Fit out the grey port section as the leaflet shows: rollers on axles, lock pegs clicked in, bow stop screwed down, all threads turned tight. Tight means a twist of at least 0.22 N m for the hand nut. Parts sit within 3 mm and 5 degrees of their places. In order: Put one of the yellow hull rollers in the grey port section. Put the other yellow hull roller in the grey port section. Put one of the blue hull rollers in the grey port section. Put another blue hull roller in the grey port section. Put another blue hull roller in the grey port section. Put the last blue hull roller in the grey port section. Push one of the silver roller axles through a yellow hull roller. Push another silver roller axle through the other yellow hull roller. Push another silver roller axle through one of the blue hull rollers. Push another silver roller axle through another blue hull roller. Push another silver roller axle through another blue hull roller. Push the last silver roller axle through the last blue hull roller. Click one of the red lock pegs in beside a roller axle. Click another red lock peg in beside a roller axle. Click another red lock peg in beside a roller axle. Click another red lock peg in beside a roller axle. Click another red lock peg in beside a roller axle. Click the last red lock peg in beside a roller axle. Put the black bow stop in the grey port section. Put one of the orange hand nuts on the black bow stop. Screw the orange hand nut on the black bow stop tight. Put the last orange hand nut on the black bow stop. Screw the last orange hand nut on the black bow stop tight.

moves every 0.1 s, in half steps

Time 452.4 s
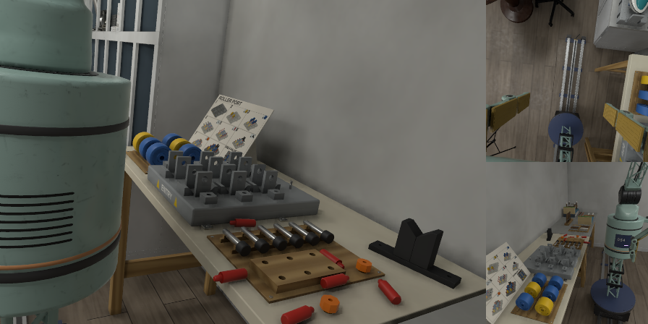C514 R321515540500600500587500549176e362335484

R500500500500500500497
R508504505500504500500
R523508514500508500491
R545514526500514500500
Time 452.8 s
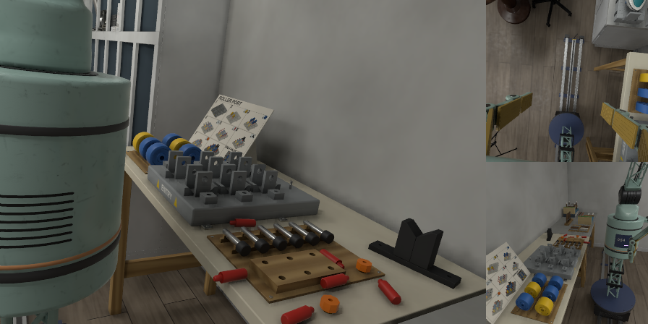C514 R325517542500600500589500545167e363336485

R564520538500520500491
R580526549500526500500
R596530558500532500490
R606532563502536499500
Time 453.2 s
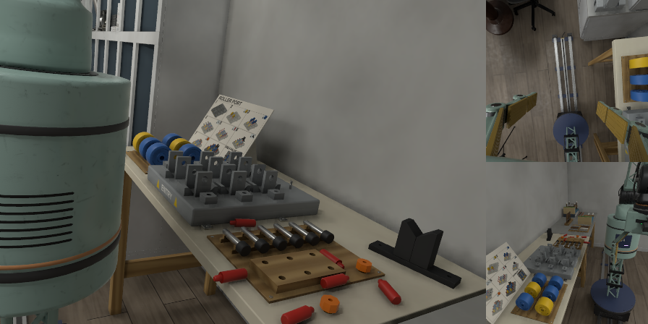C514 R343522552499600499597501526150e371338494

R609534564502538499490
R609534564503536498500
R610534566502536496490
R610536566502536496500
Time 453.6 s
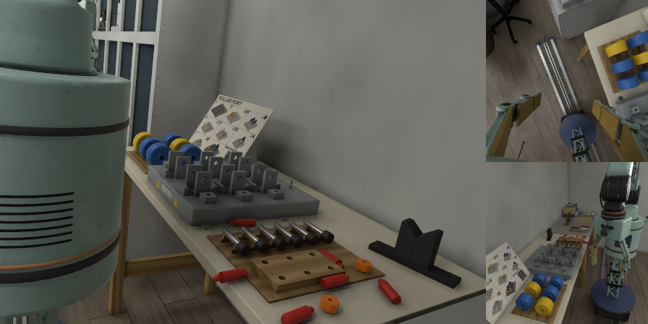C514 R366530566498600499600502498132e384344507

R608536567502536496490
R611534565502536496500
R610534566504536495490
R610536566502536496500
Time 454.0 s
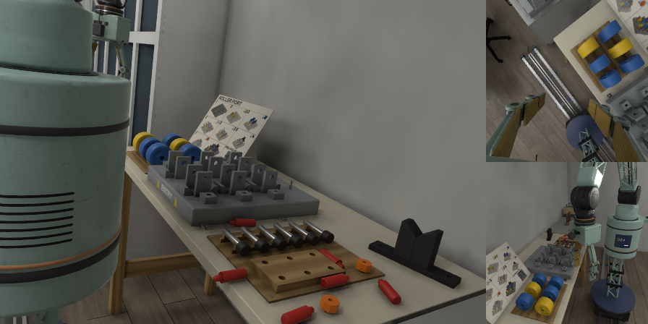C514 R386536578498600499597501475114e398351519

R610534566502538496490
R612536566504538495500
R610536566504536495490
R607534565504536495500
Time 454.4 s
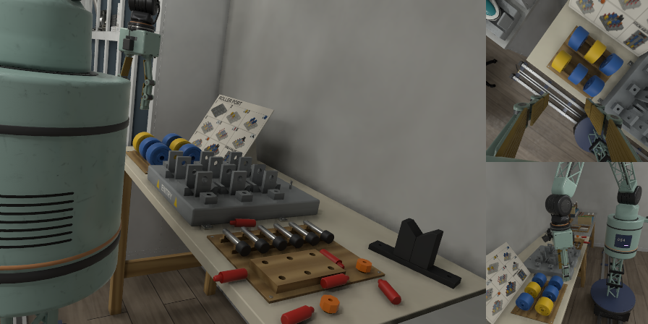C514 R412545593498600498585500447095e413360529

R610534566502536496491
R608534567502536496500
R608536567504536495491
R607536565504536495500
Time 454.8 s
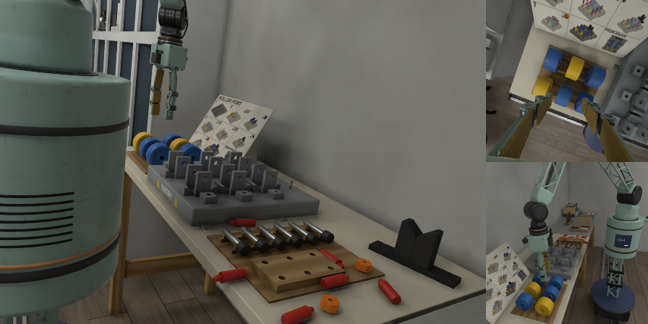C514 R436552607499600498567499426079e428371538

R606534563505536497495
R590534557505530497500
R568536540505522497500
R539532525504514495500
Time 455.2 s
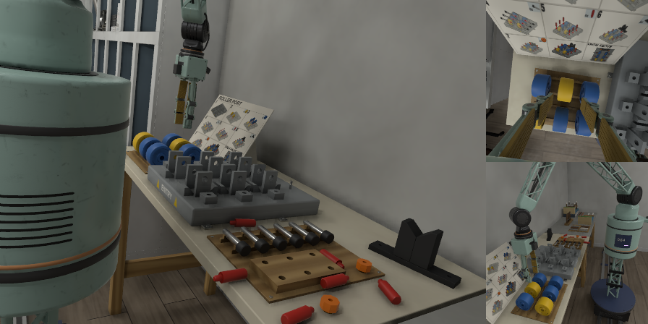C514 R453559617498600498551499414074e441383544

R517528513
R503518505
R498508501
R498502501
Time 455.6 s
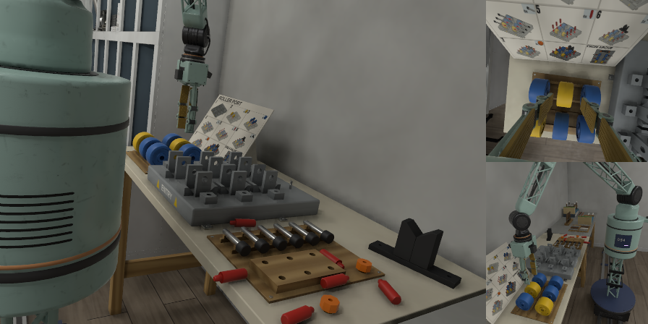C514 R454563618500600499550500413074e442386546

hold
hold
R500502500
R498518504
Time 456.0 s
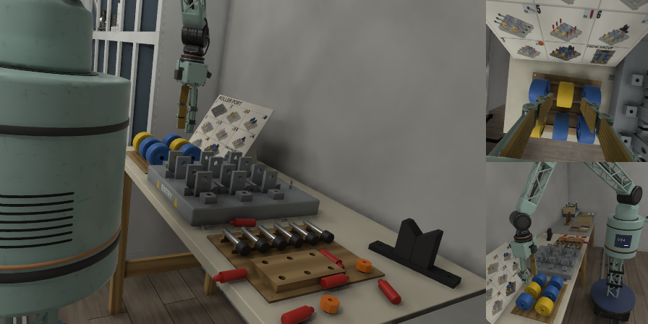C514 R454563618500600500550500413074e441386546

R497536507
R495546508
R496548505
R497540502
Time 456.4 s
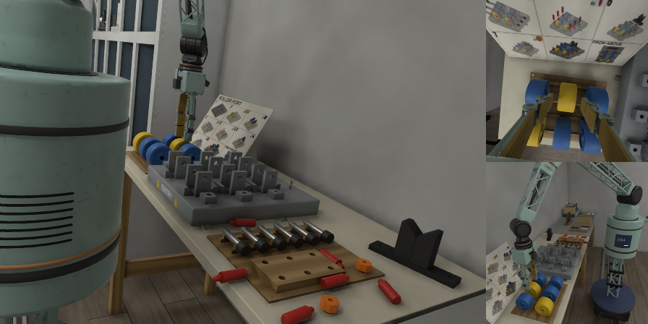C514 R453571619500600499550499413074e441393550

R500532500
R500516500503498501500
R500504500
hold
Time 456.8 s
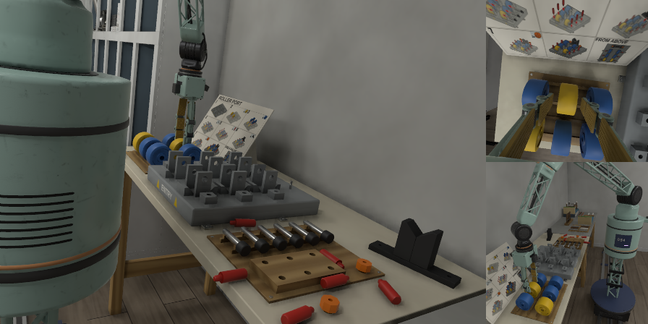C514 R453576619500600500551500414074e442396551

R500500500500500500467
hold
hold
hold
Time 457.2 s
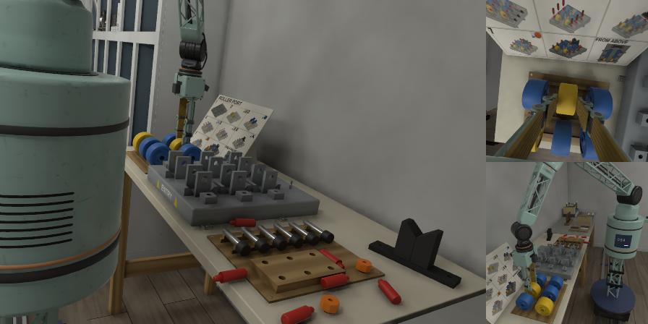C514 R453576619500600500551500414050e442396551

hold
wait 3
R499482498
R499460498
R500430500
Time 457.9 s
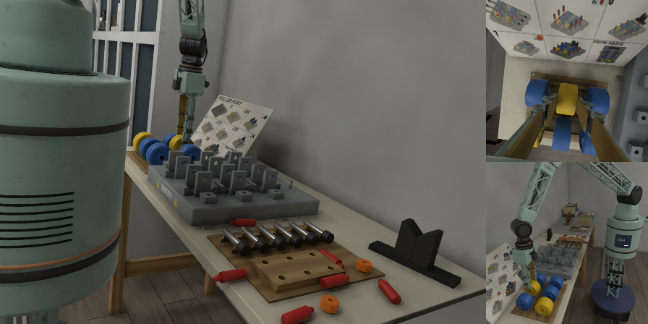C514 R453572619500600501551500414050e441393550

R502414496
R505404485
R509402469497500502500
R516416447496500505500
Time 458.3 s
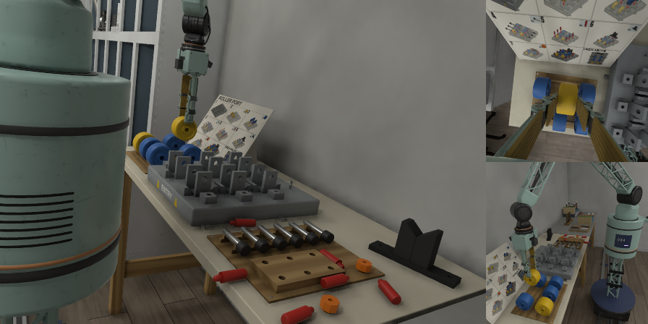C514 R454551615500600501551501414050e441378541

R524438426494500506500
R530462401494500509500
R534478384492500510500
R537488375489500509500
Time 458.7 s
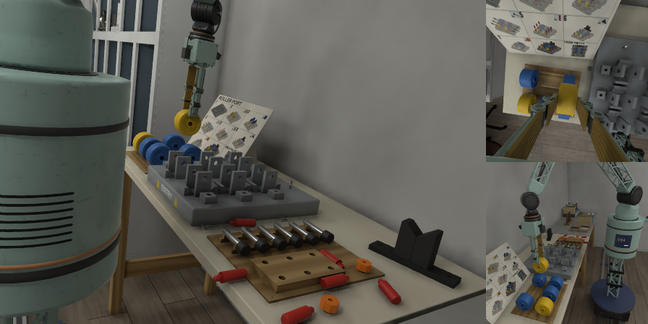C514 R461543593494600499551502414050e447364529

R539492370488500510500
R537494368488500510500
R539492367489500509500
R537494368489500509500
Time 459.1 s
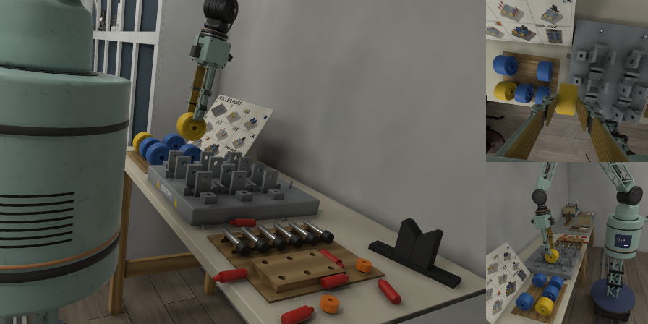C514 R468542569488599495550502414050e458356518

R537494368489500509500
R539494370489500509500
R539492367489498509500
R539494367489498509500
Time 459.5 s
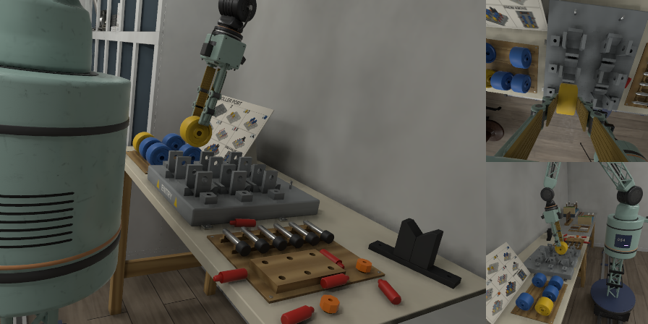C514 R476540538481598492550502414050e469350506

R539494370489500509500
R537494371489500509500
R537496378488498507500
R528508402490498506500
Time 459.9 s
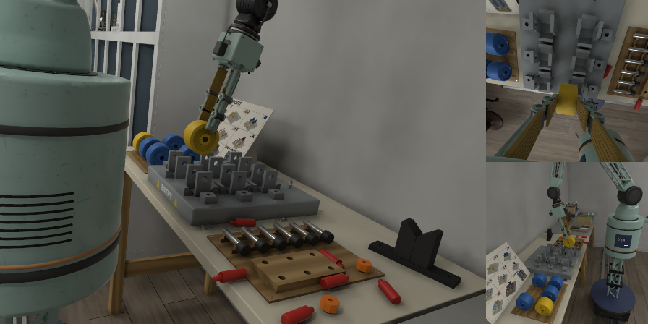C514 R484539512474596488550503413050e482346494

R519520436
R508526467
R501524487494498499500
R501518497
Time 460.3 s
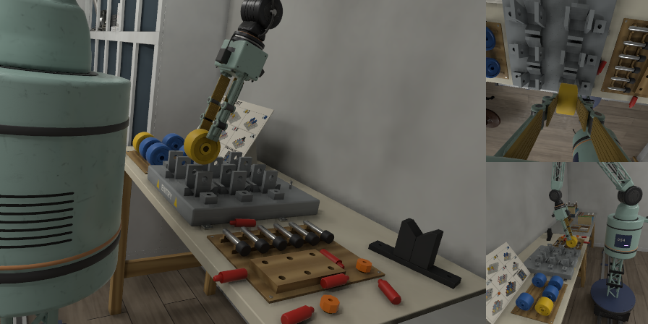C514 R485545505473595485550500414050e488350493

hold
R500500500
R500500500
hold
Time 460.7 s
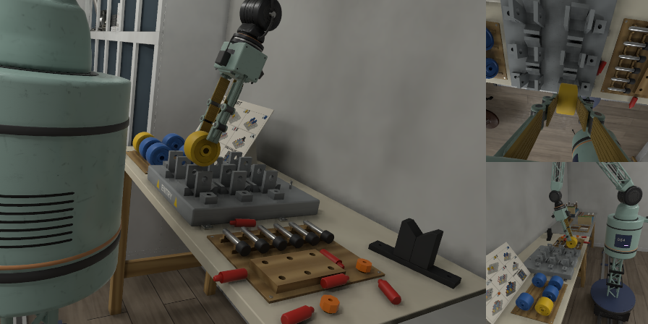C514 R486545505474595485550500414050e489351495

hold
hold
R500516500
R502536499
R502556499
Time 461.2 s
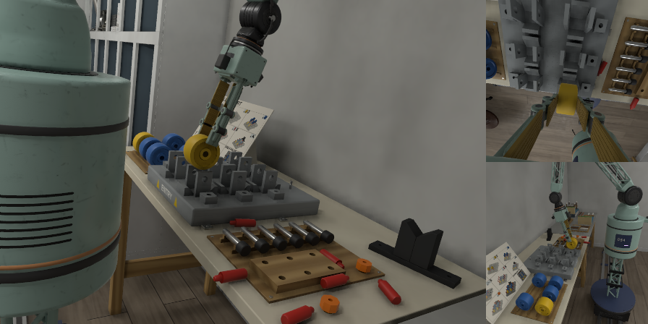C514 R486549505473595484551500414050e491354497

R500564500
R498558501
R500546500
R500532500
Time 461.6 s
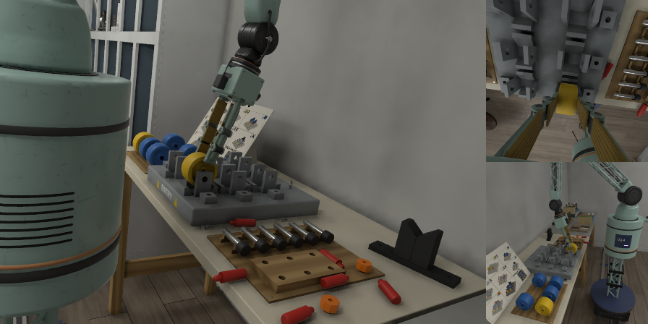C514 R486560505473595484550500414050e497364505

R500524500
R500512500
hold
hold
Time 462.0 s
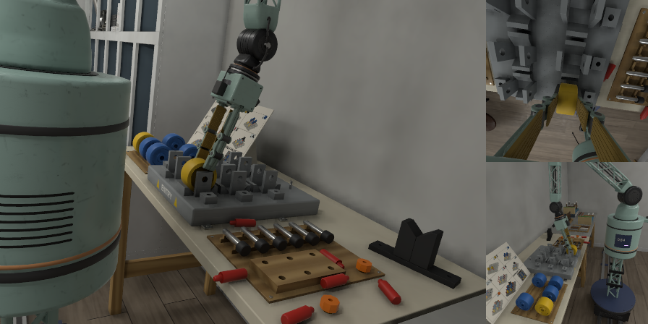C514 R486565505473595484551500414050e499367506

R500502500500500500522
hold
hold
hold
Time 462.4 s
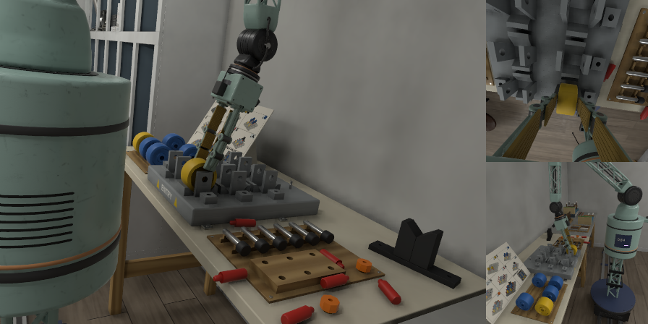C514 R486565505473595484551500414063e499368506

hold
hold
R500488500
R500472500
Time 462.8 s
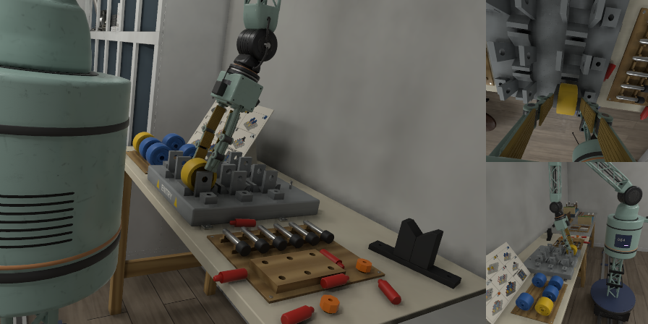C514 R486564505473595484551500414072e498367506

R498450501
R496430505
R481436531501500497500
R459466570502500496500
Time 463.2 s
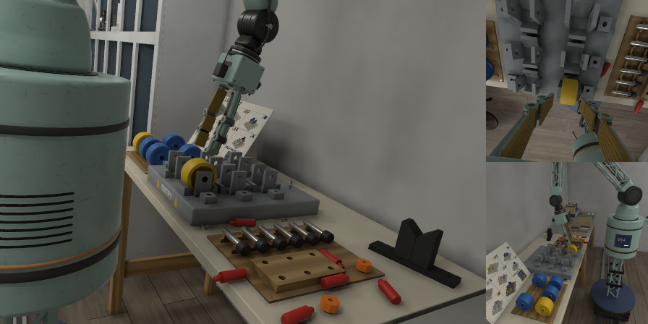C514 R484552507474596486550500414072e490356500

R440496604501500494500
R431508616503500493500
R428508618506500494500
R428510618508500495500
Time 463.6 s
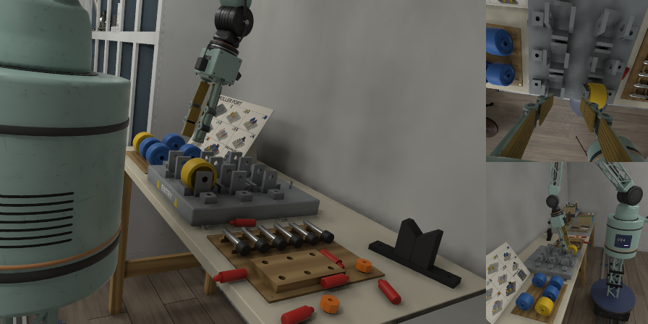C514 R473551527479597486551498414072e472356512

R427512621508500495500
R427510621508500495500
R429508620508500495500
R429510620511502495500
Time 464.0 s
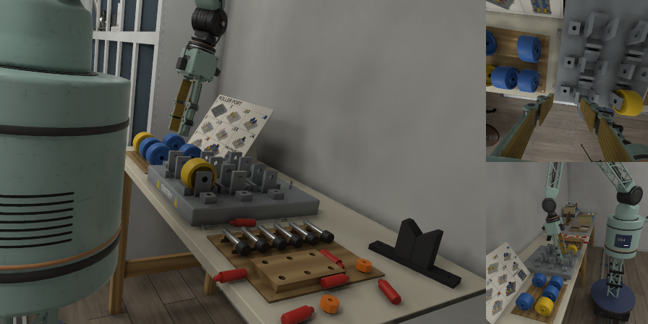C514 R458553552485598488551497414072e455361524

R427510621511502495500
R427510621510500494500
R427512621508500495500
R425512621508500495500
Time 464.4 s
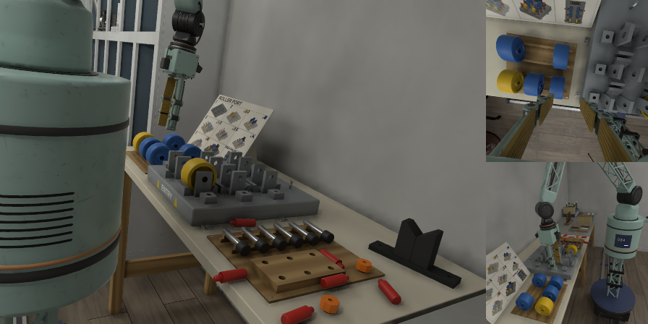C514 R442555580491599492551497414072e440367533

R426510619511500495503
R426510619511500495500
R430510617510500494500
R431512619510500494500
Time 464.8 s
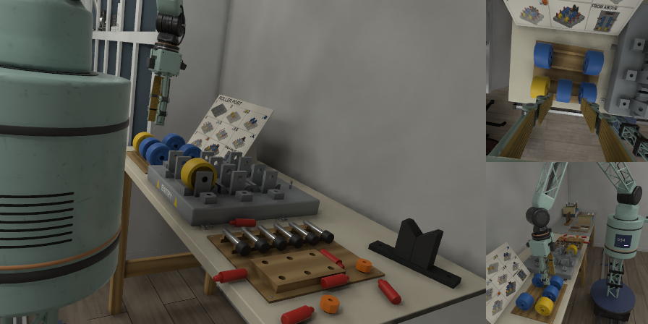C514 R427557605496600495551498414075e426376541

R437516603510500494500
R451520580
R468524551508500497500
R485526526
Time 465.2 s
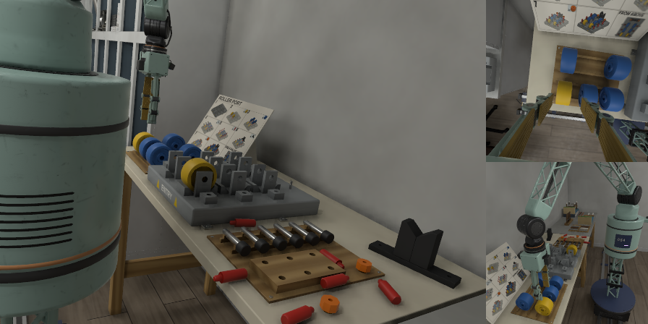C514 R417561622500600497551497414075e417386548

R495522510
R499514503
hold
hold
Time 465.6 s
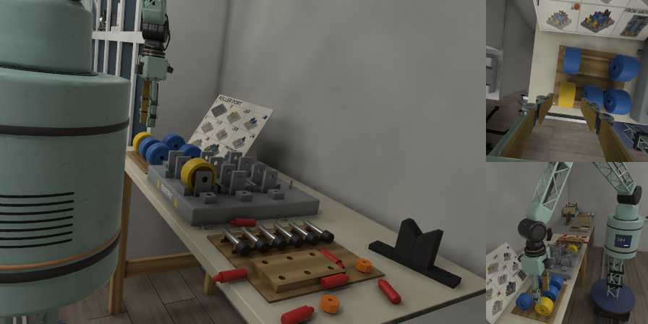C514 R416564624500600499551499414075e416388549

hold
R500502500
hold
hold
hold
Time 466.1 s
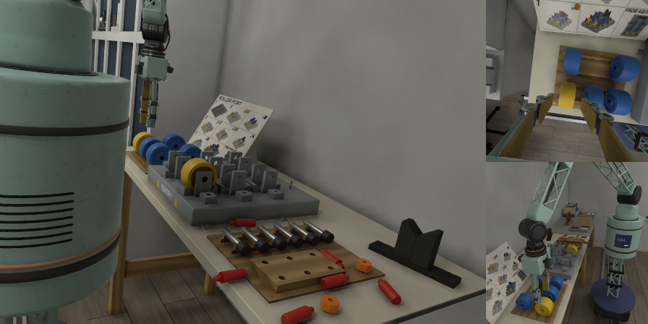C514 R416564624500600500551500414075e416388549

R500518500
R500534500
R500548500
R501544502
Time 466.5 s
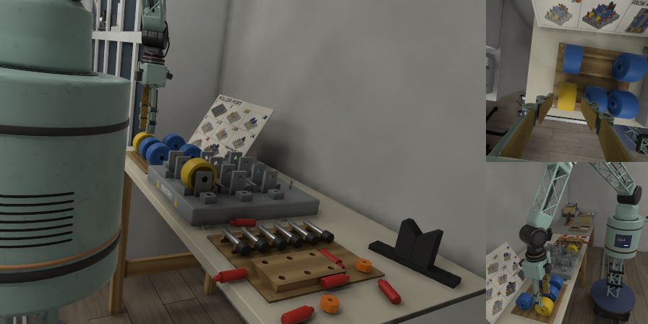C514 R416571623500600499551499414075e416392551

R500538500
R500532500
R500516500
R500504500
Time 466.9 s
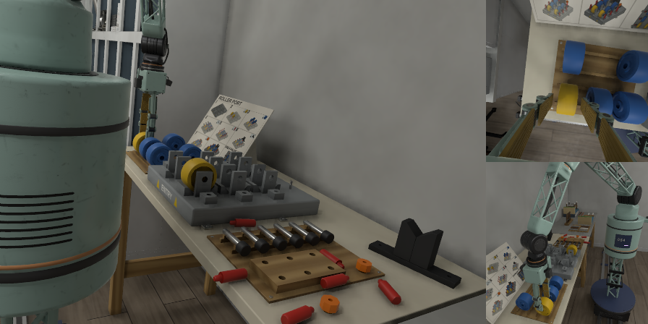C514 R416577624500600499551499414075e416397554

hold
R499500498503500501466
hold
R500500500500500500500
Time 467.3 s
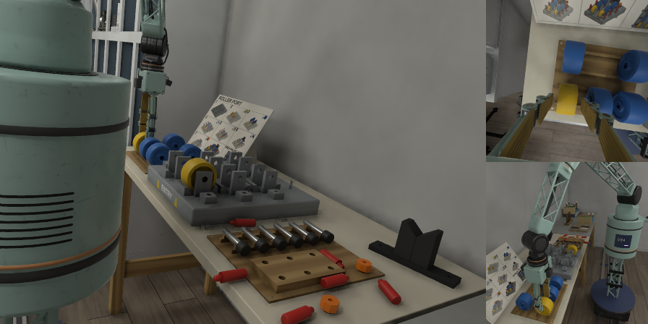C514 R416576623500600501551501414072e417397553

hold
hold
hold
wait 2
R500482500
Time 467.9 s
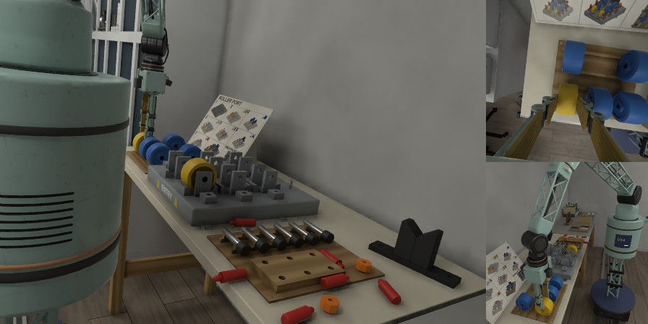C514 R416577624500600500551500414050e416397554

R500462500
R500432500
R502414499
R509404487
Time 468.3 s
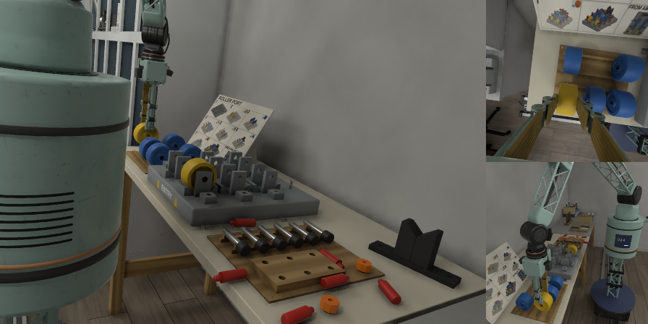C514 R416564624500600501551501414050e417388549

R516404473497500502500
R526418455
R535434435495500503500
R547456416493500504500
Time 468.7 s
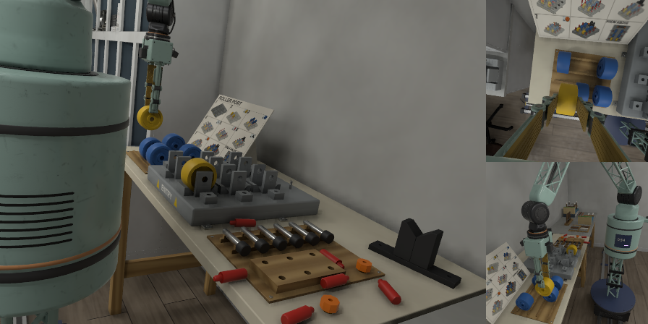C514 R420548617499600501551502414050e420372538

R559472402492502505500
R564486391493502507500
R565490386493500507500
R568492382492500505500
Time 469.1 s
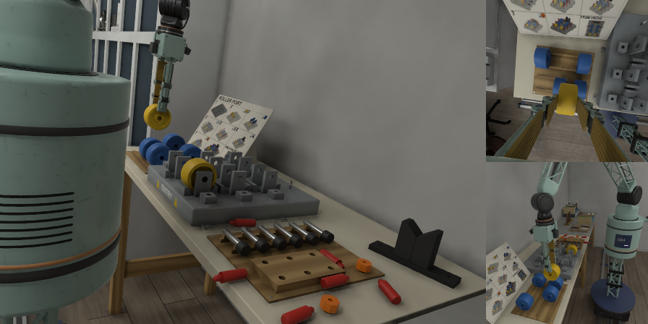C514 R433543592494600499550503414050e431360528

R568492382490500504500
R567492385490500504500
R566490383492500505500
R566492383492500505500
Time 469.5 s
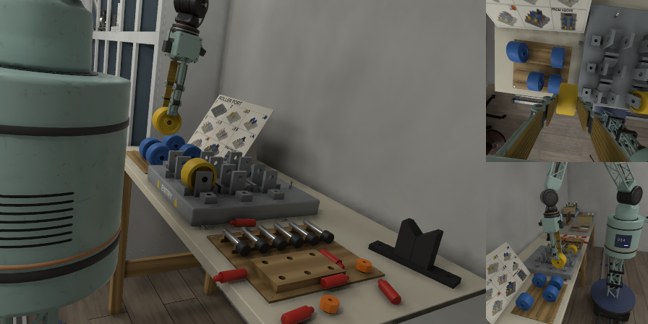C514 R446541571491600497550502413050e444352518

R566492383492498505500
R565492389492498505500
R561494393490500504500
R547508416492500503500
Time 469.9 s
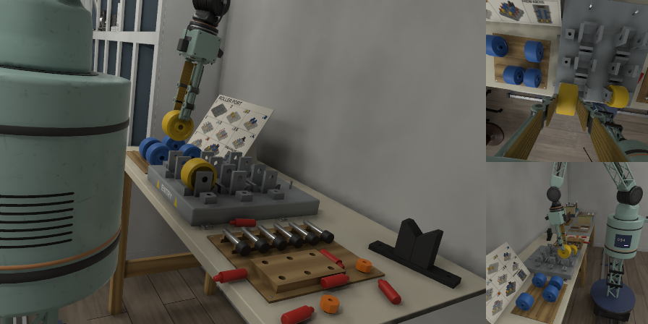C514 R461540544485599494550503414050e457347508

R531520445
R516526473
R505524490
R501516497
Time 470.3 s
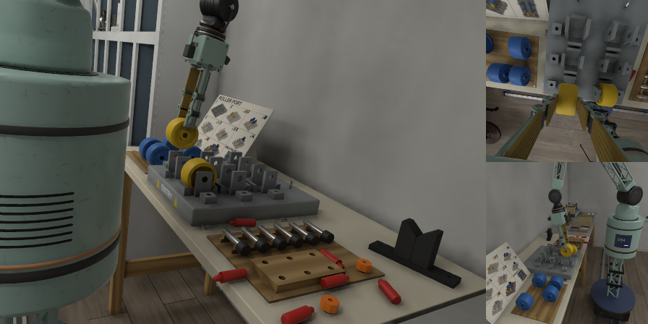C514 R465544536485598492550501414050e463349509

R500508500
hold
R500500500
hold
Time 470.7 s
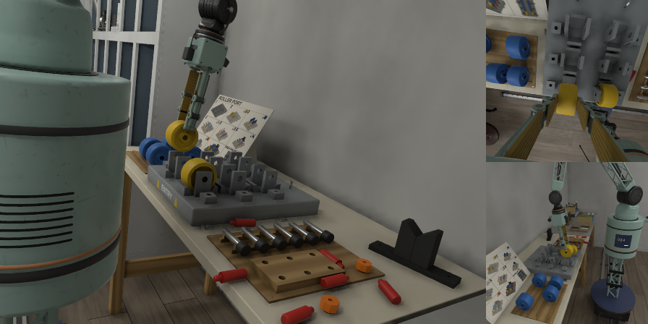C514 R465545536485599492551500414050e462350510

hold
hold
R500516500498500501500
R500536500
R500556500
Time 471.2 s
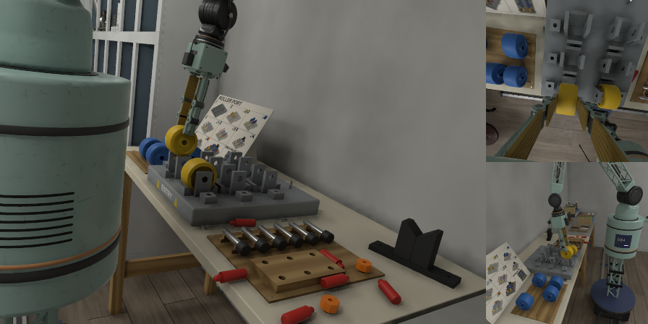C514 R465551536485598491551500414050e464353513

R500564500
R500558500
R503548501
R502534499
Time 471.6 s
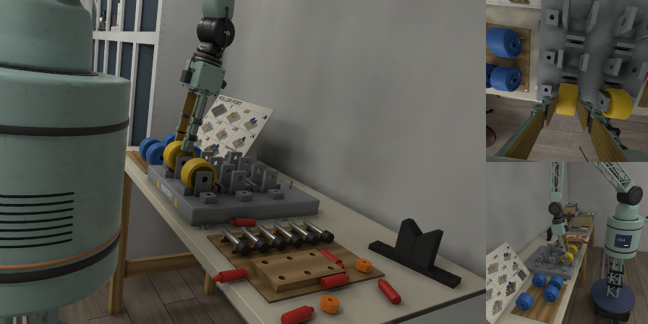C514 R465563536485598491551500414050e468363521

R500524500
hold
R500502500
hold
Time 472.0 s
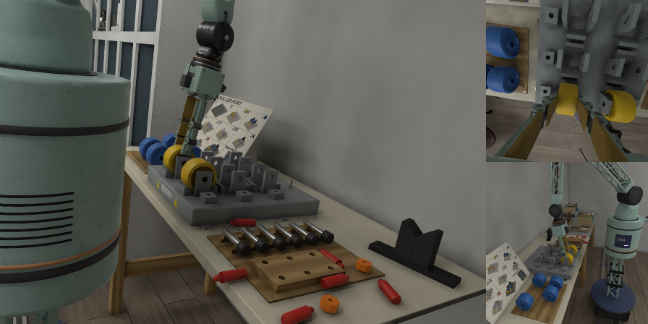C514 R465565536485598491551500414050e469366523

hold
R500498500
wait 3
R500500500500500500522
hold
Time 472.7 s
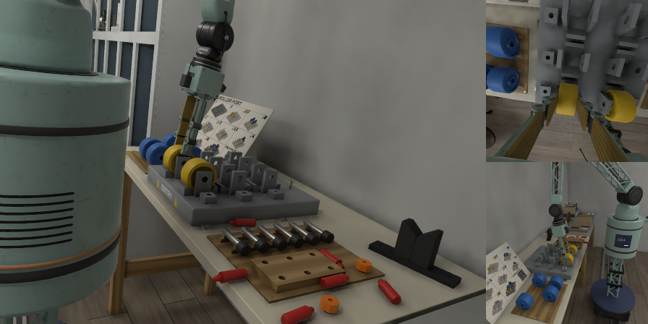C514 R465565536485598491551500414051e469366523

hold
hold
hold
hold
R500494500
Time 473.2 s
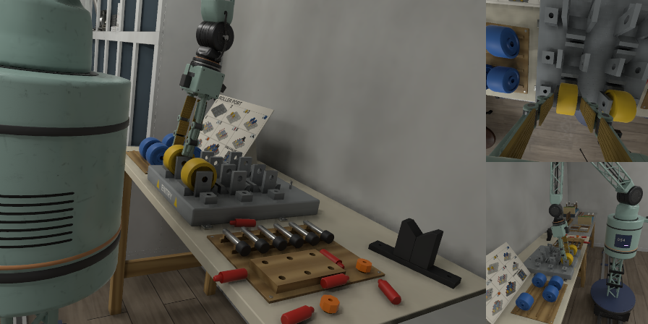C514 R465565536485598491551500414072e469366523

R500478500
R499456503
R500434504
R499436524502500499500
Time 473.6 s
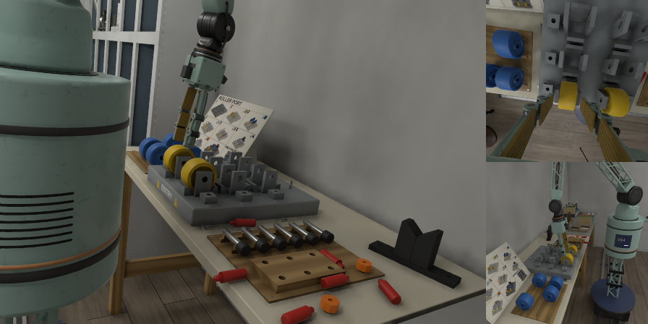C514 R465558537485598491550500414072e466358517

R498466568502500496500
R498500610503500493500
R497518631502500492500
R497520634505500490500
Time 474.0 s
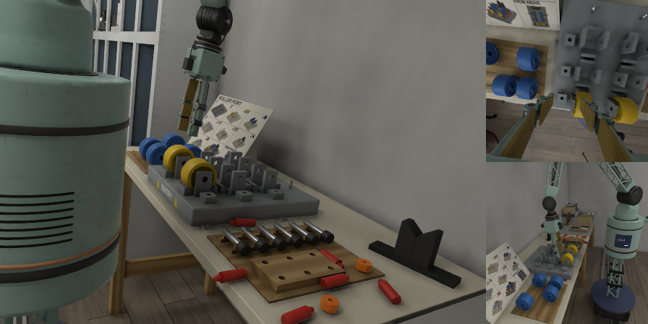C514 R465553556489599493550499414072e459359521

R498520636508500490500
R498522636509500492503
R497520634511500491500
R497522623511500491500
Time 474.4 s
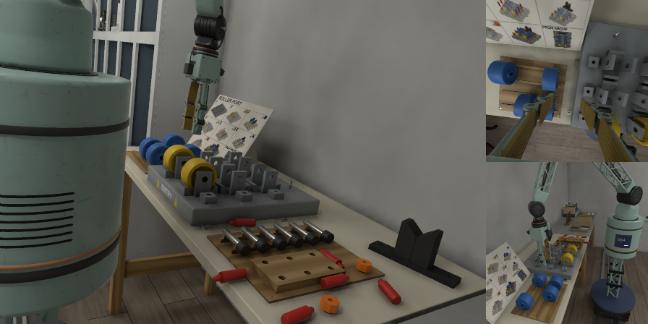C514 R465557584496600495550498414074e453370532

R497526596509500492500
R500530564508500495500
R498528534
R499524513
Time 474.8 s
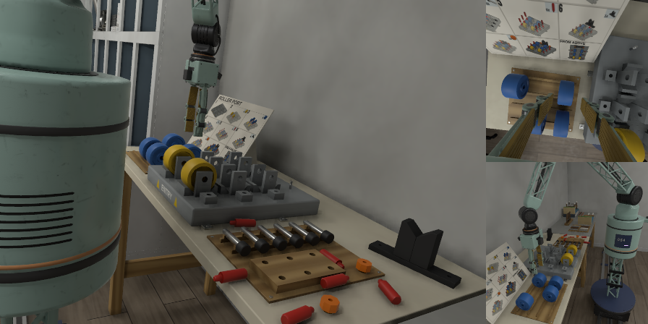C514 R464562599499600497550498414075e450378539

R500514504506500499500
R500506500
hold
hold
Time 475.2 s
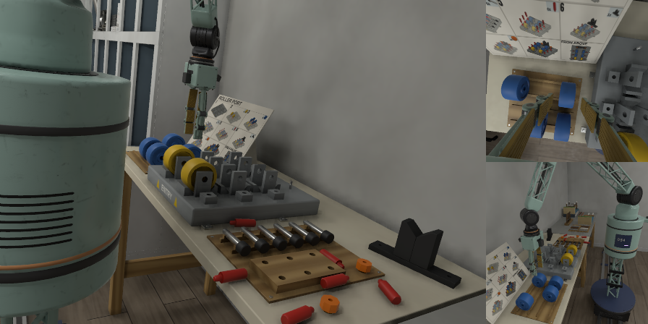C514 R465564600500600500551500414075e450379540

hold
R500518500
R500536500
R500548500
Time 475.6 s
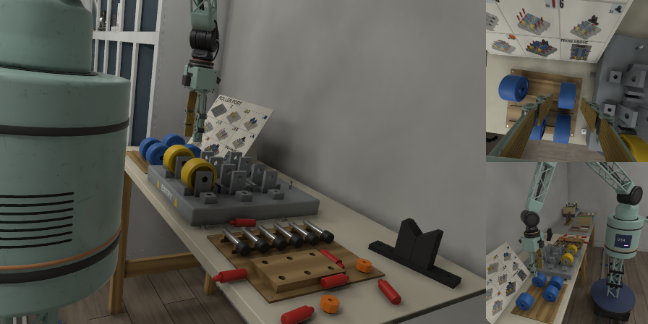C514 R465568600500600500550500414075e450382541

R500546500
R500538500
R501530502
R501514502
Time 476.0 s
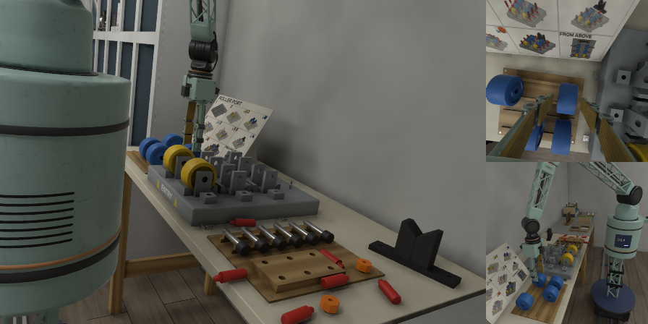C514 R465576600500600500550500414075e451388545

hold
hold
R499500498500500500466
hold
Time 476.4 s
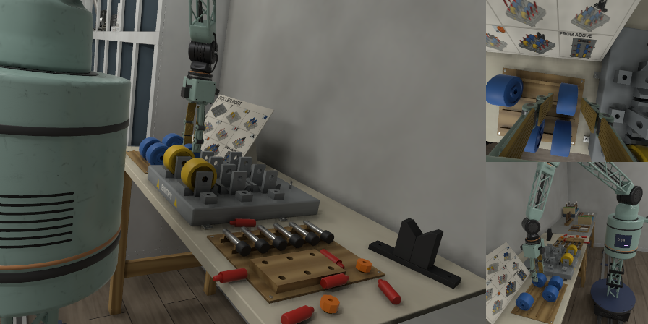C514 R465576600500600500550500414072e451388545

hold
hold
hold
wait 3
R500484500
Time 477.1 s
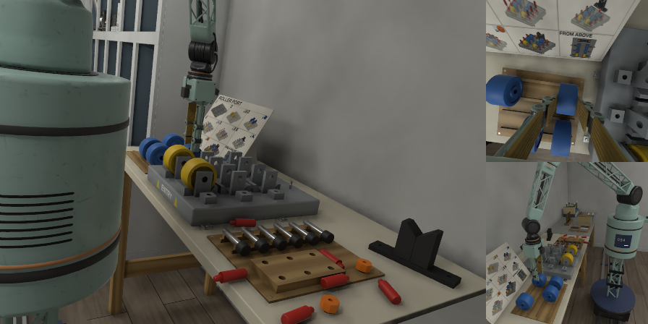C514 R465577600500600500550500414050e451388545

R500464500
R500438500
R502422499
R505410490
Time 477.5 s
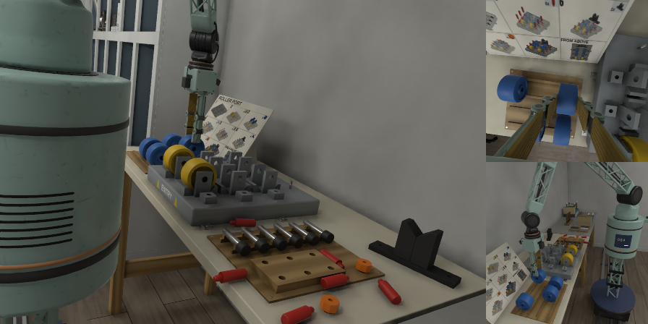C514 R465565600500600501550501414050e450380540

R511406479
R522414463497500502500
R530432446496500505500
R541454427496500505500
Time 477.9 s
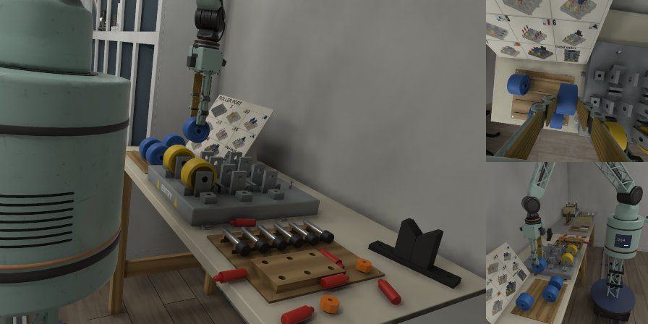C514 R469548592499600500551501414050e452365529

R550468407494500506500
R556480397494502506500
R560488392493500507500
R559492387492500505500
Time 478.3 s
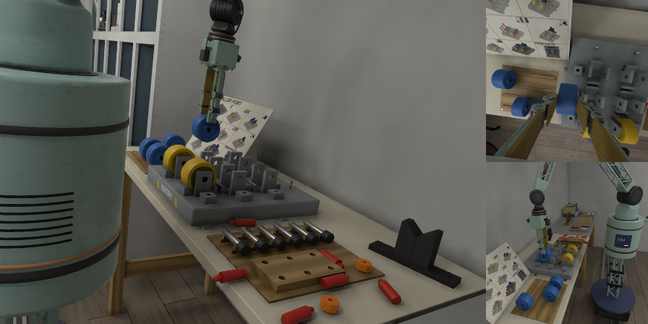C514 R478543574495600500550502413050e462357517

R559492387492500505500
R559490387492500505500
R562492388492500505500
R561492386492500505500
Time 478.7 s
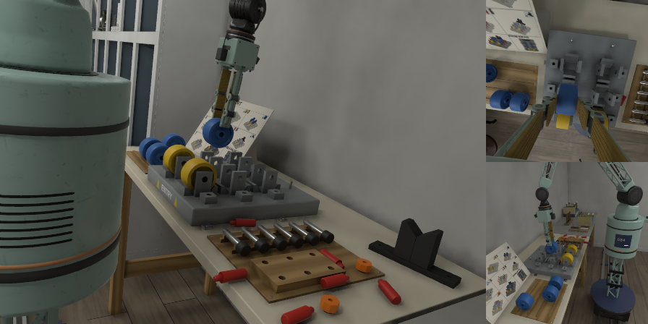C514 R492541548490599496550502413050e474351505

R559492387492500505500
R558492393493500504500
R555494399493498504500
R541508422492498503500
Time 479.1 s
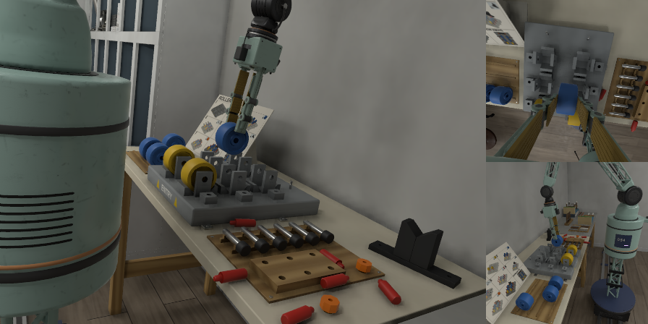C514 R503540527486599495550503413050e487348493

R526522451
R512528478
R505524492
R502514499497500499500
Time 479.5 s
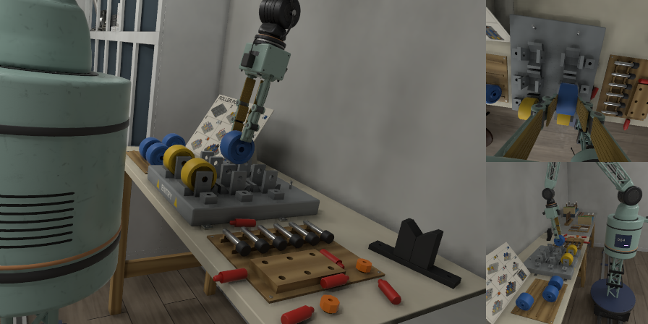C514 R508544518485598492550500414050e492351493

hold
R500502500
hold
hold
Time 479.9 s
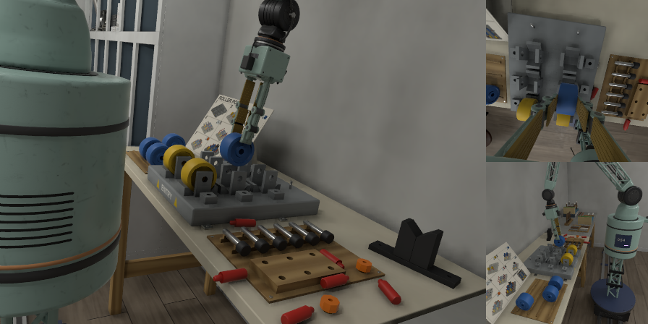C514 R508546518485598491550500414050e493352493

hold
R500516500
R500536500
R500556500
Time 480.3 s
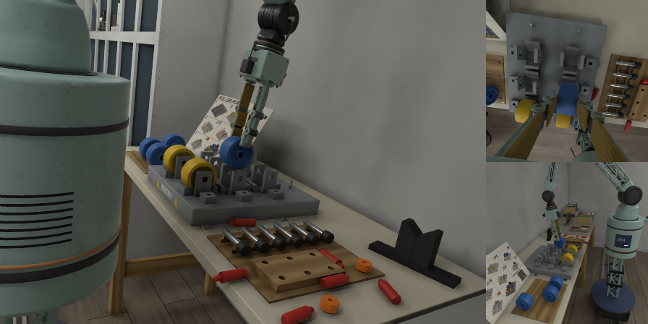C514 R508549518485598491550500414050e495355496

R500562500
R500558500
R500548500
R500532500
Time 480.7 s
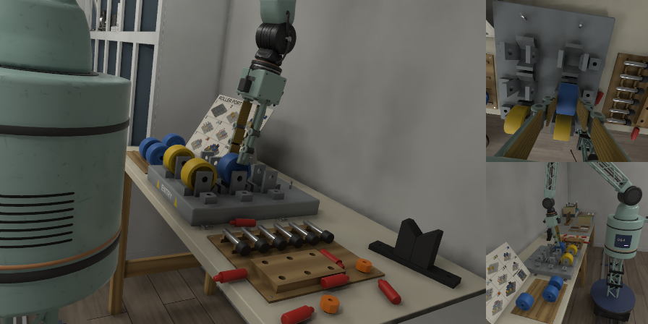C514 R508562518484598490550500414050e500365502

R500522500
R499510498
hold
R500502500
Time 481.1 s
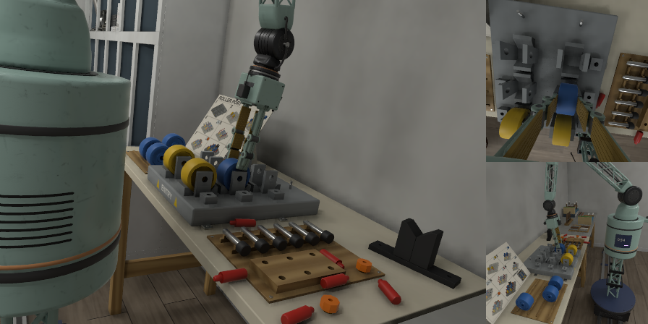C514 R508565518485598491550500414050e501367503

hold
R500502500500500500522
hold
hold
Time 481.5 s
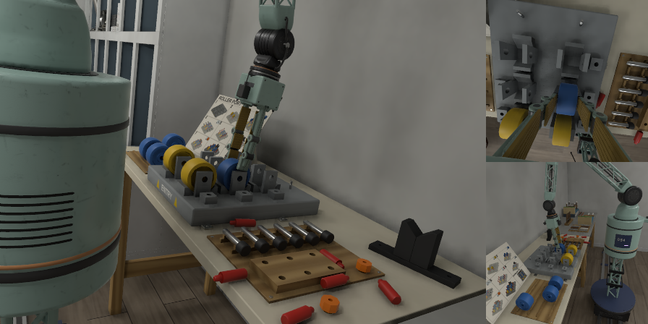C514 R508565518485598491550500414063e502367504

hold
R500498500
R500484500
R498466501
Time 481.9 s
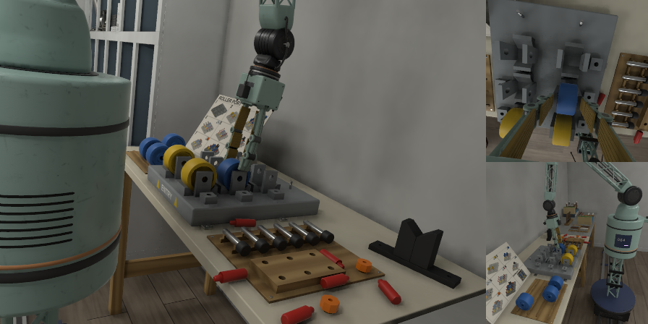C514 R508565518485598491550500414072e501366503

R498442501
R493432507
R469450529502500499500
R441478556501500497500
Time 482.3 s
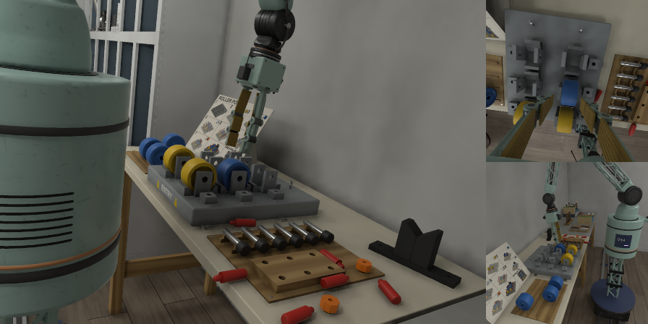C514 R505552520486599492550501414072e493356498

R420500576501500494500
R409508585502500496500
R406512587504500495500
R409514588505500497500
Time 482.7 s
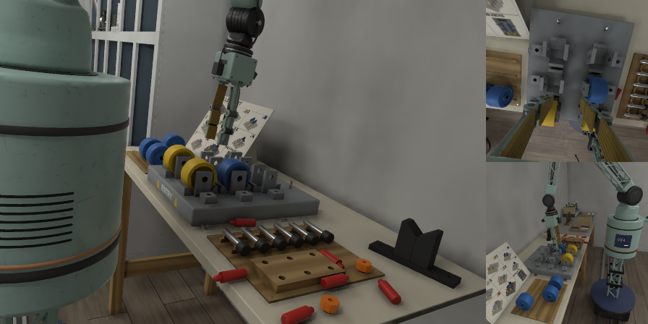C514 R490552535490599493550499414072e476357511

R409514588505500497500
R409512588508500497500
R407514589508500497500
R407512589508500497500
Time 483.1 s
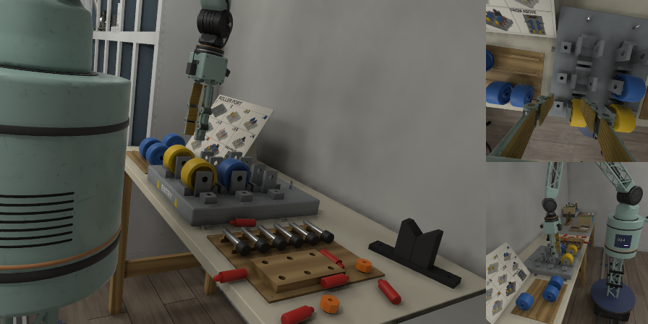C514 R468556556495600495551498414072e459360522

R409514588508500497500
R409512588508500497503
R411512584506500499500
R416514581506500499500
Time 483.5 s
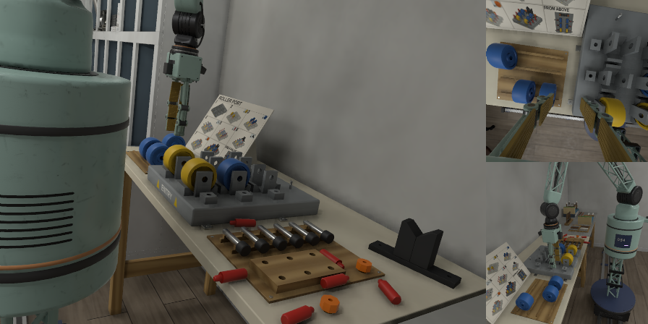C514 R449558574499600497551498414074e442365531

R433520563506500499500
R454524543506500499500
R477526524
R492522510
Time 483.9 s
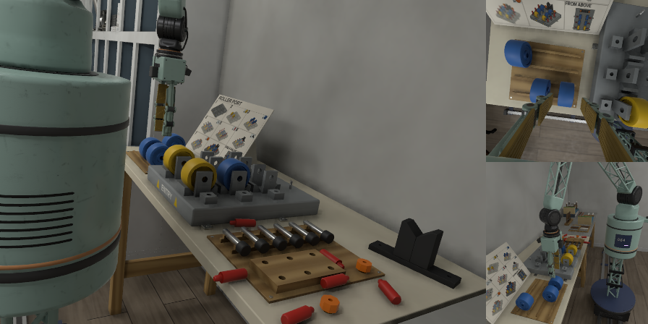C514 R439563585501600499551498414075e432371537

R500514500
R502506499
R500502500
hold
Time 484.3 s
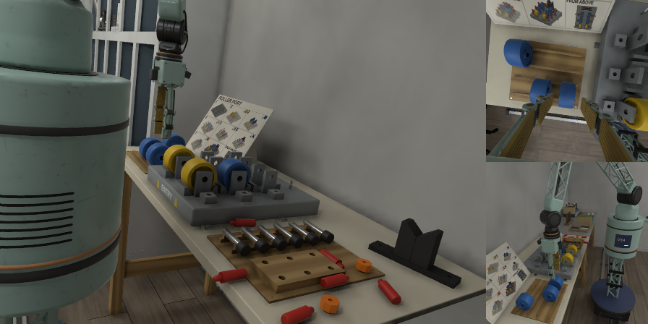C514 R439565585500600500551500414075e433372538

hold
hold
R500518500
R500536500
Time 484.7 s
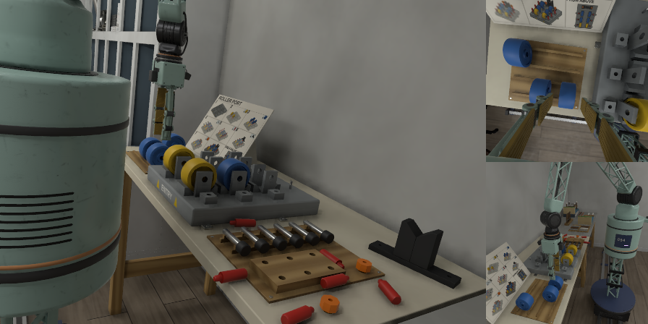C514 R439567585500600500550500414075e433373538

R500546500
R500544500
R500538500
R501530502
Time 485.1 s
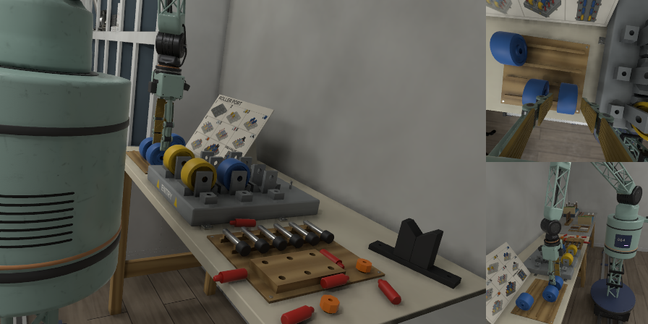C514 R439576585500600500550500414075e434380543

R500516500
hold
hold
R500498500500500500466
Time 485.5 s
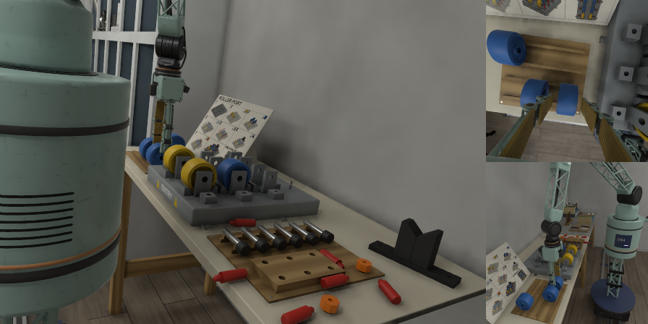C514 R439577585500600500550500414075e434382544

R500500500
hold
hold
R500500500
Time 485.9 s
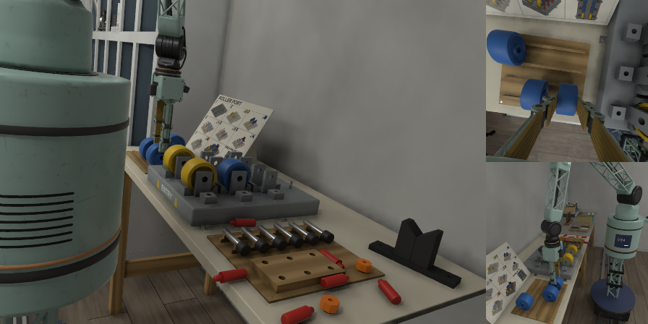C514 R439577585500600500550500414050e434382544

hold
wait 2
R502484499
R505466497
R519450486
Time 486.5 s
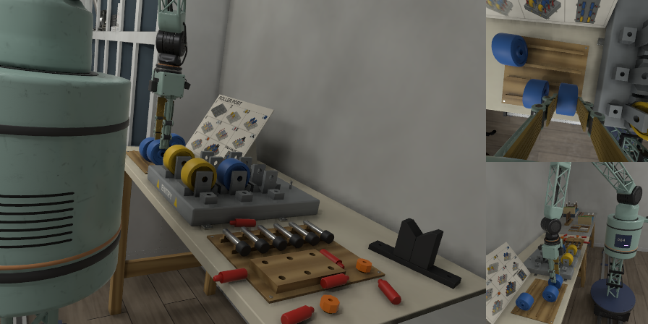C514 R439573584500600500550500414050e434379543

R537444472
R561438457
R578432444
R586432437
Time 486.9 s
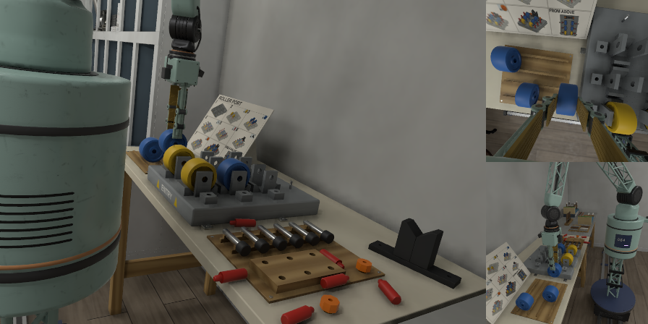C514 R453559574499600501551502414050e442367532

R587430436
R587430436
R587430436
R587430436
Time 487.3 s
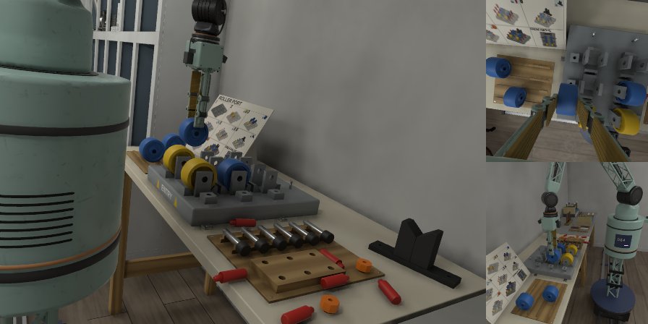C514 R471545561499600502551502414050e455354517

R584436438
R573460447
R557490459
R538520474
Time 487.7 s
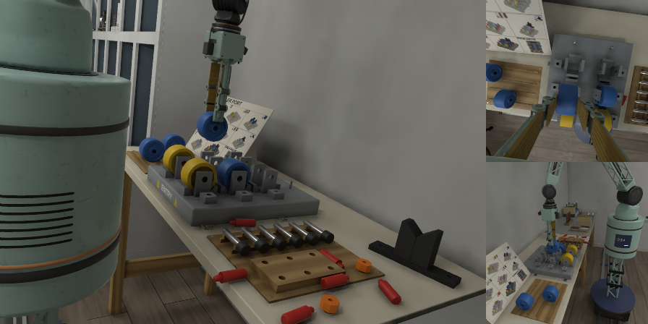C514 R485538550499600501550501414050e464346505

R519536486
R507538496
R502528499
R500514500
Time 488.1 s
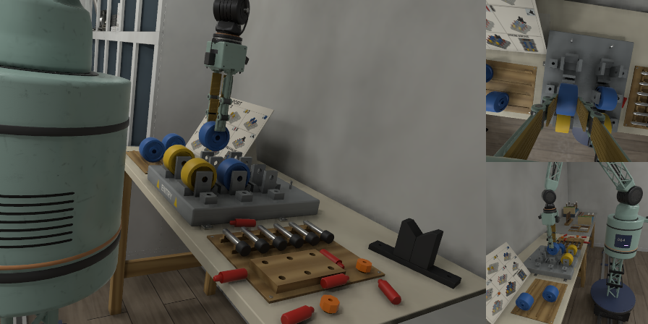C514 R487545549500600500551500414050e467351509

R500506500
hold
hold
hold
R500518500
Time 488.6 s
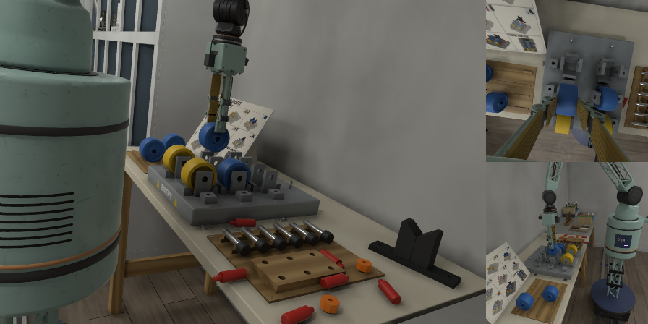C514 R487546549500600500550500414050e468352510

R500538500
R500558500
R500562500
R500558500
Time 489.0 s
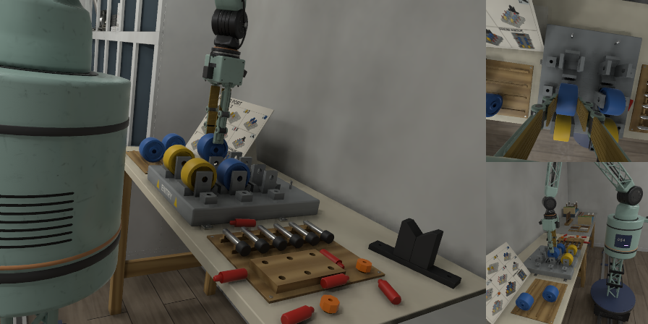C514 R487557549500600499550500414050e471360517

R500548500
R499534498
R500524500
R500512500
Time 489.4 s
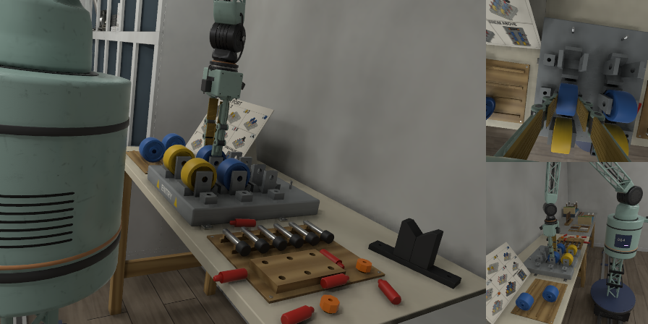C514 R487565549500600500550500414050e473367522

hold
hold
hold
R500498500
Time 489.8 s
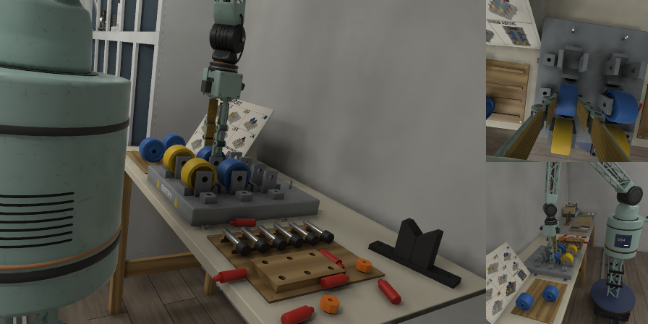C514 R487565549500600500550500414050e474367522

hold
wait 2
R500500500500500500522
hold
R500500500
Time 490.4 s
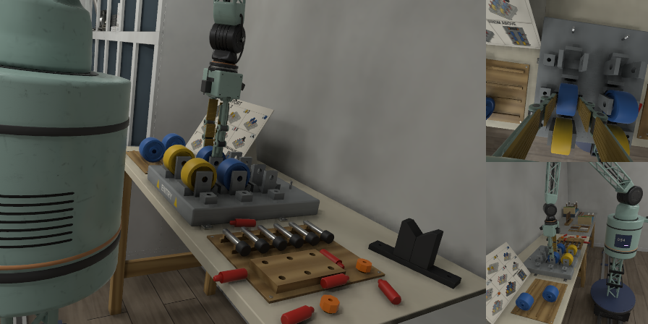C514 R487565549500600500550500414064e473367522

hold
hold
R500488500
R500472500
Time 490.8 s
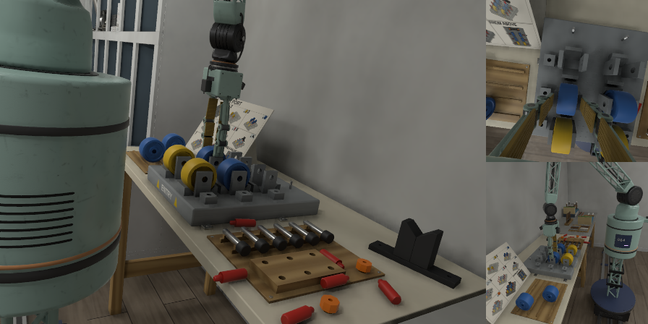C514 R487565549500600500550500414072e473366521

R499450498
R497434502
R476444522
R448470549
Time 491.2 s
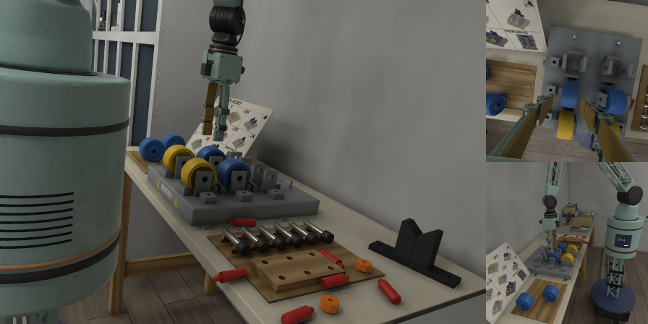C514 R484552552500600501550501414072e468357515

R423498572
R412510581
R408512583
R408514586
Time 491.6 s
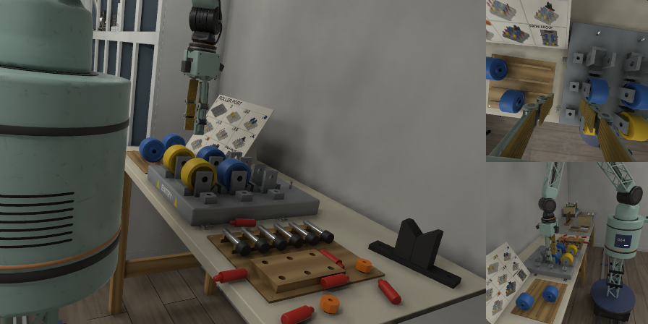C514 R465554569501600499550498414072e454360524

R405516586
R405516586
R407516585
R407514585504500502503
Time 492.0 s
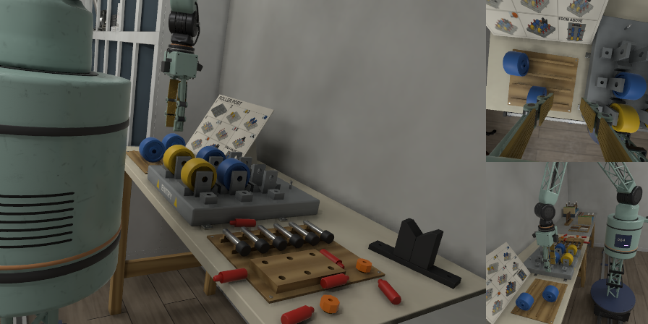C514 R446557587501600498550498414072e439367533

R410514582
R412516579
R431520562
R450524545
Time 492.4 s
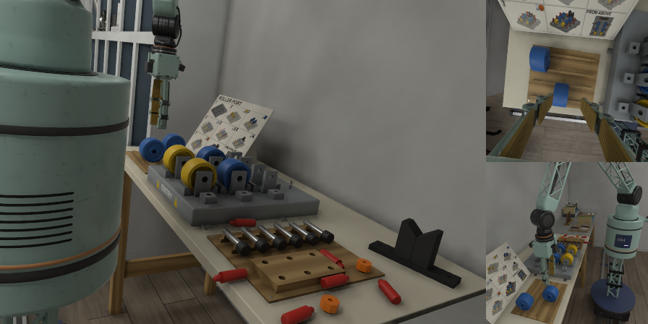C514 R430560602502600498550497414075e426375540

R474526526
R489524512
R497516502
R500508500
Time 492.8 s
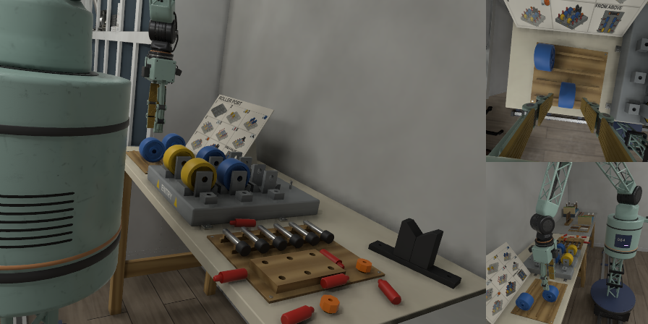C514 R427564604501600499550499413075e424379543

hold
hold
hold
R500518500
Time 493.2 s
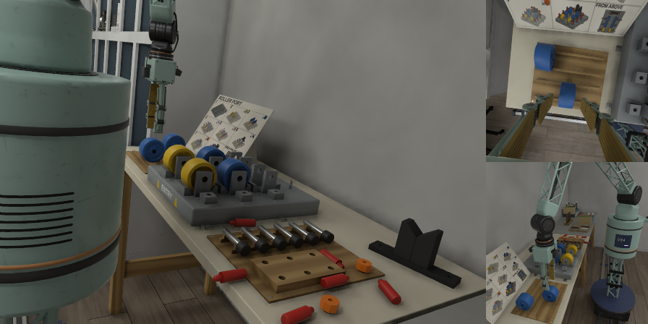C514 R427565604500600500550500414075e424379543

R500536500
R500548500
R500546500
R500540500
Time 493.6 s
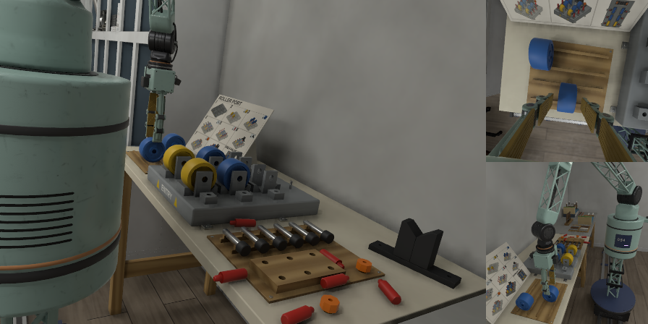C514 R427574604500600499550499414075e424385547

R500532500
R500514500
R499504498
hold
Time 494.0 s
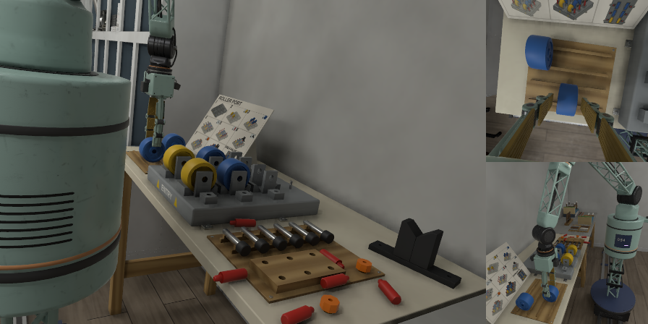C514 R427577604500600500550500414075e425389549

R500500500501500502466
hold
hold
hold
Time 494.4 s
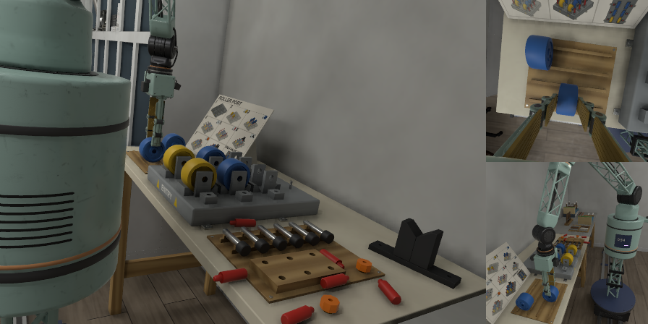C514 R427577604499600500550500413053e425388549

hold
hold
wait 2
R500482500
R500460500
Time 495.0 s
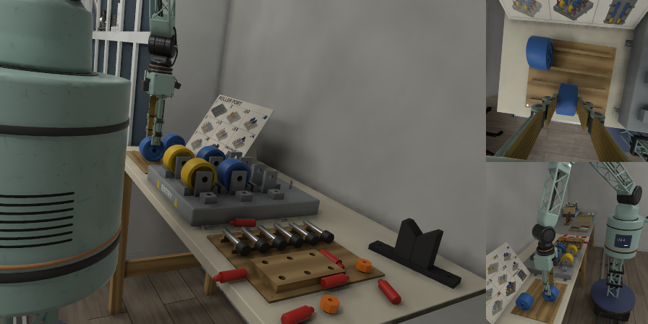C514 R427576604499600500550501414050e425388549

R502432499
R507414496
R526410481
R550418464
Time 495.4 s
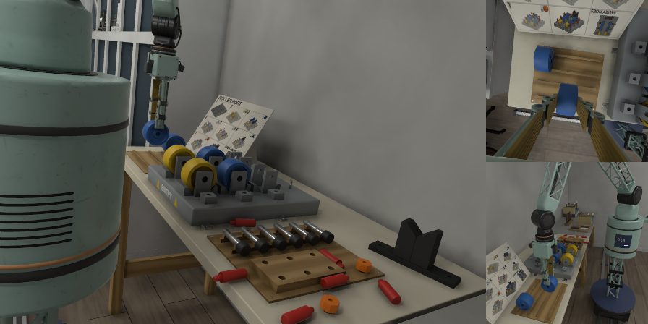C514 R431558602500600501550501414050e426375540

R578440444
R598456431497500499500
R609464425
R609466425
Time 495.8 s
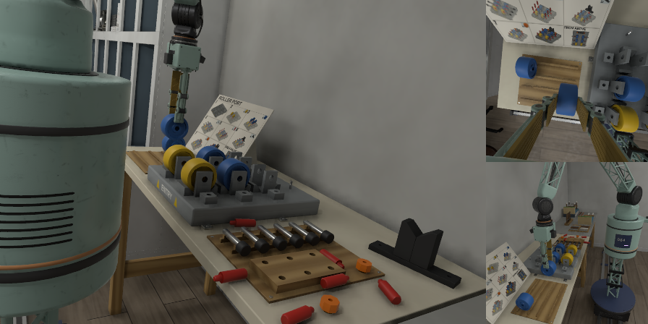C514 R449550589499600502551502414050e439363529

R609466425
R610468424
R609468422
R609466422
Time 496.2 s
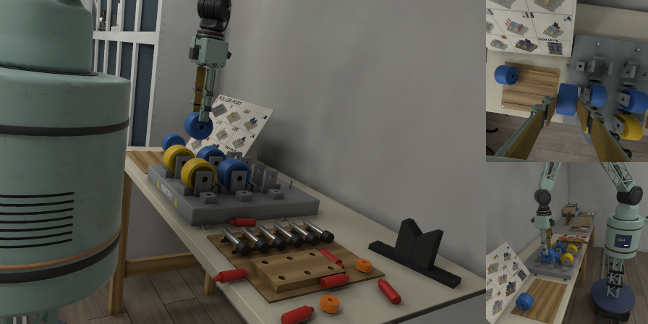C514 R474542570499600502551502414050e455354518

R609466422
R610466424
R612468423
R610466424
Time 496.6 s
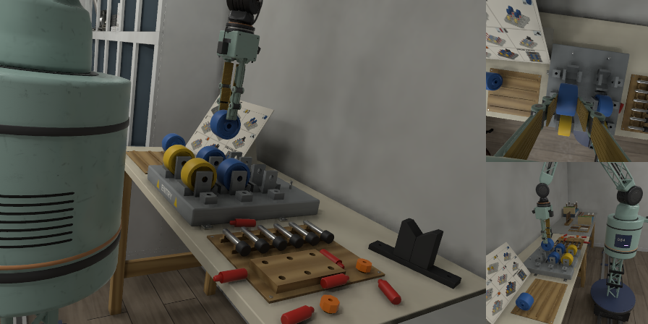C514 R494536556499600502551502414050e469348504

R609468422
R608468423
R602480429
R592494435
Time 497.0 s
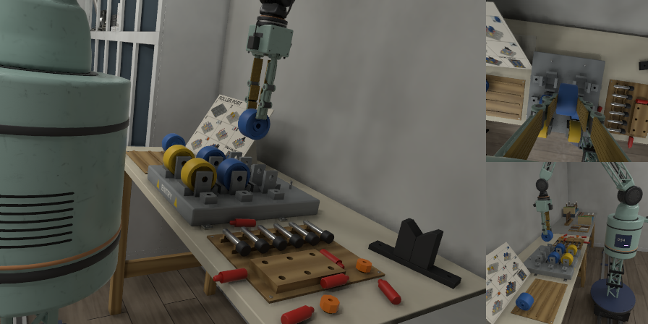C514 R519529538498600501551502414050e481344491

R574522449
R557544462
R536562478
R519566488
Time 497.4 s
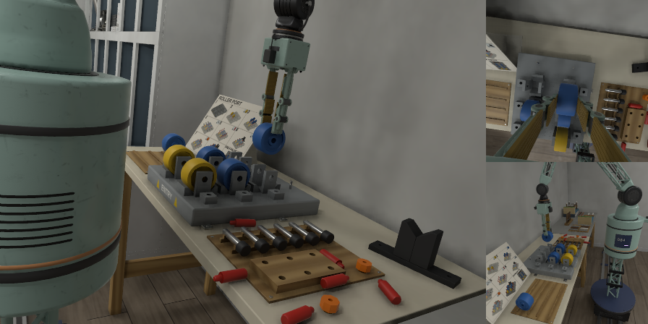C514 R529539531499600500551501414050e492349489

R507552496
R501534502
R498518501
R501508502
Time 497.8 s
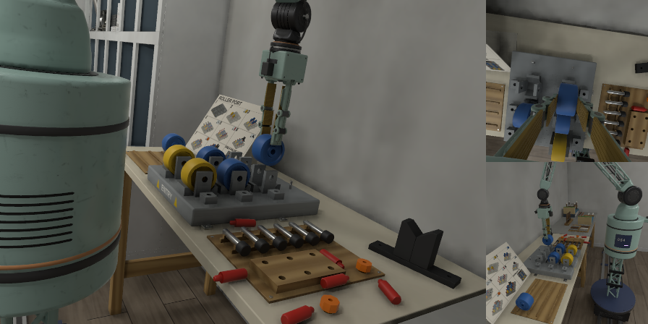C514 R530546531500600500551500414050e496354494

hold
hold
R500500500
hold
hold
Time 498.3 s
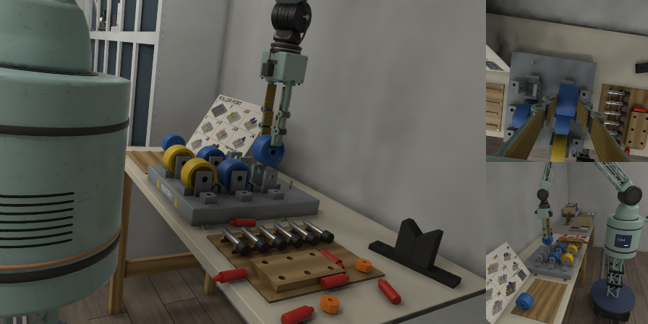C514 R530546531500600500550500414050e496355494

hold
R499516498
R499536498
R500558500
R498564501
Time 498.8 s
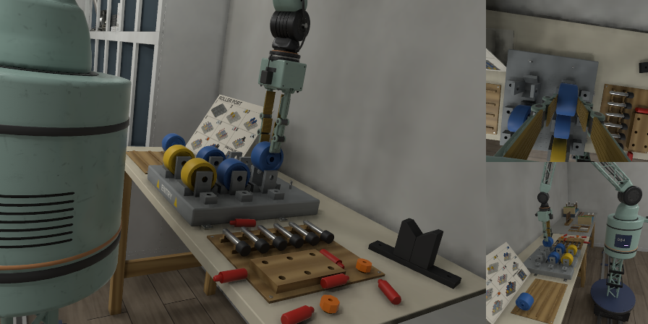C514 R530552531500600500550500414050e499360497

R498558501
R500546500
R500532500
R500522500
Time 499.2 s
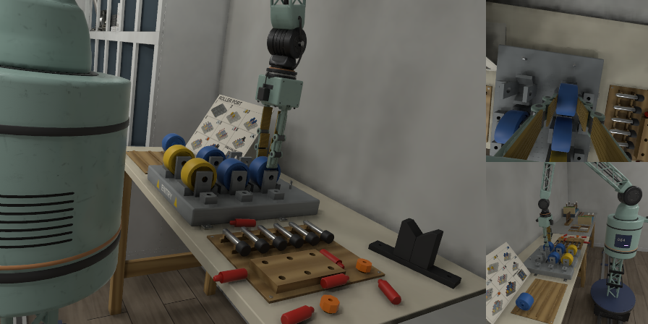C514 R530564531500600500550500414050e504368502

R500512500
hold
hold
R500498500
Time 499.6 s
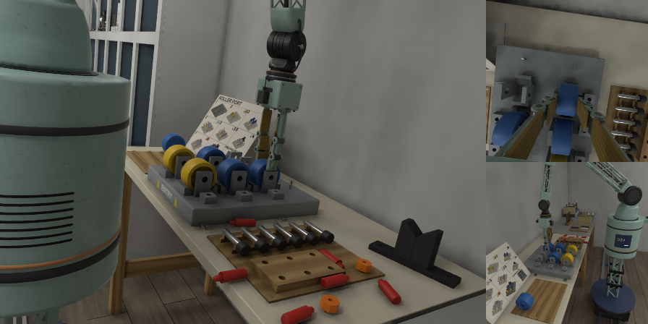C514 R530566531500600500550500414050e504369503

hold
hold
hold
R500500500500500500522
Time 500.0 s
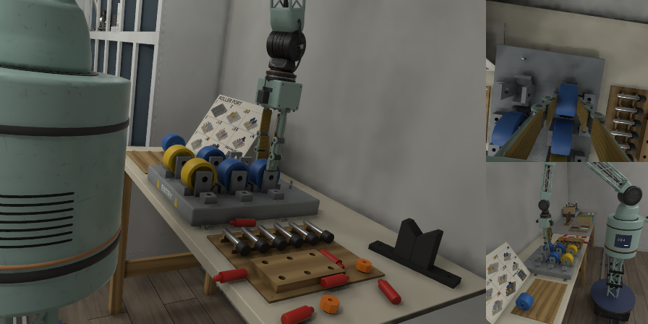C514 R530565531500600500550500414050e504369503

hold
hold
hold
hold
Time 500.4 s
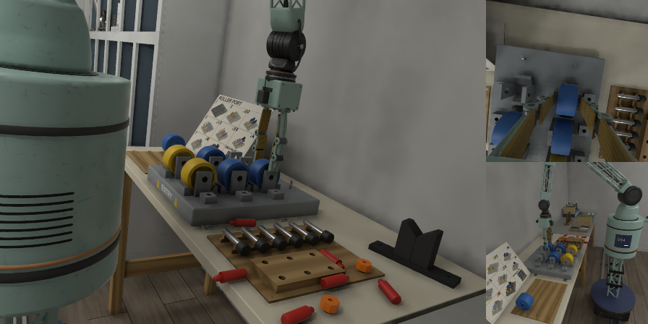C514 R530565531500600500550500414072e504369503

hold
R500494500
R500480500
R500460500
R498440501
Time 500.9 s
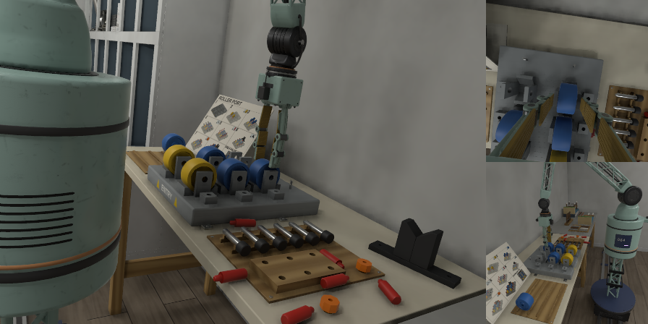C514 R530563531500600500550500414072e503366501

R487436513
R462456545
R438482574
R425502594
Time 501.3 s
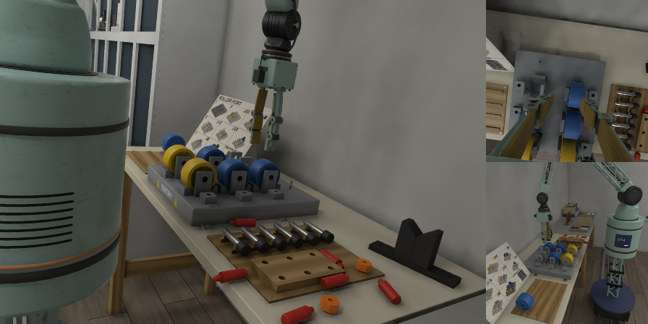C514 R525552537500600501550500414072e493359502

R420508598
R418510599
R416510600
R416508600
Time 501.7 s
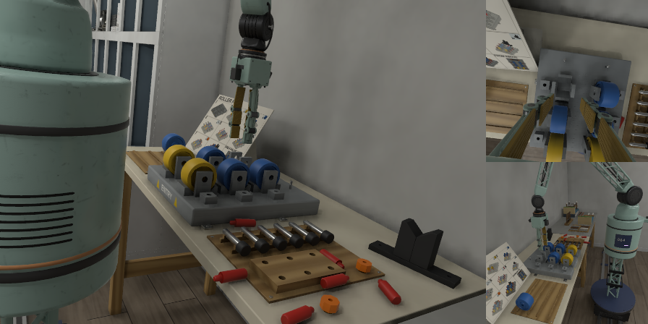C514 R506553560501600499550498414072e479363515

R416508600
R417510601
R417508601
R418510599
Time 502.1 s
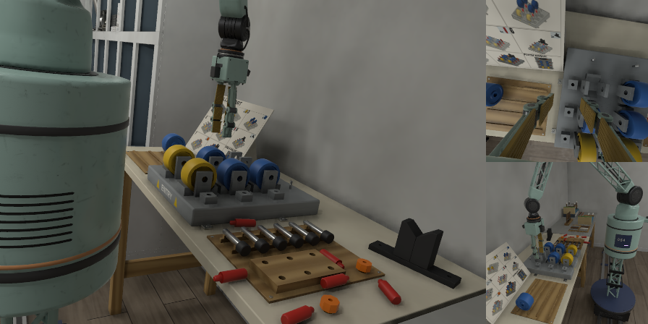C514 R489555581501600498550498414072e465369527

R416510600
R416510600
R417510601
R419510600
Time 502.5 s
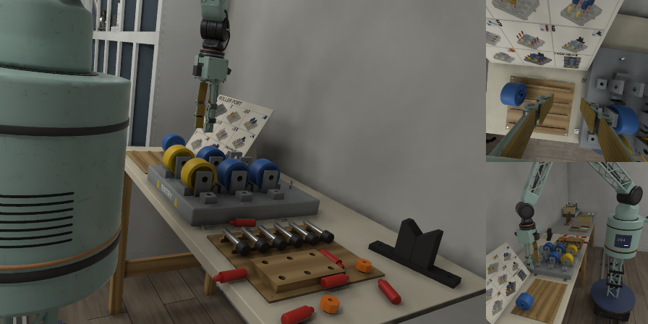C514 R471556602501600498550498414072e453376537

R418510599504500502503
R417508601
R418510599
R421510597
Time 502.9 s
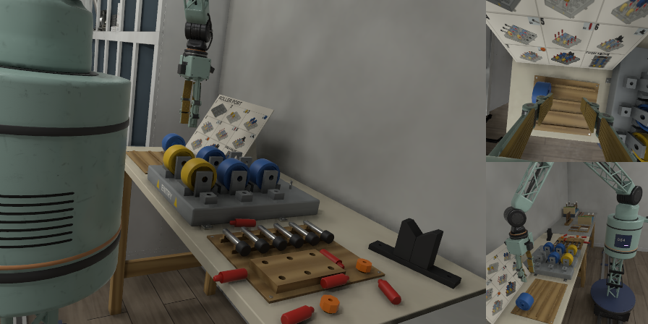C514 R454558623501600497550497414075e441387546

R429512587
R447518566
R466524543
R485526521
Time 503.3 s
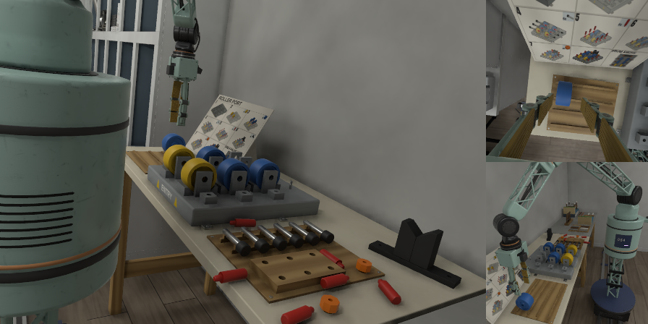C514 R442561638501600498550497414075e433397553

R495522508
R500514500
R500506500
hold
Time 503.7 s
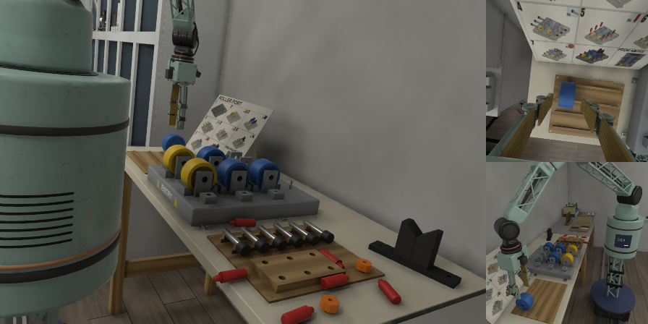C514 R442564639500600499550499414075e433399554

R500500500503500501500
hold
hold
hold
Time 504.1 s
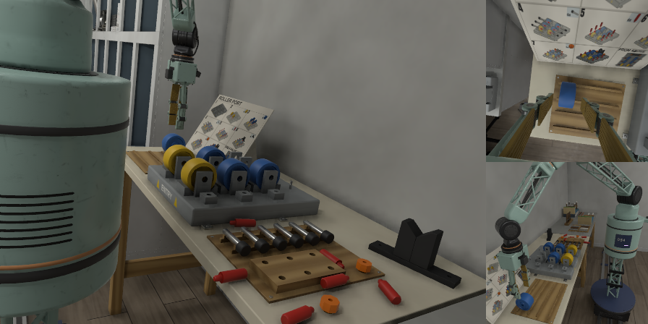C514 R442564639500600500550500414075e433398553

R501518502
R503536501
R503550501
R501546502
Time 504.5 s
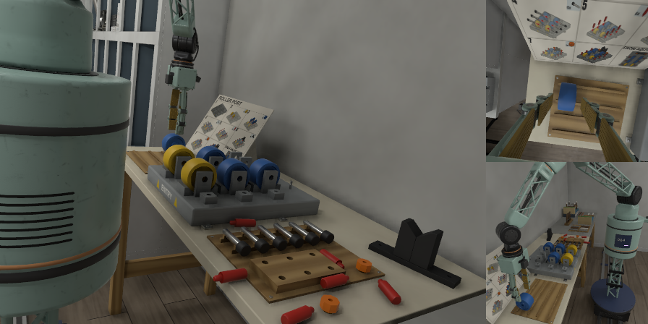C514 R442571639500600500550500414075e433403556

R500540500
R500532500
R499518498
hold
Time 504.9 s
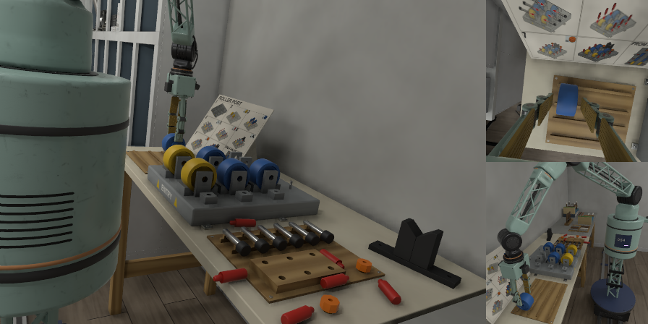C514 R442577639500600500550500414075e434408558

R500500500
R500498500500500500466
hold
hold
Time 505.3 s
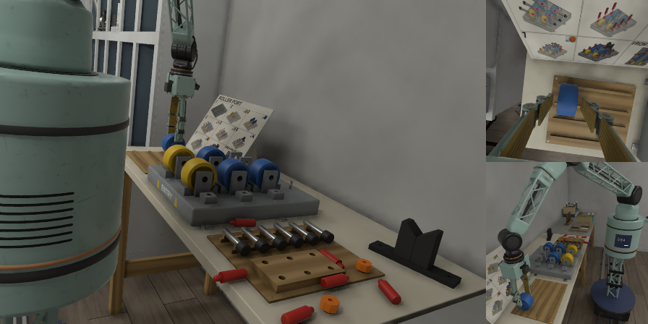C514 R442577639500600500550500414070e433408558

hold
hold
hold
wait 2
R500482500
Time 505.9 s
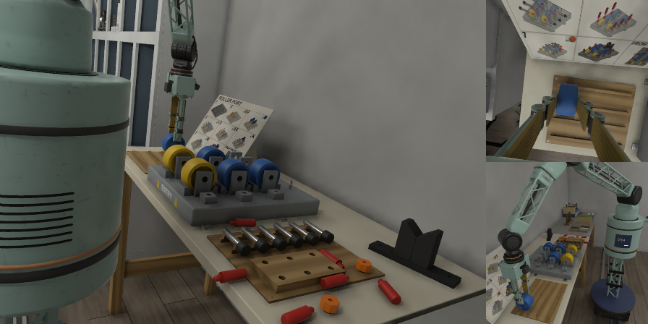C514 R442577639500600500550500414050e434407558

R502462499
R505436497
R511426488
R538434459
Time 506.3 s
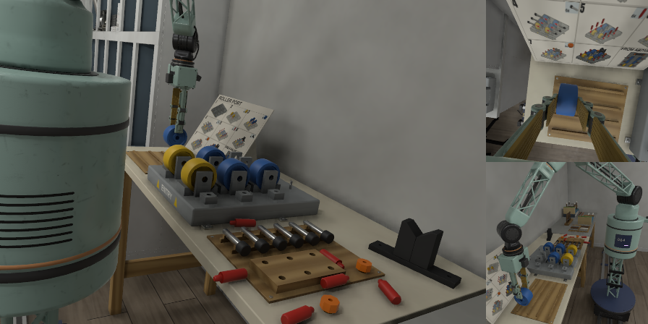C514 R443566638500600501550501414050e434399554

R567452427
R586466408
R589466404
R589468404
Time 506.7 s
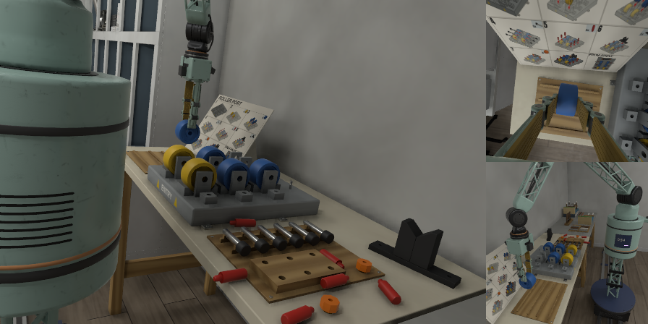C514 R457559623500600503550503414050e445383543

R589468404
R589468404
R589468404
R588470403
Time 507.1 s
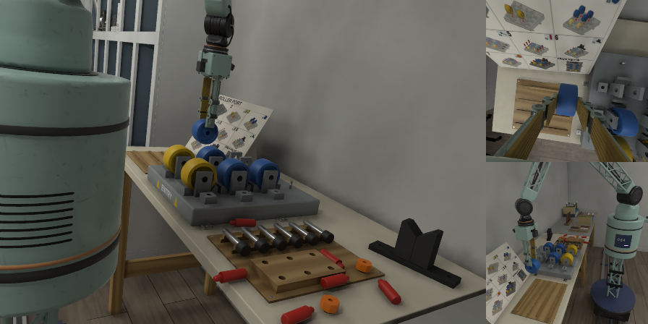C514 R478551600499600502550502414050e457371532

R589470404
R589468404
R589468404
R588468407
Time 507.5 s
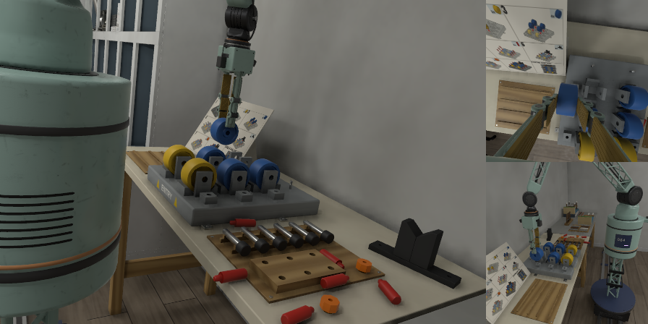C514 R496545579499600502550502414050e469362519

R584474412
R563490432
R542508455
R521522477
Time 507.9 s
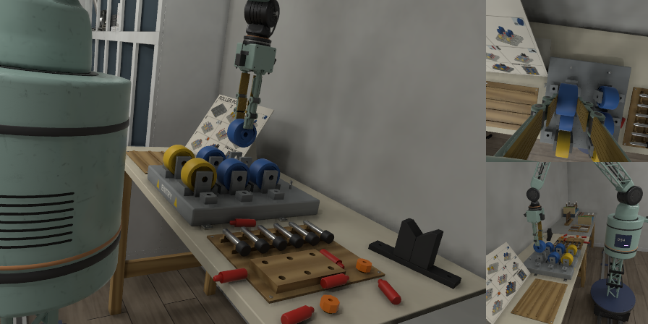C514 R510543564499600502550502414050e479358510

R509522492
R503514501
R499506503
hold
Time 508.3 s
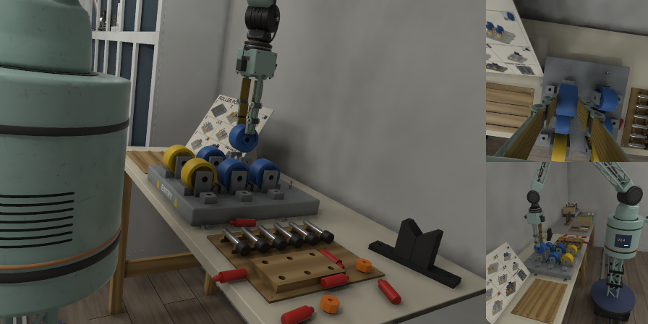C514 R511546563500600500550500414050e480360512

R500500500
hold
R500500500
hold
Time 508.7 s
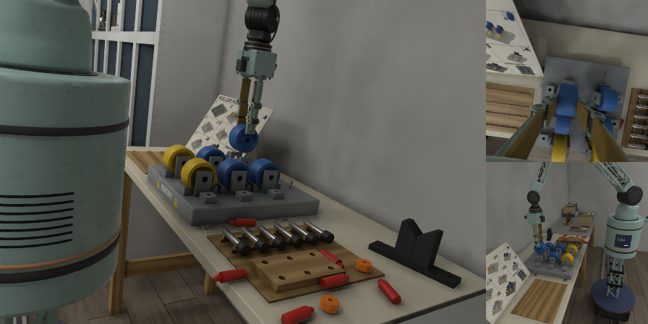C514 R511546563500600500550500414050e480360512

hold
R500516500
R499536498
R500556500
R500564500
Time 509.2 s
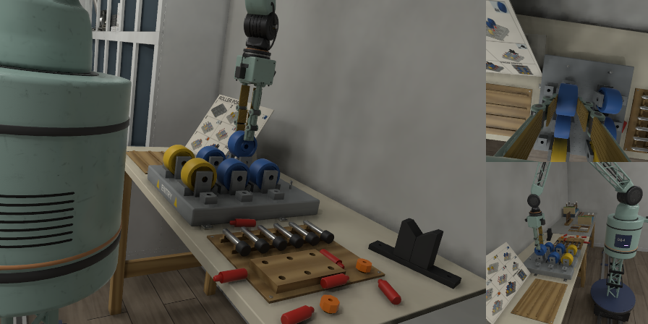C514 R511553563500600500550500414050e482365515

R500560500
R500548500
R499532498
R499524498
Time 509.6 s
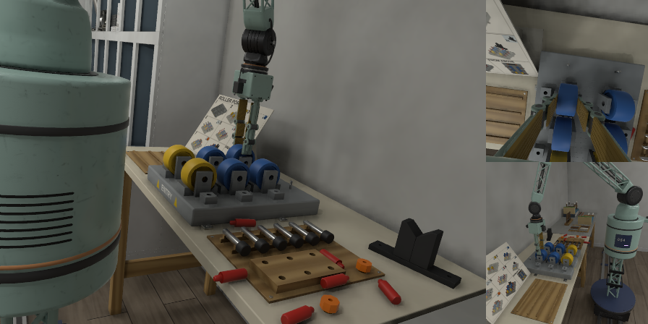C514 R511564563500600500550500414050e485373520

R500512500
R500502500
hold
hold
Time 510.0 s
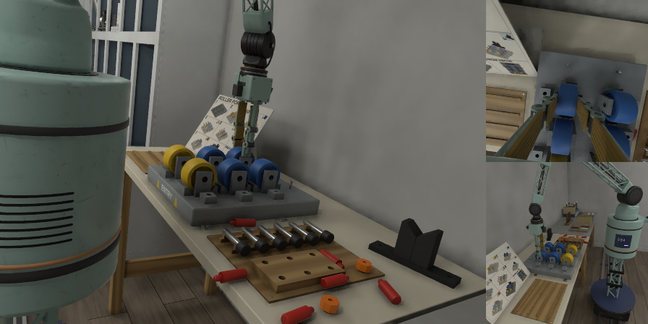C514 R511566563500600500550500414050e486374521

R500498500
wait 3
R500500500500500500522
hold
hold
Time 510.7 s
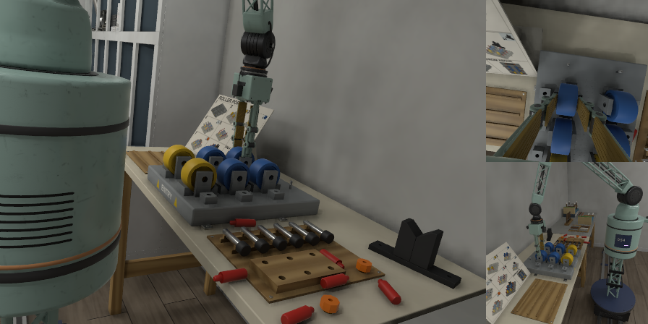C514 R511566563500600500550500414060e486374521

hold
hold
hold
R500496500
R500482500
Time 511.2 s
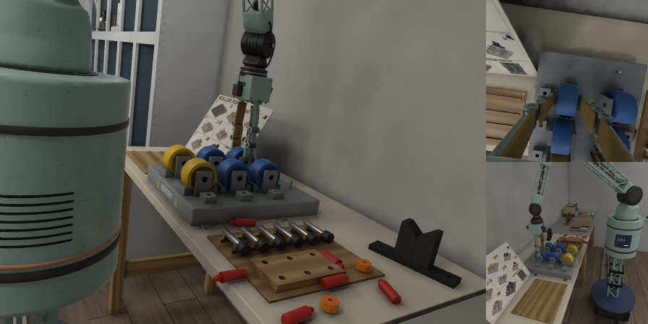C514 R511565563500600500550500414072e486373521

R500462500
R502440499
R505436485
R516448454
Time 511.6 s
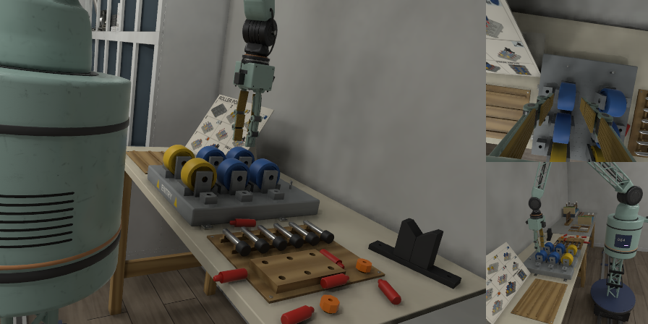C514 R511556563500600501550500414072e483365515

R526470420
R534486396
R538492387
R538496384
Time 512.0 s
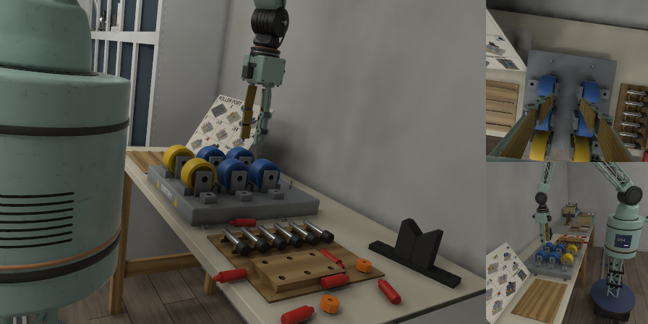C514 R517550542500600502550501414072e489357503

R538496384
R537496389
R532496400
R526498417
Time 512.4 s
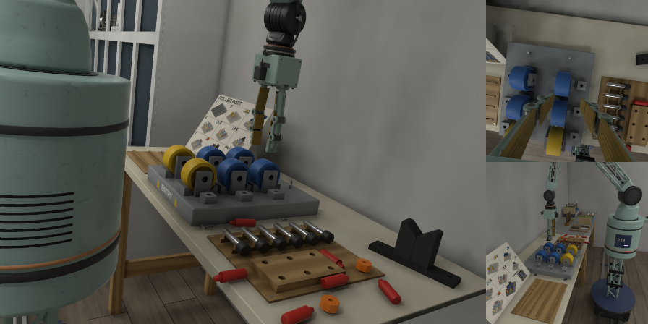C514 R525549519500600502550502414072e498353490

R521498435
R514498458
R507500477
R503500489
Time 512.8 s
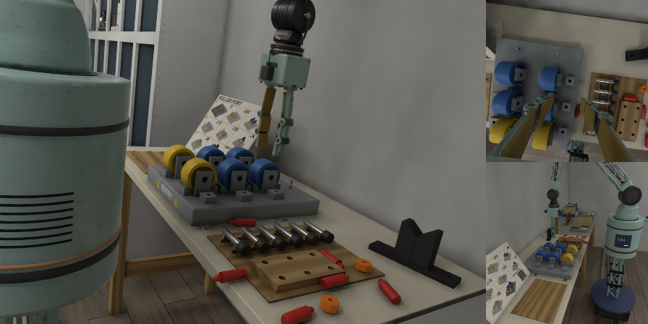C514 R528548509500600501550501414072e502352484

hold
R502500499
hold
hold
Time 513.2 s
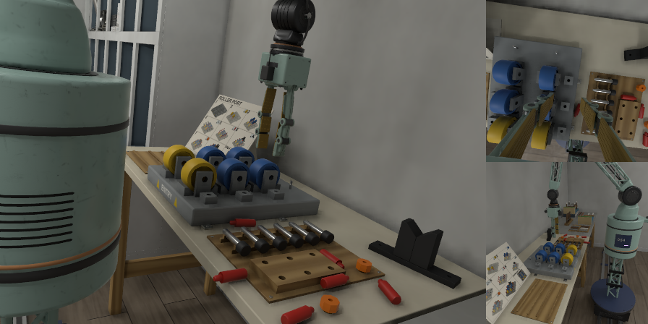C514 R528549508500600500550500414072e502352484

hold
B501500500
B506500500
B513500500
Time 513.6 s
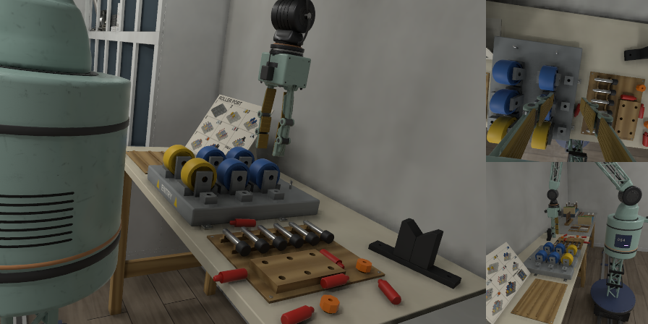C514 R528549508500600500550500414072e501352484

B522501500
B530501500
B538500500
B544501500
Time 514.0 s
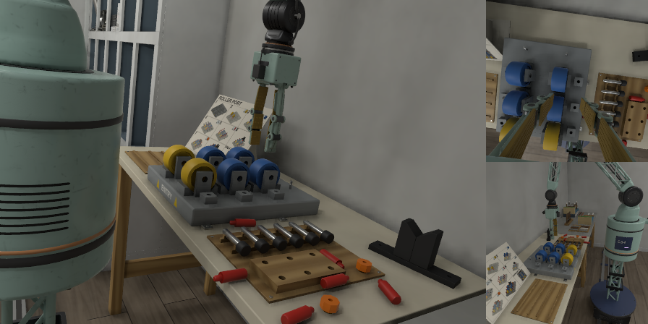C514 R522549519500600500550501414072e495352495

B550501500
B556501500
B560501500
B564501500
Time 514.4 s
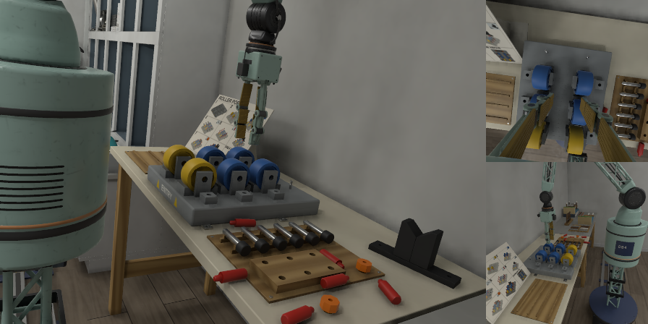C514 R510549539500600500550500414072e484352515

B566502501
B568502500
B569501500
B568501500
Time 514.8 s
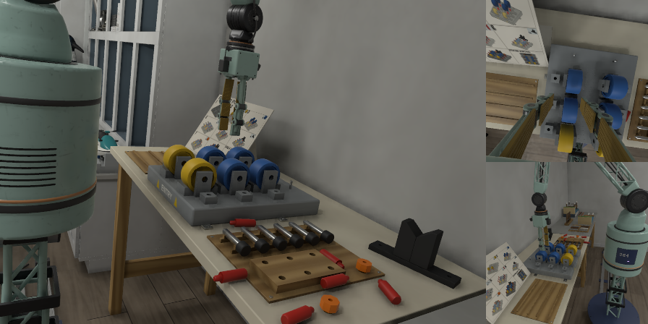C514 R497548561500600500550500414072e469352539

B567501500
B565501500
B562501500
B558501500
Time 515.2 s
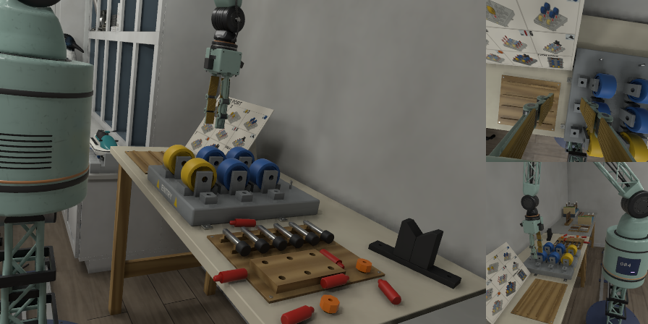C514 R484549585500600500550500414072e455352563

B552501500
B546501500
B540501501
B533501500
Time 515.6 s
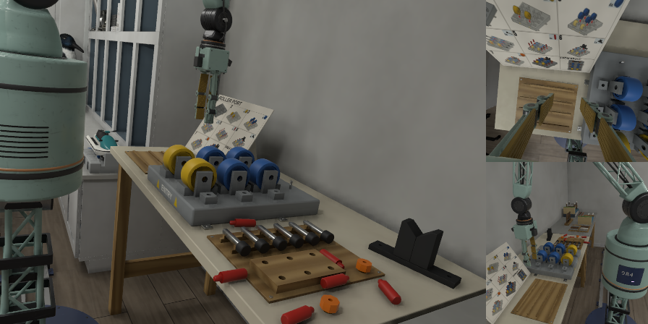C514 R471549605500600500550500414072e445352581

B526500500
B518500500
B509501500
hold
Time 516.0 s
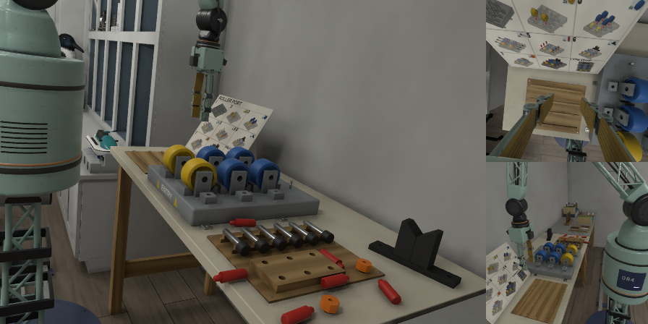C514 R467549613500600500550500414072e441352588

hold
hold
hold
hold
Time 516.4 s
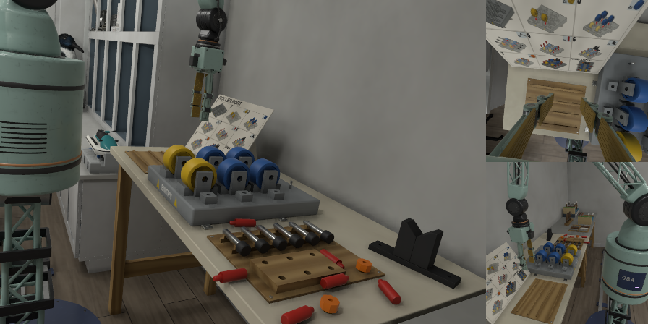C514 R467549612500600500550500414072e441352588

hold
R501484497
R502470492500502500500
R507466474500508500500
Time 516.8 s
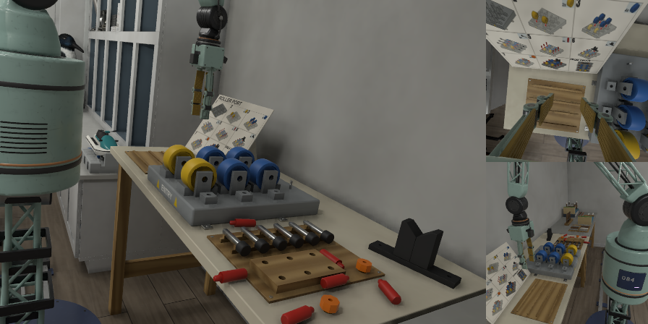C514 R468545611500600500550500413072e439349586

R516474450500514500496
R525492416500522500500
R533504387500528500493
R537514375498532501500
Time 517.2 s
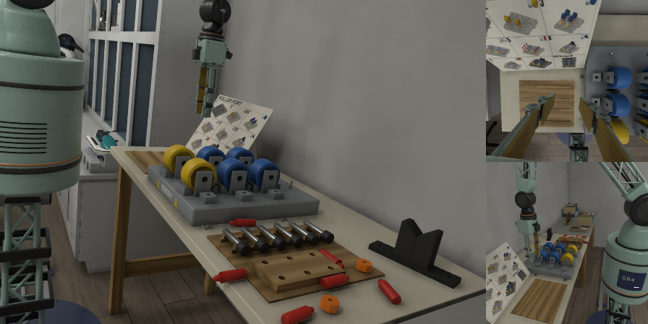C514 R472543595500600501537501407065e444346574

R538516372498532501497
R535514372497532499500
R538514372497534499497
R535514372496534500500
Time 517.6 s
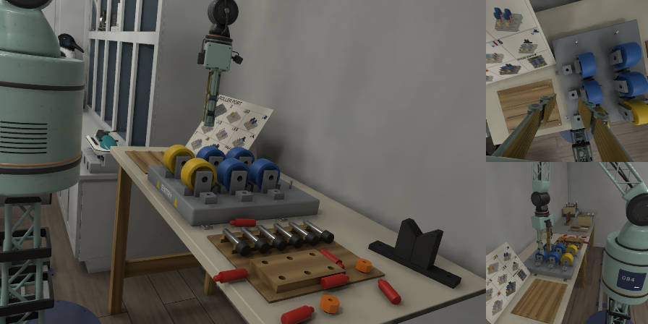C514 R480546568500600502513502401059e456347555

R538514372496532500497
R537514371494530499500
R537516371494530499497
R536516373497532499500
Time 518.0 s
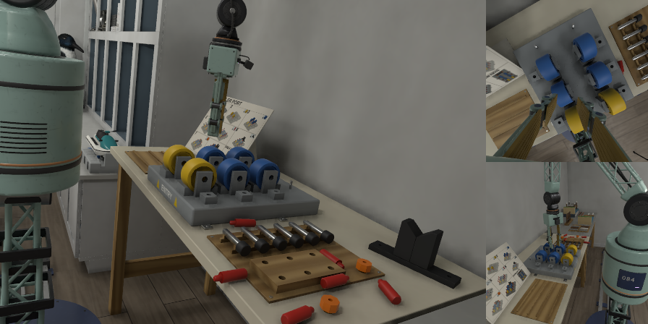C514 R488549541500600501488501401053e465349535

R537514375497532499497
R536514373497530499500
R538516372494530499497
R537516371494530499500
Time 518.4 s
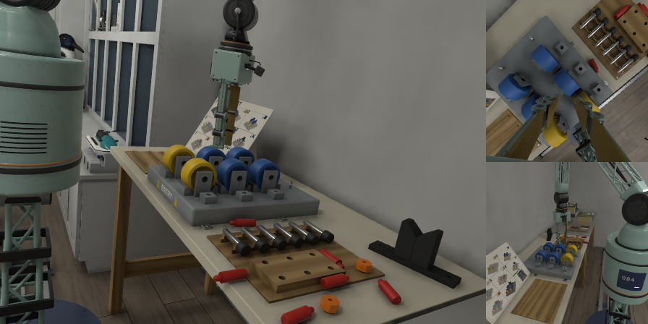C514 R496552514499600502464502407047e471352512

R537516371496532500497
R537514371496532500500
R539514370494532499497
R539514370494532499500
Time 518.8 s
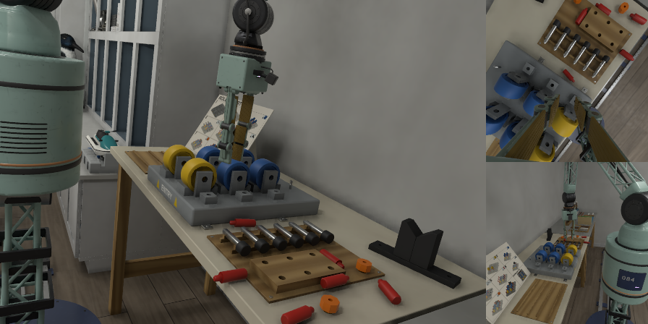C514 R503555487499600502443501418041e473356491

R537516368494534499500
R539516370494534499497
R536516373494532499495
R537522378494530499500
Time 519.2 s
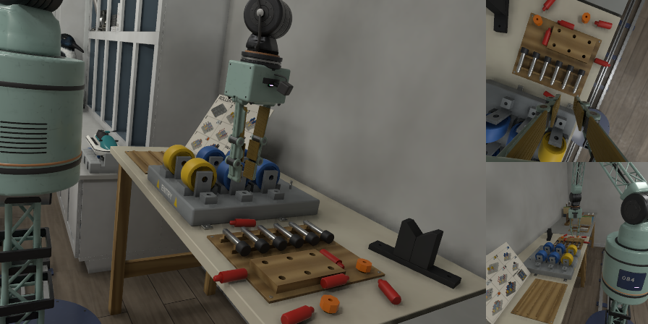C514 R511558460499600502425501434036e474362471

R534532389494528499500
R526552410494522499500
R520566433494516499500
R512572462493510497500
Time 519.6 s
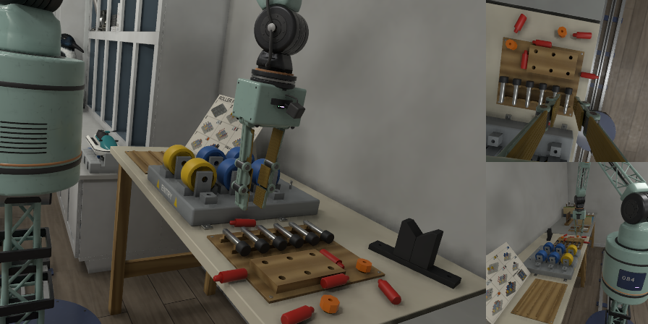C514 R516568441499600502415500447036e478374457

R506568480495506496500
R503554493
R502536499
R501518502
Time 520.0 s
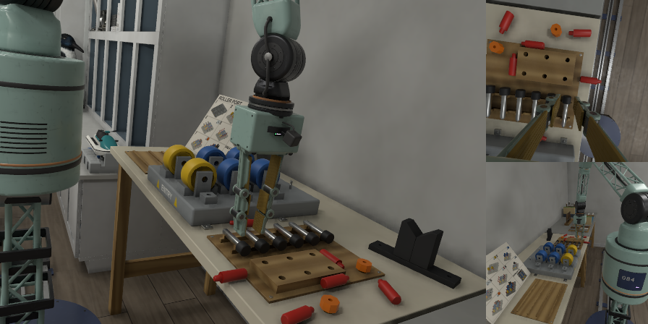C514 R517579438500600501414500450036e483383453

R500508500
hold
hold
hold
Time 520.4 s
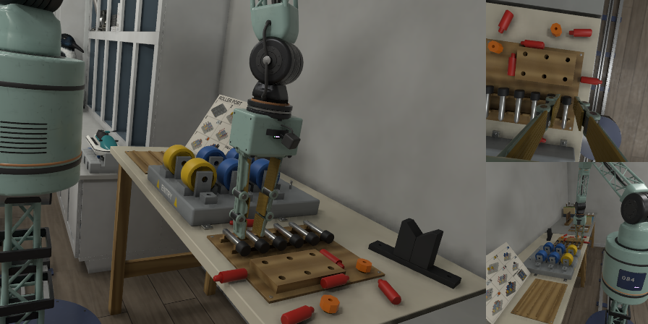C514 R517580438500600500414500450036e483384453

R500516500
R501532497
R501542497
R501540497498500501500
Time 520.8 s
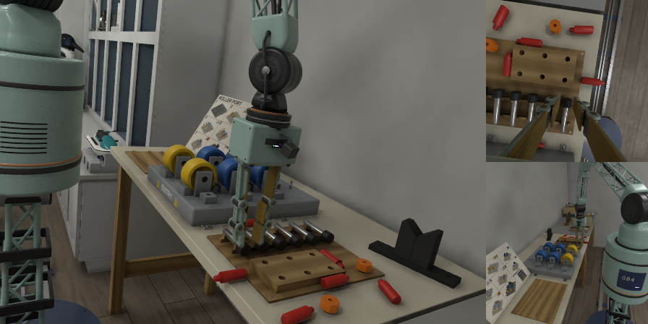C514 R517586438500600500414500450036e486388452

R499536498
R500528500
R500514500
hold
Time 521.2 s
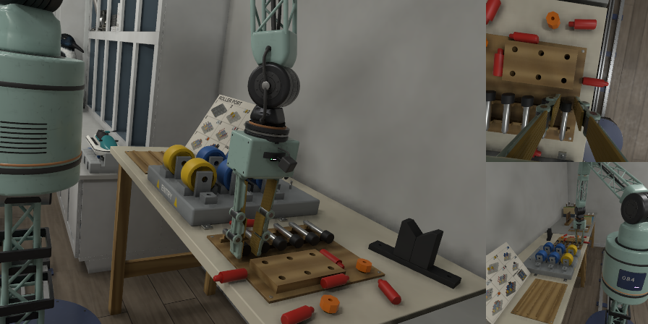C514 R517592437499600500414499450036e488394451

hold
R500500500500500500483
R500500500
hold
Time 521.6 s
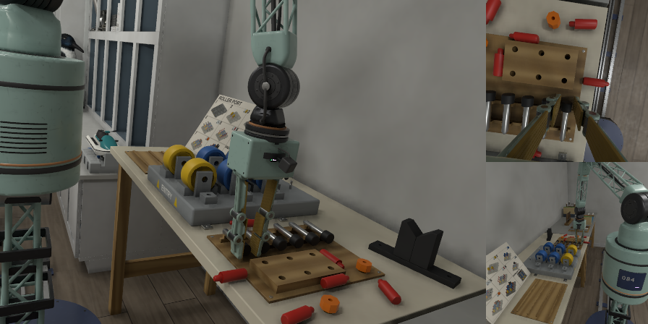C514 R517592437499600500414499450034e489394451

hold
hold
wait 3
R500480500
R500460500
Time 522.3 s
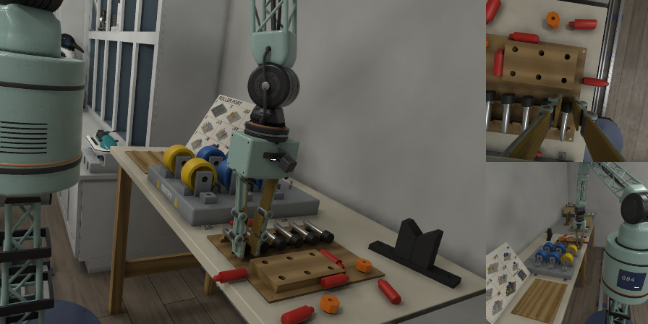C514 R517591437500600499414499450027e488393451

R498432501
R498414504501498502500
R492402514501490502500
R485402528500480504500
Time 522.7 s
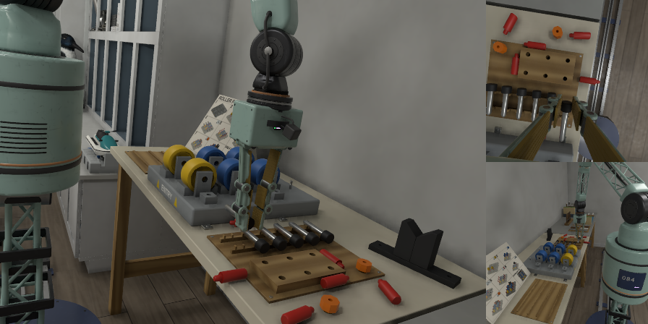C514 R517574439501600499415500447027e480378456

R473416548499468506500
R463434568500456507500
R450456590499440510500
R441472605500430512500
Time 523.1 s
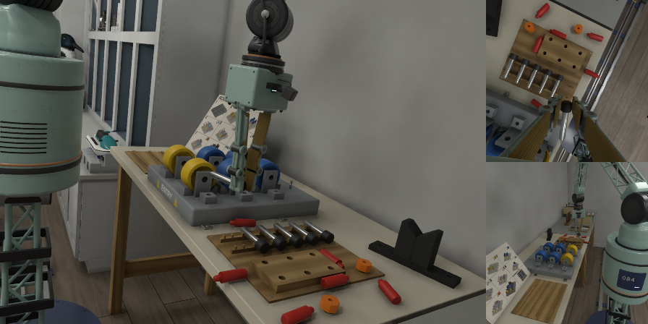C514 R510560450499600498431498427027e474363468

R437480615501424513500
R434484617501420513500
R432486618504420514500
R433486620505420516500
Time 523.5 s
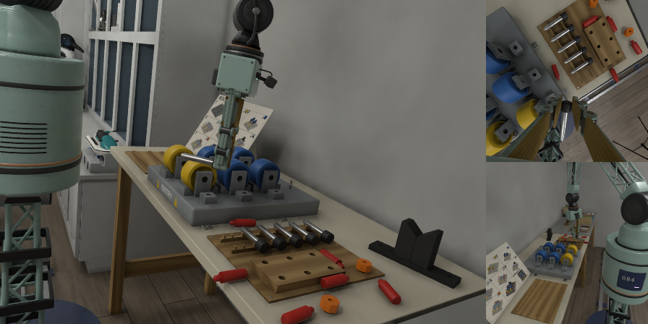C514 R496555477494600494489493401027e473356488

R431484619506422517500
R431486619508422516500
R431488619509420518500
R431488616509422518500
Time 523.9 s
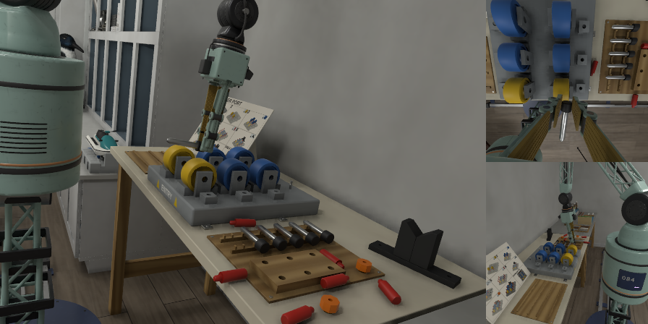C514 R482551502488599490547497412027e471352511

R431488616512424519500
R433488615512424519500
R435488614514424519500
R435488614516426521500
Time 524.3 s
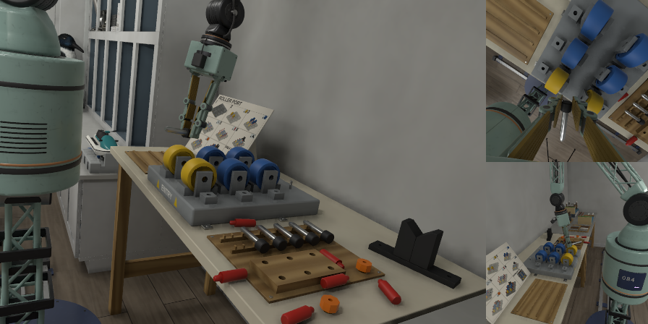C514 R470549524484598487583506445027e465349534

R434486612516428521500
R435488611516428521500
R438496608517430520500
R442504603517434520500
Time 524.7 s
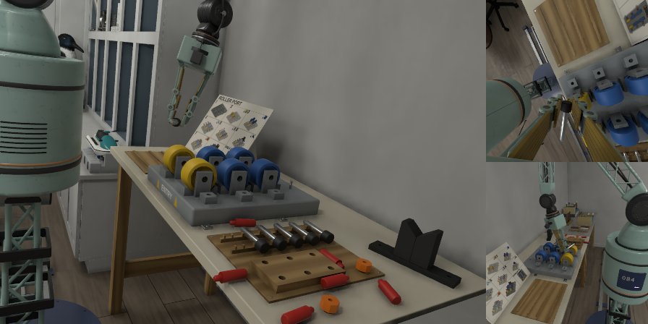C514 R455546550479596484598522503027e457348556

R451522587516444518500
R459540573515452517500
R471562556514464515500
R480576539512474511500
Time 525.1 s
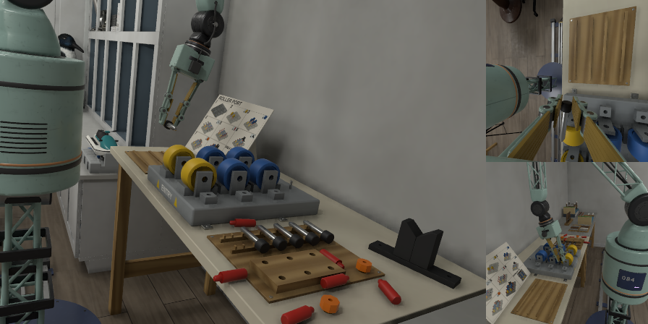C514 R446554566475595483587530540027e457356574

R489582524509484506500
R495580510507492503500
R499562503
R502542499502500499500
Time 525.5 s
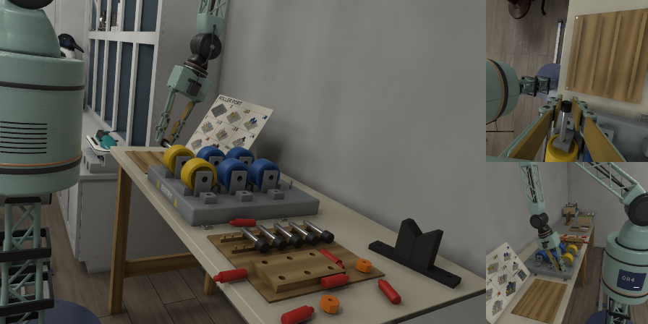C514 R445570569472595484582532548027e467372582

R501522497
R500510500
R500504500
hold
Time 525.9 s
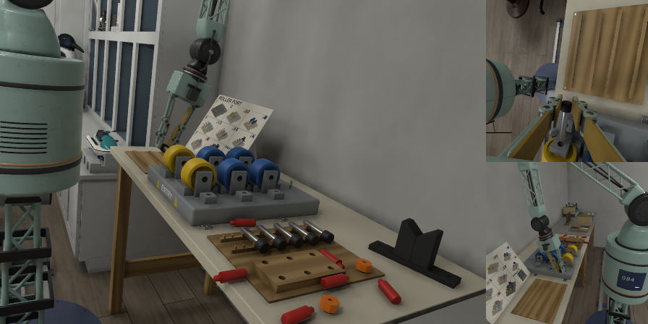C514 R445573569473595484582531548027e469375583

hold
hold
R502500496499500498500
R504502491
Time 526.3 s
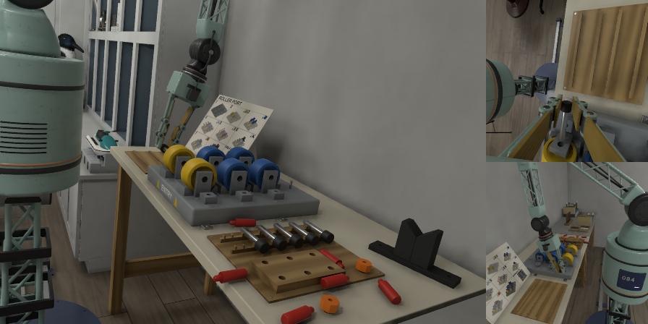C514 R445573569473595484582531548027e469375583

R508502483497500499500
R513502475
R519500469499498498500
R521500466
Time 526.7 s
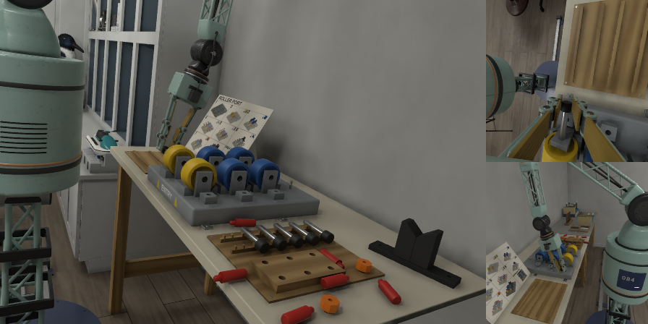C514 R448574564473595483582531548027e472375579

R523500465499500498500
R523500465497500499500
R522500463
R522500463
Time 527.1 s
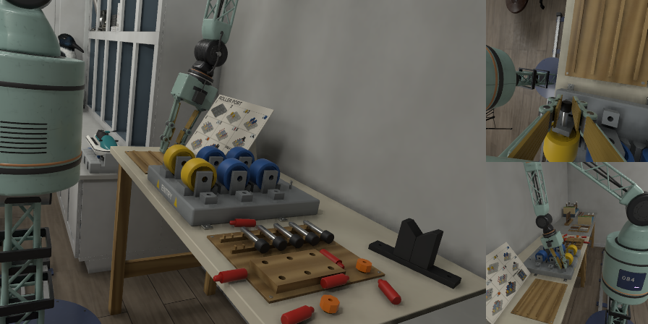C514 R452574557474595483582531548027e476375571

R521500466
R519500469
R514502477
R509502485
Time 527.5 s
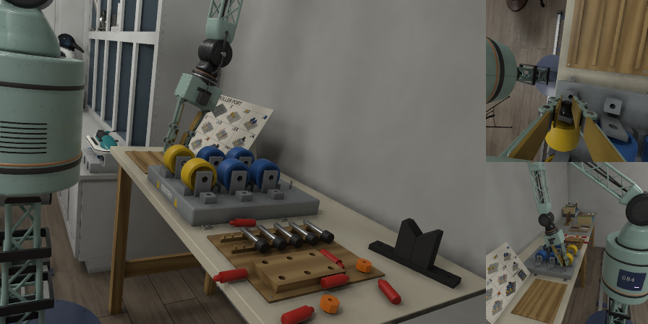C514 R456573550474595484582531548027e479375564

R505502492
hold
R502502499
hold
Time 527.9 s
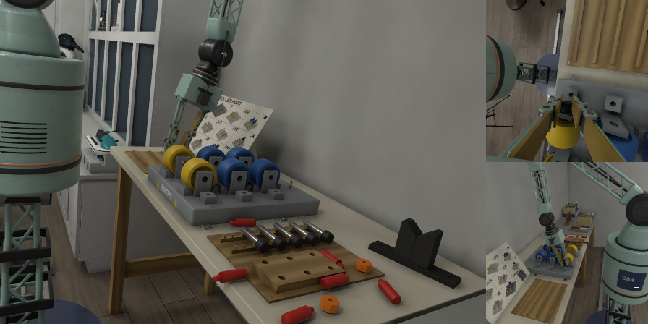C514 R456573549474595483582531548027e480375564

R500500500
hold
hold
hold
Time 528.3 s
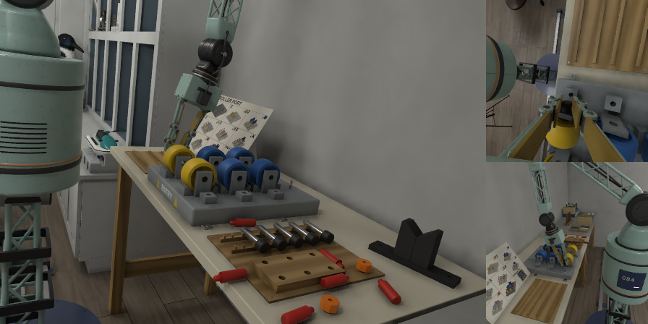C514 R456573549474595483582531548027e480375564

hold
hold
hold
R500500500500500500500
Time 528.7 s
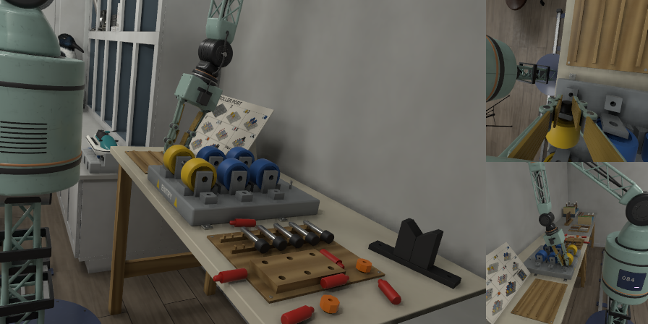C514 R456573549474595483582531548027e480375564

R500500500500500500510
hold
hold
hold
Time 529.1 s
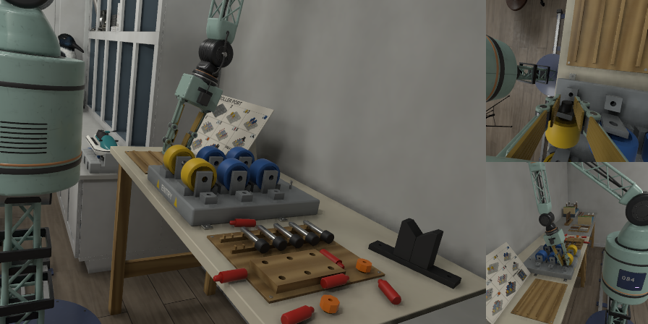C514 R456573549474595483582531548037e480375563

hold
R497498507
R495494515
R497476521
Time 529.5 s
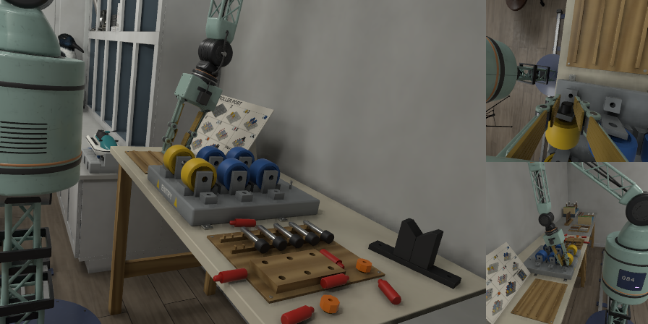C514 R456573550474595483582531548037e479374565

R504452521
R509430514500502500500
R508418502500504500500
R516424480496518498500
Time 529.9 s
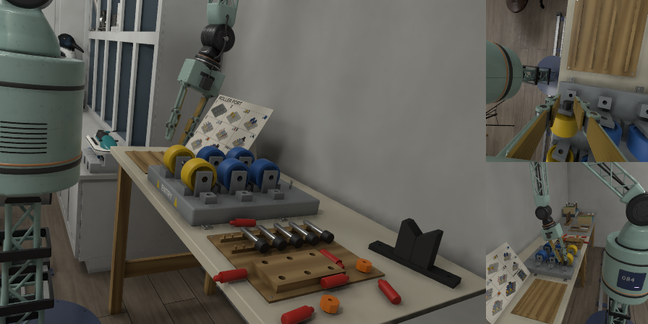C514 R457559553475595483583530547037e468361563

R531442455493536493500
R549470427490556488500
R559494409486572485500
R565506400484580482500
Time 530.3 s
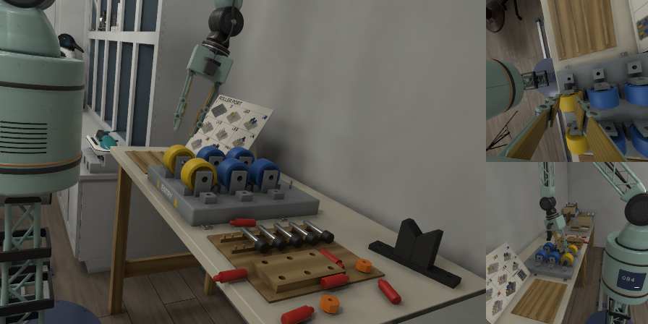C514 R466551540477596487596524511037e467353545

R568510398484580482500
R569510395484580482500
R569510395484582482500
R568510398486582481500
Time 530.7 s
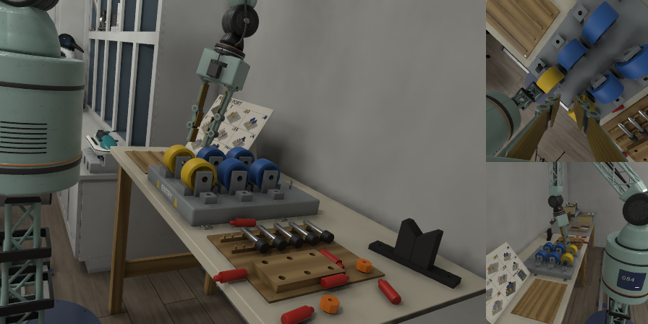C514 R480554518481598491587513452037e473355524

R568508398486582481500
R569508395487582482500
R570510397488582484500
R569510395490582485500
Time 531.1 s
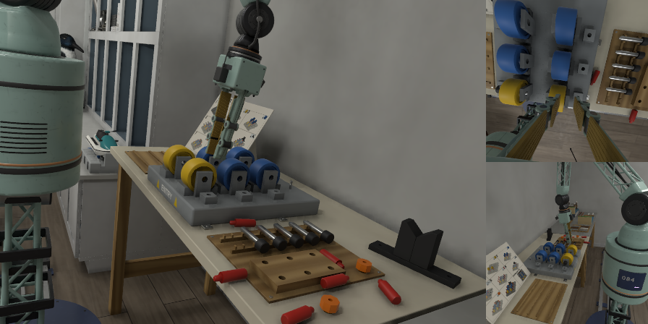C514 R494555497486599494544501410037e476358504

R569510395490582485497
R569510395490582485497
R567510396491584486500
R569510395494584487500
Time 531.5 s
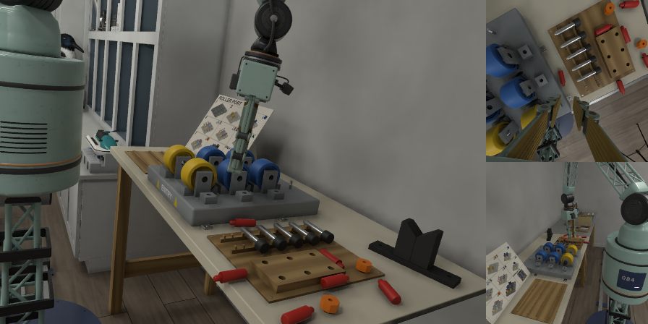C514 R506557478490599496492495400034e477362486

R571510394496584486500
R566514397497580488500
R560522403498576489500
R553538419498564489500
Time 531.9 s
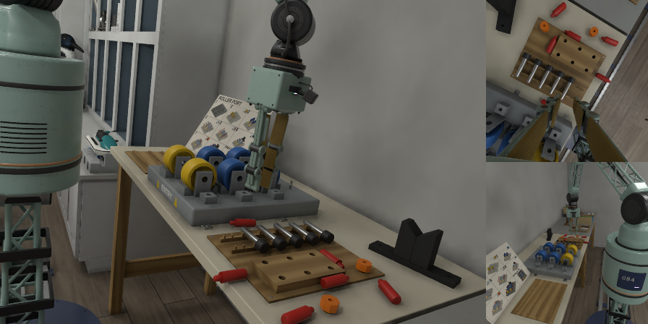C514 R520559457495600500436497423034e479368470

R541560437497550492500
R526570458497534495500
R514574477497518495500
R507562489497508495500
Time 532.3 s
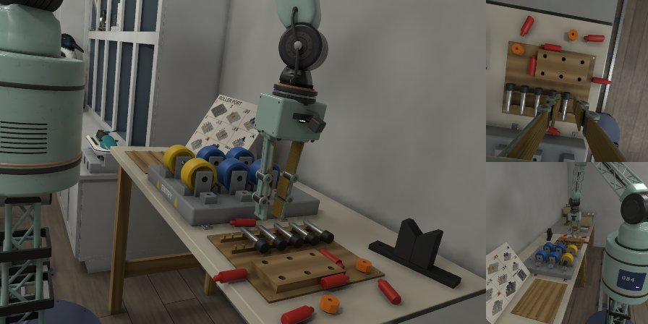C514 R528573445498600501414499448034e485381461

R502544496
R502524499
R498512501
R500506500
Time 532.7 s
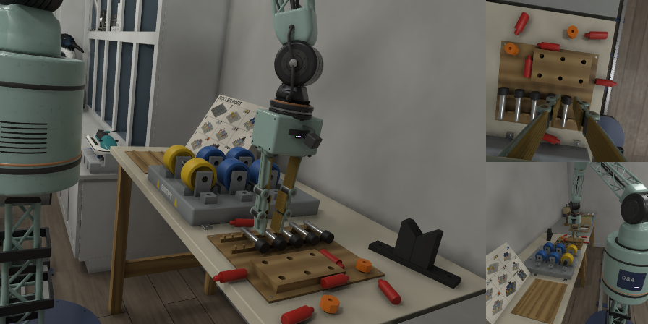C514 R528580444499600500414499449034e488386460

hold
hold
R500504500
R499516498
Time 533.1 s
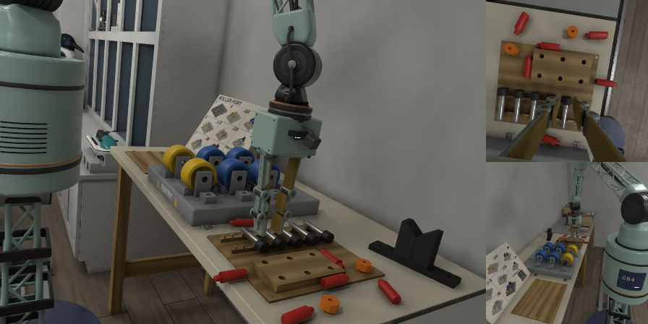C514 R528581444500600500414500449034e488386460

R501532497
R502540499
R500542500
R500536500
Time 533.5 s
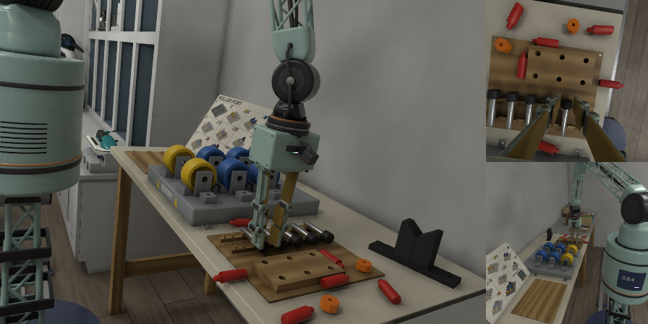C514 R528589444499600500414499449034e491393459

R500528500
R500516500
hold
hold
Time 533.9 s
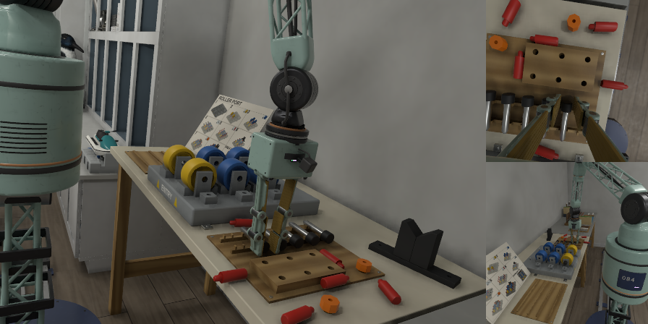C514 R528592444499600500414499449034e493396458

R500498500501498497485
hold
R500500500500500500500
hold
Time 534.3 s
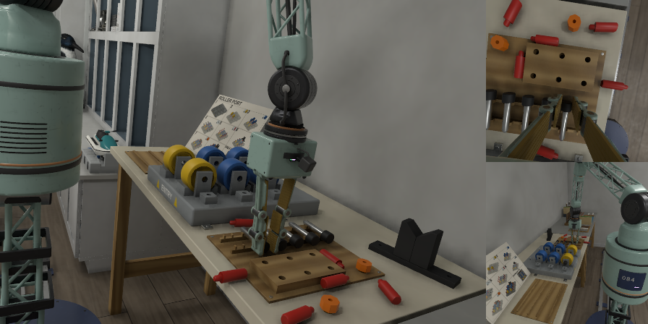C514 R528592444500600500414500449027e492395458

hold
hold
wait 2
R500484500
R496468505
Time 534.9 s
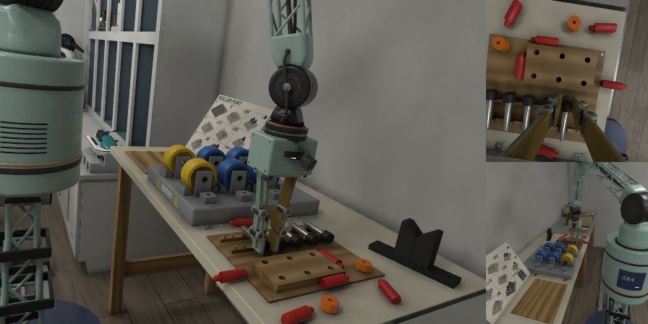C514 R528591444500600500414500449027e492395458

R481454519498500504500
R463450535495500508500
R442446555493500511500
R426442570493502516500
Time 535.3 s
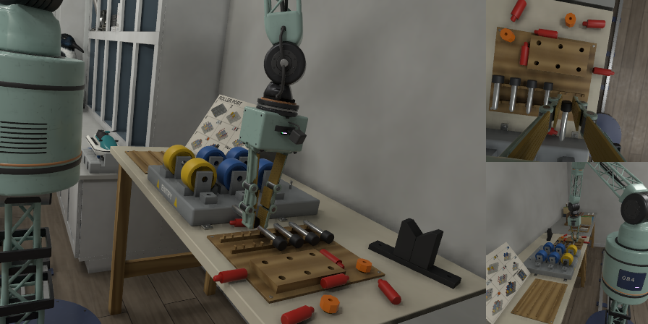C514 R519579453497600496414495449027e488384465

R421444578493502519500
R424450574493500519500
R436468559495500515500
R454490543499500513500
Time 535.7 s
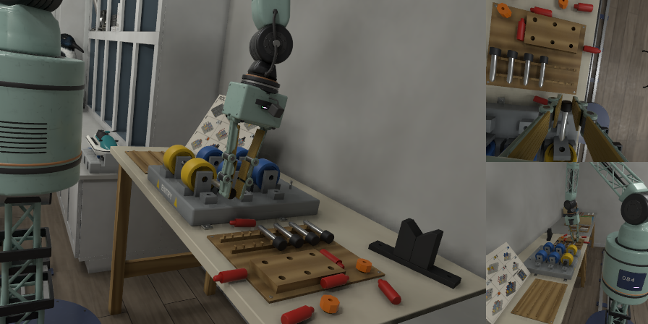C514 R505570467489599491415486450027e485373480

R474508526
R485516514
R494514506501502502500
hold
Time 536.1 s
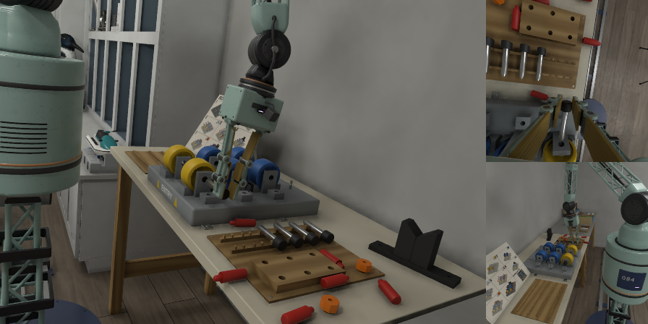C514 R502573470485599491415483451027e487375483

R499502503500500500500
hold
hold
hold
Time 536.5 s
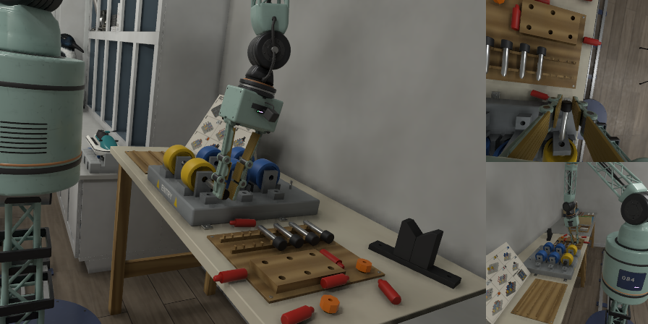C514 R502573470485599491415483450027e487375483

R494500509
R487500520501498502500
R482500528
R481498531
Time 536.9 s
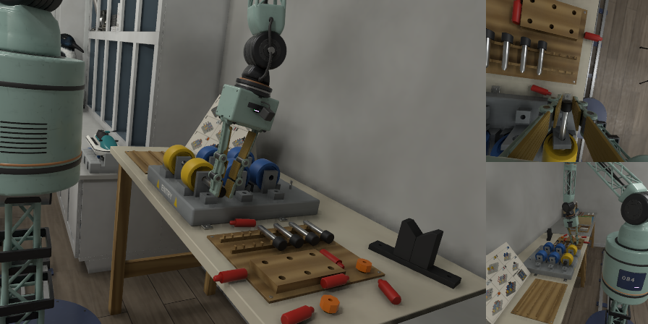C514 R500573474485599491415483450027e488374486

R480500532
R479500534
R481500533
R480500532
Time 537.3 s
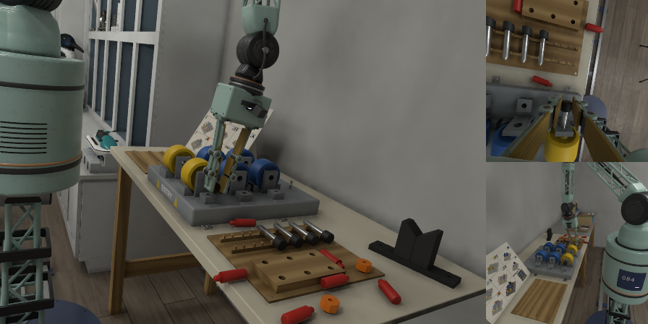C514 R495573482485598491416483449027e488374491

R478500533
R480500532
R481500531
R484500527
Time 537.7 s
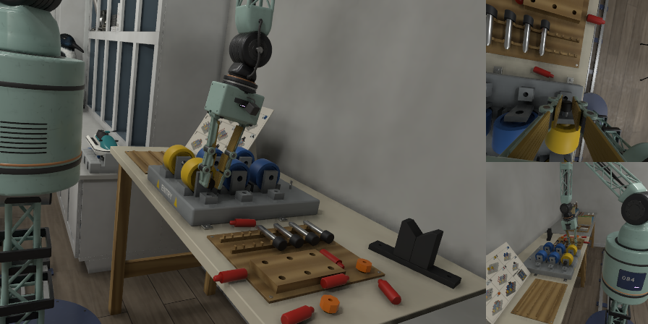C514 R492573488485598491415483449027e488373497

R487500520
R490502514
hold
hold
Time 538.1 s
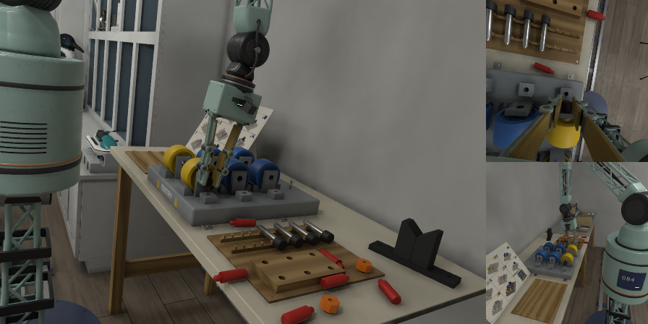C514 R490573490485598491415483450027e488372499

R500500500
hold
hold
hold
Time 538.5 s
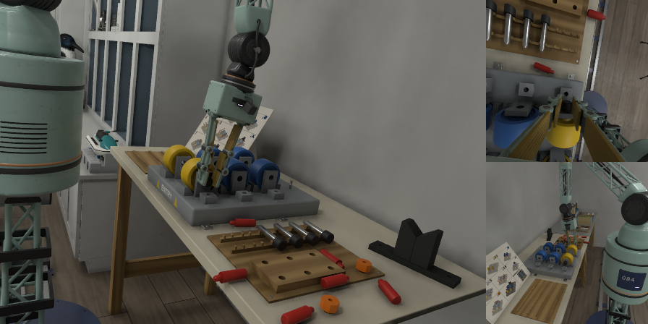C514 R490573490485598491415483450027e488373499

R500500500499500498510
hold
hold
hold
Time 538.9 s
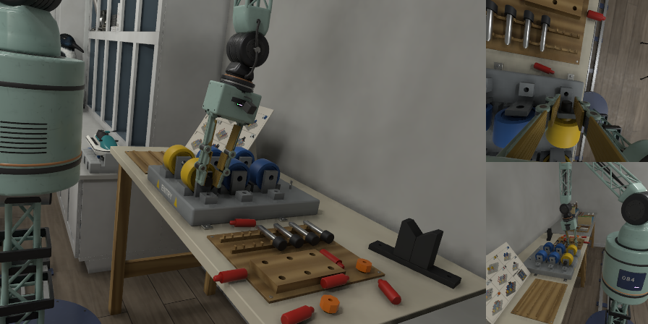C514 R490573490486599491415483450037e488372499

hold
R504496495
R509490487501500502500
R514476484
R519460486
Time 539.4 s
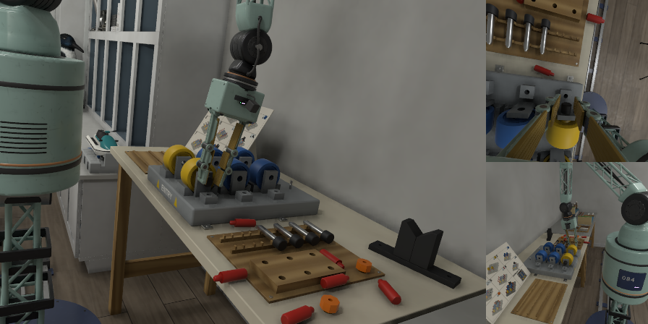C514 R492570488485598491415483449037e486370497

R538468474501500497500
R559488456503500493500
R580512436505500492500
R594520424505500492500
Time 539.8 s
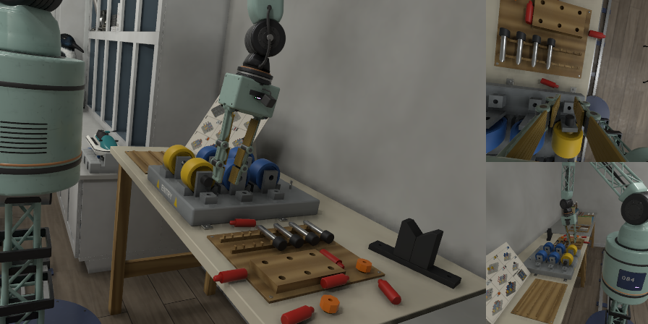C514 R504567479488599493415486449037e484369490

R602524417505502490500
R604526414504502488497
R602524415503500486500
R598524419503500486500
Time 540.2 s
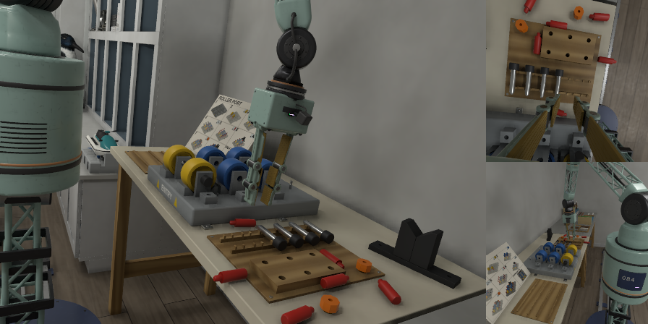C514 R522571464492600498414492450036e488378475

R582526432503500486500
R560530448
R536528470499500491500
R514526489
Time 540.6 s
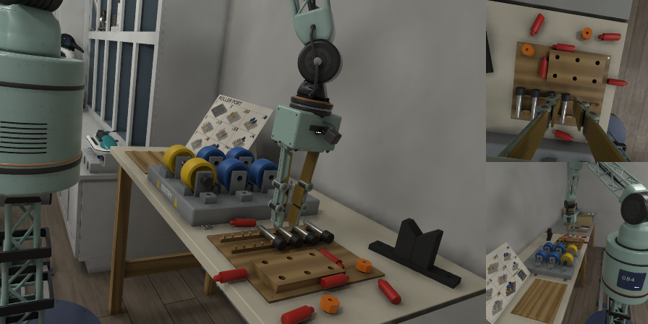C514 R538577451497600501414498449034e491387467

R501518497
R498510501
R500504500
hold
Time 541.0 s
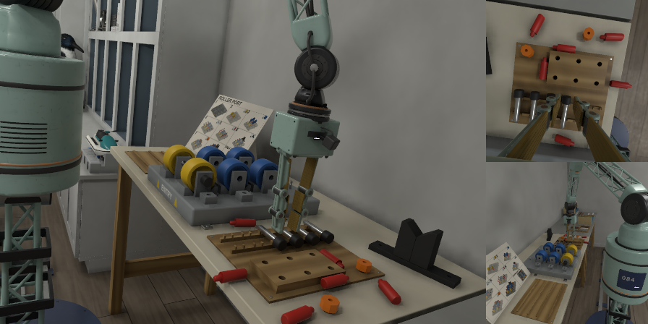C514 R539580450499600500414499449034e492389466

hold
hold
R500516500
R502534499
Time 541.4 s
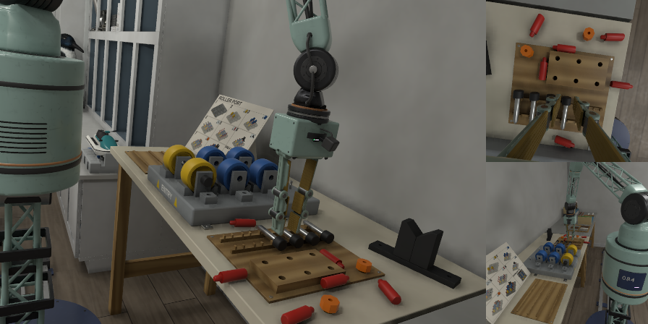C514 R539582450500600500414500449034e492389466

R501544497
R501540497
R499534498
R500528500
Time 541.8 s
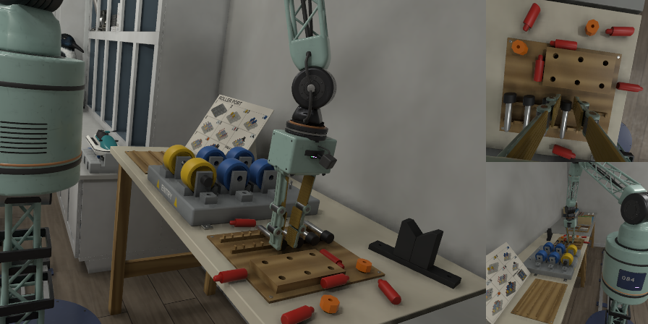C514 R539591450499600500414499449034e495397465

R500514500
hold
hold
R500500500499500498485
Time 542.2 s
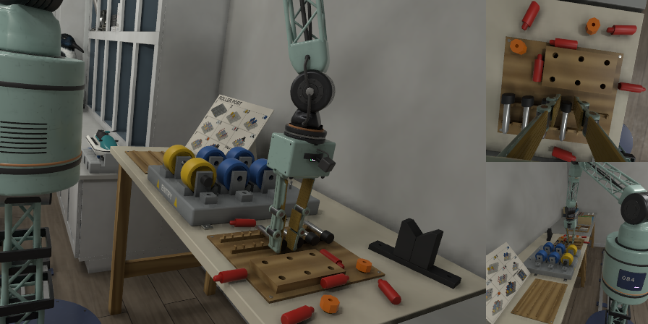C514 R539592450500600500414500449034e496398464

hold
hold
hold
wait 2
R500482500
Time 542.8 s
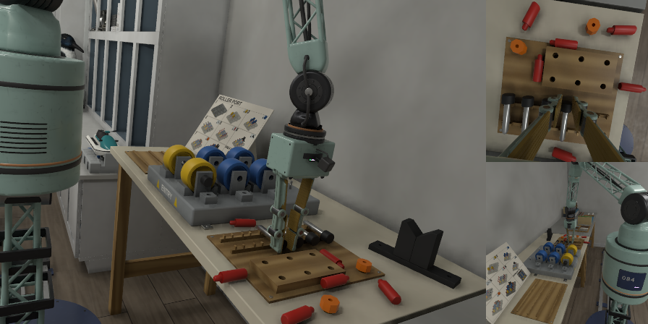C514 R539592450500600500414500450027e496398465

R500460500500500500490
R498432501
R498414504501498502500
R492402514502490503500
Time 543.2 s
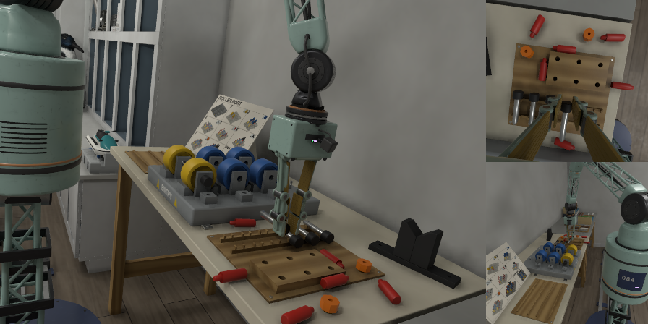C514 R539579450501600499414501449027e491387466

R485400528502482503500
R473416550501468502500
R464432570501454502500
R452456589499440503500
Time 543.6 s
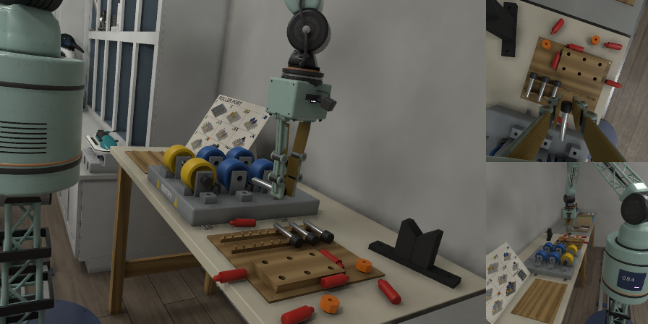C514 R534561460502600499428501431027e482371475

R441470605500430504500
R437480615500424504500
R433482620503420505500
R433484620503420505500
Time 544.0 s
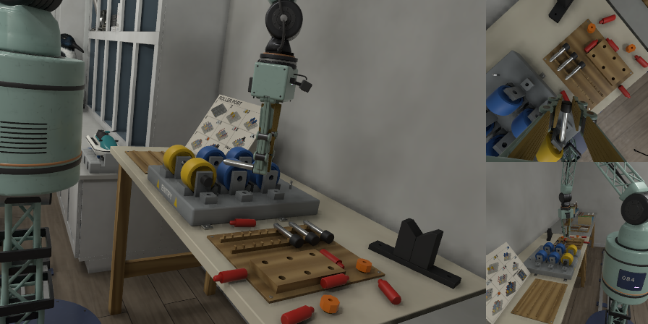C514 R521556483502600498475499403027e478361492

R435484619503420505500
R433484620503420505500
R433484620503420505500
R432484618502420503500
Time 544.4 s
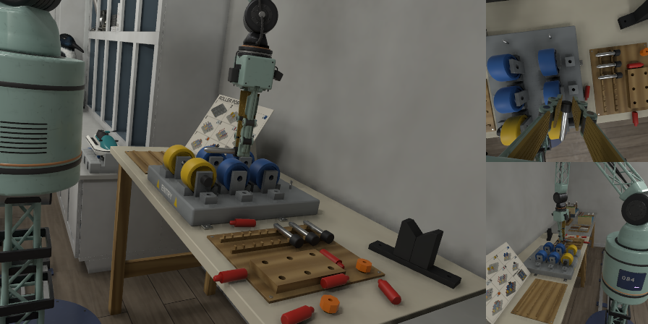C514 R507552509501600499533498406027e473354510

R434486617502420503500
R433486620502420503500
R435484619503420505500
R435484619503420505500
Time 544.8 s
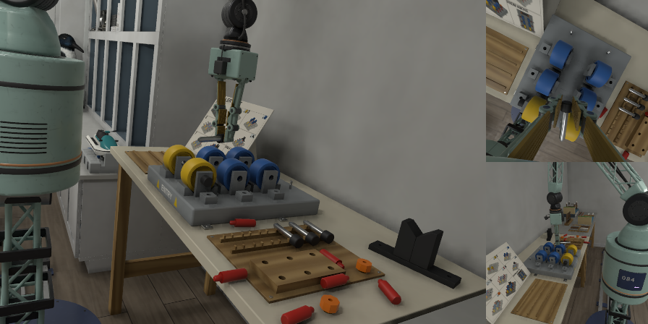C514 R493549534502600499580498441027e467350531

R432484618503422505500
R435486619502422503500
R436486616502422503500
R440494608502426503500
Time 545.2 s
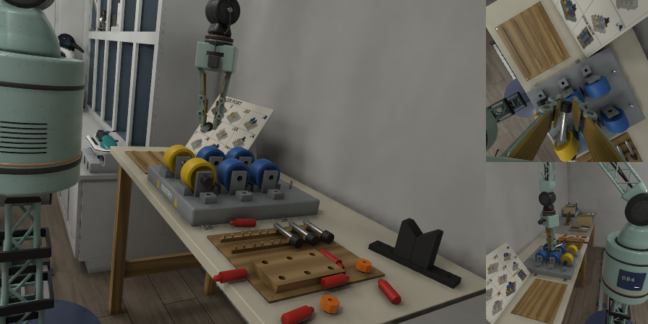C514 R480546559501600499600499495027e457346551

R446508598502434503500
R455528583502444503500
R463544568501454502500
R474564552501464502500
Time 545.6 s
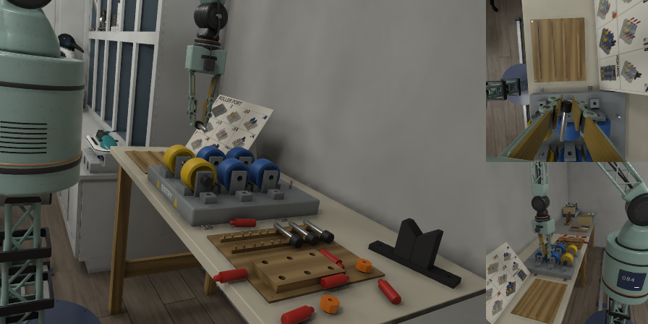C514 R470551577501600499593500538027e453350568

R483578537501474502500
R491582520503484501500
R494578506502492499500
R497558499
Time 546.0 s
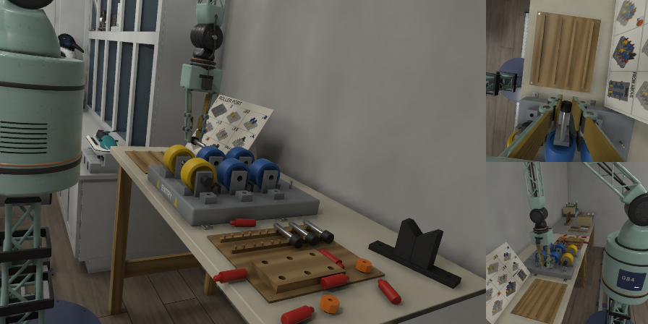C514 R467567582499600500586501551027e463365579

R502538499
R502516499
R502508499
hold
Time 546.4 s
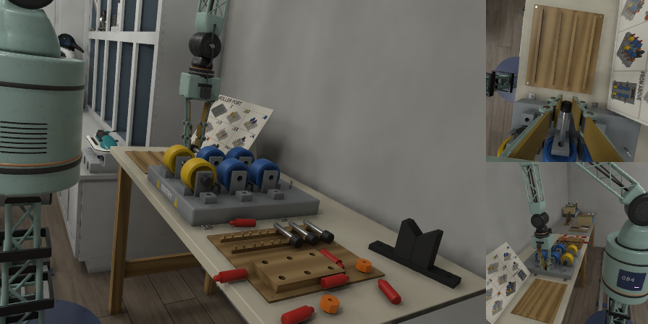C514 R467572582500600500586500551027e466370581

hold
hold
R504502495
R509504487
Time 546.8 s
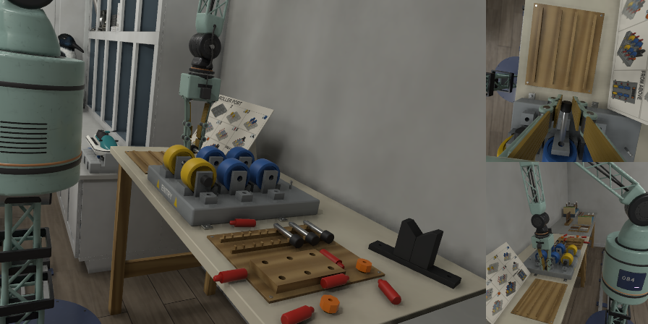C514 R468573581500600500586500551027e467370581

R515504479
R517500471
R519498467
R521500466499500498500
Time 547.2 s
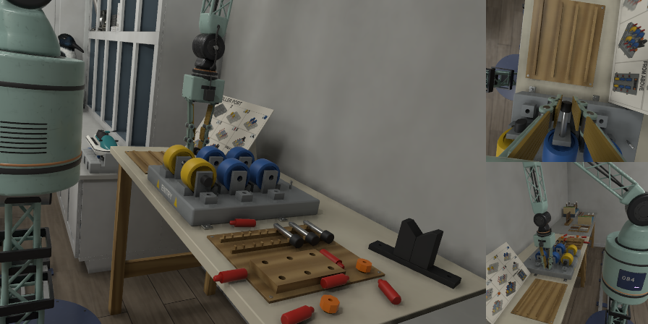C514 R471573575500600501586500551027e470371575

R521500466
R521500466
R520500464
R519500467
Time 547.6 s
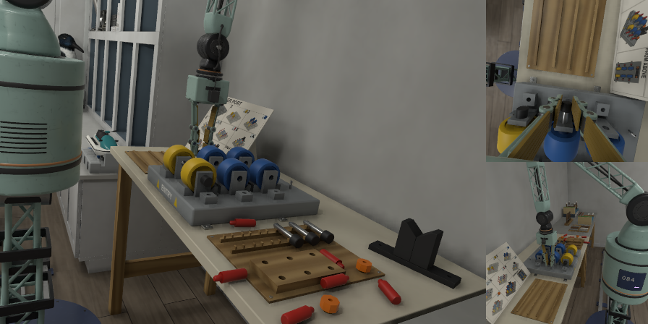C514 R475573569500600500586500551027e474371568

R519502469
R516502473
R512502478
R509502485
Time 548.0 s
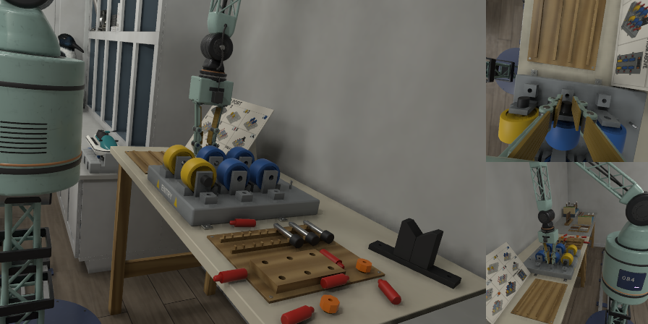C514 R479573563500600500586500551027e477370562

R505502492
hold
hold
R500500500500500500500
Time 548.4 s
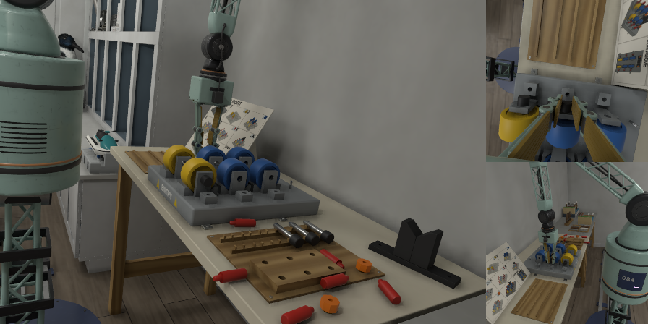C514 R479573562500600500586500551027e477370562

hold
hold
hold
hold
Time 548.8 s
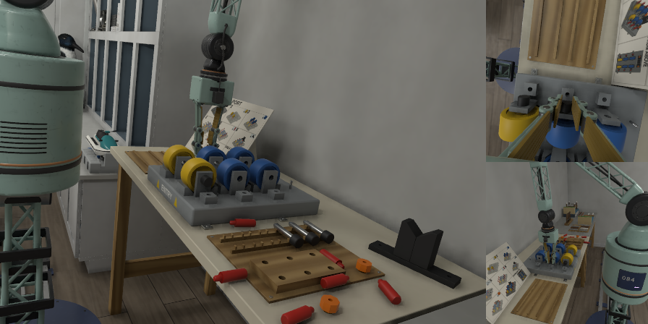C514 R479573562500600500586500551027e477370561

hold
hold
hold
R500500500500500500510
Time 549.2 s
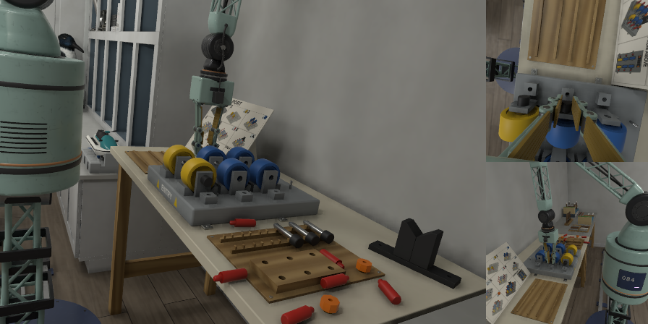C514 R479573562500600500586500551027e477370561

hold
hold
hold
R498500501
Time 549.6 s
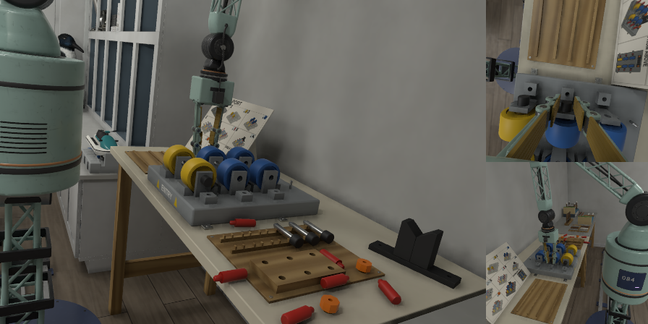C514 R479573562500600500586500550037e477370561

R495500508
R491496513
R490478514
R493458511
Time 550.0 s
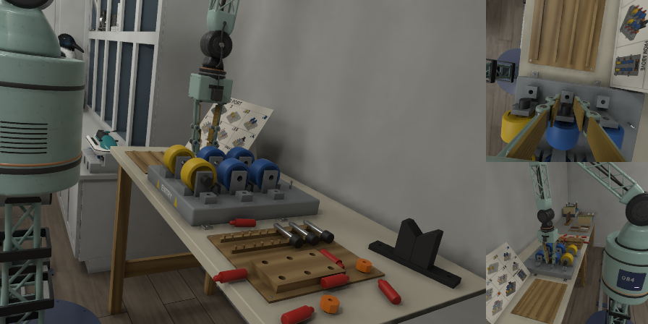C514 R478570564500600500586500550037e475369563

R495440508
R498432504500502500500
R506432491498508501500
R513438480498516501500
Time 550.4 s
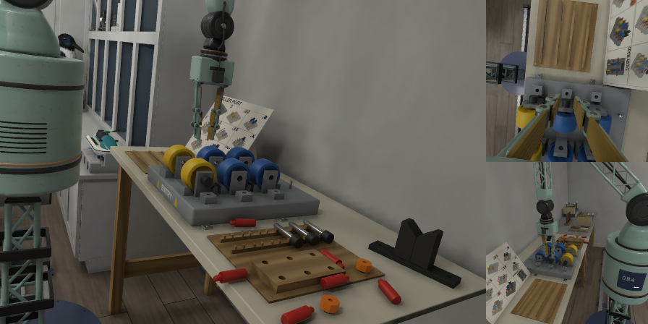C514 R478556564501600500588499547037e464356559

R527454464498530501500
R543474440500552500500
R558494416501570502500
R565506405501578502500
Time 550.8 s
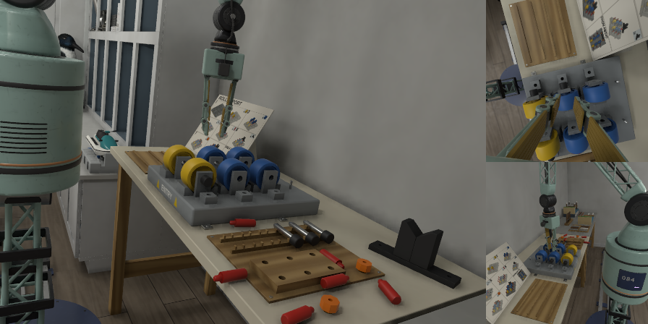C514 R488551550500600501600500508037e464351546

R564508403498580501500
R564510403497580499500
R567512399497580499500
R567510399496580498500
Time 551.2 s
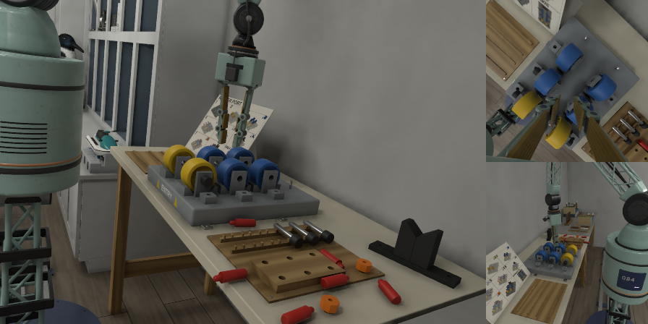C514 R501553530499600502587502451037e472354527

R565508400496580498500
R566510402496580498500
R565512400496580498500
R566512402494580499500
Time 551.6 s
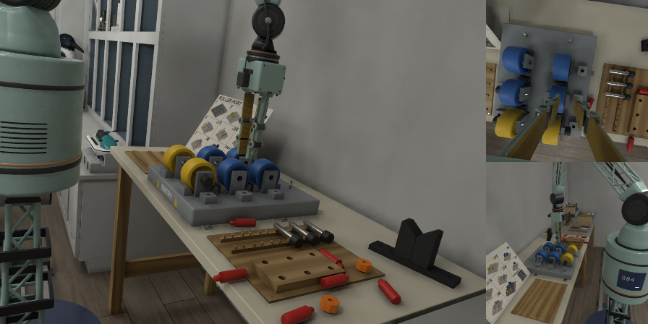C514 R515555509499600502545502411037e477358510

R566510402494580499500
R566510402496580498500
R565510400496580498500
R565510400496580498500
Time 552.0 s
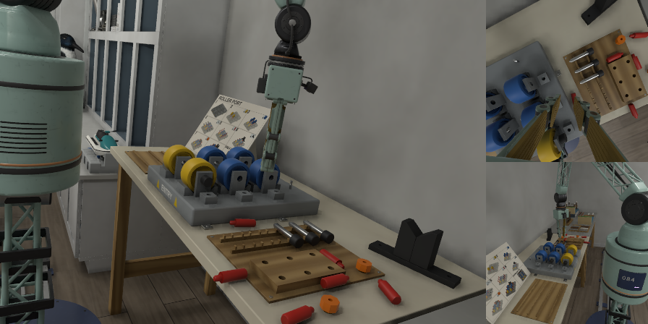C514 R528557488499600502487502401037e481364496

R566512402496580498500
R566512402496580498500
R564514406496576498497
R559524413496570498500
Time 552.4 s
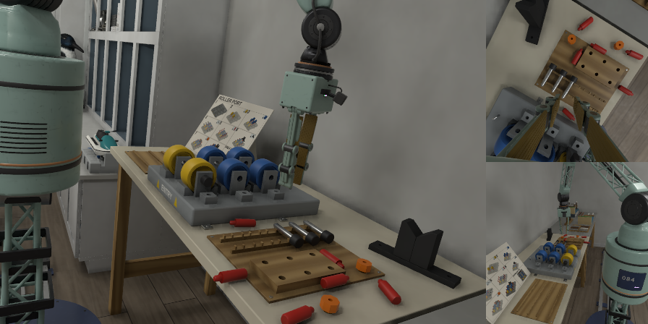C514 R542559468499600502435501424037e485372482

R549540427496560498500
R538558443496546498500
R526568462495532496500
R515570479495518496500
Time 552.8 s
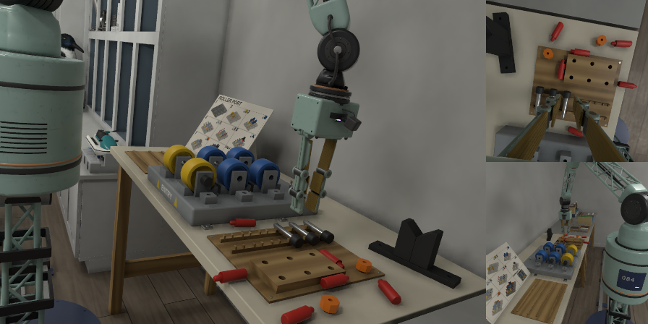C514 R549571457499600502414500448034e491384473

R506560491
R503546498
R500528500498500497500
hold
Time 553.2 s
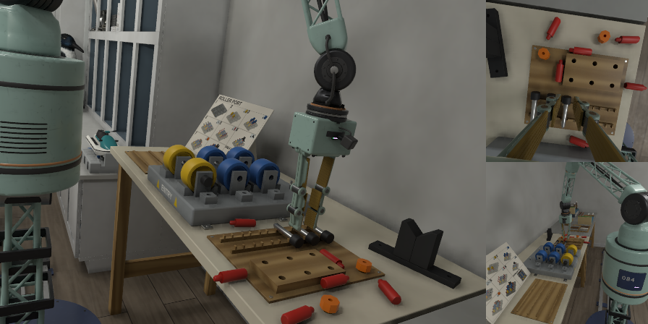C514 R549580457500600501414500450034e495392472

R500504500
hold
hold
hold
R500516500
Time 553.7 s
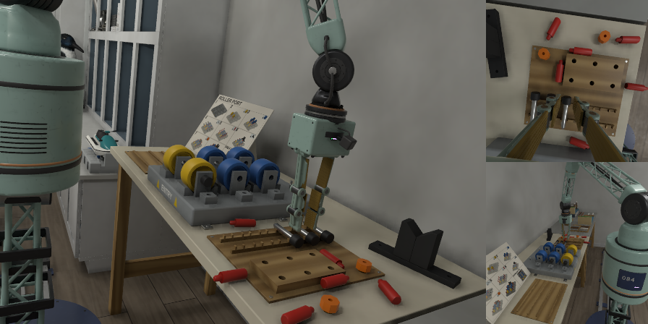C514 R549580457500600500414500450034e495392472

R500534500
R500544500
R502542499
R502534499
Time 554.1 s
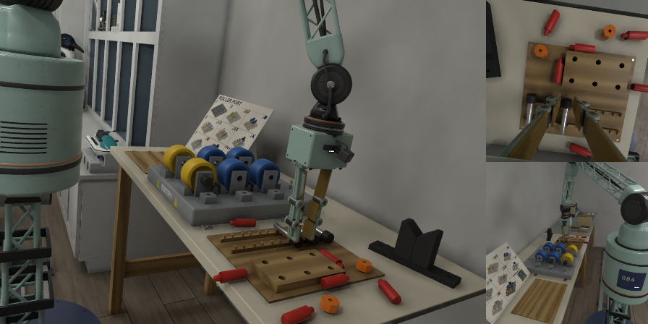C514 R550588457500600500414500450034e498398471

R500528500
R498514501
hold
hold
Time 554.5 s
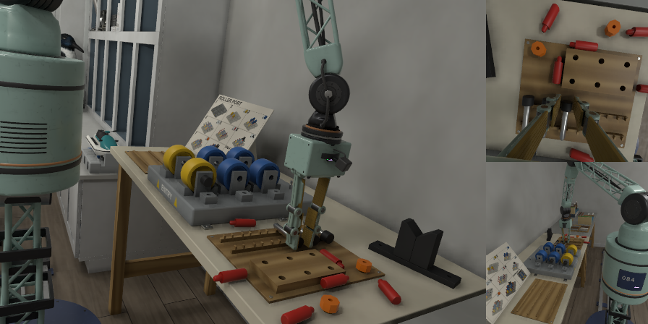C514 R549592457500600500414500450034e499401471

R500500500500500500485
hold
hold
hold
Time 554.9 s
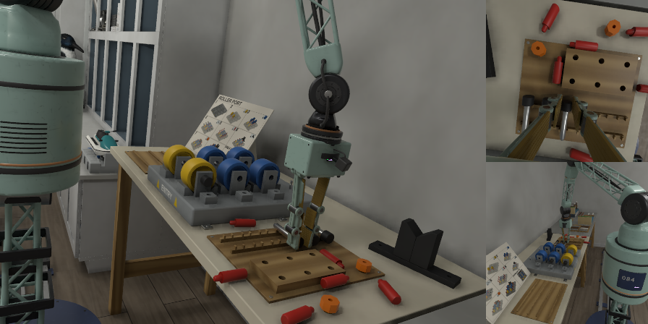C514 R549592457500600500414500450027e500401471

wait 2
R500484500
R495468503
R483454518
R468448536
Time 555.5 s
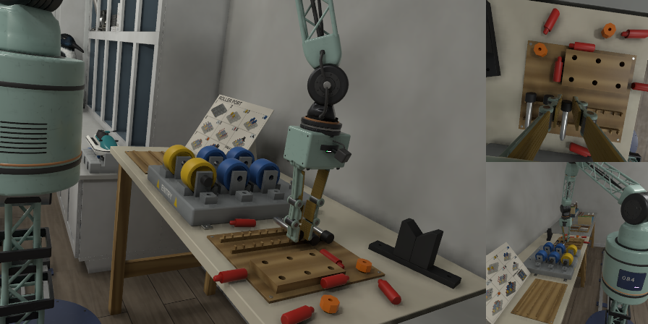C514 R548586458501600500414501450027e497396472

R446446557
R430442572
R427444579
R430448577
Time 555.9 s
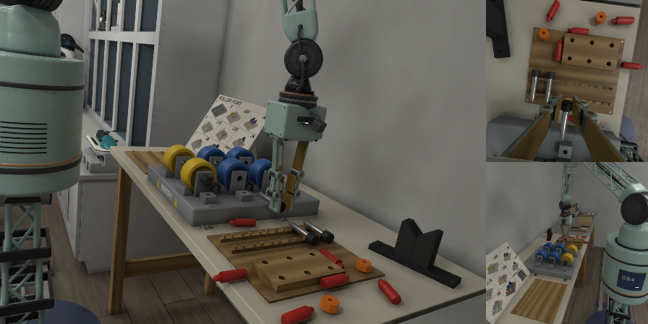C514 R535574472503600499414502450027e491380482

R442468562
R458490545
R477510527
R490516514
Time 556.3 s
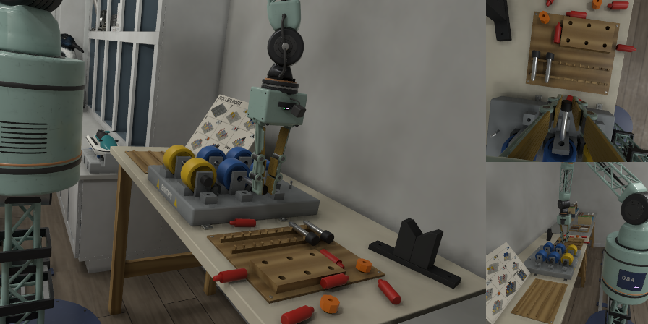C514 R526570482501600499414501449027e488374490

R496512505
R498506501
R498502501
hold
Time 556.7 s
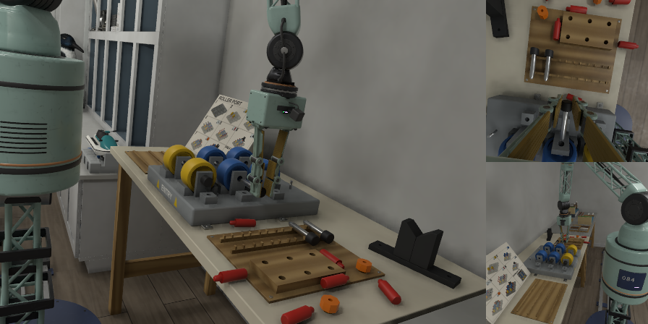C514 R525573484500600500414500450027e489376489

hold
hold
R495500508
R488500519501500502500
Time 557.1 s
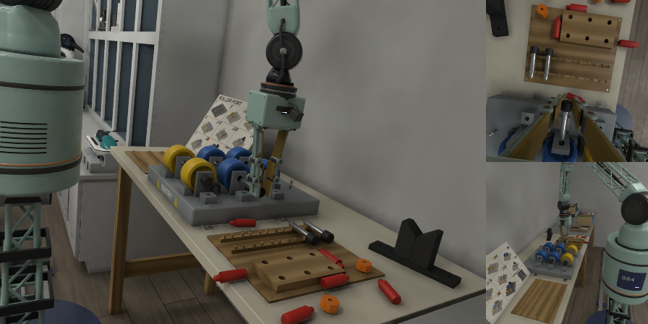C514 R524573485500600500414500450027e489376490

R485498528
R482498532
R479500534
R478500533
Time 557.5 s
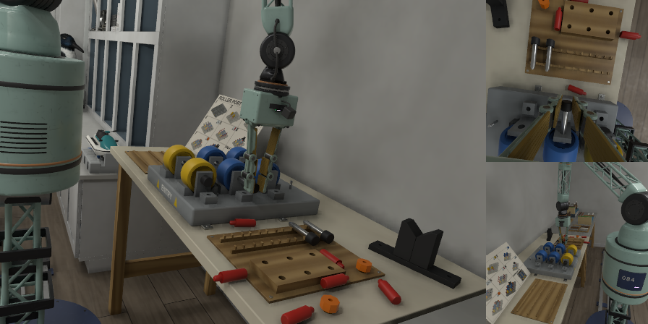C514 R520573492500600500414500450027e489375495

R480500532
R481500533
R481500533
R481500533
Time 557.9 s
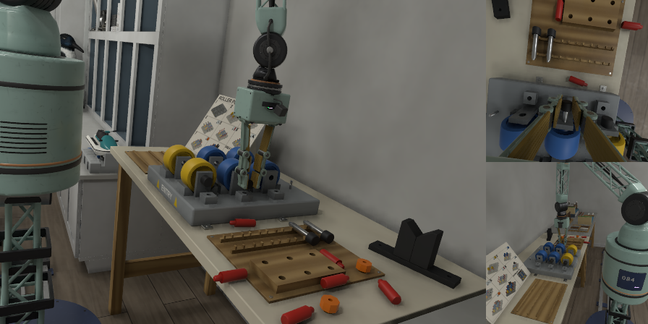C514 R516573499500600500414500450027e489374500

R481500531
R484500527
R487502520
R492502514
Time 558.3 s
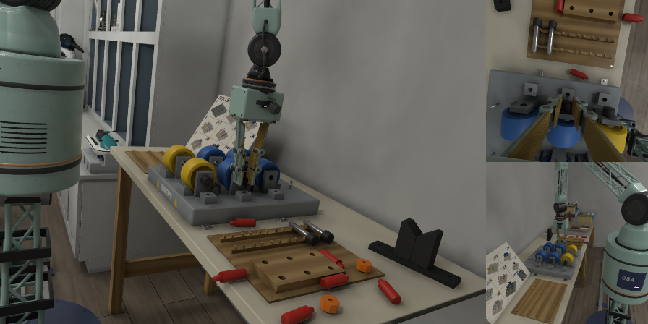C514 R514573503500600500414500450027e489373504

R495502508
hold
hold
R500500500500500500500
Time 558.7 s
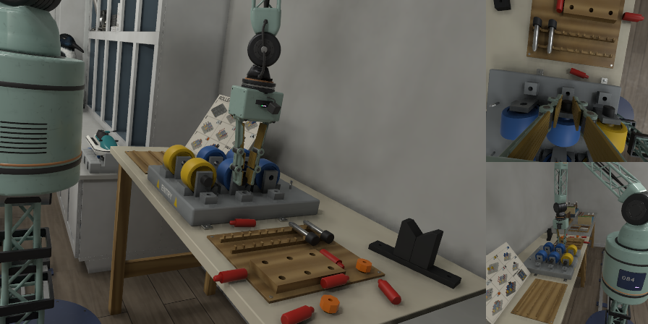C514 R513573504500600500414500450027e489373505

hold
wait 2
R500500500
hold
hold
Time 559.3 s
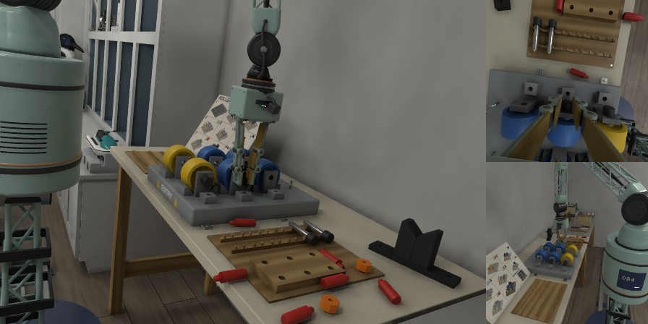C514 R513573504500600500414500450027e489373505

hold
hold
hold
hold
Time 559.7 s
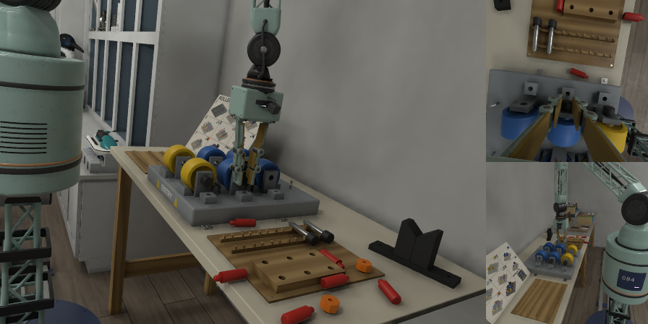C514 R513573504500600500414500450027e489373505

hold
R500500500500500500510
hold
hold
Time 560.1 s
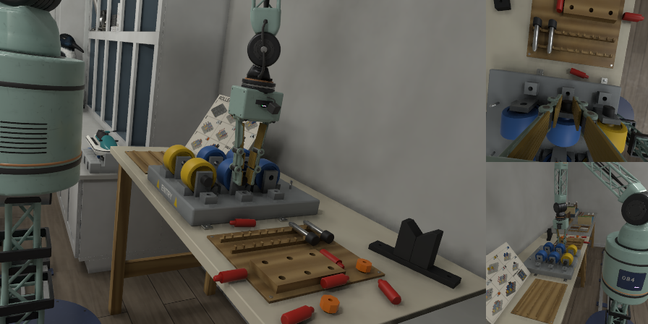C514 R513573504500600500414500450033e489373505

hold
hold
R505496492
R509488485
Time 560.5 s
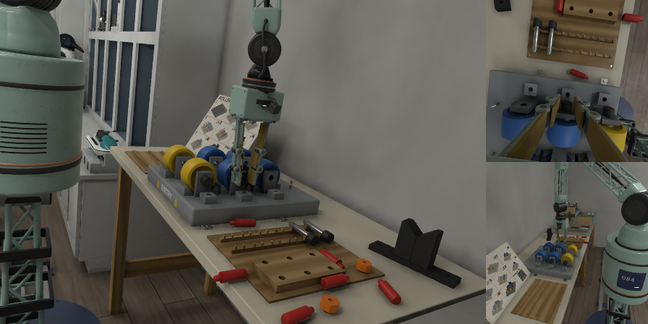C514 R514572503500600500414500450037e488373505

R513472483
R514458482
R533468470
R557490452
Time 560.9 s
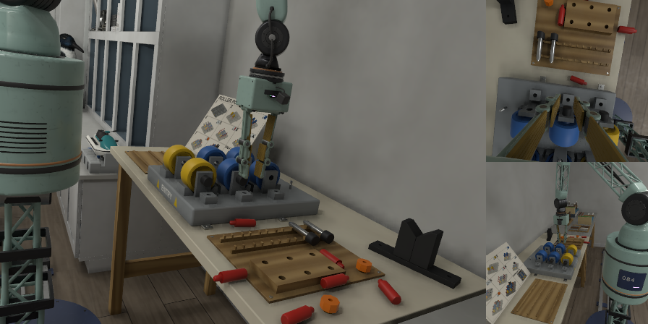C514 R517565499500600500414500450037e485368501

R582514432
R595522422
R601524416
R603526416498500497497
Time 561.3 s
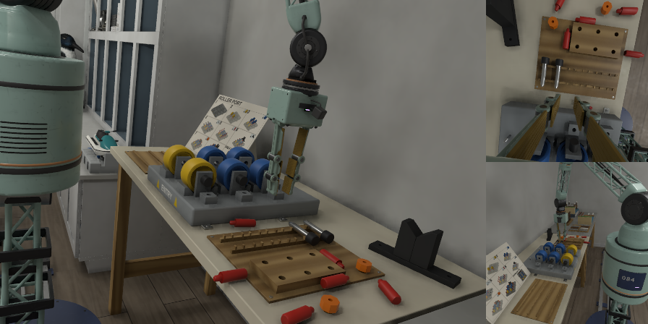C514 R539570481498600501414499450037e490377490

R602526417498500497500
R597526421
R579528434
R558530449
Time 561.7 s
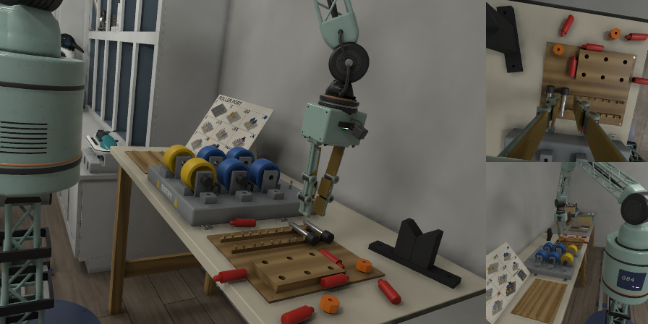C514 R556574467497600502414498450034e496390479

R532530473
R514526489
R503518498
R500508500
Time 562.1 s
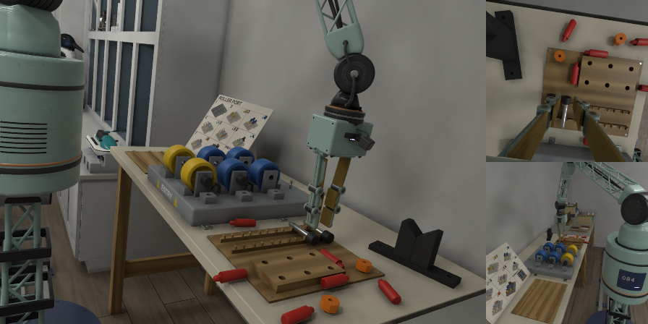C514 R560580463499600501414499450034e499396477

hold
hold
hold
hold
R500516500
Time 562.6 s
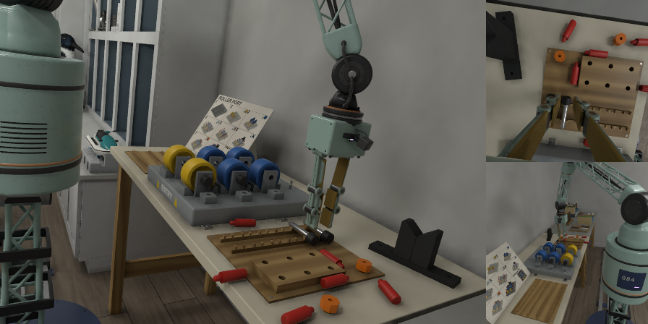C514 R560580463500600500414500450034e499396477

R500534500
R502544499
R502542499
R500534500499500498500
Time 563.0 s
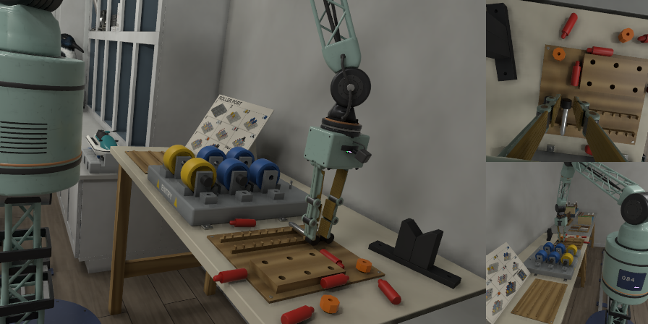C514 R561587463499600500414499450034e502402477

R498530501
R500516500
hold
hold
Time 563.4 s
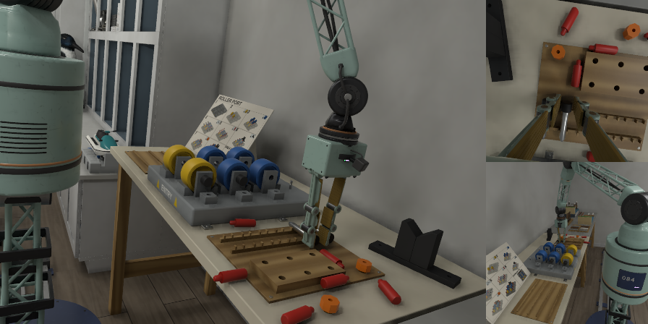C514 R560592463500600500414500450034e503405477

R498500501500500500485
hold
R500500500
hold
hold
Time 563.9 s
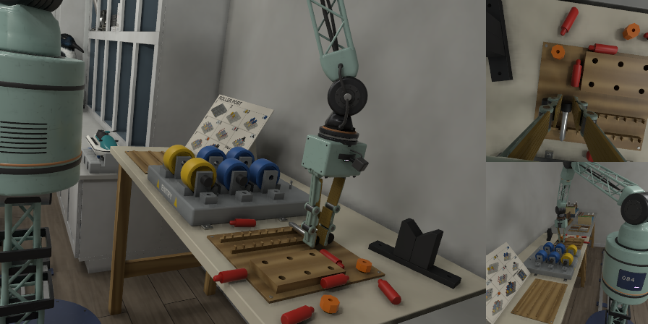C514 R560592463500600500414500450027e503405477

hold
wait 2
R500480500500500500490
R500460500
R498430501
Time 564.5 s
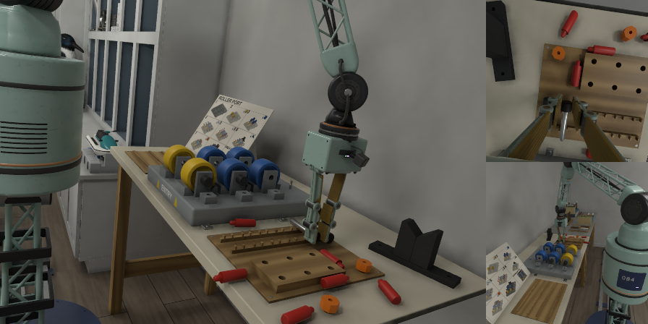C514 R560588463500600500414500450027e501402477

R498414504500498500500
R494402513501490502500
R485402528501480502500
R475416551500468504500
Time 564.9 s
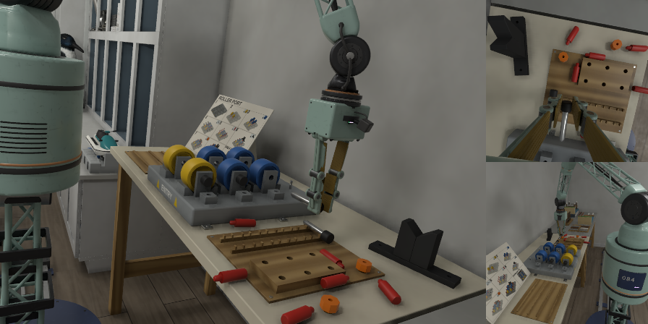C514 R559569466502600500418501443027e494386480

R464432570500456504500
R454454593500440504500
R444472606500428504500
R439480617499422503500
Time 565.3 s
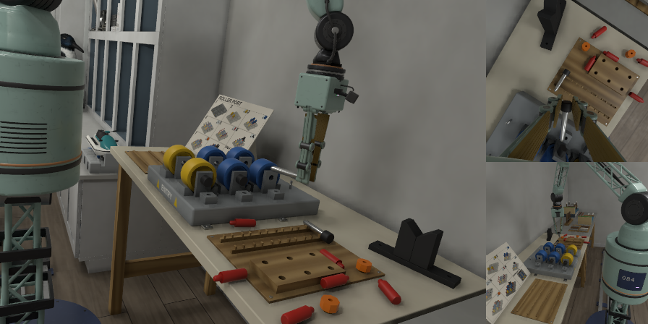C514 R549558484501600499448500415027e487373493

R438484619502422503500
R436484620503422505500
R436484620503420505500
R435484621503420505500
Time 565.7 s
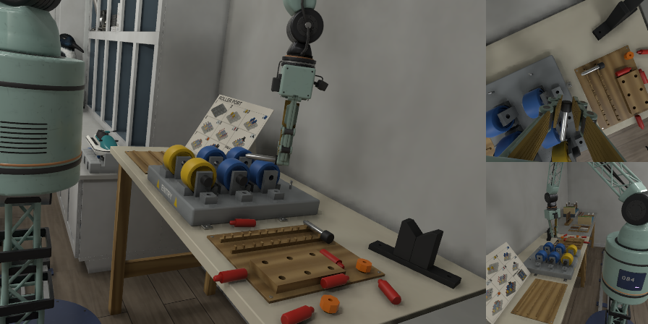C514 R536554509501600499504498400027e482364511

R436484620502420503500
R436486620502420503500
R436484620503420505500
R436484620503420505500
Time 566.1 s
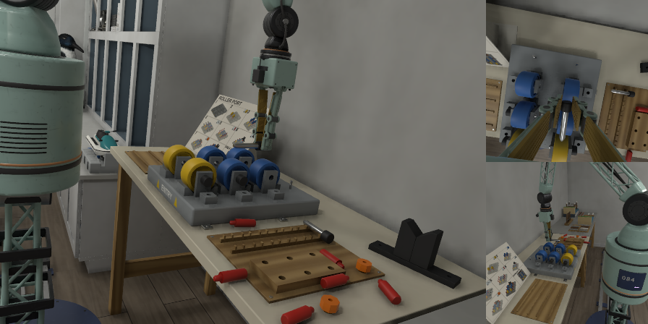C514 R525551531502600498553498415027e475358529

R437484622503420505500
R437484622502420503500
R436484620502420503500
R436486620502420503500
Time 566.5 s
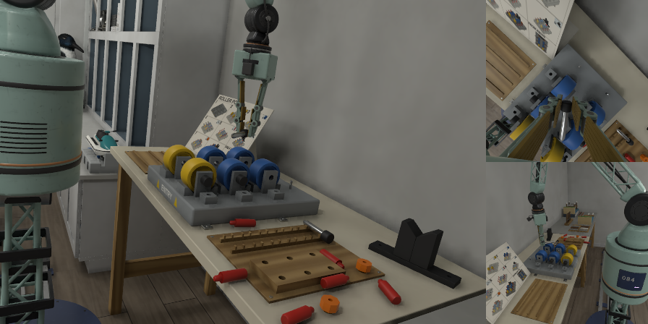C514 R510548560502600498594498466027e467354548

R438486619503422505500
R441496613503426505500
R446508602502432503500
R455528587504442502500
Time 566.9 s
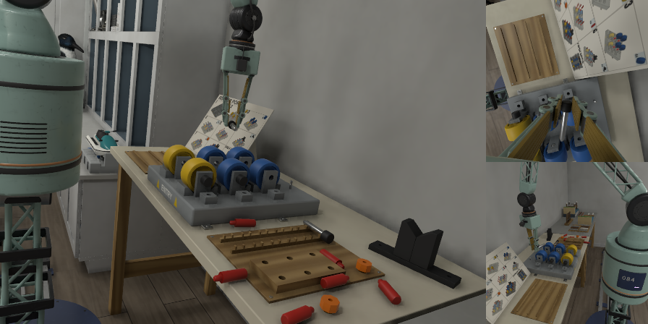C514 R499546581501600498599499514027e458352565

R464546570504452502500
R475566551504464502500
R482580535504474502500
R491582520503484501500
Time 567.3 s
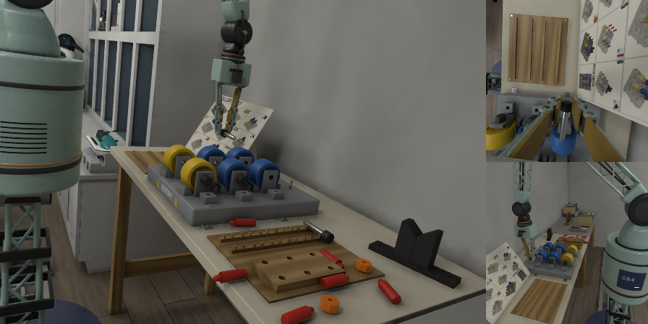C514 R492559595500600499588501547027e461362577

R497576507503492501500
R501556502
R502536499502500499500
R500516500
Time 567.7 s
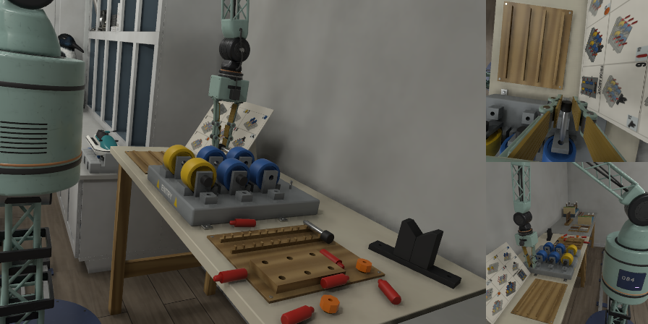C514 R491571596499600500586501550027e468373582

R500508500
hold
hold
hold
R501500497499500498500
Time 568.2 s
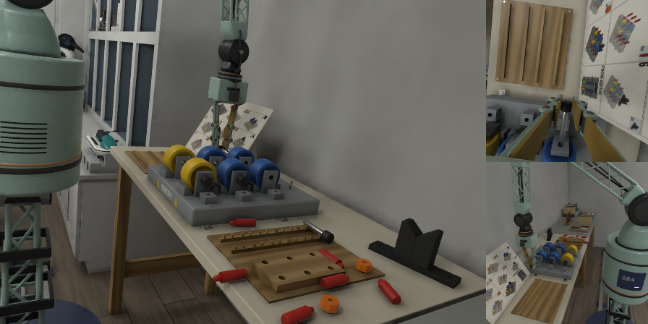C514 R491573596500600500586500550027e469373582

R502502496
R504502495497500499500
R503502493497500499500
R503502493
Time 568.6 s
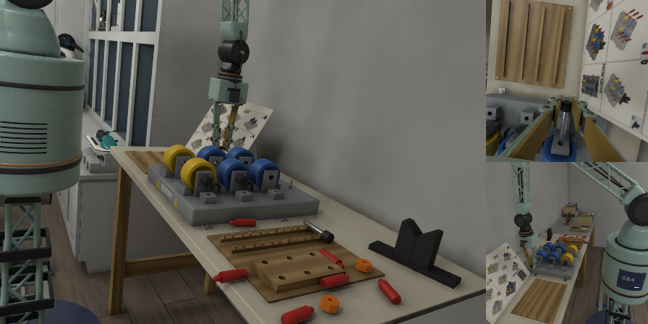C514 R492574595500600499586500550027e469374582

R505500490498500497500
R512500481
R518500472
R521500466
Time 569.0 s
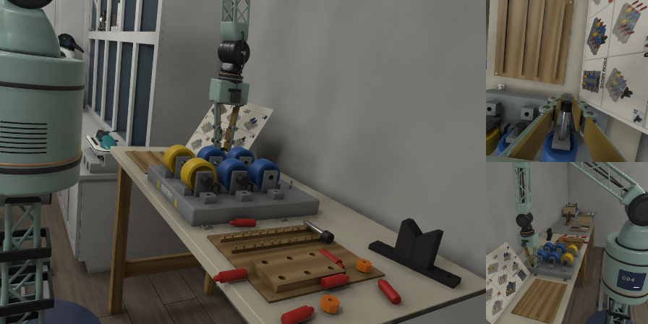C514 R494574591502600498586499551027e471374580

R521498466
R519500467
R521500466
R521500466
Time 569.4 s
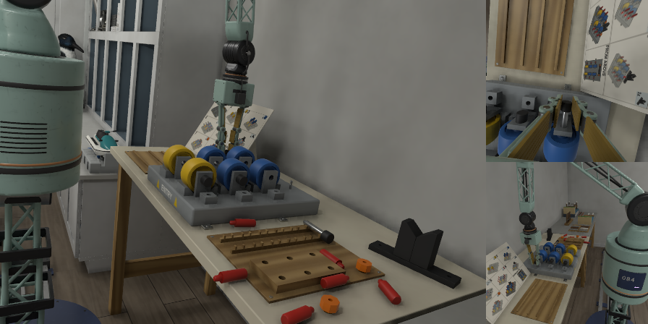C514 R498574585502600498586499550027e474374574

R521500466
R519502469
R516502473
R514502477
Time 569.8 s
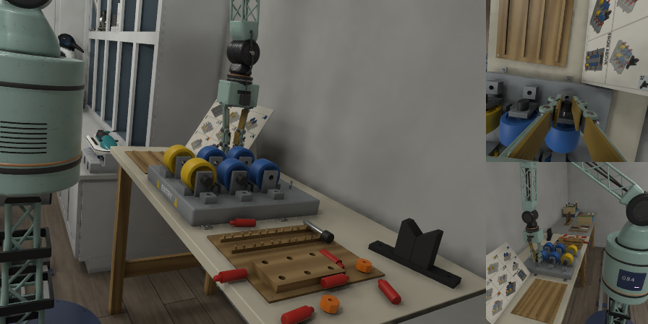C514 R502573578502600498586499551027e477374568

R511504484
R506504491
hold
hold
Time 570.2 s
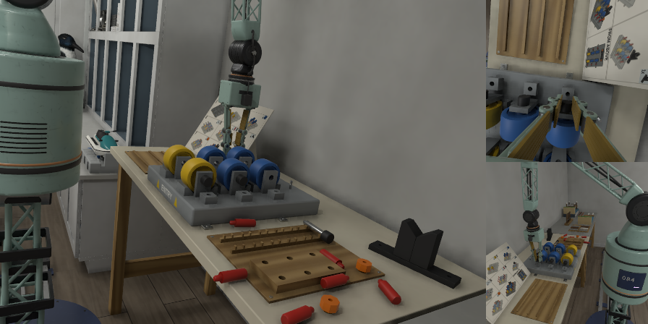C514 R503573576502600498586500550027e477374566

R500500500500500500500
hold
hold
hold
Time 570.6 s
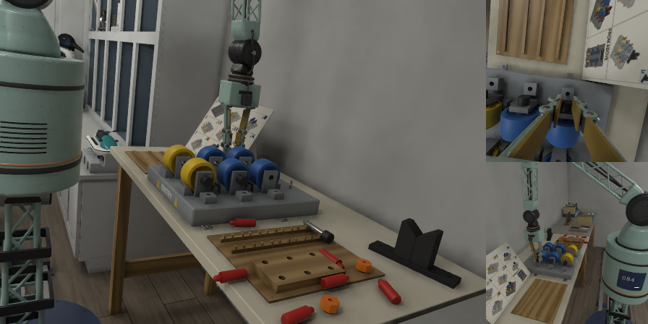C514 R503573576502600498586499550027e477374566

R500500500500500500500
hold
hold
hold
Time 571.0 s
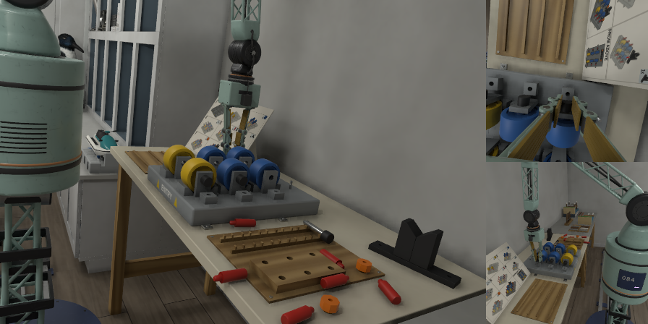C514 R503573576502600499586499550027e477373566

R500500500500500500510
hold
hold
hold
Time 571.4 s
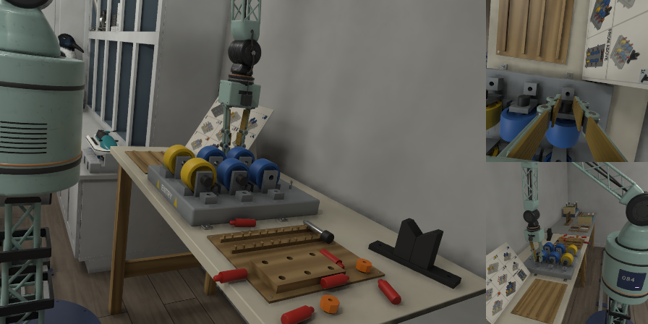C514 R503573576502600499586499551037e477373566

hold
hold
R499500503
R495496510498500501500
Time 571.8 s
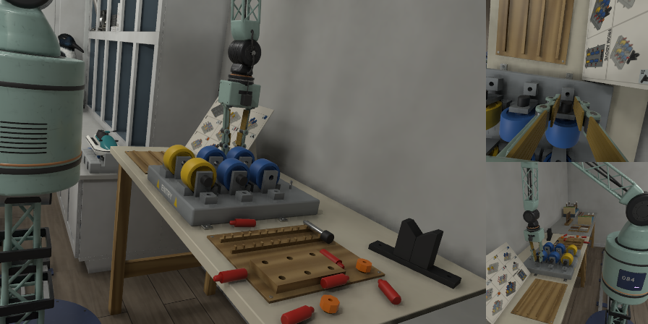C514 R503573576502600499586499550037e477373566

R492488517
R492464517498500501500
R495440510
R498422501500502500500
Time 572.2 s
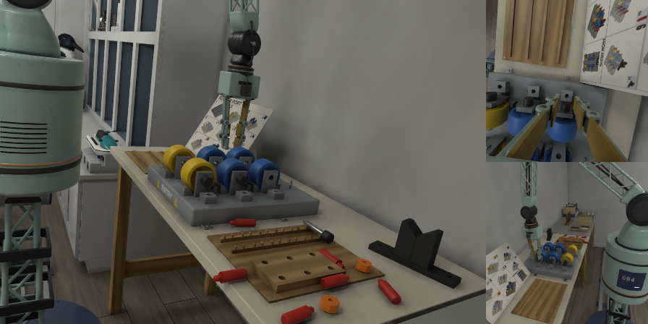C514 R501564579502600498586499550037e472367567

R506418491501510502500
R519432467501528502500
R537454442501548502500
R555484418501566502500
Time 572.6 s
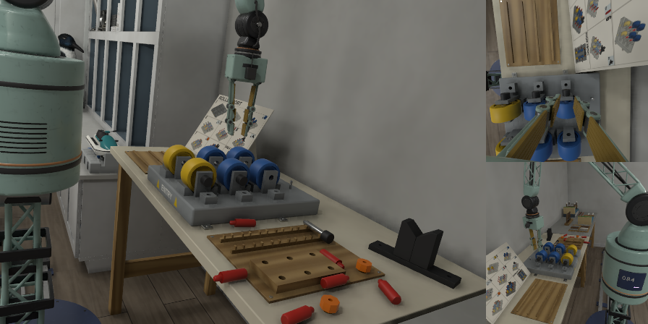C514 R507551571502600499596499527037e466356558

R564502403501578502500
R567510399500584500500
R566510397499584498500
R567510396498584497500
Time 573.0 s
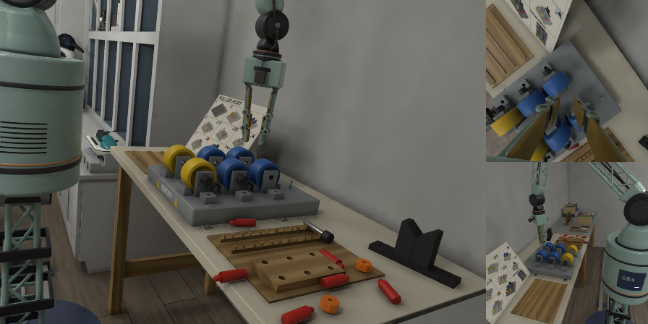C514 R520553549500600500594500466037e474359541

R566512395498584497500
R566510397499584498500
R568508398498584497500
R567510396496582498500
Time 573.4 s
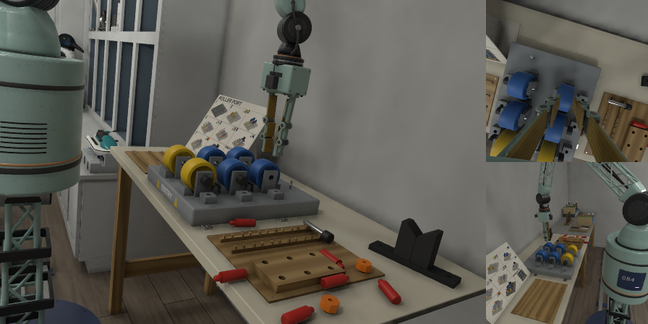C514 R534554527500600500557500418037e481364524

R566512397496582498500
R566512397496584498500
R566510395498584497497
R567510396498582497497
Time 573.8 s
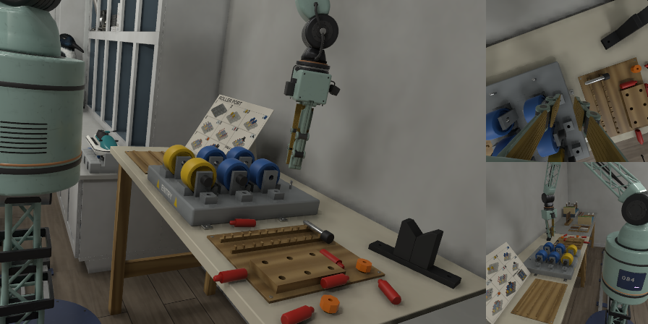C514 R546556508499600501506501400037e487370509

R566510397498582497500
R566512397496584498500
R567514399496584498500
R563520404496578498500
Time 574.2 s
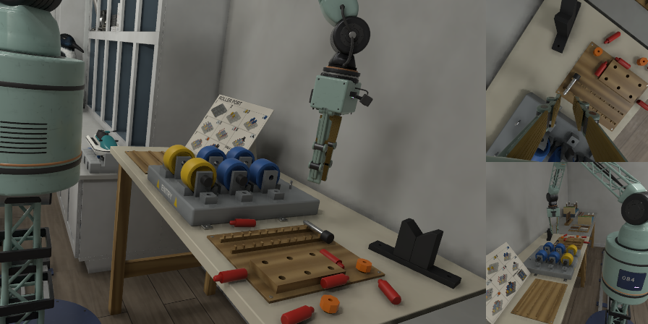C514 R560558487499600501447500415034e492379495

R558530412498570497500
R546550431498556497500
R532566449497540495500
R521574470495524496500
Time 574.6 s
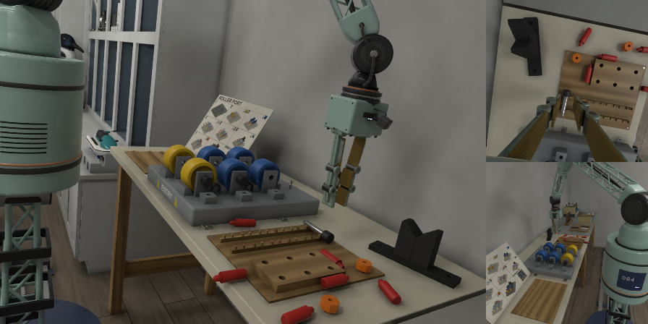C514 R570570470498600501415499447034e498392484

R510568486495512496500
R504552495
R500534500
R501516502
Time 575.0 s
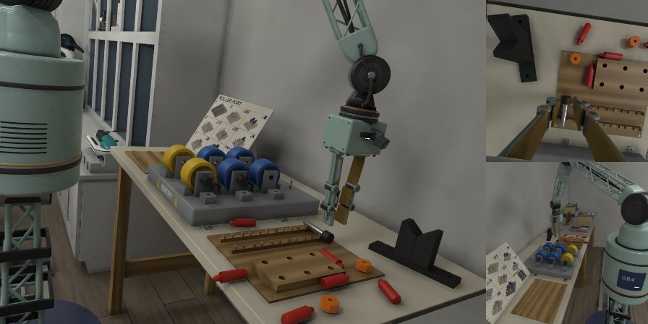C514 R571579469499600500413499450034e502400483

R499508503
hold
R500502500
hold
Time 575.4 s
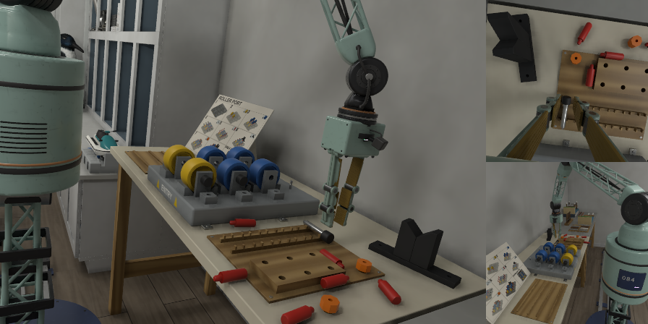C514 R571580469500600500414500450034e502400483

hold
hold
R500516500
R502532499
R502542499
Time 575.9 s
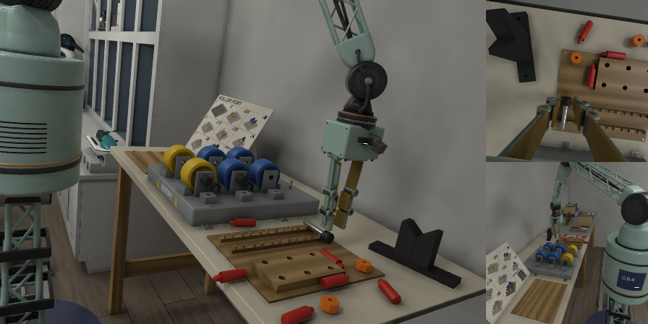C514 R571583469500600499414500450034e503403483

R500540500
R500534500
R500530500
R500516500
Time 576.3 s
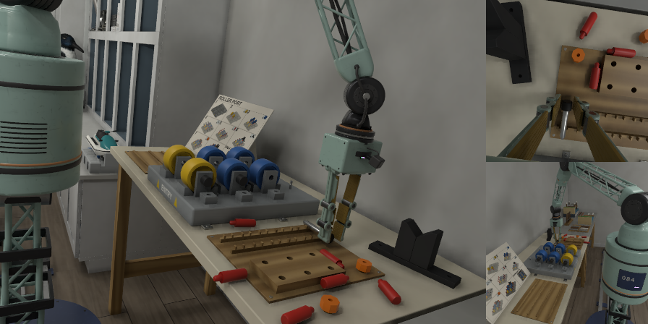C514 R571590469499600500414499450034e506409482

R500504500
hold
R500500500502500499485
hold
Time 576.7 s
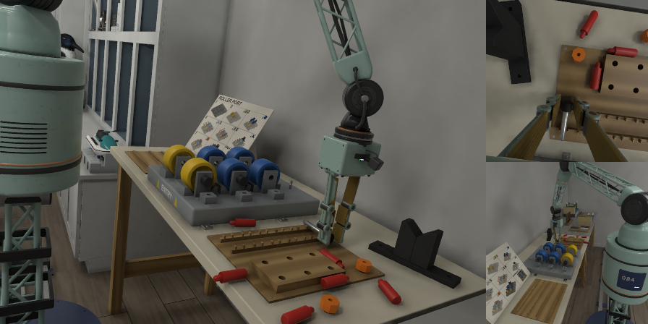C514 R571592469500600500414500450034e506410482

R500500500500500500500
R500500500
hold
hold
hold
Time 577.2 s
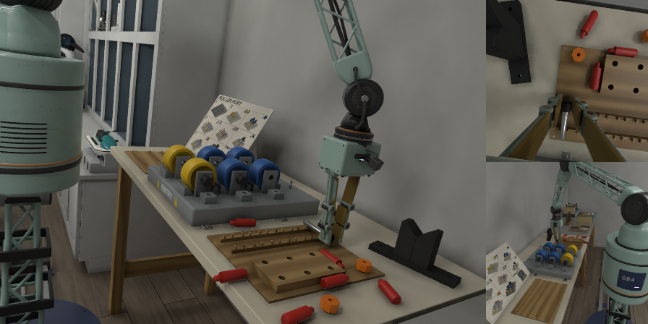C514 R571592469500600500414500450027e506410482

hold
R498484501
R496468505
R484452520
R470450538
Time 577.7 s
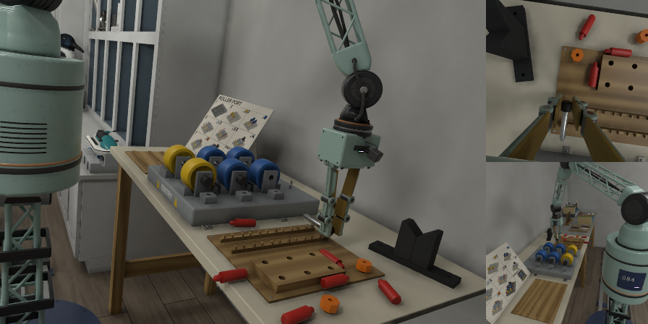C514 R571587470501600500414501450027e504404483

R451446561
R437442577
R432444583
R435448581
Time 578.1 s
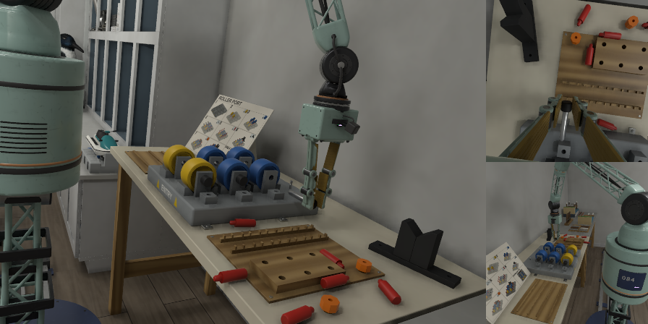C514 R558574486503600499414502450027e497387494

R447468566
R462488548
R478508528
R490516514
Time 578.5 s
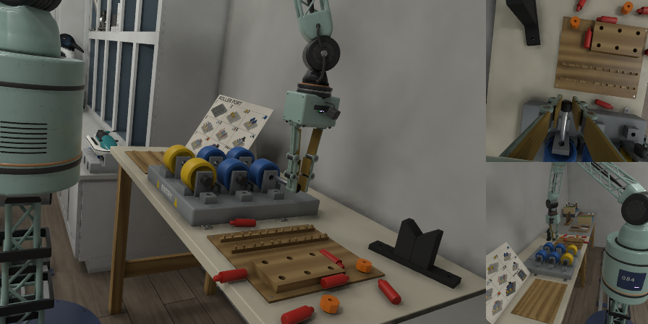C514 R549571497501600499414500450027e494381502

R496514505
R499506503
hold
R500500500
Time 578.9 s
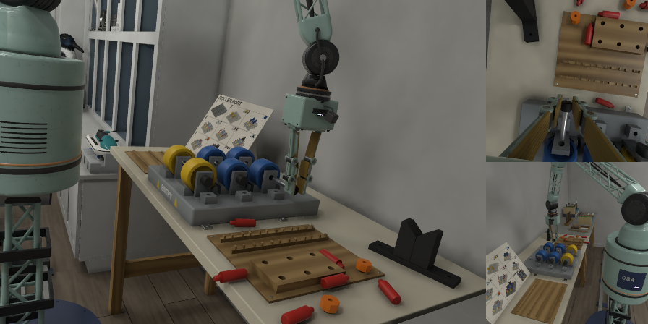C514 R549573498500600500414500450027e495383502

hold
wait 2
R494500509
R487500520501502502500
R483500529
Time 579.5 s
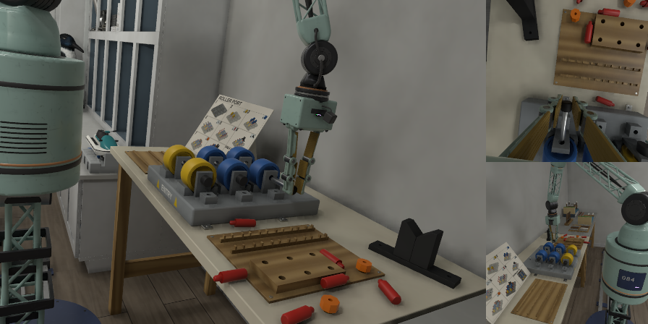C514 R548573499500600500414500450027e495383503

R481500533
R481500533
R481500531
R480500532
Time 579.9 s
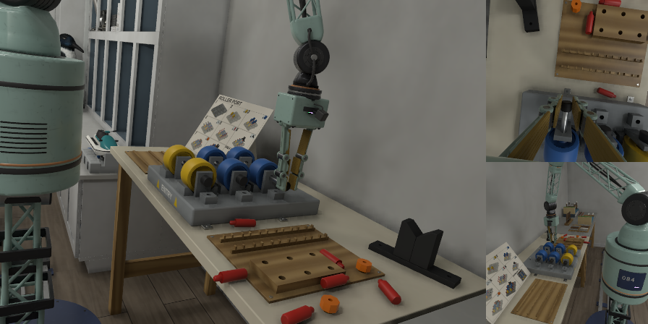C514 R544573506500600500413500450027e494381508

R479500534
R481500533
R481500533
R483500529
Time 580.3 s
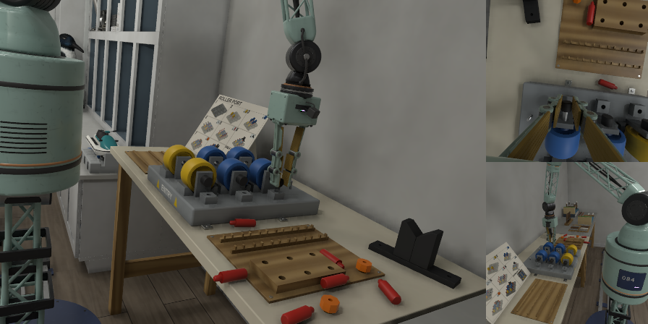C514 R540573513500600500413500450027e493380513

R485500526
R488500519
R490500514
R495500508
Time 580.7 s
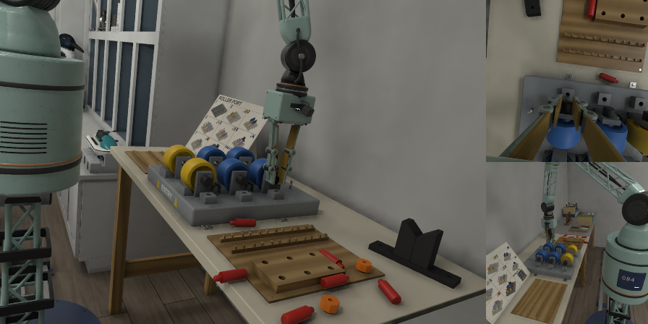C514 R537573517500600500413500451027e493379516

hold
hold
R500500500500500500500
hold
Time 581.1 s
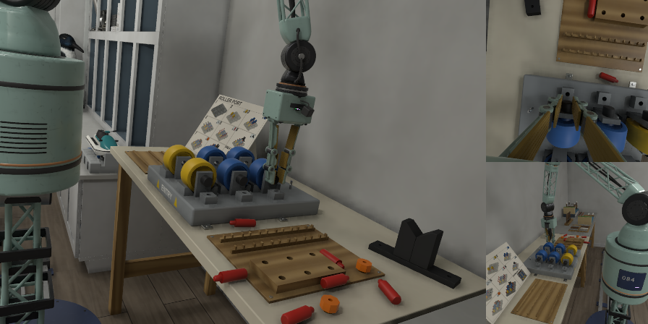C514 R537573517500600500413500450027e493379516

hold
hold
R500500500500500500510
hold
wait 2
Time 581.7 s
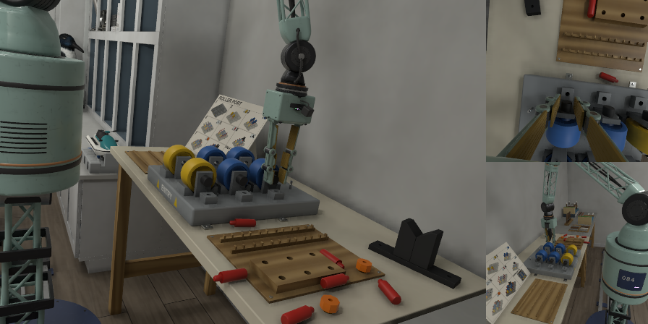C514 R537573517500600500413500450037e493379516

R502498499
R508494490502500499500
R510482482
R508464479500498500500
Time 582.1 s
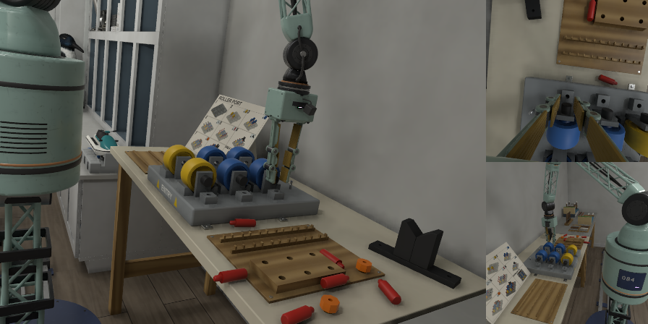C514 R538570515500600500413500450037e492378514

R504456469500490500500
R503468441502478499500
R502490409502466499500
R500502387501456497500
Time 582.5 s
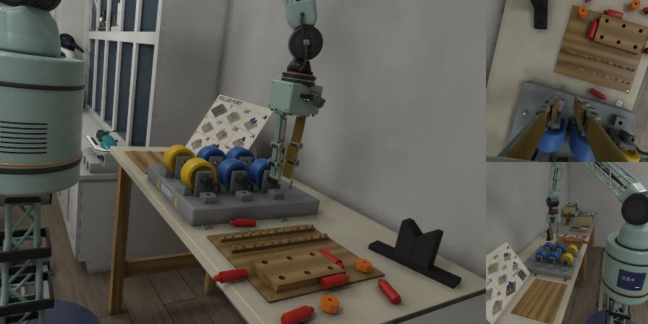C514 R539565501501600501424502435037e489373505

R499506378502452496500
R499506371501450494500
R501506370500448496500
R500506372500448496500
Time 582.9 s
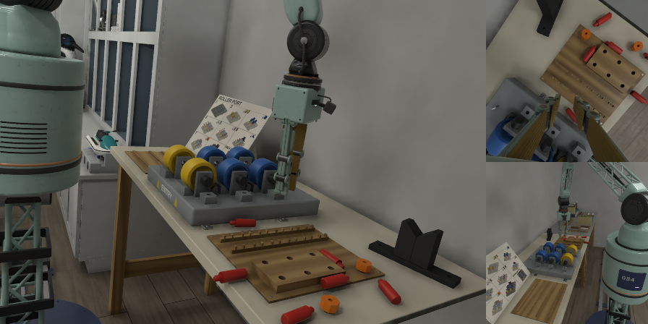C514 R539566474503600504454505411037e487374484

R500508372497448495500
R501508370497450495500
R497506372497450495500
R500506368497448492500
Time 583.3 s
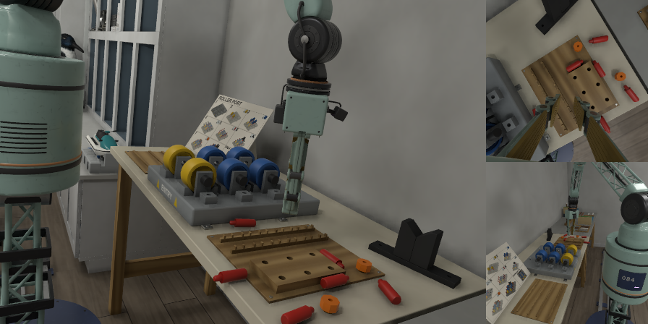C514 R538567446505600506491507401037e484378464

R499508366497446492500
R499508366496448493500
R500508365495448492500
R501506367495448492500
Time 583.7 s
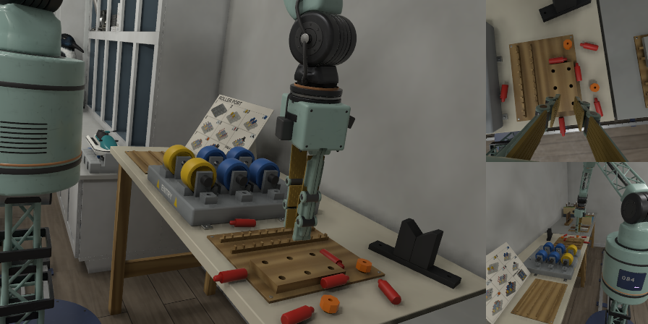C514 R538569418508599509530506405037e479384444

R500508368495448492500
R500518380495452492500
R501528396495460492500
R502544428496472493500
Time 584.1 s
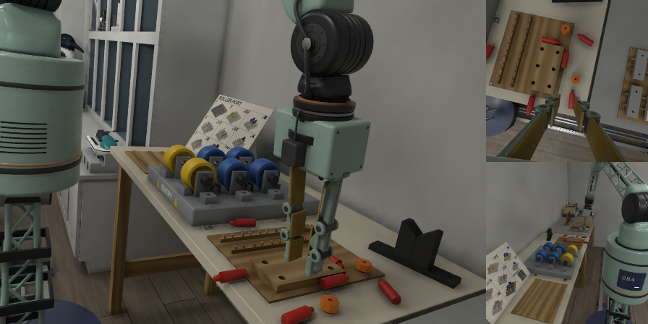C514 R538573393509599510560503420037e474393427

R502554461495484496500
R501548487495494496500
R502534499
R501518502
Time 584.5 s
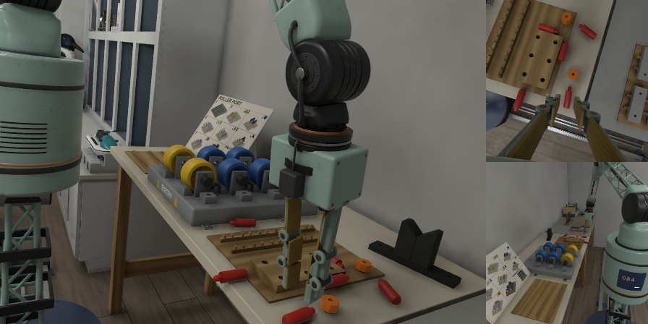C514 R538582390510599510564501423037e475401422

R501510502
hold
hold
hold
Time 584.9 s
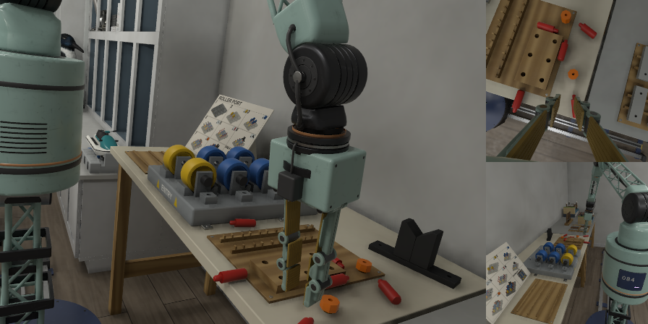C514 R538583390511599509564500423037e476401422

R502502485500492500500
R504506472500484500500
R504524472500484500500
R504540481500488500500
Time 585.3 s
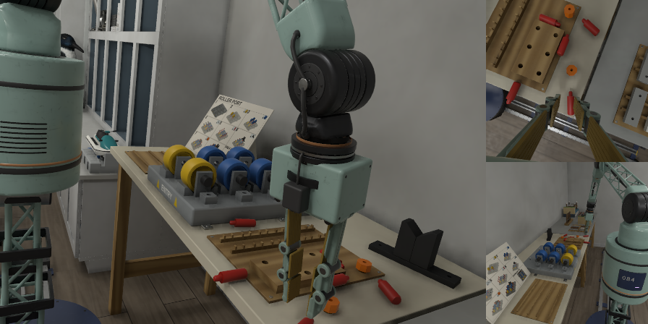C514 R539586386510599510571500430037e476405420

R505544492500492500500
R503542498
R504534502
R502528503
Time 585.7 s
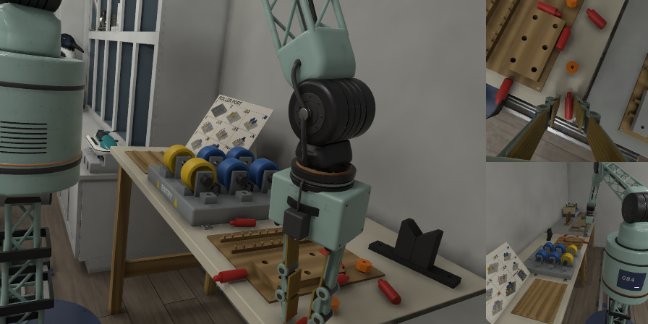C514 R539593385509599511573501431037e478413417

R501516502
hold
hold
R500502500500500500490
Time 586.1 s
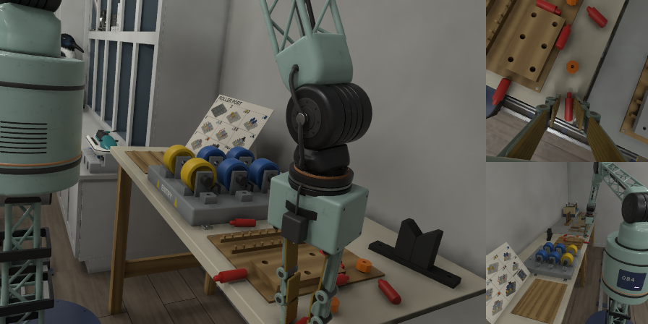C514 R540595385510599510573500431037e479414417

R500502500500500500490
R500502500500500500490
R500502500500500500485
hold
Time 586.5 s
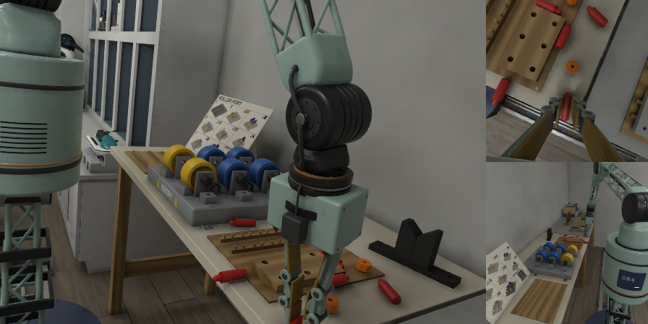C514 R540595385510599510573500431021e479414418

hold
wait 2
R500484500500500500490
R500464500
R499442503501502502500
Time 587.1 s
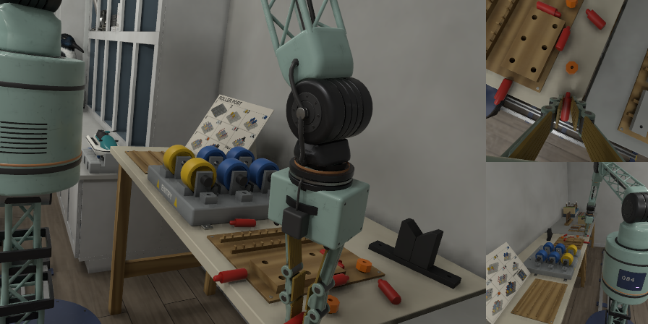C514 R540592385510599510573499431020e478411418

R496434512505506504500
R482444542517522515500
R462464576530538526500
R455482597537550536500
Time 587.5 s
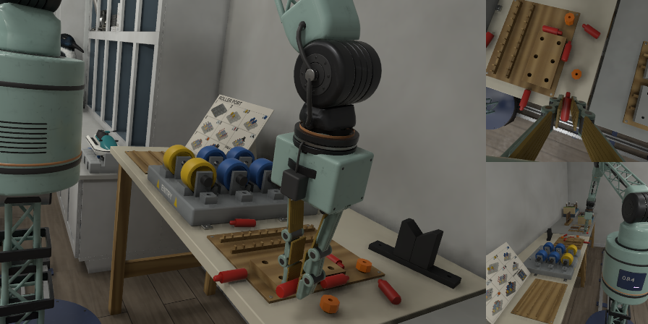C514 R536581394504598518560512421020e476403421

R451484606541554543500
R449486607541554550500
R448486608540552553500
R446486609536550558500
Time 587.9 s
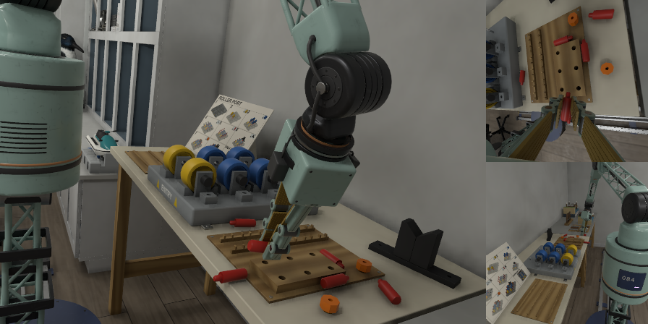C514 R525577416486589544516545412020e479408422

R448486608533548560500
R449486610530544566500
R448486608528540567500
R448486608526538571500
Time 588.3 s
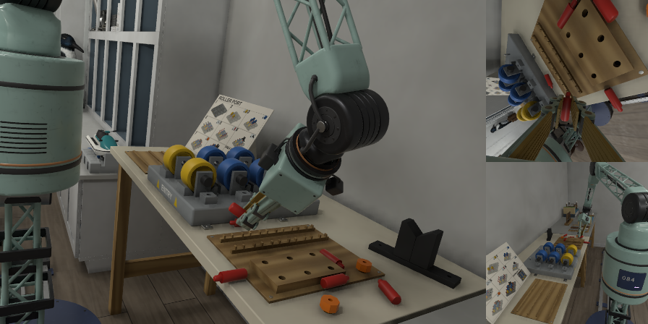C514 R515574439470570565466556424020e484419423

R448486608522534573500
R449486607519530575500
R448484608518524578500
R450484605517520577500
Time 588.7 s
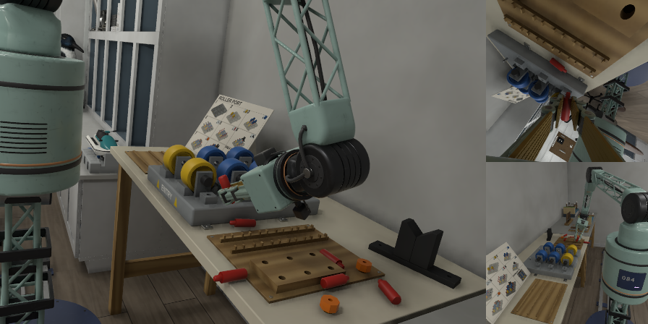C514 R504571462457542580426533442020e491433426

R453488598515514573500
R460498579511508559500
R469510560507506541500
R481516538504504521500
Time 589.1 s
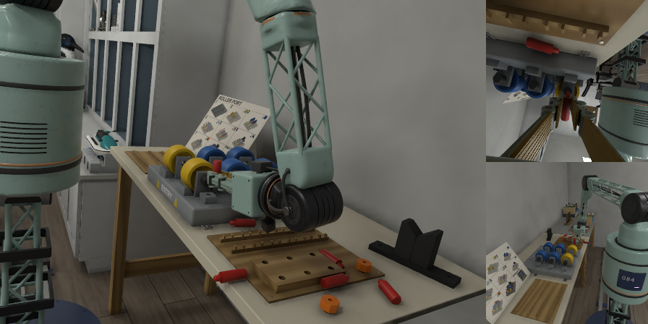C514 R496570479450517585414503449020e497447431

R488518522503502508500
R494512509
R497506502
hold
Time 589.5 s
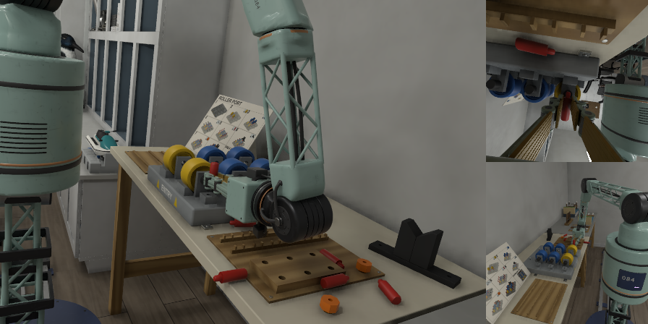C514 R494572482450514586414500450020e498451431

R500502500
hold
hold
hold
R515500505491494494500
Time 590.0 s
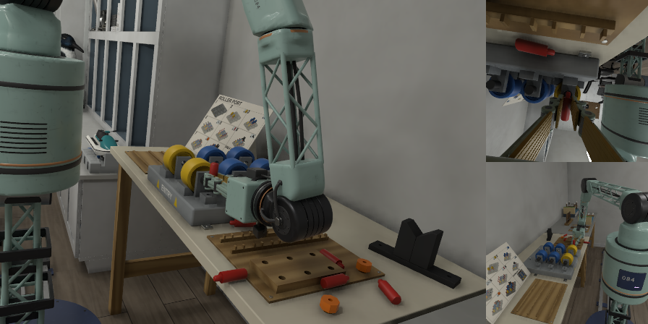C514 R494573482450514585414500450020e498451432

R534502509483488487500
R556502517469478477500
R573504523459474469500
R594506529450468458500
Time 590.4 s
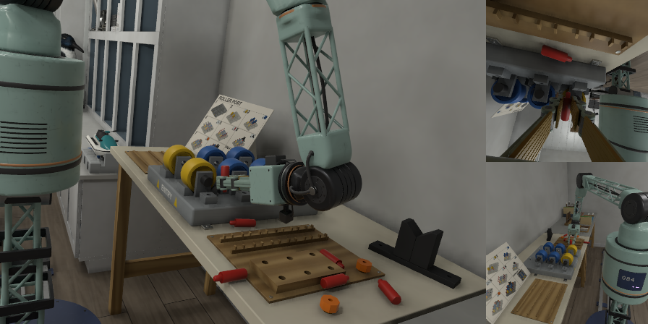C514 R503573484444531577419502441020e503439445

R610506532446466451500
R620504533445466447500
R623504534449466445500
R626504535455468443500
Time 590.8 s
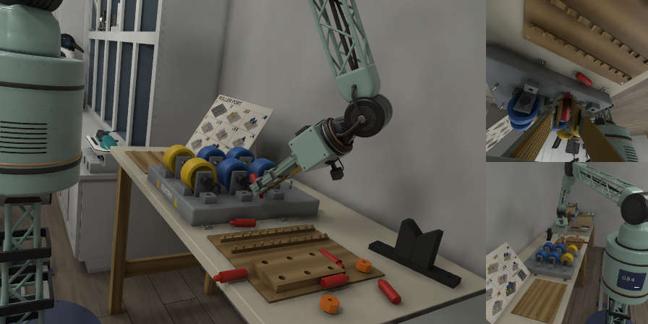C514 R526575491446571545436501423020e506416474

R624504536459470443500
R625504537465472444500
R625504537469472444500
R625504537475474445500
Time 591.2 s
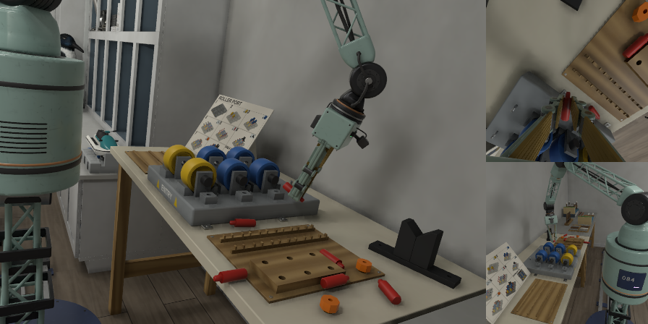C514 R555576499474596511457499410020e505402497

R621504535479476444500
R609512531485478450500
R591524528490482457500
R561538518494488471500
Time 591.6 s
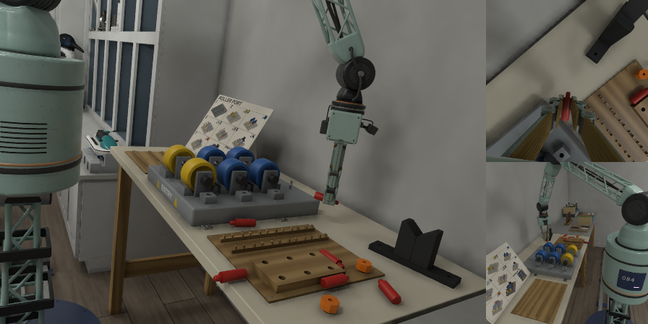C514 R578579505504600498472499404020e504400508

R532546510497494481500
R511540503
R502530499
R499516498
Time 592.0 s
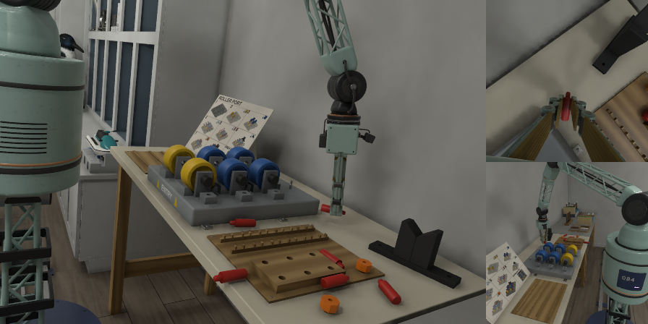C514 R582587507513599497474500403020e507405510

R499508498
R499502498
hold
hold
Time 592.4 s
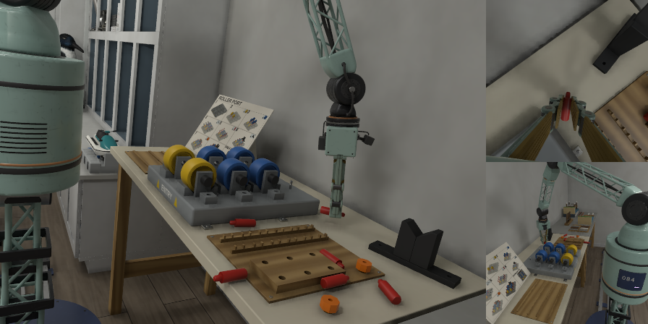C514 R582588507513599497474500403020e507405510

hold
R500514500
R500526500
R500532500
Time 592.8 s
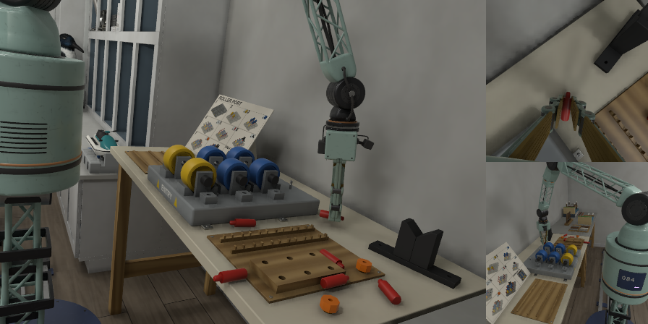C514 R582592507512599497474500403020e508408510

R500526500
R500518500
R500514500
hold
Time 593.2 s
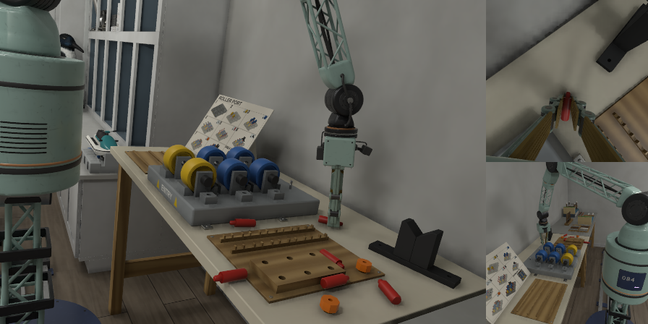C514 R582595507513599497474500403020e509411510

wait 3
R500502500
R499504498
hold
hold
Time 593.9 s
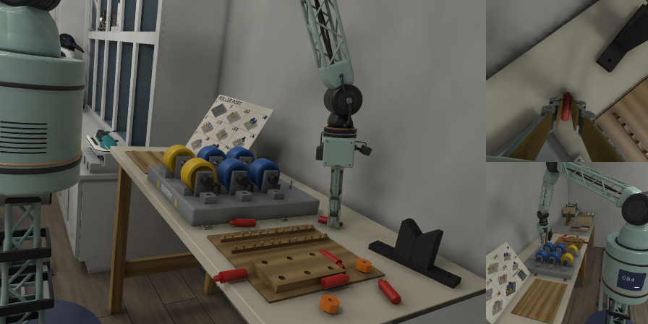C514 R582595507513599497474500403020e509411510

R500500500500500500500
hold
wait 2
R500500500500500500513
hold
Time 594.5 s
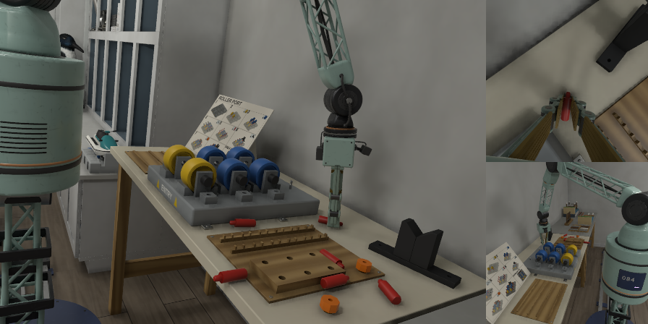C514 R582595507513599497474500403020e509411510

hold
hold
hold
hold
R500496500
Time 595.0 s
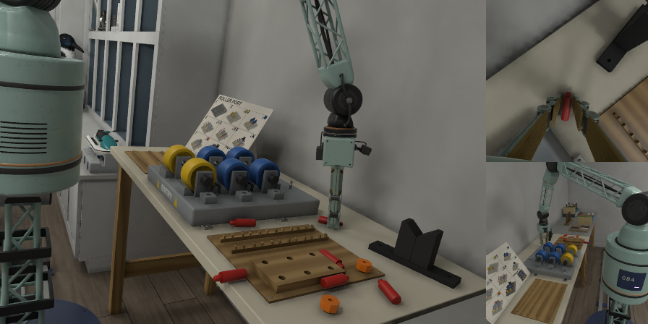C514 R582595507513599497474500403033e509411510

R497482499498500501500
R493462500
R489442502
R486436504500500500504
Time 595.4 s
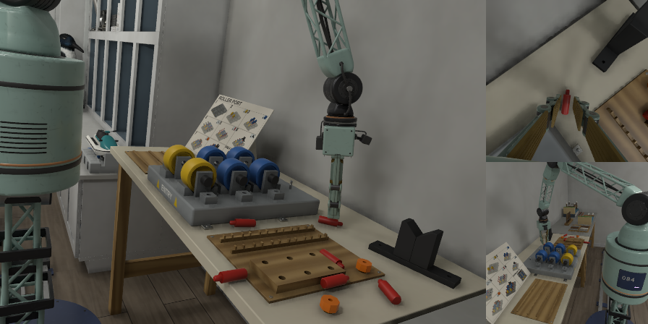C514 R581586507514599496474500403034e507404510

R483448506499500498500
R484470505
R492496503500500500500
R500514500
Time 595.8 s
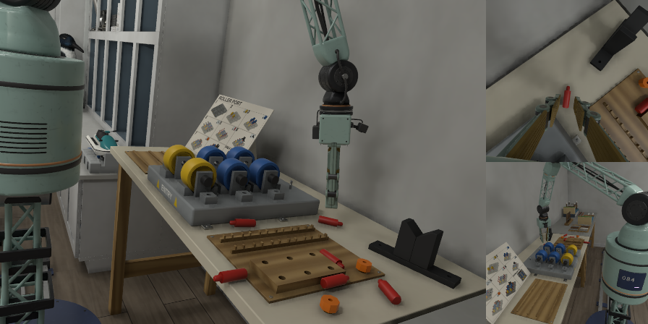C514 R578581508515599496474500403038e503397511

R500514500
R500506500
hold
hold
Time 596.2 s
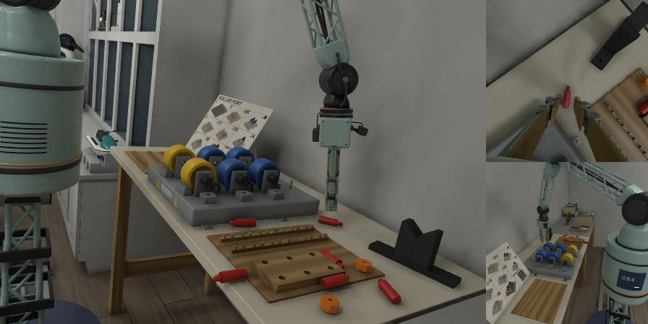C514 R578583507514599496474500403038e504399511

hold
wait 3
R501498502
hold
hold
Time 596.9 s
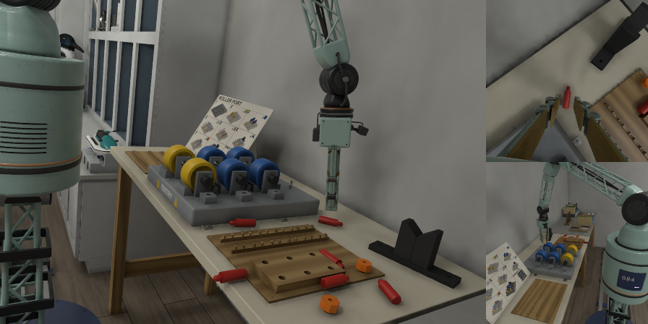C514 R578582508514599496474500403038e504399511

hold
R502518499
R504536500501500502500
R506548499
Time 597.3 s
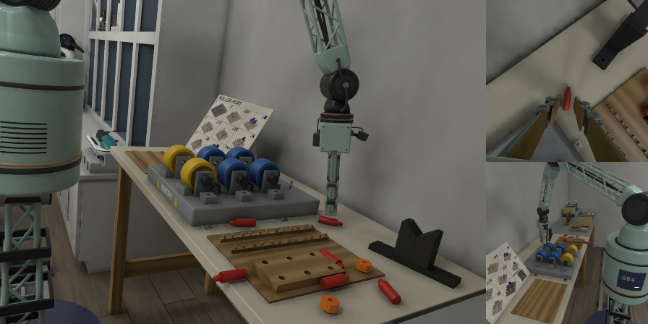C514 R579587508513599497474500403038e505402511

R506544499
R504538500
R504530500
R500518500
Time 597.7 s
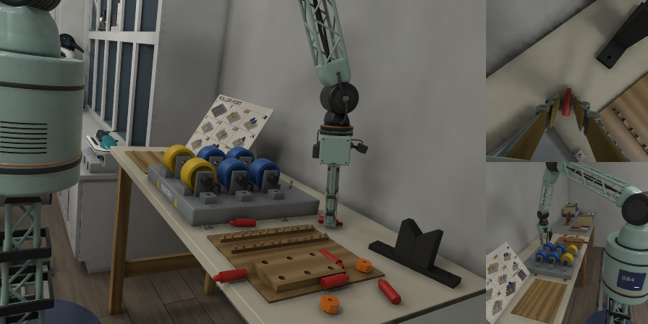C514 R580595507513599497474500403038e509409511

hold
hold
R500500500500500500475
hold
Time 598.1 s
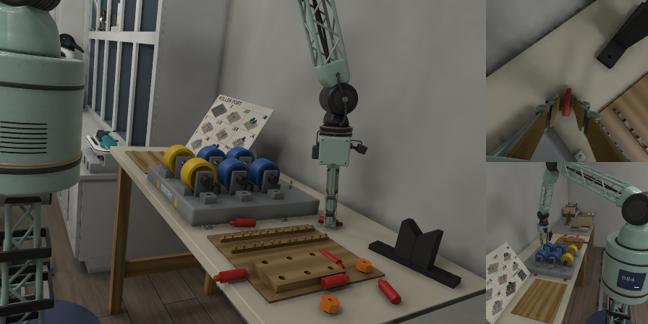C514 R580595507514599497474500403038e509410511

hold
hold
hold
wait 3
R500482500
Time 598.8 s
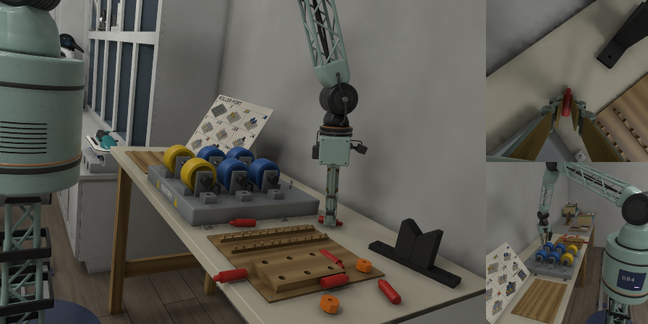C514 R580595507513599497474500403021e509410511

R499460498
R493436497499502503500
R483430496502506511500
R452444488508518528500
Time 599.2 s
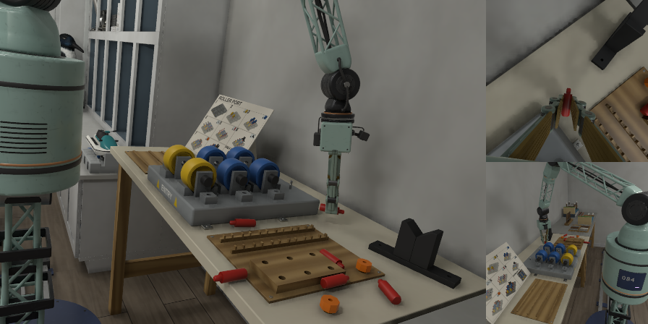C514 R578584507512599497473500404021e505400510

R418464478515530547500
R403478473523536556500
R397480475532538562500
R395480476540538564500
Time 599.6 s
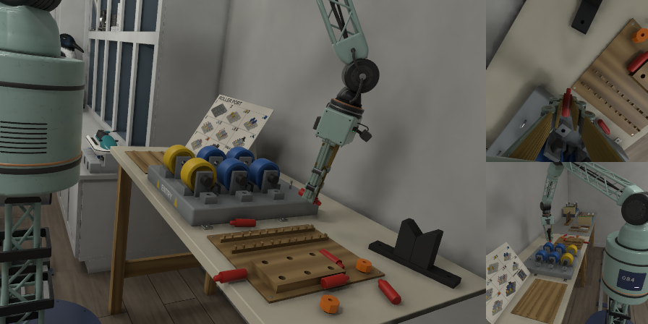C514 R559577502479597511450499413021e505401499

R395480476549538566500
R395480476558540565500
R399478474565540566500
R404478475571538564500
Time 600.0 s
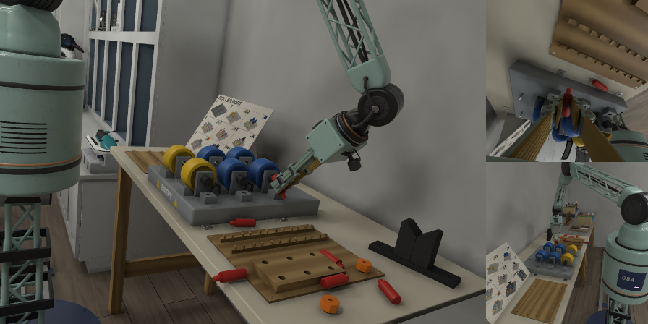C514 R537572498451571551428500430021e508420473

R408480477573536560500
R422490485567530550500
R438500492555522539500
R459512502538512526500
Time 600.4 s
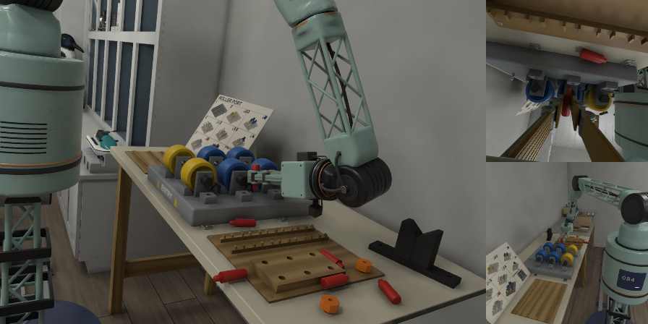C514 R521569494449524583415500447021e506449449

R476518508
R489516509508500505500
R496510505
hold
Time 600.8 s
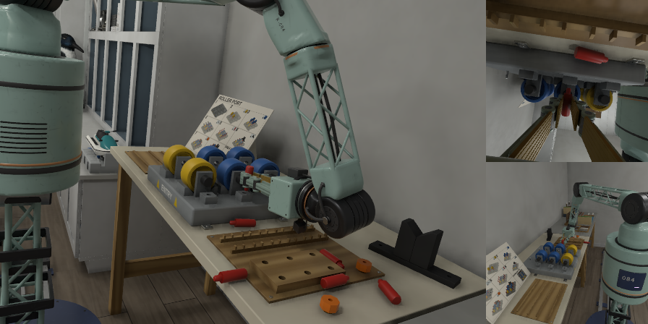C514 R518572496449513585414500449021e506459447

hold
hold
R497508507501502502500
R493518511504502502500
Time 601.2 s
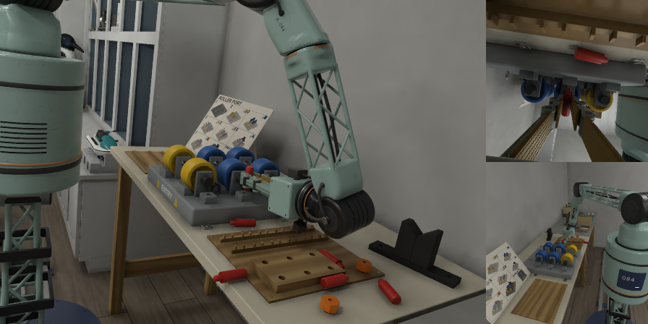C514 R518573496450513585414500449021e506459447

R494524509
R498524504
R500522500
R498522501
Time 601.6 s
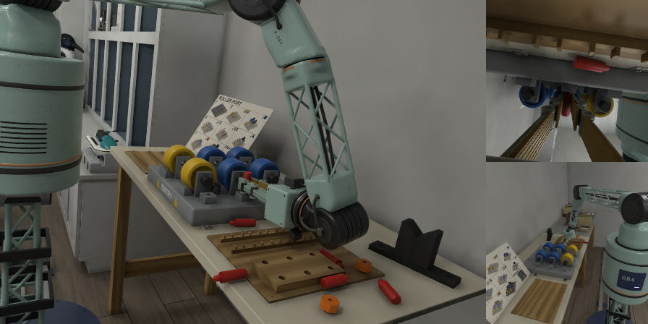C514 R517577497450511586414500450021e506465447

R498522501
R498524501
hold
hold
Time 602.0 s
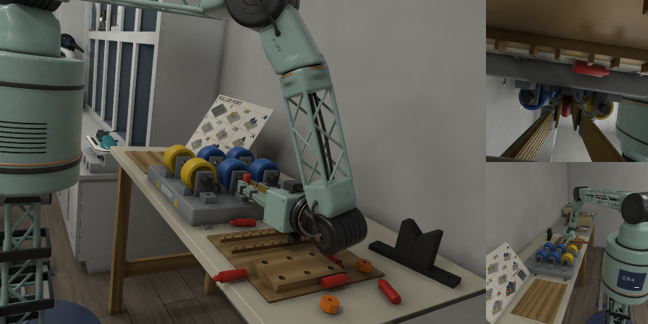C514 R517579497450510586414500450021e506468447

R500506500
R500498500
R500496500
R500496500
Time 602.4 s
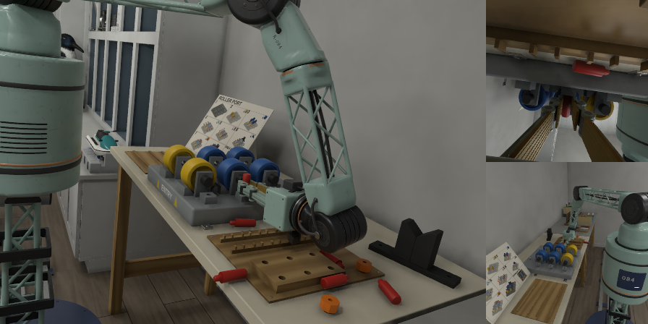C514 R517579497450511586413500450021e506466447

hold
hold
hold
R500500500
hold
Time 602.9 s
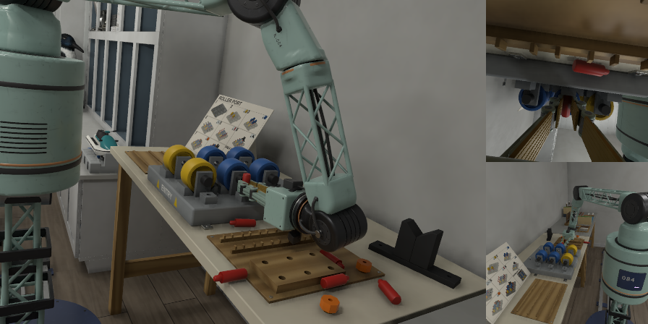C514 R517579497450512586413500450021e506465447

hold
hold
R500500500500500500513
hold
hold
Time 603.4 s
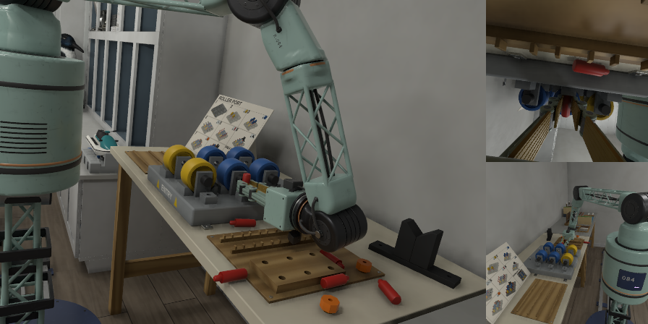C514 R517579497450512586413500450031e506466447

hold
hold
hold
R503498493
R512496481
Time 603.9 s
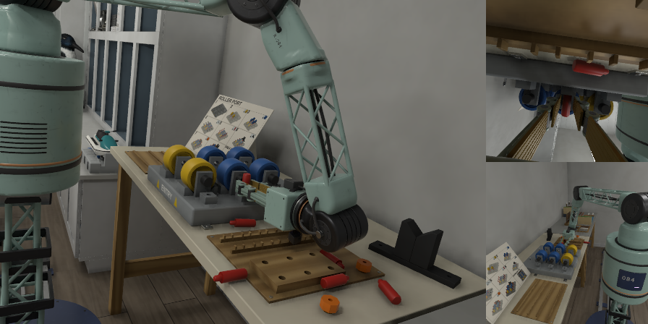C514 R517579497450512586413500450034e506466447

R520494464501498497500
R524494447499492494500
R520496433493482485500
R510500418488466470500
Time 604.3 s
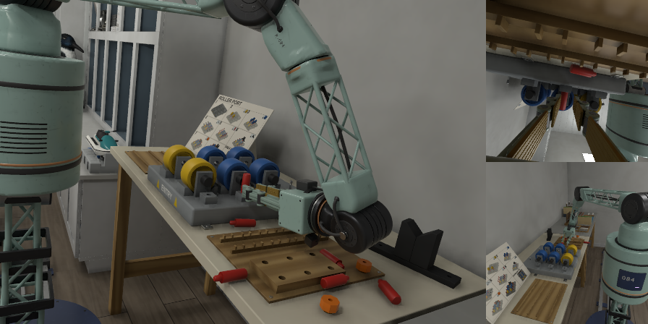C514 R522578484444519581419505442034e505467445

R502502405483450458500
R498504395480438453500
R499504390480430453500
R501504388480424456500
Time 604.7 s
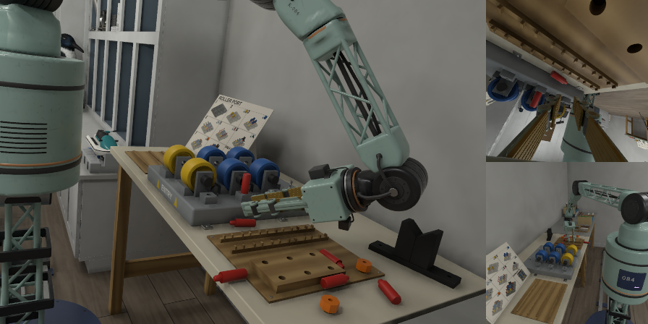C514 R521579462427548550453519414034e507455449

R501504386480418461503
R501502386479416466500
R503502387477414472500
R502500390478414476500
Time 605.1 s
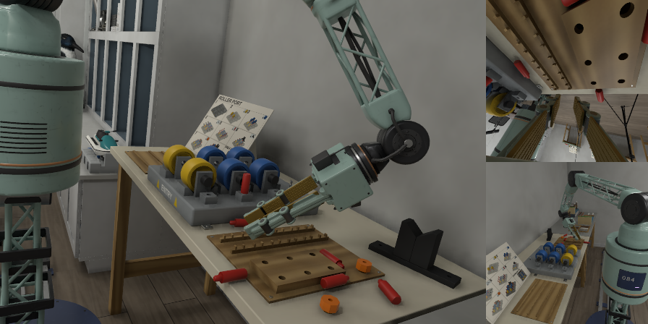C514 R521580438426567502510513401037e508437460

R502502402479420482500
R501508419480434487500
R498514444483452492500
R495516470488472496500
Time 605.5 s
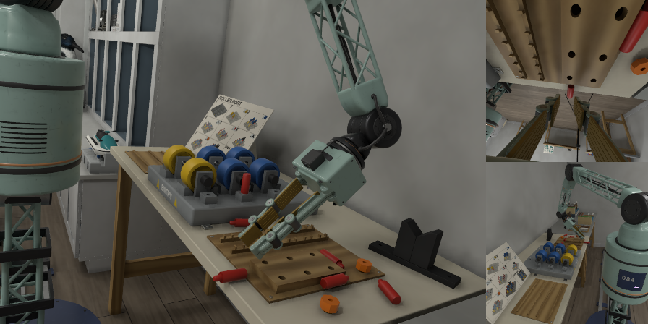C514 R520581423436571470545503411037e508426468

R493516488
R495512496
R496506498
hold
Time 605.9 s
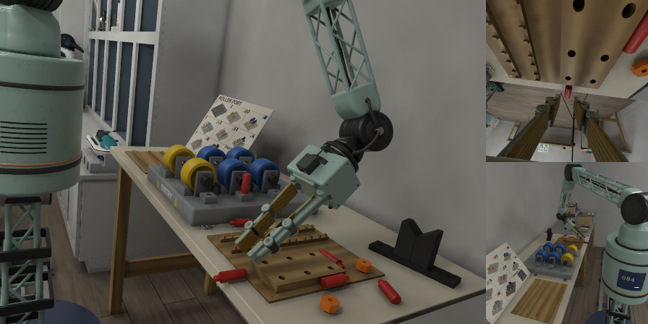C514 R519584422438570465549500413037e508426469

hold
hold
R494514494
R486530490500498500500
R483540487
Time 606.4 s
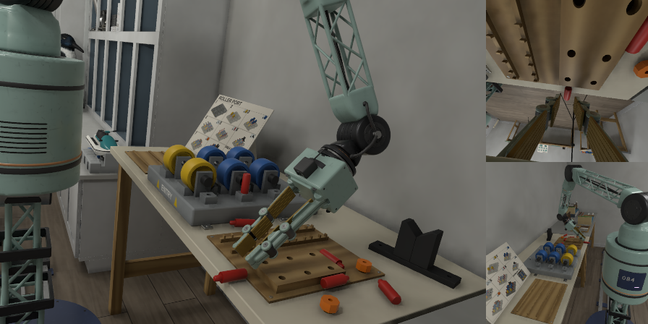C514 R518587420439570464550500413037e509428468

R485536491
R486530492
R489526493
R492514495
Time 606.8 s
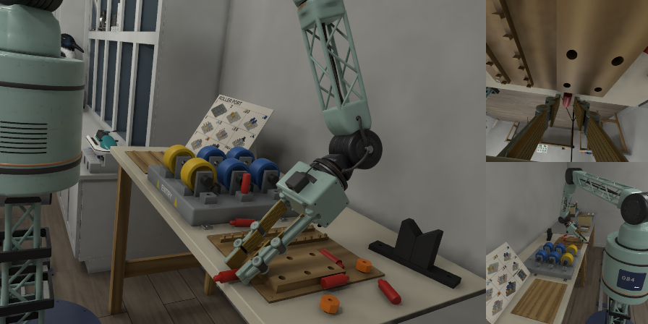C514 R515593419439570464550500414037e509433466

hold
R500498500
R500500500502500499476
hold
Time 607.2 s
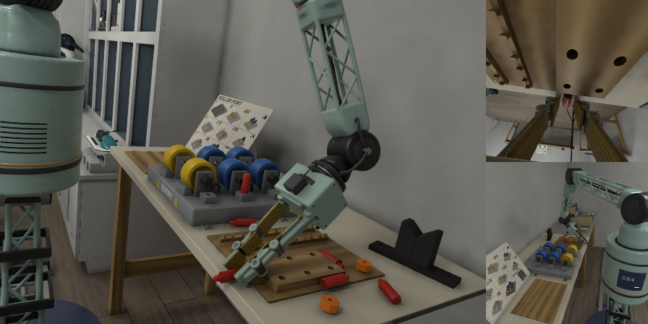C514 R515594419439571464550500414037e509433466

hold
hold
hold
hold
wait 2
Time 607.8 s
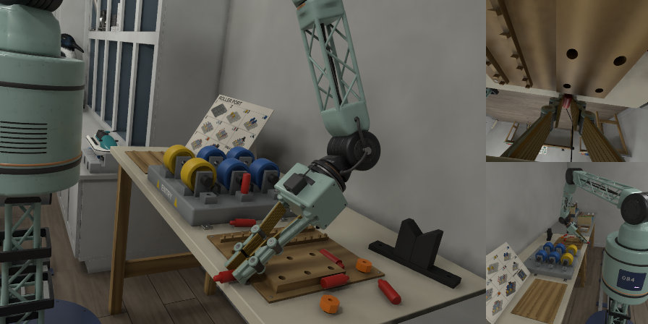C514 R514594418439571465550500414021e509433466

R500482500
R501460502
R504436507503498501500
R505428516511496503500
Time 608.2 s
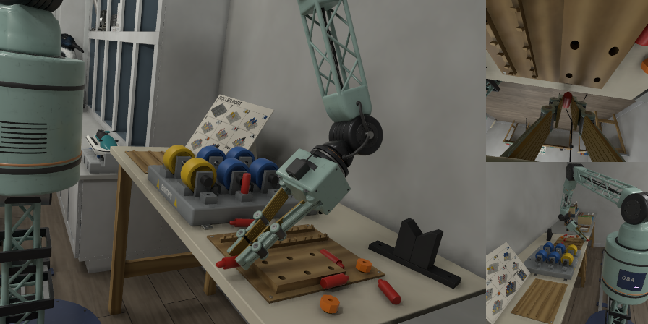C514 R515585419440572464552501415021e507425467

R516442549531490509500
R525464581552482512500
R533478602564474512500
R534480606571472508500
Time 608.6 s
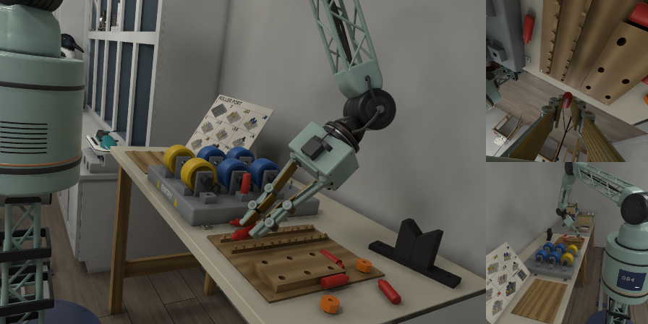C514 R521577436440577481564533431021e505416470

R534482606574472501500
R534482606574474498500
R535480608574472494500
R536480610575470488500
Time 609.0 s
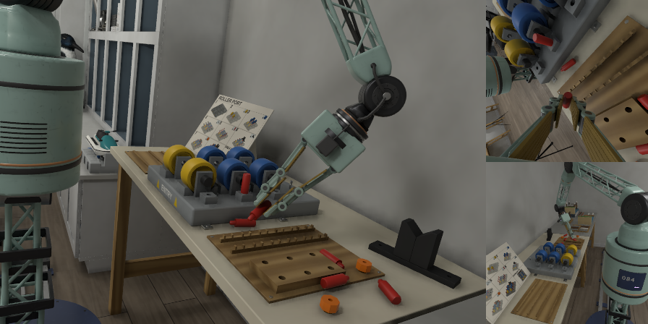C514 R527573456442581504576555466021e505412472

R535478613574470482500
R535478613573470478500
R537480611573470473500
R537480611572472469500
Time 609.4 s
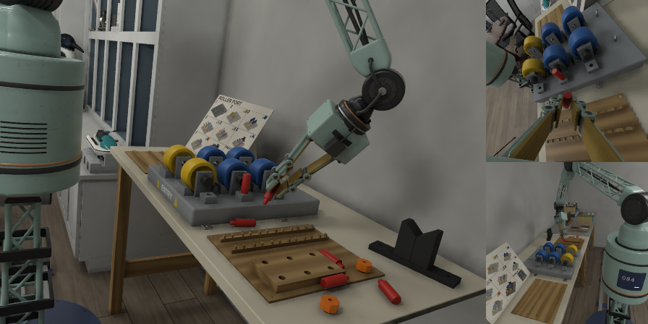C514 R535568482451580533587545520021e504410473

R537478611568474465500
R535478608565474461500
R528486593556480465500
R519500575542486473500
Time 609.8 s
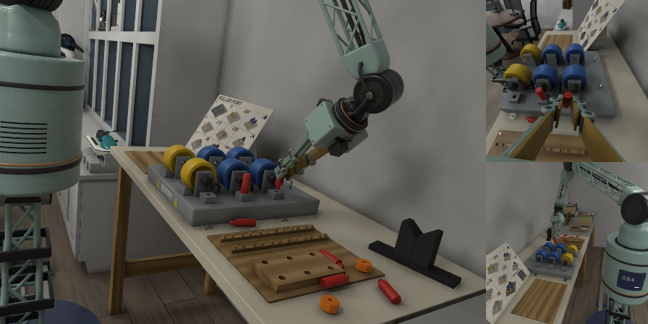C514 R542565503461574555587510548021e504409474

R509510551527494483500
R500516531514500491500
R497514514507502496500
R497510507
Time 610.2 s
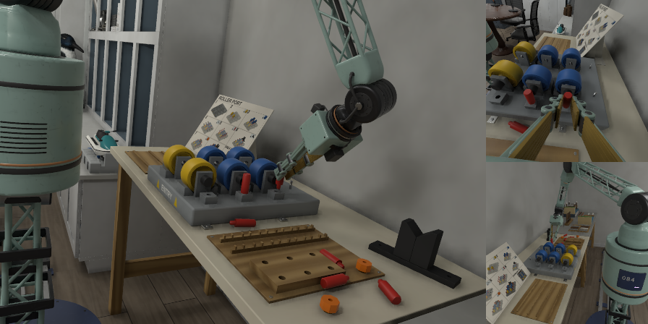C514 R542567509464571561586500550021e505412474

hold
R498502501
hold
hold
hold
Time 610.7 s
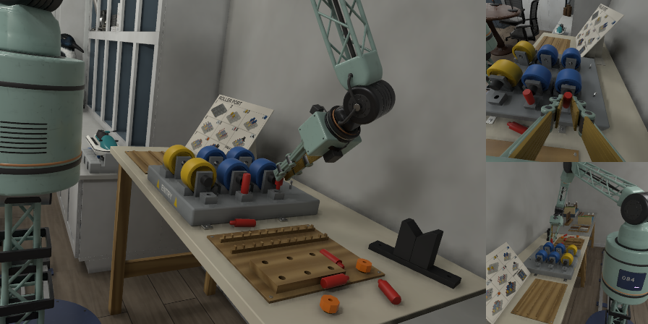C514 R542568509465571561587500550021e505412474

R498508504
R495518508503500501500
R495524508
R499522503503500501500
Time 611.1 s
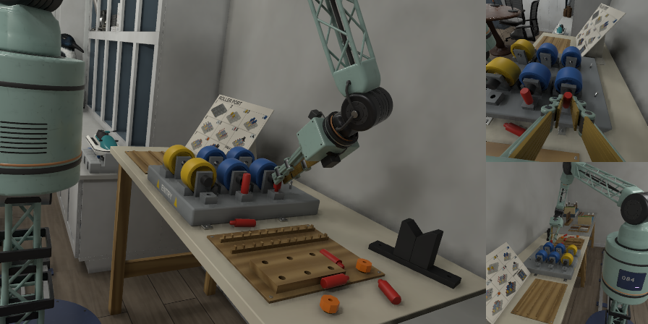C514 R541571510464570562586500550021e506415474

R500520500
R498524501
R498522501
R498522501
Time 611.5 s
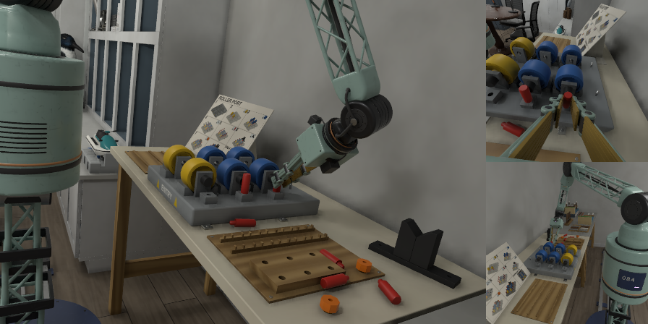C514 R541574510464568563586499550021e507419473

R498518501
R498516501
R498508501
R498498501
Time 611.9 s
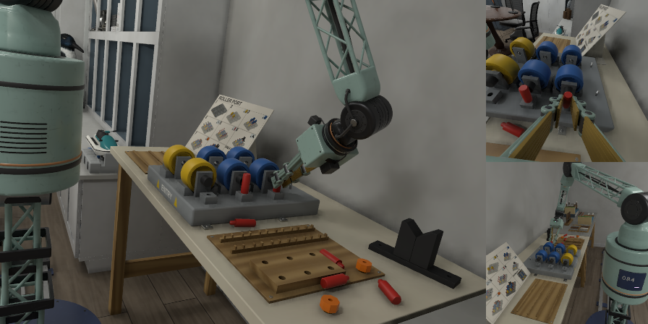C514 R541574510464568563586499550021e507419473

hold
R500498500
hold
hold
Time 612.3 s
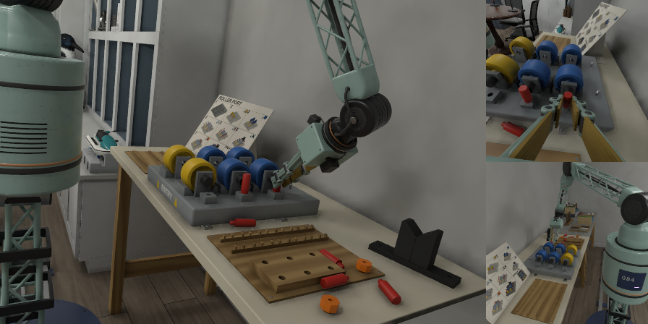C514 R541574510464569562586500550021e507418474

hold
R500498500500500500513
hold
hold
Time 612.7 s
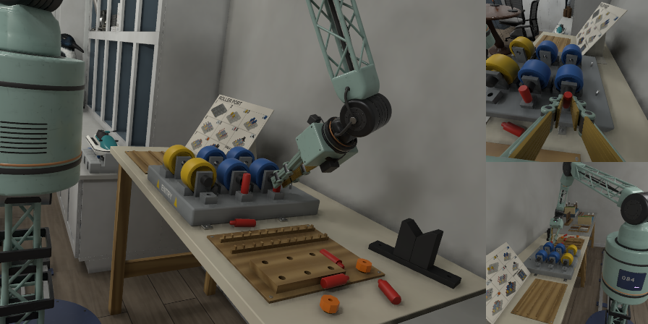C514 R541574510464569562586500550024e507418474

hold
hold
hold
R503494493
R509482485
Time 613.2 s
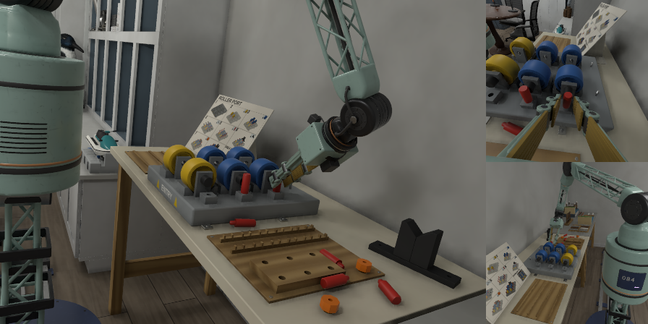C514 R541573510464569562586500550034e507417474

R517474471499500498500
R522470460497500499500
R532478442494504499500
R542492424489508497500
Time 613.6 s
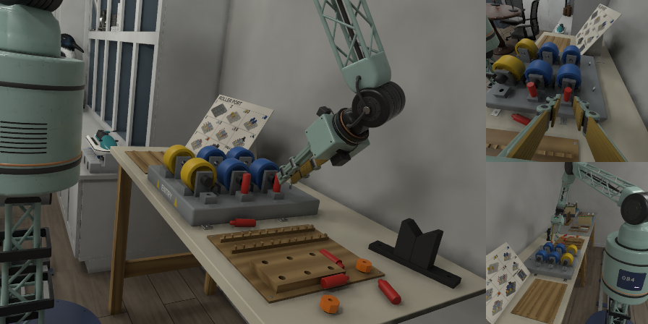C514 R546568502465571561587500549034e505415470

R550506407483510496500
R558514397481510496500
R561516391480512494500
R562518388479514492500
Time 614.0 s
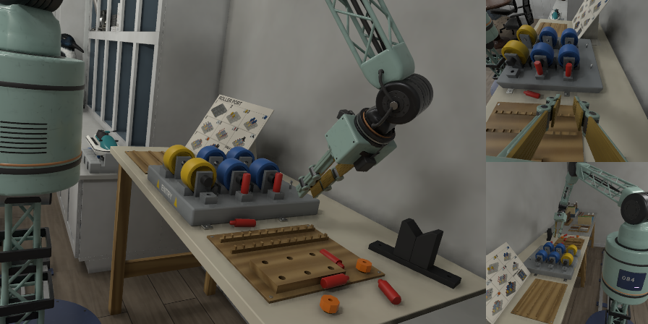C514 R557569480471579555590504543034e504419461

R562516388476514492500
R562516388476514492500
R562516388478514491503
R562516388479514489500
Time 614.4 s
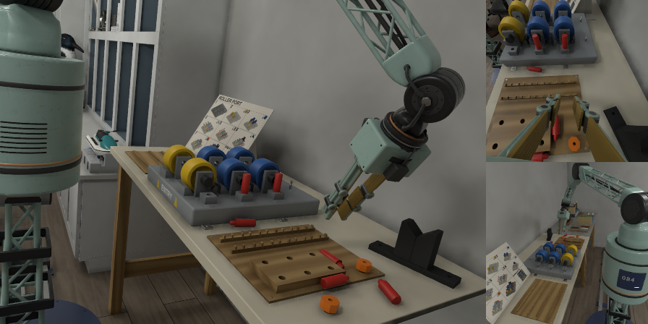C514 R570572456479587545594505533034e502425453

R563514390478516488500
R562516388476516489500
R561516391478516488500
R562516395479514489500
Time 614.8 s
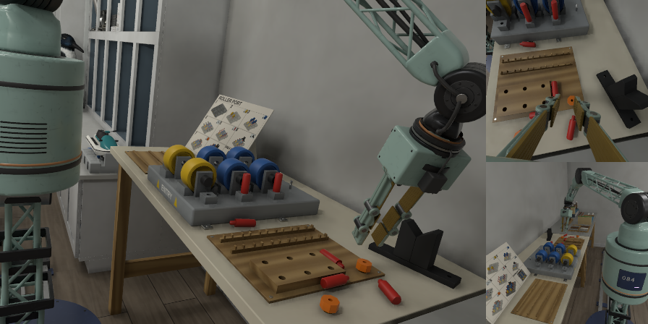C514 R581575436487592536597504523037e502434445

R553520408482512490500
R540524435485510491500
R525528461489508490500
R512526485
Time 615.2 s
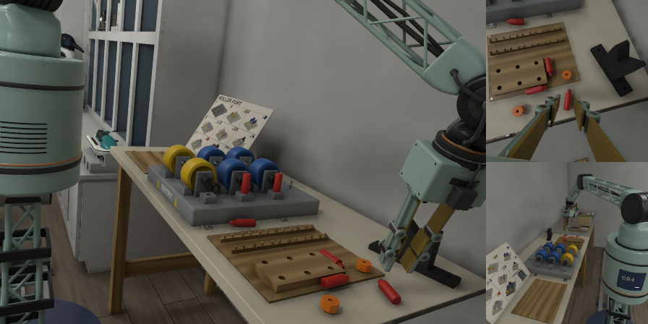C514 R591580418495596527599501515037e502444441

R505518497495502496500
R503510501
R500504500
R500502500
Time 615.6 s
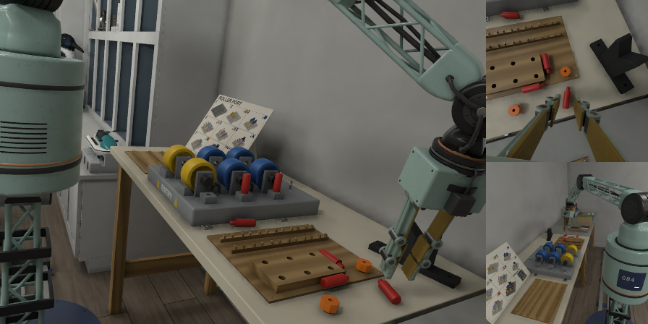C514 R592582418496597526599500514037e502444441

hold
hold
hold
R499518503
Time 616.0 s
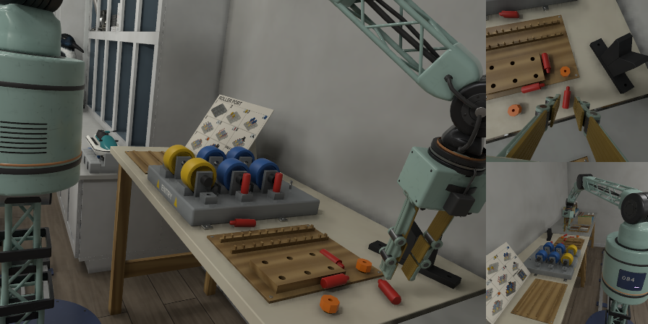C514 R592582418496597525599500514037e502443441

R500534504
R500548507
R500546507
R499538506
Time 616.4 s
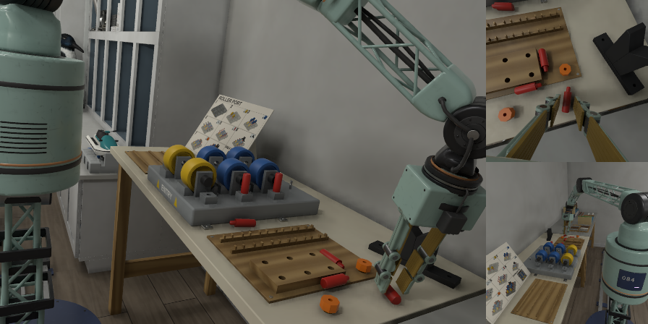C514 R592591419496597526599501514037e503450442

R500528504
R499516503
hold
R500500500
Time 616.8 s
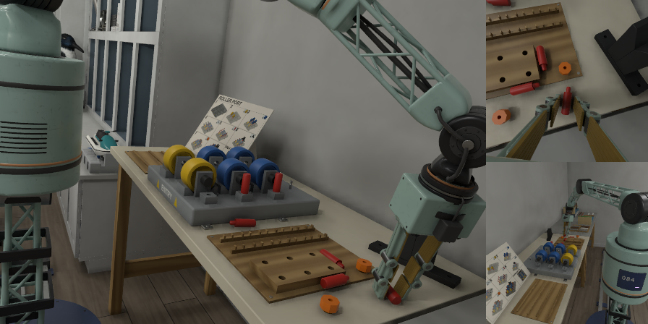C514 R592595420496597526599500514037e503453442

R500500500500500500476
hold
hold
hold
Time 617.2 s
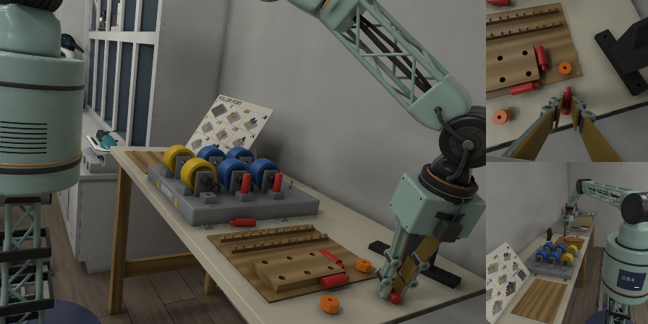C514 R592595420496597526599500514021e503453442

hold
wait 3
R500480500
R500460500500502500500
R495436503501504502500
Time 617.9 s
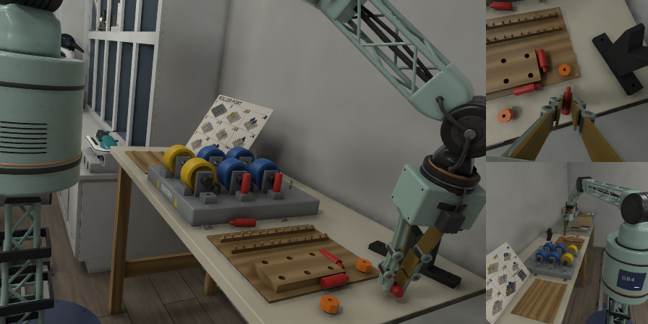C514 R591589420497597525599500513021e503449442

R485430510504510507500
R456444528510532520500
R426468544517556534500
R407486556519568545500
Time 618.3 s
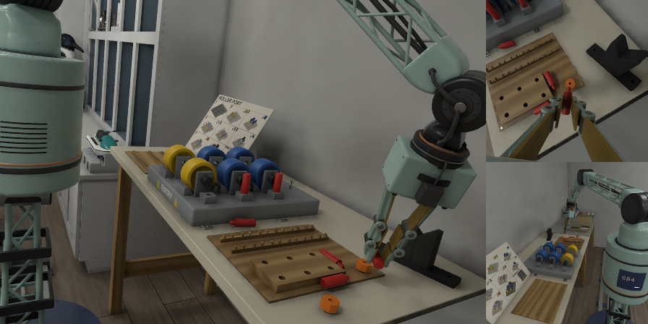C514 R581580427492594533598514484021e500435442

R404486558520570551500
R404486558518568555500
R402486559517564558500
R402486559515562561500
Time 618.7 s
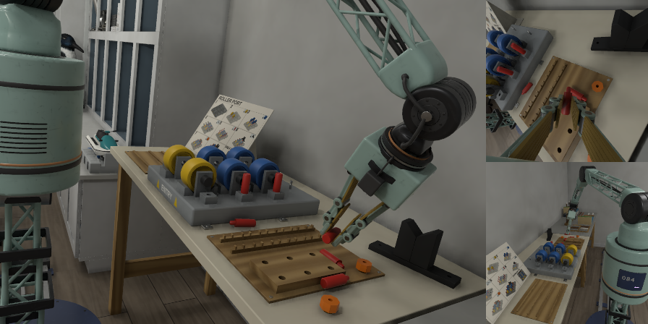C514 R560576439480584550567549444021e497429439

R402486559512560564500
R404486558509558567500
R404486558508554568500
R404488558505552572500
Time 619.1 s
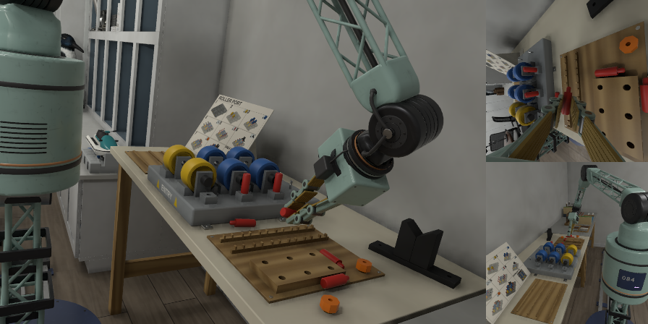C514 R540573451470570564511569429021e495427436

R404488558504548573500
R404486558501544577500
R406486557500540578500
R406486557496538580500
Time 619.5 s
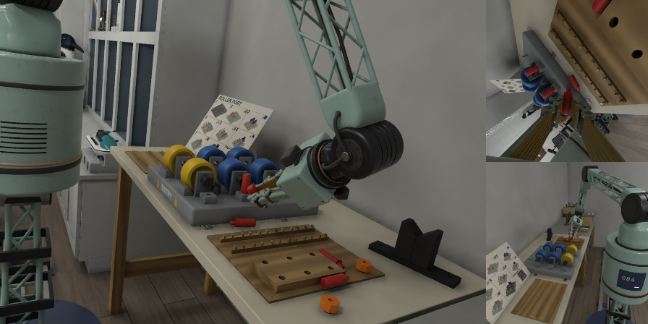C514 R520571464460553575451557434021e495429434

R404488558494534581500
R406486557493528580500
R409490555492524578500
R425498547494516565500
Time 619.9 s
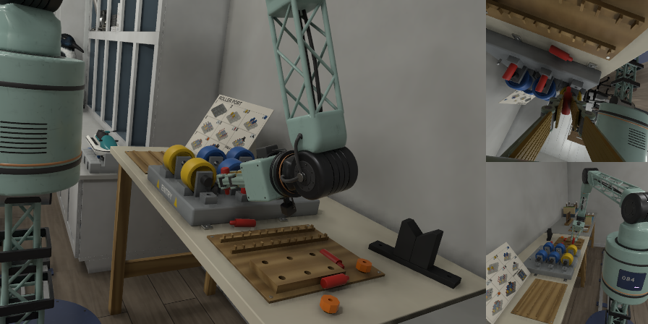C514 R501568476454534582417515447021e495433432

R443508538498510549500
R467516526498504527500
R480520517500500512500
R494514509499500503500
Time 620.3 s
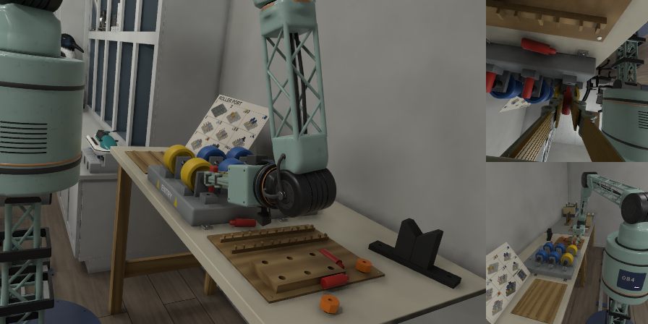C514 R494571481451526583414500449021e497440433

R498506504
R498502501
hold
hold
hold
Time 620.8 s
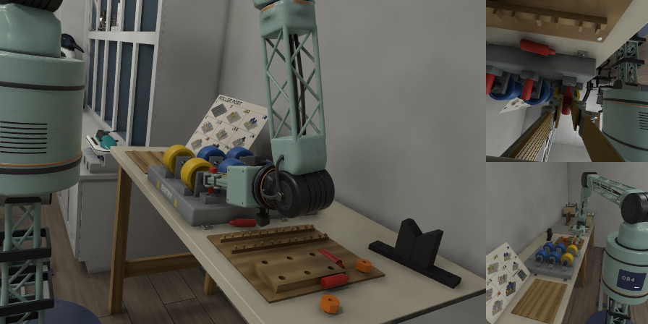C514 R494572481451526583414500450021e497440433

R497506507503500501500
R495514510
R495520510504500502500
R498522504
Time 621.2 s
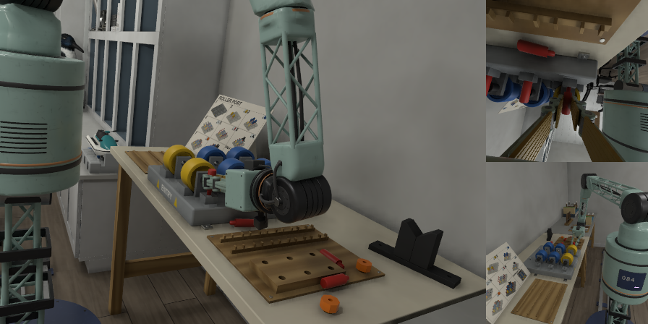C514 R493574483451524584414500449021e497443433

R500522500
R498522501
R498522501
R498522501
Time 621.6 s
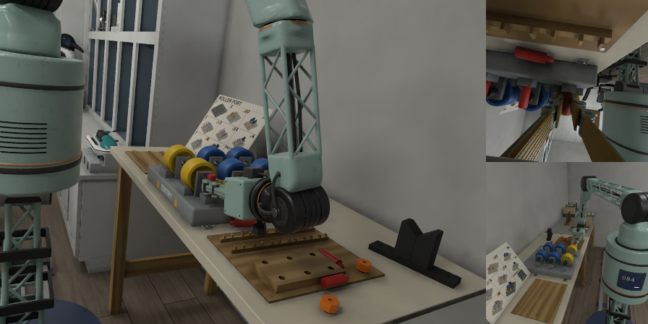C514 R494577483451523584414500450021e498448433

hold
hold
R498504501
R498494501
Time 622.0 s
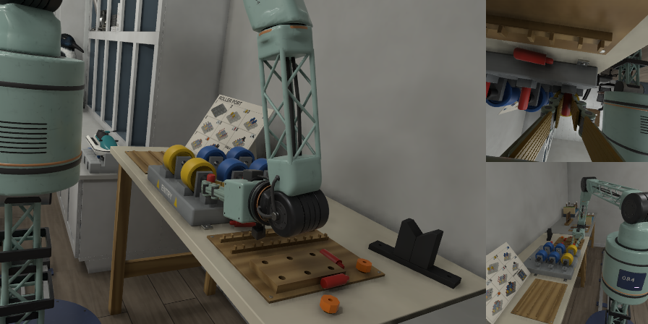C514 R493578483451522584414500450021e498449432

hold
R500494500
hold
hold
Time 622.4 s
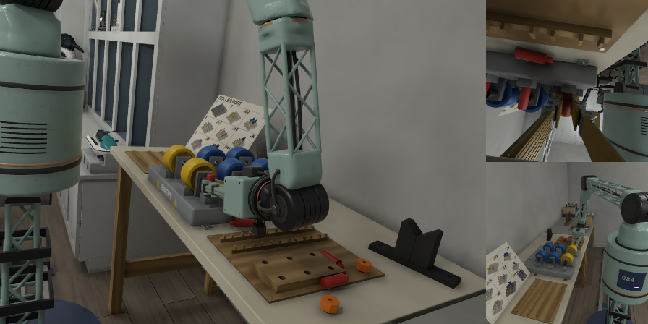C514 R493577483451525584414500449021e498446433

hold
R500504500
R500510500
hold
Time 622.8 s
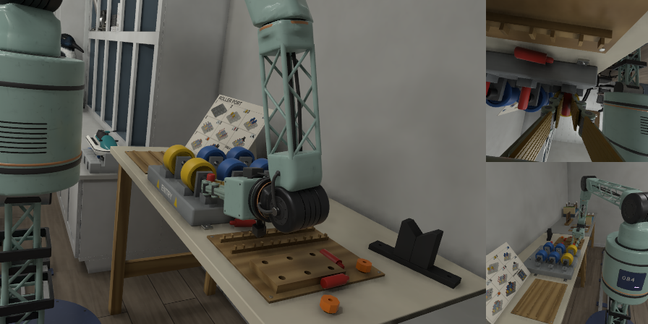C514 R493577483451524584414500449021e498448433

R500510500499500498513
hold
hold
hold
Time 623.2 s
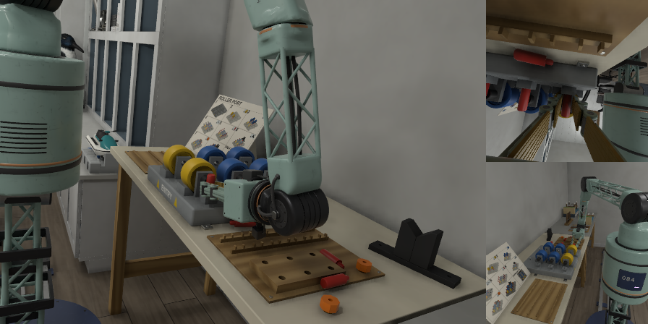C514 R493579483451523584414500449033e498449433

hold
hold
R501498497
R508492486
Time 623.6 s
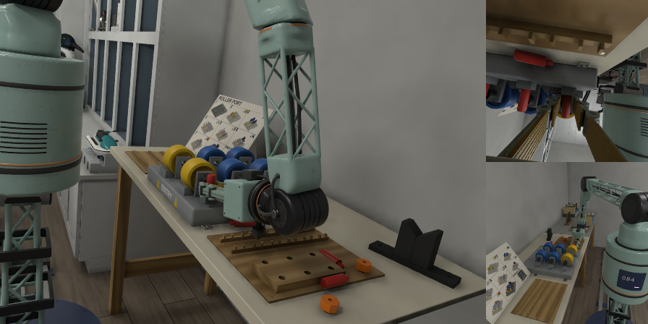C514 R493579483451524584414501449034e498448433

R516486473
R524482463496500498500
R528484466490500495511
R530492481474500485500
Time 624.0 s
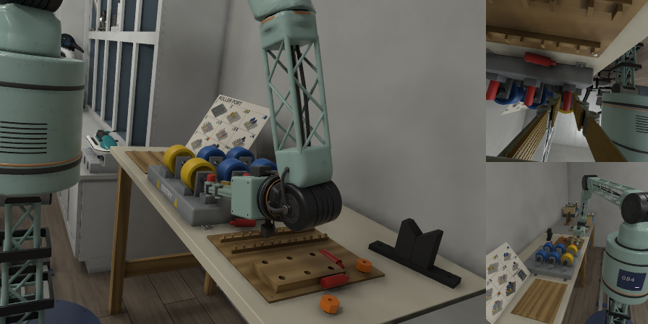C514 R498575476452528583414500449034e496444431

R532502499459500476523
R533504508451500471500
R533506508448500469500
R534506509445498469511
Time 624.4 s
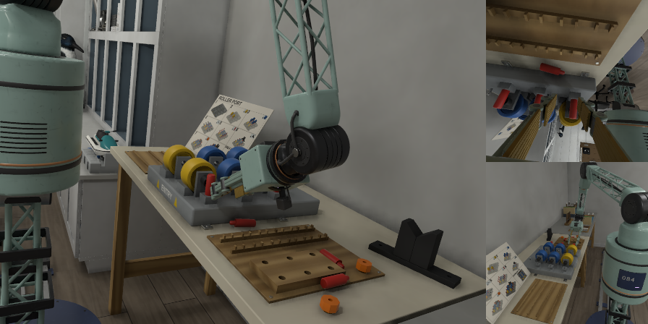C514 R505577477460559570413501450057e495419440

R534504509441498466500
R537506510441498466513
R536504508441500466500
R534506509442500468507
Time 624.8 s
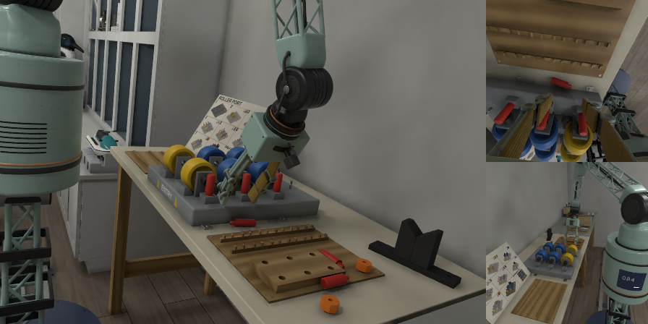C514 R511578479474586545414501450079e492394459

R527510509452498473500
R520516509464498480500
R510522505479498489500
R501520506490500495500
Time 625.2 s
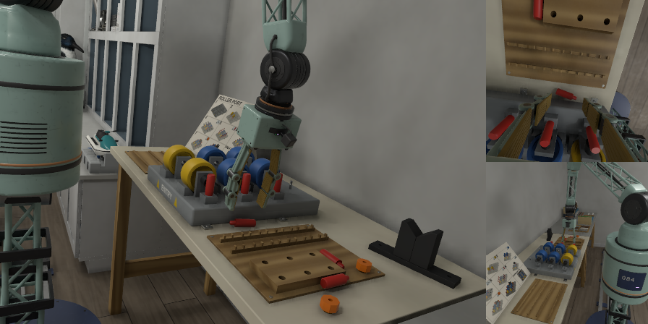C514 R516581480491598517414500450084e492385475

R499516503
hold
R501502502
hold
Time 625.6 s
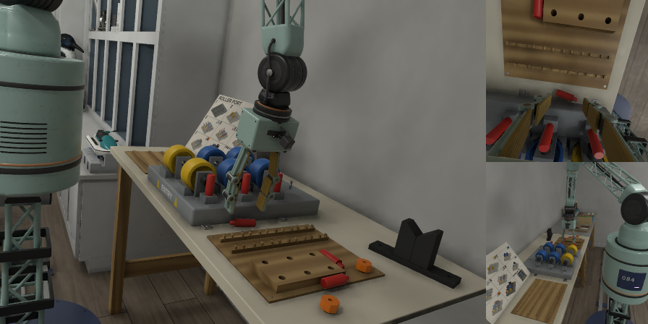C514 R516584481491598515414500450084e493387476

hold
hold
R498516501
R498532504500502500500
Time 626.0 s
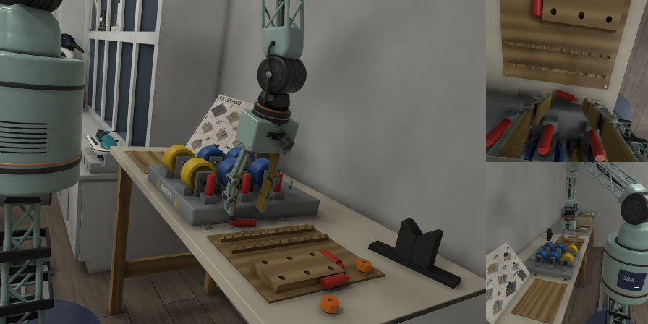C514 R516586481491598515413500450084e494388476

R499542506
R497538507
R497532507
R498528504
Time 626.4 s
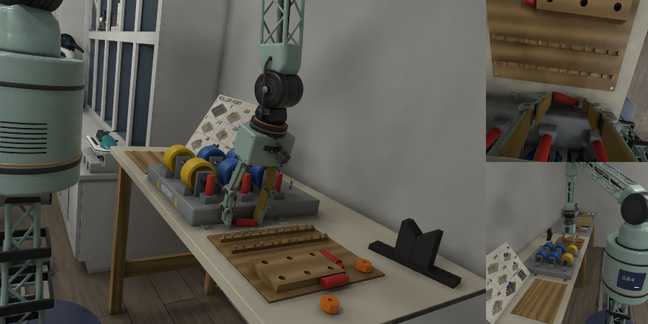C514 R516593482491598515413500451084e498395476

R499516503
hold
hold
R500500500500500500481
hold
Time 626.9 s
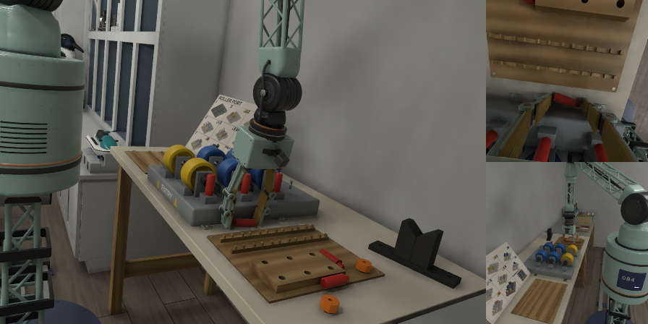C514 R516595482491598515413500451084e499396476

hold
hold
hold
hold
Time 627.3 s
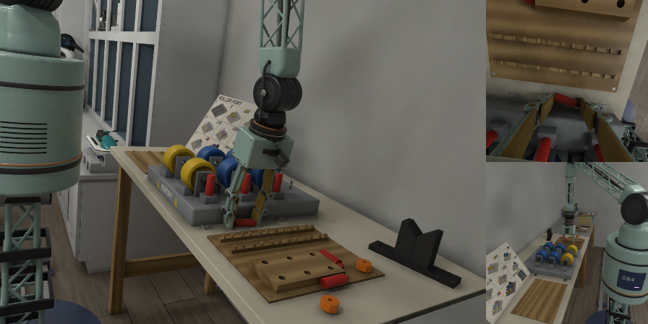C514 R516595482491598515413500451069e499396476

hold
R500500500500500500493
R500500500500500500504
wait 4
R501482497
R504464495
R507442496
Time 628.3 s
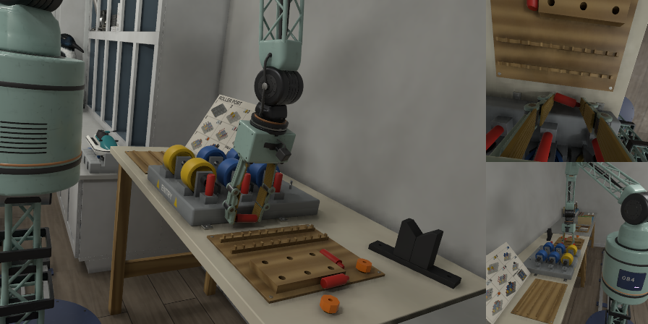C514 R516590482492599515413501451069e497393476

R514436500498494501500
R550448511497470499500
R588472523497448499500
R616490531497436499500
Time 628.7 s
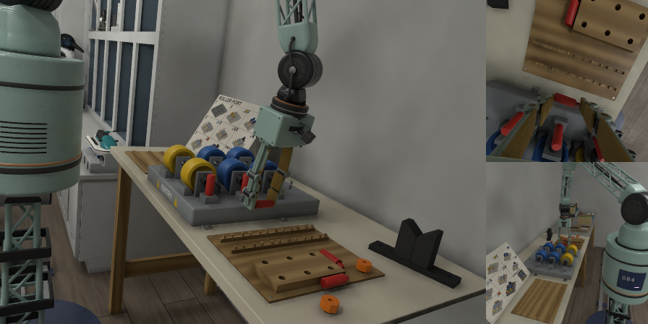C514 R529580485489599512429500430069e494386482

R623494534496430498500
R626494535497428495500
R627496533499428494500
R626494535501428497500
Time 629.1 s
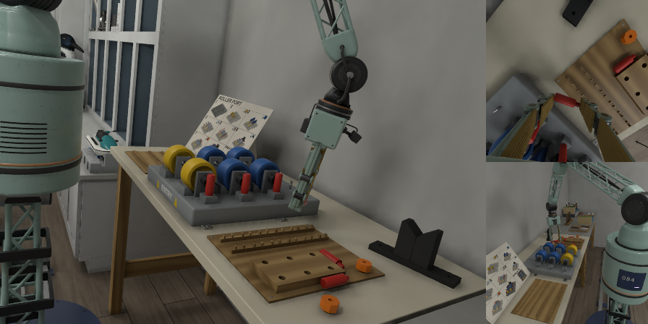C514 R552579491484599505468499405069e502396494

R623496534501430497500
R612506531499436498500
R594520526499446498500
R566536518501464497500
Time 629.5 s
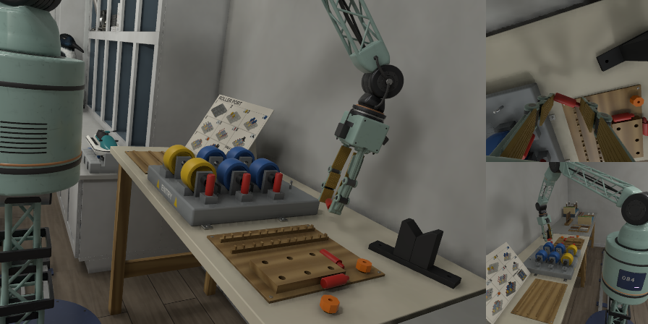C514 R577580497481598497517500402069e509411503

R537548510501480494500
R514544503501492494500
R503532501
R500516500
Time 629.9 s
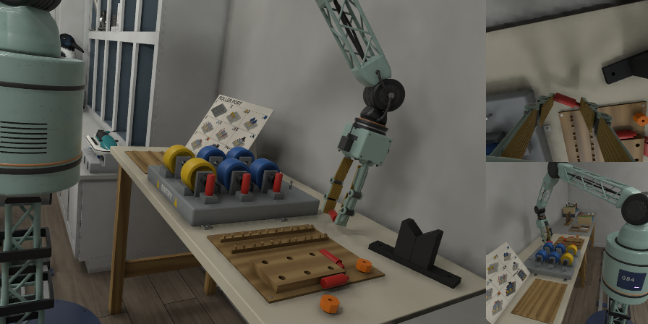C514 R580587498482598496523500403069e512420505

R500508500
R500504500
hold
hold
hold
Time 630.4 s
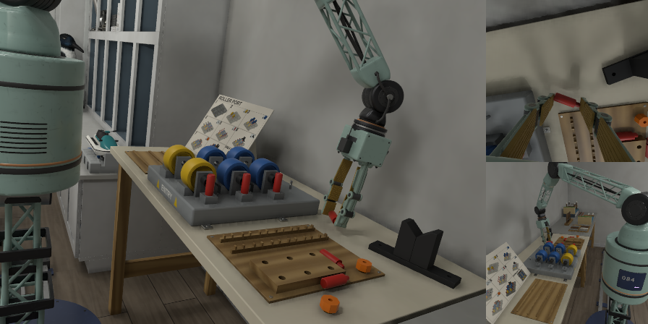C514 R580588498483598496523500403069e512420505

R499512498
R499524498
R500528500
R500522500
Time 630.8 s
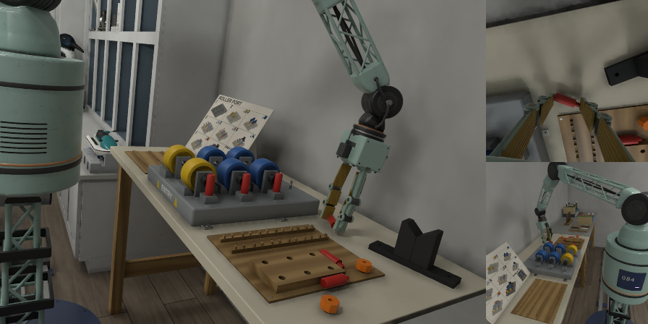C514 R580593498482598496523500403069e513424505

R500514500
R500512500
hold
hold
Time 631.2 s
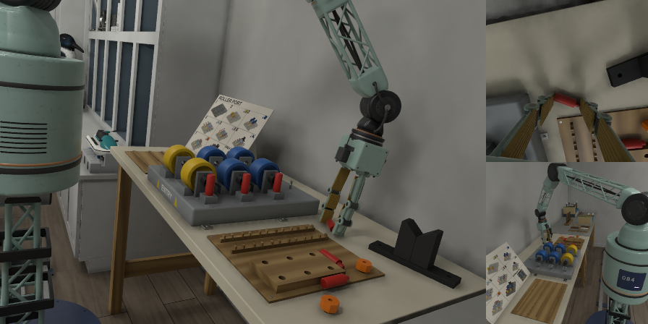C514 R580595498483598496523500403069e514425505

R500502500
hold
R500502500500500500514
hold
hold
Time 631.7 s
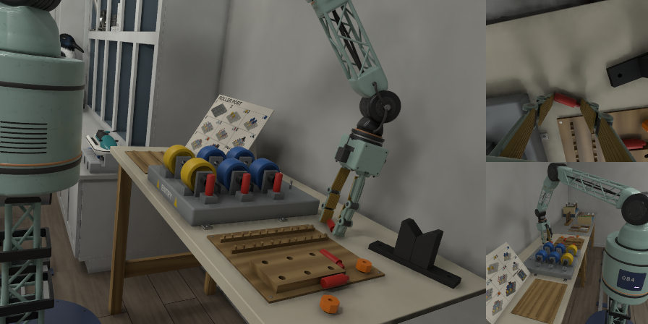C514 R580595498483598496523500403073e514425505

hold
R502496499
R504482500
R507468503500498500497
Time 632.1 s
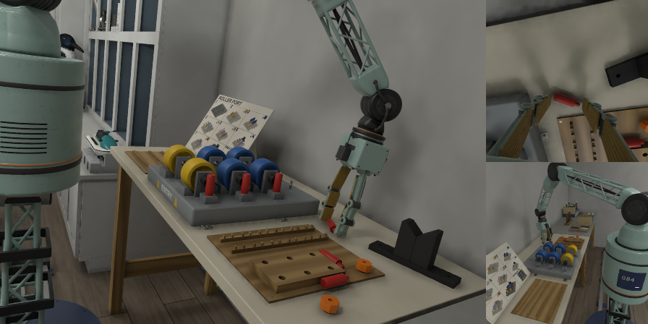C514 R581593498483599496523500403083e514425505

R506458506497490499500
R505458508496478500488
R502466511491456501500
R500478514487438501489
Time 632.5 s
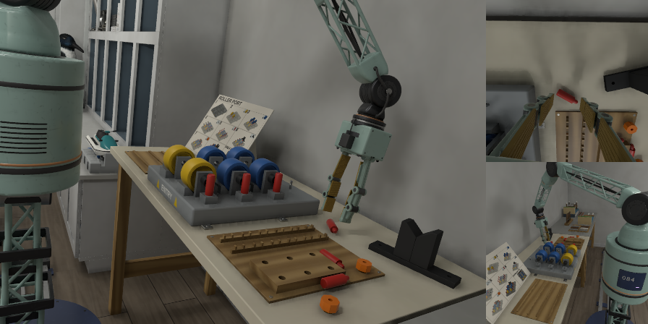C514 R581585500485598489545496411068e512418509

R498484520481426503500
R496484519478422507489
R498482520476422510500
R498482520475422513489
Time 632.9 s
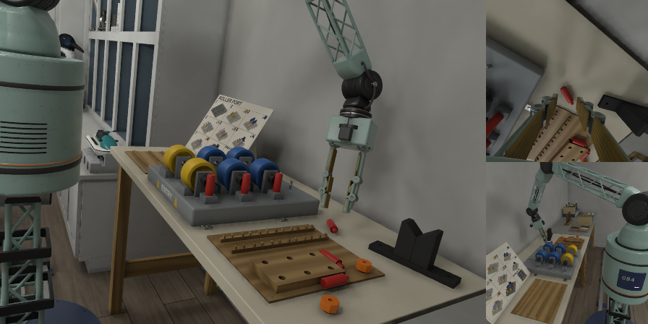C514 R581581503493595469586490450049e510413522

R498482520473426517500
R497486518474432519494
R499496513477446517500
R499508506482462513500
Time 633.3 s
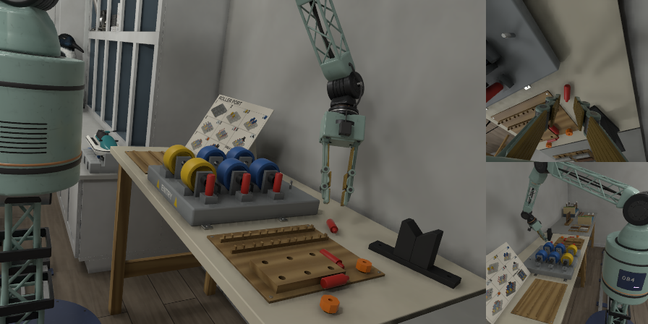C514 R580579507499588453600497493037e508412534

R499516498489478509500
R500518496
R500512496
R501508497
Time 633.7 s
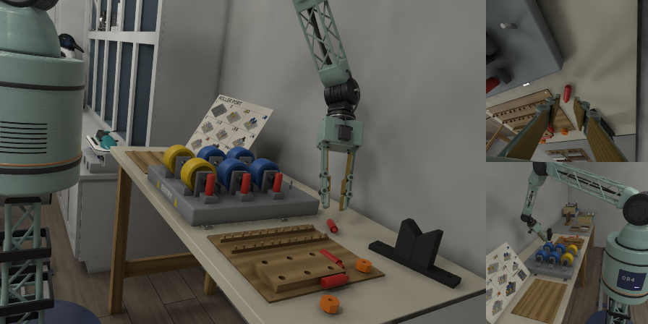C514 R580582506500587450600500500037e509416536

hold
hold
hold
R500516496
R500532488
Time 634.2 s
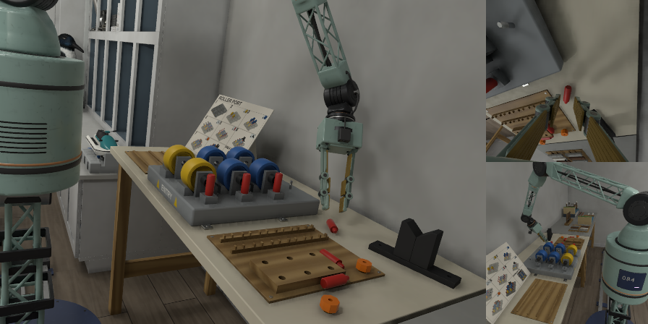C514 R580585505500587450600500500037e509417536

R500544486
R500542486
R500536488499500498500
R499528491
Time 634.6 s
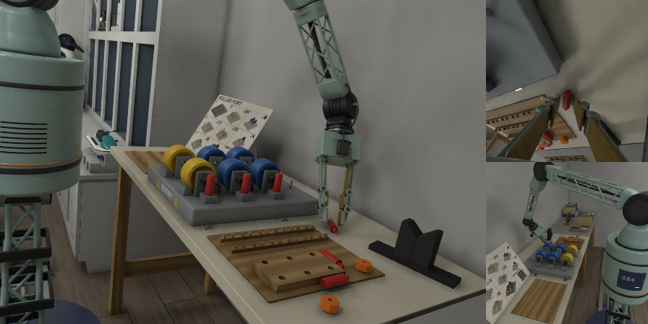C514 R580593502499586450600501499037e512424535

R500514496
hold
hold
R500500500500500500476
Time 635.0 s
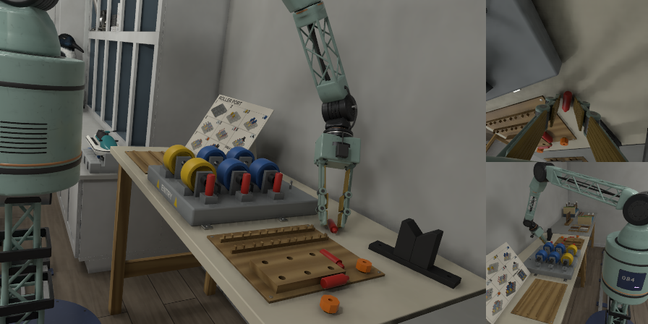C514 R580594502500586450600500499037e512425534

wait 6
R500500500500500500490
hold
hold
hold
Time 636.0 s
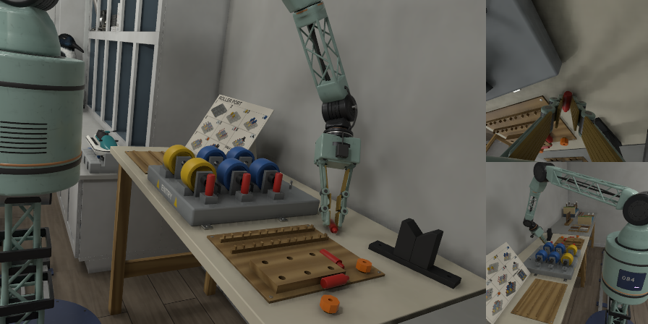C514 R580594502500586450600500499021e512426534

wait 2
R500482500
R500460500
R500432500
R498416501501498502500
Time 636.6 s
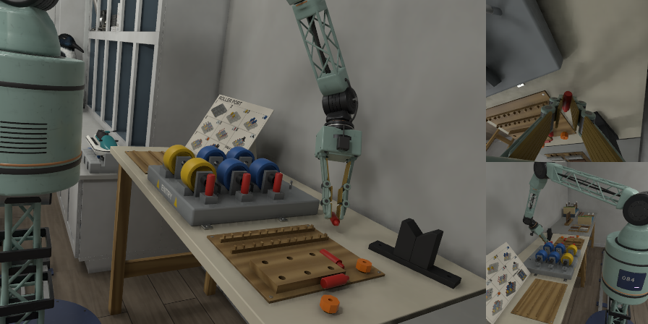C514 R580587502501586450600499500021e510419534

R492400503500496504500
R484392505497492507500
R474398511495484510500
R463410516495476515500
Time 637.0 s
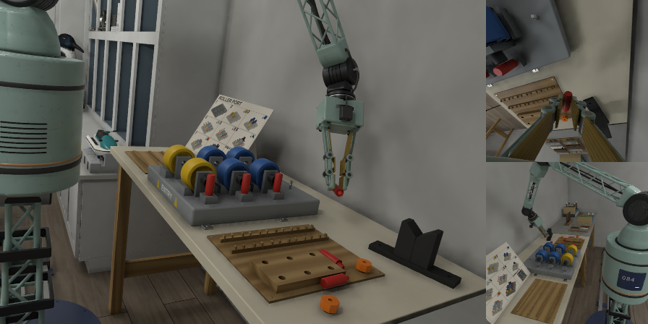C514 R578568503502586450600501506021e503400534

R452424521493466519500
R440436526491460522500
R428452531486452527500
R415464537484444531500
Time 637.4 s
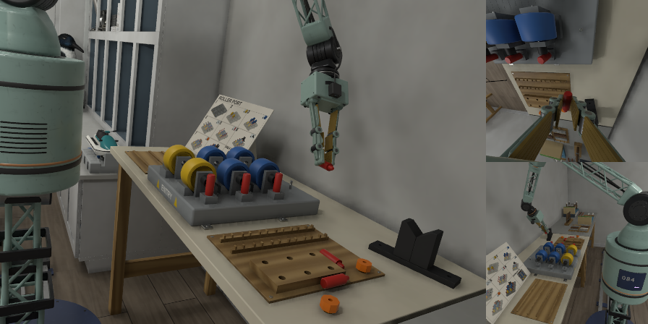C514 R565552509507584446591516537021e493384540

R403476542482436535500
R398486545482432539500
R394492545480432543500
R392492546477434545500
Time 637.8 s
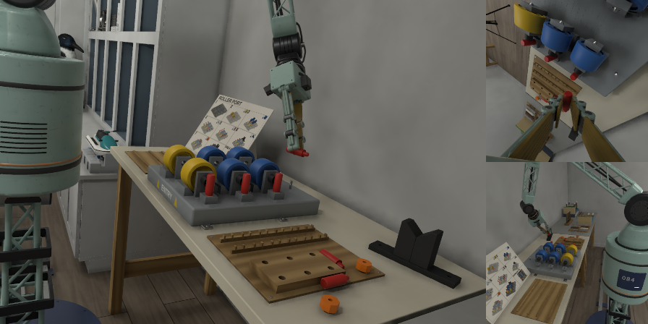C514 R544548518515580441556542572021e483374552

R392492546474434545500
R391492545474434545500
R391494545472436546500
R392494546470438547500
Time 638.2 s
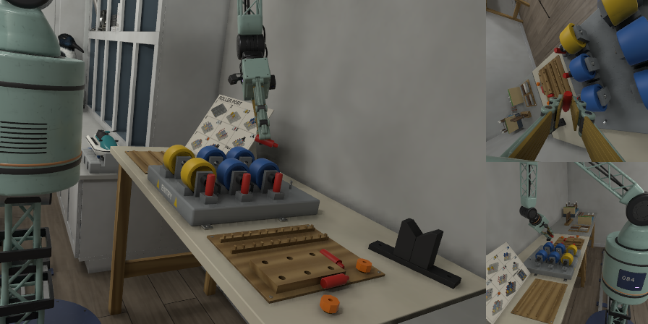C514 R521546528523574436500565576021e474370568

R392492546469440548500
R391492545467442549500
R391492545465442550500
R392494546464442551500
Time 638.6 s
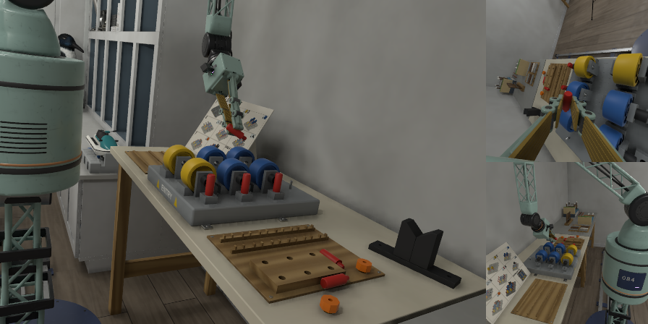C514 R498544538530567432447571547021e462370587

R392494546461444551500
R391494545461446551500
R393494544459450552500
R397494543459452552500
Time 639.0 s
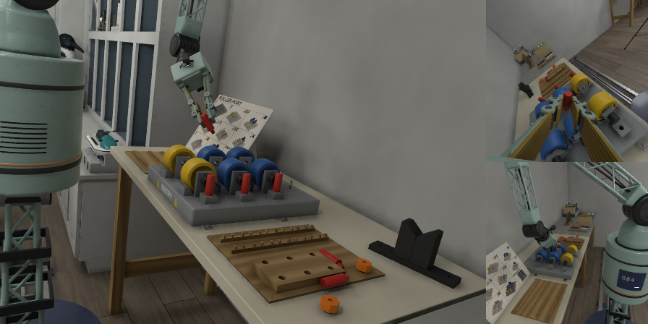C514 R476542547538560429415552498021e446374610

R400500544460456549500
R402506540459458547500
R418526535464466541500
R433548528470474535500
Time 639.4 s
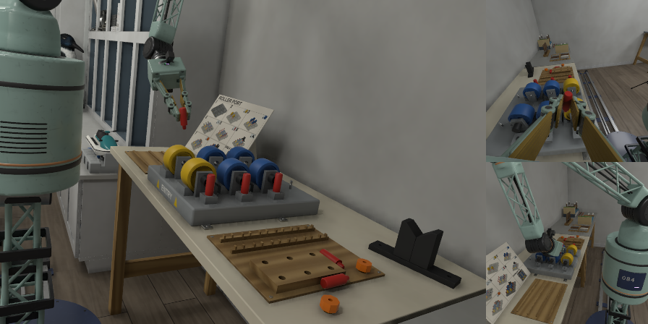C514 R458543555543553427410521462021e427383631

R453572520479482527500
R469590515487488517500
R488592503495496510500
R500584496
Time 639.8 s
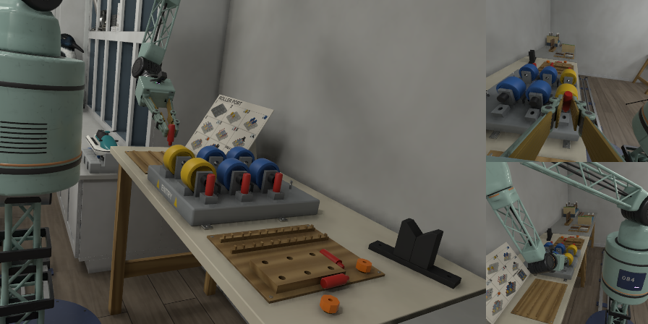C514 R449561559545547424414500449021e423405646

R504558488505500504500
R505534490
R505516492
R502508496
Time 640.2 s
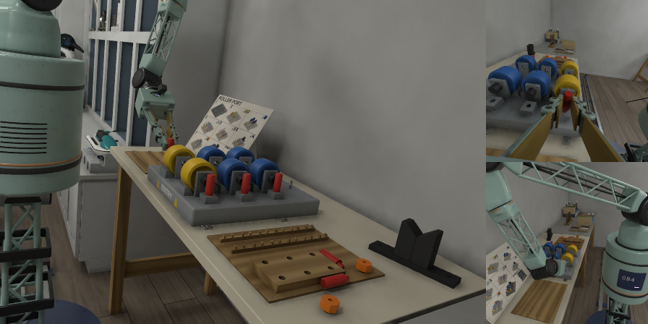C514 R450569556544549425414500449021e427414648

hold
hold
hold
hold
R505506497
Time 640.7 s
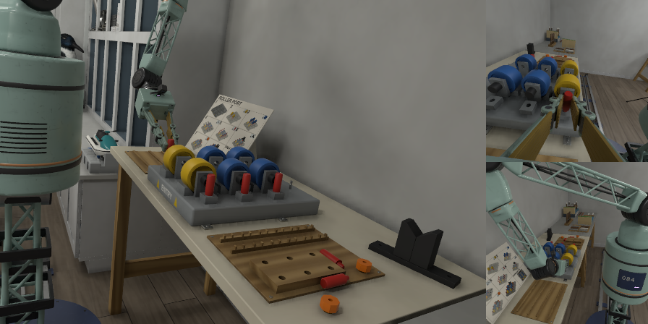C514 R450570556544550425414500449021e428414648

R509514492
R507520493
R502522496
R500520500
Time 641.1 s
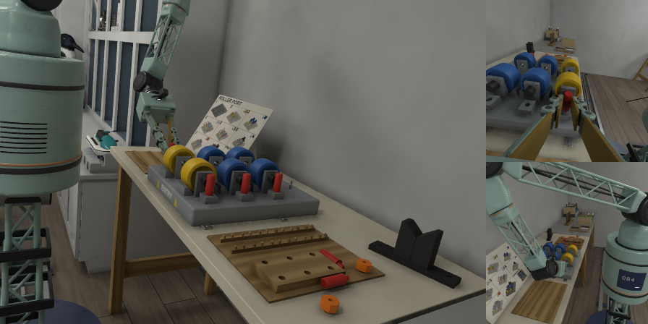C514 R451573555543550425414500450021e430418648

R500520500
R500520500
R500520500
R500516500
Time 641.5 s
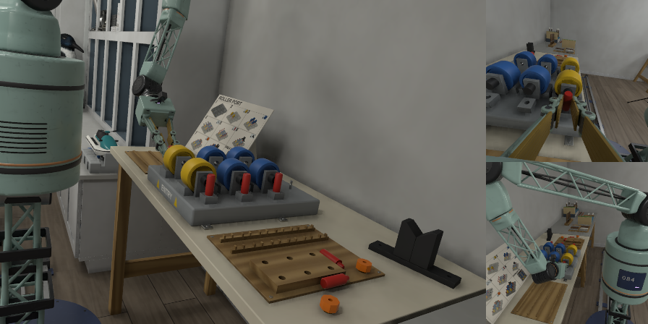C514 R451575555544548424414500450021e430422649

hold
R500508500
R500500500
R500498500504500502500
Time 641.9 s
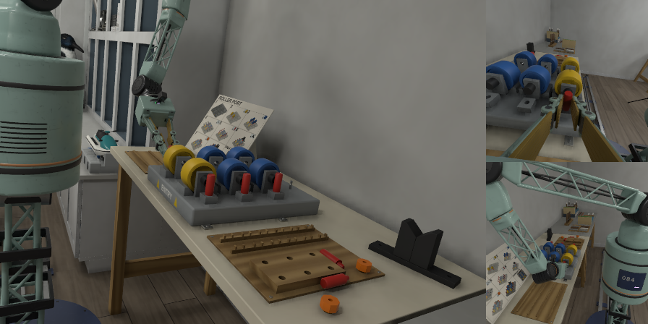C514 R451575555544549425414500449021e430421649

hold
hold
hold
hold
R499496503
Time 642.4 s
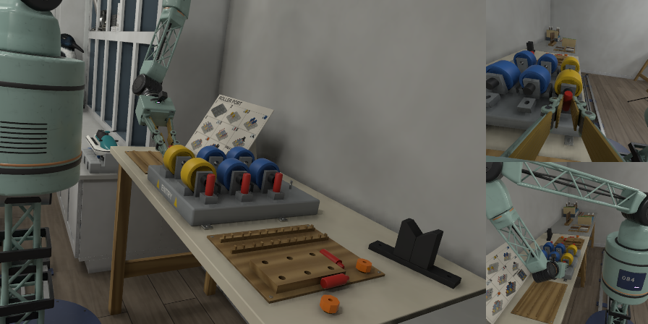C514 R451575555544549425414500449021e430421649

hold
hold
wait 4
R500500500
hold
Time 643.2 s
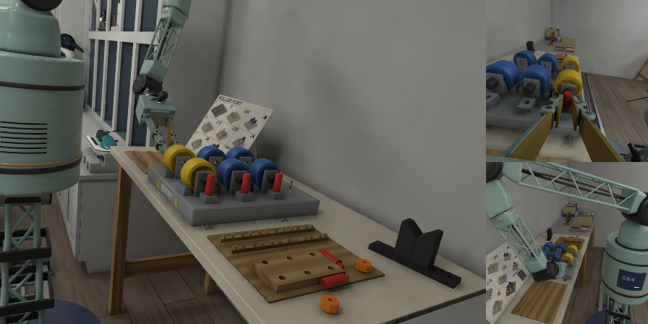C514 R451575555544550425414500449021e430420648

hold
hold
R500500500500500500513
hold
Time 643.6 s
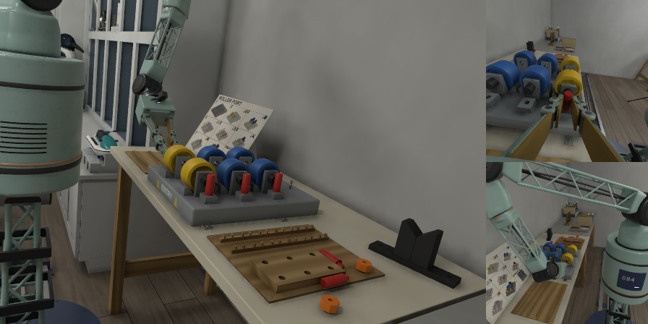C514 R451575555544550425414500449025e430420648

hold
hold
R496496505
R490486518
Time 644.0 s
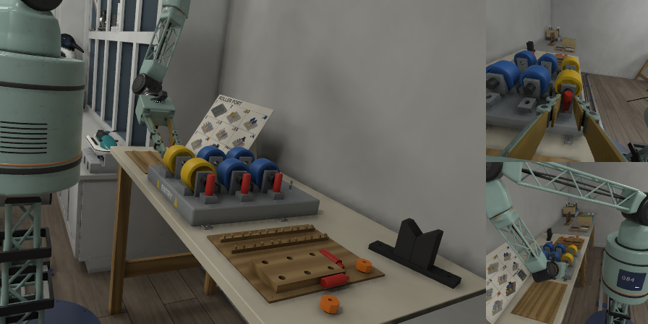C514 R451575555544550425414500449034e430420649

R481474531
R478460537
R483444529500502500500
R494422513502506499500
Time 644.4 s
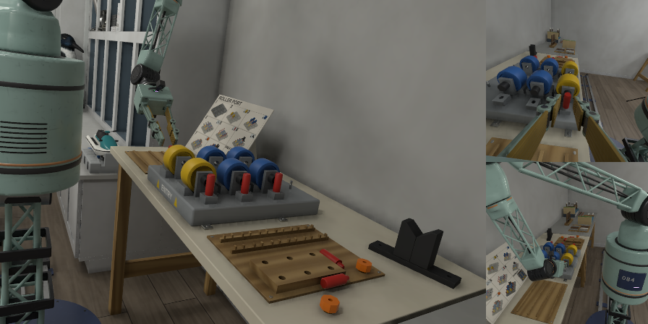C514 R447565563544550425414501449034e421409649

R507410493504512495500
R522412479508524490500
R534430467513536483505
R545452455516548476500
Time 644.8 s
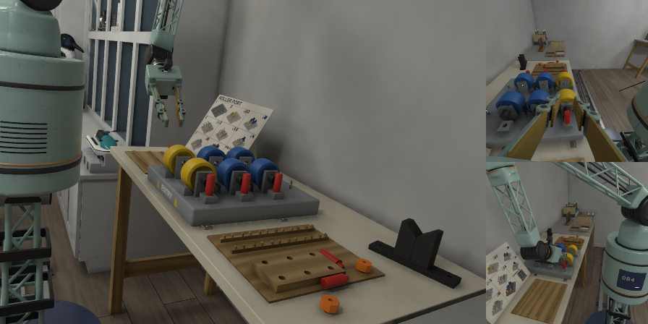C514 R452548558534554423406512468039e426387634

R551472449518556472506
R556488446519560469500
R555498444516560469500
R554504447515558467503
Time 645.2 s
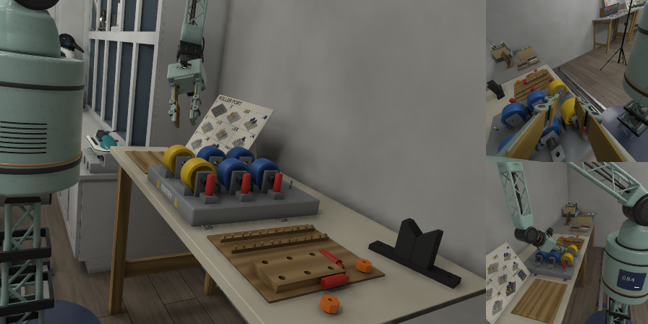C514 R463546546511560420407534513044e447378612

R556504446514558465500
R556502443515560464504
R560504441514562463500
R562506440512564462500
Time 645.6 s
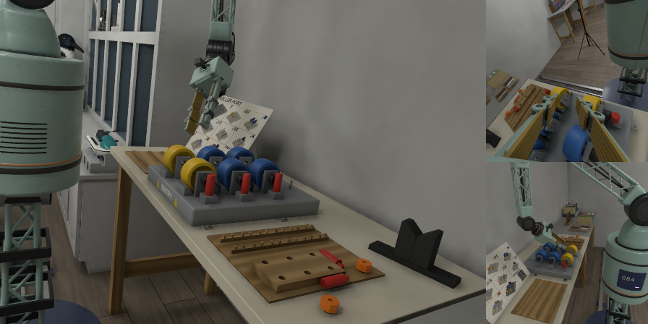C514 R475547534491567426435552556049e465374589

R563504439510564463503
R567504437509566461500
R569504433508568460503
R572504431505570459500
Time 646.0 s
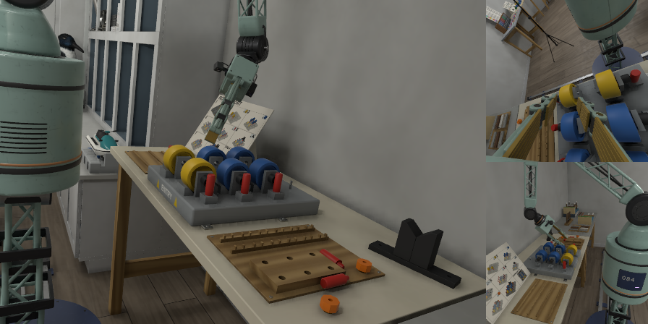C514 R488548522477575438480559578055e477371562

R574504430505572459504
R577504428503572460500
R576506426502572461503
R577506428500572462500
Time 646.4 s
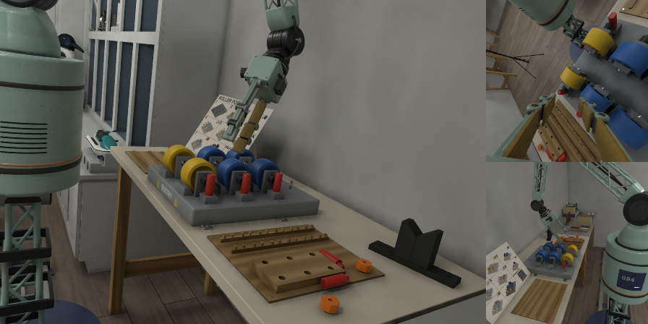C514 R506549505468584457547554570062e484370536

R576504426498572463503
R577504428499570465500
R577506428499568465504
R577506428499568468500
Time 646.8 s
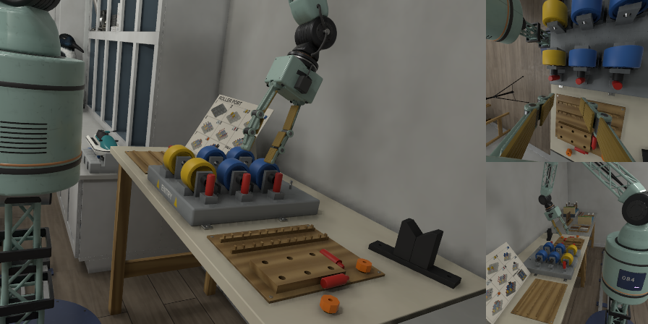C514 R522550490470591473587538532069e487371515

R577506428498568471503
R577506428498568471500
R576506426498566471503
R576504429499566472500
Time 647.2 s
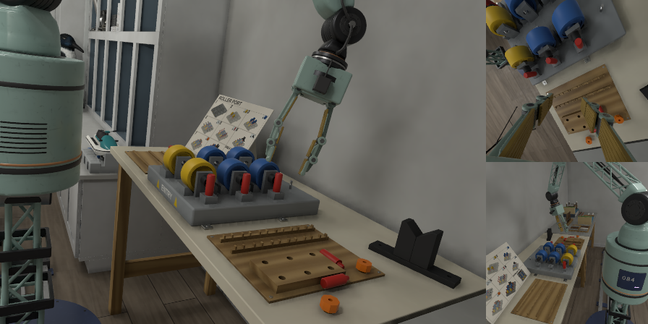C514 R539551474477596485596521483075e489374497

R576506429500566474504
R577506428500566474500
R576508429501562476503
R573516435502558477500
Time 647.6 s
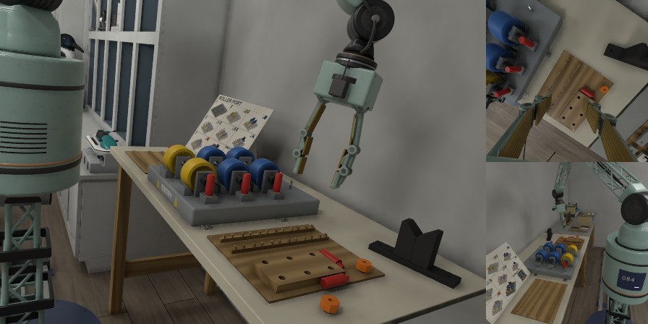C514 R555552458487599495579507439082e490379482

R565528442502552477500
R555546452502544480500
R546560460502536485500
R533578470501526487500
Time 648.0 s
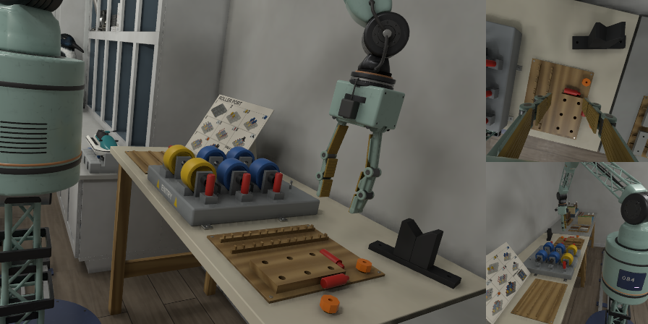C514 R566562448496600500556502417082e493388471

R525588480501518490503
R514584491499510491503
R506576499499504494503
R501558502498500497503
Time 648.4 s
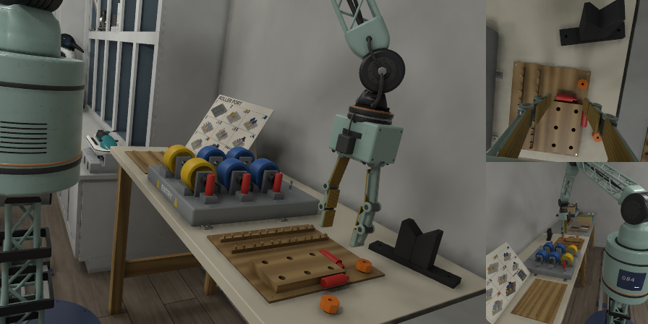C514 R569579445499600500550501413085e498401467

R499538503
R498520504
R499506503
R501502502
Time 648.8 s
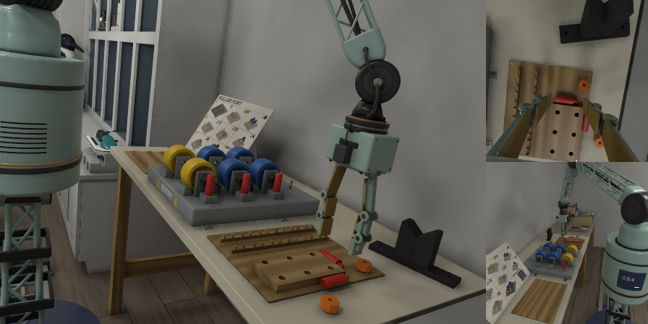C514 R569582445499600500550500413085e500405467

hold
hold
hold
R499516498
R499532498
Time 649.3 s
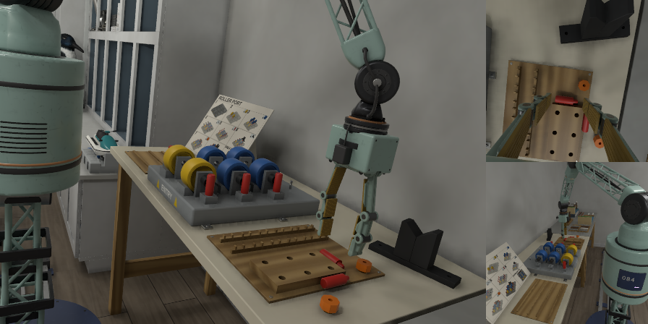C514 R569583445500600500550500414085e500405467

R497544499
R497542499
R499534498
R502526499501500497500
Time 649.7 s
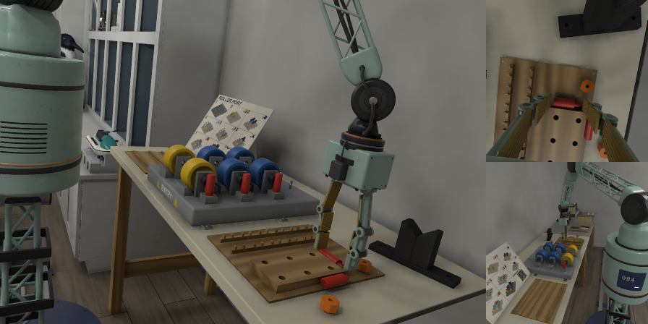C514 R568592445499600500550500414085e503412466

R500516500
hold
hold
R500498500500500500479
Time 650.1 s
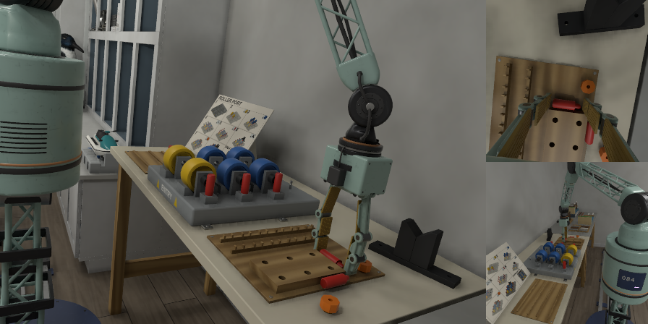C514 R568594445500600500550500414085e503413465

hold
hold
hold
hold
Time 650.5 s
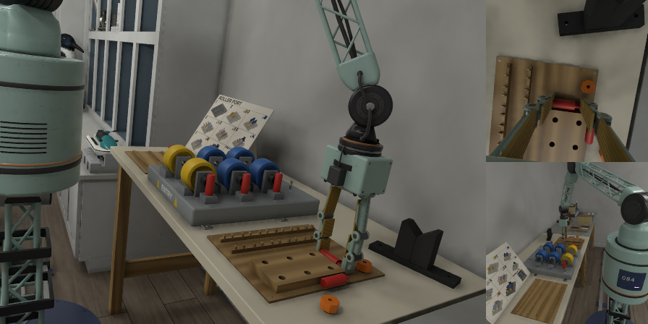C514 R568594445500600500550500414069e503413465

hold
R500500500500500500492
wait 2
R500482500
R501462502
R501440506500498500500
R504436518500494500500
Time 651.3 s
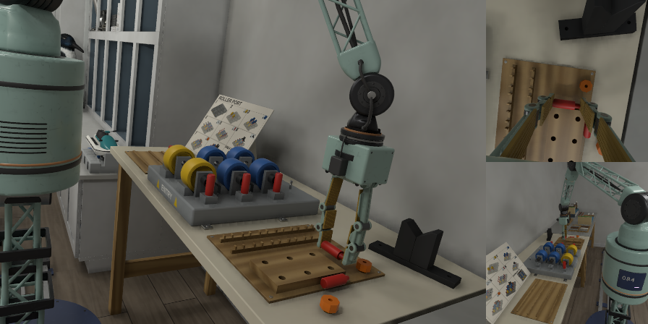C514 R568587445501600500551499414069e501407466

R515456557499482503500
R525488596499470503500
R532512622499462503500
R533514628500460500500
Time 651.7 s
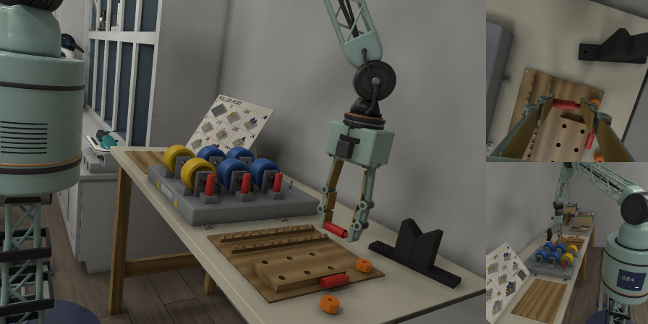C514 R573582463500600500566500425069e503404479

R533512628502462499500
R532514622502464499500
R525516600502470499500
R519518575503476498500
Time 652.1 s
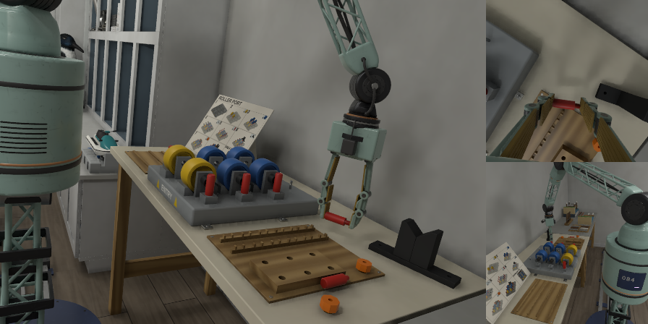C514 R580585488499600498584500445069e507408496

R510522543503486498500
R506520517
R501514502
hold
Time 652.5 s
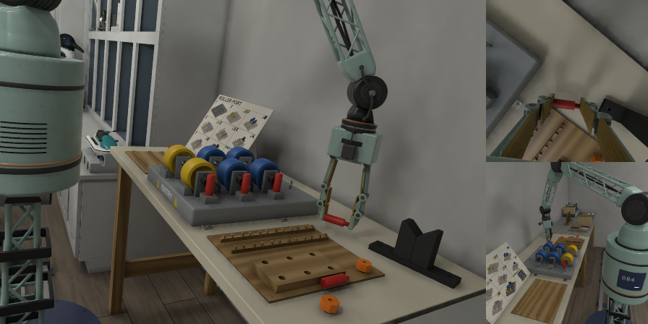C514 R581589494500600499587500450069e509411500

R500502500502500499500
hold
hold
hold
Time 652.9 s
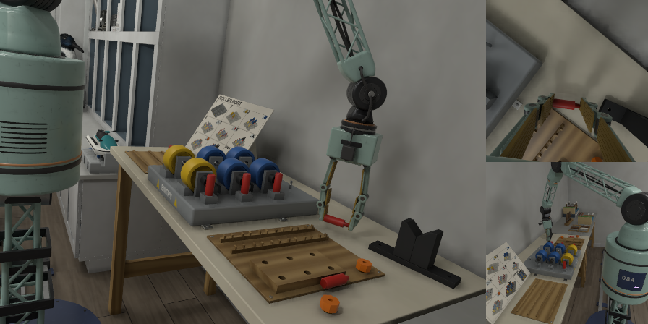C514 R581589494500600500587500450069e509411499

R499512498
R499524498
R500530500
R500522500
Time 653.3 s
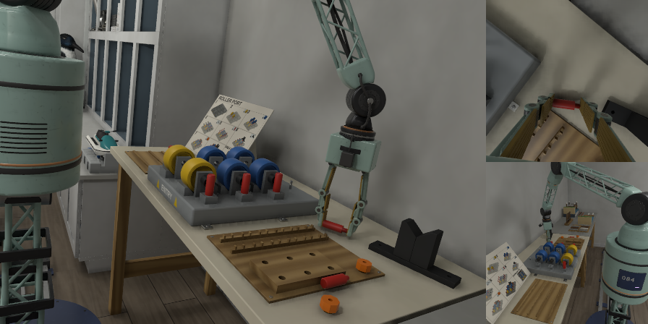C514 R581594494500600500587500450069e510415499

R500516500
R500512500
R500508500
hold
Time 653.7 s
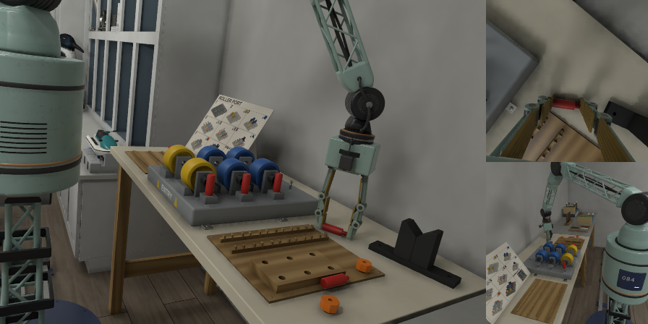C514 R581595493500600500587500450069e511416499

hold
R500500500
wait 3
R500500500500500500514
hold
hold
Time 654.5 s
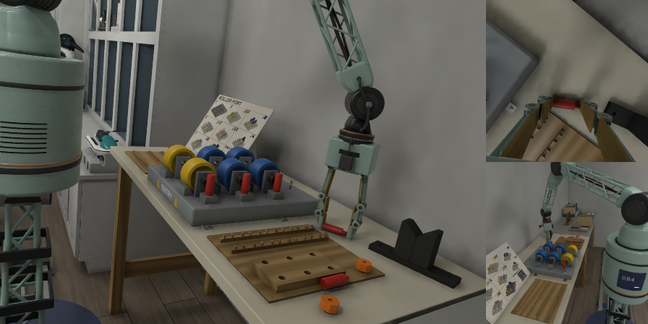C514 R581595493500600500587500450072e511416499

hold
hold
hold
R500496500
R500482500
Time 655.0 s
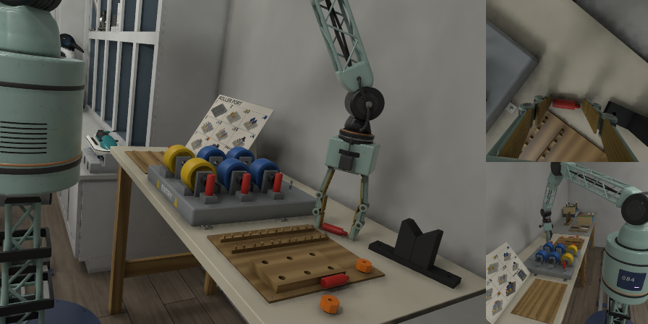C514 R581595493500600500587500450083e511416499

R500468500500502500497
R498458501503510498500
R497460502506522494491
R492470503509542487500
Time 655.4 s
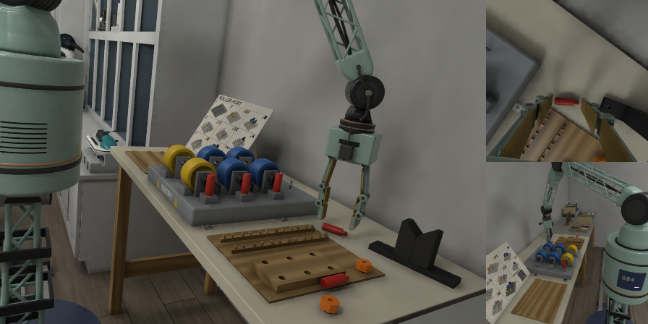C514 R581588494503600501583498444074e508409498

R489482505513558483493
R487488506514566482500
R487486506512566481493
R487486506510566482500
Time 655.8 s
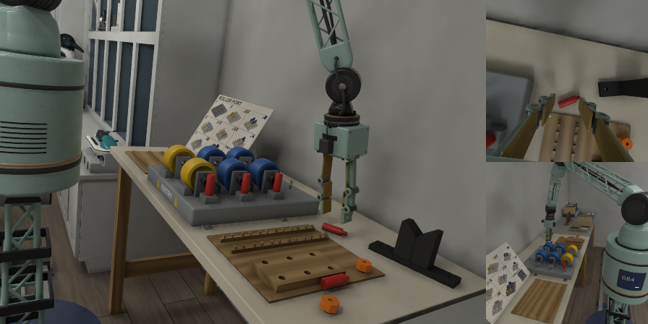C514 R578584495518598505548495413061e504399497

R487486506508564483493
R486488504505562482500
R487488506503562482494
R486488504502560480500
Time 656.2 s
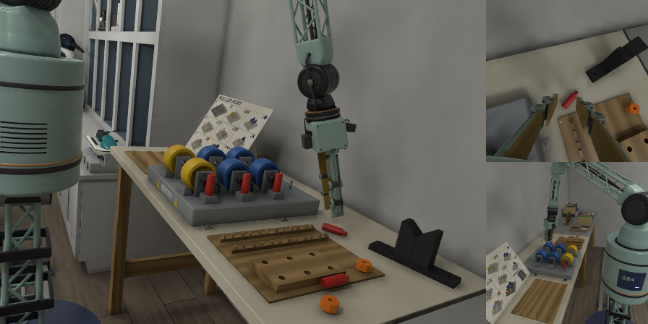C514 R576581496532595497502496400048e501393502

R482492502500558481493
R483492503497556481500
R486494504496552482496
R489504502495540484500
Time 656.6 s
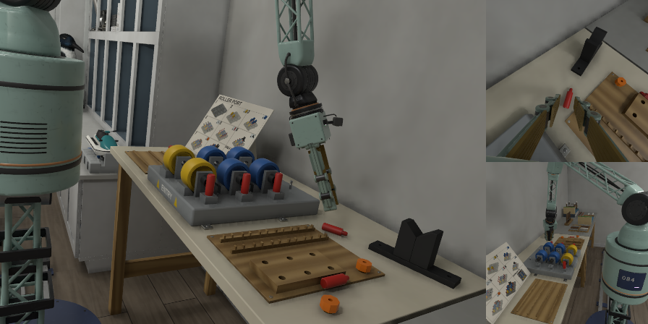C514 R573579497542589482461500408037e501392511

R497514499494526490500
R503520498495512496500
R504520500
hold
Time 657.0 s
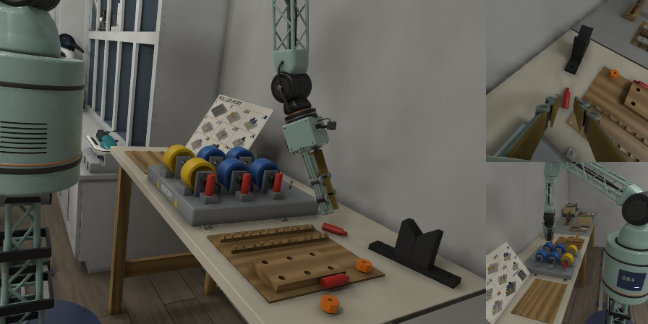C514 R573582496543587475450500413037e503396516

R503504501
hold
hold
hold
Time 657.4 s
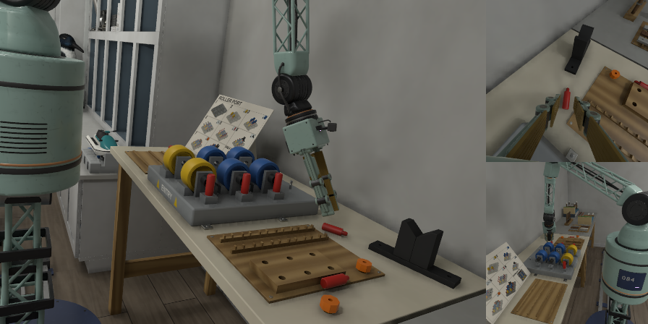C514 R574583496543587475451500413037e503397516

hold
R505516497
R508532495
R512542493
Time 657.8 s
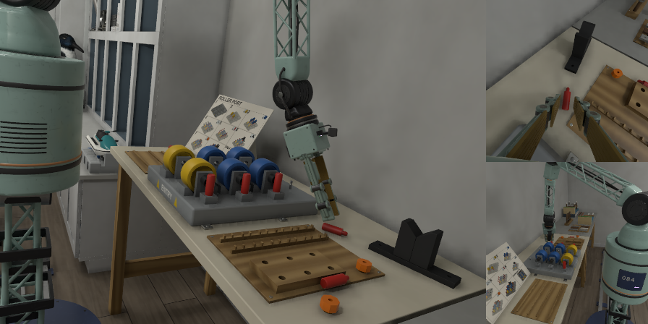C514 R575587495543587475451499413037e504400516

R512540493
R512534493501500497500
R508530495
hold
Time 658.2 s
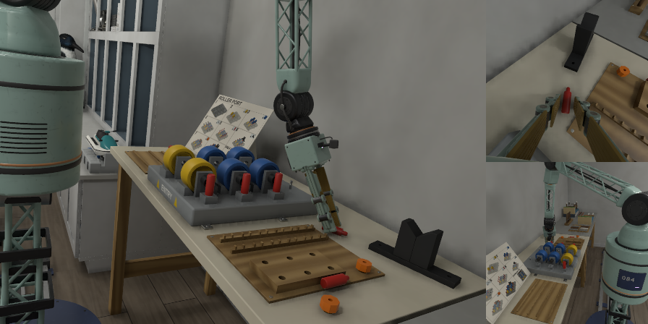C514 R577594494543587475450500413037e508407515

R500504500
hold
R500500500500500500476
hold
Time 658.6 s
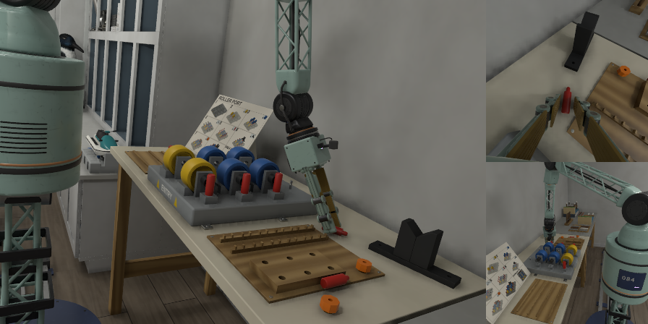C514 R577594494544586475450500413036e508407514

hold
hold
hold
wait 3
R500482500
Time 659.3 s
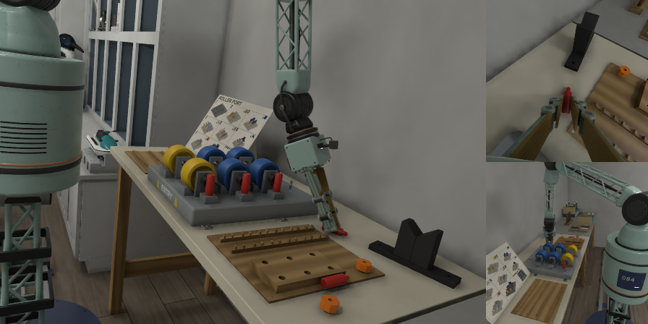C514 R577594494544586475450500413021e508407514

R500460500
R498432501501500502500
R497416502
R489404509503494505500
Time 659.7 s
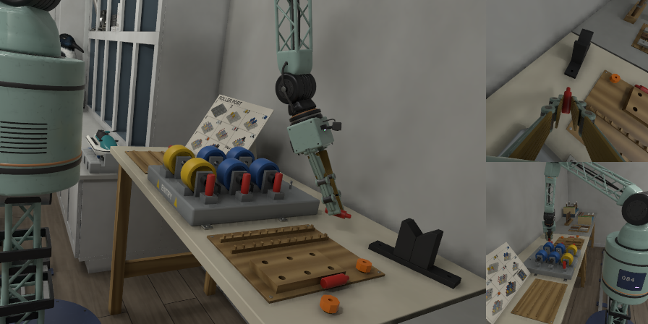C514 R577581494544586476451501413021e503396514

R481402522504486507500
R467414537507478512500
R456430551510470515500
R451456554509468518500
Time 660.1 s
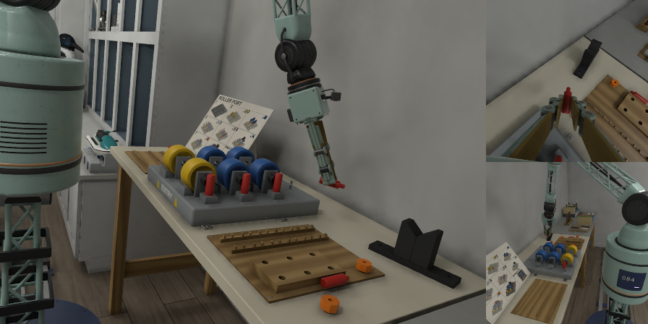C514 R569562503541590487467501406021e492377514

R451476554509466518500
R456486554509468518500
R445484563508460521500
R428480578507448526500
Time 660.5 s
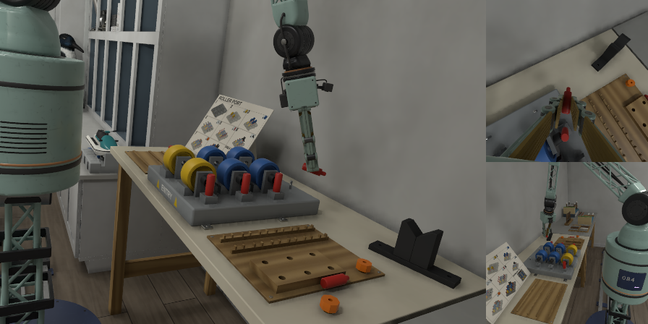C514 R560558514533595499489502401021e487370514

R426480585504444528500
R427484576498448530500
R438484570494450528500
R434484575488444529500
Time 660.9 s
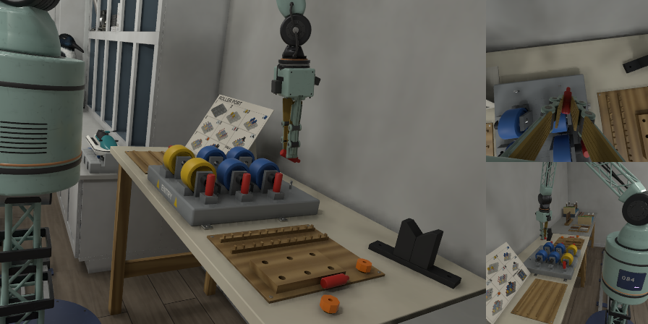C514 R544554532511599505531502405021e482365521

R427480583483438529500
R424480586473436529500
R426482582468434527500
R432482576464436522500
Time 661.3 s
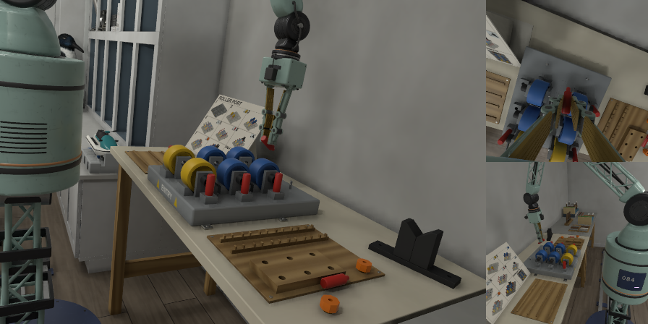C514 R529550549494599488572496430021e478363541

R438484570462440519500
R440486566460442516500
R445488563459444514500
R448488561457446510500
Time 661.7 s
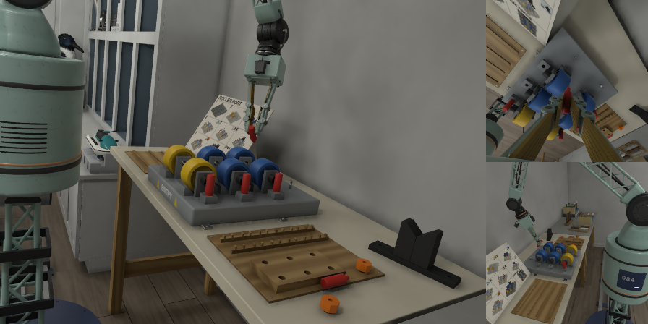C514 R518547561494593463592491463021e470366567

R450486560458448508500
R452488559457448506500
R454492555457448503500
R454492555456448502500
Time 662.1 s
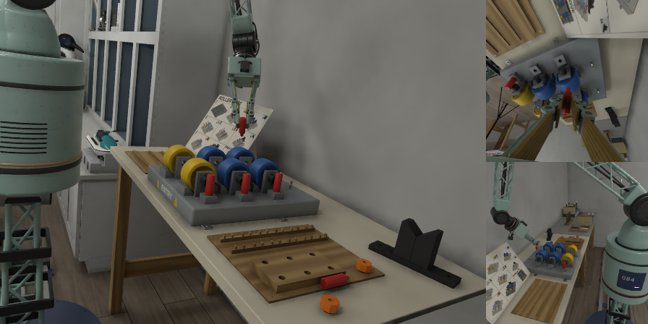C514 R507544574512576436599491508021e460372593

R452502556455446500500
R454522555454446498500
R460552549459452495500
R468578536469464496500
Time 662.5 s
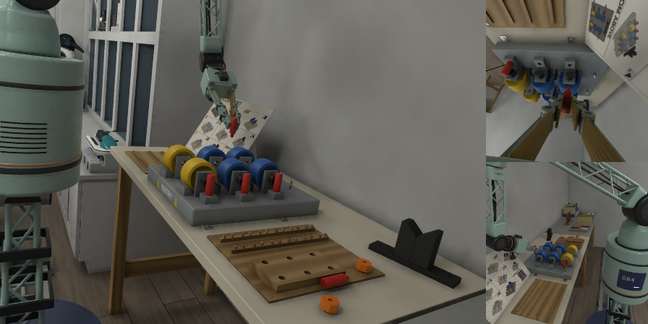C514 R498550585538554425590498544021e447387620

R481590519482476497500
R495588503493488500500
R504572491
R507550489
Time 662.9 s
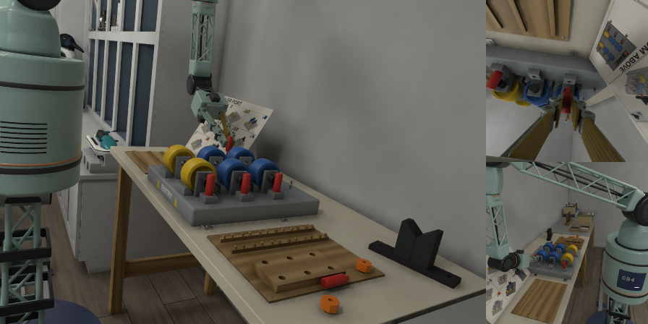C514 R497567586544548424586500550021e447409633

R505528490
R503510493
R501504497
R500502500
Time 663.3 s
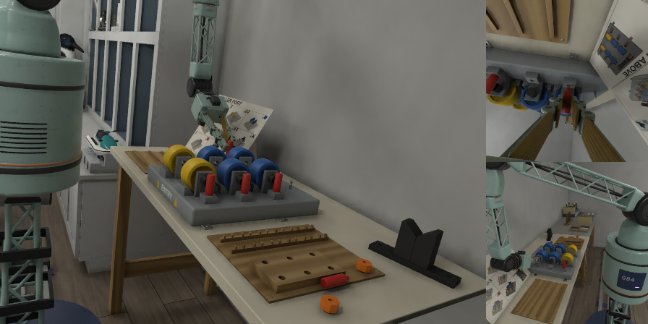C514 R498570584544550425586500551021e449411633

hold
hold
hold
R504508495
R506516491499500498500
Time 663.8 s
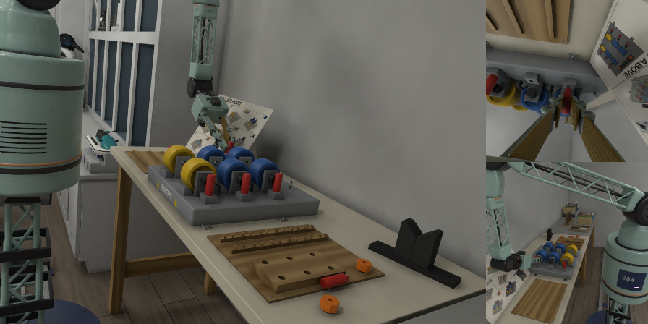C514 R498571584544550425586500550021e450411632

R505522492
R501522497
R499520498
R499522498
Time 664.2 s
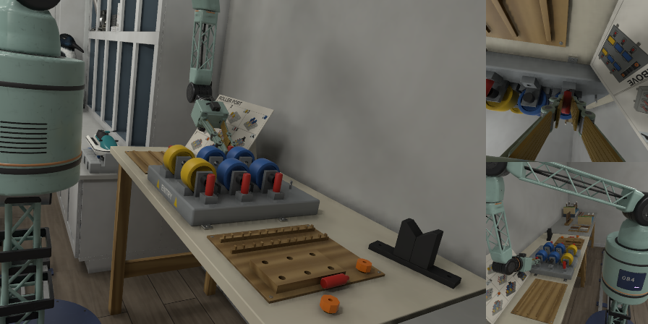C514 R499574583545549425586499551021e451416634

R500522500
R500522500
R500518500
R499516498
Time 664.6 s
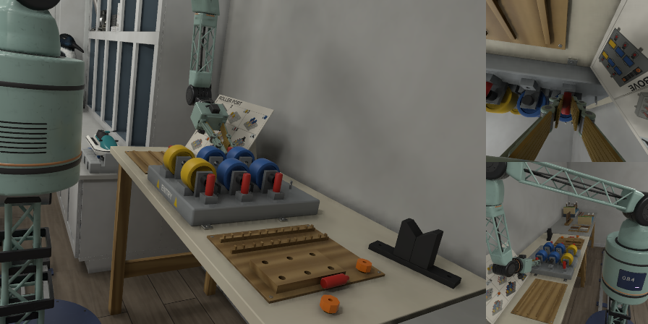C514 R499576583545548424586499551021e451419635

R499504498
R499496498
R499494498
hold
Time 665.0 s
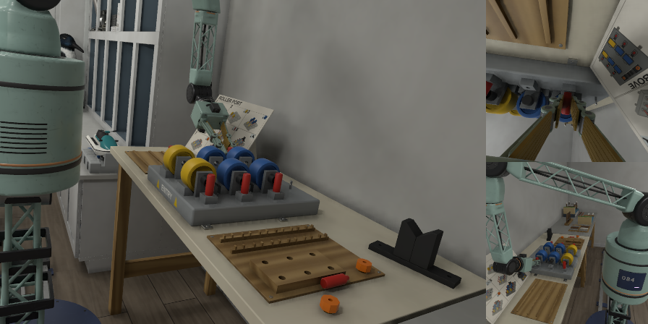C514 R499576583544550426586499551021e451417633

hold
hold
hold
R500500500500500500500
hold
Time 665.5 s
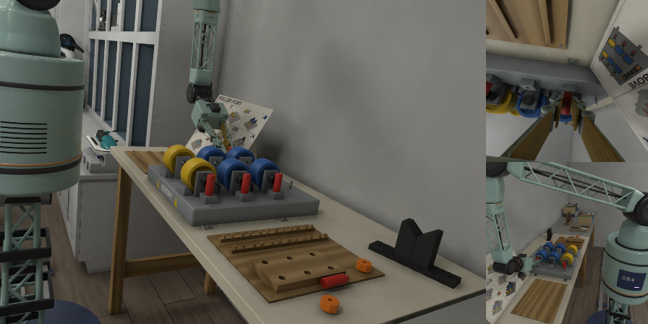C514 R499576583544550426586499551021e451417633

hold
hold
R500500500500500500513
hold
hold
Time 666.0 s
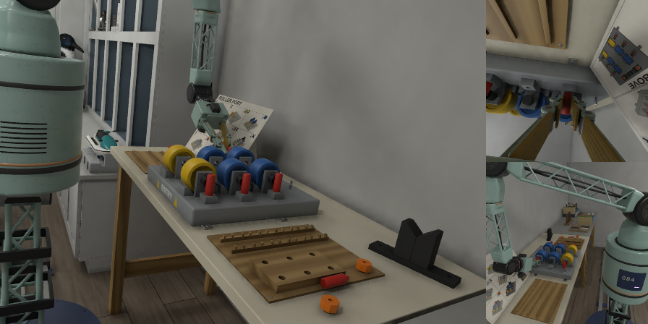C514 R499576583544550425586499551021e452417633

hold
hold
hold
R496496505
R489486516499500498500
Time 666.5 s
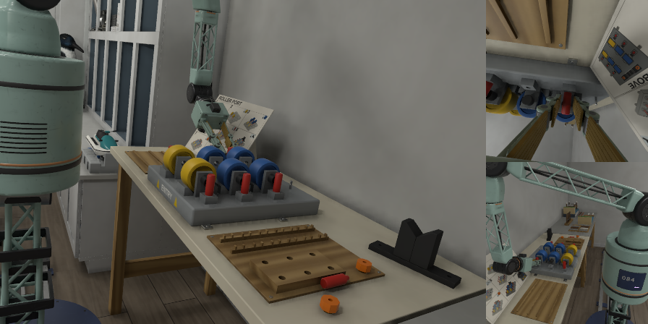C514 R499576583544550425586499551034e451416633

R482474528
R477462535
R481446531
R491422515
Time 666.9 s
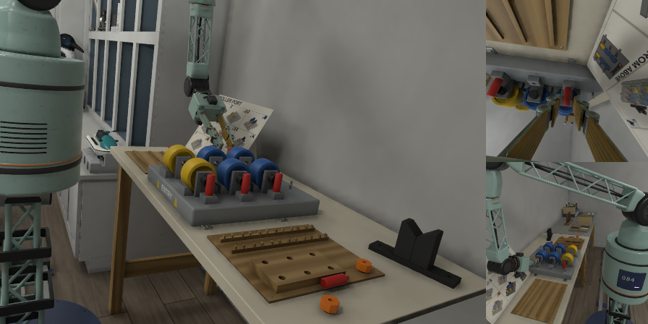C514 R494568590545549426586499551034e444410635

R501406497500506500500
R509402480503512501500
R513414468504518500500
R519428455508522497500
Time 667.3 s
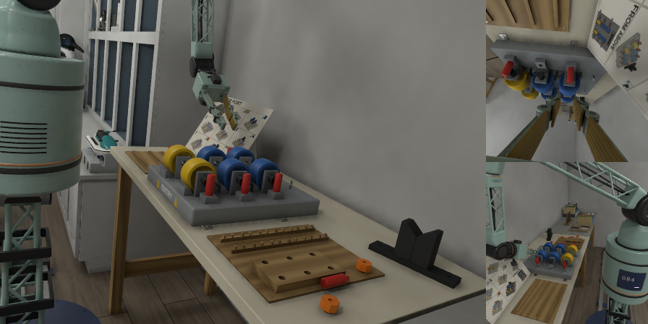C514 R495548587540552425589497546034e443391626

R524446445508528495505
R530462431512536493500
R534480419514542491509
R539496407517548489500
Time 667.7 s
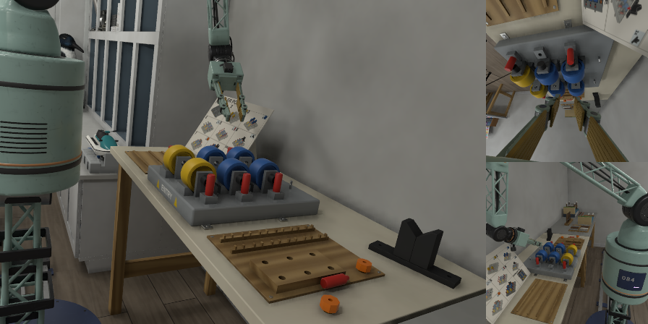C514 R501539573525558422597489522043e452380609

R542512398519552488504
R545522394519554486500
R545526394519554486503
R543528395518554484500
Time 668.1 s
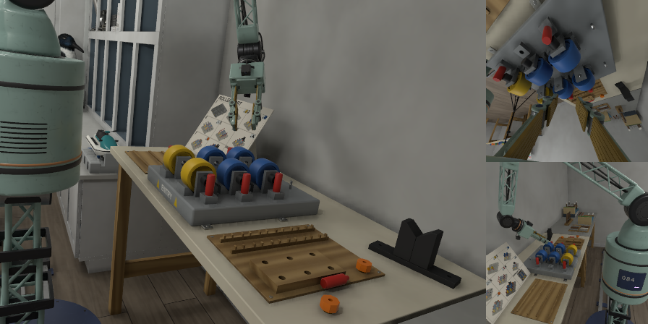C514 R510543551500567426596479481050e470379587

R545528394517554482504
R545528394517554482500
R545528394516554480504
R545528394515554479500
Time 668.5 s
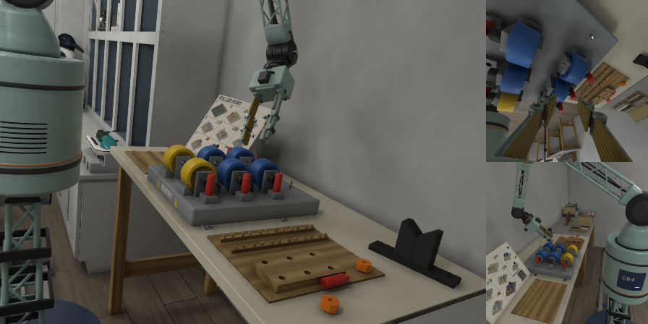C514 R519549528481577439577473442058e485380561

R545528391515554479503
R547528388514554477500
R549530386513556475504
R551530385512558474500
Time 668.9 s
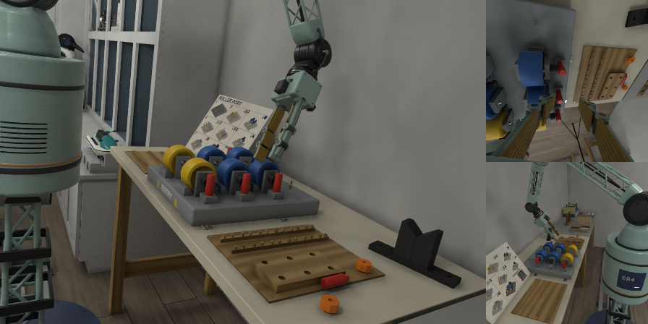C514 R529556505471585457541470414065e494383532

R550528384510556475503
R550530384510556475500
R550532384508554476504
R550530384507554474500
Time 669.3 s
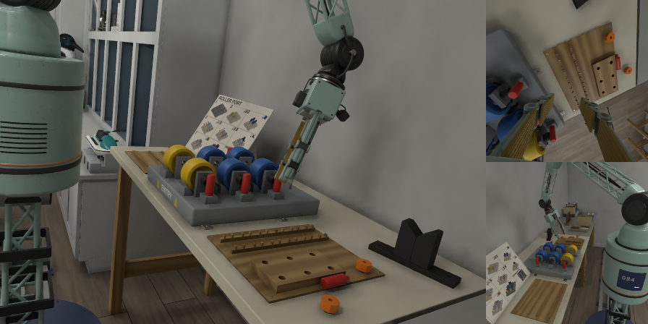C514 R538561483470592474502473404070e498387504

R550530384507554474504
R550530384505552473500
R551532385505552473503
R549530386503552475500
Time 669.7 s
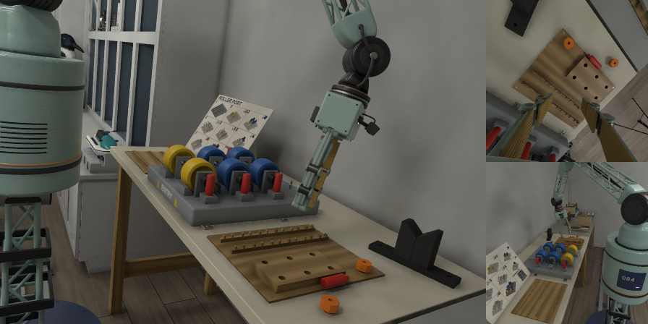C514 R550569456479597491455482413079e498393479

R550530384503550475504
R551530385503548475500
R550528391503546475500
R541530408502540477500
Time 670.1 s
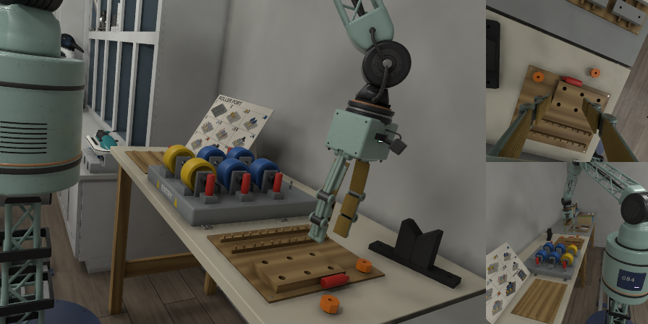C514 R560575431492600499424493435083e496401459

R532532430501528483500
R519532459500516488500
R509528485497506492500
R504520500
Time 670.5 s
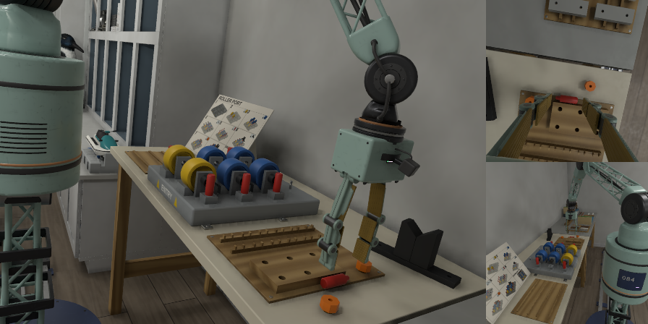C514 R565581420499600502415500448083e495407450

R502510503496500498500
hold
hold
hold
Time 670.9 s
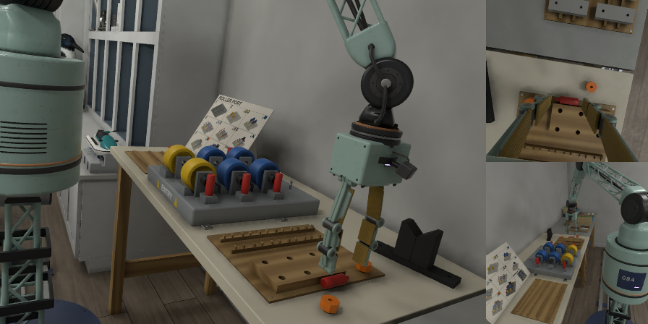C514 R565582420500600500415500448083e495408451

hold
R498518501
R498534501
R498544501
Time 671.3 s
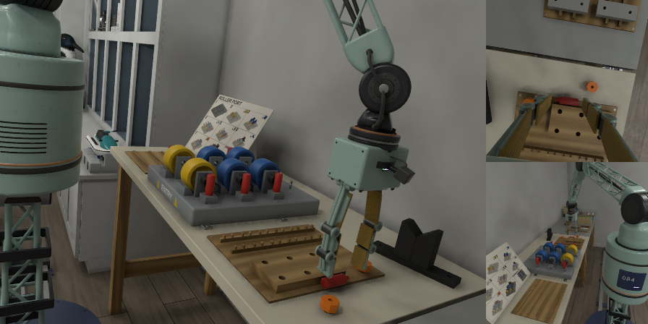C514 R565586420500600500415500448083e496410450

R498538501
R498534501
R500528500
R502514499
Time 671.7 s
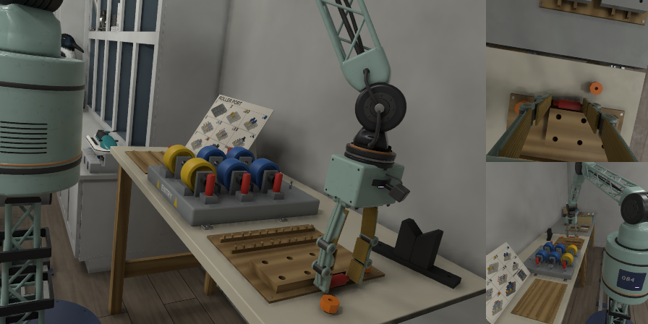C514 R565593421499600500415500448083e498416450

hold
hold
R498500501500500500481
hold
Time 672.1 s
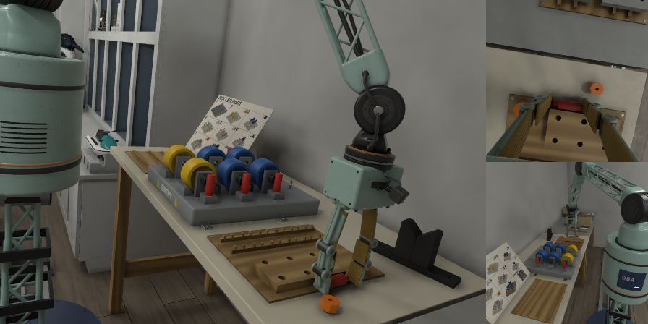C514 R565594421500600500415500448081e498416450

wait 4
R500500500500500500492
hold
hold
R500484500
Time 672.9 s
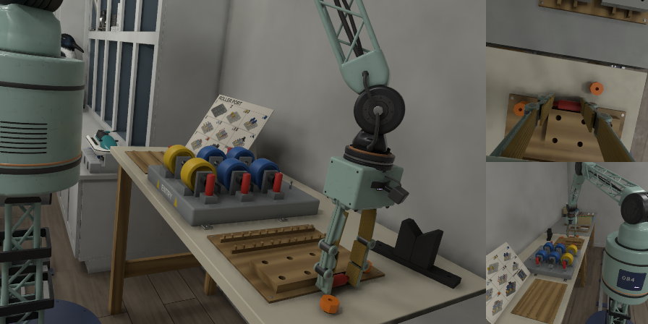C514 R565594421500600500415500448069e498416450

R501464502
R502440503
R504434514500494500500
R510454550501478502500
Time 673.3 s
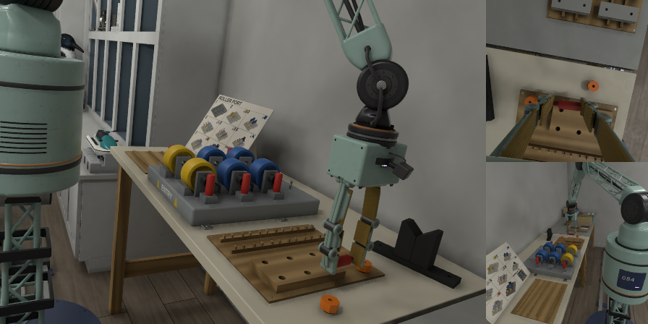C514 R565584422501600500416501446069e496407452

R520482589501464502500
R528504617499454503500
R531508625498450501500
R529508626502450499500
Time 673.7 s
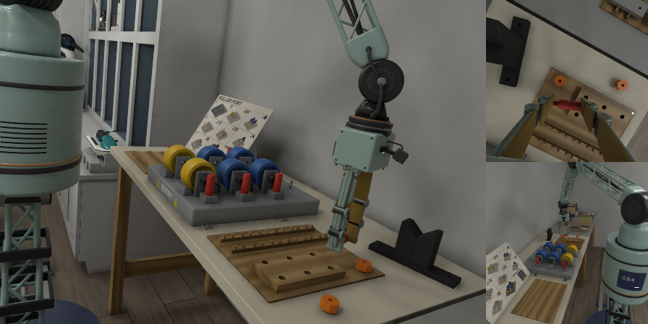C514 R570582444500600499436499423069e500405467

R529510626503450501500
R529508626504448500500
R531508625503448498500
R528510620502452499500
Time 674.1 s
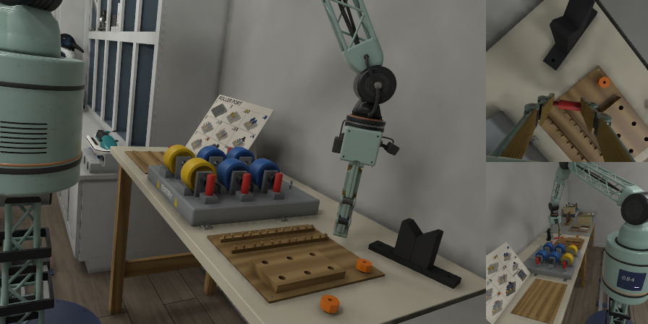C514 R577584470500600499470499405069e505406484

R526510613502454499500
R522512595503462501500
R516514570503472498500
R510518539503484498500
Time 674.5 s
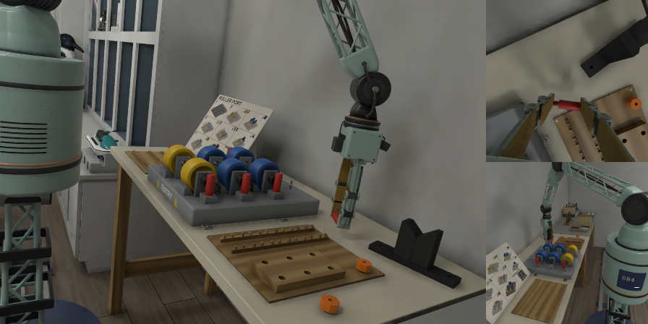C514 R582586491500600499498499400069e508410498

R504518514
R501512502
R499508498
hold
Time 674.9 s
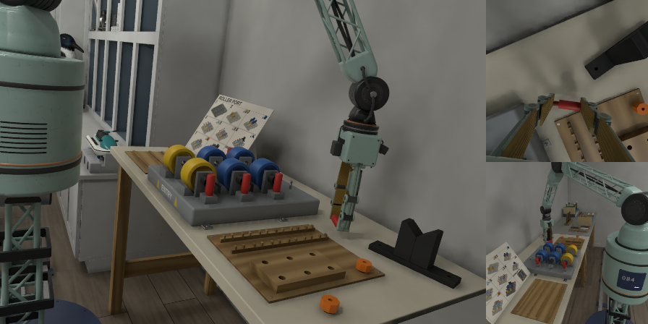C514 R582589492500600500500500400069e509412499

hold
hold
R501512502
R501522502
R500526500
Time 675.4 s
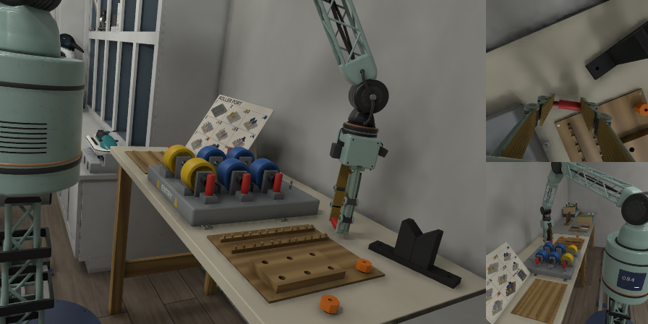C514 R582592493500600500500500400069e510414499

R502520499
R502516499
R500514500
hold
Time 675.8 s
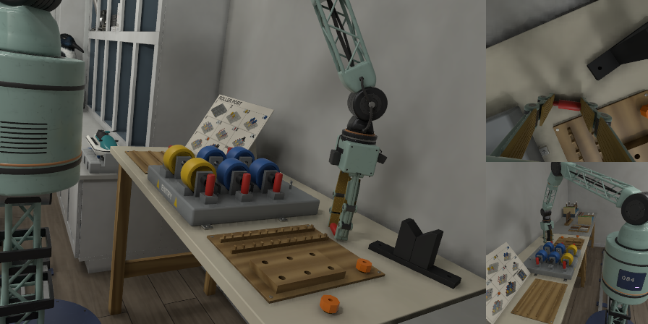C514 R582595493500600500500500400069e511417498

hold
hold
R500500500500500500514
hold
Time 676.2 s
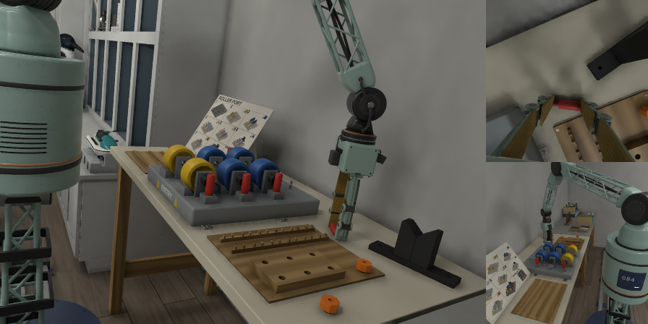C514 R582595493500600500500500400069e511417498

hold
hold
R500498500
R500484500
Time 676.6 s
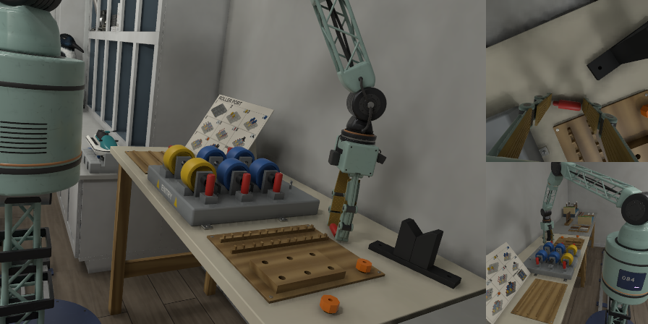C514 R582595493500600500500500400083e511417499

R500466500501500502497
R501456497506508501500
R500458493508520502490
R497470488517540504500
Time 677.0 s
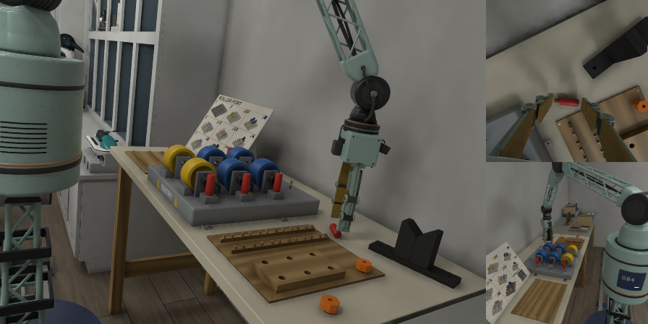C514 R582587492500600503493503400073e508411497

R498482485526560507492
R499488479532570510500
R499488479535574514492
R499488479535574518500
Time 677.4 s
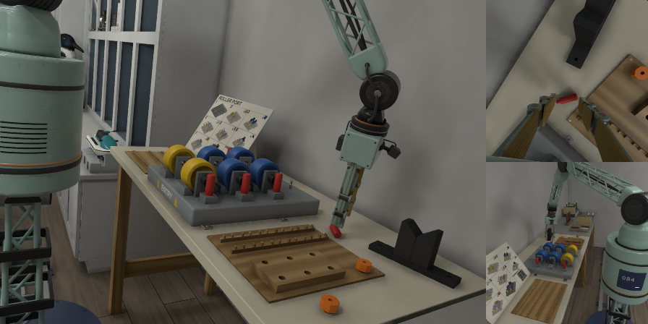C514 R582584488500598521448518417058e507411484

R498488478535572523491
R499488479536570527500
R499486479535570530492
R499488479535566533500
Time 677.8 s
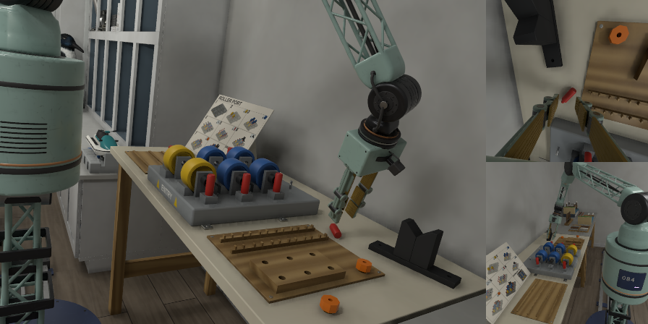C514 R581581484499590543410519460042e506417469

R497492481534560535496
R499498487528548530500
R498510497521534522500
R498516504515518512500
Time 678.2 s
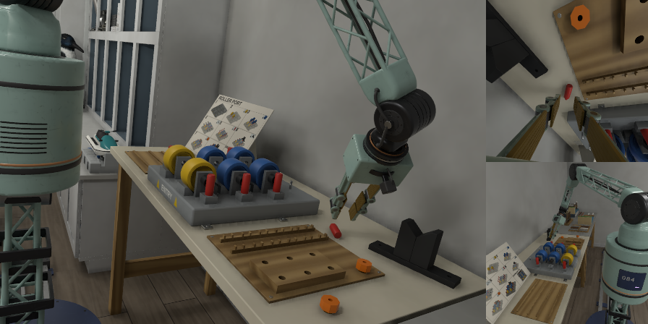C514 R581580482499581559400502496038e505426459

R499520506508508505500
R499514506
R500506504
hold
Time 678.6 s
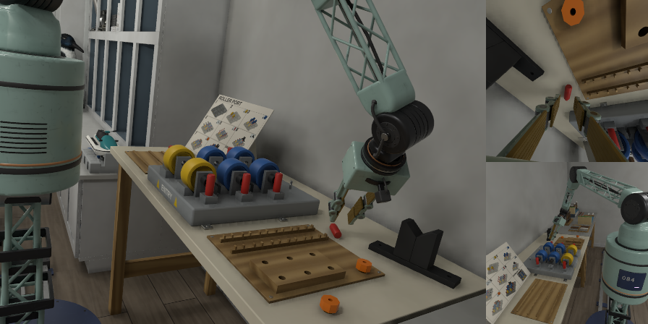C514 R581583483500579562400500500038e506430458

R500502500
hold
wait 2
R499514506
R499530513
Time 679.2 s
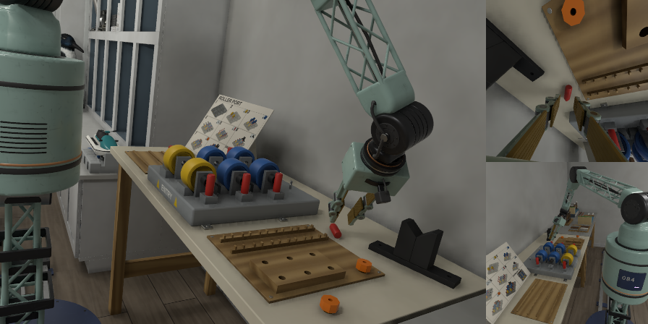C514 R581584483500579562400500500038e506430458

R500542519
R499540517
R500534514
R499526510
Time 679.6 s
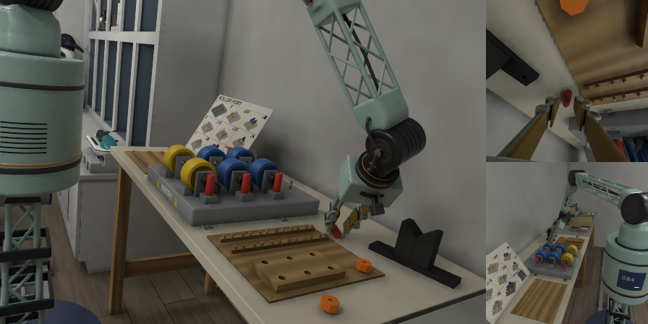C514 R581592486499579562400500499038e508437459

R500514507
R501504502
hold
R499500498499500498475
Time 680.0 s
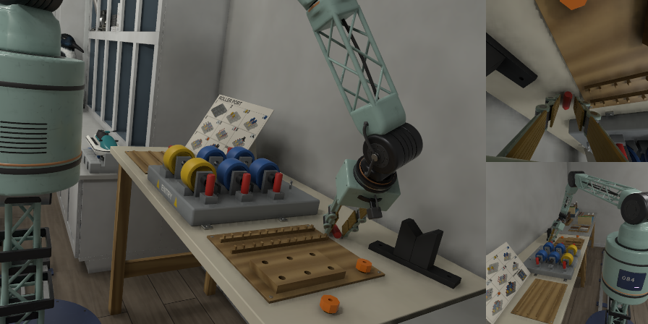C514 R581594487500579562400500500038e508438460

hold
hold
hold
hold
hold
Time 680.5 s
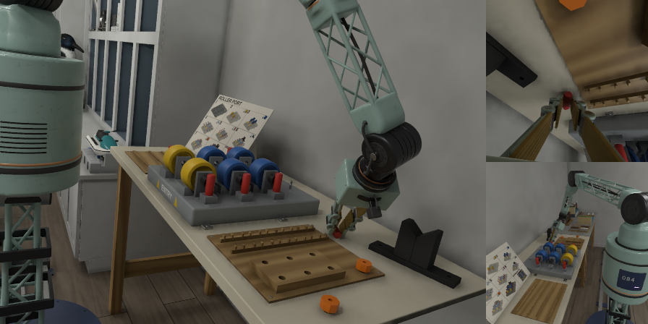C514 R580594487500579561400501500021e508437460

R500484500
R500462500
R500436500
R498418501
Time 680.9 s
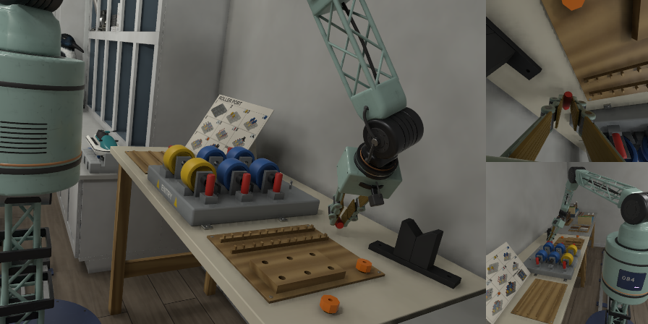C514 R580587487501579561400501500021e507430460

R494402506498498501500
R488394510496498500500
R478400518492496498500
R468410525490496495500
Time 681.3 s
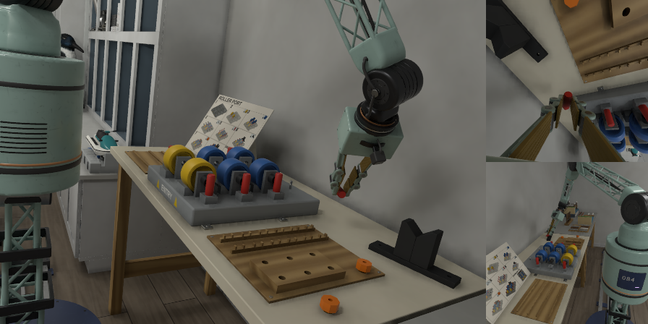C514 R577564490504582558400504500021e501409464

R459424535486494492500
R448434545480494491500
R438448551475494490500
R427458557472492489500
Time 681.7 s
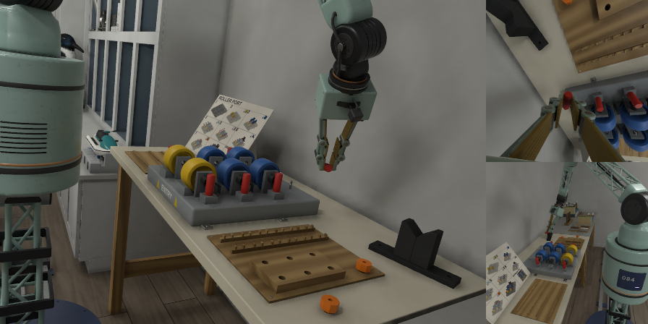C514 R567552498510587548401512497021e491383476

R417470567466492488500
R409480576461490487500
R405486578459490488500
R409490574460490489500
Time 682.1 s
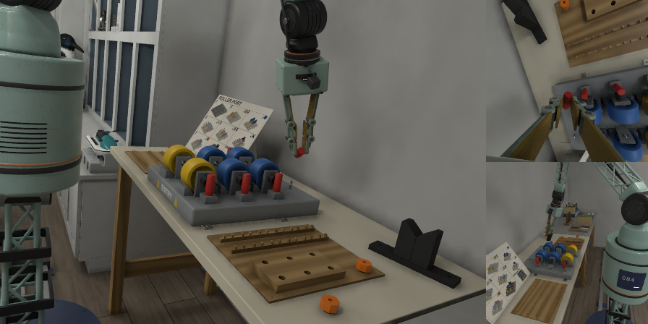C514 R546547514520595522404523486021e479362497

R436494552472494494500
R466500528486496500500
R486506511497498502500
R491506508498498501500
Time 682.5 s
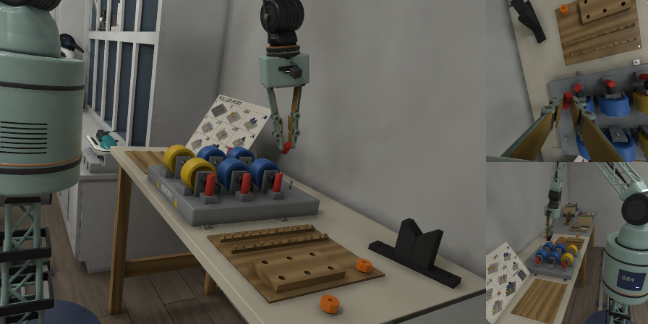C514 R540547520522597513405524482021e475356510

R489500509497498499500
R489498509494498499500
R491500508
R488500507496500500500
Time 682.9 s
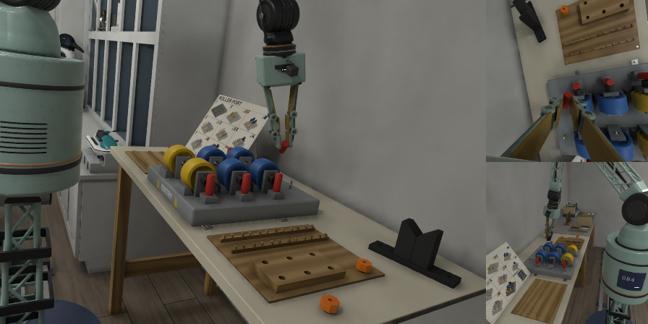C514 R538546522522597510405524480021e474355512

R488500507494500499500
R489500509
R490500506496498498500
R490500506497498499500
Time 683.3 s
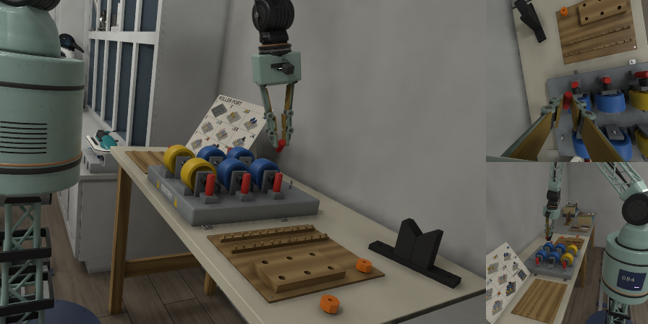C514 R536546523523597507405525478021e473354515

R491498508496500498500
R489500509494500499500
R489500509494498499500
R487502506496498500500
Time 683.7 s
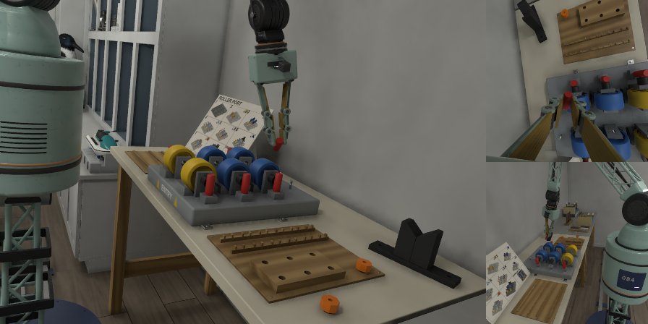C514 R534545525525597504406525477021e472353518

R484502505496500500500
R492496505494500499500
R474510504494500501500
R510484512
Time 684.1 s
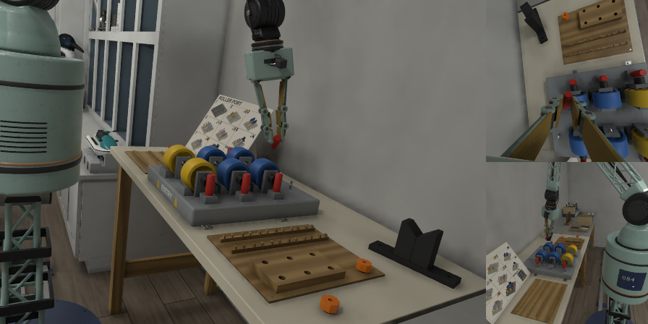C514 R521553525518598501404518476021e471352521

R479508516494500499500
R397576487499500522500
R798288547498496440500
hold
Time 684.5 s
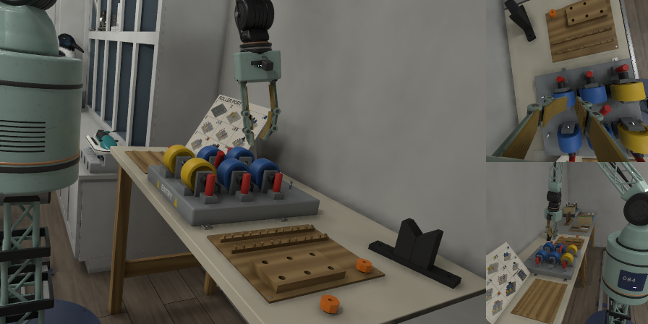C514 R521548525521598500405520478045e472353521

R662404528501496471500
hold
hold
hold
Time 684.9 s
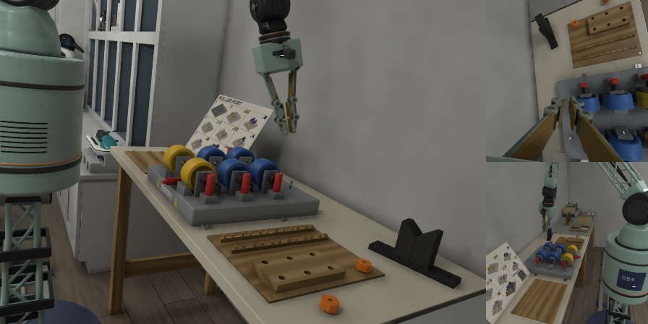C514 R542537528532595500408532476013e467349523

hold
hold
R506498501502500499500
hold
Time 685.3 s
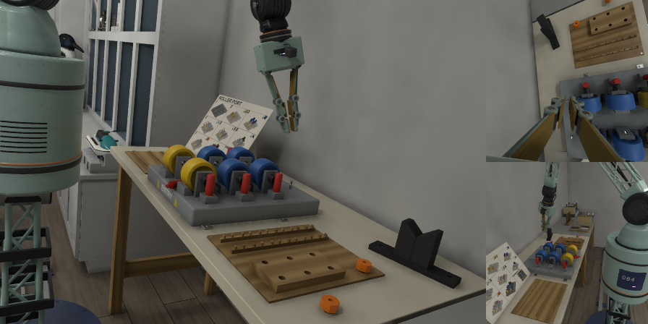C514 R541536528533594501408532477012e466348523

B503500500
R503500501500500500500 B513500500
B527500500
B541501500
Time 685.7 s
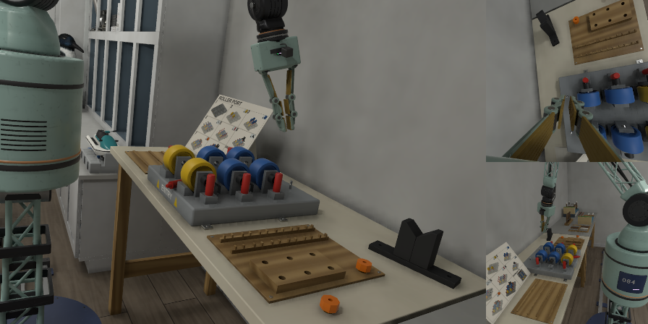C514 R539536532533595502408532477013e464348527

B550501500
B551501500
B545501500
B534500501
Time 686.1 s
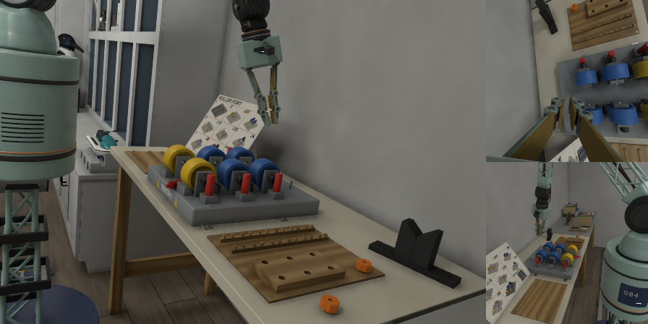C514 R528535552533594501408532477013e453348545

B518500500
hold
hold
hold
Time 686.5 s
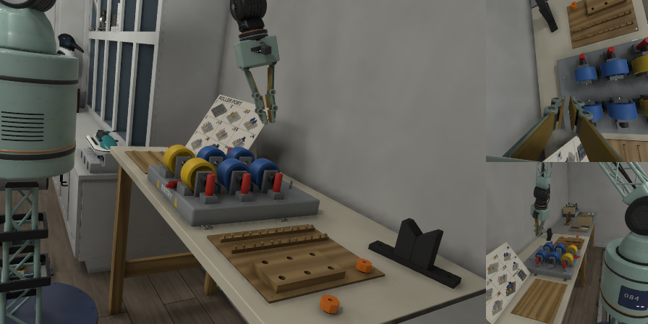C514 R527535554533594501408532477013e451348549

hold
hold
R500500500
hold
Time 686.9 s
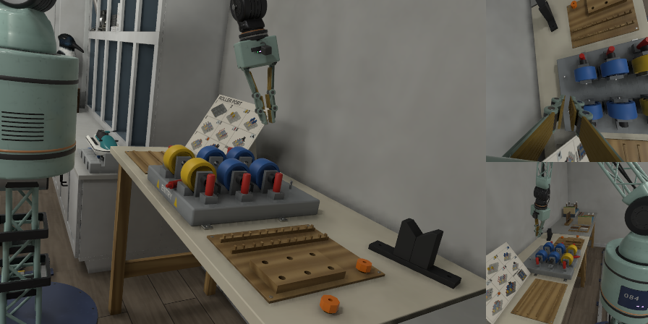C514 R527536554533594501408532477013e451348549

hold
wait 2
R499498498
R498494497500496500500
R493486493501494502500
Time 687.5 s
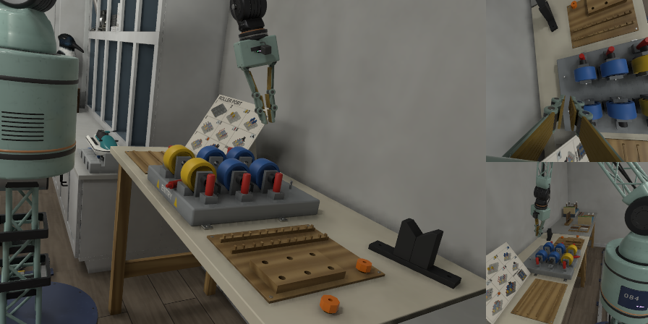C514 R526535554533594501409532476012e451347548

R488480489501492502500
R483474485501488502500
R478470481502484503500
R472468475502484503500
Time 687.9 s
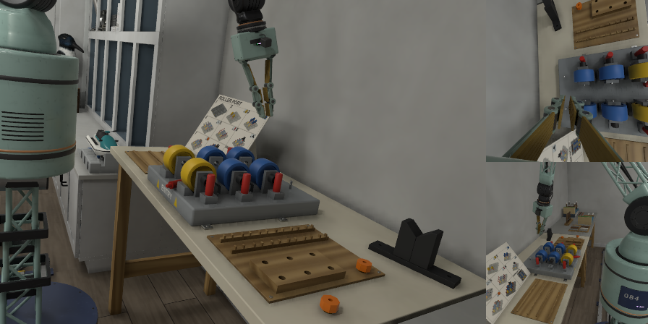C514 R524530552532595504410532469013e446343544

R463464471500482504500
R453464466500478507500
R447460460500478507500
R440462453498478508500
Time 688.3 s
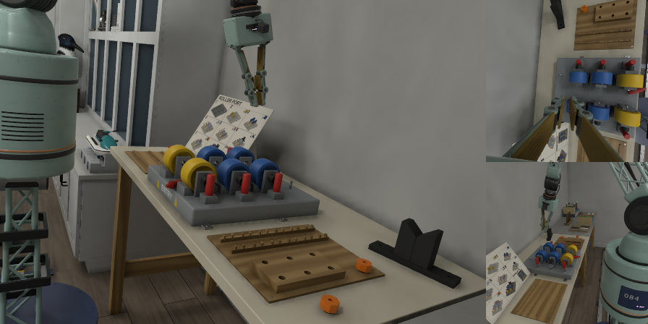C514 R514521544528595510416529455013e436335537

R433460450497476511500
R425462445496476512500
R421464441494478513500
R418464441492478514500
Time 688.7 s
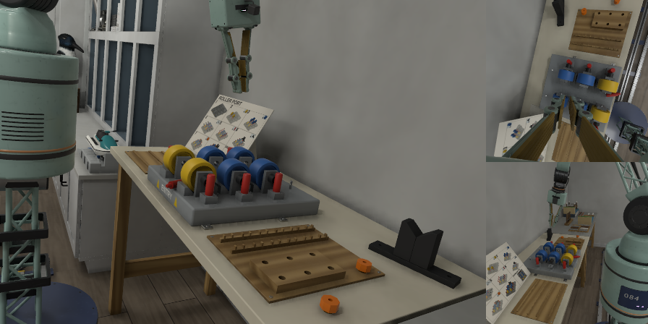C514 R499512533521597512423524440013e424327529

R418464438491478515500
R419468435489480516500
R420470437489482516500
R425472441488484515500
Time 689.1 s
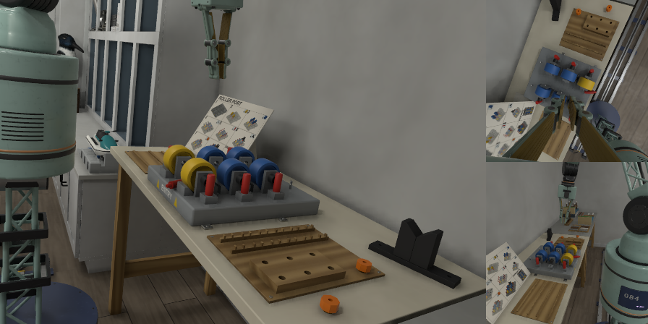C514 R482504520512599509432515428013e411321524

R431476446488486515500
R439478451488488515500
R452480457490490514500
R461486468490494511500
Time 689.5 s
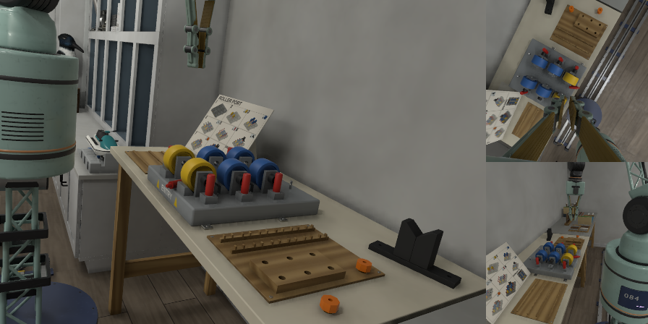C514 R469499510504600504438506422013e401317523

R472490478492496510500
R484494486
R494498494496498505500
hold
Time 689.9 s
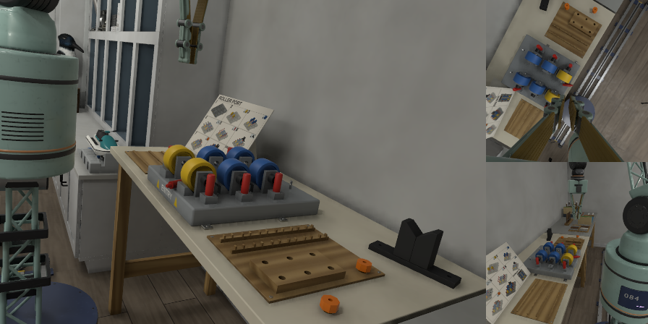C514 R465498506501600501440501420013e399316523

hold
hold
hold
R500504500
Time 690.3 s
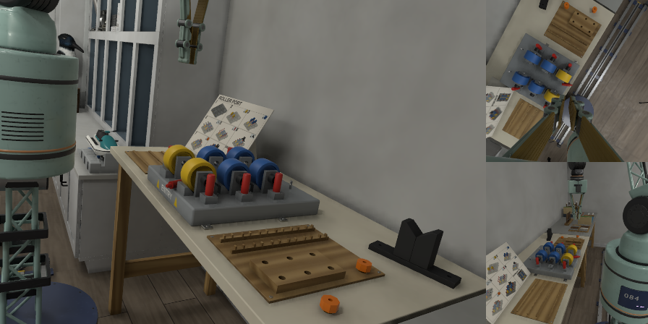C514 R465498507500600500440500420013e400316523

R500512500e500512500
R500524500e497524499
R500534500e496536500
R500540500e497542499
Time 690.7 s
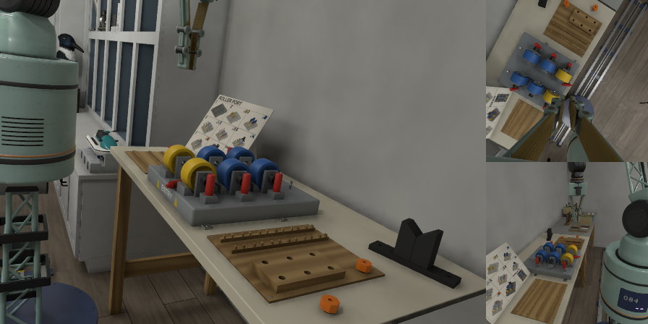C514 R465502507500600500440500420013e400321523

R500548500e502546499
R500556500e510548496
R500554500e508546497
R500546500e502544499
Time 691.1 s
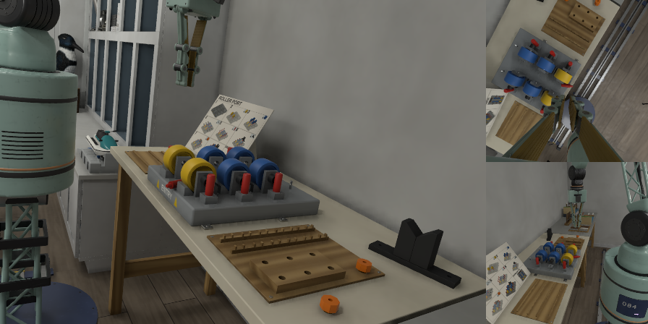C514 R465514506500600500440500420013e402331522

R500540500e498542501
R500540500e496540500
R500542500e498542501
R498542501e500542500
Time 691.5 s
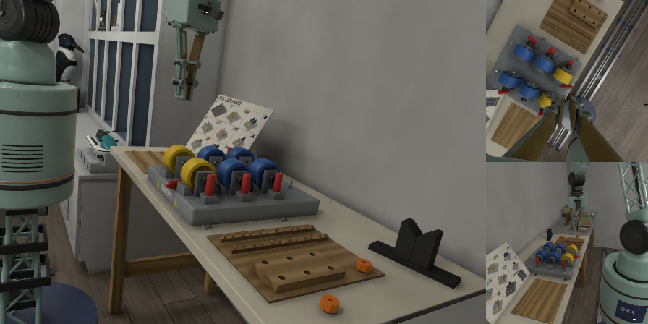C514 R465523506500600500440500420013e401340522

R500542500e500542500
R500540500e497540499
R500540500e498542501
R500544500e500542500
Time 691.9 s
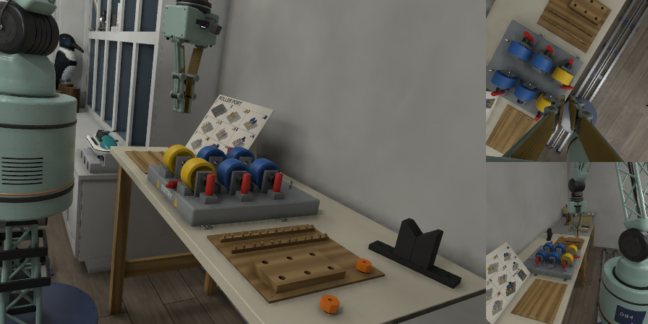C514 R465531506500600500440500420013e401349522

R500542500e498542501
R500542500e497542499
R500544500e500544500
R500544500e500544500
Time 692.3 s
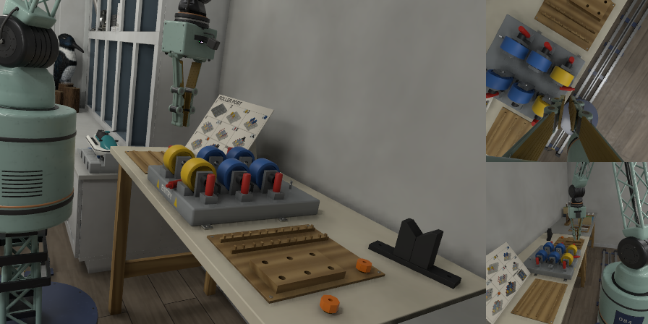C514 R465541507500600500440500420013e401358522

R500542500e498542501
R500540500e497542499
R500544500e498542501
R500542500e498542501
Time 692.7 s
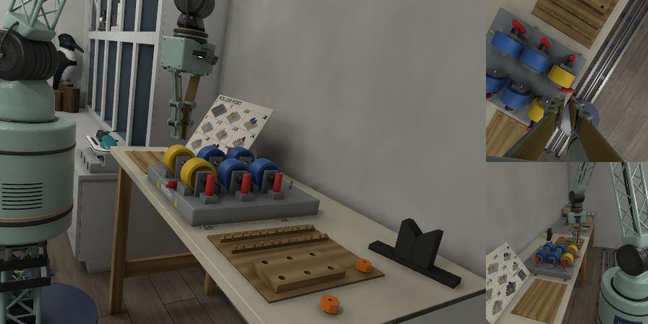C514 R465550506500600500440500420013e401367522

R500540500e496542500
R500534500e489540502
R500526500e489532502
R500514500e494518501
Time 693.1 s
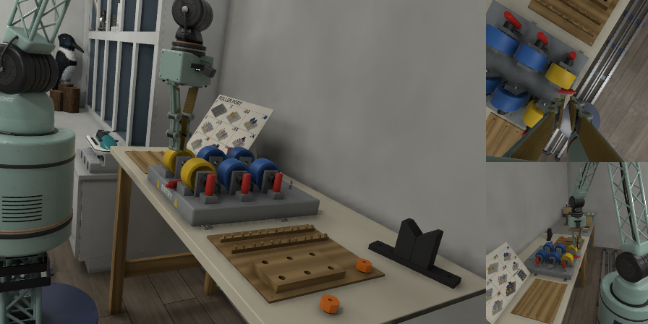C514 R465557507500600500440500420012e400376523

hold
hold
hold
hold
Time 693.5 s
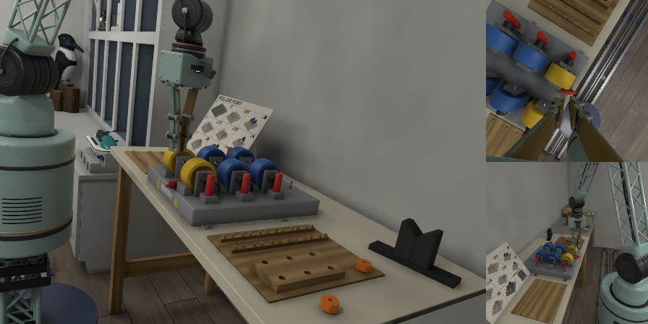C514 R465558506500600500440500420013e399376523

R500502500
R500502500500500500540
R500502500500500500540
R500500500500500500540
R500500500500500500540
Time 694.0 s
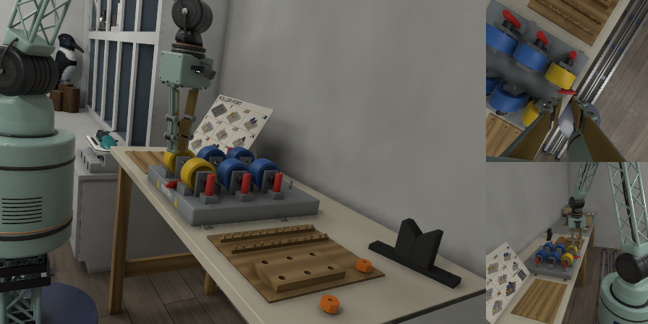C514 R465558506500600500440500420034e400376523

R500500500500500500540
R500500500500500500540
R500500500500500500529
hold
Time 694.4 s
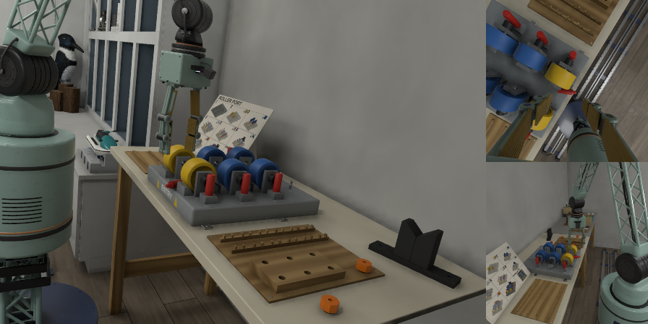C514 R465558506500600500440500420083e400376523

hold
hold
R500506500
R502522499
R502538499
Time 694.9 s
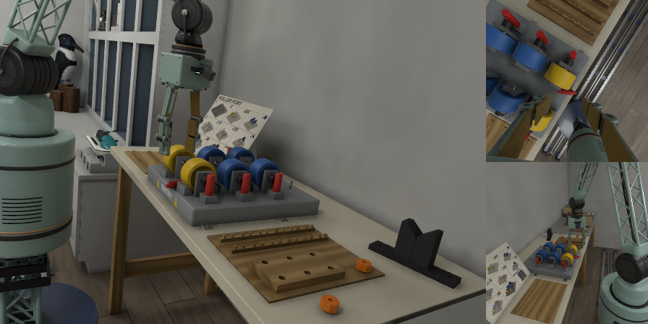C514 R465560506500600500440500420084e401377522

R502552499
R500560500
R500564500
R500560500
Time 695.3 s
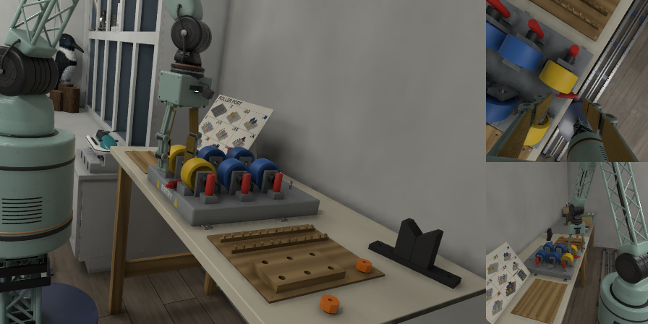C514 R465572506499600500440500420084e413383519

R500550500
R500540500
R500532500
R500526500
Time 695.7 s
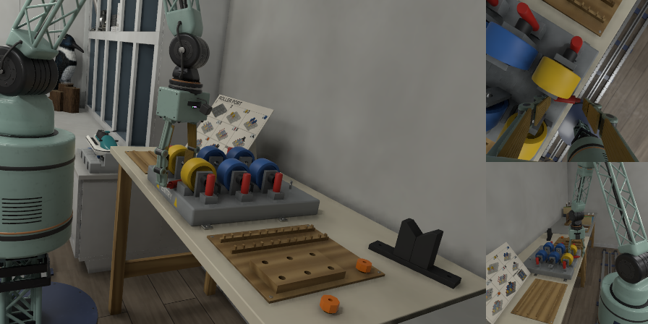C514 R465580506499600500440500420084e422388517

hold
R500502500
hold
R500502500499500498480
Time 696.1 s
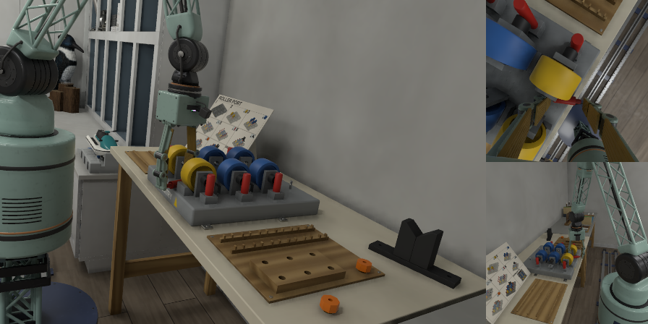C514 R465583506500600500440500420084e424389517

hold
hold
hold
R500498500500500500492
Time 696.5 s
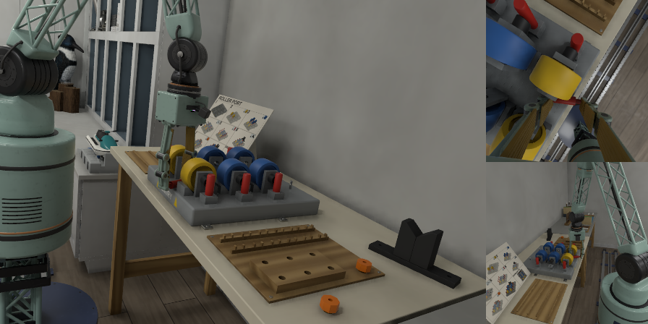C514 R465583506500600500440500420069e424389517

hold
R500500500
hold
hold
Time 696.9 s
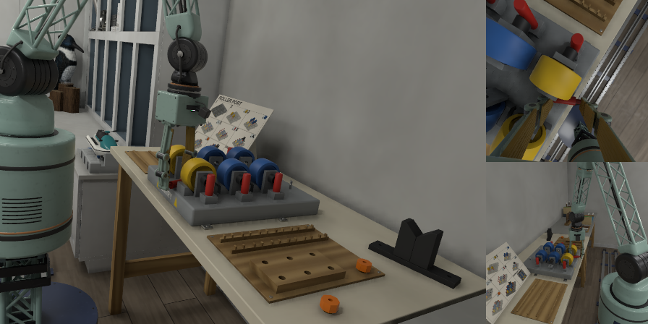C514 R465583506500600500440500420069e423388517

hold
R497486502
R492470505
R492452505
R498444504
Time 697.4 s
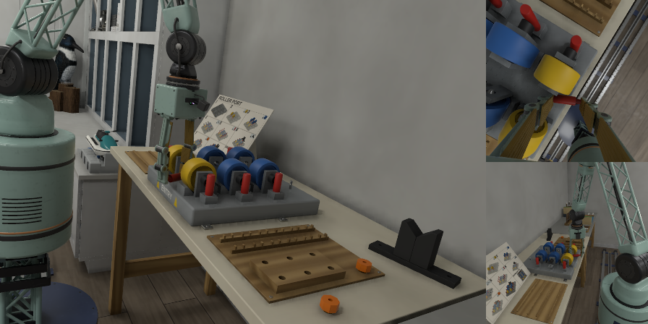C514 R464577507501600499440500420069e417385519

R498432501
R500424500
R500418500
R504420500
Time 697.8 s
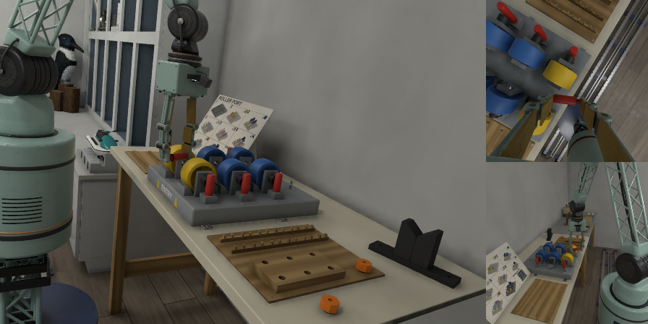C514 R464562507501600499440500420069e402377523

R522432498501494502500
R550448497501486502500
R587476495502474503500
R617500495501466502500
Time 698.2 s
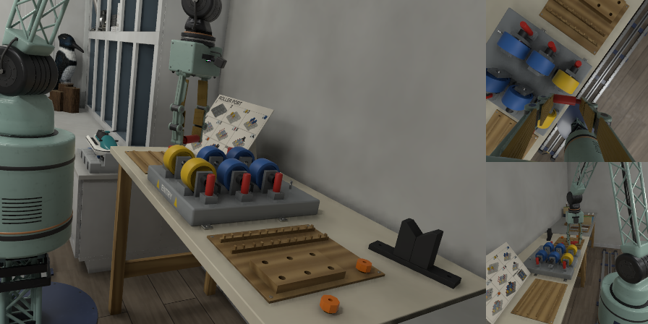C514 R471550507501600500446500416069e399376524

R635516493500462500500
R635516493501462497500
R635516493500460493500
R635516493500460493500
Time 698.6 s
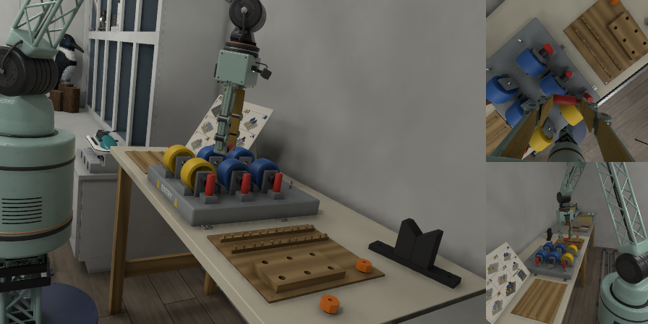C514 R501552505498600500475500403069e420386522

R633516494500462493500
R633516494501462494500
R633516494500460493500
R635518493499460494500
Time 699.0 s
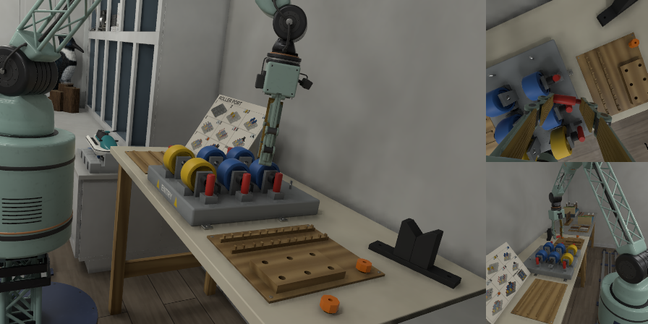C514 R529555504498600500504501400069e439398520

R633516494499462494500
R633518494500462493500
R623526493501464494500
R612538494501466494500
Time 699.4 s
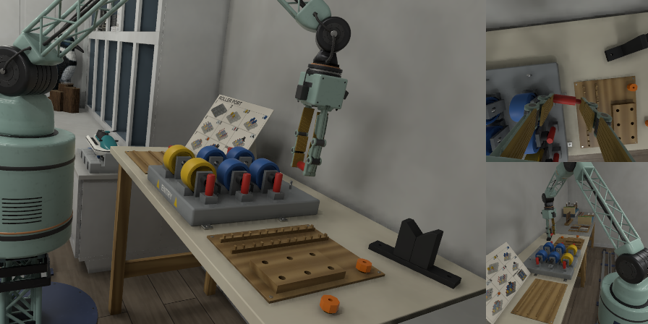C514 R555558502497600500531501405069e457414519

R597552496500472493500
R581564497500478493500
R562580497500482493500
R546590497499488494500
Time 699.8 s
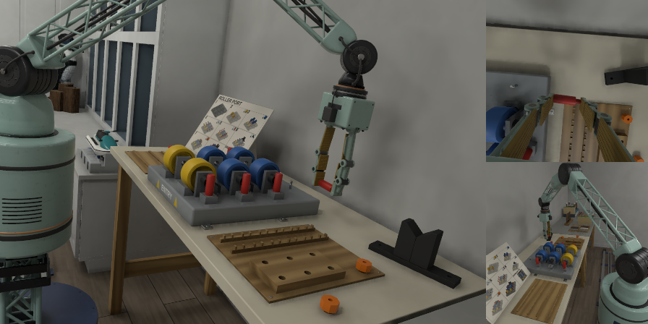C514 R572571501498600500547502412069e471431517

R528586499499492494500
R514576500
R504556500
R501538502
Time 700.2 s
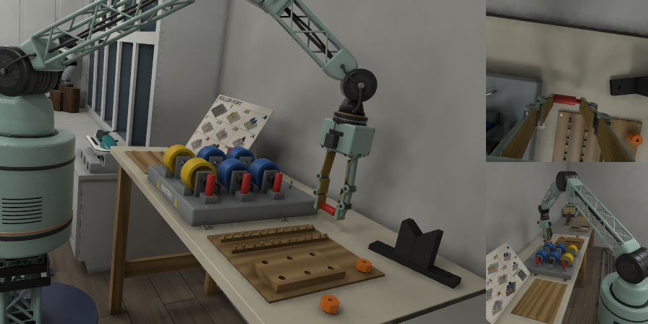C514 R576585501499600500550500414069e477440517

R498518501
R500508500
R500502500
R500502500
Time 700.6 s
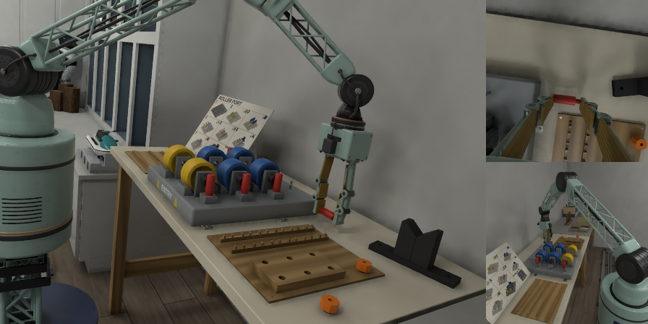C514 R576589501500600500550500414069e478441517

hold
hold
hold
R500512500
R500524500
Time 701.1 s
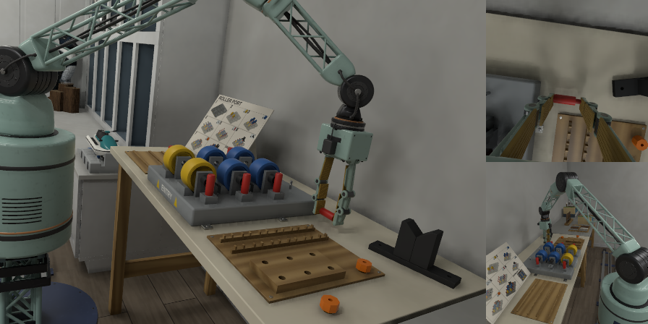C514 R576590501500600500550500414069e478441516

R501530502
R499524503
R500518500
R500514500
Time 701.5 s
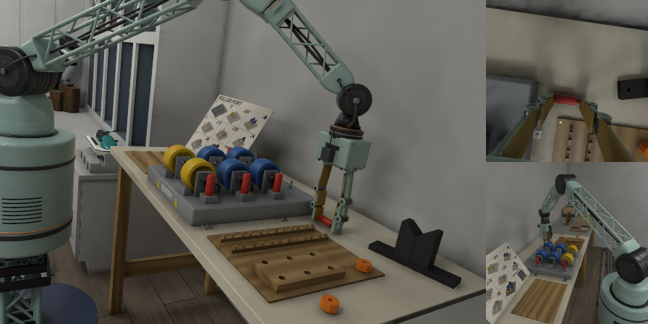C514 R576595501500600500550500414069e480444516

R500506500
hold
hold
R500502500500500500514
hold
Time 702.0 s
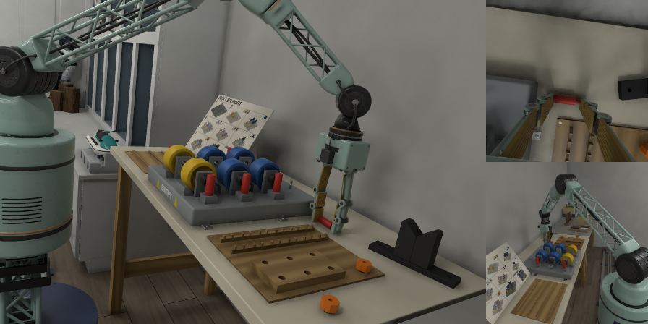C514 R576596501500600500550500414069e480444516

hold
hold
hold
hold
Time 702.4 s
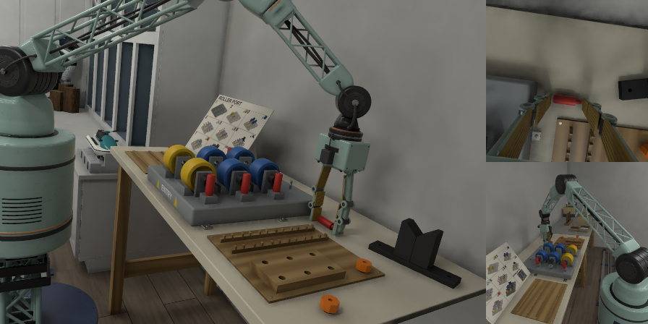C514 R576596501500600500550500414083e480444516

R500492500
R500476500
R500460500500504500497
R498456501500510500500
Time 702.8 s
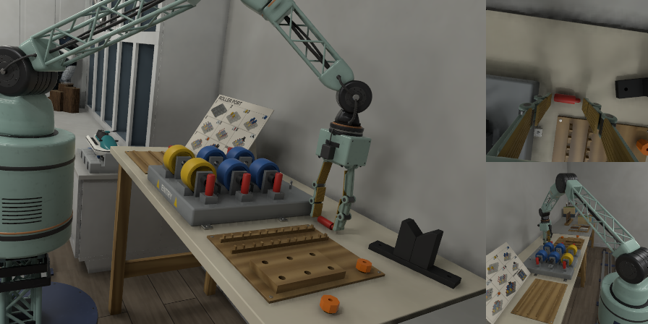C514 R576591501501600500549500413083e478442517

R499462503497524499492
R500474504495540496500
R500484507494554494493
R497488507493562493500
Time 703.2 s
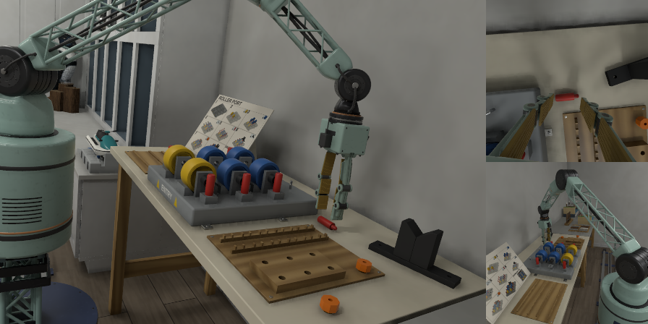C514 R576585502503600497524496403068e475437519

R497486507492564491493
R500484507492564491500
R498486508494564490492
R498486508494564487500
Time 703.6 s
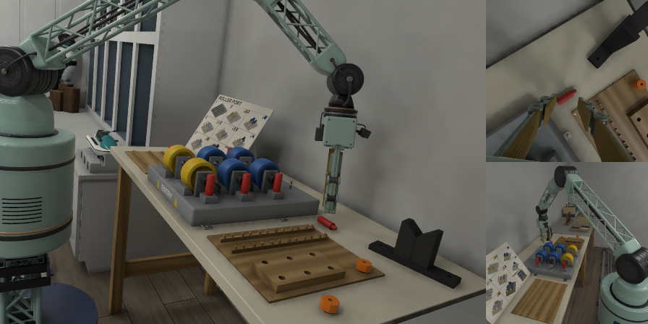C514 R576582504507599490476492403054e473432523

R497486507494564487493
R498486508496564486500
R499486510498562485493
R498484508497560483500
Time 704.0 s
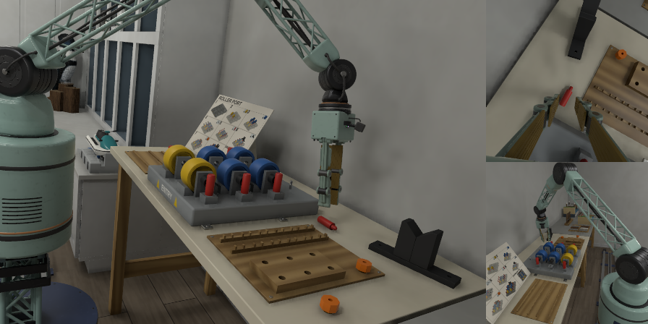C514 R575580506511598483434495426040e470428527

R499492506496550486497
R499506503498538489500
R503516501499524494500
R502520499
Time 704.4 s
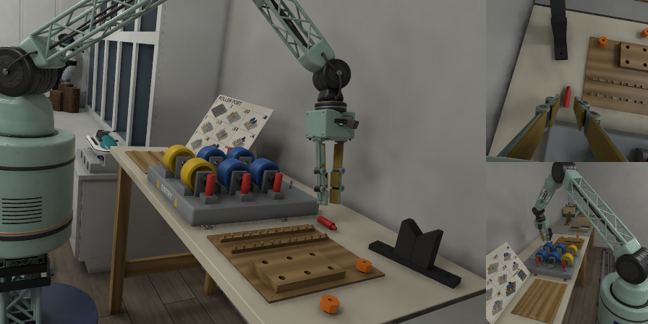C514 R575580506513597478414500449037e470428530

R502516499500502500500
R501510497
hold
hold
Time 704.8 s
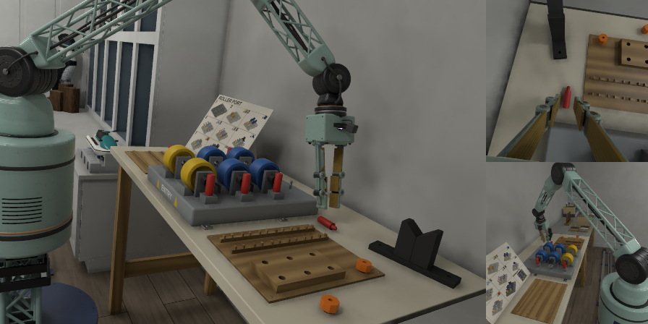C514 R575582506513597478414500449037e471429530

R500500500
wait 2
R502516499499500498500
R502534496496500498500
R503546493
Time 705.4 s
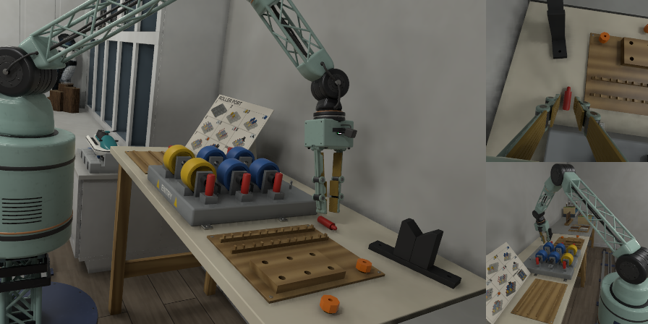C514 R576587505514596477414500449037e472431530

R501544494
R503538493499500498500
R502530496
R501516497
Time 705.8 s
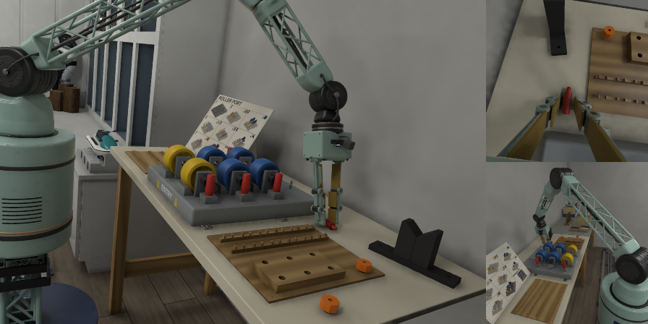C514 R576594504514596476414500450037e475435530

hold
hold
R500500500500500500476
hold
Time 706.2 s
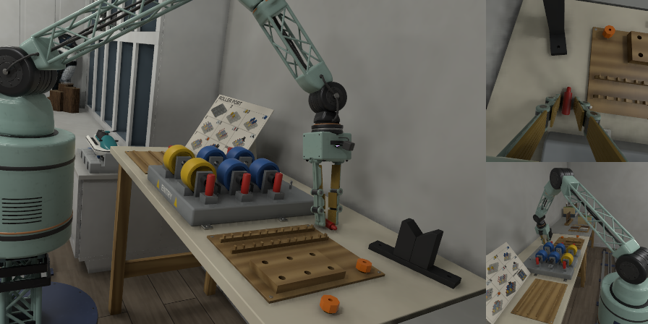C514 R576594504514596476414500449035e476436530

hold
hold
hold
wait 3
R500482500
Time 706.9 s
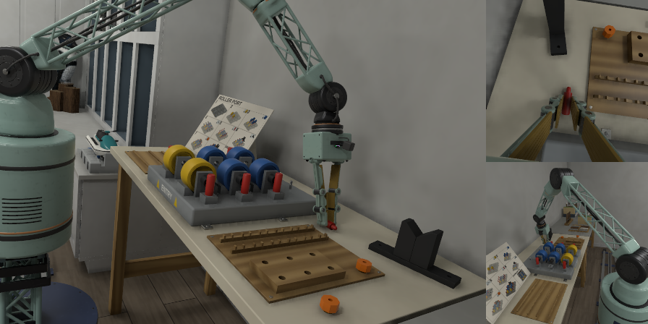C514 R576594504514596476414500449021e476436530

R500462500
R498436501
R498422501
R493404504498496501500
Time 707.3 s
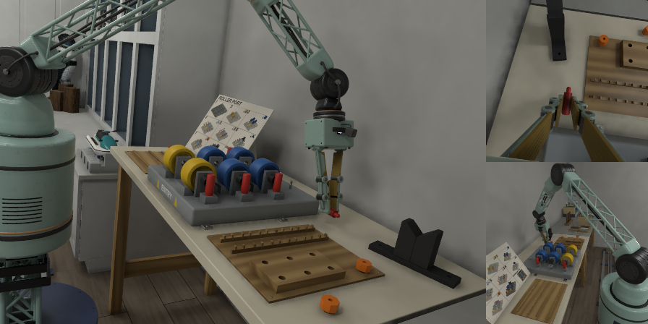C514 R576583504515596476414501449021e471429530

R490398506497490502500
R480402513492484503500
R471414518489478505500
R462428526483470506500
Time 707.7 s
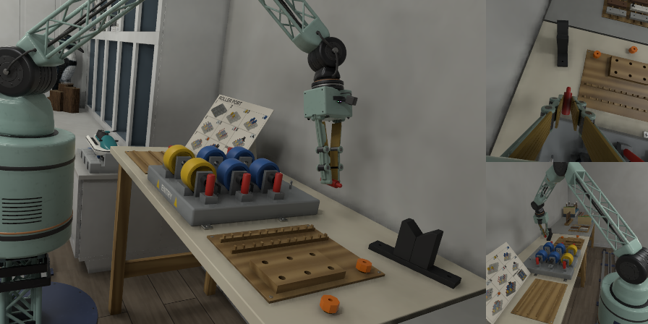C514 R572562507517595474420498439021e460416533

R454440529479464508500
R443456538476456510500
R434470541471450514500
R425482550465444515500
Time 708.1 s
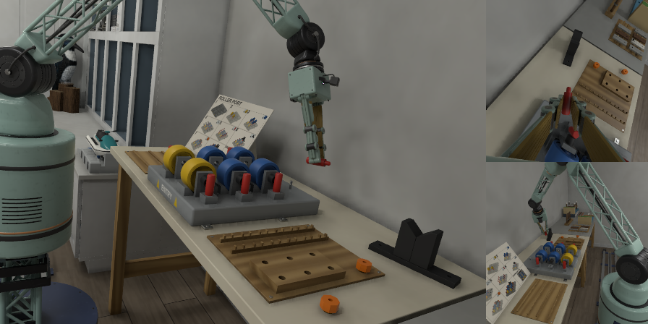C514 R561552514523591464444482419021e448404541

R418492554461440520500
R413498557458438524500
R412502560455438526500
R411504558454440529500
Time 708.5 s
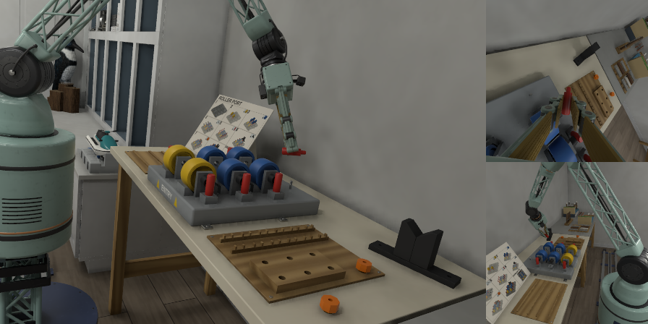C514 R543551526531581451489451413021e437397554

R411504558454442531500
R411504558451446535500
R411504558450448536500
R413504557448450537500
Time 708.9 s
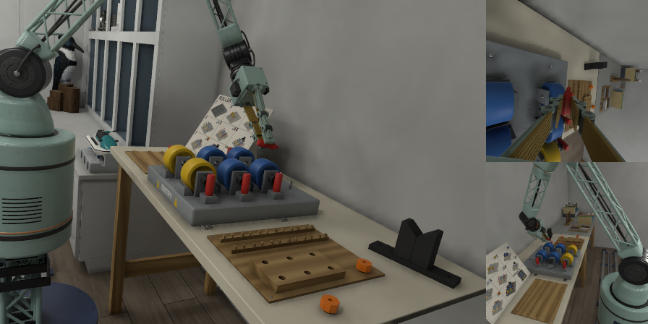C514 R524551539538570439536428440021e430395568

R411502558447452540500
R411504558446456541500
R411504558444460542500
R411504558443464545500
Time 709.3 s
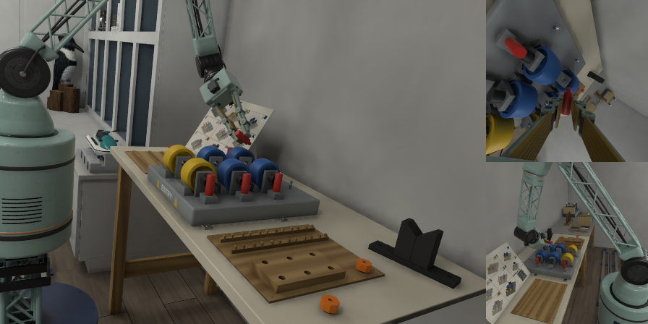C514 R505552551544555430570429488021e426397586

R411504558442466546490
R413506557440470547500
R413504557440472547500
R413508557441476549500
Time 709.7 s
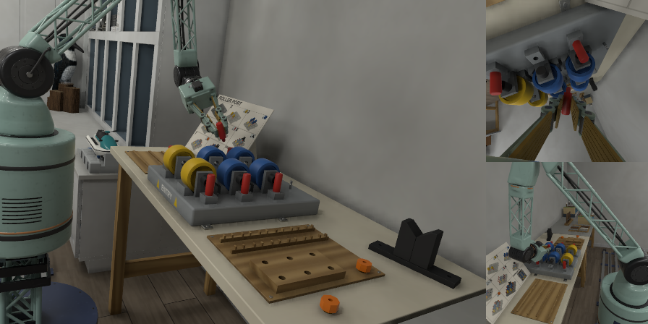C514 R487552564548539422586461533021e422405608

R419516551446480546500
R440540540457488534500
R461564524470494524500
R484578508485500514500
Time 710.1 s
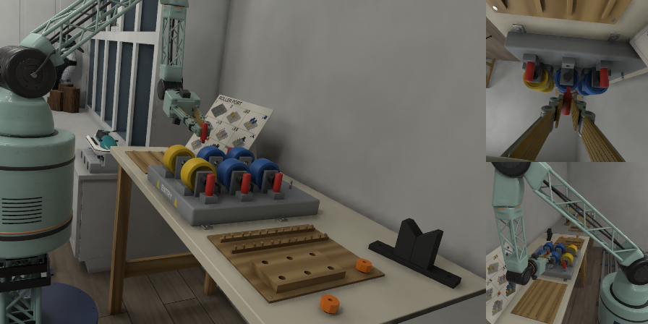C514 R474559572550526418586497551021e421420630

R497574495
R506554487
R507532489
R505514492
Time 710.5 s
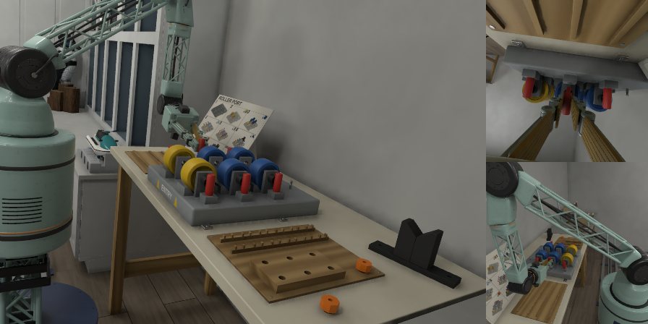C514 R474570571548525416587500550021e429432636

R502506496501498502500
hold
hold
hold
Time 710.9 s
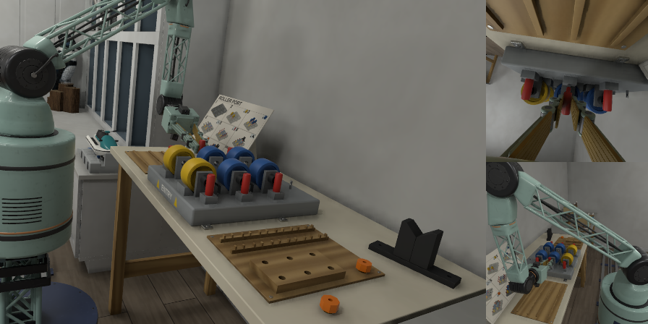C514 R474572570549526417586500551021e429432636

R502508496
R506516491502500499500
R506522491
R502522496
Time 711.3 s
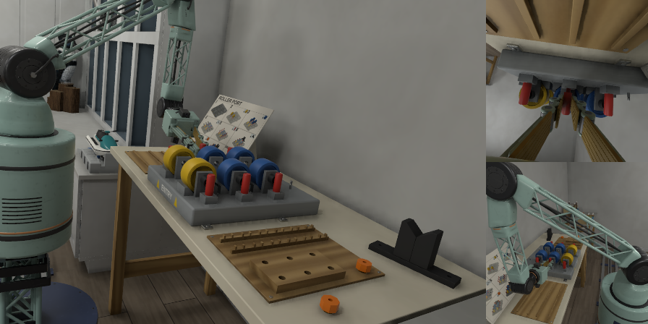C514 R475574569549526417586499551021e431435636

R500522500
R500522500
R499522498
R501520497
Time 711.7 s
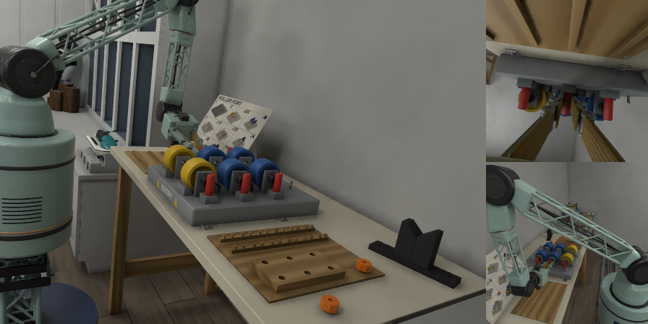C514 R475577569550524417586499551021e433439639

R501520497
R501516497
R501504497
R501496497
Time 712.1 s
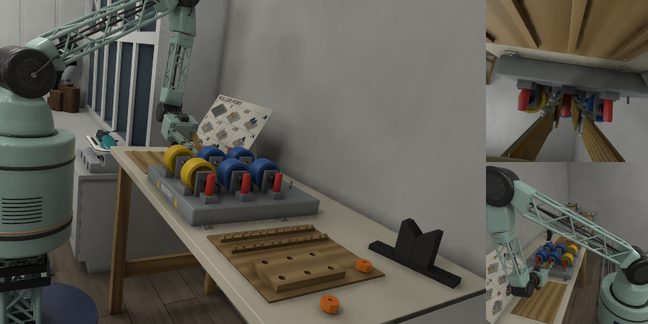C514 R475578569549524417586499551021e433439639

R501494497
R501494497
hold
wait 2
R500500500500500500500
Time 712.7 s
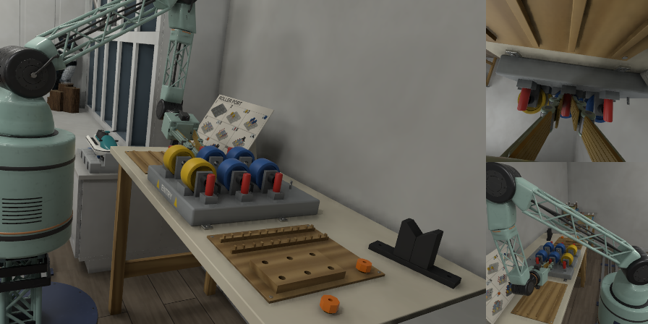C514 R475578569549527417586499551021e432437637

hold
hold
hold
R500500500500500500513
hold
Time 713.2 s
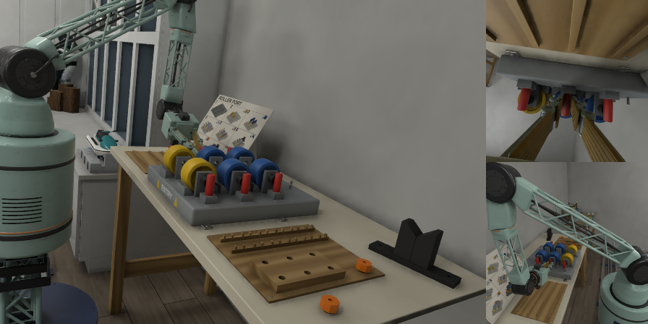C514 R475578569549527417586499551021e432437637

hold
hold
hold
hold
R496498505
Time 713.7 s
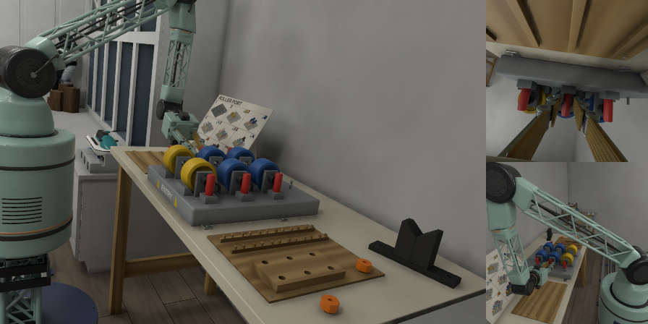C514 R475578569549527417586499551034e432437637

R489492516497500499500
R481484531499502498500
R477480543507502496500
R478476547517506494500
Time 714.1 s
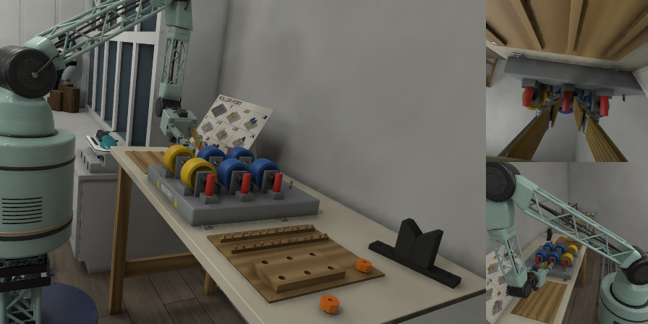C514 R472575575549528417586497550034e426434640

R485474545534510490500
R492472540548516486500
R495470536554520485500
R497468540555524487500
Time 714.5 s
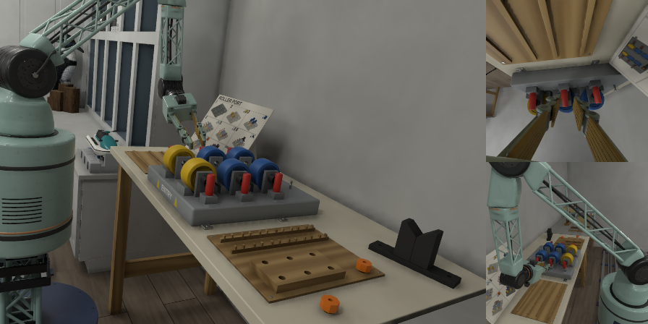C514 R469570583546543422589478540034e415415629

R495466541558528487500
R494464544563534487500
R494462546565540490500
R494458551567544494500
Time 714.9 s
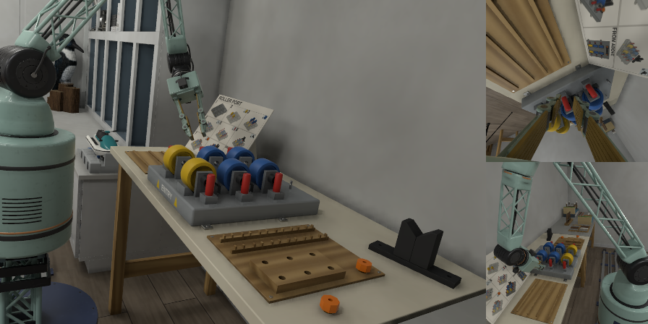C514 R468563592537568437590458507034e404395607

R494458554566548496500
R494456554564554500500
R495456553563556506500
R495458553560558509500
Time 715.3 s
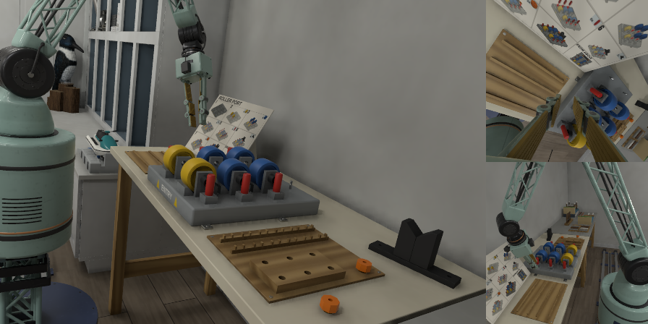C514 R466553605519592466580465450034e396382585

R496460550554556511500
R497466544545548515500
R496472535535538514500
R498482523525526513500
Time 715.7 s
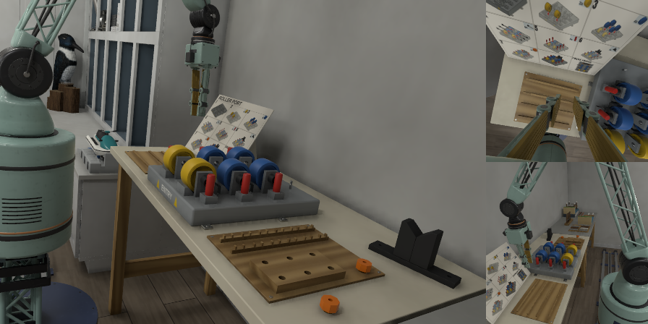C514 R465545614505600492558491419034e393377573

R500488514517518508500
hold
R499498503504504502500
hold
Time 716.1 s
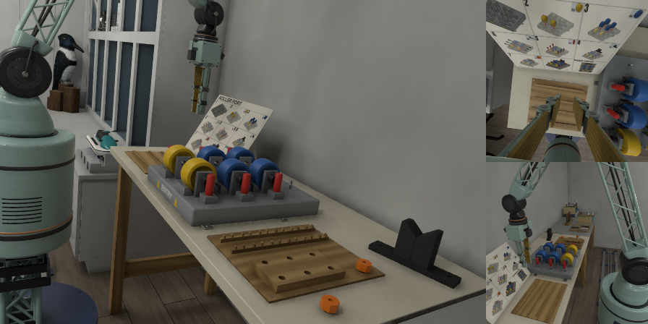C514 R465544616501600499551499414034e393377571

hold
hold
hold
R500494500
R500480500e499480498
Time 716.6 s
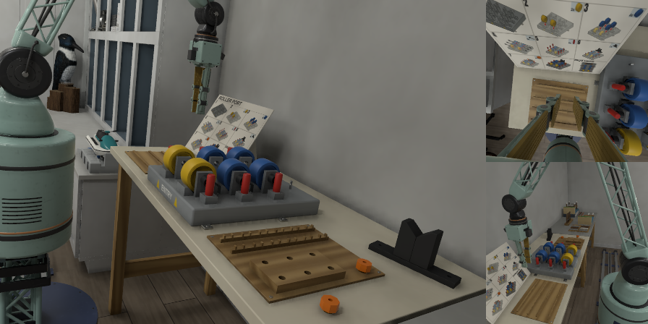C514 R465543616500600499550499414034e393377570

R500464500e500462500
R500456500e502454499
R500462500e503458501
R500474500e503470501
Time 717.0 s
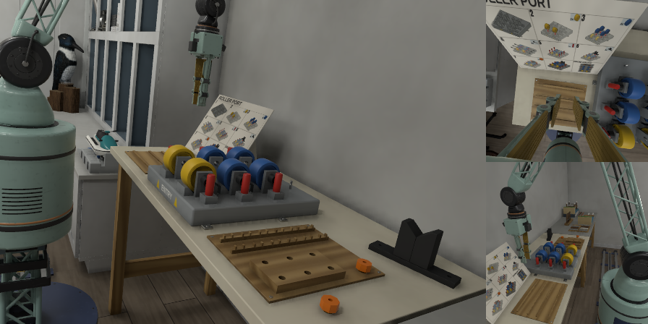C514 R465535616500600500550499414034e393368570

hold
hold
hold
hold
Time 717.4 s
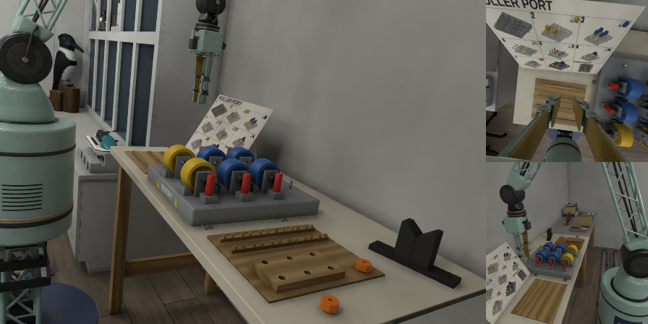C514 R465534616500600500550499414034e393367570

hold
R513502487500504500500
R530504472499508498503
R548510453498512497500
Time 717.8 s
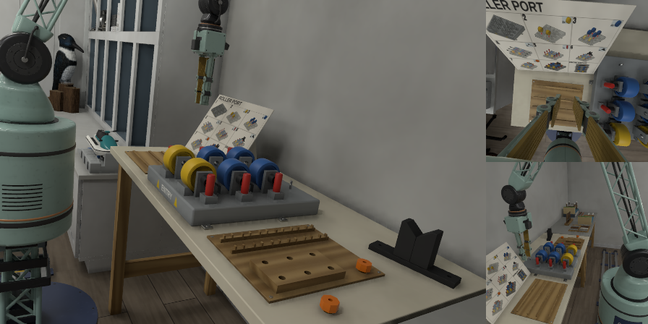C514 R469534612501600499547499412034e395367570

R563514439497516495504
R580518421493520493500
R590518410492522491500
R597518406492524491500
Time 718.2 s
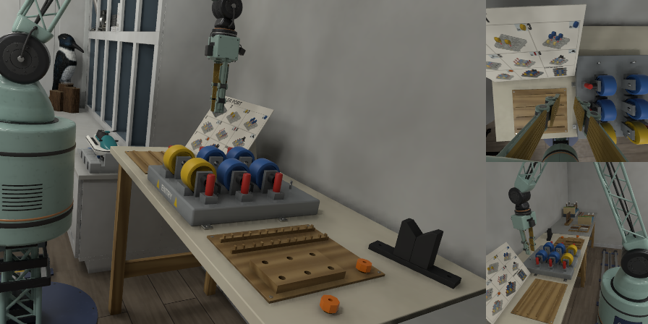C514 R486538595504600496533495406038e404370566

R598520403491526489504
R600522404491526486500
R598520403491524486500
R599520405491524486500
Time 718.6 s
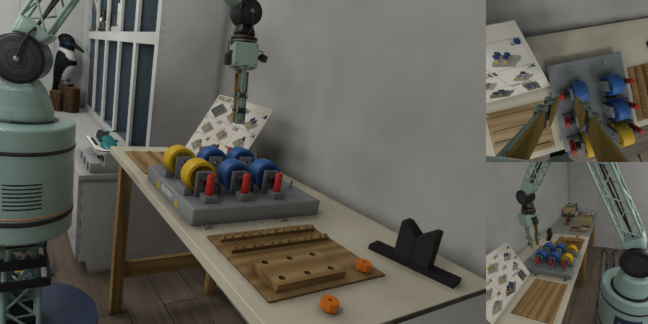C514 R507542575508599492515491402042e417375560

R598522403490524485504
R598520403490524485500
R598518403490524485500
R599520405492526484500
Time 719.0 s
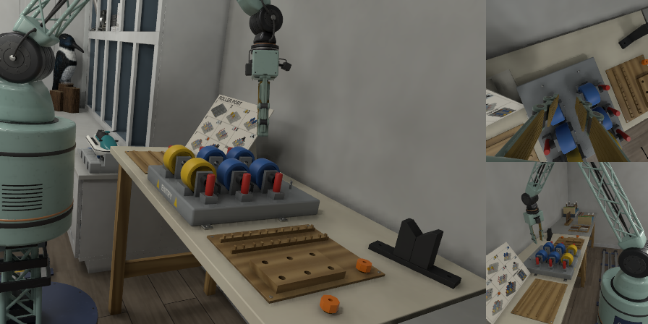C514 R527547555513598486497487401046e430382553

R599520405492526484504
R598520403492524484500
R599520405494522483500
R599520402494524483500
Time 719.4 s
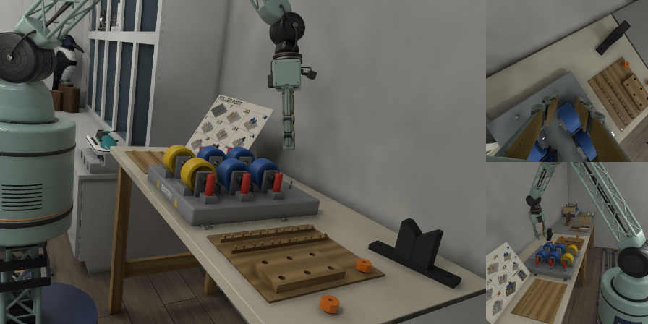C514 R548551534518597481478485404050e442390545

R599520402494524483504
R600520404494524483500
R598518403496524482500
R600520404496522482500
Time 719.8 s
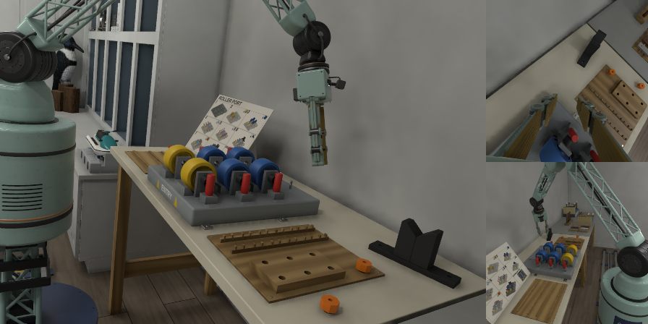C514 R568555514522595476460487409054e455401537

R600520404496522482504
R600520404494522480500
R599522402496522479500
R598520403496522479500
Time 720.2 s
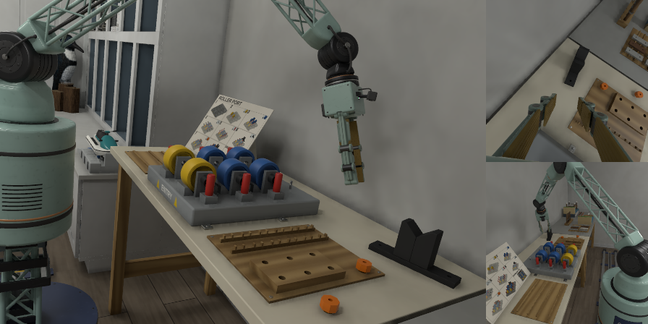C514 R589560494527592472444491418058e467414528

R599520402496522479504
R598520408496522479500
R594520408497520481500
R580522424498516482500
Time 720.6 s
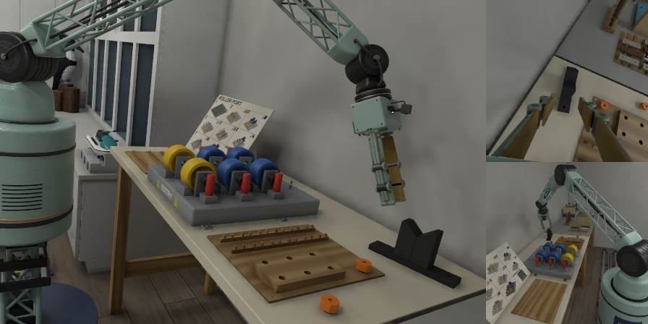C514 R608564474530590467431497427062e478431518

R563524439497512483500
R540522463
R522520482495502492500
R509512492
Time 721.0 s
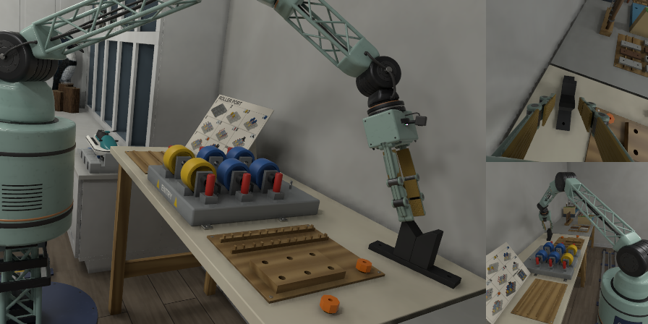C514 R615569467533588465428500431062e483441514

R505506497
hold
hold
hold
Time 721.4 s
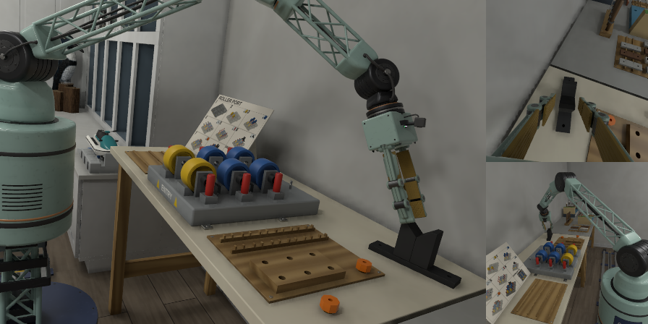C514 R616569467534587464428500431062e483441514

hold
R504512495
R511526488
R516540480
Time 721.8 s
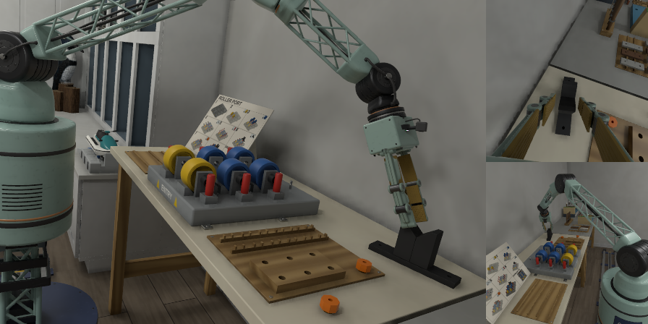C514 R617573465534587464428500431062e484443513

R518544479
R518540479
R515536483
R511526488
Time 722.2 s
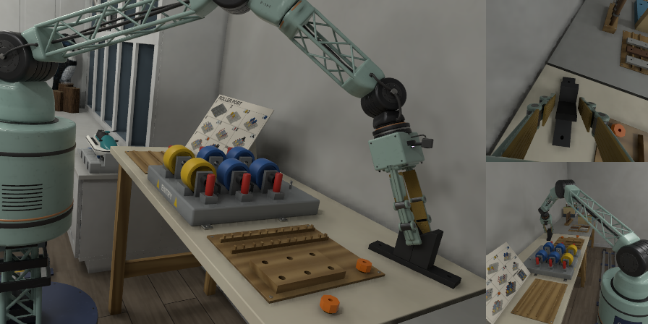C514 R620581461534587464428500431062e488452511

R509520492
R504512495
hold
hold
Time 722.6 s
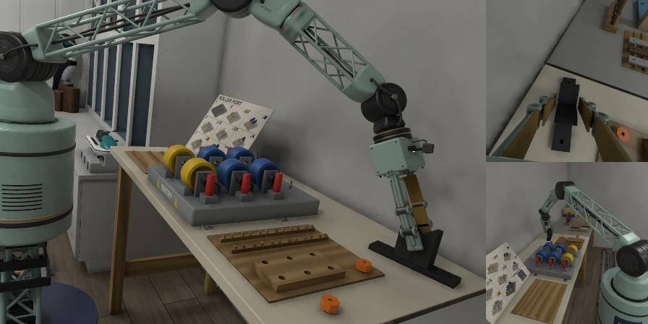C514 R621583460535587464428500431062e489455510

R501500502500500500472
hold
R500500500
hold
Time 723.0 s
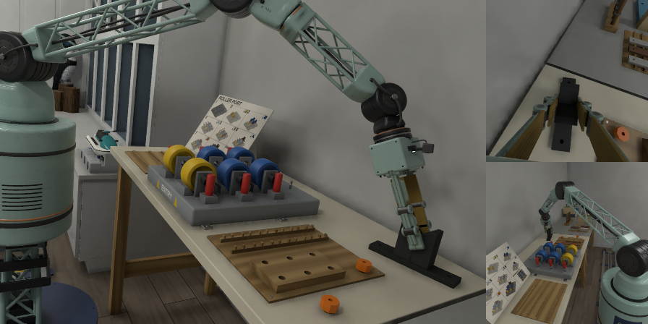C514 R621583460534587464428500431044e489455510

hold
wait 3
R500482500
R499464503
R494446509
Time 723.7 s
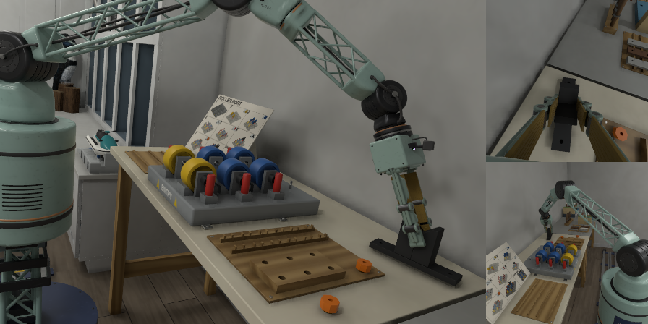C514 R621580461535587464428500431044e488453510

R483444522
R464456551500504500500
R444466580500506500500
R431474597499508503500
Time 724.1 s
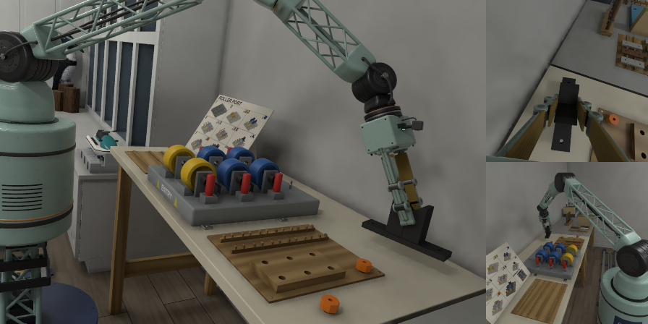C514 R614570471536586464427502432044e483439516

R425476606500508504500
R424474609501508506500
R423474607501510506500
R425474606501510506500
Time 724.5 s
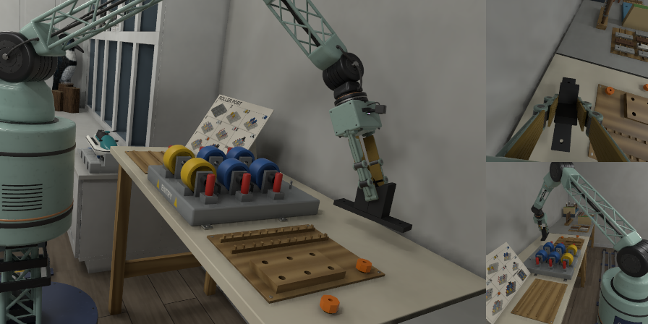C514 R599565493534586462424502435044e474423531

R423476607501508506500
R424476609501508506500
R423476607501510506500
R425476606500510504500
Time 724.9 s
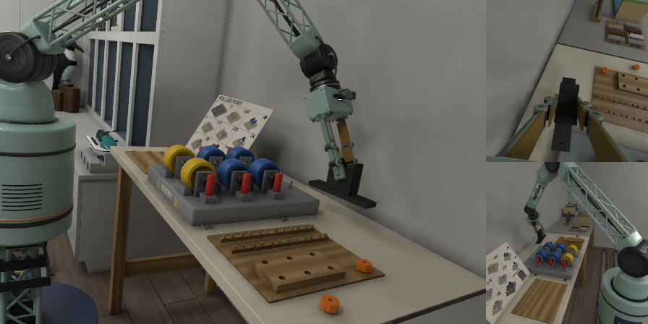C514 R583560516532586460420501440044e465412545

R423474607502508503500
R424474609502508503500
R424476609500510504500
R424476609500510504500
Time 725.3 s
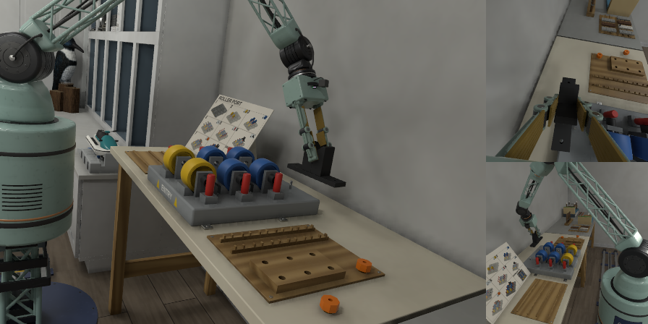C514 R569556536530586459418502443044e456403558

R425478606500508504500
R431486597502508503500
R441500587502508503500
R459522559
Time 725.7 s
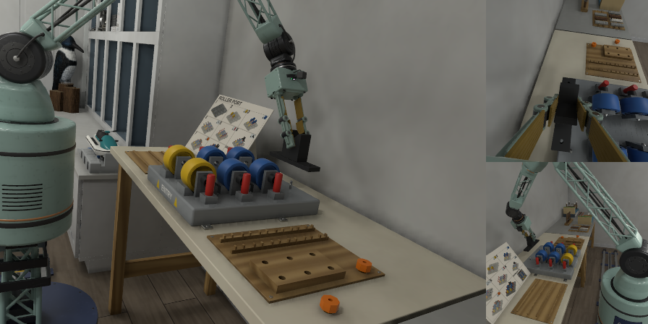C514 R553552560528586457414502448044e447399571

R476538534
R492542514
R496530505
R500516500
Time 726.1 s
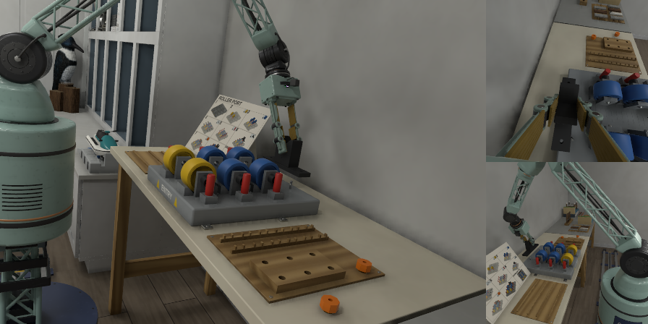C514 R549560565526587457414501449044e450402574

R500508500
hold
hold
hold
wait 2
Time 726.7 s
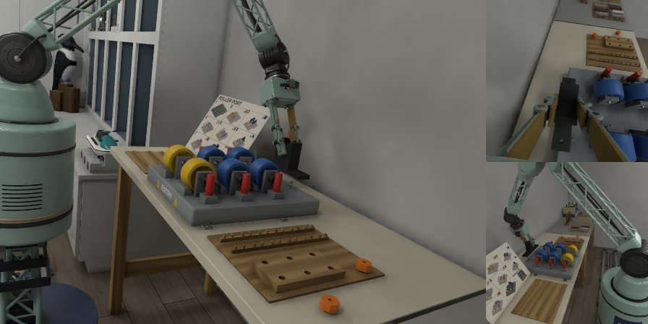C514 R549561565526587458414501449044e450402574

R490500492498502501500
R479502485
R471502480
R471502483
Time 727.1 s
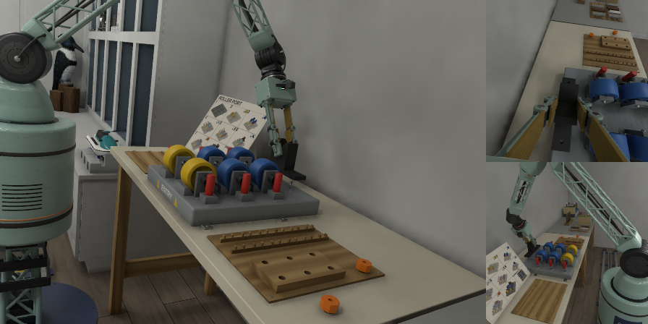C514 R545562562526586457414501450044e449401573

R477504486
R487506491
R493508497
R497510499
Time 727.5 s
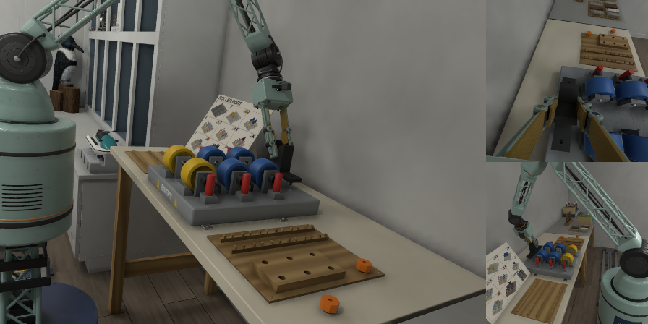C514 R542563560525587457414500450044e448400572

R500510500
R500508500
R500504500
hold
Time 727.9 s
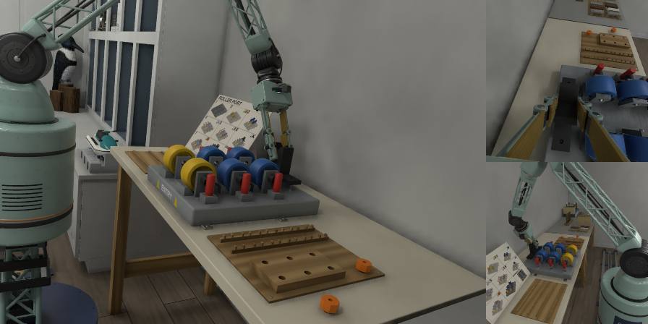C514 R543565560525587457414500450044e450401573

hold
R498510501
R498522501
R500526500
R500522500
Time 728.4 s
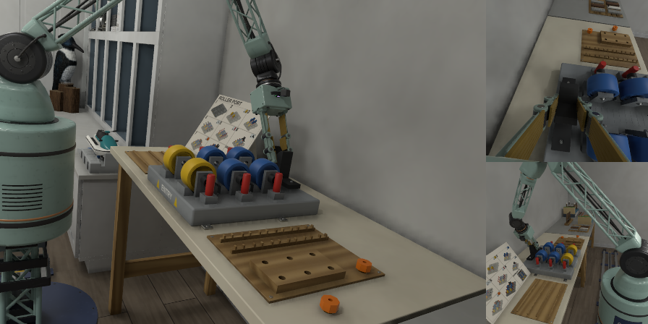C514 R542569560525587457414500449044e451403574

hold
hold
R500502500
hold
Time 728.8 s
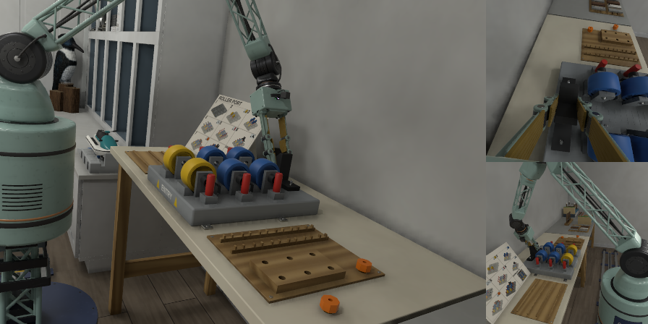C514 R542570560525587457414500450044e452404574

R500498500
hold
hold
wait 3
R500500500500500500513
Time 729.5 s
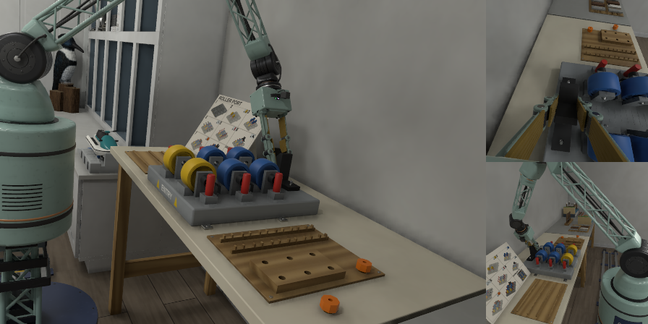C514 R542570560525587457414500450044e452404574

R500500500
hold
hold
R498498501
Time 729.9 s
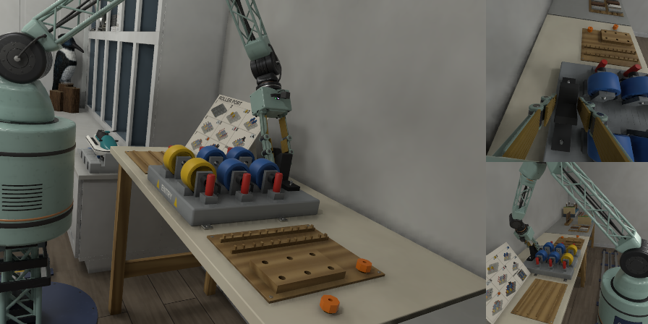C514 R542570560525587457414500450057e452404574

R495486508
R491472515
R485450526
R483436529
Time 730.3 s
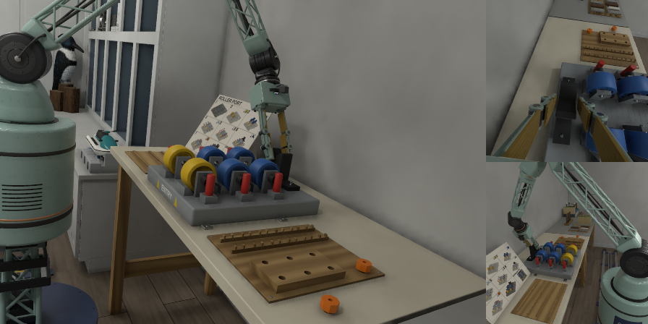C514 R541566562525587457414500450057e448400575

R487420520
R496412505500502500500
R509428473504508500500
R522454444509512499500
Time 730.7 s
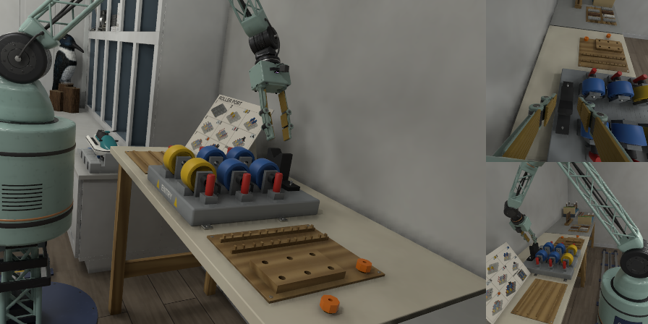C514 R539549565526587457413501450057e439392572

R535492409513516501500
R540518390516520499497
R544532382518522498500
R542532382517522497500
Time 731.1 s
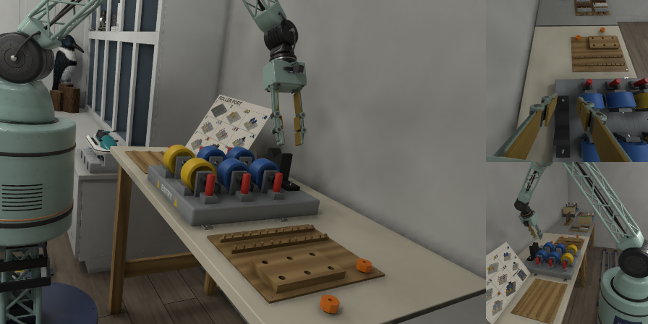C514 R547549543520591464407506464054e444393557

R544530382517522497500
R545532380515524498500
R545532380515524498500
R544532382515522498500
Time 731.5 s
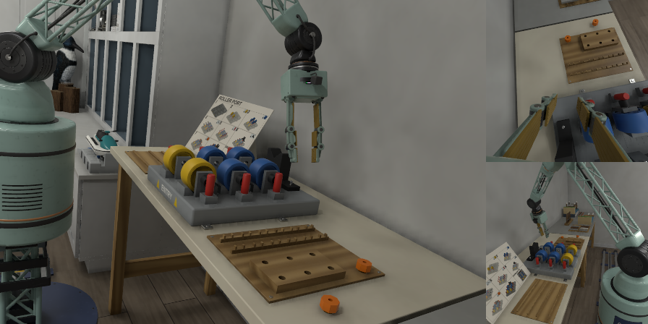C514 R555555521515595472402510480054e454400539

R543530381515522498497
R543532381513524499500
R543532381513524499500
R543532381513524499500
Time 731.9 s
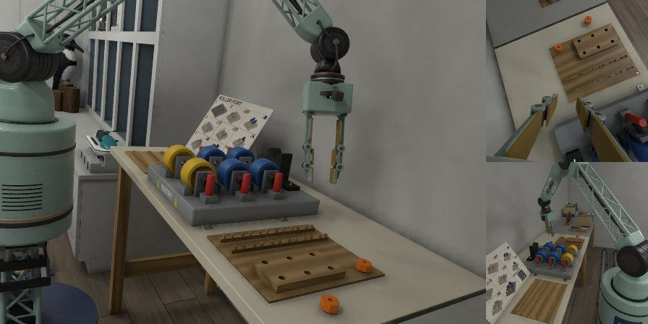C514 R566562493509598482400509501051e463410521

R544532382512524500500
R544534382513524501500
R544534382513524501500
R543532381510524501500
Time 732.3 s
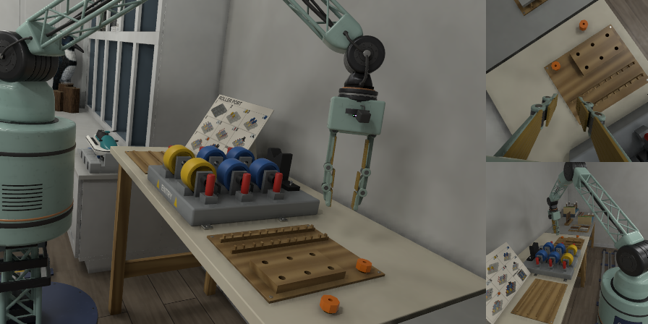C514 R575569468504600491402505520051e472427502

R542532386510524501497
R541534392510522501500
R531534414507518500500
R524536440504512500500
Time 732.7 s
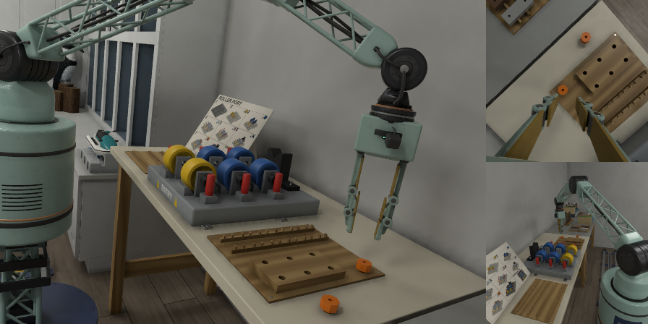C514 R582575445499600500407500536048e480449485

R513532468499506498500
R507526489
R503514501
R501506502499500498500
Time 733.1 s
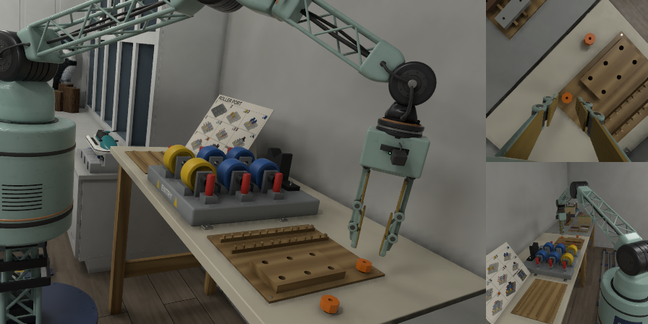C514 R584581441500600500408500538048e482456482

hold
hold
hold
R500516500
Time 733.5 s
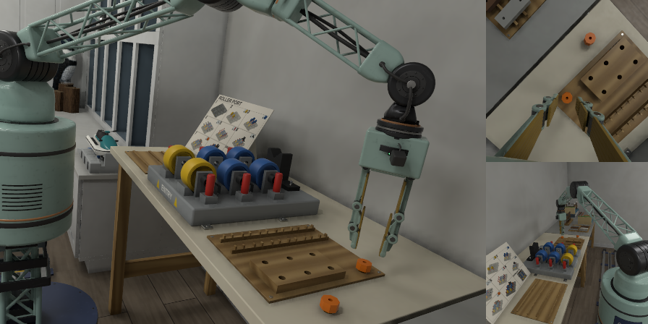C514 R584581441500600500408500538048e481455482

R498534501500502500500
R499544503
R501542502
R500534500
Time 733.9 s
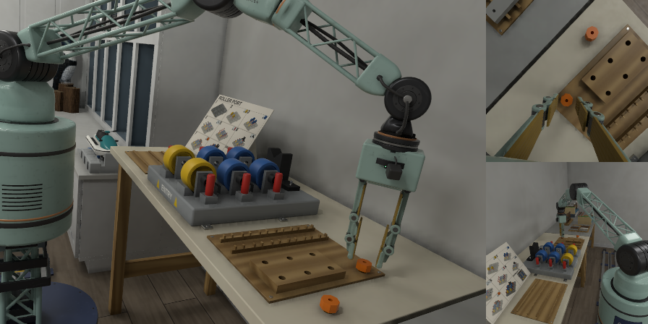C514 R584588441499600500408499539048e483459481

R500528500
R500514500499500498500
hold
hold
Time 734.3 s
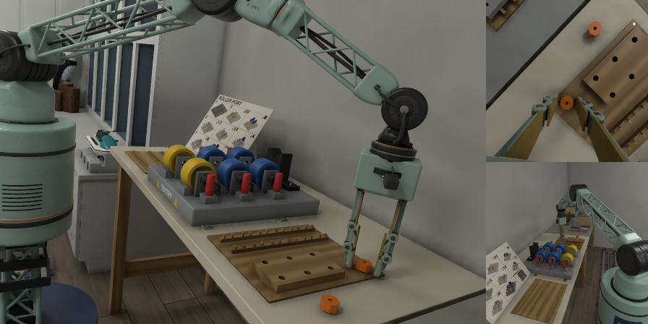C514 R584593441500600500408500539048e484461481

R500500500500500500476
hold
R500500500
hold
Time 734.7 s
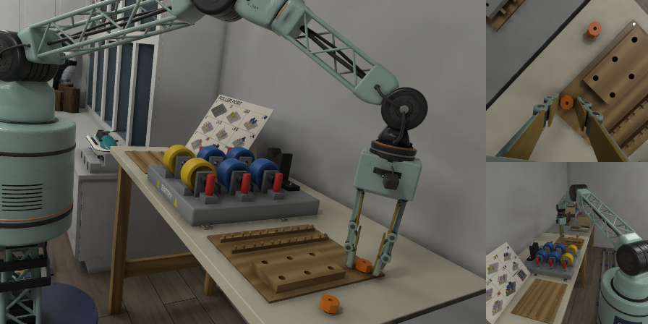C514 R584593441500600500408500539038e484461481

hold
hold
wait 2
R499486503500500500490
R499470506500496500500
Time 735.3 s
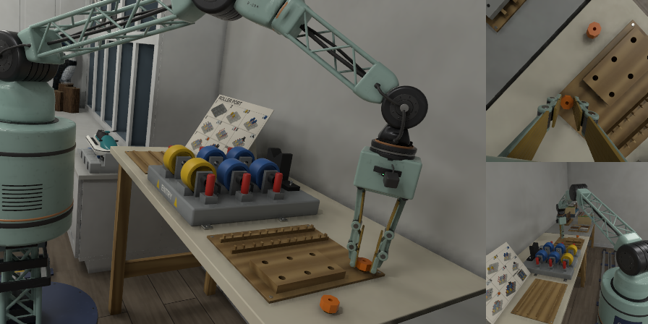C514 R584591442500600500408500539031e483460481

R493460526500488500500
R486464549500476500500
R480470581498462501500
R474474601499450503500
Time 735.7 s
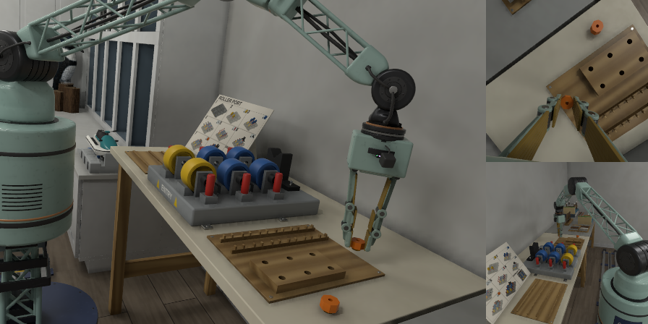C514 R581584454501600499402501518031e480449488

R469476616500444504500
R467476617502442503500
R468474619502440503500
R468476619502440503500
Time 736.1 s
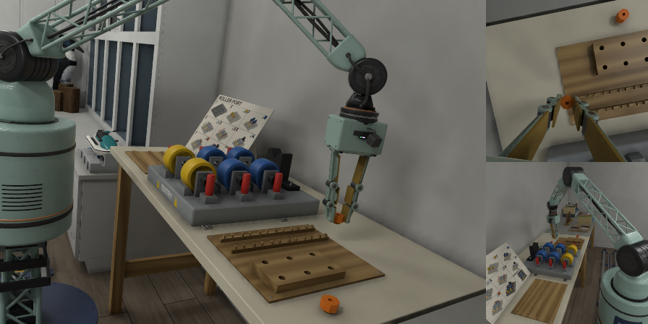C514 R574579479501600499403501474031e476433503

R468476619502442503500
R468476619502442503500
R468476619503440505500
R469476621502440503500
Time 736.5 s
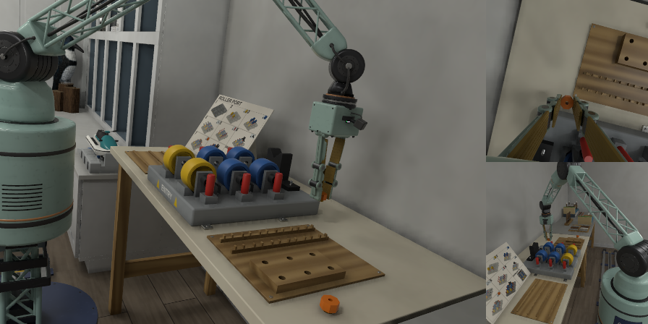C514 R568575502501600499420500440031e472422518

R469478621502442503500
R468476619502442503500
R471478612502444503500
R472480605502448503500
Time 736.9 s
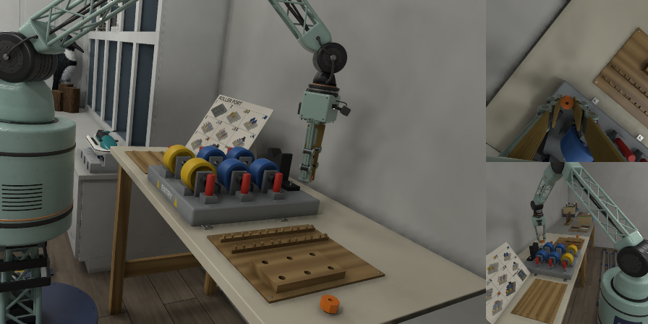C514 R561570530501600498457499410031e467414532

R479492584504458502500
R485506559504472502500
R493518530504486502500
R496520509
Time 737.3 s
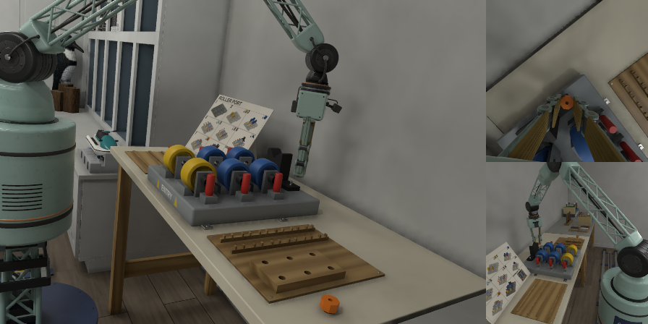C514 R558571541500600499474499403031e466412540

R502514499
R502506499
R500502500
hold
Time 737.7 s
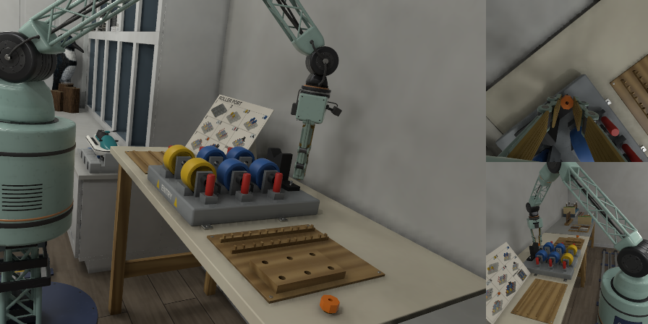C514 R558572541500600500474500403031e467414539

R500500500500498500500
hold
R500500500500500500500
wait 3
R488500503
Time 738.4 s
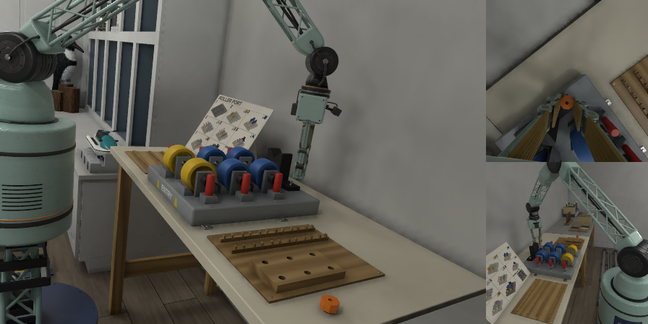C514 R558572541500600500474500403031e467414539

R477502505
R474506504
R481510503500500500500
R491514501
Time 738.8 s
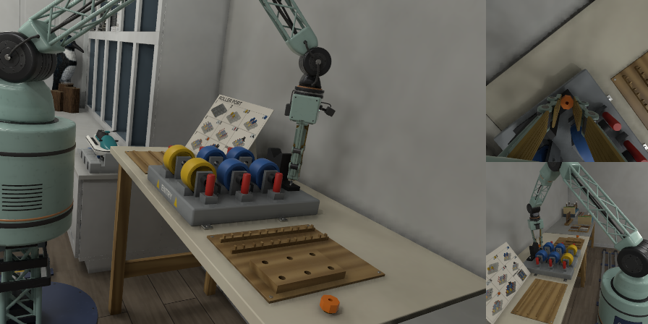C514 R554574541501600500474500403031e465411540

R497514499
R500518500
R500516500
R500510500
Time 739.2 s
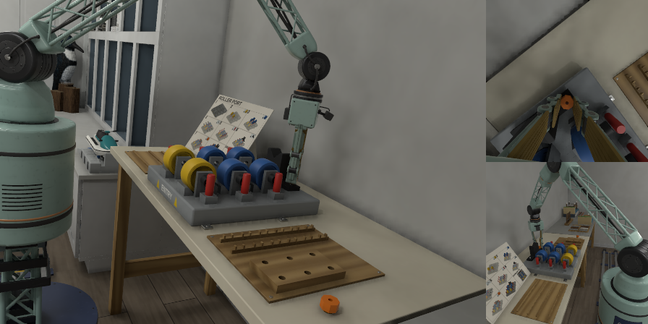C514 R553577542500600500474500403031e466413540

hold
hold
R500504500500534500500
R500504500500570500500
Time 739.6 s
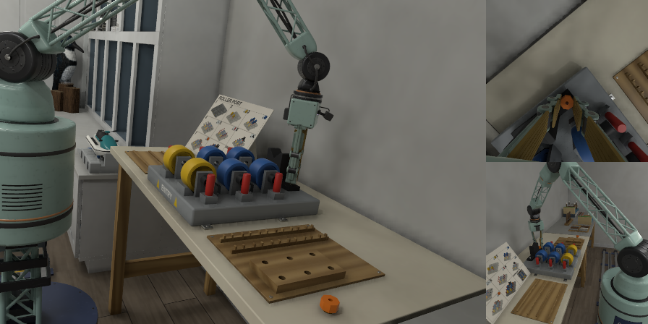C514 R553577542500600500466500406031e466413540

R500504500500584500500
R500504500502584499500
R500504500500586500500
R500504500500586500500
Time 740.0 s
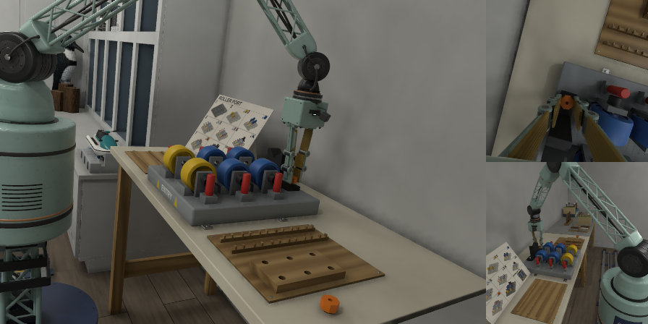C514 R553577542500600500417500444031e466413540

R500504500502584499500
R500504500499584498500
R500504500499584498500
R500504500502580499510
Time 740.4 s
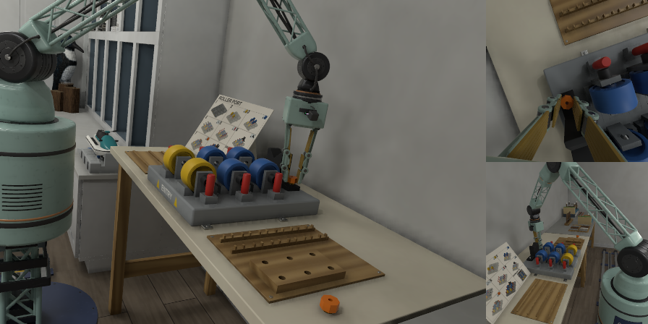C514 R553577542500600499400500502031e466413540

R502504499502552499508
R502504499500516500500
R500504500500470500500
R500500500500436500500
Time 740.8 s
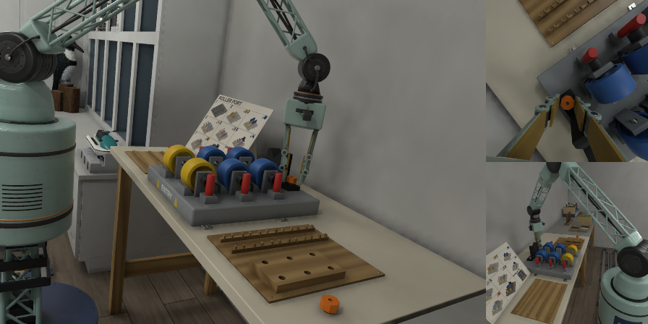C514 R554578541500600500401500516039e467413540

R500498500500420500500
R500500500500418500500
R500500500500418500500
R500500500500420500500
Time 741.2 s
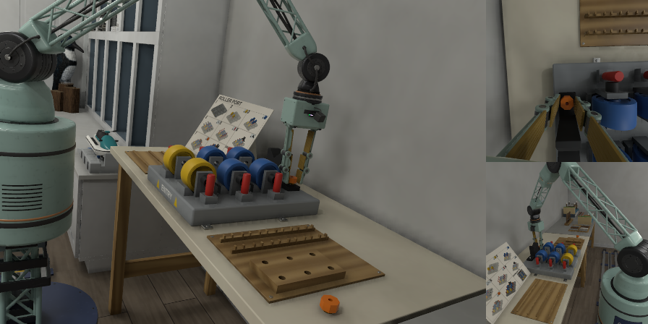C514 R554578541500600500409500458039e466413540

R500500500500420500500
R500500500500418500500
R500500500500418500500
R500500500500420500485
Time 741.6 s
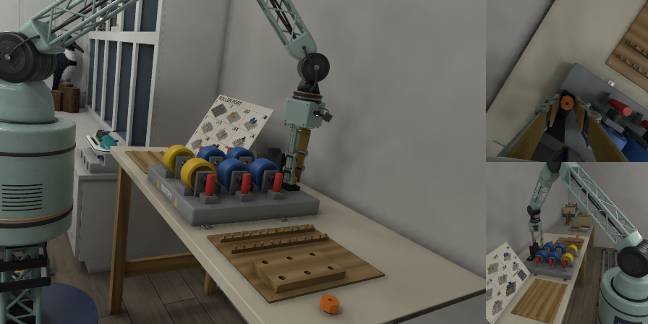C514 R554577542500600500450500414039e466413540

R500500500500442500500
hold
R500500500500518500500
R500500500500556500500
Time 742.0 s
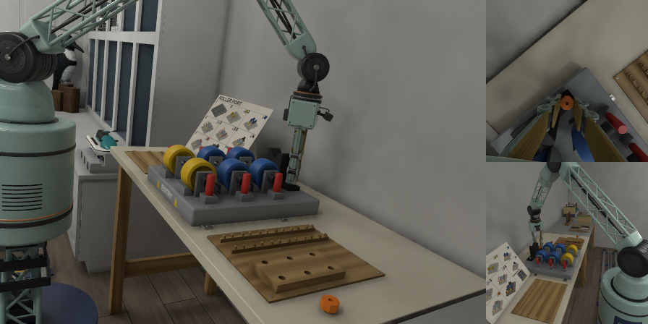C514 R554577541501600500472500404031e466413540

R500500500500578500500
R500500500500584500500
R500500500501584502490
R500500500501584502500
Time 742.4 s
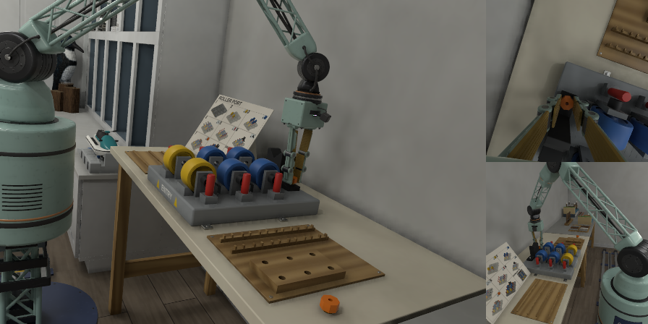C514 R554577541500600500420500439031e466413540

R500500500500582500500
R500500500500582500500
R501500502500584500500
R501500502500584500510
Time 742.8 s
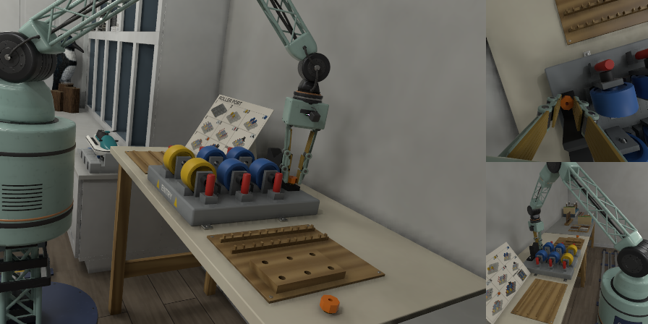C514 R553578541500600500400500497031e466413540

R501500502500562500508
R501500502502530499500
R500500500500486500500
R499500498500446500500
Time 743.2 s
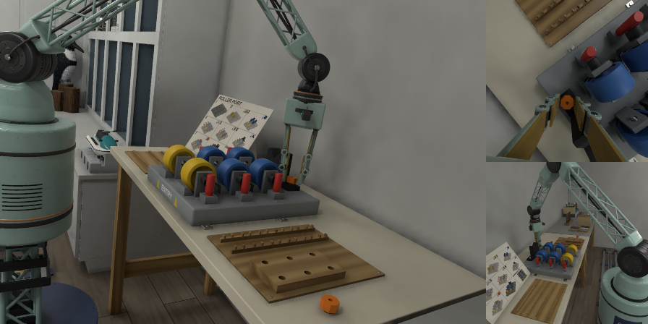C514 R554577542500600500402500521039e467413540

R500500500500424500500
R500500500500418500500
R500500500500418500500
R500502500500418500500
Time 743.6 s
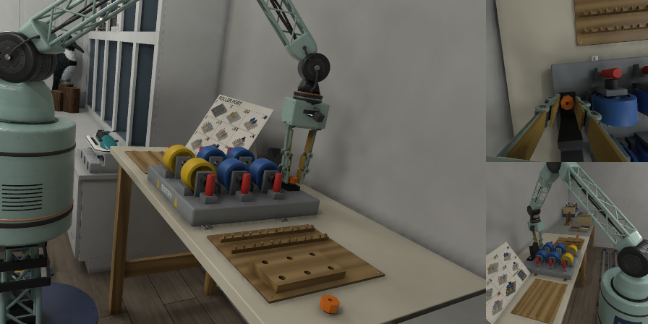C514 R554578542500600500407500463039e466413540

R500500500500420500500
R500500500500420500500
R500500500500420500500
R500500500500418500500
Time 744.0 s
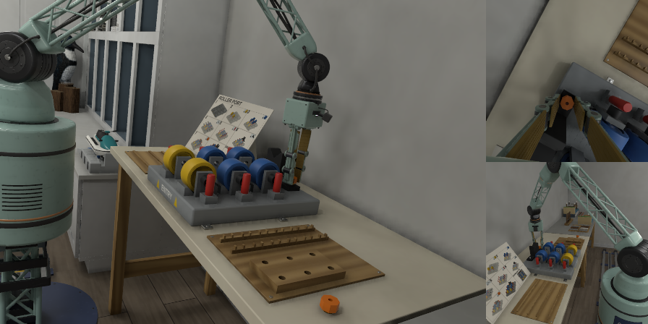C514 R553578542500600500438500421039e466413540

R500500500500430500484
R500500500500460500500
R500500500500500500500
R500500500500542500500
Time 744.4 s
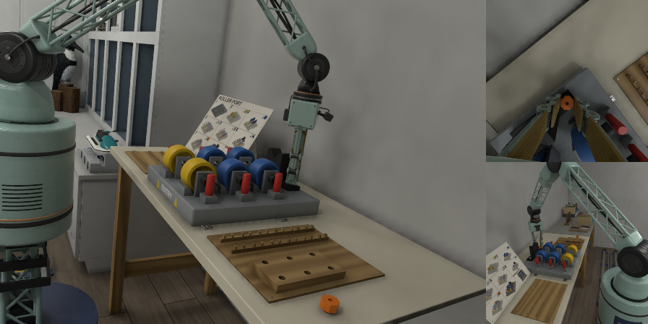C514 R554578541500600500472500404033e466413540

R500500500500572500500
R500500500500582500500
R500500500500584500500
R500500500500584500500
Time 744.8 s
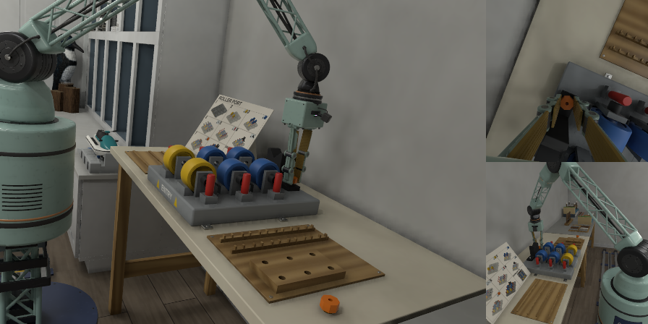C514 R554578541500600500430500429032e466413540

R500500500500584500500
R500500500500584500500
R501500502500582500500
R501500502500582500500
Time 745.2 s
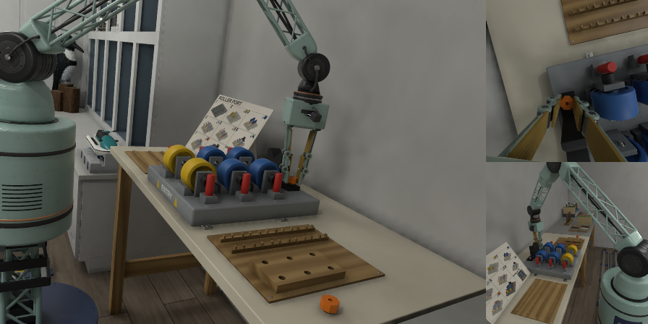C514 R553578541500600500400500491032e467413540

R501500502500572500510
R501500502502544499507
R500500500502506499500
R499500498500462500500
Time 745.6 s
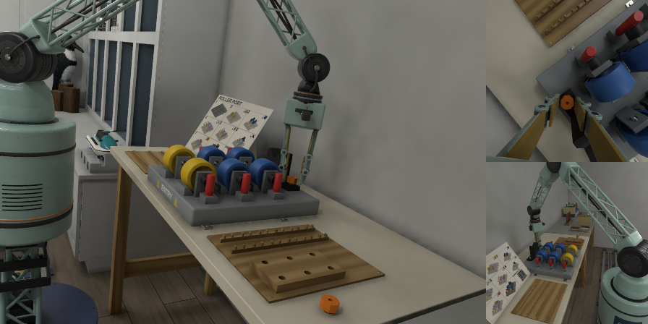C514 R553578542500600500403500523039e466413540

R500500500500432500500
R501500502500418500500
R500500500500418500500
R500500500500418500500
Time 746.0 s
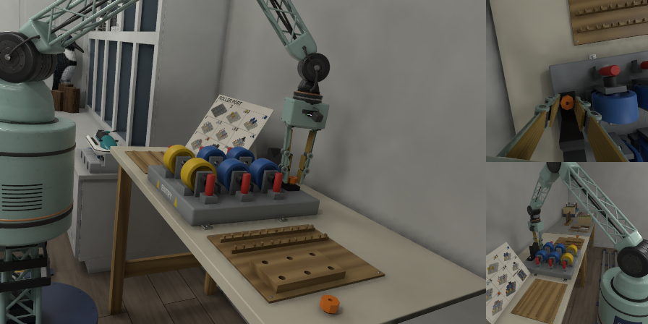C514 R554578542500600500403500476039e466413540

R500500500500420500500
R500500500500420500500
R500500500500420500500
R500500500500418500500
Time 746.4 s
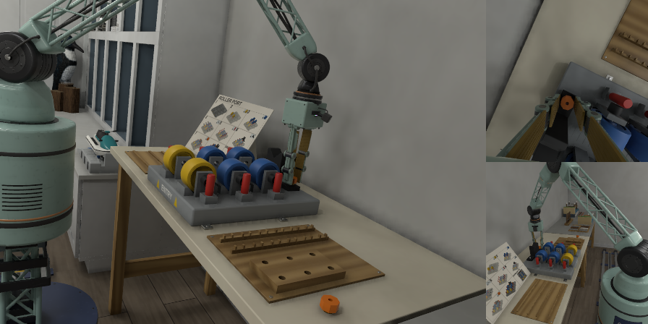C514 R554578542500600500439500421039e466413540

R500500500500420500484
R500500500500448500500
hold
R500500500500526500500
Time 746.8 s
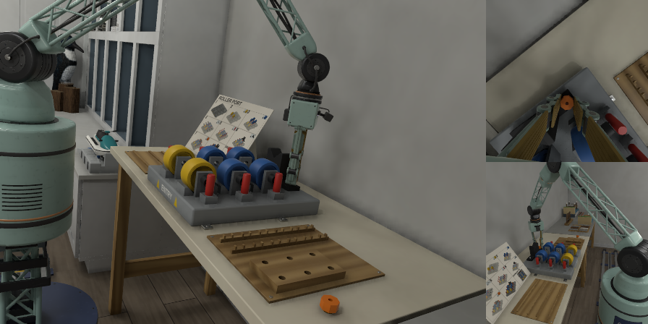C514 R553578541500600500474500403033e466413540

R500500500500562500500
R500500500500582500500
R500500500500586500500
R500500500500584500500
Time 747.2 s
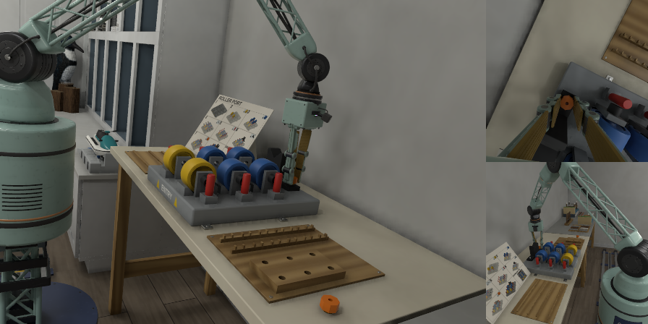C514 R553578541500600500428500430033e466413540

R500500500500582500500
R500500500500582500500
R500500500500584500500
R500500500500584500500
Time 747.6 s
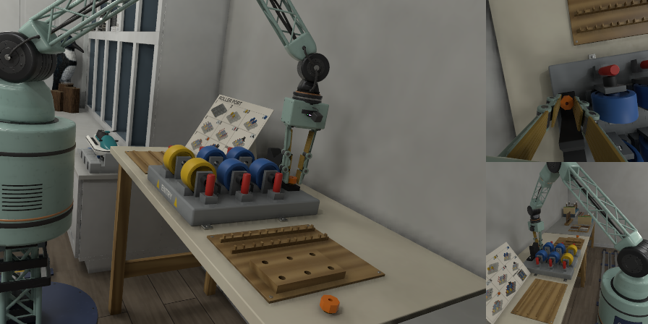C514 R553578541500600500403500477033e466413540

R500500500500580500500
R500500500500554500500
R503500501500522500500
hold
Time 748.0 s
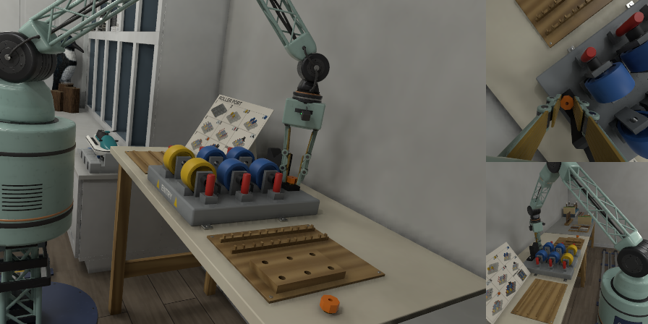C514 R553578541500600500403500525033e466413540

R502500499500500500500
R500500500
hold
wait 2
R500500500500500500510
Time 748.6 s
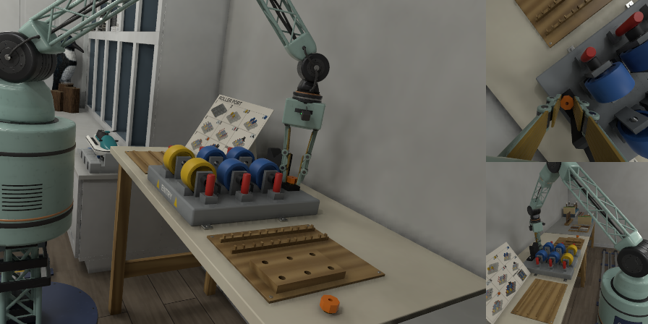C514 R553578541500600500403500525033e466413540

R500500500500500500506
R502500499500496500500
R502500499500468500500
R500500500501438502500
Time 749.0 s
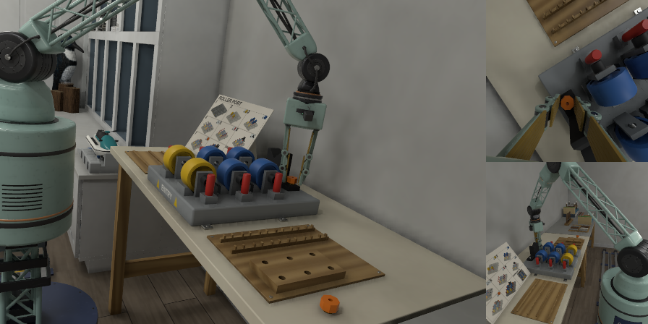C514 R554578541500600500400500509039e466413540

R498500501500422500500
R500500500500418500500
R500498500500418500500
R500500500500420500500
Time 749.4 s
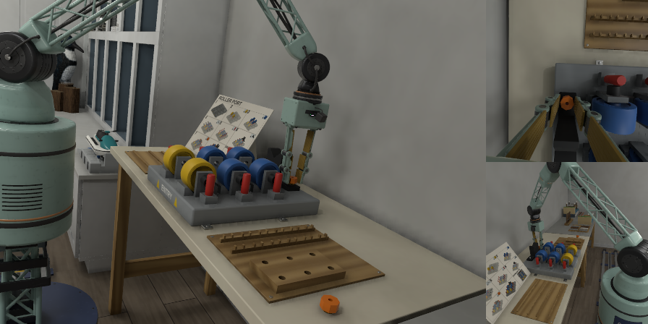C514 R554578541500600500413500451039e466413540

R500500500500420500500
R500500500500420500500
R500500500500418500500
R500500500500420500485
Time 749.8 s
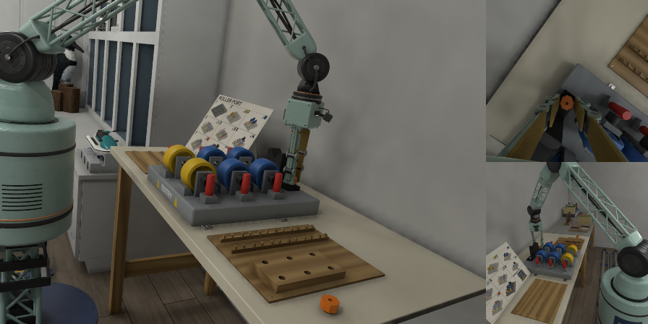C514 R553578541500600500456500410039e466413540

R500500500500440500500
hold
R500500500500518500500
R500500500500556500500
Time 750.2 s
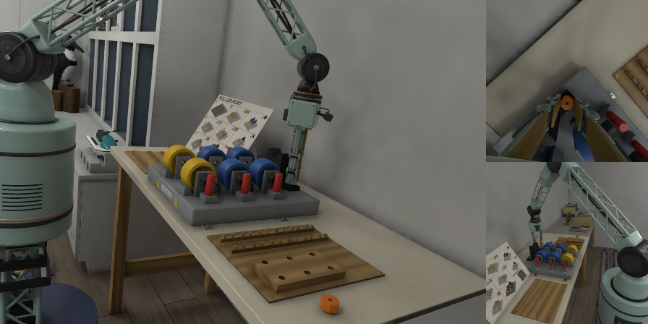C514 R553578541500600500463500407033e466413540

R500500500500578500500
R500500500500584500500
R500500500500584500500
R500500500500584500500
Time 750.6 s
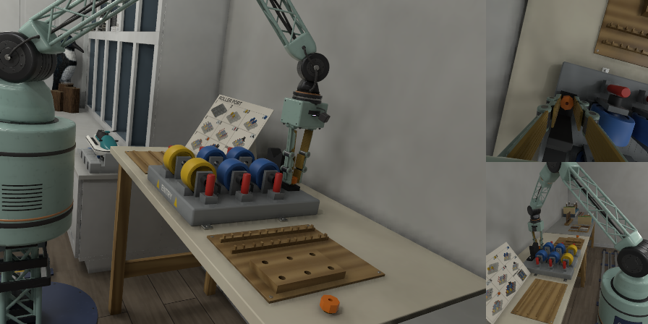C514 R553578541500600500416500446033e466413540

R500500500500584500500
R500500500500582500500
R501500502500582500500
R501500502500582500510
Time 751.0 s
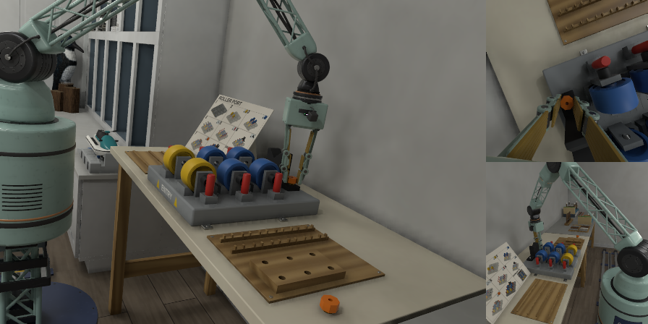C514 R553578541500600499400500505033e466413540

R500500500502562499506
R502500499502530499500
R500500500500488500500
R501500502500446500500
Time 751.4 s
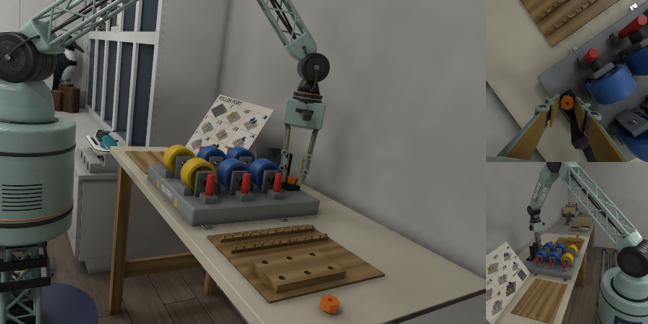C514 R554578542500600500401500516039e466413540

R500500500500424500500
R499498498500418500500
R500500500500418500500
R500500500500418500500
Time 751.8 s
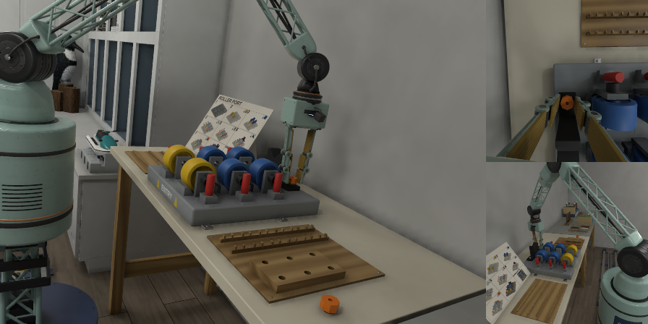C514 R554577541501600500407500463039e466413540

R500500500500420500500
R500500500500420500500
R500500500498420501500
R500502500498420501500
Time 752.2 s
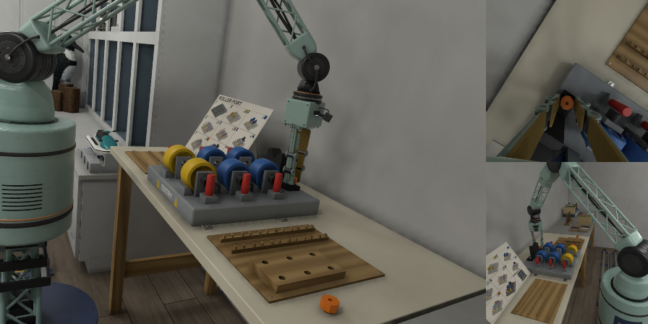C514 R554578541500600500450500413039e466413540

R500500500500430500484
R500500500500460500500
R500500500500498500500
R500500500500542500500
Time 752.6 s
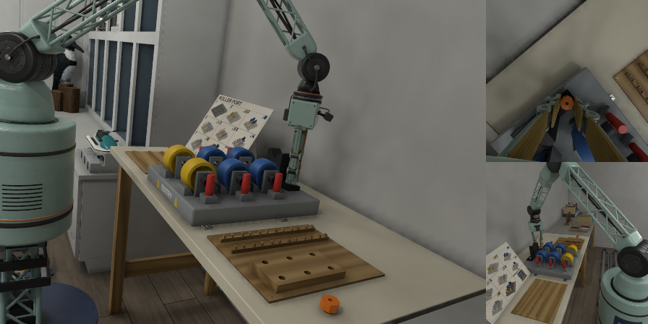C514 R554578541500600500468500405033e466413540

R500500500500572500500
R500500500500584500500
R500500500500584500500
R500500500500584500500
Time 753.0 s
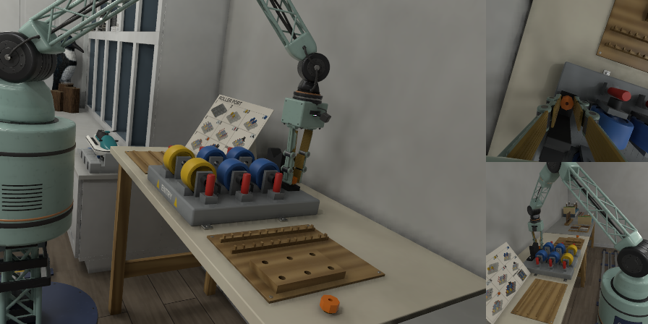C514 R554578541500600500424500435033e466413540

R500500500500582500500
R501500502500582500500
R501500502500582500500
R501500502502584499500
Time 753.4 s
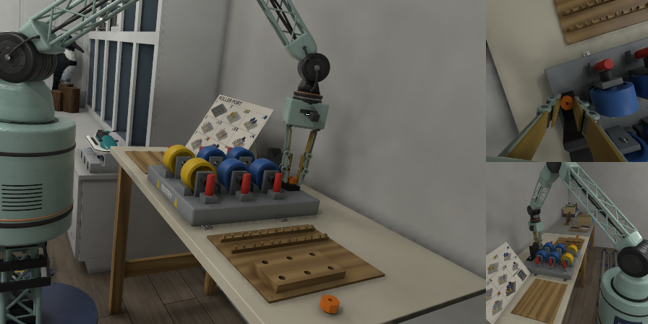C514 R553578541500600500400500498033e467413540

R501500502502574499510
R501500502500542500506
R501500502500504500500
R500500500500462500500
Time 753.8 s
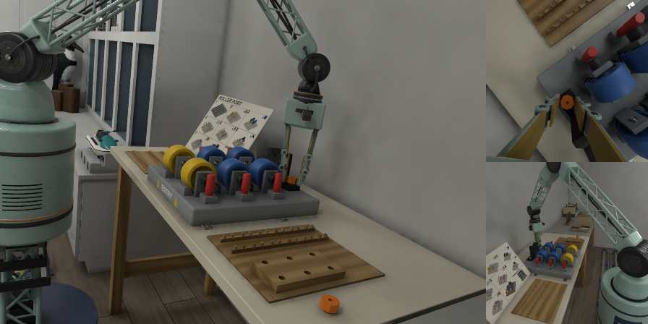C514 R553578542500600500402500520039e467413540

R499500498500432500500
R500500500500420500500
R500500500500418500500
R500500500500418500500
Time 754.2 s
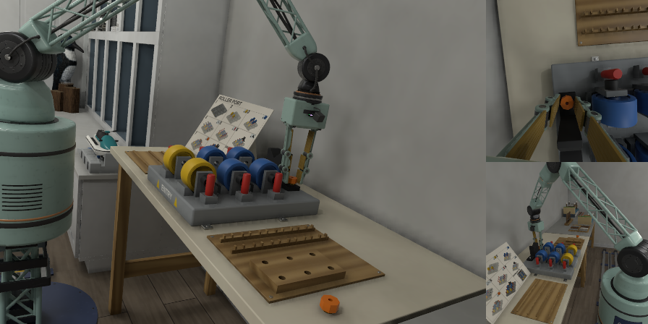C514 R553578541500600500407500462039e466413540

R500500500500418500500
R500500500500418500500
R500500500500420500500
R500500500500420500500
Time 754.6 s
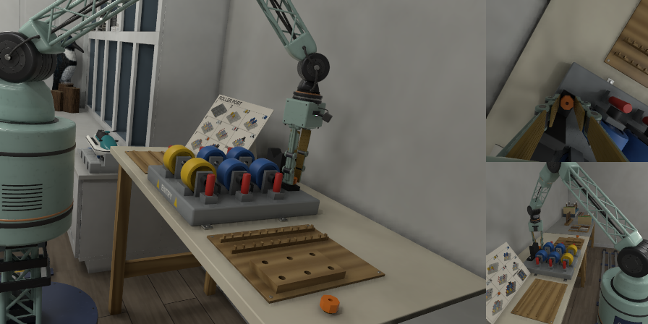C514 R554578542500600500446500416039e466413540

R500500500500422500484
R500500500500448500500
R500500500500482500500
R500500500500526500500
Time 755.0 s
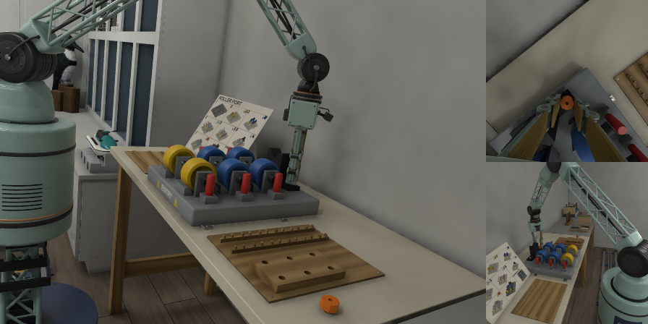C514 R554578541500600500472500404033e466413540

R500500500500562500500
R500500500500582500500
R500500500500586500500
R500500500500584500500
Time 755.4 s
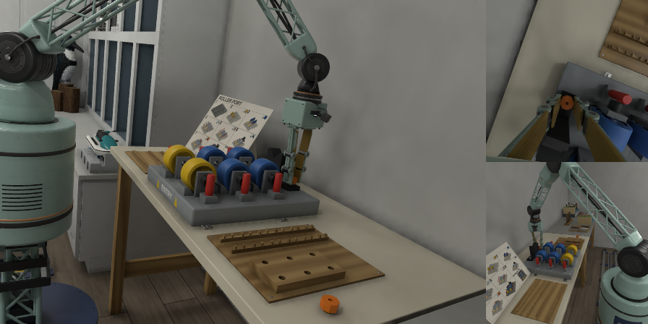C514 R553578541500600500423500436033e466413540

R500500500500582500500
R500500500500582500500
R500500500500582500500
R500500500502582499500
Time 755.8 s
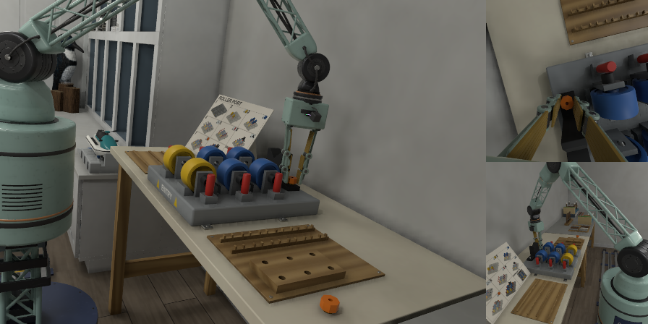C514 R553578541500600500400500492033e466413540

R501500502500582500510
R501500502500558500506
hold
R499498498502478499500
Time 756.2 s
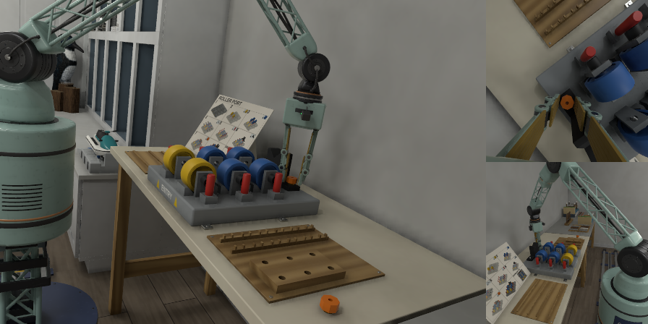C514 R554578542500600500403500524039e467414540

R500500500500440500500
R500500500500420500500
R500500500500418500500
R499500498500418500500
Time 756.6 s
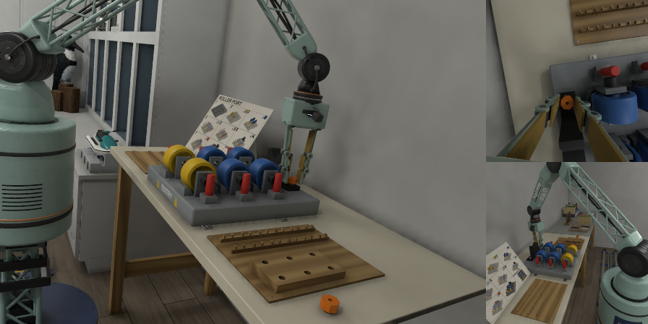C514 R553577541500600500405500468039e466413540

R500500500500420500500
R500500500500420500500
R500500500500418500500
R500500500500418500500
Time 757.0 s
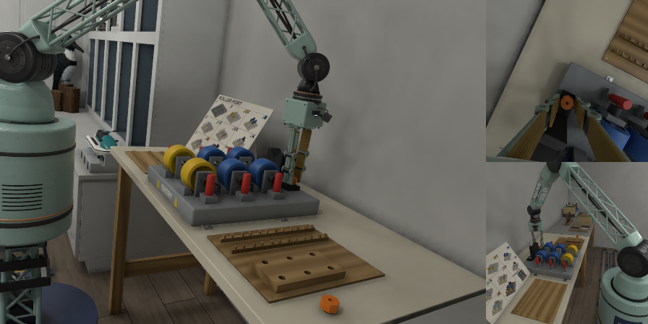C514 R553577541500600500435500424039e466413540

R500500500500420500500
R500500500500436500484
R500500500500468500500
hold
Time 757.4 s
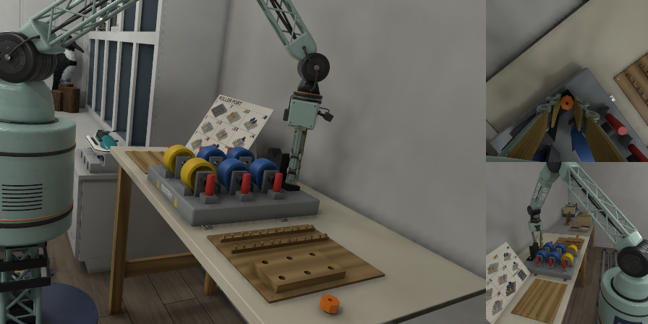C514 R554578541500600500474500403033e466413540

hold
hold
hold
R500500500500536500500
R500500500500570500500
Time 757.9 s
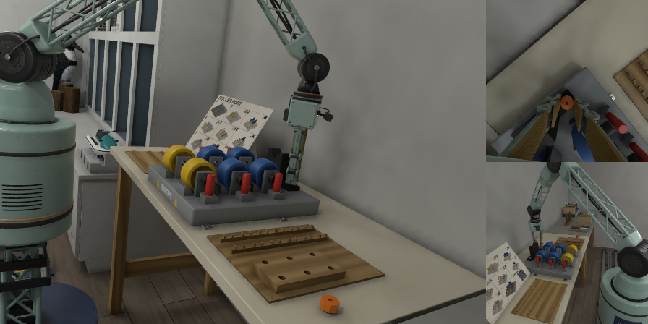C514 R554578541500600500471500404032e466413540

R500500500500582500500
R500500500500582500500
R500500500500584500500
R500500500500584500500
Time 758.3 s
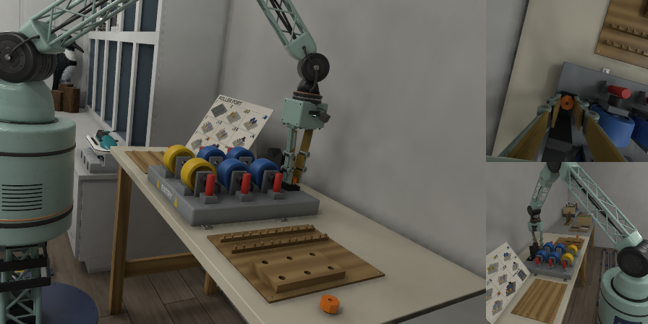C514 R553578541500600500417500445032e466413540

R501500502500582500500
R501500502500584500500
R501500502500584500500
R500500500500578500510
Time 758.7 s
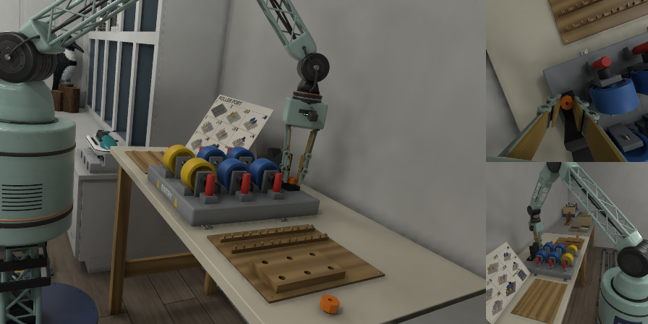C514 R553578541500600500400500496032e466413540

R501500502500548500507
R503500501500518500500
R500500500
hold
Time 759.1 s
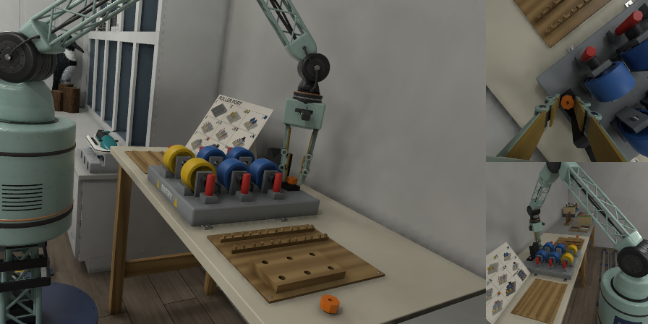C514 R554578542500600499403500526040e466413540

hold
R502500499500494500500
R500500500501468502500
R500500500501438502500
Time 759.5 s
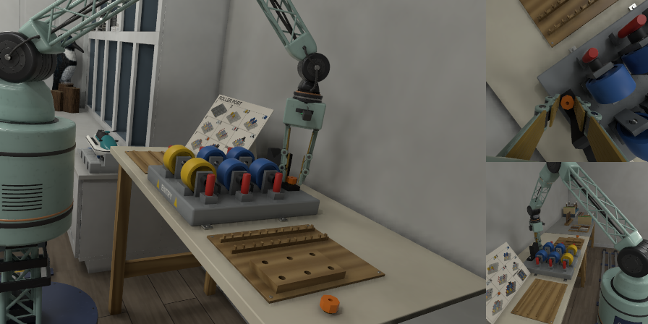C514 R554578542500600500401500516040e467413540

R500500500500420500500
R500500500500418500500
R500500500500418500500
R500500500500420500500
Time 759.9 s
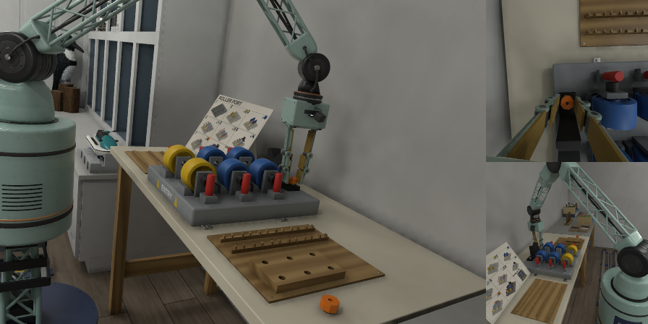C514 R554578541500600500409500458040e467413540

R500500500500420500500
R500500500500420500500
R500500500500418500500
R500500500500420500484
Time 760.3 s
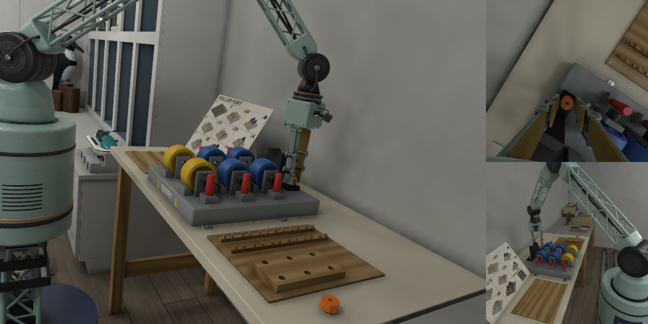C514 R554578542500600500443500418040e466413540

R500500500500442500500
R500500500500476500500
R500500500500516500500
R500500500500556500500
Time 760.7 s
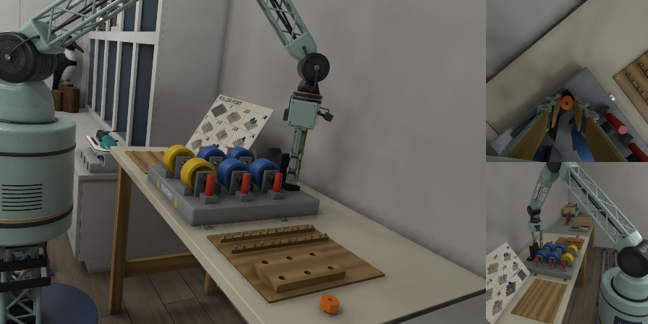C514 R554578541500600500469500405032e466413540

R500500500500578500500
R500500500500584500500
R500500500500584500500
R500500500500584500500
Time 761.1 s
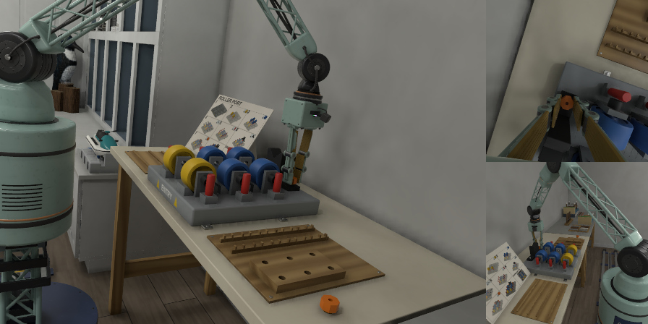C514 R554578541500600500425500433032e466413540

R500500500500582500500
R501500502502582499500
R501500502502584499500
R501500502500584500510
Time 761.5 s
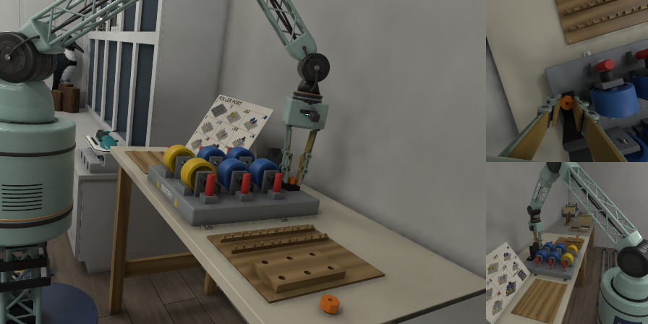C514 R553578541500600500400500497032e466413540

R501500502500562500507
R500500500500528500500
hold
hold
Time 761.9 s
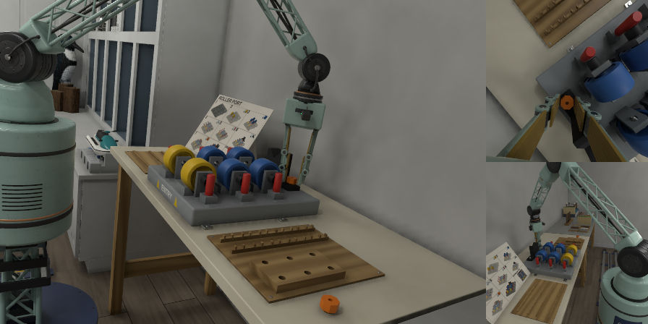C514 R554578541500600500403500525039e467413540

hold
hold
R500500500500480500500
R500500500500448500500
R500500500500426500500
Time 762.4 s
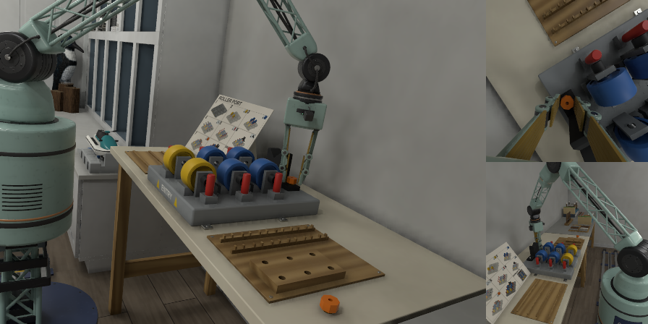C514 R553578541500600500400500508039e467413540

R500500500500418500500
R500500500500418500500
R500500500500418500500
R500500500500420500500
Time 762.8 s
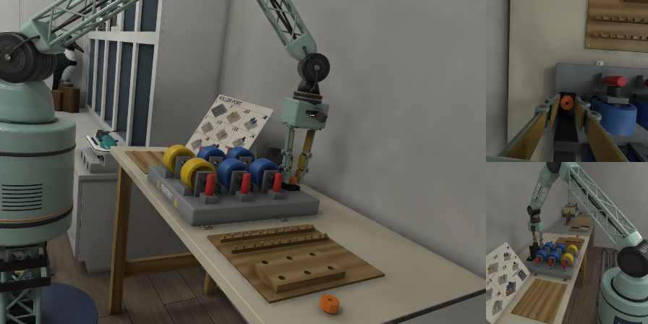C514 R553578541500600500414500449039e466413540

R500500500500420500500
R500500500500420500500
R500500500500420500500
R500500500500430500485
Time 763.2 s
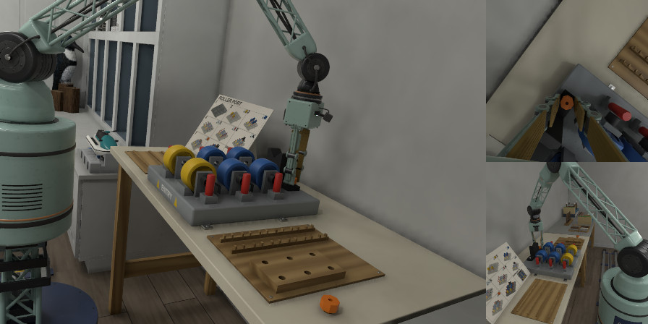C514 R554578541500600500457500410039e466413540

R500500500500460500500
R500500500500498500500
R500500500500542500500
R500500500500572500500
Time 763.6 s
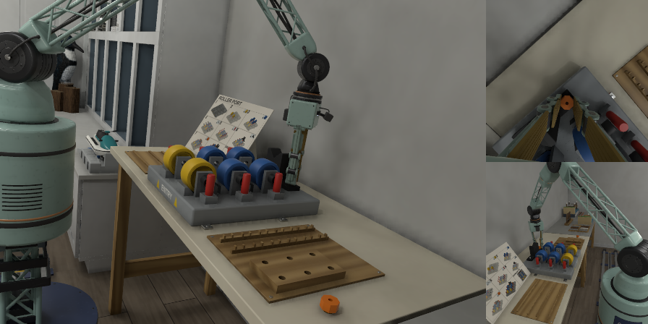C514 R554578541500600500462500408032e466413540

R500500500500566500500
R500500500500546500500
R500500500500532500500
R500500500500528500500
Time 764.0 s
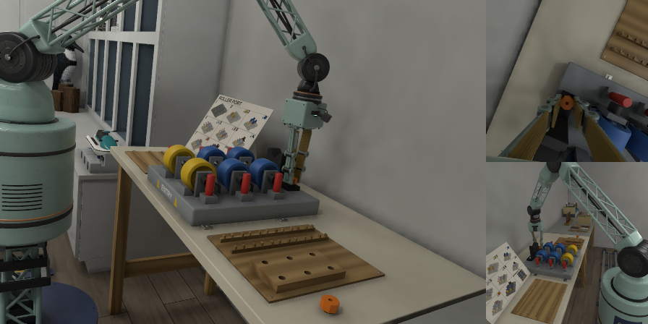C514 R554578541500600500430500429032e466413540

R500500500500526500500
R500500500500526500500
R500500500500526500500
R500500500500528500500
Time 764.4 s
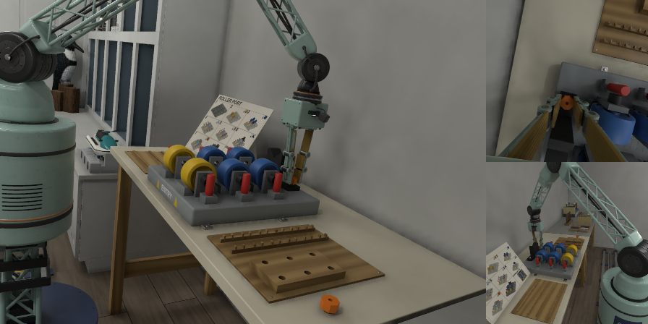C514 R553578541500600500417500444032e466413540

R500500500500528500500
R501500502500526500500
R501500502500526500500
R501500502500528500500
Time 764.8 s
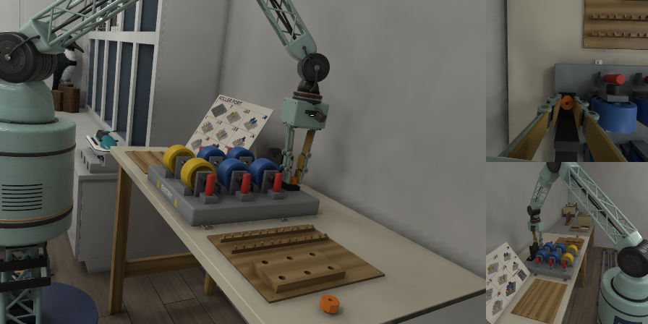C514 R553578541500600499408500462032e466413540

R500500500502528499500
R500500500502528499500
R501500502500526500500
R501500502500540500500
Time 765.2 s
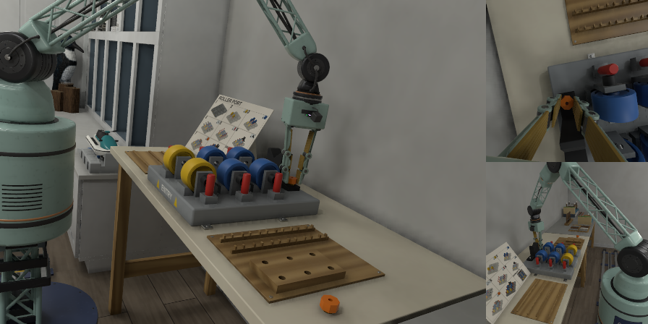C514 R553578541500600500402500482032e466413540

R501500502500562500500
R500500500502572499510
R501500502500548500507
R501500502500518500500
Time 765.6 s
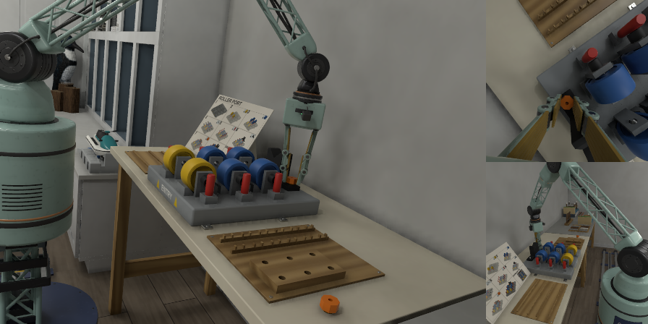C514 R553578541500600500403500524035e467413540

hold
R499498498
R502498499500500500500
R500500500500496500500
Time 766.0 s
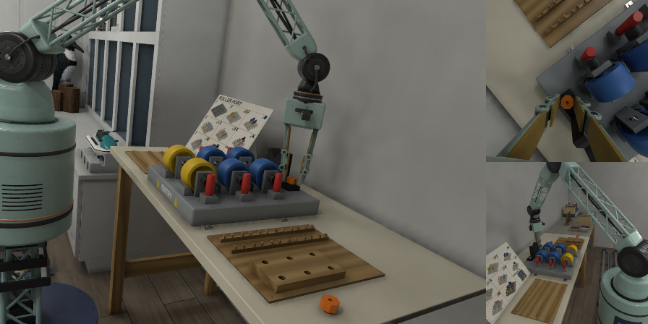C514 R554578542500600500403500525039e466413540

R500502500500468500500
R500500500500436500500
R500500500500420500500
R500500500500418500500
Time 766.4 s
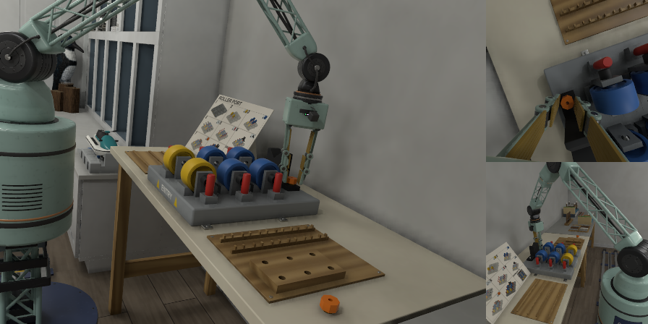C514 R554578542500600500400500494039e466413540

R500500500500420500500
R500500500500420500500
R500500500500418500500
R500500500500418500500
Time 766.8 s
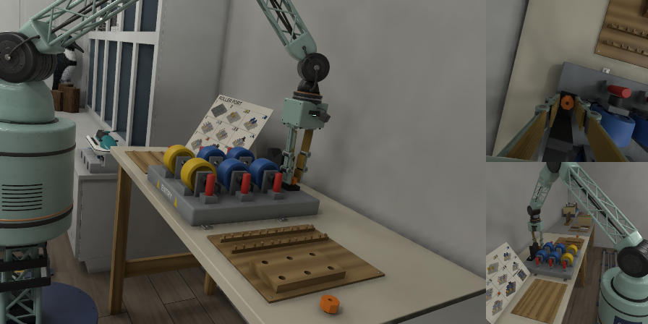C514 R554578542500600500426500432039e466413540

R499500498500420500500
R499500498500420500485
R500500500500440500500
hold
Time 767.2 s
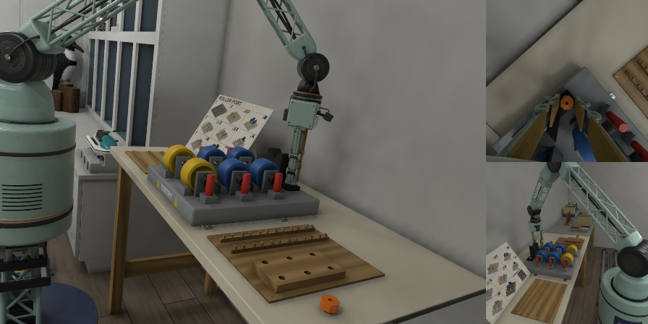C514 R554578541501600500469500405039e466413540

hold
hold
hold
hold
R500500500500522500500
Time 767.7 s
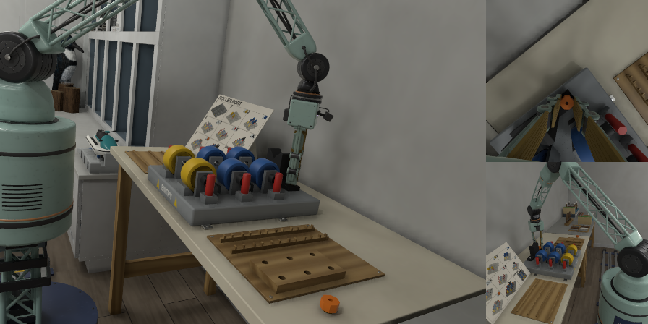C514 R554578541501600500474500404032e466413540

R500500500501556502500
R500500500501578502500
R500500500500582500500
R500500500499582498500
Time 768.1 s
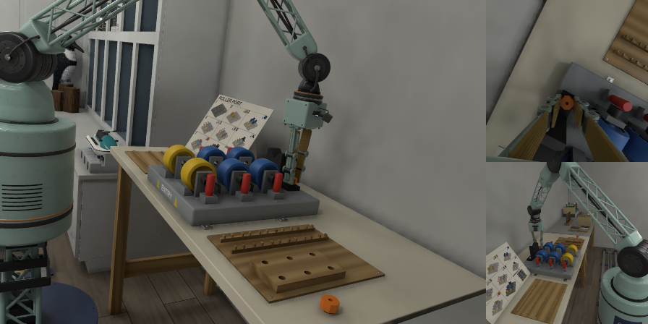C514 R554578541500600500431500428032e466413540

R500500500500584500500
R501500502501584502500
R501500502500584500500
R501500502500582500500
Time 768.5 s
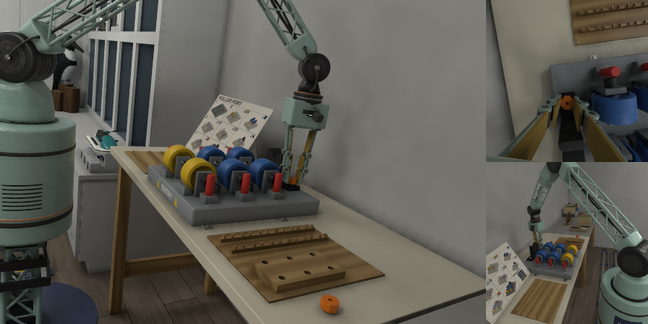C514 R553578541500600499402500482032e467413540

R501500502502582499500
R501500502502562499500
hold
R501500502500506500500
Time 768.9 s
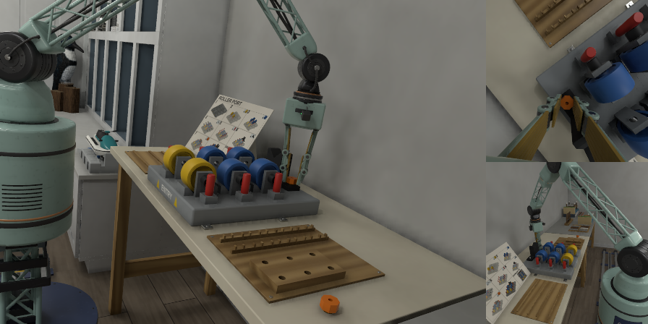C514 R553578541500600500403500525032e467413540

hold
R501500502500498500510
R501500502500498500507
hold
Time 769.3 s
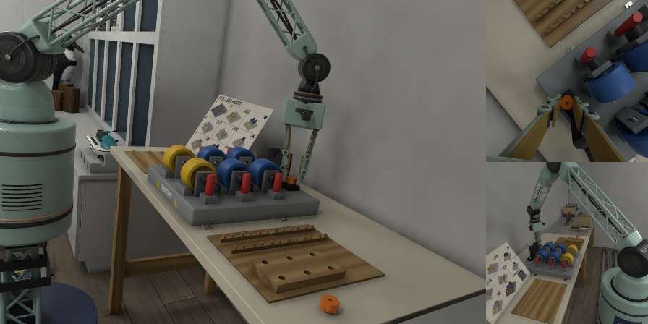C514 R553578541500600500403500525033e467413540

R500500500502480499500
R500500500500448500500
R500500500500426500500
R500500500500418500500
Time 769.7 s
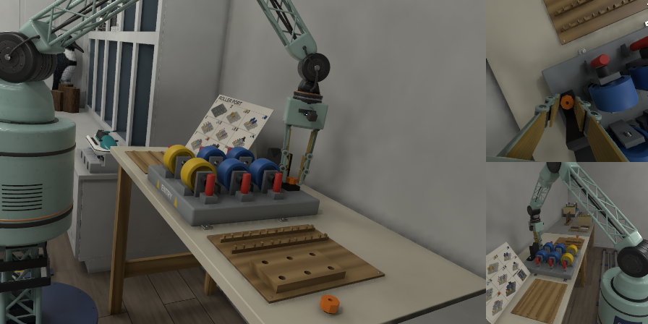C514 R554578542500600500400500493039e467413540

R501500497500418500500
R500500500500420500500
R501500502500420500500
R500500500500418500500
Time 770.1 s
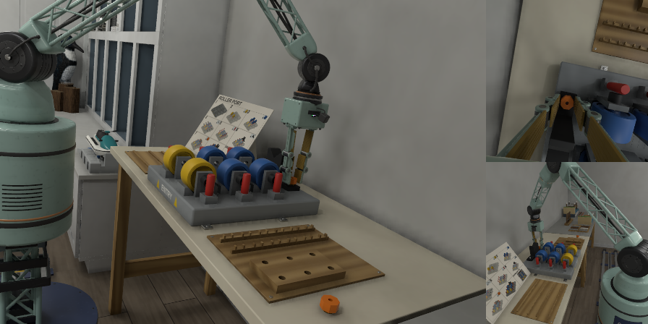C514 R554578542500600500422500438039e467413540

R500500500500418500500
R500500500500420500500
R500500500500430500485
R500500500500460500500
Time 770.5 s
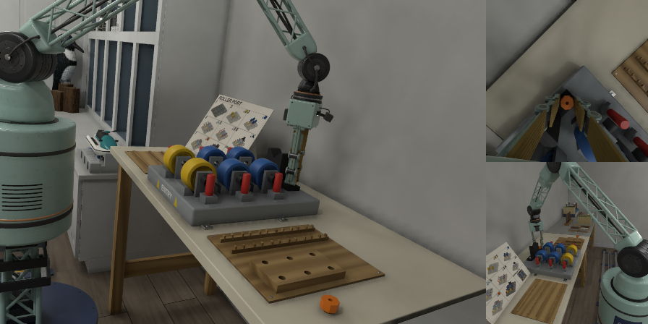C514 R554578542500600500469500405039e466413540

R500500500500500500500
R500500500500542500500
R500500500500572500500
R500500500500582500500
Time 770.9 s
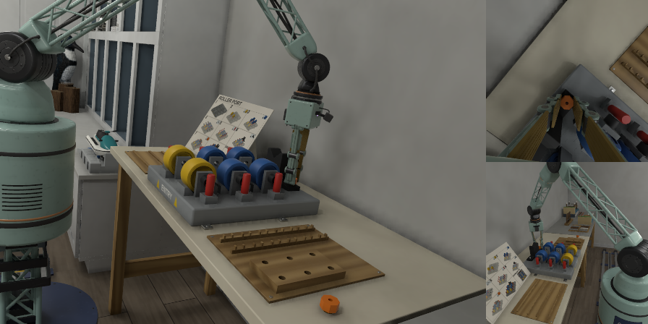C514 R554578541500600500448500414032e466413540

R500500500500584500500
R500500500500584500490
R500500500500584500500
R500500500500582500500
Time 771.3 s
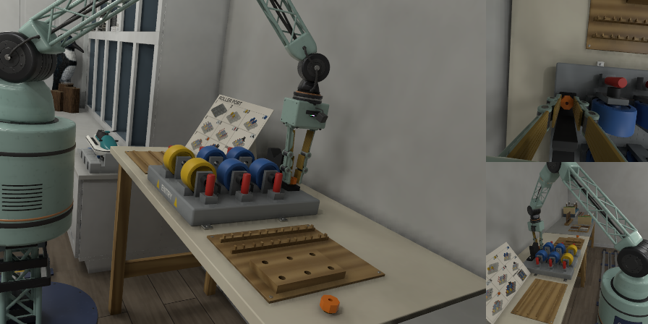C514 R553578541500600500408500461032e466413540

R501500502500582500500
R501500502500584500500
R501500502500574500510
R501498502502542499507
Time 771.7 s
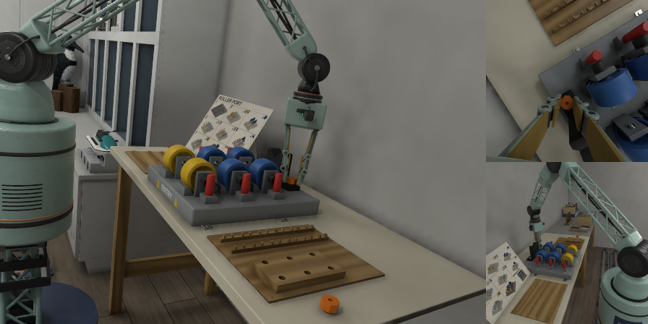C514 R553578541500600499402500519032e467413540

R501498502502504499500
R500500500500462500500
R500502500500432500500
R500500500500418500500
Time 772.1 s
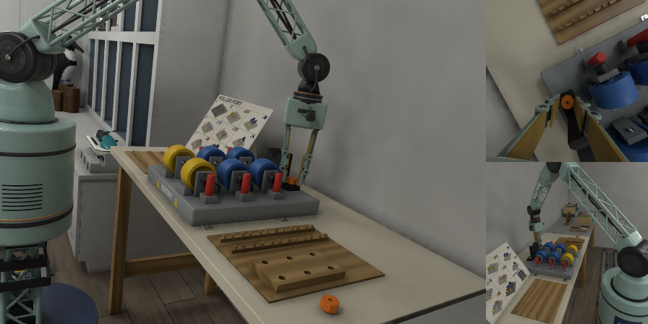C514 R554578542500600500400500507039e466413540

R499500498500418500500
R500500500500418500500
R500500500500420500500
R500500500500420500500
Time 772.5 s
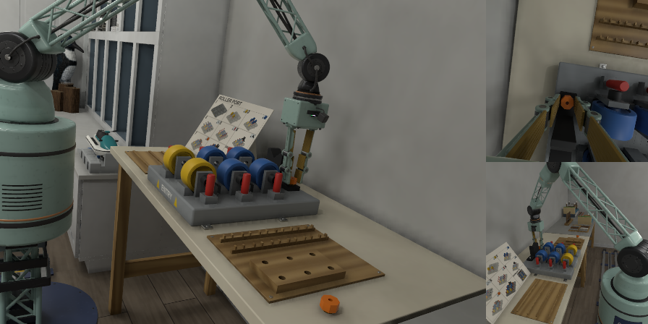C514 R554578542500600500414500448039e466413540

R500500500500420500500
R500500500500418500500
R500500500500420500485
R500500500500446500500
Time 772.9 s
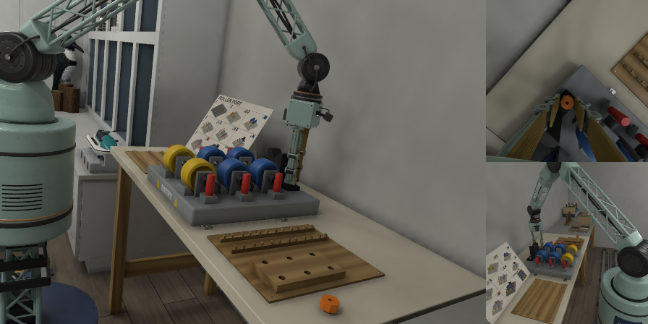C514 R554577542500600500459500409039e466413540

R500500500500484500500
R500500500500526500500
R500500500500562500500
R500500500500582500500
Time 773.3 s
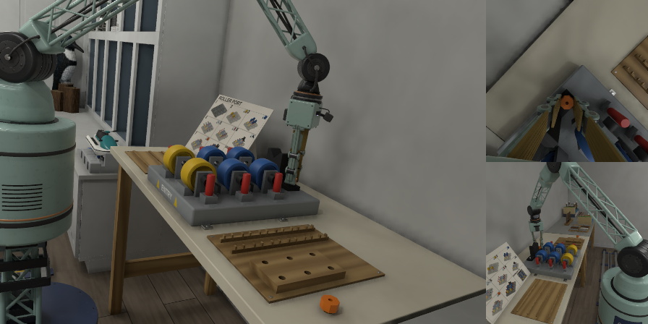C514 R553578541500600500461500408032e466413540

R500500500500586500500
R500500500500584500500
R500500500500582500500
R500500500500582500500
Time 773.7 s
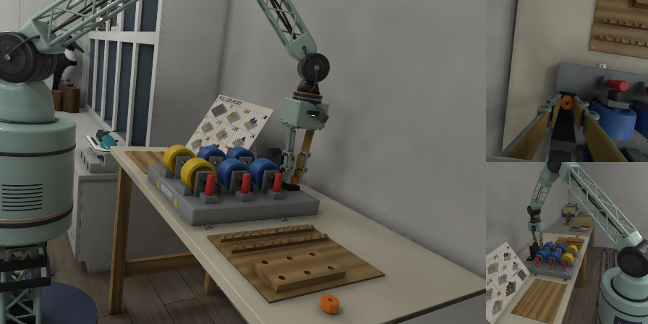C514 R553578541500600500414500449032e466413540

R501500502500582500500
R501500502500584500500
R501500502500582500510
R500500500500556500507
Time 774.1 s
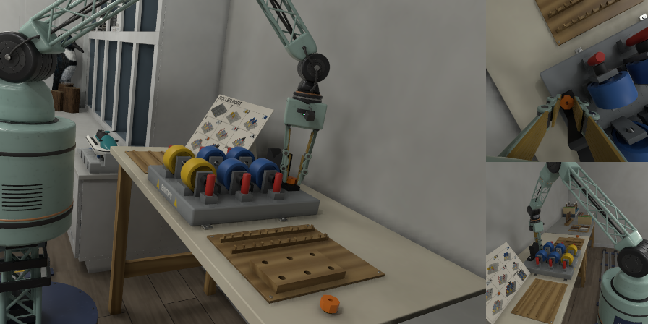C514 R553578541500600499401500515032e466413540

hold
R502498499502478499500
R502500499502440499500
R500500500500422500500
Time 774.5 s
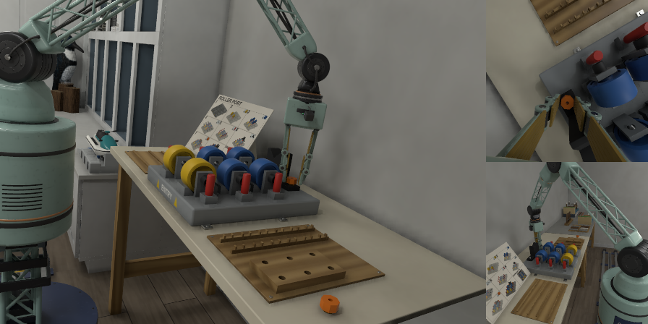C514 R554577541500600500400500505039e466413540

R498500501500418500500
R500500500500418500500
R500500500500418500500
R500502500500420500500
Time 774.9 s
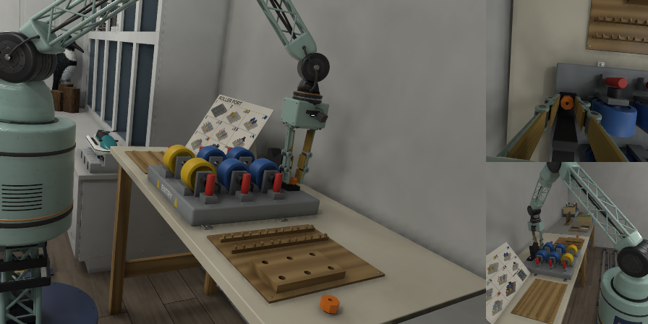C514 R554578541500600500415500447039e466413540

R500500500500420500500
R500500500500420500500
R500500500498420501500
R500500500498434501484
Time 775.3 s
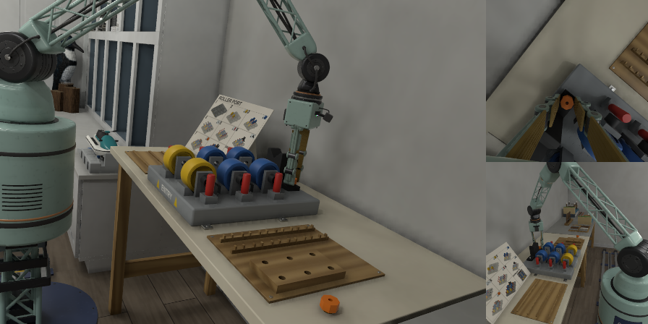C514 R553578541500600500460500408039e466413540

R500500500500466500500
R500500500500508500500
R500498500500550500500
R500498500500576500500
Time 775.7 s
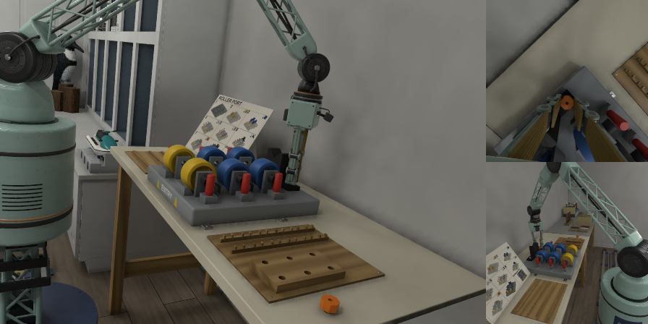C514 R554578541500600500466500406032e467413540

R500498500500584500500
R500498500500584500500
R500498500500584500500
R500498500500584500500
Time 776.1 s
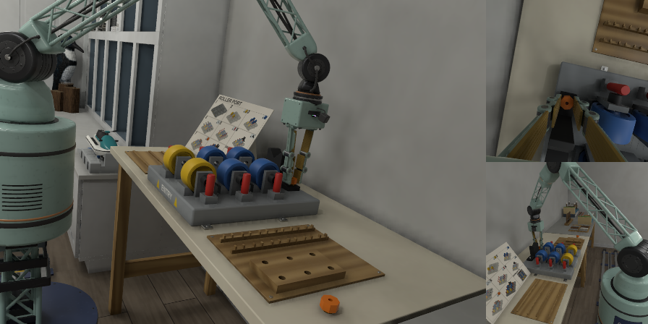C514 R553578541500600500418500443032e467413540

R500498500500584500500
R501498502500582500500
R501498502500582500500
R501498502500568500510
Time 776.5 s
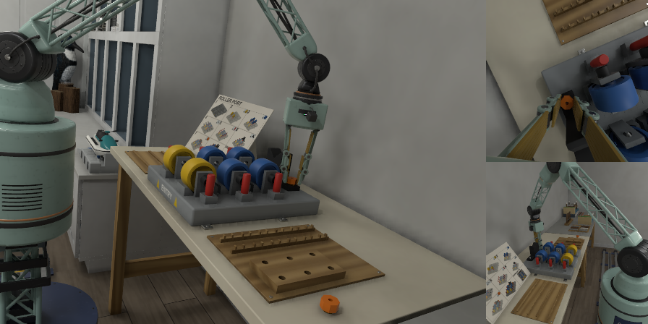C514 R553578541500600500400500509032e467413540

R501498502502538499507
R501498502502496499500
R500498500500454500500
R500502500500428500500
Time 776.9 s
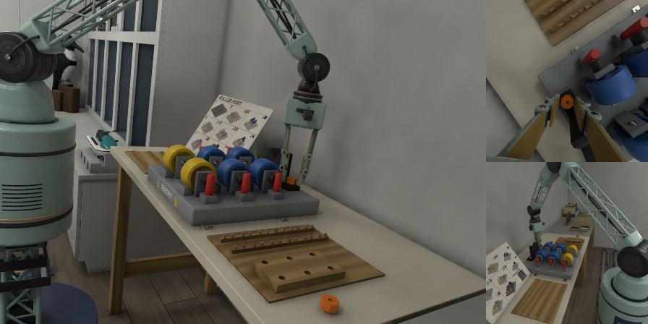C514 R554577542500600500401500511040e466413540

R500502500500418500500
R499500498500418500500
R500500500500418500500
R500500500500420500500
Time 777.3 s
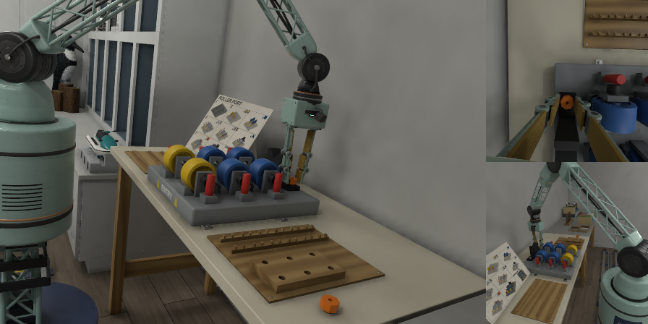C514 R554577541500600500412500452040e466413540

R500500500500420500500
R500500500500420500500
R500500500500420500500
R500500500500424500484
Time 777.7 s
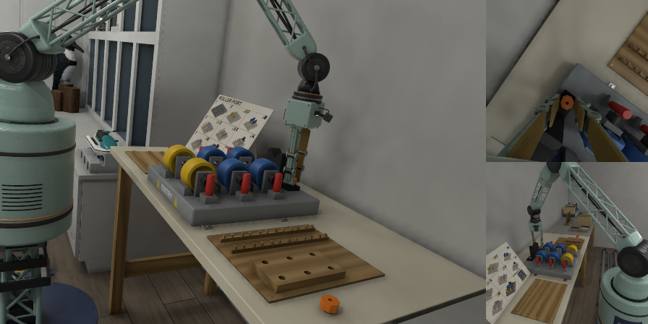C514 R554578542500600500454500411040e466413540

R500500500500452500500
hold
hold
hold
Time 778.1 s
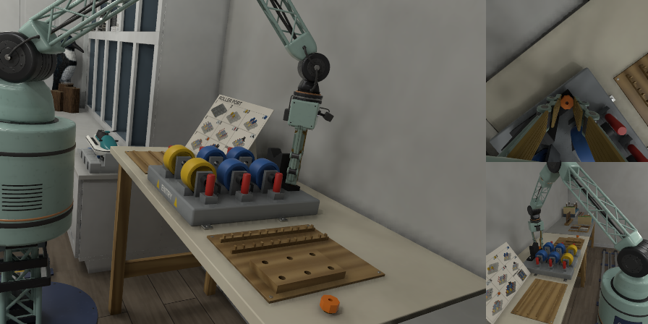C514 R554577541500600500474500403032e466413540

hold
hold
R500500500500536500500
R500500500500570500500
R500500500500584500500
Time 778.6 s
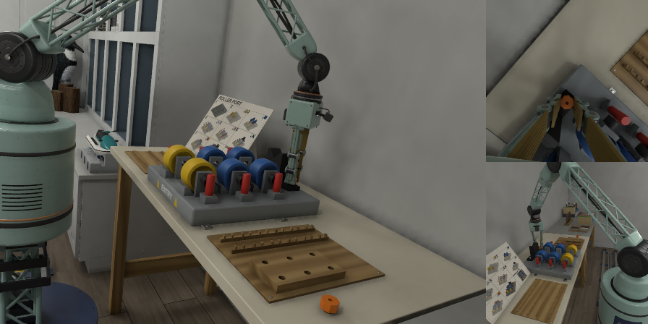C514 R554578541500600500451500413032e466413540

R500500500500584500500
R500500500500584500500
R500500500500582500500
R501500502500582500500
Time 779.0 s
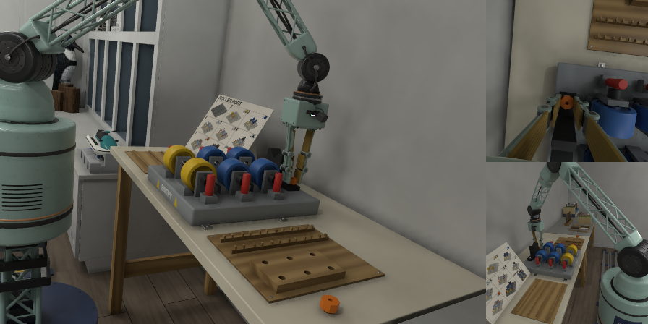C514 R553578541500600500409500458032e466413540

R501500502500582500500
R501500502500584500500
R501500502500578500510
R501500502500550500507
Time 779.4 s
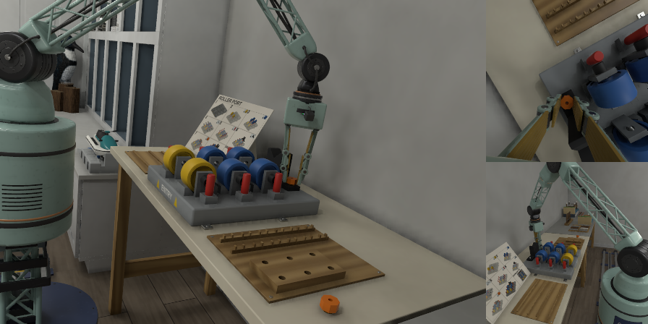C514 R553578541500600499402500517033e466413540

R503500501502514499500
R499500498502470499500
R499500498500436500500
R500500500500420500500
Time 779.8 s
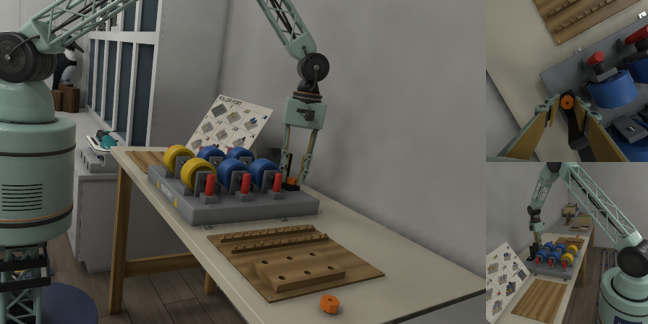C514 R553578541500600500401500510040e466413540

R500500500501416502500
R500500500500418500500
R500500500500420500500
R500500500500418500500
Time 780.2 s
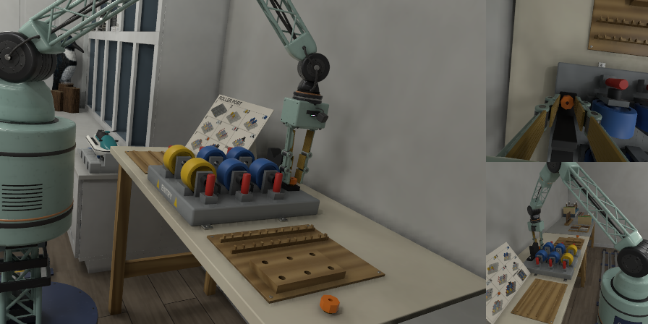C514 R554578542500600500417500445040e466413540

R500500500500418500500
R500500500500420500500
R500500500500420500484
R500500500500442500500
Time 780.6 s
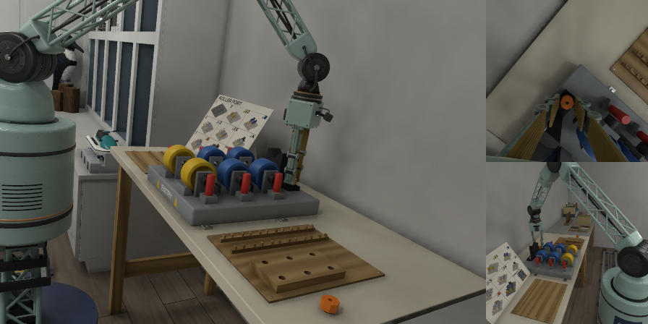C514 R554577541500600500456500410040e466413540

R500500500500474500500
R500500500500518500500
R500500500500556500500
R500500500500578500500
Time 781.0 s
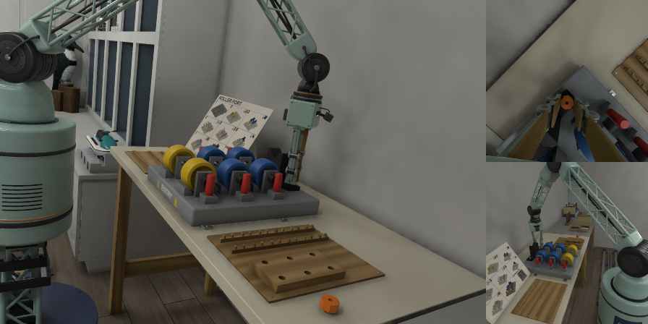C514 R553578541500600500457500410033e466413540

R500500500500584500500
R500500500500584500500
R500500500500584500500
R500500500500584500500
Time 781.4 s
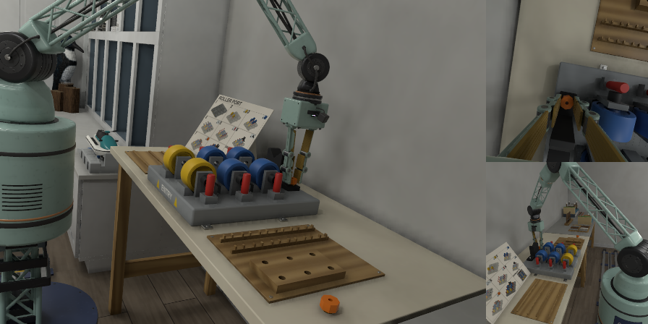C514 R553578541500600500416500446033e466413540

R501500502500582500500
R501500502500582500500
R501500502500582500500
R500500500500562500500
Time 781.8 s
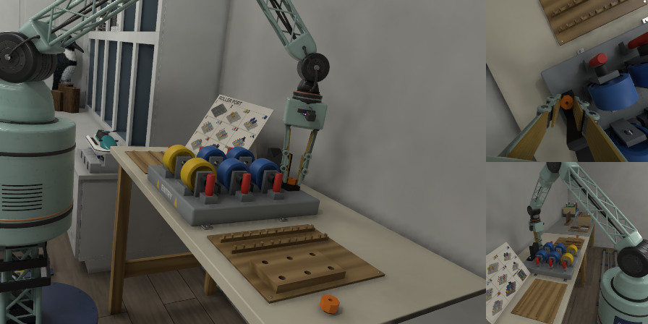C514 R553578541500600499401500512033e466413540

R502500499500530500500
hold
hold
R501500502500498500510
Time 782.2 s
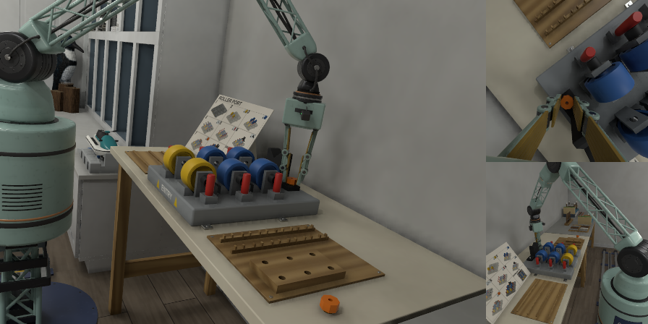C514 R553578541500600499403500525033e466413540

R501500502500500500506
R501500502500496500500
R500500500500466500500
R500500500500434500500
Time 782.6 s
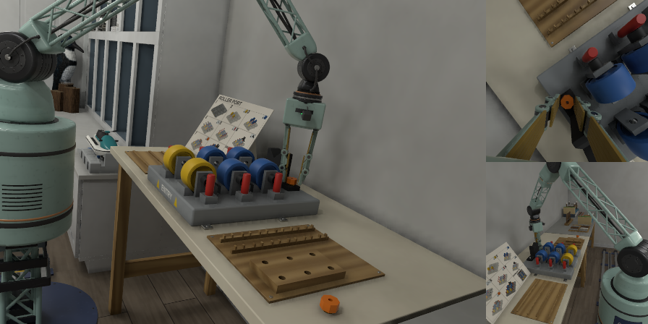C514 R554578542500600499401500516039e466413540

R499500498501418502500
R499500498501416502500
R502500499500418500500
R501500502500418500500
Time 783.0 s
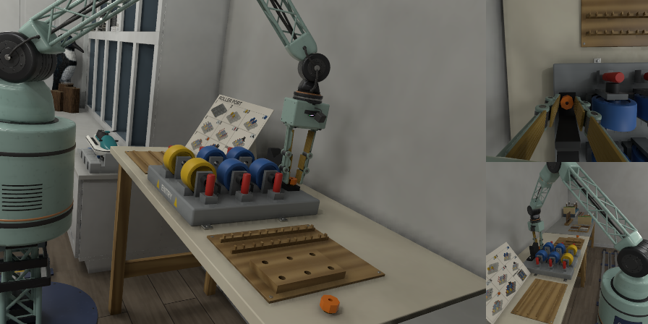C514 R554578541500600500410500456039e467413540

R500500500500426500500
R500500500500454500500
hold
hold
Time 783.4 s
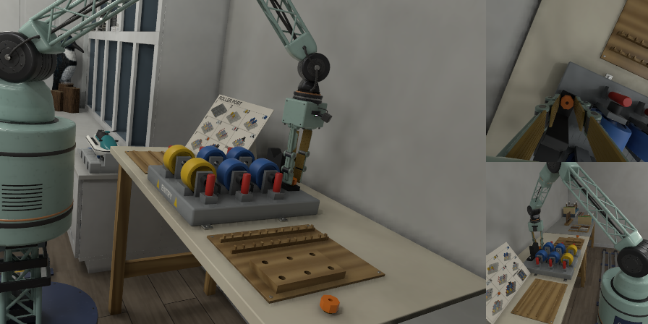C514 R554578542500600500431500427039e466413540

hold
hold
R500500500500500500485
hold
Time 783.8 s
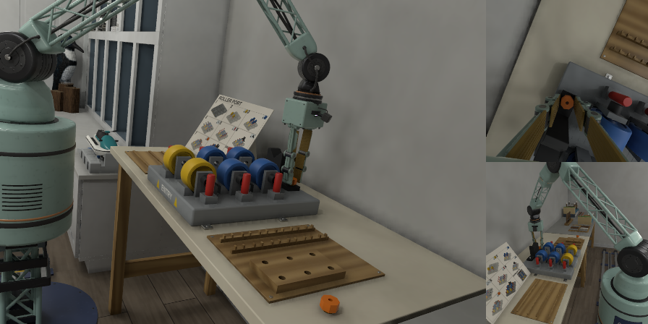C514 R554578542500600500431500428035e466413540

hold
hold
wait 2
R500500500500514500490
R500500500500526500500
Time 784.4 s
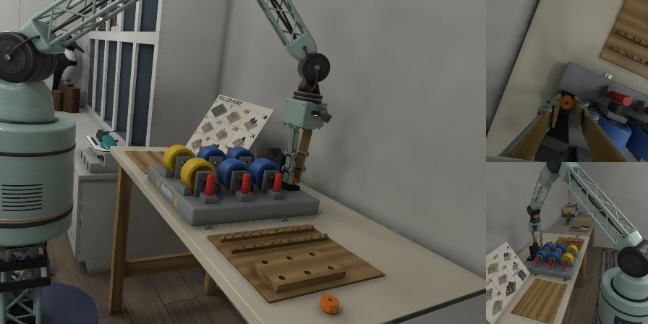C514 R553578541500600500428500430031e467413540

R500500500500532500500
R500500500500532500500
R500500500500532500500
R500500500500532500500
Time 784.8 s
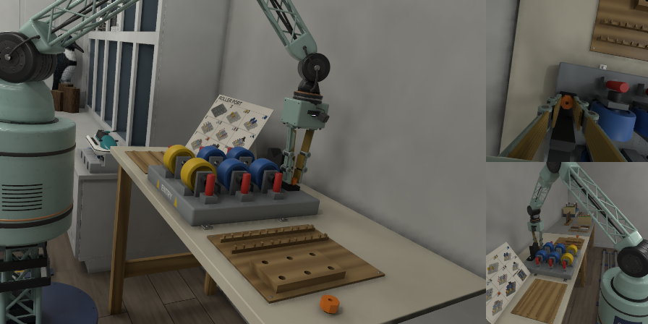C514 R553578541500600500414500449031e467413540

R500500500500532500500
R500500500500532500500
R500500500500532500500
R500500500500532500500
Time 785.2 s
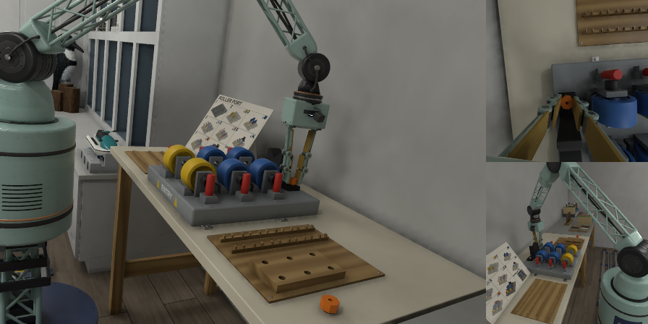C514 R553578541500600500404500471031e467413540

R500500500500530500500
R501500502500530500500
R501500502500532500500
R500500500500532500500
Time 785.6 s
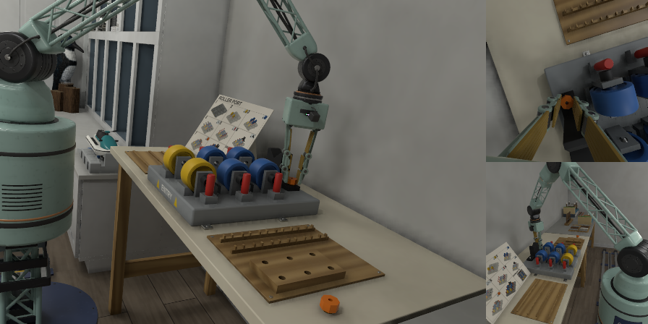C514 R553578541500600500400500491031e467413540

R500500500500532500500
R500500500500532500500
R501500502500532500500
R501500502500528500500
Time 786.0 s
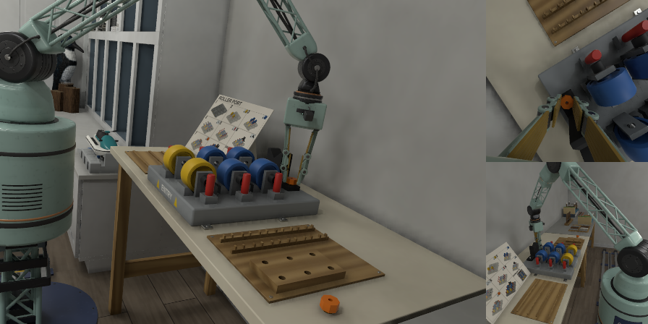C514 R553578541500600500402500518031e467413540

R501500502500518500500
hold
hold
R502500499500500500510
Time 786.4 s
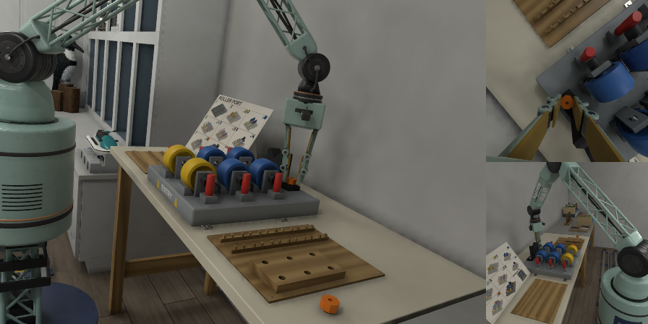C514 R553578541500600500403500526031e467413540

R501500502500496500508
R501500502500468500500
R500500500500436500500
R499500498500420500500
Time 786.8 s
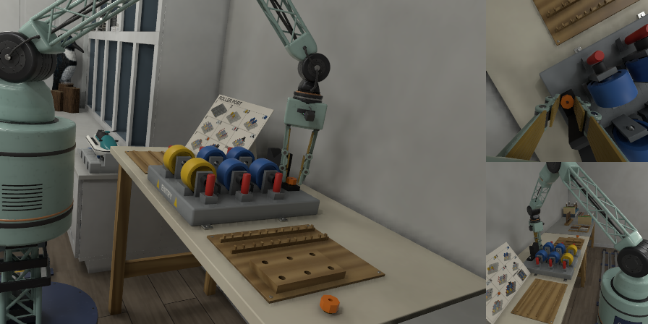C514 R554578542500600500400500503039e467413540

R500500500500418500500
R500500500500418500500
R500500500500418500500
R500500500500420500500
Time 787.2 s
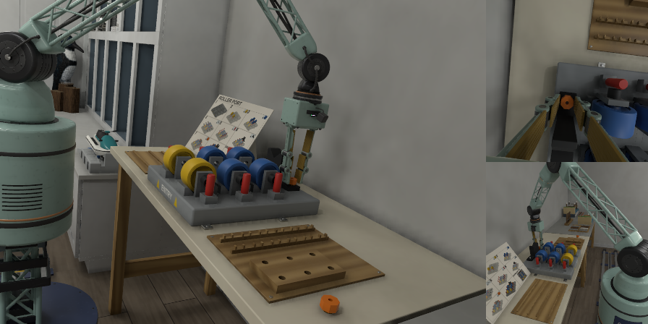C514 R554578542500600500413500451039e466413540

R500500500500420500500
R500500500500418500500
R500500500500418500500
R500500500500440500500
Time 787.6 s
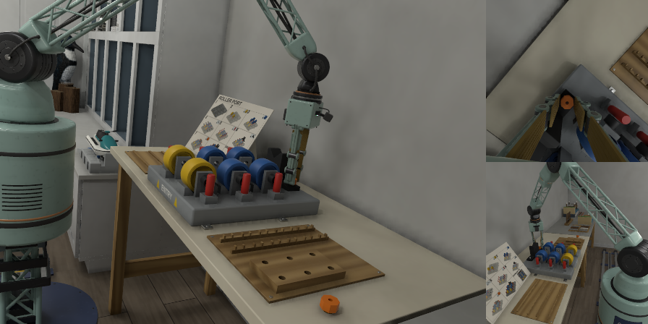C514 R554578542500600500463500407039e466413540

R500500500500474500500
hold
hold
hold
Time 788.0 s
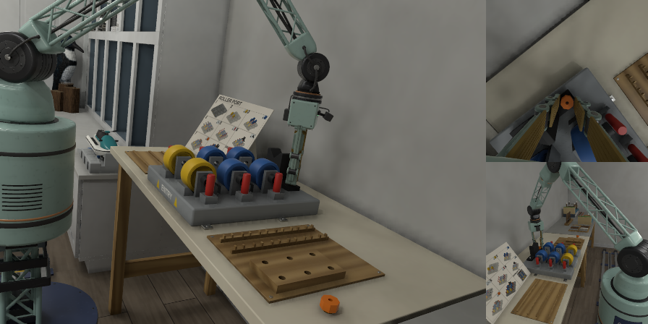C514 R554577542500600500474500403039e466413540

R500500500500500500485
hold
hold
hold
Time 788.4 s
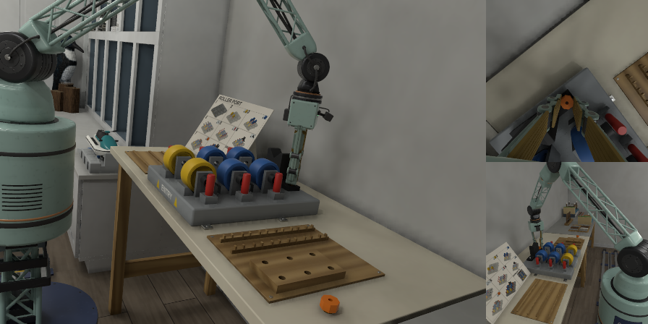C514 R554578541500600500474500403031e466413540

hold
hold
hold
R500500500500500500490
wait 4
R500500500500514500500
R500500500500528500500
R500500500500536500500
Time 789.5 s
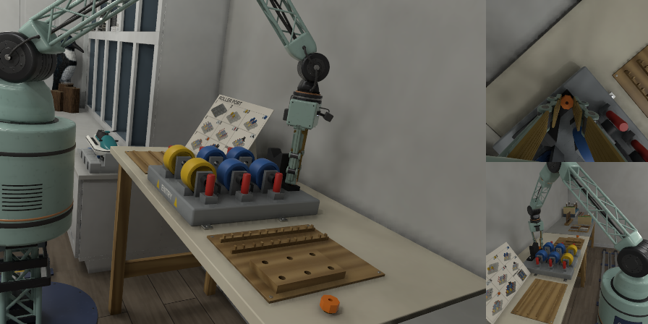C514 R554578541500600500465500406031e466413540

R500500500500536500500
R500500500500536500500
R500500500500536500500
R500500500500536500500
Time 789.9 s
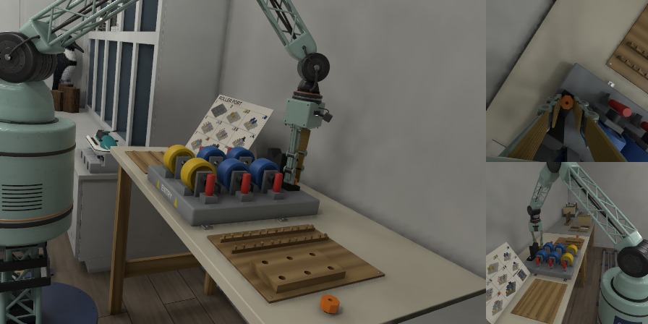C514 R554578541500600500442500418031e466413540

R500500500500536500500
R500500500500528500500
R500500500500520500500
R500500500500496500500
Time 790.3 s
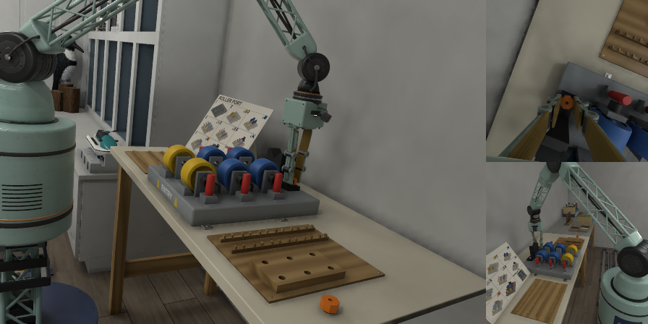C514 R554578541500600500428500430031e466413540

hold
hold
hold
hold
R500500500500506500500
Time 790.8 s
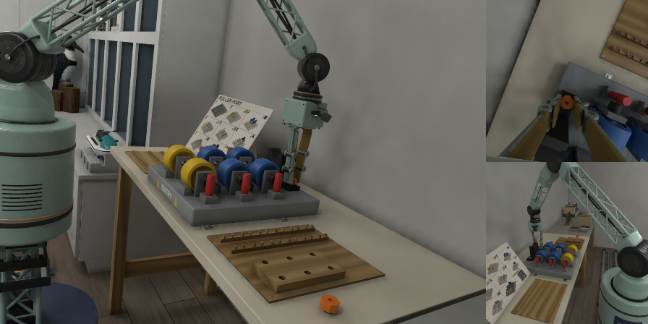C514 R553578541500600500430500428031e466413540

R500500500501514502500
hold
R500500500500508500500
hold
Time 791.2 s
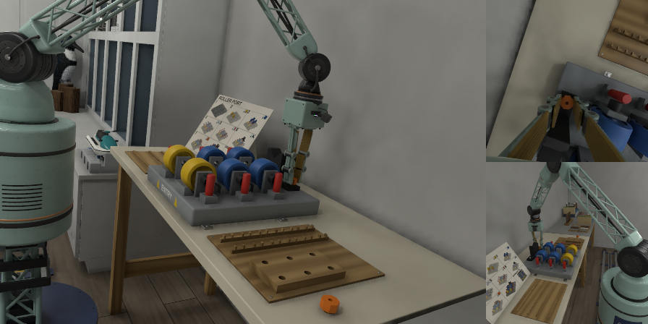C514 R554578541500600500427500432031e467414540

hold
R500500500502512499500
R500500500502520499500
R500500500500518500500
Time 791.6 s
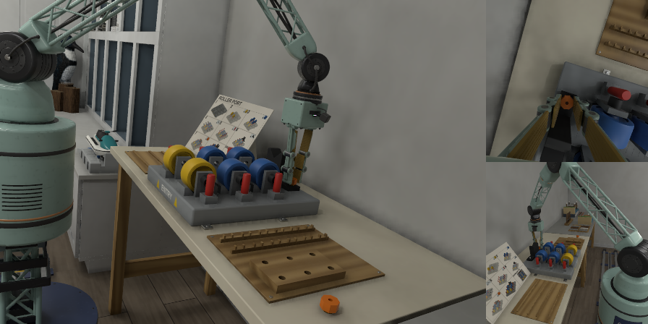C514 R554578541500600500422500437032e466413540

hold
hold
R500500500500502500510
R500500500500502500508
hold
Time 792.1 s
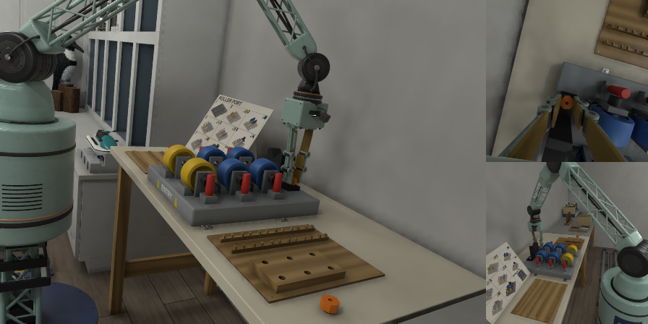C514 R554578541500600500421500438032e466413540

hold
R500498500
R500484500
R500464500
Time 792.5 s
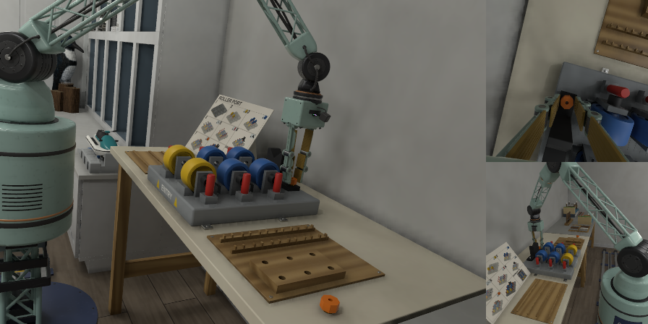C514 R554576541500600500421500439040e466413540

R500440500
R500426496
R501426476501502502500
R501438450501506502500
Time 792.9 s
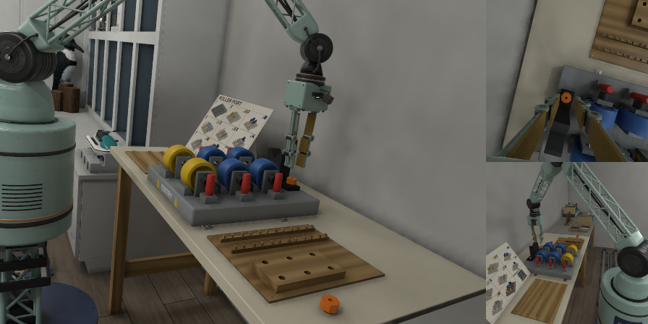C514 R553562540501600500421500439040e460406539

R505466417501508502500
R503494392501510502500
R506512374501512502500
R505514369498514501503
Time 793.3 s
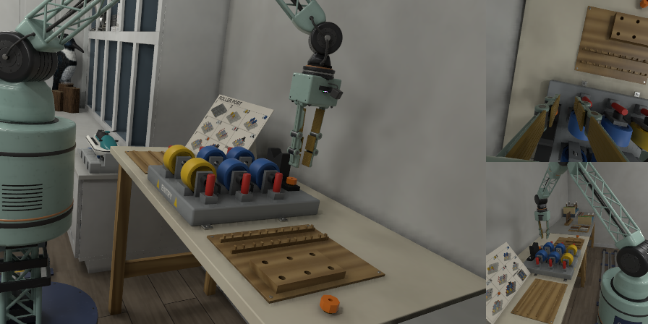C514 R554559518500600501416501445040e459405526

R505512372497514499500
R505514372497512499500
R504512370497512499500
R505514372497512499500
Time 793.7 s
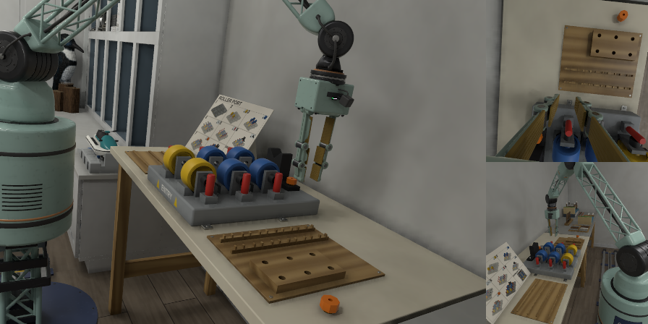C514 R555561495500600501412501452043e460409511

R505516372497512499500
R505514372497512499500
R505514372497514499503
R505514372496514500500
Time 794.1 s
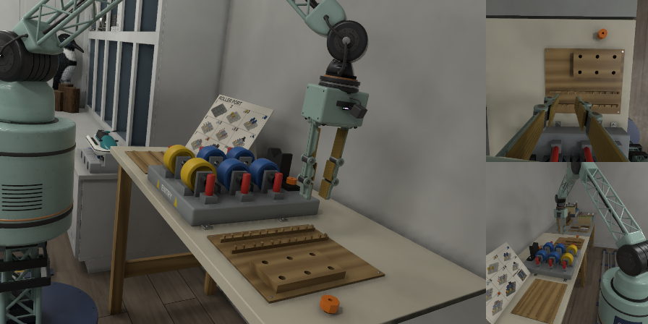C514 R556564464499600502408500462043e462416495

R505514369494512499500
R505516372496512498503
R505514372496512498500
R505514372497512499500
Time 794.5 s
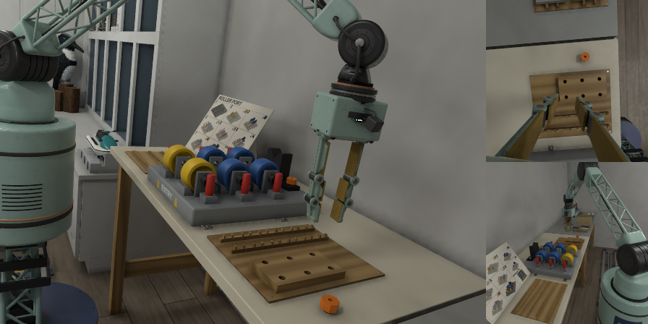C514 R556567437499600502404500471047e463426480

R506514371497512499500
R506518374496512498500
R505528391496512498500
R503538411496510498500
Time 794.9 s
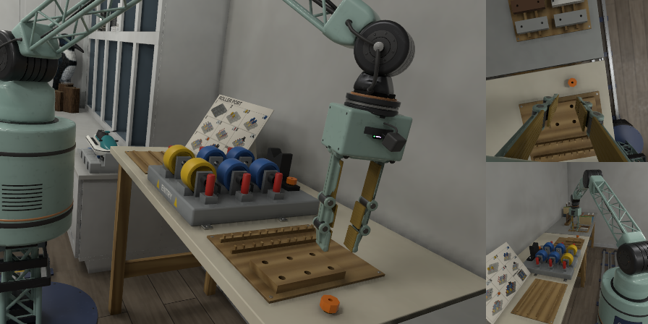C514 R557570411499600502402500479047e464439465

R505550440
R503554467496502498500
R503546489
R500532500
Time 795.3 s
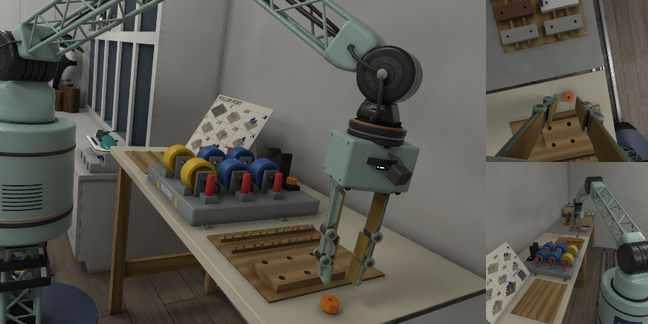C514 R557581402499600502402500482047e466449458

R501514502
R501506502497500499500
hold
hold
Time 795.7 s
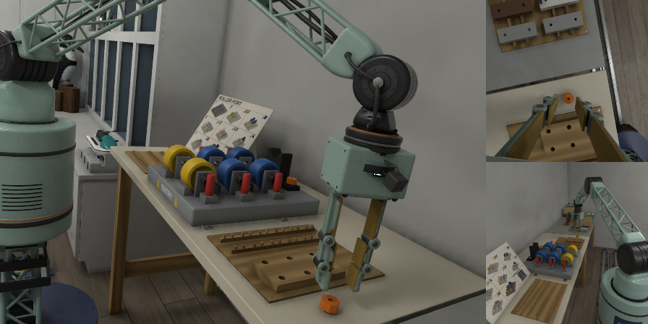C514 R557583402500600500402500482047e467449459

hold
R498516501
R496532500
R493544500500502500500
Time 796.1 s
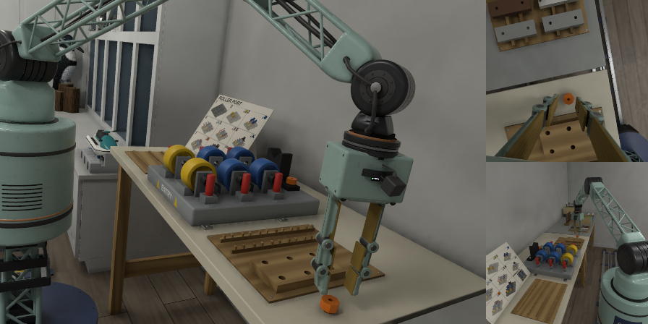C514 R557586402500600500402500482047e467450459

R493540500
R497536499
R500528500
R500516500
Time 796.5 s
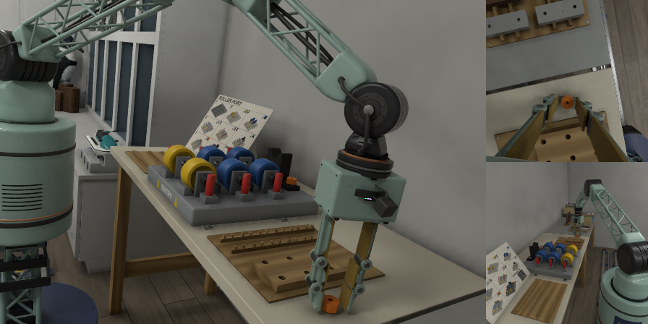C514 R556594402500600500401500483047e468454457

hold
hold
R500498500499500498477
hold
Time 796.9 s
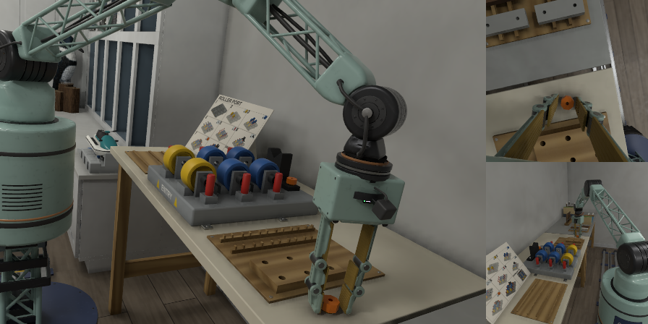C514 R556594402500600500401500483047e468454457

R500500500500500500500
hold
hold
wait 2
R500502500500500500490
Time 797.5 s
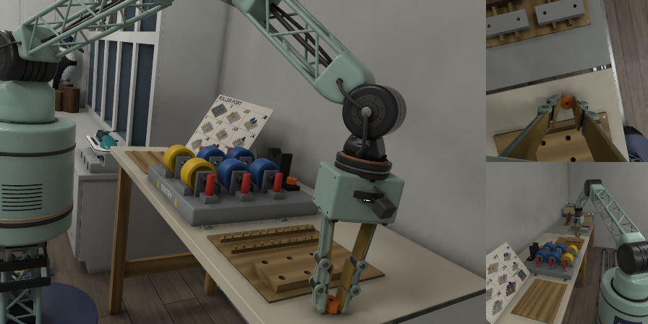C514 R556594402500600500401500483031e468453457

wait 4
R499486503500498500500
R498470508500494500500
R495458529500482500500
R492460552501464502500
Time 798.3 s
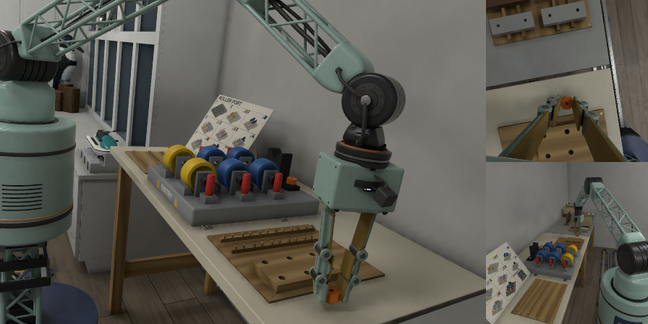C514 R556589404501600500403501477031e467448459

R487458581499444503500
R481458602499430503500
R478460615499422503500
R479460617502420503500
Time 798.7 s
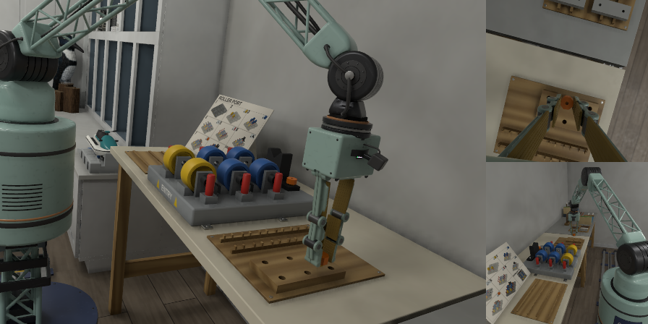C514 R552581425502600498425500434031e464432473

R480462619503420505500
R482462618503420505500
R479462617503420505500
R479460617502420503500
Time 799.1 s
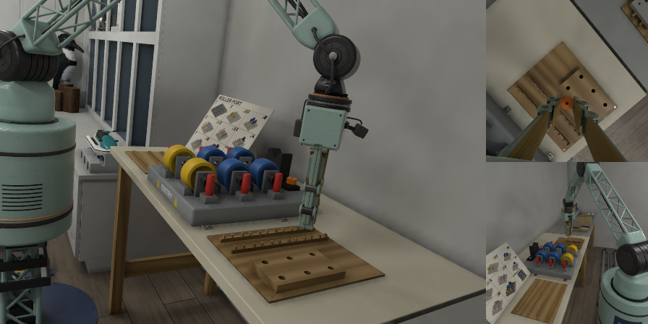C514 R549574447501600498468499405031e460418488

R481460616502420503500
R482460618503418505500
R480462619503418505500
R479462617505420504500
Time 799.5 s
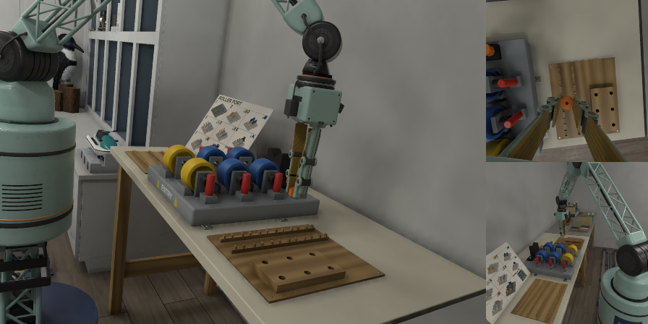C514 R545565471501600498528498404031e455406503

R481460616504420502500
R481460616504420502500
R480462619502418503500
R482462618502418503500
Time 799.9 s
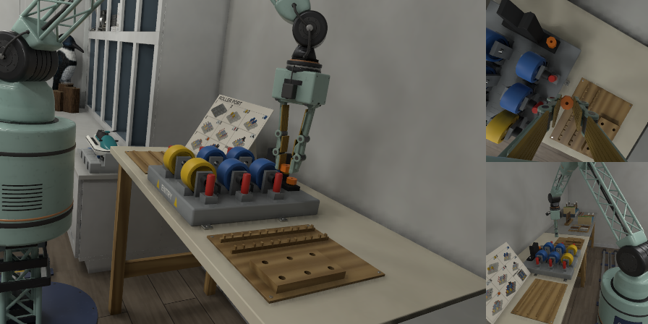C514 R540556499501600499582498442031e449397517

R482462618502420503500
R480460619502420503500
R480460619504420502500
R480460619504418502500
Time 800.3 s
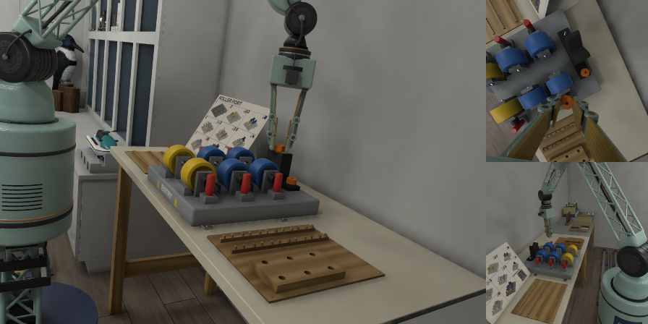C514 R536548524501600498600499499031e442390531

R482462618504418502500
R483464617502420503500
R483470612502424503500
R483476608504428502500
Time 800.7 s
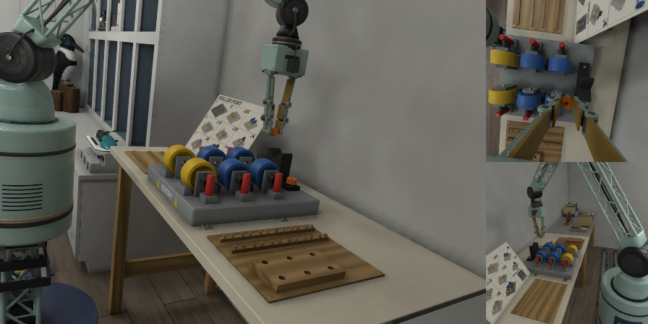C514 R532540549501600498584500555031e436385544

R486490598504434502500
R487506588504440502500
R490524577504448502500
R489536566504454502500
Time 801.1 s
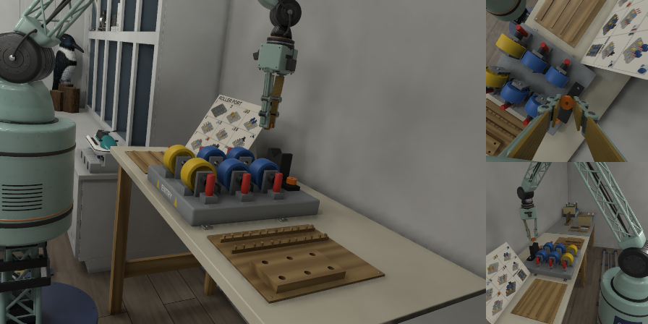C514 R528541568500600499551501586031e435385553

R495554555503462501500
R494566544503470501500
R495580534502478499500
R498588523503484498500
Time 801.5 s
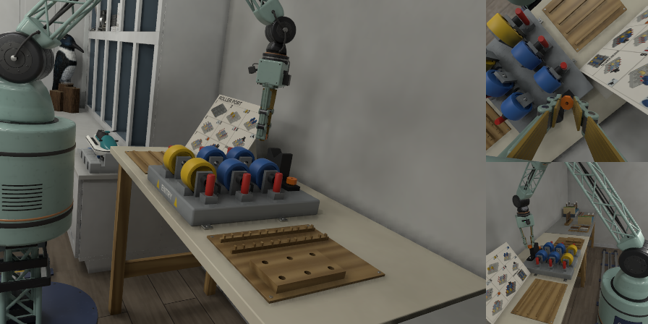C514 R527552577499600499531501595031e442391560

R500586512503492498500
R500574504502496499500
R499554503
R500534500
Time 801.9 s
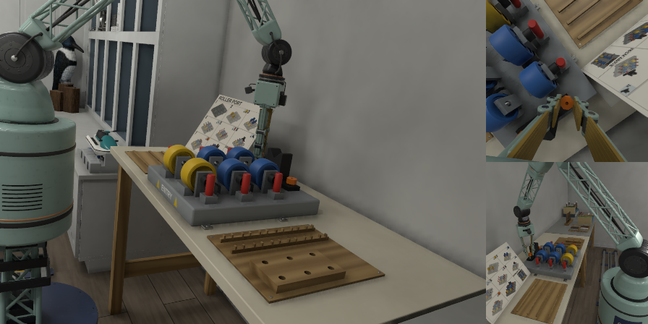C514 R527569580499600500525501597031e450398562

R499516498
R500506500
hold
R500500500
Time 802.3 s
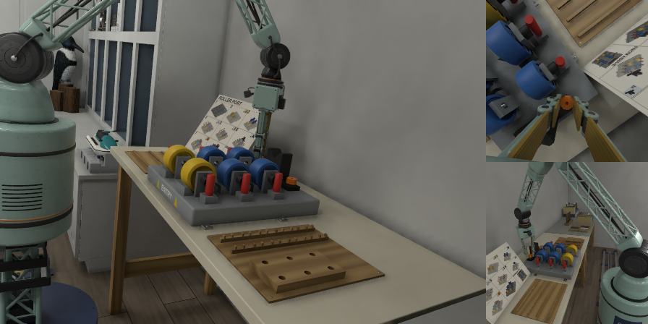C514 R527572580500600500525500597031e450399562

hold
hold
hold
R512502497
R525504494
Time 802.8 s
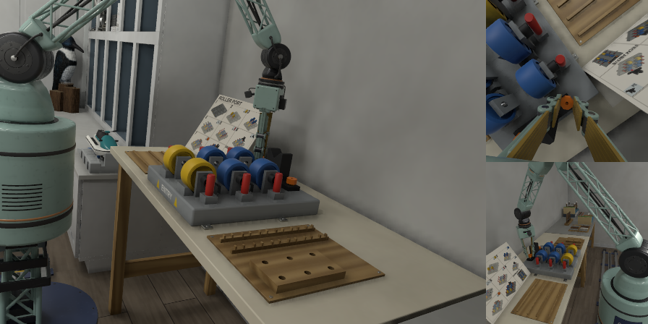C514 R528573579500600500525500597031e451400562

R527506495
R521508496502500499500
R510514496
R503518498
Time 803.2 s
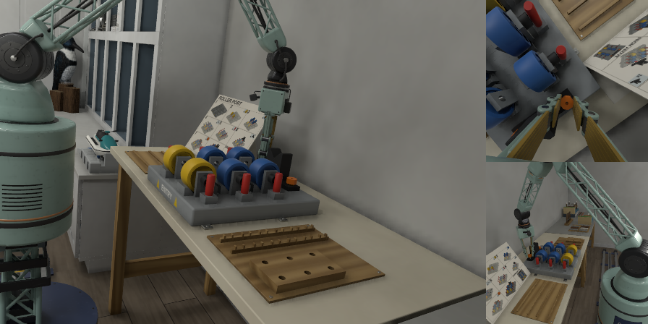C514 R532575578500600500525500597031e454403561

R500518500
R500514500
R500508500
hold
hold
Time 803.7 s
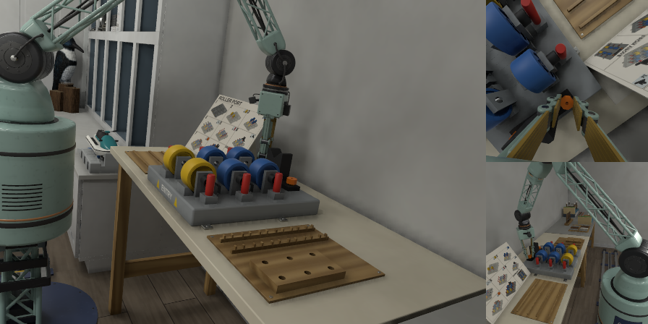C514 R532577578500600500525500597031e455404562

R500506500500536500500
R500506500500570500500
R500506500500584500500
R500506500500586500500
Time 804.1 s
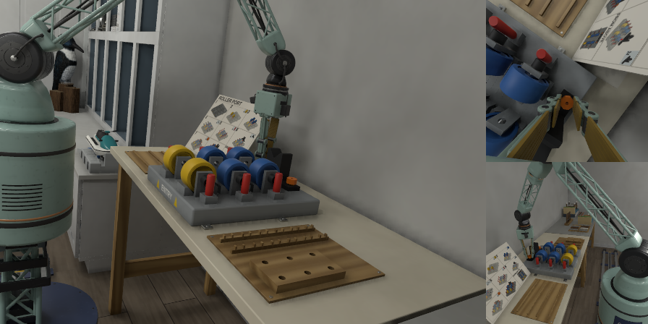C514 R532577578500600500561500579031e455404562

R500506500500586500500
R500506500500584500500
R500506500500584500500
R500506500500584500500
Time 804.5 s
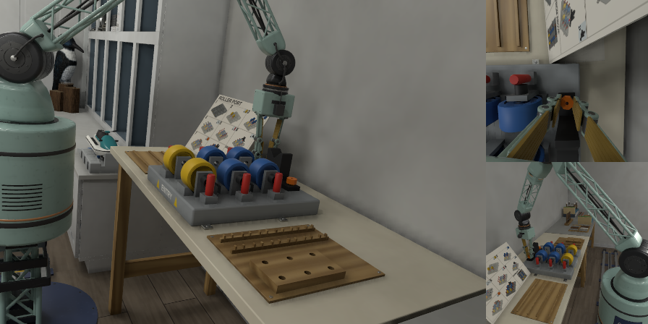C514 R532577578500600500596500529031e455404562

R499506498500586500500
R499506498500580500510
R499506498500550500508
R499506498500514500500
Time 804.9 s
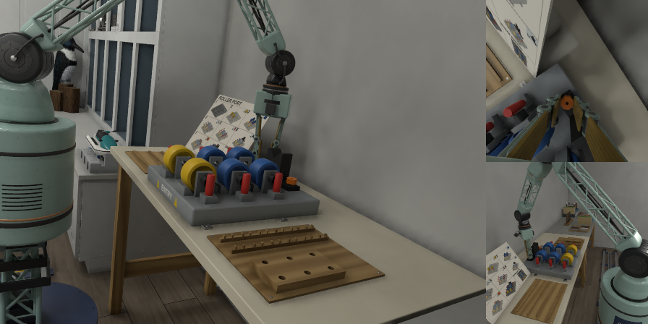C514 R532577578500600500597500477039e456404562

R500502500500472500500
R500498500500438500500
R500500500500420500500
R500500500500418500500
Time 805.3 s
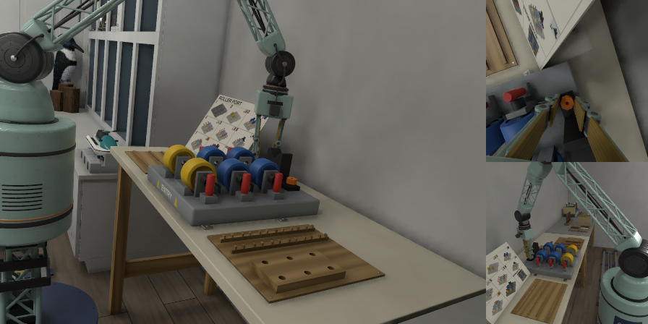C514 R532578578500600500599500513039e456404562

R500500500500418500500
R500500500500418500500
R500500500500420500500
R500500500500420500500
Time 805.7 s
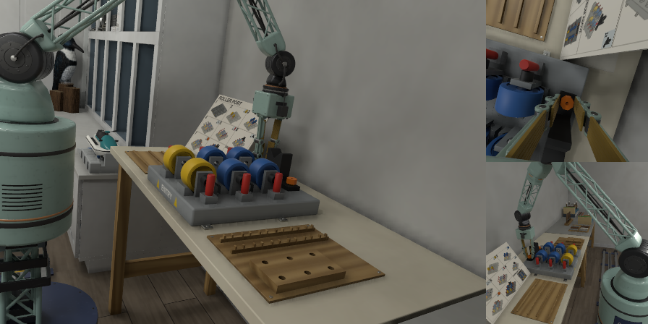C514 R532578578500600500579500562039e456404562

R500500500500420500500
R500500500500420500485
R500500500500440500500
hold
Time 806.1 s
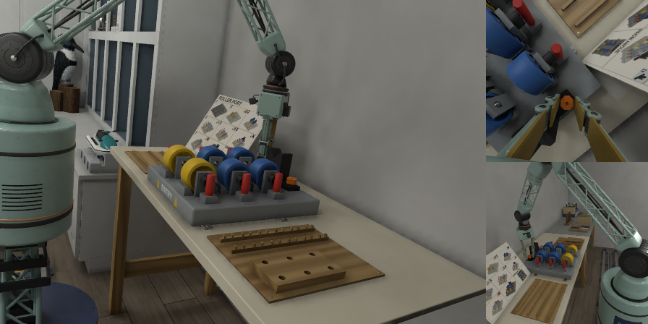C514 R532578578500600500528500596036e456404562

R500500500500518500500
R500500500500556500500
R500500500500578500500
R500500500500586500500
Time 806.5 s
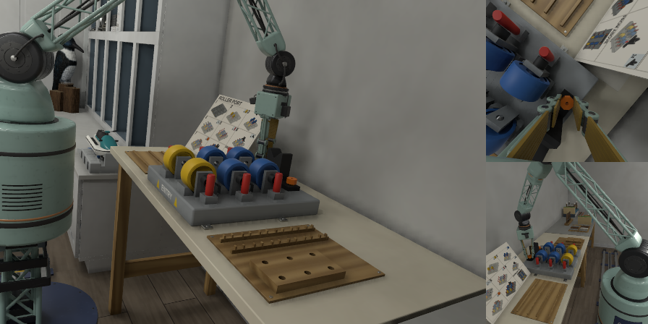C514 R532578578500600500550500587031e456404562

R500500500500586500490
R500500500500584500500
R500500500500582500500
R500500500500582500500
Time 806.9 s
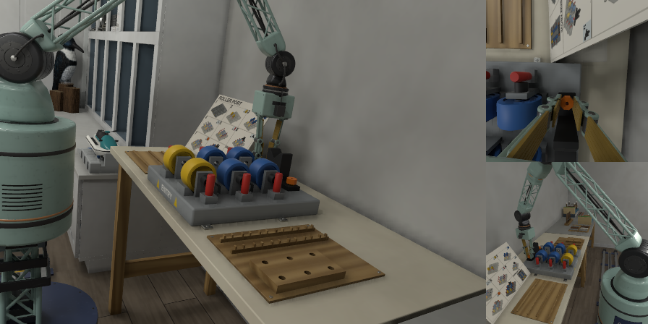C514 R532578578500600500591500540031e456404562

R500500500500582500500
R500500500500584500510
R500500500500562500508
R500500500500528500500
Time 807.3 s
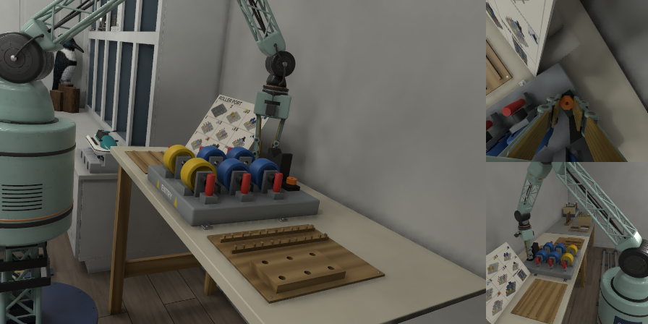C514 R532578578500600500598500478032e456404562

R500500500500486500500
R500498500500448500500
R500500500500424500500
R500500500500418500500
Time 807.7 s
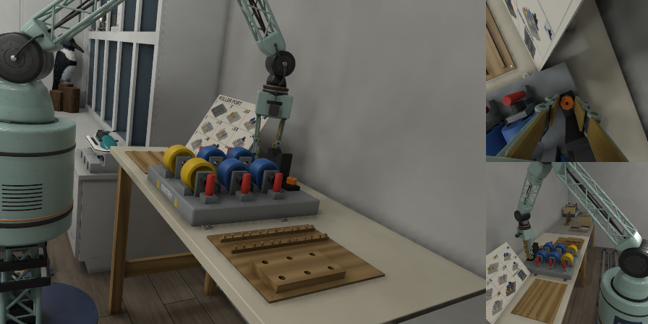C514 R532578578500600500600500507039e456404562

R500500500500418500500
R500500500500420500500
R500500500500420500500
R500500500500418500500
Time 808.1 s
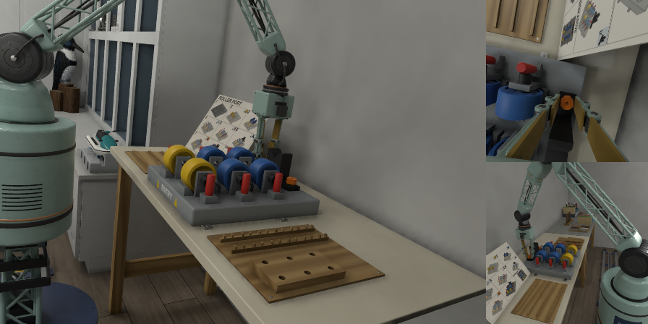C514 R532578578500600500578500563039e456404562

R500500500500420500500
R500500500500420500500
R500500500500430500484
R500500500500460500500
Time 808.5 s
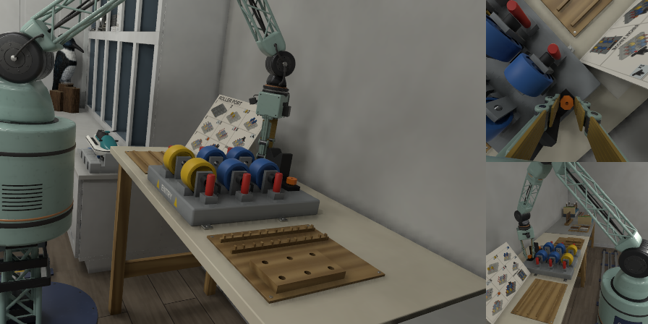C514 R532578578500600500536500593039e456404562

R500500500500498500500
R500500500500542500500
R500500500500572500500
R500500500500584500500
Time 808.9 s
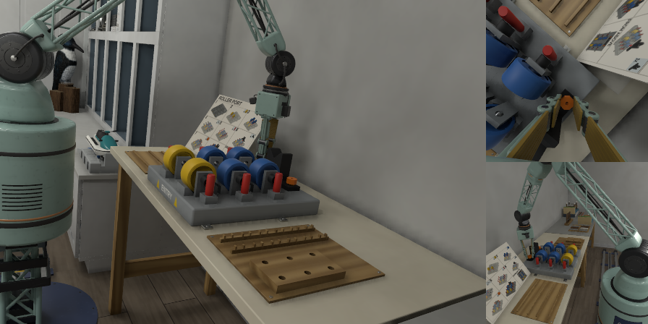C514 R532578578500600500551500586032e456404562

R500500500500584500500
R500500500500584500500
R500500500500584500500
R500500500500584500500
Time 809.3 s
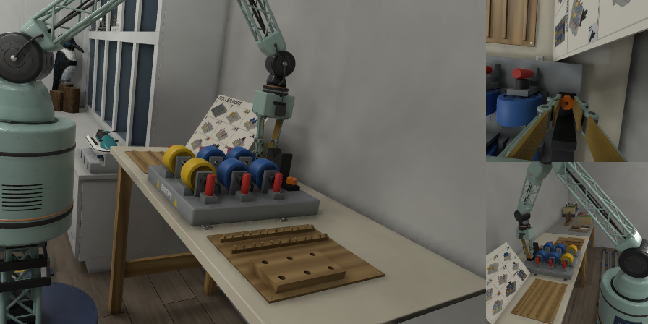C514 R532578578500600500592500539032e456404562

R500500500500582500500
R500500500502582499500
R500500500502574499510
R500500500500544500507
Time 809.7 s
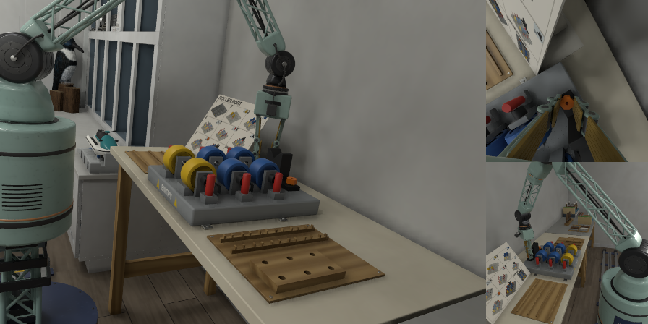C514 R532578578500600501598500481032e456404562

R500500500498506501500
R500500500500462500500
R500500500500430500500
R500500500500418500500
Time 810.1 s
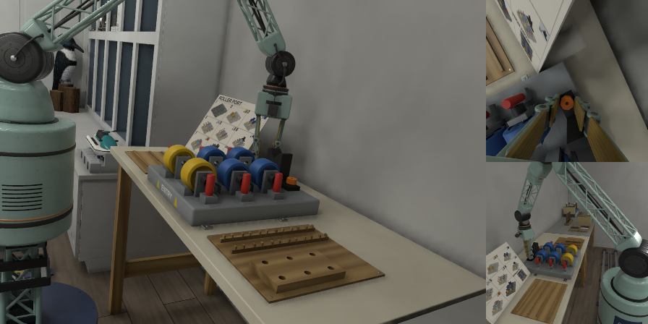C514 R532578578500600500600500493039e456404562

R500500500500418500500
R500500500500420500500
R500500500500420500500
R500500500500418500500
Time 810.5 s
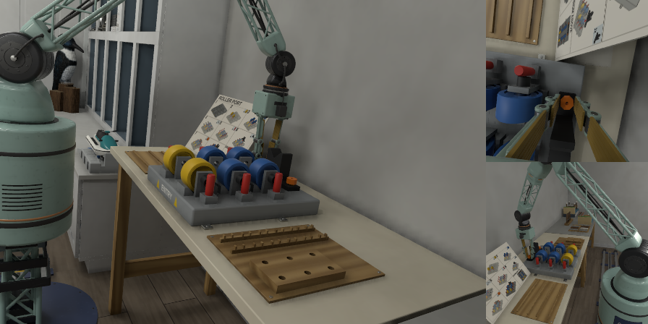C514 R532578578500600500582500558039e456404562

R500500500500418500500
R500500500500420500500
R500500500500422500485
R500500500500448500500
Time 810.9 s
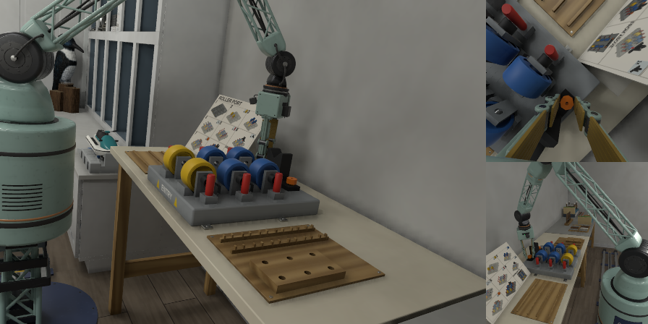C514 R532578578500600500534500594039e456404562

hold
R500500500502526499500
R500500500500562500500
R500500500500580500500
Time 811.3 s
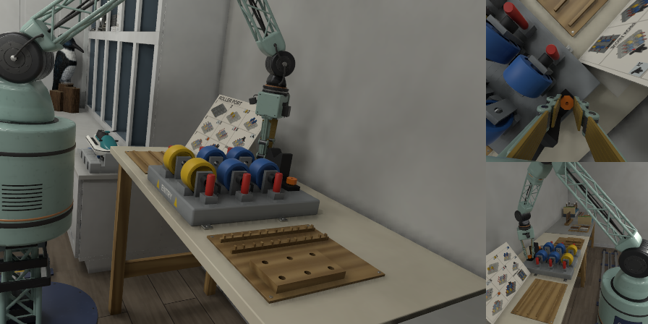C514 R532578578500600500546500589032e456404562

R500500500500584500500
R500500500500584500500
R500500500500584500500
R500500500500584500500
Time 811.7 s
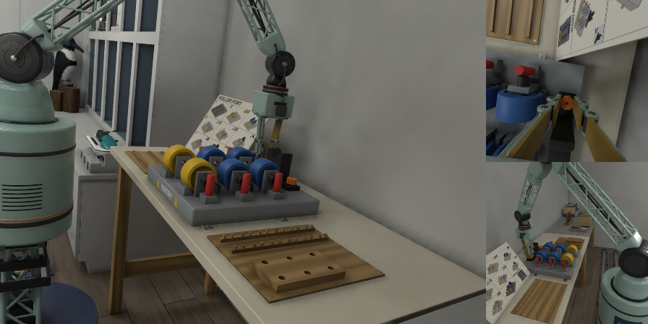C514 R532578578500600500589500545032e456404562

R500500500500584500500
R500500500500584500500
R500500500500580500500
R500500500500554500500
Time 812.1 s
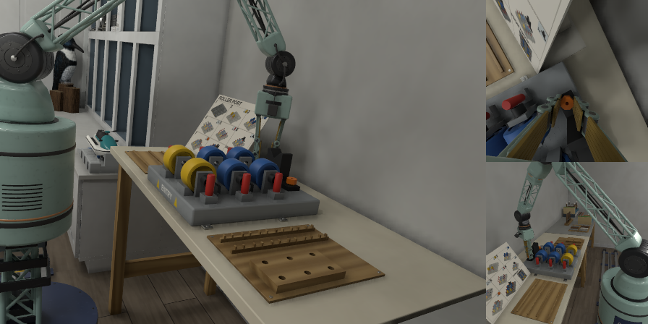C514 R532578578500600500599500485032e456404562

R500500500500522500500
hold
hold
R500500500500500500510
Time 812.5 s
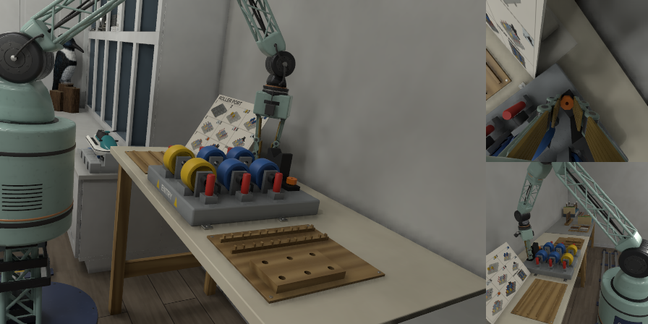C514 R532578578500600500597500475032e456404562

R500500500500496500507
R500500500500468500500
R500500500500436500500
R500500500500422500500
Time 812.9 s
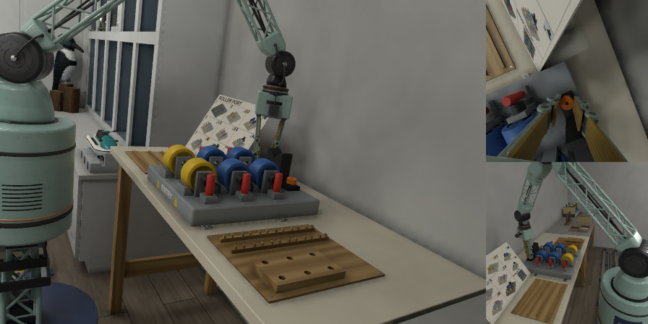C514 R532578578500600500600500506032e456404562

R500500500500420500500
R500500500500418500500
R500500500500418500500
R500500500500420500500
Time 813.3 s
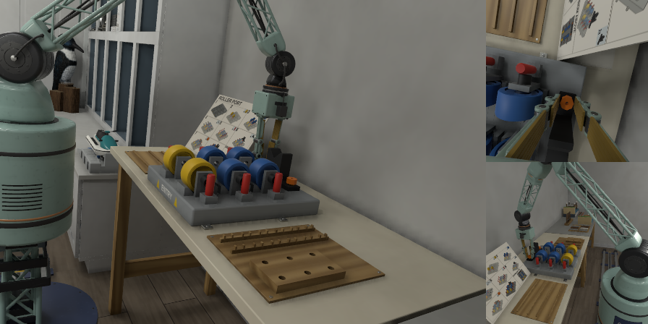C514 R532578578500600500579500562040e456404562

R500500500500420500500
R500500500500418500500
R500500500500418500484
R500500500500440500500
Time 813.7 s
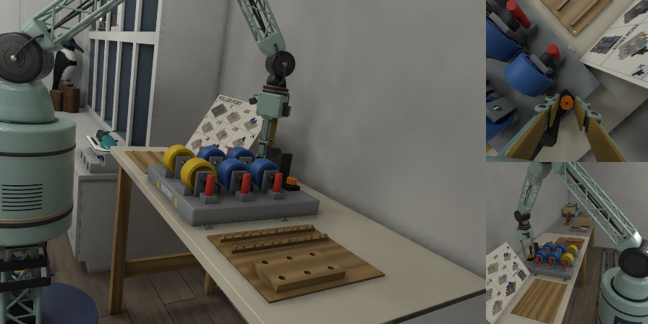C514 R532578578500600500531500595038e456404562

R500500500500474500500
hold
hold
hold
R500500500500502500500
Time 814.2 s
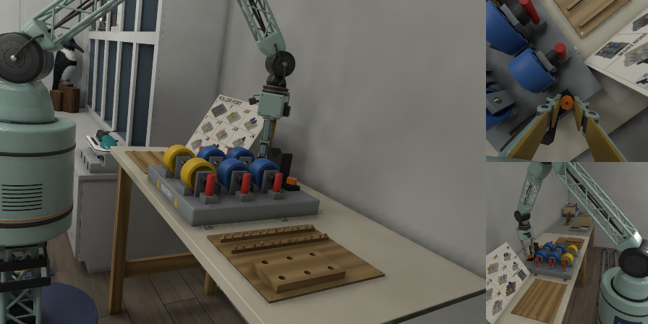C514 R532578578500600500526500597032e456404562

R500500500500524500500
R500500500500556500500
R500500500500572500500
R500500500500558500500
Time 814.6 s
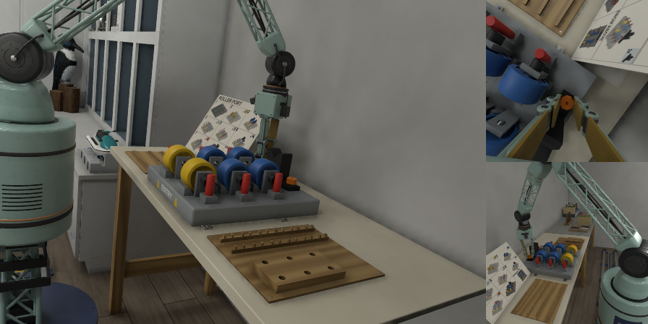C514 R532578578500600500560500580032e456404562

R500500500500538500500
R500500500500528500500
R500500500500526500500
R500498500500526500500
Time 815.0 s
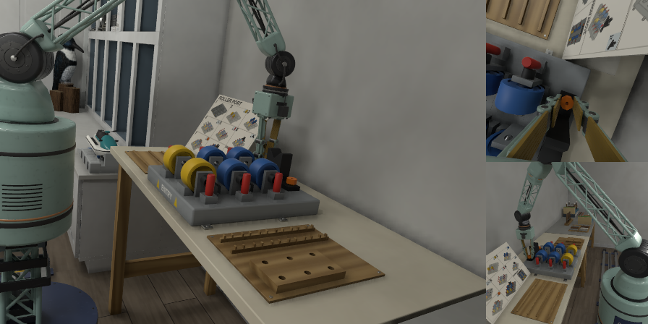C514 R532578578500600500576500565032e456404562

R500498500500528500500
R500498500500528500500
R500498500500540500500
R500498500500562500500
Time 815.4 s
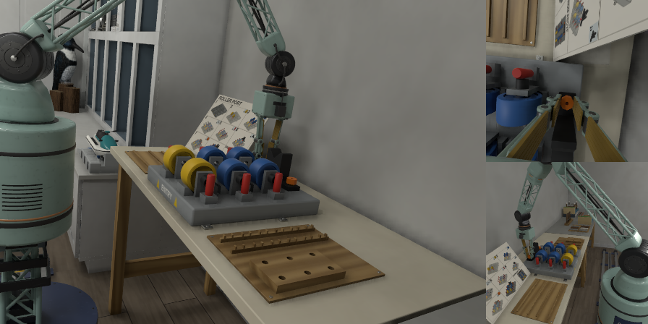C514 R532578578500600500591500541032e456404562

R500498500500578500500
R500498500500582500500
R500498500500582500500
R500498500500564500510
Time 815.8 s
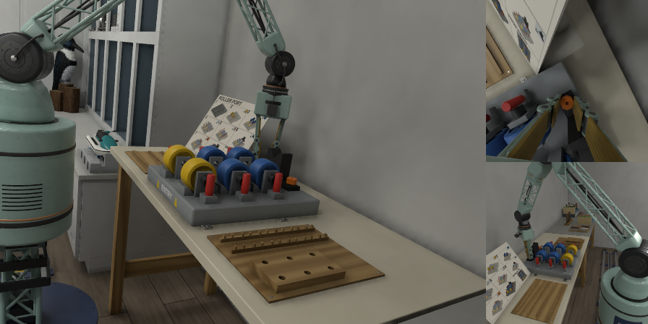C514 R532578578500600500599500489032e456404562

R500498500500534500507
R500498500500492500500
R500498500500450500500
R500500500500426500500
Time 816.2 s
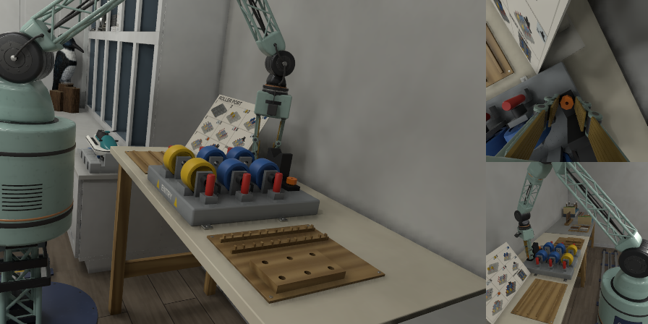C514 R532578578500600500600500498041e456404562

R500502500500418500500
R500500500500418500500
R500500500500418500500
R500500500500418500500
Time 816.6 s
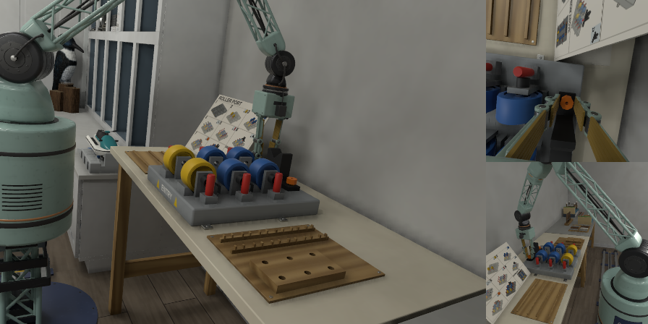C514 R532578578500600500587500549040e456404562

R500500500500420500500
R500500500500420500500
R500500500500420500500
R500500500500428500484
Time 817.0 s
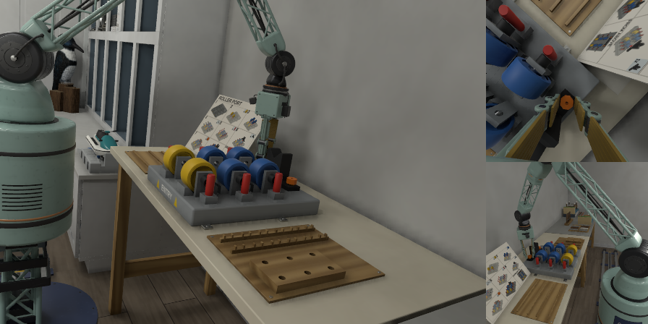C514 R532578578500600500537500593040e456404562

R500500500500458500500
R500500500500494500500
R500500500500538500500
R500500500500570500500
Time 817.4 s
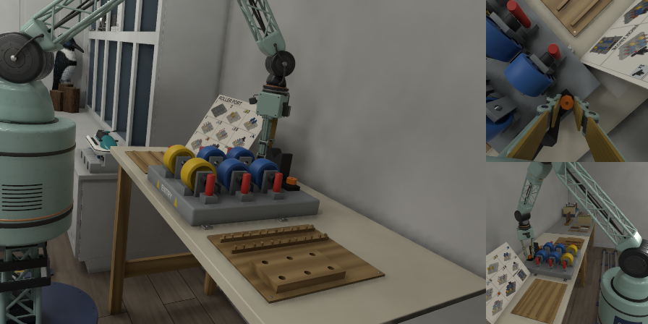C514 R532578578500600500536500593032e456404562

R500500500500570500500
R500500500500548500500
R500500500500532500500
R500500500500526500500
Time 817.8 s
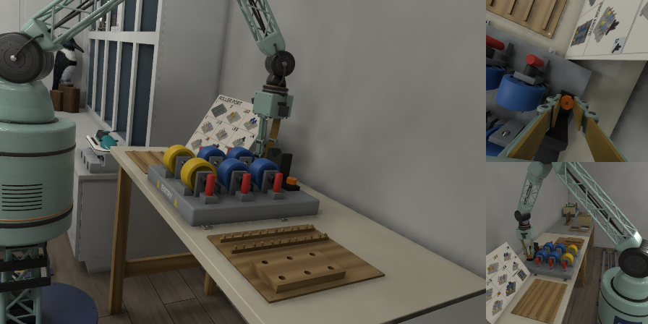C514 R532578578500600500570500572032e456404562

R500500500500526500500
R500500500500528500500
R500500500500528500500
R500500500500526500500
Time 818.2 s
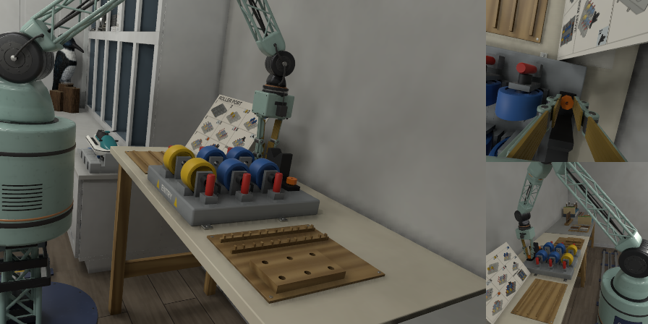C514 R532578578500600500584500554032e456404562

R500500500500526500500
R500500500500528500500
R500500500500528500500
R500500500500526500500
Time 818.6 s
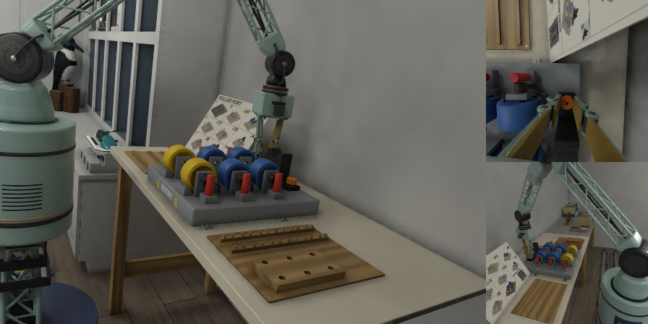C514 R532578578500600500593500536032e456404562

R500500500500526500500
R500500500500528500500
R500500500500528500500
R500500500500538500500
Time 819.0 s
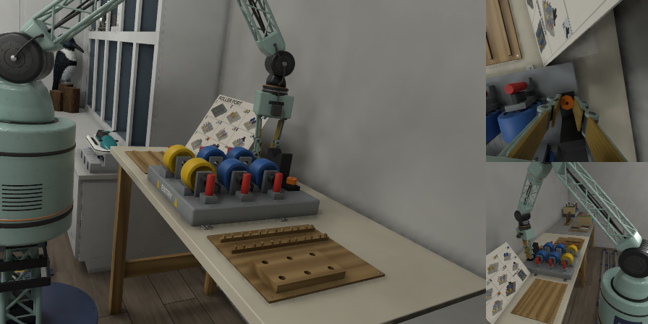C514 R532578578501600500599499516032e456404562

R500500500501560502500
R500500500501572502510
R500500500500552500507
hold
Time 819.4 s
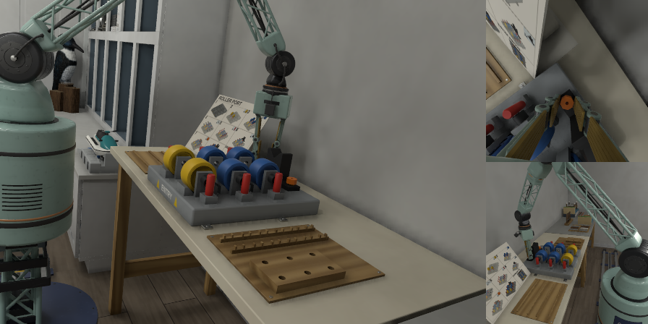C514 R532578578500600500597500476039e456404562

R500500500500494500500
R500500500500480500500
R500500500500472500500
R500500500500472500500
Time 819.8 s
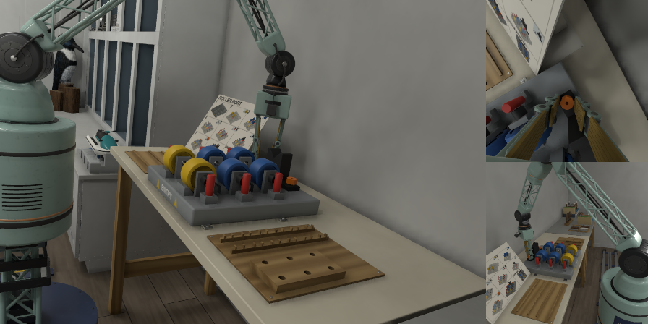C514 R532578578500600500599500490040e456404562

R500500500500472500500
R500500500500472500500
R500500500500472500500
R500500500500466500500
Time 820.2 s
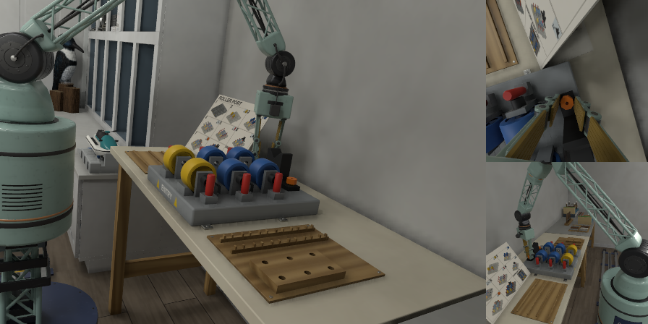C514 R532578578500600500599500511040e456404562

R500500500500446500500
R500500500500428500500
R500500500500420500500
R500500500500420500500
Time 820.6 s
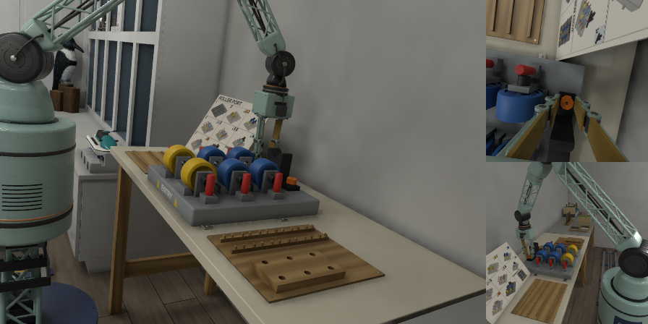C514 R532578578500600500580500559040e456404562

R500500500500420500500
R500500500500420500500
R500500500500418500500
R500500500500434500484
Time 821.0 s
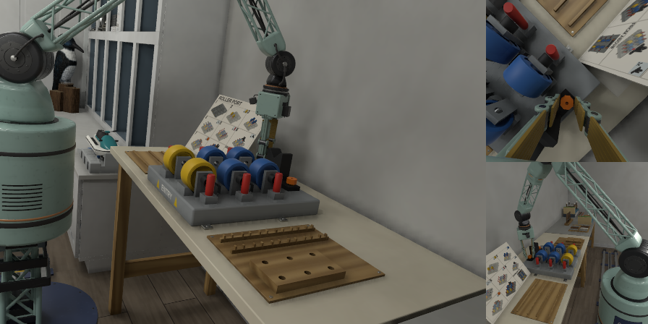C514 R532578578500600500533500594040e456404562

R500500500500466500500
hold
R500500500500502500500
hold
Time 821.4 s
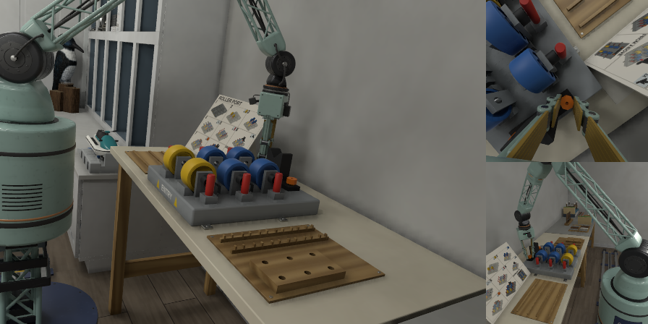C514 R532578578500600500526500597032e456404562

hold
R500500500500506500500
R500500500500518500500
R500500500500526500500
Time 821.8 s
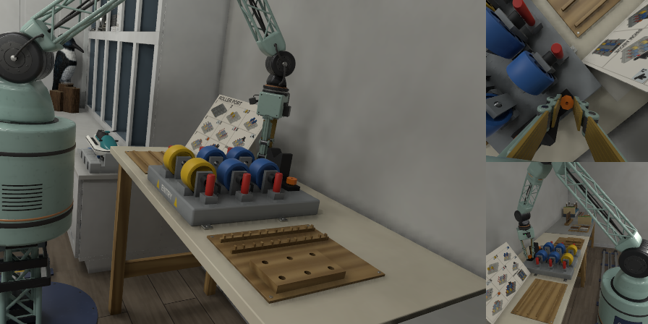C514 R532578578500600500531500595032e456404562

R500500500500528500500
R500500500500526500500
R500500500500526500500
R500500500500528500500
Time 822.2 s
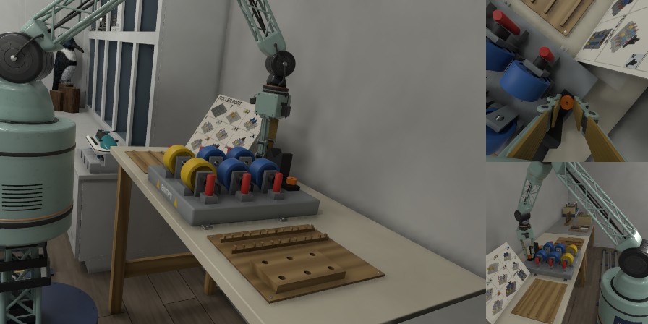C514 R532578578500600500552500585032e456404562

R500500500500530500500
R500500500500546500500
R500500500500568500500
R500500500500570500500
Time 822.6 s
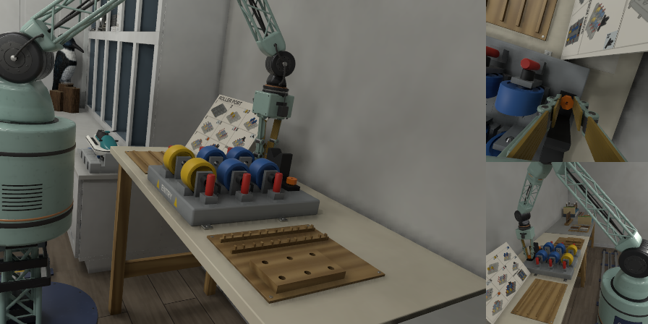C514 R532578578500600500581500559032e456404562

R500500500500552500500
R500500500500536500500
R500500500500528500500
R500500500500526500500
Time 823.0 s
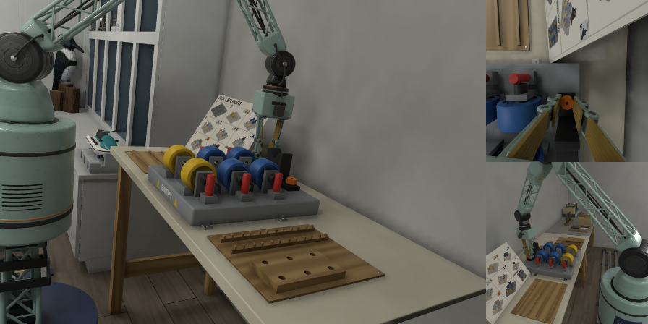C514 R532578578500600500594500535032e456404562

R500500500500526500500
R500500500500528500500
R500500500500528500500
R500500500500544500500
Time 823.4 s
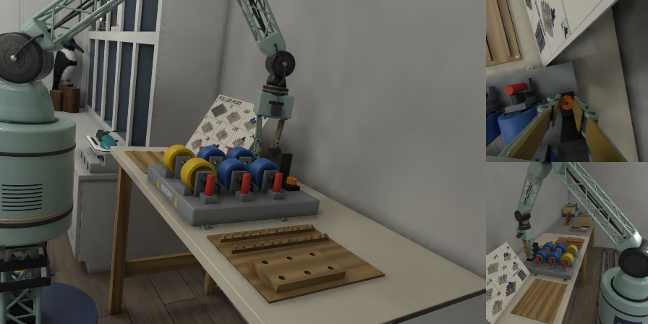C514 R532578578500600500599500514032e456404562

R500500500500566500500
R500500500500570500510
R500500500500542500507
R500500500500512500500
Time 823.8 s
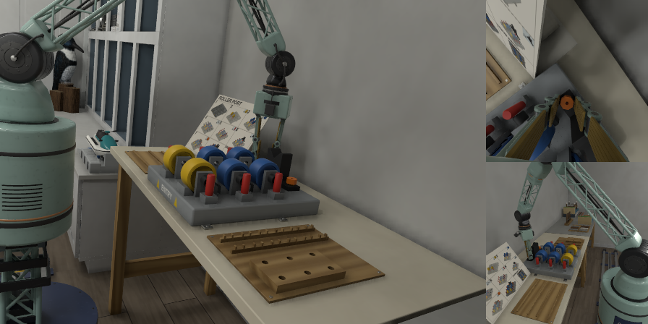C514 R532578578500600500597500475042e456404562

R500500500500488500500
R500500500500476500500
R500500500500472500500
R500500500500472500500
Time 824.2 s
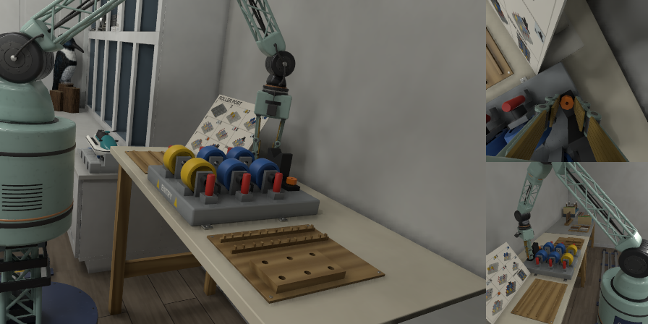C514 R532578578500600500599500488039e456404562

R500500500500472500500
R500500500500472500500
R500500500500472500500
R500500500500462500500
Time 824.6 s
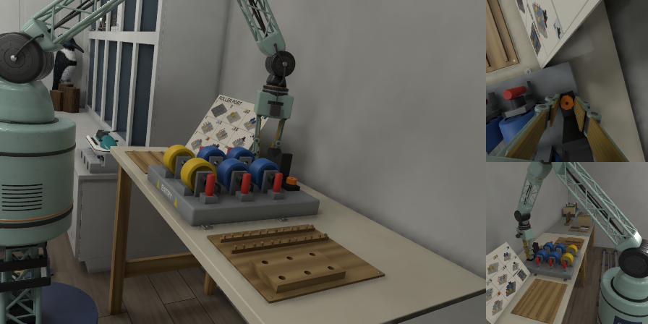C514 R532578578500600500599500513039e456404562

R500500500500440500500
R500500500500424500500
R500500500500420500500
R500500500500420500500
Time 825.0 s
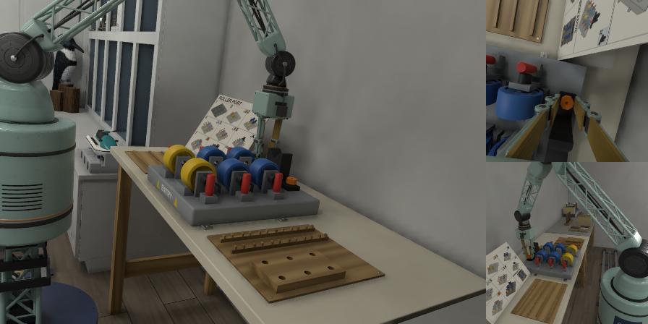C514 R532578578500600500578500563039e456404562

R500500500500420500500
R500500500500418500500
R500500500500420500484
R500500500500444500500
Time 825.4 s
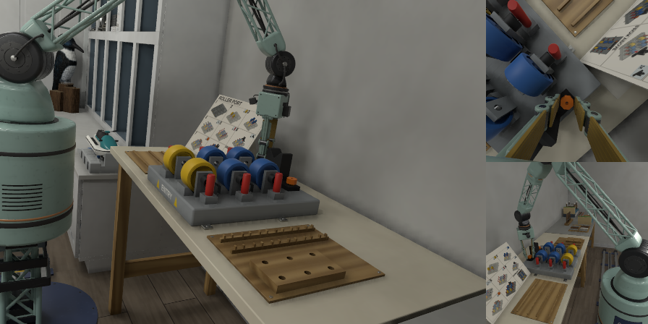C514 R532578578500600500530500595036e456404562

hold
hold
hold
hold
R500500500500534500500
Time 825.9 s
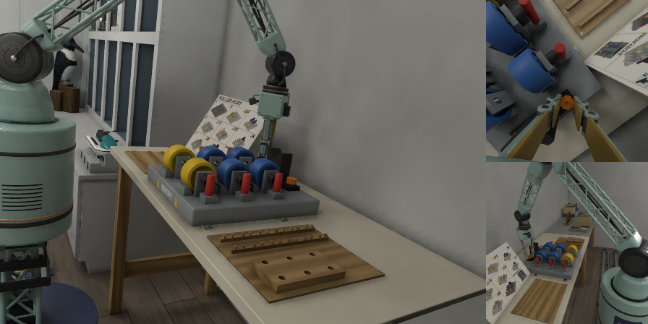C514 R532578578500600500526500597031e456404562

R500500500500570500500
R500500500500584500500
R500500500500582500500
R500500500500582500500
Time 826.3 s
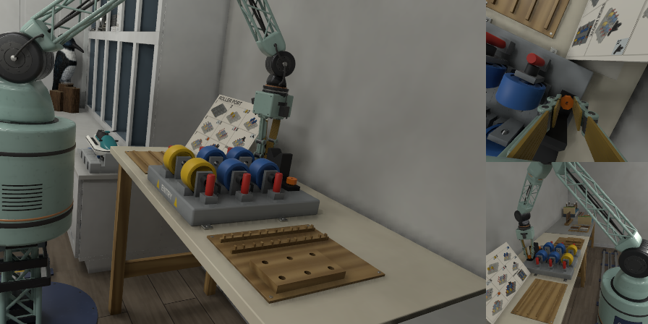C514 R532578578500600500568500574031e456404562

R500500500500584500500
R500500500500584500500
R500500500500584500500
R500500500500584500500
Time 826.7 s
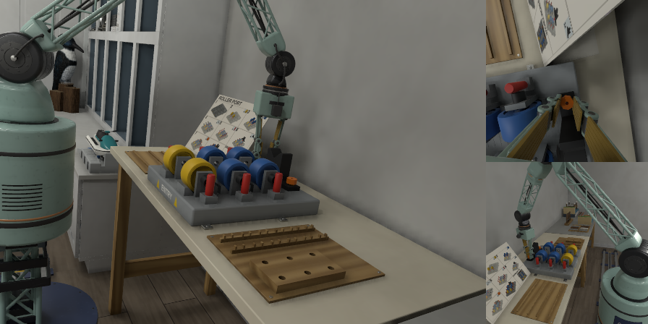C514 R532578578500600500599500513031e456404562

R500500500500578500510
R500500500500550500508
R500498500500514500500
R500498500500470500500
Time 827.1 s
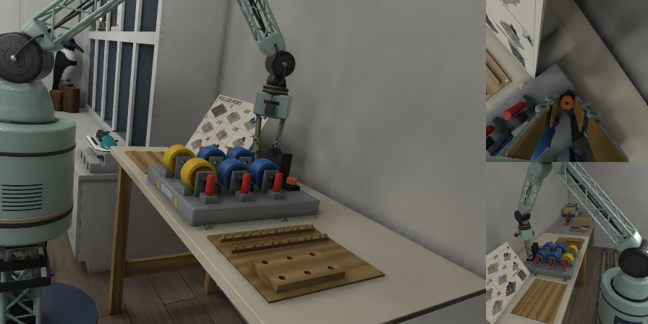C514 R532578578500600500597500475039e456404562

R500500500500434500500
R500502500500430500500
R500500500500450500500
R500500500500466500500
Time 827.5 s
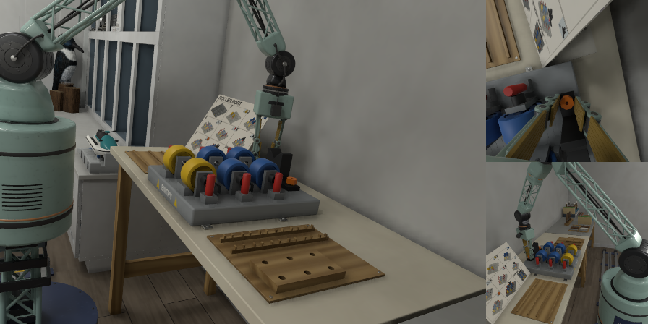C514 R532578578500600500598500518039e456404562

R500500500500472500500
R500500500500472500500
R500500500500474500500
R500500500500474500500
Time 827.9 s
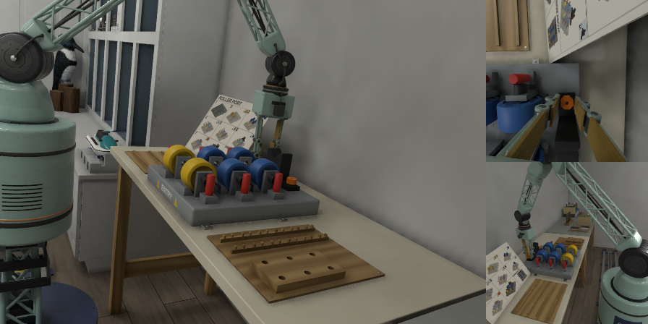C514 R532578578500600500592500538039e456404562

R500500500500472500500
R500500500500456500500
R500500500500436500500
R500500500500424500500
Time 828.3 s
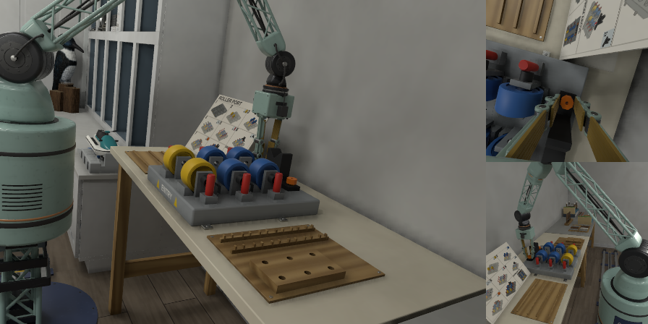C514 R532578578500600500575500567039e456404562

R500500500500420500500
R500500500500418500500
R500500500500438500484
R500500500500472500500
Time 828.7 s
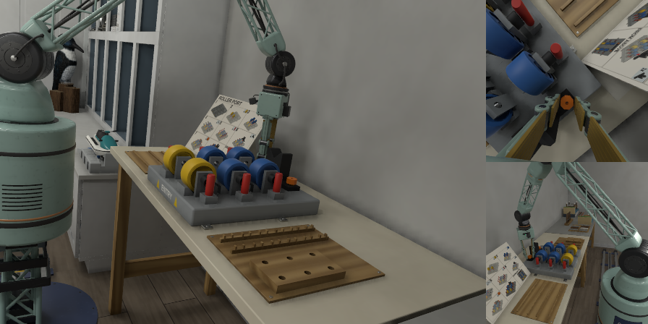C514 R532578578500600500529500596039e456404562

R500500500500512500500
R500500500500552500500
R500500500500578500500
R500500500500584500500
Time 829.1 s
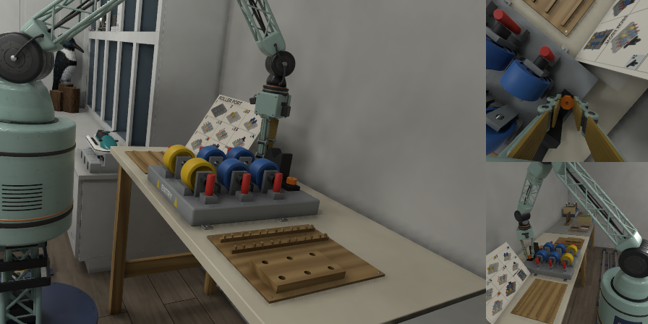C514 R532578578500600500548500587031e456404562

R500500500500584500490
R500500500500584500500
R500500500500584500500
R500500500500582500500
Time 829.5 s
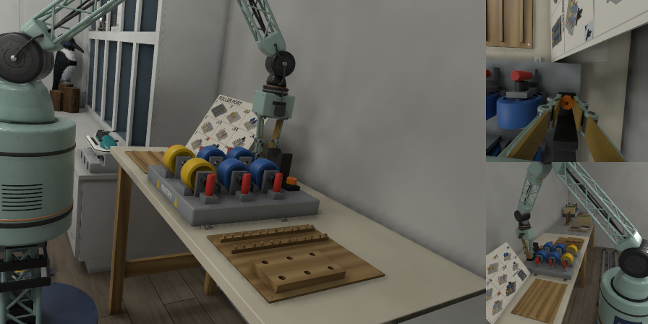C514 R532578578500600500591500542031e456404562

R500500500500584500500
R500500500500584500500
R500500500500566500510
R500500500500532500508
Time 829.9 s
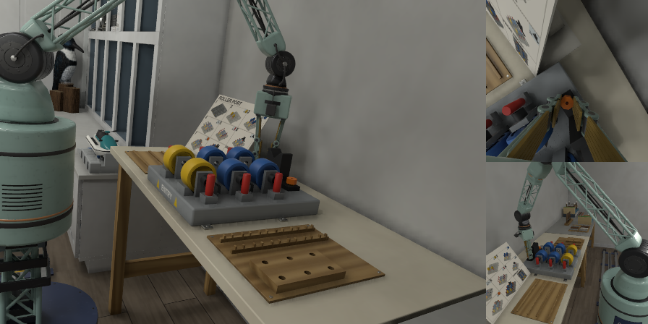C514 R532578578500600500598500478031e456404562

R500500500500502500500
R500500500500482500500
R500500500500474500500
R500500500500472500500
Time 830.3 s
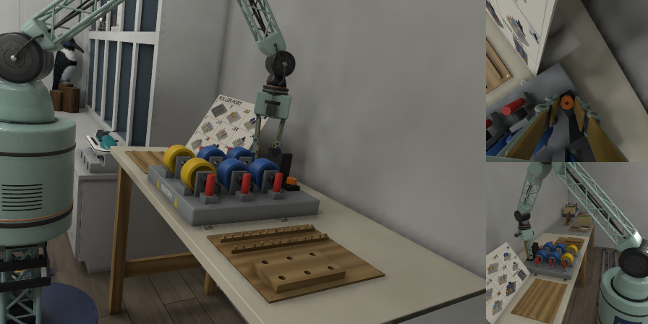C514 R532578578500600500599500485039e456404562

R500500500500472500500
R500500500500472500500
R500500500500474500500
R500500500500472500500
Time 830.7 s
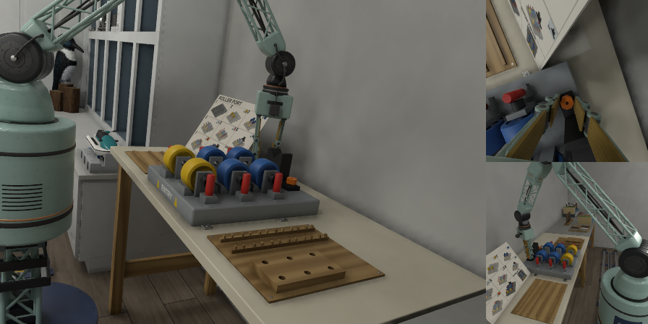C514 R532578578500600500600500505039e456404562

R500500500500454500500
R500500500500434500500
R500500500500422500500
R500500500500420500500
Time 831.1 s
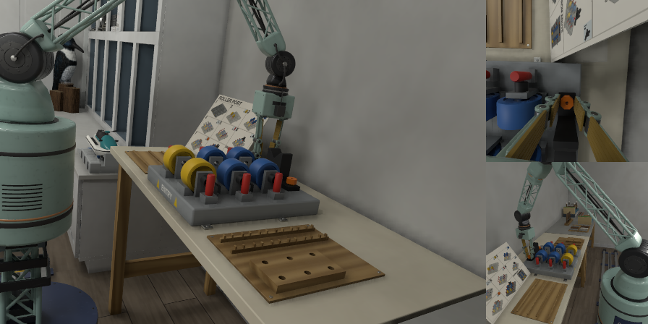C514 R532578578500600500588500548039e456404562

R500500500500420500500
R500500500500418500500
R500500500500418500500
R500500500500426500485
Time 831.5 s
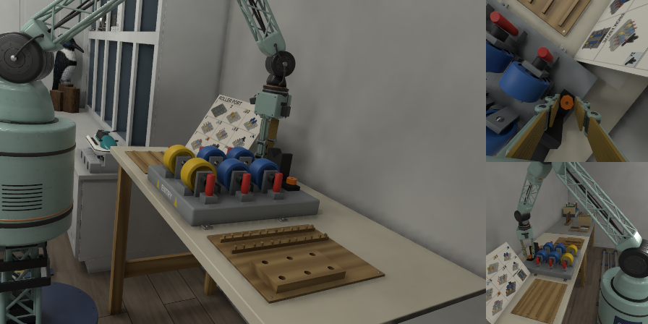C514 R532578578500600500545500589039e456404562

R500500500500454500500
R500500500500490500500
R500500500500534500500
R500500500500568500500
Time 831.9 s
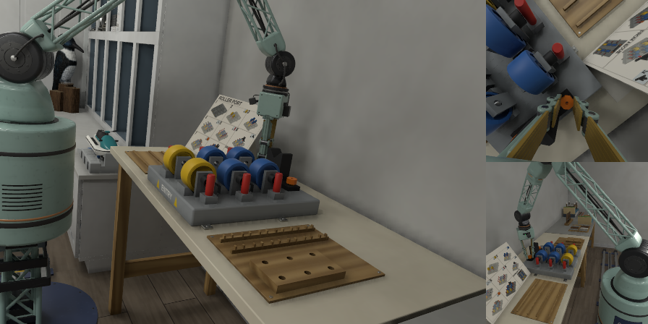C514 R532578578500600500535500594031e456404562

R500500500500582500500
R500500500500584500490
R500500500500584500500
R500500500502584499500
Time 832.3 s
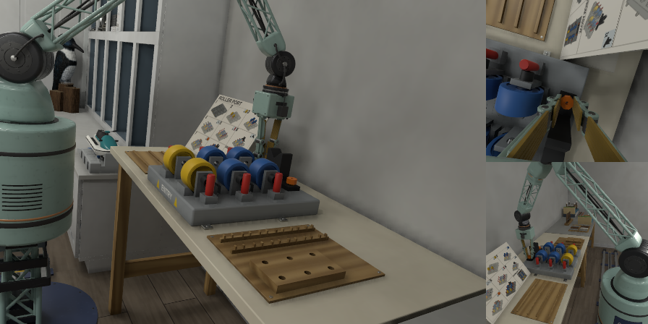C514 R532578578500600500583500556031e456404562

R500500500502584499500
R500500500500582500500
R500500500500582500500
R500500500500578500510
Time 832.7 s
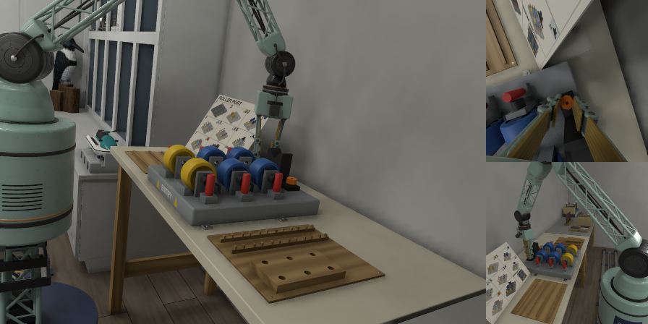C514 R532578578500600500600500505031e456404562

R500498500500550500508
R500498500500514500500
R500500500500470500500
R500502500500436500500
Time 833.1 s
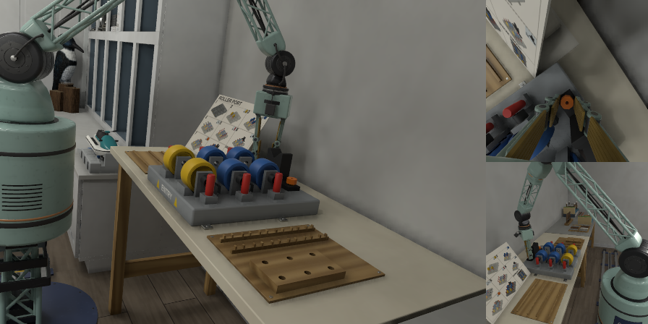C514 R532578578500600500599500483039e456404562

R500500500500420500500
R500498500500416500500
R500500500500418500500
R500502500500420500500
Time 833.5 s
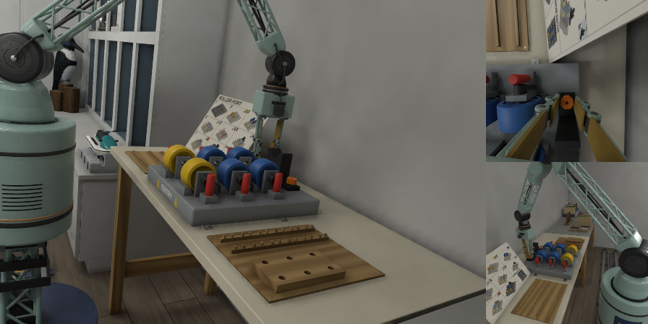C514 R532578578500600500593500536039e456404562

R500500500500418500500
R500500500500418500500
R500500500500420500500
R500500500500420500484
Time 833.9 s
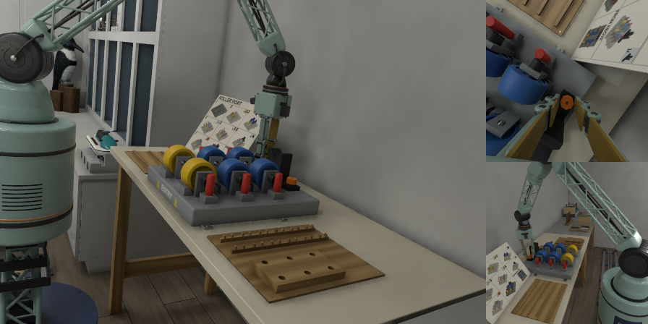C514 R532578578500600500557500582039e456404562

R500500500500442500500
R500500500500474500500
R500500500500518500500
R500500500500556500500
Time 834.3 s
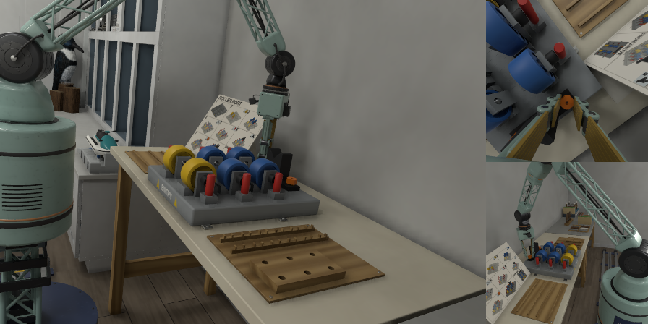C514 R532578578500600500531500595032e456404562

R500500500500578500500
R500500500500584500500
R500500500500584500500
R500500500500584500500
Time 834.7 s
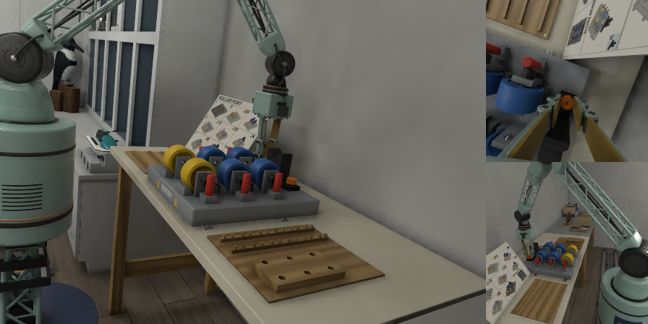C514 R532578578500600500580500561032e456404562

R500500500500582500500
R500500500500582500500
R500500500500582500500
R500500500502584499500
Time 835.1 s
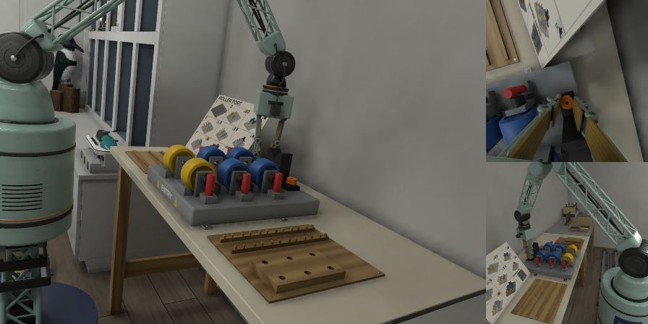C514 R532578578500600500600500504032e456404562

R500500500502562499500
R500500500500528500500
hold
hold
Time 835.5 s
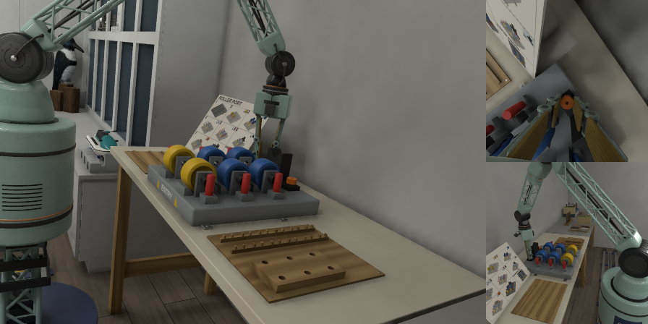C514 R532578578500600499597500475032e456404562

R500500500502500499510
R500500500502502499507
R500500500500496500500
R500500500500468500500
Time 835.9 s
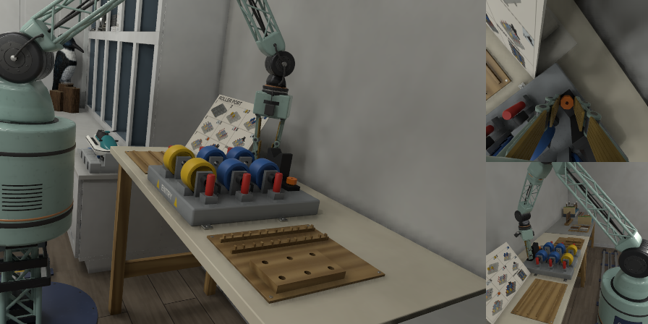C514 R532578578500600500597500475038e456404562

R500500500500436500500
R500500500500420500500
R500500500500418500500
R500500500500420500500
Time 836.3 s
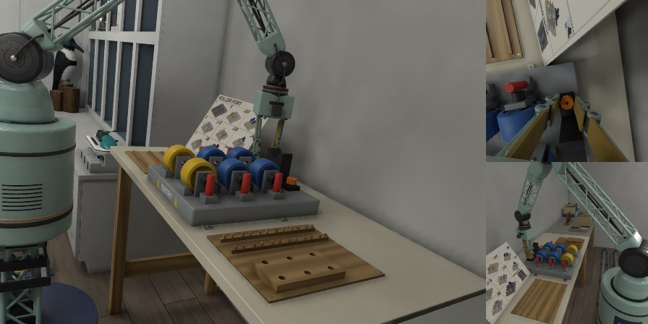C514 R532578578500600500596500529039e456404562

R500500500500420500500
R500500500500418500500
R500500500500426500500
R500500500500446500500
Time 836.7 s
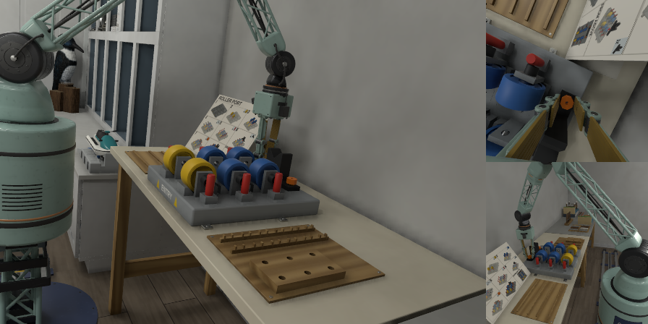C514 R532578578500600500569500573039e456404562

R500500500500464500500
R500500500500472500500
R500500500500474500500
R500500500500474500500
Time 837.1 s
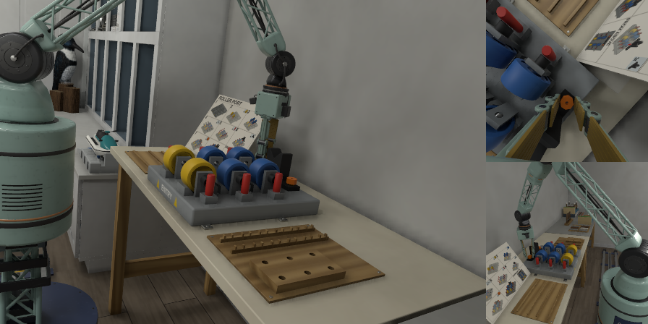C514 R532578578500600500546500589039e456404562

R500500500500474500500
R500500500500474500500
R500500500500480500485
hold
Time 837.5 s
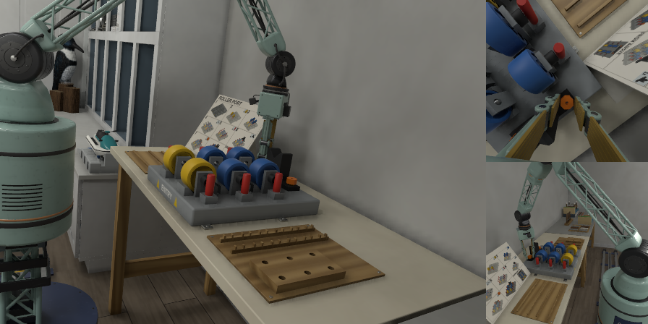C514 R532578578500600500528500596039e456404562

R500500500500518500500
R500500500500554500500
R500500500500576500500
R500500500500584500500
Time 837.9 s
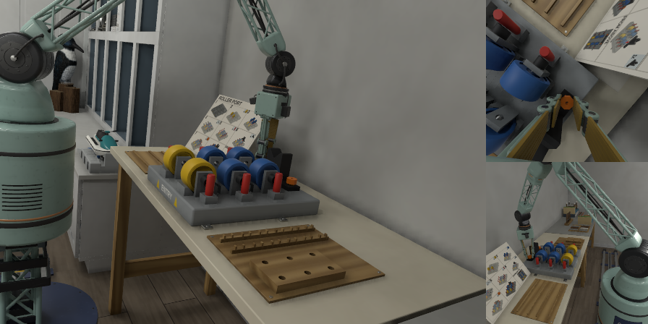C514 R532578578500600500549500587032e456404562

R500500500500584500490
R500500500500584500500
R500498500500582500500
R500498500500578500500
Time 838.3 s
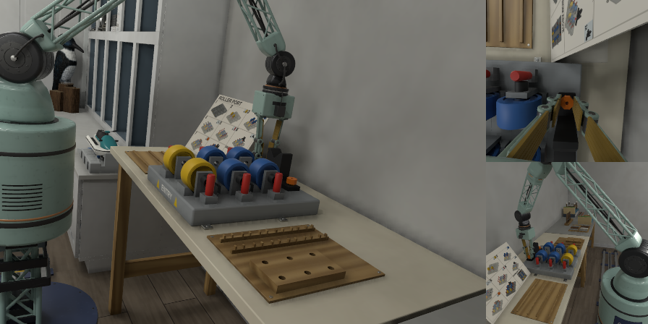C514 R532578578500600500594500535032e456404562

R500498500500560500500
R500498500500540500500
R500498500500530500500
R500498500500528500500
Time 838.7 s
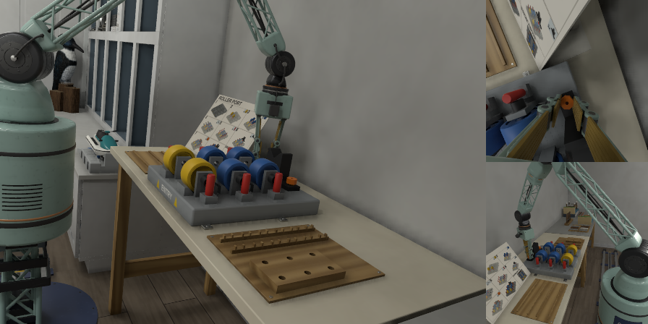C514 R532578578500600500600500500032e456404562

R500498500500526500500
R500498500500526500500
R500498500500528500500
R500498500500522500510
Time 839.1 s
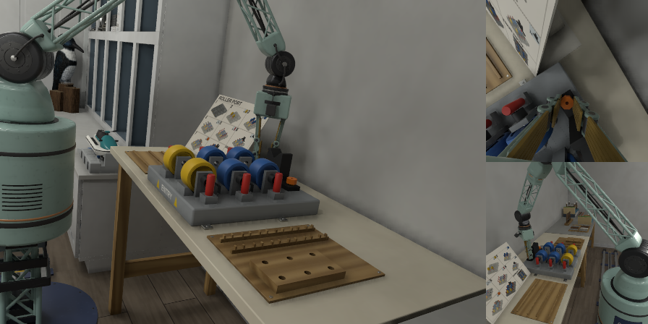C514 R532578578500600500598500480032e456404562

R500498500500512500507
hold
hold
hold
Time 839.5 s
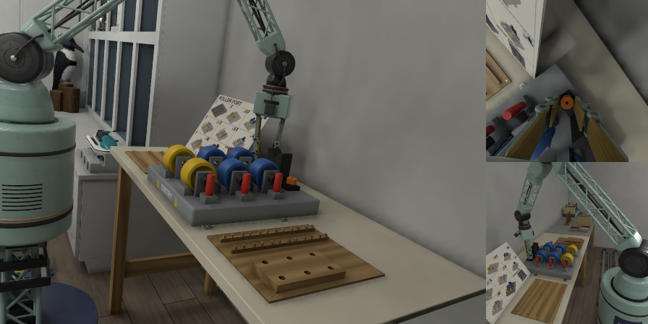C514 R532578578500600500597500475039e456404562

hold
R500500500500486500500
R500500500500454500500
R500500500500428500500
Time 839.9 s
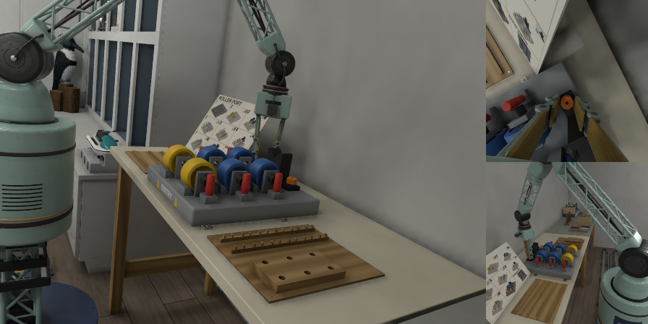C514 R532578578500600500600500497039e456404562

R500500500500420500500
R500500500500418500500
R500500500500418500500
R500500500500420500500
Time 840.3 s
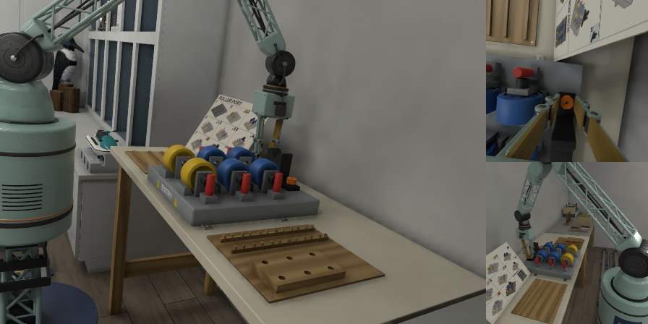C514 R532578578500600500588500548039e456404562

R500500500500420500500
R500500500500434500500
R500500500500454500500
R500500500500468500500
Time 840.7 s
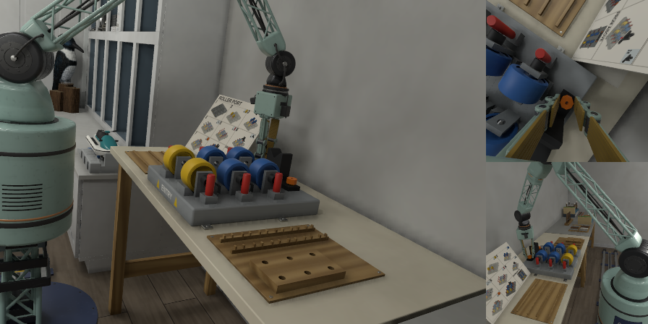C514 R532578578500600500553500585039e456404562

R500500500500474500500
R500500500500474500500
R500500500500474500500
R500500500500474500500
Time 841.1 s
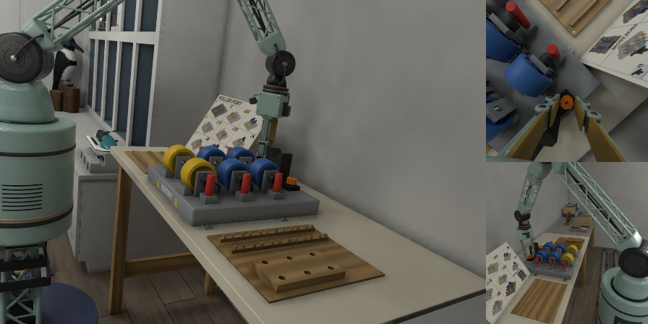C514 R532578578500600500537500593039e456404562

R500500500500474500485
R500500500500484500500
R500500500500498500500
R500500500500512500500
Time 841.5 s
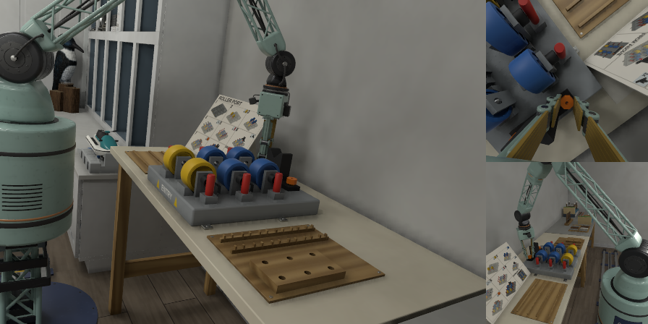C514 R532578578500600500527500596032e456404562

R500500500500522500500
R500500500500526500500
R500500500500528500500
R500500500500528500500
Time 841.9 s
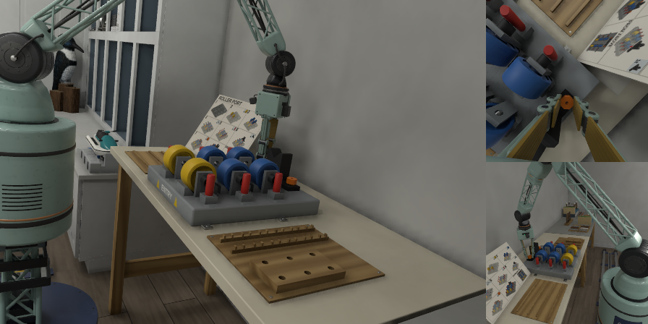C514 R532578578500600500545500589032e456404562

R500500500500528500500
R500500500500526500500
R500500500500536500500
R500500500500558500500
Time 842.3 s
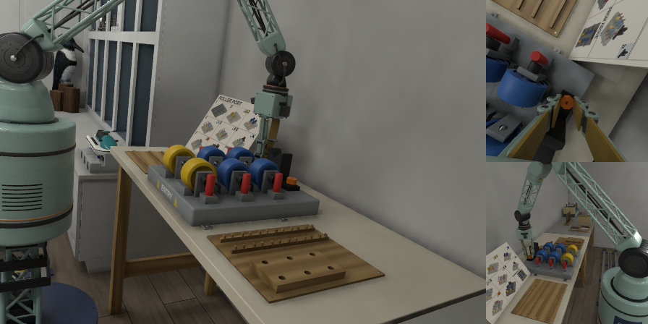C514 R532578578500600500567500575032e456404562

R500500500500576500500
R500500500500582500500
R500500500500582500500
R500500500500582500500
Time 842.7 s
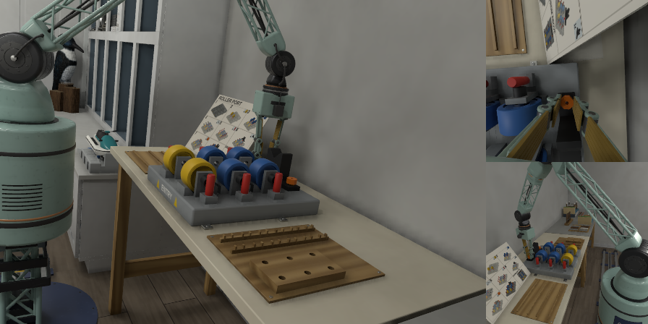C514 R532578578500600500597500523032e456404562

R500500500500584500500
R500500500500582500510
R500500500500556500507
R500500500500522500500
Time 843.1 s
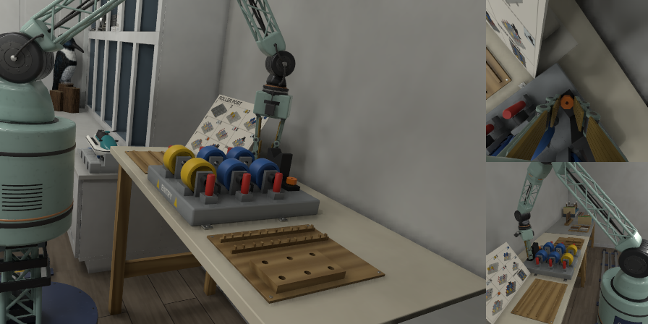C514 R532578578500600500597500476036e456404562

hold
hold
R500500500500500500500
R500500500500498500500
R500500500500474500500
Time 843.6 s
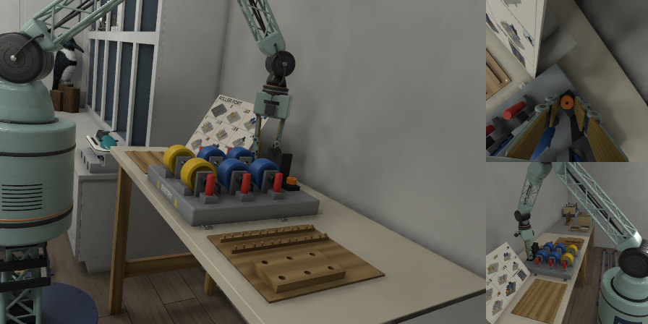C514 R532578578500600500597500477039e456404562

R500500500500442500500
R500500500500422500500
R500500500500418500500
R500500500500418500500
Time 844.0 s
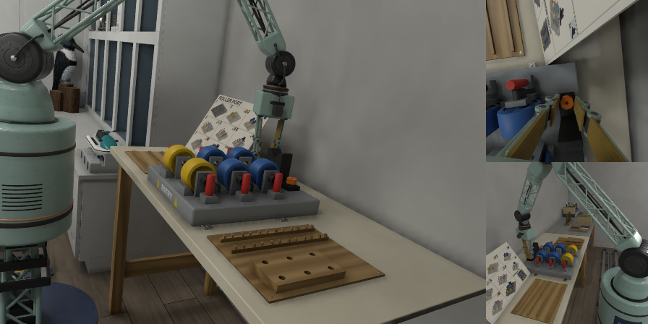C514 R532578578500600500595500533039e456404562

R500500500500420500500
R500500500500420500500
R500500500500420500500
R500500500500418500500
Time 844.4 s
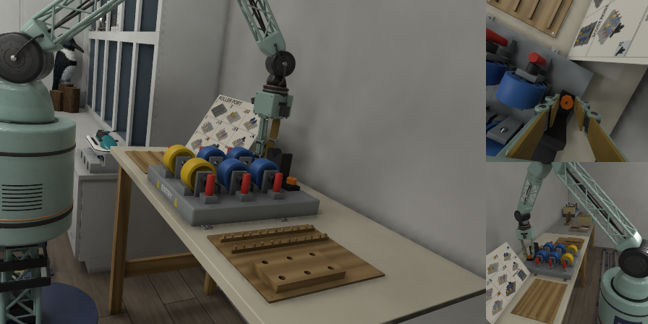C514 R532578578500600500565500576039e456404562

R500500500500418500500
R500500500500436500485
R500500500500468500500
R500500500500508500500
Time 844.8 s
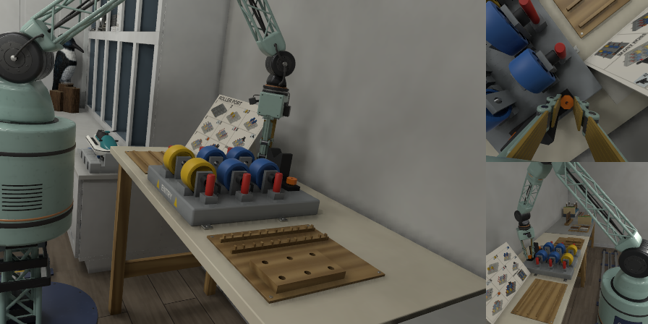C514 R532578578500600500527500596032e456404562

R500500500500550500500
R500500500500576500500
R500500500500584500500
R500500500500584500500
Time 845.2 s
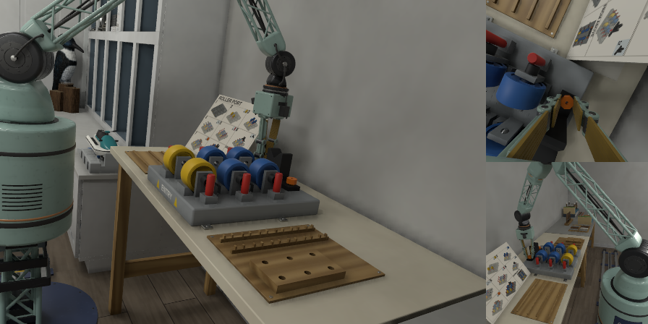C514 R532578578500600500572500569032e456404562

R500500500500584500500
R500500500500582500500
R500500500500584500500
R500500500500582500500
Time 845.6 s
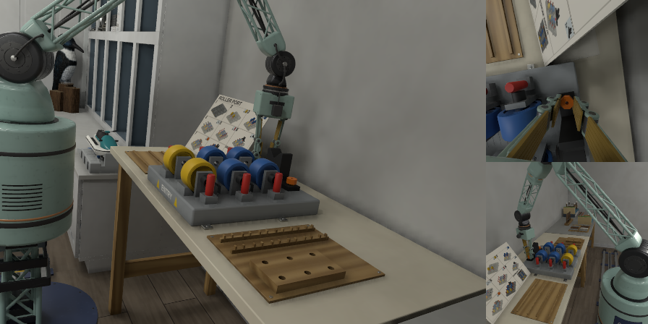C514 R532578578500600500599500514032e456404562

R500500500500584500500
R500500500500568500510
R500500500500536500507
R500500500500496500500
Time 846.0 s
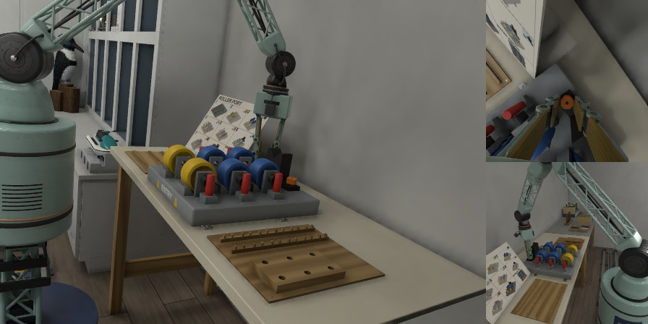C514 R532578578500600500597500476039e456404562

R500500500500454500500
R500500500500428500500
R500500500500418500500
R500500500500418500500
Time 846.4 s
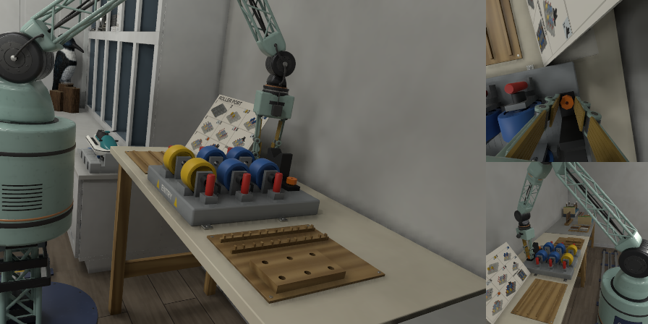C514 R532578578500600500596500527039e456404562

R500500500500426500500
R500500500502446499500
R500500500502464499500
R500500500500472500500
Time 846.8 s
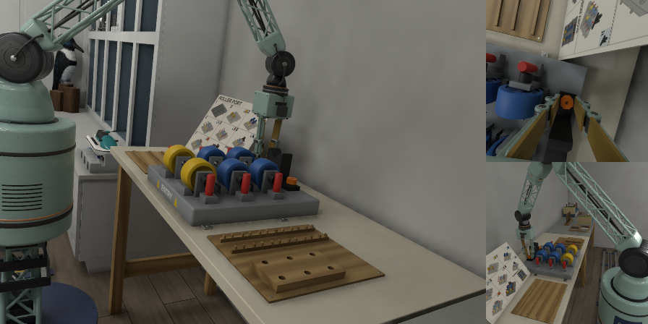C514 R532578578500600501580499561040e456404562

R500500500500474500500
R500500500500474500500
R500500500500474500500
R500500500500474500500
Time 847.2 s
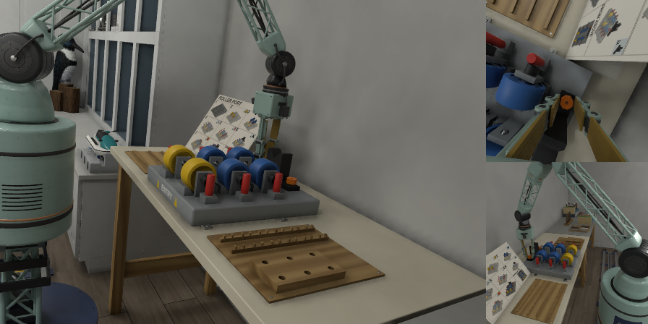C514 R532578578500600500566500575040e456404562

R500500500500462500500
R500500500500440500500
R500500500500428500484
R500500500500450500500
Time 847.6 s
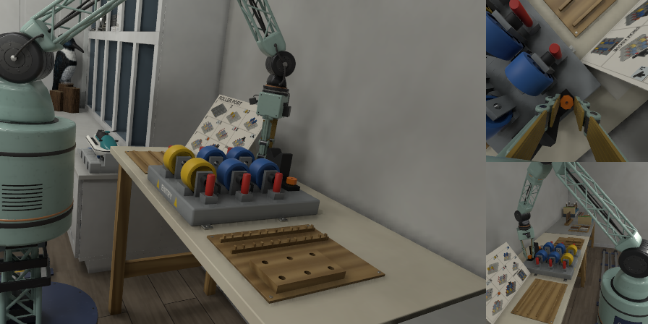C514 R532578578500600500529500596033e456404562

hold
hold
hold
R500500500499536498500
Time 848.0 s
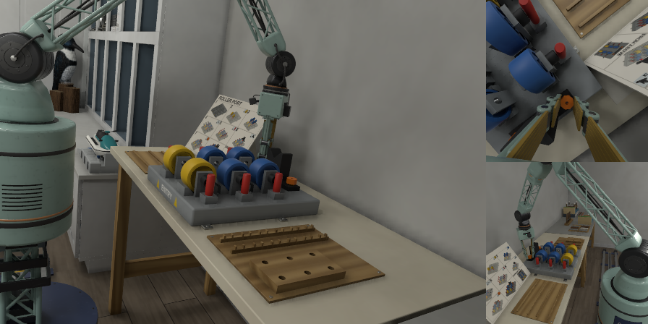C514 R532578578500600500528500596033e456404562

R500500500500570500500
R500500500500584500500
R500500500501582502500
R500500500500582500500
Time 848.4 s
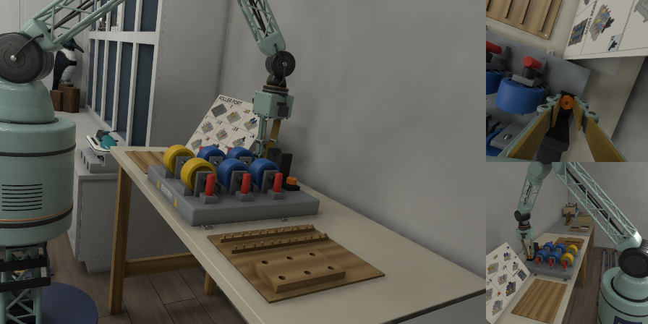C514 R532578578500600500578500562033e456404562

R500500500500582500500
R500500500500584500500
R500500500500584500500
R500498500500582500500
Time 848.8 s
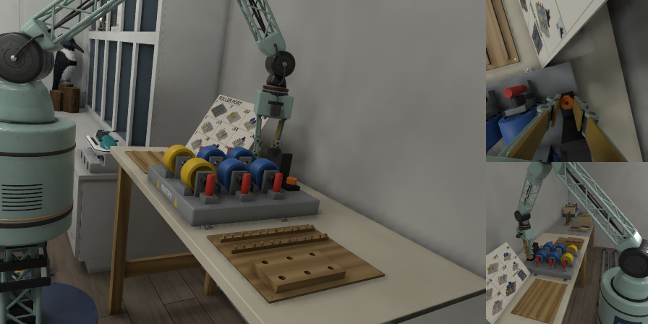C514 R532578578500600500600500505033e456404562

R500498500500578500510
R500498500500550500506
R500498500500514500500
R500500500500470500500
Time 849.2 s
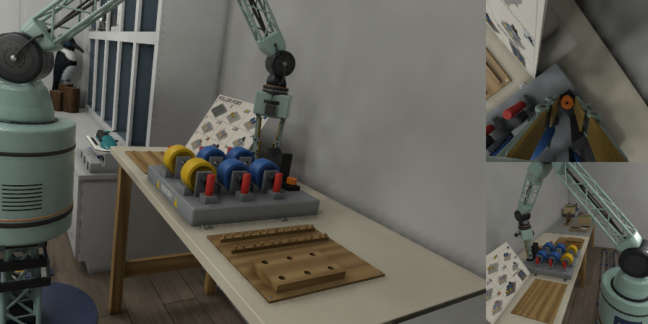C514 R532578578500600500598500478039e456404562

R500502500500436500500
R500500500500420500500
R500500500500418500500
R500500500500418500500
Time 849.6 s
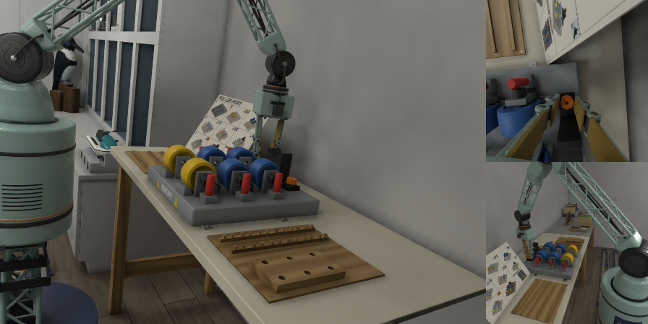C514 R532578578500600500596500528039e456404562

R500500500500418500500
R500500500500418500500
R500500500500420500500
R500500500500420500500
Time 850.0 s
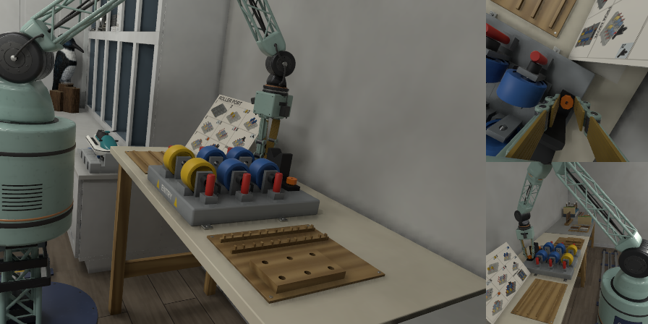C514 R532578578500600500557500582039e456404562

R500500500500420500485
R500500500500440500500
hold
R500500500500518500500
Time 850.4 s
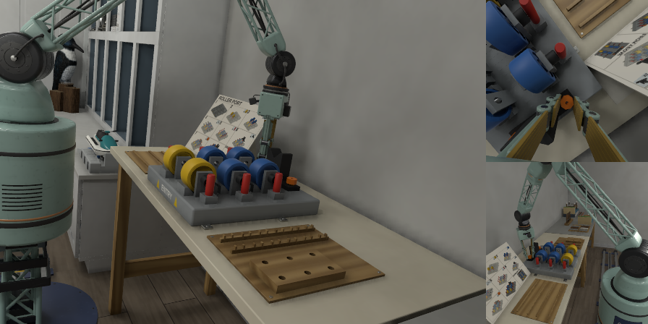C514 R532578578500600500526500597034e456404562

R500500500500556500500
R500500500500578500500
R500500500500584500500
R500500500500584500500
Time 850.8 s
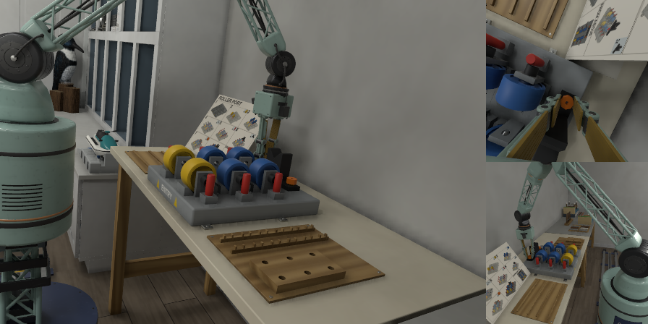C514 R532578578500600500574500567033e456404562

R500500500500584500500
R500500500500584500500
R500500500500584500500
R500500500500582500500
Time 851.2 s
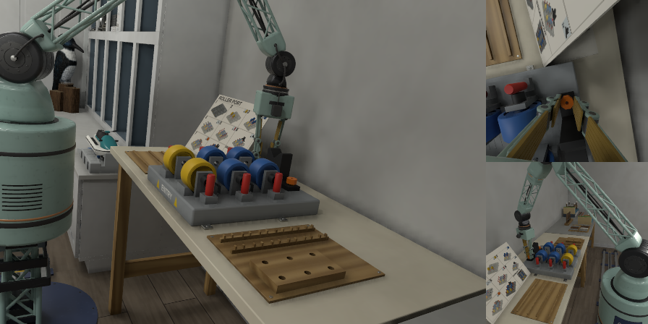C514 R532578578500600500599500511033e456404562

R500500500500582500500
R500500500500562500500
R500500500500530500500
hold
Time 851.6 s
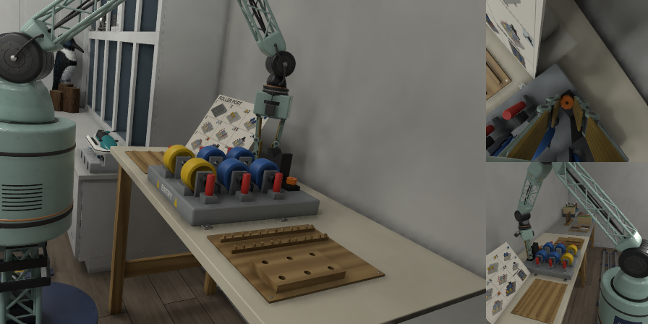C514 R532578578500600500597500475033e456404562

hold
R500500500500500500510
R500500500500496500506
R500500500500466500500
R500500500500436500500
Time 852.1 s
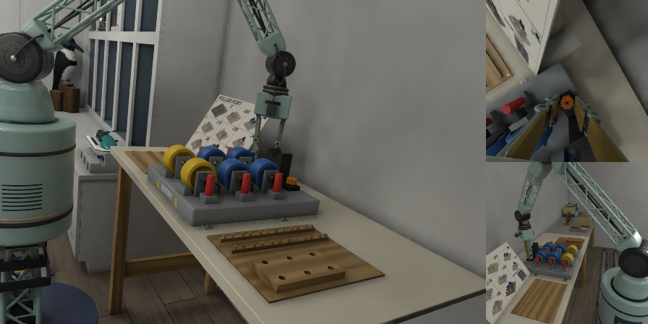C514 R532578578500600500600500491039e456404562

R500500500500420500500
R500500500500418500500
R500500500500418500500
R500500500500418500500
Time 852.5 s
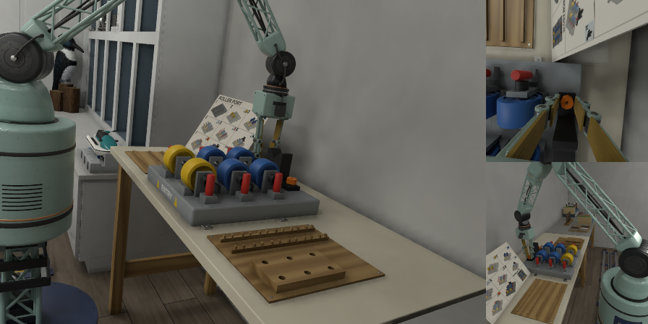C514 R532578578500600500587500550039e456405562

R500500500500420500500
R500500500502444499500
hold
hold
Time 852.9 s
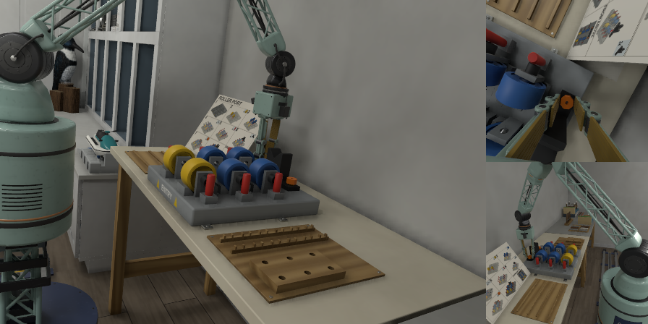C514 R532578578500600501566499575039e456404562

hold
R500500500500500500484
hold
hold
hold
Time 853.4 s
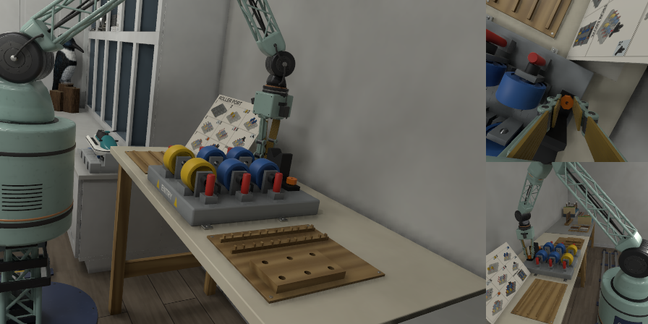C514 R532578578500600501566499575031e456404562

hold
hold
hold
R500498500500500500490
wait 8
R500496500500532500500
R500496500500562500500
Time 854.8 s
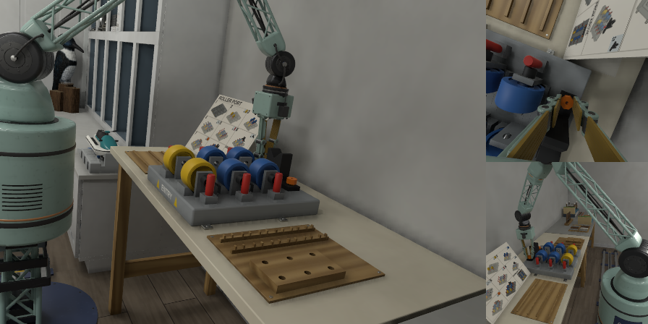C514 R532578578500600501577499564031e456404562

R500496500500574500500
R500496500500574500500
R500496500500576500500
R500496500500572500500
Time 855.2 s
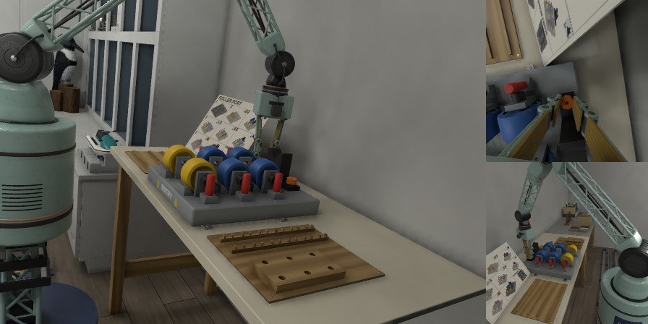C514 R532578578501600500599499513031e456404562

R500496500500558500500
R500496500500544500500
R500496500500536500500
R500496500500532500500
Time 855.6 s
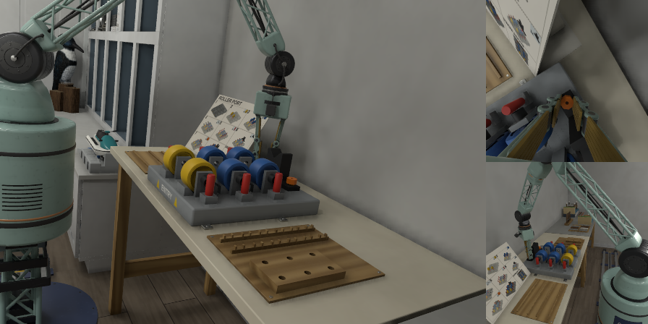C514 R532578578501600500598499481031e456404562

R500496500500520500500
hold
hold
R500496500500502500510
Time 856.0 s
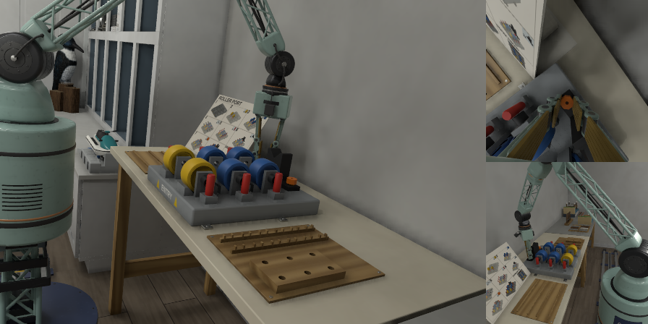C514 R532578578501600500597499475031e456404562

R500496500500496500508
R500496500500468500500
R500496500500436500500
R500500500500420500500
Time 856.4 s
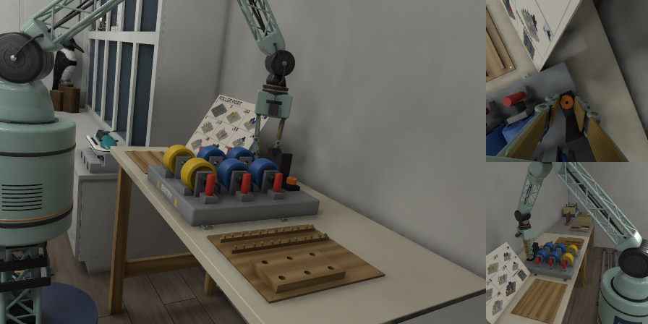C514 R532577578501600500600499505039e455404562

R500502500498418501500
R499502498498418501500
R500502500500418500500
R500500500500418500500
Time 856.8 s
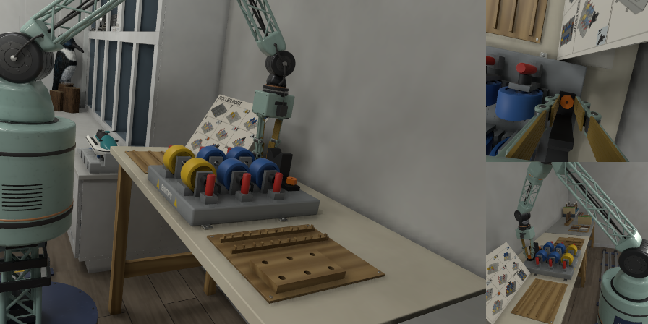C514 R532577578500600500579500562039e456404562

R500500500500420500500
R500500500500418500500
R500500500500418500500
R500500500500440500500
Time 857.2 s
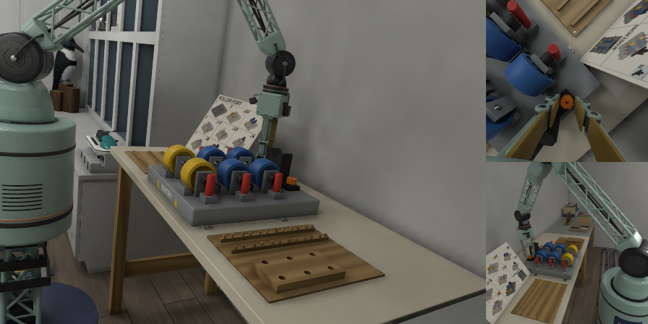C514 R532577578500600500530500595039e456404562

R500500500500472500500
hold
hold
R500500500500502500485
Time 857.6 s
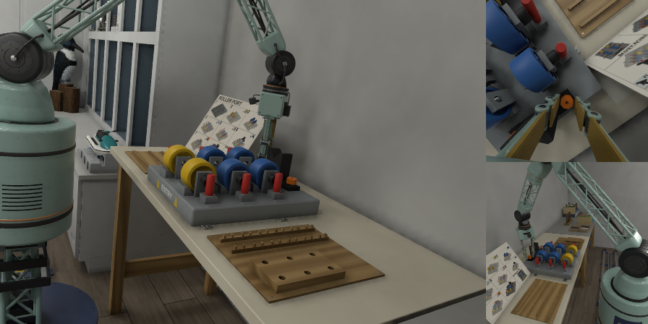C514 R532577578500600500524500597039e456404562

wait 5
R500500500500500500490
hold
hold
R500502500
hold
hold
hold
hold
R500502500500514500500
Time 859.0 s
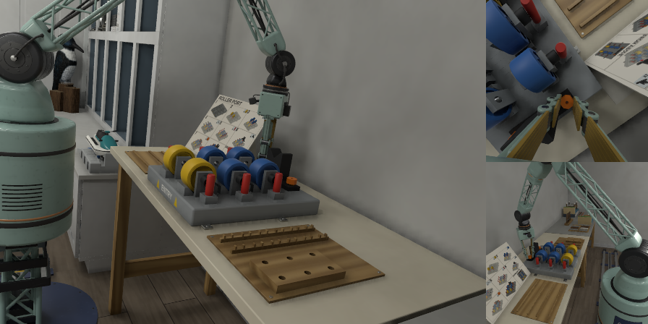C514 R532577578500600500525500597031e456404562

R500502500500528500500
R500502500500532500500
R500502500500532500500
R500502500500534500500
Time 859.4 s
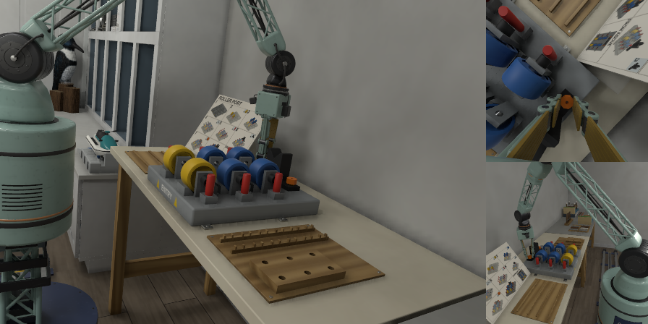C514 R532577578500600500547500588031e456404562

R500502500500534500500
R500502500500534500500
R500502500500534500500
R500502500500536500500
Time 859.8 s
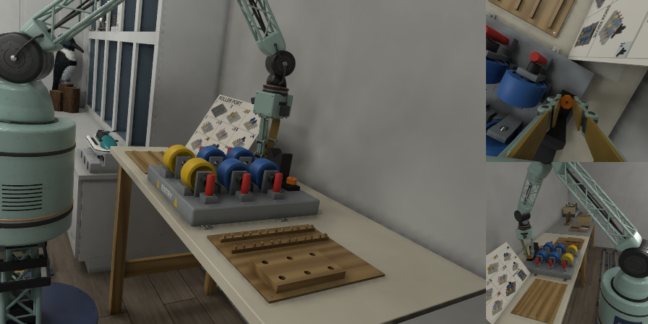C514 R532577578500600500566500575031e456404562

R500502500500534500500
R500502500500528500500
R500502500500520500500
R500500500500496500500
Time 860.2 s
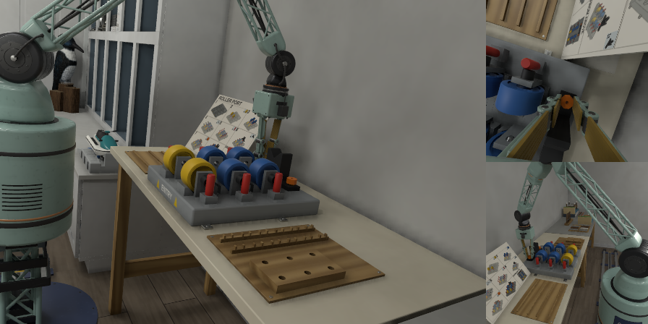C514 R532577578500600500576500565031e456404562

hold
hold
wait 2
R500500500500508500500
R500500500500516500500
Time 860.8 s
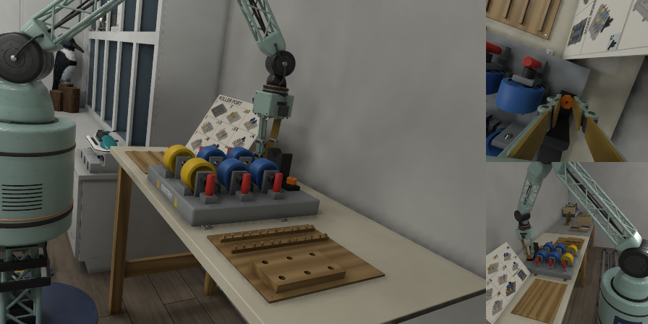C514 R532577578500600500574500567031e456404562

hold
hold
hold
R500500500501506502510
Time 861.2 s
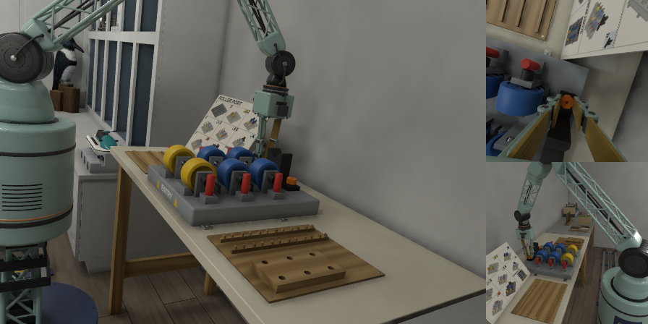C514 R532577578500600500577500563031e456404562

R500500500501506502509
R500500500500504500500
hold
hold
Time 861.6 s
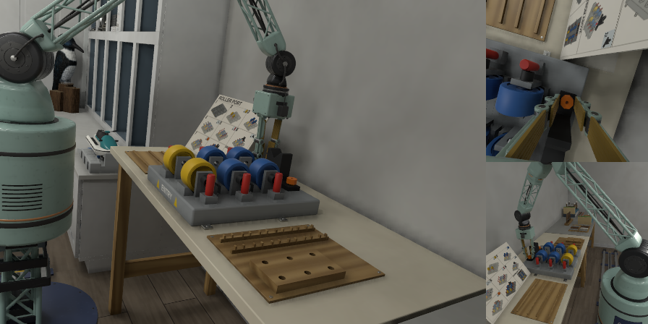C514 R532577578500600500578500562041e456404562

hold
R500492500
R500476500
R500452500
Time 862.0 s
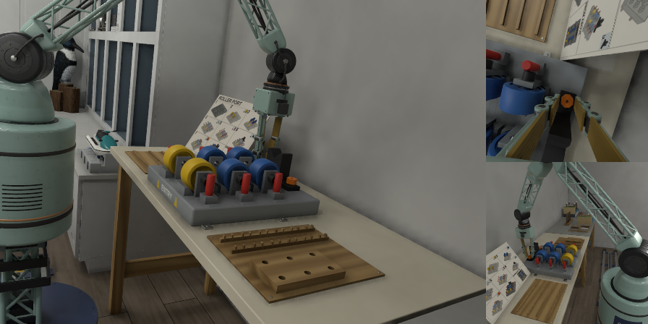C514 R532574578500600500579500562041e455403562

R500430500
R500416500
R500408500
R490406495501500502513
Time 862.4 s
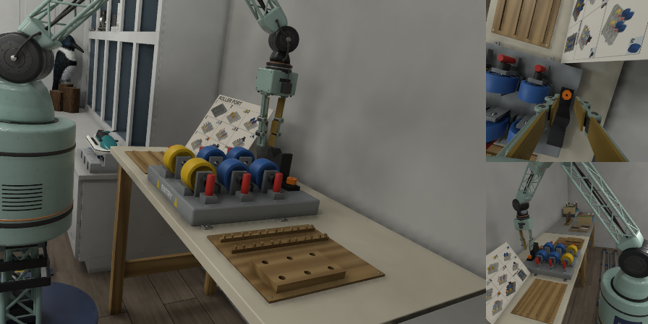C514 R532558578501600500579499562041e446395560

R477404486
R463402476499500503532
R451400471
R450408470499500503533
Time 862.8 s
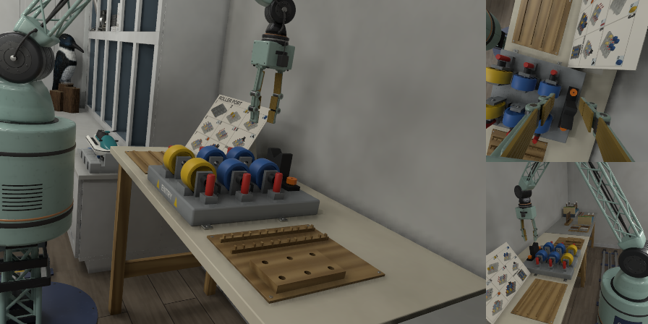C514 R525538574501600501579499562066e431383555

R457422473
R467444481498500504510
R478462488
R489478493
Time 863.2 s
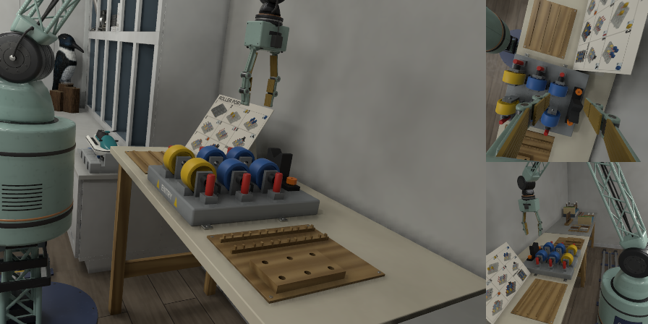C514 R517524570501600500579499562091e419375552

R495492496
hold
hold
hold
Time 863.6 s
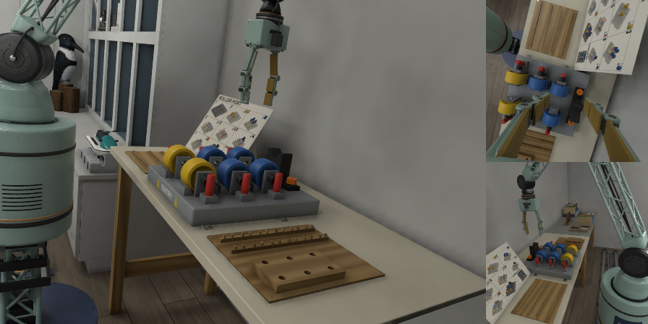C514 R517523569500600500579500562091e419375551

hold
hold
hold
hold
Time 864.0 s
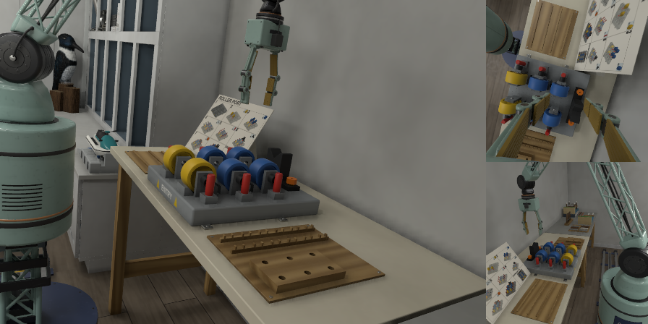C514 R517523569500600500579500562091e419375552

hold
hold
hold
hold
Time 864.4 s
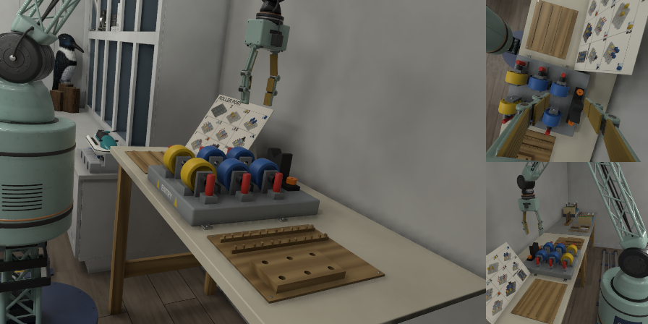C514 R517523569500600500579500562091e419375552

done
